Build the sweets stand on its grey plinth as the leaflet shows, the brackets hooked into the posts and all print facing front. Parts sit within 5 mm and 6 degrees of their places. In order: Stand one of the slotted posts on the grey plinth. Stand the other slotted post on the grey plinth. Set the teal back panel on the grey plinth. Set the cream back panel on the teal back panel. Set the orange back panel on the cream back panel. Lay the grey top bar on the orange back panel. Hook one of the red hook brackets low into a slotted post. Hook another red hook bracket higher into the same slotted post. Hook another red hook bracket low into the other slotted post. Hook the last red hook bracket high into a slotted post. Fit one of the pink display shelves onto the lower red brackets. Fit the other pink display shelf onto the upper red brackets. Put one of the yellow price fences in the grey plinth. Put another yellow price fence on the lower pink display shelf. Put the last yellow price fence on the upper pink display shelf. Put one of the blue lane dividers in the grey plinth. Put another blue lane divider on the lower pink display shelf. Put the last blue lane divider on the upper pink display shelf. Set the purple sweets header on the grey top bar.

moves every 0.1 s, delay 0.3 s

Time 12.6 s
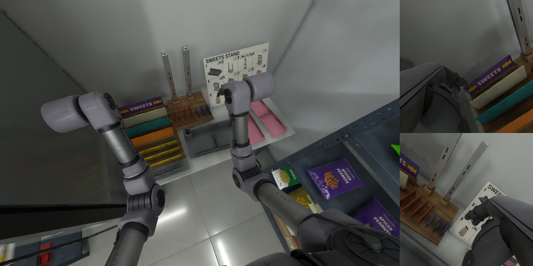C563 R528627346500600500465500594096t515488623i526605624m505606625r484606622l460602603e543637270 L417619320500600500535500406096t515512623i526395624m505394625r484394622l460398603e457624249

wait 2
Lr501511501l501502501
Lr504542494l505524507
Lr505563467l511553495
Lr503551447l512560467
Lr501522457l507539454
Lr500504479l502511466
Lr500501493l499498485
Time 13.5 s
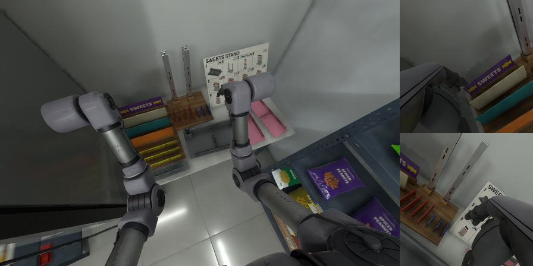C563 R528627346500600500465500594096t515488623i526605624m505606625r484606622l460602603e543637270 L417619320500600500535500406096t515512623i526395624m505394625r489450603l469439606e457624249

Lr500500495l500499494
Ll500500496
Rr501490501l500498501
Rr504458494l505476507
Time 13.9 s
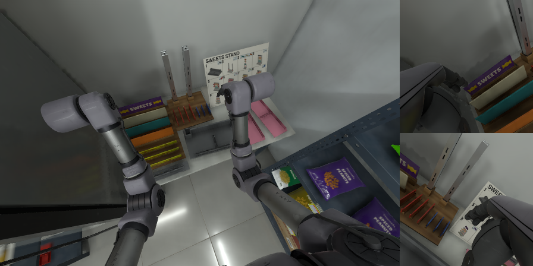C563 R528627346500600500465500594096t515488623i526605624m505606625r484606622l460602603e543637270 L417619320500600500535500406096t515512623i526395624m505394625r489461569l473462563e457624249

Rr505437467l511447495
Rr504449447l512440467
Rr501477457l507461453
Rr500496479l502489466
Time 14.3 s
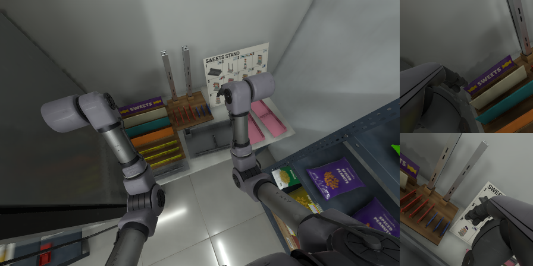C563 R528627346500600500465500594096t515488623i526605624m505606625r486577620l463587609e543637270 L417619320500600500535500406096t515512623i526395624m505394625r489460566l473463560e457624249

Rr500499493l499501485
Rr500500495l500501494
Rr500501496 L500506496500500498500t500497501i500503501m500504500
Rl500500498 L500514491499500496500t500493501i499507501m500507500
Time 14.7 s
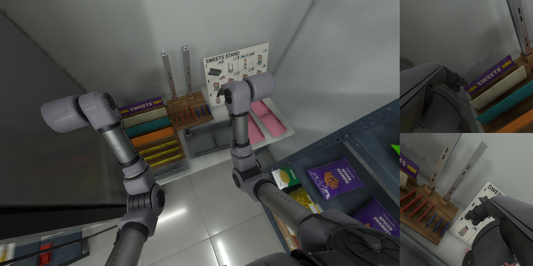C563 R528627346500600500465500594096t515488623i526605624m505606625r489539571l473537564e543637270 L417619320500600500535500406096t515512623i526395624m505394625r489460566l473463560e457624249

L500525483498500493500t500490501i499510501m500510500
L501534477498500490500t500489500i499510500m500511500
L502540472498499488500t500490500i499510500m500511500
L504543468498499488500t500490500i499510500m500511500
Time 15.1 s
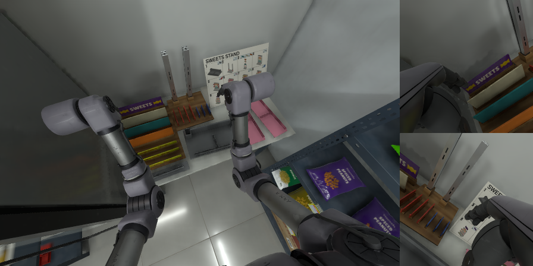C563 R528627346500600500465500594096t515488623i526605624m505606625r489540566l473537560e543637270 L417623318504600499535498406092t515507624i525400626m505399625r489460566l473463560e456628245

L506543467498499488500t500489500i499510500m500511500
L508541468498499489500t500489500i499510500m500511500
L510540467498499490500t500488500i499511500m500511500
L512539467498498490500t500489500i499511500m500511500
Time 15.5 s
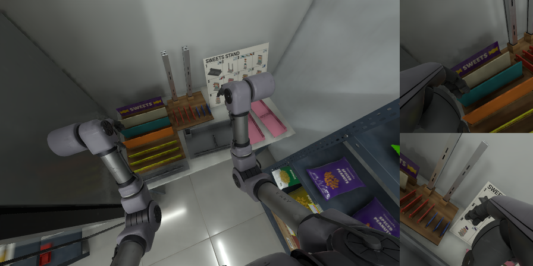C563 R528627346500600500465500594096t515488623i526605624m505606625r489540566l473537560e543637270 L419640306520598497535490407066t515494624i524413626m505413625r489460566l473463560e452640230

L514539465497498491500t500490500i499511500m500511500
L515538465498498492500t500491500i499506500m500505500
L517537465498497492500t500498500i500505500m500505500
L518536464498497492500t500497500
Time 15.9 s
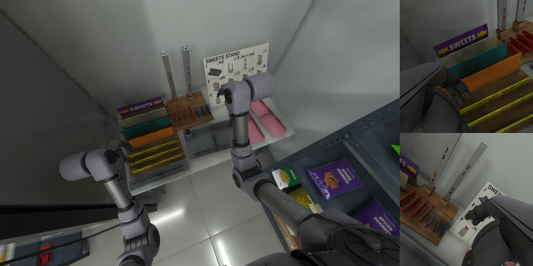C563 R528627346500600500465500594096t515488623i526605624m505606625r489540566l473537560e543637270 L424657292534594494535482408038t515480624i523427626m505427625r489460566l473463560e452649211

L518534464498497493500t500497499i500504499m500503499
L519534463498496494500t501486497i499508498m500507498r500500497l500500498
L519534462498496494500t500499500i500500499m500501500r500500499l500499500
L519533462498496494500t500496499i500502499m500502499l500500499
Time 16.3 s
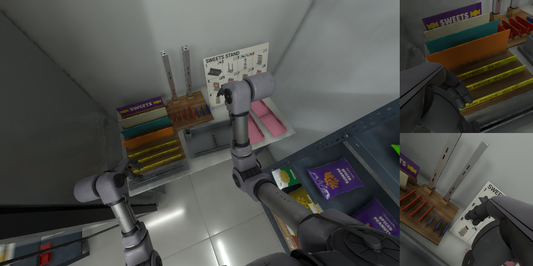C563 R528627346500600500465500594096t515488623i526605624m505606625r489540566l473537560e543637270 L431672277545589493536475410027t515475624i522433626m505433625r489460566l473463560e457653190

L518531462498496494500t499506502i500496501m500497501r500500502l500500501
L518531460497496494500r500500501
L517531459497496495500
L517531459497495495500t500501500
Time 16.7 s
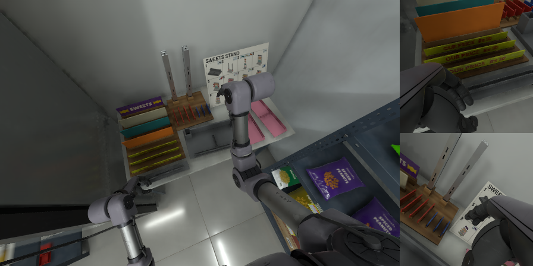C563 R528627346500600500465500594096t515488623i526605624m505606625r489540566l473537560e543637270 L440686261553585494539469413017t515469623i522437624m505436624r489460565l473462559e464652170

L517531458496495495500m500499500
L516530458496496495500
L515529458496495495500
L515529457496495494500
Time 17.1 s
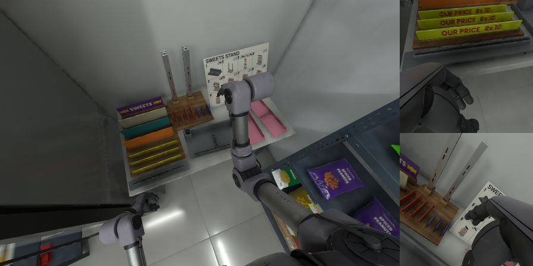C563 R528627346500600500465500594096t515488623i526605624m505606625r489540566l473537560e543637270 L447699243560580494542462417023t515473625i522434625m505434625r489460566l473462560e468646153

L515528457496495495500
L515527456496495495500
L515526455496495495500
L514525455496495496500
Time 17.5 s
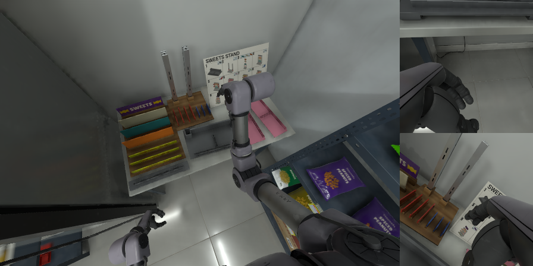C563 R528627346500600500465500594096t515488623i526605624m505606625r489540566l473537560e543637270 L454711226566575493544454423024t515473624i522434625m505433625r489460566l473462560e470639139

L514525454495494496500
L514525453495494496500
L514523454496494496500
L513520457496494497500
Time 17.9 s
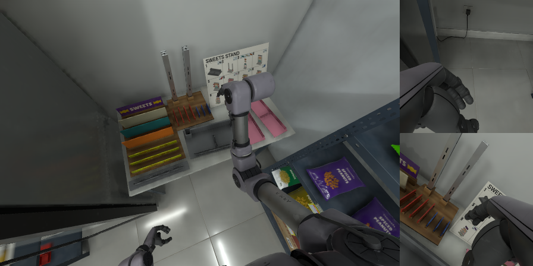C563 R528627346500600500465500594096t515488623i526605624m505606625r489540566l473537560e543637270 L461722207571570494546447429024t515473624i522434625m505433625r489460566l473462560e471632130

L511516464496495498500
L508512473497496498500
L504507484
L502503493
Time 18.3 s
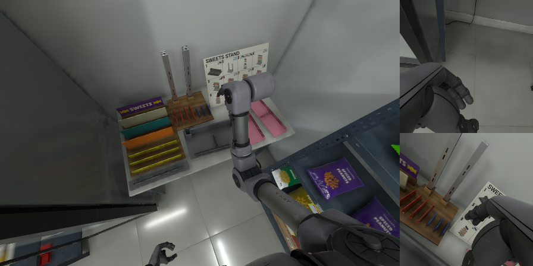C563 R528627346500600500465500594096t515488623i526605624m505606625r489540566l473537560e543637270 L466730188576565496549440437024t515473624i522434625m505433625r489460566l473462560e471626124

hold
hold
hold
R500499500 L499499500
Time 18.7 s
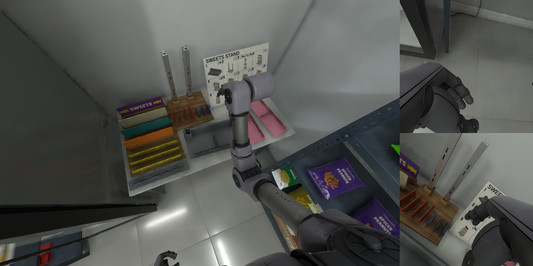C563 R528627346500600500465500594096t515488623i526605624m505606625r489540566l473537560e543637270 L468733182577564497550438439024t515473624i522434625m505433625r489460566l473462560e471625123

R500496500e500496500 L499496500e500496500
R500491500e500491500 L500491500e500491500
R500487500e500487499 L500487501e501487501
R500484500e500483499 L500484501e501484501
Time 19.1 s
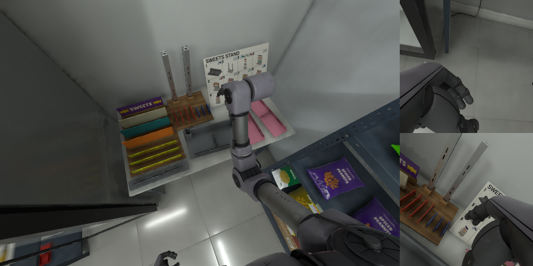C563 R528627346500600500465500594096t515488623i526605624m505606625r489540566l473537560e543637270 L468733182576564497550438439024t515473624i522434625m505433625r489460566l473462560e471625123

R500480500e500480500 L500480500e500480500
R500476500e499477502 L500476500e501477498
R500473500e499476503 L500473500e501476497
R500475500e499477502 L500475500e501477498
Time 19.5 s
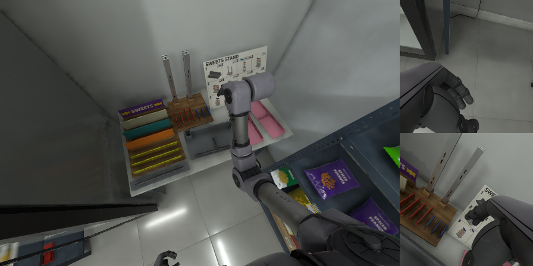C563 R528627346500600500465500594096t515488623i526605624m505606625r489540566l473537560e543637270 L468733183576564497550438439024t515473624i522434625m505433625r489460566l473462560e471625123

R500479500e500479500 L500479500e500479500
R500480500e500479500 L500479500e500479500
R500480500e500479500 L500479500e500479500
R500478500e500479500 L500479500e500479500
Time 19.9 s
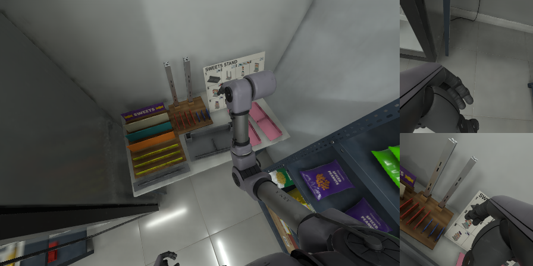C563 R528625346500600500465500594096t515488623i526605624m505606625r489540566l473537560e543637271 L468731183576564497550438439024t515473624i522434625m505433625r489460566l473462560e471624122

R500479500e500479500 L500480500e500479501
R500479500e500479500 L500479500e500479500
R500480500e500479500 L500479500e500479500
R500480500e500480499 L500480500e500480501
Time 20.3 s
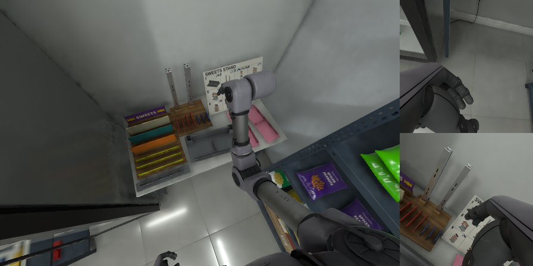C563 R528625346500600500465500594096t515488623i526605624m505606625r489540566l473537560e543637271 L468731183576564497550438439024t515473624i522434625m505433625r489460566l473462560e471625122

R500479500e500479500 L500479500e500479500
R500478500e500479500 L500479500e500479500
R500479500e500479500 L500480500e500479500
R500479500e500479500 L500479500e500479500
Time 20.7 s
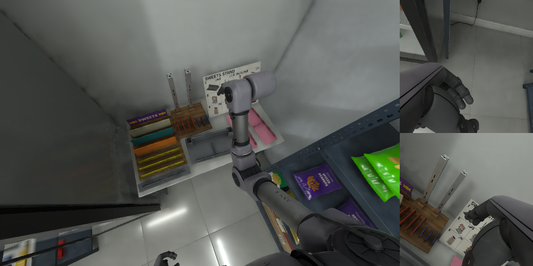C563 R528625346500600500465500594096t515488623i526605624m505606625r489540566l473537560e543637271 L468731183576564497550438439024t515473624i522434625m505433625r489460566l473462560e471624122

R500479500e500479500 L500478500e500478500
R500480500e501479499 L500480500e500479501
R500478500e500478500 L500478500e500478500
R500477500e500478501 L500477500e500478499
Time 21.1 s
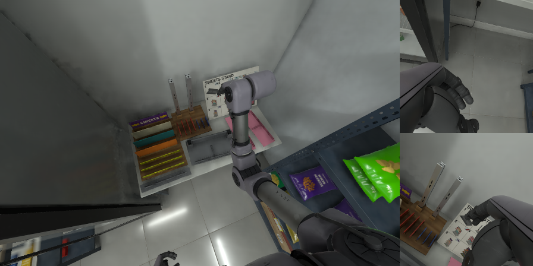C563 R528625346500600500465500594096t515488623i526605624m505606625r489540566l473537560e543637271 L468731183576564497550438439024t515473624i522434625m505433625r489460566l473462560e471624122

R500479500e500480500 L500479500e500479500
R500481500e500480499 L500481500e500480501
R500479500e500479500 L500479500e500479500
R500479500e500479500 L500479500e500479500
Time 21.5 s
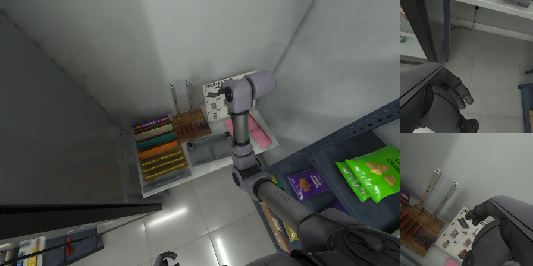C563 R528625346500600500465500594096t515488623i526605624m505606625r489540566l473537560e543637271 L468731183576564497550438439024t515473624i522434625m505433625r489460566l473462560e471624122

R500480500e500480500 L500480500e500480500
R500480500e500480500 L500480500e500480500
R500480500e500480500 L500480500e500480500
R500480500e500480499 L500480500e500480500
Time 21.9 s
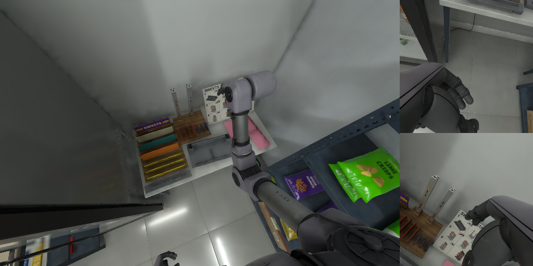C563 R528625346500600500465500594096t515488623i526605624m505606625r489540566l473537560e543637271 L468731183576564497550438439024t515473624i522434625m505433625r489460566l473462560e471624122

R500482500e501480498 L500482500e500481501
R500484500e502481497 L500485500e500482503
R500488500e502485497 L500488500e500486503
R500493500e501492498 L500492500e500492501
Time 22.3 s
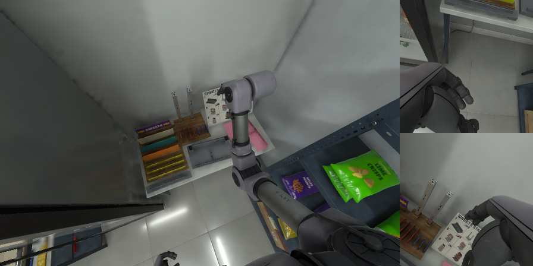C563 R528626346500600500465500594096t515488623i526605624m505606625r489540566l473537560e543637271 L468732183576564497550438439024t515473624i522434625m505433625r489460566l473462560e471625122

hold
hold
hold
B501497504
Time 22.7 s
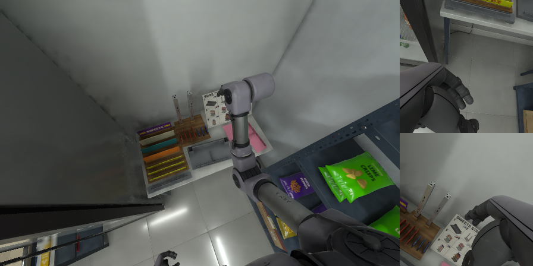C563 R528627346500600500465500594096t515488623i526605624m505606625r489540566l473537560e543638270 L468733183576564497550438439024t515473624i522434625m505433625r489460566l473462560e471626123

B504487515
B508472531
B513458546
B516448557
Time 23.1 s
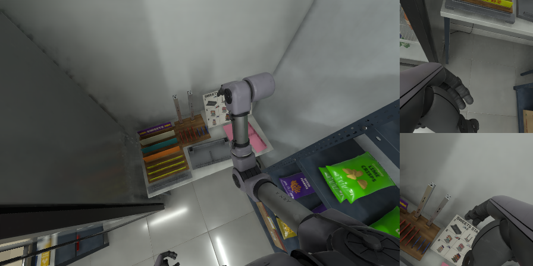C564 R527627346500600500465500594096t515488623i526605624m505606625r489540566l473537560e543637270 L468733182576564497550438439024t515473624i522434625m505433625r489460566l473462560e471625123

B518443564
B519443565
B518446562
B515454553
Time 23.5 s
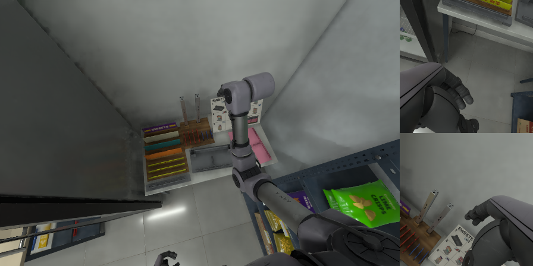C563 R528627346500600500465500594096t515488623i526605624m505606625r489540566l473537560e543637270 L468733183577564497550438439024t515473624i522434625m505433625r489460566l473462560e471625123

B511464542
B507478525
hold
hold
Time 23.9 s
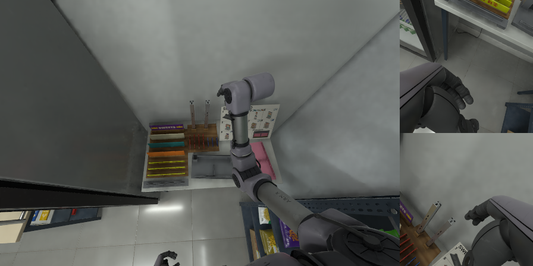C563 R528627346500600500465500594096t515488623i526605624m505606625r489540566l473537560e543637270 L469733183577564497550438439024t515473624i522434625m505433625r489460566l473462560e471625123

hold
hold
hold
hold
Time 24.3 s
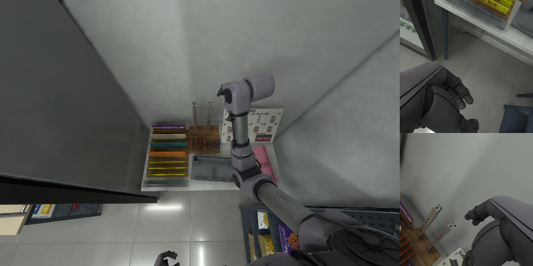C563 R527627346500600500465500594096t515488623i526605624m505606625r489540566l473537560e543637270 L468733182576564497550438439024t515473624i522434625m505433625r489460566l473462560e471625123

R497506507500501500500t500502501i500498501m500498500
R494513515499503500500t500505501i499495501m500494500
R491522524498505500500t500509501i499491501m500491500
R490528530499507499500t500510501i499490500m500489500
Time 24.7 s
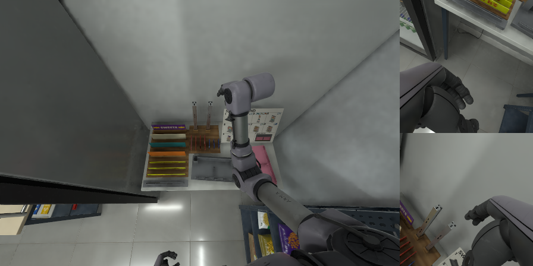C563 R527628347500600500465500594096t515488623i526605625m505606625r489540566l473537560e543637270 L468733182576564497550438439024t515473624i522434625m505433625r489460566l473462560e471625123

R489533534499508499500t500511500i499490500m500489500
R489534535500508499500t500511500i499490500m500489500
R489535535501509499500t500511500i499490500m500489500
R489536534501509500500t500506500i500497500m500497500
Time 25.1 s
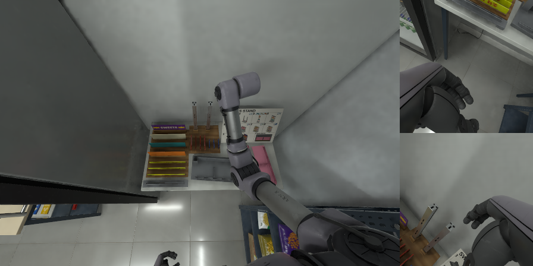C563 R523639359501600497474503597078t515500625i525593626m505594625r489540566l473537560e540635272 L468733182576564497550438439024t515473624i522434625m505433625r489460566l473462560e471625123

R489537534501508500500t501520499i499491500m500490499r500500498l500500498
R490538533502508500500t500501500i500499500m500498500r500500501l500500499
R491537530503508500500t500506500i500496500m500495500r500500501
R492534526503508500500t499493500i500501499m500502500r500500501l500500501
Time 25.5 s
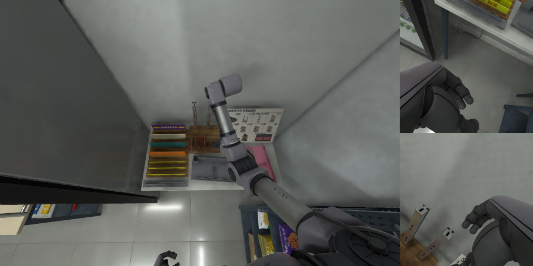C563 R519654373501600496486504599056t515513624i524584626m505584625r489540566l473538559e538631277 L468733182576564497550438439024t515473624i522434625m505433625r489460566l473462560e471625123

R494526520503506501500i500501500
R495519514503504501500m500502500
R498510508
R499503503501501500500
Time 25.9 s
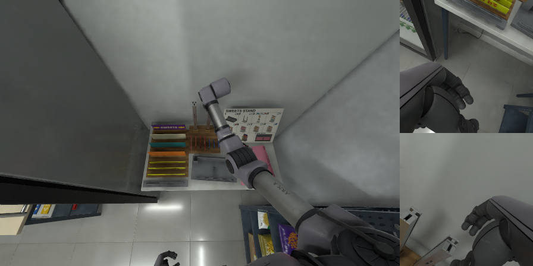C563 R515668384500600498497502600053t515513624i524581625m505582625r489540566l473537559e535625282 L468733183576564497550438439024t515473624i522434625m505433625r489460566l473462560e471625123

hold
hold
R500510500
R500519500
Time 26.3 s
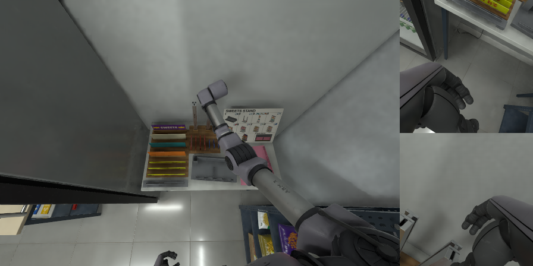C563 R515670386500600500499500600056t515512624i524583626m505582625r489540566l473538559e535624283 L468733182576564497550438439024t515473624i522434625m505433625r489460566l473462560e471625123

R501524499
R500524499
R500523499
R500519500
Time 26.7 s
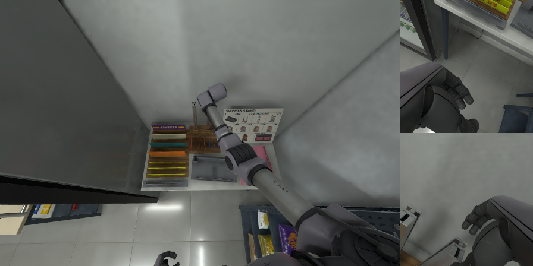C563 R515677386500600500499500600056t515512624i524583626m505582625r489540566l473538559e535624283 L468733182576564497550438439024t515473624i522434625m505433625r489460566l473462560e471625123

R500510501
hold
hold
hold
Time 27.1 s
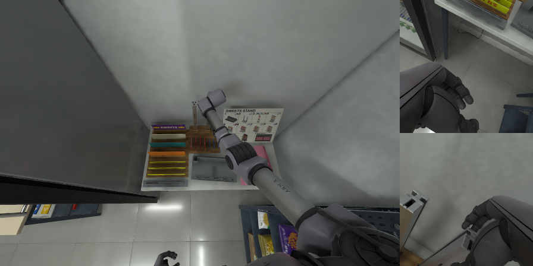C563 R515685386500600500499500600056t515512624i524583626m505582625r489540566l473538559e535623284 L468733183576564497550438439024t515473624i522434625m505433625r489460566l473462560e471625123

Rt500502500i500499500m500498500
Rt500506500i500495500m500495500
Rt500509500i499492500m500492500
Rt500511500i499490500m500490500
Rt500511500i499489500m500489500
Rt500509500i499494500m500490500
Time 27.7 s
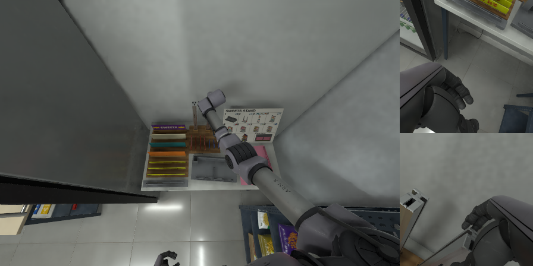C563 R515685386500600500499500600050t515515624i523580626m505579625r489540566l473538559e535623284 L468733182576564497550438439024t515473624i522434625m505433625r489460566l473462560e471625123

Rt500503500i499494500m500498500
Rt501508498i500495499m500497499
Rt503526491i499487496m500489495r500500497l500500498
Rt505540482i498479492m500481491
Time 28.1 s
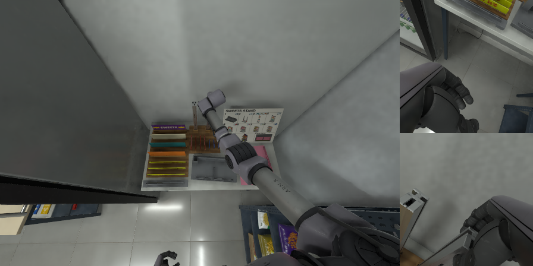C563 R515684386500600500499500600031t515523625i522569626m505569626r489540566l473538559e535623284 L468733183576564497550438439024t515473624i522434625m505433625r489460566l473462560e471625123

R500499500t505543479i498477491m500479490r500500497l500500497
R500496500t506543479i498475491m500477490r500500497
R500491500r500500497l500500498
R500483501t506541481i498476492m500478491r500500497l500500498
R500477501t506538484i498478493m500480492r500500497l500500498
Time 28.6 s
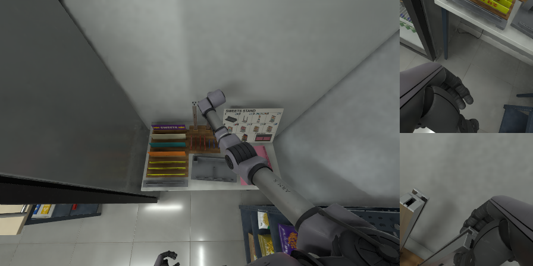C563 R515685386500600500499500600027t514526624i522568625m505569625r489540563l473538557e535623284 L468733182576564497550438439024t515473624i522434625m505433625r489460566l473462560e471625123

R500471501t505534486i498480494m500482493l500501498
R500467500t505531488i499482494m500483493r500501497l500501498
R502468498t504528490i499484495m500485494l500501498
R503473496500500500500t504526491i499485496m500486495l500501498
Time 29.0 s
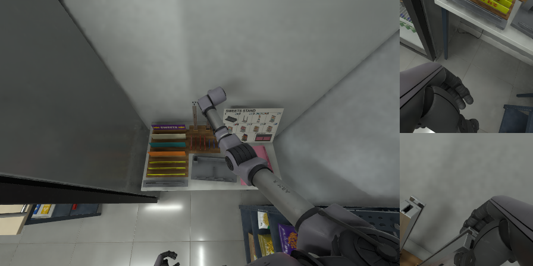C563 R515678386500600500499500600028t514526624i522568626m505569625r489540559l473538554e535624283 L468733182576564497550438439024t515473624i522434625m505433625r489460566l473462560e471625123

R507480491t503525492m500487495r500501499
R511486487501501501500t503524492i499486496r500502499l500501499
R517492479t503525492l500501499
R521497473500501501500t503527491i499485496m500486495
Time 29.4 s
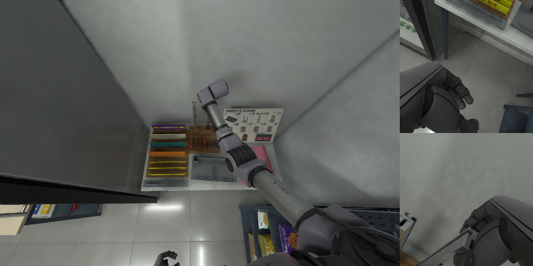C563 R516666385500600501499499600028t515525624i522569626m505569625r488541557l473539552e536626281 L468733182576564497550438439024t515473624i522434625m505433625r489460566l473462560e471625123

R526498467500501501500t503530489i499483495m500485494
R529499462500501501500t503531489i499482495m500484494
R530499459500501501500
R532498457500501501500t504533487i499482494m500483493
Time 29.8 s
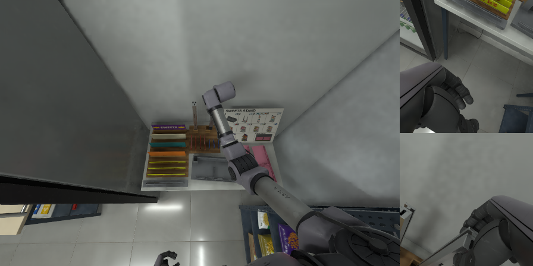C563 R523663375498600502500498600028t515525624i522569626m505568625r488543556l472540551e542636271 L468733182576564497550438439024t515473624i522434625m505433625r489460566l473462560e471625123

R532498456500501501500t504532488m500484493
R531498456499502501500t504531489i499483495m500484494
R530498455
R529498455499501500500
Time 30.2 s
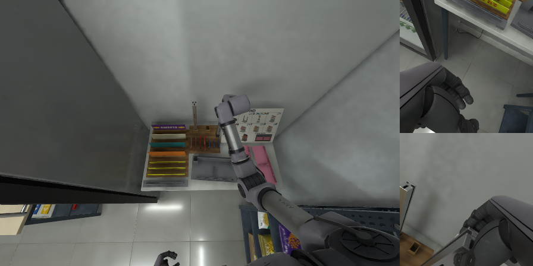C563 R536662358497600503502497600028t514525624i522568626m505568625r488543556l472540551e553647256 L468733182576564497550438439024t515473624i522434625m505433625r489460566l473462560e471625123

R528498454499501500500t504529490i499484495m500485494
R526499456499502500500
R524499459t504528490i499485495m500486494
R520500463498501500500t504528491m500486495
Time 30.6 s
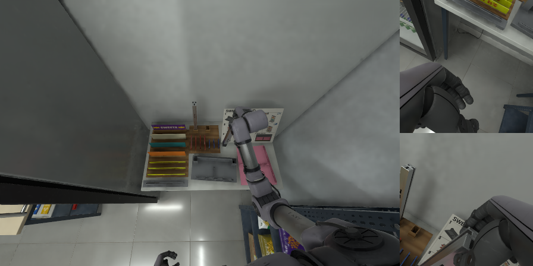C563 R548662339496600503504497600028t514525624i522568626m505568625r488543556l472540551e568651241 L468733182577564497550438439024t515473624i522434625m505433625r489460566l473462560e471625123

R515500470
R511500477498501500500t503529490
R508500485
R505500492499500500500
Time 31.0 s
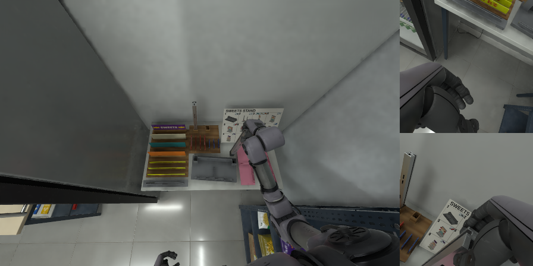C563 R558662322497600502506498600028t515525624i522568626m505568625r488543556l472540551e582651227 L468733182577564497550438439024t515473624i522434625m505433625r489460566l473462560e471625123

Rt504531489i499484495m500485494
hold
hold
R501500500
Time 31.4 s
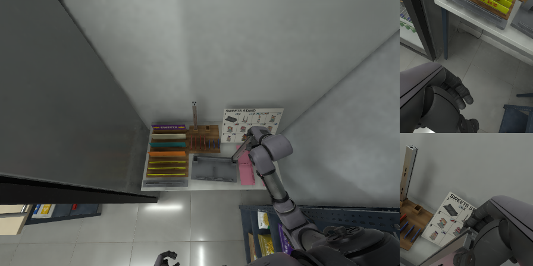C563 R560662316497600500506500600028t514525624i522568625m505568625r488543556l472540551e587649223 L468733182577564497550438439024t515473624i522434625m505433625r489460566l473462560e471625123

R502502500
R503503500
R503504500
R503504500
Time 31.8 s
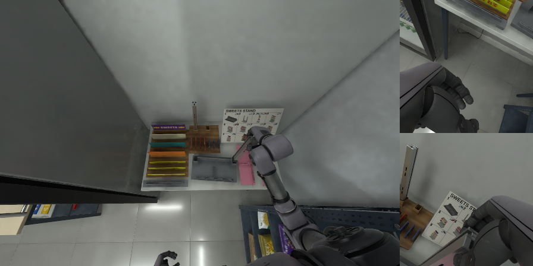C563 R561662316497600500506500600028t515525624i522568625m505568625r488543556l472540551e588649223 L468733182576564497550438439024t515473624i522434625m505433625r489460566l473462560e471625123

R504504500
R504503500
R503504499
R501504499
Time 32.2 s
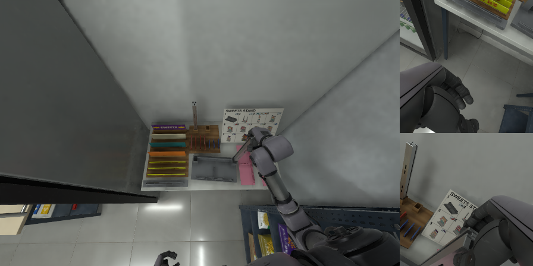C563 R562664316497600500506500600028t515525624i522568625m505568625r488543556l472540551e591648222 L468733182576564497550438439024t515473624i522434625m505433625r489460566l473462560e471625123

R500504500
R500504501
R499505501
R499505500
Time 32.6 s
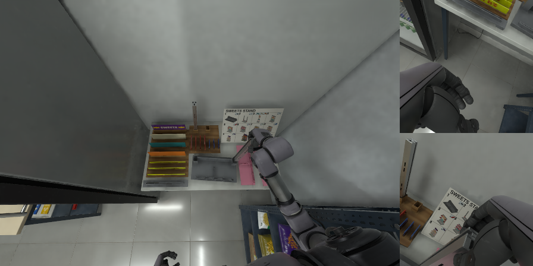C563 R563667316497600500506500600028t515525624i522568625m505568625r488543556l472540551e592648220 L468733182576564497550438439024t515473624i522434625m505433625r489460566l473462560e471625123

R498505500500500499500
R499504500
R499504501
R500505500
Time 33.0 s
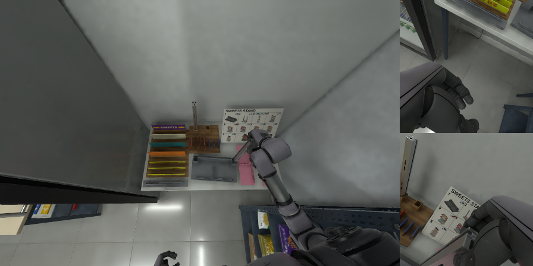C563 R563669316497600500506500600028t515525624i522568625m505568625r488543556l472540551e590648219 L468733182576564497550438439024t515473624i522434625m505433625r489460566l473462560e471625123

R499505500
R498505500
R499504501
R499505500
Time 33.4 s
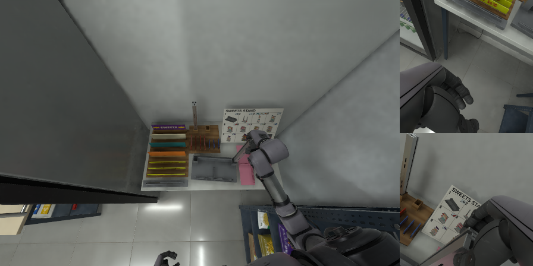C563 R562672316498600500506500600028t515525624i522568625m505568625r488543556l472540551e588649218 L468733182576564497550438439024t515473624i522434625m505433625r489460566l473462560e471625123

R499505500500501499500
R499505500
R499504501
R499504500
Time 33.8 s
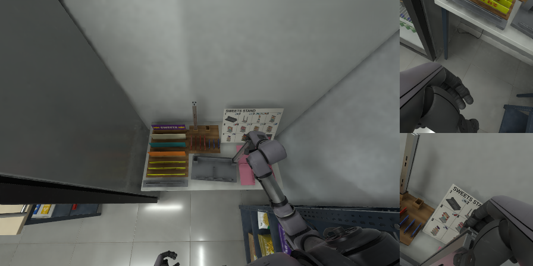C563 R562674316498600500506500600028t515525624i522568625m505568625r488543556l472540551e586650217 L468733182576564497550438439024t515473624i522434625m505433625r489460566l473462560e471625123

R499505500
R499505500
R499504501
R499504501
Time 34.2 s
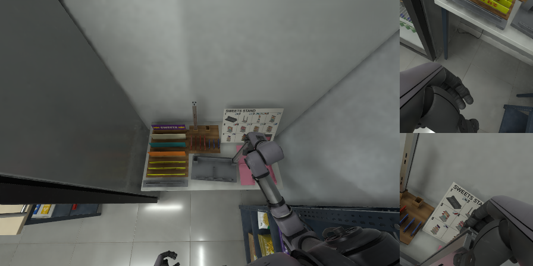C563 R561676316499600500507500600028t515525624i522568625m505568625r488543556l472540551e584650216 L468733182576564497550438439024t515473624i522434625m505433625r489460566l473462560e471625123

R499505500500500499500
R500505500
R499505500
R499504501
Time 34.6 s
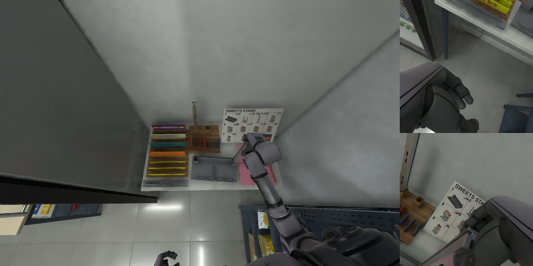C563 R561679316499600500507500600028t515525624i522568625m505568625r488543556l472540551e582650216 L468733182576564497550438439024t515473624i522434625m505433625r489460566l473462560e471625123

R499504500
hold
hold
hold
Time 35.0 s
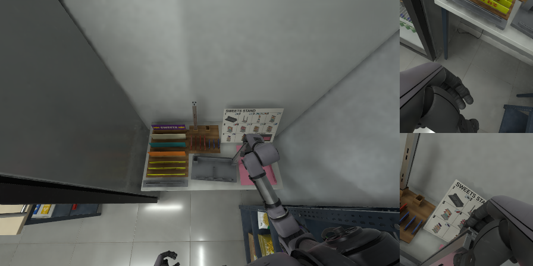C563 R560681316499600500507500600028t515525624i522568625m505568625r488543556l472540551e581651215 L468733182576564497550438439024t515473624i522434625m505433625r489460566l473462560e471625123

R500500500t503525492i499487496m500488495
Rt501510498i500495499m500495498
Rt500499500i500501500m500501500
hold
Ri500501500m500501500
Rt500500499i500501500
Rt500498500i500502500m500502500
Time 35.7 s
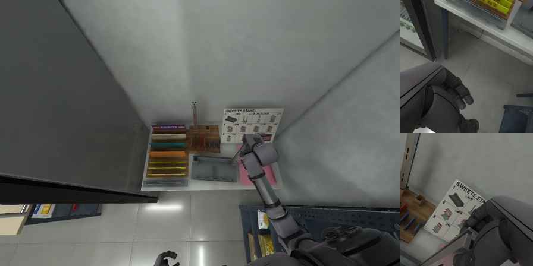C563 R560682316499600500507500600031t514523624i522569626m505569625r488543556l472540551e581651215 L468733183576564497550438439024t515473624i522434625m505433625r489460566l473462560e471625123

Rt500494500i501506500m500506500r500499502l500499502
Rt501491500i501508500m500509500r500499505l501498505
Rt501491500i501510500m500510500r500499505l501498506
Rt500493500m500507500r500499505l500499505
Rr500499505l500500504
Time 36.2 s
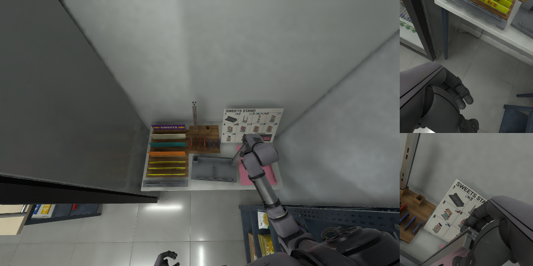C563 R560682316499600500507500600043t515518624i523576626m505576625r488542558l473539553e581651215 L468733183576564497550438439024t515473624i522434625m505433625r489460566l473462560e471625123

Rr500499504
Rr500499503
hold
hold
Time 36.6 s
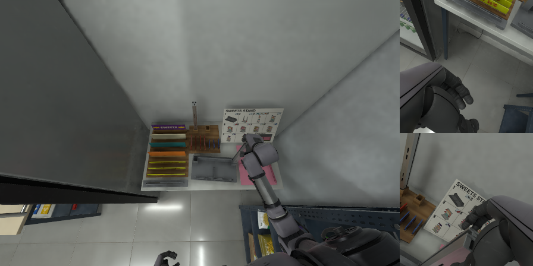C563 R560682316499600500507500600056t515511624i524582626m505582625r489541564l473538559e581651215 L468733182576564497550438439024t515473624i522434625m505433625r489460566l473462560e471625123

Rt500501500
hold
R500498500
R500490500
R500481500
R500475501
R500475502
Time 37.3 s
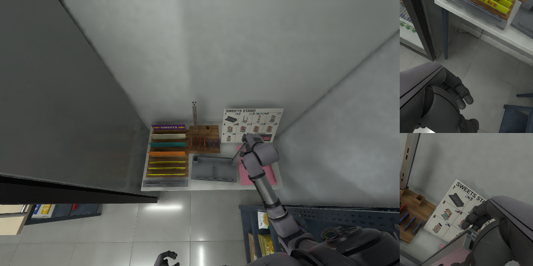C563 R560680316499600500507500600056t515511624i524582626m505583625r489540566l473538559e581651215 L468733182576564497550438439024t515473624i522434625m505433625r489460566l473462560e471625123

R501479506499501499500
R503485511499502498500
R506489523499504498500
R510491533499505497500
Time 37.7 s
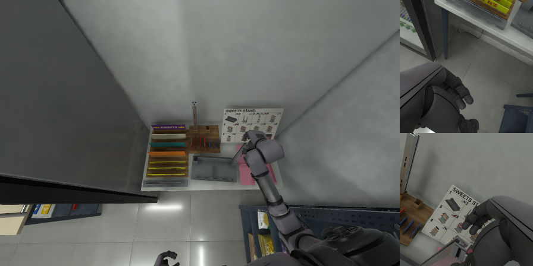C563 R561670317500600500508500600056t515511624i524582626m505583625r489540566l473538559e582651220 L468733182576564497550438439024t515473624i522434625m505433625r489460566l473462560e471625123

R514493543500505496500
R516498547500506497500
R518502547500506498500
R521503548500505498500
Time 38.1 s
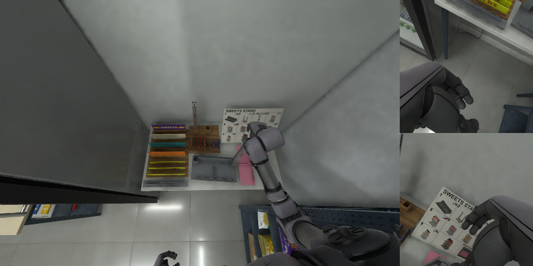C563 R565666330504600499514501599056t515511624i524582626m505583625r489540566l473538559e583650235 L468733183576564497550438439024t515473624i522434625m505433625r489460566l473462560e471625123

R524504546500505498500
R526505545500505499500
R527505544501504500500
R529505543501504501500
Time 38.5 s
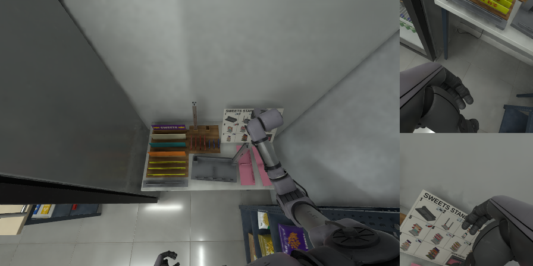C563 R574668350506600497522502598056t515511624i524582626m505583625r489540566l473538559e585645252 L468733182576564497550438439024t515473624i522434625m505433625r489460566l473462560e471625123

R531504541502504502500
R532504540502503502500
R532503537502503502500
R530502533503503502500
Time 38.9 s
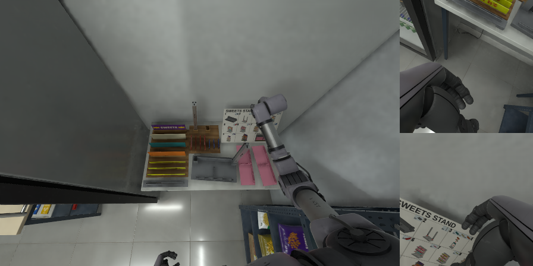C563 R586669368504600497528502596056t515511624i524582626m505583625r489540566l473538559e587638266 L468733183576564497550438439024t515473624i522434625m505433625r489460566l473462560e471625123

R525502525503503502500
R518502517502502502500
R510501509
hold
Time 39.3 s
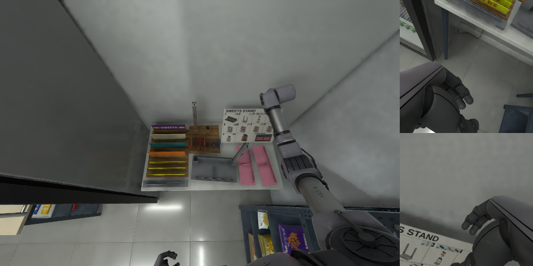C563 R598670382500600499532501595056t515511624i524582626m505583625r489540566l473538559e587630277 L468733183576564497550438439024t515473624i522434625m505433625r489460566l473462560e471625123

hold
R499501500
B500501500
B501508508
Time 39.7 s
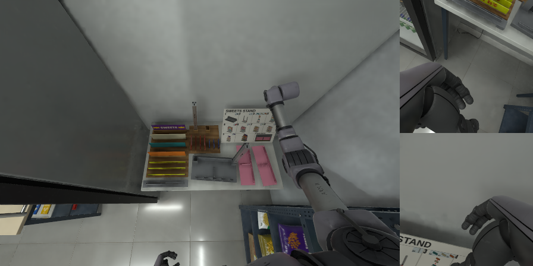C563 R601670384500600500533500595056t515511624i524582626m505583625r489540566l473538559e588628279 L468733182576564497550438439024t515473624i522434625m505433625r489460566l473462560e471625123

B502520523
B504535540
B505548554
B505556563
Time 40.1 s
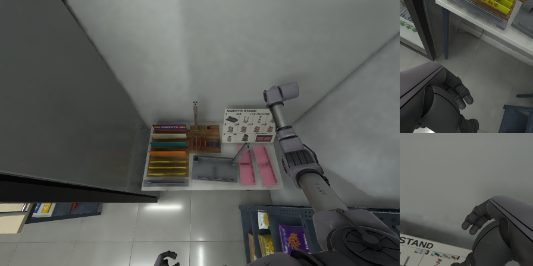C563 R601670384500600500533500595056t515511624i524582626m505583625r489540566l473538559e587628279 L469733183577564497550438439024t515473624i522434625m505433625r489460566l473462560e471625123

B505559567
B505557565
B504550557
B503540546
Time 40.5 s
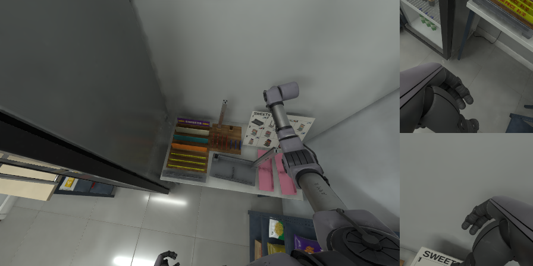C563 R600671384500600500533500595056t515511624i524582626m505583625r489540566l473538559e587628280 L468733183576564497550438439024t515473624i522434625m505433625r489460566l473462560e471625123

B502524528
B501510512
hold
hold
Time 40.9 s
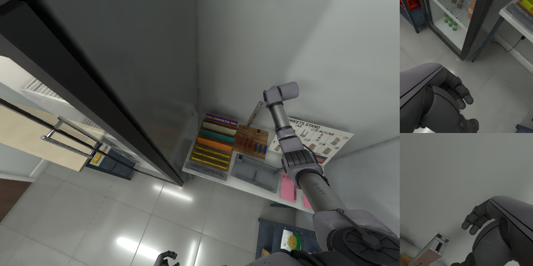C564 R600671384500600500533500594056t515511624i524582626m505583625r489540566l473538559e587628280 L468733182576564497550438439024t515473624i522434625m505433625r489460566l473462560e471625123

hold
hold
R500500500
hold
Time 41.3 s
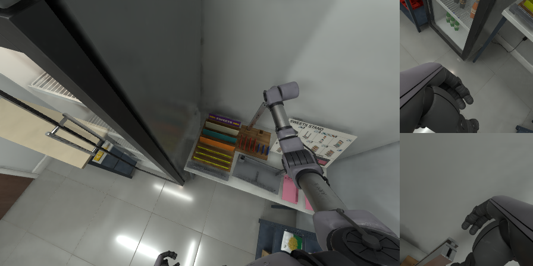C563 R600671384500600500533500595056t515511624i524582626m505583625r489540566l473538559e587628279 L468733182576564497550438439024t515473624i522434625m505433625r489460566l473462560e471625123

hold
R498509500
R496518501
R494525501
R496525501
R498522501
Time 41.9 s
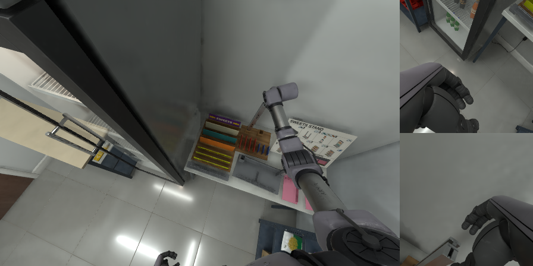C563 R600674384499600500533500595056t515511624i524582626m505583625r489540566l473538559e586628280 L468733182576564497550438439024t515473624i522434625m505433625r489460566l473462560e471625123

R499518500
R500510500
R500504500500499500500
hold
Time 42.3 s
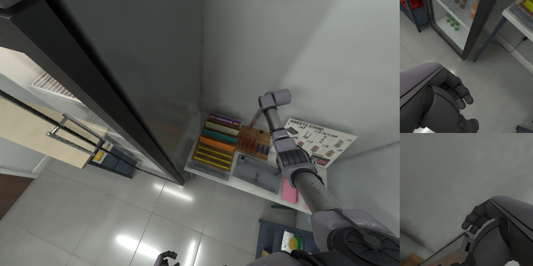C563 R598683385499600500533500595056t515511624i524582626m505583625r489540566l473538559e582629281 L468733183576564497550438439024t515473624i522434625m505433625r489460566l473462560e471625123

hold
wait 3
R501500500
hold
hold
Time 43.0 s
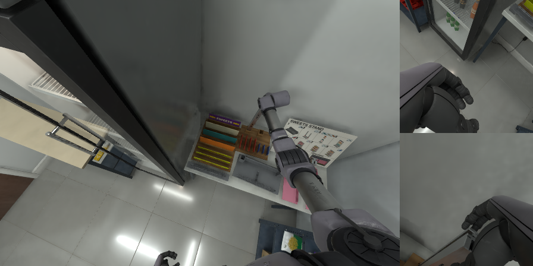C563 R598684385499600500532500595056t515511624i524582626m505583625r489540566l473538559e582629281 L468733182576564497550438439024t515473624i522434625m505433625r489460566l473462560e471625123

hold
Rt500504500i500497500m500496500
Rt500507500i499494500m500493500
Rt500510500i499491500m500490500
Rt500511500i499489500m500489500
Rt500510500i499489500m500489500
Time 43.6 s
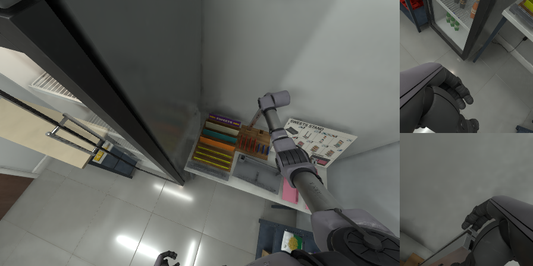C563 R599684385499600500532500595053t515513624i524581626m505581625r489540566l473538559e582629281 L468733182576564497550438439024t515473624i522434625m505433625r489460566l473462560e471625123

Rt500508500i499494500m500495500
Rt500499500m500499500
Rt502517495i499491497m500492496r500500499l500500499
Rt504533487i499483494m500484492r500500497l500500497
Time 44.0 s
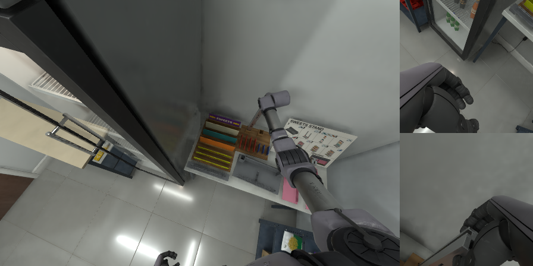C563 R599684385499600500532500595031t515523625i522569626m505569626r489540566l473538559e582629281 L468733182576564497550438439024t515473624i522434625m505433625r489460566l473462560e471625123

Rt505544480i498477492m500479490
R500498500r500500497
R500494500t506543480i498476492m500478491r500500497l500500498
R500487500l500500498
R500479501t506539483i498478493m500480492r500500497l500500498
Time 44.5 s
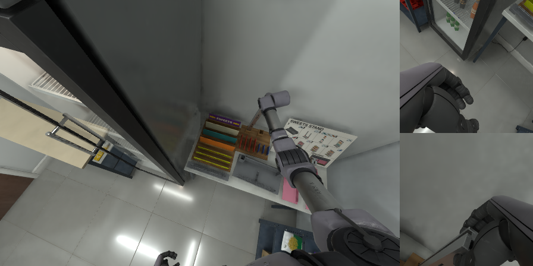C563 R599685385499600500532500595028t514525624i522568625m505568625r489540563l473538556e582629281 L468733182576564497550438439024t515473624i522434625m505433625r489460566l473462560e471625123

R500471501t505534487i498481494m500482493r500501497l500501498
R501466501t505529490i499484495m500485494l500501498
R500467499t504525492i499486496m500487495r500501498l500501498
R499471496500501500500t503522493i499488496m500488496r500501498l500501498
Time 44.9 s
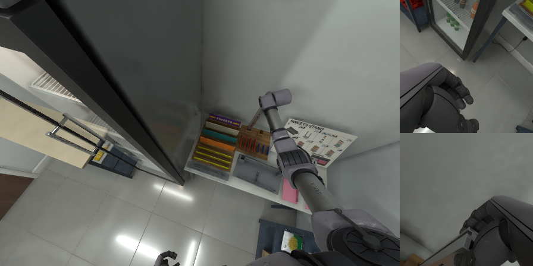C563 R598679384500600500532500595028t514525624i522568626m505568625r489540559l473538554e585629280 L468733182576564497550438439024t515473624i522434625m505433625r489460566l473462560e471625123

R496477491t502520494i499489497m500490496
R494484485501501500500r500501499l500501499
R491490477t503526492i499486496m500487495
R488494469500501500500t504534487i499482494m500483493r500501500
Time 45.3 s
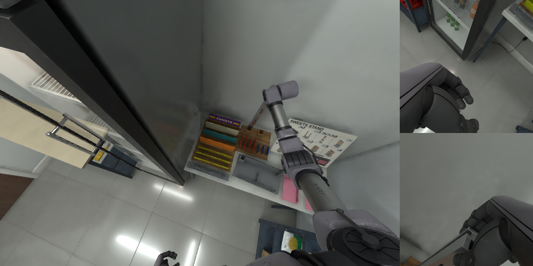C563 R598666383500600500533500594028t515525624i522568626m505568625r488542556l472540552e589629278 L468733182576564497550438439024t515473624i522434625m505433625r489460566l473462560e471625123

R485496461500502500500t505537485i498480493m500482492
R482498455500502500500m500481492
R481498450500502500500
R481498448m500482492
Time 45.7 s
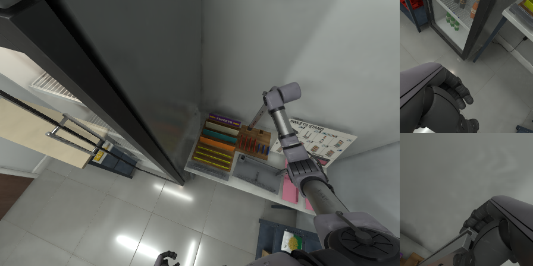C563 R594662372500600502534498594028t515525624i522568625m505568625r488543556l472540551e595634267 L468733182576564497550438439024t515473624i522434625m505433625r489460566l473462560e471625123

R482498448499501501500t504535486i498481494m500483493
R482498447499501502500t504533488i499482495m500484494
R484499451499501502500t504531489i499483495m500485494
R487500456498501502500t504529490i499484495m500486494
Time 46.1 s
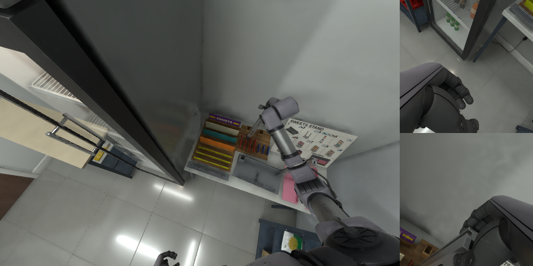C563 R586662351501600503536497593028t515525624i522568625m505567625r488543556l472540551e601639250 L468733182576564497550438439024t515473624i522434625m505433625r489460566l473462560e471625123

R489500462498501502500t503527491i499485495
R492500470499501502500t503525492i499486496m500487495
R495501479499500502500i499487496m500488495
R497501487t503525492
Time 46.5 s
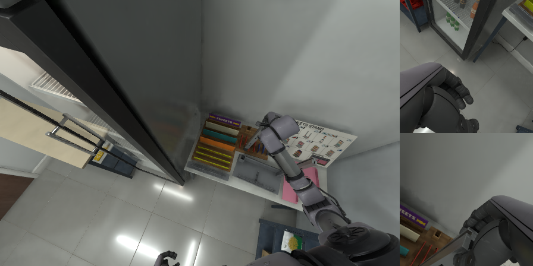C563 R580661331499600502538499592028t515525624i522568626m505568625r488543556l472540551e604641236 L468733182576564497550438439024t515473624i522434625m505433625r489460566l473462560e471625123

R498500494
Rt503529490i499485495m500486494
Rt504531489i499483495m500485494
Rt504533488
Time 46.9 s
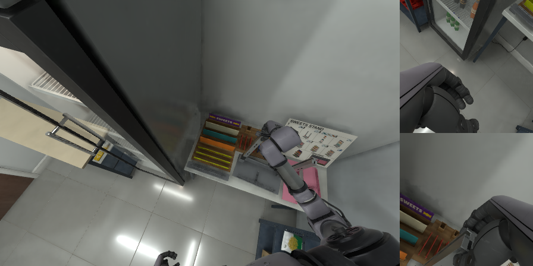C563 R578662323497600501538500592028t515524624i522568626m505568625r488543556l472540551e605641230 L468733182576564497550438439024t515473624i522434625m505433625r489460566l473462560e471625123

Rm500484494
R500500500
R501502500
R501504500t504531489m500485494
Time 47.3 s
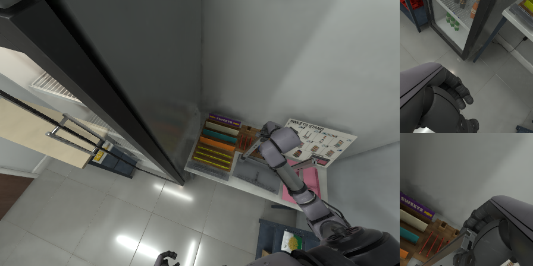C563 R577662323497600501538501592028t515525624i522568626m505567625r488543556l472540551e605641230 L468733182576564497550438439024t515473624i522434625m505433625r489460566l473462560e471625123

R502505501501500500500
R501505501
R502505500
R501504500
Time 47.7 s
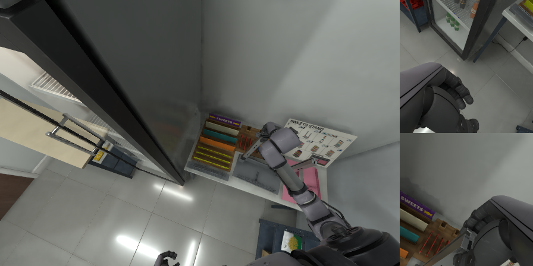C563 R578663323497600501538501592028t515525624i522568626m505567625r488543556l472540551e605641229 L468733182576564497550438439024t515473624i522434625m505433625r489460566l473462560e471625123

R500504500t503530489i499484495m500486494
R500505500
R500505500
R500505500
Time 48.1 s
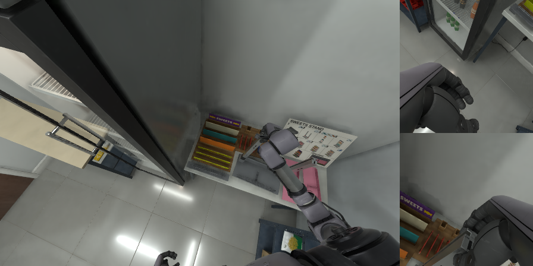C563 R578666323497600502538500592028t515525624i522568626m505568625r488543556l472540551e605642228 L468733182576564497550438439024t515473624i522434625m505433625r489460566l473462560e471625123

R499507500500500500500t504532489m500485495
R500499499t504533487i499483494m500484494
hold
hold
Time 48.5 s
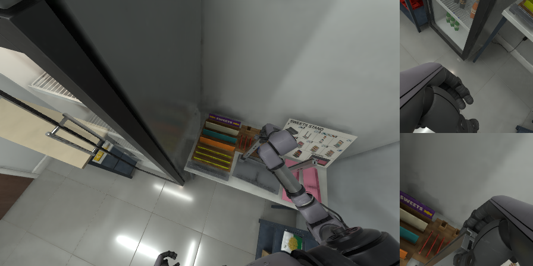C563 R578667323497600502538499592028t514525624i522567625m505567625r488543556l472540551e603642227 L468733183576564497550438439024t515473624i522434625m505433625r489460566l473462560e471625123

hold
hold
hold
R500492500t504532489i499483495
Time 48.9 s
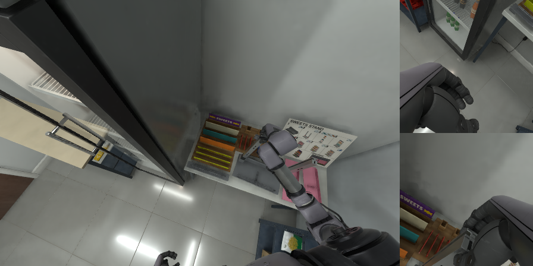C563 R578667323497600502538500592028t514525624i522568625m505568625r488543556l472540551e604642227 L468733182576564497550438439024t515473624i522434625m505433625r489460566l473462560e471625123

R500487500
R501485501t504530489i499484495m500485494
R501486500t504529490m500486495
R500491500t504528491i499485496m500487495
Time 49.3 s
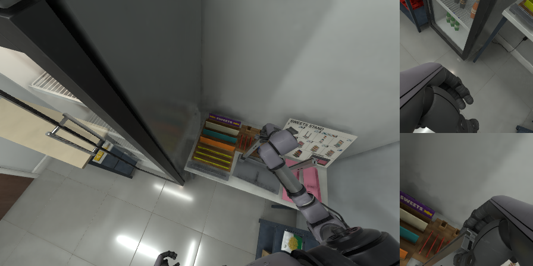C563 R578665323497600502538500592028t514525624i522568625m505568625r488543556l472540551e605641228 L468733182576564497550438439024t515473624i522434625m505433625r489460566l473462560e471625123

hold
hold
hold
hold
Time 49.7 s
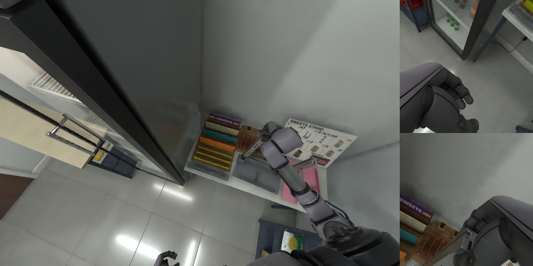C563 R578662323497600502538500592028t515524624i522568626m505568625r488543556l472540551e607640230 L468733182576564497550438439024t515473624i522434625m505433625r489460566l473462560e471625123

hold
R500498501t504529490i499485495m500486495
hold
Rt504530489i499484495
Rt504532488m500485494
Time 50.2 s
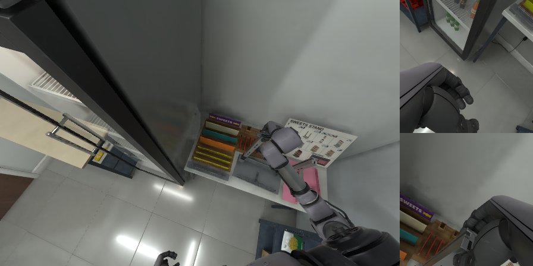C563 R578662323497600502538500592028t515524624i522568626m505568625r488543556l472540551e607640230 L468733182576564497550438439024t515473624i522434625m505433625r489460566l473462560e471625123

Ri499483495
hold
R500500500
R501502500
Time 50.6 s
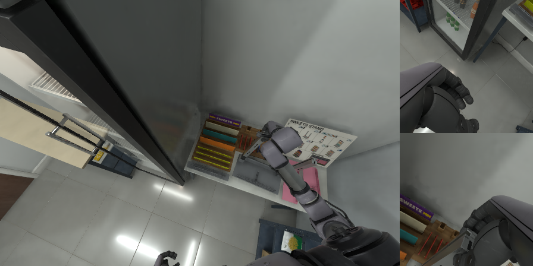C563 R578661323497600502538500592028t515525624i522568625m505567625r488543556l472540551e607640230 L468733182576564497550438439024t515473624i522434625m505433625r489460566l473462560e471625123

R501504499
R501505499501500499500
R501505499
R502505499t503531489
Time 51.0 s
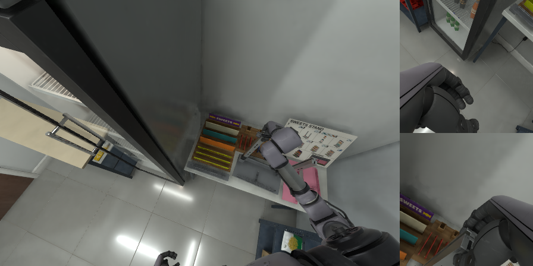C563 R578662323497600502538500592028t515525624i522568626m505567625r488543556l472540551e607640230 L468733182576564497550438439024t515473624i522434625m505433625r489460566l473462560e471625123

R502505499
R501505499
R500505500t504530490i499484495m500486495
R500504501t504528490i499485495
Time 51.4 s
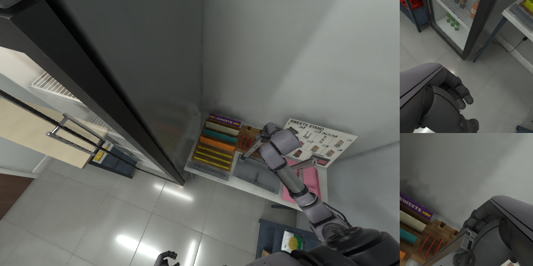C563 R579665323498600503538498592028t515525624i522568626m505567625r488543556l472540551e607641228 L468733182576564497550438439024t515473624i522434625m505433625r489460566l473462560e471625123

R499504501t503528491m500487495
R499505500t503527491
R499507500t503530490m500486495
R501499499t504532488i499483495m500485494
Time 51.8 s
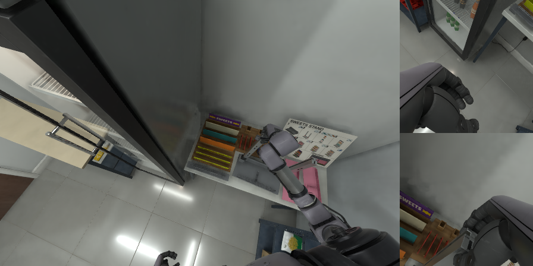C563 R579667323498600503538498592028t515524624i522568626m505568625r488543556l472540551e605641227 L468733182576564497550438439024t515473624i522434625m505433625r489460566l473462560e471625123

hold
hold
hold
hold
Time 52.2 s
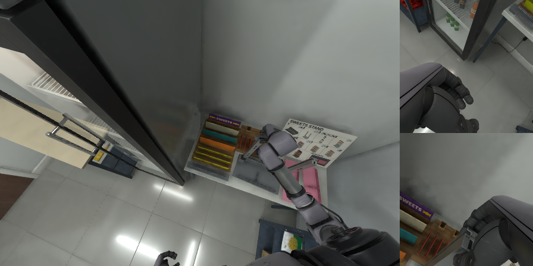C563 R579667323498600503538498592028t515525624i522568625m505567625r488543556l472540551e605641227 L468733183576564497550438439024t515473624i522434625m505433625r489460566l473462560e471625123

hold
R500493500
R500487500
R500484500
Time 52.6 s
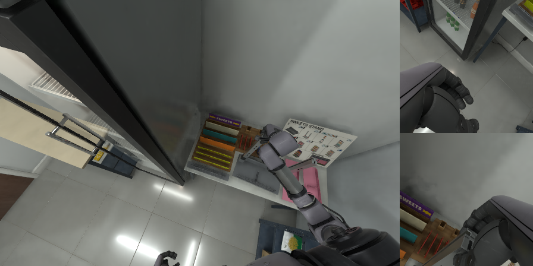C563 R579667322498600503538498592028t515525624i522568625m505567625r488543556l472540551e605641227 L468733182576564497550438439024t515473624i522434625m505433625r489460566l473462560e471625123

R500486500
R500491500
R500495501
hold
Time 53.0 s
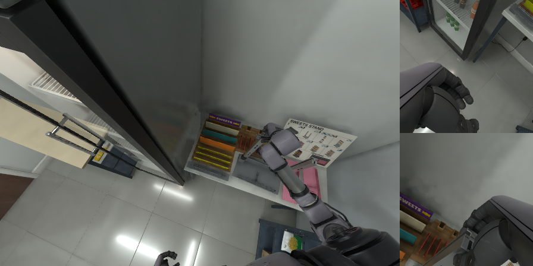C563 R579663322498600503538498592028t515525624i522568625m505567625r488543556l472540551e608640229 L468733182576564497550438439024t515473624i522434625m505433625r489460566l473462560e471625123

hold
hold
R500502500
R499504500
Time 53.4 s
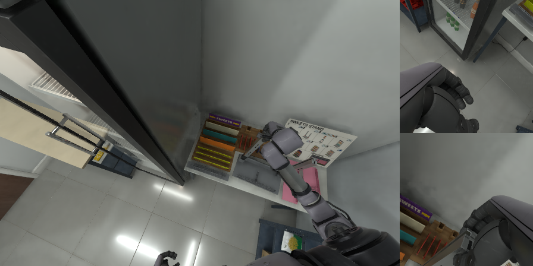C563 R579661322498600503538498592028t515525624i522568625m505567625r488543556l472540551e608639230 L468733182576564497550438439024t515473624i522434625m505433625r489460566l473462560e471625123

R499505500
R499504501
R499504501
R499505501501501500500
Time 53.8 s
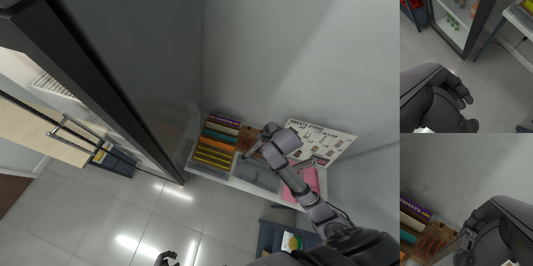C563 R579663322498600503538499592028t515525624i522568626m505567625r488543556l472540551e607640229 L468733182576564497550438439024t515473624i522434625m505433625r489460566l473462560e471625123

R499505501
R500505500
R500504500
R500505500
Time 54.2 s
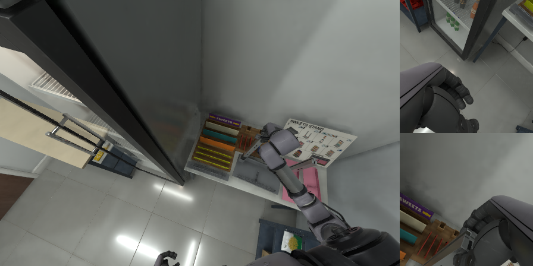C563 R578665323498600503539498592028t515525624i522568626m505567625r488543556l472540551e604642227 L468733182576564497550438439024t515473624i522434625m505433625r489460566l473462560e471625123

R500505501
R500505501
R500505500
R499505500
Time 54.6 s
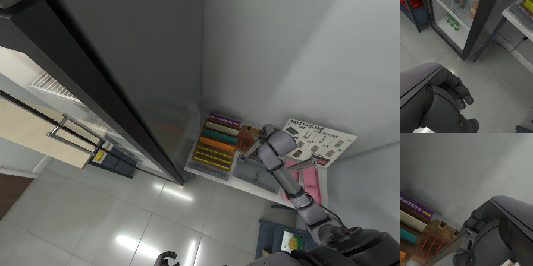C563 R578668323498600503539498592028t515525624i522568626m505567625r488543556l472540551e603643226 L468733182576564497550438439024t515473624i522434625m505433625r489460566l473462560e471625123

R500504500
R500504500
R500505500
R499505501
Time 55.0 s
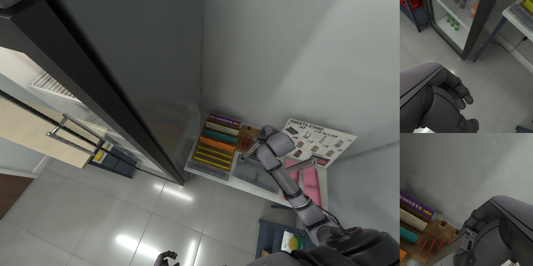C563 R578670323498600503539498592028t515525624i522568626m505567625r488543556l472540551e601644225 L468733182576564497550438439024t515473624i522434625m505433625r489460566l473462560e471625123

R500504501
R500504500
R500505500
R500505500
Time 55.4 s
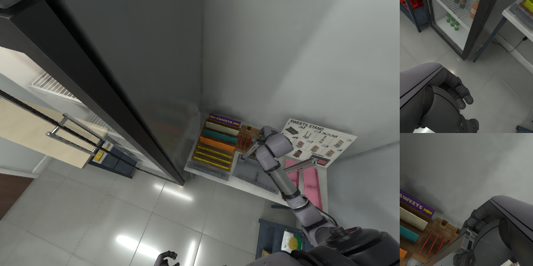C563 R578673323498600503539498592028t515525624i522568626m505567625r488543556l472540551e600644224 L468733182576564497550438439024t515473624i522434625m505433625r489460566l473462560e471625123

R500504501500500499500
R500505500
R499505500
R500505500
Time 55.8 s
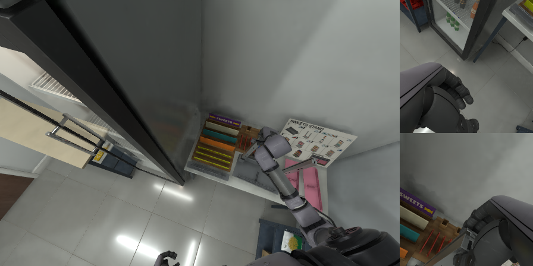C563 R578675323498600503539498592028t515525624i522568626m505567625r488543556l472540551e599645224 L468733182576564497550438439024t515473624i522434625m505433625r489460566l473462560e471625123

R500504501
R500505501
R500505500
R500505500
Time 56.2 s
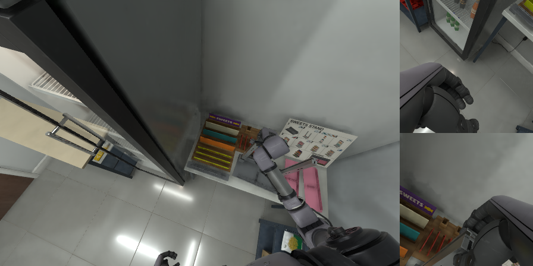C563 R578678323498600503539498592028t515525624i522568626m505567625r488543556l472540551e597646223 L468733182576564497550438439024t515473624i522434625m505433625r489460566l473462560e471625123

R500504500
R499504501
hold
R500501500
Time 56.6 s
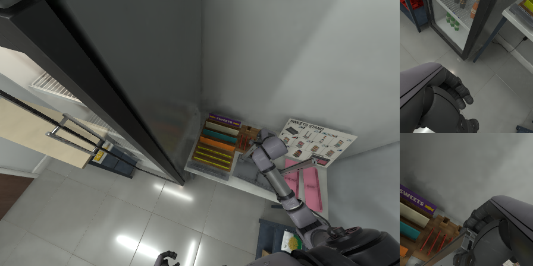C563 R578680323499600503539498592028t515525624i522568626m505567625r488543556l472540551e596646222 L468733182576564497550438439024t515473624i522434625m505433625r489460566l473462560e471625123

hold
hold
R500499500
hold
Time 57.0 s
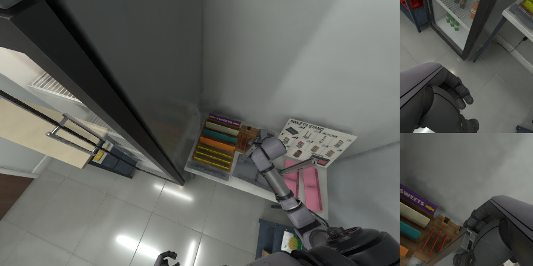C563 R578681323498600503539497592028t515525624i522568625m505567625r488543556l472540551e595646222 L468733182576564497550438439024t515473624i522434625m505433625r489460566l473462560e471625123

hold
hold
R500499500
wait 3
R500500500t503529490i499485495m500487495
R500501500t501514497i500493498m500494498
Rt500499500i500501500m500499500
R500501500m500501500
Ri500501500
Rt500501500i500501500m500501500
Rt500499500i500502500m500502500
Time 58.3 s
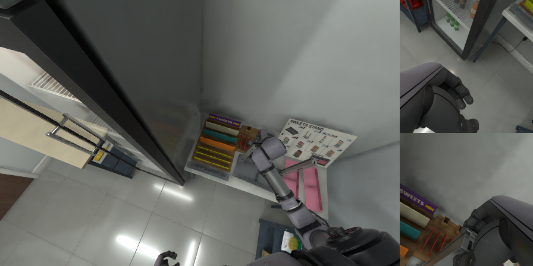C563 R578681323498600503539498592032t514522624i522569626m505568626r488543556l472540551e595646222 L468733182576564497550438439024t515473624i522434625m505433625r489460566l473462560e471625123

Rt500495500i501505500m500506500r500499501l500499501
Rt501493500i501507500m500508500r500499505l500499504
Rt501496500m500505500r500497507l501498505
Ri500502500r500498507l501498506
Rt500501500r500499505l500499504
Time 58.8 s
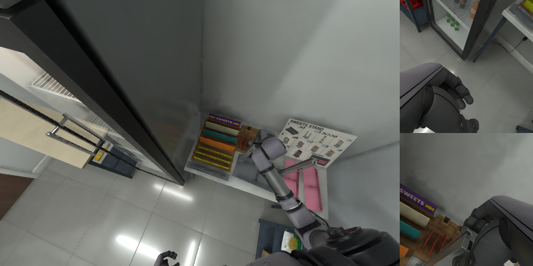C563 R578681323498600503539498592041t515518624i523574626m505574626r488542558l472539552e595646222 L468733183576564497550438439024t515473624i522434625m505433625r489460566l473462560e471625123

Rl500500503
hold
Rr500500501l500500501
hold
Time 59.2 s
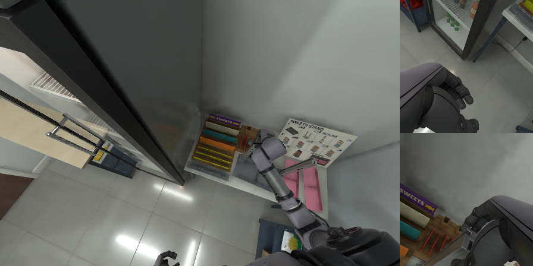C563 R578681323498600503539498592044t515517624i523576626m505577626r489540565l473538559e595646222 L468733182576564497550438439024t515473624i522434625m505433625r489460566l473462560e471625123

R500499500
R500492500
R500483500
R500476501
R499475501
R497479504
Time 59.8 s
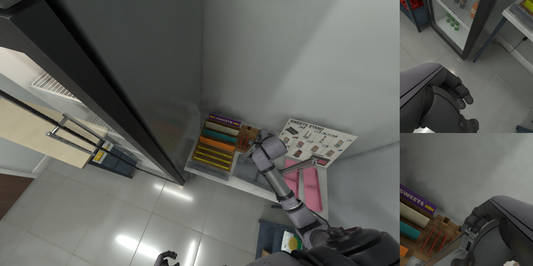C563 R578678323498600503539498592044t515517624i523576626m505577626r489540566l473538559e597646223 L468733182576564497550438439024t515473624i522434625m505433625r489460566l473462560e471625123

R493486507500499499500
R486491516
R479493524501498499500
R473495533501497500500
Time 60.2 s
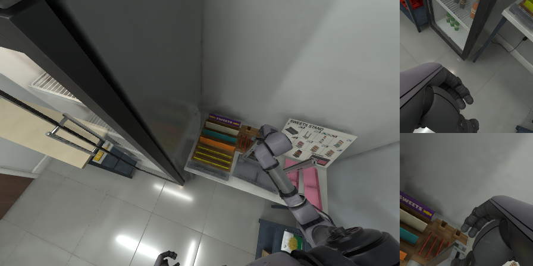C563 R576669325499600504539497592044t515517624i523576626m505577626r489540566l473538559e597646227 L468733182576564497550438439024t515473624i522434625m505433625r489460566l473462560e471625123

R469499537501497500500
R467501539501497499500
R466502539501496499500
R465502540501496499500
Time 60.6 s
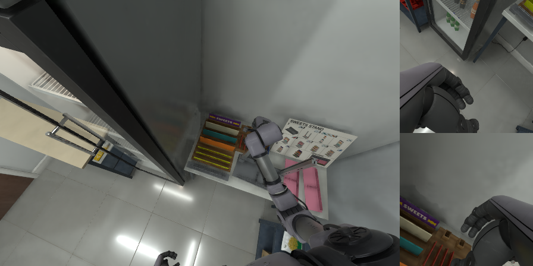C563 R566667337499600504535496593044t515517624i523576626m505577626r489540566l473538559e578650239 L468733183576564497550438439024t515473624i522434625m505433625r489460566l473462560e471625123

R465502539501497499500
R465502536501497499500
R467502533501497499500
R473501527501497499500
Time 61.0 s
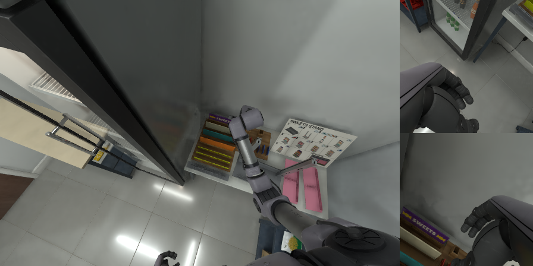C563 R551668354500600505531495595044t515517624i523576626m505577626r489540566l473538559e559648253 L468733183576564497550438439024t515473624i522434625m505433625r489460566l473462560e471625123

R481500518501498499500
R489500510
R496500504
hold
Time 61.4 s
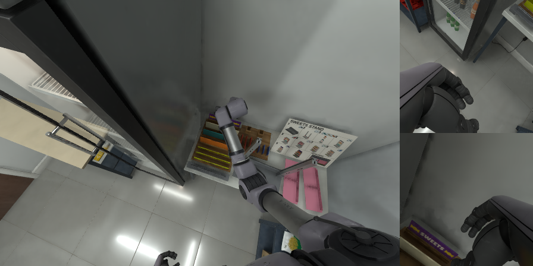C563 R540668365502600505526494596044t515517624i523576626m505577626r489540566l473538559e548643262 L468733183576564497550438439024t515473624i522434625m505433625r489460566l473462560e471625123

hold
hold
hold
R500501500
R500503500 L500503500
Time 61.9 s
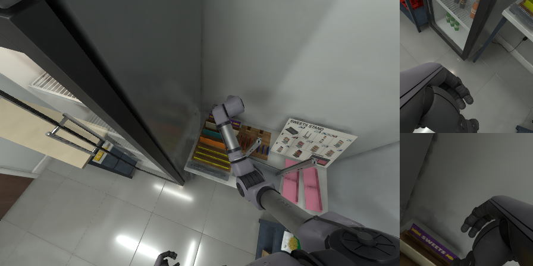C563 R539668367502600506526494596044t515517624i523576626m505577626r489540566l473538559e547643263 L468733182576564497550438439024t515473624i522434625m505433625r489460566l473462560e471625123

R500507500e500508499 L500507500e500507500
R500512500e500514500 L500512500e500512499
R500516499e500518500 L500516499e500516499
R500519500e500519500 L500519500e500519500
R500523500e500521499 L500523500e500522501
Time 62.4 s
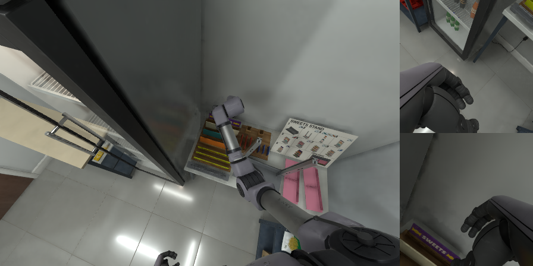C563 R539669367502600506526494596044t515517624i523576626m505577626r489540566l473538559e547643263 L468733183576564497550438439024t515473624i522434625m505433625r489460566l473462560e471626123

R500528500e501523499 L500527500e500525503
R500525500e500522499 L500525500e500523502
R500522500e500521499 L500522500e500522501
R500521500e500522500 L500522500e500522500
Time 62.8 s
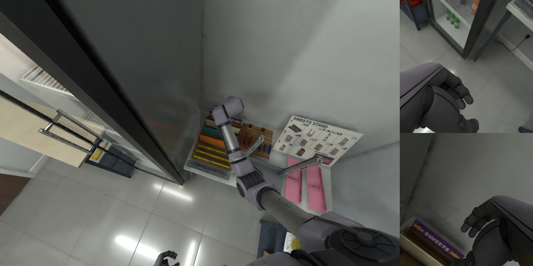C563 R538670366502600506526494596044t515517624i523576626m505577626r489540566l473538559e547643263 L468734182576564497550438439024t515473624i522434625m505433625r489460566l473462560e471626123

R500522500e500522500 L500521500e500522500
R500522500e500522500 L500522500e500522500
R500520500e500521500 L500520500e500521500
R500521500e500521500 L500521500e500521500
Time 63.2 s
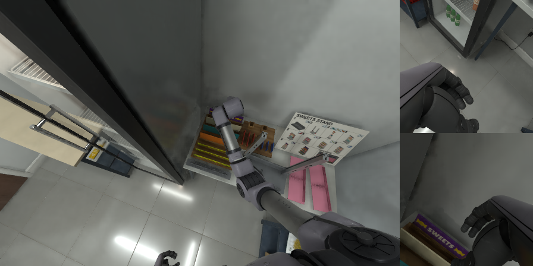C563 R539670366502600506526494596044t515517624i523576626m505577626r489540566l473538559e547643262 L468735182577564497550438439024t515473624i522434625m505433625r489460566l473462560e471626124

R500521500e500521500 L500521500e500521500
R500520500e500521500 L500520500e500521500
R500521500e500522500 L500522500e500522500
R500521500e500522500 L500521500e500521500
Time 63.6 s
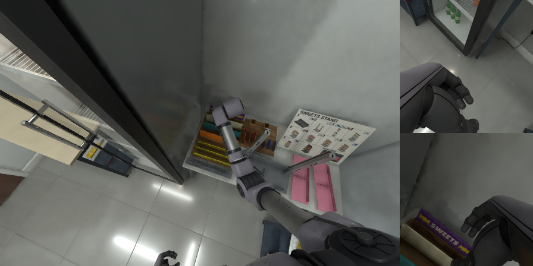C563 R539670366502600506526494596044t515517624i523576626m505577626r489540566l473538559e547643262 L468735182576564497550438439024t515473624i522434625m505433625r489460566l473462560e471626124

R500522500e500522500 L500522500e500522500
R500520500e500521500 L500520500e500521499
R500521500e500522500 L500521500e500521500
R500523500e500522500 L500522500e500522500
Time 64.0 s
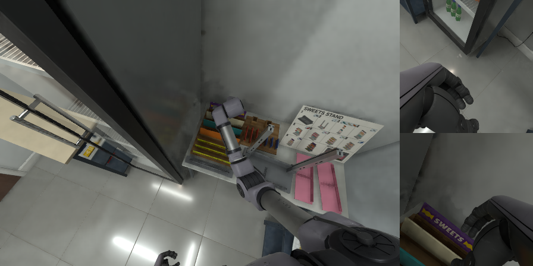C563 R539670366502600506526494596044t515517624i523576626m505577626r489540566l473538559e547643262 L468735182576564497550438439024t515473624i522434625m505433625r489460566l473462560e471626124

R500522500e500521500 L500522500e500521500
R500522500e500521500 L500522500e500522500
R500520500e500521500 L500520500e500521500
R500521500e500521500 L500521500e500521500
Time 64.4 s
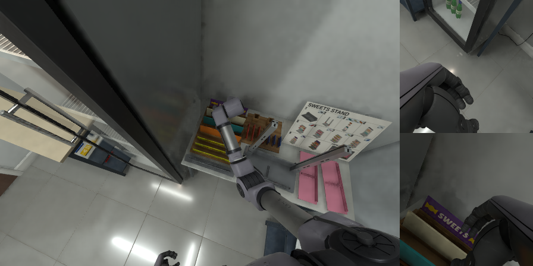C563 R539670366502600506526494596044t515517624i523576626m505577626r489540566l473538559e547643262 L468735182576564497550438439024t515473624i522434625m505433625r489460566l473462560e471626124

R500521500e500521500 L500521500e500521500
R500521500e500522500 L500521500e500521500
R500520500e500521500 L500520500e500521500
R500520500e500521500 L500521500e500521500
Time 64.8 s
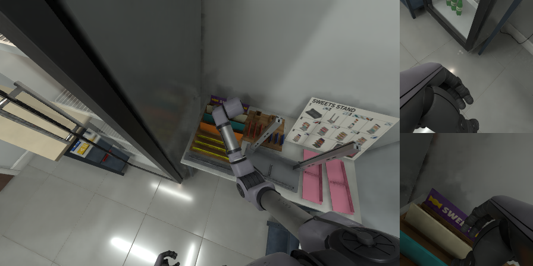C563 R539670366502600506526494596044t515517624i523576626m505577626r489540566l473538559e547643262 L468735182576564497550438439024t515473624i522434625m505433625r489460566l473462560e471626124

R500519500e500521500 L500519500e500520499
R500516500e500521501 L500516500e501518497
R500511500e499516501 L500511500e501513497
R500507500e500509500 L500507500e500508499
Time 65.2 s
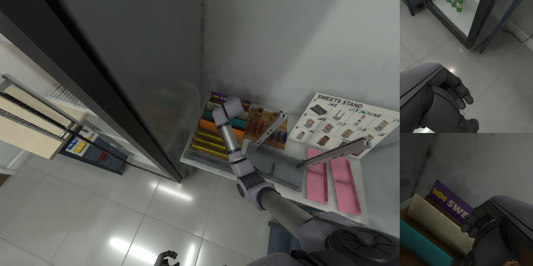C563 R539670366502600506526494596044t515517624i523576626m505577626r489540566l473538559e547643263 L468734183576564497550438439024t515473624i522434625m505433625r489460566l473462560e471626123

hold
hold
R499505500t500503500i500497500m500497500
R498509500t500505500i499494500m500494500
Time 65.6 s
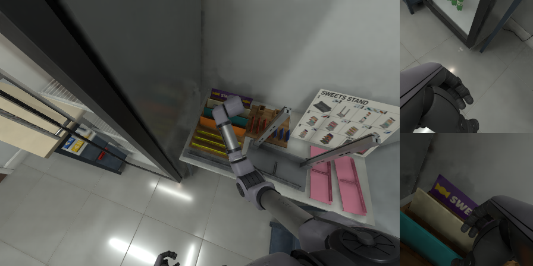C563 R539668367502600506526494596044t515517624i523576626m505577626r489540566l473538559e547643263 L468733182577564497550438439024t515473624i522434625m505433625r489460566l473462560e471625123

R497512500
R497512500500499500500t500504500i499494500m500494500
R498511500t500504500
R499510500t500504500
R499511500i500497499m500498499
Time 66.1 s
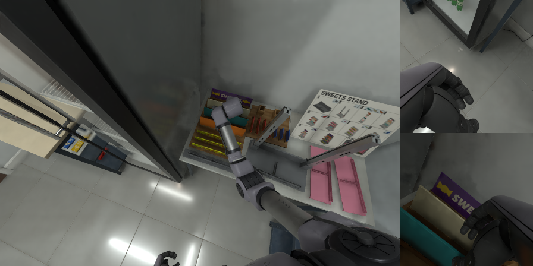C563 R538672367502600506526494596034t515522624i523571626m505571626r489540566l473538559e547643262 L468733182576564497550438439024t515473624i522434625m505433625r489460566l473462560e471625123

R499511500t501510498i500494499m500494498r500500498l500500498
R500510500t500501500i500501500m500499500r500499500l500500501
R500509500r500500501l500500501
R500506500t499496501m500503501r500500501
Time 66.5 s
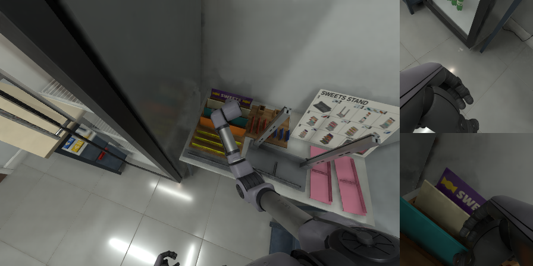C563 R537677367502600506526494596026t515526624i522566625m505567625r489540566l473538559e547643261 L468733183576564497550438439024t515473624i522434625m505433625r489460566l473462560e471625123

Ri500501500
hold
hold
Rt500504500i500497500m500496500
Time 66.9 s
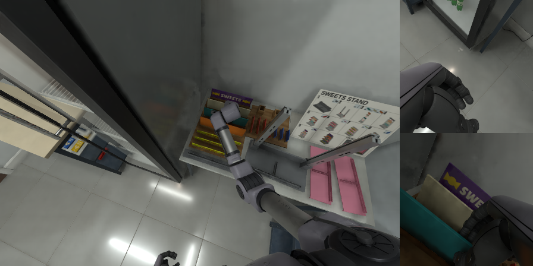C563 R537680367502600506526494596026t515527624i522568625m505567625r489540566l473538560e547644261 L468733183576564497550438439024t515473624i522434625m505433625r489460566l473462560e471625123

Rt500506500i500495500m500495500
Rm500495500
Rt500505500i500495500m500495500
Rt500505500i500495500m500495500
Ri500495500m500495500
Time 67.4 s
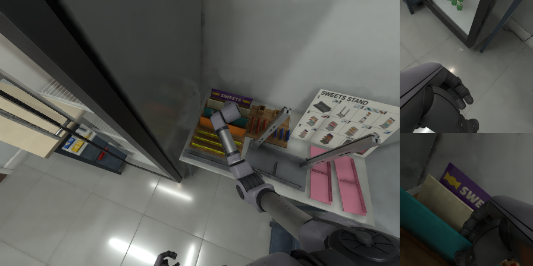C563 R537680366502600506526494596017t515531625i522563625m505563625r489540566l473538560e547644261 L468733183576564497550438439024t515473624i522434625m505433625r489460566l473462560e471625123

Rt500505500i500495500m500495500
Rt500505500i500495500m500495500
Rt500505500i500495500m500494500
Rt500501500m500497500
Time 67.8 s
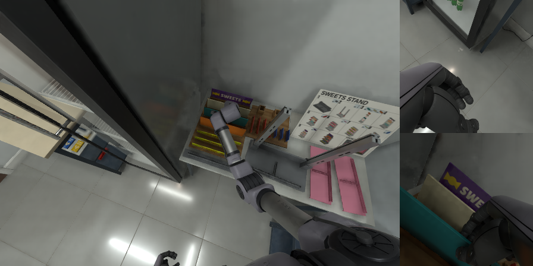C563 R537680366502600506526494596006t515536625i521558625m505557626r489540566l473538560e547644261 L468733183576564497550438439024t515473624i522434625m505433625r489460566l473462560e471625123

Rt502517493i499492496m500493495r500500499l500500499
Rt504534482i499485492m500486490r500500497l500500497
Rt507544472i498479488m500480486
Rt507541474i498478489r500500497
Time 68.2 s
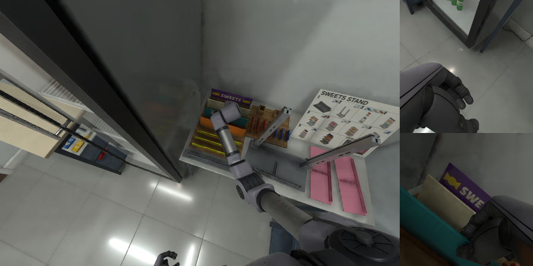C563 R537679367502600506526494596001t515538625i521554626m505553626r489540566l473538560e547644261 L468733183576564497550438439024t515473624i522434625m505433625r489460566l473462560e471625123

R500493501t507540475r500500497l500500498
R500483501l500500498
R501474502r500500497l500500498
R502471505500500499500l500500498
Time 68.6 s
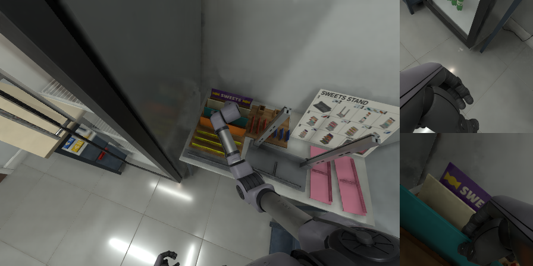C563 R537679366502600506526494596000t515541623i521555625m505554625r489540562l473538557e547644261 L468733182576564497550438439024t515473624i522434625m505433625r489460566l473462560e471625123

R505467510500501498500i498477488r500501497l500501498
R508462515500501498500
R511456520501501498500r500501498l500501498
R514453523501501498500
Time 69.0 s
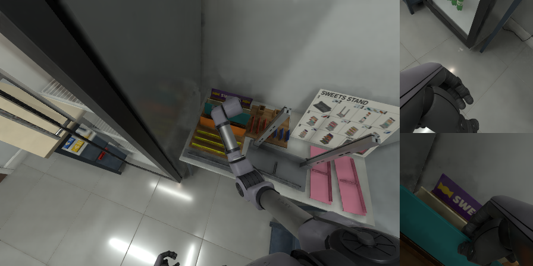C563 R538667368503600506526493596000t515541624i521555625m505554625r489540559l473538554e546641265 L468733182576564497550438439024t515473624i522434625m505433625r489460566l473462560e471625123

R517452524501501498500r500501499l500501498
R518453524501501498500
R519452523502501498500
R520452523502501498500
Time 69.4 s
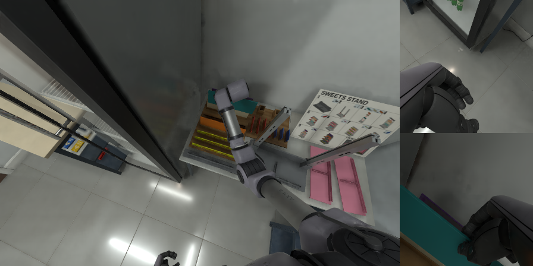C563 R544648378506600507527491596000t515541624i521555625m505554625r488542557l472539552e548634277 L468733183576564497550438439024t515473624i522434625m505433625r489460566l473462560e471625123

R520452522502500498500
R522451522502500499500
R522452520503499499500
R522456517
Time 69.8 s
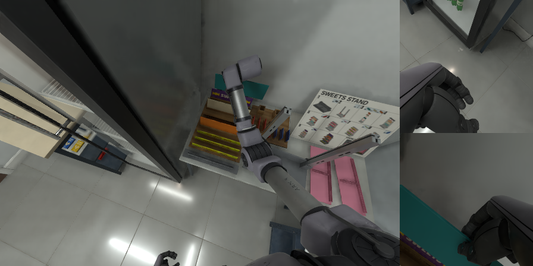C563 R552629387508599510528488595000t515541624i521555625m505554625r488542557l472540551e551623289 L468733182576564497550438439024t515473624i522434625m505433625r489460566l473462560e471625123

R518462513502499500500
R514471509
R509483504501499500500
R504492502
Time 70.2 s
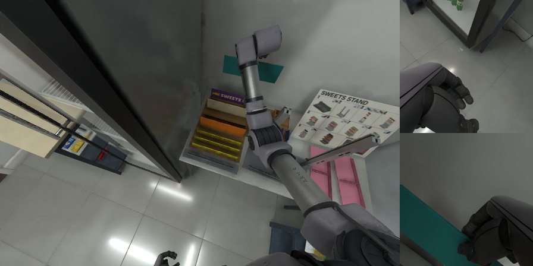C563 R561610395509599513527485595000t515541624i521555625m505554625r488542557l472540551e555611298 L468733183577564497550438439024t515473624i522434625m505433625r489460566l473462560e471625123

hold
hold
hold
hold
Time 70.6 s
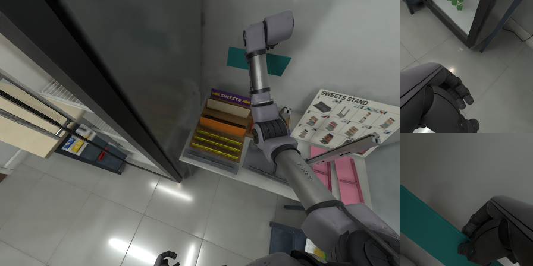C563 R563605396508599514526485595000t515541624i521555625m505554625r488542557l472540551e557608300 L468733182576564497550438439024t515473624i522434625m505433625r489460566l473462560e471625123

B499501499
B495506493
R500500499 B488515483
B479527470
B472537459
B467544451
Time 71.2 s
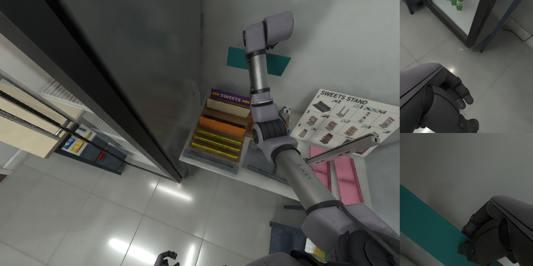C563 R563605396509599514526484595000t515541624i521555625m505554625r488542557l472540551e557608298 L468733183577564497550438439024t515473624i522434625m505433625r489460566l473462560e469626122

Rt508539476r500501499l500501500 B464549446
B462552443
B463550444
B466546449
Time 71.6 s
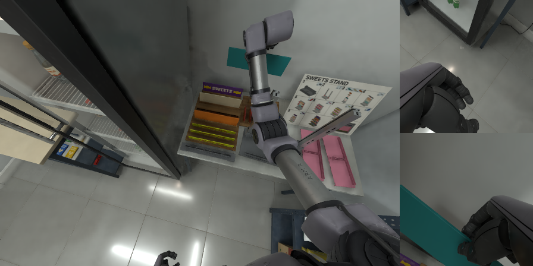C563 R563605396508599514526484595000t515541624i521555625m505554625r488542556l472540551e557608296 L468733183576564497550438439024t515473624i522434625m505433625r489460566l473462560e468625121

B471538458
B478529467
B486517479
hold
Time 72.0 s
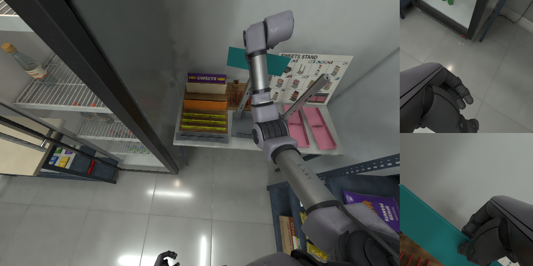C564 R563606396508599514526485595000t515541624i521555625m505554625r488543556l472541551e557608297 L468733182576564497550438439024t515473624i522434625m505433625r489460566l473462560e469625122

hold
hold
hold
hold
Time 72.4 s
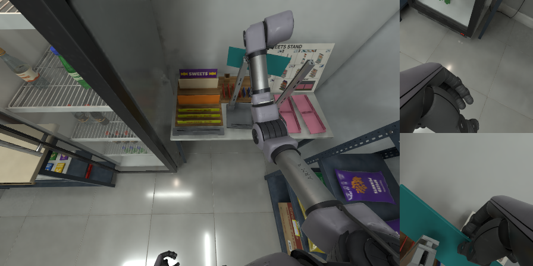C564 R563605396508599514526484595000t515541624i521555625m505554625r488543556l472541551e557608300 L468733182576564497550438439024t515473624i522434625m505433625r489460566l473462560e471625123

hold
hold
R501493502500499500500
R503485503
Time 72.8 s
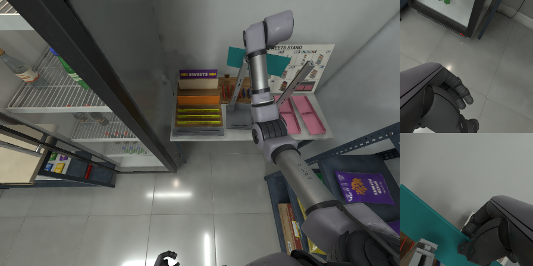C563 R563605396508599514526485595000t515541624i521555625m505554625r488543556l472541551e557608300 L468733182576564497550438439024t515473624i522434625m505433625r489460566l473462560e471625123

R509477503500498501500
R514472502500496502500
R520466500500494502500
R524463497500493503500
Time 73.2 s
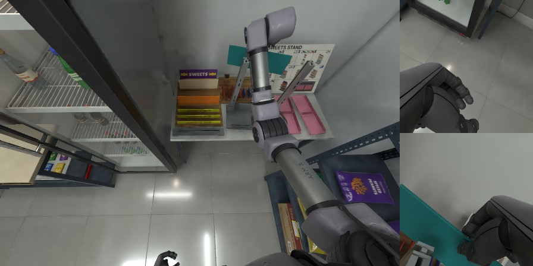C563 R564601397508599514525485596000t515541624i521555625m505554625r488543556l472541551e557604302 L468733182576564497550438439024t515473624i522434625m505433625r489460566l473462560e471625123

R527464493499492503500
R527470490497490502500
R524480488496490502500
R521488487496491501500
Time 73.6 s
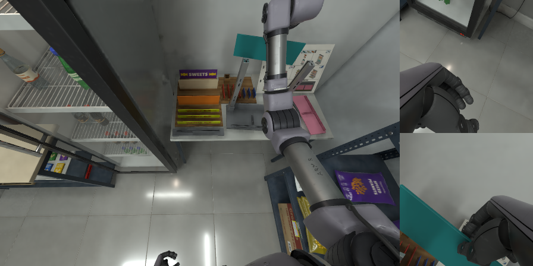C563 R573587396503599514517486598000t515541624i521555625m505554625r488543556l472541551e566595305 L468733183576564497550438439024t515473624i522434625m505433625r489460566l473462560e471625123

R516496488496493500500
R512499491497494500500
R506501495
R503500498499499500500
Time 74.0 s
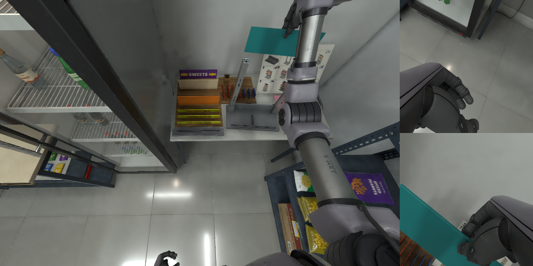C563 R582580391500600509503491600000t515541624i521555625m505554625r488543556l472541551e576591306 L468733182577564497550438439024t515473624i522434625m505433625r489460566l473462560e471625123

Ri498476487
hold
R500500500
R500502499502499500500
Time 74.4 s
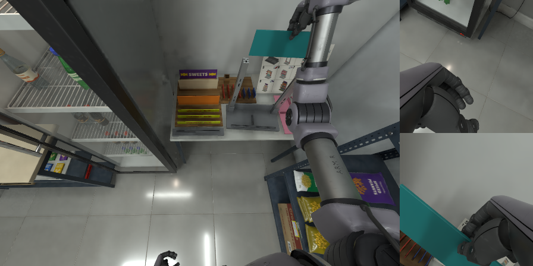C563 R585580389500600506499494600000t515541624i521555625m505554625r488543556l472541551e578590306 L468733182576564497550438439024t515473624i522434625m505433625r489460566l473462560e471625123

R499505499503499500500
R500507498503499501500
R500506498502499501500
hold
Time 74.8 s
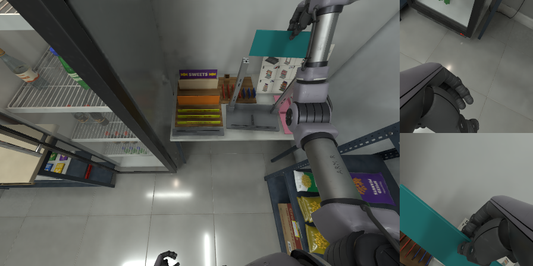C563 R585581389500600508498492600000t515541624i521555625m505554625r488543556l472541551e579593305 L468733183576564497550438439024t515473624i522434625m505433625r489460566l473462560e471625123

R499501500501499500500
hold
hold
hold
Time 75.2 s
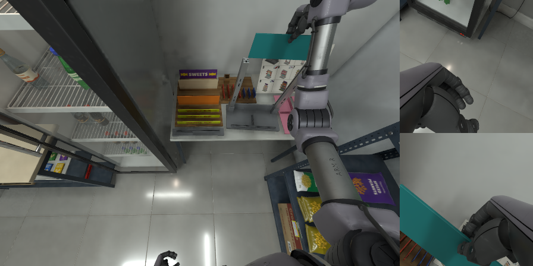C563 R584583388499599511497489599000t515541624i521555625m505554625r488543556l472541551e581595303 L468733182576564497550438439024t515473624i522434625m505433625r489460566l473462560e471625123

R501500500500501500500
hold
R500502500
R500504501
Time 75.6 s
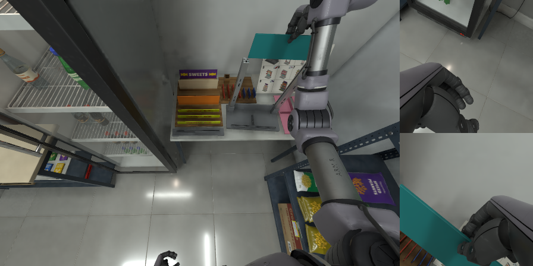C563 R584583388499599511497489599000t515541624i521555625m505554625r488543556l472541551e582595303 L468733183576564497550438439024t515473624i522434625m505433625r489460566l473462560e471625123

R500506501
R500506500
R500506499
R500506500
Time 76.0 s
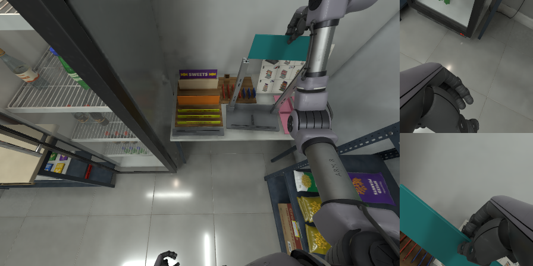C563 R584584388499599511498489599000t515541624i521555625m505554625r488543556l472541551e582597303 L468733182576564497550438439024t515473624i522434625m505433625r489460566l473462560e471625123

R500505500
R500505500
hold
hold
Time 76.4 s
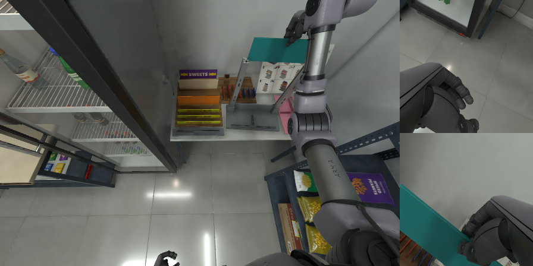C563 R584587388499599511498489599000t515541624i521555625m505554625r488543556l472541551e583598302 L468733182576564497550438439024t515473624i522434625m505433625r489460566l473462560e471625123

hold
R500511500
R500523500
R500533500
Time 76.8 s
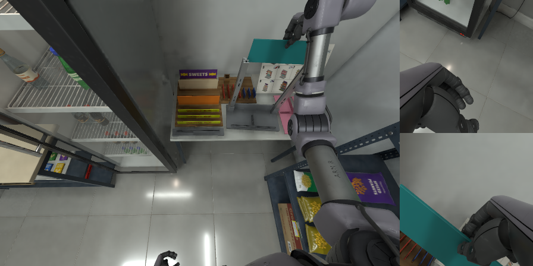C563 R584588388499599511498489599000t515541624i521555625m505554625r488543556l472541551e583599301 L468733182576564497550438439024t515473624i522434625m505433625r489460566l473462560e471625123

R500536500
R500538500
R500540500
R500540500
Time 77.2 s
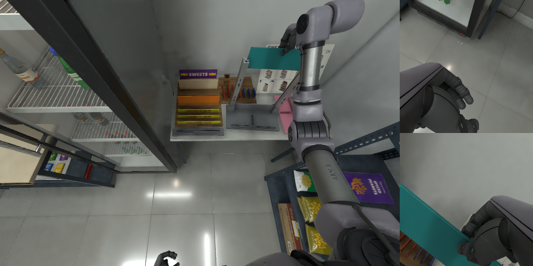C563 R584600388499599511498489599000t515541624i521555625m505554625r488543556l472541551e586606297 L468733182576564497550438439024t515473624i522434625m505433625r489460566l473462560e471625123

R500539500
R500538500
R500539500
R500539500
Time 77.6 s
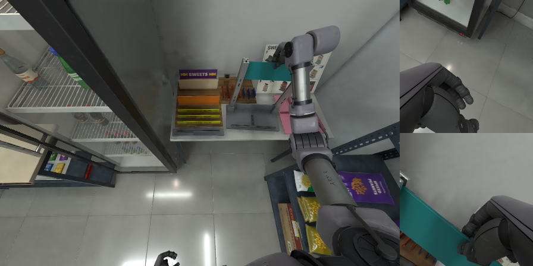C563 R584616388499599511498489599000t515541624i521555625m505554625r488543556l472541551e589615291 L468733182576564497550438439024t515473624i522434625m505433625r489460566l473462560e471625123

R500540500
R500539500
R500539500
R500539500
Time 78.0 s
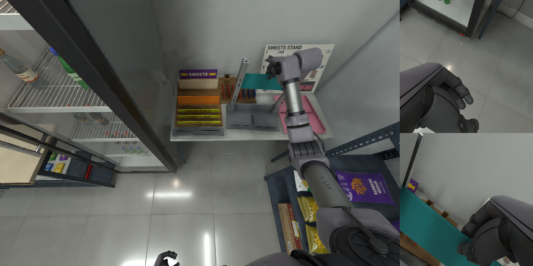C563 R584633388499599511498489599000t515541624i521555625m505554625r488543556l472541551e590621285 L468733182576564497550438439024t515473624i522434625m505433625r489460566l473462560e471625123

R500538500
R499538500
R500535499
R500526500t507538477i498475487m500480488
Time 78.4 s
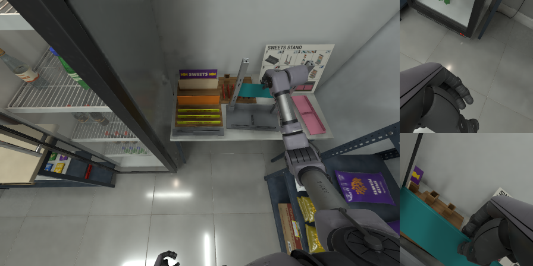C563 R584649388499599511498489599000t515541624i521555625m505554625r488543556l472541551e588626281 L468733182576564497550438439024t515473624i522434625m505433625r489460566l473462560e471625123

R500518500
R500511500
R501507500
R500503500
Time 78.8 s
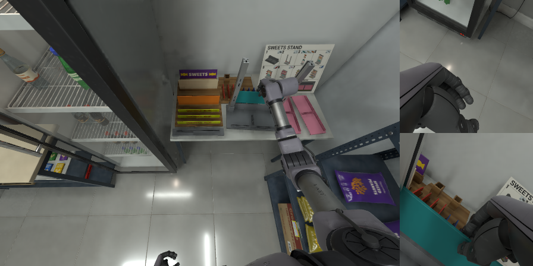C563 R584661388499599511498489599000t515541624i521555625m505554625r488543556l472541551e586629279 L468733182576564497550438439024t515473624i522434625m505433625r489460566l473462560e471625123

R500501500
hold
R500501500
Rt505530484i498481491m500484491
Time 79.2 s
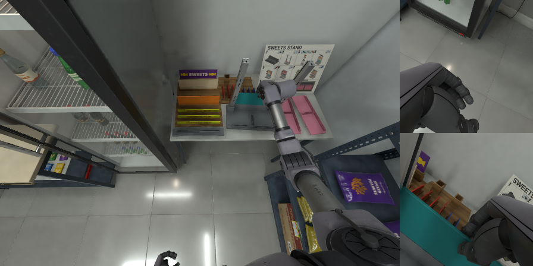C563 R584663388499599511498489599000t515541624i521555625m505554625r488543556l472541551e586629278 L468733183576564497550438439024t515473624i522434625m505433625r489460566l473462560e471625123

Rt501511496i499493497m500494497
Rt500499500i500501500m500501500
hold
Ri500501500m500501500
Rt500500499m500501500
Rt500498500i500503500m500503500
Rt500493500i501507500m500507500r500499503l500499502
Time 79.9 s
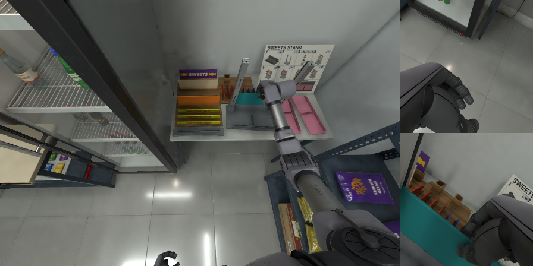C563 R584663388499599511498489599003t515538624i521557625m505556625r488543556l472541551e586629278 L468733183576564497550438439024t515473624i522434625m505433625r489460566l473462560e471625123

Rt500488501i501511500m500510500r500498506l501498505
Ri501508500m500509500r500497507l501497506
Rr500498506l500498505
Rt500498500r500499504l500499504
Rr500500503
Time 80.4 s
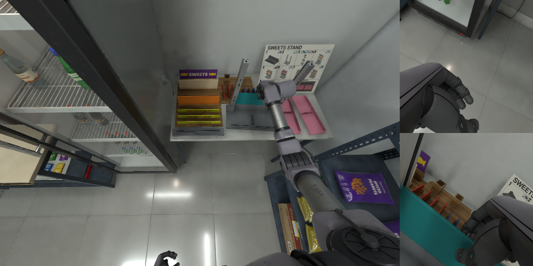C563 R584663388499599511498489599023t515528624i522567625m505565625r489541561l473538555e586629278 L468733183576564497550438439024t515473624i522434625m505433625r489460566l473462560e471625123

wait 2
R500499500
R500498500
R500490500
R500481501
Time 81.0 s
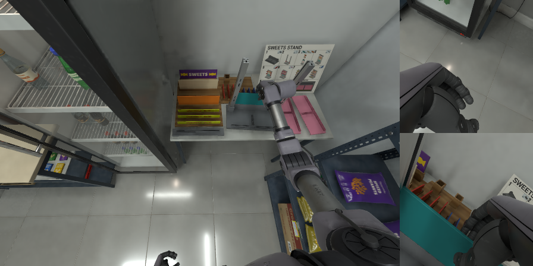C563 R584663388499599511498489599026t515527624i522568625m505568625r489540566l473537559e586629278 L468733182576564497550438439024t515473624i522434625m505433625r489460566l473462560e471625123

R501472502499501500500
R502467503497502500500
R504462506494503501500
R507458508493504502500
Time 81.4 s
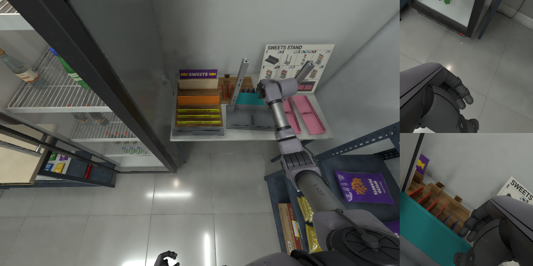C563 R584658388499599511498489599026t515526624i522568625m505568625r489540566l473537559e587628280 L468733182576564497550438439024t515473624i522434625m505433625r489460566l473462560e471625123

R511458508493505502500
R512463507494505501500
R511472505496505501500
R508480504497505501500
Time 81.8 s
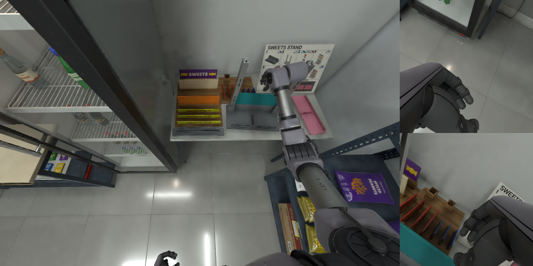C563 R587642391498600503503497600026t515526624i522568625m505568625r489540566l473537559e586619289 L468733183576564497550438439024t515473624i522434625m505433625r489460566l473462560e471625123

R505490502
hold
hold
hold
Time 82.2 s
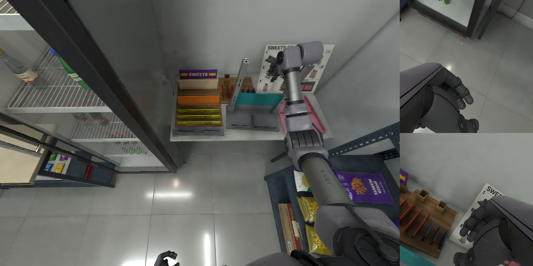C563 R591631392496600498510503599026t515526624i522568625m505568625r489540566l473537559e585612294 L468733183576564497550438439024t515473624i522434625m505433625r489460566l473462560e471625123

B501500501
B507500509
B519500525
B532501542
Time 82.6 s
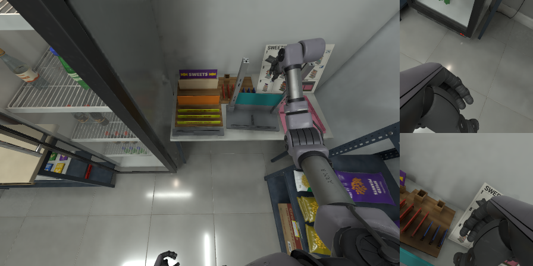C563 R591630393496600498510503599026t515526624i522568625m505568625r489540566l473537559e585612294 L468733182576564497550438439024t515473624i522434625m505433625r489460566l473462560e471625123

B544503556
B551504566
B553504569
B552504568
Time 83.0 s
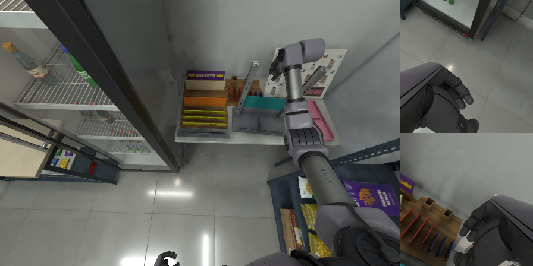C564 R591631392496600498510503599026t515526624i522568625m505568625r489540566l473537559e581612298 L468733182577564497550438439024t515473624i522434625m505433625r489460566l473462560e471625124

B546503559
B537503548
B524502532
B510501515
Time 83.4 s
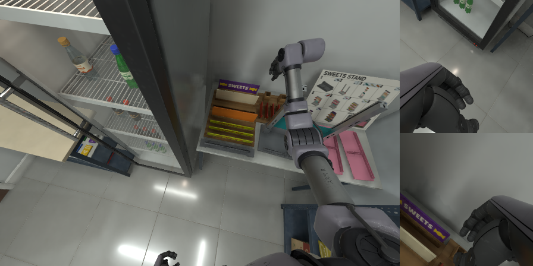C563 R591630393496600498510503599026t515526624i522568625m505568625r489540566l473537559e582612298 L468733183576564497550438439024t515473624i522434625m505433625r489460566l473462560e471625124

hold
hold
hold
hold
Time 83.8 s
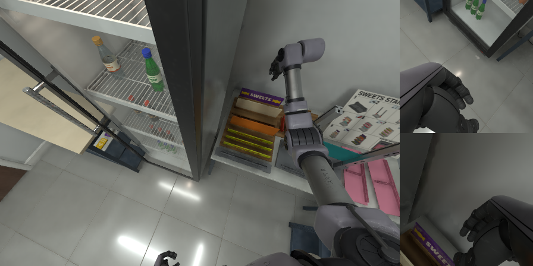C563 R591630393496600498510503599026t515526624i522568625m505568625r489540566l473537559e585612294 L468733183576564497550438439024t515473624i522434625m505433625r489460566l473462560e471626122

hold
hold
R503509500500502500500
R505518500500504499500
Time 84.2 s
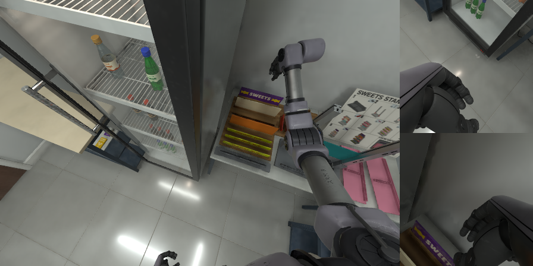C563 R591630393496600498510503599026t515526624i522568625m505568625r489540566l473537559e585612294 L468733183576564497550438439024t515473624i522434625m505433625r489460566l473462560e471625123

R503529498501505498500
R499535495502506498500
R496544492503506498500
R495550490503506498500
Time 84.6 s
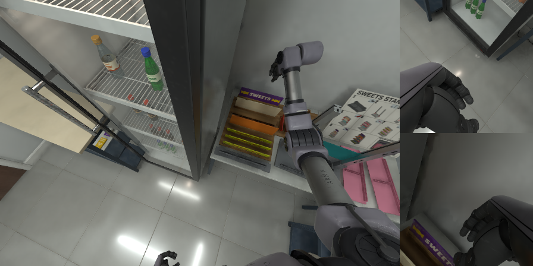C563 R592635393497600498514502599026t515526624i522568625m505568625r489540566l473537559e585615292 L468733183576564497550438439024t515473624i522434625m505433625r489460566l473462560e471625123

R494552488504505498500
R494545488504505498500
R496537489503504498500
R497526493503502499500
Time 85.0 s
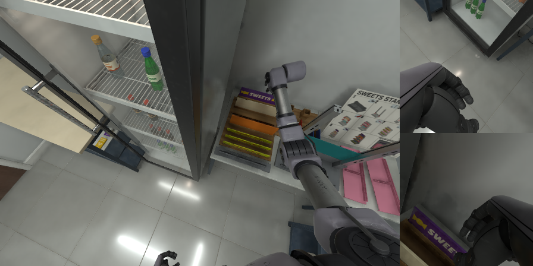C563 R591654389500600502522498597026t515526624i522568625m505568625r489540566l473537559e583625284 L468733182576564497550438439024t515473624i522434625m505433625r489460566l473462560e471625123

R498513497
hold
R500499500
hold
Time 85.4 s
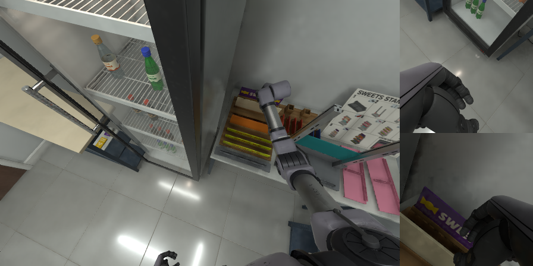C563 R589668386502600507527493596026t515526624i522568625m505568625r489540566l473537559e582631278 L468733182576564497550438439024t515473624i522434625m505433625r489460566l473462560e471625123

R501501500
R500508500
R500514500
R500519500
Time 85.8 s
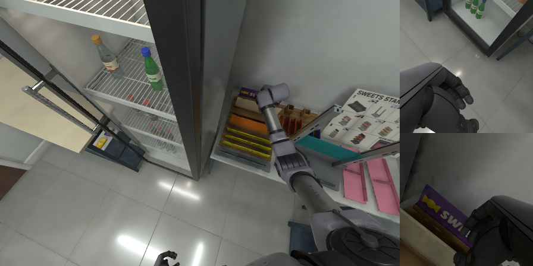C563 R589668385502600507527493596026t515526624i522568625m505568625r489540566l473537559e582631277 L468733183576564497550438439024t515473624i522434625m505433625r489460566l473462560e471625123

R500520500
R500518500
R500515500
R500509500
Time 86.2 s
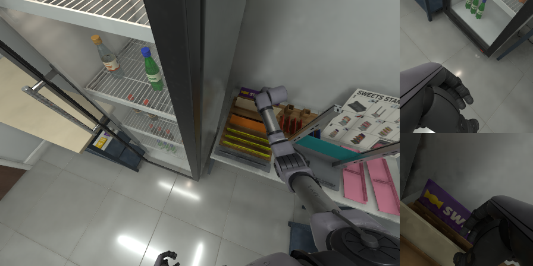C563 R589675386502600507527493596026t515526624i522568625m505568625r489540566l473537559e581632277 L468733182576564497550438439024t515473624i522434625m505433625r489460566l473462560e471625123

hold
hold
hold
hold
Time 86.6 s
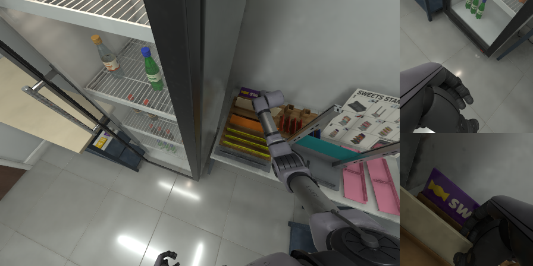C563 R589680386502600507527493596026t515526624i522568625m505568625r489540566l473537559e580633277 L468733182576564497550438439024t515473624i522434625m505433625r489460566l473462560e471625123

hold
hold
R501500499
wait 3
Rt500502500i500499500m500498500
Rt500505500i500495500m500495500
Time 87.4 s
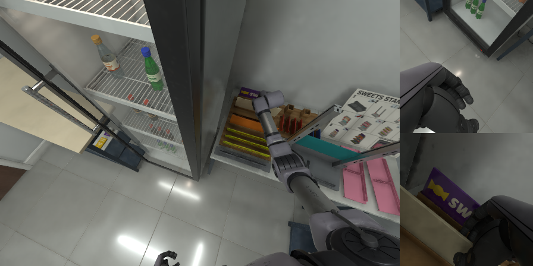C563 R589680385502600507527493596026t515526624i522568625m505568625r489540566l473537559e580633277 L468733183576564497550438439024t515473624i522434625m505433625r489460566l473462560e471625123

Rt500505500
Rt500505500i500495500m500495500
Rt500504500i500495500m500495500
Rt500504500i500495500m500495500
Rt500504500i500495500m500495500
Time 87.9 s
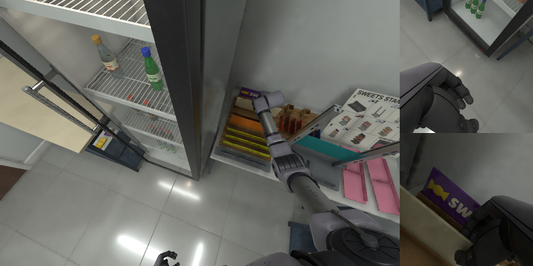C563 R589680385502600507527493596016t515532624i522563625m505562625r489540566l473537559e580633277 L468733183576564497550438439024t515473624i522434625m505433625r489460566l473462560e471625123

Rt500505500i500495500m500495500
Rt500505500i500495500m500495500
Rt500505500i499494500m500495500
Rt501508497i500496498m500497498
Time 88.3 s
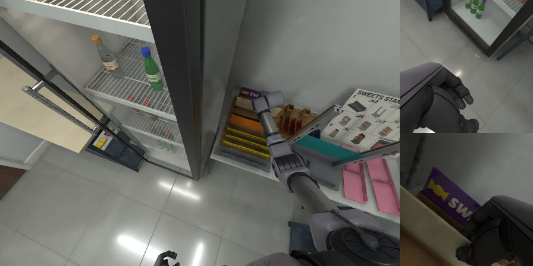C563 R589680385502600507527493596005t515536624i521557625m505556625r489540566l473537559e580633277 L468733183576564497550438439024t515473624i522434625m505433625r489460566l473462560e471625123

R500500500t503525489i499488495m500490494r500500498l500501498
Rt506539478i498481490m500483489r500500497l500500497
Rt507541474i498478488m500480487
R500497500t507541475i498476488m500479487r500500497l500500498
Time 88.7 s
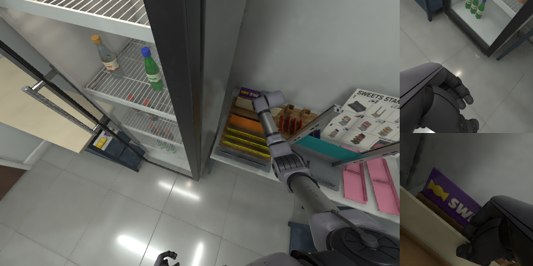C563 R589680385502600507527493596000t515539624i521555625m505554625r489540565l473538559e580633277 L468733182576564497550438439024t515473624i522434625m505433625r489460566l473462560e471625123

R500488500t507540475r500500497l500500498
R500479501l500500498
R501473502499500500500r500500497l500500498
R503470504498499500500
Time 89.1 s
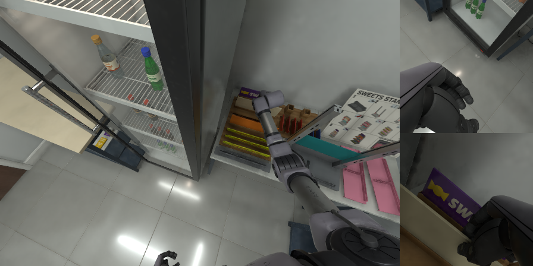C563 R589678385502600507526493596000t515541624i521555625m505553625r489540561l473538556e581633277 L468733182576564497550438439024t515473624i522434625m505433625r489460566l473462560e471625123

R508463507498498500500r500501497l500501498
R512456511498497500500
R516452512498496500500
R518449511498496499500r500501499l500501498
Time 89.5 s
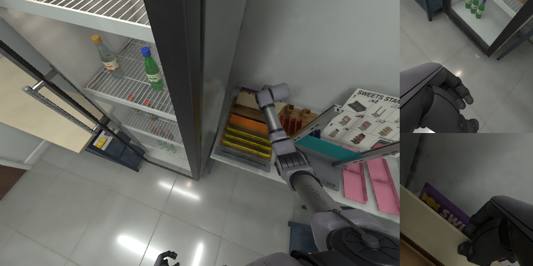C563 R591665387502600505525494597000t515541624i521555625m505553625r489540558l473538554e583629280 L468733182576564497550438439024t515473624i522434625m505433625r489460566l473462560e471625123

R520448509498496499500
R520449508499496500500
R522448507499496500500i498476487r500501499l500501500
R523448506499496500500
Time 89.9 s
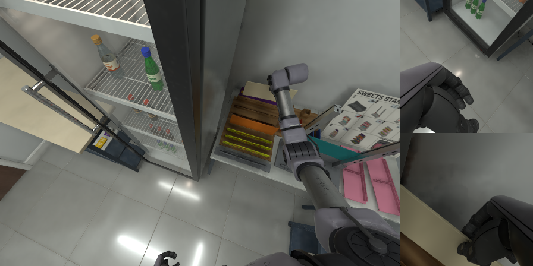C563 R598645391503600503520497598000t515541624i521555626m505553625r488542557l472539551e588619288 L468733183577564497550438439024t515473624i522434625m505433625r489460566l473462560e471625123

R522449504500495500500
R522449501500495500500
R522450499500496501500
R523449498501496501500
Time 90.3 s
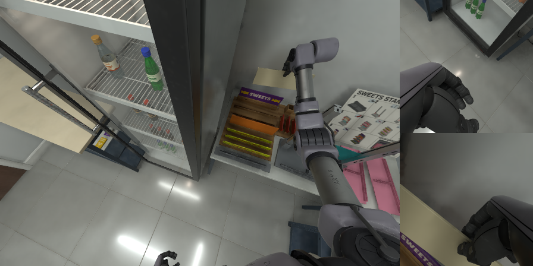C563 R607623393502600502513498599000t515541624i521554625m505553625r488543556l472540551e592607294 L468733183577564497550438439024t515473624i522434625m505433625r489460566l473462560e471625123

R523449496502495500500
R522450494502495500500
R521452493502495501500
R520455492502495501500
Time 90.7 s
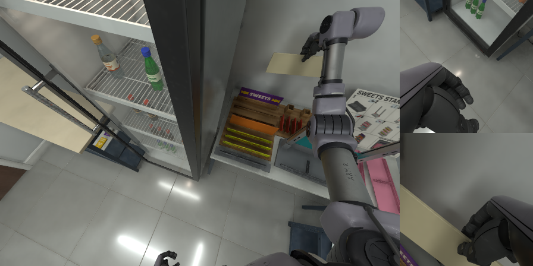C563 R617601393501600504506496600000t515541624i521554625m505553625r488543556l472540551e596593299 L468733183577564497550438439024t515473624i522434625m505433625r489460566l473462560e471625123

R516466493502497500500
R511476495502498500500
R505488497
hold
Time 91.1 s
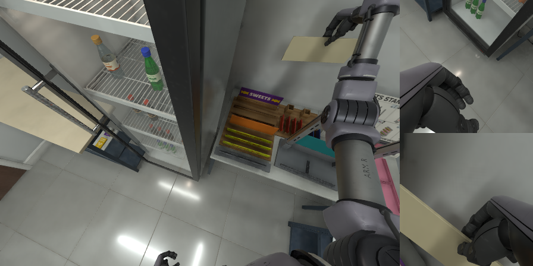C563 R625583390500600507500493600000t515541624i521554625m505553625r488543556l472540551e599581300 L468733183577564497550438439024t515473624i522434625m505433625r489460566l473462560e471625123

hold
hold
hold
B498503496
B494511483
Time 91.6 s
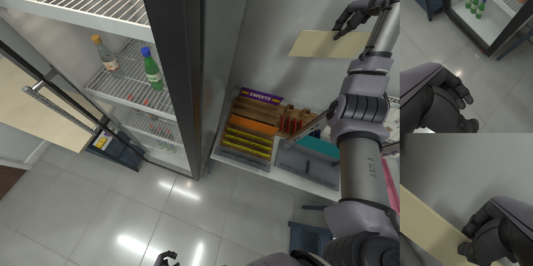C563 R626580389500600508499492600000t515541624i521554625m505553625r488543556l472540551e600579301 L468733182576564497550438439024t515473624i522434625m505433625r489460566l473462560e471625123

B488523466
B483536450
B480544440
B478549432
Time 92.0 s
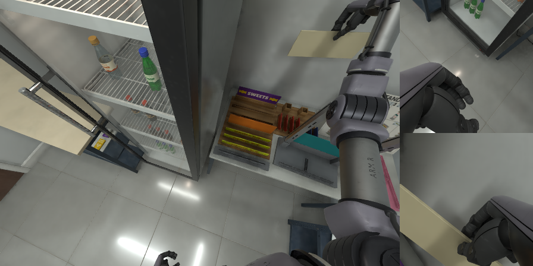C563 R626580389500600508499492600000t515541624i521554625m505553625r488543556l472540551e599579300 L468733183577564497550438439024t515473624i522434625m505433625r489460566l473462560e471626122

B478549430
B480545436
B483537447
B487527462
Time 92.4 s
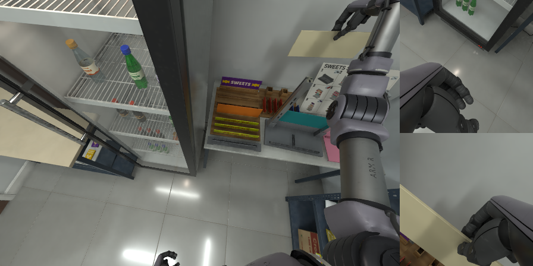C564 R626580389500600508499492600000t515541624i521554625m505553625r488543556l472540551e600579301 L468733182576564497550438439024t515473624i522434625m505433625r489460566l473462560e471625123

B492515478
hold
hold
hold
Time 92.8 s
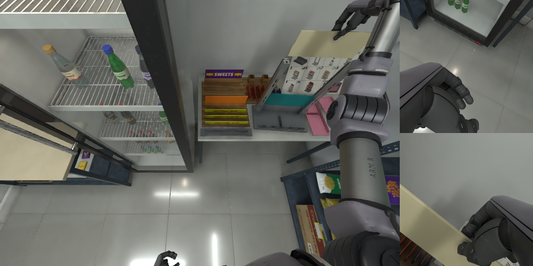C564 R626581389500600508499492600000t515541624i521554625m505553625r488543556l472540551e600579301 L468733182576564497550438439024t515473624i522434625m505433625r489460566l473462560e471625123

hold
hold
hold
hold
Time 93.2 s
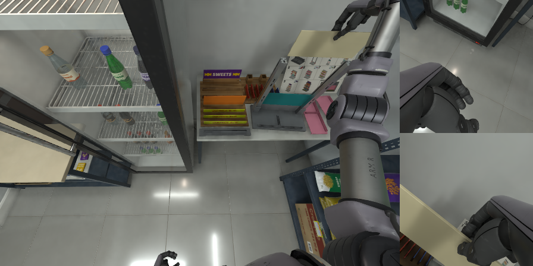C563 R626580389500600508499492600000t515541624i521554625m505553625r488543556l472540551e600579301 L468733183576564497550438439024t515473624i522434625m505433625r489460566l473462560e471625123

R500501500
R500504500501500500500
R501505500502500500500t508539476i498475487
R501506499502500500500
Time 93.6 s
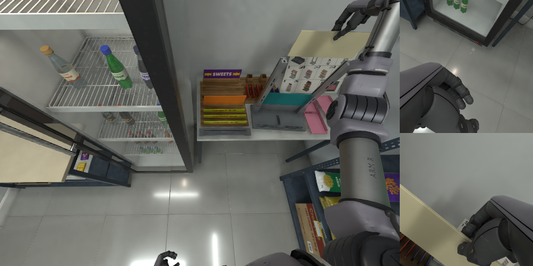C563 R626581389500600508499492600000t515541624i521554625m505553625r488543556l472540551e600579301 L468733183576564497550438439024t515473624i522434625m505433625r489460566l473462560e471625123

R500505499502500501500
R500505500
R500506500
R500506500
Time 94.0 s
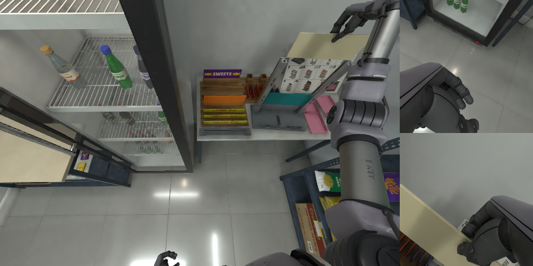C563 R626583389500599510499490599000t515541624i521554625m505553625r488543556l472540551e602583298 L468733182576564497550438439024t515473624i522434625m505433625r489460566l473462560e471625123

R500506500
R500505500
R500505500
R500506500
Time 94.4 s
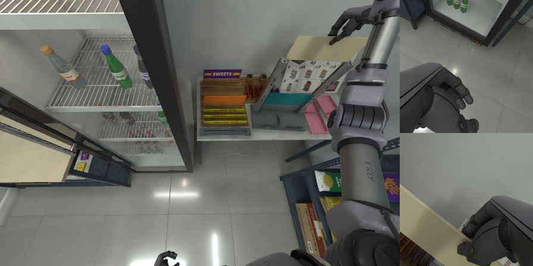C563 R626586389499599511499489599000t515541624i521554625m505553625r488543556l472540551e604585297 L468733182576564497550438439024t515473624i522434625m505433625r489460566l473462560e471625123

R500505500
hold
R501501500500500500500
hold
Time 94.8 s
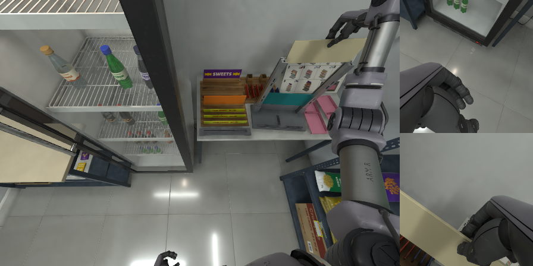C563 R626588389499599511499489599000t515541624i521554625m505553625r488543556l472540551e604586296 L468733182576564497550438439024t515473624i522434625m505433625r489460566l473462560e471625123

R500501500
hold
hold
R499500501
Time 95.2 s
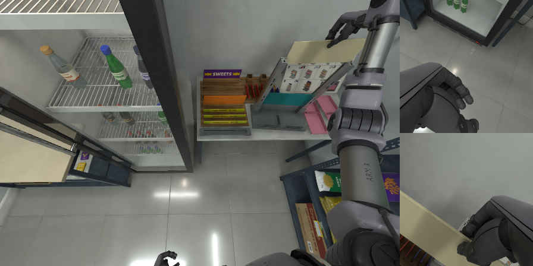C563 R626588389500599511499489599000t515541624i521554625m505553625r488543556l472540551e605587296 L468733183576564497550438439024t515473624i522434625m505433625r489460566l473462560e471625123

hold
hold
hold
R500493500500500503500
R500486500501499506500
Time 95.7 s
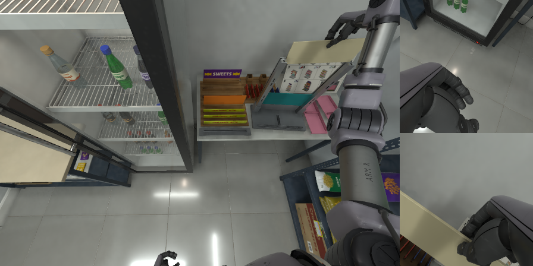C563 R626588389500599511499489599000t515541624i521554625m505553625r488543556l472540551e604587296 L468733183576564497550438439024t515473624i522434625m505433625r489460566l473462560e471625123

R501482500501499507500
R501484500501499507500
R500489500500499505500
hold
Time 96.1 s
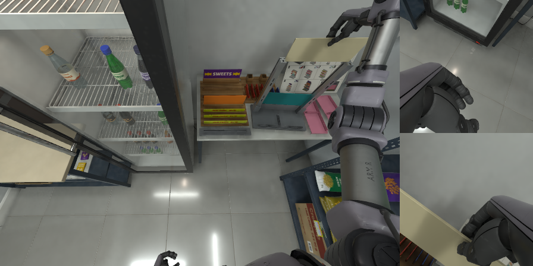C563 R626585389495599511499489599000t515541624i521554625m505553625r488543556l472540551e604583297 L468733183576564497550438439024t515473624i522434625m505433625r489460566l473462560e471625123

R500499500
hold
hold
hold
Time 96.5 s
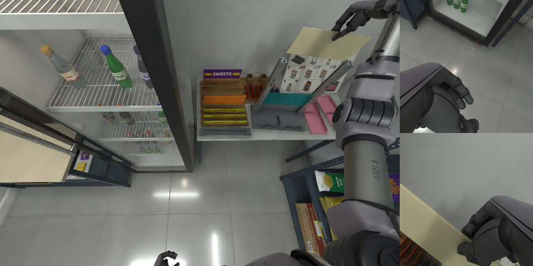C563 R626581389489599511498489599000t515541624i521554625m505553625r488543556l472540551e604580298 L468733182576564497550438439024t515473624i522434625m505433625r489460566l473462560e471625123

hold
R501499500
Rt506539477i498474486m500480488
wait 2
R499501500500500497500
R499503501500500494500
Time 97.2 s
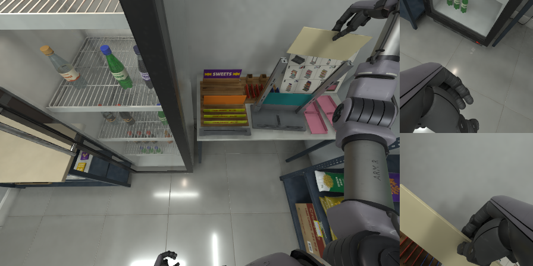C563 R626581389489599511498488599000t515541624i521554625m505553625r488543556l472540551e604579298 L468733183576564497550438439024t515473624i522434625m505433625r489460566l473462560e471625123

R499505501500500493500
R499506500499500494500
R499504500
hold
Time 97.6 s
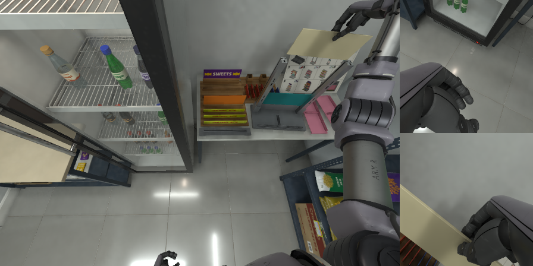C563 R626581389495599511498489599000t515541624i521554625m505553625r488543556l472540551e603581299 L468733182576564497550438439024t515473624i522434625m505433625r489460566l473462560e471625123

hold
hold
R500500499500501500500
R500500499501502499500
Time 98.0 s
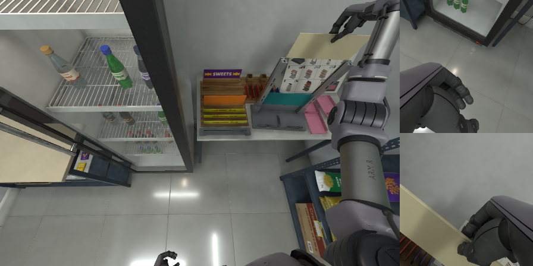C563 R626583389499599511497489599000t515541624i521554625m505553625r488543556l472540551e602582299 L468733182576564497550438439024t515473624i522434625m505433625r489460566l473462560e471625123

R501502499
R501504500
R500505500
R500505500
R500505500
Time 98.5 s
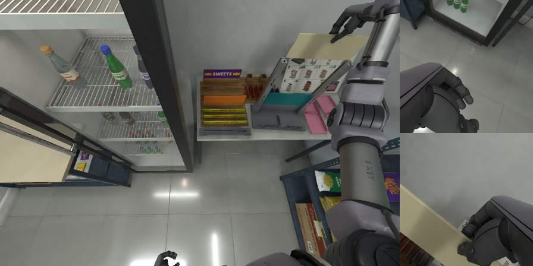C563 R626584389500599511499489599000t515541624i521554625m505553625r488543556l472540551e603584298 L468733182576564497550438439024t515473624i522434625m505433625r489460566l473462560e471625123

R501505500
R500506500
R500506500
R500504500
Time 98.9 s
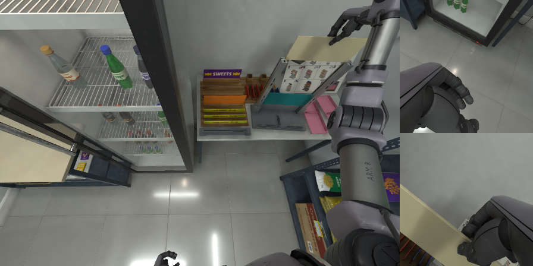C563 R626586389500599511499489599000t515541624i521554625m505553625r488543556l472540551e604586297 L468733182576564497550438439024t515473624i522434625m505433625r489460566l473462560e471625123

hold
R500500500
hold
hold
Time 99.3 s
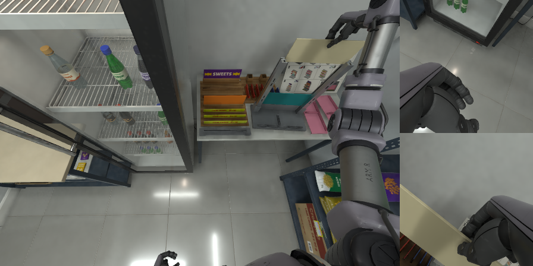C563 R626588389500599511499489599000t515541624i521554625m505553625r488543556l472540551e605587296 L468733182576564497550438439024t515473624i522434625m505433625r489460566l473462560e471625123

R500511500
R500523500
R500533500
R500536500
R500538500
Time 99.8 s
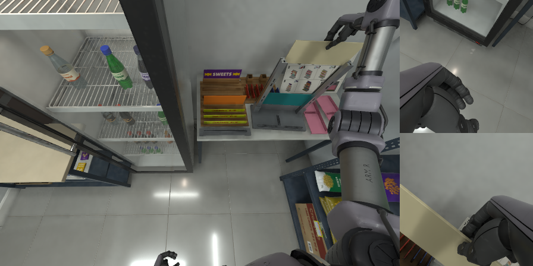C563 R626593389500599511499489599000t515541624i521554625m505553625r488543556l472540551e606590294 L468733183576564497550438439024t515473624i522434625m505433625r489460566l473462560e471625123

R500539500
R500539500
R500539500
R500538500
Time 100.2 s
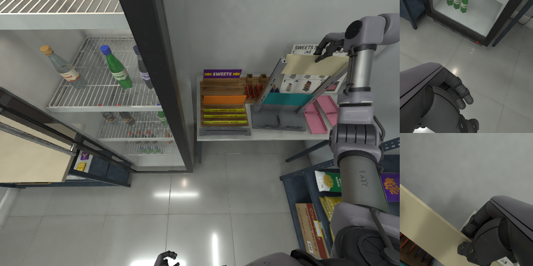C563 R626608389500599511499489599000t515541624i521554625m505553625r488543556l472540551e610598288 L468733182576564497550438439024t515473624i522434625m505433625r489460566l473462560e471625123

R500538500
R500538500
R500534500
R500527500t508538477i498474485
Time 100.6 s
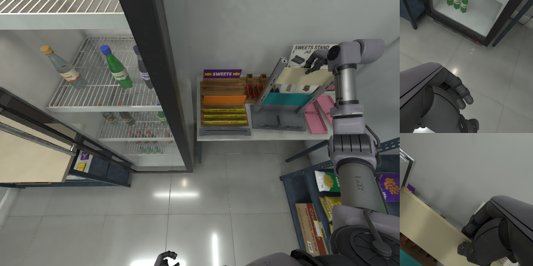C563 R626625389500599511499489599000t515541624i521554625m505553625r488543556l472540551e612604284 L468733182576564497550438439024t515473624i522434625m505433625r489460566l473462560e471625123

R500518500
R501511500
R501507500
hold
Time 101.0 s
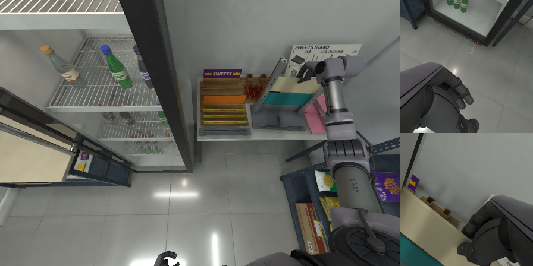C563 R626637389500599511499489599000t515540624i521554625m505553625r488543556l472540551e611608282 L468733182576564497550438439024t515473624i522434625m505433625r489460566l473462560e471625123

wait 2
Rt503521491i499486494m500490494
Rt500499500i500499500m500499500
Ri500501500m500501500
hold
Rt500501500i500501500m500501500
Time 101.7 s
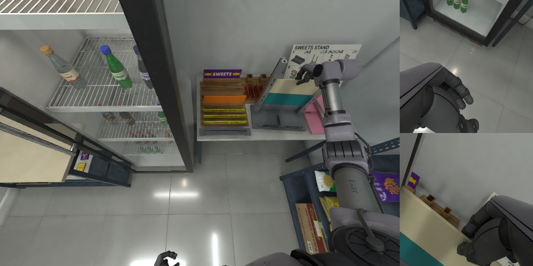C563 R626638389500599512499488599000t515540624i521554625m505553625r488543556l472540551e611609281 L468733183576564497550438439024t515473624i522434625m505433625r489460566l473462560e471625123

Rt500500499m500501500
Rt500496500i500504500m500505500r500500501
Rt500491500i501509499m500510499r500498505l500499504
Rt500488500i501512499m500512500r500499505
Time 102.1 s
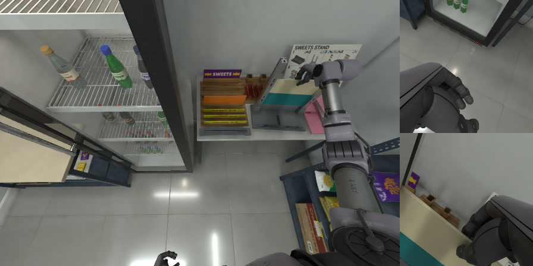C563 R626638389500599511499489599003t515538624i521556626m505555625r488543556l472540551e611609281 L468733183576564497550438439024t515473624i522434625m505433625r489460566l473462560e471625123

Rt500492500i501508500m500508500r500499505l500499504
Rr500499505l500499504
Rr500499505l500499504
Rl500499503
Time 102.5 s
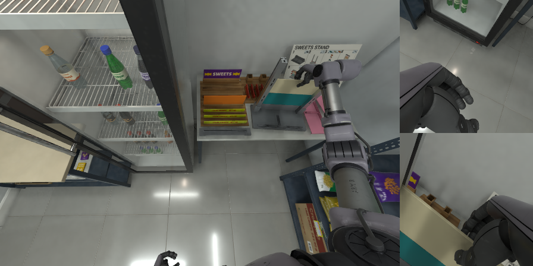C563 R626638389500599511499489599025t515527624i522567625m505567625r488541561l473539555e611609281 L468733183576564497550438439024t515473624i522434625m505433625r489460566l473462560e471625123

hold
hold
hold
R500494500
R500484500
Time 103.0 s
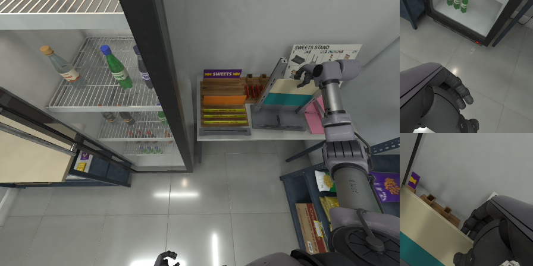C563 R626638389500599511499489599027t515526624i522568625m505568625r489540566l473538559e611609281 L468733182576564497550438439024t515473624i522434625m505433625r489460566l473462560e471625123

R499478501
R499479503500501500500
R495482507
R490483513501500500500
R482482521502500499500
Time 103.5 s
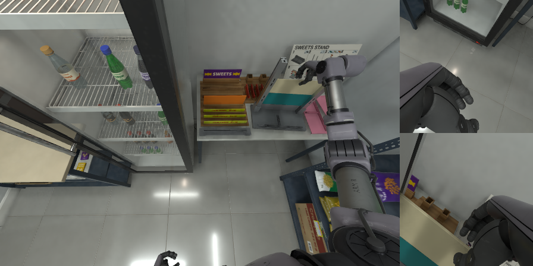C563 R626632389500599511499489599027t515526624i522568625m505568625r489540566l473538559e611606283 L468733183576564497550438439024t515473624i522434625m505433625r489460566l473462560e471625123

R473481528503500499500
R465482531503500499500
R460485531503500499500
R457489528502500499500
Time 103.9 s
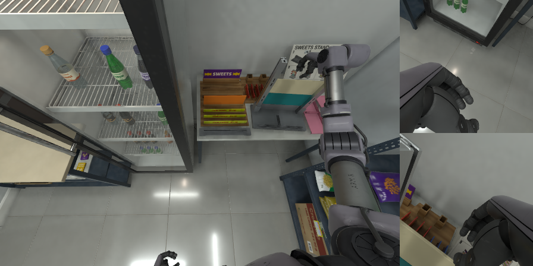C563 R621624396500599513500487599027t515526624i522568625m505568625r489540566l473538559e601603292 L468733182576564497550438439024t515473624i522434625m505433625r489460566l473462560e471625123

R454494524502500498500
R451499518501500498500
R449506512499499498500
R449513508498499498500
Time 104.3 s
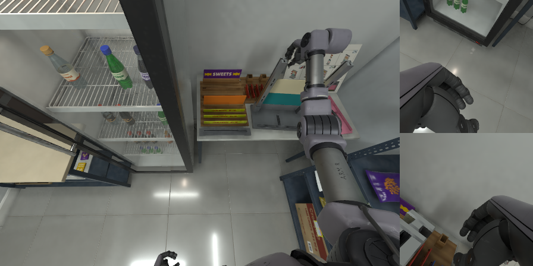C563 R604619408501599517499483599027t515526624i522568625m505568625r489540566l473538559e584597302 L468733183576564497550438439024t515473624i522434625m505433625r489460566l473462560e471625123

R450519504497499499500
R454526499497499499500
R458531496497499500500
R461535494497498500500
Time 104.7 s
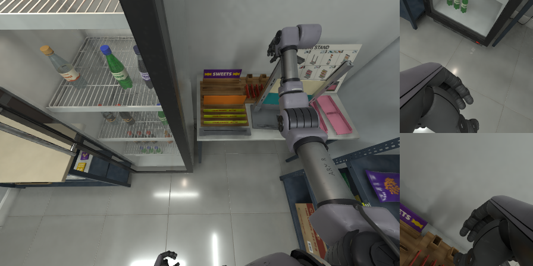C563 R583622413504599515498485599027t515526624i522568625m505568625r489540566l473538559e569598304 L468733183576564497550438439024t515473624i522434625m505433625r489460566l473462560e471625123

R462538492
R465539490498499501500
R467539489498499501500
R468539488498498501500
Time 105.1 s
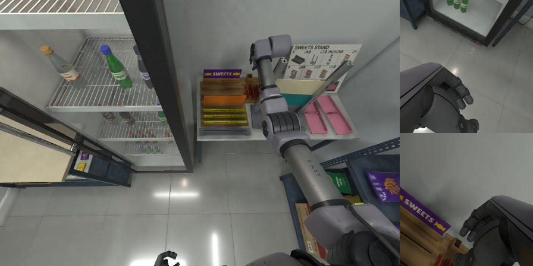C563 R565635411504599511496489599027t515526624i522568625m505568625r489540566l473538559e560605302 L468733183576564497550438439024t515473624i522434625m505433625r489460566l473462560e471625123

R468540487498498501500
R470539485498498501500
R472537485499498502500
R478529488
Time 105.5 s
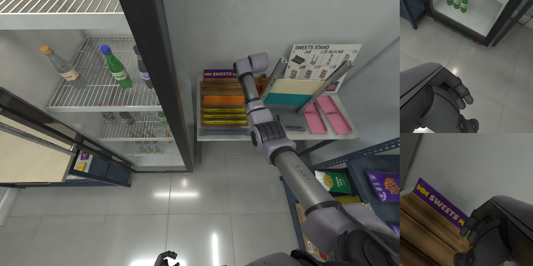C563 R551652406502600508494492599027t515526624i522568625m505568625r489540566l473538559e554613297 L468733183576564497550438439024t515473624i522434625m505433625r489460566l473462560e471625123

R483523490499499501500
R489515493
hold
R499501500
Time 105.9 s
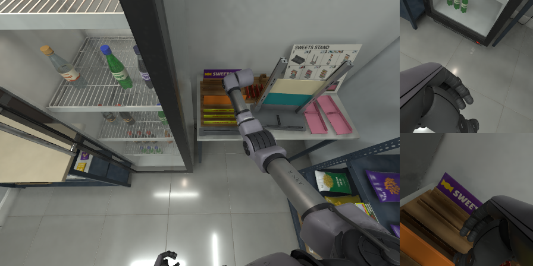C563 R540666400500600507492493599027t515526624i522568625m505568625r489540566l473538559e549618292 L468733182576564497550438439024t515473624i522434625m505433625r489460566l473462560e471625123

hold
R500500500
R500504500
R501511500
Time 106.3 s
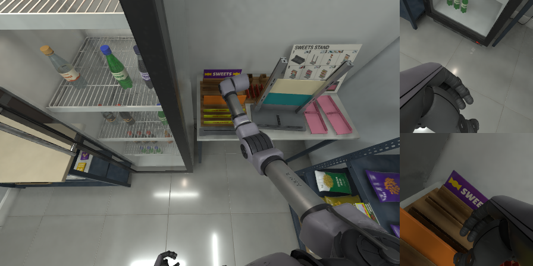C563 R538668399500600506492494599027t515526624i522568625m505568625r489540566l473538559e549619292 L468733183576564497550438439024t515473624i522434625m505433625r489460566l473462560e471625123

R500517500
R500520500
R500519500
R500516500
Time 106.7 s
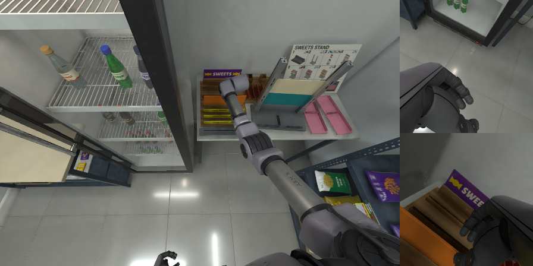C563 R538671399500600506491494599027t515526624i522568625m505568625r489540566l473538559e548618292 L468733183576564497550438439024t515473624i522434625m505433625r489460566l473462560e471625123

R500511500
hold
hold
hold
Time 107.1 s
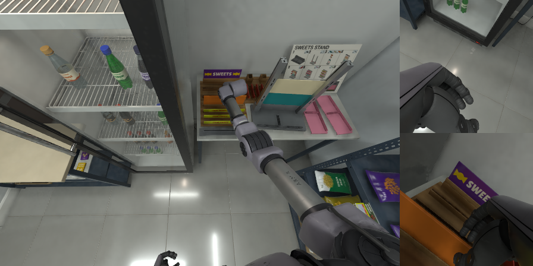C563 R538679399500600506491494599027t515526624i522568625m505568625r489540566l473538559e547617293 L468733183576564497550438439024t515473624i522434625m505433625r489460566l473462560e471625123

hold
Rt500503500i500497500m500497500
Rt500504500i500495500m500495500
hold
Rt500503500i500495500m500495500
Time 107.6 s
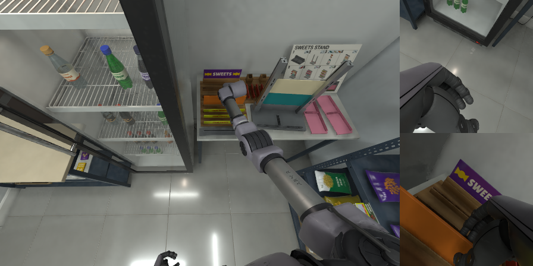C563 R538680399500600506492494599026t515527624i522567625m505567625r489540566l473538559e547617293 L468733182576564497550438439024t515473624i522434625m505433625r489460566l473462560e471625123

Rt500503500i500495500m500495500
Rt500503500i500495500m500495500
Rt500503500i500495500m500495500
Rt500503500i500495500m500495500
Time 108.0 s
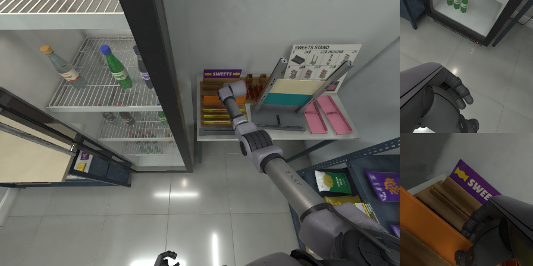C563 R538680399500600506492494599015t515531624i522561625m505561625r489540566l473538559e547617293 L468733183576564497550438439024t515473624i522434625m505433625r489460566l473462560e471625123

Rt500503500i499495500m500495500
Rt500504500i499494500m500495500
Rt500504500m500496500
Rt500501500i500498499m500499500
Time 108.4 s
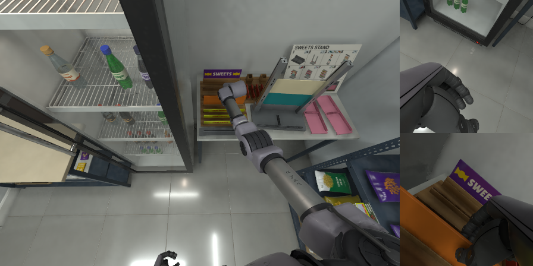C563 R538680399500600506492494599005t515534624i521555626m505554625r489540566l473538559e547617293 L468733183576564497550438439024t515473624i522434625m505433625r489460566l473462560e471625123

Rt502517494i499491496m500493496r500500499l500500499
R500501500t504532484i499483491m500486490r500500497l500500497
Rt506542475i498477488m500481487
Rt506540476r500500497
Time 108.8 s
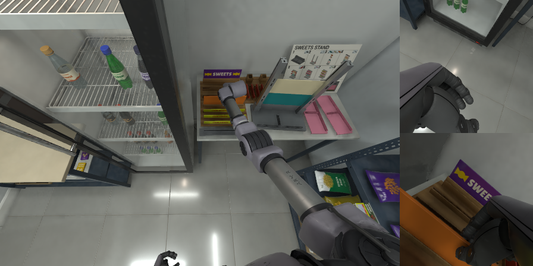C563 R538680399500600506492494599001t515536624i521552626m505552625r489540565l473538559e547617293 L468733183576564497550438439024t515473624i522434625m505433625r489460566l473462560e471625123

R500493500i498477488m500480488r500500497l500500498
R500483500i498476488l500500498
R501476501m500480487r500500497l500500498
R503475502i498476487r500501497l500501498
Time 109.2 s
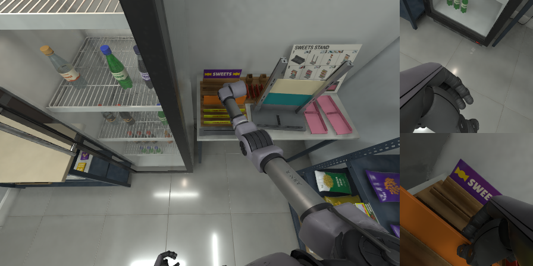C563 R538679399500600506491494599000t515538623i521552625m505551625r489540562l473538556e547617293 L468733183576564497550438439024t515473624i522434625m505433625r489460566l473462560e471625123

R508471505499501500500
R515466508499502500500r500501498l500501498
R521460511499502500500
R526458511499502500500
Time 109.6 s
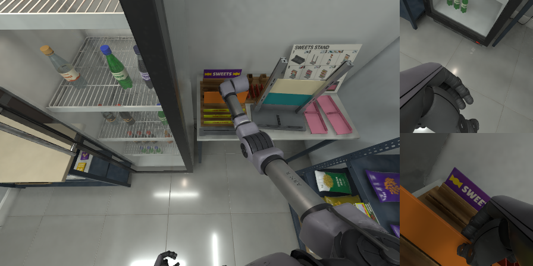C563 R540668400500600506492494600000t515538623i521552626m505551625r488541558l473539553e549618293 L468733182576564497550438439024t515473624i522434625m505433625r489460566l473462560e471625123

R531454511499502500500r500501499l500501499
R532456510499502500500
R534455509500502501500
R534457507501502501500
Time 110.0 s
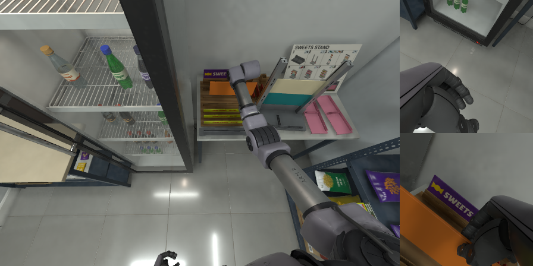C563 R550651404500600505495495600000t515538623i521552625m505551625r488542557l472539552e555612297 L468733183576564497550438439024t515473624i522434625m505433625r489460566l473462560e471625123

R536456505501502500500
R536457504501502500500
R536457502501502500500
R538457501501502501500
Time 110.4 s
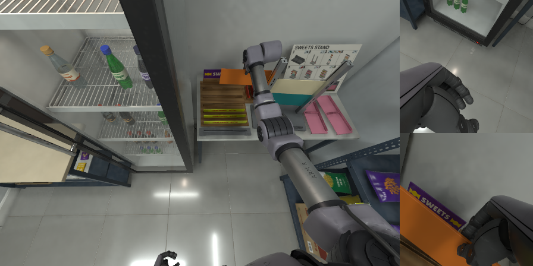C563 R565633407500600506498494600000t515538623i521552625m505551625r488543556l472540551e562604302 L468733182577564497550438439024t515473624i522434625m505433625r489460566l473462560e471625123

R538460499501502501500
R539460497501502501500
R539461494502501500500
R541461492502501500500
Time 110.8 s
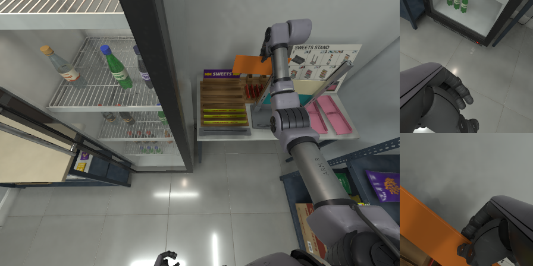C563 R580615408499600507501493600000t515538623i521552625m505551625r488543556l472540551e571596305 L468733183577564497550438439024t515473624i522434625m505433625r489460566l473462560e471625123

R540464490501501500500
R541464487
R541468484
R543469481
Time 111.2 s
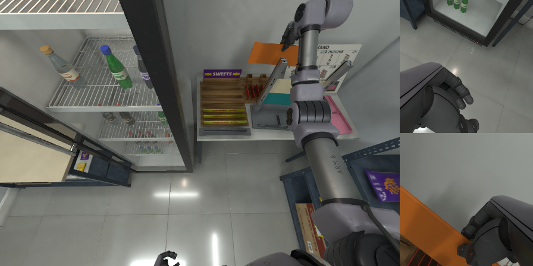C563 R597599405498600510503490599000t515538623i521552625m505551625r488543556l472540551e581588306 L468733182577564497550438439024t515473624i522434625m505433625r489460566l473462560e471625123

R541473479499499499500
R540475476498498499500
R533482478497498499500
R525488482498499499500
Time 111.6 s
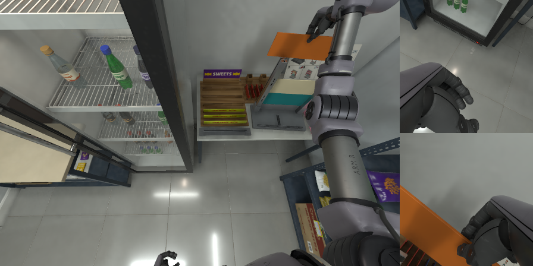C563 R615586397499600510502490600000t515538623i521552625m505551625r488543556l472540551e591581304 L468733182577564497550438439024t515473624i522434625m505433625r489460566l473462560e471625123

R515494489498499499500
R506498495
R501499499
hold
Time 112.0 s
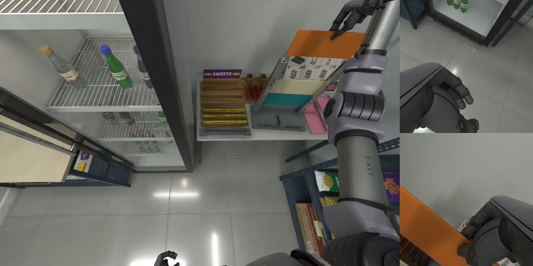C563 R626580390500600507500493600000t515538623i521552625m505551625r488543556l472540551e598578302 L468733182576564497550438439024t515473624i522434625m505433625r489460566l473462560e471625123

hold
R500502500502500500500
R500504500504500500500
R500506499504499500500
R499506500503499500500
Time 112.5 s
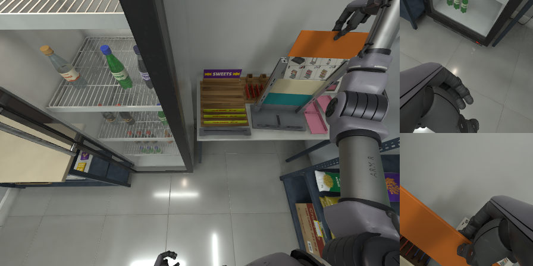C563 R626580389500600506500494600000t515538623i521552625m505551625r488543556l472540551e599578301 L468733182576564497550438439024t515473624i522434625m505433625r489460566l473462560e471625123

R500504500
hold
hold
hold
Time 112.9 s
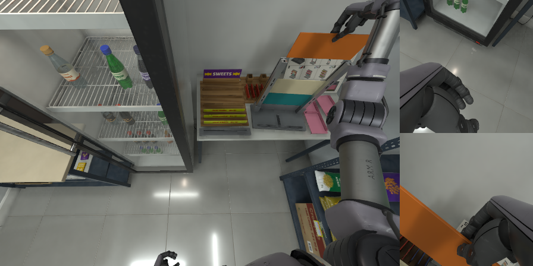C563 R626583389501599511499489599000t515538623i521552625m505551625r488543556l472540551e602583298 L468733182576564497550438439024t515473624i522434625m505433625r489460566l473462560e471625123

hold
R500500500501500500500
R499501500
R500503500
R500505501
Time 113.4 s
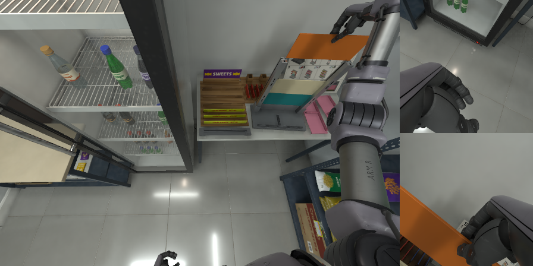C563 R626583389501599512499488599000t515538623i521552625m505551625r488543556l472540551e603584298 L468733183576564497550438439024t515473624i522434625m505433625r489460566l473462560e471625123

R500506500
R500506500
R500505500
R500505500
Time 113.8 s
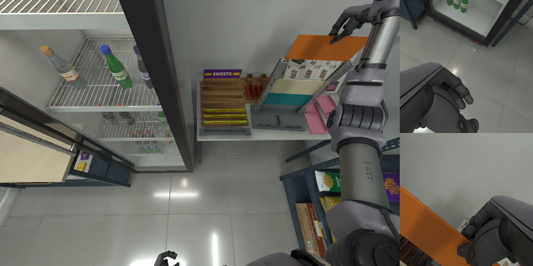C563 R626585389500599512499488599000t515538623i521552625m505551625r488543556l472540551e603585297 L468733183576564497550438439024t515473624i522434625m505433625r489460566l473462560e471625123

R500505500
R501505500
hold
R500500500
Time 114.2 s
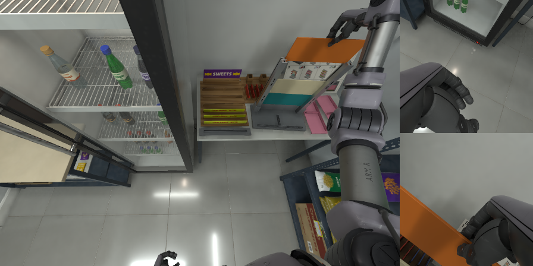C563 R626587389501599512499488599000t515538623i521552625m505551625r488543556l472540551e604587296 L468733182576564497550438439024t515473624i522434625m505433625r489460566l473462560e471625123

Rt507538477i498475486
hold
R500506500
R500516500
R500527500
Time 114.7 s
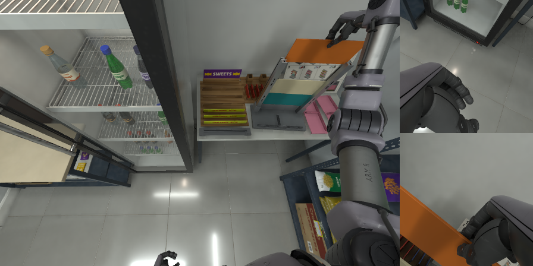C563 R626588389501599512499488599000t515538623i521552625m505551625r488543556l472540551e605587296 L468733182576564497550438439024t515473624i522434625m505433625r489460566l473462560e471625123

R500534500
R500537500
R500536500
R500531500
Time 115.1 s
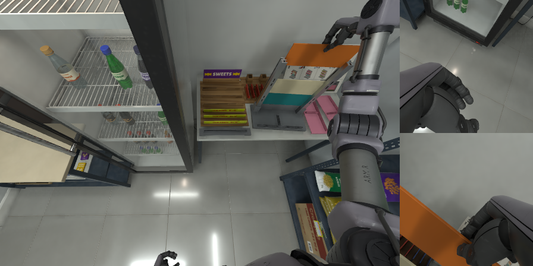C563 R626596389501599512499488599000t515538623i521552625m505551625r488543556l472540551e608593292 L468733182576564497550438439024t515473624i522434625m505433625r489460566l473462560e471625123

R500522499
R500513500
R501508500
R501506500
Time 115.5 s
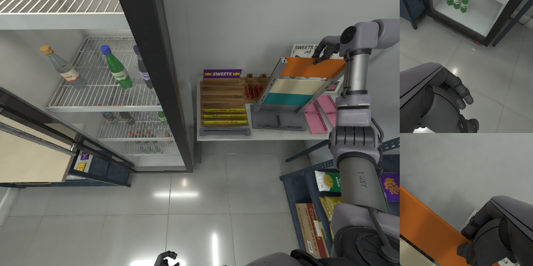C563 R626610389501599512499488599000t515538623i521552625m505551625r488543556l472540551e611599287 L468733182576564497550438439024t515473624i522434625m505433625r489460566l473462560e471625123

hold
R500501500
hold
hold
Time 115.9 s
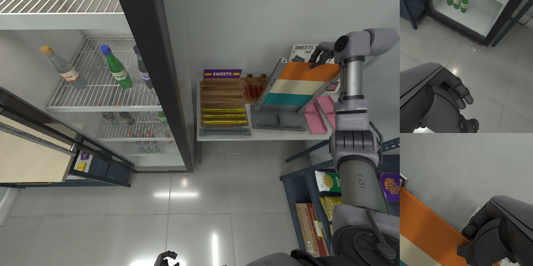C563 R626613389501599512499488599000t515538623i521552625m505551625r488543556l472540551e611600286 L468733183576564497550438439024t515473624i522434625m505433625r489460566l473462560e471625123

Rt503521491i499487494m500489494
Rt500500501i500499500m500499500
Rt500499500i500501500m500501500
hold
Rt500500499i500501499m500501499
hold
Rt500496500i500505500m500505500
Rt500492500i501511500m500512500r500498505l500499504
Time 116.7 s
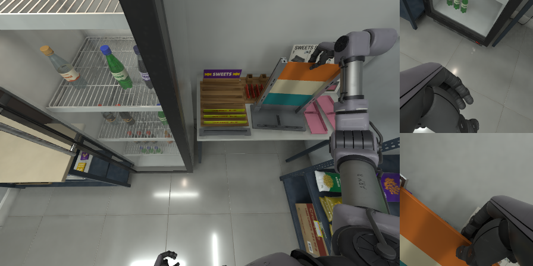C563 R626613389501599512499488599003t515536624i521554626m505553625r488543556l472540551e611600286 L468733183576564497550438439024t515473624i522434625m505433625r489460566l473462560e471625123

Rt500488500i501513500m500514500r500497506l501498505
Rt500490501i501511500m500512501r500498507l501498506
Rt500495501m500506501r500500505l500499504
Rt500499500l500500503
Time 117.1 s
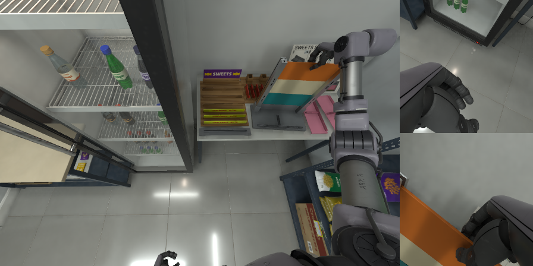C563 R626613389501599512499488599016t515530624i522561625m505561625r488541559l473539553e611600286 L468733183576564497550438439024t515473624i522434625m505433625r489460566l473462560e471625123

Rt500501500r500500502
hold
R500499500
hold
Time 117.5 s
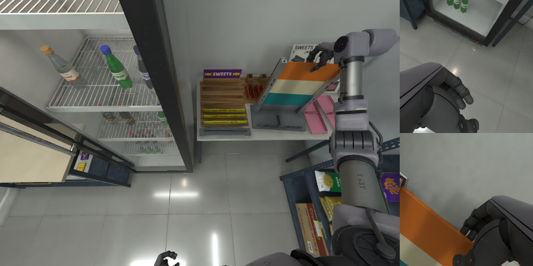C563 R626613389501599512499488599031t515524624i523570625m505569626r489540565l473538559e611600286 L468733182576564497550438439024t515473624i522434625m505433625r489460566l473462560e471625123

R500494500
R500484500
R499478499
R497480498
R493484493499501498500
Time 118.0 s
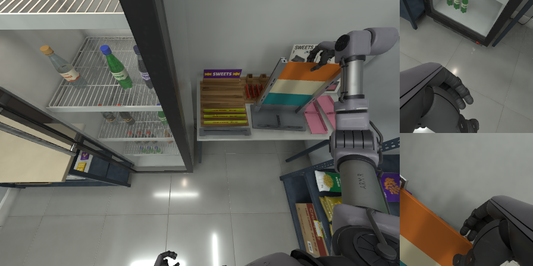C563 R626610389501599512499488599031t515524624i523570625m505569626r489540566l473538559e611599287 L468733182576564497550438439024t515473624i522434625m505433625r489460566l473462560e471625123

R486486486498503496500
R478492479497503494500
R470500474495503494500
R466511472494503494500
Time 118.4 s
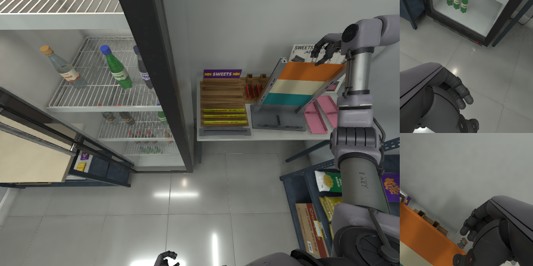C563 R623603386504599511501489599031t515524624i523570625m505569626r489540566l473538559e611598287 L468733183576564497550438439024t515473624i522434625m505433625r489460566l473462560e471625123

R464521473494503495500
R464530474495502496500
R464535476495501498500
R465537480496500499500
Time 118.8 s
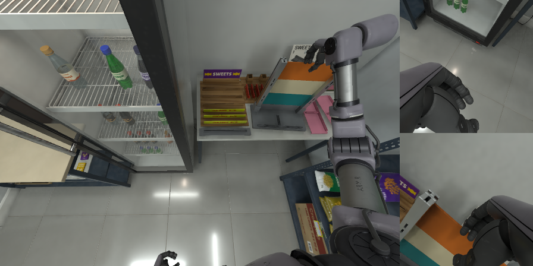C563 R610606375513599505505495600031t515524624i523570625m505569626r489540566l473538559e612606282 L468733183576564497550438439024t515473624i522434625m505433625r489460566l473462560e471625123

R466539483497500500500
R466540486497500501500
R466541488498499502500
R466541490499499503500
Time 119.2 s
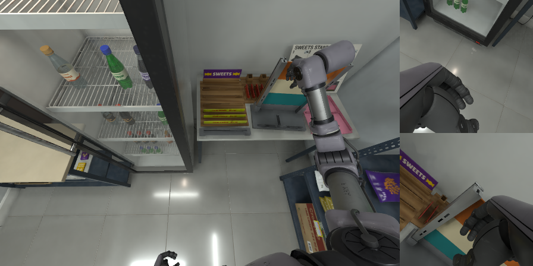C563 R596621366515599500506499600031t515524624i523570625m505569626r489540566l473538559e606619277 L468733183576564497550438439024t515473624i522434625m505433625r489460566l473462560e471625123

R467542490500499503500
R466541490500498503500
R466541491500498503500
R466541491500499503500
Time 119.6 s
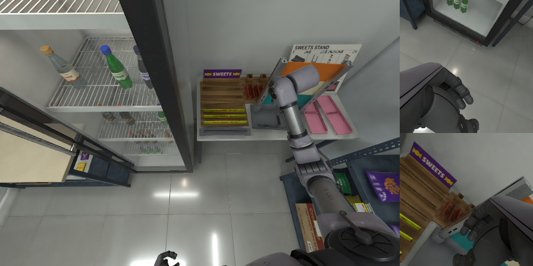C563 R581638361512599498505501600031t515524624i523570625m505569626r489540566l473538559e595632271 L468733183576564497550438439024t515473624i522434625m505433625r489460566l473462560e471625123

R466541490500499503500
R465541489501498503500
R466539489501498503500
R465540489501499503500
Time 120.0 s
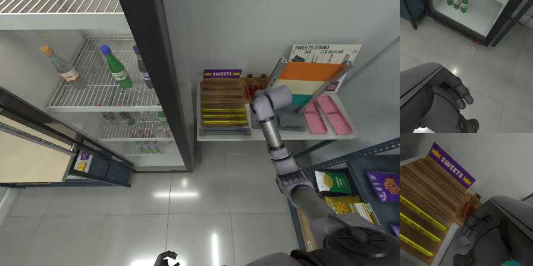C563 R567656357508600499502501600031t515524624i523570625m505569626r489540566l473538559e580642262 L468733183576564497550438439024t515473624i522434625m505433625r489460566l473462560e471625123

R464539488501499503500
R464538487501499503500
R467535488502499503500
R472529489501499502500
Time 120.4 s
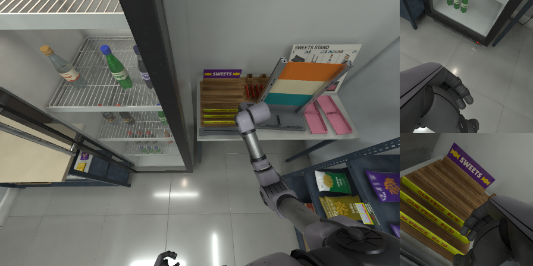C563 R552672353504600500500500600031t515524624i523570625m505569626r489540566l473538559e566648253 L468733183576564497550438439024t515473624i522434625m505433625r489460566l473462560e471625123

R479521491501499501500
R487512495501499501500
R495506498
hold
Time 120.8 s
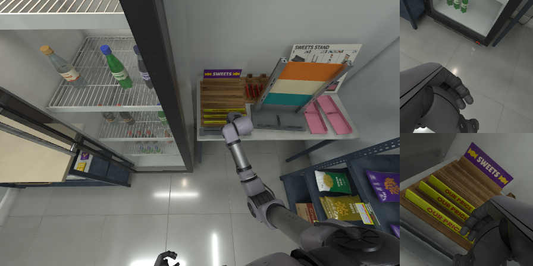C563 R540684348501600502499498600031t515524624i523570625m505569626r489540566l473538559e556650245 L468733182576564497550438439024t515473624i522434625m505433625r489460566l473462560e471625123

hold
R499507501
R498514501
R498518501500499500500
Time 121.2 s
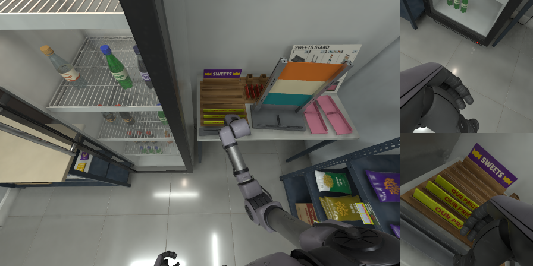C563 R538686348500600502498498600031t515524624i523570625m505569626r489540566l473538559e555651244 L468733183576564497550438439024t515473624i522434625m505433625r489460566l473462560e471625123

R499518501
R500516500
R500513500
R500508500
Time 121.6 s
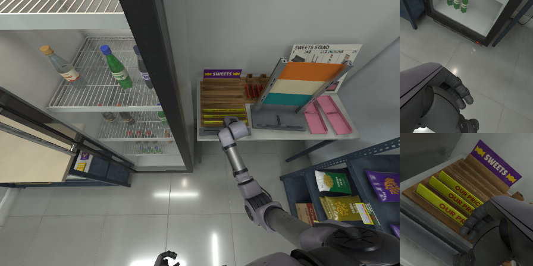C563 R538692348500600502497498600031t515524624i523570625m505569626r489540566l473538559e555651244 L468733183576564497550438439024t515473624i522434625m505433625r489460566l473462560e471625123

hold
hold
hold
Rt500503500i500497500m500496500
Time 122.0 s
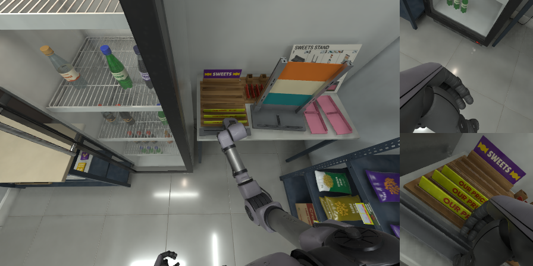C563 R538696348500600502497498600031t515523624i523570625m505569626r489540566l473538559e555651243 L468733183576564497550438439024t515473624i522434625m505433625r489460566l473462560e471625123

Rt500505500i500495500m500494500
hold
Rt500505500i500495500m500494500
Rt500506500i500495500m500494500
Ri500495500m500494500
Rt501507500i499495500m500494500
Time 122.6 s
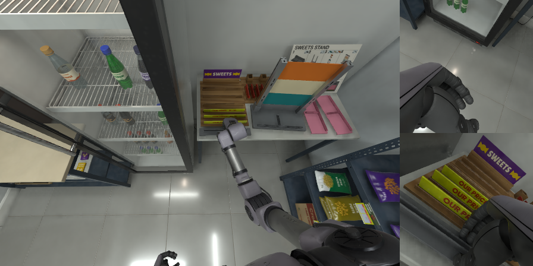C563 R538696348500600502497498600024t515525625i522565625m505564626r489540566l473538559e555651244 L468733183576564497550438439024t515473624i522434625m505433625r489460566l473462560e471625123

Rt501507500i500495500m500494500
R500503499t501508499i499495500m500499499
Rt500508499i499494500
Rt500504499i500497500m500498499
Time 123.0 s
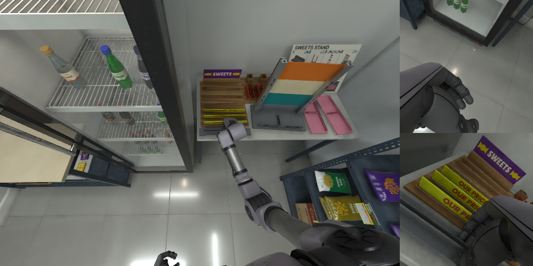C563 R538695348500600502497498600015t514528625i521559626m505557626r489540566l473538559e555651244 L468733183576564497550438439024t515473624i522434625m505433625r489460566l473462560e471625123

Rt502519494i499491496m500488495r500500499l500500499
Rt504534484i499483491m500481490r500500497l500500497
Rt507544475i498477488m500476486
R500497499m500477486r500500497
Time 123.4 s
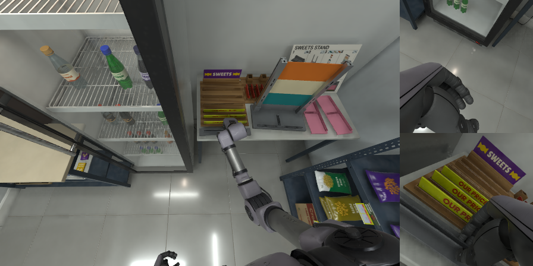C563 R538695348500600502497498600009t515533625i521556626m505557626r489540566l473538559e555651243 L468733183576564497550438439024t515473624i522434625m505433625r489460566l473462560e471625123

R501486499r500500497l500500498
R503474502500500500500i498477488l500500498
R507467505499500500500r500500497l500500498
R512460508498501500500r500501497l500501498
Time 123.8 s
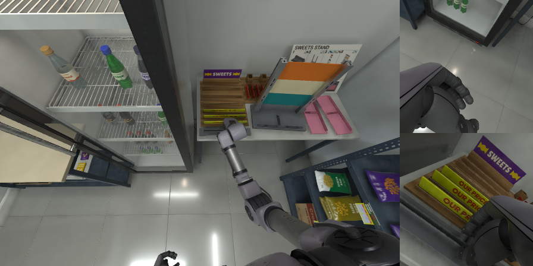C563 R538695348500600502497498600005t514535624i521556625m505555626r489540562l473538556e555651243 L468733182576564497550438439024t515473624i522434625m505433625r489460566l473462560e471625123

R517455510497501499500
R520451512r500501498l500501498
R522451514498501499500
R524451514498501499500
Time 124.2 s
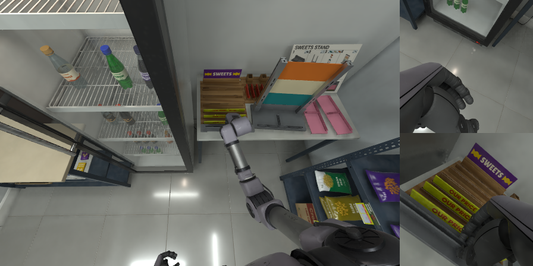C563 R541680350500600500498500600005t514535624i521556625m505555626r488541558l473538554e558649249 L468733182576564497550438439024t515473624i522434625m505433625r489460566l473462560e471625123

R525453514498501499500r500501499l500501499
R525453514
R526453515499501499500
R527454514499501499500
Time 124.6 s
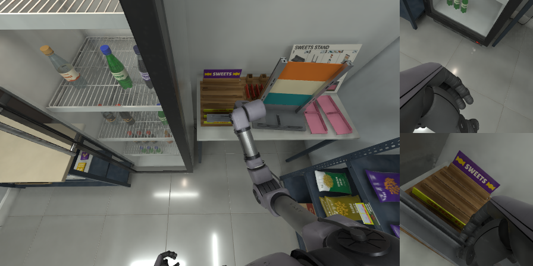C563 R551660355502600498499502600005t514535624i521556625m505555626r488541557l473539552e567644262 L468733183577564497550438439024t515473624i522434625m505433625r489460566l473462560e471625123

R528453514499501499500
R528455512499501498500
R528454512
R529455511499501499500
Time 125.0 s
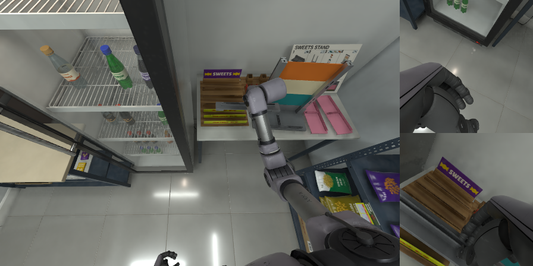C563 R562641361503600496501504600005t514535624i521556625m505555626r488542556l472540551e578635274 L468733183577564497550438439024t515473624i522434625m505433625r489460566l473462560e471625123

R530456511
R532455511500501499500
R533457510
R534459510501501500500
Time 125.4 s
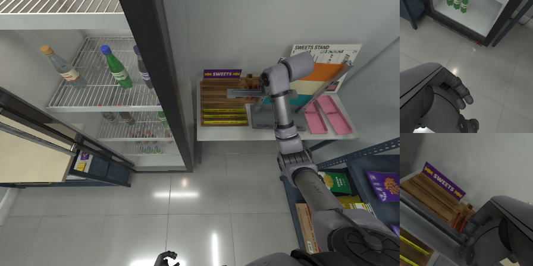C563 R574622366505600495502505600005t514535624i521556625m505555626r488542556l472540551e587623285 L468733182577564497550438439024t515473624i522434625m505433625r489460566l473462560e471625123

R536461511
R539463513501501501500
R542468515502501502500
R545476519503501502500
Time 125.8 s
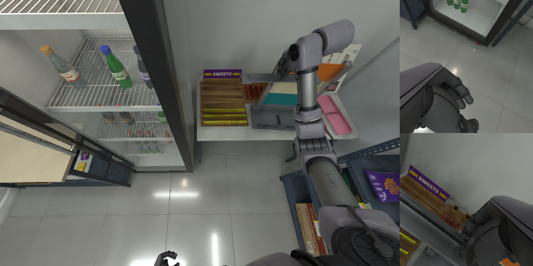C563 R588604370505600495503505600005t514535624i521556625m505555626r488542556l472540551e595609291 L468733182577564497550438439024t515473624i522434625m505433625r489460566l473462560e471625123

R546486521503501501500
R545495522503501501500
R544503522503501501500
R537508519504501500500
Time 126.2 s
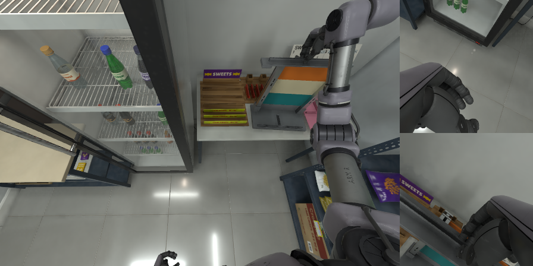C563 R606592377502600497504502600005t514535624i521556625m505555626r488542556l472540551e601596295 L468733182577564497550438439024t515473624i522434625m505433625r489460566l473462560e471625123

R527509514
R516507508502501499500
R507504504
hold
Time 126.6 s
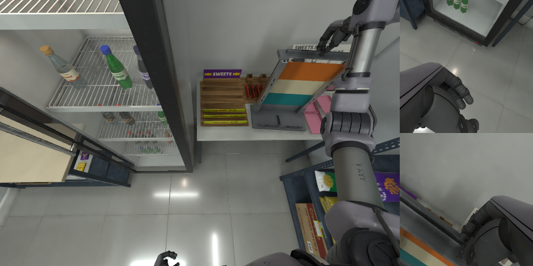C563 R623593386500600501505499600005t514535624i521556625m505555626r488542556l472540551e603589297 L468733183577564497550438439024t515473624i522434625m505433625r489460566l473462560e471625123

Rt508541476i498476487r500501500
hold
hold
hold
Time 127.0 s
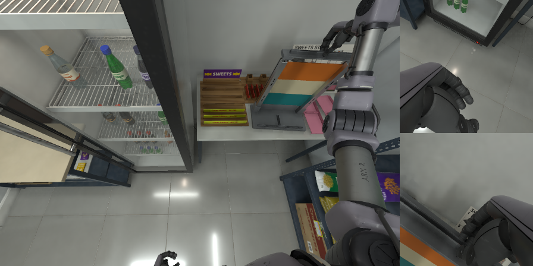C563 R626595387501600502506498600005t514535624i521556625m505555626r488542556l472540551e603589297 L468733182576564497550438439024t515473624i522434625m505433625r489460566l473462560e471625123

hold
hold
R499501500501498500500
R499502500501496500500
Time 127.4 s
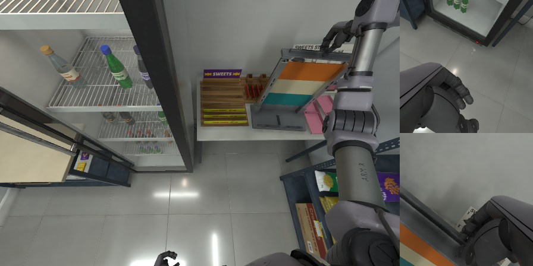C563 R626595387501600502506498600005t515535624i521556625m505555625r488543556l472540551e603589297 L468733182576564497550438439024t515473624i522434625m505433625r489460566l473462560e471625123

R500504500501496500500
R501504501501497500500
R501503500501498500500
hold
R500500500
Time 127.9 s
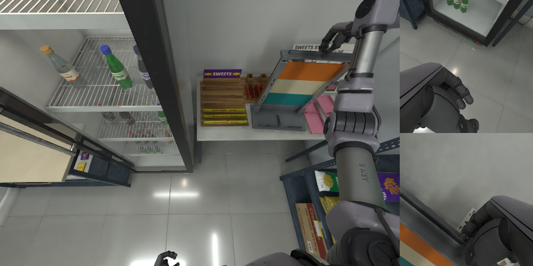C563 R626596387501600504501496600005t516535624i521556625m505555625r488543556l472540551e604590295 L468733182576564497550438439024t515473624i522434625m505433625r489460566l473462560e471625123

Rt506541477i498475487m500478487
hold
hold
R501500500499499500500
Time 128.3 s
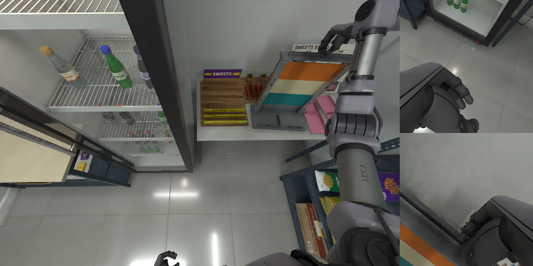C563 R626597387501600504500496600005t515535624i521556625m505555625r488543556l472540551e605591295 L468733182576564497550438439024t515473624i522434625m505433625r489460566l473462560e471625123

R501502501
R500504501
R500505500
R500505500
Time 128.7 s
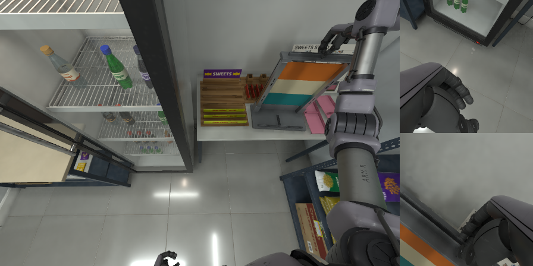C563 R626597387501600504499496600005t515535624i521556625m505555626r488543556l472540551e604590295 L468733183576564497550438439024t515473624i522434625m505433625r489460566l473462560e471625123

R500505501
R500505501
R500506500
R500504500
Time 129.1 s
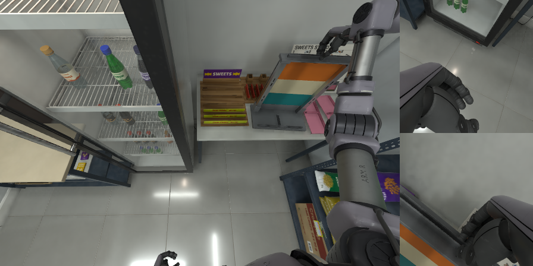C563 R626600388501600503499497600005t515535624i521556625m505555626r488543556l472540551e605591295 L468733182576564497550438439024t515473624i522434625m505433625r489460566l473462560e471625123

hold
hold
Rt505540479i498476488m500479488
R500502500t502521492i499488495m500489495
Rt500499500i500499500m500499500
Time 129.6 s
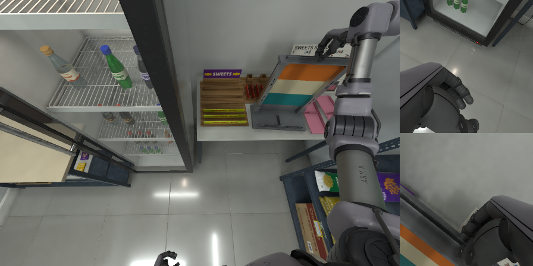C563 R626601388501600504499496600005t515535624i521556625m505555626r488543556l472540551e605592294 L468733183576564497550438439024t515473624i522434625m505433625r489460566l473462560e471625123

Ri500501500m500501500
hold
Rt500500499i500501500m500501500
Rt500499500i500501500m500501500
Rt500496499i500505499m500506499r500499501l500500501
Rt500494501i501507500m500510499r500498505l500499504
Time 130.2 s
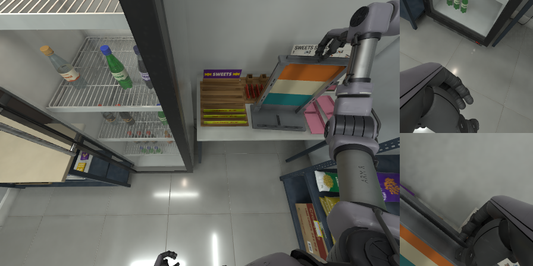C563 R626601388501600504499496600010t515533624i521558626m505557626r488543556l472540551e605592294 L468733183576564497550438439024t515473624i522434625m505433625r489460566l473462560e471625123

Rt500494501i501506500m500507500r500499505l500499504
Rt500494501i500503500m500503500r500499505l500499505
Rr500499505l500499504
Rt499496501r500499504l500499504
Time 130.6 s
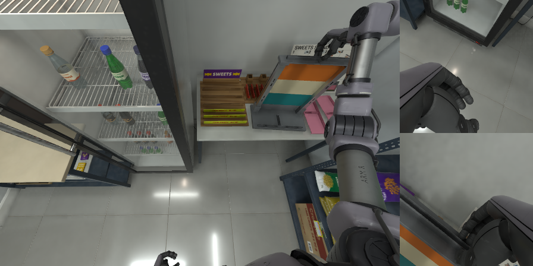C563 R626601388501600504499496600020t515530624i522564625m505565625r488541560l473539555e605592294 L468733183576564497550438439024t515473624i522434625m505433625r489460566l473462560e471625123

Rr500499503
R500501499
R500496499
R500489499t499498500
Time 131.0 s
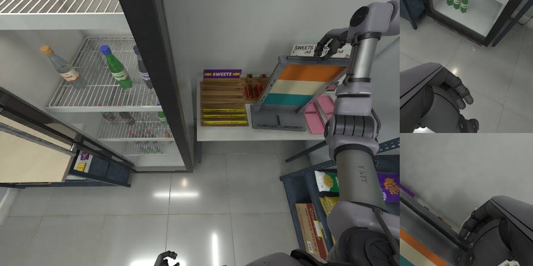C563 R626601388501600504499496600022t515528624i522565625m505565625r489540565l473538559e605592294 L468733183576564497550438439024t515473624i522434625m505433625r489460566l473462560e471625123

R500483500t500502500
R500481501t500504499
R500487501
Rt500502500
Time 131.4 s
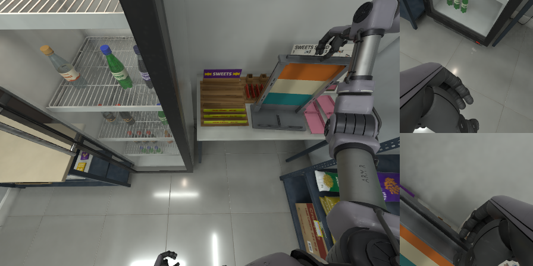C563 R626597388501600504499496600024t515526625i522565625m505565625r489540566l473538560e604590296 L468733182576564497550438439024t515473624i522434625m505433625r489460566l473462560e471625123

R500499499
hold
R500500500
B502498500
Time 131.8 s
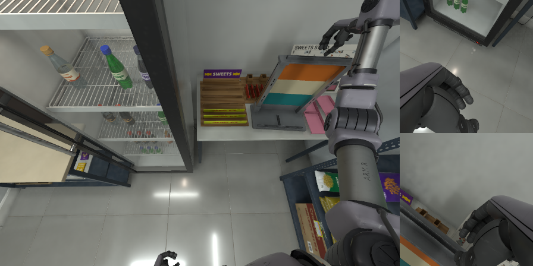C563 R626594388501600504499496600021t515529624i522565625m505565625r489540566l473538560e603587297 L468733182576564497550438439024t515473624i522434625m505433625r489460566l473462560e471625123

B509492500
B519483500
B529474500
B538467500
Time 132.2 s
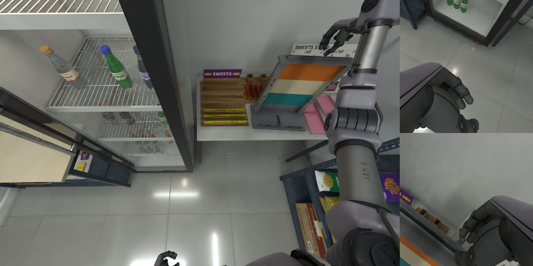C564 R626594387501600503499497600021t515529625i522565625m505565625r489540566l473538560e603587297 L468733182576564497550438439024t515473624i522434625m505433625r489460566l473462560e471625123

B545462500
B548459500
B548458500
B545461500
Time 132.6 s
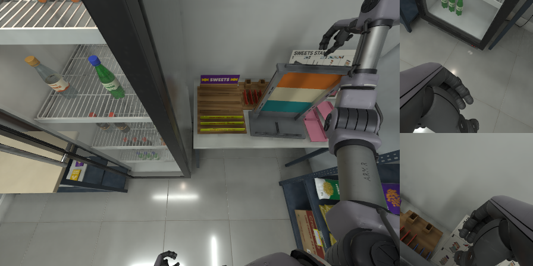C564 R626594388501600504499496600021t515529625i522565625m505565625r489540566l473538560e603587297 L468733182576564497550438439024t515473624i522434625m505433625r489460566l473462560e471625123

B540465500
B533471500
B524478500
B514488500
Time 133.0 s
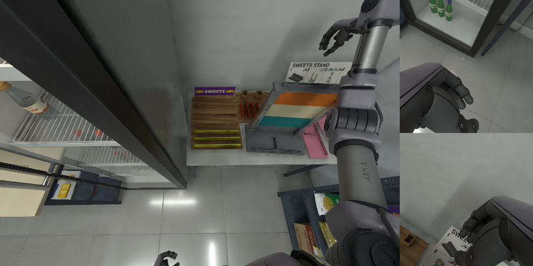C563 R626593388501600504499496600021t515529625i522565625m505565625r489540566l473538560e603587297 L468733183577564497550438439024t515473624i522434625m505433625r489460566l473462560e471626122

hold
hold
hold
hold
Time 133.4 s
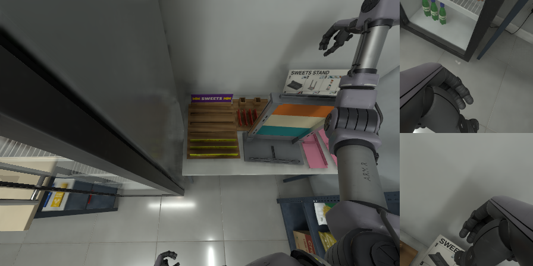C563 R626593388501600504499496600021t515529625i522565625m505565625r489540566l473538560e603587297 L468733183576564497550438439024t515473624i522434625m505433625r489460566l473462560e471626123

hold
hold
hold
hold
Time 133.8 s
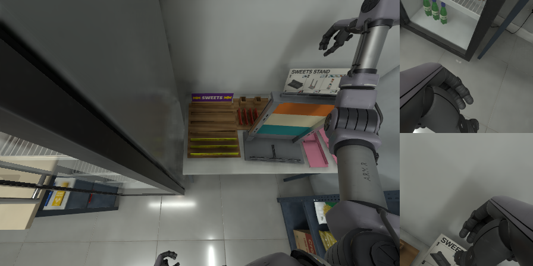C563 R626593388501600504499496600021t515529625i522565625m505565625r489540566l473538560e603587297 L468733183576564497550438439024t515473624i522434625m505433625r489460566l473462560e471625123

R499501500499502500500t500502500m500499500
R497503500498504500500t500504500i500496500m500496500
R494504502498506500500t501511497i500496499m500495498r500500499l500500499
R492503504498507499500t500501500i500500501m500499500r500500501l500499500
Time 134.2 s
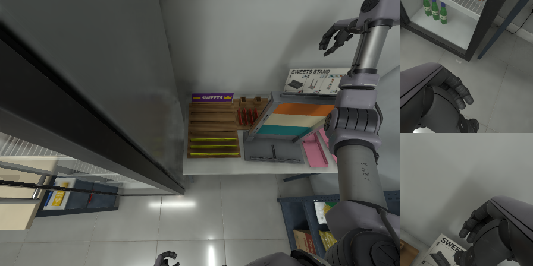C563 R626594388501600503500497600020t515530625i522565625m505565625r489540566l473538560e603587297 L468733183576564497550438439024t515473624i522434625m505433625r489460566l473462560e471625123

R486504507496510499500t500499500i500499500m500499500
R480506509495514499500t501509497i500495499m500496499r500500499l500500499
R472508511495517499500t500499501i500498500m500500501r500501500l500501500
R467509511495518498500t500497501m500501501r500501500
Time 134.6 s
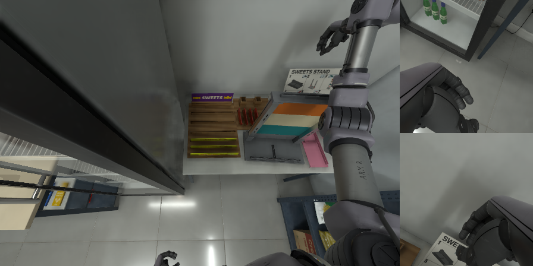C563 R622595389501600499511501599013t515534624i522563625m505562625r489540566l473537559e597588300 L468733182576564497550438439024t515473624i522434625m505433625r489460566l473462560e471625123

R463511511495518498500m500502501r500500501l500500501
R462511511496518498500
R461513509497518497500
R460515507498518496500
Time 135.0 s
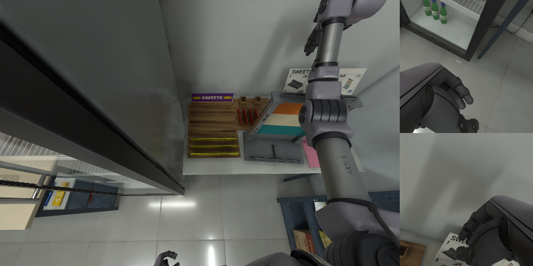C563 R609599393502600491536508593012t515534624i522561625m505561625r489541566l473538559e582587306 L468733183576564497550438439024t515473624i522434625m505433625r489460566l473462560e471625123

R459519505499519496500
R460523503501519496500
R464528501502518496500
R467533498503517496500
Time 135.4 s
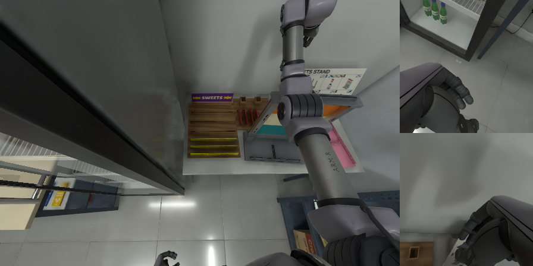C563 R593605396503599488560508580013t515533625i522561625m505561625r489540566l473538560e566586308 L468733183576564497550438439024t515473624i522434625m505433625r489460566l473462560e471625123

R472538496505517496500
R479544493506517496500
R487550491508517497500
R493553489509516499500
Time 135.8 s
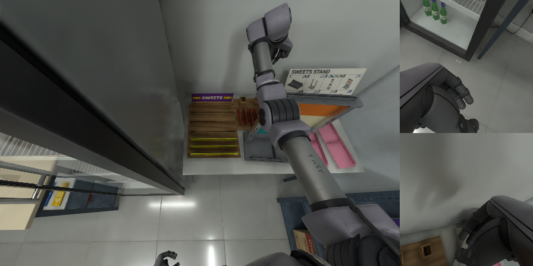C563 R579619396506599492579500562013t515533625i522561625m505561625r489540566l473538560e555593306 L468733183576564497550438439024t515473624i522434625m505433625r489460566l473462560e471625123

R501554487510515500500
R506554485510514500500
R510551484510513501500
R513551483510512502500
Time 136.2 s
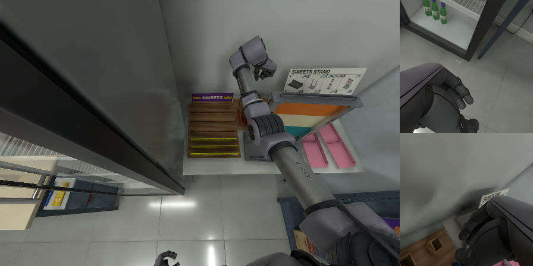C563 R576640392508600503591492541013t515533625i522561625m505561625r489540566l473538560e552608299 L468733183576564497550438439024t515473624i522434625m505433625r489460566l473462560e471625123

R516550482511511502500
R518549481511511503500
R518546480511510503500
R518541482510509503500
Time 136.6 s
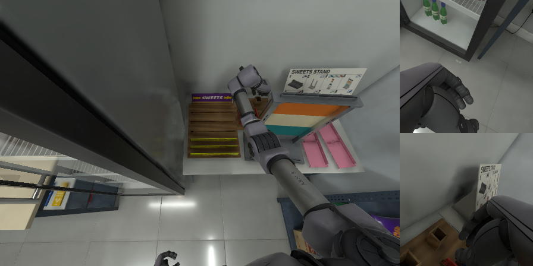C563 R581662385507598516597489523013t515533625i522561625m505561625r489540566l473538560e557622290 L468733183576564497550438439024t515473624i522434625m505433625r489460566l473462560e471625123

R515533485508507503500
R511522489505505502500
R505510495503502501500
hold
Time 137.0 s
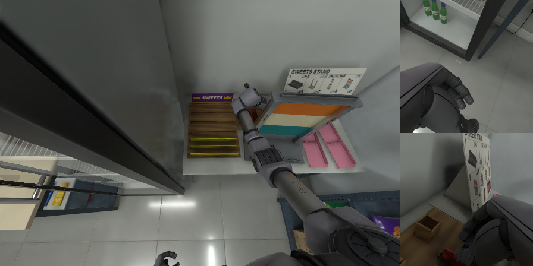C564 R588679378506595529599491508013t515533625i522561625m505561625r489540566l473538560e563632280 L468733182576564497550438439024t515473624i522434625m505433625r489460566l473462560e471625123

R500500500
hold
R500501500
R500507500
R500513500
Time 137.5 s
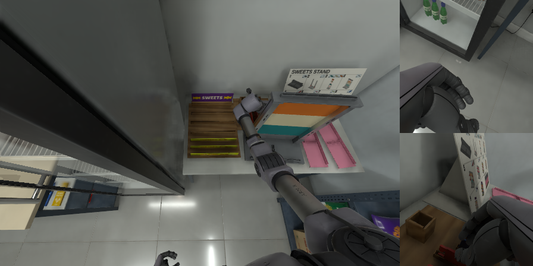C563 R589682377506595532599492506013t515533625i522561625m505561625r489540566l473538560e564634278 L468733183576564497550438439024t515473624i522434625m505433625r489460566l473462560e471625123

R500518500
R500518500
R500517500
R500513500
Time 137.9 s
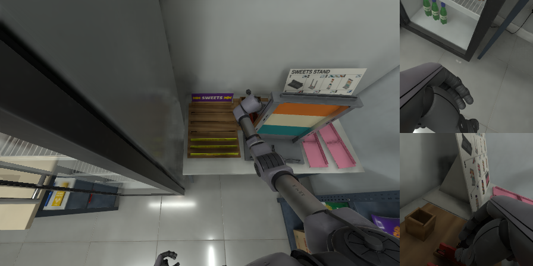C563 R589685377506595532599492506013t515533625i522561625m505561625r489540566l473538560e563634279 L468733183576564497550438439024t515473624i522434625m505433625r489460566l473462560e471625123

R500507500
hold
hold
R501500500
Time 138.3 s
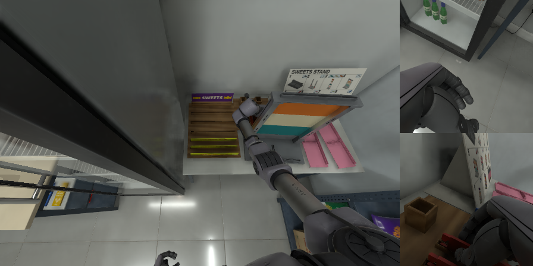C563 R589692377506595532599492506013t515533625i522561625m505561625r489540566l473538560e562633280 L468733182576564497550438439024t515473624i522434625m505433625r489460566l473462560e471625123

hold
R501500499
R501500499
hold
hold
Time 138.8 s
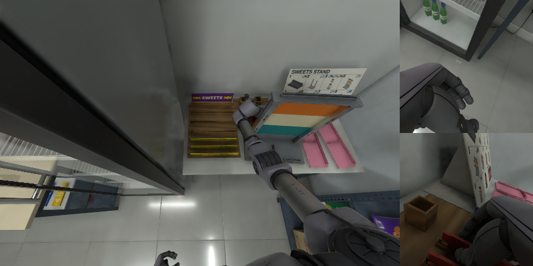C563 R590692377506595532599492506013t515533625i522561625m505561625r489540566l473538560e562633280 L468733183576564497550438439024t515473624i522434625m505433625r489460566l473462560e471625123

hold
Rt500504500i500496500m500497500
Rt500506500i499495500m500495500
Ri499494500m500495500
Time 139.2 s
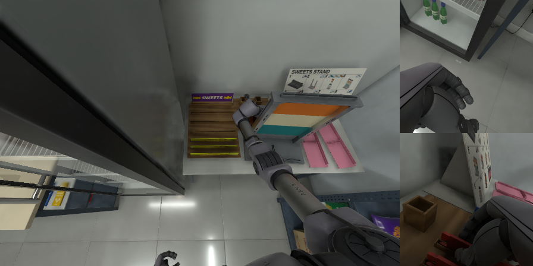C563 R590692377506595532599492506013t515533625i522561625m505561625r489540566l473538560e562633280 L468733183576564497550438439024t515473624i522434625m505433625r489460566l473462560e471625123

Rt500505500i499494500m500495500
Rt500505500i499494500m500495500
Rt500501499i500498499m500497500
Rt502518493i499490496m500494496r500500498l500500499
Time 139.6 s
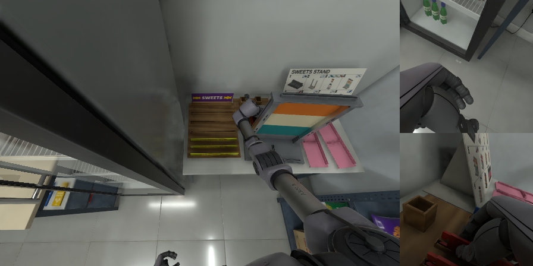C563 R590692377506595532599492506003t515538625i521555626m505555625r489540566l473538560e562633280 L468733183576564497550438439024t515473624i522434625m505433625r489460566l473462560e471625123

Rt505533483i499482491m500487491r500500497l500500497
Rt507545472i498478487m500482487r500500497
Rt507543473m500484489r500500497
R500494500t507543474i498476487m500482489r500500497l500500498
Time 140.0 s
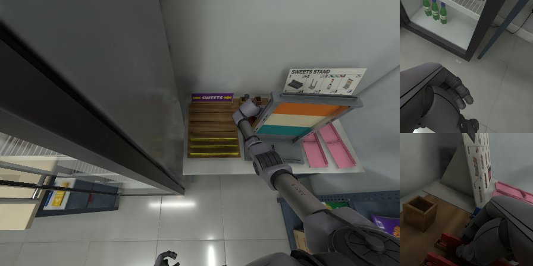C563 R590692377506595532599492506000t515538624i521552626m505552624r489540565l473538559e562633280 L468733183576564497550438439024t515473624i522434625m505433625r489460566l473462560e471625123

R500484500t507541475i498475487r500500497l500500498
R500472502499501498500m500481489r500500497l500500498
R499462503499501497500r500501497l500500498
R497452505499500496500
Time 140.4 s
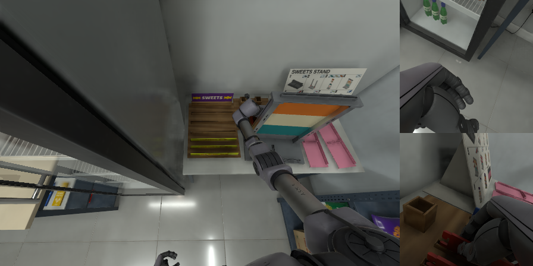C563 R590689377506595532599492506000t514541624i521554626m505553624r489540561l473538556e563634279 L468733182576564497550438439024t515473624i522434625m505433625r489460566l473462560e471625123

R496449504499500495500m500480488r500501498l500501498
R496448502499501494500
R496449501499501494500
R496448501499501495500t508541475r500501499l500501498
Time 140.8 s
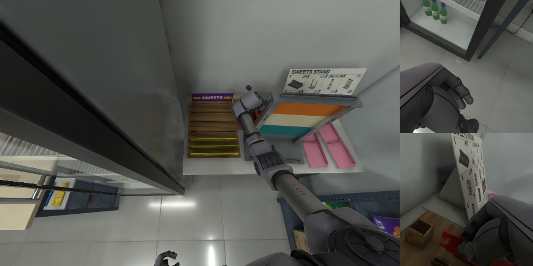C563 R589671378511595530599486506000t514541624i521554626m505553624r488541558l473538553e563633280 L468733182576564497550438439024t515473624i522434625m505433625r489460566l473462560e471625123

R496447500499500495500
R496447499500500495500
R496448498500500495500
R496448497500499496500
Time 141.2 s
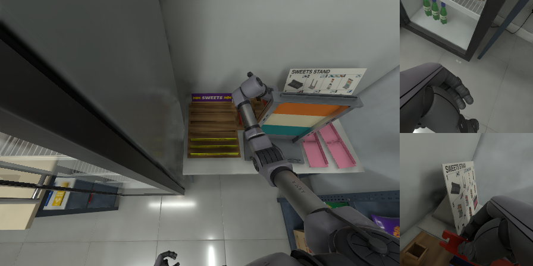C563 R588649378519594529598479505000t515541624i521554626m505553624r488542556l472539551e561629284 L468733183576564497550438439024t515473624i522434625m505433625r489460566l473462560e471625123

R497449497500499496500
R497448496501499496500
R497449495501499496500
R497448493501499496500
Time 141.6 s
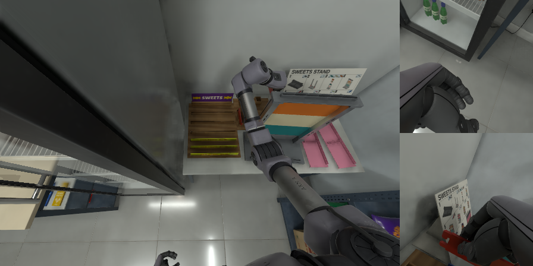C563 R586627377524592530596473506000t515541624i521554626m505553625r488542556l472539551e559625288 L468733183576564497550438439024t515473624i522434625m505433625r489460566l473462560e471625123

R497449491501499496500i498473486r500501499l500501500
R496450490501498496500
R495454489501498496500
R496462489501499497500
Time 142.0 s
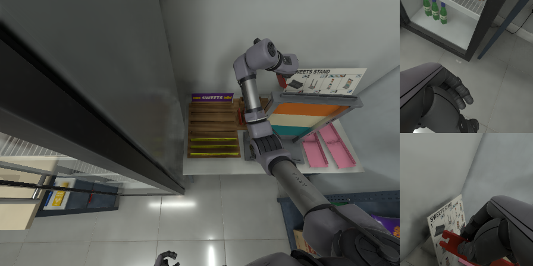C563 R585605374529590532594467507000t515541624i521554626m505553625r488543556l472540551e556619293 L468733183576564497550438439024t515473624i522434625m505433625r489460566l473462560e471625123

R497472490501500498500
R498483493
R499493497500500499500
hold
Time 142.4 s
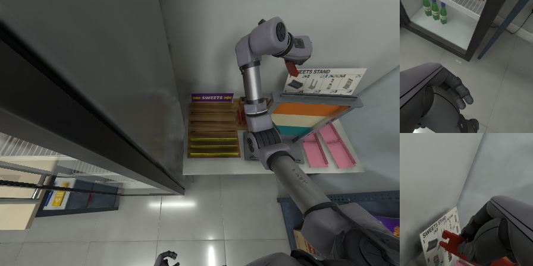C563 R584588370532588534593463508000t515541624i521554626m505553624r488543555l472540551e554614296 L468733183576564497550438439024t515473624i522434625m505433625r489460566l473462560e471625123

hold
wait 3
R499500501
hold
hold
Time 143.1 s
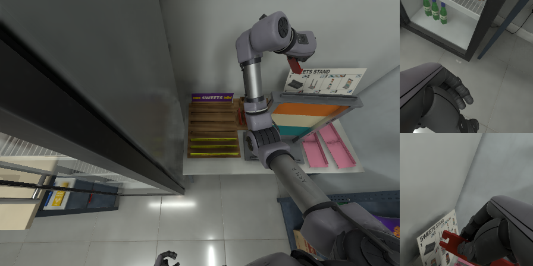C563 R583587369533588534592462508000t515541624i521554626m505553624r488543555l472540551e553614296 L468733182576564497550438439024t515473624i522434625m505433625r489460566l473462560e471625123

hold
B497502500
B488507500
B476514500
B464521500
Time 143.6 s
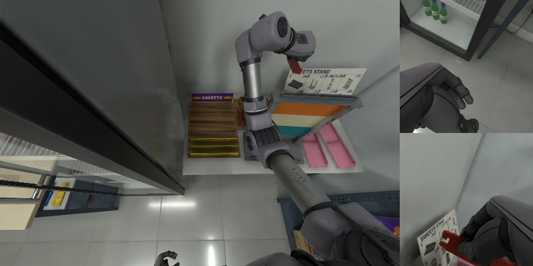C563 R583587369533588534592462508000t515541624i521554626m505553624r488543555l472540551e553613296 L468733183576564497550438439024t515473624i522434625m505433625r489460566l473462560e471625122

B455527500
B448531500
Rt508540475i498473485m500481489 B445532500
B447531500
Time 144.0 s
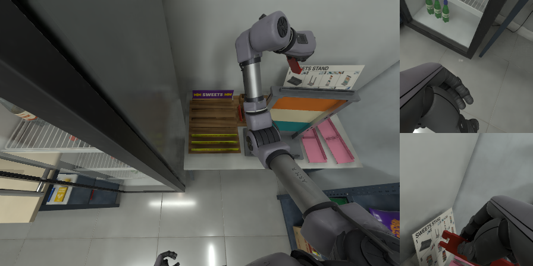C563 R583587369533588534592462508000t515541624i521554626m505553624r488543555l472540551e552613293 L468733183576564497550438439024t515473624i522434625m505433625r489460566l473462560e470626120

B450529500
B458525500
B468519500
B480512500
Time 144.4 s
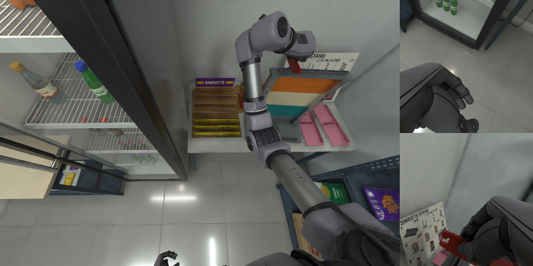C564 R583587369533588534592462508000t515541624i521553626m505553625r488543555l472540551e552613294 L468733182576564497550438439024t515473624i522434625m505433625r489460566l473462560e470625120

R500498502
hold
hold
hold
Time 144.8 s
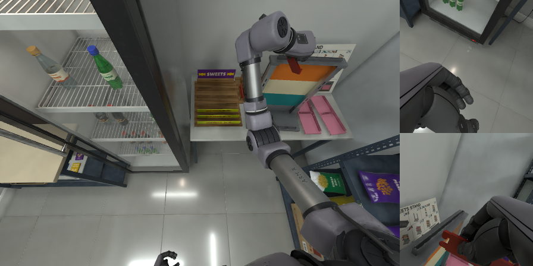C564 R583587369533588534592462508000t515541624i521553626m505553625r488543555l472540551e553613296 L468733182576564497550438439024t515473624i522434625m505433625r489460566l473462560e471625123

hold
hold
hold
R498510498
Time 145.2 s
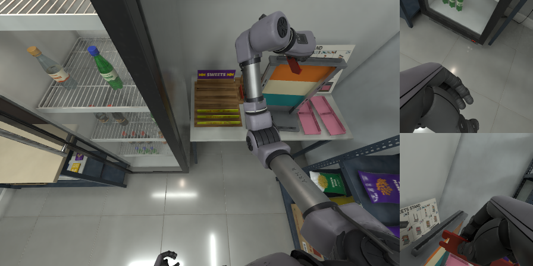C563 R583587369533588534592462508000t515541624i521553626m505553625r488543555l472540551e553613296 L468733183576564497550438439024t515473624i522434625m505433625r489460566l473462560e471625123

R497522495500501501500
R495536494499502502500
R495544495499503503500
R495550497498503505500
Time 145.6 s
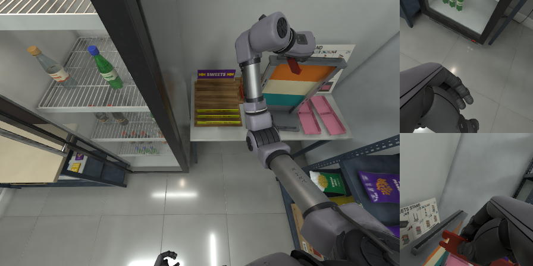C563 R583589368533588534592462508000t515541624i521553626m505553625r488543555l472540551e553616294 L468733183576564497550438439024t515473624i522434625m505433625r489460566l473462560e471625123

R497551500498503506500
R498553502498503506500
R499554504498503506500
R499553505499502507500
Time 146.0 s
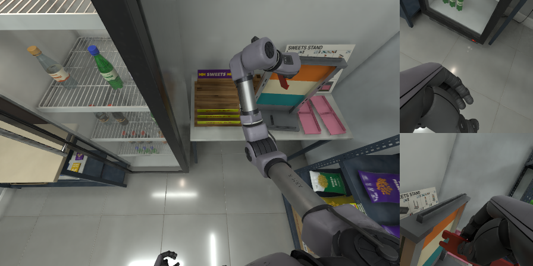C563 R581608367529590531595468505000t515541624i521553626m505553625r488543555l472540551e554625287 L468733182576564497550438439024t515473624i522434625m505433625r489460566l473462560e471625123

R500553506499502507500
R500553507499502508500
R501551508500502508500
R501550507500501507500
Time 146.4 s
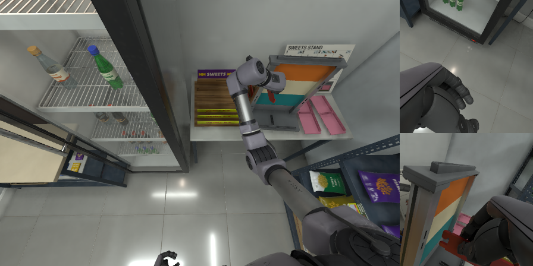C563 R580631368522593528597477502000t515541624i521553626m505553625r488543555l472540551e556630282 L468733183576564497550438439024t515473624i522434625m505433625r489460566l473462560e471625123

R501544505500501507500
R500536503500501506500
R501524502500501504500
R500513502
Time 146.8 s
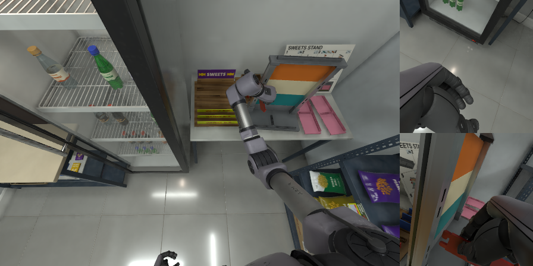C563 R580653371513595527599487499000t515541624i521553626m505553625r488543555l472540551e558633280 L468733183576564497550438439024t515473624i522434625m505433625r489460566l473462560e471625123

R500503501500500501500
Rt508540476i498472485m500482489
hold
R500500500
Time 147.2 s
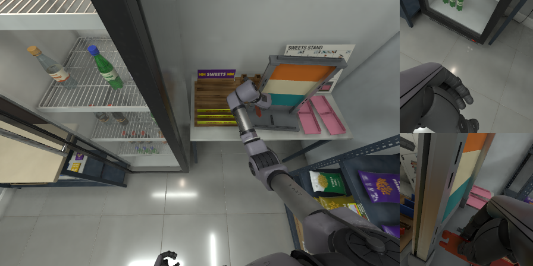C563 R580662372508596527600492498000t515541624i521553626m505553625r488543555l472540551e558633279 L468733182576564497550438439024t515473624i522434625m505433625r489460566l473462560e471625123

hold
hold
R500500501
hold
hold
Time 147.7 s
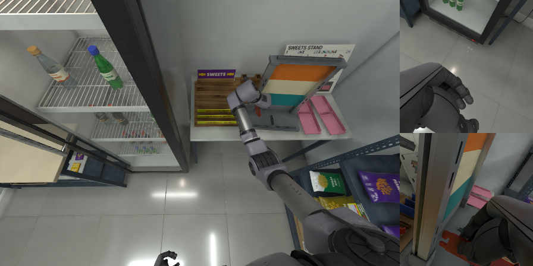C563 R580662372508596527600492498000t515541624i521553626m505553625r488543555l472540551e559633279 L468733183576564497550438439024t515473624i522434625m505433625r489460566l473462560e471625123

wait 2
R499500503499501497500
R499500505497501494500
R498500507
R499500506
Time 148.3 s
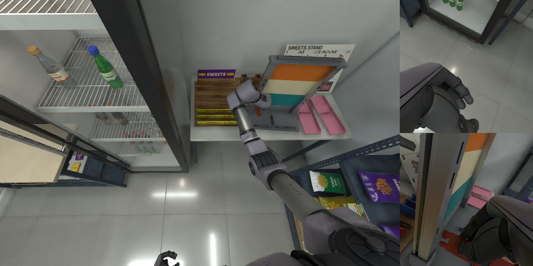C563 R580662372508596527600492498000t515541624i521553626m505553625r488543555l472540551e558632280 L468733182576564497550438439024t515473624i522434625m505433625r489460566l473462560e471625123

R501500505
R501499506
R500499506
R500499506
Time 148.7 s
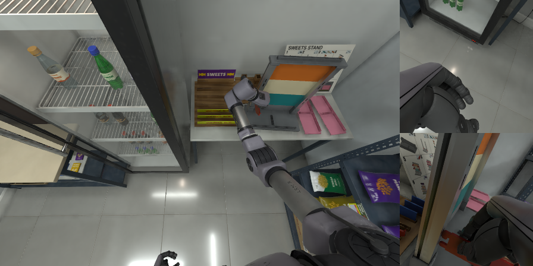C563 R579662375513596524599487498000t515541624i521553626m505553625r488543555l472540551e556630283 L468733183576564497550438439024t515473624i522434625m505433625r489460566l473462560e471625123

R501500506
R501501505
R500504502
R500506500i498471484
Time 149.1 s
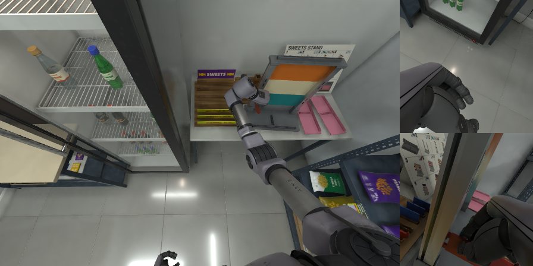C563 R580662377513596524599487498000t515541624i521553626m505553625r488543555l472540551e555627285 L468733182576564497550438439024t515473624i522434625m505433625r489460566l473462560e471625123

R500506499
R500505499503500499500
R499503499504500499500
hold
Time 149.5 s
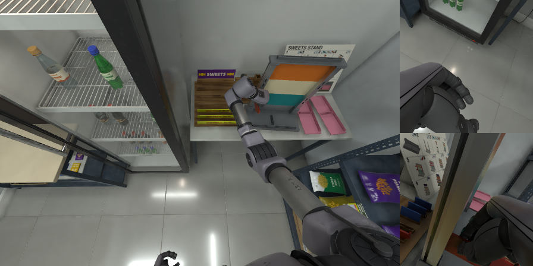C563 R580664378513596524599487498000t515541624i521553626m505553625r488543555l472540551e555627286 L468733182576564497550438439024t515473624i522434625m505433625r489460566l473462560e471625123

hold
hold
hold
Rt504526488i499482491m500489494
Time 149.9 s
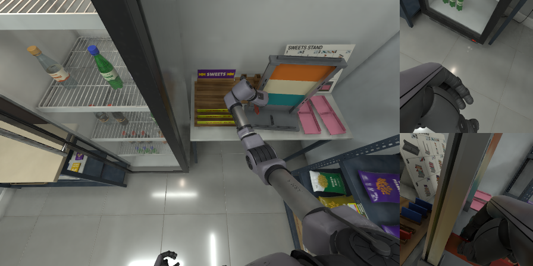C563 R580664378514595528599486497000t515541624i521553626m505553625r488543555l472540551e555629284 L468733182576564497550438439024t515473624i522434625m505433625r489460566l473462560e471625123

Rt501505499i500497499m500498499
Rt500499500i500501500m500501500
hold
Ri500501500m500501500
Rt500500499
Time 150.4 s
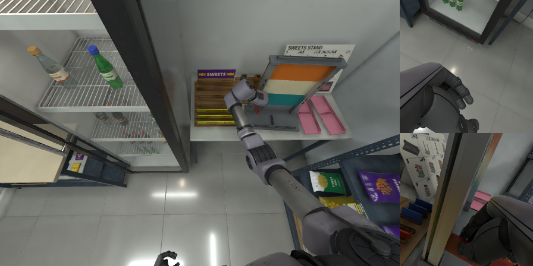C563 R580664378514595528599486497000t515539624i521555626m505554625r488543555l472540551e555629284 L468733183576564497550438439024t515473624i522434625m505433625r489460566l473462560e471625123

Rt500497499i500503499m500504499
Rt500493500i501509499m500507500r500498504l500498503
Rt500493500i501507499r500499505l501498505
Rt500496501i500504500m500503501r500499505l501498506
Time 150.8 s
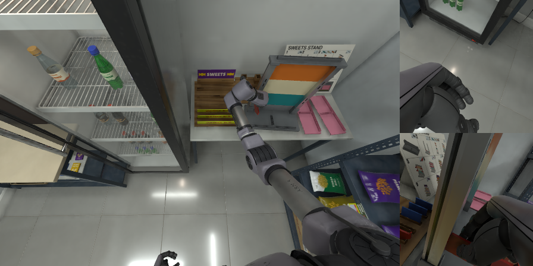C563 R580665378514595528599486497003t515538624i521556626m505556625r488543555l472540551e555629284 L468733183576564497550438439024t515473624i522434625m505433625r489460566l473462560e471625123

Ri500499500r500499506l500499505
Rt500501500
Rt500501500r500499504l500500502
Rr500499502
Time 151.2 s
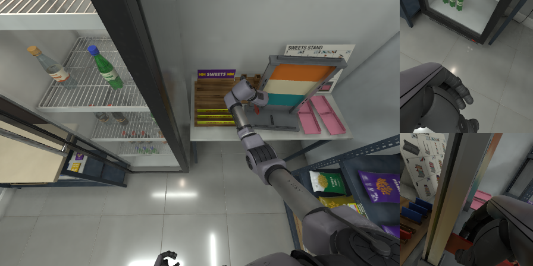C563 R580664378514595528599486497016t515531624i522563625m505561625r488542562l473538557e555629284 L468733183576564497550438439024t515473624i522434625m505433625r489460566l473462560e471625123

R500496500l500500501
R500486500
R500479499
R498479498500501500500
R493484497500502499500
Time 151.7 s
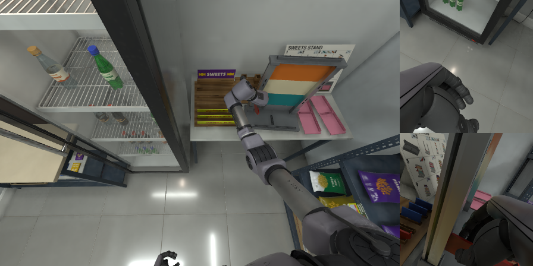C563 R580663378514595528599486497014t515532624i522561625m505561625r489540566l473538559e555628284 L468733182576564497550438439024t515473624i522434625m505433625r489460566l473462560e471625123

R484489496500502498500
R475495497500502498500
R464502499501500499500
R459509502501499500500
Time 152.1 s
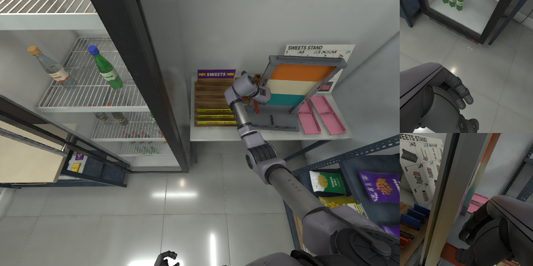C563 R578655377515595528599485495014t515532624i522561625m505561625r489540566l473538559e553628285 L468733183576564497550438439024t515473624i522434625m505433625r489460566l473462560e471625123

R456515504502497501500
R461516505502496502500
R472516503501496502500
R483512503
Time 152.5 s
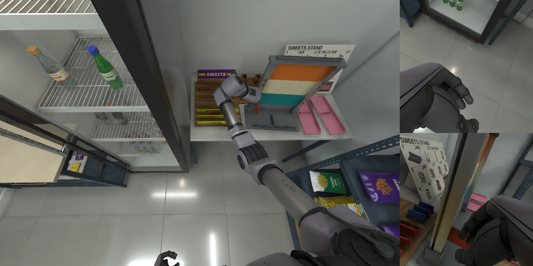C563 R563657377516594529599484495014t515532624i522561625m505561625r489540566l473538559e542626284 L468733182576564497550438439024t515473624i522434625m505433625r489460566l473462560e471625123

R492506502501499501500
hold
hold
R501501499
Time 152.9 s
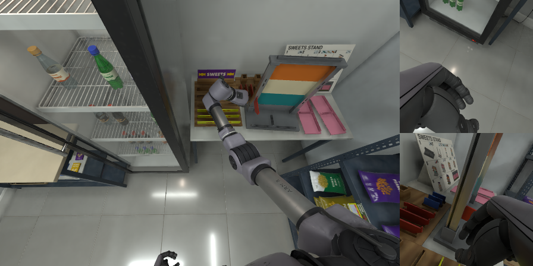C563 R552663379513594531599486499014t515532624i522561625m505561625r489540566l473538559e538624284 L468733182576564497550438439024t515473624i522434625m505433625r489460566l473462560e471625123

B502498500
B508493500
B518485500
B529475500
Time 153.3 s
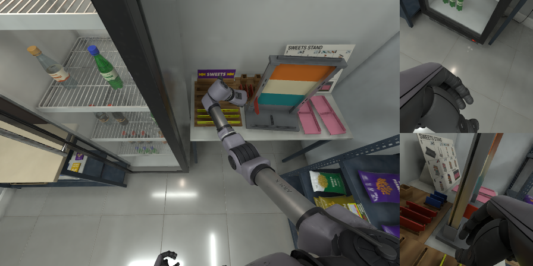C563 R552663378513594531599487500014t515532624i522561625m505561625r489540566l473538559e538625284 L468733182576564497550438439024t515473624i522434625m505433625r489460566l473462560e471625123

B538467500
B544462500
B547460499
B548459499
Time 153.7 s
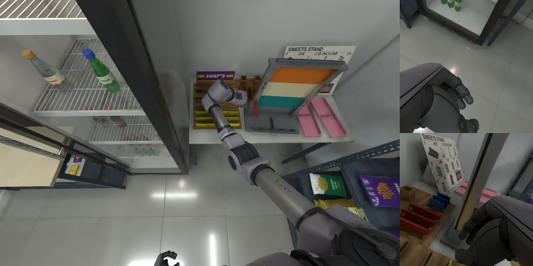C564 R552663378513594531599487500014t515532624i522561625m505561625r489540566l473538559e539625287 L468733182576564497550438439024t515473624i522434625m505433625r489460566l473462560e472625126

B545461500
R500500500 B541465500
B534471500
B524480500
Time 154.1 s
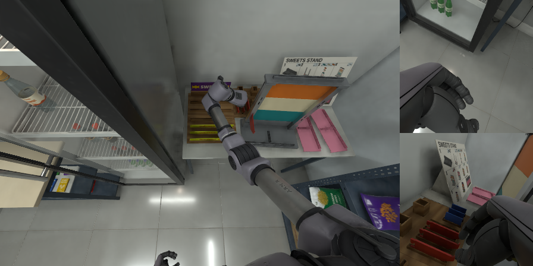C563 R552663379513594532599487500014t515532624i522561625m505561625r489540566l473538559e539625287 L468733183576564497550438439024t515473624i522434625m505433625r489460566l473462560e472625125

B513489500
hold
hold
hold
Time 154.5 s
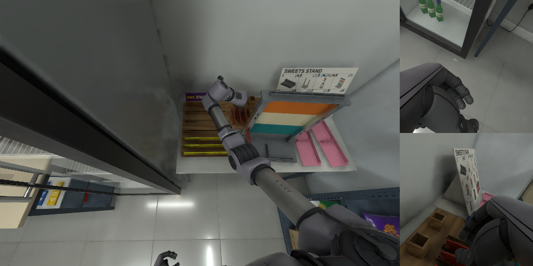C563 R552662379513594532599487500014t515532624i522561625m505561625r489540566l473538559e538625284 L468733183577564497550438439024t515473624i522434625m505433625r489460566l473462560e471626123

hold
hold
hold
hold
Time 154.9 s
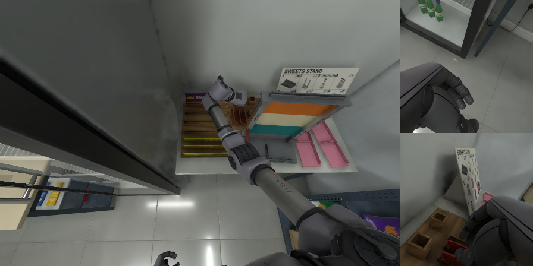C564 R552663378513594531599487500014t515532624i522561625m505561625r489540566l473538559e538625284 L468733182576564497550438439024t515473624i522434625m505433625r489460566l473462560e471625123

R505508499500499501500
R511517498500497501500
R521526498499497502500
R527530498499497502500
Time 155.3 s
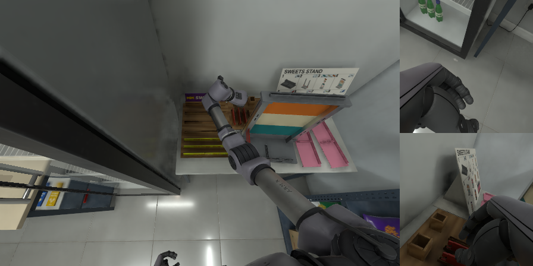C563 R552663379512594531599487500014t515532624i522561625m505561625r489540566l473538559e539625284 L468733182576564497550438439024t515473624i522434625m505433625r489460566l473462560e471625123

R532529499500497502500
R532527497500498502500
R526520497500498502500
R518513498
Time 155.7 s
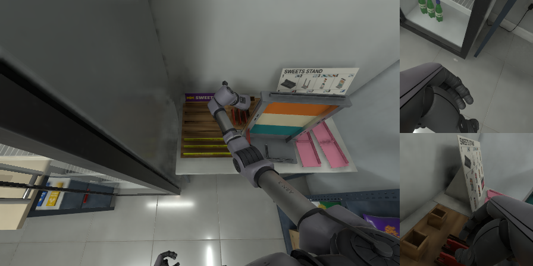C563 R561674378509595531599490504014t515532624i522561625m505561625r489540566l473538559e546630281 L468733183576564497550438439024t515473624i522434625m505433625r489460566l473462560e471625123

R509506499
R502502500
hold
hold
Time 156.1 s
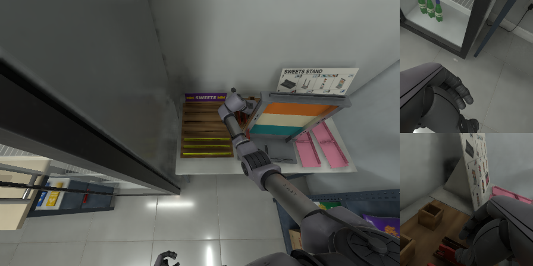C563 R571682377506595531599492506014t515532624i522561625m505561625r489540566l473538559e552633279 L468733182576564497550438439024t515473624i522434625m505433625r489460566l473462560e471625123

R500500500
hold
hold
R500500499
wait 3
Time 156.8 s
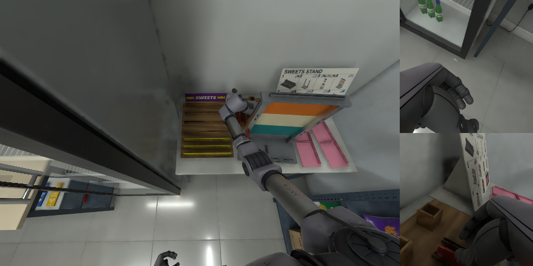C563 R571682377506595531599492506014t515532624i522561625m505561625r489540566l473538559e552633279 L468733183576564497550438439024t515473624i522434625m505433625r489460566l473462560e471625123

R500507500
R499514501
R499518501
R499517501
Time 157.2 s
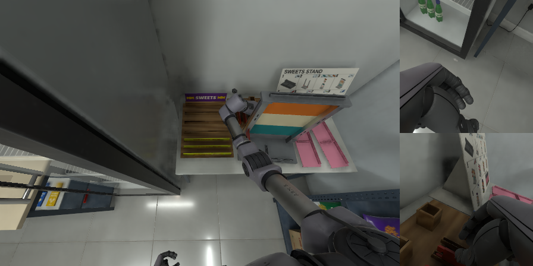C563 R571683377506595531599492506014t515532624i522561625m505561625r489540566l473538559e552633279 L468733183576564497550438439024t515473624i522434625m505433625r489460566l473462560e471625123

R500516500
R500513500
R500507500500500501500
R500502500
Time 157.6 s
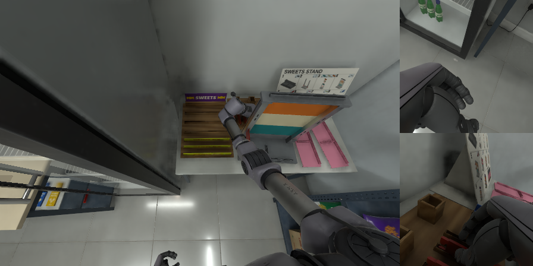C563 R571690377506595531599492506014t515532624i522561625m505561625r489540566l473538559e551631281 L468733183576564497550438439024t515473624i522434625m505433625r489460566l473462560e471625123

hold
hold
Rt500503500i500497500m500496500
Rt500505500i500496500m500495500
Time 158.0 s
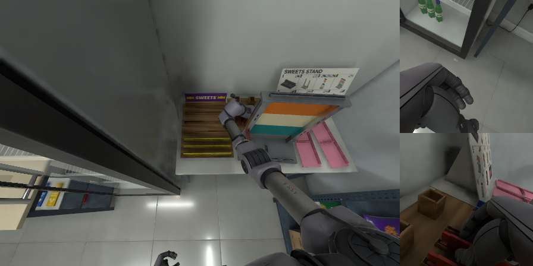C563 R571692377505595531600492506014t515532624i522561625m505561625r489540566l473538559e551631281 L468733182576564497550438439024t515473624i522434625m505433625r489460566l473462560e471625123

Ri500495500m500495500
Rt500505500i500495500m500494500
Rt500504500i500495500m500495500
Rt500504500i500495500m500495500
R500494500t501508498i500496499m500496498
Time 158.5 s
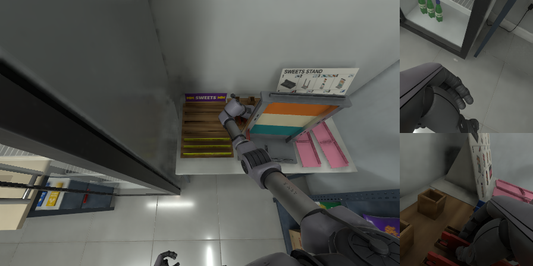C563 R571692377505595531600492506005t515537624i521557625m505556626r489540566l473538559e551631281 L468733183576564497550438439024t515473624i522434625m505433625r489460566l473462560e471625123

R500484500t503525489i499489495m500489493r500500498l500500498
R498471501500500499500t506539477i499482490m500482487r500500497
R495460503500500497500t507542473i498479488m500480486l500500497
R491452503500500496500t507541474i498477488m500478486r500500497
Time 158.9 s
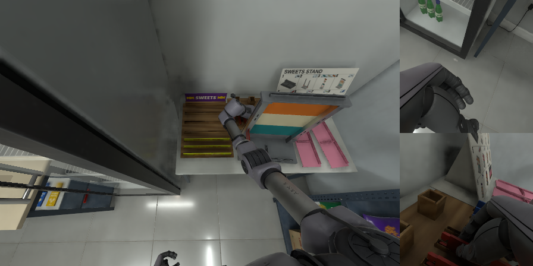C563 R570690377505595531600492506000t515538625i521554626m505553626r489540566l473538559e551632280 L468733182576564497550438439024t515473624i522434625m505433625r489460566l473462560e471625123

R488449502500500497500t506539475i498476488r500500497l500500498
R486447501500499497500l500500498
R484448500500499497500r500500497l500500498
R482449499500498497500
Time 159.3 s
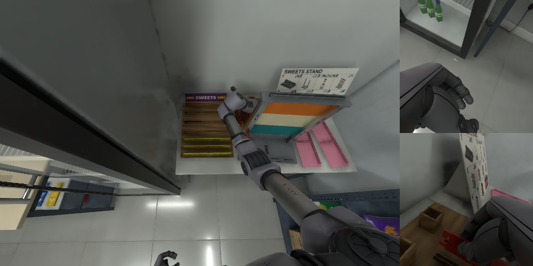C563 R568673378509595531599489507000t515542623i521555625m505553625r489540562l473538556e550632280 L468733183576564497550438439024t515473624i522434625m505433625r489460566l473462560e471625123

R482448498501498498500t507539476r500501497l500501498
R481448497501498499500
R481449496501498499500
R480449494501497498500r500501499l500501498
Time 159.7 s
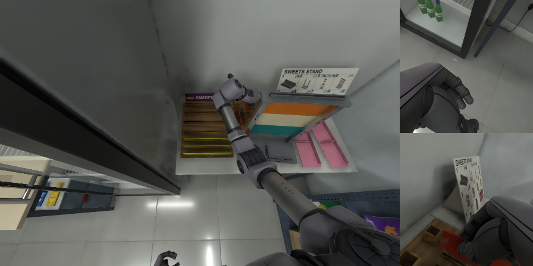C563 R561651377512594532598485509000t515542623i521554625m505553625r489540559l473538554e544629282 L468733183576564497550438439024t515473624i522434625m505433625r489460566l473462560e471625123

R480450493502497499500
R480450492502497499500
R480450491502497499500r500501499l500501499
R480450490502496500500
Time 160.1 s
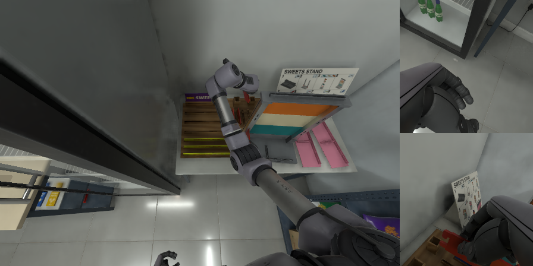C563 R553629375512593534598483512000t515542623i521554625m505553625r488541557l472539552e537624284 L468733183576564497550438439024t515473624i522434625m505433625r489460566l473462560e471625123

R479451489503496500500
R479454488503496500500
R479458488502495500500
R481466489501495500500
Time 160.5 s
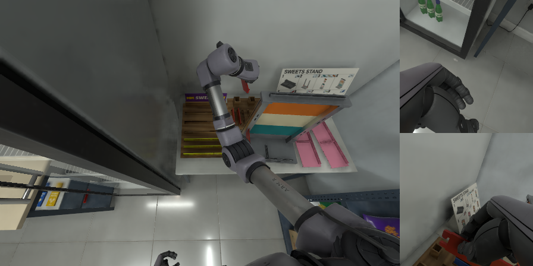C563 R545608371511592538597482517000t515542623i521554625m505553625r488543556l472540551e528617286 L468733183576564497550438439024t515473624i522434625m505433625r489460566l473462560e471625123

R483477490500496500500
R487488493499497501500
hold
hold
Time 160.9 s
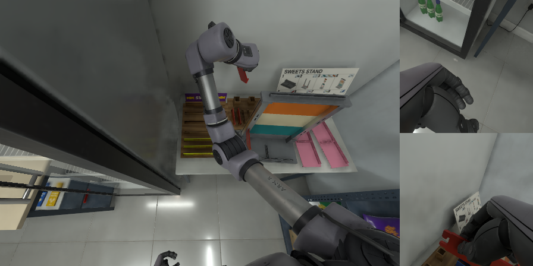C563 R536592367508591541596481522000t515542623i521554625m505553625r488543556l472540551e521611286 L468733183576564497550438439024t515473624i522434625m505433625r489460566l473462560e471625123

hold
hold
B497503496
R500500500 B491511484
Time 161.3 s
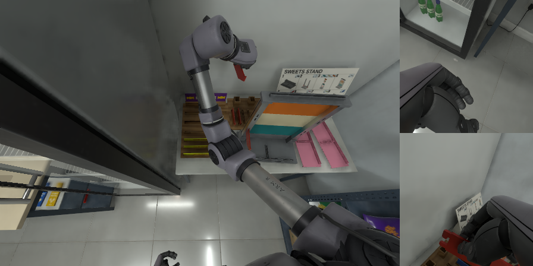C563 R534590365506591541595482525000t515542623i521554625m505553625r488543556l472540551e519610286 L468733183576564497550438439024t515473624i522434625m505433625r489460566l473462560e471625123

B482523468
B474534452
B468542441
B465548433
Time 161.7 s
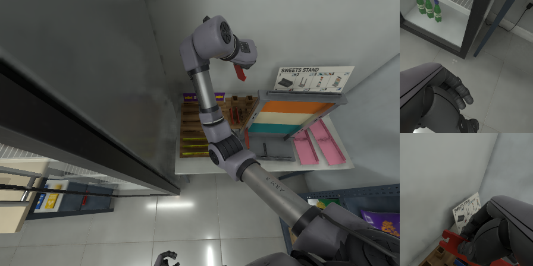C563 R534590366506591541595482524000t515542623i521554625m505553625r488543556l472540551e519610285 L468733183577564497550438439024t515473624i522434625m505433625r489460566l473462560e471626122

B464549433
B466546437
B471539446
B479529459
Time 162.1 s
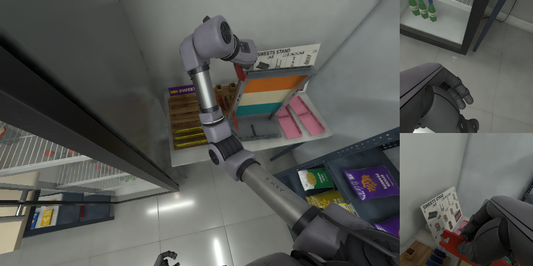C564 R534590365506591541595483525000t515542623i521554625m505553625r488543556l472540551e520610286 L468733182576564497550438439024t515473624i522434625m505433625r489460566l473462560e471625123

B487517475
hold
R501499502500500499500
hold
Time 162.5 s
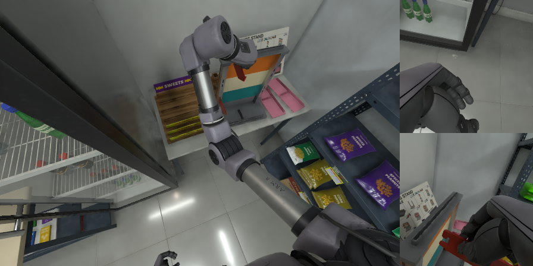C564 R534590365506591541595483525000t515542623i521554625m505553625r488543556l472540551e520610286 L468733182576564497550438439024t515473624i522434625m505433625r489460566l473462560e471625123

hold
hold
hold
Ri498475487
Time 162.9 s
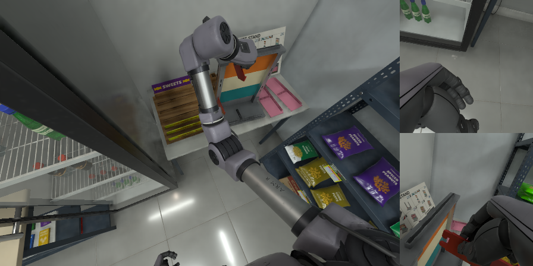C563 R534590365507591541595482525000t515542623i521554625m505553625r488543556l472540551e519610286 L468733183576564497550438439024t515473624i522434625m505433625r489460566l473462560e471625123

hold
hold
R495508501499499500500
R491518503497498501500
R491530504496498502500
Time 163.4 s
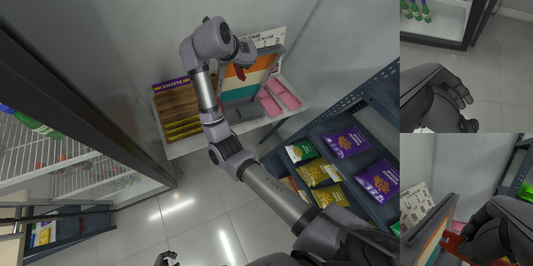C563 R534590365507591541595482525000t515541623i521554625m505553625r488543556l472540551e519610286 L468733182576564497550438439024t515473624i522434625m505433625r489460566l473462560e471625123

R494538504495498502500
R496547506494497502500
R497552509494497502500
R498551511495498503500
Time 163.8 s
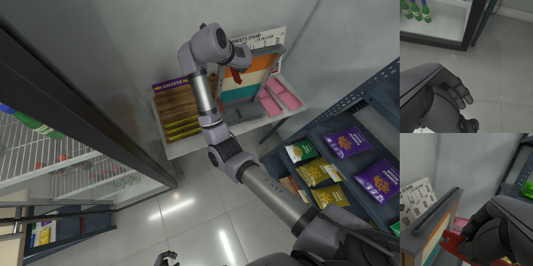C563 R531599366504593537595485528000t515541623i521554625m505553625r488543556l472540551e520614283 L468733183576564497550438439024t515473624i522434625m505433625r489460566l473462560e471625123

R499548511496498503500
R499538509497498502500
R500526506498498502500
R500514503
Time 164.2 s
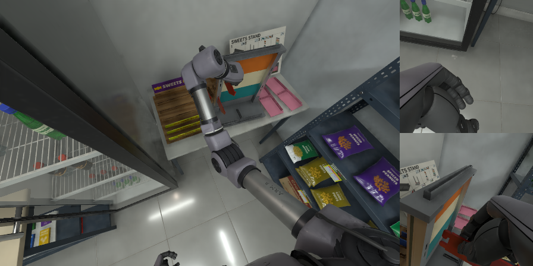C563 R529621370500596529594490532000t515541623i521554625m505553625r488543556l472540551e524620280 L468733182576564497550438439024t515473624i522434625m505433625r489460566l473462560e471625123

hold
hold
hold
hold
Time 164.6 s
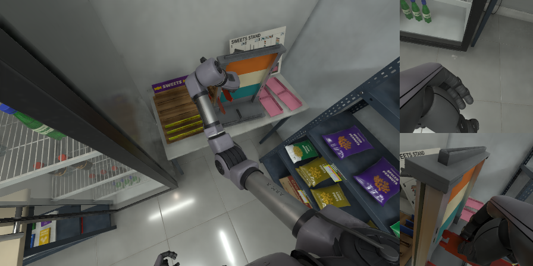C563 R529631372497596527594493534000t515541623i521554625m505553625r488543556l472540551e526622280 L468733183576564497550438439024t515473624i522434625m505433625r489460566l473462560e471625123

hold
R500499501
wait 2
Rt507538477
hold
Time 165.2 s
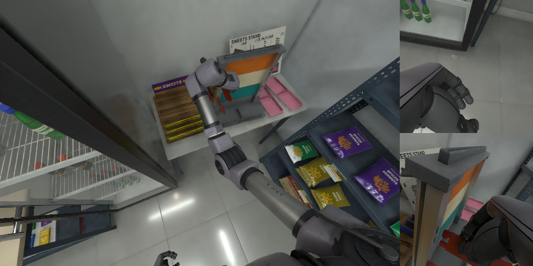C563 R529630372497596527594493534000t515541623i521554625m505553625r488543556l472540551e526622280 L468733183576564497550438439024t515473624i522434625m505433625r489460566l473462560e471625123

hold
R499500501500500498500
R498500502500499496500
R497500503500499495500
R497500503500498494500
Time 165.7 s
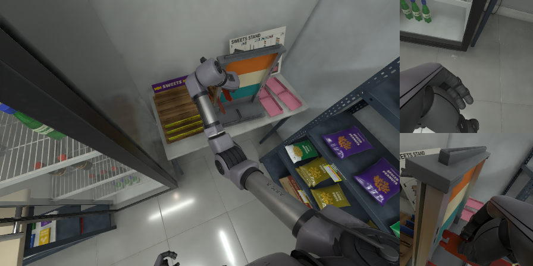C563 R529630372497596527594493534000t515541623i521554625m505552625r488543556l472540551e525622280 L468733183576564497550438439024t515473624i522434625m505433625r489460566l473462560e471625123

R498500503500499495500
R498501504
R498500506
R499500506
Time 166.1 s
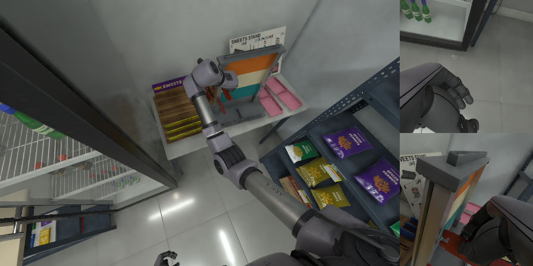C563 R528630373504596527592486536000t515541623i521554625m505552625r488543556l472540551e524621280 L468733183576564497550438439024t515473624i522434625m505433625r489460566l473462560e471625123

R499499506
R499500506
R498500506
R498501505
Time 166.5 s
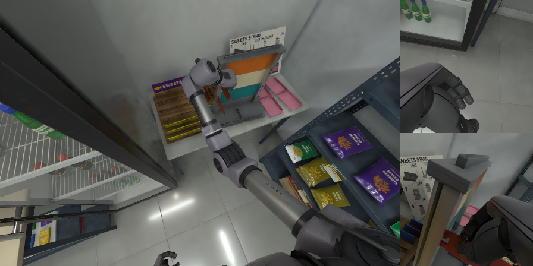C563 R528630376505596527592485536000t515541624i521554625m505552625r488543556l472540551e524619282 L468733183576564497550438439024t515473624i522434625m505433625r489460566l473462560e471625123

R499502503
R500505501
R500506500
R500505499502500501500
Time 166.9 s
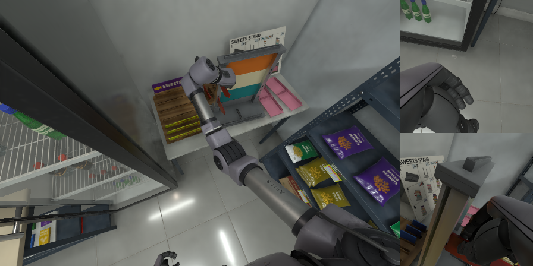C563 R527631378505596527592485536000t515541623i521554625m505552625r488543556l472540551e524617283 L468733183576564497550438439024t515473624i522434625m505433625r489460566l473462560e471625123

R501503499504500501500
R501502499503500501500
hold
hold
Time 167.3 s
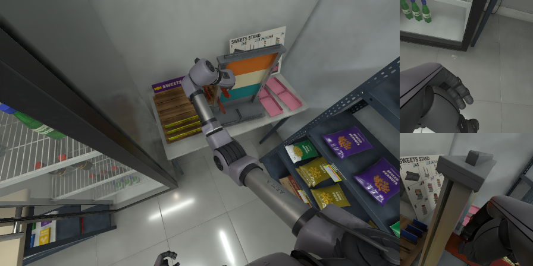C563 R527633378504596529592485536000t515541623i521554625m505552625r488543556l472540551e524619282 L468733183576564497550438439024t515473624i522434625m505433625r489460566l473462560e471625123

hold
Rt506538477i498474486
Rt503523490i499485493m500487493
Rt500502499i500499499m500499499
Rt500499500i500501500m500501500
hold
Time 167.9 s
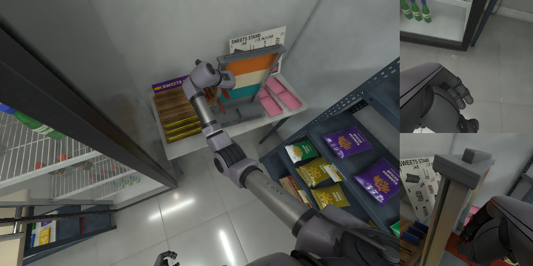C563 R527633378504595531592485535000t515541624i521554625m505552625r488543556l472540551e524620281 L468733183576564497550438439024t515473624i522434625m505433625r489460566l473462560e471625123

Ri500501500m500501500
Rt500500499
Rt500496500i500504500m500504500
Rt500493500i501506500m500508499r500498504l500498504
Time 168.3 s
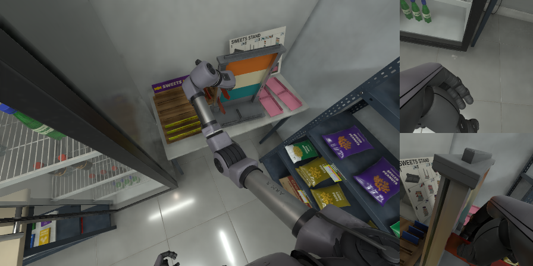C563 R527633378504595531592485535002t515539624i521557625m505555626r488543556l472540551e524620281 L468733183576564497550438439024t515473624i522434625m505433625r489460566l473462560e471625123

Rt500493501m500507500r500497506l500499504
Rt500497501i500502500m500503500r500498508l500499505
Rl500499505
Rr500500504
Rl500499503
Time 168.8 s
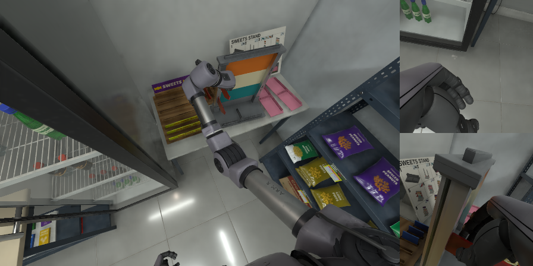C563 R527633378504595531592485535015t515532624i522562625m505562625r489540560l473539554e524620281 L468733183576564497550438439024t515473624i522434625m505433625r489460566l473462560e471625123

Rr500500502
R499495500
R500485499
R500475498501500500500
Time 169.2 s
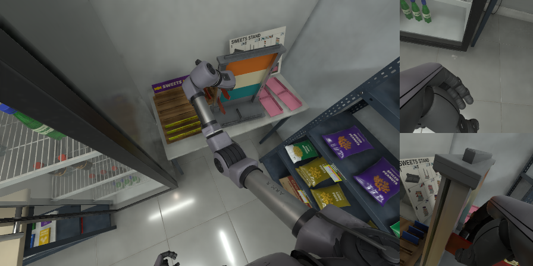C563 R527633378504595531592485535014t515532625i522562625m505561625r489540565l473538559e524620281 L468733183576564497550438439024t515473624i522434625m505433625r489460566l473462560e471625123

R500469496501501499500
R499464493501503499500
R499457490501505499500
R499456488501505498500
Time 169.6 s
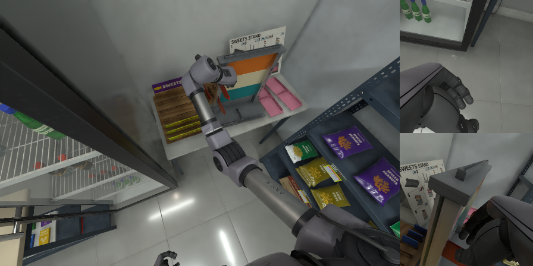C563 R527624377504595531592484535014t515532625i522562625m505561625r489540566l473538559e523618282 L468733183576564497550438439024t515473624i522434625m505433625r489460566l473462560e471625123

R499456489502505498500
R500461491502505499500
R501470494502505499500
R501482497501503499500
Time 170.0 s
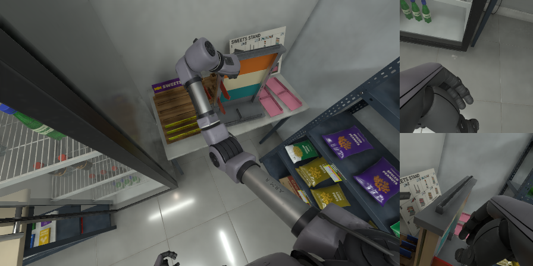C563 R527606372509594533594481528014t515532625i522562625m505561625r489540566l473538559e519611285 L468733182576564497550438439024t515473624i522434625m505433625r489460566l473462560e471625123

R500492498
hold
hold
hold
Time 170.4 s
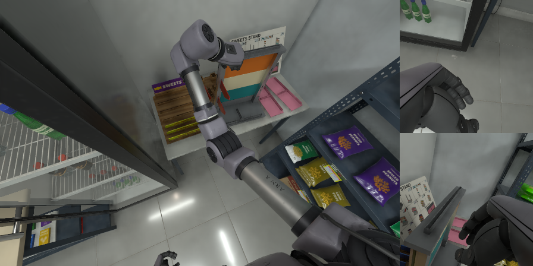C563 R527597371511593535595480523014t515532625i522562625m505561625r489540566l473538559e518607287 L468733183576564497550438439024t515473624i522434625m505433625r489460566l473462560e471625123

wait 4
B502498503
B508490514
R500500501 B518479531
B528469547
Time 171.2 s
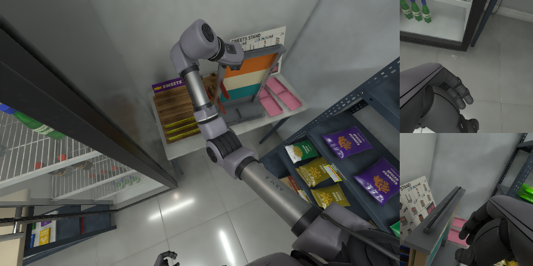C564 R527597371511593534595480523014t515532625i522562625m505561625r489540566l473538559e518607287 L468733182576564497550438439024t515473624i522434625m505433625r489460566l473462560e471625123

B535462559
B539457565
B541456568
B539459563
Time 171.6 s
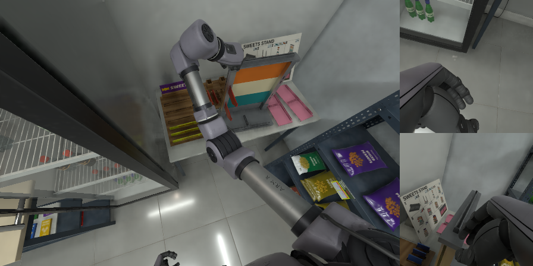C563 R527597371511593535595480523014t515532625i522562625m505561625r489540566l473538559e518607287 L468733183577564497550438439024t515473624i522434625m505433625r489460566l473462560e471625123

B533465555
B524473541
B514484525
hold
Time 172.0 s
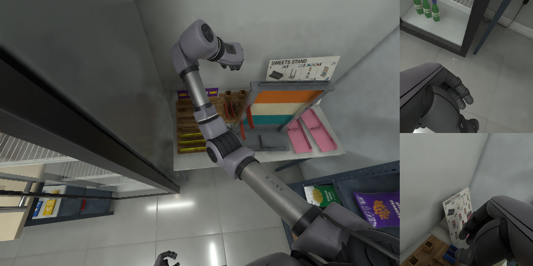C563 R527597371511593535595480523014t515532625i522562625m505561625r489540566l473538559e517607287 L468733183577564497550438439024t515473624i522434625m505433625r489460566l473462560e471626122

hold
hold
hold
hold
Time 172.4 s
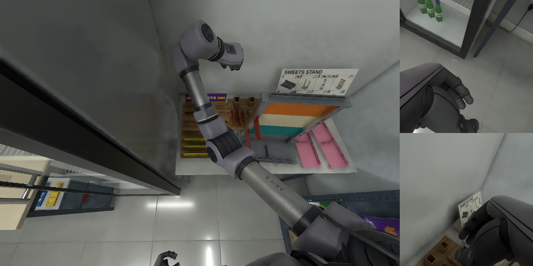C563 R527597371511593534595480523014t515532625i522562625m505561625r489540566l473538559e518607287 L468733183576564497550438439024t515473624i522434625m505433625r489460566l473462560e471625123

hold
hold
R506509503500502500500
R513520506500504500500
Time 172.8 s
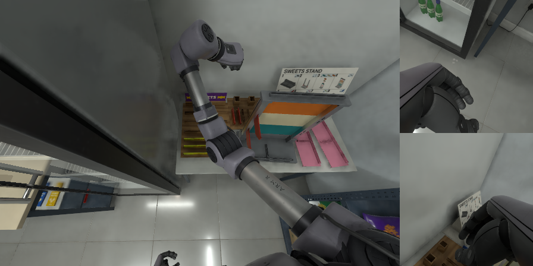C563 R527597371511593535595480523014t515532625i522562625m505561625r489540566l473538559e518607287 L468733183576564497550438439024t515473624i522434625m505433625r489460566l473462560e471625123

R517534508499505500500
R518543509499505501500
R519550509499504501500
R520552509499504501500
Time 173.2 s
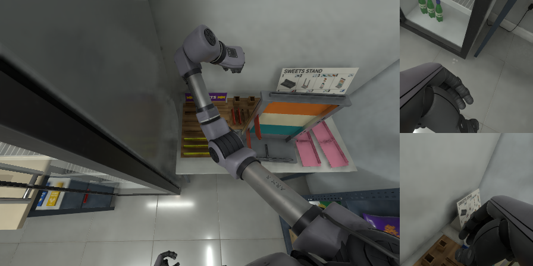C563 R531605373513593534596480519014t515532625i522562625m505561625r489540566l473538559e521610287 L468733183576564497550438439024t515473624i522434625m505433625r489460566l473462560e471625123

R519553508499503501500
R519552507500503502500
R519551505500503502500
R520553504499502502500
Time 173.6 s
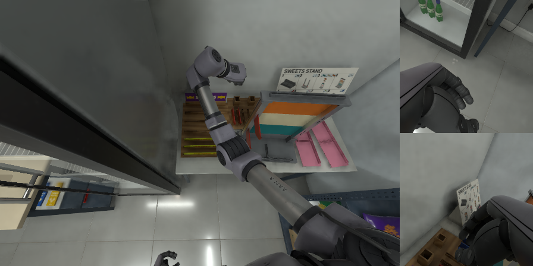C563 R539627377513594531597482514014t515532625i522562625m505561625r489540566l473538559e528618286 L468733183576564497550438439024t515473624i522434625m505433625r489460566l473462560e471625123

R521553503500502502500
R521552502500502502500
R522553501500502503500
R521550500500501503500
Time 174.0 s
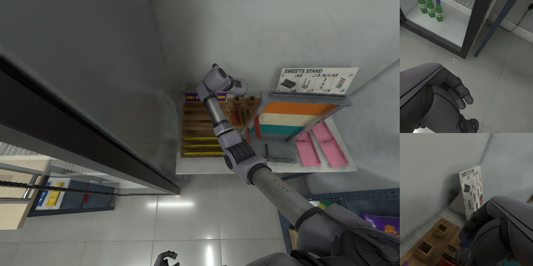C563 R548649378511595530598485510014t515532625i522562625m505561625r489540566l473538559e536624284 L468733183576564497550438439024t515473624i522434625m505433625r489460566l473462560e471625123

R521550499501501503500
R520545498501501504500
R516535498
R511524499501500502500
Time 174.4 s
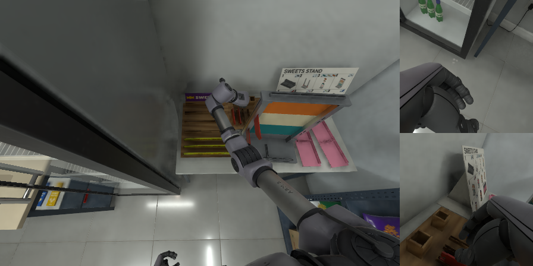C563 R557670379508595530599489508014t515532625i522562625m505561625r489540566l473538559e542628282 L468733183576564497550438439024t515473624i522434625m505433625r489460566l473462560e471625123

R505513499
hold
hold
hold
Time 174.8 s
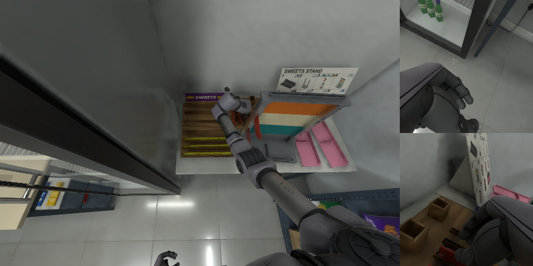C563 R561682378505595531599492507014t515532625i522562625m505561625r489540566l473538559e546630281 L468733183576564497550438439024t515473624i522434625m505433625r489460566l473462560e471625123

hold
R500500500
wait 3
R500506499
R500513499
R500519499
R500519500
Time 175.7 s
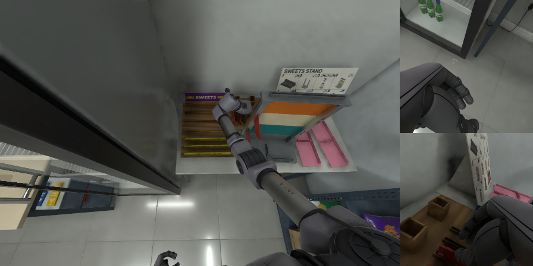C563 R561682378505595531599492507014t515532625i522562625m505561625r489540566l473538559e546630281 L468733183576564497550438439024t515473624i522434625m505433625r489460566l473462560e471625123

R500517500
R500513500
R500507500
hold
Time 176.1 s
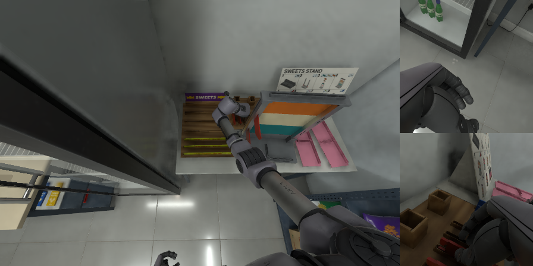C563 R562690378505595531599492507014t515532625i522562625m505561625r489540566l473538559e545629282 L468733183576564497550438439024t515473624i522434625m505433625r489460566l473462560e471625123

hold
hold
Rt500505500i500496500m500496500
Rt500506500i500495500m500495500
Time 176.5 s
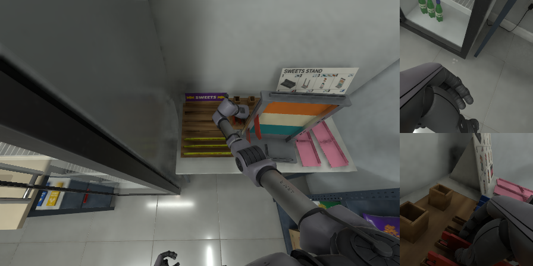C563 R562692378505595531599492507014t515532625i522562625m505561625r489540566l473538559e545628283 L468733182576564497550438439024t515473624i522434625m505433625r489460566l473462560e471625123

Rt500506500i500495500m500495500
Rt500506500i499494500m500495500
Rt500506500i499495500m500495500
Rt500502500i500499500m500495500
Rt502519492i499491496m500493496r500500499l500500499
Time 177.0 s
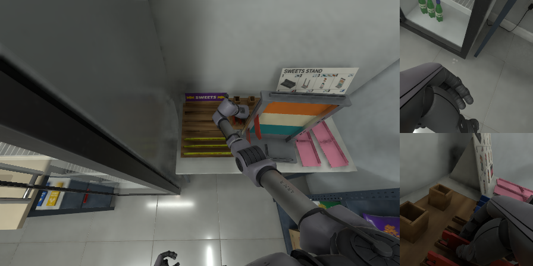C563 R562692378505595531599492507003t515538625i521556626m505556625r489540566l473538559e545628283 L468733183576564497550438439024t515473624i522434625m505433625r489460566l473462560e471625123

Rt505535482i499483492m500486491r500500497l500500498
Rt508545471i498477488m500481486l500500497
Rt507543473m500480487r500500497
R500494500i498476488r500500497l500500498
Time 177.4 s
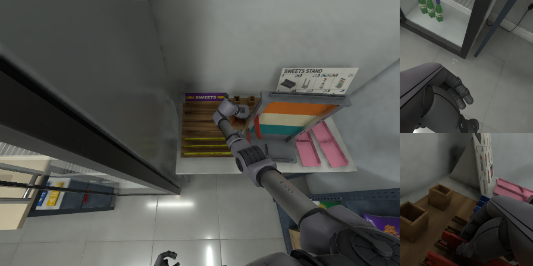C563 R562692377505595531599492507000t515541625i521555626m505554625r489540565l473538558e545628283 L468733183576564497550438439024t515473624i522434625m505433625r489460566l473462560e471625123

R500485501l500500498
R499477503499500500500r500500497l500500498
R497473506498499499500
R495469511498499498500m500479487r500501497l500501498
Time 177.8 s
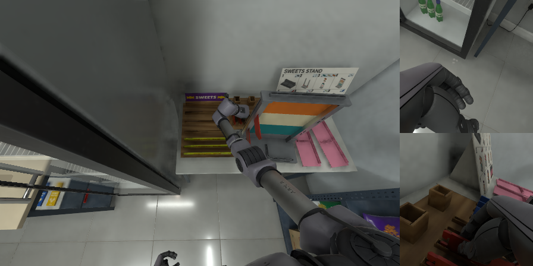C563 R562690378505595531599492507000t514542624i521555626m505554625r489540561l473538555e545629282 L468733182576564497550438439024t515473624i522434625m505433625r489460566l473462560e471625123

R493463516498498498500
R493458520497497498500
R494455522497497498500r500501498l500501498
R496454523497496499500
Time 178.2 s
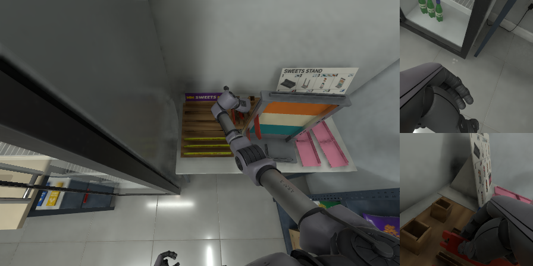C563 R560677382507596529599490509000t514542624i521555626m505554625r488541558l473538553e544625285 L468733182576564497550438439024t515473624i522434625m505433625r489460566l473462560e471625123

R498453523498495500500
R500453522499495501500
R501453522499495501500
R502452522499494501500
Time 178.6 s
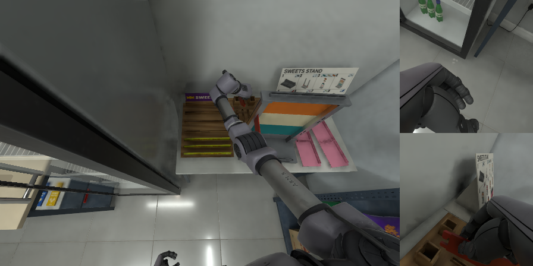C563 R558658391506597525598489515000t514542624i521555626m505554625r488542556l472539551e542614294 L468733183576564497550438439024t515473624i522434625m505433625r489460566l473462560e471625123

R503452521500493502500
R505453519500493502500
R507452518500493502500
R509452517501493503500
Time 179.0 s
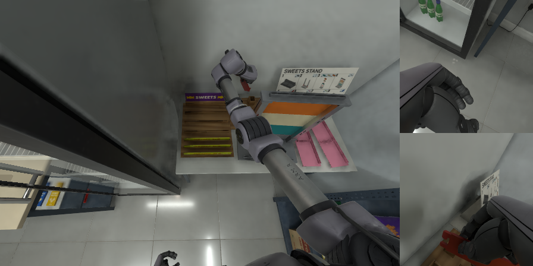C563 R558638400502597525597492524000t514542624i521555626m505554625r488542556l472539551e542602301 L468733183576564497550438439024t515473624i522434625m505433625r489460566l473462560e471625123

R510457514502493503500
R510464510502493502500
R509473506501495502500t509542473i498475487r500501500l500501500
R506484503501497502500
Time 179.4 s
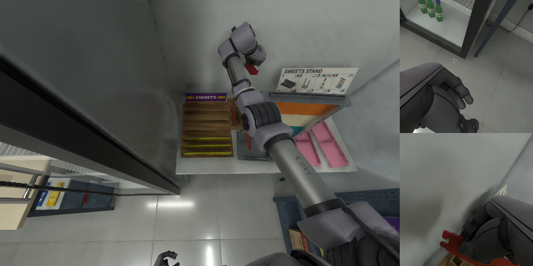C563 R562618407496597526594495534000t514542624i521555626m505554625r488542556l472539551e545590306 L468733183576564497550438439024t515473624i522434625m505433625r489460566l473462560e471625123

R504493501
R501499499500499500500
hold
R500500500
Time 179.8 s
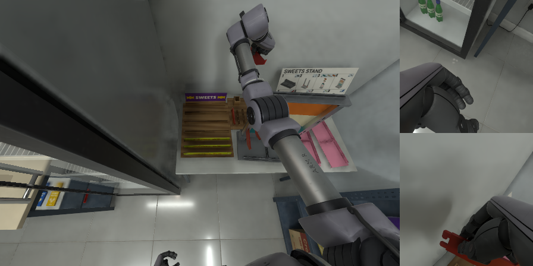C563 R564610409493596527592496539000t514542624i521555626m505554625r488543556l472540551e547587307 L468733183576564497550438439024t515473624i522434625m505433625r489460566l473462560e471625123

B497499496
B487496483
B474491466
B461486450
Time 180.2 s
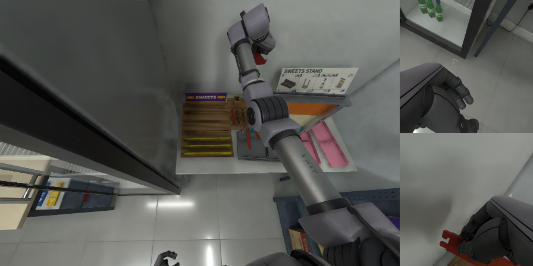C563 R564610408493596527592496539000t514542624i521555626m505554625r488543556l472540551e547587307 L468733183576564497550438439024t515473624i522434625m505433625r489460566l473462560e471625123

B452483438
B448483432
B448483432
B452484437
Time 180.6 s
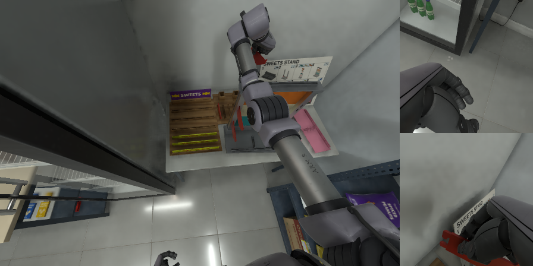C563 R564610408493596527592496539000t515542624i521555626m505554625r488543556l472540551e547587307 L468733183577564497550438439024t515473624i522434625m505433625r489460566l473462560e471625123

B461487449
B473491464
B486495481
hold
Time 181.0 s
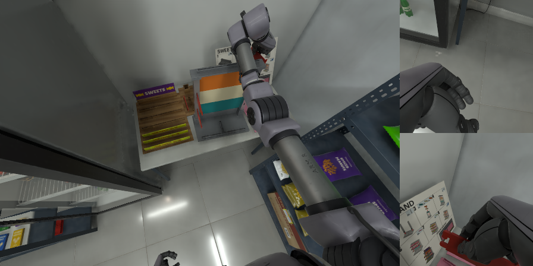C564 R565611408493596526592496539000t515542624i521555626m505554625r488543556l472540551e547587307 L469733182577564497550438439024t515473624i522434625m505433625r489460566l473462560e471625123

hold
hold
hold
hold
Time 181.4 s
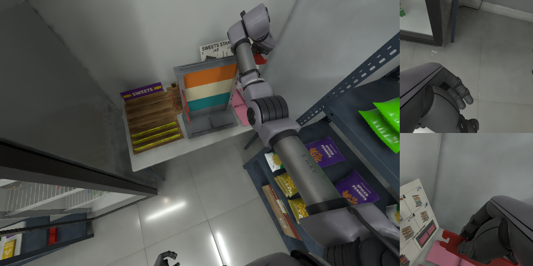C563 R564610409492596527592496539000t515542624i521555626m505554625r488543556l472540551e547587307 L468733183576564497550438439024t515473624i522434625m505433625r489460566l473462560e471625123

hold
R502498498500499500500
R504498494501498500500
R506505485502499499500
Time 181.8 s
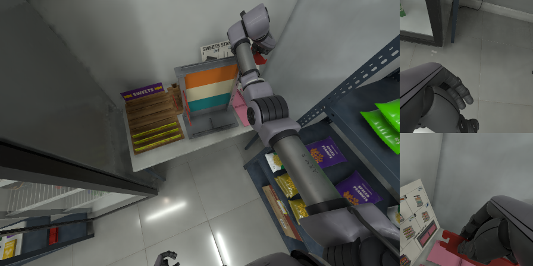C563 R564610408493596527592496539000t515542624i521555626m505554625r488543556l472540551e547587307 L468733183576564497550438439024t515473624i522434625m505433625r489460566l473462560e471625123

R507514475
R506526465501501498500
R504533460502502498500
R501540458502502498500
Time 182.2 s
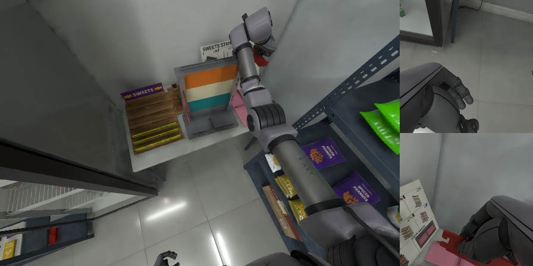C563 R566612403493596528591495540000t515542624i521555626m505554625r488543556l472540551e550600303 L468733183576564497550438439024t515473624i522434625m505433625r489460566l473462560e471625123

R498542460501502499500
R494544465500502499500t509542474m500479486
R490545470499502499500
R484548477498502499500
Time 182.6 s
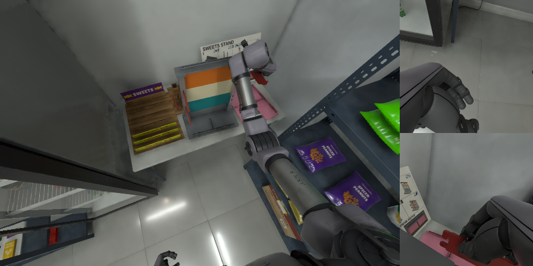C563 R567628386496595531592491538000t515542624i521555626m505554625r488543556l472540551e554623289 L468733182576564497550438439024t515473624i522434625m505433625r489460566l473462560e471625123

R480548484497502499500
R475545491497501500500
R473540496498500501500
R476531499498500501500
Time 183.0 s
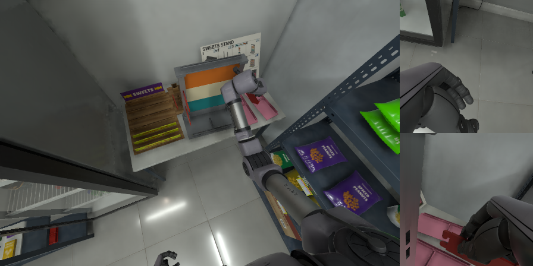C564 R561647376499596530593490535000t515542624i521555626m505553625r488543556l472540551e551634277 L468733182576564497550438439024t515473624i522434625m505433625r489460566l473462560e471625123

R482521500499500501500
R490509500
R497503500
hold
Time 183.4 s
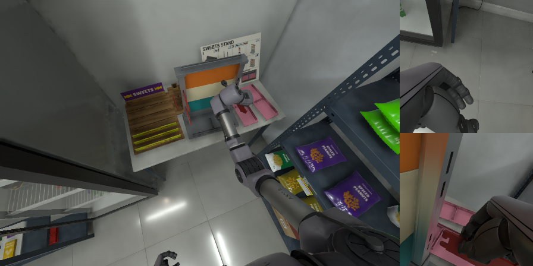C563 R551661374498596527593492535000t515542624i521555626m505553625r488543556l472540551e544635274 L468733182576564497550438439024t515473624i522434625m505433625r489460566l473462560e471625123

hold
hold
hold
R500499500
R500499501
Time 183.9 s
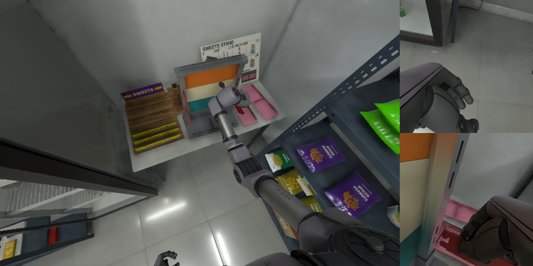C563 R550662374497596527593493536000t515542624i521555626m505553625r488543556l472540551e544635274 L468733182576564497550438439024t515473624i522434625m505433625r489460566l473462560e471625123

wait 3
R499500501500500499500
R497500502501500496500
R495500503501500494500
R495500504501500496500
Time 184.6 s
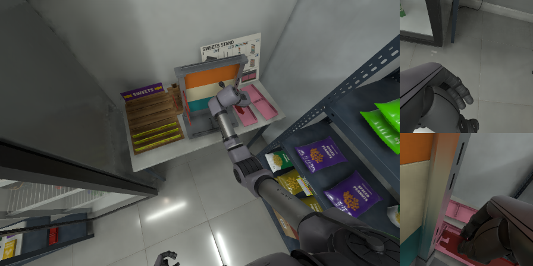C563 R550662375497596527593492536000t515542624i521555626m505553625r488543556l472540551e544635274 L468733182576564497550438439024t515473624i522434625m505433625r489460566l473462560e471625123

R496500506
R498500506
R499500506
R499500505
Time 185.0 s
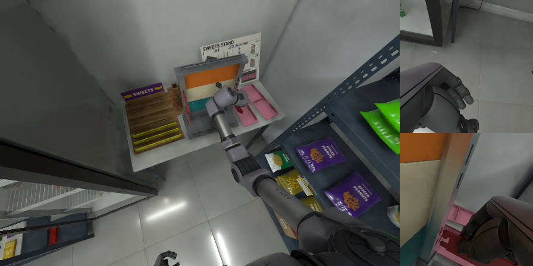C563 R549662376503596528593486535000t515542624i521555626m505553625r488543556l472540551e541633275 L468733182576564497550438439024t515473624i522434625m505433625r489460566l473462560e471625123

R498499506
R498500506
R499501504
R500504502
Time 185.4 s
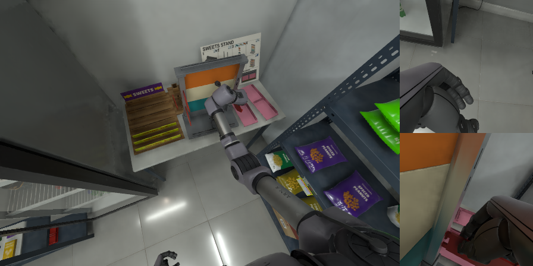C563 R548662379503596528593486535000t515542624i521555626m505553625r488543556l472540551e541632277 L468733182576564497550438439024t515473624i522434625m505433625r489460566l473462560e471625123

R500505500
R500505499501500500500
R500504499503500501500
R500504499504500502500
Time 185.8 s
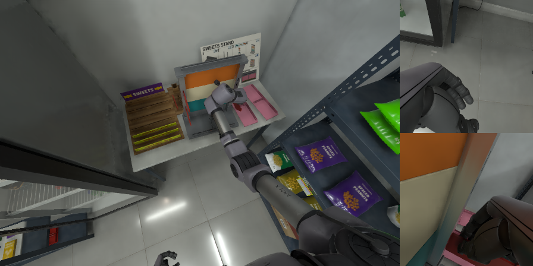C563 R548663380503596528593487535000t515542624i521555626m505553625r488543556l472540551e541631278 L468733182576564497550438439024t515473624i522434625m505433625r489460566l473462560e471625123

hold
R500501500501500500500
hold
hold
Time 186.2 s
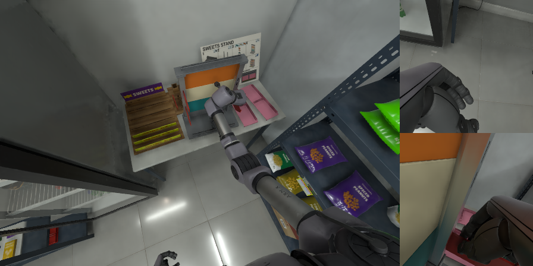C563 R548664380502595532593487535000t515542624i521555626m505553625r488543556l472540551e541633276 L468733182576564497550438439024t515473624i522434625m505433625r489460566l473462560e471625123

Rt505527488i499484493m500487493
Rt501505499i500497499m500498499
Rt500499500i500501500m500501500
hold
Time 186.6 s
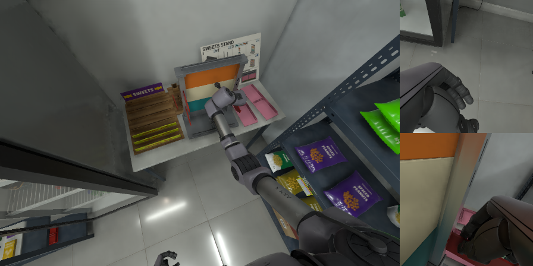C563 R548664380502594533593486535000t515542624i521555626m505553625r488543556l472540551e541633276 L468733183576564497550438439024t515473624i522434625m505433625r489460566l473462560e471625123

Rt500500499i500501499m500501499
Rt500500499
Rt500497499i500504500m500504500
Rt500491499i501508500m500508500r500498504l500499503
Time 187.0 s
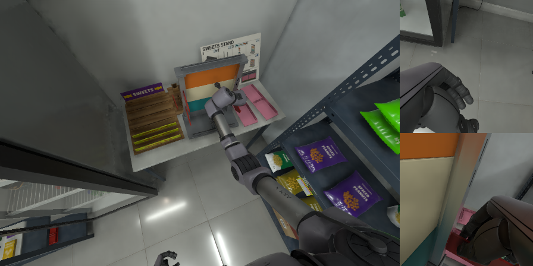C563 R548665380502595533593486535002t515539625i521557626m505555625r488543556l472540551e541633276 L468733183576564497550438439024t515473624i522434625m505433625r489460566l473462560e471625123

Rt500492500i501506500m500507500r500499505l500499504
Rt500495500i500502500m500503500r500499505l500499504
Rt500499500i500498500m500499500r500499506l500499504
Rt500501500l500499504
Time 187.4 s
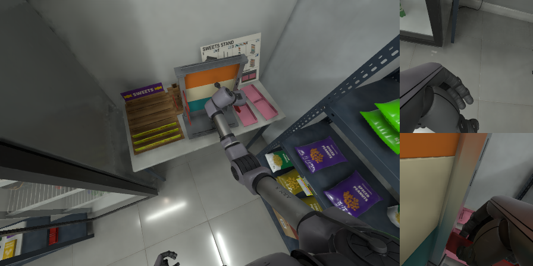C563 R548665380502595533593486535015t515533624i522563625m505562625r488541559l472539554e541633276 L468733183576564497550438439024t515473624i522434625m505433625r489460566l473462560e471625123

Rt500501501
R500499500r500500502l500499502
R500495500r500500501
R500485500
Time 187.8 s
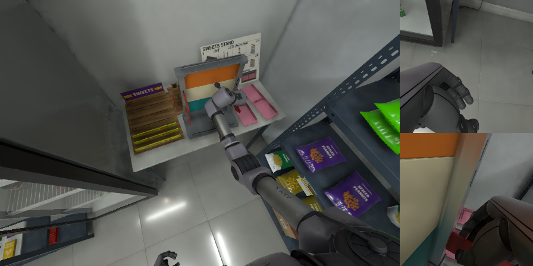C563 R548665380502595533593486535015t515532624i522562625m505561625r489540565l473538558e541633276 L468733182576564497550438439024t515473624i522434625m505433625r489460566l473462560e471625123

R500475498501500499500
R500469495502501498500
R499467492503501498500
R498459489505501497500
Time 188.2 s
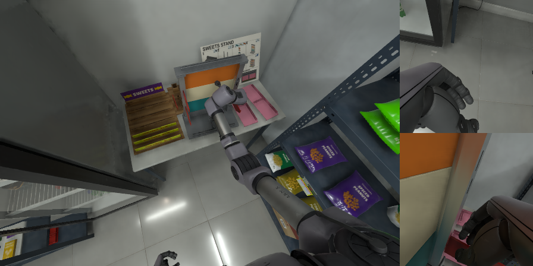C563 R548658380502594533593486535014t515532625i522561625m505561625r489540566l473537559e541632276 L468733183576564497550438439024t515473624i522434625m505433625r489460566l473462560e471625123

R497453488506501496500
R495448489506502496500
R494448492506502497500
R493447495506502498500
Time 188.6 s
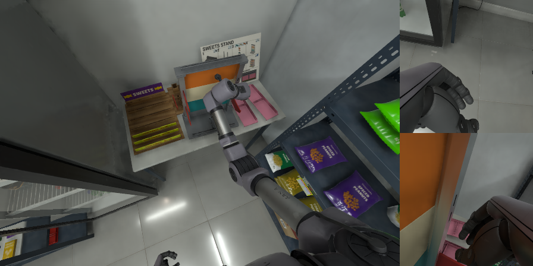C563 R547641376507592539592479532014t515532625i522561625m505561625r489540566l473537559e538633274 L468733182576564497550438439024t515473624i522434625m505433625r489460566l473462560e471625123

R492446496505502498500
R492446496504502499500
R491446496504503499500
R491450497504503500500
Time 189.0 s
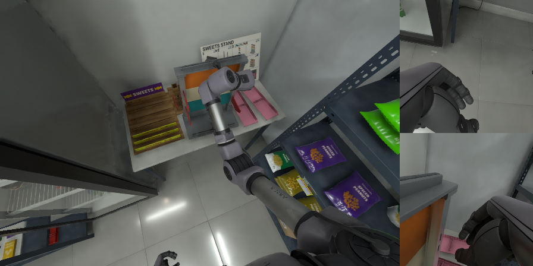C563 R545619373511588547592474528014t515532625i522561625m505561625r489540566l473537559e532628277 L468733182576564497550438439024t515473624i522434625m505433625r489460566l473462560e471625123

R491458498503502500500
R493468498502502500500
R495480498501502500500
R497490498
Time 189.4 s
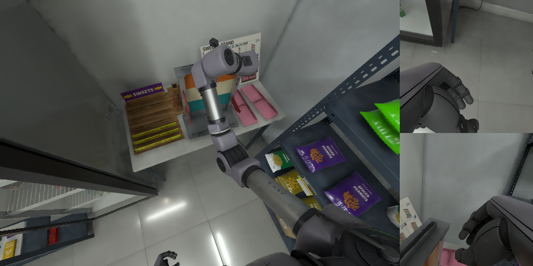C563 R541598372513585551593472523014t515532625i522561625m505561625r489540566l473537559e526619283 L468733183576564497550438439024t515473624i522434625m505433625r489460566l473462560e471625123

hold
hold
hold
B506500506
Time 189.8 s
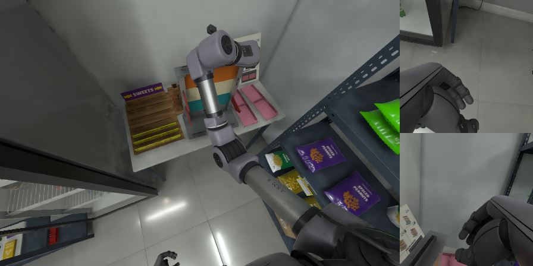C563 R540592371514585551594472521014t515532625i522561625m505561625r489540566l473537559e524615285 L468733182576564497550438439024t515473624i522434625m505433625r489460566l473462560e471625123

B518501517
R499499502 B532502531
B544503543
B554504553
B560504559
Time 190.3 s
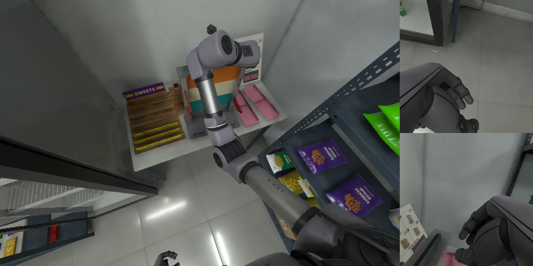C564 R540593371514585551594472521014t515532625i522561625m505561625r489540566l473537559e521615287 L468733182577564497550438439024t515473624i522434625m505433625r489460566l473462560e471625124

B562505561
B560505559
B553504552
B544503544
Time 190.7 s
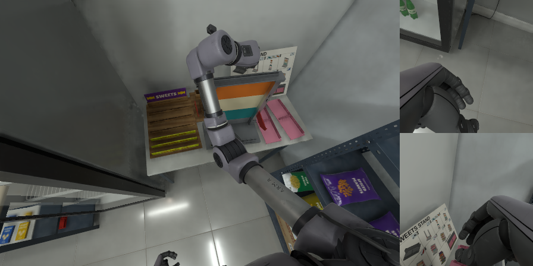C564 R540592371514585551594472521014t515532625i522561625m505561625r489540566l473537559e520615288 L468733182576564497550438439024t515473624i522434625m505433625r489460566l473462560e471625125

B533502532
B519501518
hold
hold
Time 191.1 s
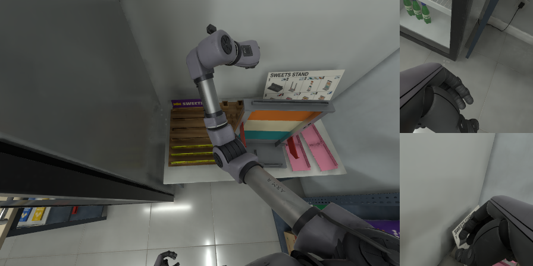C563 R540592371514585551594472521014t515532625i522561625m505561625r489540566l473537559e522615286 L468733183576564497550438439024t515473624i522434625m505433625r489460566l473462560e471626123

hold
hold
hold
hold
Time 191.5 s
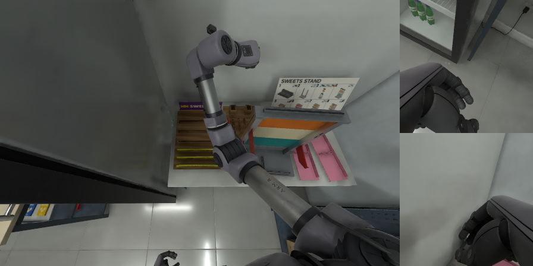C564 R540593371514585551594472521014t515532625i522561625m505561625r489540566l473537559e524615285 L468733182577564497550438439024t515473624i522434625m505433625r489460566l473462560e471625123

hold
R500505498500502501500
R500512497499503501500
R498523497498503501500
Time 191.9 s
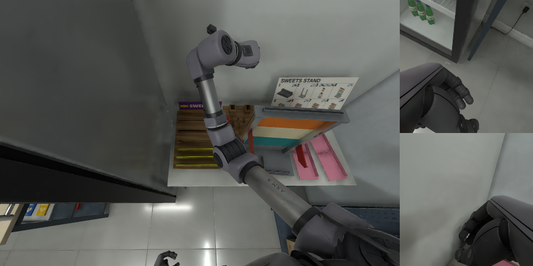C563 R540592371514585551594472521014t515532625i522561625m505561625r489540566l473537559e524615285 L468733182576564497550438439024t515473624i522434625m505433625r489460566l473462560e471625123

R497532498497504502500
R497542498496504502500
R499548498496504502500
R499552497496503502500
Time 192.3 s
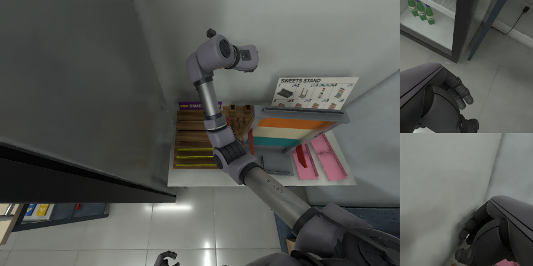C563 R539599370515586549595474518014t515532625i522561625m505561625r489540566l473537559e524619282 L468733183576564497550438439024t515473624i522434625m505433625r489460566l473462560e471625123

R500552496497503503500
R501551496497503503500
R502552496496503503500
R503552495496502502500
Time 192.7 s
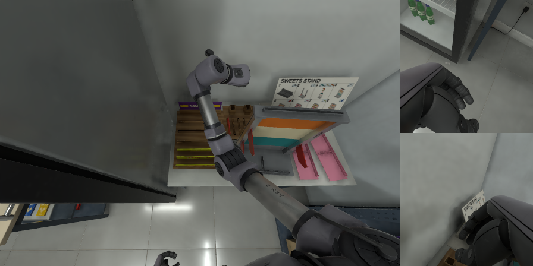C563 R539620369514589544596478514014t515532625i522561625m505561625r489540566l473537559e526626277 L468733182576564497550438439024t515473624i522434625m505433625r489460566l473462560e471625123

R503551495497502503500
R503551494497502503500
R504551493497502503500
R505551493497502503500
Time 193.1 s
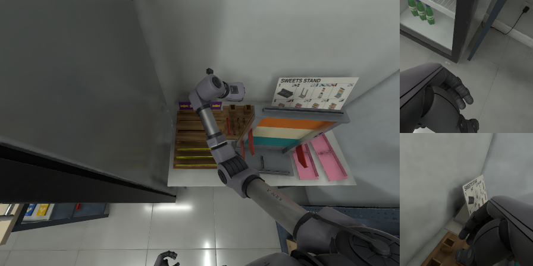C563 R539642367513591539598482511014t515532625i522561625m505561625r489540566l473537559e530632271 L468733183576564497550438439024t515473624i522434625m505433625r489460566l473462560e471625123

R506549493497502503500
R506546493497501504500
R505543492497501504500
R504534493498501503500
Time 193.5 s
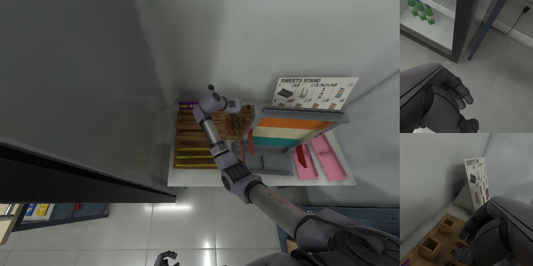C563 R541663364510593535599487508014t515532625i522561625m505561625r489540566l473537559e534636267 L468733182576564497550438439024t515473624i522434625m505433625r489460566l473462560e471625123

R503524495
R502512498499500501500
hold
hold
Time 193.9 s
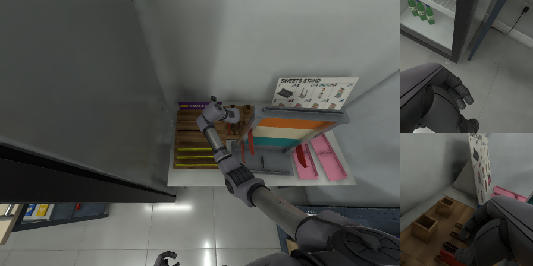C563 R543680361506595531599491507014t515532625i522561625m505561625r489540566l473537559e536638265 L468733182576564497550438439024t515473624i522434625m505433625r489460566l473462560e471625123

hold
hold
hold
hold
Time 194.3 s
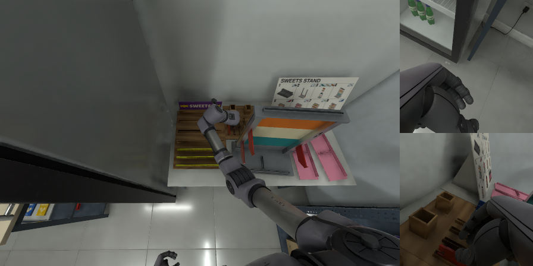C563 R543682360505595530599492507014t515532625i522561625m505561625r489540566l473537559e537639265 L468733182576564497550438439024t515473624i522434625m505433625r489460566l473462560e471625123

R501500499
hold
hold
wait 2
R500506501501501500500
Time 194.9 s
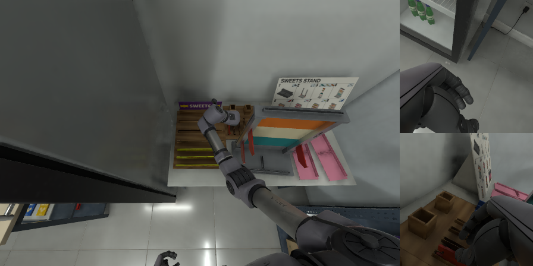C563 R544682360505595530599492507014t515532625i522561625m505561625r489540566l473537559e537639265 L468733183576564497550438439024t515473624i522434625m505433625r489460566l473462560e471625123

R499513501
R499518500
R500519500500501500500
R500517500
R500513500
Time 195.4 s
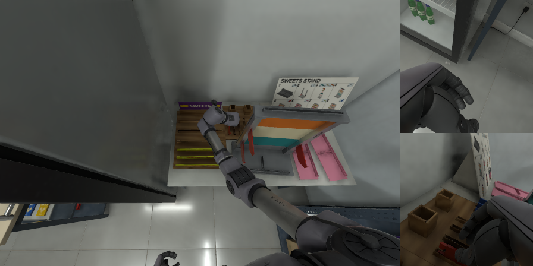C563 R543686361506595531599492506014t515532625i522561625m505561625r489540566l473537559e537638265 L468733183576564497550438439024t515473624i522434625m505433625r489460566l473462560e471625123

hold
R500503499
R500501500
hold
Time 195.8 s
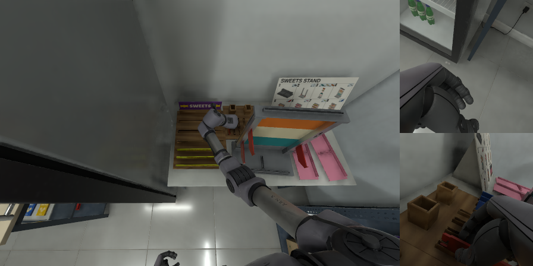C563 R543692360506595531600492505014t515532625i522561625m505561625r489540566l473537559e537638266 L468733183576564497550438439024t515473624i522434625m505433625r489460566l473462560e471625123

Rt500503499i500499500m500499500
Rt500506499i500496500m500496500
Rt500505500i500496500
Ri500495500m500496500
Rt500503500i500495500m500496500
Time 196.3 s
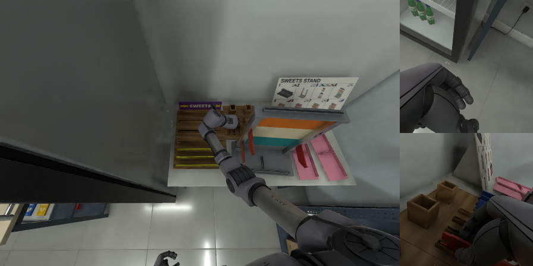C563 R543692360506595531600492505012t515534624i522561625m505561625r489540566l473537559e537638266 L468733183576564497550438439024t515473624i522434625m505433625r489460566l473462560e471625123

Rt500504500i500495500m500496500
Rt500503500m500496500
Rt501500500i500500499m500496501
Rt502517493i499491496m500494496r500500499l500500499
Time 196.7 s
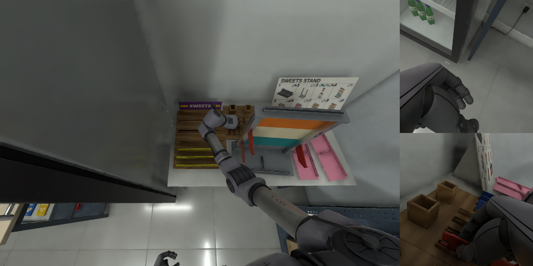C563 R543692361506595531600492505003t515538624i521556626m505555625r489540566l473537559e537638266 L468733183576564497550438439024t515473624i522434625m505433625r489460566l473462560e471625123

Rt505533483i499483492m500487491r500500497l500500498
R500498500t507543473i498477489m500481487l500500497
R500489500t507541475r500500497
R499478501500500499500r500500497l500500498
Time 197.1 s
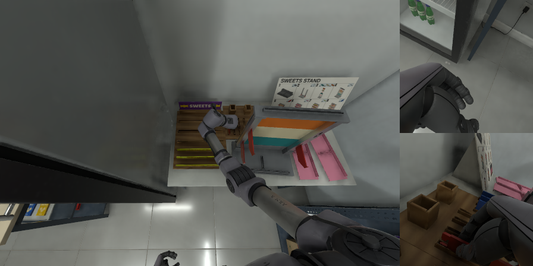C563 R543692360506595531600492505000t515540624i521554625m505553625r489540565l473537559e537638266 L468733183576564497550438439024t515473624i522434625m505433625r489460566l473462560e471625123

R498466502500499498500t507539475i498476488m500481488l500500498
R498456503500499497500r500500497l500500498
R498451502500499496500
R498448502500498495500r500501497l500501498
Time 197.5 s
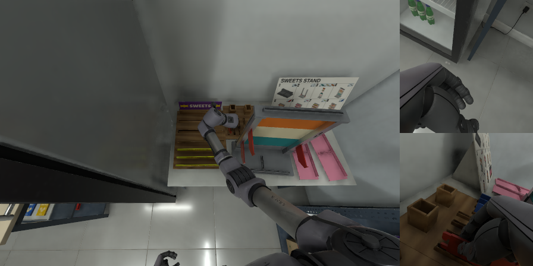C563 R543686361507595531599491506000t515541624i521554625m505553625r489540561l473537556e536638266 L468733182576564497550438439024t515473624i522434625m505433625r489460566l473462560e471625123

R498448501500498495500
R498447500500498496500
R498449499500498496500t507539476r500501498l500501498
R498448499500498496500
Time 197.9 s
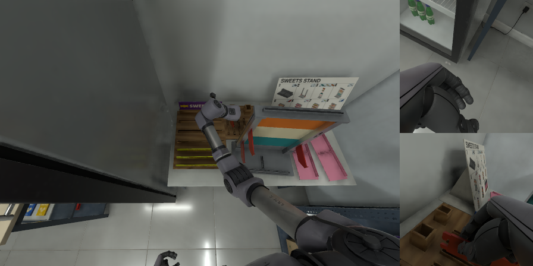C563 R543665361511594531599485508000t515542623i521554625m505553625r488541558l473538553e533636267 L468733182576564497550438439024t515473624i522434625m505433625r489460566l473462560e471625123

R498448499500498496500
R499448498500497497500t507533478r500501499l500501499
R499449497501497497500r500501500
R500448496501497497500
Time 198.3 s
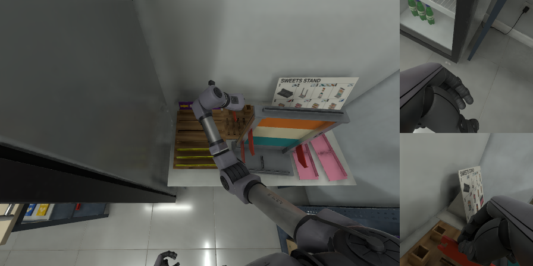C563 R542643361515593532597480511000t514548621i521553625m505549623r488542556l472539551e529632270 L468733182576564497550438439024t515473624i522434625m505433625r489460566l473462560e471625123

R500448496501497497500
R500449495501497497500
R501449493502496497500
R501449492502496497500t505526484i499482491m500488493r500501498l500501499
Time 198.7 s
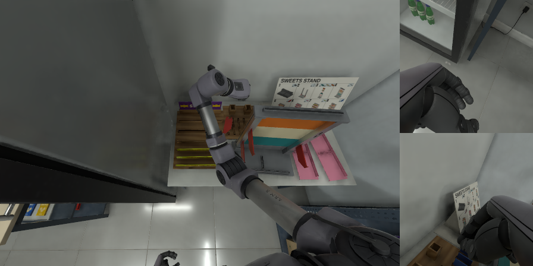C563 R542621360518592534596476516000t514548621i521553625m505549623r488543556l472540551e526627275 L468733182576564497550438439024t515473624i522434625m505433625r489460566l473462560e471625123

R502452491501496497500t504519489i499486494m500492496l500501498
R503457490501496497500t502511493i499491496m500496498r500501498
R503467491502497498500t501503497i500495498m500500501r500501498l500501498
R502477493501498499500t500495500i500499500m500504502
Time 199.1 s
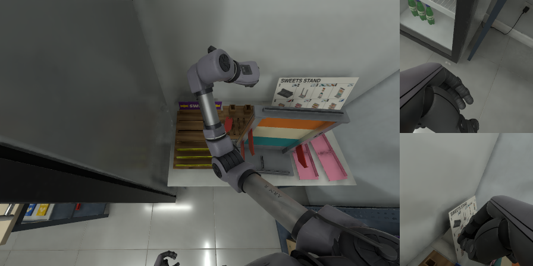C563 R542599357520591537594471520000t514548621i521553625m505549623r488544555l472540550e522620280 L468733182576564497550438439024t515473624i522434625m505433625r489460566l473462560e471625123

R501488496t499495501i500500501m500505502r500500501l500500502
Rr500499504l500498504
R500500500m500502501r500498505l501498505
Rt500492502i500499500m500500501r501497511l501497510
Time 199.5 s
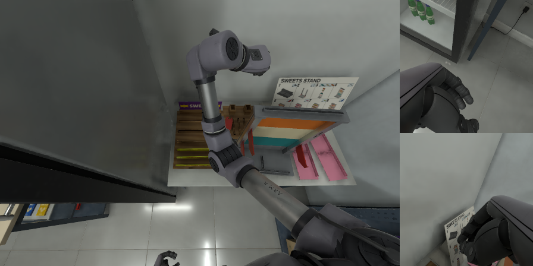C563 R543586353520590539592469524000t515544621i521554625m505551624r488544553l472542548e520616282 L468733182576564497550438439024t515473624i522434625m505433625r489460566l473462560e471625123

Rt500496502i500499500m500497501
Rt501498502i500499500m500497500
R500506502t501497501i501510501m500506500l500500501
R499517504500502501500t501493500i501512500m500511499
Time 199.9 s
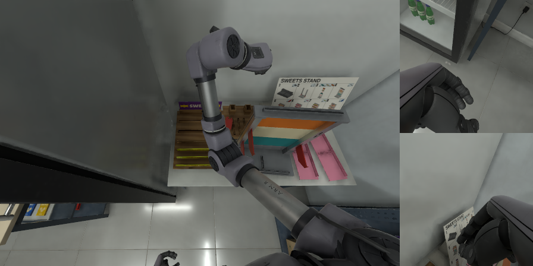C563 R543586353520590539592469524001t514538623i521553626m505554626r489540562l473538557e520616282 L468733182576564497550438439024t515473624i522434625m505433625r489460566l473462560e471625123

R499530506499504501500t500490500i501512499m500513500
R498542508498506502500t500489500i501511499m500512500
R498550509498507503500t500489500i501510499m500511500
R498554508498507503500t501489501i501511500m500511500
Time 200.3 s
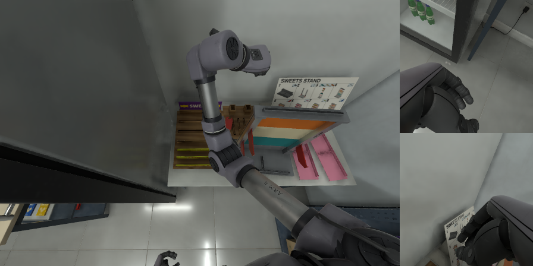C563 R543590354520590539593470522013t515533624i522562627m505560625r489540566l473538559e521618280 L468733183576564497550438439024t515473624i522434625m505433625r489460566l473462560e471625123

R498555507498507503500t500490501i501509500m500509500
R498557506498507503500t500494500
R499555504498508504500
R499556503498508504500
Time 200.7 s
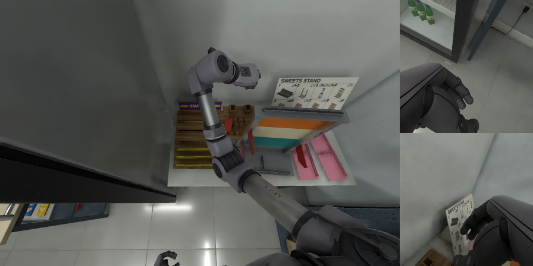C563 R542612358521592534596474513040t515519625i523575626m505575626r489540566l473538559e525625276 L468733183576564497550438439024t515473624i522434625m505433625r489460566l473462560e471625123

R500556502498508504500
R500556501498508504500
R500555500498508505500
R500555499498507505500
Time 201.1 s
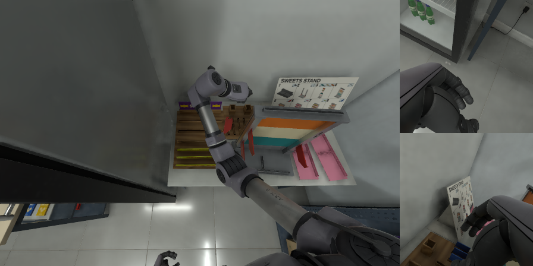C563 R542636359520594529598479503048t515515624i523578626m505578626r489540566l473538559e528630273 L468733183576564497550438439024t515473624i522434625m505433625r489460566l473462560e471625123

R501556497498508505500
R502555495498508506500
R503554494498508506500
R503551494498507506500
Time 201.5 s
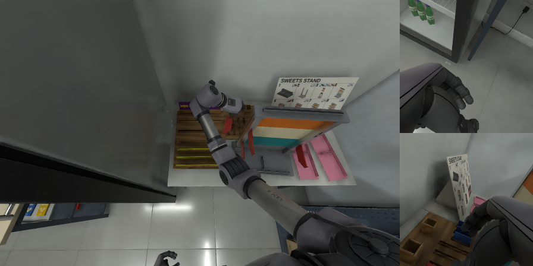C563 R542659359517596524599485492048t515515624i523578626m505578626r489540566l473538559e531631272 L468733183576564497550438439024t515473624i522434625m505433625r489460566l473462560e471625123

R502544494499506505500
R501532495500504504500
R501520496500503503500
hold
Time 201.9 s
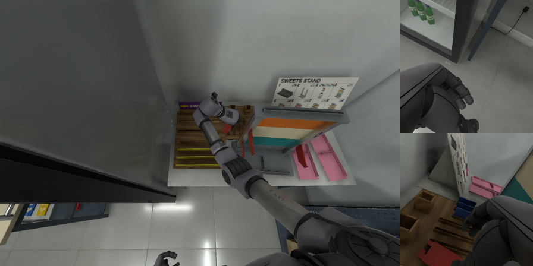C563 R543682356511597520598492481048t515515624i523578626m505578626r489540566l473538559e533632273 L468733182576564497550438439024t515473624i522434625m505433625r489460566l473462560e471625123

R500501500
hold
hold
R500505501
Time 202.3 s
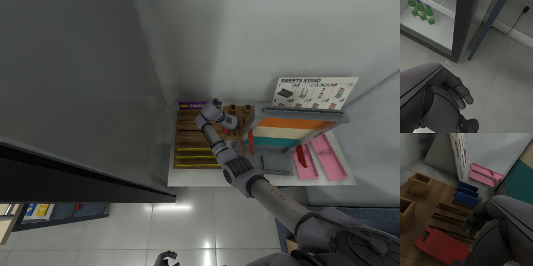C563 R543689355509598519597496477048t515515624i523578626m505578626r489540566l473538559e534632274 L468733182576564497550438439024t515473624i522434625m505433625r489460566l473462560e471625123

R500510501
R500512501
R500511500
R500508500
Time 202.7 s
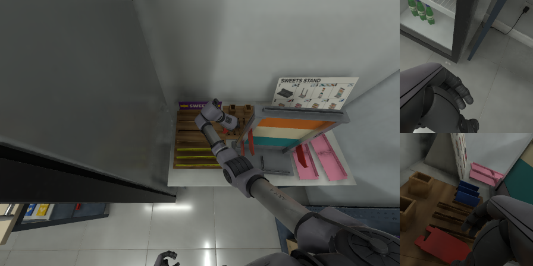C563 R543691355509598519597495477048t515515624i523578626m505578626r489540566l473538559e534631274 L468733183576564497550438439024t515473624i522434625m505433625r489460566l473462560e471625123

R500506500
R498504501
R496503501
R496502501
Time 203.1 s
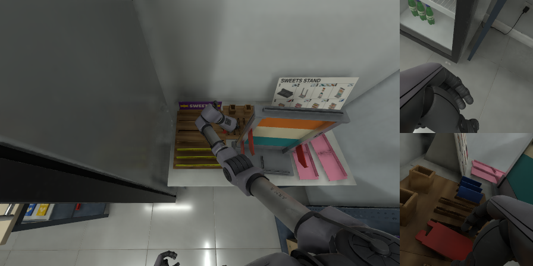C563 R543695355509598519597496477048t515515624i523578626m505578626r489540566l473538559e533630275 L468733182576564497550438439024t515473624i522434625m505433625r489460566l473462560e471625123

R499503500
hold
R501501500
R500501500
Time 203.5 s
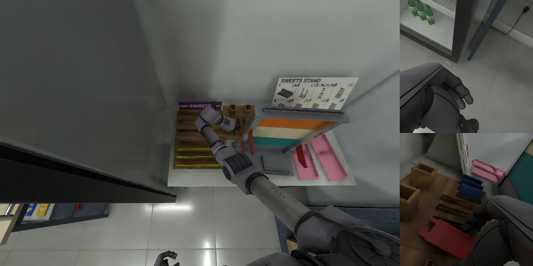C563 R542696356509598519597496477048t515515624i523578626m505579626r489540566l473538559e533629276 L468733183576564497550438439024t515473624i522434625m505433625r489460566l473462560e471625123

hold
hold
hold
Rt500504500i500496500m500496500
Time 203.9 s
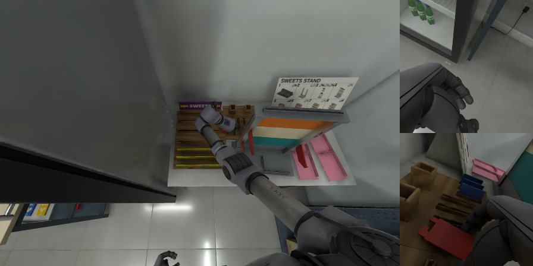C563 R542697356509598519597496477048t515515624i523578626m505579626r489540566l473538559e533629276 L468733183576564497550438439024t515473624i522434625m505433625r489460566l473462560e471625123

R501500500t500506500i499494500m500494500
hold
Rt501500500i500499500m500499500
R500501500t501512498i500495499m500495498r500500499l500500499
Rt502524494i499489497m500489496r500500497l500500497
R500499500t503533490i499484496m500485494
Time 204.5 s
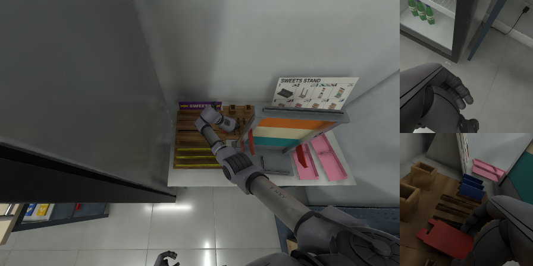C563 R542696356509598519597496477043t515517624i523575626m505575626r489540566l473538559e533629276 L468733183576564497550438439024t515473624i522434625m505433625r489460566l473462560e471625123

R500497500t503531491m500485495r500500497
R500494500t503531491i499484497m500484495r500500497l500500498
R500492500l500500498
R500491499i499488497m500483494r500500497l500500498
R500490499m500482494l500501498
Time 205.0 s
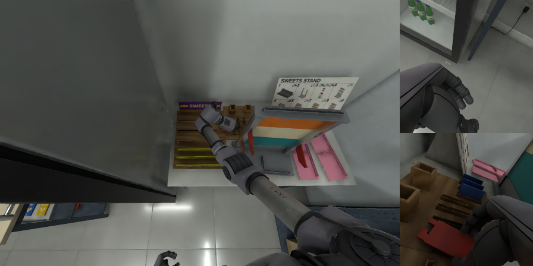C563 R542696356509598519597496477039t515520624i523574625m505574625r489540562l473538556e533630276 L468733182576564497550438439024t515473624i522434625m505433625r489460566l473462560e471625123

R500490500r500501497l500501498
R500492501
R500495501r500501498l500501498
hold
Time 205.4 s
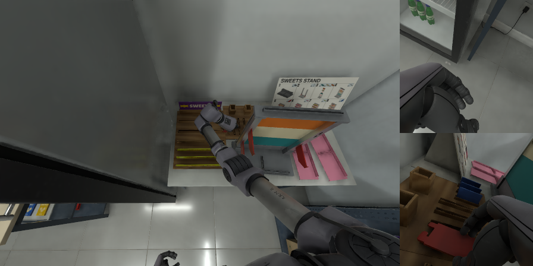C563 R542692355509598519597496477036t514521624i523570625m505575626r489540559l473538554e533631275 L468733182576564497550438439024t515473624i522434625m505433625r489460566l473462560e471625123

hold
Rr500501499l500501499
B499500501
B497503511
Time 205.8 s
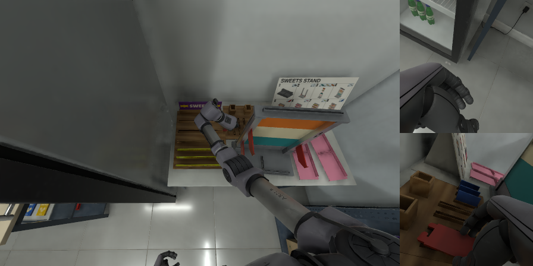C563 R542690355509598519597496477036t514521624i523570625m505575626r488542557l472539552e533631275 L468733182576564497550438439024t515473624i522434625m505433625r489460566l473462560e471625123

B493507526
B491510538
B491510536
R501500500501500500500 B494507524
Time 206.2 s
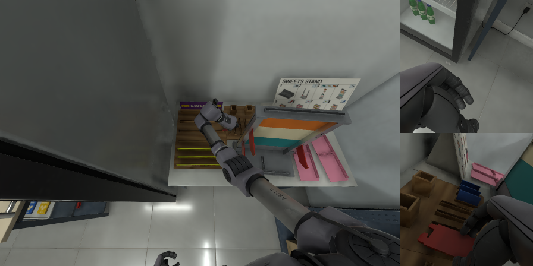C563 R542690356509598519597496477036t514521624i523570625m505575626r488543556l472540551e533631274 L468733183577564497550438439024t515473624i522434625m505433625r489460566l473462560e471626123

R502499501
hold
hold
hold
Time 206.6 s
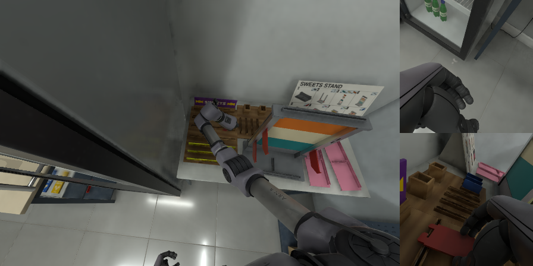C564 R542690355509598520597496477036t514521624i523570625m505575626r488543556l472540551e533631274 L468733182576564497550438439024t515473624i522434625m505433625r489460566l473462560e471625123

hold
hold
hold
R502501499503497498500
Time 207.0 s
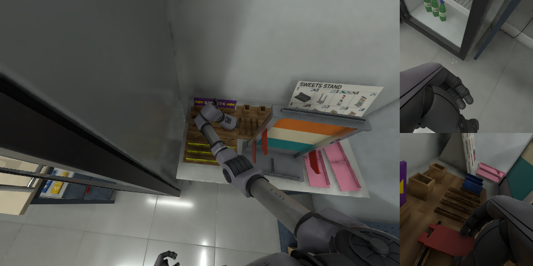C563 R542690355509598520597496477036t514521624i523570625m505575626r488543556l472540551e533631274 L468733182576564497550438439024t515473624i522434625m505433625r489460566l473462560e471625123

R504503498505493497500
R504505497506492496500
R504504498507492496500
R504503499507492496500
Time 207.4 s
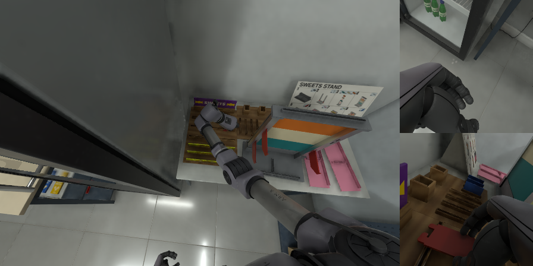C563 R543691355510597524598494482036t514521624i523570625m505575626r488543556l472540551e534634271 L468733183576564497550438439024t515473624i522434625m505433625r489460566l473462560e471625123

R505504498507492496500
R504507498506493496500
R502508498504495497500
R501505500
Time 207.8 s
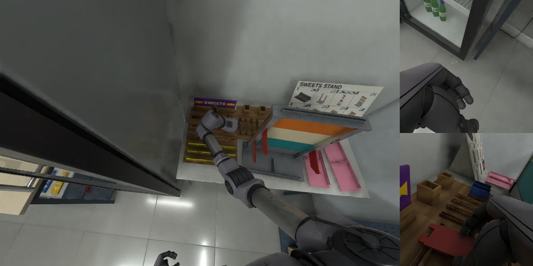C563 R545692355512593534599490493036t514521624i523570625m505575626r488543556l472540551e536640263 L468733183576564497550438439024t515473624i522434625m505433625r489460566l473462560e471625123

R501501500501499500500
hold
hold
Rt503523494i500492498m500486495
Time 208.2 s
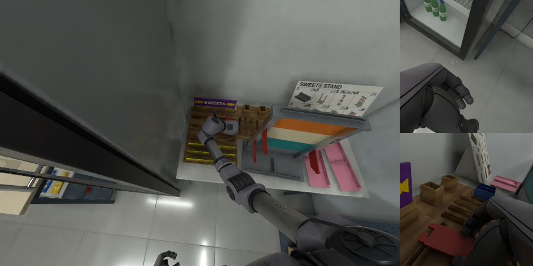C563 R546694355513591538599487497036t514521624i523570625m505575626r488543556l472540551e537641260 L468733183576564497550438439024t515473624i522434625m505433625r489460566l473462560e471625123

R500500501t501508499i500497500m500495499
R500501501t500499500i500501500m500501500
hold
Rt500499500i500502500
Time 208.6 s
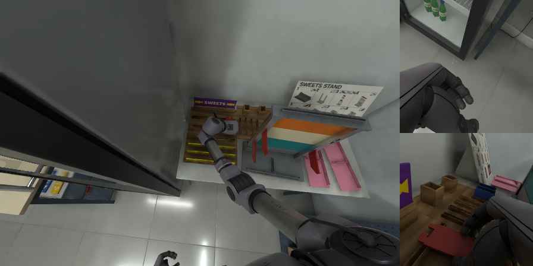C563 R546694355513591539599488497037t515521624i523570625m505575626r488543556l472540551e537641260 L468733183576564497550438439024t515473624i522434625m505433625r489460566l473462560e471625123

Rm500501500
Rt500497500i500504500m500502500
Rt500493499i501509500m500506499r500499503l500499502
Rt500494500i501511500r500498506l500499504
Rt500497500i501506500m500502499r500497507l500499504
Rm500498500r500499506l500499505
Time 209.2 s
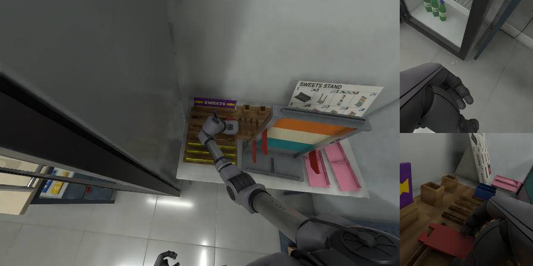C563 R546694355513591539599488497043t515517624i523573625m505579626r488542556l472540551e537641260 L468733183576564497550438439024t515473624i522434625m505433625r489460566l473462560e471625123

Rr500500504l500499504
Rl500499504
R500500500499500500500r500500502
R500499501498500501500r500500501
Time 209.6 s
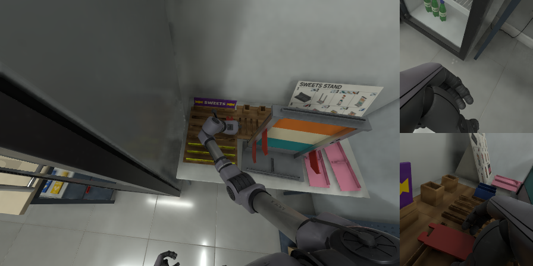C563 R546694355513591539599488497053t515513624i524581625m505581625r489540564l473539556e537641260 L468733183576564497550438439024t515473624i522434625m505433625r489460566l473462560e471625123

R501499504494500502500
R501499506490500503500
R502499508487500504500
R502500508486500505500
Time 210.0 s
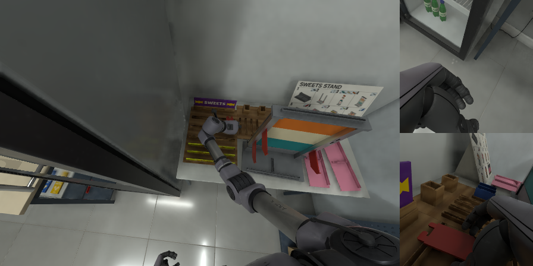C563 R546694355512592536599489497053t515513624i524581625m505580625r489540566l473538559e537640262 L468733182576564497550438439024t515473624i522434625m505433625r489460566l473462560e471625123

R502501508487499505500
R501502507489499504500
R501503504492500503500
R500502502
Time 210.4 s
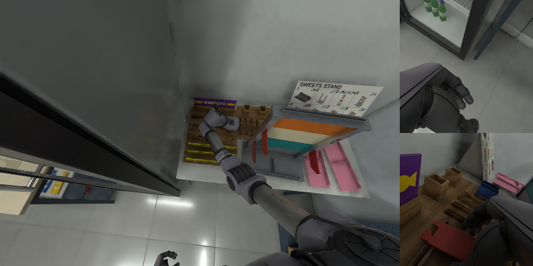C563 R546695358506598519600494499053t515513624i524581625m505580625r489540566l473538559e537635272 L468733183576564497550438439024t515473624i522434625m505433625r489460566l473462560e471625123

hold
R500501500499500500500
hold
hold
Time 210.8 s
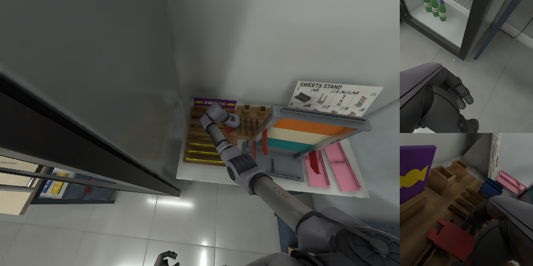C563 R546696359502599510600498500053t515513624i524581625m505580625r489540566l473538559e537631276 L468733183576564497550438439024t515473624i522434625m505433625r489460566l473462560e471625123

hold
hold
Rt500504500i500496500m500497500
Rt500507500i499493500m500493500
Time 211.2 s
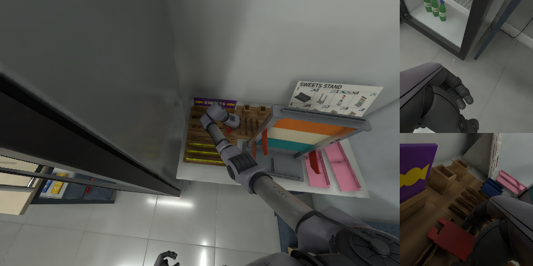C563 R546696359502600509600498500053t515513624i524581625m505580625r489540566l473538559e537631277 L468733182576564497550438439024t515473624i522434625m505433625r489460566l473462560e471625123

Rt500510500i499490500m500490500
Rt500504500i500496500m500495500
Rt501503500i500499500m500499499
Rt502515497i500495499m500495498r500500498l500500498
Rt502525494i499489498m500490496r500500497
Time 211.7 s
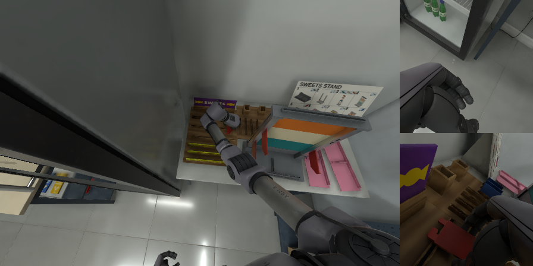C563 R546696359502600509600498500041t514518624i523574625m505574626r489540566l473538559e537631277 L468733183576564497550438439024t515473624i522434625m505433625r489460566l473462560e471625123

Rt502528492i499487497m500487496l500500497
Rt502521494i499487497m500489497r500500497
Ri499491498m500492499r500500497l500500498
Rt501503500i500495500m500497501l500500498
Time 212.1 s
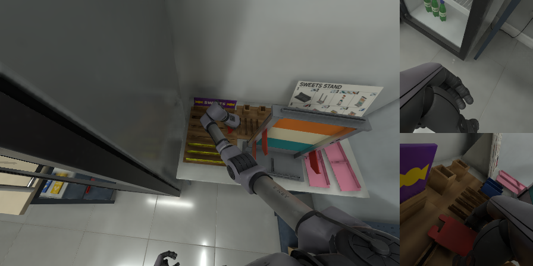C563 R546696359502600509600498500019t516534621i522568624m505567623r489540564l473538558e537631277 L468733183576564497550438439024t515473624i522434625m505433625r489460566l473462560e471625123

Rt500500501i500498501m500500502r500500497l500500498
R500499500t500499501i500500502m500501502l500501498
R500498500t500498501i500500501r500501497l500501498
R500496500t500498501i500500501m500501501l500501498
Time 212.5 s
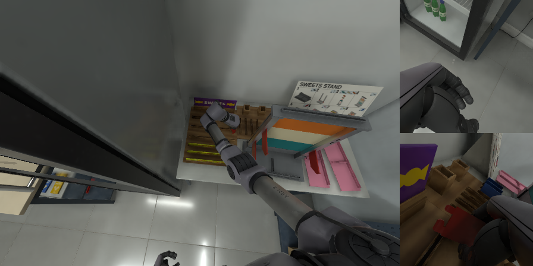C563 R546696359502600509600498500005t516539621i522561623m505558622r489540560l473538555e537631277 L468733183576564497550438439024t515473624i522434625m505433625r489460566l473462560e471625123

R500494500t500498501m500501501r500502499l500501499
R500492500t500494501i500503500m500504501r500501501l500500501
R500490500t500492501i501506500m500508501r500500503
R500490500t500493502i500504501m500506501r500499505l500499505
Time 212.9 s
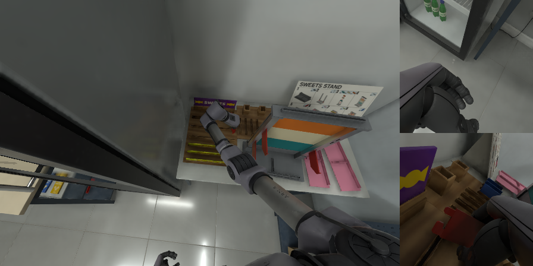C563 R546694359502600509600498500009t515536622i522561625m505559624r488541557l473539552e537631276 L468733182576564497550438439024t515473624i522434625m505433625r489460566l473462560e471625123

R500492499t500493501i500505501m500506501r500499506l500499505
R500495500r500499506l500499505
hold
R500500500i500501500
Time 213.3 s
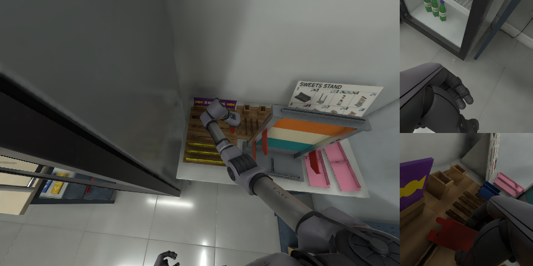C563 R546690359502600509600498500023t515528624i522567625m505567625r489541561l473538556e537632276 L468733183576564497550438439024t515473624i522434625m505433625r489460566l473462560e471625123

R500500499500498500500t500504500i500496500m500496500
R499498498500495499500t500505500i499495500m500495500
R499497497500493498500i499494500m500495500
R498496497500491498500t500504500i499494500m500494500
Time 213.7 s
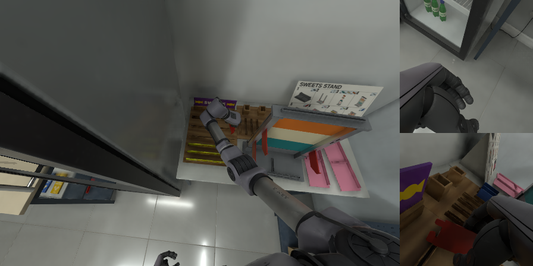C563 R546690359502600509600498500029t515525624i522569625m505569625r489540566l473538559e538632275 L468733183576564497550438439024t515473624i522434625m505433625r489460566l473462560e471625123

R498496497500490498500t500503500i499494500m500494500
R498496497500491498500t500503500i499494500m500494500
R499497497500493498500t500504500i499494499m500494499
Rt500504500i499494499m500494499
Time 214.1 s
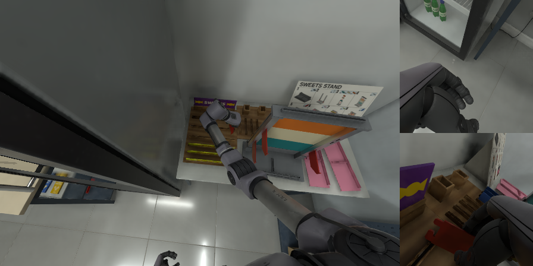C563 R546688358504600509599495511016t515531624i522562626m505562626r489540566l473538559e538636270 L468733183576564497550438439024t515473624i522434625m505433625r489460566l473462560e471625123

Rt500504500i499494500m500495500
Rt500504500m500496500
R500499501t500504500m500497500
R500497500t501514495i499493497m500494497r500500499l500500499
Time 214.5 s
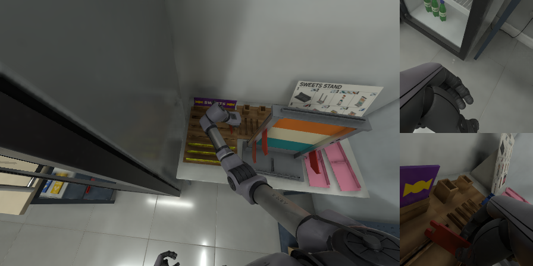C563 R546687357505599510598493519005t515535624i521554625m505555625r489540566l473538559e538637268 L468733182576564497550438439024t515473624i522434625m505433625r489460566l473462560e471625123

R500494500t504529486i499484492m500487492r500500497l500500497
R500491500t506542474i498477487m500481487
R500488500t506540476r500500497
R500486500i498476487m500480487r500500497l500500498
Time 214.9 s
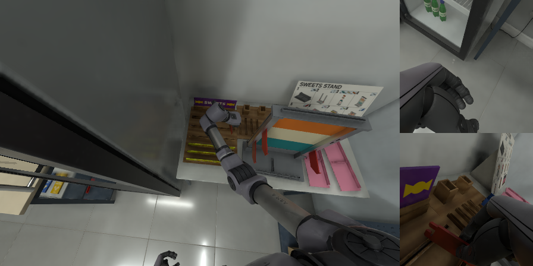C563 R546686357505599510598493519000t515538624i521552626m505552625r489540565l473538559e538637268 L468733183576564497550438439024t515473624i522434625m505433625r489460566l473462560e471625123

R500485500l500500498
R500487500r500500497l500500498
R500490501l500501498
Ri498475487r500501497l500501498
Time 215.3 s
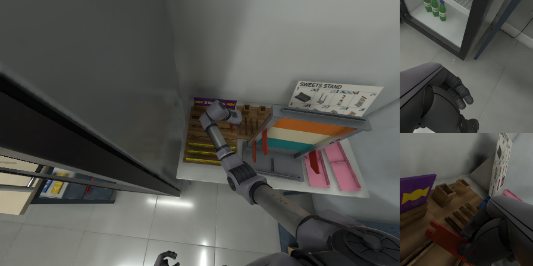C563 R546681357505599510598493519000t515540623i521552625m505551624r489540561l473538556e538637268 L468733182576564497550438439024t515473624i522434625m505433625r489460566l473462560e471625123

R500498500
Rr500501498l500501498
hold
R496499500499499501500
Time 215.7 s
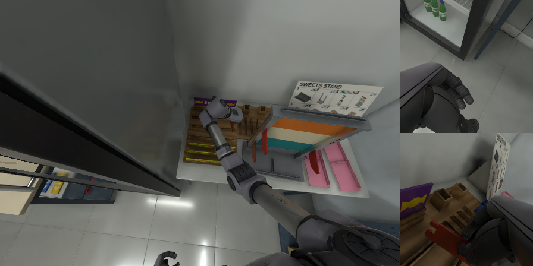C563 R545678357505599510598493519000t515540623i521552625m505551624r488541558l473539553e538637268 L468733183576564497550438439024t515473624i522434625m505433625r489460566l473462560e471625123

R486497501498498505500r500501499l500501499
R475495501498498509500
R466493501497497512500
R460492500496495513500
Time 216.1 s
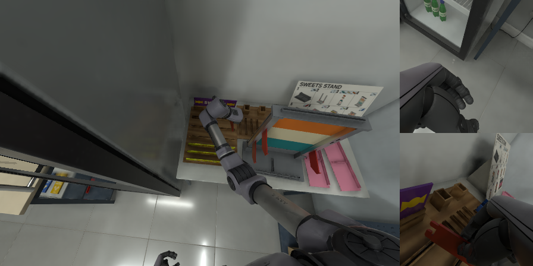C563 R544678357504600509598495520000t515540623i521552626m505551624r488542557l472539551e537637269 L468733182576564497550438439024t515473624i522434625m505433625r489460566l473462560e471625123

R458491499496495514500
R459492498496495515500
R460491498496495515500
R459491498496494515500
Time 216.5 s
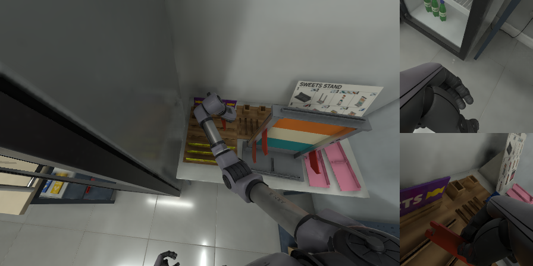C563 R529675357486599504596512525000t515540623i521552626m505551624r488542556l472540551e531633270 L468733183576564497550438439024t515473624i522434625m505433625r489460566l473462560e471625123

R459491498497494515500
R459493497497494515500
R459493496498494515500
R461493496499494515500
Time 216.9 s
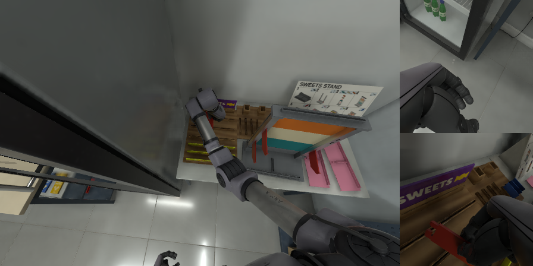C563 R511671356465594497589534531000t515540623i521552626m505551624r488542556l472540551e525630271 L468733183576564497550438439024t515473624i522434625m505433625r489460566l473462560e471625123

R464494497500495515500
R469496498500495514500
R476497499500496511500
R485498500501497508500
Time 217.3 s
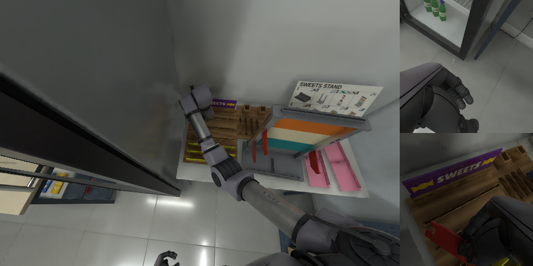C563 R493668354446584491576553537000t515540623i521552626m505551624r488542556l472540551e521627271 L468733183576564497550438439024t515473624i522434625m505433625r489460566l473462560e471625123

hold
hold
hold
R500500500
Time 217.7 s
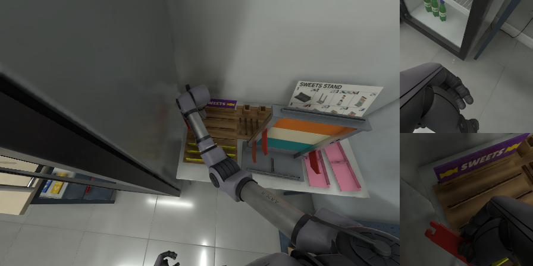C563 R483666353435575488566563541000t515540623i521552626m505551624r488542556l472540551e521627270 L468733183576564497550438439024t515473624i522434625m505433625r489460566l473462560e471625123

Rt508539477i498474486m500481488 B498500500
B492499498
B482497496
B471495493
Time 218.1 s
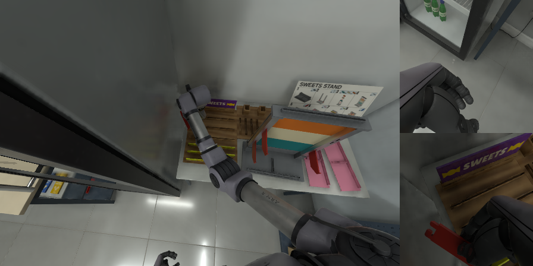C563 R483666354435575488566563542000t515540623i521552626m505551624r488542556l472540551e521627270 L468733183576564497550438439024t515473624i522434625m505433625r489460566l473462560e471625123

B460493491
B452492490
B444491488
B439491487
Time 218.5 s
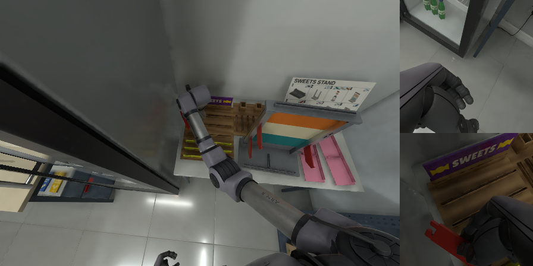C563 R483666354435575488566563541000t515539623i521552626m505551624r488542556l472540551e521627270 L468733183576564497550438439024t515473624i522434625m505433625r489460566l473462560e471626123

B435490486
B431489485
B430489484
B431490484
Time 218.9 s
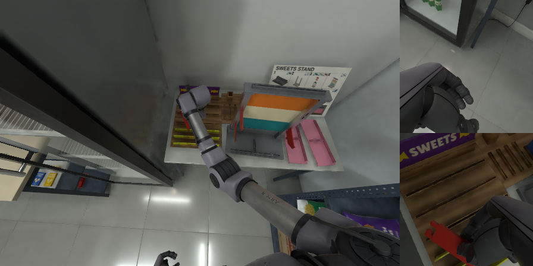C563 R483666353435575488566563541000t515539623i521552626m505551624r488542556l472540551e521627270 L468733183576564497550438439024t515473624i522434625m505433625r489460566l473462560e471625123

B433490485
B439490487
B443491488
B451492489
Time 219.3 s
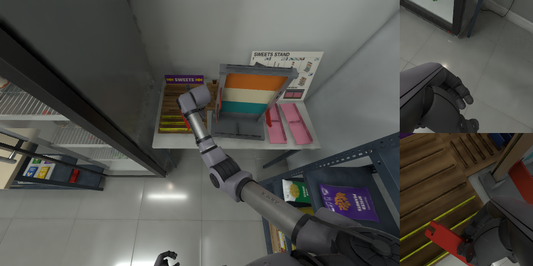C564 R484667353435575488566563541000t515539623i521552626m505551624r488542556l472540551e521627270 L468733182577564497550438439024t515473624i522434625m505433625r489460566l473462560e471625123

B458494490
B468495493
B479496496
B489498498
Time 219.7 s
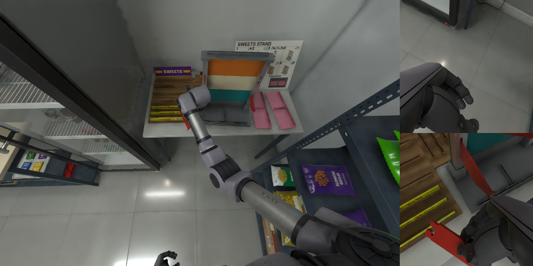C564 R484666353435575488566563541000t515539623i521552626m505551624r488542556l472540551e521627270 L468733182576564497550438439024t515473624i522434625m505433625r489460566l473462560e471625123

hold
hold
hold
hold
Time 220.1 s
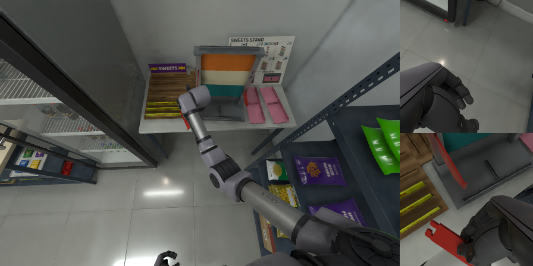C564 R484666353435575488566563541000t515539623i521552626m505551624r488542556l472540551e521627270 L468733182577564497550438439024t515473624i522434625m505433625r489460566l473462560e471625123

hold
hold
hold
hold
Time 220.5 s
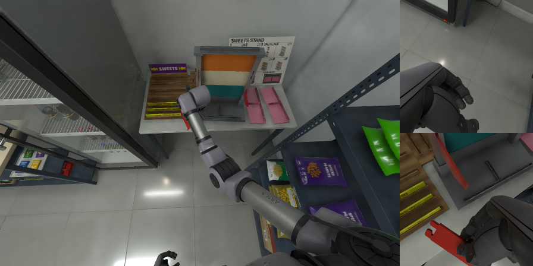C563 R483666353435575488566563541000t515539623i521552626m505551624r488542556l472540551e521627270 L468733182576564497550438439024t515473624i522434625m505433625r489460566l473462560e471625123

R496499499500499503500t507538477i498473485m500482489
R491497499501497506500
R487498500502496509500
R485500502502496511500
R484501504502495513500
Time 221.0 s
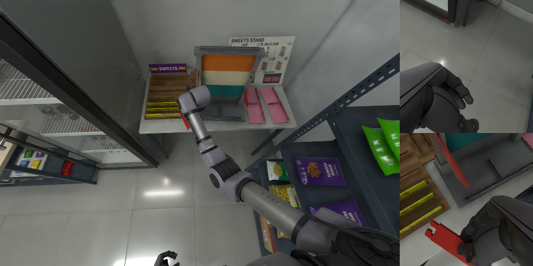C563 R482666353433573487562565543000t515539623i521552626m505551625r488542556l472540551e521628270 L468733182576564497550438439024t515473624i522434625m505433625r489460566l473462560e471625123

R483500506504495515500
R485501506505495516500
R485502506505495516500
R486502505505495516500
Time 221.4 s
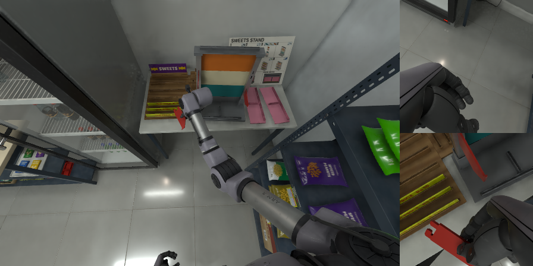C563 R474665355422560485547573549000t515539623i521552626m505551625r488542556l472540551e523629270 L468733183576564497550438439024t515473624i522434625m505433625r489460566l473462560e471625123

R487502505506496516500
R488503504506496516500
R488503503506497516500
R489502502507497516500
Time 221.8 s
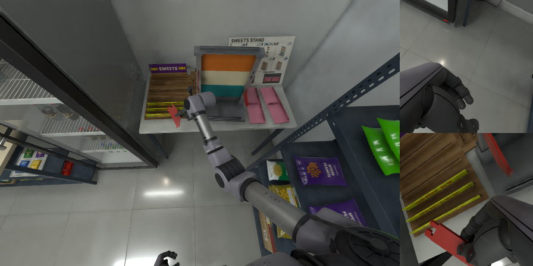C563 R468665357411542483525578558000t515539623i521552626m505551625r488542556l472540551e527631270 L468733183576564497550438439024t515473624i522434625m505433625r489460566l473462560e471625123

R490501501507498515500
R491501500507499515500
R491501500506499514500
R492500500507499514500
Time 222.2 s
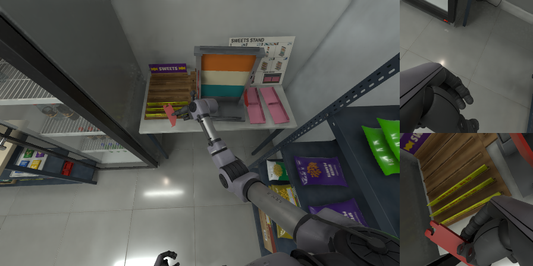C563 R462666357404523481505575566000t515539623i521552626m505551625r488542556l472540551e531633270 L468733183576564497550438439024t515473624i522434625m505433625r489460566l473462560e471625123

R492499499507500513500
R492500497506501513500
R492500496506501513500
R493499497505501511500
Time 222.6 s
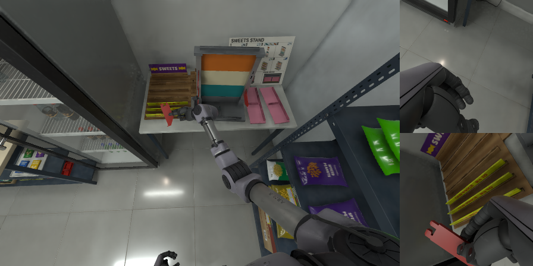C563 R459665357402506482490568573000t515539623i521552626m505551625r488542556l472540551e533635269 L468733183576564497550438439024t515473624i522434625m505433625r489460566l473462560e471625123

R495499498504501508500
R498499499503501504500
R500500500
R500500500500500500500
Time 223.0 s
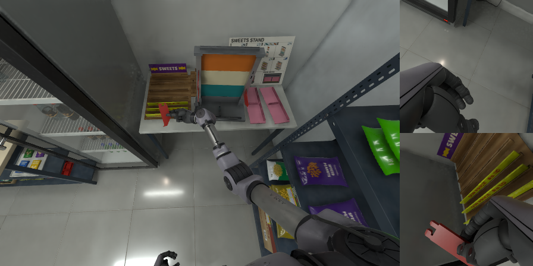C563 R456664356402491483481560578000t515539623i521552626m505551625r488542556l472540551e535636268 L468733183576564497550438439024t515473624i522434625m505433625r489460566l473462560e471625123

hold
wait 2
L498498511501499499500
L496496524503498497500
R500499501 L493493538504497495500
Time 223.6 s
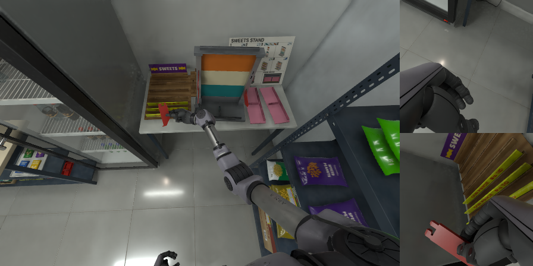C563 R456664356402491483481559578000t515539623i521552626m505551625r488542556l472540551e535636268 L468733182576564497550438439024t515473624i522434625m505433625r489460566l473462560e471625123

L492491546505496494500
L491489552505496494500
L490488553505496494500
L490486554506496493500
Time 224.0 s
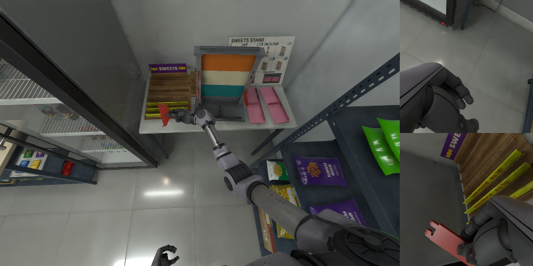C563 R456664356402491483481559578000t515539623i521552626m505551625r488542556l472540551e535636268 L466731194580561502549438438024t515473624i522434625m505433625r489460566l473462560e468631127

Rt506538478i498472484 L490486554506495493500
L490485554506495494500
L491484553505496494500
L491484551505496494500
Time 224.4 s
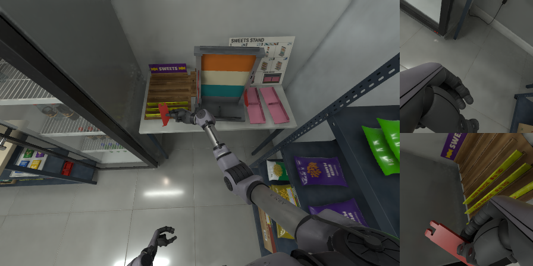C563 R456664356402491483481559578000t515539623i521552626m505551625r488542556l472540551e535636268 L463725217585552512547439436024t515473624i522434625m505433625r489460566l473462560e464639137

L490483553506496493500
L490483551505496493500
L490482551505496494500
L490481550505495494500
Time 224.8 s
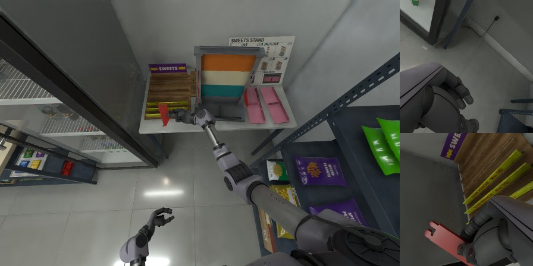C563 R456664356402491483481559578000t515539623i521552626m505551625r488542556l472540551e535636268 L459718239588543521545440434024t515473624i522434625m505433625r489460566l473462560e460646150

L490479551505495494500
L490479551505496494500
L491478552505496494500
L491478550504496494500
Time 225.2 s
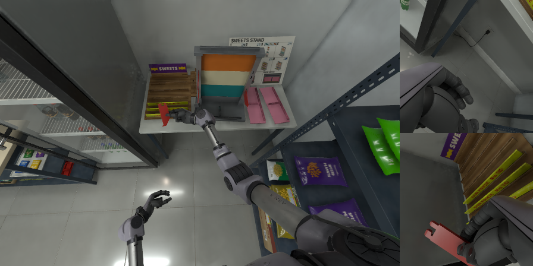C563 R456664356402491483481559578000t515539623i521552626m505551625r488542556l472540551e535636268 L455710261590533529543440433024t515473624i522434625m505433625r489460566l473462560e456650163

L490477550504495494500
L490477549504495494500
L491476549505496494500
L491475548504496495500
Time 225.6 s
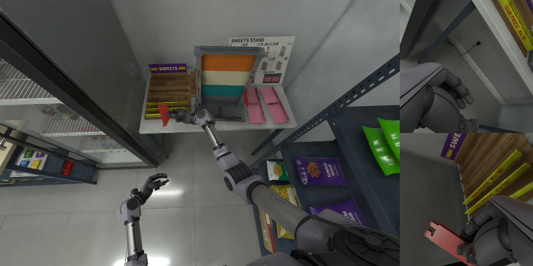C563 R456664356402491483481559578000t515539623i521552626m505551625r488542556l472540551e535636268 L451700283591522536542441431024t515473624i522434625m505433625r489460566l473462560e453653179

L491475548504495495500
L491473549504495494500
L491473548504495494500
L491472548503495494500
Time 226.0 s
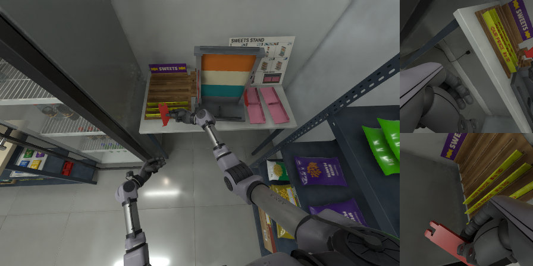C563 R456664356402491483481559578000t515539623i521552626m505551625r488542556l472540551e535636268 L447690304590512542541442430024t515473624i522434625m505433625r489460566l473462560e450652195

L491472546503495495500
L492470547503495495500
L492470546503495495500
L493471543503495495500
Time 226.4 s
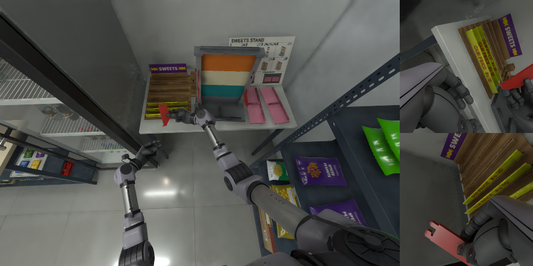C563 R456664356402491483481559578000t515539623i521552626m505551625r488542556l472540551e535636268 L443678324587501549540442430024t515473624i522434625m505433625r489460566l473462560e447648212

L493473539502495495500
L495478531502496496500
L496484522501497497500
L498492511
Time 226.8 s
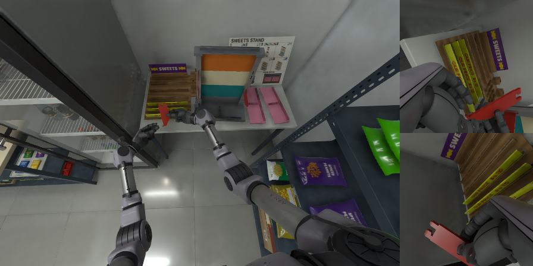C563 R456664356402491483481559578000t515539623i521552626m505551625r488542556l472540551e535636268 L440665343584493554541442429024t515473624i522434625m505433625r489460566l473462560e444641226

hold
hold
hold
L504499503
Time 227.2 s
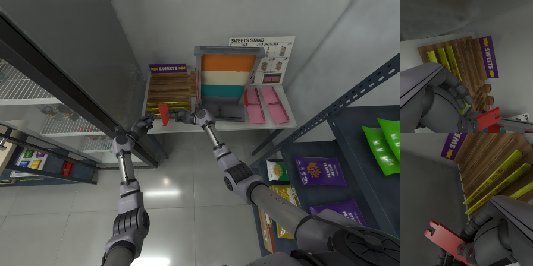C563 R456664356402491483481559578000t515539623i521552626m505551625r488542556l472540551e535636268 L438659351581489557541441430024t515473624i522434625m505433625r489460566l473462560e443638232

L509498506501500500500
L512498508
L511499508
L511498508
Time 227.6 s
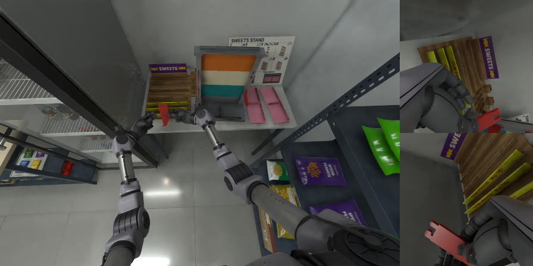C563 R456664356402491483481559578000t515539623i521552626m505551625r488542556l472540551e535636268 L439659352581489557541441430024t515473624i522434625m505433625r489460566l473462560e445638232

L510498508
L511498507
Rt507537478i498471483 L510499507
L506500504
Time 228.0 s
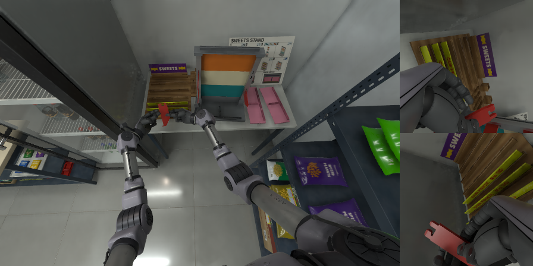C563 R456664356402491483481559578000t515539623i521552626m505551625r488542556l472540551e535636268 L444658355581488557541442430024t515473624i522434625m505433625r489460566l473462560e447636235

hold
hold
Lt500498500i500501500m500501500
Lt500495500i500505500m500505500
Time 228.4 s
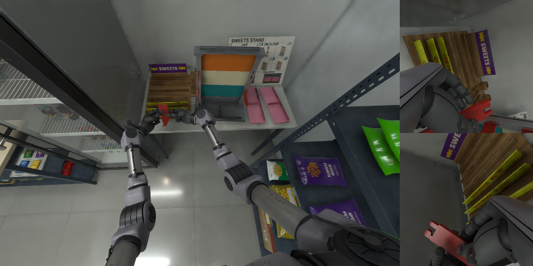C563 R456664356402491483481559578000t515539623i521552625m505551625r488542556l472540551e535636268 L447658357581488557541442430024t515473624i522434625m505433625r489460566l473462560e449636237

hold
Lt500495500i500505500m500505500
Lt500496500i500505500m500505500
Lt500496500i500505500m500505500
Lt500496500i500505500m500505500
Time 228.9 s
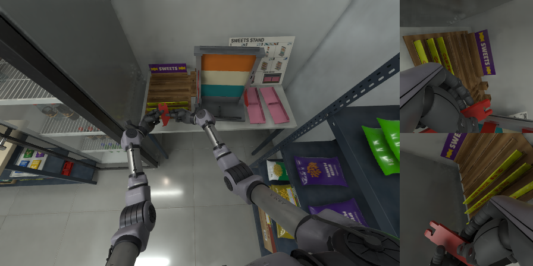C563 R456664356402491483481559578000t515539623i521552625m505551625r488542556l472540551e535636268 L447658357581488557541442430015t515468624i522438625m505438625r489460566l473462560e449636237

Lt500496500i499505500m500505500
Lt500495500i499505500m500505500
Lt500500499i500505500m500505500
Lt502484494i499508496m500506496r500500499l500500499
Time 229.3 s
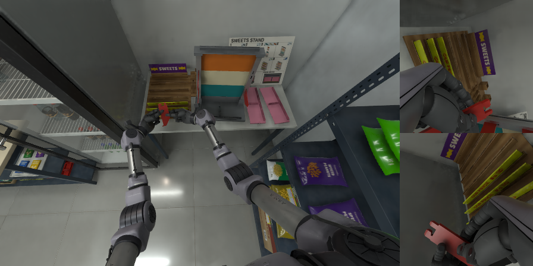C563 R456664356402491483481559578000t515539623i521552625m505551625r488542556l472540551e535636268 L447658357581488557541442430005t515464624i521444626m505444625r489460566l473462560e449636236

Lt504468484i499516492m500513492r500500497l500500497
Lt507457474i498521488m500518488
Lt507459475r500500497
Li498523488m500518488r500500497l500500498
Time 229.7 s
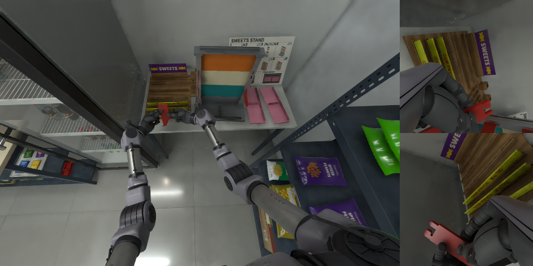C563 R456664356402491483481559578000t515539623i521552625m505551625r488542556l472540551e535636268 L447658357581488557541442430000t515462624i521447626m505448625r489460565l473462559e449636237

Ll500500498
Lr500500497l500500498
Lr500499497l500500498
hold
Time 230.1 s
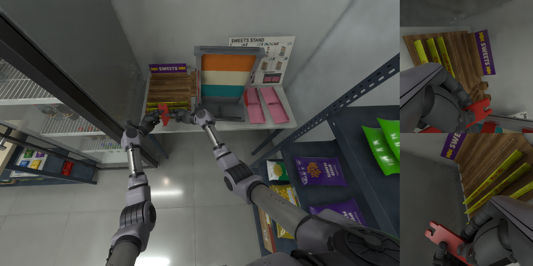C563 R455664356402491483481559578000t515539623i521552625m505551624r488542556l472540551e535636268 L447658357581488557541442430000t515460623i521447625m505448624r489460561l473462556e449636237

Rt505529486i498478488m500487493 Lr500499498l500499498
Rt502511497i499492497m500495498
Rt500499500i500501500m500501500 Lr500499498l500499498
hold
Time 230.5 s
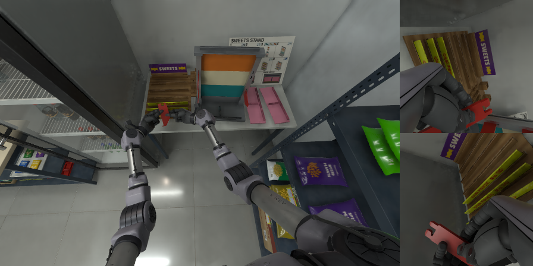C563 R455664356402491483481559578000t515539623i521552625m505551625r488542556l472540551e535636268 L447658357581488557541442430000t515460623i521447625m505448624r488459558l473462553e449636237

Rt500500499
Rt500500499i500500499m500501499 Lt507461476r500499499l500499499
Rt500498499i500502499m500503499
Rt500494500i501509500m500508500r500499503l500499502
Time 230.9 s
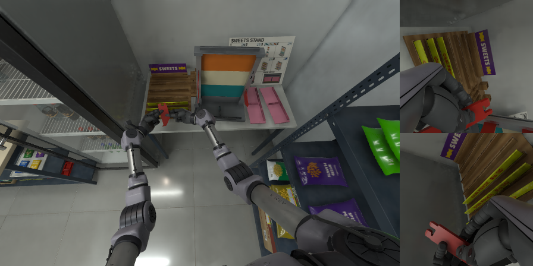C563 R456664356402491483481559578002t515536624i521554626m505553625r488542556l472540551e535636268 L447658357581488557541442430000t515460623i521447625m505448624r488458556l473461551e449636236

Rt500491501i501513500m500511501r500499505l500499504
Rt500494501i501509500m500508501r500499505l500499504
Rt500498501i500503500r500499506l500499505
Rr500499505l500499504
Rr500499504l500499504
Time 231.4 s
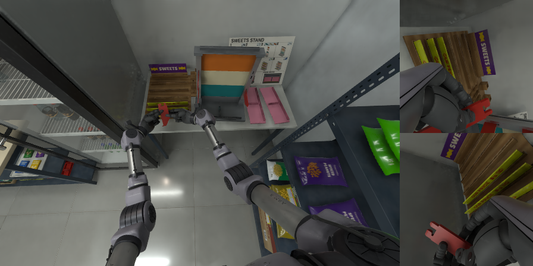C563 R456664356402491483481559578018t515530624i522564625m505562625r488541560l472539554e535636268 L447658357581488557541442430000t515460623i521447625m505448624r488457555l472460551e449636236

hold
hold
R502501500
R504501501
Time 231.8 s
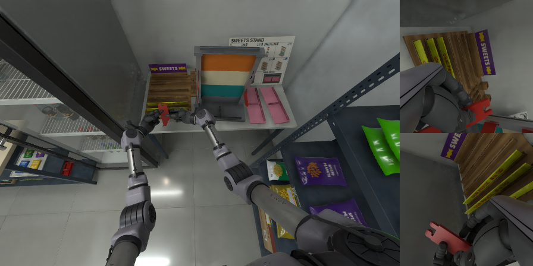C563 R456664356402491483481559578020t515529625i522565625m505564625r489540566l473538559e535636268 L447658357581488557541442430000t515460623i521447625m505448624r488457555l472460551e449636236

R508501501
R511500502
R515501503
R517502503
R520502504 Li498524487l500499500
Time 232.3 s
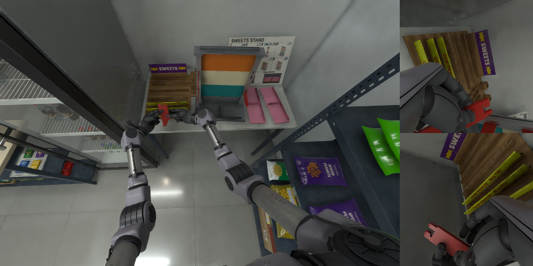C563 R458664356402491483481559578020t515529625i522564625m505564625r489540566l473538559e537637268 L447658357581488557541442430000t515460623i521447625m505448624r488457555l472460551e449636237

R521502503
R514501502
hold
hold
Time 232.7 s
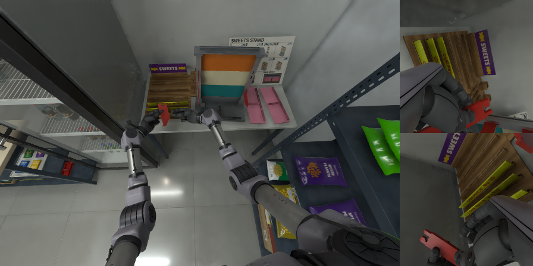C563 R465665358402491483481559578020t515529625i522564625m505564625r489540566l473538559e542638268 L447658357581488557541442430000t515460623i521447625m505448624r488457555l472460551e449636237

hold
hold
hold
R500500501
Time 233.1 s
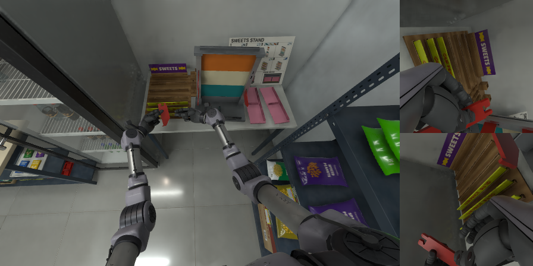C563 R468665358402491483481559578020t515529625i522564625m505564625r489540566l473538559e543639268 L447658357581488557541442430000t515460623i521447625m505448624r488457555l472459551e449636237

hold
R500501501
hold
R500500500
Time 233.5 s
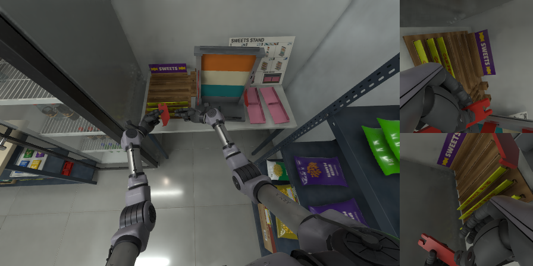C563 R468665358402491483481559578020t515529625i522564625m505564625r489540566l473538559e543638269 L447658357581488557541442430000t515460623i521447625m505448624r488457555l472459551e449636236

hold
R505500501
R515502502
R520504501
R518505496501499499500
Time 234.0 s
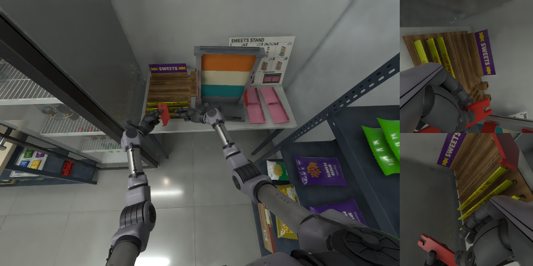C563 R468665358402491483481559578020t515529625i522564625m505564625r489540566l473538559e543638269 L447658357581488557541442430000t515460623i521447625m505448624r488457555l472459551e449636237

R515508489501498497500
R517514479502497496500
R520520471502496495500
R523525464502496494500
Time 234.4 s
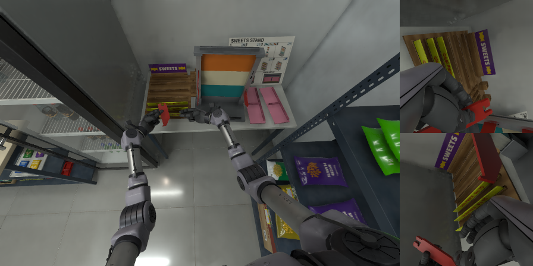C563 R476668357402493482481559579020t515529625i522564625m505564625r489540566l473538559e549641267 L447658357581488557541442430000t515460623i521447625m505448624r488457555l472459551e449636236

R525527460502496493500
R524527459502495493500
R524527458502495493500
R523526458501495493500
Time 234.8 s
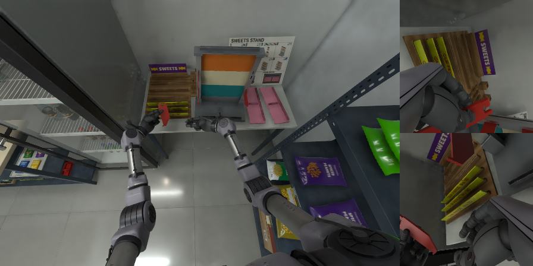C563 R485678342403502477482558579020t515529625i522564625m505564625r489540566l473538559e557648254 L447658357581488557541442430000t515460623i521447625m505448624r488457555l472459551e449635237

R523526457501496493500
R523525457501496494500 Lt507461477i498525486m500518489
R523525457501496494500
R524524457501496493500
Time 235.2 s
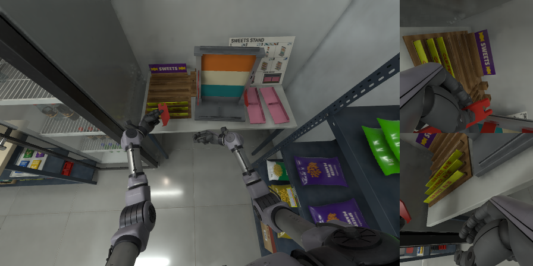C563 R495689324405513471484558580020t515529625i522564625m505564625r489540566l473538559e565652240 L447658357581488557541442430000t515460623i521447625m505448624r488457555l472459551e449635237

R524523456501496493500
R523523455500495493500
R523523456500496493500
R523522456501496493500
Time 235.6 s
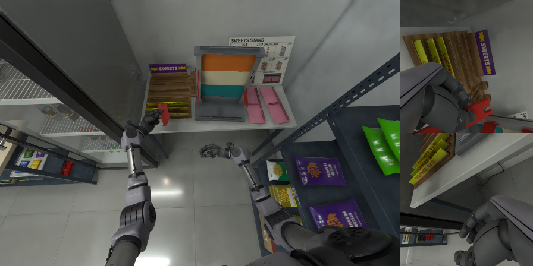C563 R505700306409523466485559580020t515529625i522564625m505564625r489540566l473538559e573652225 L447658357581488557541442430000t515460623i521447625m505448624r488457555l472459551e449636237

R523521456501496493500
R524520455500496492500
R524519455500496492500
R524519455501496493500
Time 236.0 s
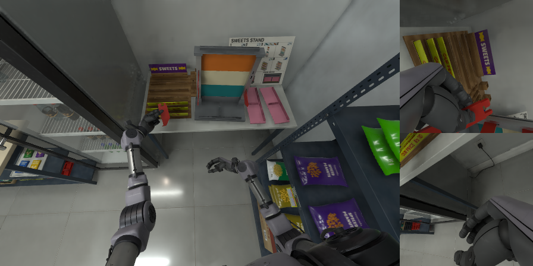C563 R515709287414533461487559579020t515529625i522564625m505564625r489540566l473538559e580650211 L447658357581488557541442430000t515460623i521447625m505448624r488457555l472459551e449635237

R524518455501496493500
R525518454500496492500
R524517453500496492500
R524516453500496492500
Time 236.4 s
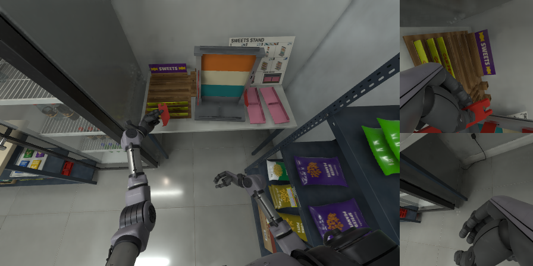C563 R526718268420542457489560579020t515529625i522564625m505564625r489540566l473538559e586645197 L447658357581488557541442430000t515460623i521447625m505448624r488457555l472459551e449635237

R525515453500496492500
R526514453500496492500
R525513454500497492500
R525513453500497491500
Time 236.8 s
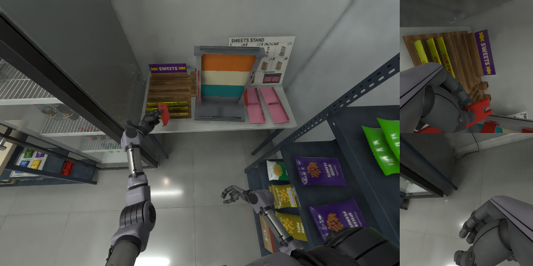C563 R537725248428552453492561579020t515529625i522564625m505564625r489540566l473538559e590639185 L447658357581488557541442430000t515460623i521447625m505448624r488457555l472459551e449635237

R524512455500496492500
R524510456500496492500
R520508463500497493500
R515506472500498495500
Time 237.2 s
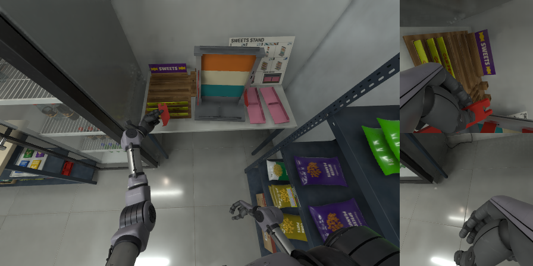C563 R548730228438560450495562579020t515529625i522564625m505564625r489540566l473538559e592631175 L447658357581488557541442430000t515460623i521447625m505448624r488457555l472459551e449635237

R509504483500498497500
R504501493
hold
hold
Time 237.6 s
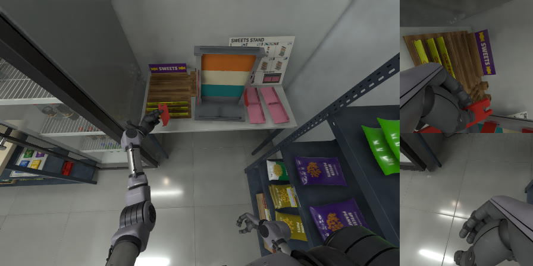C563 R555733216444564448497562579020t515529625i522564625m505564625r489540566l473538559e592626169 L447658357581488557541442430000t515460623i521447625m505448624r488457555l472459551e449635237

hold
L491500496498498502500
L480500491495496504500
L469500485491493506500
L462500483489490507500
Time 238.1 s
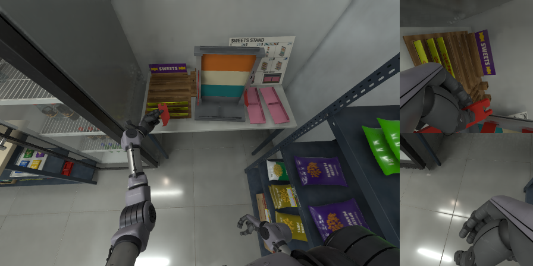C563 R555733215444564447497562579020t515529625i522564625m505564625r489540566l473538559e592626169 L447658357581489557541442430000t515460623i521447625m505448624r488457555l472459551e449636236

L462500482489489507500
L466500483490490506500
L473500486491492505500
L482500491494494503500
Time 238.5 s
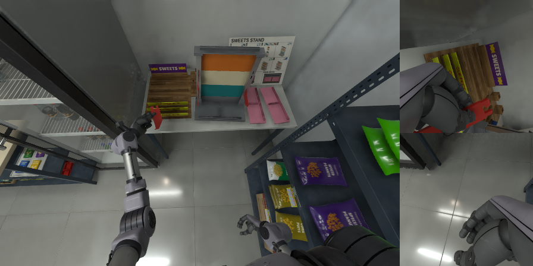C563 R555733215444564447497562579020t515529625i522564625m505564625r489540566l473538559e592626169 L433659351575504566554438443000t515460623i521447625m505448624r488457555l472459551e448640230

L491501496497496501500t508462478i498526485
L497501498
hold
hold
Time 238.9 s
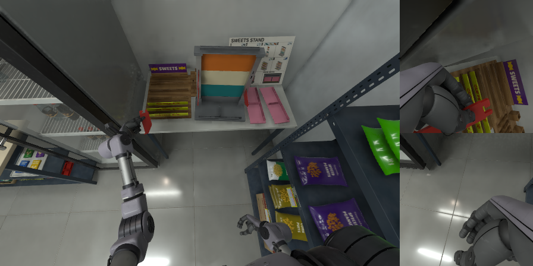C563 R555733215444564447497562579020t515529625i522564625m505564625r489540566l473538559e592626169 L423659346566516573563436457000t515460623i521447625m505448624r488457555l472459551e447641228

hold
R500497500 L500497500
R500492500e500492500 L500492500e500492500
R500486500e499485501 L500485500e500484500
R500481500e499480501 L500480501e500478500
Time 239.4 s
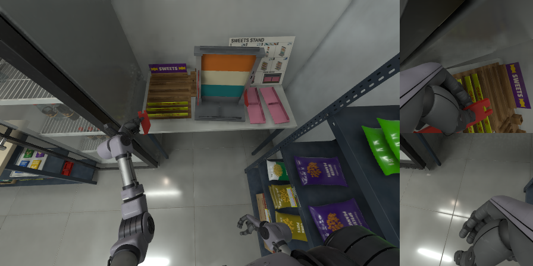C563 R555733215444564447497562579020t515529625i522564625m505564625r489540566l473538559e592625168 L422659346566516573563435457000t515460623i521447625m505448624r488457555l472459551e447641228

R500477501e500478499 L500477500e500478501
R500472500e502475497 L500472500e500478501
R500475500e501476498 L500474500e500478501
R500479500e500478500 L500478500e500478501
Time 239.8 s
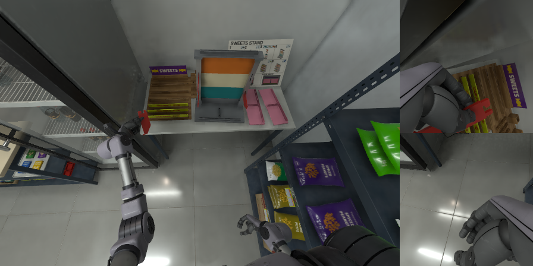C563 R555733215444564447497562579020t515529625i522564625m505564625r489540566l473538559e592624168 L422659346566516573563435457000t515460623i521447625m505448624r488457555l472459551e447640228

R500479501e500479501 L500479500e500478500
R500478500e500478500 L500478500e500478500
R500478500e500478500 L500478500e500478500
R500478500e500478500 L500478500e500478500
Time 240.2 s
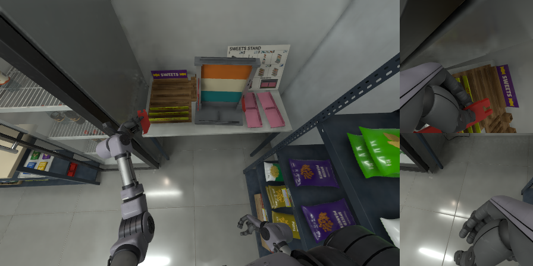C563 R555732215444564447497562579020t515529625i522564625m505564625r489540566l473538559e593624168 L422658346566516573563435457000t515460623i521447625m505448624r488457555l472459551e447640228

R500478500e500478500 L500478500e500478500
R500479500e500478500 L500478500e500478500
R500479500e500479500 L500479500e500478500
R500478500e500479500 L500479500e500479500
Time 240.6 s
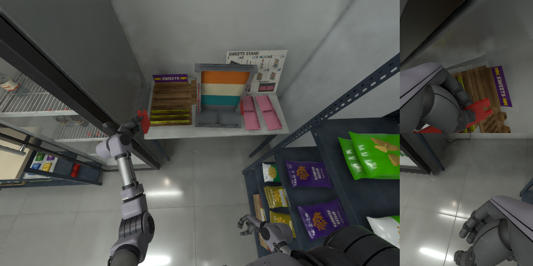C563 R555731215444564447497562579020t515529625i522564625m505564625r489540566l473538559e593623168 L422658346566516573563435457000t515460623i521447625m505448624r488457555l472459551e447640228

R500478500e500478500 L500479500e500478500
R500479500e500479500 L500478500e500478500
R500479501e500479500 L500479500e500478500
R500479500e500479500 L500479500e500478500
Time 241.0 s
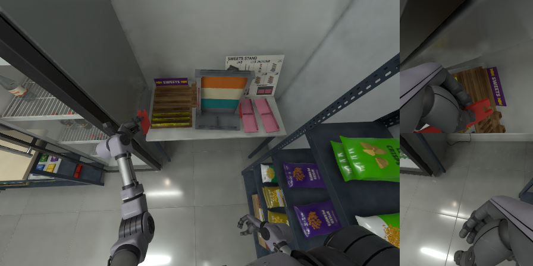C563 R555731215444564447497562579020t515529625i522564625m505564625r489540566l473538559e593623168 L422658346566516573563435457000t515460623i521447625m505448624r488457555l472459551e447640228

R500481500e499480501 L500481500e500478500
R500486500e498484503 L500486500e500480500
R500493500e498491502 L500492500e500488500
hold
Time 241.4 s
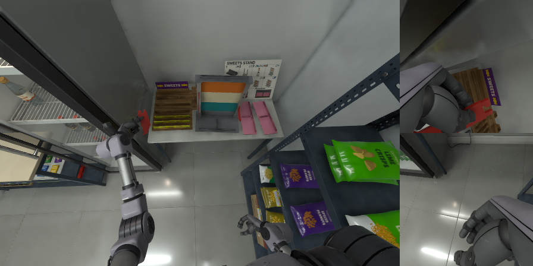C563 R555732215444564447497562579020t515529625i522564625m505564625r489540566l473538559e593624168 L422658346566516573563435457000t515460623i521447625m505448624r488457555l472459551e447640228

hold
hold
R500499500
Lt506462478m500517489
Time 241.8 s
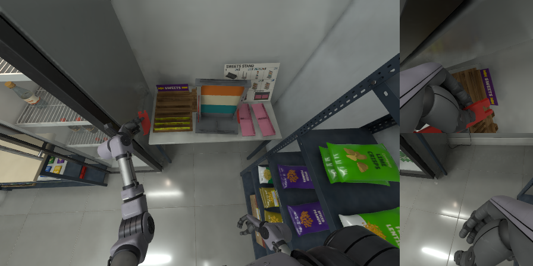C563 R555734215444564448497562579020t515529625i522564625m505564625r489540566l473538559e592626169 L423660346566516573563435457000t515460623i521447625m505448624r488457555l472459551e447641228

B500500499
B501500493
B503499485
B504498476
B505497467
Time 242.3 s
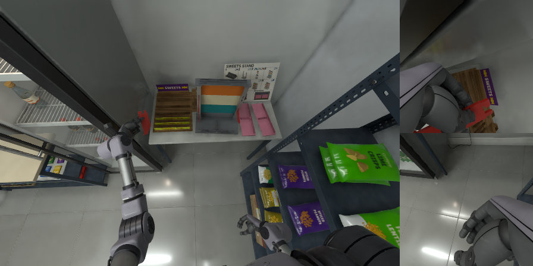C563 R555733215444564447497562579020t515529625i522564625m505564625r489540566l473538559e592626168 L423659346566516573563435457000t514460623i521447625m505448624r488457555l472459551e447641228

B506497459
L500500500 B508497452
B509496445
B510495438
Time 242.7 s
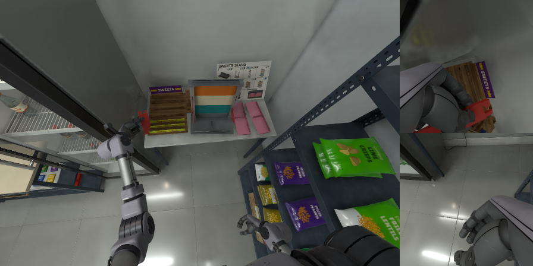C563 R555733215444564447497562579020t515529625i522564625m505564625r489540566l473538559e592626168 L423659346566516573563435457000t514460623i521447625m505448624r488457555l472459551e448641229

B510495432
B511495427
B512494424
B513494420
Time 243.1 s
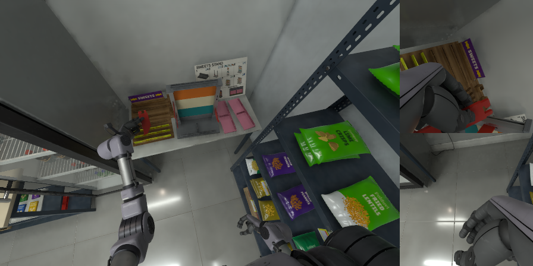C563 R555733215444564447497562579020t515529625i522564625m505564625r489540566l473538559e592626167 L423659346566516573563435457000t514460623i521447625m505448624r488457555l472459551e448641230

B513493417
B513493417
B513493414
B513494416
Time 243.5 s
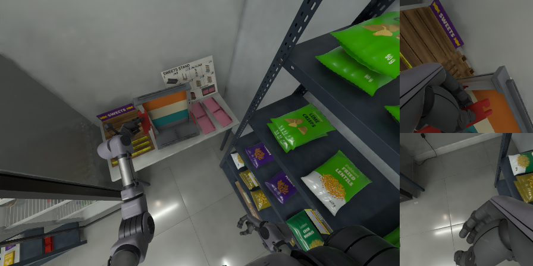C563 R555733216444564448497562579020t515529625i522564625m505564625r489540566l473538559e592626167 L423659346566516573563435457000t514460623i521447625m505448624r488457555l472459551e448641230

B513494416
B513494418
B512493419
B511494425
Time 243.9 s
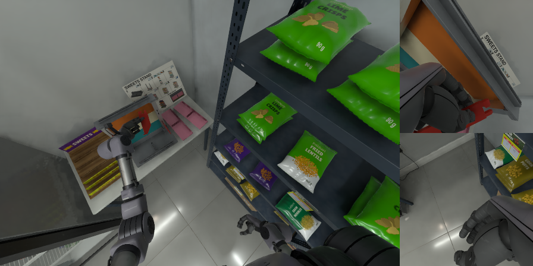C563 R555733215444564447497562579020t515529625i522564625m505564625r489540566l473538559e592626167 L423659346566516573563435457000t514460623i521447625m505448624r488457555l472459551e448641230

B511495430
B511495434
B510495440
B508496446
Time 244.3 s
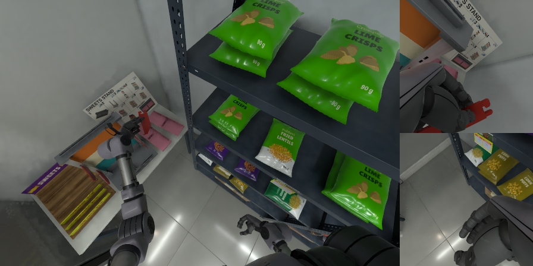C563 R555733215444564447497562579020t515529625i522564625m505564625r489540566l473538559e592626167 L423659346566516573563435457000t514460623i521447625m505448624r488457555l472459551e448641230

B507497453
B506497461
B505498470
B503499478
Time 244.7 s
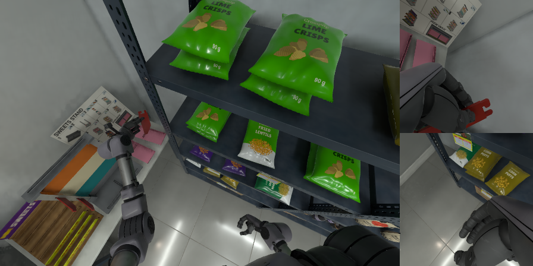C563 R555733215444564448497562579020t515529625i522564625m505564625r489540566l473538559e592626168 L423659346566516573563435457000t514460623i521447625m505448624r488457555l472459551e448641229

Lt508463478i498527484 B502499487
hold
hold
hold
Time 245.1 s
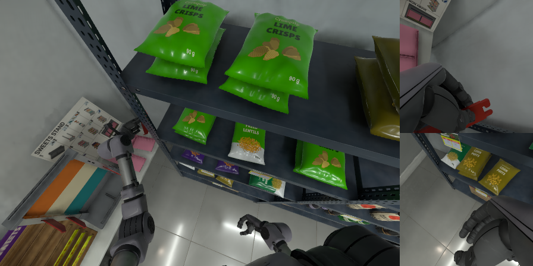C563 R555733215444564448497562579020t515529625i522564625m505564625r489540566l473538559e592626169 L423659346566516573563435457000t514460623i521447625m505448624r488457555l472459551e448641228

hold
hold
L504501503498500501500
L506501504497500501500
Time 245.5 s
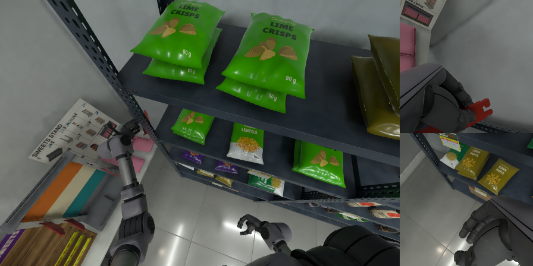C563 R555733215444564447497562579020t515529625i522564625m505564625r489540566l473538559e592626169 L422659346566516573563435457000t515460623i521448625m505448624r488457555l472459551e447641228

L503501503497498501500
L495501498496497502500
L487502494494495502500
L481503491492492503500
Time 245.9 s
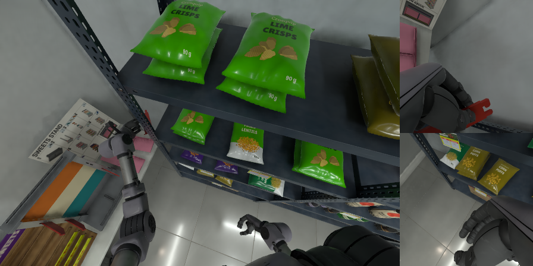C563 R555733215444564447497562579020t515529625i522564625m505564625r489540566l473538559e592626169 L424660347566519573564435459000t515460623i521448625m505448624r488457555l472459551e449640229

L476505488490490504500
L474507486488488504500
L474507485488487504500
L475507485488487504500
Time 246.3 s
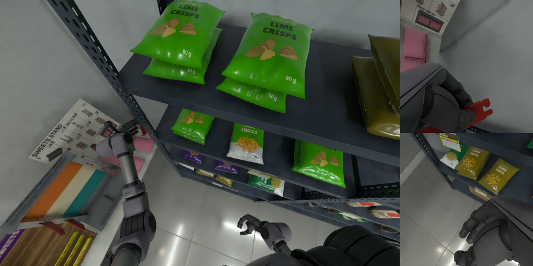C563 R555733215444564447497562579020t515529625i522564625m505564625r489540566l473538559e592626169 L417661344558528577570434472000t515460623i521448625m505448624r488457555l472459551e449641229

L476508484487487504500
L476508484487487504500
L478507484487487504500
L479507484486487504500
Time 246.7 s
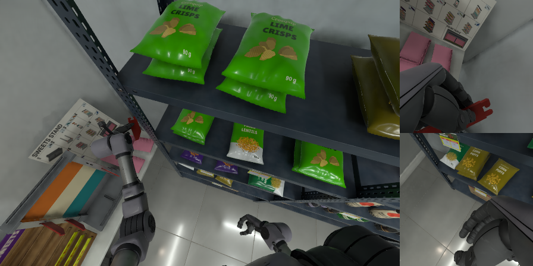C563 R555733215444564447497562579020t515529625i522564625m505564625r489540566l473538559e592626169 L406665338541545579576435497000t515460623i521448625m505448624r488457555l472459551e448640229

L480507483486487504500
L480508482486488505500
L481507481486488505500
L482506481486488504500
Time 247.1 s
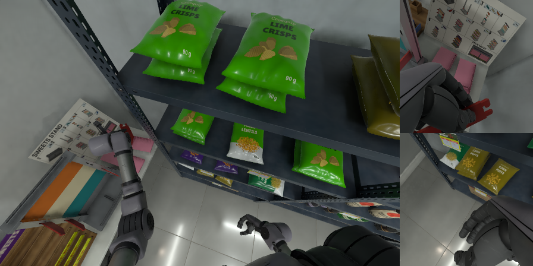C563 R555733215444564447497562579020t515529625i522564625m505564625r489540566l473538559e592626169 L396669331524562575578441523000t515460623i521448625m505448624r488457555l472459551e447639231

L483506481486488504500t507463479
L484506480486488505500
L485506480486488505500
L485505479486488504500
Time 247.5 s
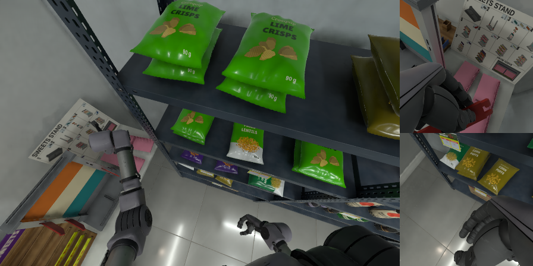C563 R555733215444564447497562579020t515529625i522564625m505564625r489540566l473538559e592626169 L388672322508576564575453547000t515460623i521448625m505448624r488457555l472459551e445636234

L485504478486488504500
L486504477486489505500
L487504477486489505500
L487504477486489504500
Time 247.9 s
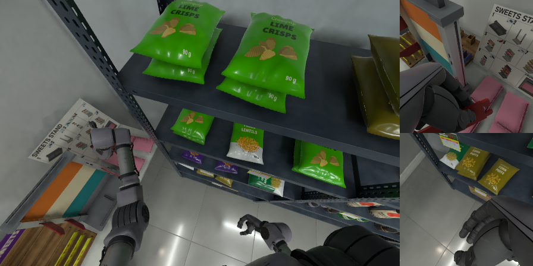C563 R555733215444564448497562579020t515529625i522564625m505564625r489540566l473538559e592626169 L380675313493588548568469567000t515460623i521448625m505448624r488457555l472459551e442634237

L487503476485489504500
L487503475485489505500
L489503475487489505500
L490503477488490504500
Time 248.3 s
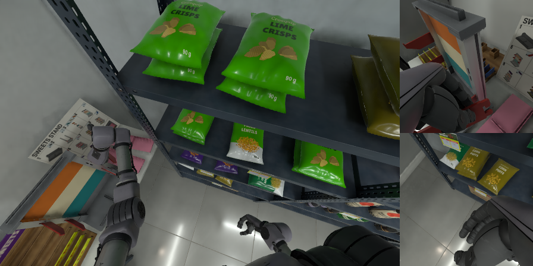C563 R555733215444564447497562579020t515529625i522564625m505564625r489540566l473538559e592626169 L374677302481594527557488581000t515460623i521448625m505448624r488457555l472459551e439630240

L492501481490493503500
L494500487493495502500
L497501493496497501500
L499500498
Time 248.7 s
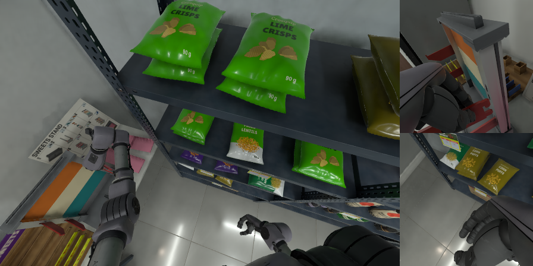C563 R555733215444564447497562579020t515529625i522564625m505564625r489540566l473538559e592626169 L369678291472596505544508589000t515460623i521448625m505448624r488457555l472459551e436627243

hold
hold
hold
L498500501
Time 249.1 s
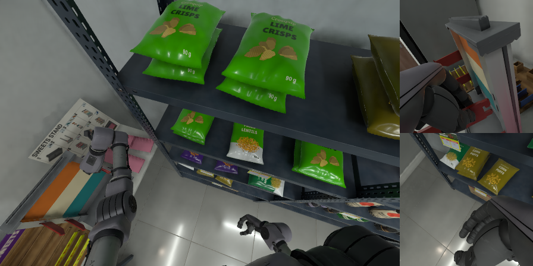C563 R555733215444564447497562579020t515529625i522564625m505564625r489540566l473538559e592626169 L368678289470596500541513590000t515460623i521448625m505448624r488457555l472459551e435627243

L495500501501500500500
L494500501
L494500501
L495500502
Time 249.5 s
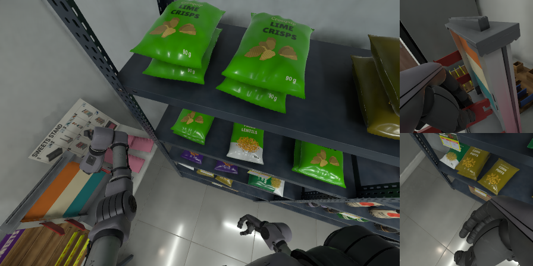C563 R555733215444564447497562579020t515529625i522564625m505564625r489540566l473538559e592626169 L367678289471596500541512590000t515460623i521448625m505448624r488457555l472459551e434626243

L494499502
L494499502
L494500503
L494500503
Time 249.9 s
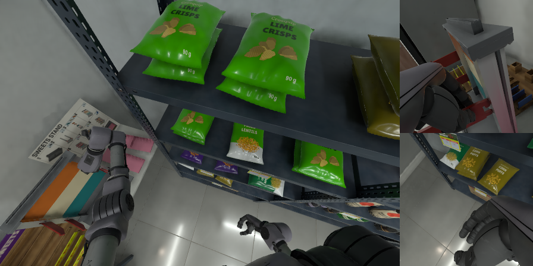C563 R555733215444564447497562579020t515529625i522564625m505564625r489540566l473538559e592626169 L365678289471596500541512590000t515460623i521448625m505448624r488457555l472459551e433624245

L495500502
L498503501
L500505500
L501506500
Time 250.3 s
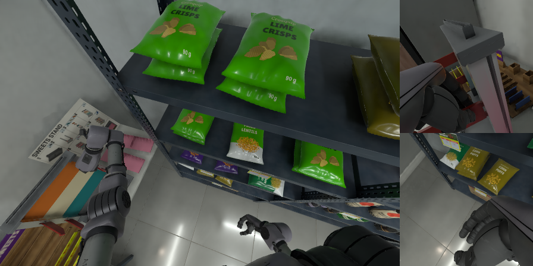C563 R555733215444564447497562579020t515529625i522564625m505564625r489540566l473538559e592626169 L363678290470596500541512590000t515460623i521448625m505448624r488457555l472459551e431621246

L501505500501500502500
L501504500502500504500
hold
hold
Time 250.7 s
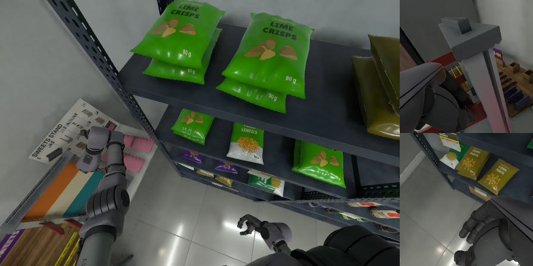C563 R555733215444564447497562579020t515529625i522564625m505564625r489540566l473538559e592626169 L363680290469595501541512590000t515460623i521448625m505448624r488457555l472459551e431621247

hold
hold
Lt505469485i498523488m500514492
Lt502488496i499509496m500505497
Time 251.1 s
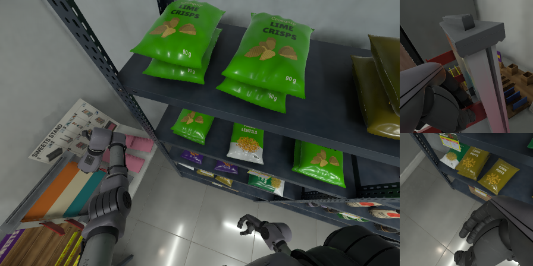C563 R555733215444564447497562579020t515529625i522564625m505564625r489540566l473538559e592626169 L363681290467594502541512591000t515460623i521448625m505448624r488457555l472459551e432622246

Lt500501500i500499500m500499500
hold
Li500499500
Lt500500499m500499500
Lt500502500i500498500m500498500
Lt500506500i501493500m500493500r500501503l500501502
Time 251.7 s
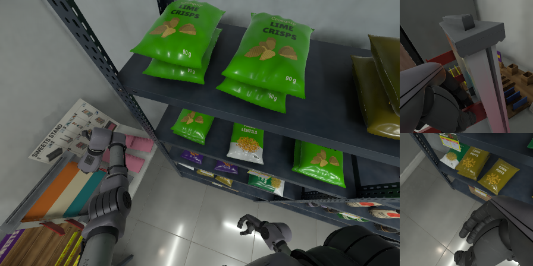C563 R555733215444564447497562579020t515529625i522564625m505564625r489540566l473538559e592626169 L363681290467594502541512591002t515463624i521445625m505446625r488457555l472459551e432622246

Lt500510500i501489499m500490500r500501505l500501504
Lt500508501i501490500m500490501r500501505l500501504
Lr500501505l500501505
Lm500497500r500501505l500501504
Lr500501505l500501504
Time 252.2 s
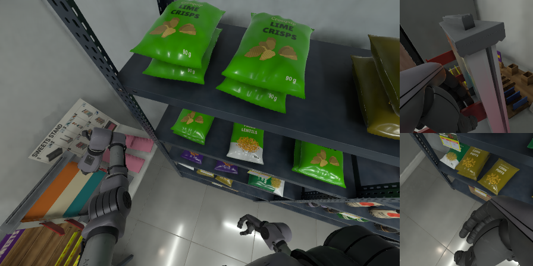C563 R555733215444564447497562579020t515529625i522564625m505564625r489540566l473538559e592626169 L363681290467594502541512591020t515471624i522435625m505436625r488458560l472461554e432622246

Lr500501503l500501502
hold
hold
L500498500
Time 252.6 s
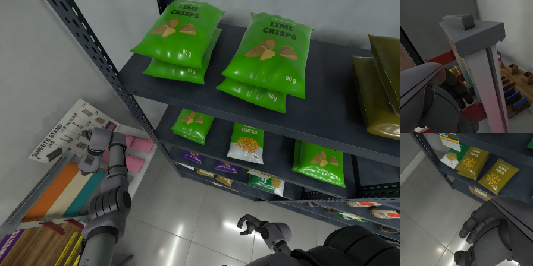C563 R555733215444564447497562579020t515529625i522564625m505564625r489540566l473538559e592626169 L363681290467594502541512591024t515473625i522433625m505433625r489460566l473462559e432622246

L500490500
L500481500
L500479499500501500500
L501484497500502499500
L502491492500504497500
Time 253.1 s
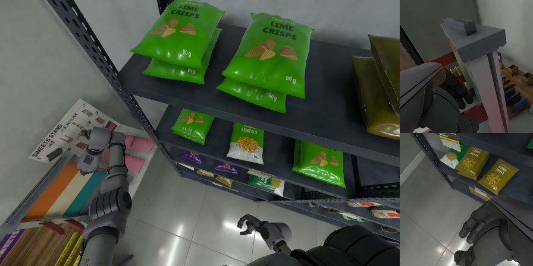C563 R555733215444564447497562579020t515529625i522564625m505564625r489540566l473538559e592626169 L363677290467594502541512591024t515473625i522433625m505433625r489460566l473462559e432623245

L503495488499507495500
L505499481499510493500
L507502475500512492500
L511507470500514492500
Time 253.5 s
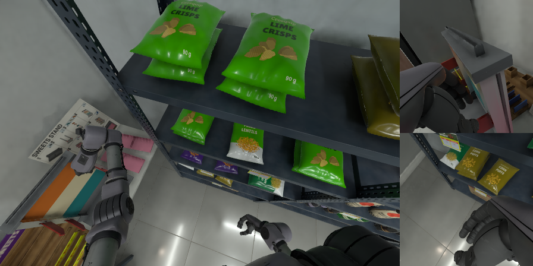C563 R555733215444564447497562579020t515529625i522564625m505564625r489540566l473538559e592626169 L364672287471596504547510588024t515473625i522433625m505433625r489460566l473462559e433629240

L515512467500515491500
L519517469501516490500
L521521470502516490500
L523524471502516491500
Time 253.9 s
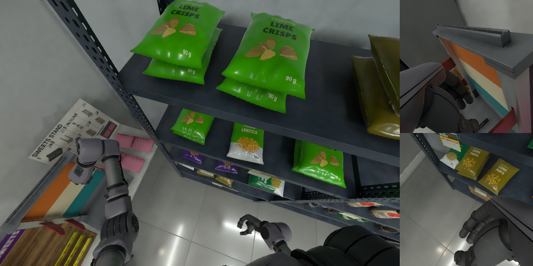C563 R555733215444564447497562579020t515529625i522564625m505564625r489540566l473538559e592626169 L369675276484598508564504577024t515473625i522433625m505433625r489460566l473462559e436641223

L526527471502516491500
L528528471503516491500
L529528472503516490500
L530528471503516490500
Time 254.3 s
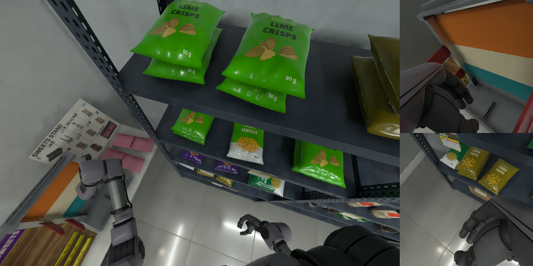C563 R555733215444564447497562579020t515529625i522564625m505564625r489540566l473538559e592626169 L379685264501599513580492559024t515473625i522433625m505433625r489460566l473462559e442650204

L530527472504516491500
L532528472504516490500
L533527471504516490500
L534526471505516490500
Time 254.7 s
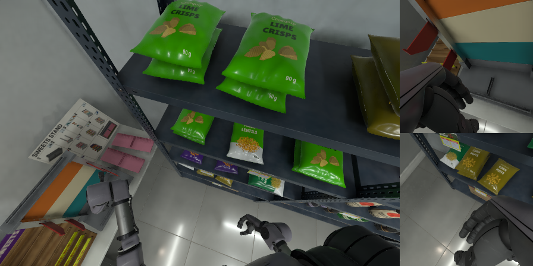C563 R555733215444564447497562579020t515529625i522564625m505564625r489540566l473538559e592626169 L392696252517597516590478538024t515473625i522433625m505433625r489460566l473462559e449653183

L535526469505516490500
L535525469505515490500
L536524468505515490500
L535522468505515490500
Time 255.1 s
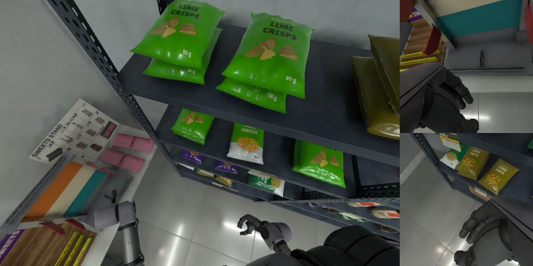C563 R555733215444564447497562579020t515529625i522564625m505564625r489540566l473538559e592626169 L407707240534593515592463515024t515473625i522433625m505433625r489460566l473462559e455651164

L536522467505515490500
L536520466506515490500
L537520465506514490500
L537518465506514491500
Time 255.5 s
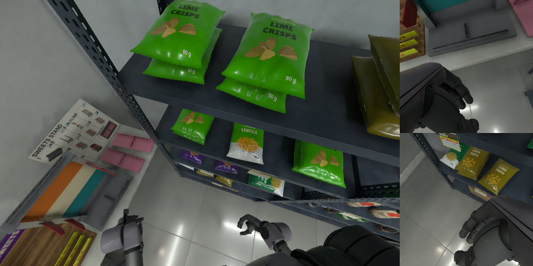C563 R555733215444564447497562579020t515529625i522564625m505564625r489540566l473538559e592626169 L423717226550586512586450492024t515473625i522433625m505433625r489460566l473462559e461645148

L537517465506514491500
L537516464506513492500
L537516462506513492500
L538514462507513492500
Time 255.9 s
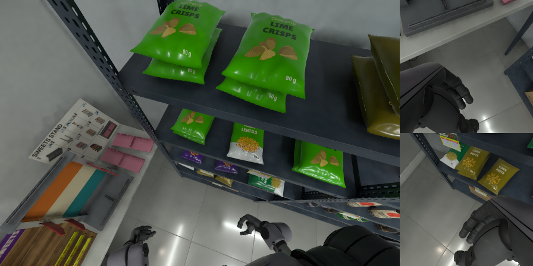C563 R555733215444564447497562579020t515529625i522564625m505564625r489540566l473538559e592626169 L440724211563577507575441470024t515473625i522433625m505433625r489460566l473462559e465637135

L536512463507512492500
L535511464506511493500
L533510466506510494500
L526507473505508496500
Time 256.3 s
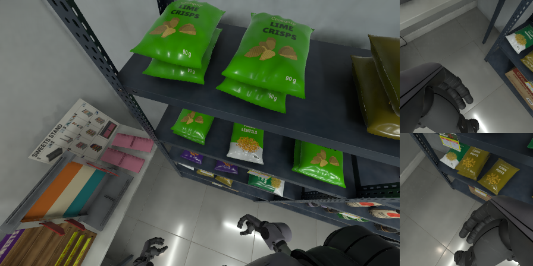C563 R555733215444564447497562579020t515529625i522564625m505564625r489540566l473538559e592626169 L456730195572569502561437451024t515473625i522433625m505433625r489460566l473462559e469630127

L518505480503505497500
L510503490502503498500
hold
hold
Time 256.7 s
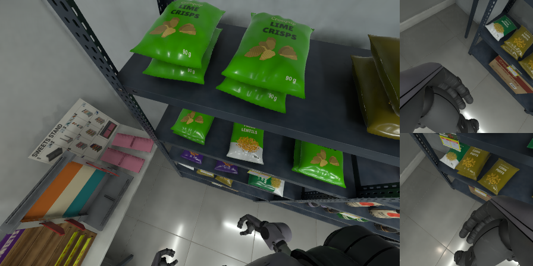C563 R555733215444564447497562579020t515529625i522564625m505564625r489540566l473538559e592626169 L467733183576565498551438440024t515473625i522433625m505433625r489460566l473462559e471626123

hold
R500498500 L500498500
R500493500e500493500 L500493500e500493500
R500488500e500488501 L500488500e500487500
R500488500e500487501 L500487500e500487501
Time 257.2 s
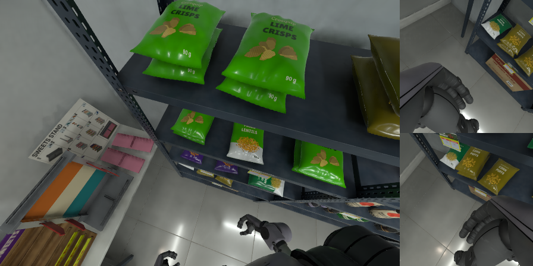C563 R555733215444564447497562579020t515529625i522564625m505564625r489540566l473538559e592625169 L468733183577564497550438439024t515473625i522433625m505433625r489460566l473462559e471625123

R500493500e500493501 Le500492501
L500498500
hold
hold
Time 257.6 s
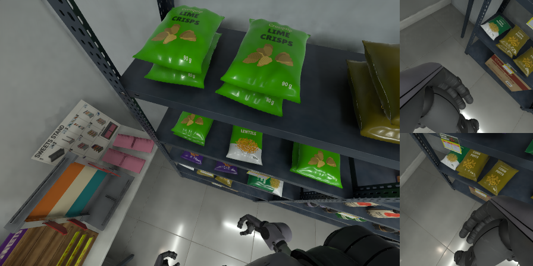C563 R555733215444564447497562579020t515529625i522564625m505564625r489540566l473538559e592625169 L468733183577564497550438439024t515473625i522433625m505433625r489460566l473462559e471625123

hold
B501501503
B505506512
B511513527
B517521543
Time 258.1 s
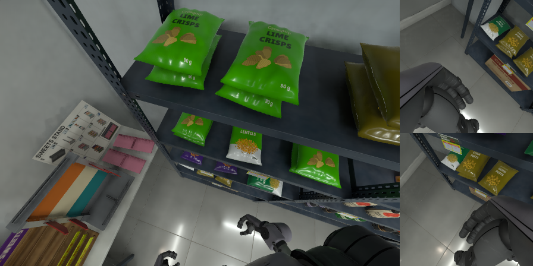C563 R555733215444564447497562579020t515529625i522564625m505564625r489540566l473538559e592626169 L468733182577564497550438439024t515473625i522433625m505433625r489460566l473462559e471626123

B521527556
B524532565
B527535570
B527535572
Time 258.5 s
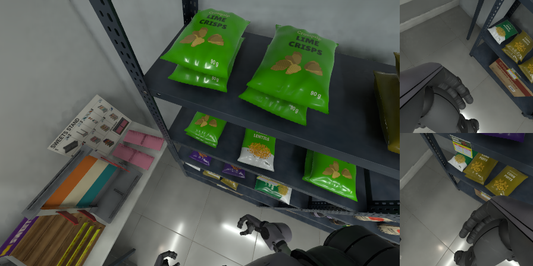C563 R555733215444564448497562579020t515529625i522564625m505564625r489540566l473538559e592626169 L468733183577564497550438439024t515473625i522433625m505433625r489460566l473462559e471626123

B526534569
B523531563
B520526553
B515518539
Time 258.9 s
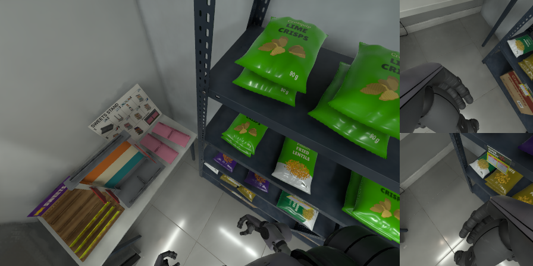C563 R555733215444564447497562579020t515529625i522564625m505564625r489540566l473538559e592626169 L468733183577564497550438439024t515473625i522433625m505433625r489460566l473462559e471626123

L502500499 B509511524
B504504511
B506503512
B515506525
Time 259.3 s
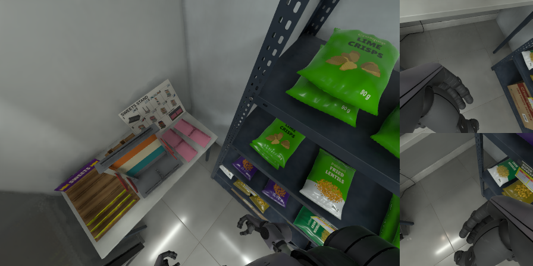C563 R555733215444564447497562579020t515529625i522564625m505564625r489540566l473538559e592626169 L468733183577564497550438439024t515473625i522433625m505433625r489460566l473462559e471626123

B524511543
B531515557
B536518565
B539520571
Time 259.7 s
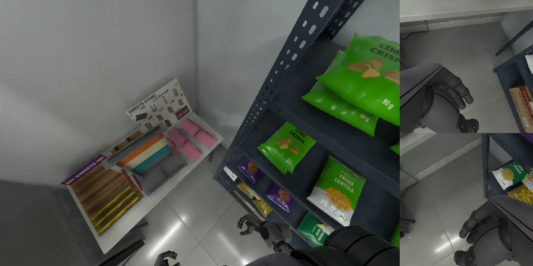C564 R555733215444564448497562579020t515529625i522564625m505564625r489540566l473538559e592626169 L468733182577564497550438439024t515473625i522433625m505433625r489460566l473462559e471625123

B539521573
B538520570
B535518564
B529515554
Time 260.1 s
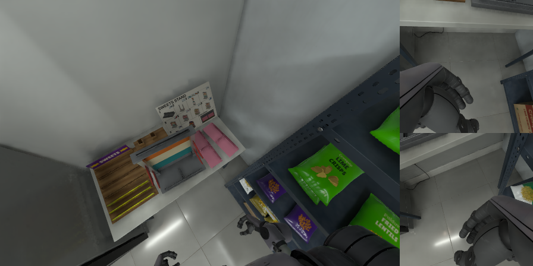C563 R555733216444564448497562579020t515529625i522564625m505564625r489540566l473538559e592626169 L468733183577564497550438439024t515473625i522433625m505433625r489460566l473462559e471626123

B521511540
B513506524
hold
hold
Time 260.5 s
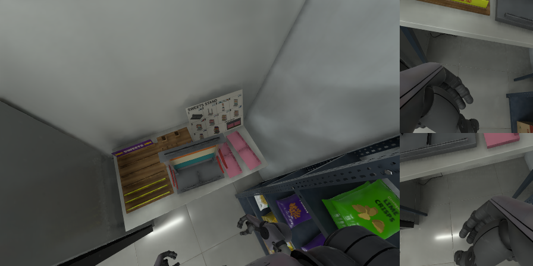C563 R555733215444564447497562579020t515529625i522564625m505564625r489540566l473538559e592626169 L468733183577564497550438439024t515473625i522433625m505433625r489460566l473462559e471626123

hold
hold
hold
hold
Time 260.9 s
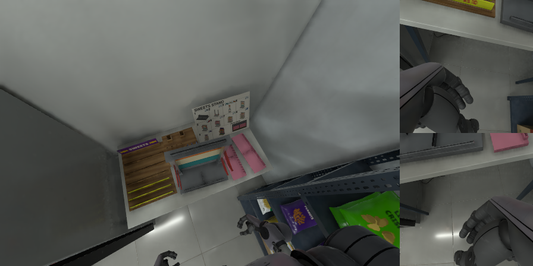C564 R555733215444564447497562579020t515529625i522564625m505564625r489540566l473538559e592626169 L468733182577564497550438439024t515473625i522433625m505433625r489460566l473462559e471625123

R500502510502499500500m500501500
R499505522505497499500t500498500i500502500m500502500
R499507535507495498500
R500507543509494497500
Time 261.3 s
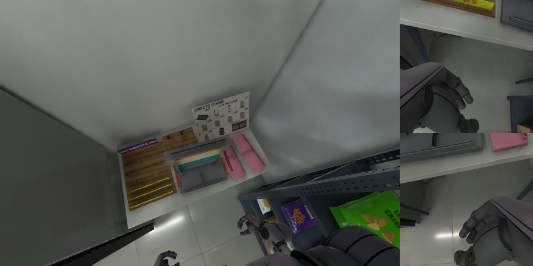C564 R555734216445565448497561579020t515529625i522564625m505564625r489540566l473538559e592626169 L468733182577564497550438439024t515473625i522433625m505433625r489460566l473462559e471626123

R500507550511493497500
R500507552512492496500
R500506552511492496500
R500505553511492495500
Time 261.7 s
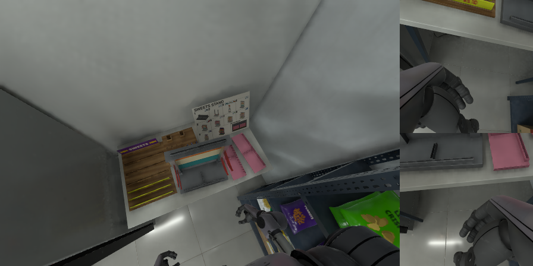C563 R555737234451573452492551586024t515527625i522566625m505566625r489540566l473538559e592633178 L468733183577564497550438439024t515473625i522433625m505433625r489460566l473462559e471625123

R500505552511493495500
R500504552512493495500
R500503552512493495500
R501502552512493495500
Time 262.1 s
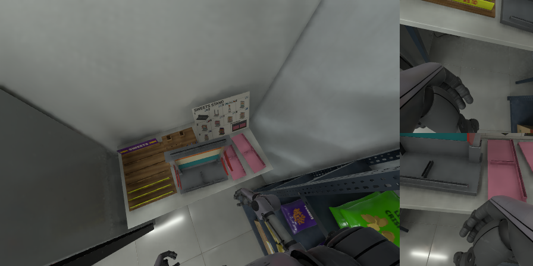C563 R555740256461583459484538591024t515527625i522566625m505566625r489540566l473538559e590641190 L468733183577564497550438439024t515473625i522433625m505433625r489460566l473462559e471626123

R500502552511493495500
R500501552511493494500
R499500553511493493500
R499499551511493494500
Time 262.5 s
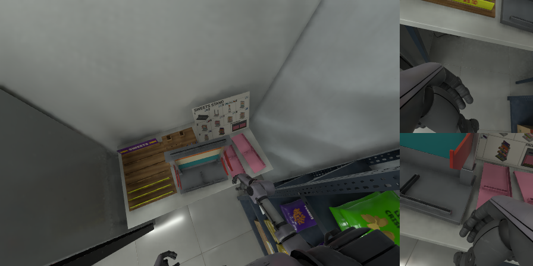C563 R556741278471591470477523594024t515527625i522566625m505566625r489540566l473538559e587647203 L468733183577564497550438439024t515473625i522433625m505433625r489460566l473462559e471626123

R499498552512493494500
R500497552512493493500
R499497549511493493500
R499497543509494493500
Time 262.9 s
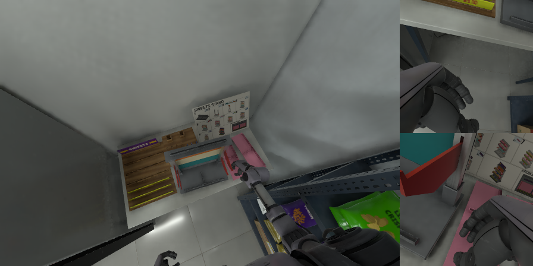C563 R556741301481597483468510594024t515527625i522566625m505566625r489540566l473538559e582650218 L468733183577564497550438439024t515473625i522433625m505433625r489460566l473462559e471626123

R499497534507496494500
R499498524505497496500
R499499512503498498500
hold
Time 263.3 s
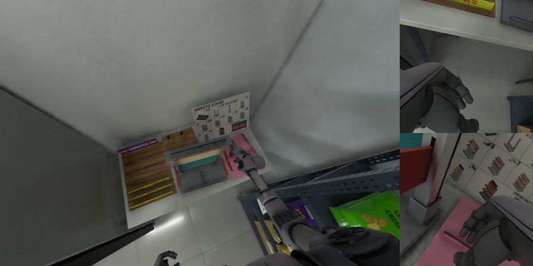C563 R556740320492600495460502592024t515527625i522566625m505566625r489540566l473538559e577652231 L468733183577564497550438439024t515473625i522433625m505433625r489460566l473462559e471626123

hold
hold
hold
R500507500
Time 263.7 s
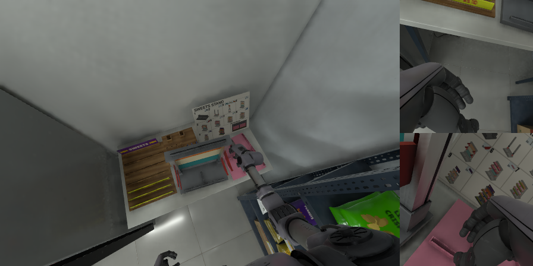C563 R556740323493600497459500591024t515527625i522566625m505566625r489540566l473538559e576651233 L468733182577564497550438439024t515473625i522433625m505433625r489460566l473462559e471626123

R501514499
R501518500
R500519500
R500518500
R500514499
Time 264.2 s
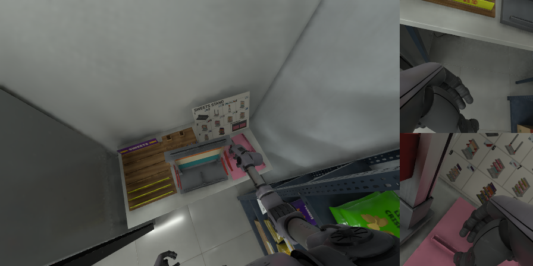C563 R556744323493600497459500591024t515527625i522566625m505566625r489540566l473538559e575651236 L468733183577564497550438439024t515473625i522433625m505433625r489460566l473462559e471626123

hold
R500503499
R500503498m500501501
Rm500502501
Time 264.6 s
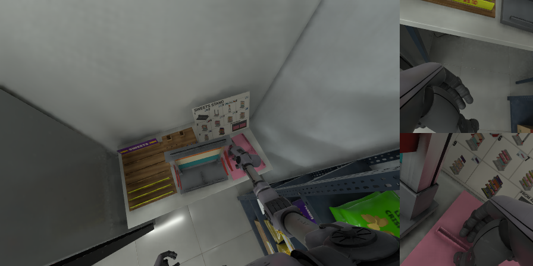C563 R556750323493600497459500591024t515527625i522566625m505565625r489540566l473538559e572651240 L468733183577564497550438439024t515473625i522433625m505433625r489460566l473462559e471626123

Rt499503500i500498500m500500501
Rt500506500i500495500m500496501
hold
Rt500507499i500495500m500495500
Rt500501500i500495500m500495500
Ri500495500m500495500
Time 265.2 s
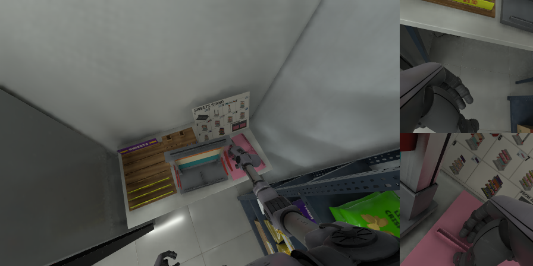C563 R556750323493600498459500591019t515529625i522563625m505563625r489540566l473538559e572651240 L468733183577564497550438439024t515473625i522433625m505433625r489460566l473462559e471626123

R500503498500501500500i499494500m500496501
Ri499494500m500496501
Ri499494500m500496501
Ri500498499m500495500
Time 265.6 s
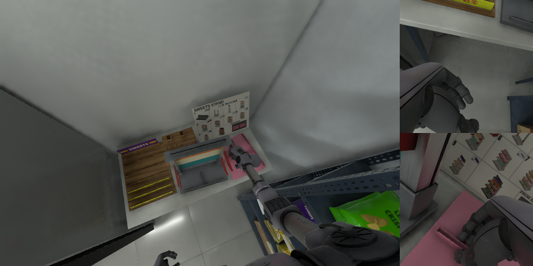C563 R556750323493600497459500591011t515531625i521557626m505557625r489540566l473538559e572651240 L468733183577564497550438439024t515473625i522433625m505433625r489460566l473462559e471626123

Rt500511497i500496498m500499499
Rt501519494i499493497m500497497r500500497l500500497
Rt502524492i499490496m500494496
Rt502521493m500492496r500500497
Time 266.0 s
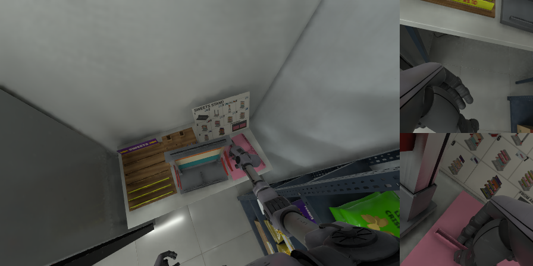C563 R556749324493600498460499591009t515529625i521553626m505552625r489540566l473538559e572651240 L468733183577564497550438439024t515473625i522433625m505433625r489460566l473462559e471626123

R500501497i499488495r500500497l500500498
R500493497l500500498
R501484497499501500500r500500497l500500498
R504479498499504501500
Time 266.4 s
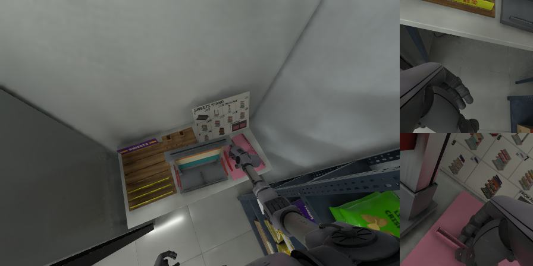C563 R556750323493600498460499592006t515533624i521554626m505554625r489540563l473538556e572651240 L468733183577564497550438439024t515473625i522433625m505433625r489460566l473462559e471626123

R508478496498508501500r500501497l500501498
R512475491497513501500
R515473487497516501500
R517472485497518501500r500501498l500501498
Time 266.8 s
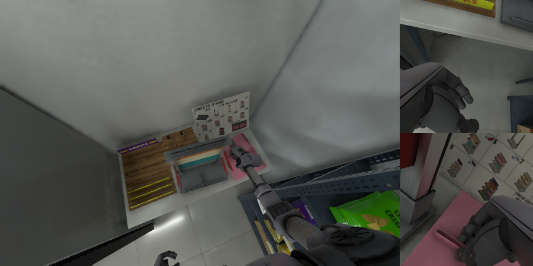C563 R557743322492600497463500593006t515533624i521554626m505554625r489540559l473538554e576652233 L468733183577564497550438439024t515473625i522433625m505433625r489460566l473462559e471626123

R518472484497519500500
R518473483497519499500
R517475482497519499500
R516476481497520499500
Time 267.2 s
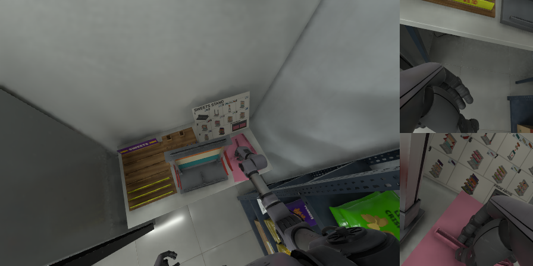C563 R564732316490599494486505599006t515533624i521554626m505554625r488542557l472539552e583650220 L468733182577564497550438439024t515473625i522433625m505433625r489460566l473462559e471626123

R515477481498519498500
R514478482498519498500
R514478483499519498500
R513480484499519498500
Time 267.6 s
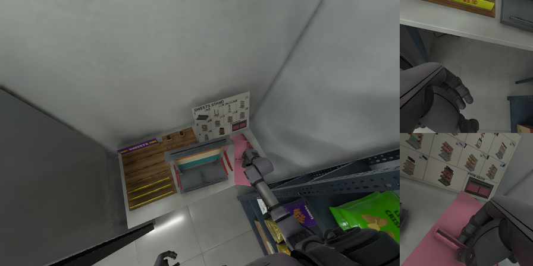C563 R571721308490599493515509599006t515533624i521554626m505554625r488542556l472540551e588648210 L468733182577564497550438439024t515473625i522433625m505433625r489460566l473462559e471626123

R511482484499519498500
R509483486499519498500
R508484487500519498500
R507485489500519498500
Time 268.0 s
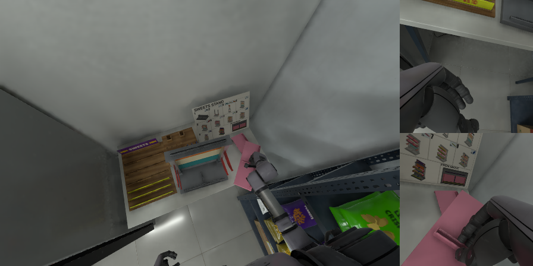C563 R577712301491599494541509591006t515533624i521554626m505554625r488542556l472540551e590646203 L468733182577564497550438439024t515473625i522433625m505433625r489460566l473462559e471626123

R506487491500518498500
R504490495500516498500
R503493497501514498500
R502495498500511499500
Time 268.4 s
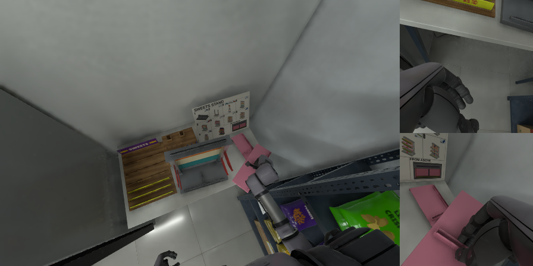C563 R580706296493600497565507576006t515533624i521554626m505554625r488542556l472540551e587646199 L468733182577564497550438439024t515473625i522433625m505433625r489460566l473462559e471626123

R501497498500508499500
R501497500500507499500t504520493i499488495r500501500
R500498500500506499500
R500498501500505499500
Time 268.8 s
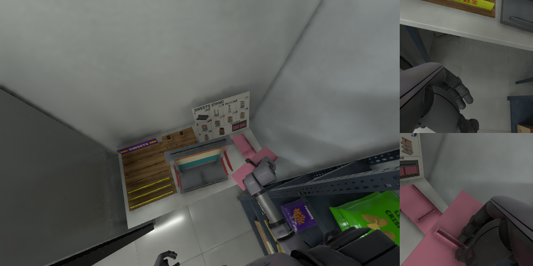C563 R581703294494600499578505562006t515533624i521554626m505554625r488542556l472540551e584647200 L468733182577564497550438439024t515473625i522433625m505433625r489460566l473462559e471626123

R500498501500505499500
R500498501501504500500
R500498501501504500500
R501498500500504499500
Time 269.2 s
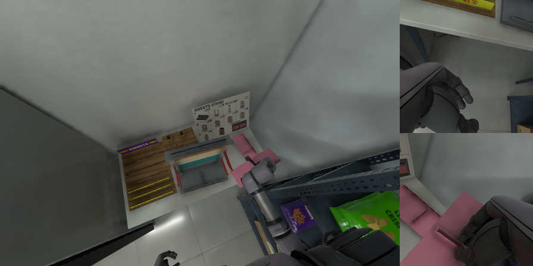C563 R582702295496600500583504555006t516533624i521554626m505553625r488543556l472540551e581648201 L468733182577564497550438439024t515473625i522433625m505433625r489460566l473462559e471626123

R500498501500505499500
R500498502500505500500
R500499502500505499500
R500499502501506499500
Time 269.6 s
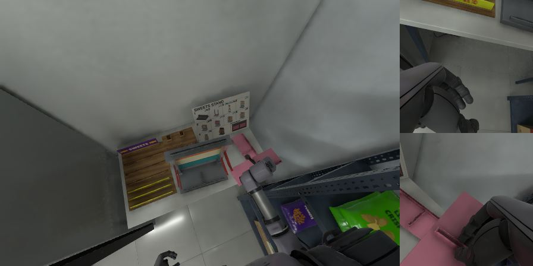C563 R582702295496600500587503550006t516533624i521554626m505553625r488543556l472540551e580648202 L468733183577564497550438439024t515473625i522433625m505433625r489460566l473462559e471626123

R498498503501507499500
R498498506501510499500
R497498509501511499500
R497499509501510499500
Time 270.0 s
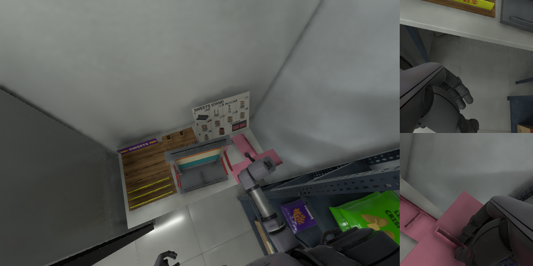C563 R582701296497600502591502542006t516533624i521554626m505553625r488543556l472540551e577649204 L468733182577564497550438439024t515473625i522433625m505433625r489460566l473462559e471626123

R497499508500508499500t502520493
R499499504500505499500
hold
hold
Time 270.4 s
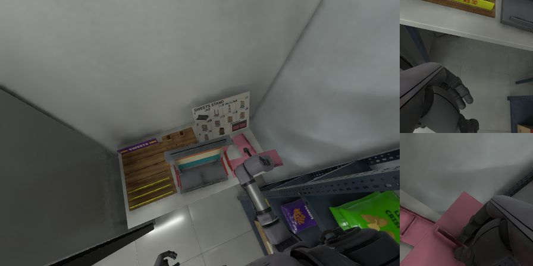C563 R581701299499600503596500529006t516533624i521554626m505553624r488543556l472540551e573651210 L468733183577564497550438439024t515473625i522433625m505433625r489460566l473462559e471626123

R500500500
B499500500
B495500506
B488500517
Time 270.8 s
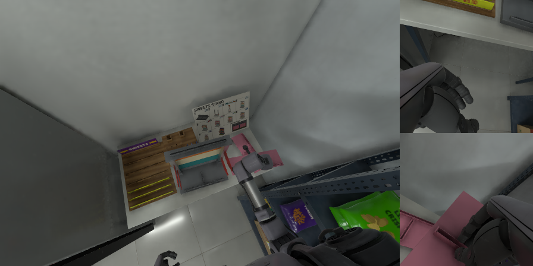C563 R580701300500600503597499526006t516533624i521554626m505553625r488543556l472540551e573652211 L468733182577564497550438439024t515473625i522433625m505433625r489460566l473462559e471626123

B479500531
B471501543
B463501554
B457500563
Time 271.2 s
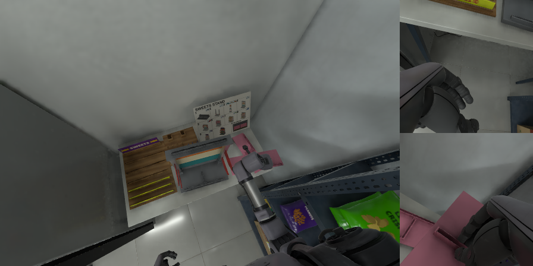C563 R580701300500600503597499526006t516533624i521554626m505553625r488543556l472540551e573652211 L468733183577564497550438439024t515473625i522433625m505433625r489460566l473462559e472626121

B451499571
B449499574
B446499578
B445499580
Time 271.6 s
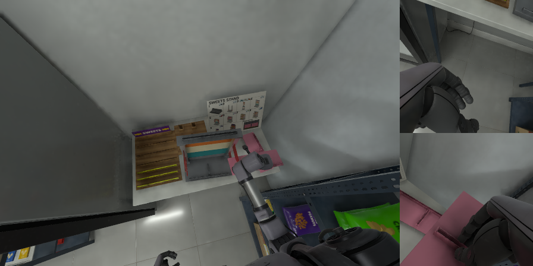C563 R580701300500600503597499526006t516533624i521554626m505553625r488543556l472540551e573652210 L468733182577564497550438439024t515473625i522433625m505433625r489460566l473462559e473626119

B446499578
B450499574
B453499570
B458499561
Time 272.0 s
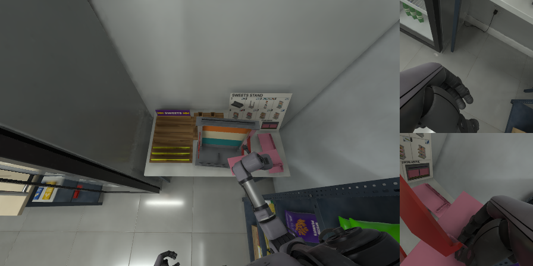C564 R580701299500600503597499526006t516533624i521554626m505553625r488543556l472540551e573652210 L468733182577564497550438440024t515473625i522433625m505433625r489460566l473462559e473625119

B465500550
B472500541
B480501530
B489501516
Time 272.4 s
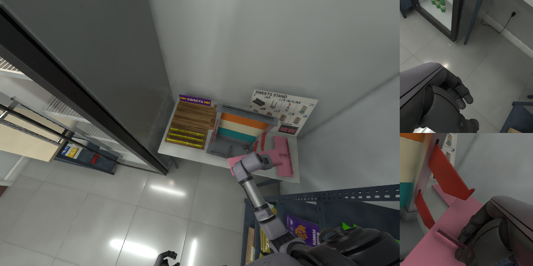C564 R580701300500600503597499526006t516533624i521554626m505553625r488543556l472540551e573652211 L468733182577564497550438439024t515473625i522433625m505433625r489460566l473462559e472625121

hold
hold
hold
Rt502520493i499487495m500494497
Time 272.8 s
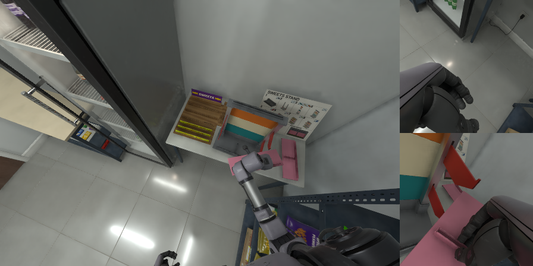C564 R580701300500600503597499526006t516533624i521554626m505553625r488543556l472540551e572652211 L468733182577564497550438439024t515473625i522433625m505433625r489460566l473462559e471625123

hold
hold
R498500505500503500500
R495501510501507500500
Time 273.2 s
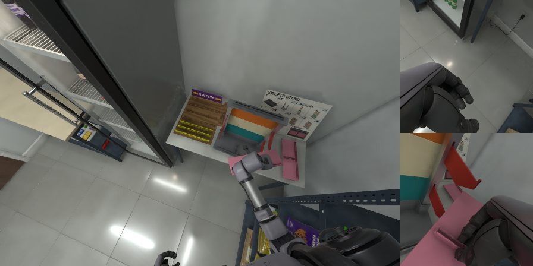C563 R580701300500600503597499526006t515533624i521554626m505553625r488543556l472540551e573652211 L468733182577564497550438439024t515473625i522433625m505433625r489460566l473462559e471626123

R491500518501511499500
R490500524501514499500
R488500531501516499500
R486501536502517499500
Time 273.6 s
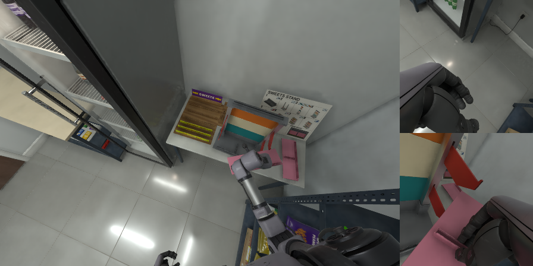C563 R579701302500600504598499520006t515533624i521554626m505554625r488543556l472540551e569653217 L468733183577564497550438439024t515473625i522433625m505433625r489460566l473462559e471626123

R484502540502518499500
R483503541502519500500
R483504540502517501500
R483505537502516501500
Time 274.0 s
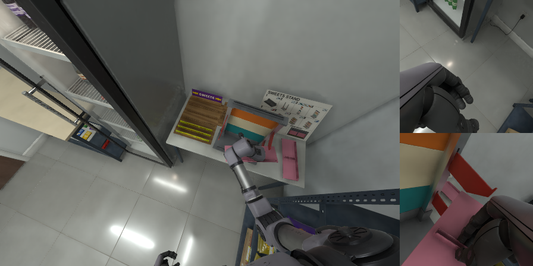C563 R574702316503600506600497496006t515533624i521554626m505554625r488543556l472540551e560652237 L468733182577564497550438439024t515473625i522433625m505433625r489460566l473462559e471625123

R487504528502512501500
R491503519502508501500
R496502509501504500500
hold
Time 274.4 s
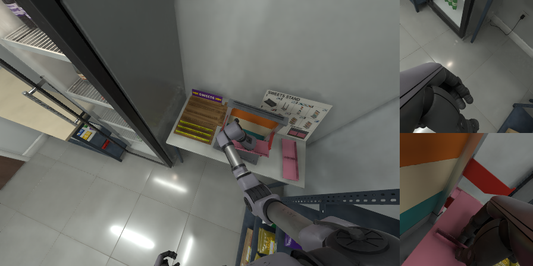C563 R567704332504600507596498472006t515533624i521554626m505554625r488543556l472540551e552646257 L468733183577564497550438439024t515473625i522433625m505433625r489460566l473462559e471626123

hold
hold
R502501504501501499500
R505502507501502497500
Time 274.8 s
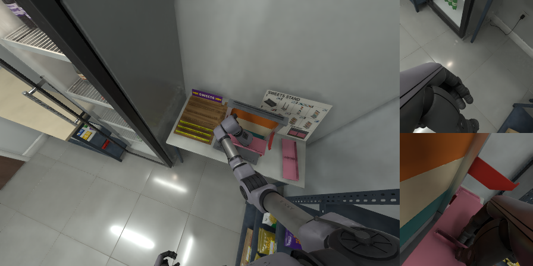C563 R565705335504600508594499466006t515533624i521554626m505554625r488543556l472540551e550644260 L468733182577564497550438439024t515473625i522433625m505433625r489460566l473462559e471626123

R505503507501502497500
R504504505500502498500
R502503503500501499500
hold
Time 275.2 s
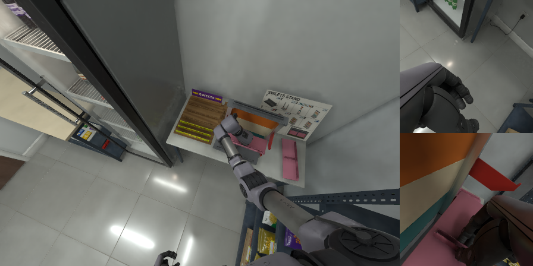C563 R567706337507599509593496464006t515533624i521554626m505554625r488543556l472540551e550643263 L468733183577564497550438439024t515473625i522433625m505433625r489460566l473462559e471626123

hold
hold
hold
hold
R500501500499500500500
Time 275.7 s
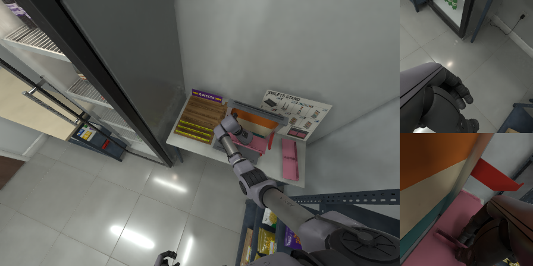C563 R567707338508599509593496464006t515533624i521554626m505554625r488543556l472540551e550642264 L468733183577564497550438439024t515473625i522433625m505433625r489460566l473462559e471626123

R500503500
R501505501
R501505501
R500505501
R500505500
R500505500
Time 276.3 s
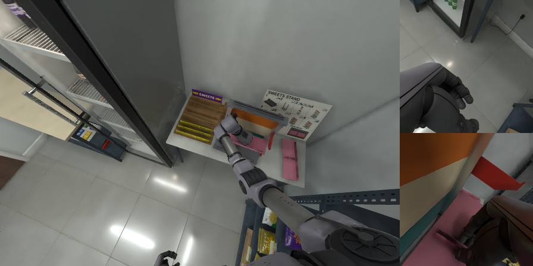C563 R568708338508599508593495464006t515533624i521554626m505554625r488543556l472540551e550642266 L468733182577564497550438439024t515473625i522433625m505433625r489460566l473462559e471626123

R500505500
hold
hold
R500499500
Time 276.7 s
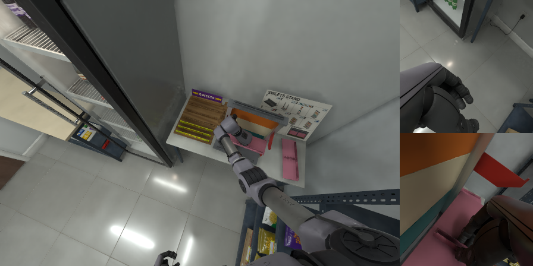C563 R568711338508599508593495464006t515533624i521554626m505554625r488543556l472540551e549641266 L468733182577564497550438439024t515473625i522433625m505433625r489460566l473462559e471626123

hold
R500500500
hold
hold
R500499500
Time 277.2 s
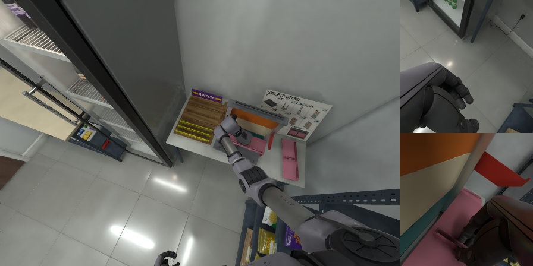C563 R568711338508599508593495464006t515533624i521554626m505554625r488543556l472540551e549641266 L468733183577564497550438439024t515473625i522433625m505433625r489460566l473462559e471626123

Rt504520494i499486494
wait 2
R500501500t502513496i499491496m500495498
R500502500t500503499i500498499m500499499
R500503500t500499500i500501500m500501500
hold
Rt500498500m500501500
Ri500501500
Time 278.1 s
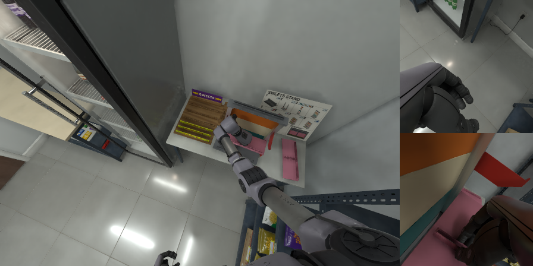C563 R567711338508599508593495464007t515533625i521555626m505555625r488543556l472540551e549641266 L468733183577564497550438439024t515473625i522433625m505433625r489460566l473462559e471626123

Rt501495500i500503500m500504500
Rt501491500i501511499m500510500r500499504l500499503
R501502500t501489500i501511499m500512500r500498506l500498505
Rt500490500i501507499m500507500r500497507l501498505
Rt500492500i500502500r500499505l500499505
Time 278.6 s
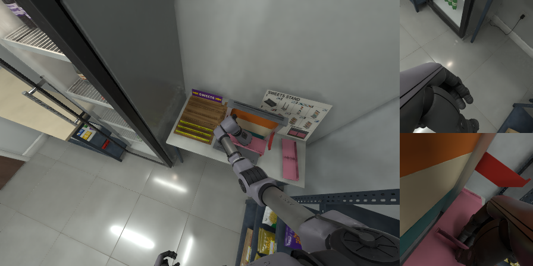C563 R567711339508599508593496464012t515531624i521558626m505558625r488543556l472540551e549641266 L468733183577564497550438439024t515473625i522433625m505433625r489460566l473462559e471626123

Rr500500504
Rt500496501
Rr500500502l500500501
Rt499498501
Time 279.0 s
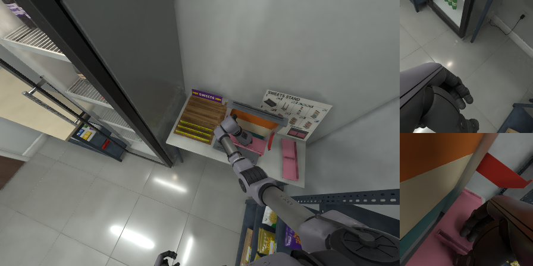C563 R568711339508599509593495464029t516523623i522567625m505567625r489540564l473537558e549641266 L468733183577564497550438439024t515473625i522433625m505433625r489460566l473462559e471626123

Rt499498501
Rt499499501
hold
Rt500499501
Rt500499501
Rt500499500
Rt500499500
Rt499500500
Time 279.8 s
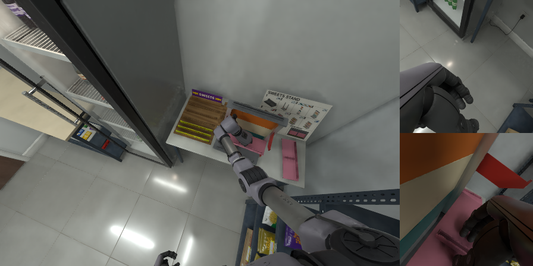C563 R568711339508599509593496464028t515523625i522566625m505567625r489540566l473537559e549641266 L468733183577564497550438439024t515473625i522433625m505433625r489460566l473462559e471626123

hold
R500498498
R500489498
R499481499500499500500t500501500
R499480499500497500500t501503499
R499484498499495500500
R499489497498491500500t501503500
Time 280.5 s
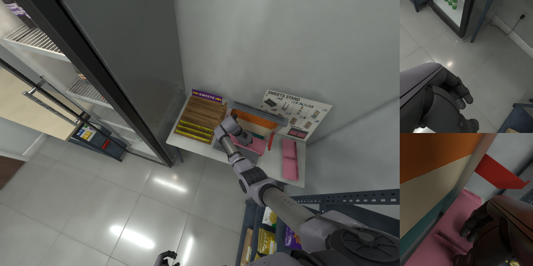C563 R568708338508599508593496464028t514523625i522566625m505567625r489540566l473537559e550642265 L468733182577564497550438439024t515473625i522433625m505433625r489460566l473462559e471625123

R498490497498488501500
R497490495498485502500t500501500
R496487494498483502500
R496486493498481501500
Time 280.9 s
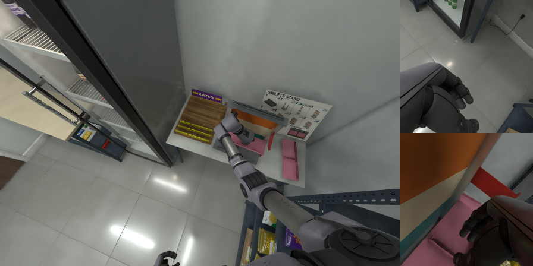C563 R567701338507599508596496474025t515526624i522566625m505567625r489540566l473537559e551645260 L468733183577564497550438439024t515473625i522433625m505433625r489460566l473462559e471626123

R497485493498481501500
R497484493498482502500
R496483494499482502500
R496483494499481502500
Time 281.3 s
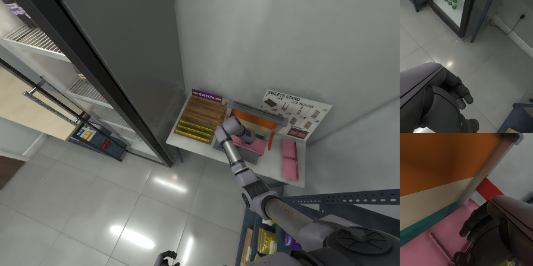C563 R565696335503600506600497499024t515527624i522566625m505567625r489540566l473537559e553649251 L468733183577564497550438439024t515473625i522433625m505433625r489460566l473462559e471626123

R496484493498481502500
R496484494498482501500
R495484495499482501500
R494485496499481502500
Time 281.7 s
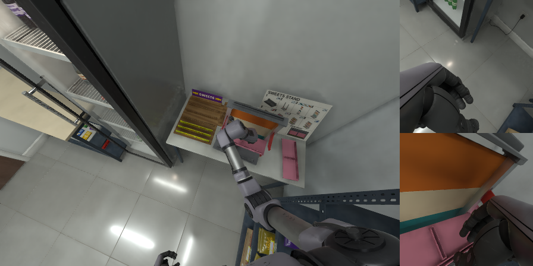C563 R564688332498600504597501526024t515527624i522566625m505567625r489540566l473537559e556651243 L468733182577564497550438439024t515473625i522433625m505433625r489460566l473462559e471626123

R495486496499482502500
R496487497499484501500
R496489499499485501500
R496492500499487501500
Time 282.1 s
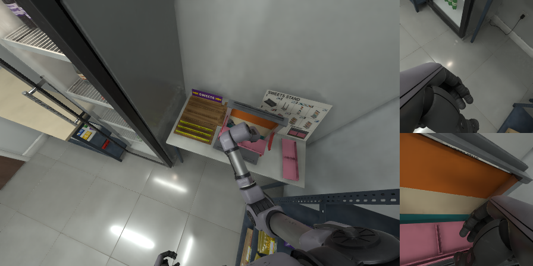C563 R561682330496600501586503551024t515527624i522566625m505567625r489540566l473537559e557652238 L468733183577564497550438439024t515473625i522433625m505433625r489460566l473462559e471626123

R497494500499489500500
R497495501500492500500
R497496502500492501500
R497496502500492501500
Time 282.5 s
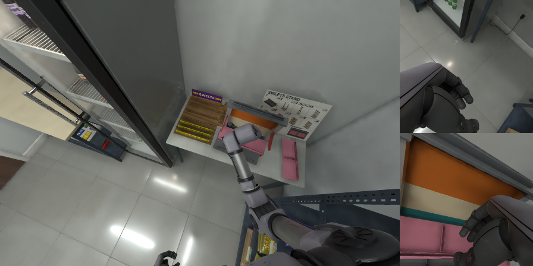C563 R560678329495600499574505568024t515527624i522566625m505567625r489540566l473537559e559652236 L468733183577564497550438439024t515473625i522433625m505433625r489460566l473462559e471626123

R497496502500492500500
R496497503499492500500
R497498503499493500500
R499498502500496500500
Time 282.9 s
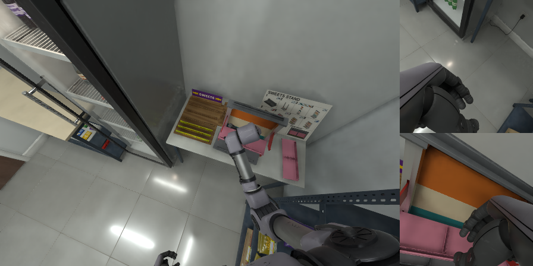C563 R558676330495600498565505576024t515527624i522566625m505567625r489540566l473537559e560652236 L468733183577564497550438439024t515473625i522433625m505433625r489460566l473462559e471626123

hold
hold
B500500499
B502501494
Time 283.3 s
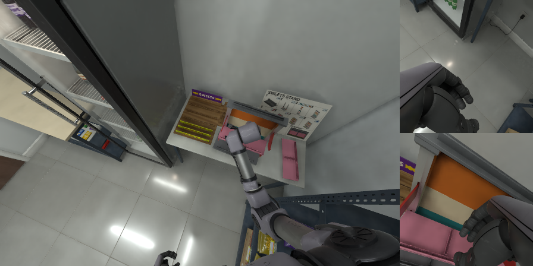C563 R557675331495600497559506581024t515527624i522566625m505567625r489540566l473537559e561652237 L468733183577564497550438439024t515473625i522433625m505433625r489460566l473462559e471626123

B506503485
B511506475
B515508465
B518509455
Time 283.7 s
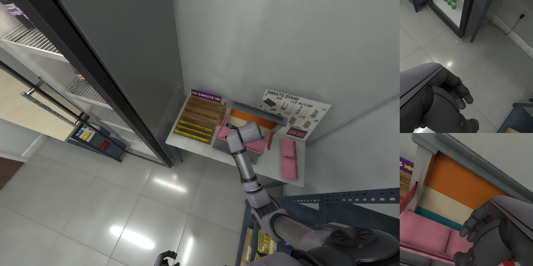C564 R558675331495600497559506581024t515527624i522566625m505567625r489540566l473537559e561652237 L468733182577564497550438439024t515473625i522433625m505433625r489460566l473462559e471625123

B521510447
B524512440
B527513433
B530514427
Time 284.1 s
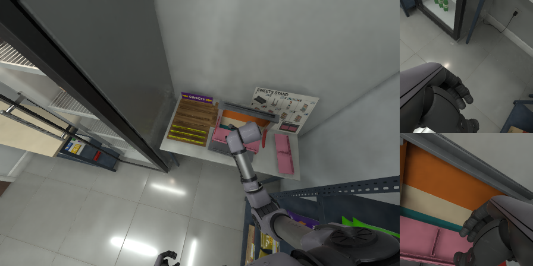C563 R557675331495600497559506581024t515527624i522566625m505567625r489540566l473537559e561652237 L468733182577564497550438439024t515473625i522433625m505433625r489460566l473462559e471626123

B532515422
B533515419
B534515416
B534515417
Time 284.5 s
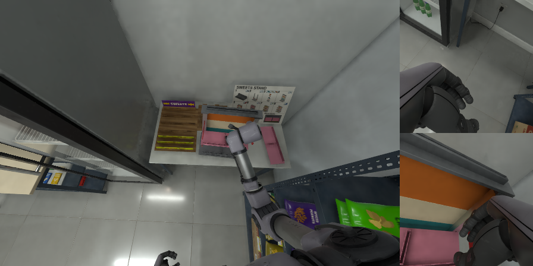C563 R557675331494600497559506581024t515527624i522566625m505567625r489540566l473537559e561652237 L468733183577564497550438439024t515473625i522433625m505433625r489460566l473462559e471626123

B534516417
B533515419
B532515420
B530514425
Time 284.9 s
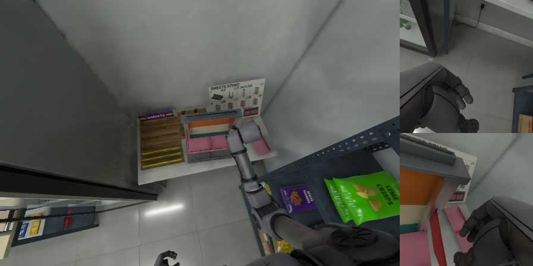C563 R557675331494600497559506581024t515527624i522566625m505567625r489540566l473537559e561652237 L468733183577564497550438439024t515473625i522433625m505433625r489460566l473462559e471626123

B528514430
B526513435
B524511442
B521510450
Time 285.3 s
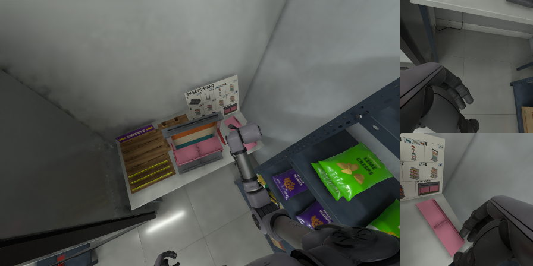C563 R557675331494600497559506581024t515527624i522566625m505567625r489540566l473537559e561652237 L468733183577564497550438439024t515473625i522433625m505433625r489460566l473462559e471626123

B517508458
B512507468
B509505476
B505503487
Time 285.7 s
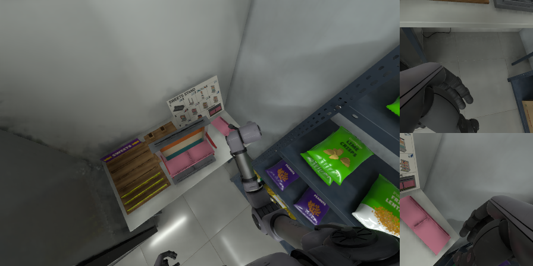C563 R557675331494600497559506581024t515527624i522566625m505567625r489540566l473537559e561652236 L468733183577564497550438439024t515473625i522433625m505433625r489460566l473462559e471626123

hold
hold
hold
hold
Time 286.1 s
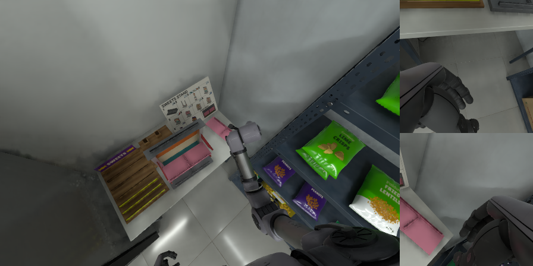C563 R557675331495600497559506581024t515527624i522566625m505567625r489540566l473537559e561652237 L468733183577564497550438439024t515473625i522433625m505433625r489460566l473462559e471626123

hold
R500502500 L500502500
R500507500e500506500 L500506500e500507500
R500512500e500513500 L500512500e500513499
R500517499e500519500 L500517500e500518499
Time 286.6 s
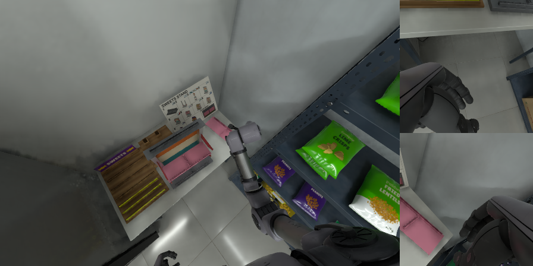C563 R557675331495600497559506581024t515527624i522566625m505567625r489540566l473537559e561652237 L468733182577564497550438439024t515473625i522433625m505433625r489460566l473462559e471626123

R500521500e500521500 L500522500e500521500
R500527500e501522499 L500527500e499525502
R500527500e501522498 L500527500e499524503
R500524500e500521499 L500523500e500522501
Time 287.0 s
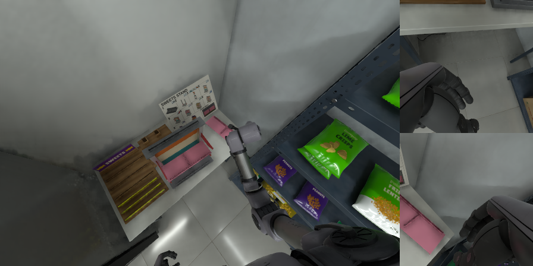C563 R557675331495600497559506581024t515527624i522566625m505567625r489540566l473537559e561654236 L468733183577564497550438439024t515473625i522433625m505433625r489460566l473462559e471627123

R500522500e500521500 L500522500e500522500
R500519500e500521501 L500520500e500520499
R500520500e500521500 L500520500e500520500
R500522500e500521500 L500521500e500521500
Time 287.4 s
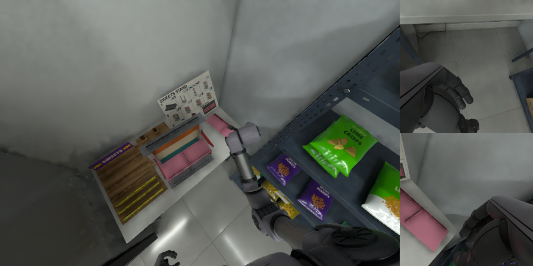C563 R557677331495600497559506581024t515527624i522566625m505567625r489540566l473537559e561654236 L468735183577564497550438439024t515473625i522433625m505433625r489460566l473462559e470628124

R500521500e500521500 L500521500e500521500
R500521500e500521500 L500521500e500521500
R500520500e500521500 L500520500e500521500
R500521500e500521500 L500521500e500521500
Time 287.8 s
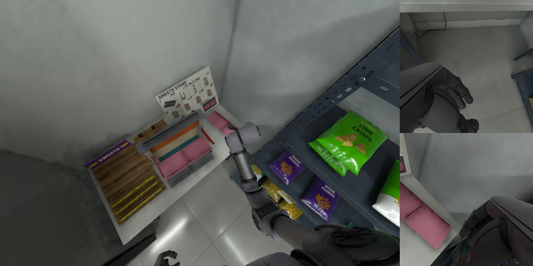C563 R557677331495600497559506581024t515527624i522566625m505567625r489540566l473537559e561653236 L468735182577564497550438439024t515473625i522433625m505433625r489460566l473462559e470628124

R500521500e500521500 L500521500e500521500
R500522500e500522500 L500521500e500522500
R500519500e500521500 L500519500e500520499
R500520500e500521500 L500520500e500521500
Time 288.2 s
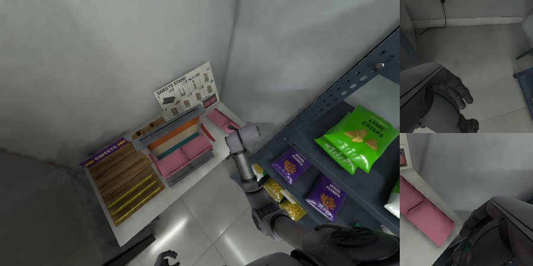C563 R557677331495600497559506581024t515527624i522566625m505567625r489540566l473537559e561654236 L468735182577564497550438439024t515473625i522433625m505433625r489460566l473462559e470628124

R500521500e500521500 L500522500e500522500
R500521500e500521500 L500521500e500521500
R500520500e500521500 L500520500e500521500
R500518500e500521501 L500518500e500520498
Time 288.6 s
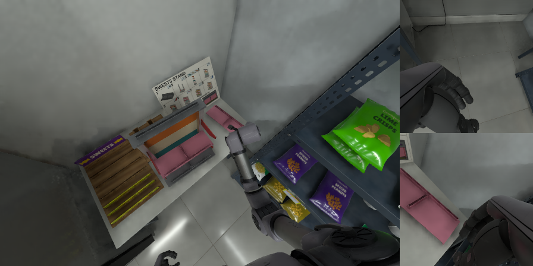C563 R557677331495600497559506581024t515527624i522566625m505567625r489540566l473537559e561654236 L468735183577564497550438439024t515473625i522433625m505433625r489460566l473462559e470628124

R500514500e500520502 L500514500e501516497
R500508500e500513502 L500508500e500510497
hold
hold
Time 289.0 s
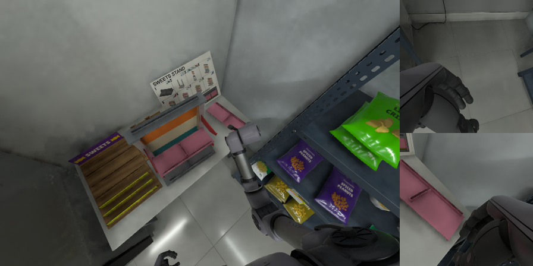C563 R557676331495600497559506581024t515527624i522566625m505567625r489540566l473537559e561653236 L468734183577564497550438439024t515473625i522433625m505433625r489460566l473462559e471627123

hold
hold
R504500502500498500500
R506500504500496500500
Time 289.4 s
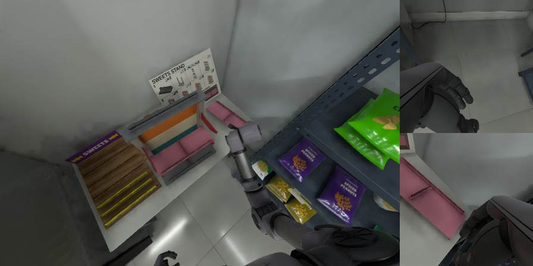C563 R557675331495600497559506581024t515527624i522566625m505567625r489540566l473537559e561652237 L468733183577564497550438439024t515473625i522433625m505433625r489460566l473462559e471625123

R505499506500494500500
R500499506499493500500
R496500508499490500500
R494501511499487500500
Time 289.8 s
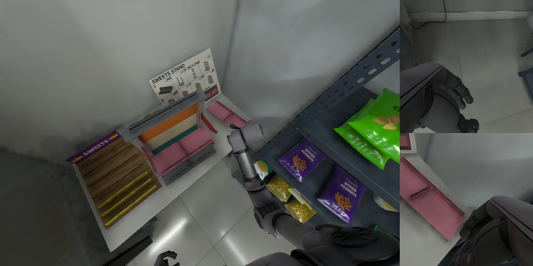C563 R559675332495600496554506584024t515527624i522566625m505567625r489540566l473537559e564652238 L468733183577564497550438439024t515473625i522433625m505433625r489460566l473462559e471625123

R494502515499484500500
R493503519499481500500
R493504521500481500500
R493504521500481500500
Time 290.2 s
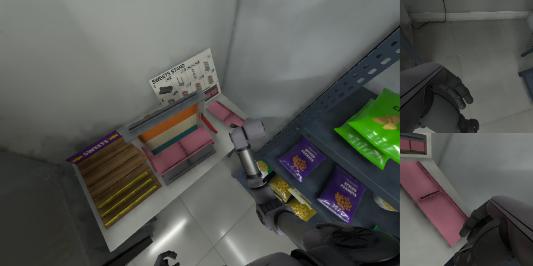C563 R557675337496600494538507592024t515527624i522566625m505567625r489540566l473537559e566651241 L468733183577564497550438439024t515473625i522433625m505433625r489460566l473462559e471625123

R493505522500481501500
R493506523500481501500
R493506523500481500500
R493507523500481500500
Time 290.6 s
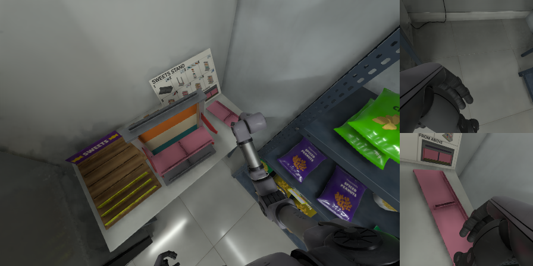C563 R554677346498600492511508599024t515527624i522566625m505567625r489540566l473537559e569649249 L468733183577564497550438439024t515473625i522433625m505433625r489460566l473462559e471625123

R494507523500481501500
R495507523501481501500
R495507523501482501500
R494508522501481501500
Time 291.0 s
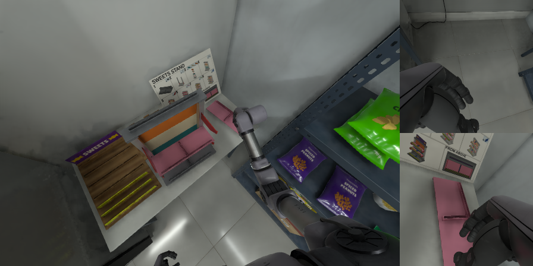C563 R551680355500600491483509598024t515527624i522566625m505567625r489540566l473537559e570646258 L468733183577564497550438439024t515473625i522433625m505433625r489460566l473462559e471625123

R495507521502481501500
R496507521503481501500
R496507520503482501500
R495506519503482502500
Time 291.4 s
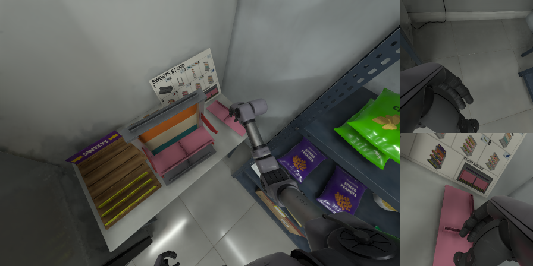C563 R549683365502600493456507589024t515527624i522566625m505567625r489540566l473537559e570641268 L468733183577564497550438439024t515473625i522433625m505433625r489460566l473462559e471625123

R496505517503482502500
R497505515504483502500
R498504511503487501500
R498503507502492501500
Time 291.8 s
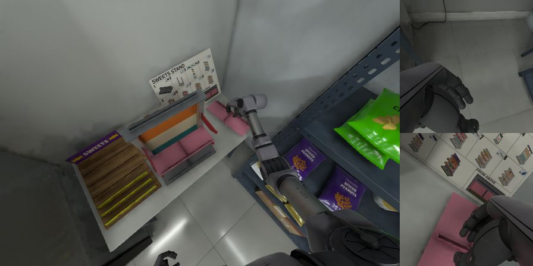C563 R547686373501600497434503575024t515527624i522566625m505567625r489540566l473537559e569634278 L468733183577564497550438439024t515473625i522433625m505433625r489460566l473462559e471625123

R499501503501496501500
R500500501501498500500
hold
hold
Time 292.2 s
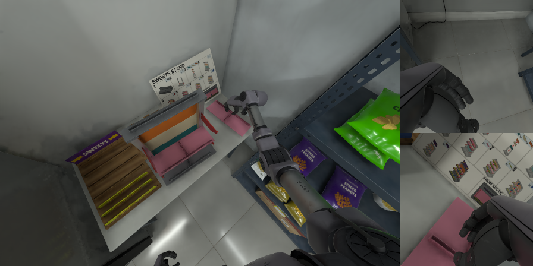C563 R546687377499600500424499565024t515527624i522566625m505567625r489540566l473537559e568630283 L468733183577564497550438439024t515473625i522433625m505433625r489460566l473462559e471625123

hold
hold
R500508500
R499515499
R498519499
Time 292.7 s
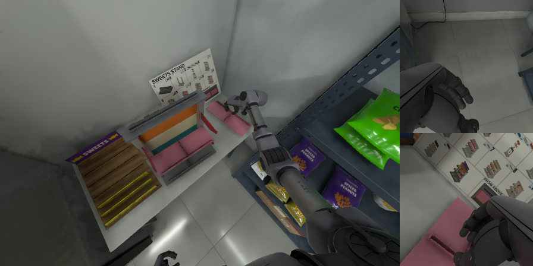C563 R546687377500600501424499565024t515527624i522566625m505567625r489540566l473537559e568630283 L468733183577564497550438439024t515473625i522433625m505433625r489460566l473462559e471625123

R499519499
R500517500
R500513500
R500507500
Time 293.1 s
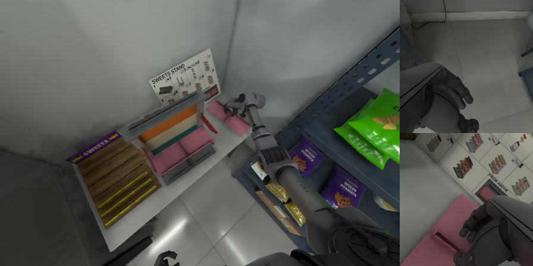C563 R546694376500600500424499565024t515527624i522566625m505567625r489540566l473537559e566629284 L468733183577564497550438439024t515473625i522433625m505433625r489460566l473462559e471625123

hold
hold
Rt499501500i500498500m500499500
Rt499504500i500495500m500495500
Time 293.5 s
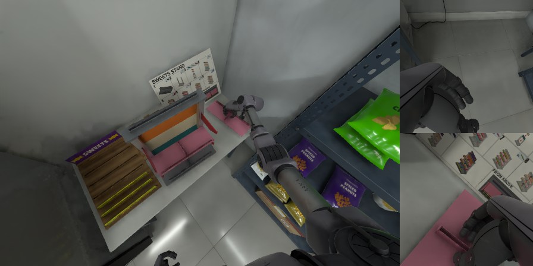C563 R546697376500600501424500565025t516527624i522566625m505567625r489540566l473537559e565628285 L468733183577564497550438439024t515473625i522433625m505433625r489460566l473462559e471625123

hold
Ri500495500m500495500
Rt500505500i500495500m500495500
Ri500495500m500495500
Rt500505500i500495500m500495500
Rt500507500i499495500m500495500
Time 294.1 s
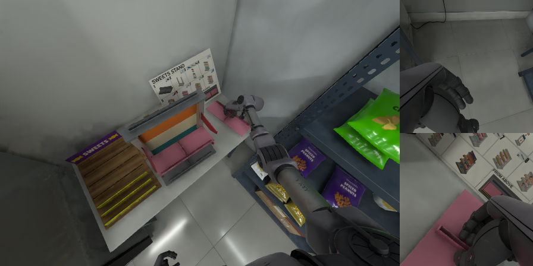C563 R546697376500600500424500565017t515529624i522561625m505561625r489540566l473537559e565628285 L468733183577564497550438439024t515473625i522433625m505433625r489460566l473462559e471626123

Ri500499500m500495500
Rt500508499m500500499
Rt500507498i500496499m500498499
Rt501514495i499491497m500494497r500500498l500500498
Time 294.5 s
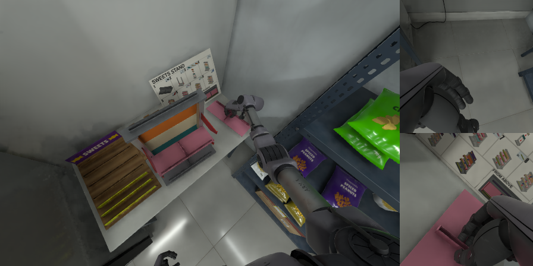C563 R546697377500600501424500565009t515532625i521556626m505556626r489540566l473537559e565628285 L468733183577564497550438439024t515473625i522433625m505433625r489460566l473462559e471626123

Rt502520492i499487495m500490495r500500497
Rt502521492i499487495m500489495l500500497
Rm500490495r500500497
Rr500500497l500500498
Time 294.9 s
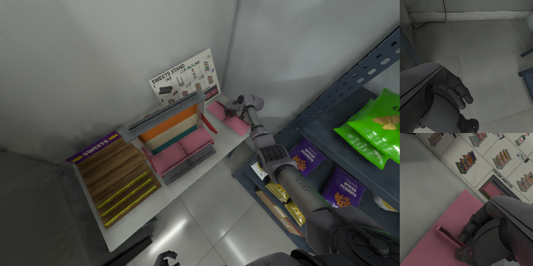C563 R546697377500600501424499565007t515534625i521556626m505555625r489540565l473538558e565628285 L468733183577564497550438439024t515473625i522433625m505433625r489460566l473462559e471626123

R500501498l500500498
R501492498499501500500r500500497l500500498
R501482499499503500500
R502474502499507499500r500501497l500501498
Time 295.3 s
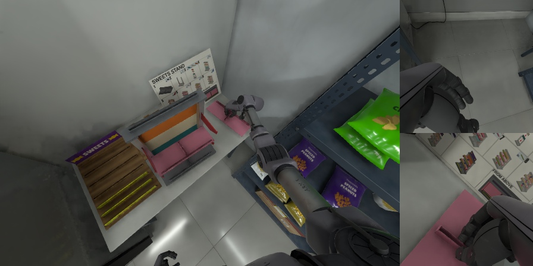C563 R546697376500600501424499565006t515534624i521555626m505554625r489540561l473538555e565628284 L468733183577564497550438439024t515473625i522433625m505433625r489460566l473462559e471625123

R504471502499512498500
R505471501498516498500
R506469500498518498500t503521492r500501498l500501499
R507468500499518498500
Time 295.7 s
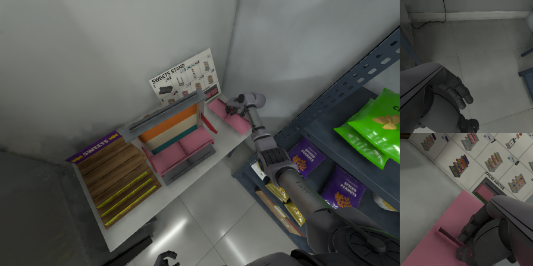C563 R547688376501600499430502572006t515534624i521555626m505554625r488541558l473538553e567631281 L468733183577564497550438439024t515473625i522433625m505433625r489460566l473462559e471625123

R508466499500519498500
R509467497500519498500r500501500l500501499
R509468496501518498500
R510468495501519498500
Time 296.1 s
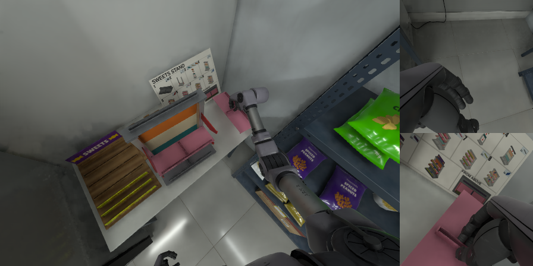C563 R550674376503600497452504588006t515534624i521555626m505554625r488542556l472539552e568634277 L468733183577564497550438439024t515473625i522433625m505433625r489460566l473462559e471625123

R510469494501519498500
R511467494502519499500
R511468494503518499500
R512468493503518498500
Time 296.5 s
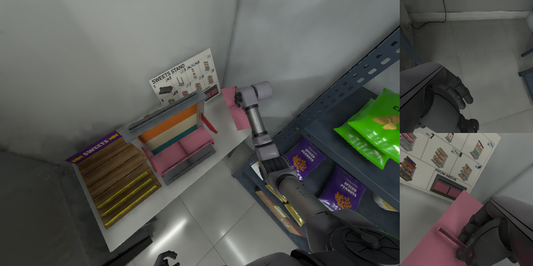C563 R554661374505600497479504598006t515534624i521555626m505554625r488543556l472540551e568636275 L468733183577564497550438439024t515473625i522433625m505433625r489460566l473462559e471625123

R511468491503518498500
R512469491503518499500
R513469491503519499500
R514470491503519499500
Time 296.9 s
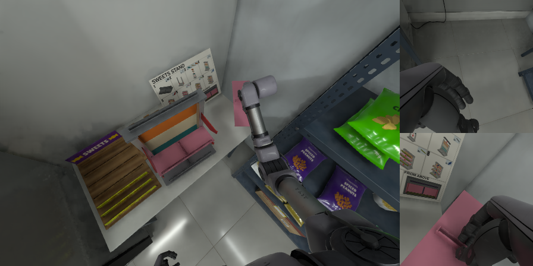C563 R559648371506600501505499600006t515534624i521555626m505554625r488543556l472540551e568636275 L468733183577564497550438439024t515473625i522433625m505433625r489460566l473462559e471625123

R513470491503518499500
R514470491503518499500
R515472492504518499500
R516472493504518499500
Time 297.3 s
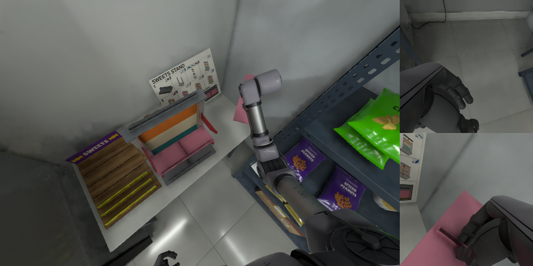C563 R565635367508600504532493594006t515534624i521555626m505554625r488543556l472540551e566635276 L468733183577564497550438439024t515473625i522433625m505433625r489460566l473462559e471625123

R516474494503518499500
R516475496503518499500
R516479499502517500500
R516483502502515500500
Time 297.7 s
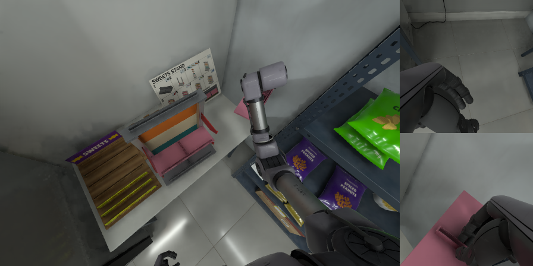C563 R572623363510599508556488582006t515534624i521555626m505554625r488543556l472540551e565632280 L468733182577564497550438439024t515473625i522433625m505433625r489460566l473462559e471625123

R516485504501513500500
R513489504500511500500
R510492504500508501500
R506496503500505500500
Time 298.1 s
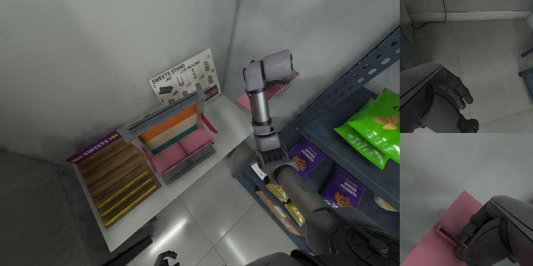C563 R578616364511599509573486567006t515534624i521555626m505554625r488543556l472540551e565628285 L468733183577564497550438439024t515473625i522433625m505433625r489460566l473462559e471625123

hold
hold
hold
hold
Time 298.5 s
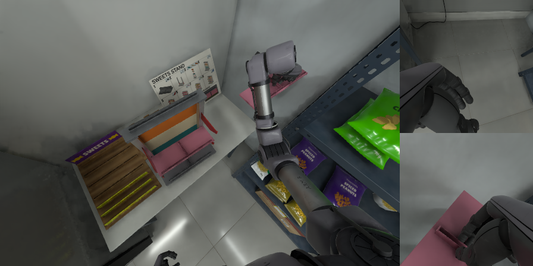C563 R581614365512599508578486561006t515534624i521555626m505554625r488543556l472540551e565625288 L468733183577564497550438439024t515473625i522433625m505433625r489460566l473462559e471625123

B497504502
B493510505
B488518509
B483526512
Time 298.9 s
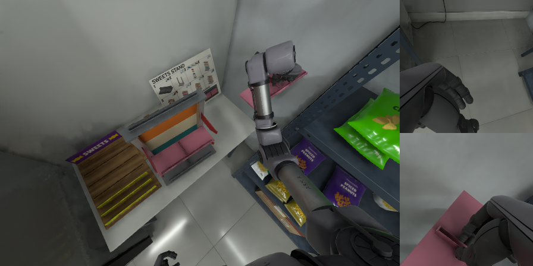C563 R581614365512599508578486561006t515534624i521555626m505554625r488543556l472540551e565625288 L468733183577564497550438439024t515473625i522433625m505433625r489460566l473462559e471626123

B478533515
B474539518
B470543521
B466549524
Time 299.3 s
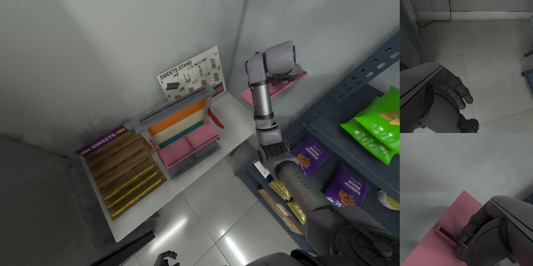C563 R581614365512599508578486561006t515534624i521555626m505554625r488543556l472540551e565625288 L468733183577564497550438439024t515473625i522433625m505433625r489460566l473462559e471626123

B463553526
B462556527
B461557528
R501498501501500500500 B459560529
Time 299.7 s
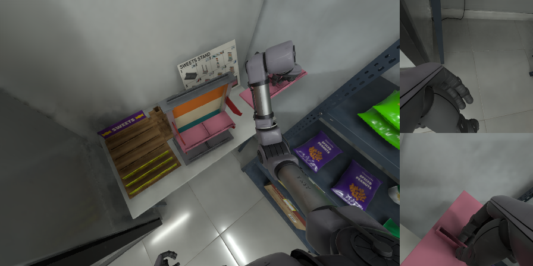C563 R581614365512599507578486561006t515534624i521555626m505554625r488543556l472540551e565625288 L468733183577564497550438439024t515473625i522433625m505433625r489460566l473462559e471626123

B459559529
B459559528
B460557528
B462555526
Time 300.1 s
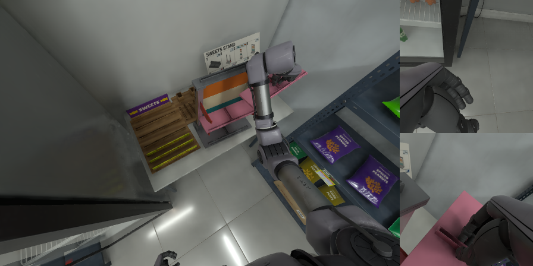C563 R581614365512599508578486561006t515534624i521555626m505554625r488543556l472540551e565625288 L468733183577564497550438439024t515473625i522433625m505433625r489460566l473462559e471625123

B465551525
B469546522
B472540520
B476535517
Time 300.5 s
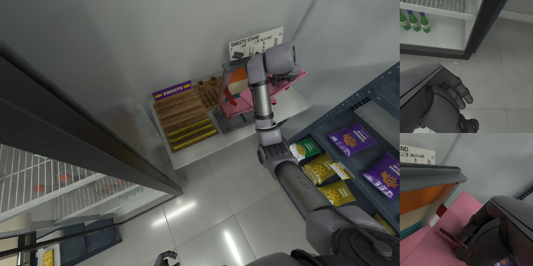C564 R581614365512599508578486561006t515534624i521555626m505554625r488543556l472540551e565625288 L468733182577564497550438440024t515473625i522433625m505433625r489460566l473462559e471625123

B481528514
B486522510
B491514507
B495507503
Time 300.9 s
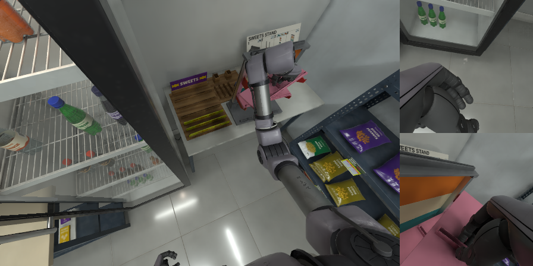C564 R581614365512599508578486561006t515534624i521555626m505554625r488543556l472540551e565625288 L468733182577564497550438439024t515473625i522433625m505433625r489460566l473462559e471625123

Rt504520493i499487495
hold
hold
hold
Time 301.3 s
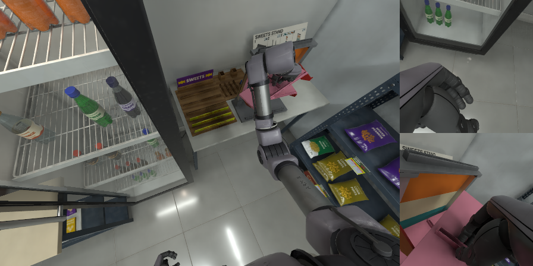C564 R581614365512599508578486561006t515534624i521555626m505554625r488543556l472540551e565625288 L468733182577564497550438439024t515473625i522433625m505433625r489460566l473462559e471625123

hold
hold
hold
R500499500500501500500
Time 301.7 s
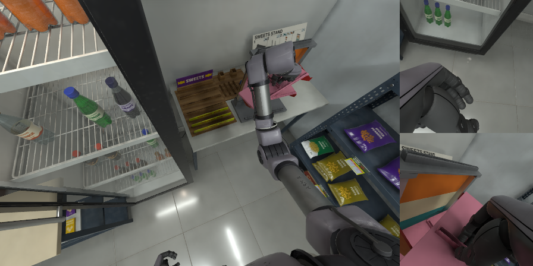C563 R581614365512599508578486561006t516534625i521555626m505554625r488543556l472540551e565625288 L468733183577564497550438439024t515473625i522433625m505433625r489460566l473462559e471625123

R501499500500503500500t502521493m500492496
R502498502500504501500
R505498505500505501500
R513499513500507501500
R520501522499509502500
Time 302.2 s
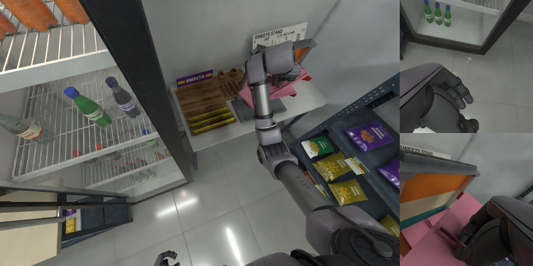C563 R581614365512599508580486558006t516534625i521555626m505554625r488543556l472540551e565625288 L468733182577564497550438439024t515473625i522433625m505433625r489460566l473462559e471625123

R527504530499511504500
R530507534499512505500
R530511533499511506500
R528512530500509505500
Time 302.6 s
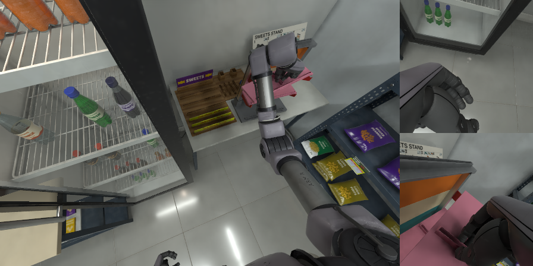C563 R589615373509599505587490548006t516534625i521555626m505554625r488543556l472540551e567618294 L468733183577564497550438439024t515473625i522433625m505433625r489460566l473462559e471625123

R523511522501506504500
R515508514501504503500
R508505507
hold
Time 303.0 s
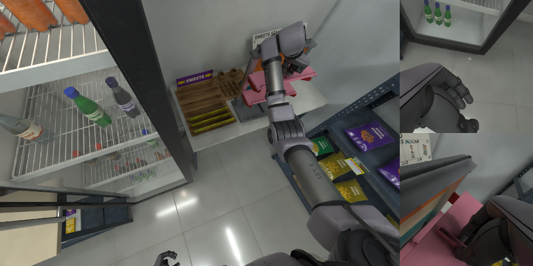C563 R600619385502600503593497536006t516534625i521555626m505554625r488543556l472540551e570606300 L468733183577564497550438439024t515473625i522433625m505433625r489460566l473462559e471625123

hold
hold
R500501505502499500500
R500502509503498500500
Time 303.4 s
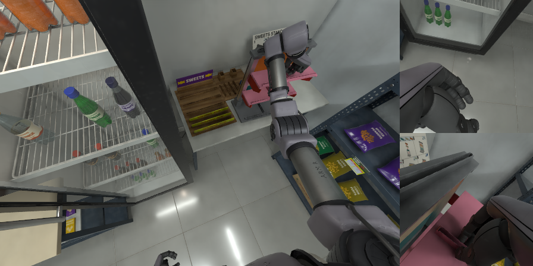C563 R602621387501600503594498534006t516534625i521555626m505554625r488543556l472540551e571604301 L468733182577564497550438439024t515473625i522433625m505433625r489460566l473462559e471625123

R499503509
R499504506502499500500
hold
hold
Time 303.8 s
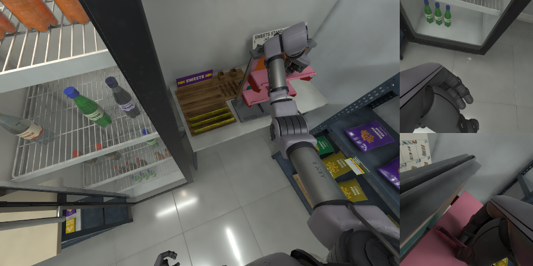C563 R602622390500600506593497536006t516534625i521555626m505554625r488543556l472540551e570604302 L468733183577564497550438439024t515473625i522433625m505433625r489460566l473462559e471625123

hold
hold
hold
R501499501t501521492
R501501501501499500500
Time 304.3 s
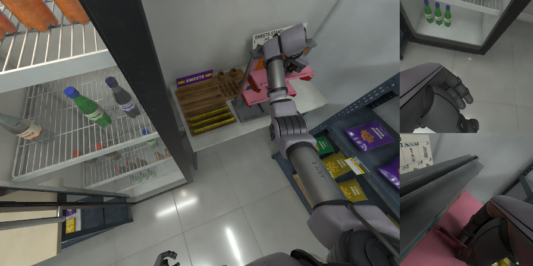C563 R602623390500600507593497536006t516534625i521555626m505554625r488543556l472540551e570604301 L468733183577564497550438439024t515473625i522433625m505433625r489460566l473462559e471625123

R500503501
R500505500
R499505501
R500505501
R500505501
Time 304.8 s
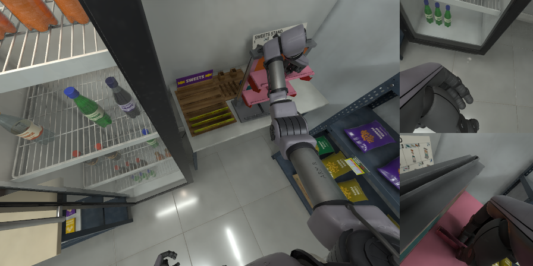C563 R602624391500600508593497537006t515534625i521555626m505554625r488543556l472540551e571605301 L468733182577564497550438439024t515473625i522433625m505433625r489460566l473462559e471625123

R500505500
R500504501
R500502501
hold
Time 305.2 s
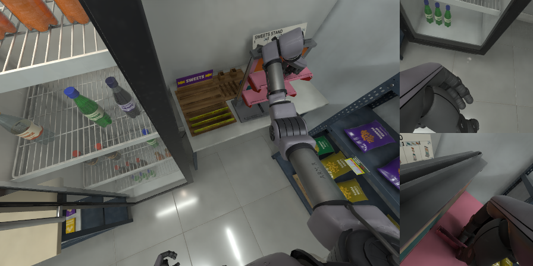C563 R602626391500600508593497537006t515534625i521555626m505554625r488543556l472540551e571606301 L468733183577564497550438439024t515473625i522433625m505433625r489460566l473462559e471625123

hold
R500500500
hold
hold
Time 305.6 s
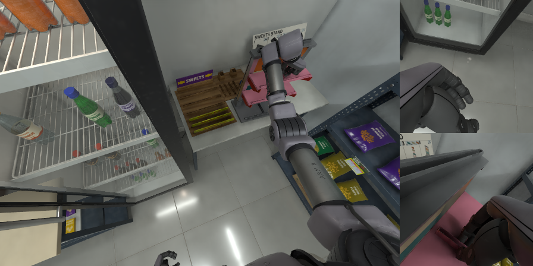C563 R602627391500600508593497537006t515534625i521555626m505554625r488543556l472540551e571606300 L468733183577564497550438439024t515473625i522433625m505433625r489460566l473462559e471625123

hold
hold
R500499500
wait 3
R500500500t502514496i499491497m500495498
R500501500t500503499i500498499m500499499
R500502500t500499500i500501500m500501500
hold
Rt500499500i500501500m500501500
Rt500499500i500501500m500501500
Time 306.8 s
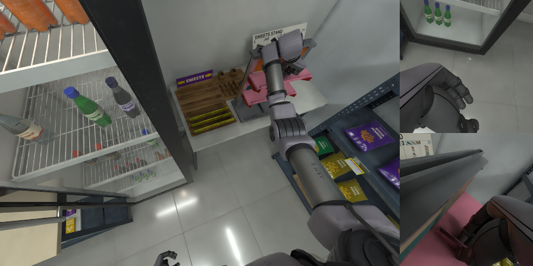C563 R602627391500600508593497537008t515533625i521556626m505555625r488543556l472540551e571606300 L468733183577564497550438439024t515473625i522433625m505433625r489460566l473462559e471625123

Rt500496500i500504500m500504500
Rt501493500i501509500m500508500r500499504l500499503
Rt501490500i501509500m500509500r500499505l501498505
Ri501506499m500507500r500499505l501498506
Rt500493499r500499505l500499505
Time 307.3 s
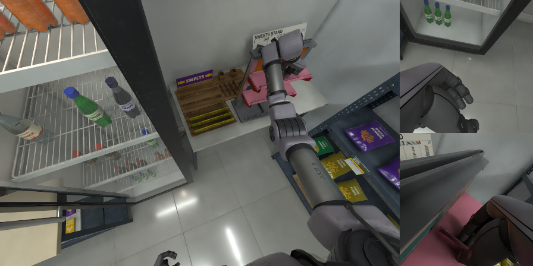C563 R602627391500600508593497537013t514531624i521559626m505558625r488543556l472540551e571606300 L468733183577564497550438439024t515473625i522433625m505433625r489460566l473462559e471625123

Rt500495500r500499504
Rr500499504l500500502
Rt500498500r500499502
Rt500499500
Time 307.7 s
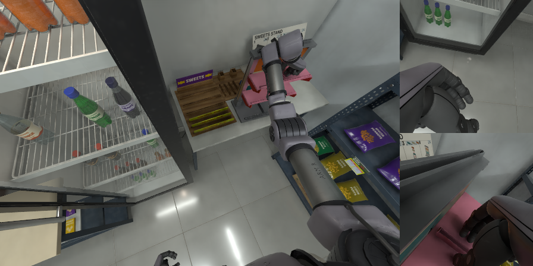C563 R602627391500600508593497537028t515523624i522566625m505566625r489541563l473538558e571606300 L468733183577564497550438439024t515473625i522433625m505433625r489460566l473462559e471625123

R500500500t500500501
R500497500
R500488500t500501501
R499481499t500503500
R499480499500499500500t500504500
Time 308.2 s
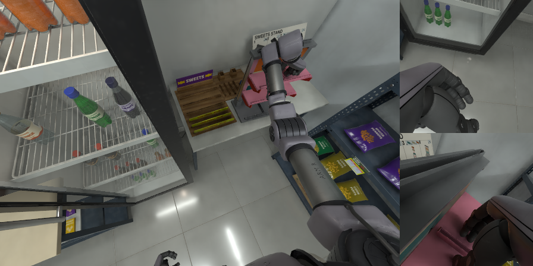C563 R602627391500600508593497537029t515522624i522567625m505566625r489540566l473538559e571606301 L468733183577564497550438439024t515473625i522433625m505433625r489460566l473462559e471625123

R497485498500497499500t500504500
R493492498501494498500
R487496496502491497500
R479497493503488496500
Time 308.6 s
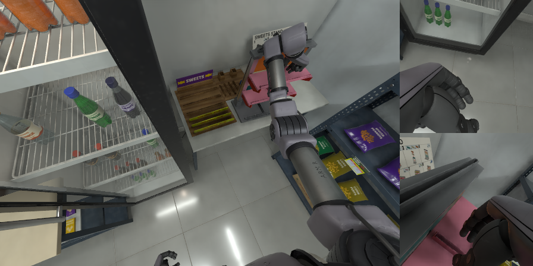C563 R601620391500600508593497538026t515525625i522567625m505566625r489540566l473538559e571604301 L468733183577564497550438439024t515473625i522433625m505433625r489460566l473462559e471625123

R472497490503485496500
R466498488504483496500
R464500486504483496500
R462502485504483497500
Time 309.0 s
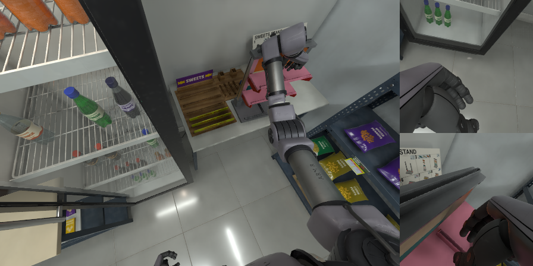C563 R595618389504599512586490550024t515527625i522567625m505566625r489540566l473538559e570612297 L468733183577564497550438439024t515473625i522433625m505433625r489460566l473462559e471625123

R462503486504483498500
R462505487504482498500
R462508487504482498500
R463512487504482498500
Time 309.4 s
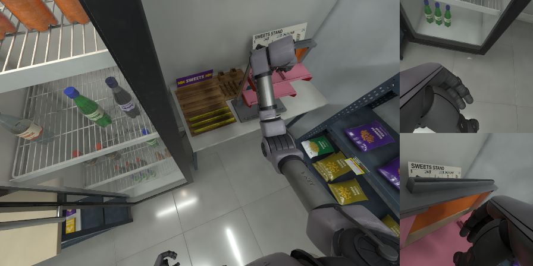C563 R580618383506598519570483569024t515527625i522567625m505566625r489540566l473538559e566623289 L468733183577564497550438439024t515473625i522433625m505433625r489460566l473462559e471625123

R463516487504482498500
R465521488503482498500
R467526488503482499500
R469531489503482499500
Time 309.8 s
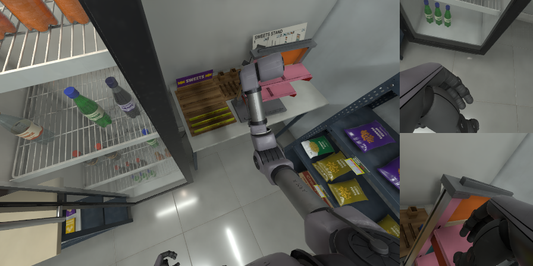C563 R564621378503596526549475584024t515527625i522567625m505566625r489540566l473538559e560633280 L468733183577564497550438439024t515473625i522433625m505433625r489460566l473462559e471625123

R472534489503482499500
R473538489502482499500
R475540488503482499500
R476543487503482498500
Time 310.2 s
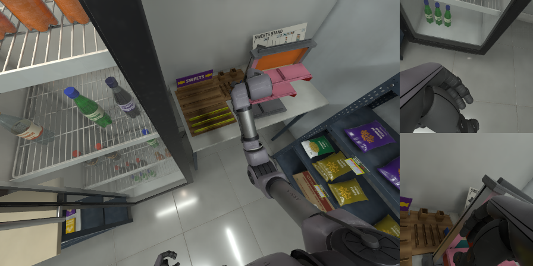C563 R550633373499595531525470592024t515527625i522567625m505566625r489540566l473538559e557641268 L468733183577564497550438439024t515473625i522433625m505433625r489460566l473462559e471625123

R477546485503481498500
R478547485503482499500
R479547484504483499500
R480548483504483499500
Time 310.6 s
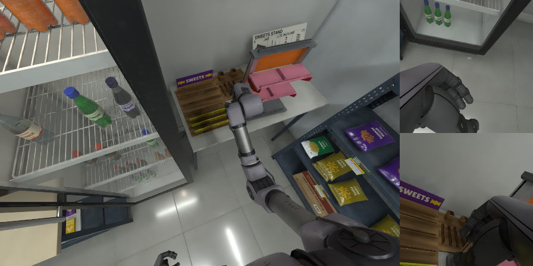C563 R539650368493594533499467594024t515527625i522567625m505566625r489540566l473538559e557647255 L468733183577564497550438439024t515473625i522433625m505433625r489460566l473462559e471625123

R480547482505483499500
R482543482505485499500
R485539483504488499500
R489531487503491500500
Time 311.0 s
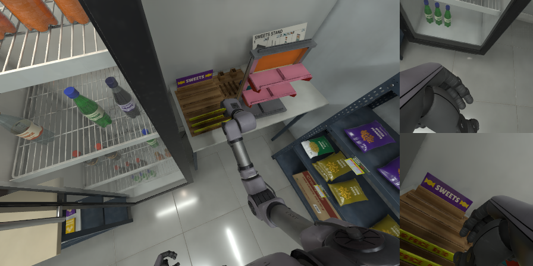C563 R530669361487592536475462589024t515527625i522567625m505566625r489540566l473538559e559651244 L468733183577564497550438439024t515473625i522433625m505433625r489460566l473462559e471625123

R492520491502494500500
R496509496
hold
hold
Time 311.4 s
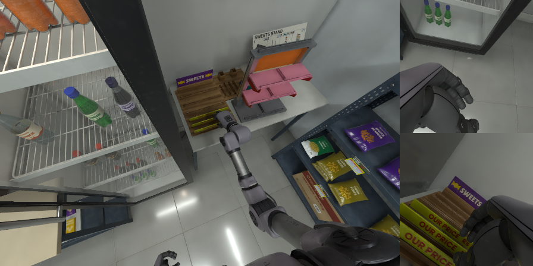C563 R524684355482590539461457581024t515527625i522567625m505566625r489540566l473538559e559652238 L468733182577564497550438439024t515473625i522433625m505433625r489460566l473462559e471625123

Rt500503500i500503500m500504500
Rt501512500i501511500m500511500
hold
Rm500507500
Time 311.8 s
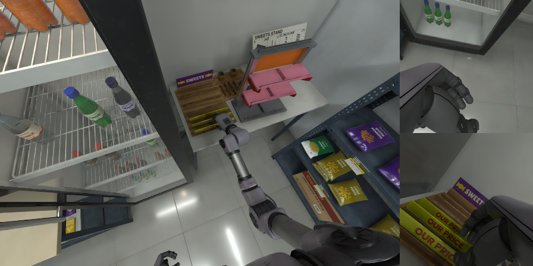C563 R523685354481590539460457581025t515528625i522567625m505567625r489540566l473538559e559652238 L468733183577564497550438439024t515473625i522433625m505433625r489460566l473462559e471625123

hold
hold
hold
hold
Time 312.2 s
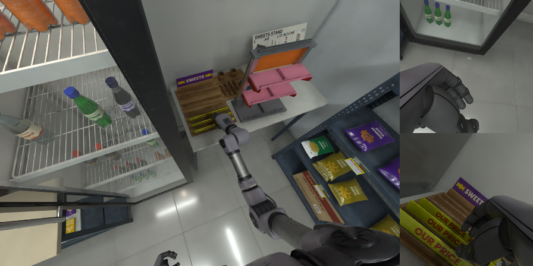C563 R523685354481590539460457581024t517539625i523578625m505578625r489540566l473538559e559652238 L468733183577564497550438439024t515473625i522433625m505433625r489460566l473462559e471625123

hold
R500507500
R499514501
R499518501500499500500
R499519500
R500517500
R500513500
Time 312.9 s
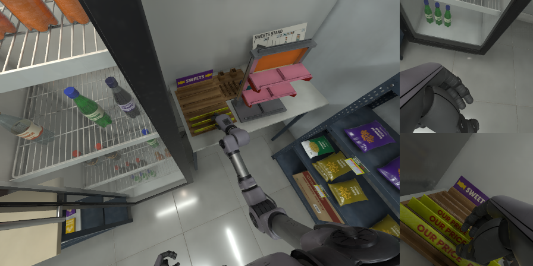C563 R523689354481590538459457581024t517539625i523578625m505578625r489540566l473538559e559652238 L468733183577564497550438439024t515473625i522433625m505433625r489460566l473462559e471625123

R499507500
R500503500
hold
hold
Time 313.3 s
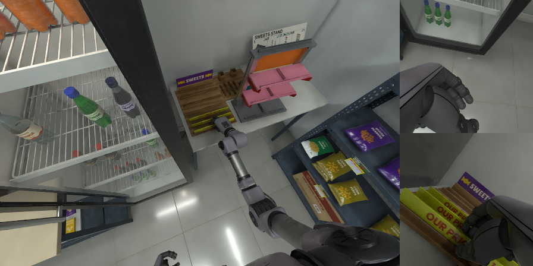C563 R523695354481590538459457580024t517539625i523578625m505578625r489540566l473538559e558652239 L468733183577564497550438439024t515473625i522433625m505433625r489460566l473462559e471625123

Rt503515494i499489501m500488500
hold
Ri499489500m500491500
hold
Rt501505497i499494499
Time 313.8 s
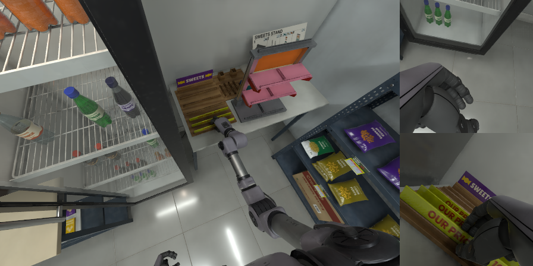C563 R523696354481590538459457580011t518546622i523572626m505572626r489540566l473538559e558652239 L468733183577564497550438439024t515473625i522433625m505433625r489460566l473462559e471625123

Rt502507495i499492498
Rt502509494i499490497
Rt502510493i499489496
Rt502511493i499488496
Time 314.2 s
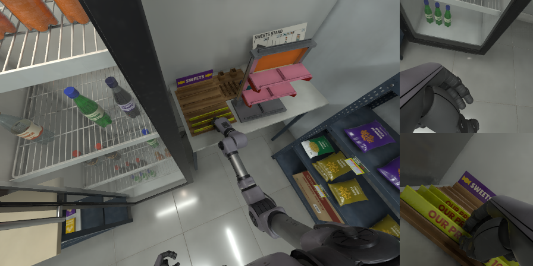C563 R523696354481590538459457581000t519552619i522567626m505567626r489540566l473538559e558652239 L468733183577564497550438439024t515473625i522433625m505433625r489460566l473462559e471625123

Rt502512494i499488496
hold
hold
R500490500
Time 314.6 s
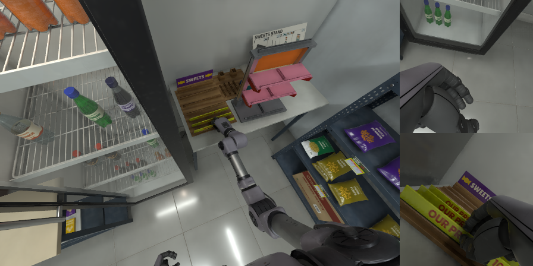C563 R523696354481590538459457581000t520554618i522566625m505566626r489540566l473538559e558652239 L468733183577564497550438439024t515473625i522433625m505433625r489460566l473462559e471625123

R499481500
R498479499501498501500
R495484496502496501500
R490486492503494501500
R483488490504492501500
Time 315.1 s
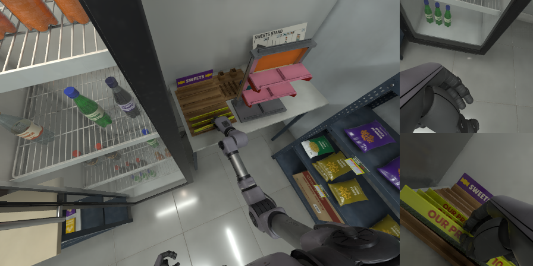C563 R522691354481590538459457580000t520554618i522566625m505567626r489540566l473538559e559652238 L468733183577564497550438439024t515473625i522433625m505433625r489460566l473462559e471625123

R482491494503491501500
R485494499502493501500
R491496502501496501500
hold
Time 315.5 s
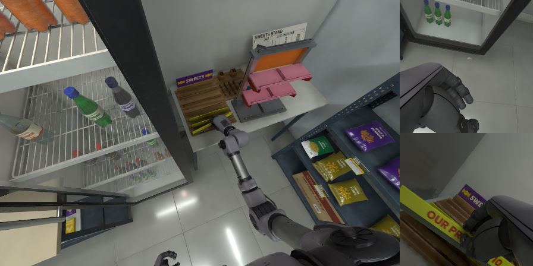C563 R517685351476588541452453574000t520554618i522566625m505567626r489540566l473538559e558652236 L468733182577564497550438439024t515473625i522433625m505433625r489460566l473462559e471625123

hold
hold
B500499499
B501493491
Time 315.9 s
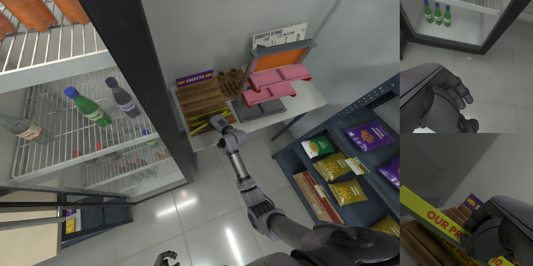C563 R514684351473587540449452571000t520554618i522566625m505567626r489540566l473538559e557652237 L468733183577564497550438439024t515473625i522433625m505433625r489460566l473462559e471625123

B502482476
B503469458
R504499502 B504458443
B504452435
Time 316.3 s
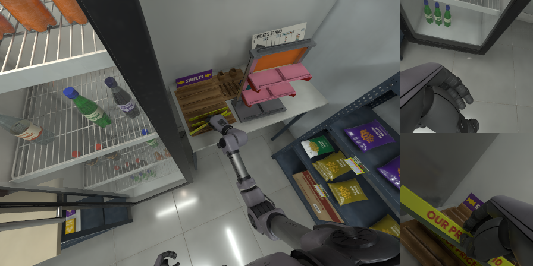C564 R513684351473587540449452571000t520554618i522566625m505567626r489540566l473538559e559652237 L468733182577564497550438439024t515473625i522433625m505433625r489460566l473462559e471625124

B504448431
B504450434
B504456440
B503466453
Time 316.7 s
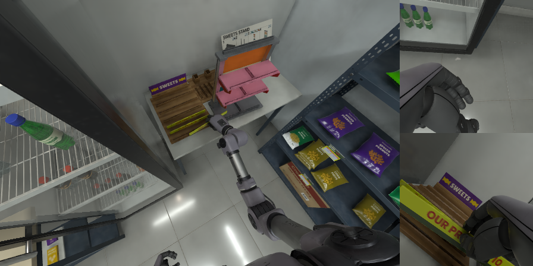C563 R514684351473587540449451571000t520554618i522566625m505567626r489540566l473538559e561652237 L468733183577564497550438439024t515473625i522433625m505433625r489460566l473462559e471626125

B502478470
B501490487
hold
hold
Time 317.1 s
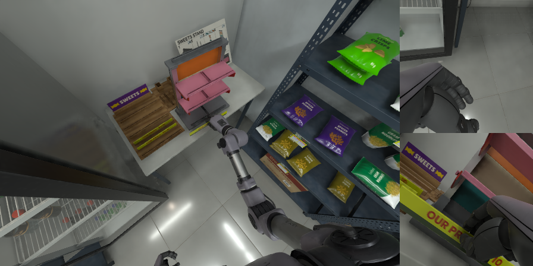C563 R514684352473587540449451571000t520554618i522566625m505567626r489540566l473538559e558652237 L469733183577564497550438439024t515473625i522433625m505433625r489460566l473462559e471626123

hold
hold
hold
hold
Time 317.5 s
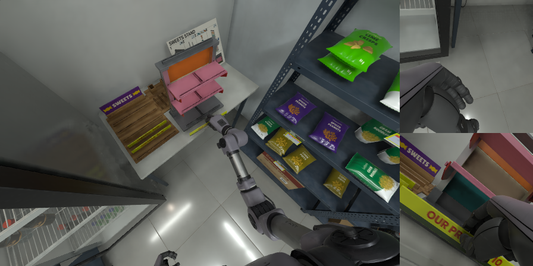C564 R513684351473587540449452571000t520554618i522566625m505567626r489540566l473538559e557652237 L468733182577564497550438439024t515473625i522433625m505433625r489460566l473462559e471625123

hold
R495500507500498500500
R491501516499496499500
R491503528498494499500
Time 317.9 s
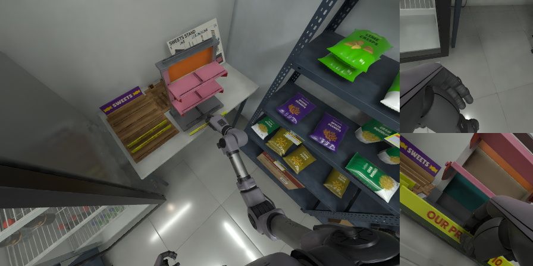C563 R514684351473587540449452571000t520554618i522566625m505567626r489540566l473538559e557652237 L468733183577564497550438439024t515473625i522433625m505433625r489460566l473462559e471625123

R496505534497493498500
R501505531497494498500
R502503524498495499500
R501502512
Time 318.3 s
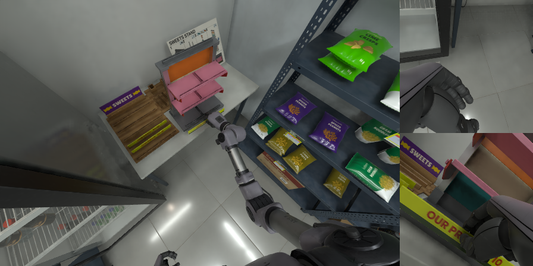C563 R511685359472589537444454568000t520554618i522566625m505567626r489540566l473538559e556649250 L468733183577564497550438439024t515473625i522433625m505433625r489460566l473462559e471625123

hold
hold
hold
hold
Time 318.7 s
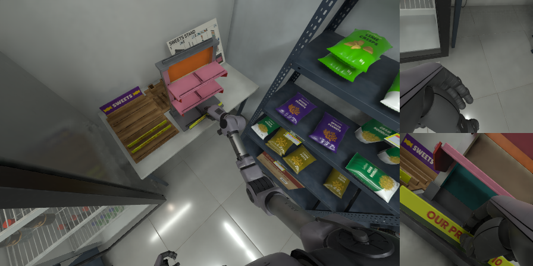C563 R511687368471590533439456566000t520554618i522566625m505567626r489540566l473538559e557646258 L468733183577564497550438439024t515473625i522433625m505433625r489460566l473462559e471625123

hold
hold
R499501500
hold
hold
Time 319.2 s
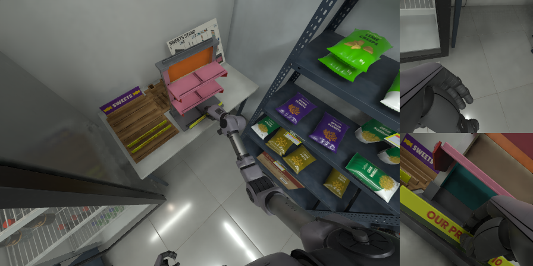C563 R511687367471590533439456566000t520554618i522566625m505567626r489540566l473538559e557646258 L468733183577564497550438439024t515473625i522433625m505433625r489460566l473462559e471625123

R500499500499500499500
hold
R498500502501501500500
R496502506503502502500
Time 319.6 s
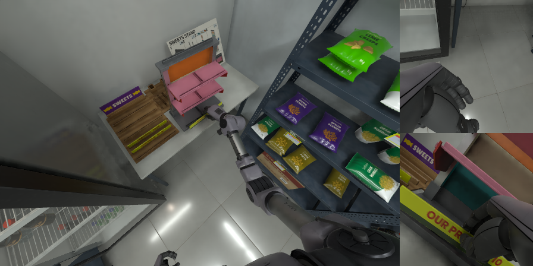C563 R511687367471590532439457566000t520554618i522566625m505567626r489540566l473538559e557646258 L468733183577564497550438439024t515473625i522433625m505433625r489460566l473462559e471625123

R493503509503504502500
R491503511504505502500
R491503511504504502500
R494504507503503502500
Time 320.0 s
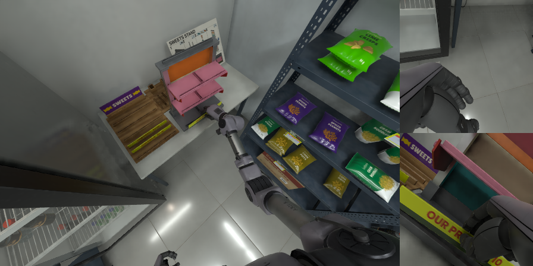C563 R509688370471589535442454567000t520554618i522566625m505567626r489540566l473538559e555645259 L468733183577564497550438439024t515473625i522433625m505433625r489460566l473462559e471625123

R498503504
R499502502
hold
hold
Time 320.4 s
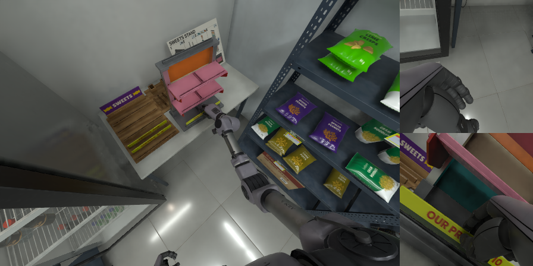C563 R506689373470587540446450568000t520554618i522566625m505567626r489540566l473538559e552644261 L468733183577564497550438439024t515473625i522433625m505433625r489460566l473462559e471625123

hold
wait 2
R500501500500501500500
R500503499
R500505499
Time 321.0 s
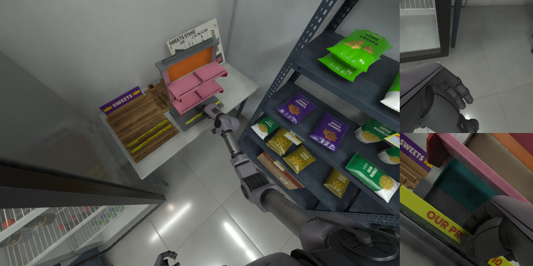C563 R506689373470587540446450568000t520554618i522566625m505567626r489540566l473538559e552644261 L468733183577564497550438439024t515473625i522433625m505433625r489460566l473462559e471625123

R500506500
R500506501
R500506500499500501500
R501506500
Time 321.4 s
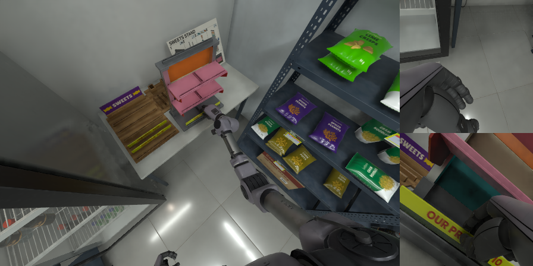C563 R506691373471587541446450568000t520554618i522566625m505567626r489540566l473538559e551644261 L468733183577564497550438439024t515473625i522433625m505433625r489460566l473462559e471625123

R501505501499500501500
R501503501
hold
Rt500499500i500498500m500498499
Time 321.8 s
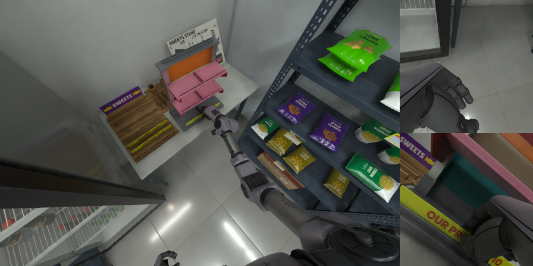C563 R506693373470587540447450569000t520554618i522566625m505567626r489540566l473538559e552644262 L468733183577564497550438439024t515473625i522433625m505433625r489460566l473462559e471625123

Rt500499501i500497500m500497499
Ri500504501m500505500
Ri501511499m500512499
Rt500501499i501508498
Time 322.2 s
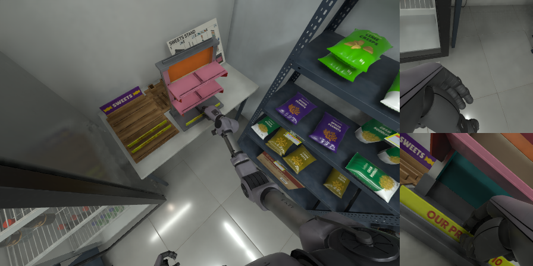C563 R506693373470587540447450569000t520553618i522567626m505567626r489540566l473538559e552644262 L468733183577564497550438439024t515473625i522433625m505433625r489460566l473462559e471625123

Rt500502499i501508498m500507500
Rt500501499i500502500m500500501
Ri500500501m500497501
Ri500498501
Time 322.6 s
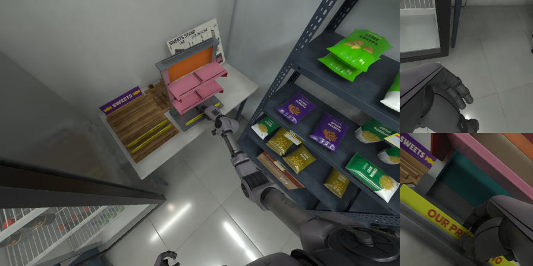C563 R507694373470587539447450569008t520554618i523576624m505579625r489540566l473538559e552644262 L468733183577564497550438439024t515473625i522433625m505433625r489460566l473462559e471625123

hold
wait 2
R501500498
R502500497
R502500497
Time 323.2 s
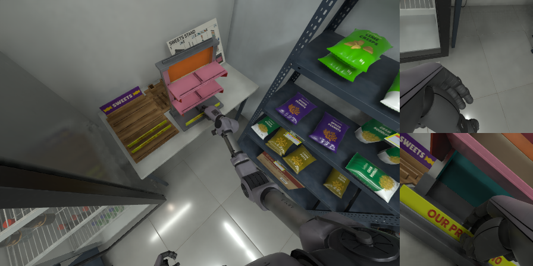C563 R507694373470587539447450569006t520555618i523576625m505576626r489540566l473538559e552644262 L468733183577564497550438439024t515473625i522433625m505433625r489460566l473462559e471625123

R502500498
R501498499
R500497500m500501499
R499493500502500502500
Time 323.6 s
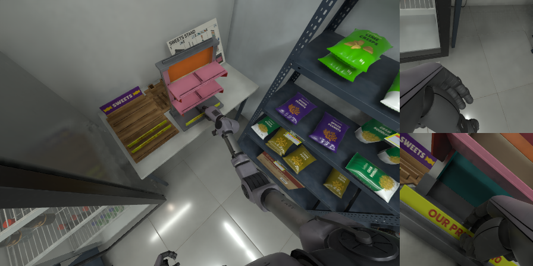C563 R507694372470587539447450569006t520555618i523576625m505576626r489540566l473538559e552644261 L468733183577564497550438439024t515473625i522433625m505433625r489460566l473462559e471625123

R499489500505500503500
R502490498505500503500
R505492494503500503500
R510492486502500502500
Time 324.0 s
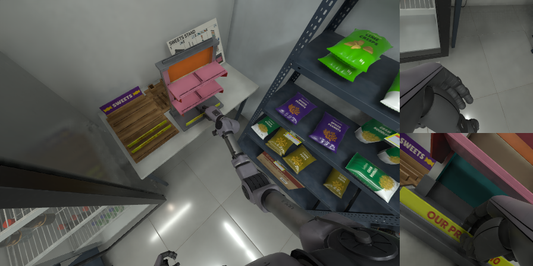C563 R507691372468585541448448568007t520555618i523576625m505576625r489540566l473538559e553645260 L468733183577564497550438439024t515473625i522433625m505433625r489460566l473462559e471625123

R516492478
R519494475500501500500
R521496475499502500500
R522500474498504499500
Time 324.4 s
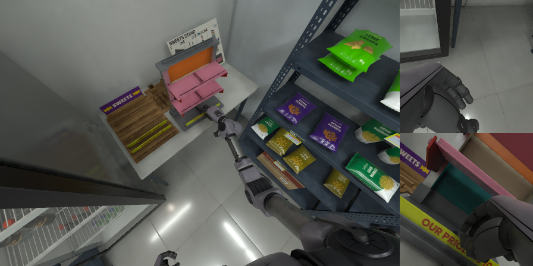C563 R510687368466582545450443565007t520555618i523576625m505577625r489540566l473538559e558648252 L468733183577564497550438439024t515473625i522433625m505433625r489460566l473462559e471626123

R524505473497506498500
R522507478496506497500
R517505486496505497500
R509502495498503498500
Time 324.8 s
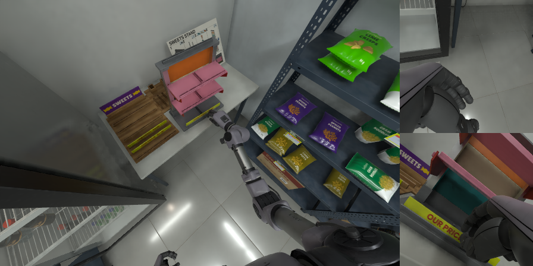C563 R519686357469584545452445569007t520555618i523576625m505577625r489540566l473538559e565652240 L468733183577564497550438439024t515473625i522433625m505433625r489460566l473462559e471626123

hold
hold
hold
B500501501
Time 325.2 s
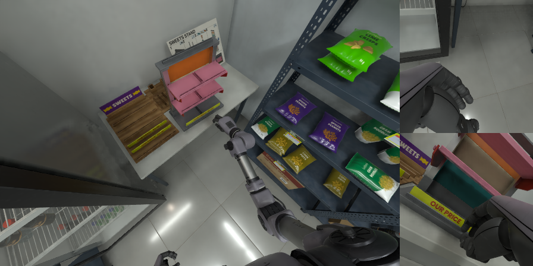C563 R525688352474586543455450573007t520555618i523576625m505577625r489540566l473538559e567652236 L468733183577564497550438439024t515473625i522433625m505433625r489460566l473462559e471625123

B499508509
B496519525
B493532542
B490544557
B488551566
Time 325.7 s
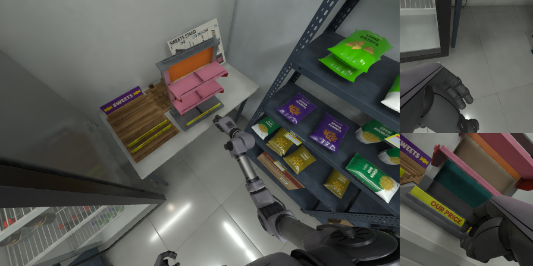C563 R526688353474586543454450573007t520555618i523576625m505577625r489540566l473538559e564652235 L469733183577564497550438439024t515473625i522433625m505433625r489460566l473462559e470626121

B488554570
B489551566
B490545559
B491536548
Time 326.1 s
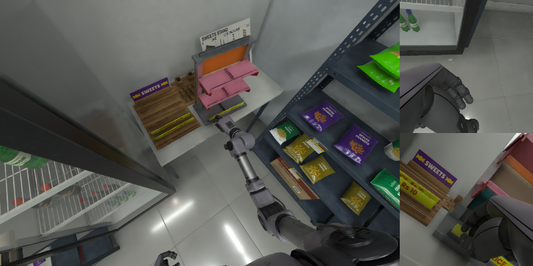C563 R525688352474586543455450573007t520555618i523576625m505577625r489540566l473538559e563652236 L468733183577564497550438439024t515473625i522433625m505433625r489460566l473462559e470626120

B494525533
B498511514
hold
hold
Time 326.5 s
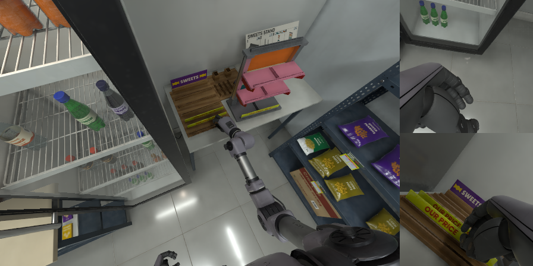C564 R525689352474586543455450574007t520555618i523576625m505577625r489540566l473538559e565652236 L468733182577564497550438439024t515473625i522433625m505433625r489460566l473462559e471625122

hold
hold
hold
hold
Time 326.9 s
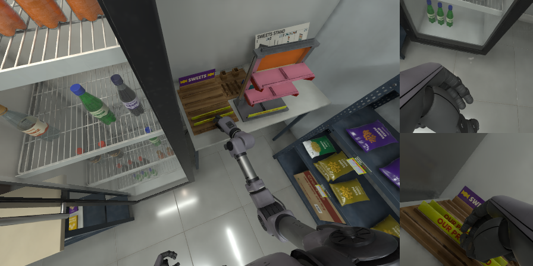C563 R526688352474586543455450573007t520555618i523576625m505577625r489540566l473538559e566652236 L468733183577564497550438439024t515473625i522433625m505433625r489460566l473462559e471626123

hold
hold
R502498505499502499500
R502496513498503499500
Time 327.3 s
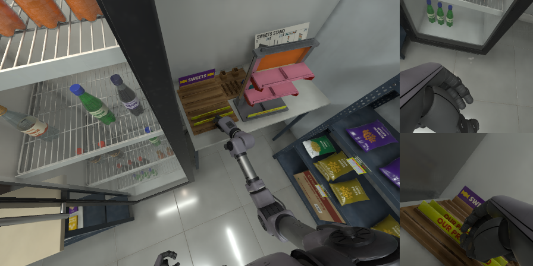C563 R525688352474586543455450573007t520555618i523576625m505577625r489540566l473538559e566652236 L468733183577564497550438439024t515473625i522433625m505433625r489460566l473462559e471625123

R497493523497504498500
R491493529496505498500
R488494529496505498500
R490496523496504498500
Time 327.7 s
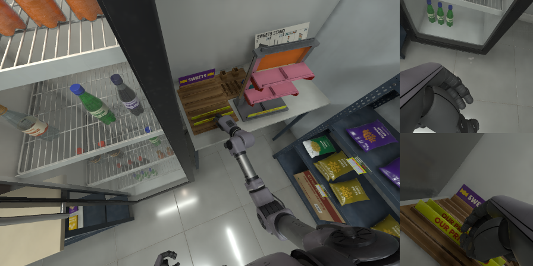C563 R526687356476587542456452576007t520555618i523576625m505577625r489540566l473538559e564652240 L468733182577564497550438439024t515473625i522433625m505433625r489460566l473462559e471625123

R495498512
hold
hold
hold
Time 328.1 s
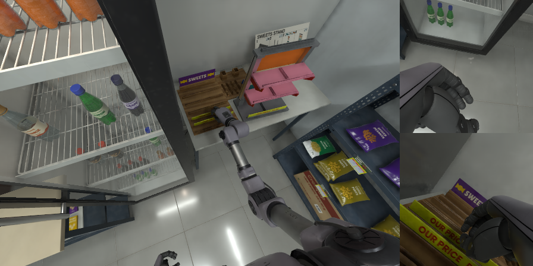C563 R522685366481590538460457581007t520555618i523576625m505577625r489540566l473538559e557649250 L468733183577564497550438439024t515473625i522433625m505433625r489460566l473462559e471625123

hold
hold
R501500501
hold
R501500501
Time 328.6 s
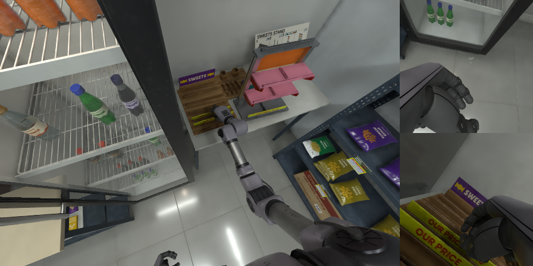C563 R522685367481590538460457581007t520555618i523576625m505577625r489540566l473538559e557649250 L468733183577564497550438439024t515473625i522433625m505433625r489460566l473462559e471625123

hold
hold
Rt498490505i500502500m500501500
Rt497484507
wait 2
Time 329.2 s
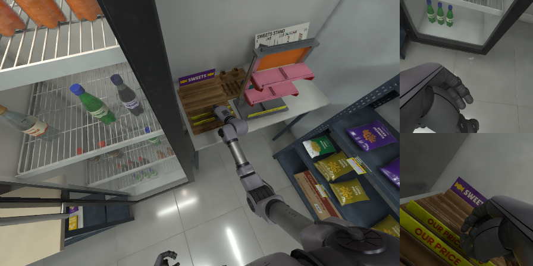C563 R522685367481590538460457581007t520555618i523576625m505577625r489540566l473538559e557649250 L468733183577564497550438439024t515473625i522433625m505433625r489460566l473462559e471625123

hold
hold
hold
hold
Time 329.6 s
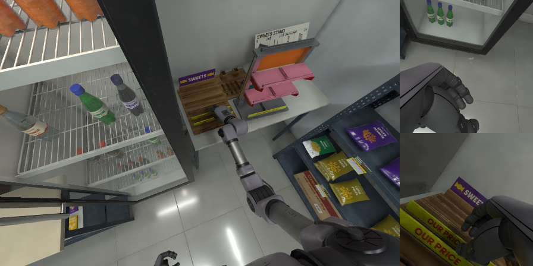C563 R522685367481590538460457581024t517539625i523578625m505578625r489540566l473538559e557649250 L468733183577564497550438439024t515473625i522433625m505433625r489460566l473462559e471625123

hold
R500507500
R500514500
R500519499
R500519499
R500517500
R500513500
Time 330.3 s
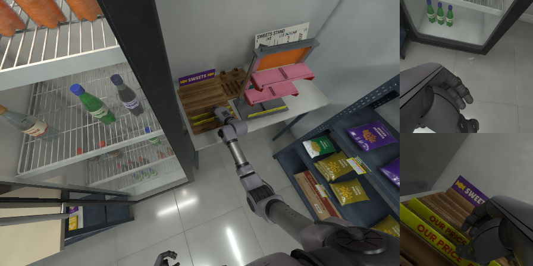C563 R522689367481590538460457581024t517539625i523578625m505578625r489540566l473538559e557649250 L468733183577564497550438439024t515473625i522433625m505433625r489460566l473462559e471625123

R500507500
hold
hold
hold
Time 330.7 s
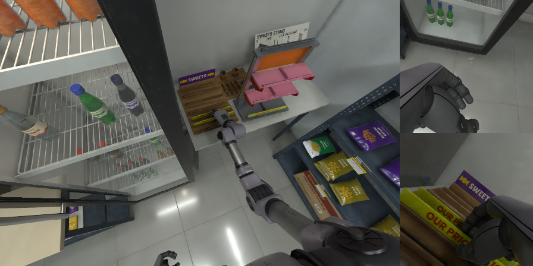C563 R522696367481590538460457581024t517539625i523578625m505578625r489540566l473538559e556649251 L468733183577564497550438439024t515473625i522433625m505433625r489460566l473462559e471625123

Rt503515493i499489500m500489500
hold
Ri499489500
hold
Rt501504499i499495500
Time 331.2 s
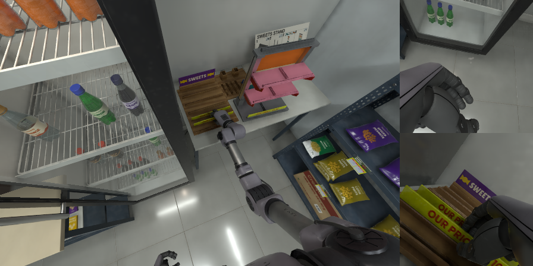C563 R522696367481590538460457581005t519550620i523570625m505570625r489540566l473538559e556649251 L468733183577564497550438439024t515473625i522433625m505433625r489460566l473462559e471625123

Rt501506499i499493499
Rt501508498i499491498
Rt501509497i499489497
Rt502509495i499488496m500499500
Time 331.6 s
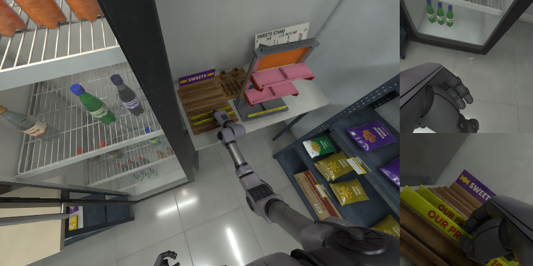C563 R522696367481590539460457581000t520553619i522567626m505567625r489540566l473538559e556649251 L468733183577564497550438439024t515473625i522433625m505433625r489460566l473462559e471625123

Rt502509494i499487496m500498501
hold
hold
R499491500
R499480500
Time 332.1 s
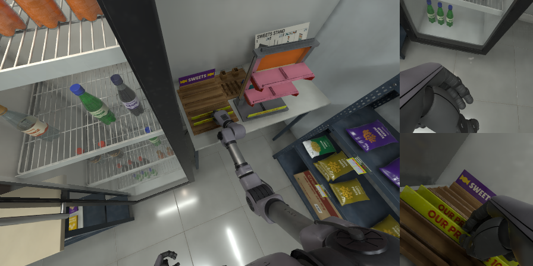C563 R522696367481590538460457581000t520554619i522566626m505566626r489540566l473538559e556649251 L468733183577564497550438439024t515473625i522433625m505433625r489460566l473462559e471625123

R498471499502498499500
R495465498504496499500
R491459496506495499500
R488456494507494499500
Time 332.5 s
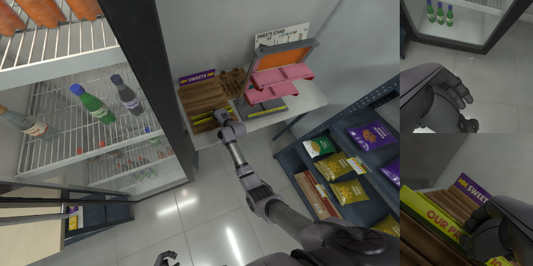C563 R522689367481590539459457580000t520554619i522566626m505566626r489540566l473538559e557649250 L468733183577564497550438439024t515473625i522433625m505433625r489460566l473462559e471625123

R484454492507493500500
R483456491507493500500
R482459493507493500500
R482464496506494501500
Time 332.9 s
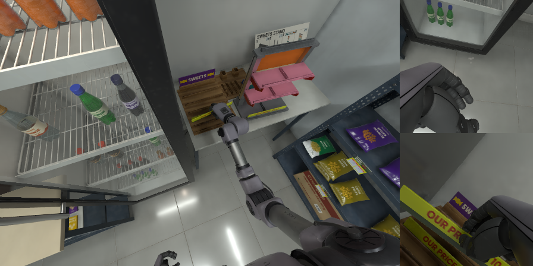C563 R517670364479586546452450572000t520554619i522566626m505566626r489540566l473538559e556650247 L468733183577564497550438439024t515473625i522433625m505433625r489460566l473462559e471625123

R485472499504495501500
R489481500503496501500
R495490500
hold
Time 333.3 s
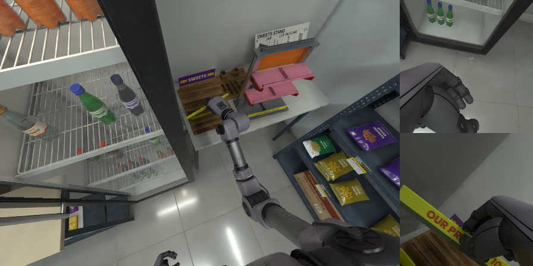C563 R509655362475582551446444563000t520554619i522566626m505566626r489540566l473538559e551649247 L468733183577564497550438439024t515473625i522433625m505433625r489460566l473462559e471625123

hold
hold
B499496496
B497486484
B492472466
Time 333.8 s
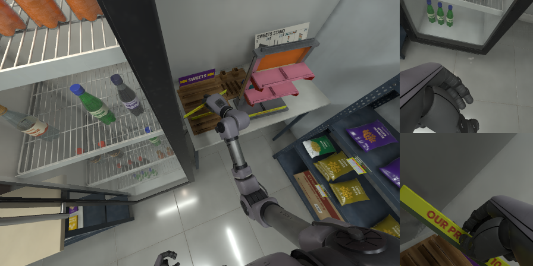C563 R508653362473581552445443561000t520554619i522566626m505566626r489540566l473538559e551649248 L468733183577564497550438439024t515473625i522433625m505433625r489460566l473462559e471625123

R504500501 B488459450
B485449439
B483444432
B482443430
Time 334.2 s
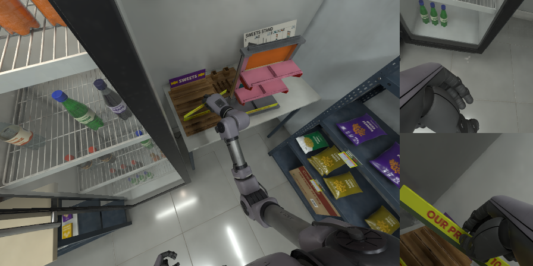C563 R508653362473581552446443561000t520554619i522566626m505566626r489540566l473538559e551649248 L468733183577564497550438439024t515473625i522433625m505433625r489460566l473462559e471626123

B484448437
B486455446
B490466459
B495481476
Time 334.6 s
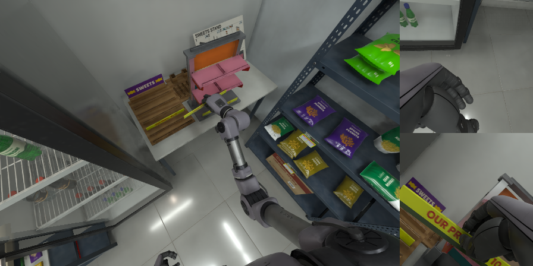C563 R508653363473581552445443561000t520554619i522566626m505566626r489540566l473538559e551649248 L469733183577564497550438439024t515473625i522433625m505433625r489460566l473462559e471626123

hold
hold
hold
hold
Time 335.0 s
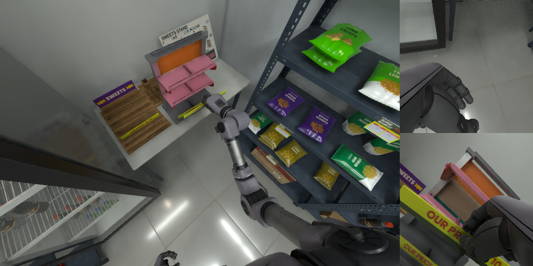C563 R508653363473581552445443561000t520554619i522566626m505566626r489540566l473538559e551649248 L469733183577564497550438439024t515473625i522433625m505433625r489460566l473462559e471625123

hold
hold
hold
R493496504500499500500
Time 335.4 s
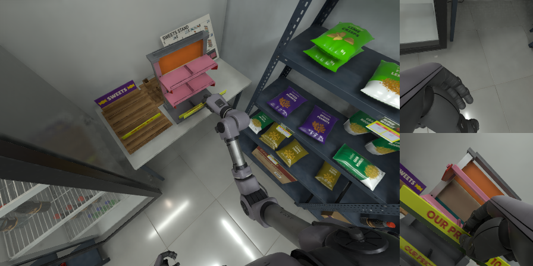C563 R508653362473581552445443561000t520554619i522566626m505566626r489540566l473538559e551649248 L468733183577564497550438439024t515473625i522433625m505433625r489460566l473462559e471625123

R486493509500497501500
R481490517499496502500
R482492523498496502500
R486496531497496502500
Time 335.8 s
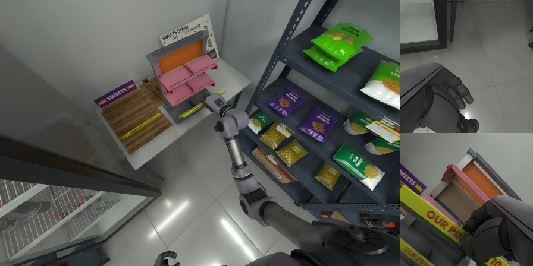C564 R505651364472581551445442560000t520554619i522566626m505566626r489540566l473538559e549648250 L468733182577564497550438439024t515473625i522433625m505433625r489460566l473462559e471625123

R490502535496496503500
R495504532496496503500
R499504523497498502500
R501503511498499501500
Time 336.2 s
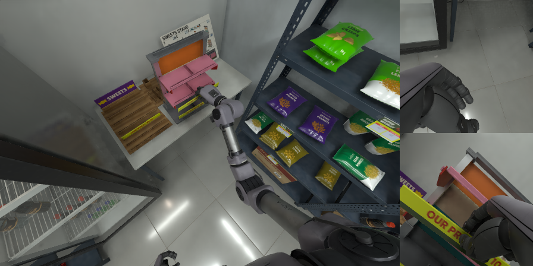C563 R499650376466582546443443559000t520554619i522566626m505566626r489540566l473538559e547642264 L468733182577564497550438439024t515473625i522433625m505433625r489460566l473462559e471625123

R500501503
hold
hold
hold
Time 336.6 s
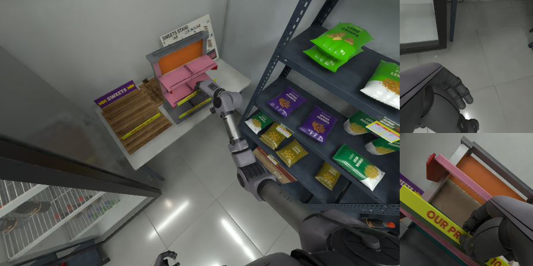C563 R498651382463583542443444560000t520554619i522566626m505566626r489540566l473538559e548638271 L468733183577564497550438439024t515473625i522433625m505433625r489460566l473462559e471625123

hold
R499500500
R498500500
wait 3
R494501507500502500500
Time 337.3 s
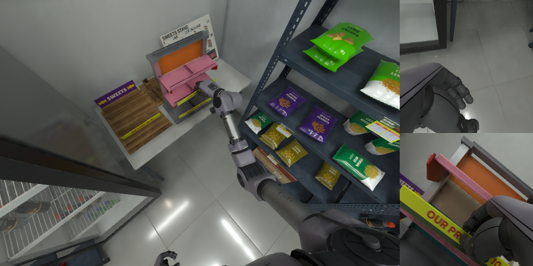C563 R498651382463583542443444560000t520554619i522566626m505566626r489540566l473538559e547638271 L468733183577564497550438439024t515473625i522433625m505433625r489460566l473462559e471625123

R488502514501504499500
R487502516501504499500
R491503512501503499500
R496502506
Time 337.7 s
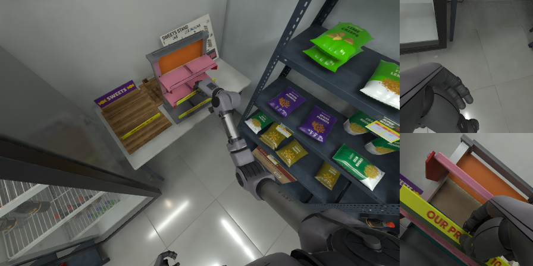C563 R495652385465583543444444561000t520554619i522566626m505566626r489540566l473538559e544636272 L468733182577564497550438439024t515473625i522433625m505433625r489460566l473462559e471625123

R499501502500501499500
hold
hold
hold
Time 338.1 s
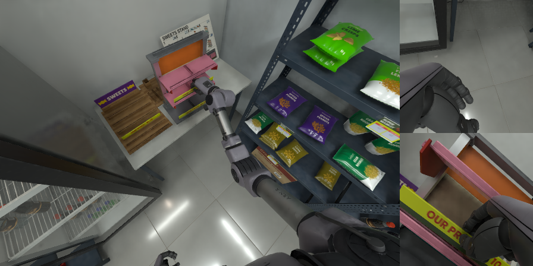C563 R493653388467583545445444562000t520554619i522566626m505566626r489540566l473538559e541634274 L468733183577564497550438439024t515473625i522433625m505433625r489460566l473462559e471625123

hold
R500500501
R500502502499500499500
R499504502497500498500
R499505501496500497500
R499505500496500498500
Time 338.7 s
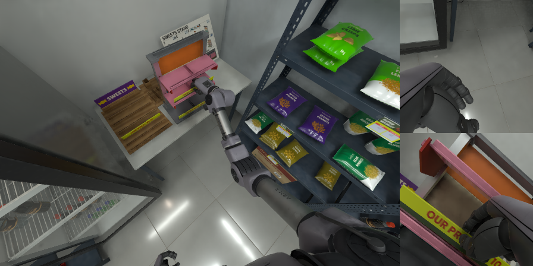C563 R493653389468583545445445563000t520554619i522566626m505566626r489540566l473538559e541634275 L468733183577564497550438439024t515473625i522433625m505433625r489460566l473462559e471625123

R500506501
R500506501499500500500
R501506501499500501500
R500504500
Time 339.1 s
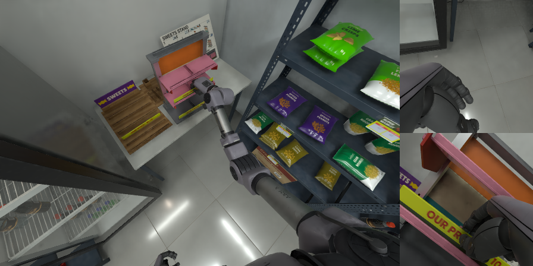C563 R493655389470586540444450566000t520554619i522566626m505566626r489540566l473538559e540632276 L468733183577564497550438439024t515473625i522433625m505433625r489460566l473462559e471625123

hold
hold
Rt500501499i500503500m500504500
Ri501512500m500512500
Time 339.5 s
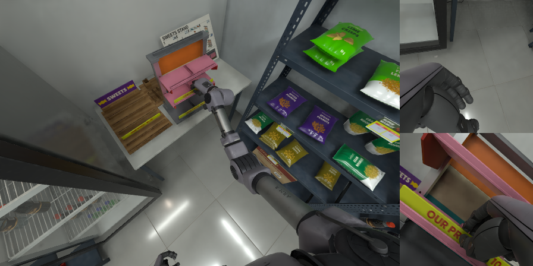C563 R493657389469586540444450566000t520554619i522566626m505566626r489540566l473538559e540632277 L468733183577564497550438439024t515473625i522433625m505433625r489460566l473462559e471625123

Rm500511499
R500500500t500501499i501511499m500509500
Ri500504500m500501500
Rt500500501i500499500
Rt500499501i500496501m500497500
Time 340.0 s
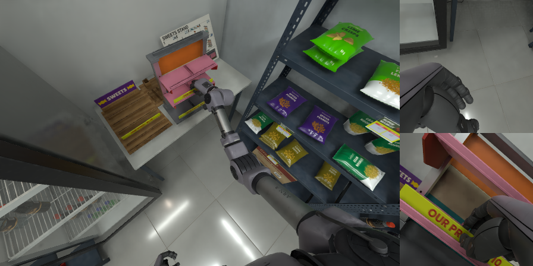C563 R493657389469587539444450566007t520555618i523577626m505577626r489540566l473538559e540632277 L468733183577564497550438439024t515473625i522433625m505433625r489460566l473462559e471625123

Ri500496500
hold
hold
R501500499t497482505i499492500m500491499
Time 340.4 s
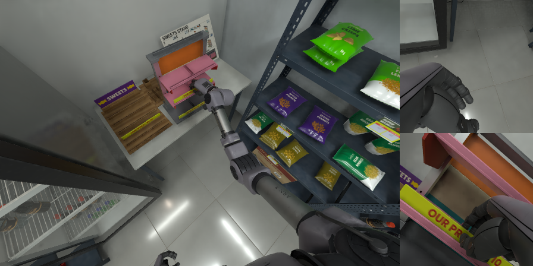C563 R493657389469586539444450566007t520554618i523577626m505576626r489540566l473538559e540632277 L468733183577564497550438439024t515473625i522433625m505433625r489460566l473462559e471625123

R502500497t495469506i500495500m500495499
R502500497t496468505i500501500m500500499
R502499498t498478502i501506500m500507500
Rt499489500
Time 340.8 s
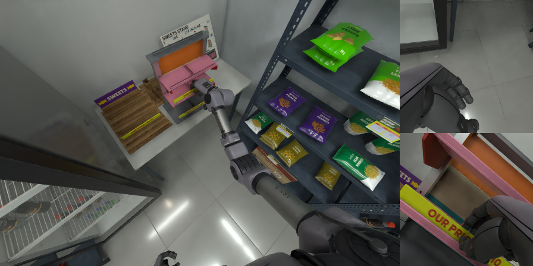C563 R493657388469587539444450566016t517540623i523570626m505570626r489540566l473538559e541633276 L468733183577564497550438439024t515473625i522433625m505433625r489460566l473462559e471625123

R500498500m500503500
R500498500503500502500t500498500
R500497500506500505500
R500497499508500506500
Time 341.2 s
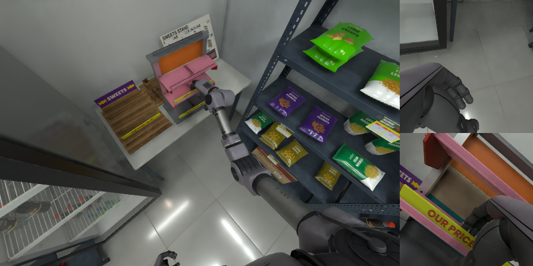C563 R494657388469587539444450566043t515518624i523576626m505576626r489540566l473538559e541633276 L468733183577564497550438439024t515473625i522433625m505433625r489460566l473462559e471625123

R500496500509500507500
R500497500507500506500
R501498498505500504500
R505496493503500502500
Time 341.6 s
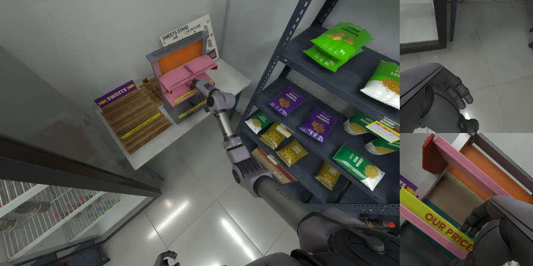C563 R493655388462579548449439560044t515517624i523576626m505576625r489540566l473538559e543636273 L468733183577564497550438439024t515473625i522433625m505433625r489460566l473462559e471625123

R510495486502500502500
R515494480
R517494477500500500500
R514497477497499498500
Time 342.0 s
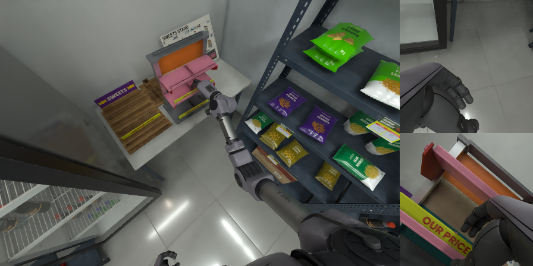C563 R495653385459575552451434557044t515517624i523576626m505576625r489540566l473538559e546639269 L468733183577564497550438439024t515473625i522433625m505433625r489460566l473462559e471626123

R509503477494499497500
R505511472490499495500
R502520466487499494500
R501525465486499493500
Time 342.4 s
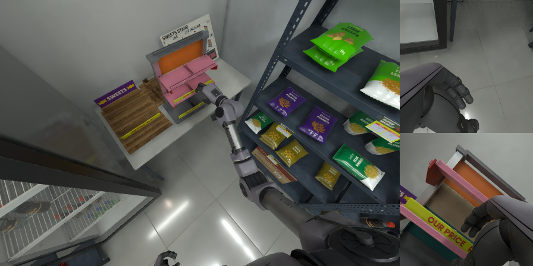C563 R501652376461577550450437559044t515517624i523576626m505576625r489540566l473538559e551644261 L468733183577564497550438439024t515473625i522433625m505433625r489460566l473462559e471625123

R500527469486500493500
R499523479489501494500
R500516488492501496500
R500508495
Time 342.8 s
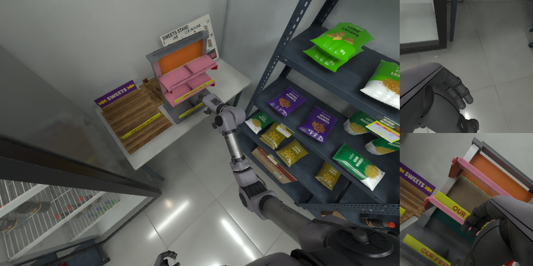C563 R502662361468589534444454569044t515517624i523576626m505576625r489540566l473538559e549647253 L468733182577564497550438439024t515473625i522433625m505433625r489460566l473462559e471625123

R500502499498500499500
hold
R500500500
B500501501
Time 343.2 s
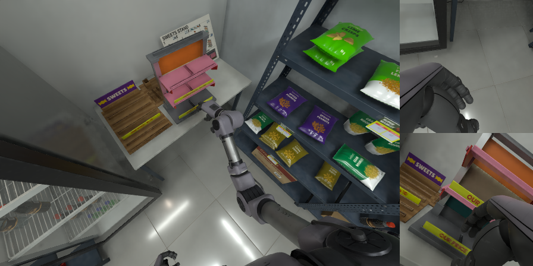C563 R502667358472592527443461573044t515517624i523576626m505576625r489540566l473538559e547648251 L468733183577564497550438439024t515473625i522433625m505433625r489460566l473462559e471625123

B502507509
B506516525
B509527542
B511537555
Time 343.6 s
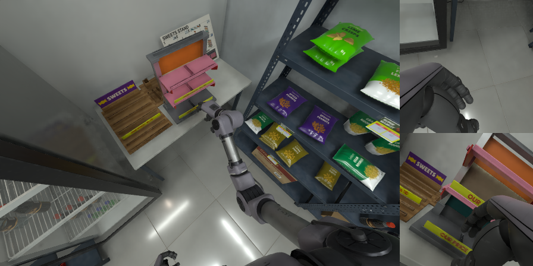C563 R503667358472592527443462573044t515517624i523576626m505576625r489540566l473538559e547648251 L469733183577564497550438439024t515473625i522433625m505433625r489460566l473462559e470625123

B513544565
B514546569
B513543566
B512539559
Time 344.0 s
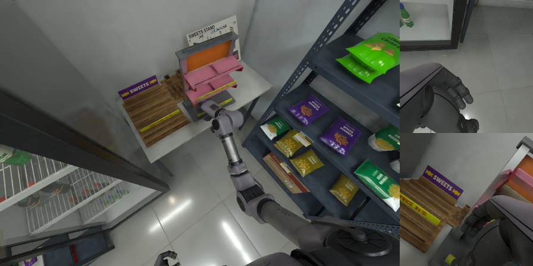C563 R502667358472592527443462573044t515517624i523576626m505576625r489540566l473538559e547648251 L468733183577564497550438439024t515473625i522433625m505433625r489460566l473462559e471625123

B510531547
B506519530
B503508514
hold
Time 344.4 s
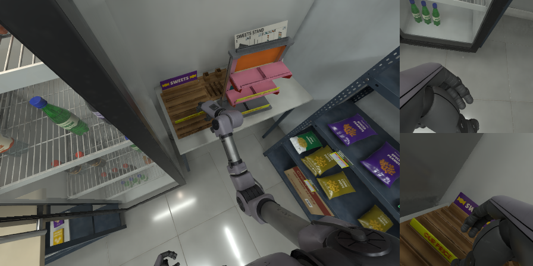C563 R502667358472592527443462573044t515517624i523576626m505576625r489540566l473538559e547648251 L468733182577564497550438439024t515473625i522433625m505433625r489460566l473462559e471625123

hold
hold
hold
hold
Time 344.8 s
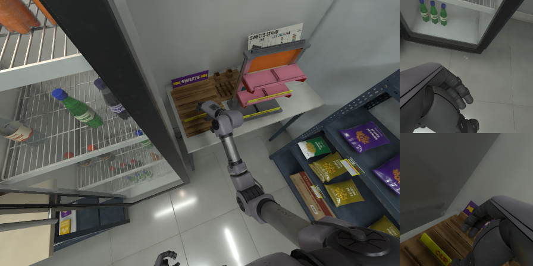C563 R503667358472592527443462573044t515517624i523576626m505576625r489540566l473538559e547648251 L468733183577564497550438439024t515473625i522433625m505433625r489460566l473462559e471625123

hold
R500505503498501498500t500502500i500497500m500498500
R499511506495503497500t500506500i499494500m500495500
R499515511493505495500t500509500i499494500m500491500
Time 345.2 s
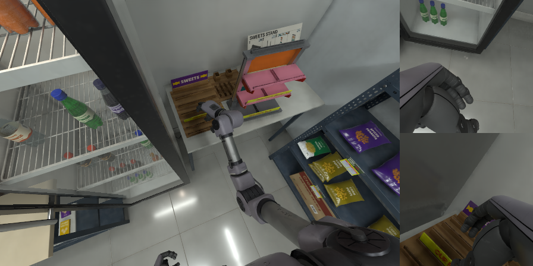C563 R502667358472592527443462573044t515517624i523576626m505576625r489540566l473538559e547648251 L468733183577564497550438439024t515473625i522433625m505433625r489460566l473462559e471625123

R500519516492506493500t500505500i499493500m500495500
R502521523492508492500t500504500i499494500m500495500
R502522528491509491500t500504500m500496500
R503520528492509492500t501510497i500494498m500494498r500500499l500500499
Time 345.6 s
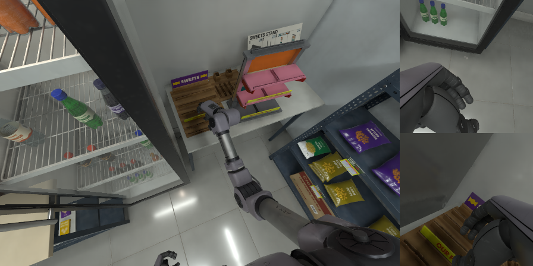C563 R503673362480596519445472579030t515524624i522570626m505569625r489540566l473538559e544645256 L468733183577564497550438439024t515473625i522433625m505433625r489460566l473462559e471625123

R503517526493509492500t500501500i500500499m500499500r500500501l500500501
R504514520495507493500t500502500i500499500m500499500r500500501l500500501
R502508513497505495500t499497501i500502501m500501501r500500501l500500501
R502505506
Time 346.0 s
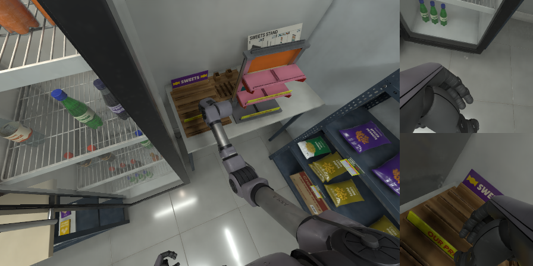C563 R505682373493599509454489588018t516531623i522563624m505564624r489540565l473538559e539637269 L468733183577564497550438439024t515473625i522433625m505433625r489460566l473462559e471625123

R500501502i500501500
R500500500500500500500
hold
R500501500
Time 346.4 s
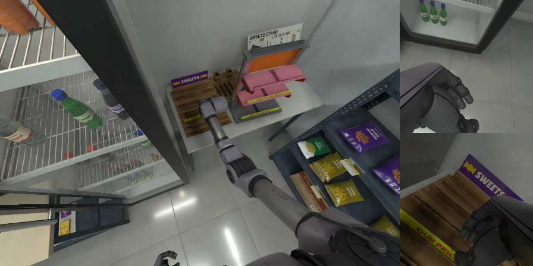C563 R505684376497600506458493590022t515528624i522565625m505565625r489540566l473538560e537633274 L468733183577564497550438439024t515473625i522433625m505433625r489460566l473462559e471625123

R500507500
R500514500
R500518500
R500518500
R500517500
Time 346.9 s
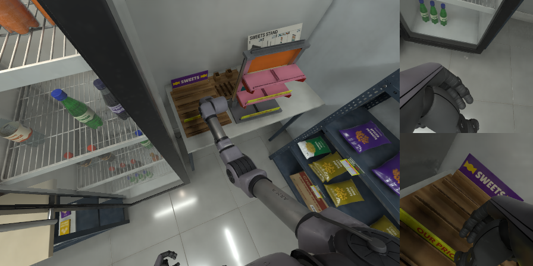C563 R505686376497600506457494590022t515528624i522565625m505565625r489540566l473538560e537633274 L468733183577564497550438439024t515473625i522433625m505433625r489460566l473462559e471625123

R500513500
R500508500
hold
hold
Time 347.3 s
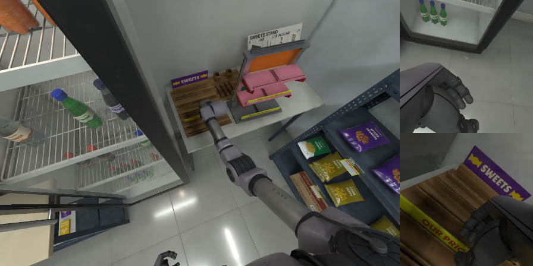C563 R505693376497600506457494590022t515528624i522565625m505565625r489540566l473538560e537632275 L468733183577564497550438439024t515473625i522433625m505433625r489460566l473462559e471625123

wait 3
R501500500
hold
R501500501
hold
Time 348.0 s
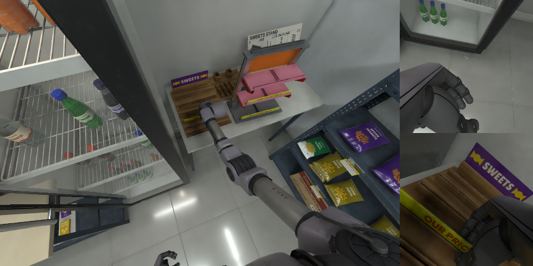C563 R505695376497600506458493590022t515528624i522565625m505565625r489540566l473538560e537632275 L468733183577564497550438439024t515473625i522433625m505433625r489460566l473462559e471625123

hold
Rt500501500i500498500m500498500
Rt500504500i500495500m500495500
hold
Rt500504500i500495500m500495500
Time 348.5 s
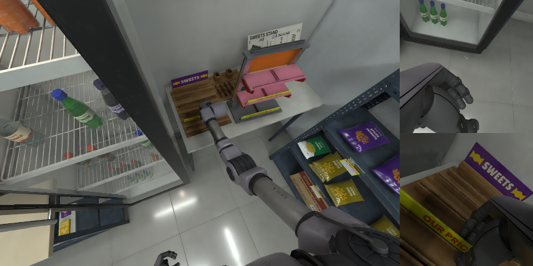C563 R506695376497600506458493590022t515528624i522565625m505565625r489540566l473538560e537632276 L468733183577564497550438439024t515473625i522433625m505433625r489460566l473462559e471625123

Rt500503500i500495500m500495500
Rt500503500i500495500m500495500
Rt500504500i499494500m500495500
Rt500504500i499494500m500495500
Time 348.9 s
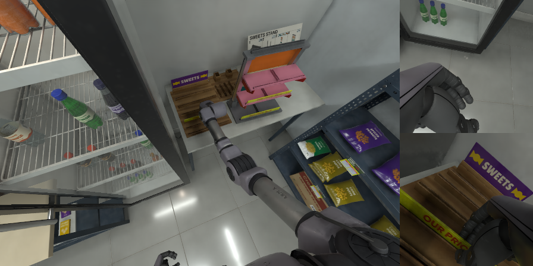C563 R506695376497600506458493590012t515532624i522560625m505559625r489540566l473538560e537632276 L468733183577564497550438439024t515473625i522433625m505433625r489460566l473462559e471625123

Rt500504501m500495500
Rt500501500i500498499m500499499
Rt502516494i499491496m500493496r500500498l500500498
Rt504532484i499483492m500486491r500500497
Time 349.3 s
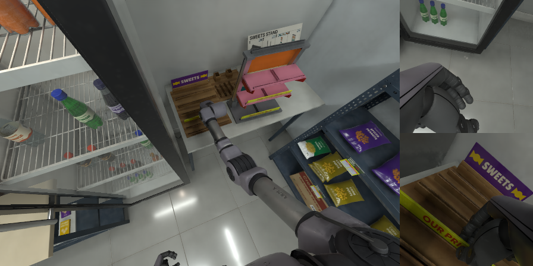C563 R506695376497600506458493590002t515536624i521554626m505553626r489540566l473538560e537632276 L468733183577564497550438439024t515473625i522433625m505433625r489460566l473462559e471625123

R500499500t506541474i498477488m500481487r500500497l500500497
R501489499t506539476r500500497
R501479499t507539476i498475487m500480487r500500497l500500498
R503474497499501501500r500500497l500500498
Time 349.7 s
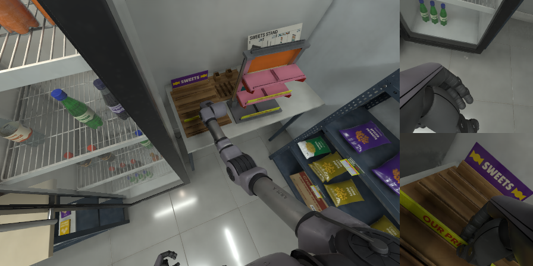C563 R506695376497600506458493590000t515539624i521553625m505552625r489540564l473538558e537632276 L468733183577564497550438439024t515473625i522433625m505433625r489460566l473462559e471625123

R505470494497503501500r500500497l500500498
R510465489495505502500
R514459484495506503500m500480488r500501497l500501498
R519457480494505502500
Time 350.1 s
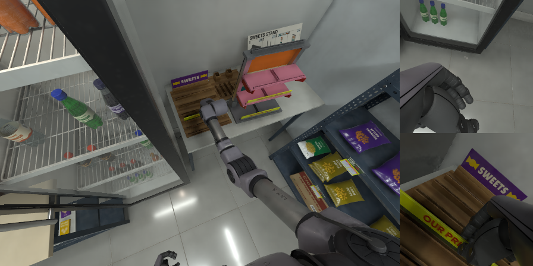C563 R506686375497600505459494591000t515540623i521552626m505551624r489540561l473538555e538634273 L468733183577564497550438439024t515473625i522433625m505433625r489460566l473462559e471625123

R522456478494505502500
R524457479495505502500r500501499l500501498
R527458479495505502500
R531460481496504501500
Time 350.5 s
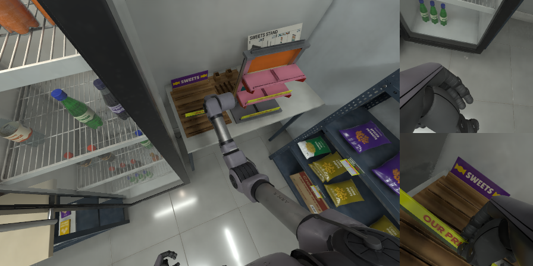C563 R513669368494600499466499594000t515540623i521552626m505551625r488541557l473539553e542638269 L468733182577564497550438439024t515473625i522433625m505433625r489460566l473462559e471625123

R534461484497503500500r500501499l500501499
R537462488497503500500
R539463493498502499500
R541464498499500498500
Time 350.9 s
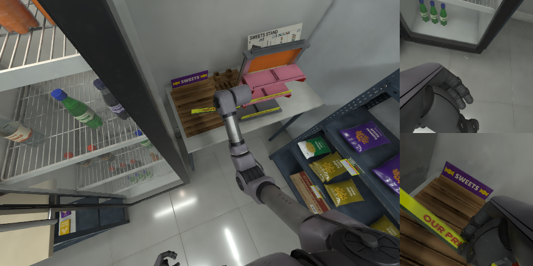C563 R524651359491599495472503596000t515540623i521552626m505551625r488542557l472539552e551640269 L468733183577564497550438439024t515473625i522433625m505433625r489460566l473462559e471625123

R543464501500500497500
R543465505501499497500
R542466509502498497500
R543470513502498497500
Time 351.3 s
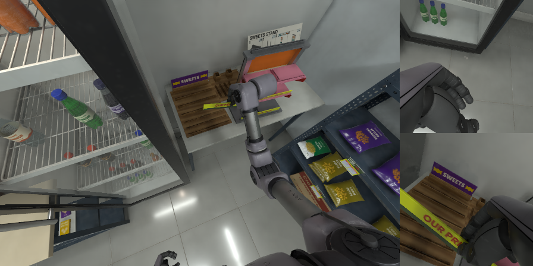C563 R541636356493600493474505597000t515540623i521552626m505551625r488543556l472540551e568636275 L468733183577564497550438439024t515473625i522433625m505433625r489460566l473462559e471625123

R544472516503498497500
R544477520503498498500
R545482522504497499500
R546487525505496500500
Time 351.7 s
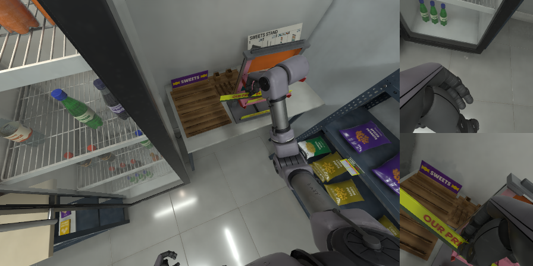C563 R559623361498600496472503596000t515540623i521552626m505551625r488543556l472540551e588626282 L468733183577564497550438439024t515473625i522433625m505433625r489460566l473462559e471625123

R547491526505496500500
R544497524505497501500
R541501522506497501500
R533504517505498501500
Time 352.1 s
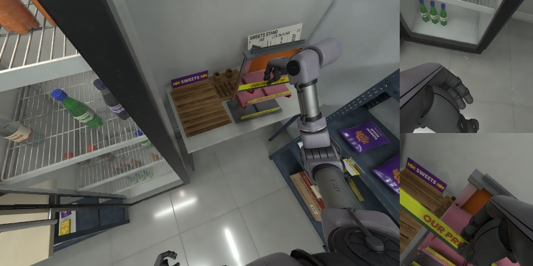C563 R578616370499600502468498595000t515540623i521552626m505551625r488543556l472540551e604614283 L468733183577564497550438439024t515473625i522433625m505433625r489460566l473462559e471625123

R524505512504499501500
R512503507
hold
hold
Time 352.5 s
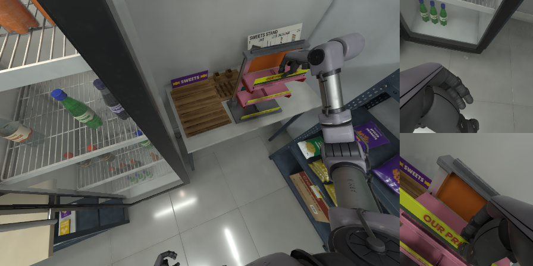C563 R594616379497600508464492593000t515540623i521552626m505551625r488543556l472540551e611608282 L468733183577564497550438439024t515473625i522433625m505433625r489460566l473462559e471625123

hold
R500501500
R500503500502500500500
R500505500503499500500
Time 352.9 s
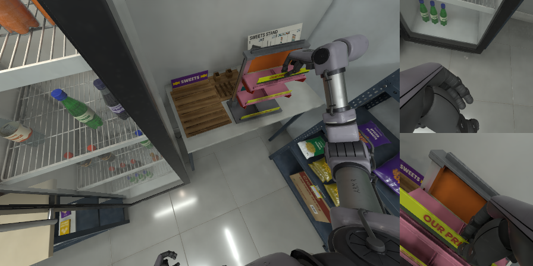C563 R596616380497600509464490593000t515540623i521552626m505551625r488543556l472540551e612608281 L468733183577564497550438439024t515473625i522433625m505433625r489460566l473462559e471625123

R500506499504499501500
R500506500504499501500
R501506500504499501500
R500506500
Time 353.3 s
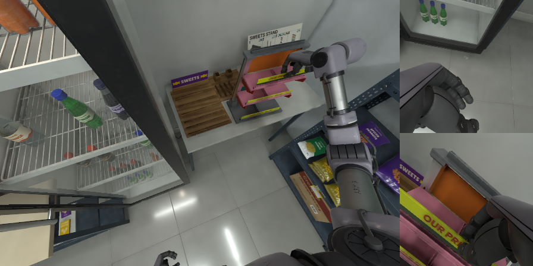C563 R596618380497599513463487592000t515540623i521552626m505551625r488543556l472540551e614608279 L468733183577564497550438439024t515473625i522433625m505433625r489460566l473462559e471625123

R500506500
R499506500
R499506500
R500506500500500501500
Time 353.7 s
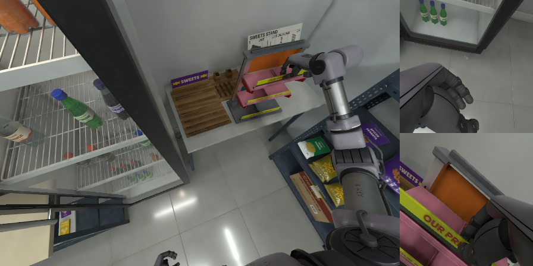C563 R596621380496599516463483591000t515540623i521552626m505551625r488543556l472540551e616608276 L468733183577564497550438439024t515473625i522433625m505433625r489460566l473462559e471625123

R501506500
R501505500499500501500
R500504501
hold
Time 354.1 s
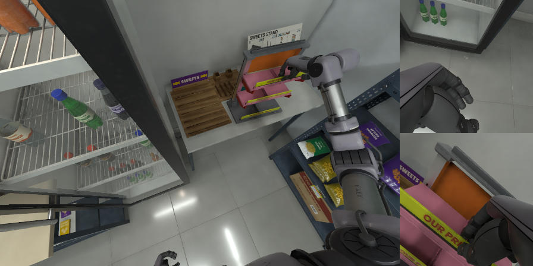C563 R596623380495599516463483591000t515540623i521552626m505551625r488543556l472540551e617609275 L468733183577564497550438439024t515473625i522433625m505433625r489460566l473462559e471625123

R500501500
hold
Rt506535481i498478489m500484490
Rt500499500i501508501m500509500
Rt500500499
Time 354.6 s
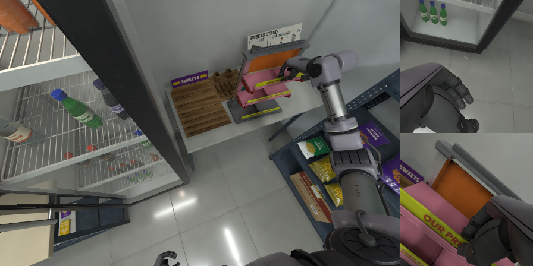C563 R596624380494599516463483591000t515540623i521552626m505551625r488543556l472540551e616610275 L468733183577564497550438439024t515473625i522433625m505433625r489460566l473462559e471625123

Rt499500500i501509501m500509500
Ri501509500m500510499
Rt500500501m500505501
Ri500502500m500502501
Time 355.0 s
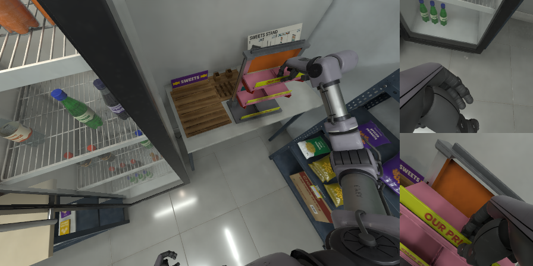C563 R596624380494599515463484591005t515540623i522560626m505560625r488543556l472540551e616610275 L468733183577564497550438439024t515473625i522433625m505433625r489460566l473462559e471625123

Rm500498501
Ri500498500
hold
hold
R501498497t501492501i500497499m500498500r500497510l501497509
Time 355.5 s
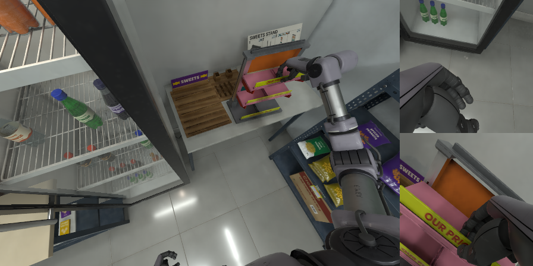C563 R596624380494599515463483591010t514539624i522564626m505563625r488543556l472540551e616610275 L468733183577564497550438439024t515473625i522433625m505433625r489460566l473462559e471625123

R502497495t501488501i500500499m500501500
R502497495t500490500
R501498497t500496500l500500502
R500499498
R500498499t500501500
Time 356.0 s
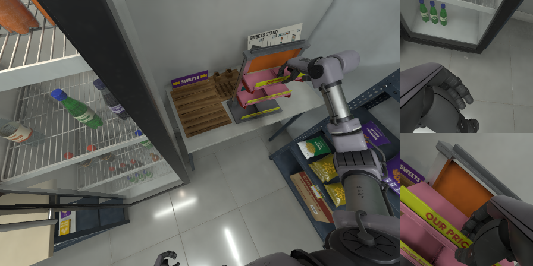C563 R596623379494599516463483591019t515529625i522563625m505563625r489540565l473537559e619608274 L468733183577564497550438439024t515473625i522433625m505433625r489460566l473462559e471625123

R500491500
R500485501
R499483501501500500500
R498484500502501500500
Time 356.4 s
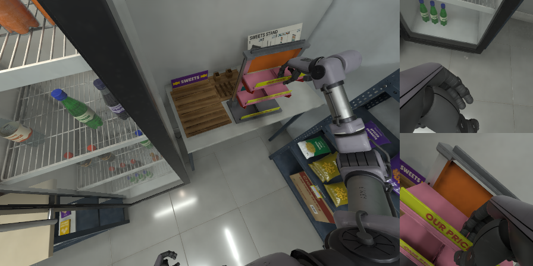C563 R596622378494599515463483591020t515529624i522564625m505564625r489540566l473537560e619607274 L468733182577564497550438439024t515473625i522433625m505433625r489460566l473462559e471625123

R497488499503501500500
R495492498504501500500
R492496497505501500500
R491498497505500500500
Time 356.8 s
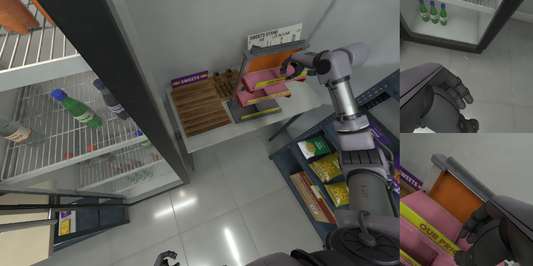C563 R596615379494598518464481591020t515529624i522564625m505564625r489540566l473537560e620605274 L468733183577564497550438439024t515473625i522433625m505433625r489460566l473462559e471625123

R494499498
hold
R499500500
hold
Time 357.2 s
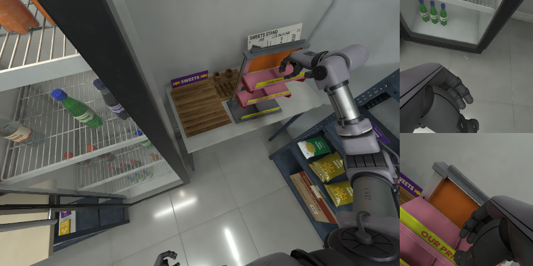C563 R593614378495597524464476590020t515529624i522564625m505564625r489540566l473537560e623605272 L468733182577564497550438439024t515473625i522433625m505433625r489460566l473462559e471625123

B499499500
B495492500
B488480500
B480466500
B474456500
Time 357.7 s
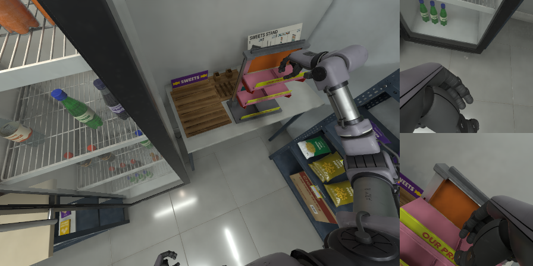C563 R592614378495597524464476590020t515529624i522564625m505564625r489540566l473537560e623605271 L468733183577564497550438439024t515473625i522433625m505433625r489460566l473462559e472625123

B472452500
B473454500
B477461500
B484472500
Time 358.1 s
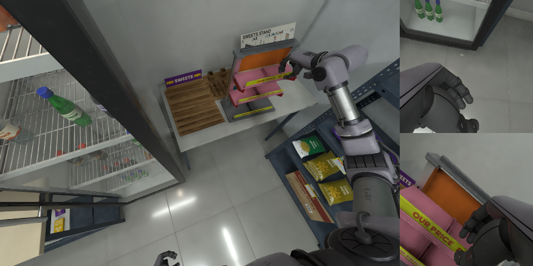C563 R592614378495597524464476590020t515529624i522564625m505564625r489540566l473537560e625605271 L468733183577564497549438439024t515473625i522433625m505433625r489460566l473462559e473625122

B492487500
hold
hold
hold
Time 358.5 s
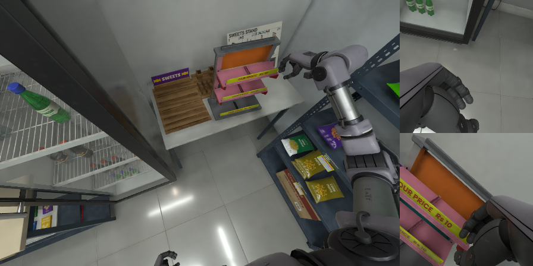C564 R593614378495597524464476590020t515529624i522564625m505564625r489540566l473537560e622605272 L469733182577564497550438440024t515473625i522433625m505433625r489460566l473462559e471625123

hold
hold
hold
R493506499503500501500t500499500i500501500m500501500
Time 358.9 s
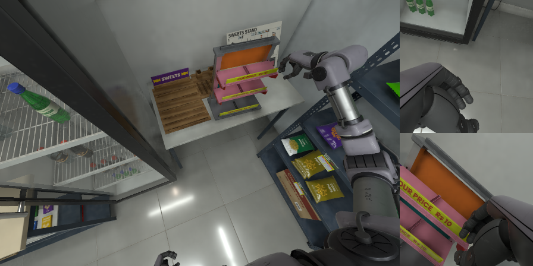C563 R592614378495597524464476590020t515529624i522564625m505564625r489540566l473537560e623605272 L468733183577564497550438439024t515473625i522433625m505433625r489460566l473462559e471625123

R486513498505500501500t500498500i500502500m500502500
R479524496507499502500i500502500m500502500
R476531495509499503500
R476537493510499504500
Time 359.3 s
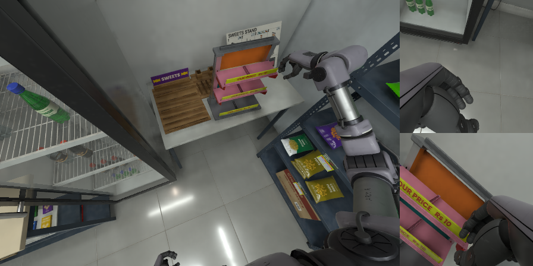C563 R591615377494596527464473589021t515529624i522564625m505564625r489540566l473537560e623607270 L468733183577564497550438439024t515473625i522433625m505433625r489460566l473462559e471626123

R475539491511498504500
R475541491511498505500
R475541492511498506500
R476538494511499506500
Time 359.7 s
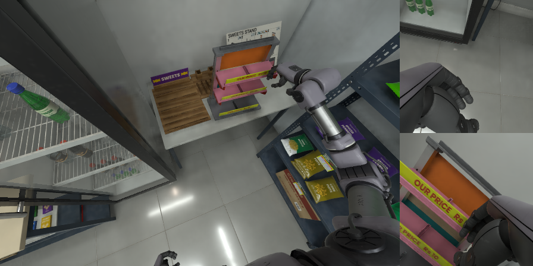C563 R581629376489592538465460585024t515527624i522566625m505566625r489540566l473537560e620619261 L468733183577564497550438439024t515473625i522433625m505433625r489460566l473462559e471625123

R478532497511500505500
R483525498509500505500
R488518498506500503500
R494510499503500502500
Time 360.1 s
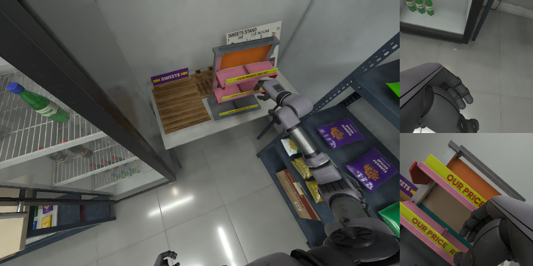C563 R570644373482583552466445576024t515527624i522566625m505566625r489540566l473537560e609634252 L468733183577564497550438439024t515473625i522433625m505433625r489460566l473462559e471625123

hold
hold
hold
hold
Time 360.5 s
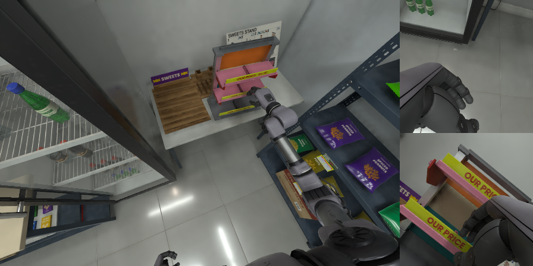C563 R565651373478578559469438572024t515527624i522566625m505566625r489540566l473537560e604638249 L468733183577564497550438439024t515473625i522433625m505433625r489460566l473462559e471625123

hold
R499499501
hold
hold
hold
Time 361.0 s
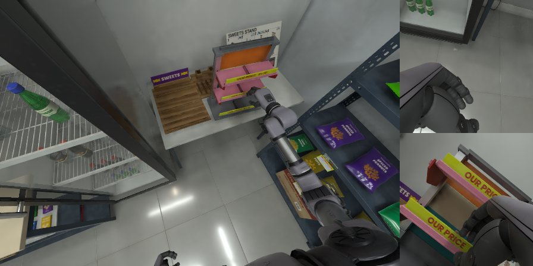C563 R565651373478578558469438572024t515527624i522566625m505566625r489540566l473537560e604638250 L468733183577564497550438439024t515473625i522433625m505433625r489460566l473462559e471625123

Rt501507500i501509500m500509500
Rt502512500i501512500m500512500
Ri501510500m500510500
Rt501506500
hold
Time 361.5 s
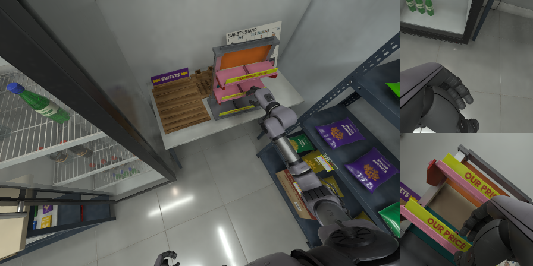C563 R565651373478578558469438572026t516533625i523573625m505573625r489540566l473537560e603638250 L468733183577564497550438439024t515473625i522433625m505433625r489460566l473462559e471625123

hold
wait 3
R498501506
R496503512
R495504516
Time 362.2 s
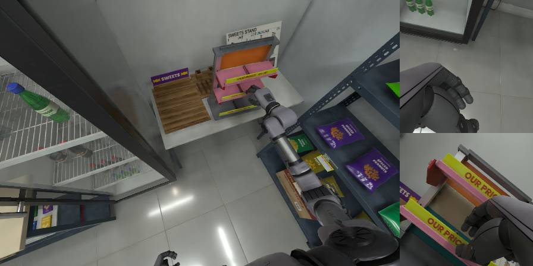C563 R565651373478578558469438572024t517539625i523578625m505578625r489540566l473537560e603638250 L468733183577564497550438439024t515473625i522433625m505433625r489460566l473462559e471625123

R496504516
R496504515499500499500
R495504514
R496504512498500499500
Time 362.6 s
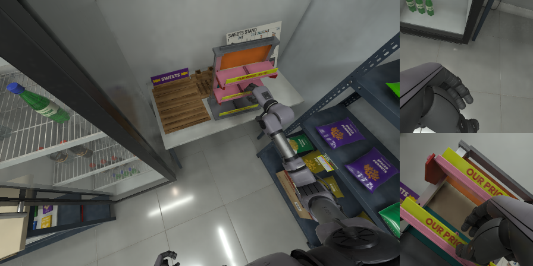C563 R564652379478578558469438572024t517539625i523578625m505578625r489540566l473537560e598639255 L468733183577564497550438439024t515473625i522433625m505433625r489460566l473462559e471625123

R497504508496500499500
R499503504494500498500
R500503502493500498500
R500503502493500498500
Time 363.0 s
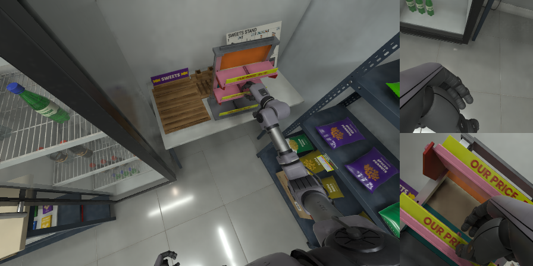C563 R562654384479580556468441574024t517539625i523578625m505578625r489540566l473537560e593639260 L468733183577564497550438439024t515473625i522433625m505433625r489460566l473462559e471625123

R500504501492501498500
R500503501492500498500
R500502500494500498500
R500501500
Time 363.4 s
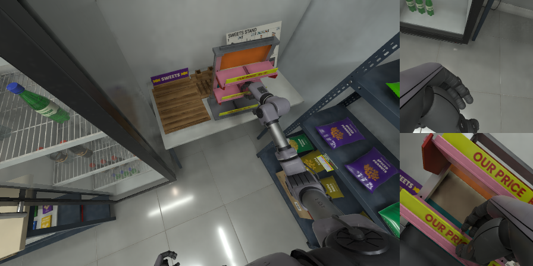C563 R562656384482586547467450580024t517539625i523578625m505578625r489540566l473537560e591638263 L468733183577564497550438439024t515473625i522433625m505433625r489460566l473462559e471625123

R499501500499500499500
hold
hold
Rt503514495i499493500m500493500
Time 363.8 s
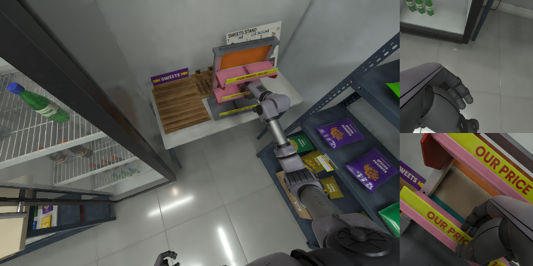C563 R562656384483589542466455582024t517539625i523578625m505578625r489540566l473537560e590637265 L468733183577564497550438439024t515473625i522433625m505433625r489460566l473462559e471625123

Rt503515494i499488500m500488500
Ri499488500
hold
Rt501504498i500495500
Rt501506497i499493499
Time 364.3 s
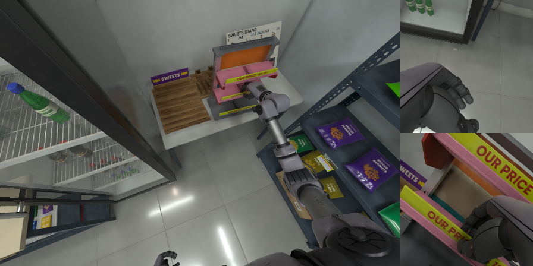C563 R562656384484589542466455582003t519551620i522569626m505569626r489540566l473537560e590637265 L468733183577564497550438439024t515473625i522433625m505433625r489460566l473462559e471625123

Rt501508495i499492498
Rt502509494i499490497
Rt502510493i499490496
Rt502511493i499490496
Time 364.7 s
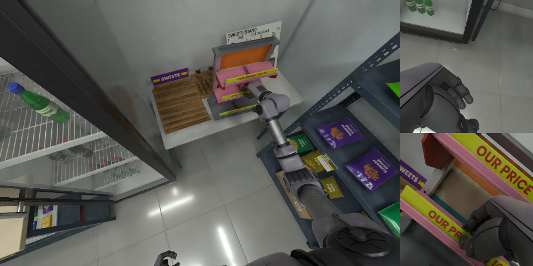C563 R562656384484589542466455582000t520552619i522566626m505566626r489540566l473537560e590637265 L468733183577564497550438439024t515473625i522433625m505433625r489460566l473462559e471625123

hold
hold
Rt500500501i501508500m500508500
Rt500500502i501511500m500511500
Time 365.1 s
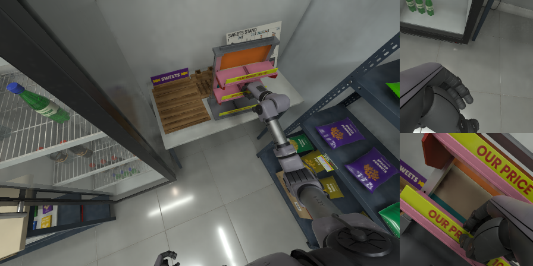C563 R562657384484589542466455582000t520554618i522566625m505566626r489540566l473537560e590637265 L468733183577564497550438439024t515473625i522433625m505433625r489460566l473462559e471625123

Ri501510499m500512500
Ri501510499m500505500
Ri500503500m500499500
Rt500499500i500499501
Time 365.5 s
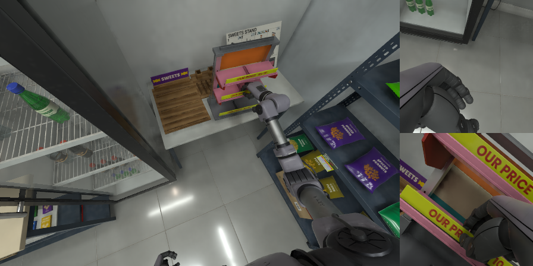C563 R562657384484589542466455582006t520554619i523574625m505575626r489540566l473537560e590637265 L468733183577564497550438439024t515473625i522433625m505433625r489460566l473462559e471625123

Rt500500499
Rt500500498i500497500
Rt500502497
Rt500501499
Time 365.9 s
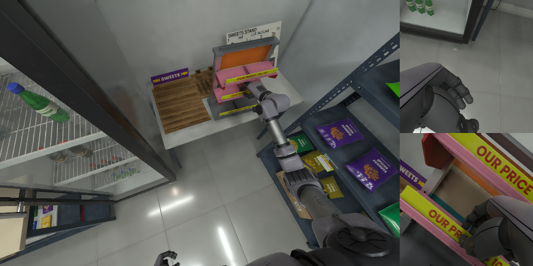C563 R562656384484589542466455582009t520553620i523578625m505576626r489540566l473537560e590637265 L468733183577564497550438439024t515473625i522433625m505433625r489460566l473462559e471625123

hold
Rt500500501
hold
R501500498t500500501
R502500496
R502500496
R501500497
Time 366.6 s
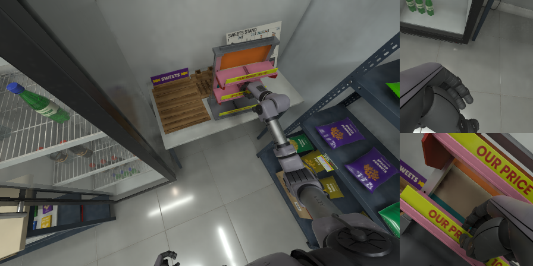C563 R562656384483589542466455582007t520554618i523576625m505576626r489540566l473537560e591637265 L468733183577564497550438439024t515473625i522433625m505433625r489460566l473462559e471625123

Rm500501500
hold
hold
R500499501t497483505i499492501m500492500
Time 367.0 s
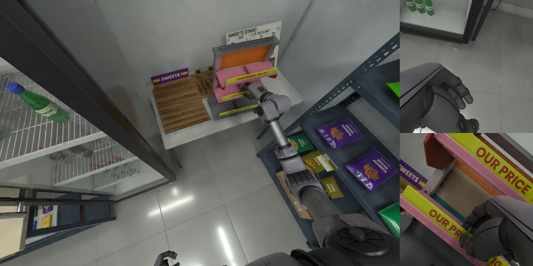C563 R562656382484589542466455582007t520554619i523576625m505576626r489540566l473537560e592638264 L468733183577564497550438439024t515473625i522433625m505433625r489460566l473462559e471625123

R500497501t495468506i500495501m500495500
R500496501503500501500t496467504i500500501m500500499
R500496500507500503500i500504499m500505499
R500497499510500503500t499490500m500504500
R500496499511500503500
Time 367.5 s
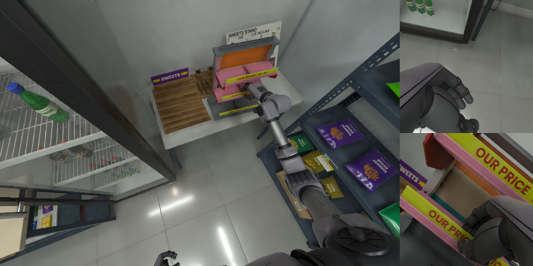C563 R562656383483589542466455582023t516533624i523571626m505571626r489540566l473537560e592637263 L468733183577564497550438439024t515473625i522433625m505433625r489460566l473462559e471625123

R500496499509500503500i500501500
R501497497506500502500
R504496489504500501500
R506494480
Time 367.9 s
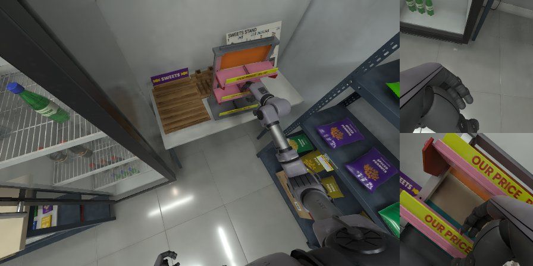C563 R562654383480582554468442575043t515518624i523575625m505576625r489540566l473537560e594639259 L468733183577564497550438439024t515473625i522433625m505433625r489460566l473462559e471625123

R508492475
R508491476
R505488484498498499500
R503483492495495498500
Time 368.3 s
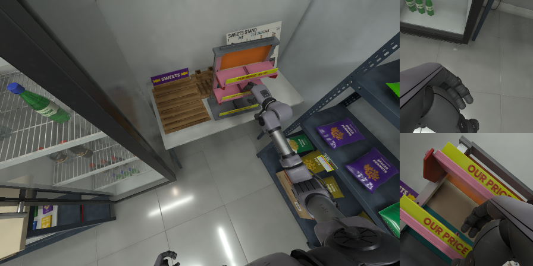C563 R564651377479579558469438572043t515518624i523576625m505576625r489540566l473537560e601638252 L468733183577564497550438439024t515473625i522433625m505433625r489460566l473462559e471625123

R503470497491493497500
R504459498489491495500
R504450498489491494500
R504445497489491494500
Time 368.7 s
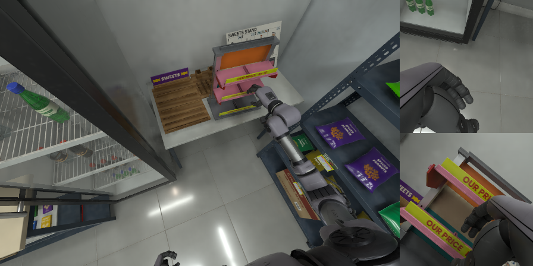C563 R566646371478582553464443574043t515517624i523576625m505576625r489540566l473537560e611632253 L468733182577564497550438439024t515473625i522433625m505433625r489460566l473462559e471625123

R505443495490491495500
R506444494491492496500
R508444492492492496500
R510446490493492496500
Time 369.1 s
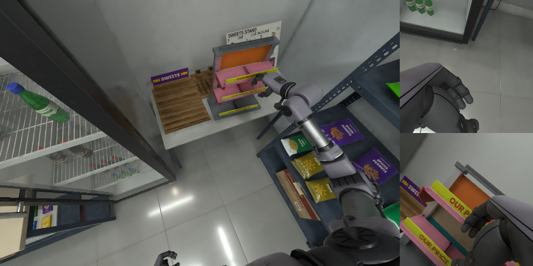C563 R568625369480591537451458576043t515518624i523576625m505576625r489540566l473537560e623613263 L468733183577564497550438439024t515473625i522433625m505433625r489460566l473462559e471625123

R512453488493491497500
R512461487493491498500
R511475488494493498500
R509488491496494499500
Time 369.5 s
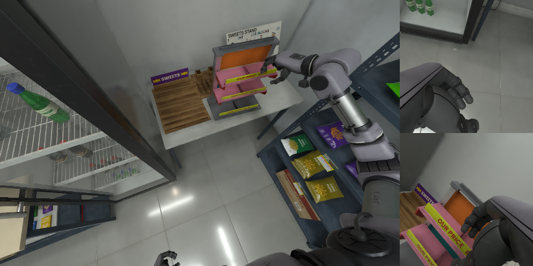C563 R571602365482595525440469574043t515518624i523576625m505576625r489540566l473537560e629595269 L468733183577564497550438439024t515473625i522433625m505433625r489460566l473462559e471625123

R506496495
R503498499499498500500
R500500500
hold
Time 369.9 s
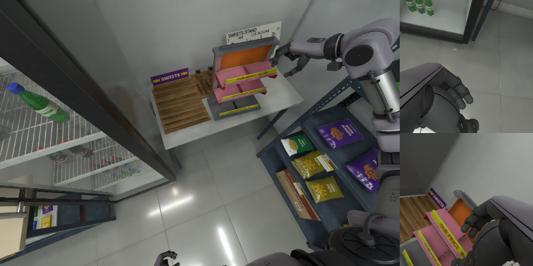C563 R576593360482597516432476569043t515518624i523576625m505576625r489540566l473537560e632587270 L468733183577564497550438439024t515473625i522433625m505433625r489460566l473462559e471625123

hold
B500497504
B500490511
B501481519
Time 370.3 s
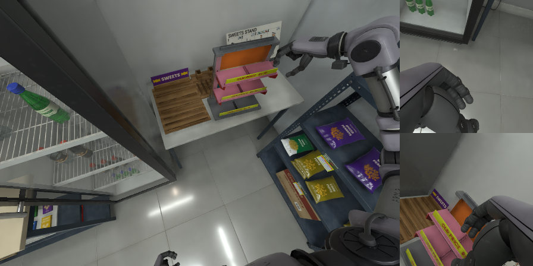C563 R576593360482597515431476569043t515518624i523576625m505576625r489540566l473537560e631588270 L468733183577564497550438439024t515473625i522433625m505433625r489460566l473462559e471625123

B501472527
B501465534
B502458542
B503452548
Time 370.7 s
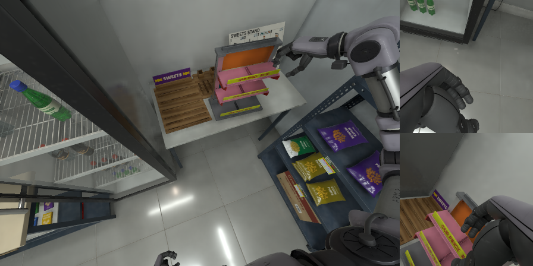C564 R576593360482597515431476569043t515518624i523576625m505576625r489540566l473537560e632588272 L468733182577564497550438439024t515473625i522433625m505433625r489460566l473462559e473625123

B503445555
B503440560
B504438562
B505433567
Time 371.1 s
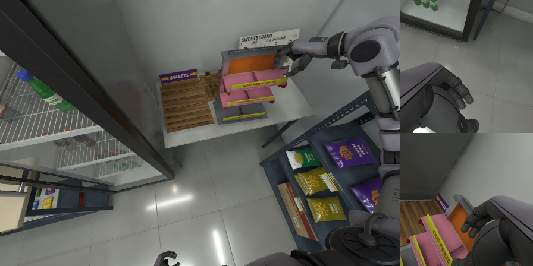C564 R576593360482597515431476569043t515518624i523576625m505576625r489540566l473537560e633588274 L468733182577564497550438439024t515473625i522433625m505433625r489460566l473462559e475625123

B505429571
B505428572
B506427574
B506427574
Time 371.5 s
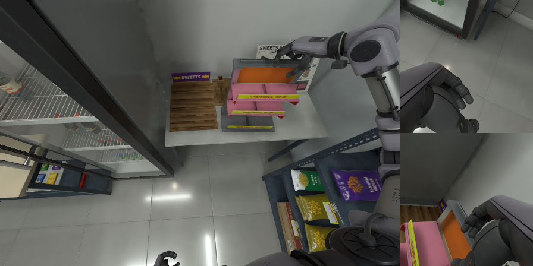C564 R576593360482597515431476569043t515518624i523576625m505576625r489540566l473537560e633588275 L468733182577564497550438439024t515473625i522433625m505433625r489460566l473462559e476625123

B506426574
B505428572
B505429571
B504435566
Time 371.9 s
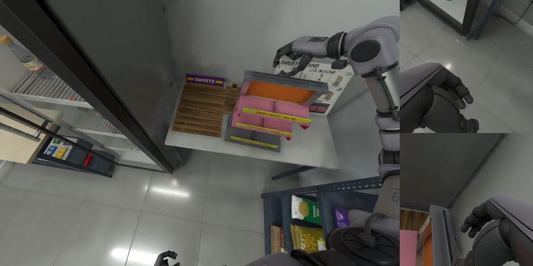C563 R576593360482597515431476569043t515518624i523576625m505576625r489540566l473537560e633588275 L468733183577564497550438439024t515473625i522433625m505433625r489460566l473462559e476625123

B504439562
B504442558
B503448552
B502454546
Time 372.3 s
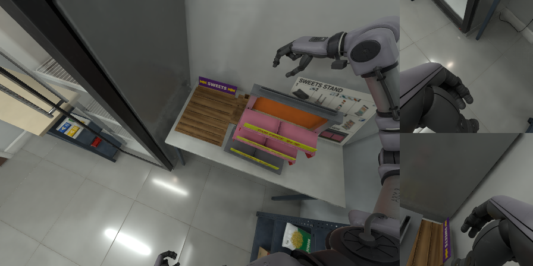C563 R576593360482597515431476569043t515518624i523576625m505576625r489540566l473537560e632588274 L468733183577564497550438439024t515473625i522433625m505433625r489460566l473462559e475625123

B501460540
B501468532
B501475525
B501483517
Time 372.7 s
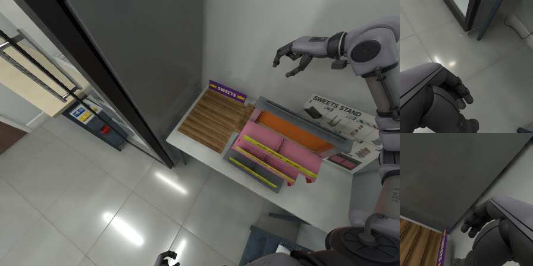C563 R576593360482597515431476569043t515518624i523576625m505576625r489540566l473537560e632588272 L468733183577564497550438439024t515473625i522433625m505433625r489460566l473462559e473625123

B500491509
hold
hold
hold
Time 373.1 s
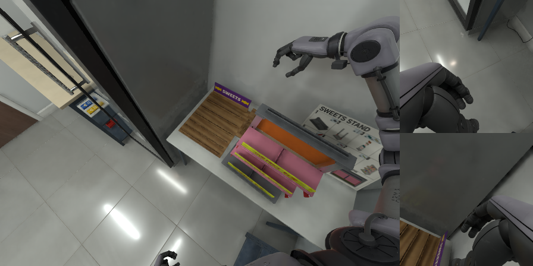C563 R576593360482597515431476569043t515518624i523576625m505576625r489540566l473537560e631588270 L468733183577564497550438439024t515473625i522433625m505433625r489460566l473462559e471625123

hold
hold
hold
R500501501t500501500
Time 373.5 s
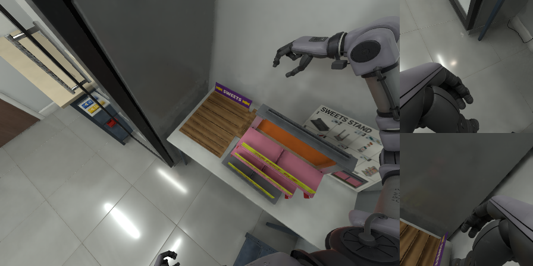C563 R576593360482597515431476569043t515518624i523576625m505576625r489540566l473537560e631588270 L468733183577564497550438439024t515473625i522433625m505433625r489460566l473462559e471625123

R499504505499498500500t500505500i500497500m500496500
R498507508498495499500t500508500i499493500m500493500
R498512505498494499500t500510500i499491500m500490500
R502517501497495499500t500511500i499489500m500489500
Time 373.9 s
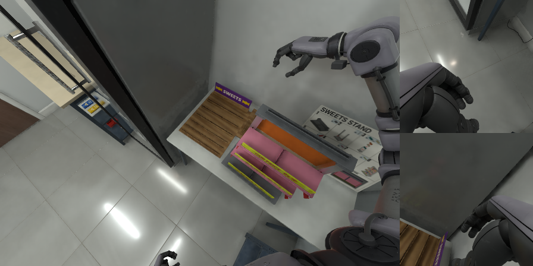C563 R576594361482597515431477568041t515519625i523575625m505575625r489540566l473537560e630590272 L468733182577564497550438439024t515473625i522433625m505433625r489460566l473462559e471625123

R508528498496495498500t500504499i500499500m500498499
R509537497496494498500t502518495i499492498m500491497r500501498l500501498
R510546496496494498500t500501500i500498500m500497500r500500501l500501500
R512550494496494499500t500500501i500497501r500500501
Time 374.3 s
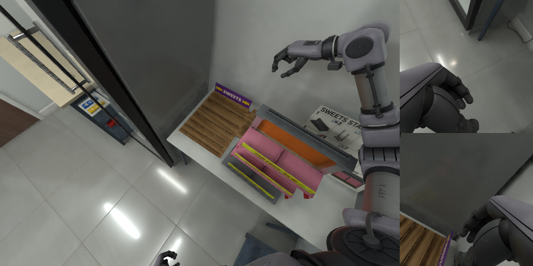C563 R577601362482598509425481563019t515530624i522564625m505564625r489540566l473537560e625596274 L468733183577564497550438439024t515473625i522433625m505433625r489460566l473462559e471625123

R512552492497494499500t499497501i500501500m500501500l500500501
R512551491498495499500t502517494i499491497m500492496r500500498l500500498
R512552489499496499500t500499500i500499500m500500501r500500499l500499500
R512552487499497499500m500502502r500500501
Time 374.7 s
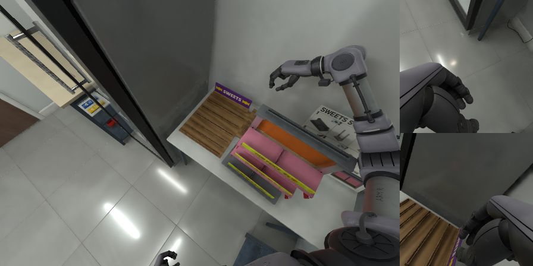C563 R581622359484599502419485557012t515534624i522562625m505561625r489540566l473538560e627599270 L468733183577564497550438439024t515473625i522433625m505433625r489460566l473462559e471625123

R513549485500497498500r500500501
R514548484500497498500
R515548483501498498500
R514549480501498498500
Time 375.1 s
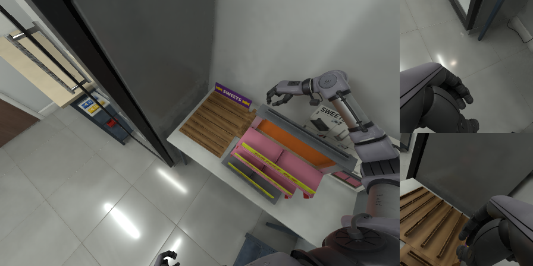C563 R587643354485599500416487553011t515534624i522561625m505560625r489540566l473537559e630602264 L468733182577564497550438439024t515473625i522433625m505433625r489460566l473462559e471625123

R514547477502498498500
R515546476502498498500
R515542476502499498500
R513538476502499498500
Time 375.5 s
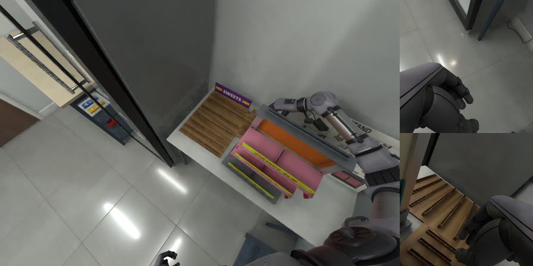C563 R593664346488599501414489550013t515533624i522561625m505561625r489540566l473537559e633603257 L468733183577564497550438439024t515473625i522433625m505433625r489460566l473462559e471625123

R510529481502499498500
R507520486502500499500
R503509493
hold
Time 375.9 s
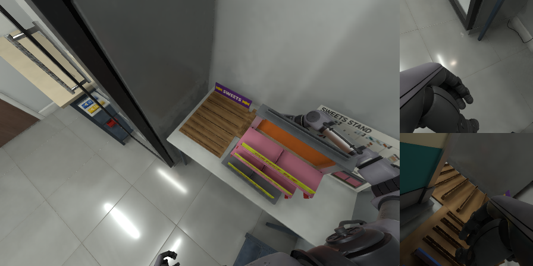C563 R598680336491599504413490548013t515533624i522561625m505561625r489540566l473537559e635604251 L468733182577564497550438439024t515473625i522433625m505433625r489460566l473462559e471625123

R500500500500500499500
hold
R500500500
R500501500
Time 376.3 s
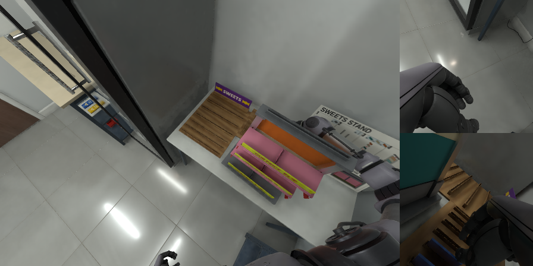C563 R599682335491599506413490548013t515533624i522561625m505561625r489540566l473537559e636604249 L468733183577564497550438439024t515473625i522433625m505433625r489460566l473462559e471625123

R500507500
R500513500
R500518500
R500519500
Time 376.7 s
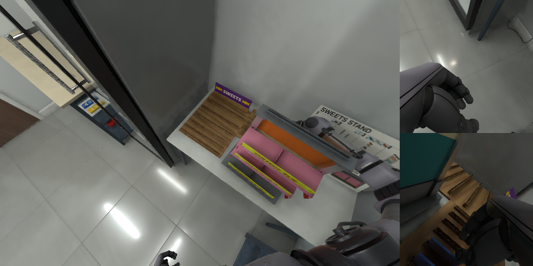C563 R599683334492599506413490548013t515533624i522561625m505561625r489540566l473537559e635605249 L468733183577564497550438439024t515473625i522433625m505433625r489460566l473462559e471625123

R501517500
R501513500
R500508500
hold
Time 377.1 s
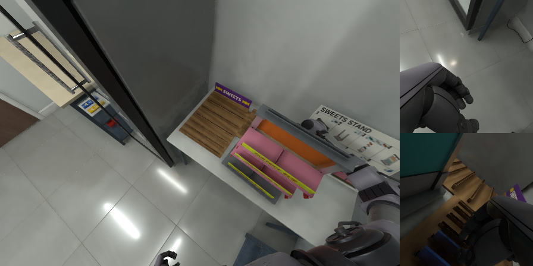C563 R599691334491599505413490548013t515533624i522561625m505561625r489540566l473537559e630613248 L468733183577564497550438439024t515473625i522433625m505433625r489460566l473462559e471625123

hold
hold
Rt500502501i500497500m500496500
Rt500503501i500495500m500495500
Rt500504500m500494500
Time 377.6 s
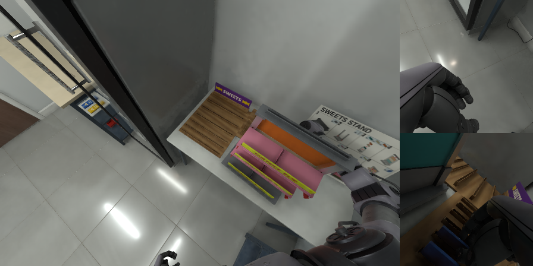C563 R599693334491599505413490548013t515533624i522561625m505561625r489540566l473537559e629615248 L468733183577564497550438439024t515473625i522433625m505433625r489460566l473462559e471625123

Rt500506500i500495500m500494500
Rt500506500i500495500m500494500
Ri500495500
Rt501509496i500496498m500496497
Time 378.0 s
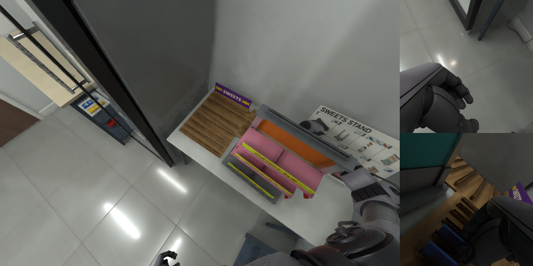C563 R599693334492599506413490548003t515537625i521556625m505554626r489540566l473537559e629615248 L468733183577564497550438439024t515473625i522433625m505433625r489460566l473462559e471625123

Rt503526487i499488494m500488492r500500497l500501498
Rt506540476i498481489m500482487l500500497
Rt506541474i498478488m500480487r500500497
R501494500t506540475r500500497l500500498
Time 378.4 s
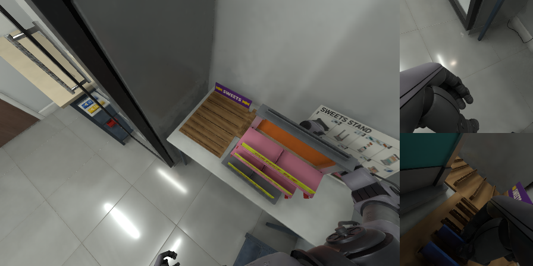C563 R600693334492599505413490548000t515539624i521554625m505552625r489540565l473537559e629615248 L468733183577564497550438439024t515473625i522433625m505433625r489460566l473462559e471625123

R501484501l500500498
R502479502499501501500r500500497l500500498
R502480503497503503500r500501497l500500498
R504480506495506505500
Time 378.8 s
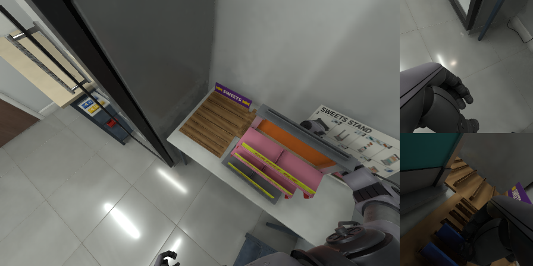C563 R600690334492599506413490548000t515541623i521554625m505552625r489540561l473538556e631612248 L468733183577564497550438439024t515473625i522433625m505433625r489460566l473462559e471625123

R507476511493508506500r500501497l500501498
R510467518492511506500
R510458524491512506500
R508452526491512505500t507539476r500501499l500501498
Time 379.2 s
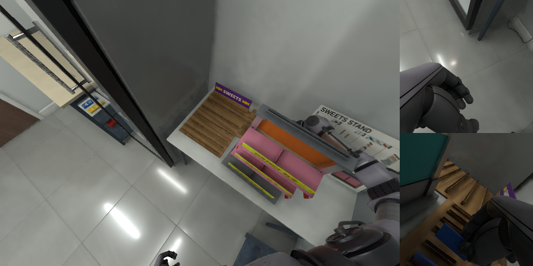C563 R601681337486599500418488556000t515541623i521554625m505552625r488541558l473538554e634605251 L468733182577564497550438439024t515473625i522433625m505433625r489460566l473462559e471625123

R506450526491511504500
R504450524492510502500
R502448522493510500500
R501447520495510499500
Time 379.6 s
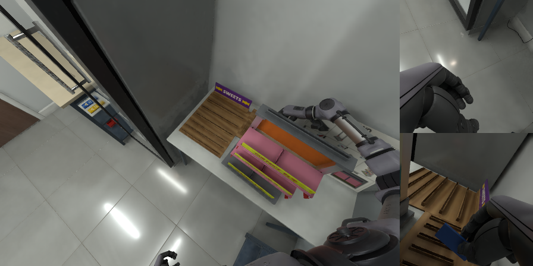C563 R604662347478597490429491570000t515541623i521554625m505552625r488542556l473539551e635598258 L468733183577564497550438439024t515473625i522433625m505433625r489460566l473462559e471625123

R501448518496509499500
R500445516496509499500
R500445514496510498500
R501446511497511497500
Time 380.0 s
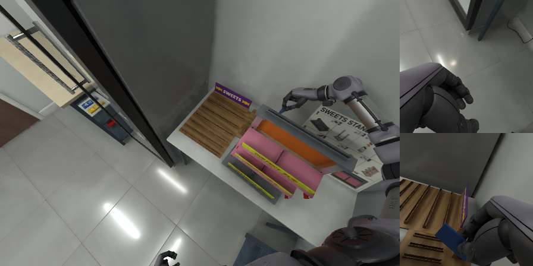C563 R605640355477596485440498580000t515541623i521554625m505552625r488542556l472539551e635592263 L468733183577564497550438439024t515473625i522433625m505433625r489460566l473462559e471625123

R501446509499511498500
R502445506499512498500
R503445504500513498500
R503447503501514497500
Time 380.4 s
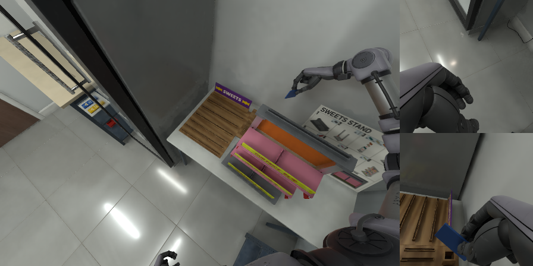C563 R606616360478596485453503588000t515541623i521554625m505552625r488542556l472539551e634587267 L468733183577564497550438439024t515473625i522433625m505433625r489460566l473462559e471625123

R504451502501515497500
R504460502502514498500
R503472501502511499500
R502485500501507499500
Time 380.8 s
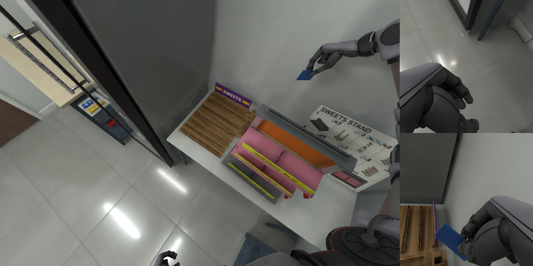C563 R607594362479597490472503596000t515541623i521554625m505552625r488542556l472539551e632583271 L468733183577564497550438439024t515473625i522433625m505433625r489460566l473462559e471625123

R500494500
hold
hold
R501501500
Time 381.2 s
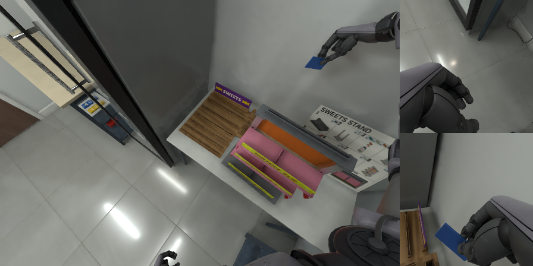C563 R608586362479598495484502599000t515541623i521554625m505552625r488542556l472539551e631583273 L468733183577564497550438439024t515473625i522433625m505433625r489460566l473462559e471625123

B500502498
B501507494
B503514488
B504521480
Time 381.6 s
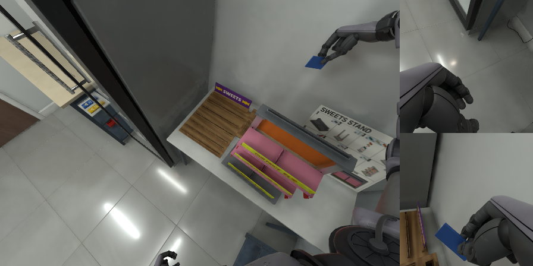C563 R608586362479598495483502599000t515541623i521554625m505552625r488542556l472539551e631583273 L468733183577564497550438439024t515473625i522433625m505433625r489460566l473462559e471625123

B505529473
B507536467
B508542462
B510548456
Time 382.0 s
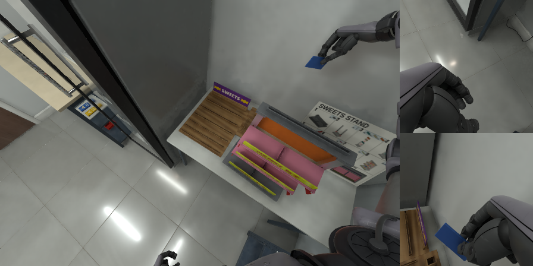C563 R608586362479598495483502599000t515541623i521554625m505552625r488542556l472539551e631583273 L468733183577564497550438439024t515473625i522433625m505433625r489460566l473462559e471626123

B511553451
B512557446
B514562442
B515566438
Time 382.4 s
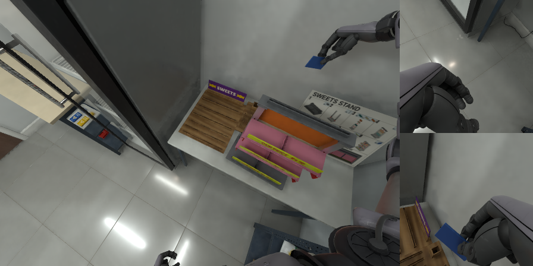C563 R608586362479598495483502599000t515541623i521554625m505552625r488542556l472539551e631583273 L468733182577564497550438439024t515473625i522433625m505433625r489460566l473462559e471625123

Ri498477488r500501500l500501500 B516569435
B516570435
B516573432
B516574431
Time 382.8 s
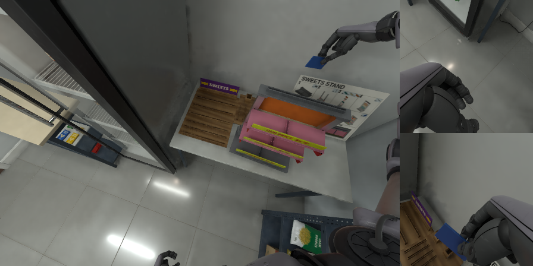C564 R608586362479598495483502599000t515541623i521554625m505552625r488542556l472539551e631583273 L468733182577564497550438439024t515473625i522433625m505433625r489460566l473462559e471625123

B516571433
B516571434
B516569435
B516568437
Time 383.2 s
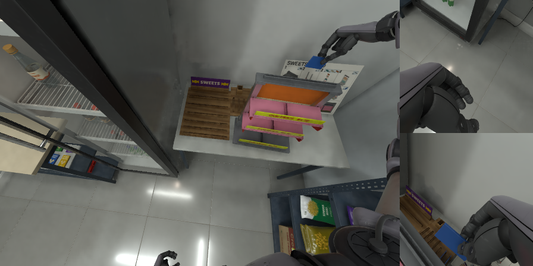C564 R608586362479598495483502599000t515541623i521554625m505552625r488543556l472540551e631583273 L468733182577564497550438440024t515473625i522433625m505433625r489460566l473462559e471625123

B514564440
B513562442
B512557447
B511551453
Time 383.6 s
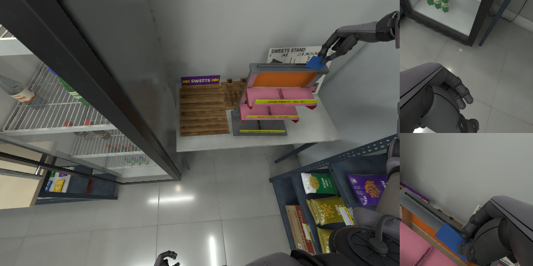C563 R608586362479598495483502599000t515541623i521554625m505552625r488543556l472540551e631583273 L468733183577564497550438439024t515473625i522433625m505433625r489460566l473462559e471625123

B510546457
B508539463
B506533469
B505527475
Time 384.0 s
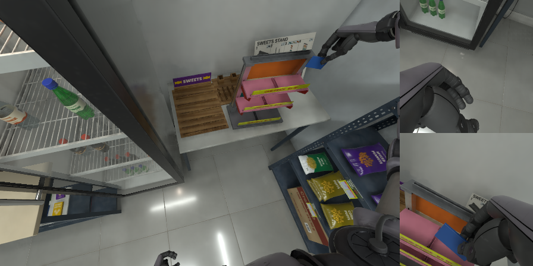C563 R608586362479598495483502599000t515541623i521554625m505552625r488543556l472540551e631583273 L468733183577564497550438439024t515473625i522433625m505433625r489460566l473462559e471625123

B503520481
B502512488
B501505496
hold
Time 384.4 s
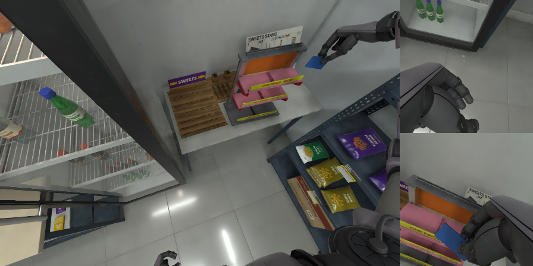C563 R608586362479598495483502599000t515541623i521554625m505552625r488543556l472540551e631583273 L468733183577564497550438439024t515473625i522433625m505433625r489460566l473462559e471626123

hold
hold
hold
hold
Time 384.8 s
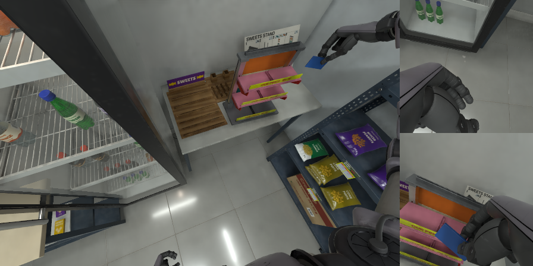C563 R608586362479598495483502599000t515541623i521554625m505552625r488543556l472540551e631583273 L468733183577564497550438439024t515473625i522433625m505433625r489460566l473462559e471626123

R503497501500503500500
R505494503501506499500
R504494503501507499500
R502495503501506499500
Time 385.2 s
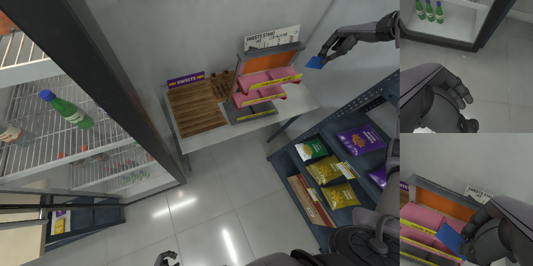C563 R609585362479598495485502599000t515541623i521554625m505552625r488543556l472540551e631583273 L468733183577564497550438439024t515473625i522433625m505433625r489460566l473462559e471625123

R501495504500506499500
R500495505500507499500
R499496505501507499500
R499497504501507499500
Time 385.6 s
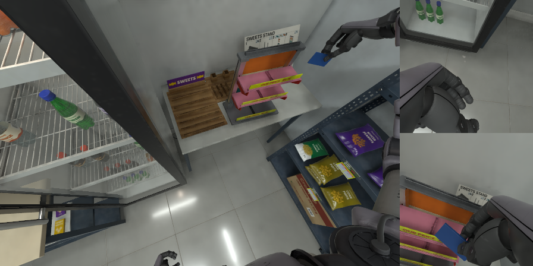C563 R610583364480598498495501600000t515541623i521554625m505552625r488543556l472540551e628585276 L468733182577564497550438439024t515473625i522433625m505433625r489460566l473462559e471625123

R499499503500507498500
R499500504500507498500
R498501505500507499500
R498502506500508499500
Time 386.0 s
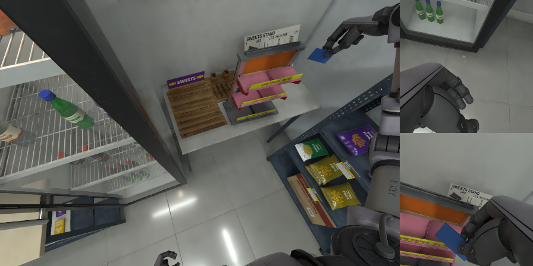C563 R610582366482598501505500600000t515541623i521554625m505552625r488543556l472540551e624588279 L468733183577564497550438439024t515473625i522433625m505433625r489460566l473462559e471625123

R498503507500510498500
R497504508500511498500
R495507509500513498500
R495510510500515498500
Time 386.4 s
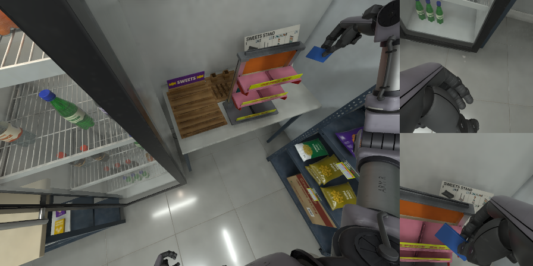C563 R609582368484599503517500599000t515541623i521554625m505552625r488543556l472540551e619592284 L468733183577564497550438439024t515473625i522433625m505433625r489460566l473462559e471625123

R493513511500516497500
R491516511499517497500
R489517511499518497500i498476487
R488519511499519496500
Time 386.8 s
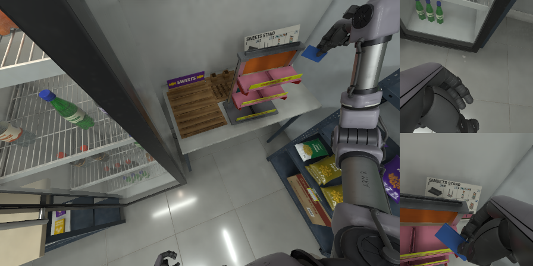C563 R607586373487599506537499593000t515541623i521554625m505552625r488543556l472540551e607598290 L468733183577564497550438439024t515473625i522433625m505433625r489460566l473462559e471625123

R487520510499519496500
R485521510499519496500
R484522509499518496500
R482522509499518496500
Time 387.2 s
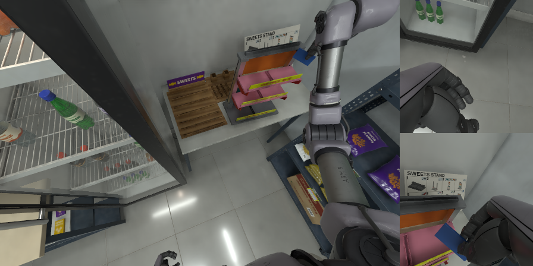C563 R603594377493599508560498580000t515541623i521554625m505552625r488543556l472540551e591604296 L468733183577564497550438439024t515473625i522433625m505433625r489460566l473462559e471625123

R480524509499518495500
R479524509499518495500
R478525508500517495500
R479522508500515496500
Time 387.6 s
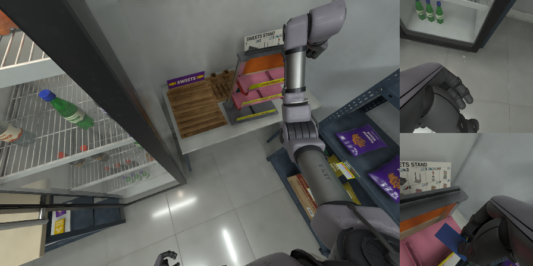C563 R596603381500600507579495561000t515541623i521554625m505552625r488543556l472540551e575607299 L468733183577564497550438439024t515473625i522433625m505433625r489460566l473462559e471625123

R483518507500512496500t508538477
R488513506501509497500
R493508503
hold
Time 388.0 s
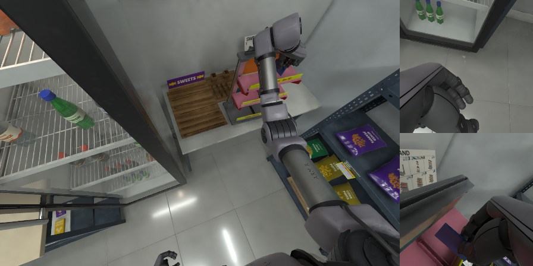C563 R588612384508600506590491542000t515541623i521554625m505552625r488543556l472540551e562607300 L468733183577564497550438439024t515473625i522433625m505433625r489460566l473462559e471625123

hold
R501499500500500500500
R501500500
R501502500500499500500
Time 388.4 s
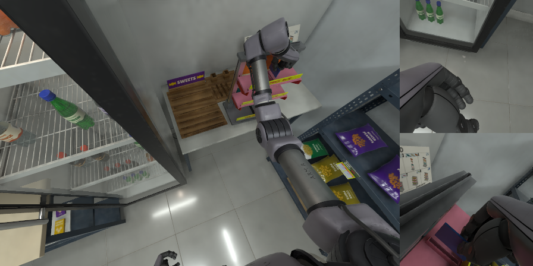C563 R586614385509599507591489539000t516541623i521554625m505552625r488543556l472540551e560607300 L468733183577564497550438439024t515473625i522433625m505433625r489460566l473462559e471625123

R500505500
R500506500501498500500
R500506501
R501506500500498500500
R501505500500498501500
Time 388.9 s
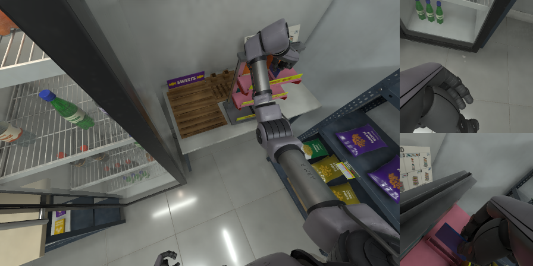C563 R586615385509599507591489540000t516541623i521554625m505552625r488543556l472540551e560609300 L468733183577564497550438439024t515473625i522433625m505433625r489460566l473462559e471625123

R501506500501498501500
R500506501
R500507500
R500506500
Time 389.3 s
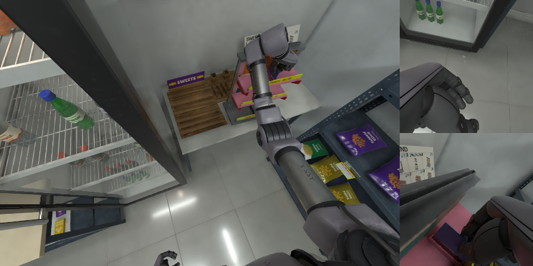C563 R586617385508599508590489542000t516541623i521554625m505552625r488543556l472540551e562611298 L468733183577564497550438439024t515473625i522433625m505433625r489460566l473462559e471625123

R500506500
R500505501
R499506501
R499506501t506538477
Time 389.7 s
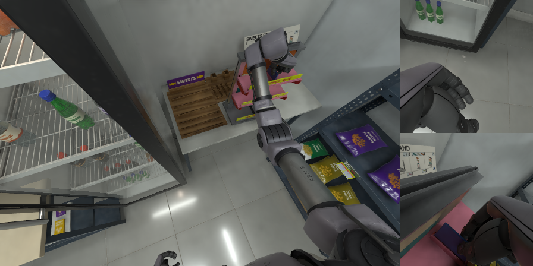C563 R586620385508599508590489543000t516541624i521554625m505552625r488543556l472540551e562612298 L468733183577564497550438439024t515473625i522433625m505433625r489460566l473462559e471625123

hold
hold
Rt505533482i498479489m500483490
Rt502515494i499491496m500493496
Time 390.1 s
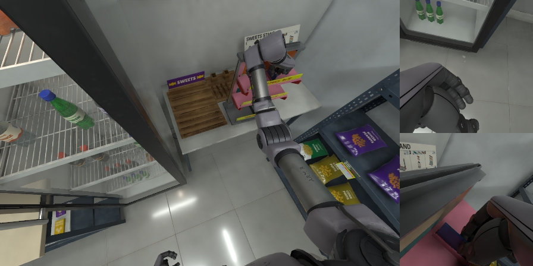C563 R586622386508599508590489543000t516541623i521554625m505552625r488543556l472540551e562613297 L468733183577564497550438439024t515473625i522433625m505433625r489460566l473462559e471625123

Rt500499500i500501500m500499500
Rm500501500
Ri500501500
Rt500500499m500501500
Rt500499500i500502500m500502500
Rt500495500i501506500m500508500r500499502l500499502
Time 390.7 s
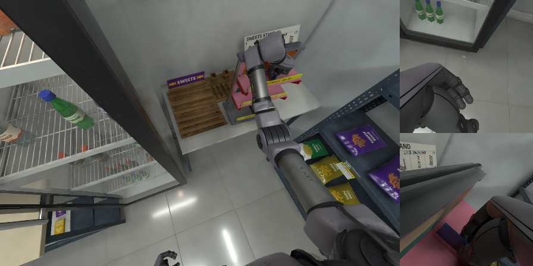C563 R586622386508599508590489543001t515538624i521556625m505553625r488543556l472540551e562613297 L468733183577564497550438439024t515473625i522433625m505433625r489460566l473462559e471625123

Rt500493501i501507500m500508500r500499505l500499504
Rt500495500i500504500m500505500r500499505l501498505
Rt500498500r500499505l500498505
Ri500499500r500499505l500499504
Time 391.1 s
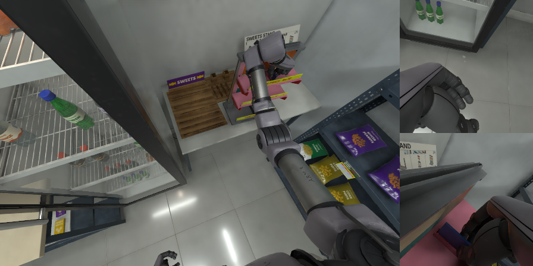C563 R586623386508599508590489543011t515534624i522561625m505560625r488542558l473539553e562613297 L468733183577564497550438439024t515473625i522433625m505433625r489460566l473462559e471625123

Rr500499504l500500503
R500499499505501501500r500499503
R500499498512502503500
R501501497517502505500
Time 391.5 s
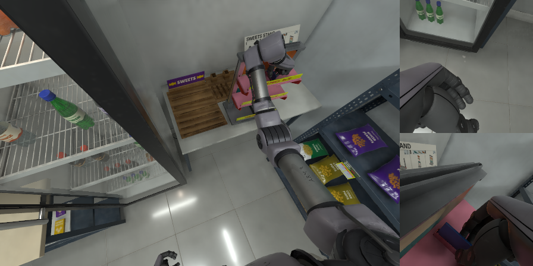C563 R586623386508599508590489543015t515532624i522562625m505561625r489541565l473538558e562613297 L468733183577564497550438439024t515473625i522433625m505433625r489460566l473462559e471625123

R501501497518502506500
R501500497518502506500
R501500497517502506500
R501501497518502506500
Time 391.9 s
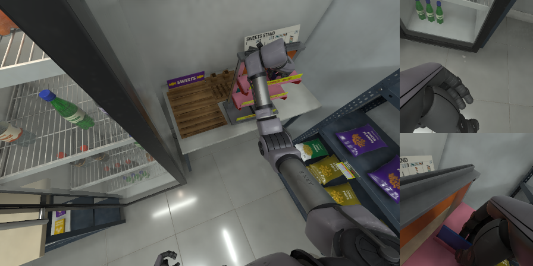C563 R586622385503596529592486538015t515532624i522562625m505561625r489540566l473538559e566621291 L468733182577564497550438439024t515473625i522433625m505433625r489460566l473462559e471625123

R501501497518502506500
R501501497518503506500
R501501498518503505500
R500501498517502505500
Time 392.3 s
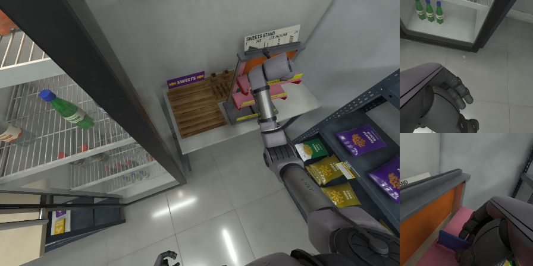C563 R586622385496585553594485531015t515532624i522562625m505561625r489540566l473538559e573629283 L468733183577564497550438439024t515473625i522433625m505433625r489460566l473462559e471625123

R500501498516501505500
R500500498510501503500
hold
R500500500501500501500
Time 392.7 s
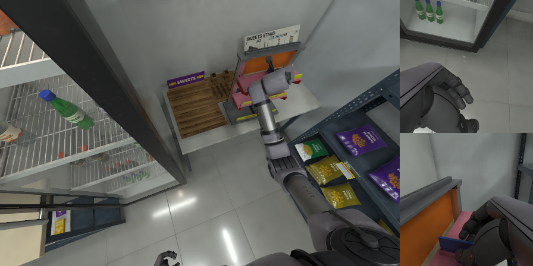C563 R586622385492569572596486524015t515532624i522562625m505561625r489540566l473538559e578635275 L468733183577564497550438439024t515473625i522433625m505433625r489460566l473462559e471625123

hold
hold
hold
hold
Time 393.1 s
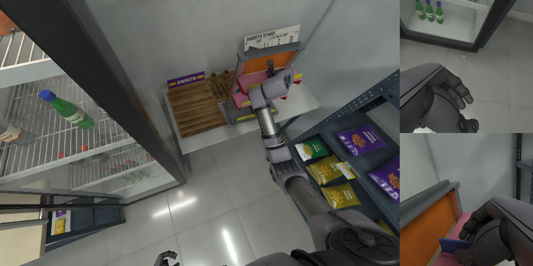C563 R586622385492566575596486523015t515532624i522562625m505561625r489540566l473538559e579636273 L468733183577564497550438439024t515473625i522433625m505433625r489460566l473462559e471625123

R500500501
R501500501
hold
hold
hold
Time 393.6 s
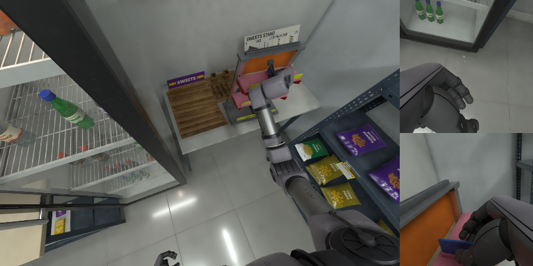C563 R586622385491566575596486523015t515532624i522562625m505561625r489540566l473538559e579636274 L468733183577564497550438439024t515473625i522433625m505433625r489460566l473462559e471625123

Rt500501500i500498500m500497500
Rt500504500i500496500m500495500
Ri500496500
Ri500496500m500495500
Rt500503500i500496500m500495500
Rt500503500i500496500m500495500
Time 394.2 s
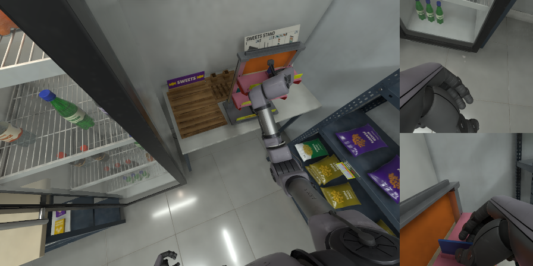C563 R586622385491566575596486523009t515534624i522559625m505558625r489540566l473538559e579635274 L468733183577564497550438439024t515473625i522433625m505433625r489460566l473462559e471625123

Rt500503500i500495500m500496500
Rt500503499i500498499m500498499
Rt502520492i499491496m500490494r500500498l500500499
Rt505535481i499484491m500483489r500500497l500500497
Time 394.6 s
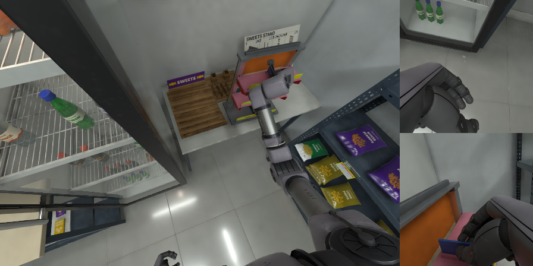C563 R586622385491566575596486523002t515537624i521555625m505553626r489540566l473538559e579635274 L468733183577564497550438439024t515473625i522433625m505433625r489460566l473462559e471625123

R500497500t506540475i498480489m500480486
R500487499t506539477m500480487r500500497
R500477498501501499500i498479489r500500497l500500498
R501473494501502498500l500500498
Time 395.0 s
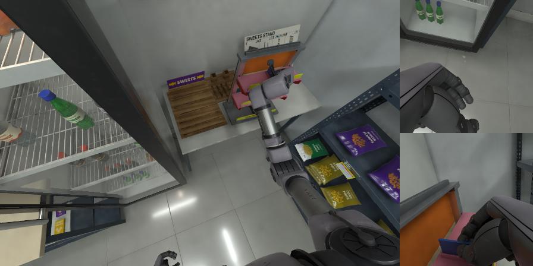C563 R586622385491566575596486523000t515540623i521553624m505552625r489540564l473538557e579635274 L468733183577564497550438439024t515473625i522433625m505433625r489460566l473462559e471625123

R502473488502502498500r500500497l500500498
R505475480503503497500l500501498
R506480472503504497500
R507489466502505496500r500501498l500501498
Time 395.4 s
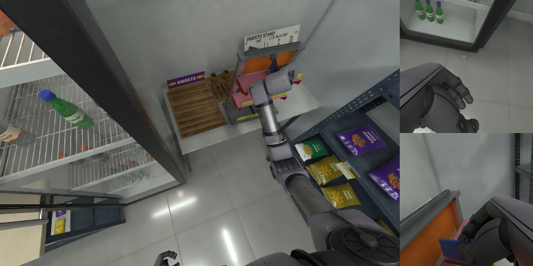C563 R587612383494565576596484521000t515540623i521553624m505552625r489540560l473538555e579634276 L468733183577564497550438439024t515473625i522433625m505433625r489460566l473462559e471625123

R507499463501506496500
R507511465501505497500
R506522469500504498500m500479487r500501499l500501499
R505535475498504499500
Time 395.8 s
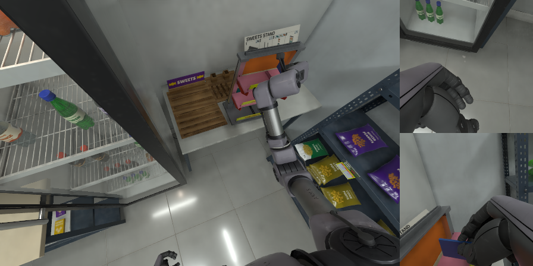C563 R590605371502562578597479515000t515540623i521553624m505552625r488541558l473539553e583637270 L468733183577564497550438439024t515473625i522433625m505433625r489460566l473462559e471626123

R504545482497503499500
R502550490497501500500
R501553496497499501500
R500553500498498502500
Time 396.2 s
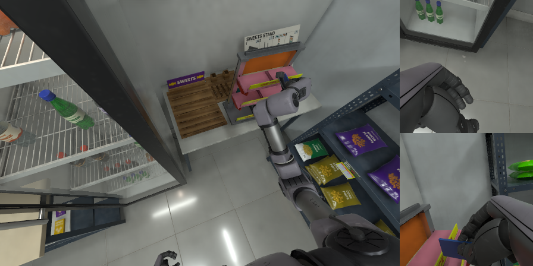C563 R592616359508563577597476509000t515540623i521553624m505552625r488542557l472540551e587643257 L468733183577564497550438439024t515473625i522433625m505433625r489460566l473462559e471625123

R500553501499497502500
R501554501499497502500
R502555501499497503500
R501552503499496503500
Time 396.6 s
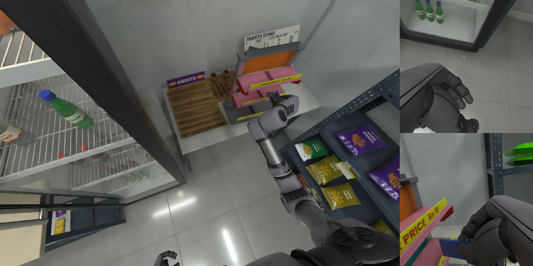C563 R592638357506565575597478511000t515540623i521553624m505551625r488542557l472540551e588646246 L468733183577564497550438439024t515473625i522433625m505433625r489460566l473462559e471625123

R501552505500496503500
R501549506501495503500
R500543507501495503500
R500532506500496503500
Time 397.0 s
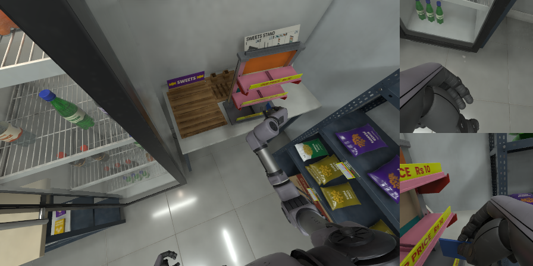C563 R593661358500567575597482516000t515540623i521553624m505551625r488542557l472540551e587648240 L468733183577564497550438439024t515473625i522433625m505433625r489460566l473462559e471625123

R500520504500497502500
R501510502
hold
R500499500500500501500
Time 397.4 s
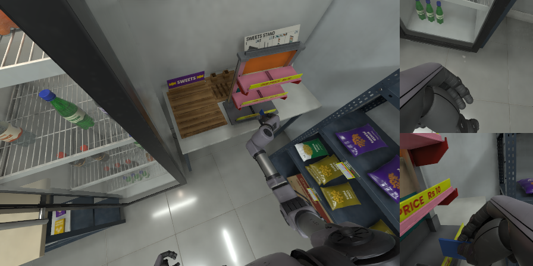C563 R592678361493566575597485522000t515540623i521553624m505551625r488542557l472540551e587648240 L468733183577564497550438439024t515473625i522433625m505433625r489460566l473462559e471625123

hold
R500500500500500500500
R499500504
R496500514500500499500
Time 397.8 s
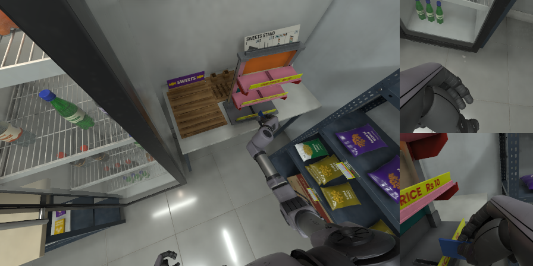C563 R593679361492565575597486522000t515540623i521553624m505551625r488542556l472540551e587648240 L468733183577564497550438439024t515473625i522433625m505433625r489460566l473462559e471625123

R493500523500499498500
R492501528
R493501528500500498500
R493501529500500498500
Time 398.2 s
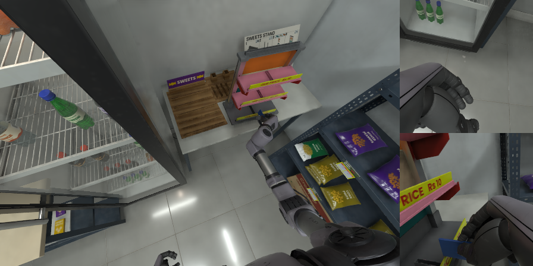C564 R592679365492566575596485523000t515540623i521553624m505551625r488542556l472540551e584648245 L468733182577564497550438439024t515473625i522433625m505433625r489460566l473462559e471625123

R492502526
R494505521500499499500
R496510513
R498515507
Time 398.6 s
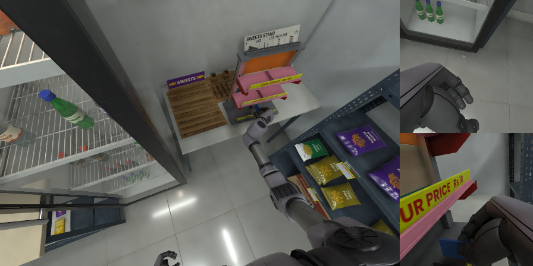C563 R588680377494566575596483523000t515540623i521553624m505551625r488542556l472540551e577646256 L468733183577564497550438439024t515473625i522433625m505433625r489460566l473462559e471625123

R499515504t507538477m500479485r500501499
R499508502
hold
hold
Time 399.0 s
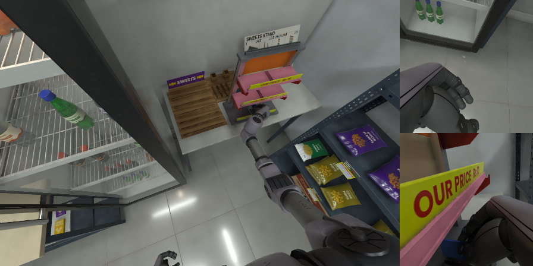C563 R587684382494566575595482524000t515540623i521553624m505551625r488542556l472540551e573644262 L468733183577564497550438439024t515473625i522433625m505433625r489460566l473462559e471625123

hold
hold
R501501500501499499500
R500502500
R500504500500500500500
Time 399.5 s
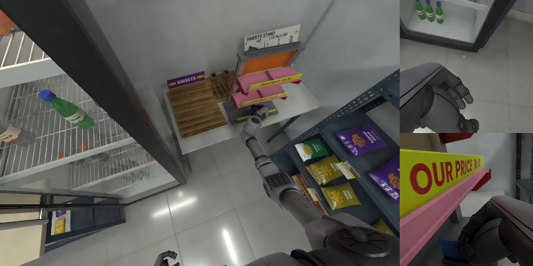C563 R587685382494566575595482524000t515540623i521553624m505551625r488543556l472540551e573644262 L468733183577564497550438439024t515473625i522433625m505433625r489460566l473462559e471625123

R499505501499500500500
R500506501
R500506500498500500500
R500505500
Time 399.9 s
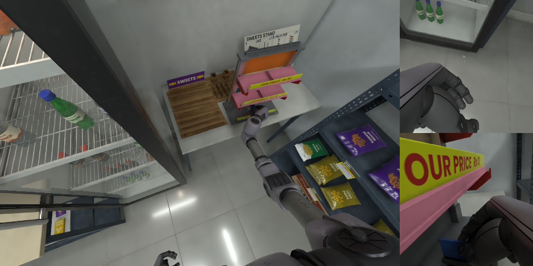C563 R587687383494566575595481525000t515540623i521553624m505551625r488543556l472540551e573644262 L468733183577564497550438439024t515473625i522433625m505433625r489460566l473462559e471625123

R500505501498500499500
R500505501
hold
hold
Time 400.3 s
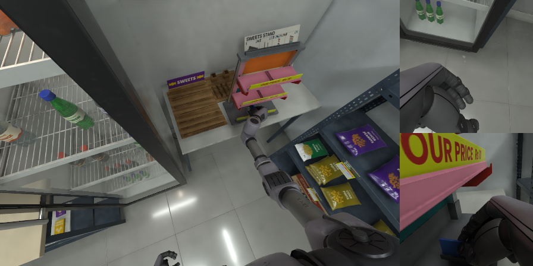C563 R587689383494568573595481525000t515540623i521553624m505551625r488543556l472540551e572643263 L468733183577564497550438439024t515473625i522433625m505433625r489460566l473462559e471625123

R500501499t506537479i498480490m500480487
Rt503519492i499490496m500490494
R500500499t500499500i500499500m500499500
Ri500501500m500501500
hold
Rt500500499i500501499m500501499
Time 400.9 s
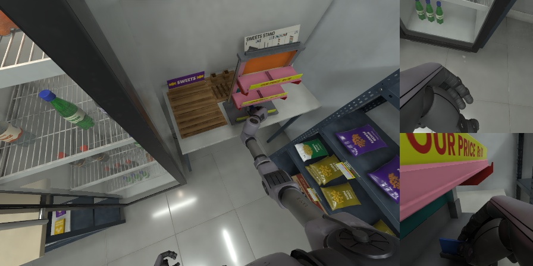C563 R587690383494568573595481525000t516539623i521554625m505552625r488543556l472540551e572643263 L468733183577564497550438439024t515473625i522433625m505433625r489460566l473462559e471626123

Ri500501499m500501499
Rt500495500i501505500m500506500r500499501l500500501
Rt499494501i501507501m500508501r500499505l500499504
Ri500505501r500497506l500499504
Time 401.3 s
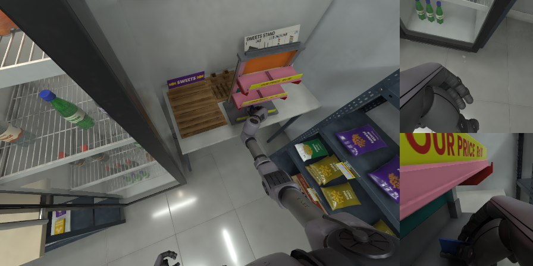C563 R587690383494568573595481525003t516537623i521556624m505554625r488543556l472540551e572643263 L468733183577564497550438439024t515473625i522433625m505433625r489460566l473462559e471625123

R500498501t500498501m500503500r500498507l500499505
R500497500r500499505l500499504
R500497500r500500504l500499504
hold
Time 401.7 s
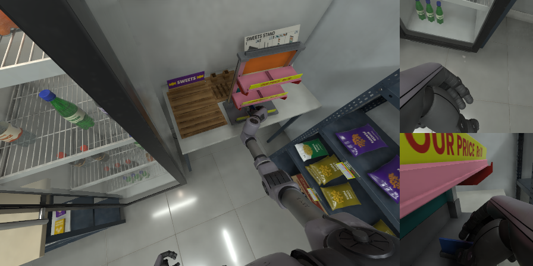C563 R587690383494568573595481525015t515532624i522562625m505561625r489540562l473539556e572643264 L468733183577564497550438439024t515473625i522433625m505433625r489460566l473462559e471625123

R499499500
R499498500
R501494496501500501500
R503488491502500501500
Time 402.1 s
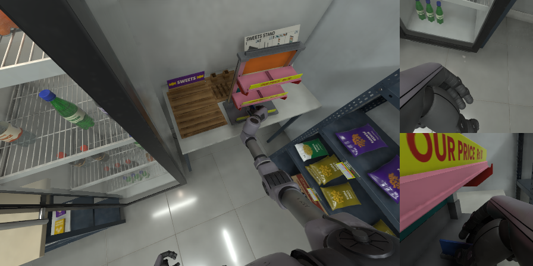C563 R587689383494568573595481525015t515532624i522562625m505561625r489540566l473538560e572643263 L468733183577564497550438439024t515473625i522433625m505433625r489460566l473462559e471625123

R506486481503500501500
R508487472
R508492469
R506497474499498500500
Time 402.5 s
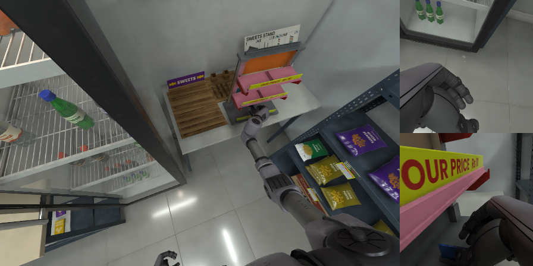C563 R588685379493566575595482525015t515532624i522562625m505561625r489540566l473538560e575645257 L468733183577564497550438439024t515473625i522433625m505433625r489460566l473462559e471625123

R502503475497495500500
R498509473495492501500
R495516465492489501500
R491520458490487502500
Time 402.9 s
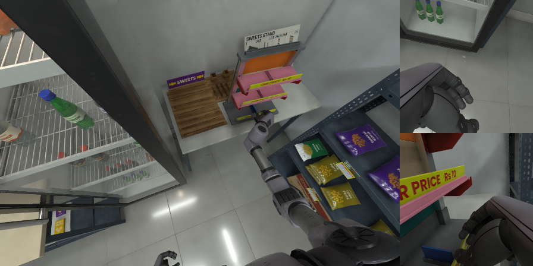C563 R590683367491567574594482528015t515532624i522562625m505561625r489540566l473538560e583648245 L468733183577564497550438439024t515473625i522433625m505433625r489460566l473462559e471626123

R489523454489486503500
R488523454488486503500
R487523454488486503500
R486523452489486503500
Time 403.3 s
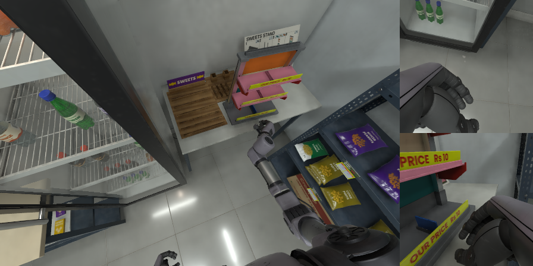C563 R586691349477576561588490546015t515532624i522562625m505561625r489540566l473538560e590648229 L468733183577564497550438439024t515473625i522433625m505433625r489460566l473462559e471625123

R487523452490487503500
R487522452489487503500
R487521453489487504500
R487521452489487504500
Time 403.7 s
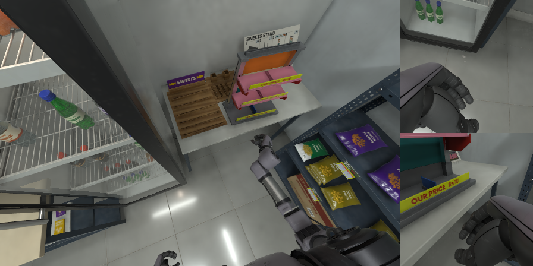C563 R580701329464583543578502563015t515532624i522562625m505561625r489540566l473538560e595646214 L468733183577564497550438439024t515473625i522433625m505433625r489460566l473462559e471625123

R487521451490487504500
R487520451490487504500
R488519450490488504500
R488518450491488504500
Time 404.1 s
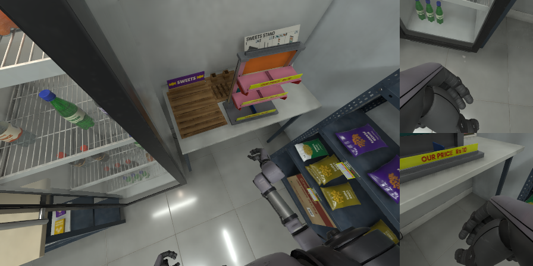C563 R574710308453586522564516575015t515532624i522562625m505561625r489540566l473538560e598642202 L468733183577564497550438439024t515473625i522433625m505433625r489460566l473462559e471625123

R488517450491488504500
R489517450491488504500
R489517449491488504500
R489516448491488504500
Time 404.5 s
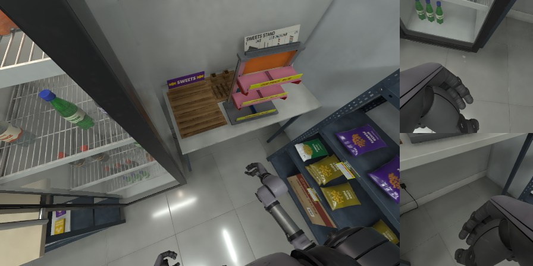C563 R568717286447585502549529582015t515532624i522562625m505561625r489540566l473538560e598638191 L468733183577564497550438439024t515473625i522433625m505433625r489460566l473462559e471625123

R489515448491488504500
R490515447492488504500
R490514448492489505500
R490513448492489505500
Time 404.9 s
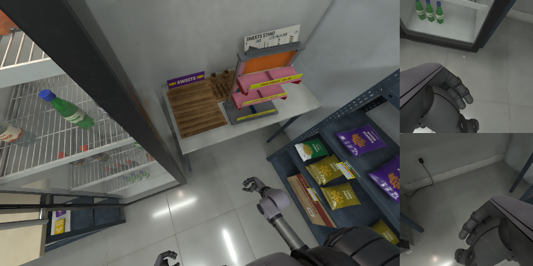C563 R563724263443581483533541585015t515532624i522562625m505561625r489540566l473538560e597633182 L468733183577564497550438439024t515473625i522433625m505433625r489460566l473462559e471625123

R490512447492489505500
R491511447493489505500
R492511448493489505500
R492510452493490505500
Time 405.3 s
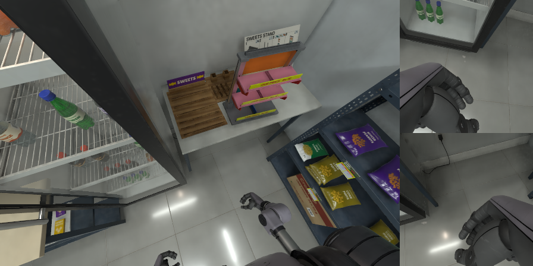C563 R559729241442574465516552584015t515532624i522562625m505561625r489540566l473538560e595629174 L468733183577564497550438439024t515473625i522433625m505433625r489460566l473462559e471625123

R493507460494491504500
R495505470496493503500
R498503483
R500501493
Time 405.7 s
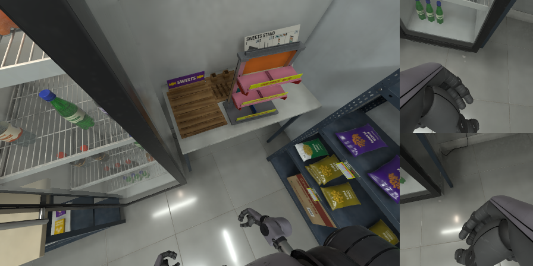C563 R555733220444566451501560580015t515532624i522562625m505561625r489540566l473538560e593626169 L468733183577564497550438439024t515473625i522433625m505433625r489460566l473462559e471625123

hold
hold
hold
B501498496
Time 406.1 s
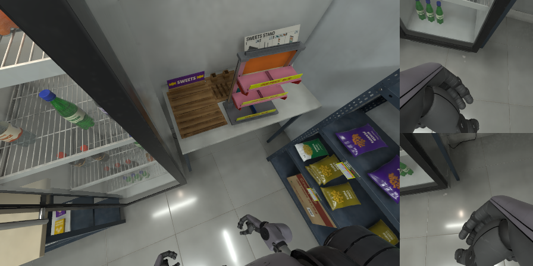C563 R555733215445565448498561579015t515532624i522562625m505561625r489540566l473538560e592625168 L468733183577564497550438439024t515473625i522433625m505433625r489460566l473462559e471625123

B504496487
B508493475
B512489462
B516485451
B518482441
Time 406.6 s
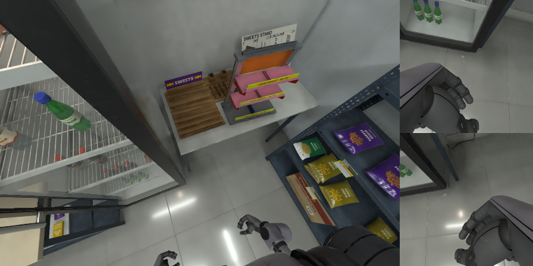C564 R555733215445565448498561579015t515532624i522562625m505561625r489540566l473538560e592625168 L468733182577564497550438439024t515473625i522433625m505433625r489460566l473462559e471625123

B520480434
B522478428
B523477424
B524476421
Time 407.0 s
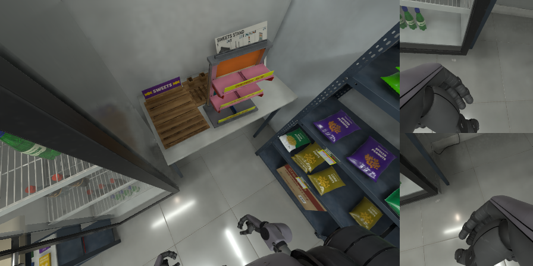C563 R555733215444565448498561579015t515532624i522562625m505561625r489540566l473538560e592625168 L468733183577564497550438439024t515473625i522433625m505433625r489460566l473462559e471625123

B524476419
B524476421
B523477425
B521479430
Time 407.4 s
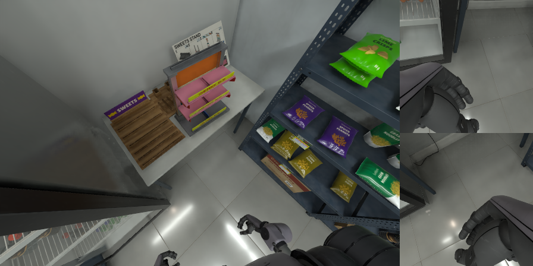C563 R555733215444565448498561579015t515532624i522562625m505561625r489540566l473538560e592625168 L468733183577564497550438439024t515473625i522433625m505433625r489460566l473462559e471626123

B518482440
B516485448
B513488459
B509491470
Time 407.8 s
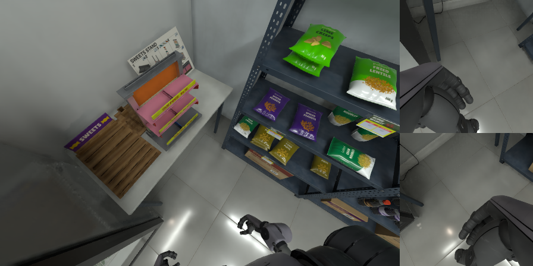C563 R555733215444565448498561579015t515532624i522562625m505561625r489540566l473538560e592625168 L468733183577564497550438439024t515473625i522433625m505433625r489460566l473462559e471626123

B505495482
B503498491
B505499487
B512498473
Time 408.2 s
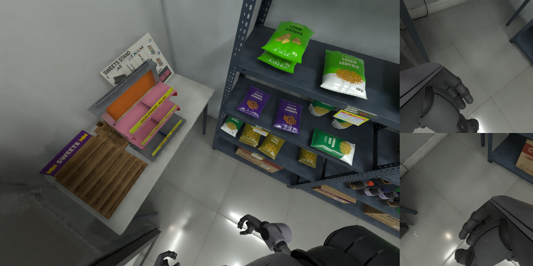C563 R555733216445565448498561579015t515532624i522562625m505561625r489540566l473538560e592625168 L468733183577564497550438439024t515473625i522433625m505433625r489460566l473462559e471626123

B519497455
B525495441
B527494433
B529493429
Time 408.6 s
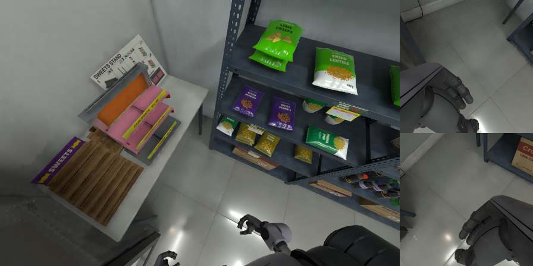C564 R555733215445565448498561579015t515532624i522562625m505561625r489540566l473538560e592625168 L468733182577564497550438440024t515473625i522433625m505433625r489460566l473462559e471625123

B529493430
B527494435
B522495446
B517496458
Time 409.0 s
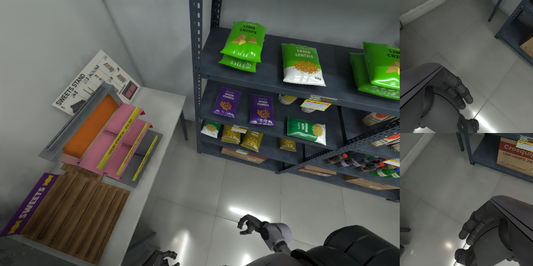C563 R555733215444565448498561579015t515532624i522562625m505561625r489540566l473538560e592625168 L468733182577564497550438439024t515473625i522433625m505433625r489460566l473462559e471625123

B510498476
hold
hold
hold
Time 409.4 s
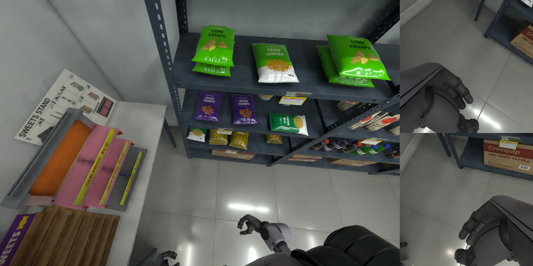C563 R555733215444565448498561579015t515532624i522562625m505561625r489540566l473538560e592625168 L468733183577564497550438439024t515473625i522433625m505433625r489460566l473462559e471626123

hold
hold
hold
hold
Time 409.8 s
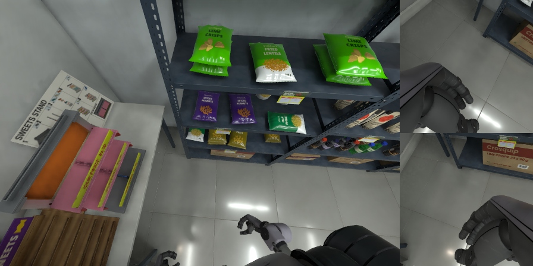C563 R555733215445565448498561579015t515532624i522562625m505561625r489540566l473538560e592625168 L468733182577564497550438439024t515473625i522433625m505433625r489460566l473462559e471625123

L504494505501502497500t500496500i500503500m500502500
L507488510502505494500t500494500i500505500m500504500
L508487514502507493500t500495500m500504500
L508488517503509493500t500498499i500501500m500501500
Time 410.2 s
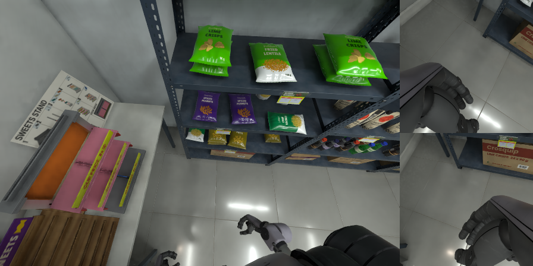C563 R555733215445565448498561579015t515532624i522562625m505561625r489540566l473538560e592625168 L469732183578563497548437439023t515472625i522434625m505434625r489460566l473462559e471625123

L509487522504511491500t501491498i500504499m500503499r500500499
L510485526504513489500t501500500i500501500m500501500r500500501
L510482529505514488500t500498500i500502500m500501500r500500501
L510481529505514488500t500504501i500500501m500501501r500500501
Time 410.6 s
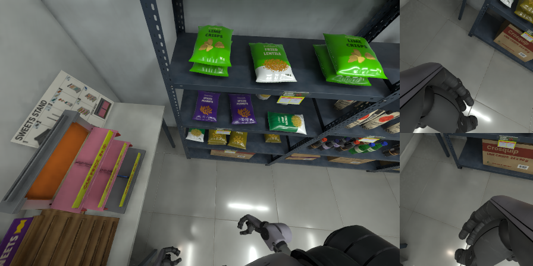C563 R555733215445565448498561579015t515532624i522562625m505561625r489540566l473538560e592625168 L473726190583555489533436431013t515466624i522438625m505437625r489460566l473462559e469629125

L509481527505514488500
L507480526506514488500
L505479525506514487500
L502478524506514487500
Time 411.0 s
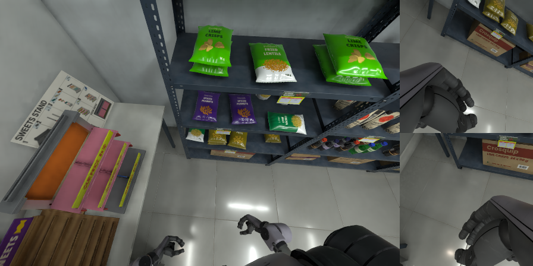C563 R555733215445565448498561579015t515532624i522562625m505561625r489540566l473538560e592625168 L477718201587542475507438422012t515466624i522439626m505439625r489460566l473462559e465636134

L499479521506513488500
L497479519506512488500
L493480516506511489500
L489480514507510489500
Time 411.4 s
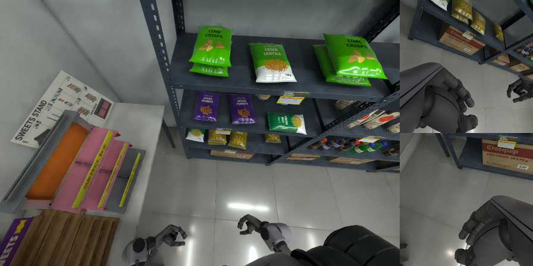C563 R555733215445565448498561579015t515532624i522562625m505561625r489540566l473538560e592625168 L478709210587529461481446418012t515467624i522439626m505439625r489460566l473462559e460643144

L484480511507510489500
L478480508507509489500
L467478504508508488500
L456477499508506488500
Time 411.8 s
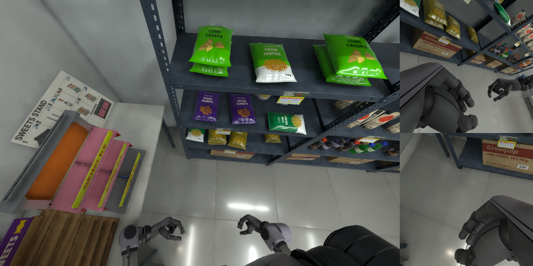C563 R555733215444565448498561579015t515532624i522562625m505561625r489540566l473538560e592625168 L474700216584520449460459418012t515467624i522439626m505439625r489460566l473462559e451647152

L449478496507504490500
L448482494506503492500
L448484494506502494500
L446485494506501496500
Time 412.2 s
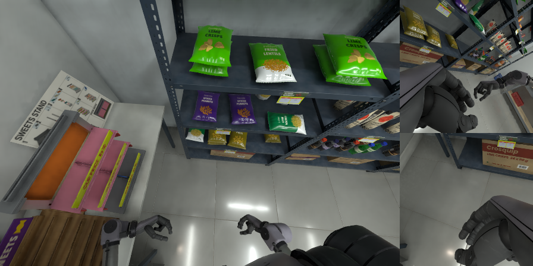C563 R555733215444565448498561579015t515532624i522562625m505561625r489540566l473538560e592625168 L457690216581513443447475419012t515467624i522439626m505439625r489460566l473462559e432644156

L446485494505501499500
L447485495505501501500
L448482496505503503500
L450479498505504505500
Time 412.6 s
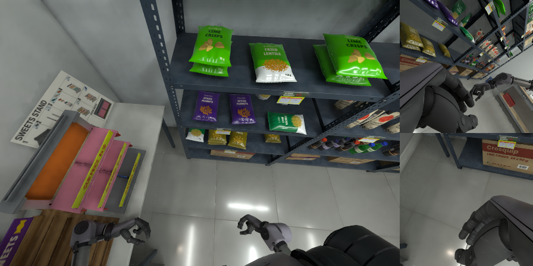C563 R555733215444565448498561579015t515532624i522562625m505561625r489540566l473538560e592625168 L435683213581514443444486418012t515467624i522439626m505439625r489460566l473462559e414637158

L455477500505505508500
L462477503506506510500
L475481505505506509500
L486487506503505507500
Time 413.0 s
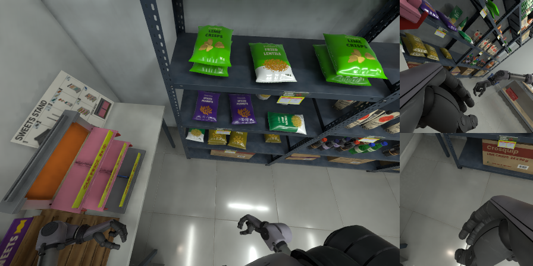C563 R555733215444565448498561579015t515532624i522562625m505561625r489540566l473538560e592625168 L413675212577524440442488420012t515467624i522439626m505439625r489460566l473462559e400627161

L495494503501503504500
L498498501
hold
hold
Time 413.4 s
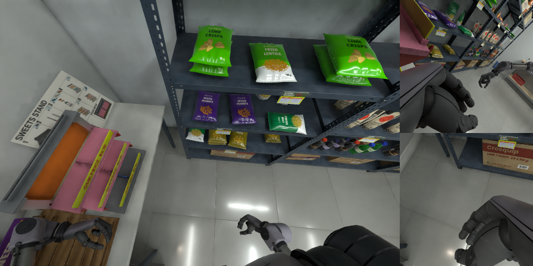C563 R555733215445565448498561579015t515532624i522562625m505561625r489540566l473538560e592625168 L406670214569535437437485423012t515467624i522439626m505439625r489460566l473462559e395622162

hold
B503507500
B508518501
B515531501
B520542502
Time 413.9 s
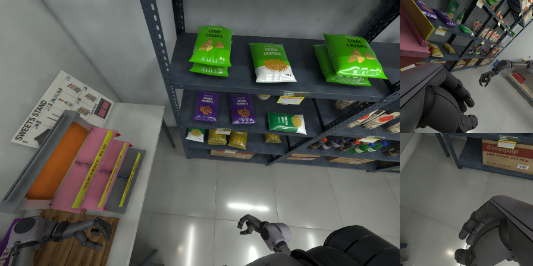C563 R555733215445565448498561579015t515532624i522562625m505561625r489540566l473538560e591625168 L406670214569535437437485423012t515467624i522439626m505439625r489460566l473462559e394622162

B524551502
B527556502
B528557502
B526555502
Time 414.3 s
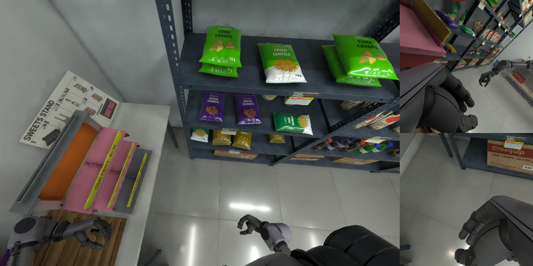C563 R555733215445565448498561579015t515532624i522562625m505561625r489540566l473538560e589625169 L406670214569535437437485423012t515467624i522439626m505439625r489460566l473462559e391622162

B523549502
L503501499 B520542501
B515531501
B508518501
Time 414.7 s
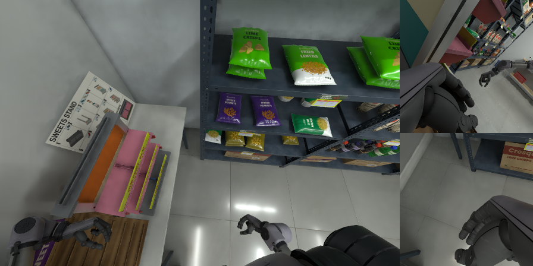C563 R555733215444565448498561579015t515532624i522562625m505561625r489540566l473538560e590625168 L405670214569535437437485423012t515467624i522439626m505439625r489460566l473462559e392622162

hold
hold
hold
hold
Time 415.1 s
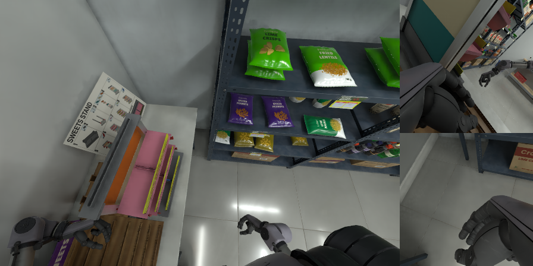C563 R554733215444565448498561579015t515532624i522562625m505561625r489540566l473538560e592625168 L405670214569535437437485423012t515467624i522439626m505439625r489460566l473462559e395622162

hold
hold
hold
hold
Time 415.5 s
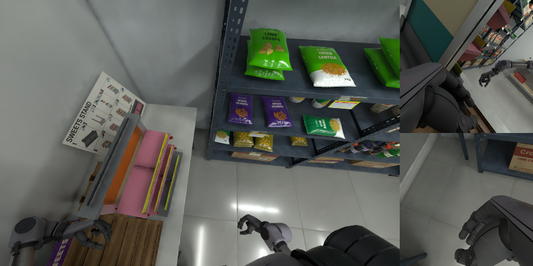C563 R555733215445565448498561579015t515532624i522562625m505561625r489540566l473538560e592625168 L406670214569535437437485423012t515467624i522439626m505439625r489460566l473462559e395622162

hold
L500499510502500502500
L500499521504500505500
L502500533506498508500
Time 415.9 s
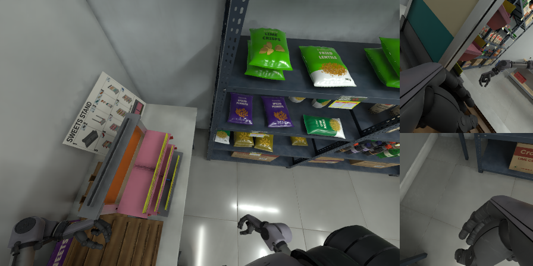C563 R555733215445565448498561579015t515532624i522562625m505561625r489540566l473538560e592625168 L406670214569535437437485423012t515467624i522439626m505439625r489460566l473462559e395622162

L503502539508495509500
L503505544509491508500
L502509548509488507500
L499511550510486506500
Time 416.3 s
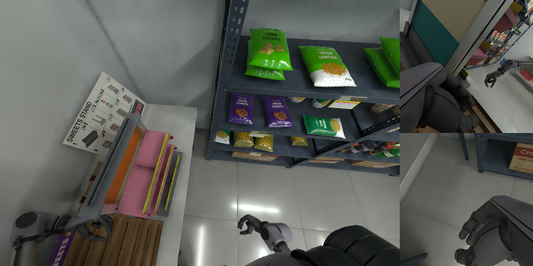C563 R555733215445565448498561579015t515532624i522562625m505561625r489540566l473538560e592625168 L406670224567545441440485421012t515467624i522439626m505439625r489460566l473462559e396626168

L497511549509485505500
L493511549509484504500
L490511549509484503500
L487511549509484503500
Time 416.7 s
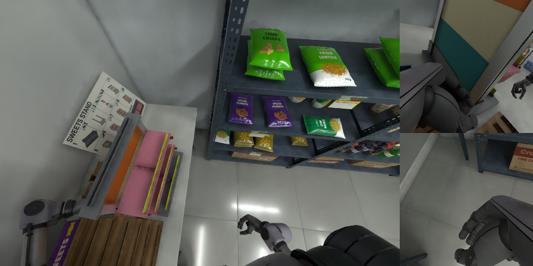C563 R555733215445565448498561579015t515532624i522562625m505561625r489540566l473538560e592625168 L406674245571558459456491411012t515467624i522439626m505439625r489460566l473462559e400631176

L485510547508484502500
L482509544507484502500
L482508539506486502500
L486506530505489501500
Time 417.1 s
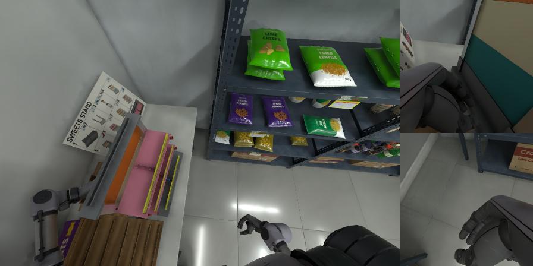C563 R555733215445565448498561579015t515532624i522562625m505561625r489540566l473538560e592625168 L402679267575564483477501403012t515467624i522439626m505439625r489460566l473462559e403634187

L490504521504492501500
L494503511
hold
hold
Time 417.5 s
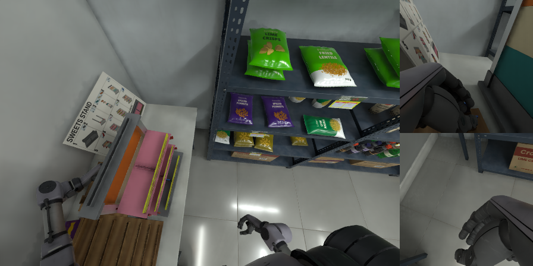C563 R555733215445565448498561579015t515532624i522562625m505561625r489540566l473538560e592625168 L396682282575566502495509401012t515467624i522439626m505439625r489460566l473462559e405635196

L500500500
L500501500
L500506500
L499513500
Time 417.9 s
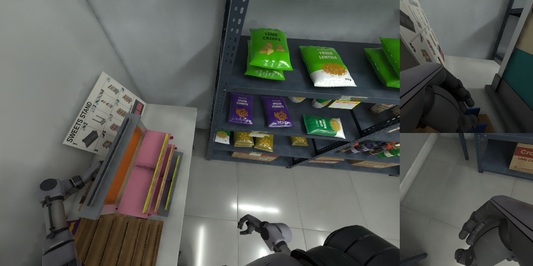C563 R555733215445565448498561579015t515532624i522562625m505561625r489540566l473538560e592625168 L395682284575566504497510401012t515467624i522439626m505439625r489460566l473462559e405634197

L500518500
L500520500
L500517500
L499513500
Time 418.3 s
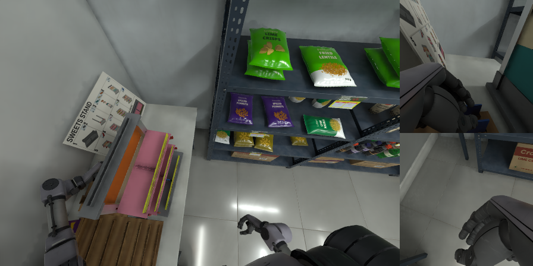C563 R555733215445565448498561579015t515532624i522562625m505561625r489540566l473538560e592625168 L394687284575566504497510401012t515467624i522439626m505439625r489460566l473462559e406635199

L500507500
hold
hold
hold
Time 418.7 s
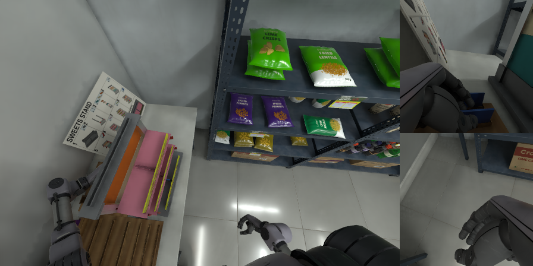C563 R555733215445565448498561579015t515532624i522562625m505561625r489540566l473538560e592625168 L394692284575566504497510401012t515467624i522439626m505439625r489460566l473462559e406634203

hold
Lt500498500i500504500m500503500
Lt500495500i499507500m500505500
Lt500495500i499507499m500506500
Lt500495500i499507499m500506500
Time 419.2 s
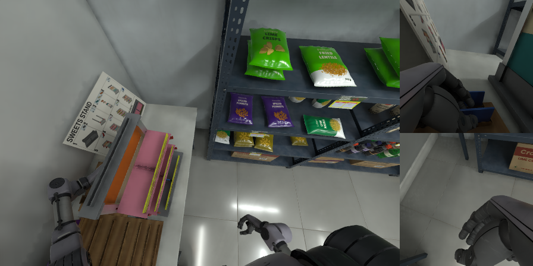C563 R555733215445565448498561579015t515532624i522562625m505561625r489540566l473538560e592625168 L394692284575566504497510401012t515467624i522440626m505440625r489460566l473462559e406634203

L499498500t500495500m500506500
L499488500500499500500t501489496i500506498m500504497r500500499
L499478500499498500500t503472487i499514494m500511493r500500497l500500498
L498475501498496501500t506459475i498521488m500517487
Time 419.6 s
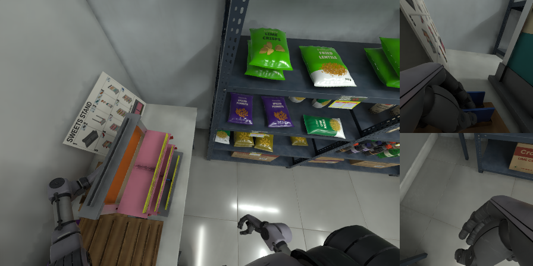C563 R555733215445565448498561579015t515532624i522562625m505561625r489540566l473538560e592625168 L394692284575566504497510401001t515463625i521447626m505446626r489460566l473462559e406634203

L497473502496493501500t506459474i498523487m500519487r500500497l500500497
L496468504494489502500i498525487m500520488r500500497
L494461504492486503500t507461476r500500497l500500498
L492456505493483503500r500500497l500500498
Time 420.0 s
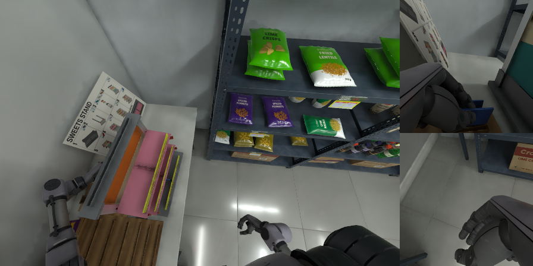C563 R555733215445565448498561579015t515532624i522562625m505561625r489540566l473538560e592625168 L393684285574567506501508400000t515459624i521447625m505447624r489460564l473462557e405635195

L491453506494482504500i498526487r500500497l500500498
L490454506495482504500
L490453506496482503500m500520487r500499497l500499498
L489452505497481503500
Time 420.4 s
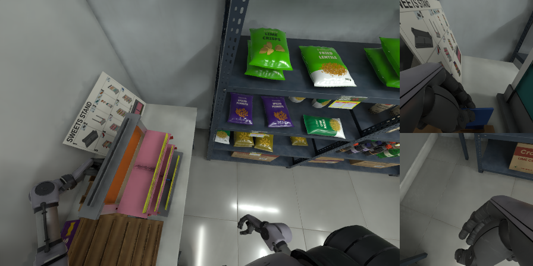C563 R555733215445565448498561579015t515532624i522562625m505561625r489540566l473538560e592625168 L390667287568572514522498403000t515459623i521447626m505447625r489460560l473462555e402633184

L489453503498481504500
L489453501499481504500i498526486r500499499l500499499
L489455499500481504500
L489456498501481504500
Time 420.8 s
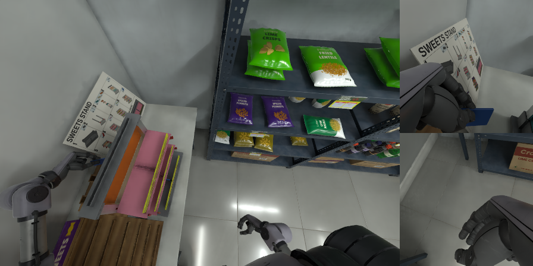C563 R555733215444565448498561579015t515532624i522562625m505561625r489540566l473538560e592625168 L386647289558577527548495412000t514459624i521447626m505447625r488459557l473461552e397629179

L490457496502481504500
L490459495503482504500
L490461493503482503500
L490462491504482503500
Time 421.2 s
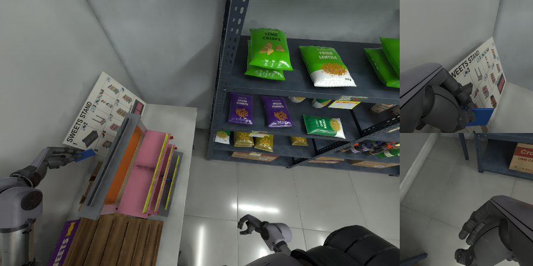C563 R555733215444565448498561579015t515532624i522562625m505561625r489540566l473538560e592625168 L380628289543580542570499429000t514459624i521447626m505447625r488458556l472460552e393624177

L491464489504482504500
L491466487504481504500
L491468486505481504500
L491471484506482504500
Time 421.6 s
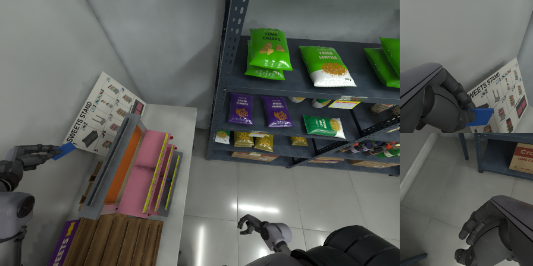C563 R555733215444565448498561579015t515532624i522562625m505561625r489540566l473538560e592625168 L375612286526579555586506450000t514459624i521447626m505447625r488458556l472460552e390620177

L491473482506483503500
L491476481506483503500t508460476m500520488r500499500l500499499
L492479480506483503500
L494484480506483503500
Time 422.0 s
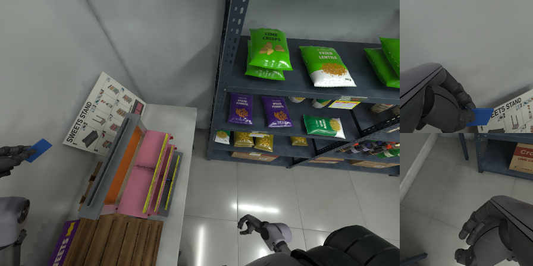C563 R555733215445565448498561579015t515532624i522562625m505561625r489540566l473538560e592625168 L371598280505575566596515476000t514459624i521447626m505447625r488458556l472460552e389619179

L494488480506484502500
L495493482506486502500
L495497483505487502500
L497500485504488501500
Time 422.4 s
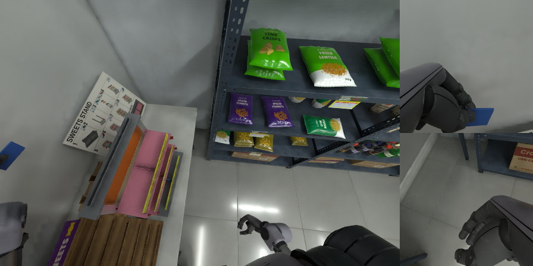C563 R555733215445565448498561579015t515532624i522562625m505561625r489540566l473538560e592625168 L367589272485568572598520502000t515459624i521447626m505447625r488457556l472460551e391622182

L498502487504490500500
L498504489503491500500
L498504490502492500500
L500503495
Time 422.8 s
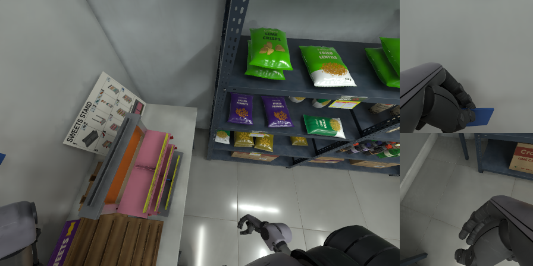C563 R555733215445565448498561579015t515532624i522562625m505561625r489540566l473538560e592625168 L365587265471562573596520521000t515459624i521447626m505448625r488457556l472460551e396627185

hold
hold
hold
B500499500
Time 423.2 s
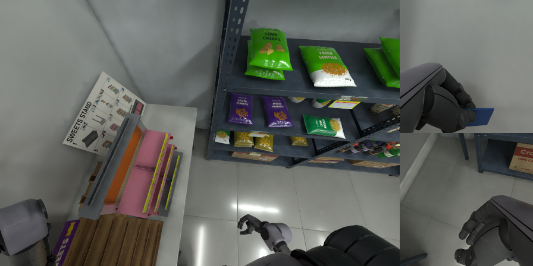C563 R555733215445565448498561579015t515532624i522562625m505561625r489540566l473538560e592625168 L364588262464560572593520530000t515459624i521447626m505448625r488457556l472460551e399631186

Li498527485m500519488 B500495501
B499488503
B498479506
B498470508
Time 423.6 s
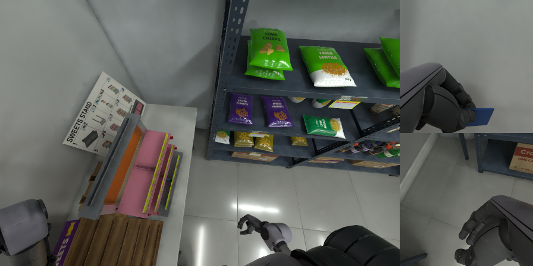C563 R555733215444565448498561579015t515532624i522562625m505561625r489540566l473538560e593625168 L364588262464560572593520530000t515459624i521447626m505448625r488457556l472460551e399631186

B497463510
B497456513
B496449515
B496442516
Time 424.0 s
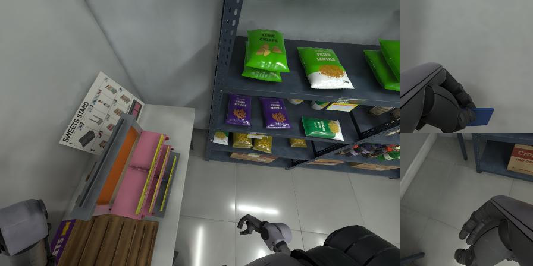C564 R555733215445565448498561579015t515532624i522562625m505561625r489540566l473538560e594625169 L364588262464560572593520530000t515459624i521447626m505448625r488457556l472460551e401630186

B496438517
B496434518
B496431519
B496429519
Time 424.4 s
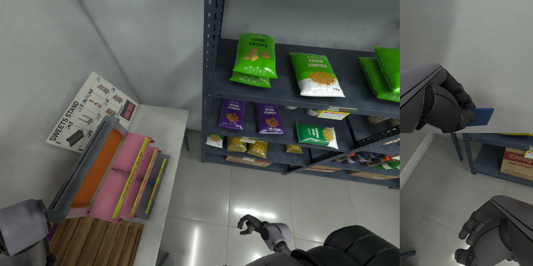C564 R555733215445565448498561579015t515532624i522562625m505561625r489540566l473538560e596625170 L364588262464560572593520530000t515459624i521447626m505448625r488457556l472460551e402630187

B496426521
B495427520
B495427520
B495429520
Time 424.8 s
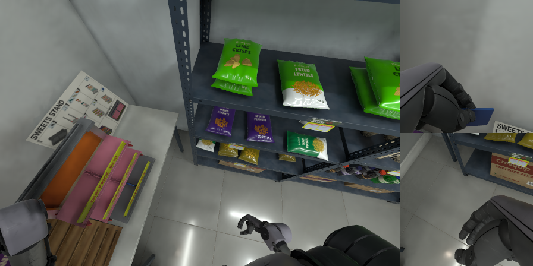C563 R555733215445565448498561579015t515532624i522562625m505561625r489540566l473538560e596625170 L364588262464560572593520530000t515459624i521447626m505448625r488457556l472460551e403630187

B496431520
B496436518
B496441516
B496446515
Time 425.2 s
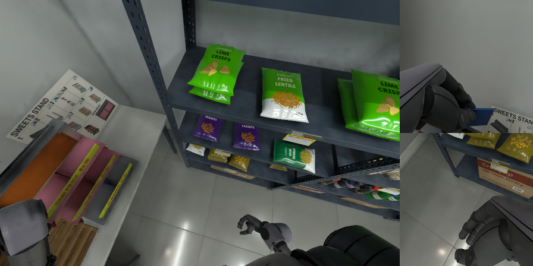C563 R555733215445565448498561579015t515532624i522562625m505561625r489540566l473538560e595625170 L364588262465560572593520530000t515460624i521447626m505448625r488457556l472460551e402630187

Lt509460476 B497453513
B498459511
B498467509
B498474507
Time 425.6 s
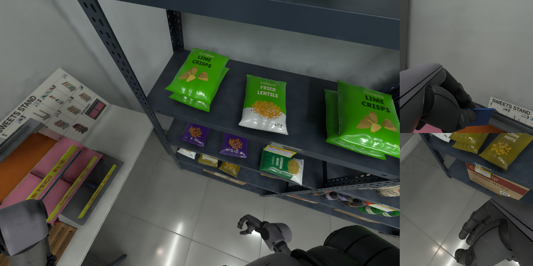C563 R555733215445565448498561579015t515532624i522562625m505561625r489540566l473538560e594625169 L364588262464560572593520530000t515460624i521447626m505448625r488457556l472460551e401631187

B498483505
B499491503
hold
hold
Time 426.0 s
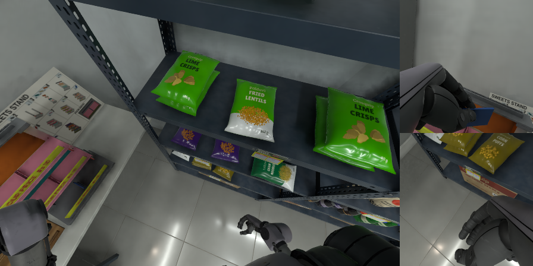C563 R555733215445565448498561579015t515532624i522562625m505561625r489540566l473538560e593625169 L364588262464560572593520530000t516460624i521447626m505448625r488457556l472460551e399631186

hold
hold
Li498528484m500518489
hold
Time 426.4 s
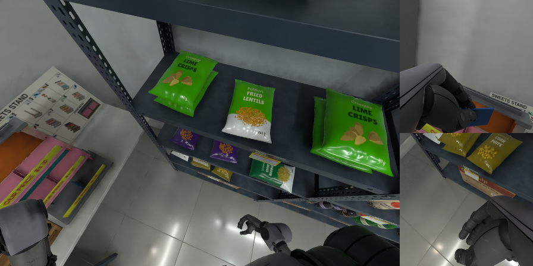C563 R555733215444565448498561579015t515532624i522562625m505561625r489540566l473538560e592625168 L364588262464560572593520530000t516460624i521447626m505448625r488457556l472460551e399631186

hold
L502500499501499500500
L503500499501497500500
L504501499501496500500
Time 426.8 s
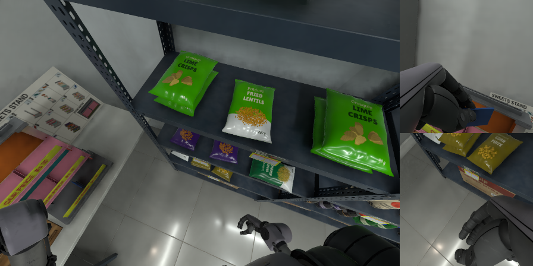C563 R555733215445565448498561579015t515532624i522562625m505561625r489540566l473538560e592625168 L364588262464560572593520530000t516460624i521447626m505448625r488457556l472460551e399631186

L503502498501496500500
L501506494502495500500
L500511491503492499500
L501519489504488499500
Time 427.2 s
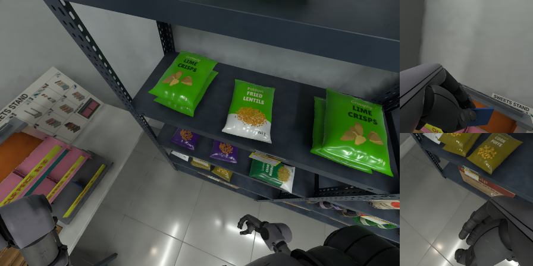C563 R555733215445565448498561579015t515532624i522562625m505561625r489540566l473538560e592625168 L365589261461559571592519535000t516460624i521447626m505448625r488457556l472460551e405635193

L503525488505485499500
L504531488504483498500t507461476
L505533490504483498500
L506536493503483499500
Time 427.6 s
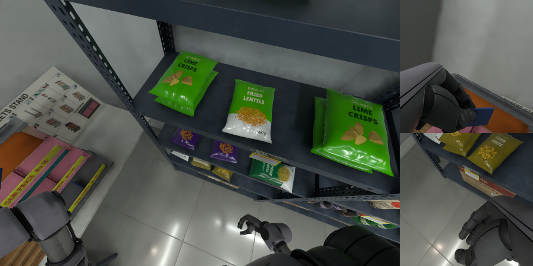C563 R555733215445565448498561579015t515532624i522562625m505561625r489540566l473538560e592625168 L366595257451555567585516550000t516460624i521447626m505448625r488457556l472460551e416642194

L507538495503482499500
L507540498503482499500
L506541502503482500500
L504543505502483501500
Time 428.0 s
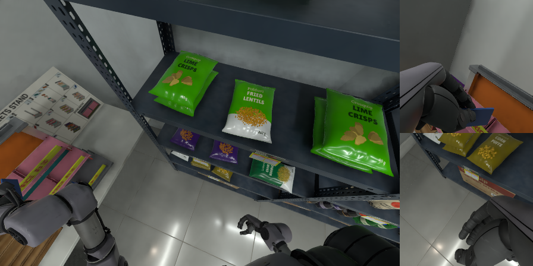C563 R555733215445565448498561579015t515532624i522562625m505561625r489540566l473538560e592625168 L367610253436554555570511570000t516460624i521447626m505448625r488457556l472460551e435650195

L503544509502483502500
L501542511503484503500
L499539512503486504500
L498532510502489503500
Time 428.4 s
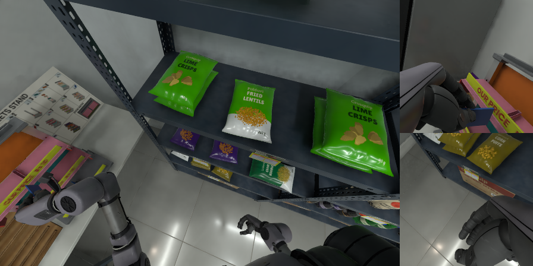C563 R555733215445565448498561579015t515532624i522562625m505561625r489540566l473538560e592625168 L369628254424551539550509586000t516460624i521447626m505448625r488457556l472460551e448652197

L498522507501492502500
L499511503
L500504501500499500500
L500501500
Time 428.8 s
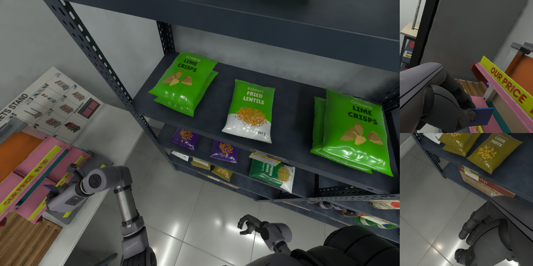C563 R555733215445565448498561579015t515532624i522562625m505561625r489540566l473538560e592625168 L368641257415546527534508594000t516460624i521447626m505448625r488457556l472460551e450651202

hold
hold
Lm500517490
L495500502
L487500505500500501500
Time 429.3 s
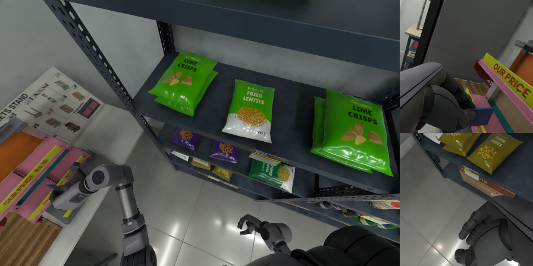C563 R555733215445565448498561579015t515532624i522562625m505561625r489540566l473538560e592625168 L368642258415546526534508594000t516460624i521447626m505448625r488457556l472460551e450651202

L479499509
L476499511500499501500
L475500511500499501500
L475500511500500502500
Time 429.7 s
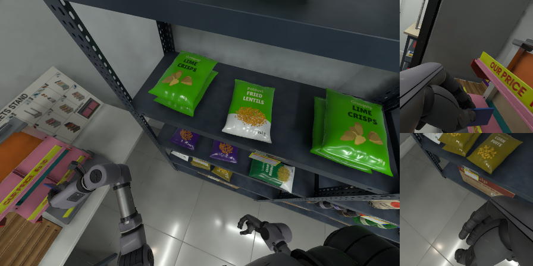C563 R555733215444565448498561579015t515532624i522562625m505561625r489540566l473538560e592625168 L363642260415545526533509594000t516460624i521447626m505448625r488457556l472460551e445650204

L477500510499500501500
L480501509
L484503508499500499500
L490505505498500497500
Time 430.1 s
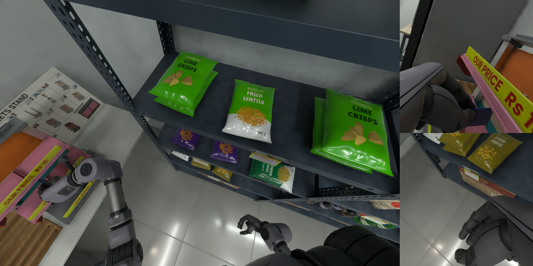C563 R555733215444565448498561579015t515532624i522562625m505561625r489540566l473538560e592625168 L353642264413543525532510594000t516460624i521447626m505448625r488457556l472460551e437647208

L494508503497500494500
L495510502497500493500
L495510503497500493500
L495509502497500494500t507461477i498529483
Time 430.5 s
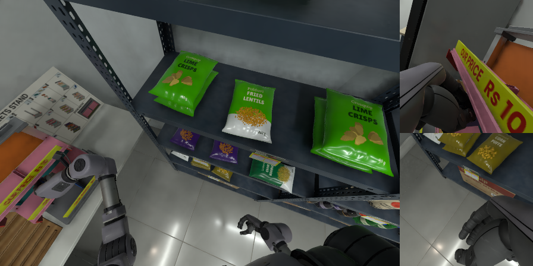C563 R555733215444565448498561579015t515532624i522562625m505561625r489540566l473538560e592625168 L348644267415548524532511594000t516460624i521447626m505448625r488457556l472460551e433645211

L497506501498500495500
hold
L500501500
hold
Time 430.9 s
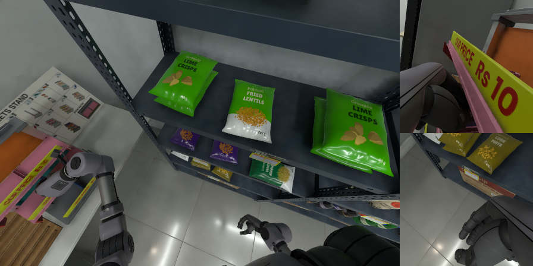C563 R555733215444565448498561579015t515532624i522562625m505561625r489540566l473538560e592625168 L346648267420556521533512594000t515460624i521447626m505448625r488457556l472460551e431644213

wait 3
L500501500
L499503501500500499500
L499505501499500498500
L499505500499500498500
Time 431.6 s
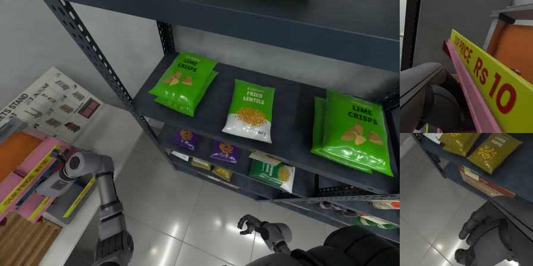C563 R555733215445565448498561579015t515532624i522562625m505561625r489540566l473538560e592625168 L346648267420556521533512594000t515460624i521447626m505448625r488457556l472460551e431644213

L499506500499500498500
L499506500499500498500
L499505501499500497500
L499505501499500497500
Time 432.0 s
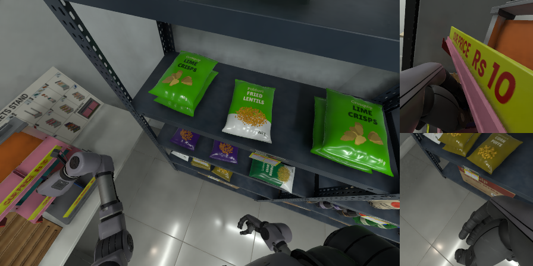C563 R555733215445565448498561579015t515532624i522562625m505561625r489540566l473538560e592625168 L346651268422558521534512593000t515460624i521447626m505448625r488457556l472460551e431644214

hold
hold
Lt506465481i498526485m500515491
L500500500t502483493i499513494m500507496
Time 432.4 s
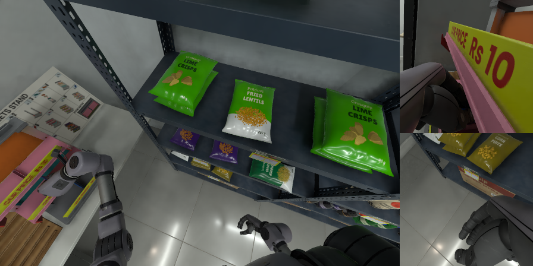C563 R555733215445565448498561579015t515532624i522562625m505561625r489540566l473538560e592625168 L345653268424561520534512593000t515460624i521448626m505448625r488457556l472460551e431644214

Lt500501500i500499500m500500501
Lm500499500
Li500499500
L499500500t500500499m500499499
Lt500501500i500499500m500498500
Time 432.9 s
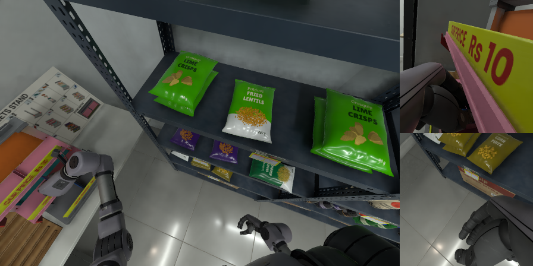C563 R555733215445565448498561579015t515532624i522562625m505561625r489540566l473538560e592625168 L345653268424561520534512593000t515462624i521446626m505447626r488457556l472460551e431644214

Lt500505500i501494500m500494500r500501501l500501501
Lt500507500i501491499m500493500r500501505l500501504
Lt500505500i501494499m500495500r500501505
Lt500501500r500501505l500501505
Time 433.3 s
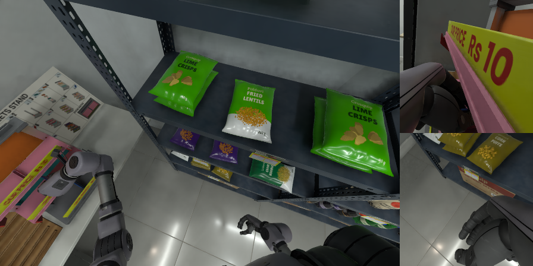C563 R555733215445565448498561579015t515532624i522562625m505561625r489540566l473538560e592625168 L345653268424562520534512593003t515463624i521445626m505445625r488457556l472460551e430643214

Lr500501505l500501504
Li500501500r500501504l500501504
Lr500501503l500501503
hold
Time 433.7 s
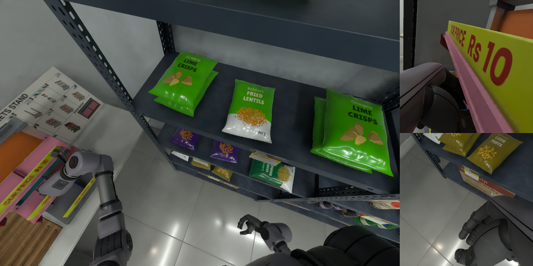C563 R555733215445565448498561579015t515532624i522562625m505561625r489540566l473538560e592625168 L345653268424562520534512593015t515468624i522438625m505439625r489459562l473461556e430643214

hold
hold
L504493498501500503500t500502500i500498500m500498500
L508486496502500505500t500505500i500495500m500495500
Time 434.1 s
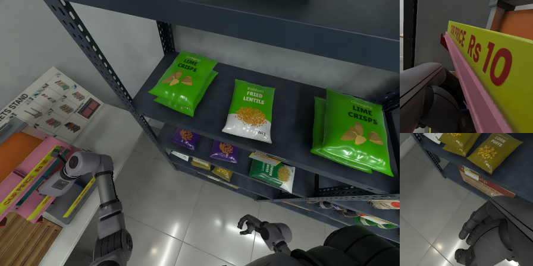C563 R555733215445565448498561579015t515532624i522562625m505561625r489540566l473538560e592625168 L345653268424562520534512593014t515468624i522439625m505439625r489460566l473462559e430643214

L516484493503500506500
L522487490503500506500
L527491487
L527496487500501501500
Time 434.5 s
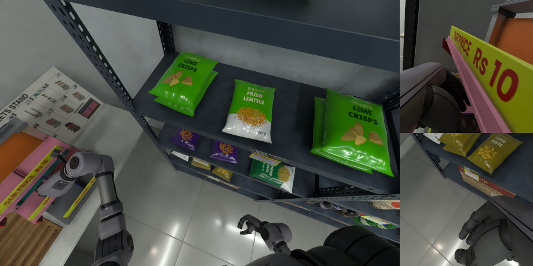C563 R555733215445565448498561579015t515532624i522562625m505561625r489540566l473538560e592625168 L347649267421558521534512593020t515470624i522436625m505436625r489460566l473462560e433645212

L522501490499503499500
L514505493498506497500
L513510492497509495500
L516515489496512493500
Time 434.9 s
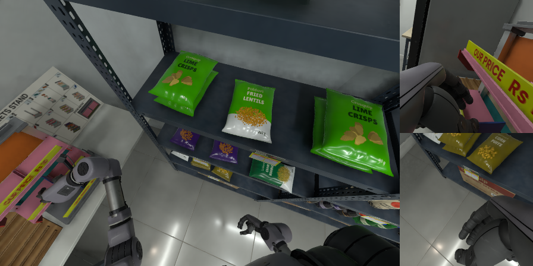C563 R555733215445565448498561579015t515532624i522562625m505561625r489540566l473538560e592625168 L358645262419554523535511593023t515472624i522434625m505434625r489460566l473462560e441649206

L520520488496514491500
L521523487496516490500
L522525486496516490500
L522526485496516490500
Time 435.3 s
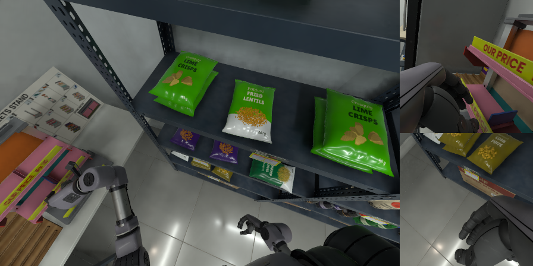C563 R555733215445565448498561579015t515532624i522562625m505561625r489540566l473538560e592625168 L365651258428562532549512587023t515472624i522434625m505434625r489460566l473462560e448652196

L524527485496516490500
L524527485496516490500
L525528484496516490500
L525528483496517490500
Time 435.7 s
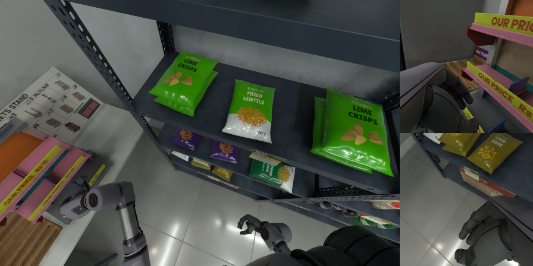C563 R555733215445565448498561579015t515532624i522562625m505561625r489540566l473538560e592625168 L375662253447573543569508572023t515472624i522434625m505434625r489460566l473462560e456653181

L525528483496516490500
L526528483496516490500
L527527483496516490500
L528528482496517489500
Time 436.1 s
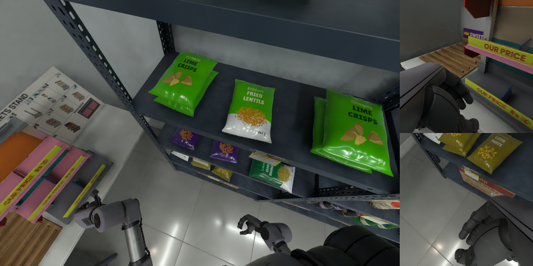C563 R555733215445565448498561579015t515532624i522562625m505561625r489540566l473538560e592625168 L386674247469582548584501554023t515472624i522434625m505434625r489460566l473462560e463651165

L528528481497516489500
L529527480497516490500
L530527479497517490500
L530527479497517490500
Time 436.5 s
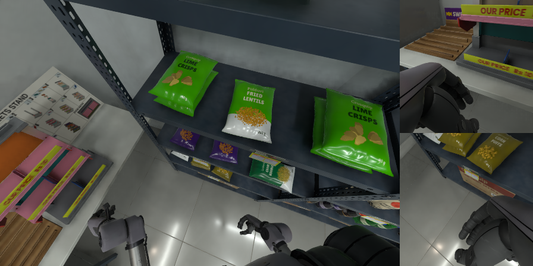C563 R555733215445565448498561579015t515532624i522562625m505561625r489540566l473538560e592625168 L399686239493588548594490533023t515472624i522434625m505434625r489460566l473462560e467646152

L530526478498517490500
L531526477498516490500
L532526476498516489500
L532526475498517489500
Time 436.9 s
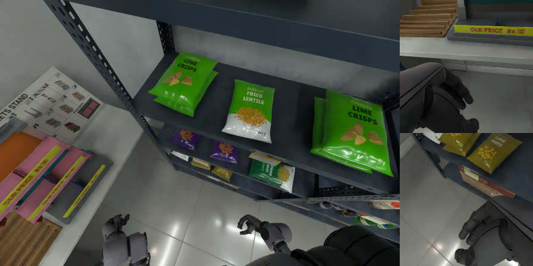C563 R555733215445565448498561579015t515532624i522562625m505561625r489540566l473538560e592625168 L412697230516589543597477510023t515472624i522434625m505434625r489460566l473462560e470640140

L533526474498517490500
L533525473499517490500
L535524472499517490500
L535525469500517490500
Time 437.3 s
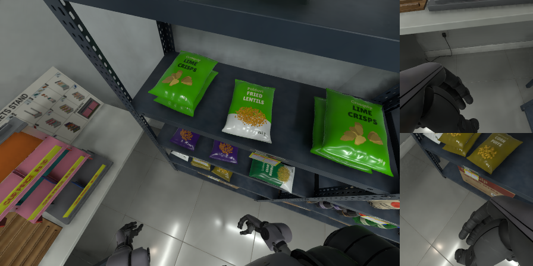C563 R555733215445565448498561579015t515532624i522562625m505561625r489540566l473538560e592625168 L427708220539586533592463488023t515472624i522434625m505434625r489460566l473462560e471634132

L535525468500517490500
L535524468500516490500
L535522467501516491500
L536522466501517491500
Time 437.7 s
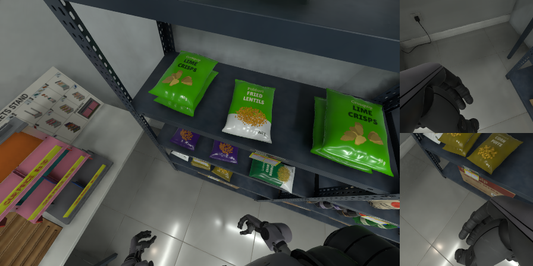C563 R555733215445565448498561579015t515532624i522562625m505561625r489540566l473538560e592625168 L442719207557579521581451467023t515472624i522434625m505434625r489460566l473462560e471629126

L534521466501516491500
L531518469502514492500
L524514475502511493500
L518509482501508495500
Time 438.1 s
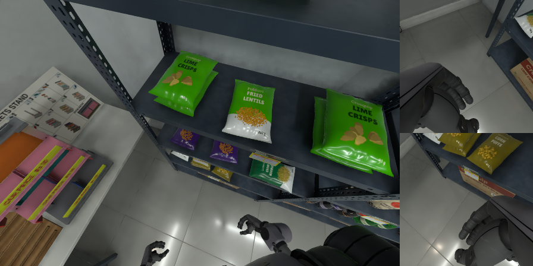C563 R555733215445565448498561579015t515532624i522562625m505561625r489540566l473538560e592625168 L458728193570571506563442449023t515472624i522434625m505434625r489460566l473462560e471626123

L509505491
hold
L500500500
hold
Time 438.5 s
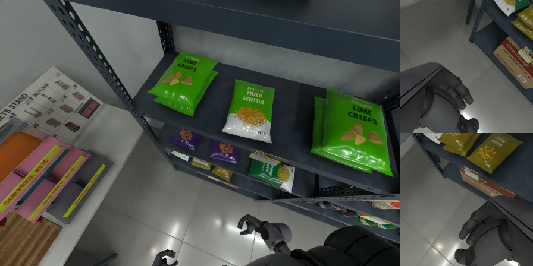C563 R555733215445565448498561579015t515532624i522562625m505561625r489540566l473538560e592625168 L468733183576565498551438440023t515472624i522434625m505434625r489460566l473462560e471625123

hold
B501501504
B502502511
B503504520
B504505528
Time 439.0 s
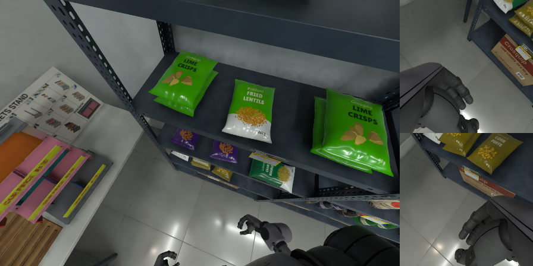C563 R555733215445565448498561579015t515532624i522562625m505561625r489540566l473538560e592625168 L468733183576565497550438440023t515472624i522434625m505434625r489460566l473462560e471625123

B506506535
B507507543
B508509550
B509511558
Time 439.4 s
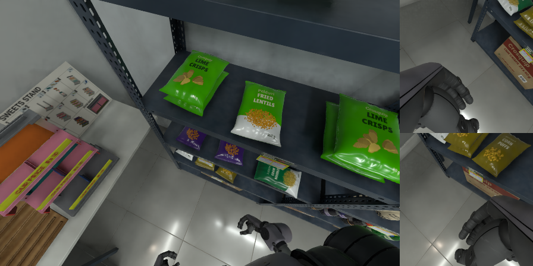C564 R555733215445565448498561579015t515532624i522562625m505561625r489540566l473538560e592625168 L468733182576565497550438440023t515472624i522434625m505434625r489460566l473462560e471625123

B510512563
B510512568
B511513574
B512514578
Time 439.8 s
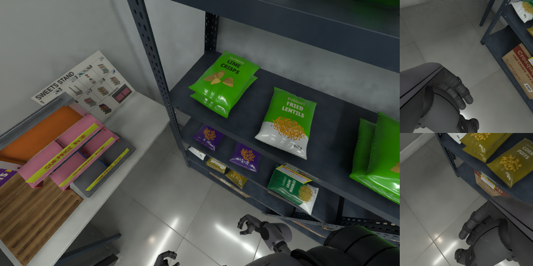C563 R555733215445565448498561579015t515532624i522562625m505561625r489540566l473538560e592625168 L468733183576565497550438440023t515472624i522434625m505434625r489460566l473462560e471625123

B513515581
B512515582
B512515584
B513516586
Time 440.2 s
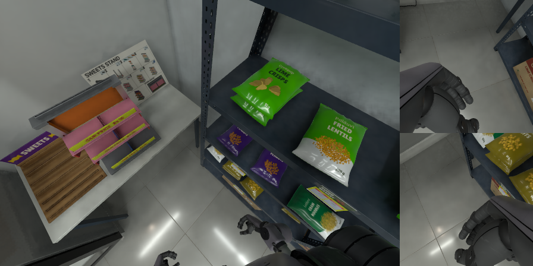C563 R555733215445565448498561579015t515532624i522562625m505561625r489540566l473538560e592625168 L468733183576565498550438440023t515472624i522434625m505434625r489460566l473462560e471625123

B513516586
B513516586
B513515583
B513515583
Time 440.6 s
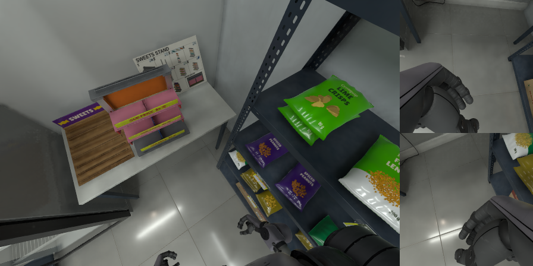C563 R555733215445565448498561579015t515532624i522562625m505561625r489540566l473538560e592625168 L468733183576564497550438440023t515472624i522434625m505434625r489460566l473462560e471625123

B512514578
B511514574
B511513570
B510512565
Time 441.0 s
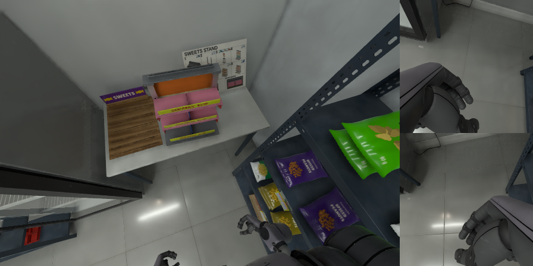C563 R555733215445565448498561579015t515532624i522562625m505561625r489540566l473538560e592625168 L468733183576565498550438440023t515472624i522434625m505434625r489460566l473462560e471625123

B509510560
B508509553
B507508547
B506507539
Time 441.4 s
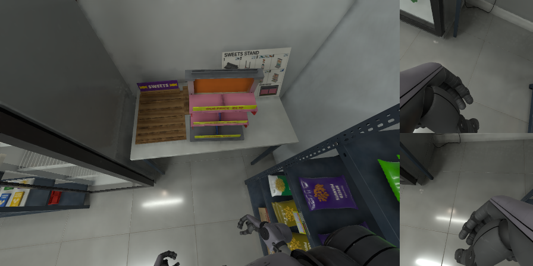C563 R555733215445565448498561579015t515532624i522562625m505561625r489540566l473538560e592625168 L468733183576565498550438440023t515472624i522434625m505434625r489460566l473462560e471625123

B505505530
B504504522
B502503514
hold
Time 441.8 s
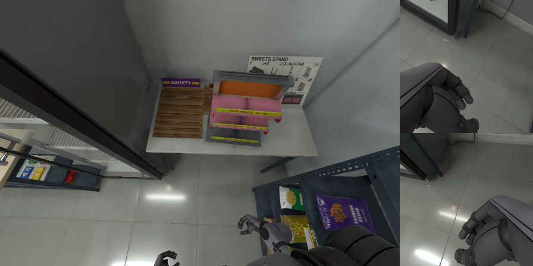C563 R555733215445565448498561579015t515532624i522562625m505561625r489540566l473538560e592625168 L468733183576565497550438440023t515472624i522434625m505434625r489460566l473462560e471625123

hold
hold
hold
hold
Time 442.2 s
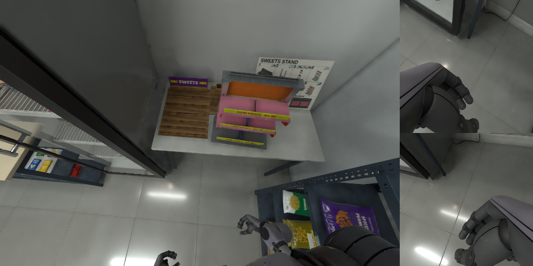C563 R555733215445565448498561579015t515532624i522562625m505561625r489540566l473538560e592625168 L468733183576565497550438440023t515472624i522434625m505434625r489460566l473462560e471625123

hold
hold
R498494509500498501500
R496487520501495503500
R492479531501492504500
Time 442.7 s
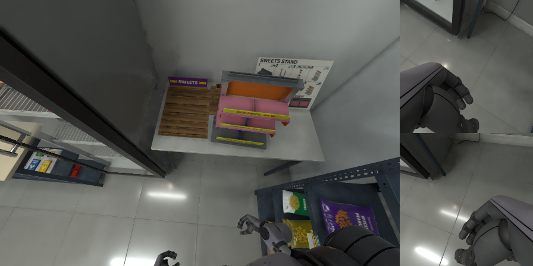C563 R555733215445565448498561579015t515532624i522562625m505561625r489540566l473538560e592625168 L468733183576565497550438440023t515472624i522434625m505434625r489460566l473462560e471625123

R489473538500490505500
R487468542500489506500
R487465543500488506500
R487465541500488505500
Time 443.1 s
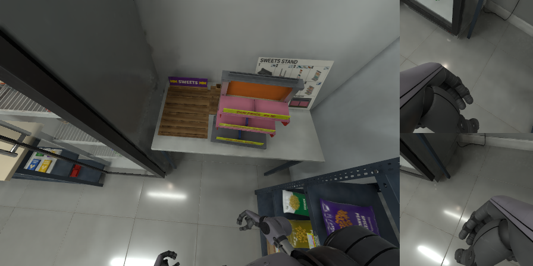C563 R553727224446563444489560579015t515532624i522562625m505561625r489540566l473538560e596628174 L468733183576565497550438440023t515472624i522434625m505434625r489460566l473462560e471625123

R486464541500488505500
R486463540501489504500
R487462539501489504500
R488461537501489504500
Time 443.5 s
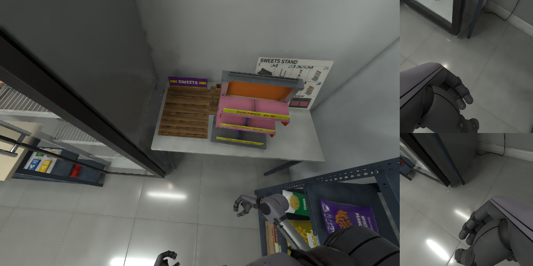C563 R547712241452560435471559576015t515532624i522562625m505561625r489540566l473538560e602633187 L468733183576565497550438440023t515472624i522434625m505434625r489460566l473462560e471625123

R489460536502489504500
R489458535502489503500
R489458534502490503500
R490457534503490503500
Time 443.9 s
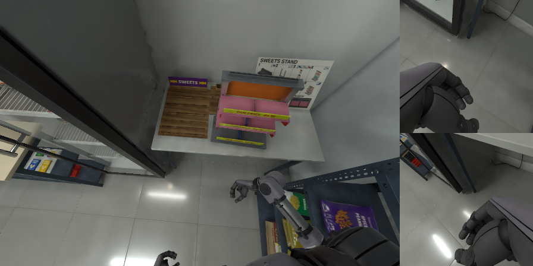C563 R542696257460559429456555571015t515532624i522562625m505561625r489540566l473538560e606638203 L468733183576565497550438440023t515472624i522434625m505434625r489460566l473462560e471625123

R491455534503490503500
R493455531503490502500
R493454530504491502500
R494454529505491503500
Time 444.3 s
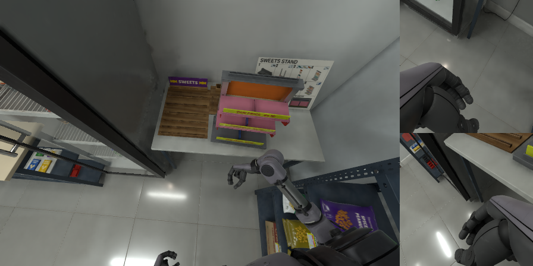C563 R538677272469560427443550565015t515532624i522562625m505561625r489540566l473538560e608640222 L468733183576565497550438440023t515472624i522434625m505434625r489460566l473462560e471625123

R496453528505491503500
R497452526505491502500
R498451525505491502500
R499451524505492503500
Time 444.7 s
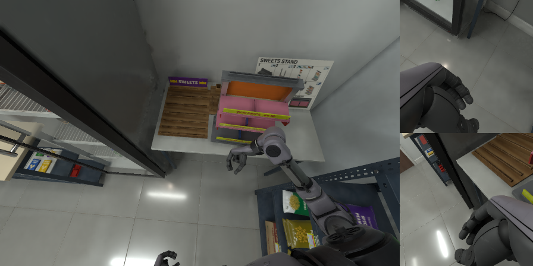C563 R536658285477564427433544560015t515532624i522562625m505561625r489540566l473538560e610636242 L468733183576565497550438440023t515472624i522434625m505434625r489460566l473462560e471625123

R501450524506492503500
R503450523507492503500
R505450522507493503500
R507449522508493503500
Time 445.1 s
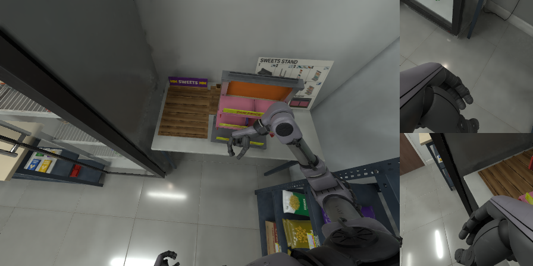C563 R536637295484570430424537554015t515532624i522562625m505561625r489540566l473538560e610628261 L468733183576565497550438440023t515472624i522434625m505434625r489460566l473462560e471625123

R509449522508493504500
R511450521509493505500
R515452521509493505500
R518458521510493505500
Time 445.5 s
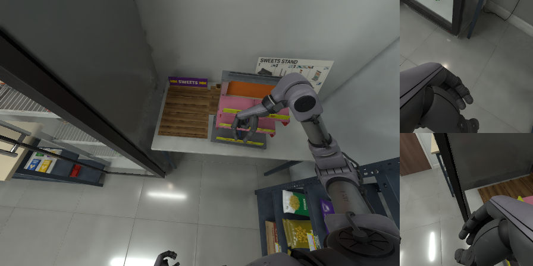C563 R538616305488577437418527549015t515532624i522562625m505561625r489540566l473538560e611616275 L468733183576565497550438440023t515472624i522434625m505434625r489460566l473462560e471625123

R520465521510493506500
R519478518508495505500
R516489514506496504500
R509497508504498502500
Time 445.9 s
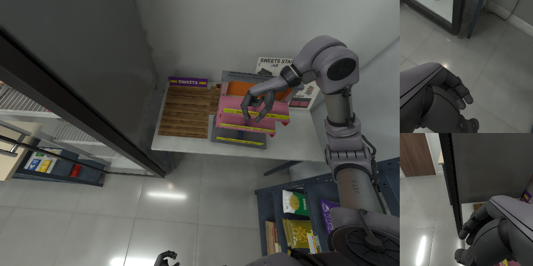C563 R545597314488585448411514544015t515532624i522562625m505561625r489540566l473538560e614604282 L468733183576565498550438440023t515472624i522434625m505434625r489460566l473462560e471625123

R503499503
hold
hold
hold
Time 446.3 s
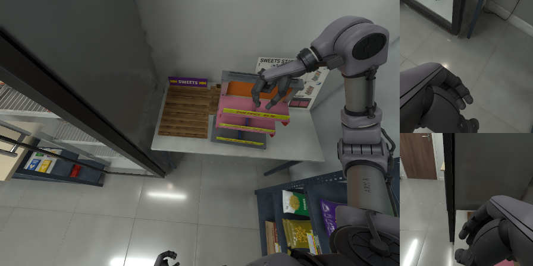C563 R550593319486588454409507540015t515532624i522562625m505561625r489540566l473538560e617600282 L468733183576565497550438440023t515472624i522434625m505434625r489460566l473462560e471625123

hold
R500501499
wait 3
B501497502
B505488508
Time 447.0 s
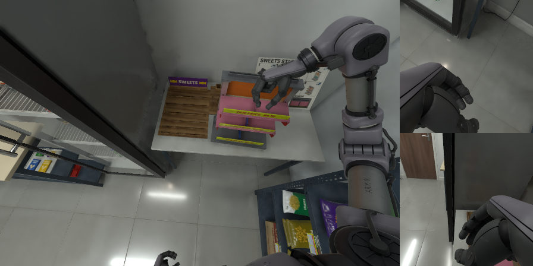C563 R550593319486588454409507540015t515532624i522562625m505561625r489540566l473538560e617600281 L468733183576565497550438440023t515472624i522434625m505434625r489460566l473462560e471625123

B511475518
B517463527
B522453534
B525447538
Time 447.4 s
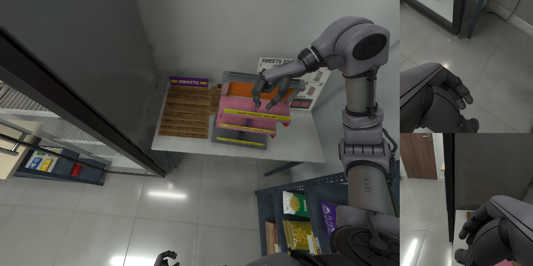C564 R550593319486588454409507540015t515532624i522562625m505561625r489540566l473538560e617600282 L468733182576565497550438440023t515472624i522434625m505434625r489460566l473462560e471625123

B528443542
B527444541
B526446539
B523452535
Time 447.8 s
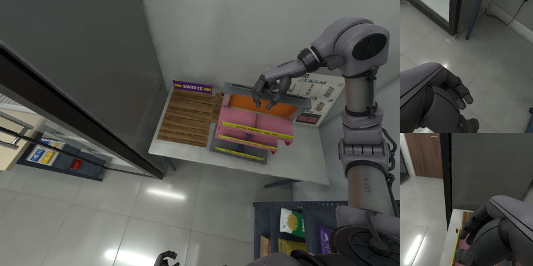C563 R550593319487588454409507540015t515532624i522562625m505561625r489540566l473538560e617600281 L468733183576564498550438440023t515472624i522434625m505434625r489460566l473462560e471625123

B518461529
B512473520
B507485511
hold
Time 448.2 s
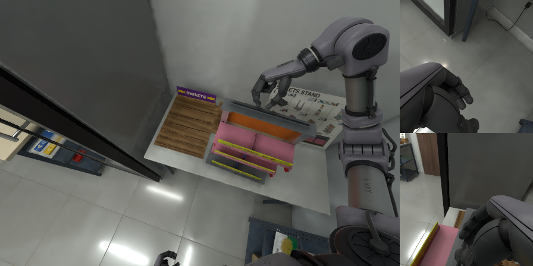C563 R550592319487588454409507540015t515532624i522562625m505561625r489540566l473538560e617600281 L469733183576564498550438440023t515472624i522434625m505434625r489460566l473462560e471625122

hold
hold
hold
hold
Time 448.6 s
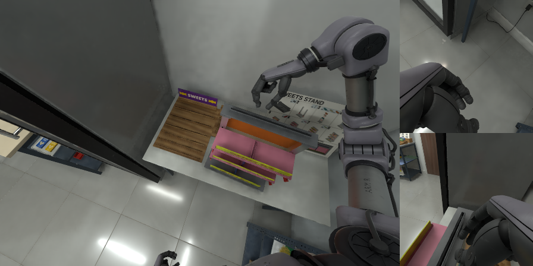C563 R550593319486588454409507540015t515532624i522562625m505561625r489540566l473538560e617600281 L468733183576565497550438440023t515472624i522434625m505434625r489460566l473462560e471625123

hold
hold
hold
R500500501
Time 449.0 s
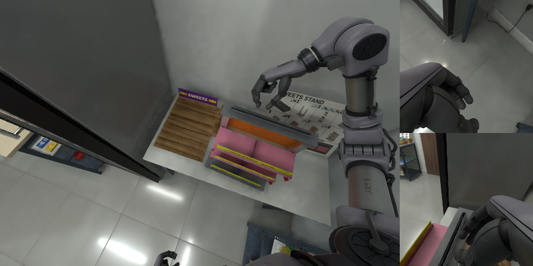C563 R550593319486588454409507540015t515532624i522562625m505561625r489540566l473538560e617600281 L468733183576565497550438440023t515472624i522434625m505434625r489460566l473462560e471625123

R499501504501499500500
R500503508502497500500
R507507512504496501500
R514514515506496502500
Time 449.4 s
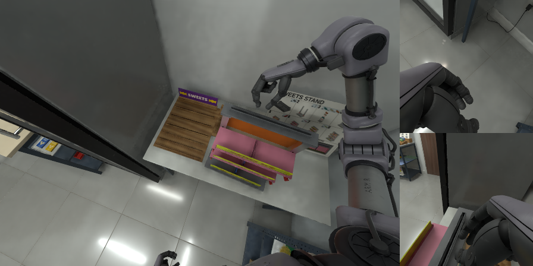C563 R550593320487588454409507540015t515532624i522562625m505561625r489540566l473538560e616600282 L468733183576565497550438440023t515472624i522434625m505434625r489460566l473462560e471625123

R520526518507496503500
R521535520507496503500
R522541520507497502500
R520544518508497501500
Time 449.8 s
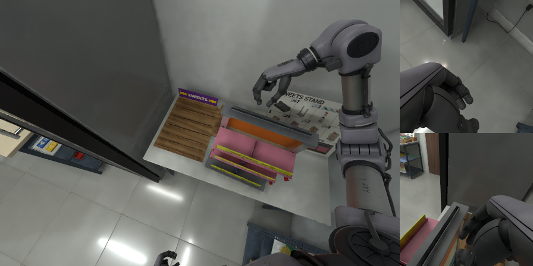C563 R555599326487591460406501535015t515532624i522562625m505561625r489540566l473538560e617601280 L468733183576565497550438440023t515472624i522434625m505434625r489460566l473462560e471625123

R519546515508497501500
R518548514507497501500
R517548512507498501500
R515549510508498500500
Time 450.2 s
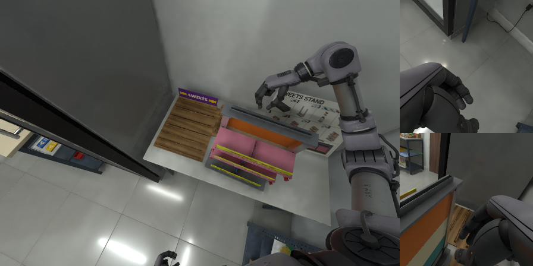C563 R563618334486594469405495530015t515532624i522562625m505561625r489540566l473538560e621604274 L468733183576565497550438440023t515472624i522434625m505434625r489460566l473462560e471625123

R514549508508499499500
R513549507508499500500
R512551507508499500500
R512551506508499499500
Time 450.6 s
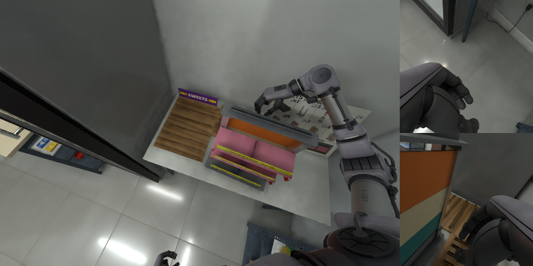C563 R570639339486597479404492526015t515532624i522562625m505561625r489540566l473538560e622610269 L468733183576565497550438440023t515472624i522434625m505434625r489460566l473462560e471625123

R510551504509499498500
R510552502509500498500
R508548501508500498500
R507545501508500498500
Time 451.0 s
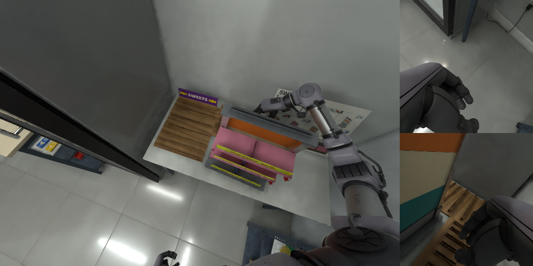C563 R575660342487599490403490524015t515532624i522562625m505561625r489540566l473538560e619617264 L468733183576565497550438440023t515472624i522434625m505434625r489460566l473462560e471625123

R505536501507500498500
R504525500505500498500
R502512500
hold
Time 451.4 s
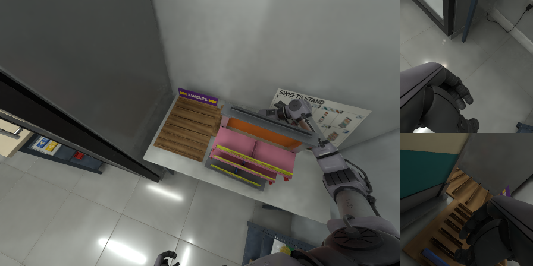C563 R578679343489599500403489522015t515532624i522562625m505561625r489540566l473538560e615624260 L468733183576565497550438440023t515472624i522434625m505434625r489460566l473462560e471625123

hold
hold
R501507499
R501514499500499500500
R501519499
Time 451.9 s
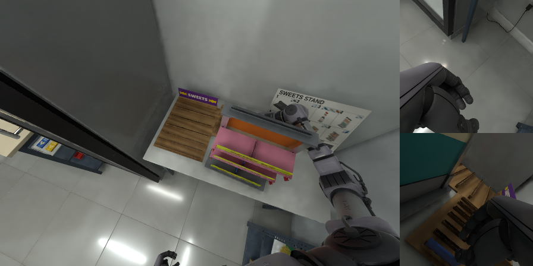C563 R579682343490599502403490522015t515532624i522562625m505561625r489540566l473538560e614625260 L468733183576565497550438440023t515472624i522434625m505434625r489460566l473462560e471625123

R500518499
R500516499
R500513500
R500508500
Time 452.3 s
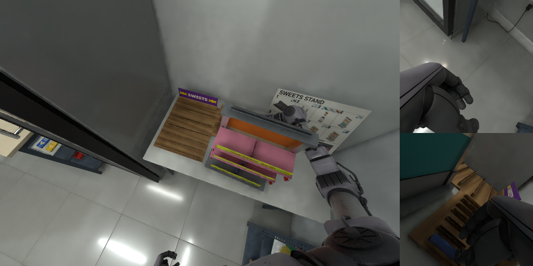C563 R579688342490599502403490521015t515532624i522562625m505561625r489540566l473538560e611628260 L468733183576565497550438440023t515472624i522434625m505434625r489460566l473462560e471625123

hold
hold
hold
Rt500501500i500498500m500499500
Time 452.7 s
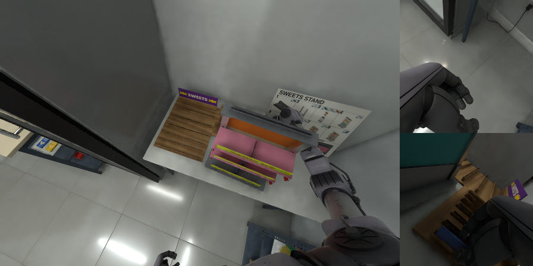C563 R579693342490599502403490521015t515532624i522562625m505561625r489540566l473538560e609629260 L468733183576565497550438440023t515472624i522434625m505434625r489460566l473462560e471625123

Rt500505500i500495500m500496500
hold
Rt500504500i500495500m500496500
Rt500504500i500495500m500495500
Rt500504500i500495500
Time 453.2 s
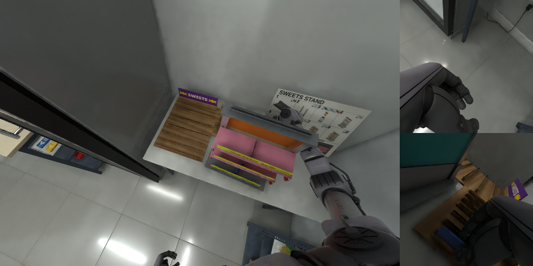C563 R579693342490600502403490521008t515535624i521558625m505558625r489540566l473538560e609629260 L468733183576565497550438440023t515472624i522434625m505434625r489460566l473462560e471625123

Rt500504500i500495500m500495500
Rt500507497i500495498m500497498
Rt503524489i499487494m500490494r500500498l500500498
Rt505538478i498480489m500484489r500500497
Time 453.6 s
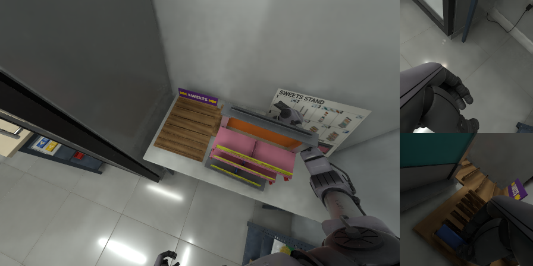C563 R579692342490599502403490521001t515538625i521555626m505554625r489540566l473538560e609629260 L468733183576565497550438440023t515472624i522434625m505434625r489460566l473462560e471625123

R500498500t506541475i498477488m500482489l500500497
R500489501i498476488m500482489r500500497
R501478501r500500497l500500498
R502471504498504499500t507539476l500500498
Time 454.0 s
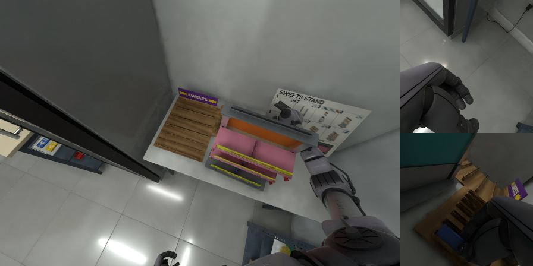C563 R579692342490599502403490521000t515541623i521554625m505552624r489540563l473538557e609629260 L468733183576565497550438440023t515472624i522434625m505434625r489460566l473462560e471625123

R502468507496508499500i498476487r500500497l500500498
R503463512494512498500
R505458515494515498500r500501497l500501498
R507455516494517497500
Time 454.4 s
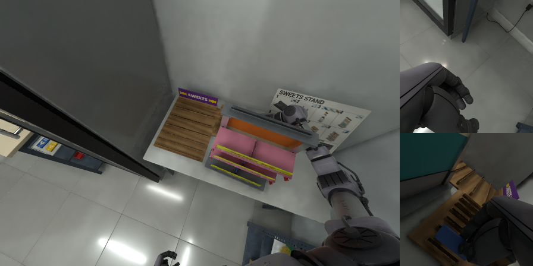C563 R580682344492600500404492527000t515541623i521554626m505552624r489540560l473538555e614625260 L468733183576565497550438440023t515472624i522434625m505434625r489460566l473462560e471625123

R508455516494518497500
R509455516495518496500r500501499l500501498
R511457515496518496500
R512458514497519496500
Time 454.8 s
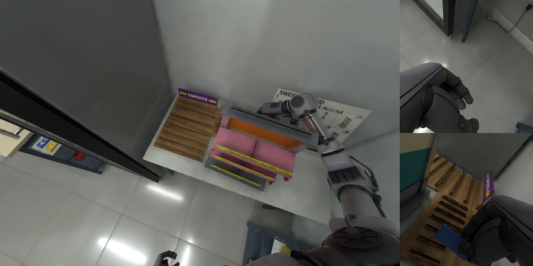C563 R583663350495600493413499549000t515541623i521553625m505552624r488541557l473539553e619618264 L468733183576565497550438440023t515472624i522434625m505434625r489460566l473462560e471625123

R513460514498519496500
R514461514498519496500
R515463512499518496500
R515463511500518496500
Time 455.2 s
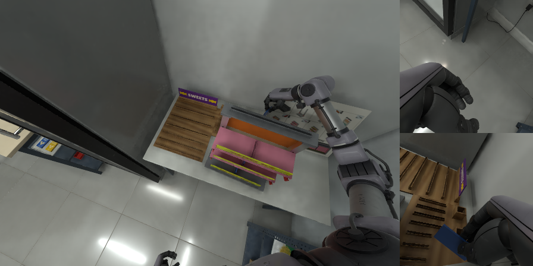C563 R588645356498599489430507571000t515541623i521553625m505552624r488542556l472540551e622610267 L468733183576565497550438440023t515472624i522434625m505434625r489460566l473462560e471625123

R516464510500519496500
R517465509500519497500
R518466508501519497500
R519467506501519497500
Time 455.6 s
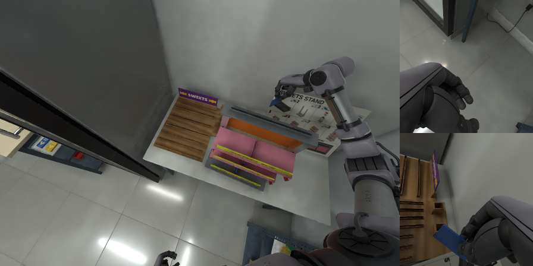C563 R594630360501599488452511587000t515541623i521553625m505552624r488542556l472540551e623605271 L468733183576565497550438440023t515472624i522434625m505434625r489460566l473462560e471625123

R519468505501519497500
R519470504502519497500
R520471503502518497500
R521472501502518497500
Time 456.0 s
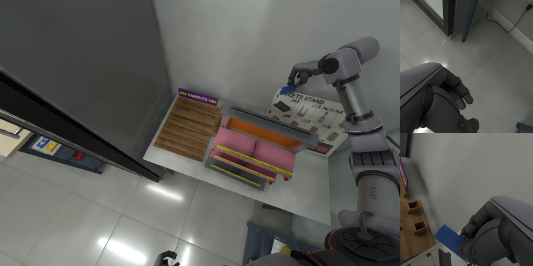C563 R602616363501599489478511597000t515541623i521553625m505552624r488542556l472540551e624601273 L468733183576565497550438440023t515472624i522434625m505434625r489460566l473462560e471625123

R521474500502519498500
R522474499503519498500
R523475499503519498500
R523477498503519498500
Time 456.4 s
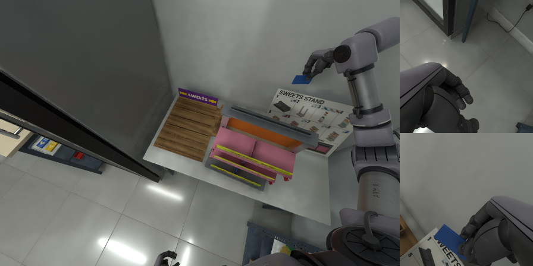C563 R611604364502600492506508600000t515541623i521553625m505552624r488542556l472540551e623597276 L468733183576565497550438440023t515472624i522434625m505434625r489460566l473462560e471625123

R522480497503519498500
R523482496503518498500
R523484496503518499500
R523487496503518499500
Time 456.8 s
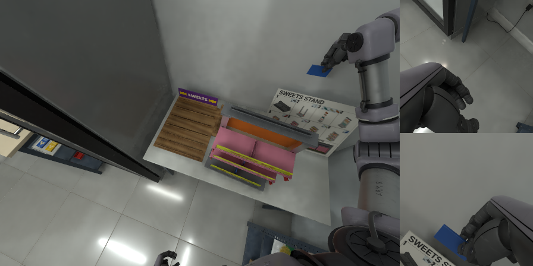C563 R621594364502600496534503594000t515541623i521553625m505552624r488542556l472540551e623595278 L468733183576565497550438440023t515472624i522434625m505434625r489460566l473462560e471625123

R521491497503517499500
R519494498503515499500
R517497498502513499500t508539476i498475487r500501499l500501499
R515499498501511499500
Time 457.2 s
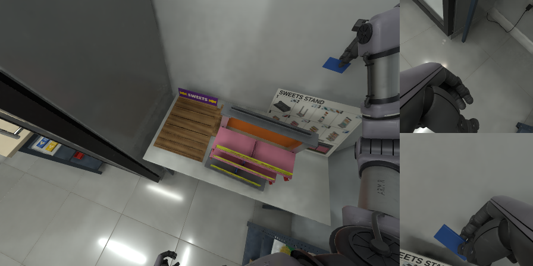C563 R630588362503600500557498582000t515541623i521553625m505552624r488542556l472540551e622593279 L468733183576565497550438440023t515472624i522434625m505434625r489460566l473462560e471625123

R510500499501509499500
R506501500
hold
hold
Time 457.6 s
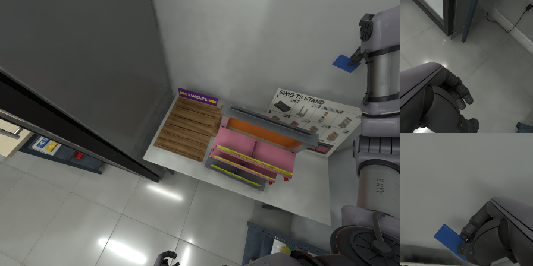C563 R636587362504600502570496572000t515541623i521554626m505552624r488543555l472540550e621594281 L468733183576565497550438440023t515472624i522434625m505434625r489460566l473462560e471625123

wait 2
B500504499
B501510497
B501518494
B502525492
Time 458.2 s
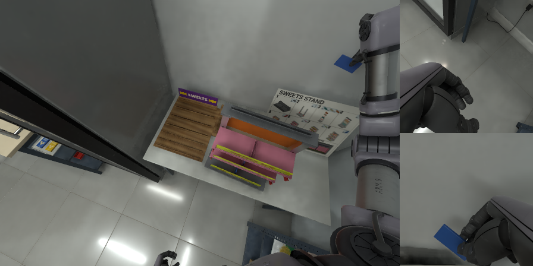C563 R637587362504600502571495571000t515541623i521554626m505552624r488543555l472540550e621594280 L468733183576565497550438440023t515472624i522434625m505434625r489460566l473462560e471625123

B502532490
B503539488
B504545486
R498501499 B505550485
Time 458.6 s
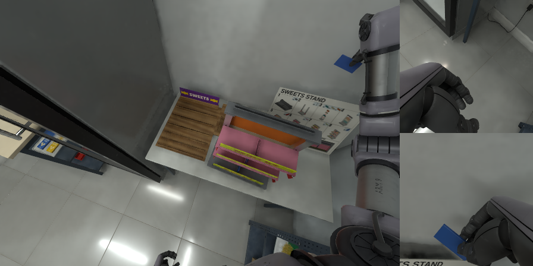C563 R637587362504600502570496571000t515541623i521554626m505552624r488543555l472540550e619594280 L468733183576565497550438440023t515472624i522434625m505434625r489460566l473462560e469625122

B505555483
B505560481
B505565480
B506568479
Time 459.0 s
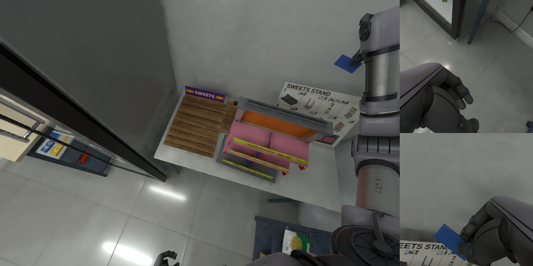C563 R637587362504600502570496571000t515541623i521554626m505552624r488543555l472540550e619594279 L468733183576565497550438440023t515472624i522434625m505434625r489460566l473462560e468625122

B506569478
B507572477
B507573477
Ri498474486m500483490 B507575477
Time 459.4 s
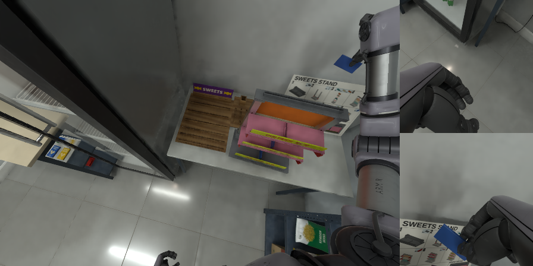C564 R637587362504600502570496571000t515541623i521554626m505552624r488543555l472540550e618594279 L468733182576565497550438440023t515472624i522434625m505434625r489460566l473462560e467625122

B507576477
R500500500 B507574477
B506572477
B506569478
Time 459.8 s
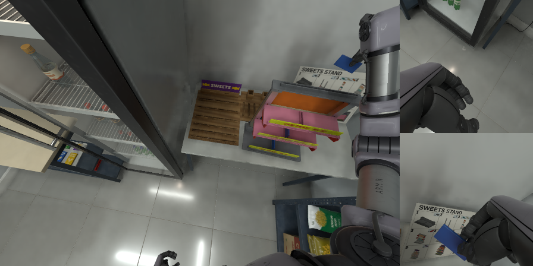C563 R637587362504600502570496571000t515541623i521553626m505552624r488543555l472540550e618594278 L468733183576565497550438440023t515472624i522434625m505434625r489460566l473462560e467625122

B506567479
B506563481
B505559482
B504553484
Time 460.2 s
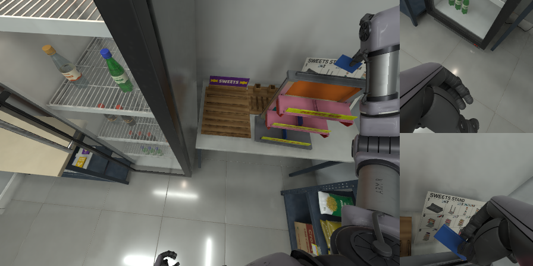C564 R637587362504600502570495571000t515541623i521553626m505552624r488543555l472540550e618594279 L468733182576565497550438440023t515472624i522434625m505434625r489460566l473462560e467625122

B504549485
B503541487
B503534489
B502528491
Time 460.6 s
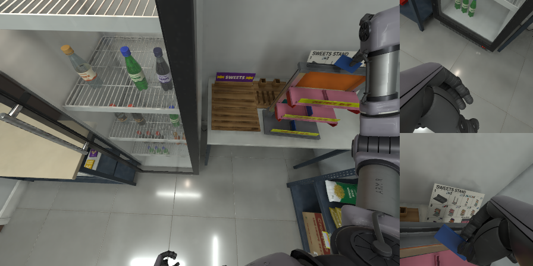C563 R637587362504600502570495571000t515541623i521553626m505552624r488543555l472540550e619594279 L468733183576565497550438440023t515472624i522434625m505434625r489460566l473462560e468625122

B502522493
B501515496
B500507498
hold
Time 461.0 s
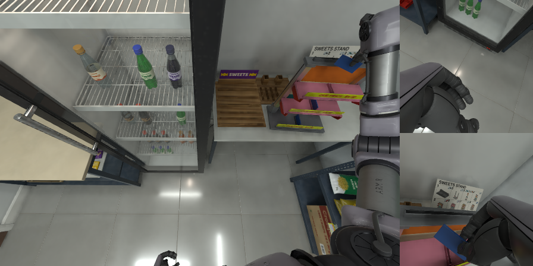C563 R637587362504600502570495571000t515541623i521553626m505552624r488543555l472540550e620594280 L468733183576565497550438440023t515472624i522434625m505434625r489460566l473462560e470625123

hold
hold
hold
Rt508538477i498474485
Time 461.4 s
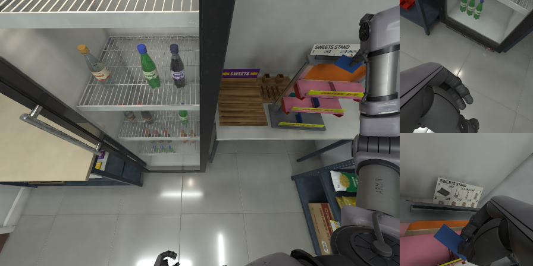C563 R637587362504600502570495571000t515541623i521553626m505552624r488543555l472540550e621594281 L468733183576564497550438440023t515472624i522434625m505434625r489460566l473462560e471625123

hold
hold
R505502501500504500500
R510504501501507500500
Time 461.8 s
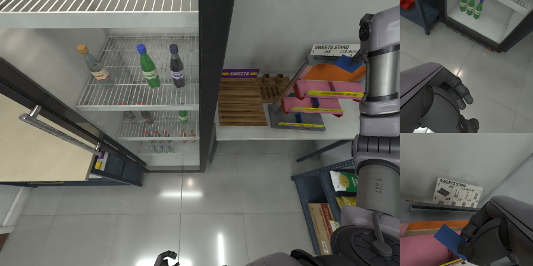C563 R637587362504600502570495571000t515541623i521553625m505552624r488543555l472540550e621594281 L468733183576565497550438440023t515472624i522434625m505434625r489460566l473462560e471625123

R512506502501510500500
R514508501501512499500
R514513502501515499500
R516518503501517499500
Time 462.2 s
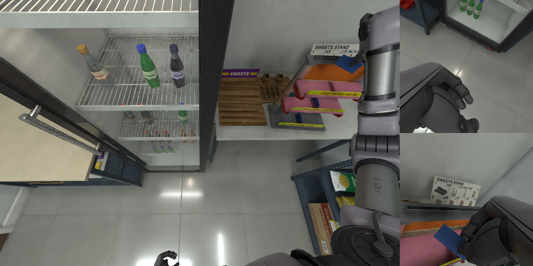C563 R640588362504600503575495566000t516541623i521553625m505552624r488543555l472540550e620594282 L468733183576565497550438440023t515472624i522434625m505434625r489460566l473462560e471625123

R516521504501518499500
R515524504501519499500
R514526505501519499500
R513528505501519498500
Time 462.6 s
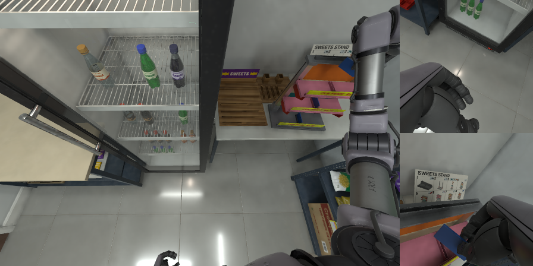C563 R646594363505600503588494548000t516541623i521553625m505552624r488543555l472540550e615597285 L468733183576565497550438440023t515472624i522434625m505434625r489460566l473462560e471625123

R512528506501518498500
R510526506502517498500
R507521504502513498500
R505515502501509498500
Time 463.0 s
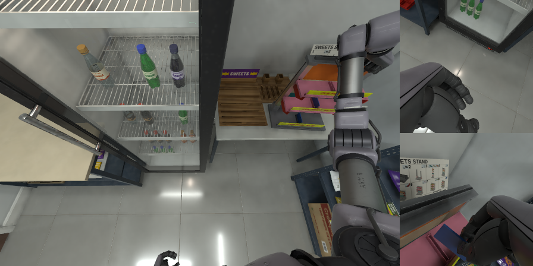C563 R652605365507600503597492522000t516541623i521553625m505552624r488543555l472540550e607600289 L468733183576565497550438440023t515472624i522434625m505434625r489460566l473462560e471625123

R503508501
R501502501500502499500
hold
hold
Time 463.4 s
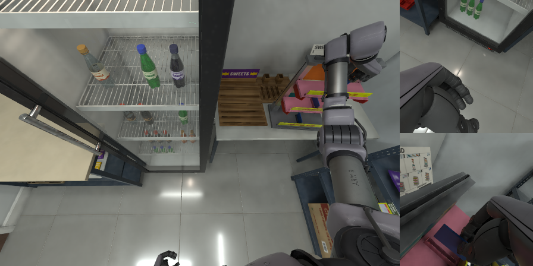C563 R655613366510599503599490505000t516541623i521553625m505552624r488543555l472540550e603601292 L468733183576565497550438440023t515472624i522434625m505434625r489460566l473462560e471625123

R500501500
R500503500
R500505500501499500500
R500505500
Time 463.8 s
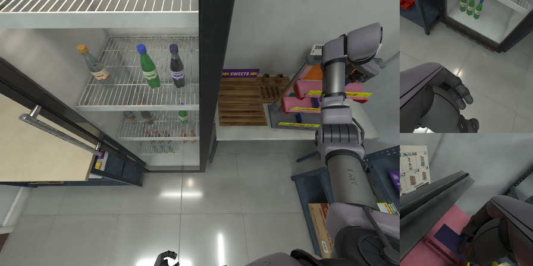C563 R655613367510599503599489504000t516541623i521553625m505552624r488543555l472540550e603601292 L468733183576565497550438440023t515472624i522434625m505434625r489460566l473462560e471625123

R501506500501499501500
R500506501
R500505500501499500500
R500505500501499500500
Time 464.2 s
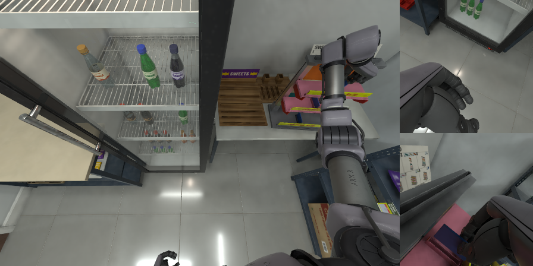C563 R655615367510599504599489505000t516541623i521553625m505552624r488543555l472540550e604602291 L468733183576565497550438440023t515472624i522434625m505434625r489460566l473462560e471625123

R501506500
R501506500
R500506500
R500506500
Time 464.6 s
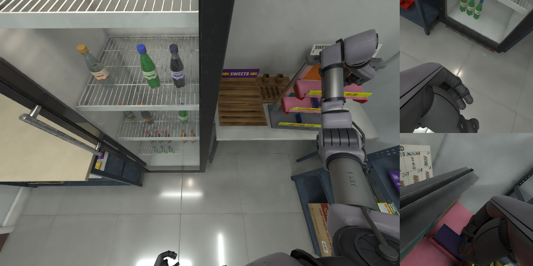C563 R655618367510599505599490506000t516541623i521553625m505552624r488543555l472540550e605603289 L468733183576565497550438440023t515472624i522434625m505434625r489460566l473462560e471625123

R500506500
R499506500
R499506501
hold
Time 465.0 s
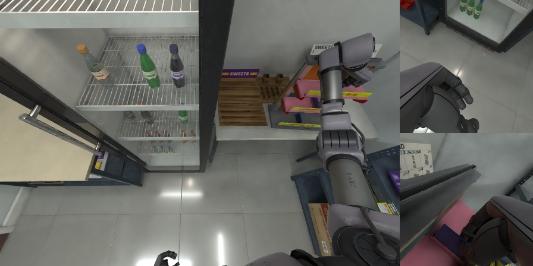C563 R655620367510599505599490506000t516541623i521553625m505552624r488543555l472540550e605604288 L468733183576565497550438440023t515472624i522434625m505434625r489460566l473462560e471625123

hold
hold
Rt506533482i498477487m500486492
Rt502515494i499490496m500494497
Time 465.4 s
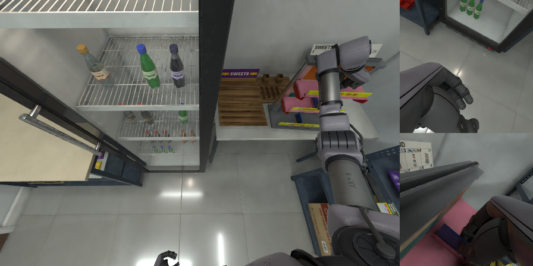C563 R655622367510599505599490506000t516541623i521553625m505552624r488543555l472540550e605605288 L468733183576565497550438440023t515472624i522434625m505434625r489460566l473462560e471625123

R500500500t500499500i500501500m500500501
Rm500501500
hold
Rt500500499i500501500m500501499
Rt500499500i500502500m500502500
Rt500494500i501507500m500507500r500499502l500499502
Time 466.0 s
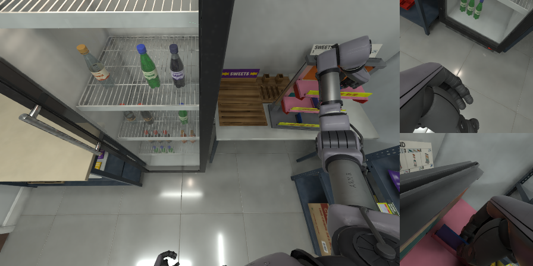C563 R655622367510599505599490506002t515538624i521555626m505554625r488543555l472540550e605605288 L468733183576565497550438440023t515472624i522434625m505434625r489460566l473462560e471625123

Rt500493500r500498506l501498505
Rt500496501i500504500r500497507l501498506
R500496500t500498501m500502501r500498506l500498505
R500487499t500496501i500504500m500505501r500499505l500499504
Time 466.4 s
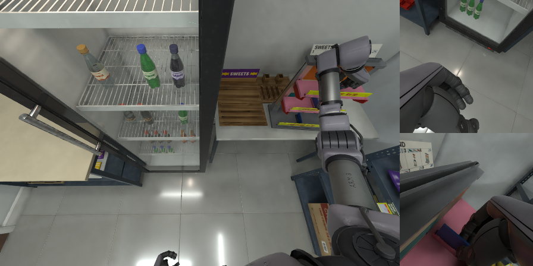C563 R655622367510599505599490506012t515533624i522561626m505559624r488542558l472539552e605605288 L468733183576565497550438440023t515472624i522434625m505434625r489460566l473462560e471625123

R499477500500499500500t500495500i501505500m500506501
R499471501500497500500m500505500l500500502
R497465503500494500500
R495459506500489499500t500499500i500501500
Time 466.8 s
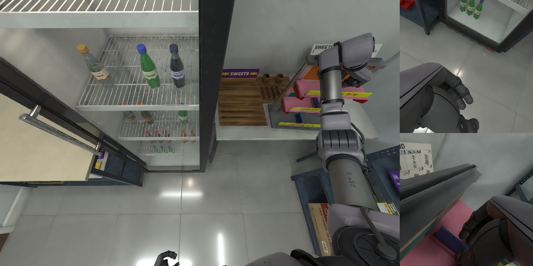C563 R655617367510599505599490506021t515529625i522565626m505565626r489540565l473537558e605603289 L468733183576565497550438440023t515472624i522434625m505434625r489460566l473462560e471625123

R492459508500486499500
R490467509500485499500r500500501
R490474509501486499500
R492484508501490499500
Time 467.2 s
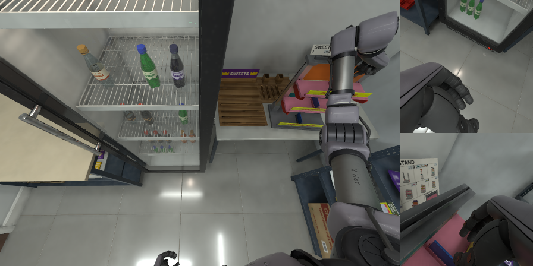C563 R653601369510599507597489520025t515527624i522567626m505567625r489540565l473538559e605597292 L468733183576565497550438440023t515472624i522434625m505434625r489460566l473462560e471625123

R495491505500494500500
R497497503500497500500
R499499501
hold
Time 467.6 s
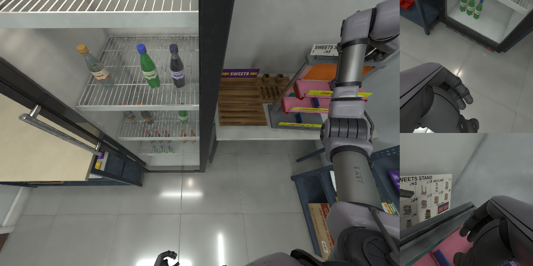C563 R650593372510599509593488535026t515526624i522567626m505567625r489540566l473538559e604595294 L468733183576565497550438440023t515472624i522434625m505434625r489460566l473462560e471625123

hold
B501498502
B504489512
B509476527
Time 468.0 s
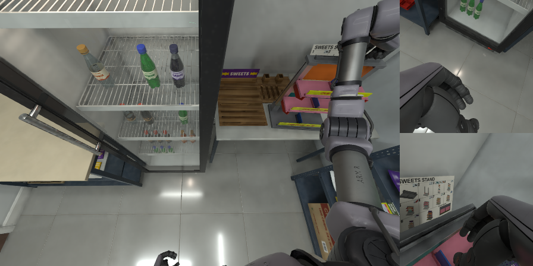C563 R649593373510599509593488536026t515526624i522567626m505567625r489540566l473538559e603594294 L468733183576565497550438440023t515472624i522434625m505434625r489460566l473462560e471625123

B515462543
B520451554
B523445561
B525443564
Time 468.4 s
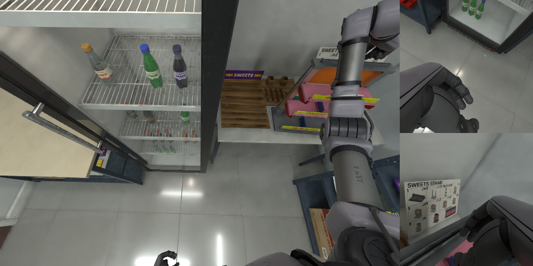C564 R649593372510599509593488536026t515526624i522567626m505567625r489540566l473538559e604594294 L468733182576565497550438440023t515472624i522434625m505434625r489460566l473462560e471625123

B523447560
B520454552
B515463541
B510475529
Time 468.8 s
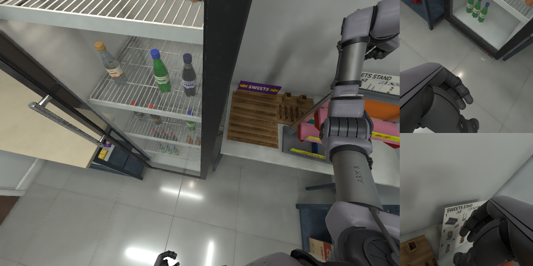C563 R649593373510599509593488536026t515526624i522567626m505567625r489540566l473538559e603594294 L468733183576564498550438440023t515472624i522434625m505434625r489460566l473462560e471625123

B504489513
hold
hold
hold
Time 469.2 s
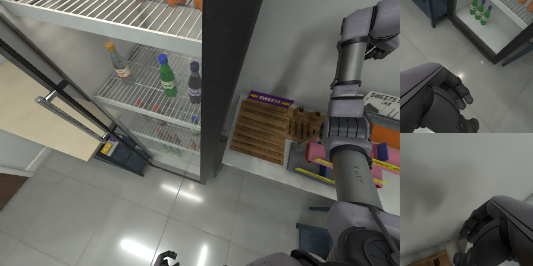C563 R650592373510599509593488536026t515526624i522567626m505567625r489540566l473538559e603595294 L469733183576564498550438440023t515472624i522434625m505434625r489460566l473462560e471625122

hold
hold
hold
R494501506500497500500
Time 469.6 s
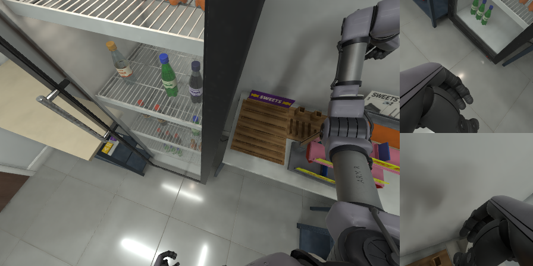C563 R649593373510599509593488536026t515526624i522567626m505567625r489540566l473538559e603595294 L468733183576565497550438440023t515472624i522434625m505434625r489460566l473462560e471625123

R489502511499493500500
R486506514499490500500
R487511514499489500500
R484521516498487500500
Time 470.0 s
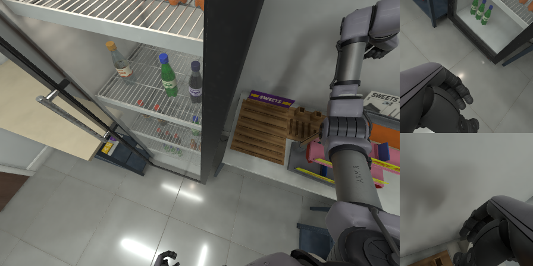C563 R647593375509599509591488540026t515526624i522567626m505567625r489540566l473538559e602594295 L468733183576565497550438440023t515472624i522434625m505434625r489460566l473462560e471625123

R482529519497485500500
R479537520497484500500
R479542519497484501500
R479544517498484501500
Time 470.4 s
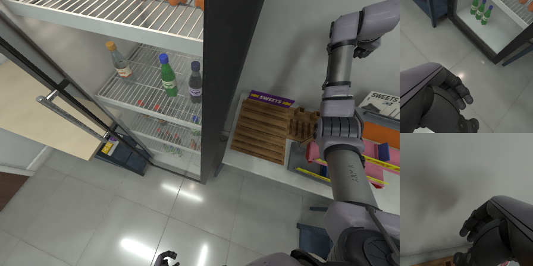C563 R640601382508599507582490557026t515526624i522567626m505567625r489540566l473538559e599597296 L468733183576565497550438440023t515472624i522434625m505434625r489460566l473462560e471625123

R479545516498484501500
R479546514499485501500
R479546512499485501500
R480546510499486500500
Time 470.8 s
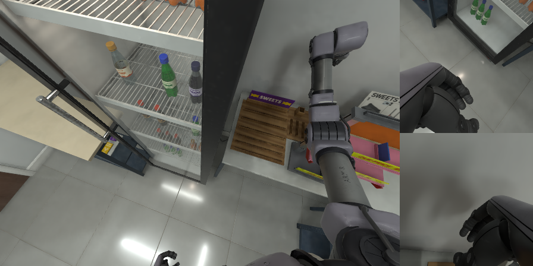C563 R632620389506600504566493575026t515526624i522567626m505567625r489540566l473538559e595603295 L468733183576565497550438440023t515472624i522434625m505434625r489460566l473462560e471625123

R479546509500486500500
R478547508501486501500
R478547506501486501500
R480543504501487500500
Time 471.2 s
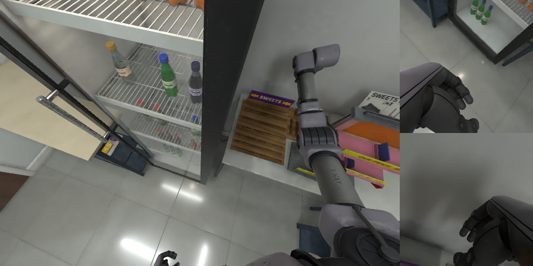C563 R623639394504600503549495587026t515526624i522567626m505567625r489540566l473538559e592610293 L468733183576565497550438440023t515472624i522434625m505434625r489460566l473462560e471625123

R481539503501488500500
R485530501501490500500
R489521500501493501500
R495511500
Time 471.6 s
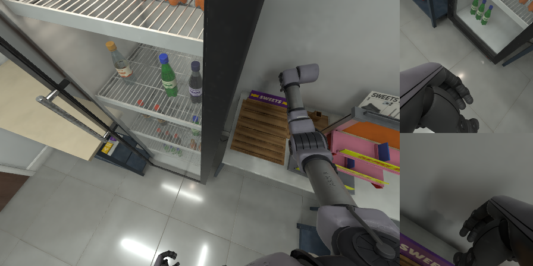C563 R614657396503600505531494595026t515526624i522567626m505567625r489540566l473538559e588615291 L468733183576565497550438440023t515472624i522434625m505434625r489460566l473462560e471625123

hold
R500500501
hold
hold
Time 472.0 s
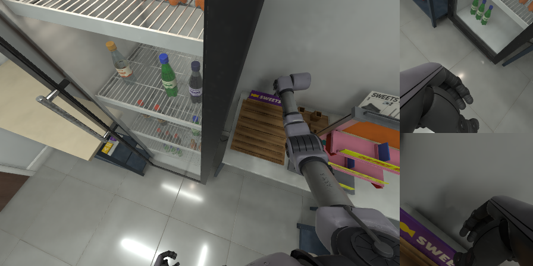C563 R611663396502600506525494597026t515526624i522567626m505567625r489540566l473538559e587617290 L468733183576565497550438440023t515472624i522434625m505434625r489460566l473462560e471625123

R500507500
R500514500
R499520499
R499520500
R500519500
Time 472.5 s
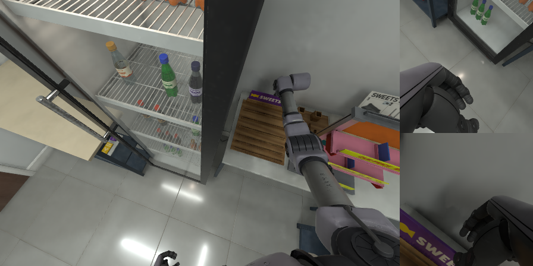C563 R611665396502600506526494596026t515526624i522567626m505567625r489540566l473538559e586617290 L468733183576565497550438440023t515472624i522434625m505434625r489460566l473462560e471625123

R500515500
R500508500
hold
hold
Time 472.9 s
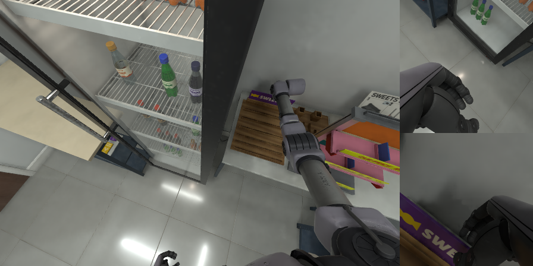C563 R611673396502600506525494597026t515526624i522567626m505567625r489540566l473538559e584616292 L468733183576565497550438440023t515472624i522434625m505434625r489460566l473462560e471625123

Rt500502500i500497500m500498500
Rt500506500i499494500m500495500
Rm500495500
Rt500505500i499494500m500495500
Rt500505500i499494500m500495500
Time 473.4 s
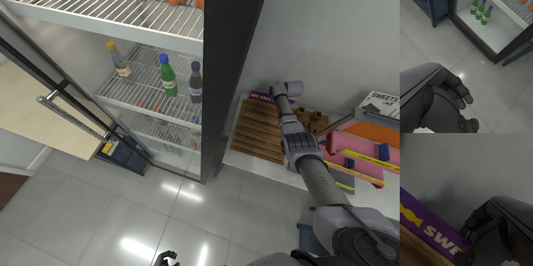C563 R611674396502600506526494596024t515527624i522566626m505566625r489540566l473538559e583616292 L468733183576565497550438440023t515472624i522434625m505434625r489460566l473462560e471625123

Rt500505500i499494500m500495500
Rt500505500i499493500m500495500
Rt500505500i499493500m500495500
Rt500503500i500496499m500495500
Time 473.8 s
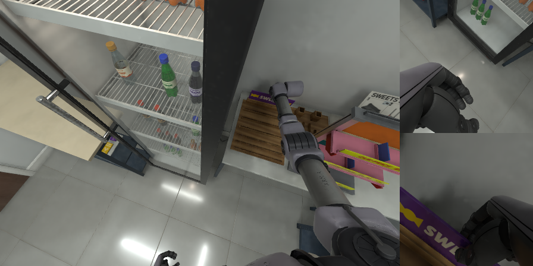C563 R611674396502600506526494596010t515534625i521558626m505559625r489540566l473538559e583616292 L468733183576565497550438440023t515472624i522434625m505434625r489460566l473462560e471625123

Rt500502500
Rt502518493i499489496m500493496r500500498l500500499
Rt504534482i498481491m500487491r500500497l500500497
R500499500t507544472i498474487m500481487
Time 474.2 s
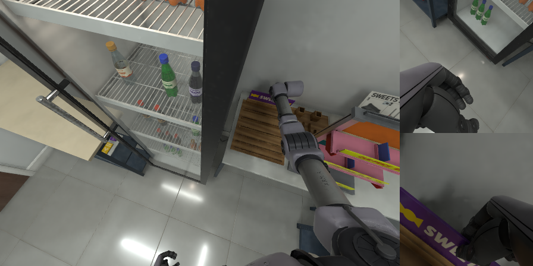C563 R611674396502600506526494596002t515536625i521554626m505554626r489540566l473538559e583616292 L468733183576565497550438440023t515472624i522434625m505434625r489460566l473462560e471625123

R500489500t507542474r500500497
R500477500i498473487r500500497l500500498
R501465501499499500500i498473486l500500498
R501458502498497500500r500500497l500500498
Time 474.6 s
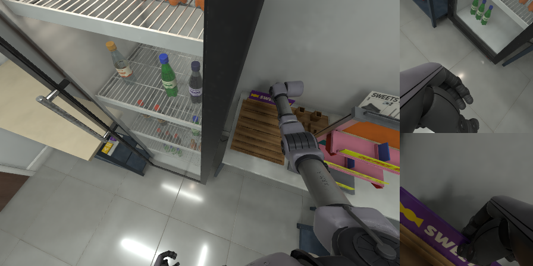C563 R610674396502600506526494596000t515540624i521553626m505553624r489540564l473538557e584616291 L468733183576565497550438440023t515472624i522434625m505434625r489460566l473462560e471625123

R499449504498496500500l500501498
R499446503498496500500r500501497l500501498
R498445501499496500500
R498445500499495500500r500501498l500501498
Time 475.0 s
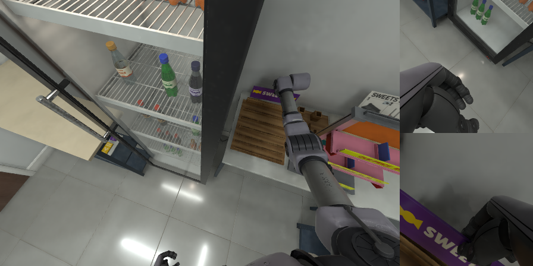C563 R611659396502600505523495597000t514540624i521553626m505553624r489540560l473538554e588614291 L468733183576565497550438440023t515472624i522434625m505434625r489460566l473462560e471625123

R497446498499495500500
R497446497499495501500
R497446495499496501500r500501499l500501499
R497446494500496500500
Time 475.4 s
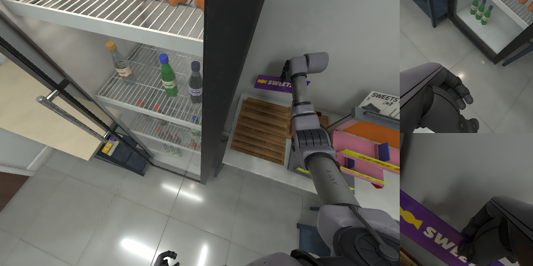C563 R610636396502600503517496598000t514540624i521553626m505553624r488541557l473539552e591608294 L468733183576565497550438440023t515472624i522434625m505434625r489460566l473462560e471625123

R497446492501495500500
R497448491500495500500
R496448489500495501500
R496448488501495501500
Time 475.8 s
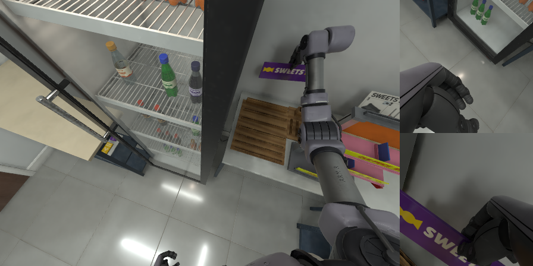C563 R608614394502600504511496599000t514540624i521553626m505553624r488542556l472540551e593601297 L468733183576565497550438440023t515472624i522434625m505434625r489460566l473462560e471625123

R497450487502496500500
R497455488502496500500
R497466490501497500500
R498476492501498501500
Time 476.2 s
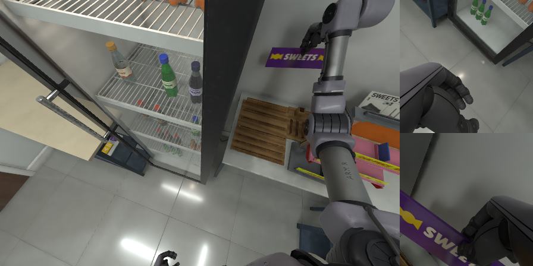C563 R607592389501600506503494600000t514540624i521553626m505553624r488542556l472540551e594593300 L468733183576565497550438440023t515472624i522434625m505434625r489460566l473462560e471625123

R499488496
R500496499500499500500
hold
hold
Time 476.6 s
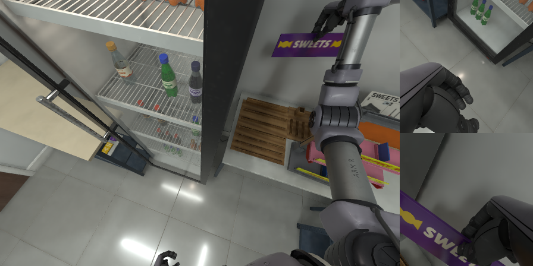C563 R606579385500600508500492600000t514540624i521553626m505553624r488542556l472540551e594588301 L468733183576565497550438440023t515472624i522434625m505434625r489460566l473462560e471625123

B499500499
B492501490
B480501475
B465501458
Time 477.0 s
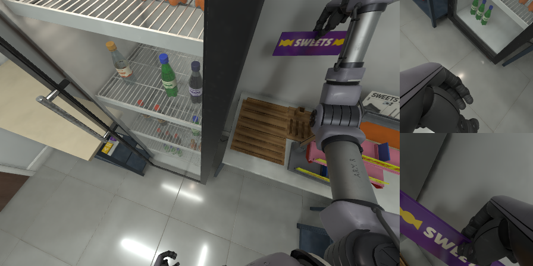C563 R606578385500600508499492600000t514540624i521553626m505553624r488542556l472540551e594588301 L468733183576565497550438440023t515472624i522434625m505434625r489460566l473462560e471625123

B454502444
B446503434
B444503432
B448502437
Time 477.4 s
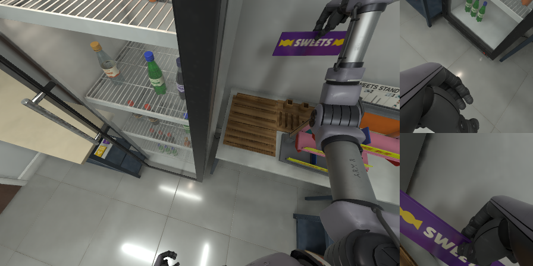C563 R606578386500600508499492600000t514540624i521553626m505553624r488542556l472540551e594588301 L468733183576565497550438440023t515472624i522434625m505434625r489460566l473462560e471625123

B455502445
B465502457
Rt509541474i498473485m500482489r500501500 B479501474
hold
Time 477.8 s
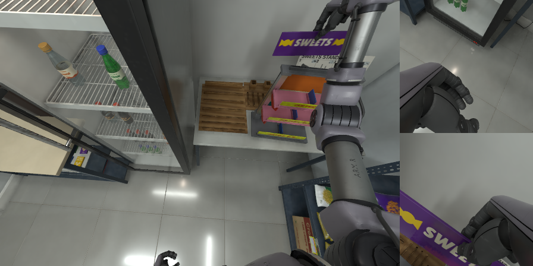C564 R606578385500600508499492600000t514540624i521553626m505553624r488542556l472540551e594588301 L468733182576565497550438440023t515472624i522434625m505434625r489460566l473462560e471625123

hold
hold
hold
hold
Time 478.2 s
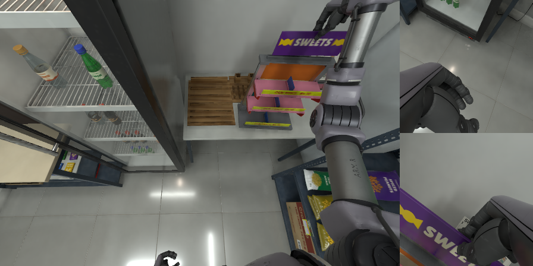C563 R606578386500600508499492600000t515540624i521553626m505553625r488543556l472540551e594588301 L468733183576565498550438440023t515472624i522434625m505434625r489460566l473462560e471625123

hold
hold
R500501500502500501500
R500503499504501501500
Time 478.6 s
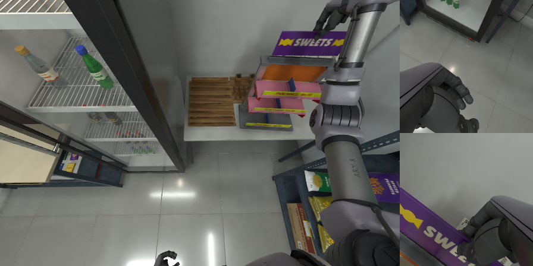C563 R606578385500600508499492600000t515540624i521553626m505553625r488543556l472540551e594588301 L468733183576565497550438440023t515472624i522434625m505434625r489460566l473462560e471625123

R500505498504501501500
R499505499503500502500
R500503500502500501500
hold
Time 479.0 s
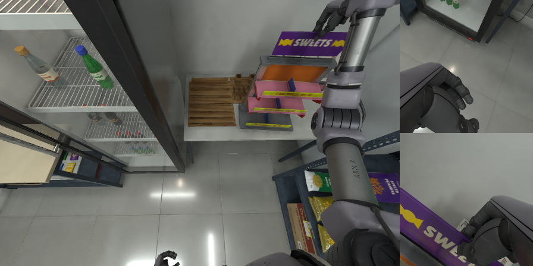C563 R605579385499599512500488599000t515540624i521553626m505553625r488543556l472540551e597591299 L468733183576565497550438440023t515472624i522434625m505434625r489460566l473462560e471625123

hold
hold
hold
hold
hold
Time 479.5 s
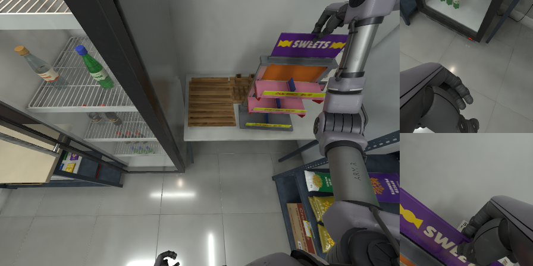C563 R605580385498599513500487599000t515540624i521553626m505553625r488543556l472540551e599592298 L468733183576565497550438440023t515472624i522434625m505434625r489460566l473462560e471625123

R499499501
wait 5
R500500499
R500502499t508541475i498472485
R500505500
R500506500
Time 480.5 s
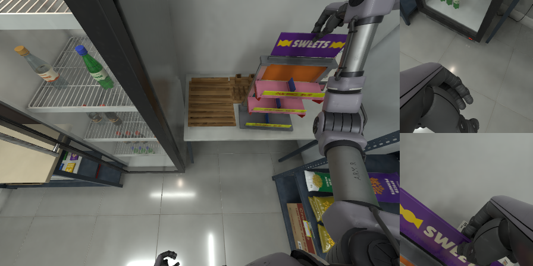C563 R605580386498599513500487599000t515540624i521553626m505553625r488543556l472540551e598592298 L468733183576565497550438440023t515472624i522434625m505434625r489460566l473462560e471625123

R500506500
R500506500
R500505501
R501504503498500500500
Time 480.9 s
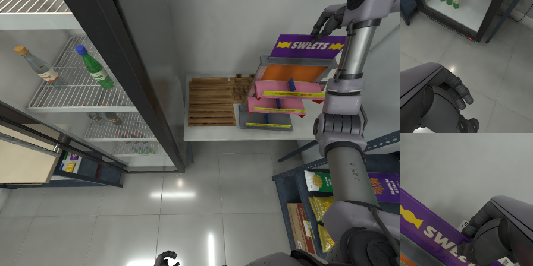C563 R605582385499599513500487599000t515540624i521553626m505553625r488543556l472540551e599594297 L468733183576565497550438440023t515472624i522434625m505434625r489460566l473462560e471625123

R501504504496500501500
R500504504495500501500
R500503503496500500500
hold
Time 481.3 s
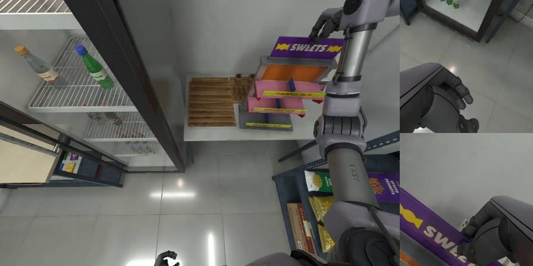C563 R605584386498599512500488599000t515540624i521553626m505553625r488543556l472540551e598593298 L468733183576565497550438440023t515472624i522434625m505434625r489460566l473462560e471625123

hold
hold
R500501500499500500500t504524489i499483493m500490495
Rt500502499i500498499m500499499
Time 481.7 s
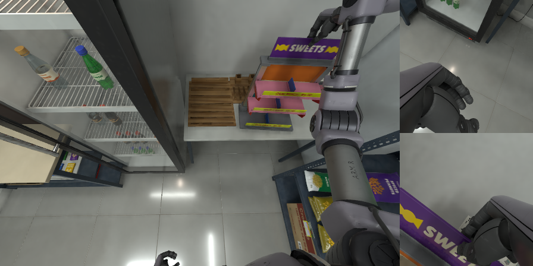C563 R605585387498600507500493600000t515540624i521553626m505553625r488543556l472540551e596592299 L468733183576565497550438440023t515472624i522434625m505434625r489460566l473462560e471625123

Rt500499500i500501500m500501500
hold
R500500500t500500499i500501500m500501500
hold
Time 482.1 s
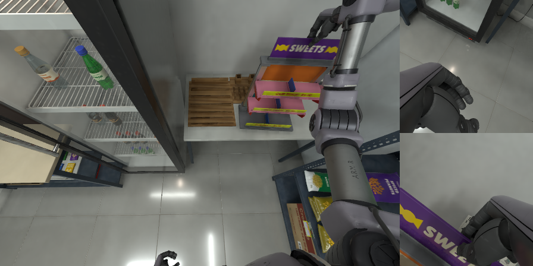C563 R605585387498600506500494600002t515538624i521554626m505554625r488543556l472540551e595591300 L468733183576565497550438440023t515472624i522434625m505434625r489460566l473462560e471625123

Rt500496500i500504500m500504500
Rt500492501i501513500m500508500r500498504l500498504
Rt500489501i501512499m500511500r500497506l501498505
R500500500t500493500i501507499r500497507l500498506
Rt500497500r500499506l500499505
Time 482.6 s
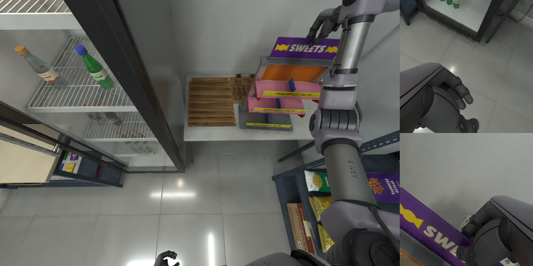C563 R605585387498600506500494600010t515534624i522560626m505558625r488542557l472540552e595591300 L468733183576565497550438440023t515472624i522434625m505434625r489460566l473462560e471625123

hold
Rl500500502
hold
Rr500500501
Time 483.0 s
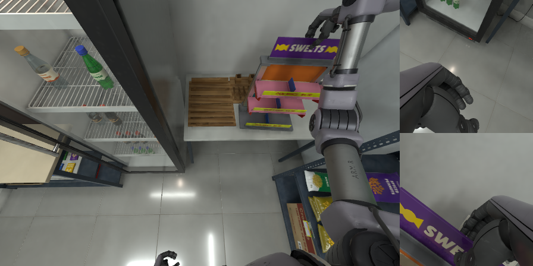C563 R605585387498600506500494600025t515527624i522567625m505567625r489540565l473537559e595591300 L468733183576565497550438440023t515472624i522434625m505434625r489460566l473462560e471625123

R500499500
R500494500
R500485500
R500479499501501500500
R499479498502503499500
R499483497503505498500
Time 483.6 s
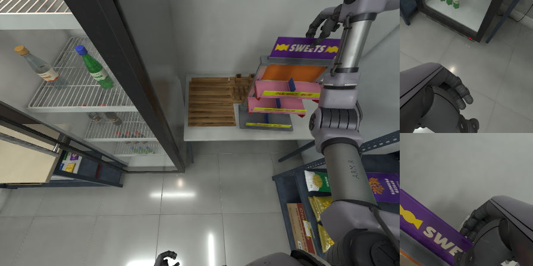C563 R605582387498600506500494600025t515527624i522567625m505567625r489540566l473538559e594589301 L468733183576565497550438440023t515472624i522434625m505434625r489460566l473462560e471625123

R498487495503506498500
R498491493504507498500
R498493492504508498500
R498495490503508498500
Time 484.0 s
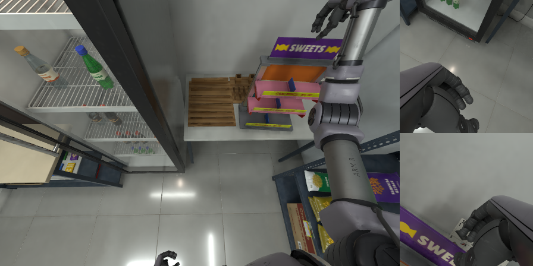C563 R605575386500599510506490599025t515527624i522567625m505567625r489540566l473538559e592587302 L468733183576565497550438440023t515472624i522434625m505434625r489460566l473462560e471625123

R497497489503508498500
R497499487503509497500
R497502486503509497500
R496505485503510498500
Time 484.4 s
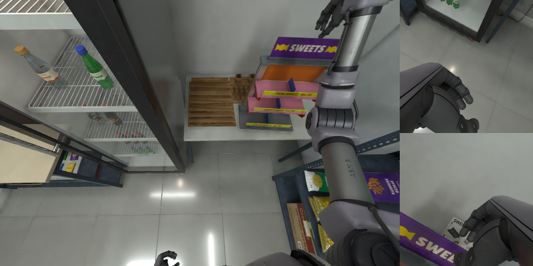C563 R604572382505599516517484597025t515527624i522567625m505567625r489540566l473538559e593592301 L468733183576565497550438440023t515472624i522434625m505434625r489460566l473462560e471625123

R496508485503510498500
R496513484504511497500
R496521485504512497500
R495531486505514498500
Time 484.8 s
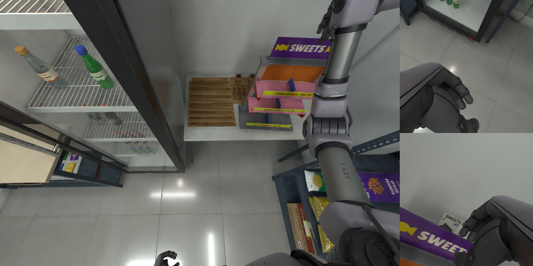C563 R603574376511597520530478593025t515527624i522567625m505567625r489540566l473538559e593599298 L468733183576565497550438440023t515472624i522434625m505434625r489460566l473462560e471625123

R495542489506515498500
R497547492506514499500
R498548495505512499500
R499543498505510499500
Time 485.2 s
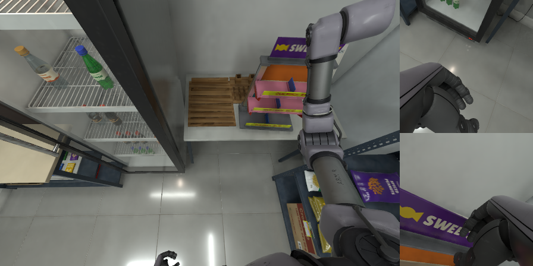C563 R601586370519595525547469583025t515527624i522567625m505567625r489540566l473538559e594612290 L468733183576565497550438440023t515472624i522434625m505434625r489460566l473462560e471625123

R499531499504507499500
R500521500503504500500
R501509500
hold
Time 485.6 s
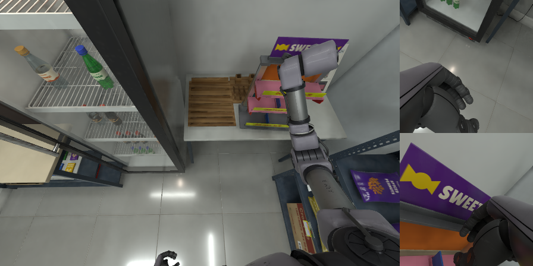C563 R601603369524593528558463573025t515527624i522567625m505567625r489540566l473538559e592624281 L468733183576565497550438440023t515472624i522434625m505434625r489460566l473462560e471625123

hold
R499500500
R500500502
R500500507
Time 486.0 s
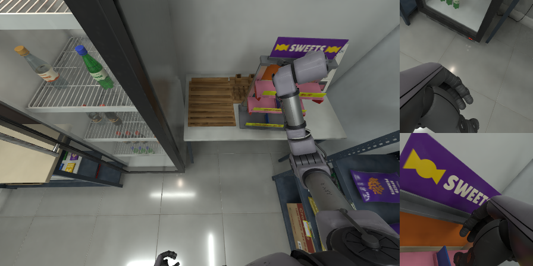C563 R601606369524592529559462571025t515527624i522567625m505567625r489540566l473538559e593625279 L468733183576565497550438440023t515472624i522434625m505434625r489460566l473462560e471625123

R500500510
R500500509
R501500507
R501500506
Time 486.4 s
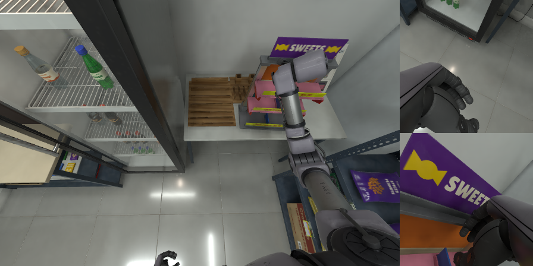C563 R601606371524593529559462571025t515527624i522567625m505567625r489540566l473538559e591625281 L468733183576565497550438440023t515472624i522434625m505434625r489460566l473462560e471625123

R501499506
R500499506
R500500506
R500500506
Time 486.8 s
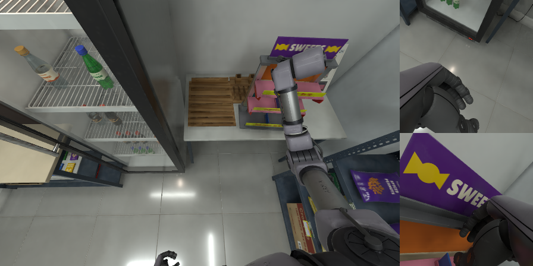C563 R601606374524593529559462571024t515527624i522566625m505567625r489540566l473538559e590624282 L468733183576565497550438440023t515472624i522434625m505434625r489460566l473462560e471625123

R500500505
Ri500504501
hold
Ri500505501
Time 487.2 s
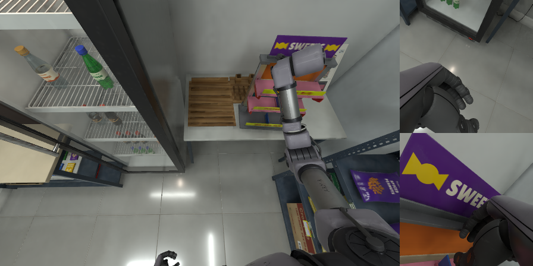C563 R602606376524593529559462571023t515527624i522564625m505567625r489540566l473538559e588623284 L468733183576565497550438440023t515472624i522434625m505434625r489460566l473462560e471625123

Ri500506501
hold
R500500499i501506501
R500500497i501507501
R500500496
R499500496
R499500496i500504501
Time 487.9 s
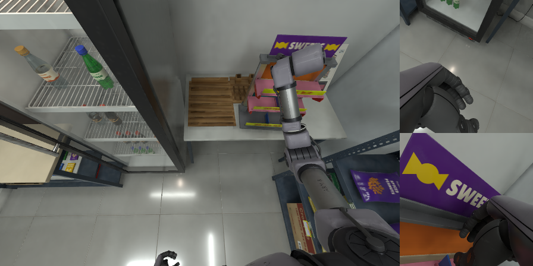C563 R602606376524593529559462571024t515527624i522565625m505567625r489540566l473538559e589624283 L468733183576565497550438440023t515472624i522434625m505434625r489460566l473462560e471625123

R500500496
R500500496
R500498492i500501501
R499495483
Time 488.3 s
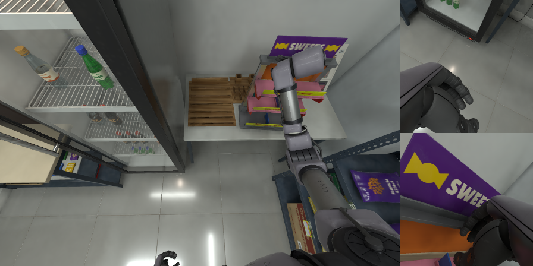C563 R601606374524593529559462571026t515527624i522569626m505567625r489540566l473538559e590624282 L468733183576565497550438440023t515472624i522434625m505434625r489460566l473462560e471625123

R498493477501501499500i500497499
R496492476504502497500i500496499
R494489475508503495500
R490484472512504493500
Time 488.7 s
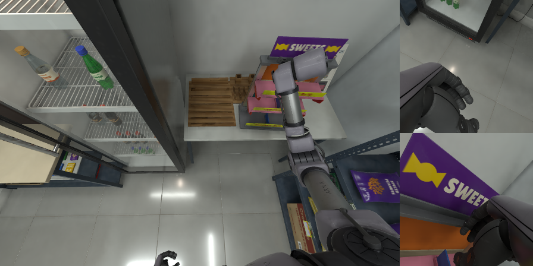C563 R601604368525592530559462571027t515527624i523570627m505567625r489540566l473538559e593625279 L468733183576565497550438440023t515472624i522434625m505434625r489460566l473462560e471625123

R488480469514504492500
R488479469515504493500
R490481472513503494500
R492484478510502495500
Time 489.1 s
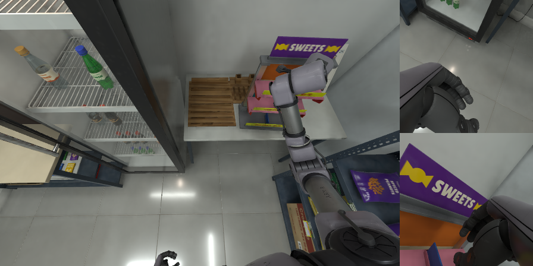C563 R598598358534585541558447562025t515527624i522567626m505567625r489540566l473538559e592632273 L468733183576565497550438440023t515472624i522434625m505434625r489460566l473462560e471625123

R496490486507501496500
R498496494
hold
R500499500
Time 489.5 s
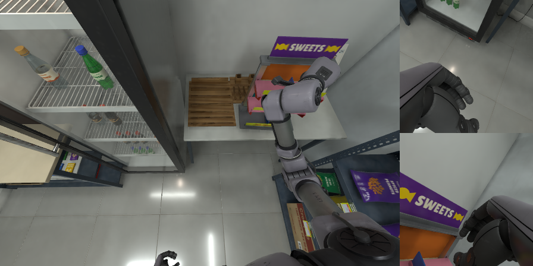C563 R595590347542574553555433550025t515527624i522567626m505567625r489540566l473538559e588636268 L468733183576565497550438440023t515472624i522434625m505434625r489460566l473462560e471625123

hold
R502503498499501500500
R505511495498502500500
R508520490496502500500
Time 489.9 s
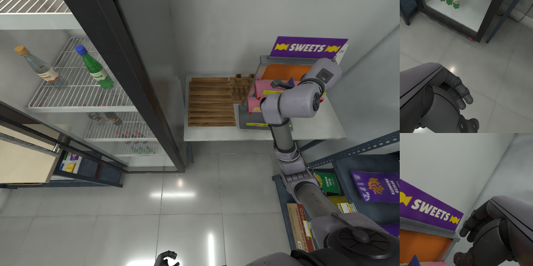C563 R594590346543572554555432548025t515527624i522567626m505567625r489540566l473538559e587637268 L468733183576565497550438440023t515472624i522434625m505434625r489460566l473462560e471625123

R512528485493503499500
R515533482491504499500
R517537480491504499500
R517539479491504499500
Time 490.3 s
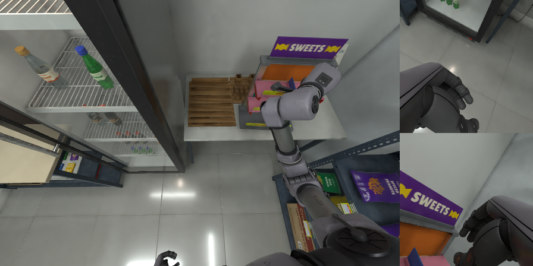C563 R597595343544574550556433550025t515527624i522567626m505567625r489540566l473538559e594638262 L468733183576565497550438440023t515472624i522434625m505434625r489460566l473462560e471625123

R518540478490505499500
R517538479490505500500
R516536481491504500500
R513530484493503499500
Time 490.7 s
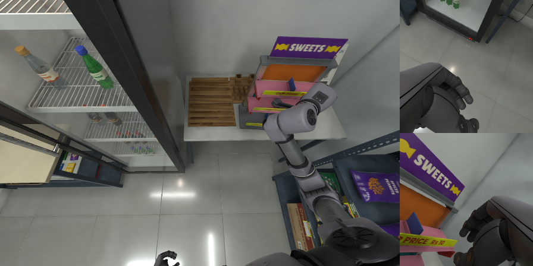C563 R604611334548579537557439555025t515527624i522567626m505567625r489540566l473538559e607636248 L468733183576565497550438440023t515472624i522434625m505434625r489460566l473462560e471625123

R509522488494503499500
R506514493496502500500
hold
R501501499
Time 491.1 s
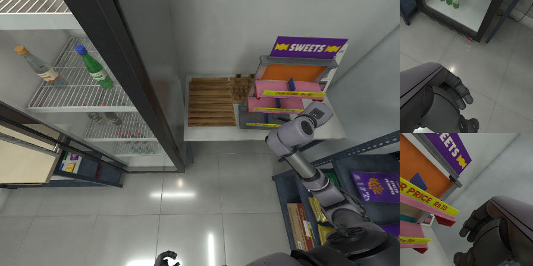C563 R610626326551582525560445558025t515527624i522567626m505567625r489540566l473538559e616632239 L468733183576565497550438440023t515472624i522434625m505434625r489460566l473462560e471625123

hold
hold
hold
R498502503501497500500
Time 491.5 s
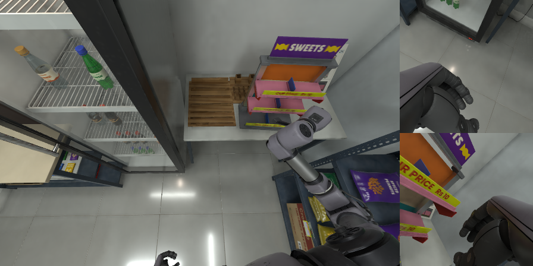C563 R611628325551583523561446559025t515527624i522567626m505567625r489540566l473538559e617632238 L468733183576565497550438440023t515472624i522434625m505434625r489460566l473462560e471625123

R495505507502494500500
R492509509502491500500
R489512511503488501500
R487514514504485501500
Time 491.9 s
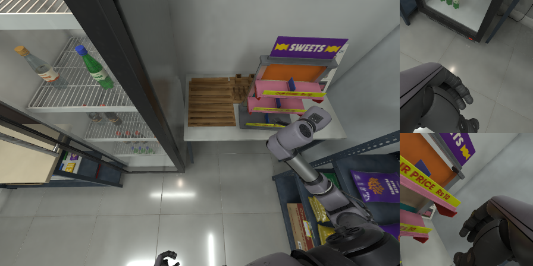C563 R611629326551583525559446560025t515527624i522567626m505567625r489540566l473538559e617632237 L468733183576565497550438440023t515472624i522434625m505434625r489460566l473462560e471625123

R486515515504483501500
R485516515504482501500
R484516514504482501500
R484515513503482502500
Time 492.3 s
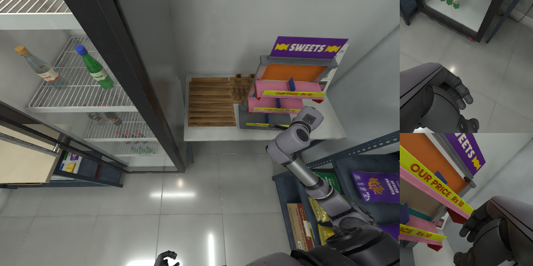C563 R606634331545582537548443567025t515527624i522567626m505567625r489540566l473538559e619631232 L468733183576565497550438440023t515472624i522434625m505434625r489460566l473462560e471625123

R484514513503482502500
R483514512503481502500
R483514511503481502500
R483513511502481502500
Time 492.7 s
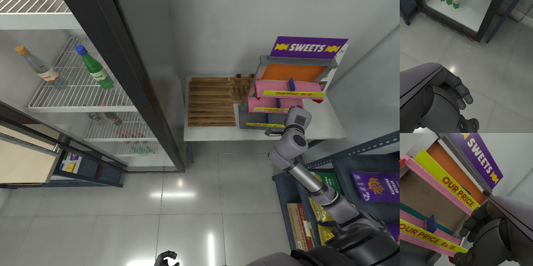C563 R599640338532580550531441575025t515527624i522567626m505567625r489540566l473538559e624627228 L468733183576565497550438440023t515472624i522434625m505434625r489460566l473462560e471625123

R484512510502482503500
R485511509501483503500
R487510508501485502500
R490507506500488501500
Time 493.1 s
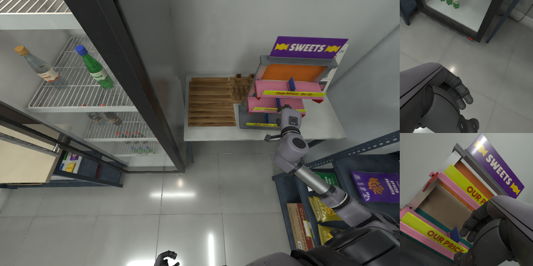C563 R591646343516579560512438578025t515527624i522567626m505567625r489540566l473538559e628622228 L468733183576565497550438440023t515472624i522434625m505434625r489460566l473462560e471625123

R492505504500491501500
R496502502500495501500
hold
hold
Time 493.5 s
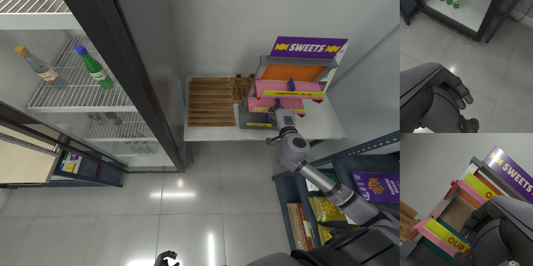C563 R586649346502578562498438578025t515527624i522567626m505567625r489540566l473538559e631619229 L468733183576565497550438440023t515472624i522434625m505434625r489460566l473462560e471625123

Rt501507500i501508500m500509500
Rt502512500i501511500m500511500
hold
hold
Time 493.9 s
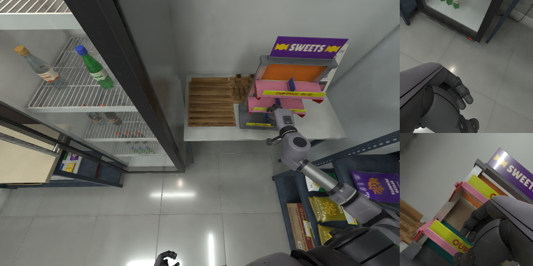C563 R585650346500578562496438578025t515527624i522567626m505567625r489540566l473538559e631618230 L468733183576565497550438440023t515472624i522434625m505434625r489460566l473462560e471625123

hold
hold
hold
hold
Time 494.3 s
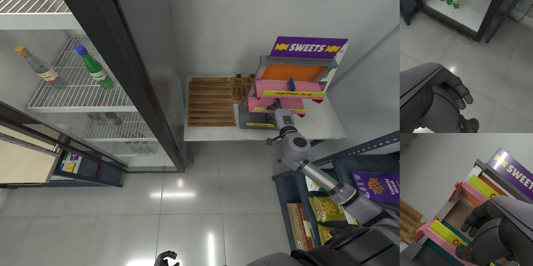C563 R585650346500578562496438578024t517539624i523578626m505578625r489540566l473538559e631618230 L468733183576565497550438440023t515472624i522434625m505434625r489460566l473462560e471625123

hold
R501502505
R501503511
R501504515
R501504516
R501505516499500500500
R501505515
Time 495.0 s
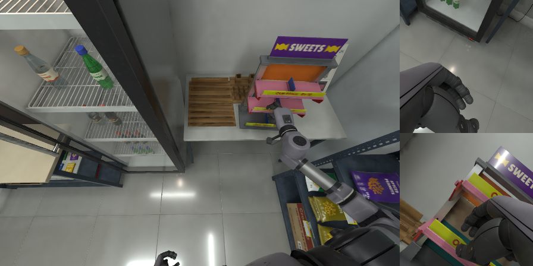C563 R585651349500578562496438578024t517539624i523578626m505578625r489540566l473538559e627622231 L468733183576565497550438440023t515472624i522434625m505434625r489460566l473462560e471625123

R501504513498500500500
R501503509496500500500
R501503505494500500500
R500503502493500500500
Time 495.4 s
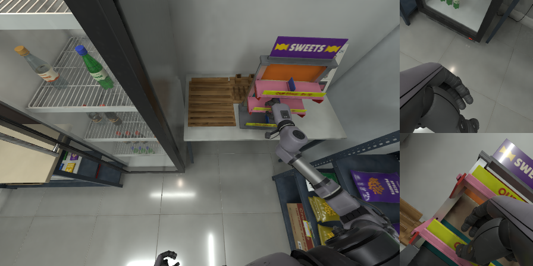C563 R586653355500579561496439579024t517539624i523578626m505578625r489540566l473538559e621628234 L468733183576565497550438440023t515472624i522434625m505434625r489460566l473462560e471625123

R500503501493501500500
R500504501492501500500
R500504501492500501500
R500503501493500501500
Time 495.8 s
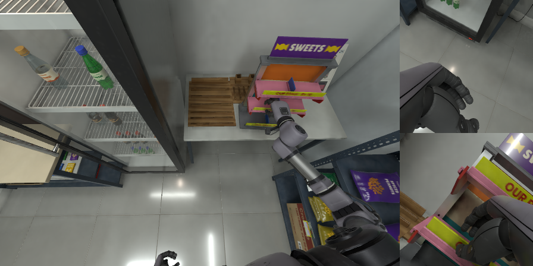C563 R586654357500584554496446584024t517539624i523578626m505578625r489540566l473538559e620630236 L468733183576565497550438440023t515472624i522434625m505434625r489460566l473462560e471625123

R500501500496500500500
hold
hold
hold
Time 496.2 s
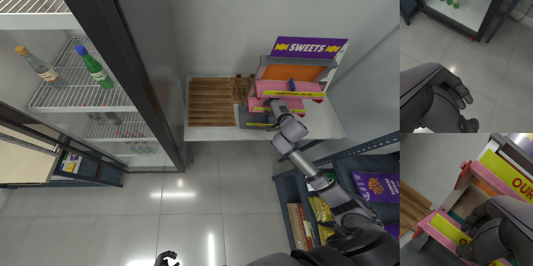C563 R586656357499589545497455589024t517539624i523578626m505578625r489540566l473538559e619630238 L468733183576565497550438440023t515472624i522434625m505434625r489460566l473462560e471625123

Rt502512496i499494500m500492501
Rt503515494i499488500m500489500
Ri499488500m500490500
hold
Rt501504498i500495499
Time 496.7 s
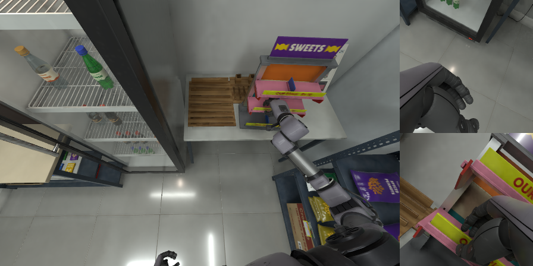C563 R586656357499589545497455589015t518544623i523574626m505574626r489540566l473538559e619630239 L468733183576565497550438440023t515472624i522434625m505434625r489460566l473462560e471625123

Rt501507496i499493498
Rt502509495i499492498
Rt502511494i499491497
Rt502512493i499490497
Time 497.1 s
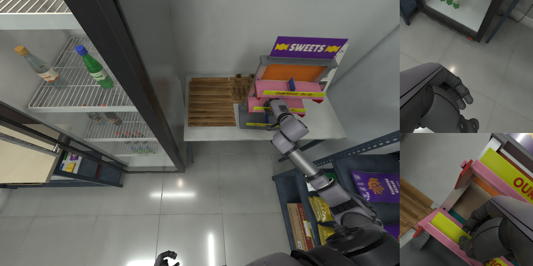C563 R586656357499589545497455589000t519552620i522567626m505566625r489540566l473538559e619630239 L468733183576565497550438440023t515472624i522434625m505434625r489460566l473462560e471625123

Rt502513493i499489497
hold
hold
Rt500501500i501511500m500512500
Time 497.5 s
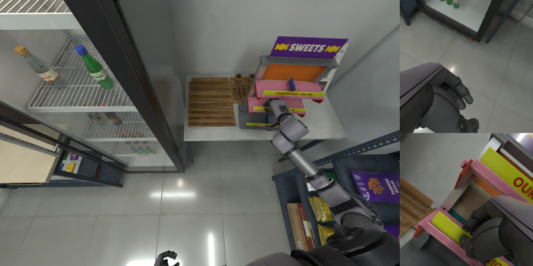C563 R586656357499589545497455589000t520553618i522566625m505567625r489540566l473538559e619630239 L468733183576565497550438440023t515472624i522434625m505434625r489460566l473462560e471625123

Ri501510499m500511499
Rt500500499m500511499
Ri501506499m500503500
Rt500500499i500501501m500499501
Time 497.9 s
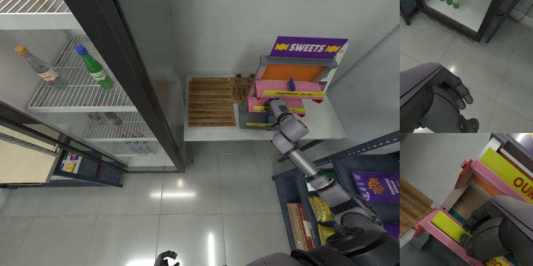C563 R586656357499589545497455589005t520554619i523574625m505575625r489540566l473538559e619630239 L468733183576565497550438440023t515472624i522434625m505434625r489460566l473462560e471625123

Ri500499501m500497501
Ri500497501
Rt500501500
Rt500501501
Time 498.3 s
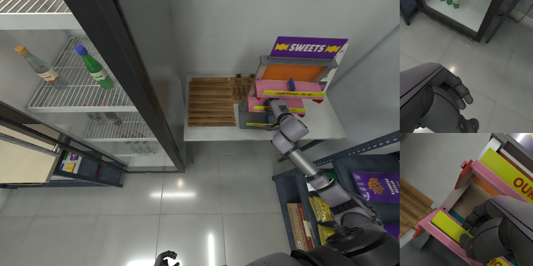C563 R586656357499589545497455589008t520554618i523577626m505577626r489540566l473538559e619629238 L468733183576565497550438440023t515472624i522434625m505434625r489460566l473462560e471625123

Rt500502501
hold
Rt500502500
R500500500
R500500498t500501498
R500500496t500501497
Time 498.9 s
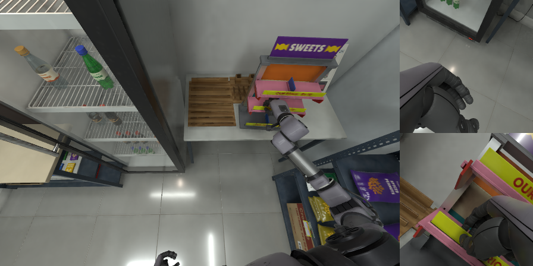C563 R586656357499589545497455589006t520555619i523575626m505576626r489540566l473538559e619629239 L468733183576565497550438440023t515472624i522434625m505434625r489460566l473462560e471625123

R500500496t500499497
R500500497t500499500
Ri500501500
Rt500499502
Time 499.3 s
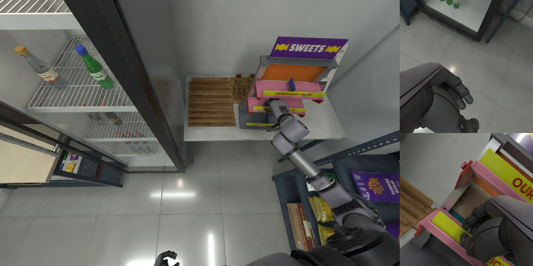C563 R586656356499589545497455589005t520556616i523575626m505576626r489540566l473538559e620629238 L468733183576565497550438440023t515472624i522434625m505434625r489460566l473462560e471625123

hold
Rm500501500
hold
R500499500
R500497500
R500496500503500500500
R500496499507500499500
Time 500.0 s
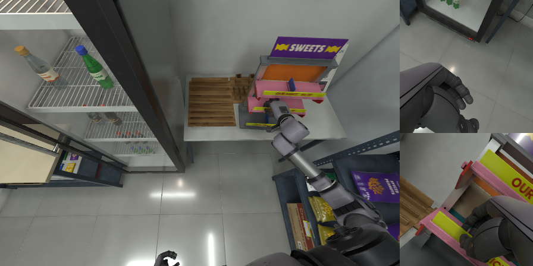C563 R586656356499589545497455589007t520554618i523576626m505577626r489540566l473538559e621628237 L468733183576565497550438440023t515472624i522434625m505434625r489460566l473462560e471625123

R500497498510500499500
R500497499511500500500
R500497499509500500500
R499498498507500500500
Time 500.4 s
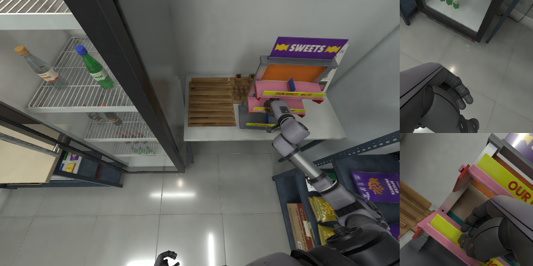C563 R586654356500586550496450586008t520554618i523576626m505577626r489540566l473538559e621628235 L468733183576565497550438440023t515472624i522434625m505434625r489460566l473462560e471625123

R499497491504500500500
R499495484503500500500
R499492477
R499493474
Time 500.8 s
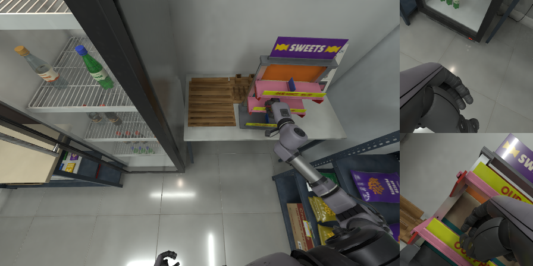C563 R586653355500580560496440580008t520554618i523576626m505577626r489540566l473538559e623627232 L468733183576565497550438440023t515472624i522434625m505434625r489460566l473462560e471625123

R500494480500502500500
R503495488500505500500
R505495492500508500500
R507494493499511499500
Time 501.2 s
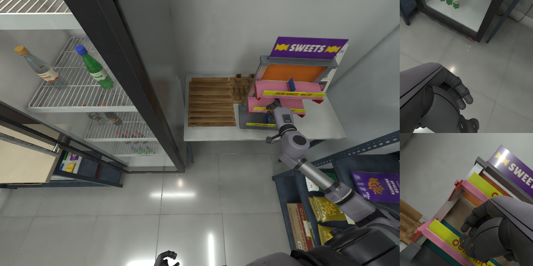C563 R585650345501578562496438578008t520554618i523576626m505577626r489540566l473538559e632617229 L468733183576564497550438440023t515472624i522434625m505434625r489460566l473462560e471625123

R511491492499515499500
R514489491498517499500
R516488490498518498500
R517487490498518498500
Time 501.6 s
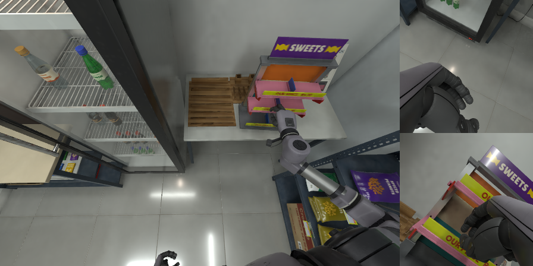C563 R588647342509579561507438578008t520554618i523576626m505577626r489540566l473538559e630620227 L468733183576565497550438440023t515472624i522434625m505434625r489460566l473462560e471625123

R517486490497518498500
R518485490496519498500
R518484489496519498500
R517485488496518498500
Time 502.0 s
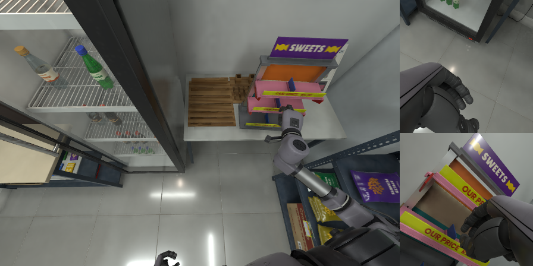C563 R595642337525580555525440576008t520554618i523576626m505577626r489540566l473538559e626624227 L468733183576565497550438440023t515472624i522434625m505434625r489460566l473462560e471625123

R517484488496518497500
R517484488496518498500
R516484487496517498500
R514486488496516498500
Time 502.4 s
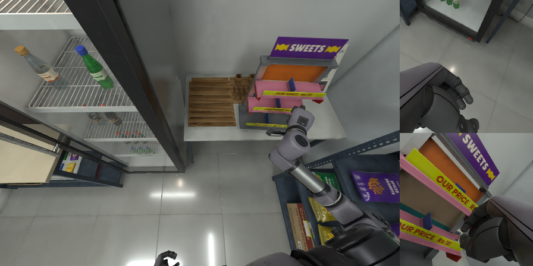C563 R603636332540582542543443570008t520554618i523576626m505577626r489540566l473538559e621629231 L468733183576565497550438440023t515472624i522434625m505434625r489460566l473462560e471625123

R511489491497513499500
R507492493497509499500
R504495496498505499500
hold
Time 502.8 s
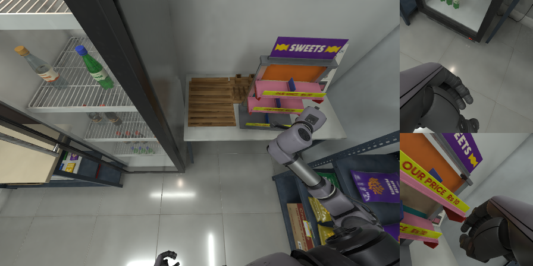C563 R610630326549583527558446561008t520554618i523576626m505577626r489540566l473538559e617631237 L468733183576565497550438440023t515472624i522434625m505434625r489460566l473462560e471625123

hold
hold
R501500500
hold
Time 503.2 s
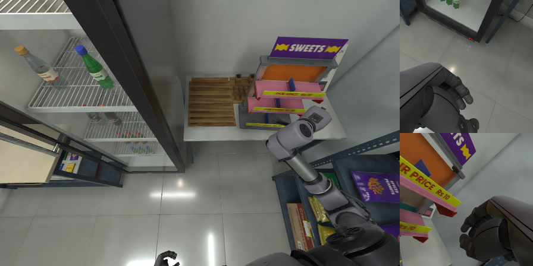C563 R611628325551583522561447559008t520554618i523576626m505577626r489540566l473538559e616632239 L468733183576565497550438440023t515472624i522434625m505434625r489460566l473462560e471625123

hold
hold
hold
hold
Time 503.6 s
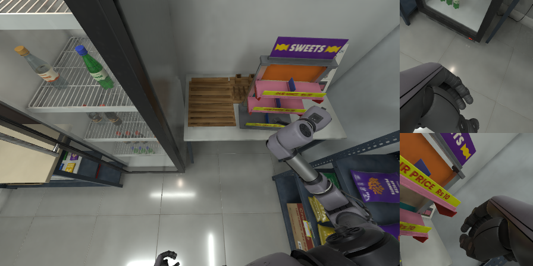C563 R611628325551583522561447559008t520554618i523576626m505577626r489540566l473538559e617632239 L468733183576565497550438440023t515472624i522434625m505434625r489460566l473462560e471625123

hold
hold
hold
hold
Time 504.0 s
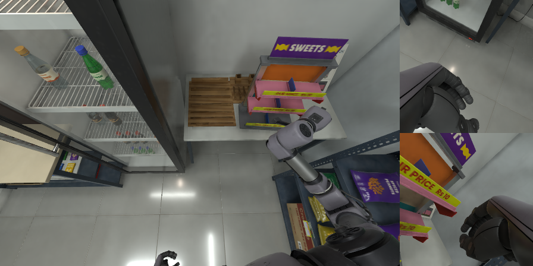C563 R611628325551583522561447559008t520554618i523576626m505577626r489540566l473538559e617632239 L468733183576565497550438440023t515472624i522434625m505434625r489460566l473462560e471625123

hold
hold
hold
hold
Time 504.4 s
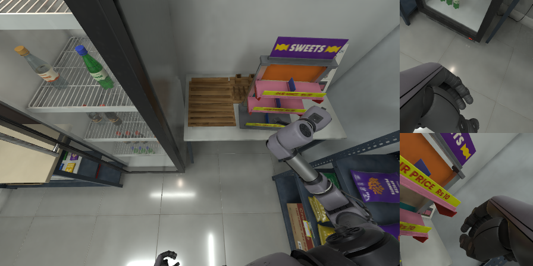C563 R611628325551583522561447559008t520554618i523576626m505577626r489540566l473538559e617632239 L468733183576565497550438440023t515472624i522434625m505434625r489460566l473462560e471625123

done
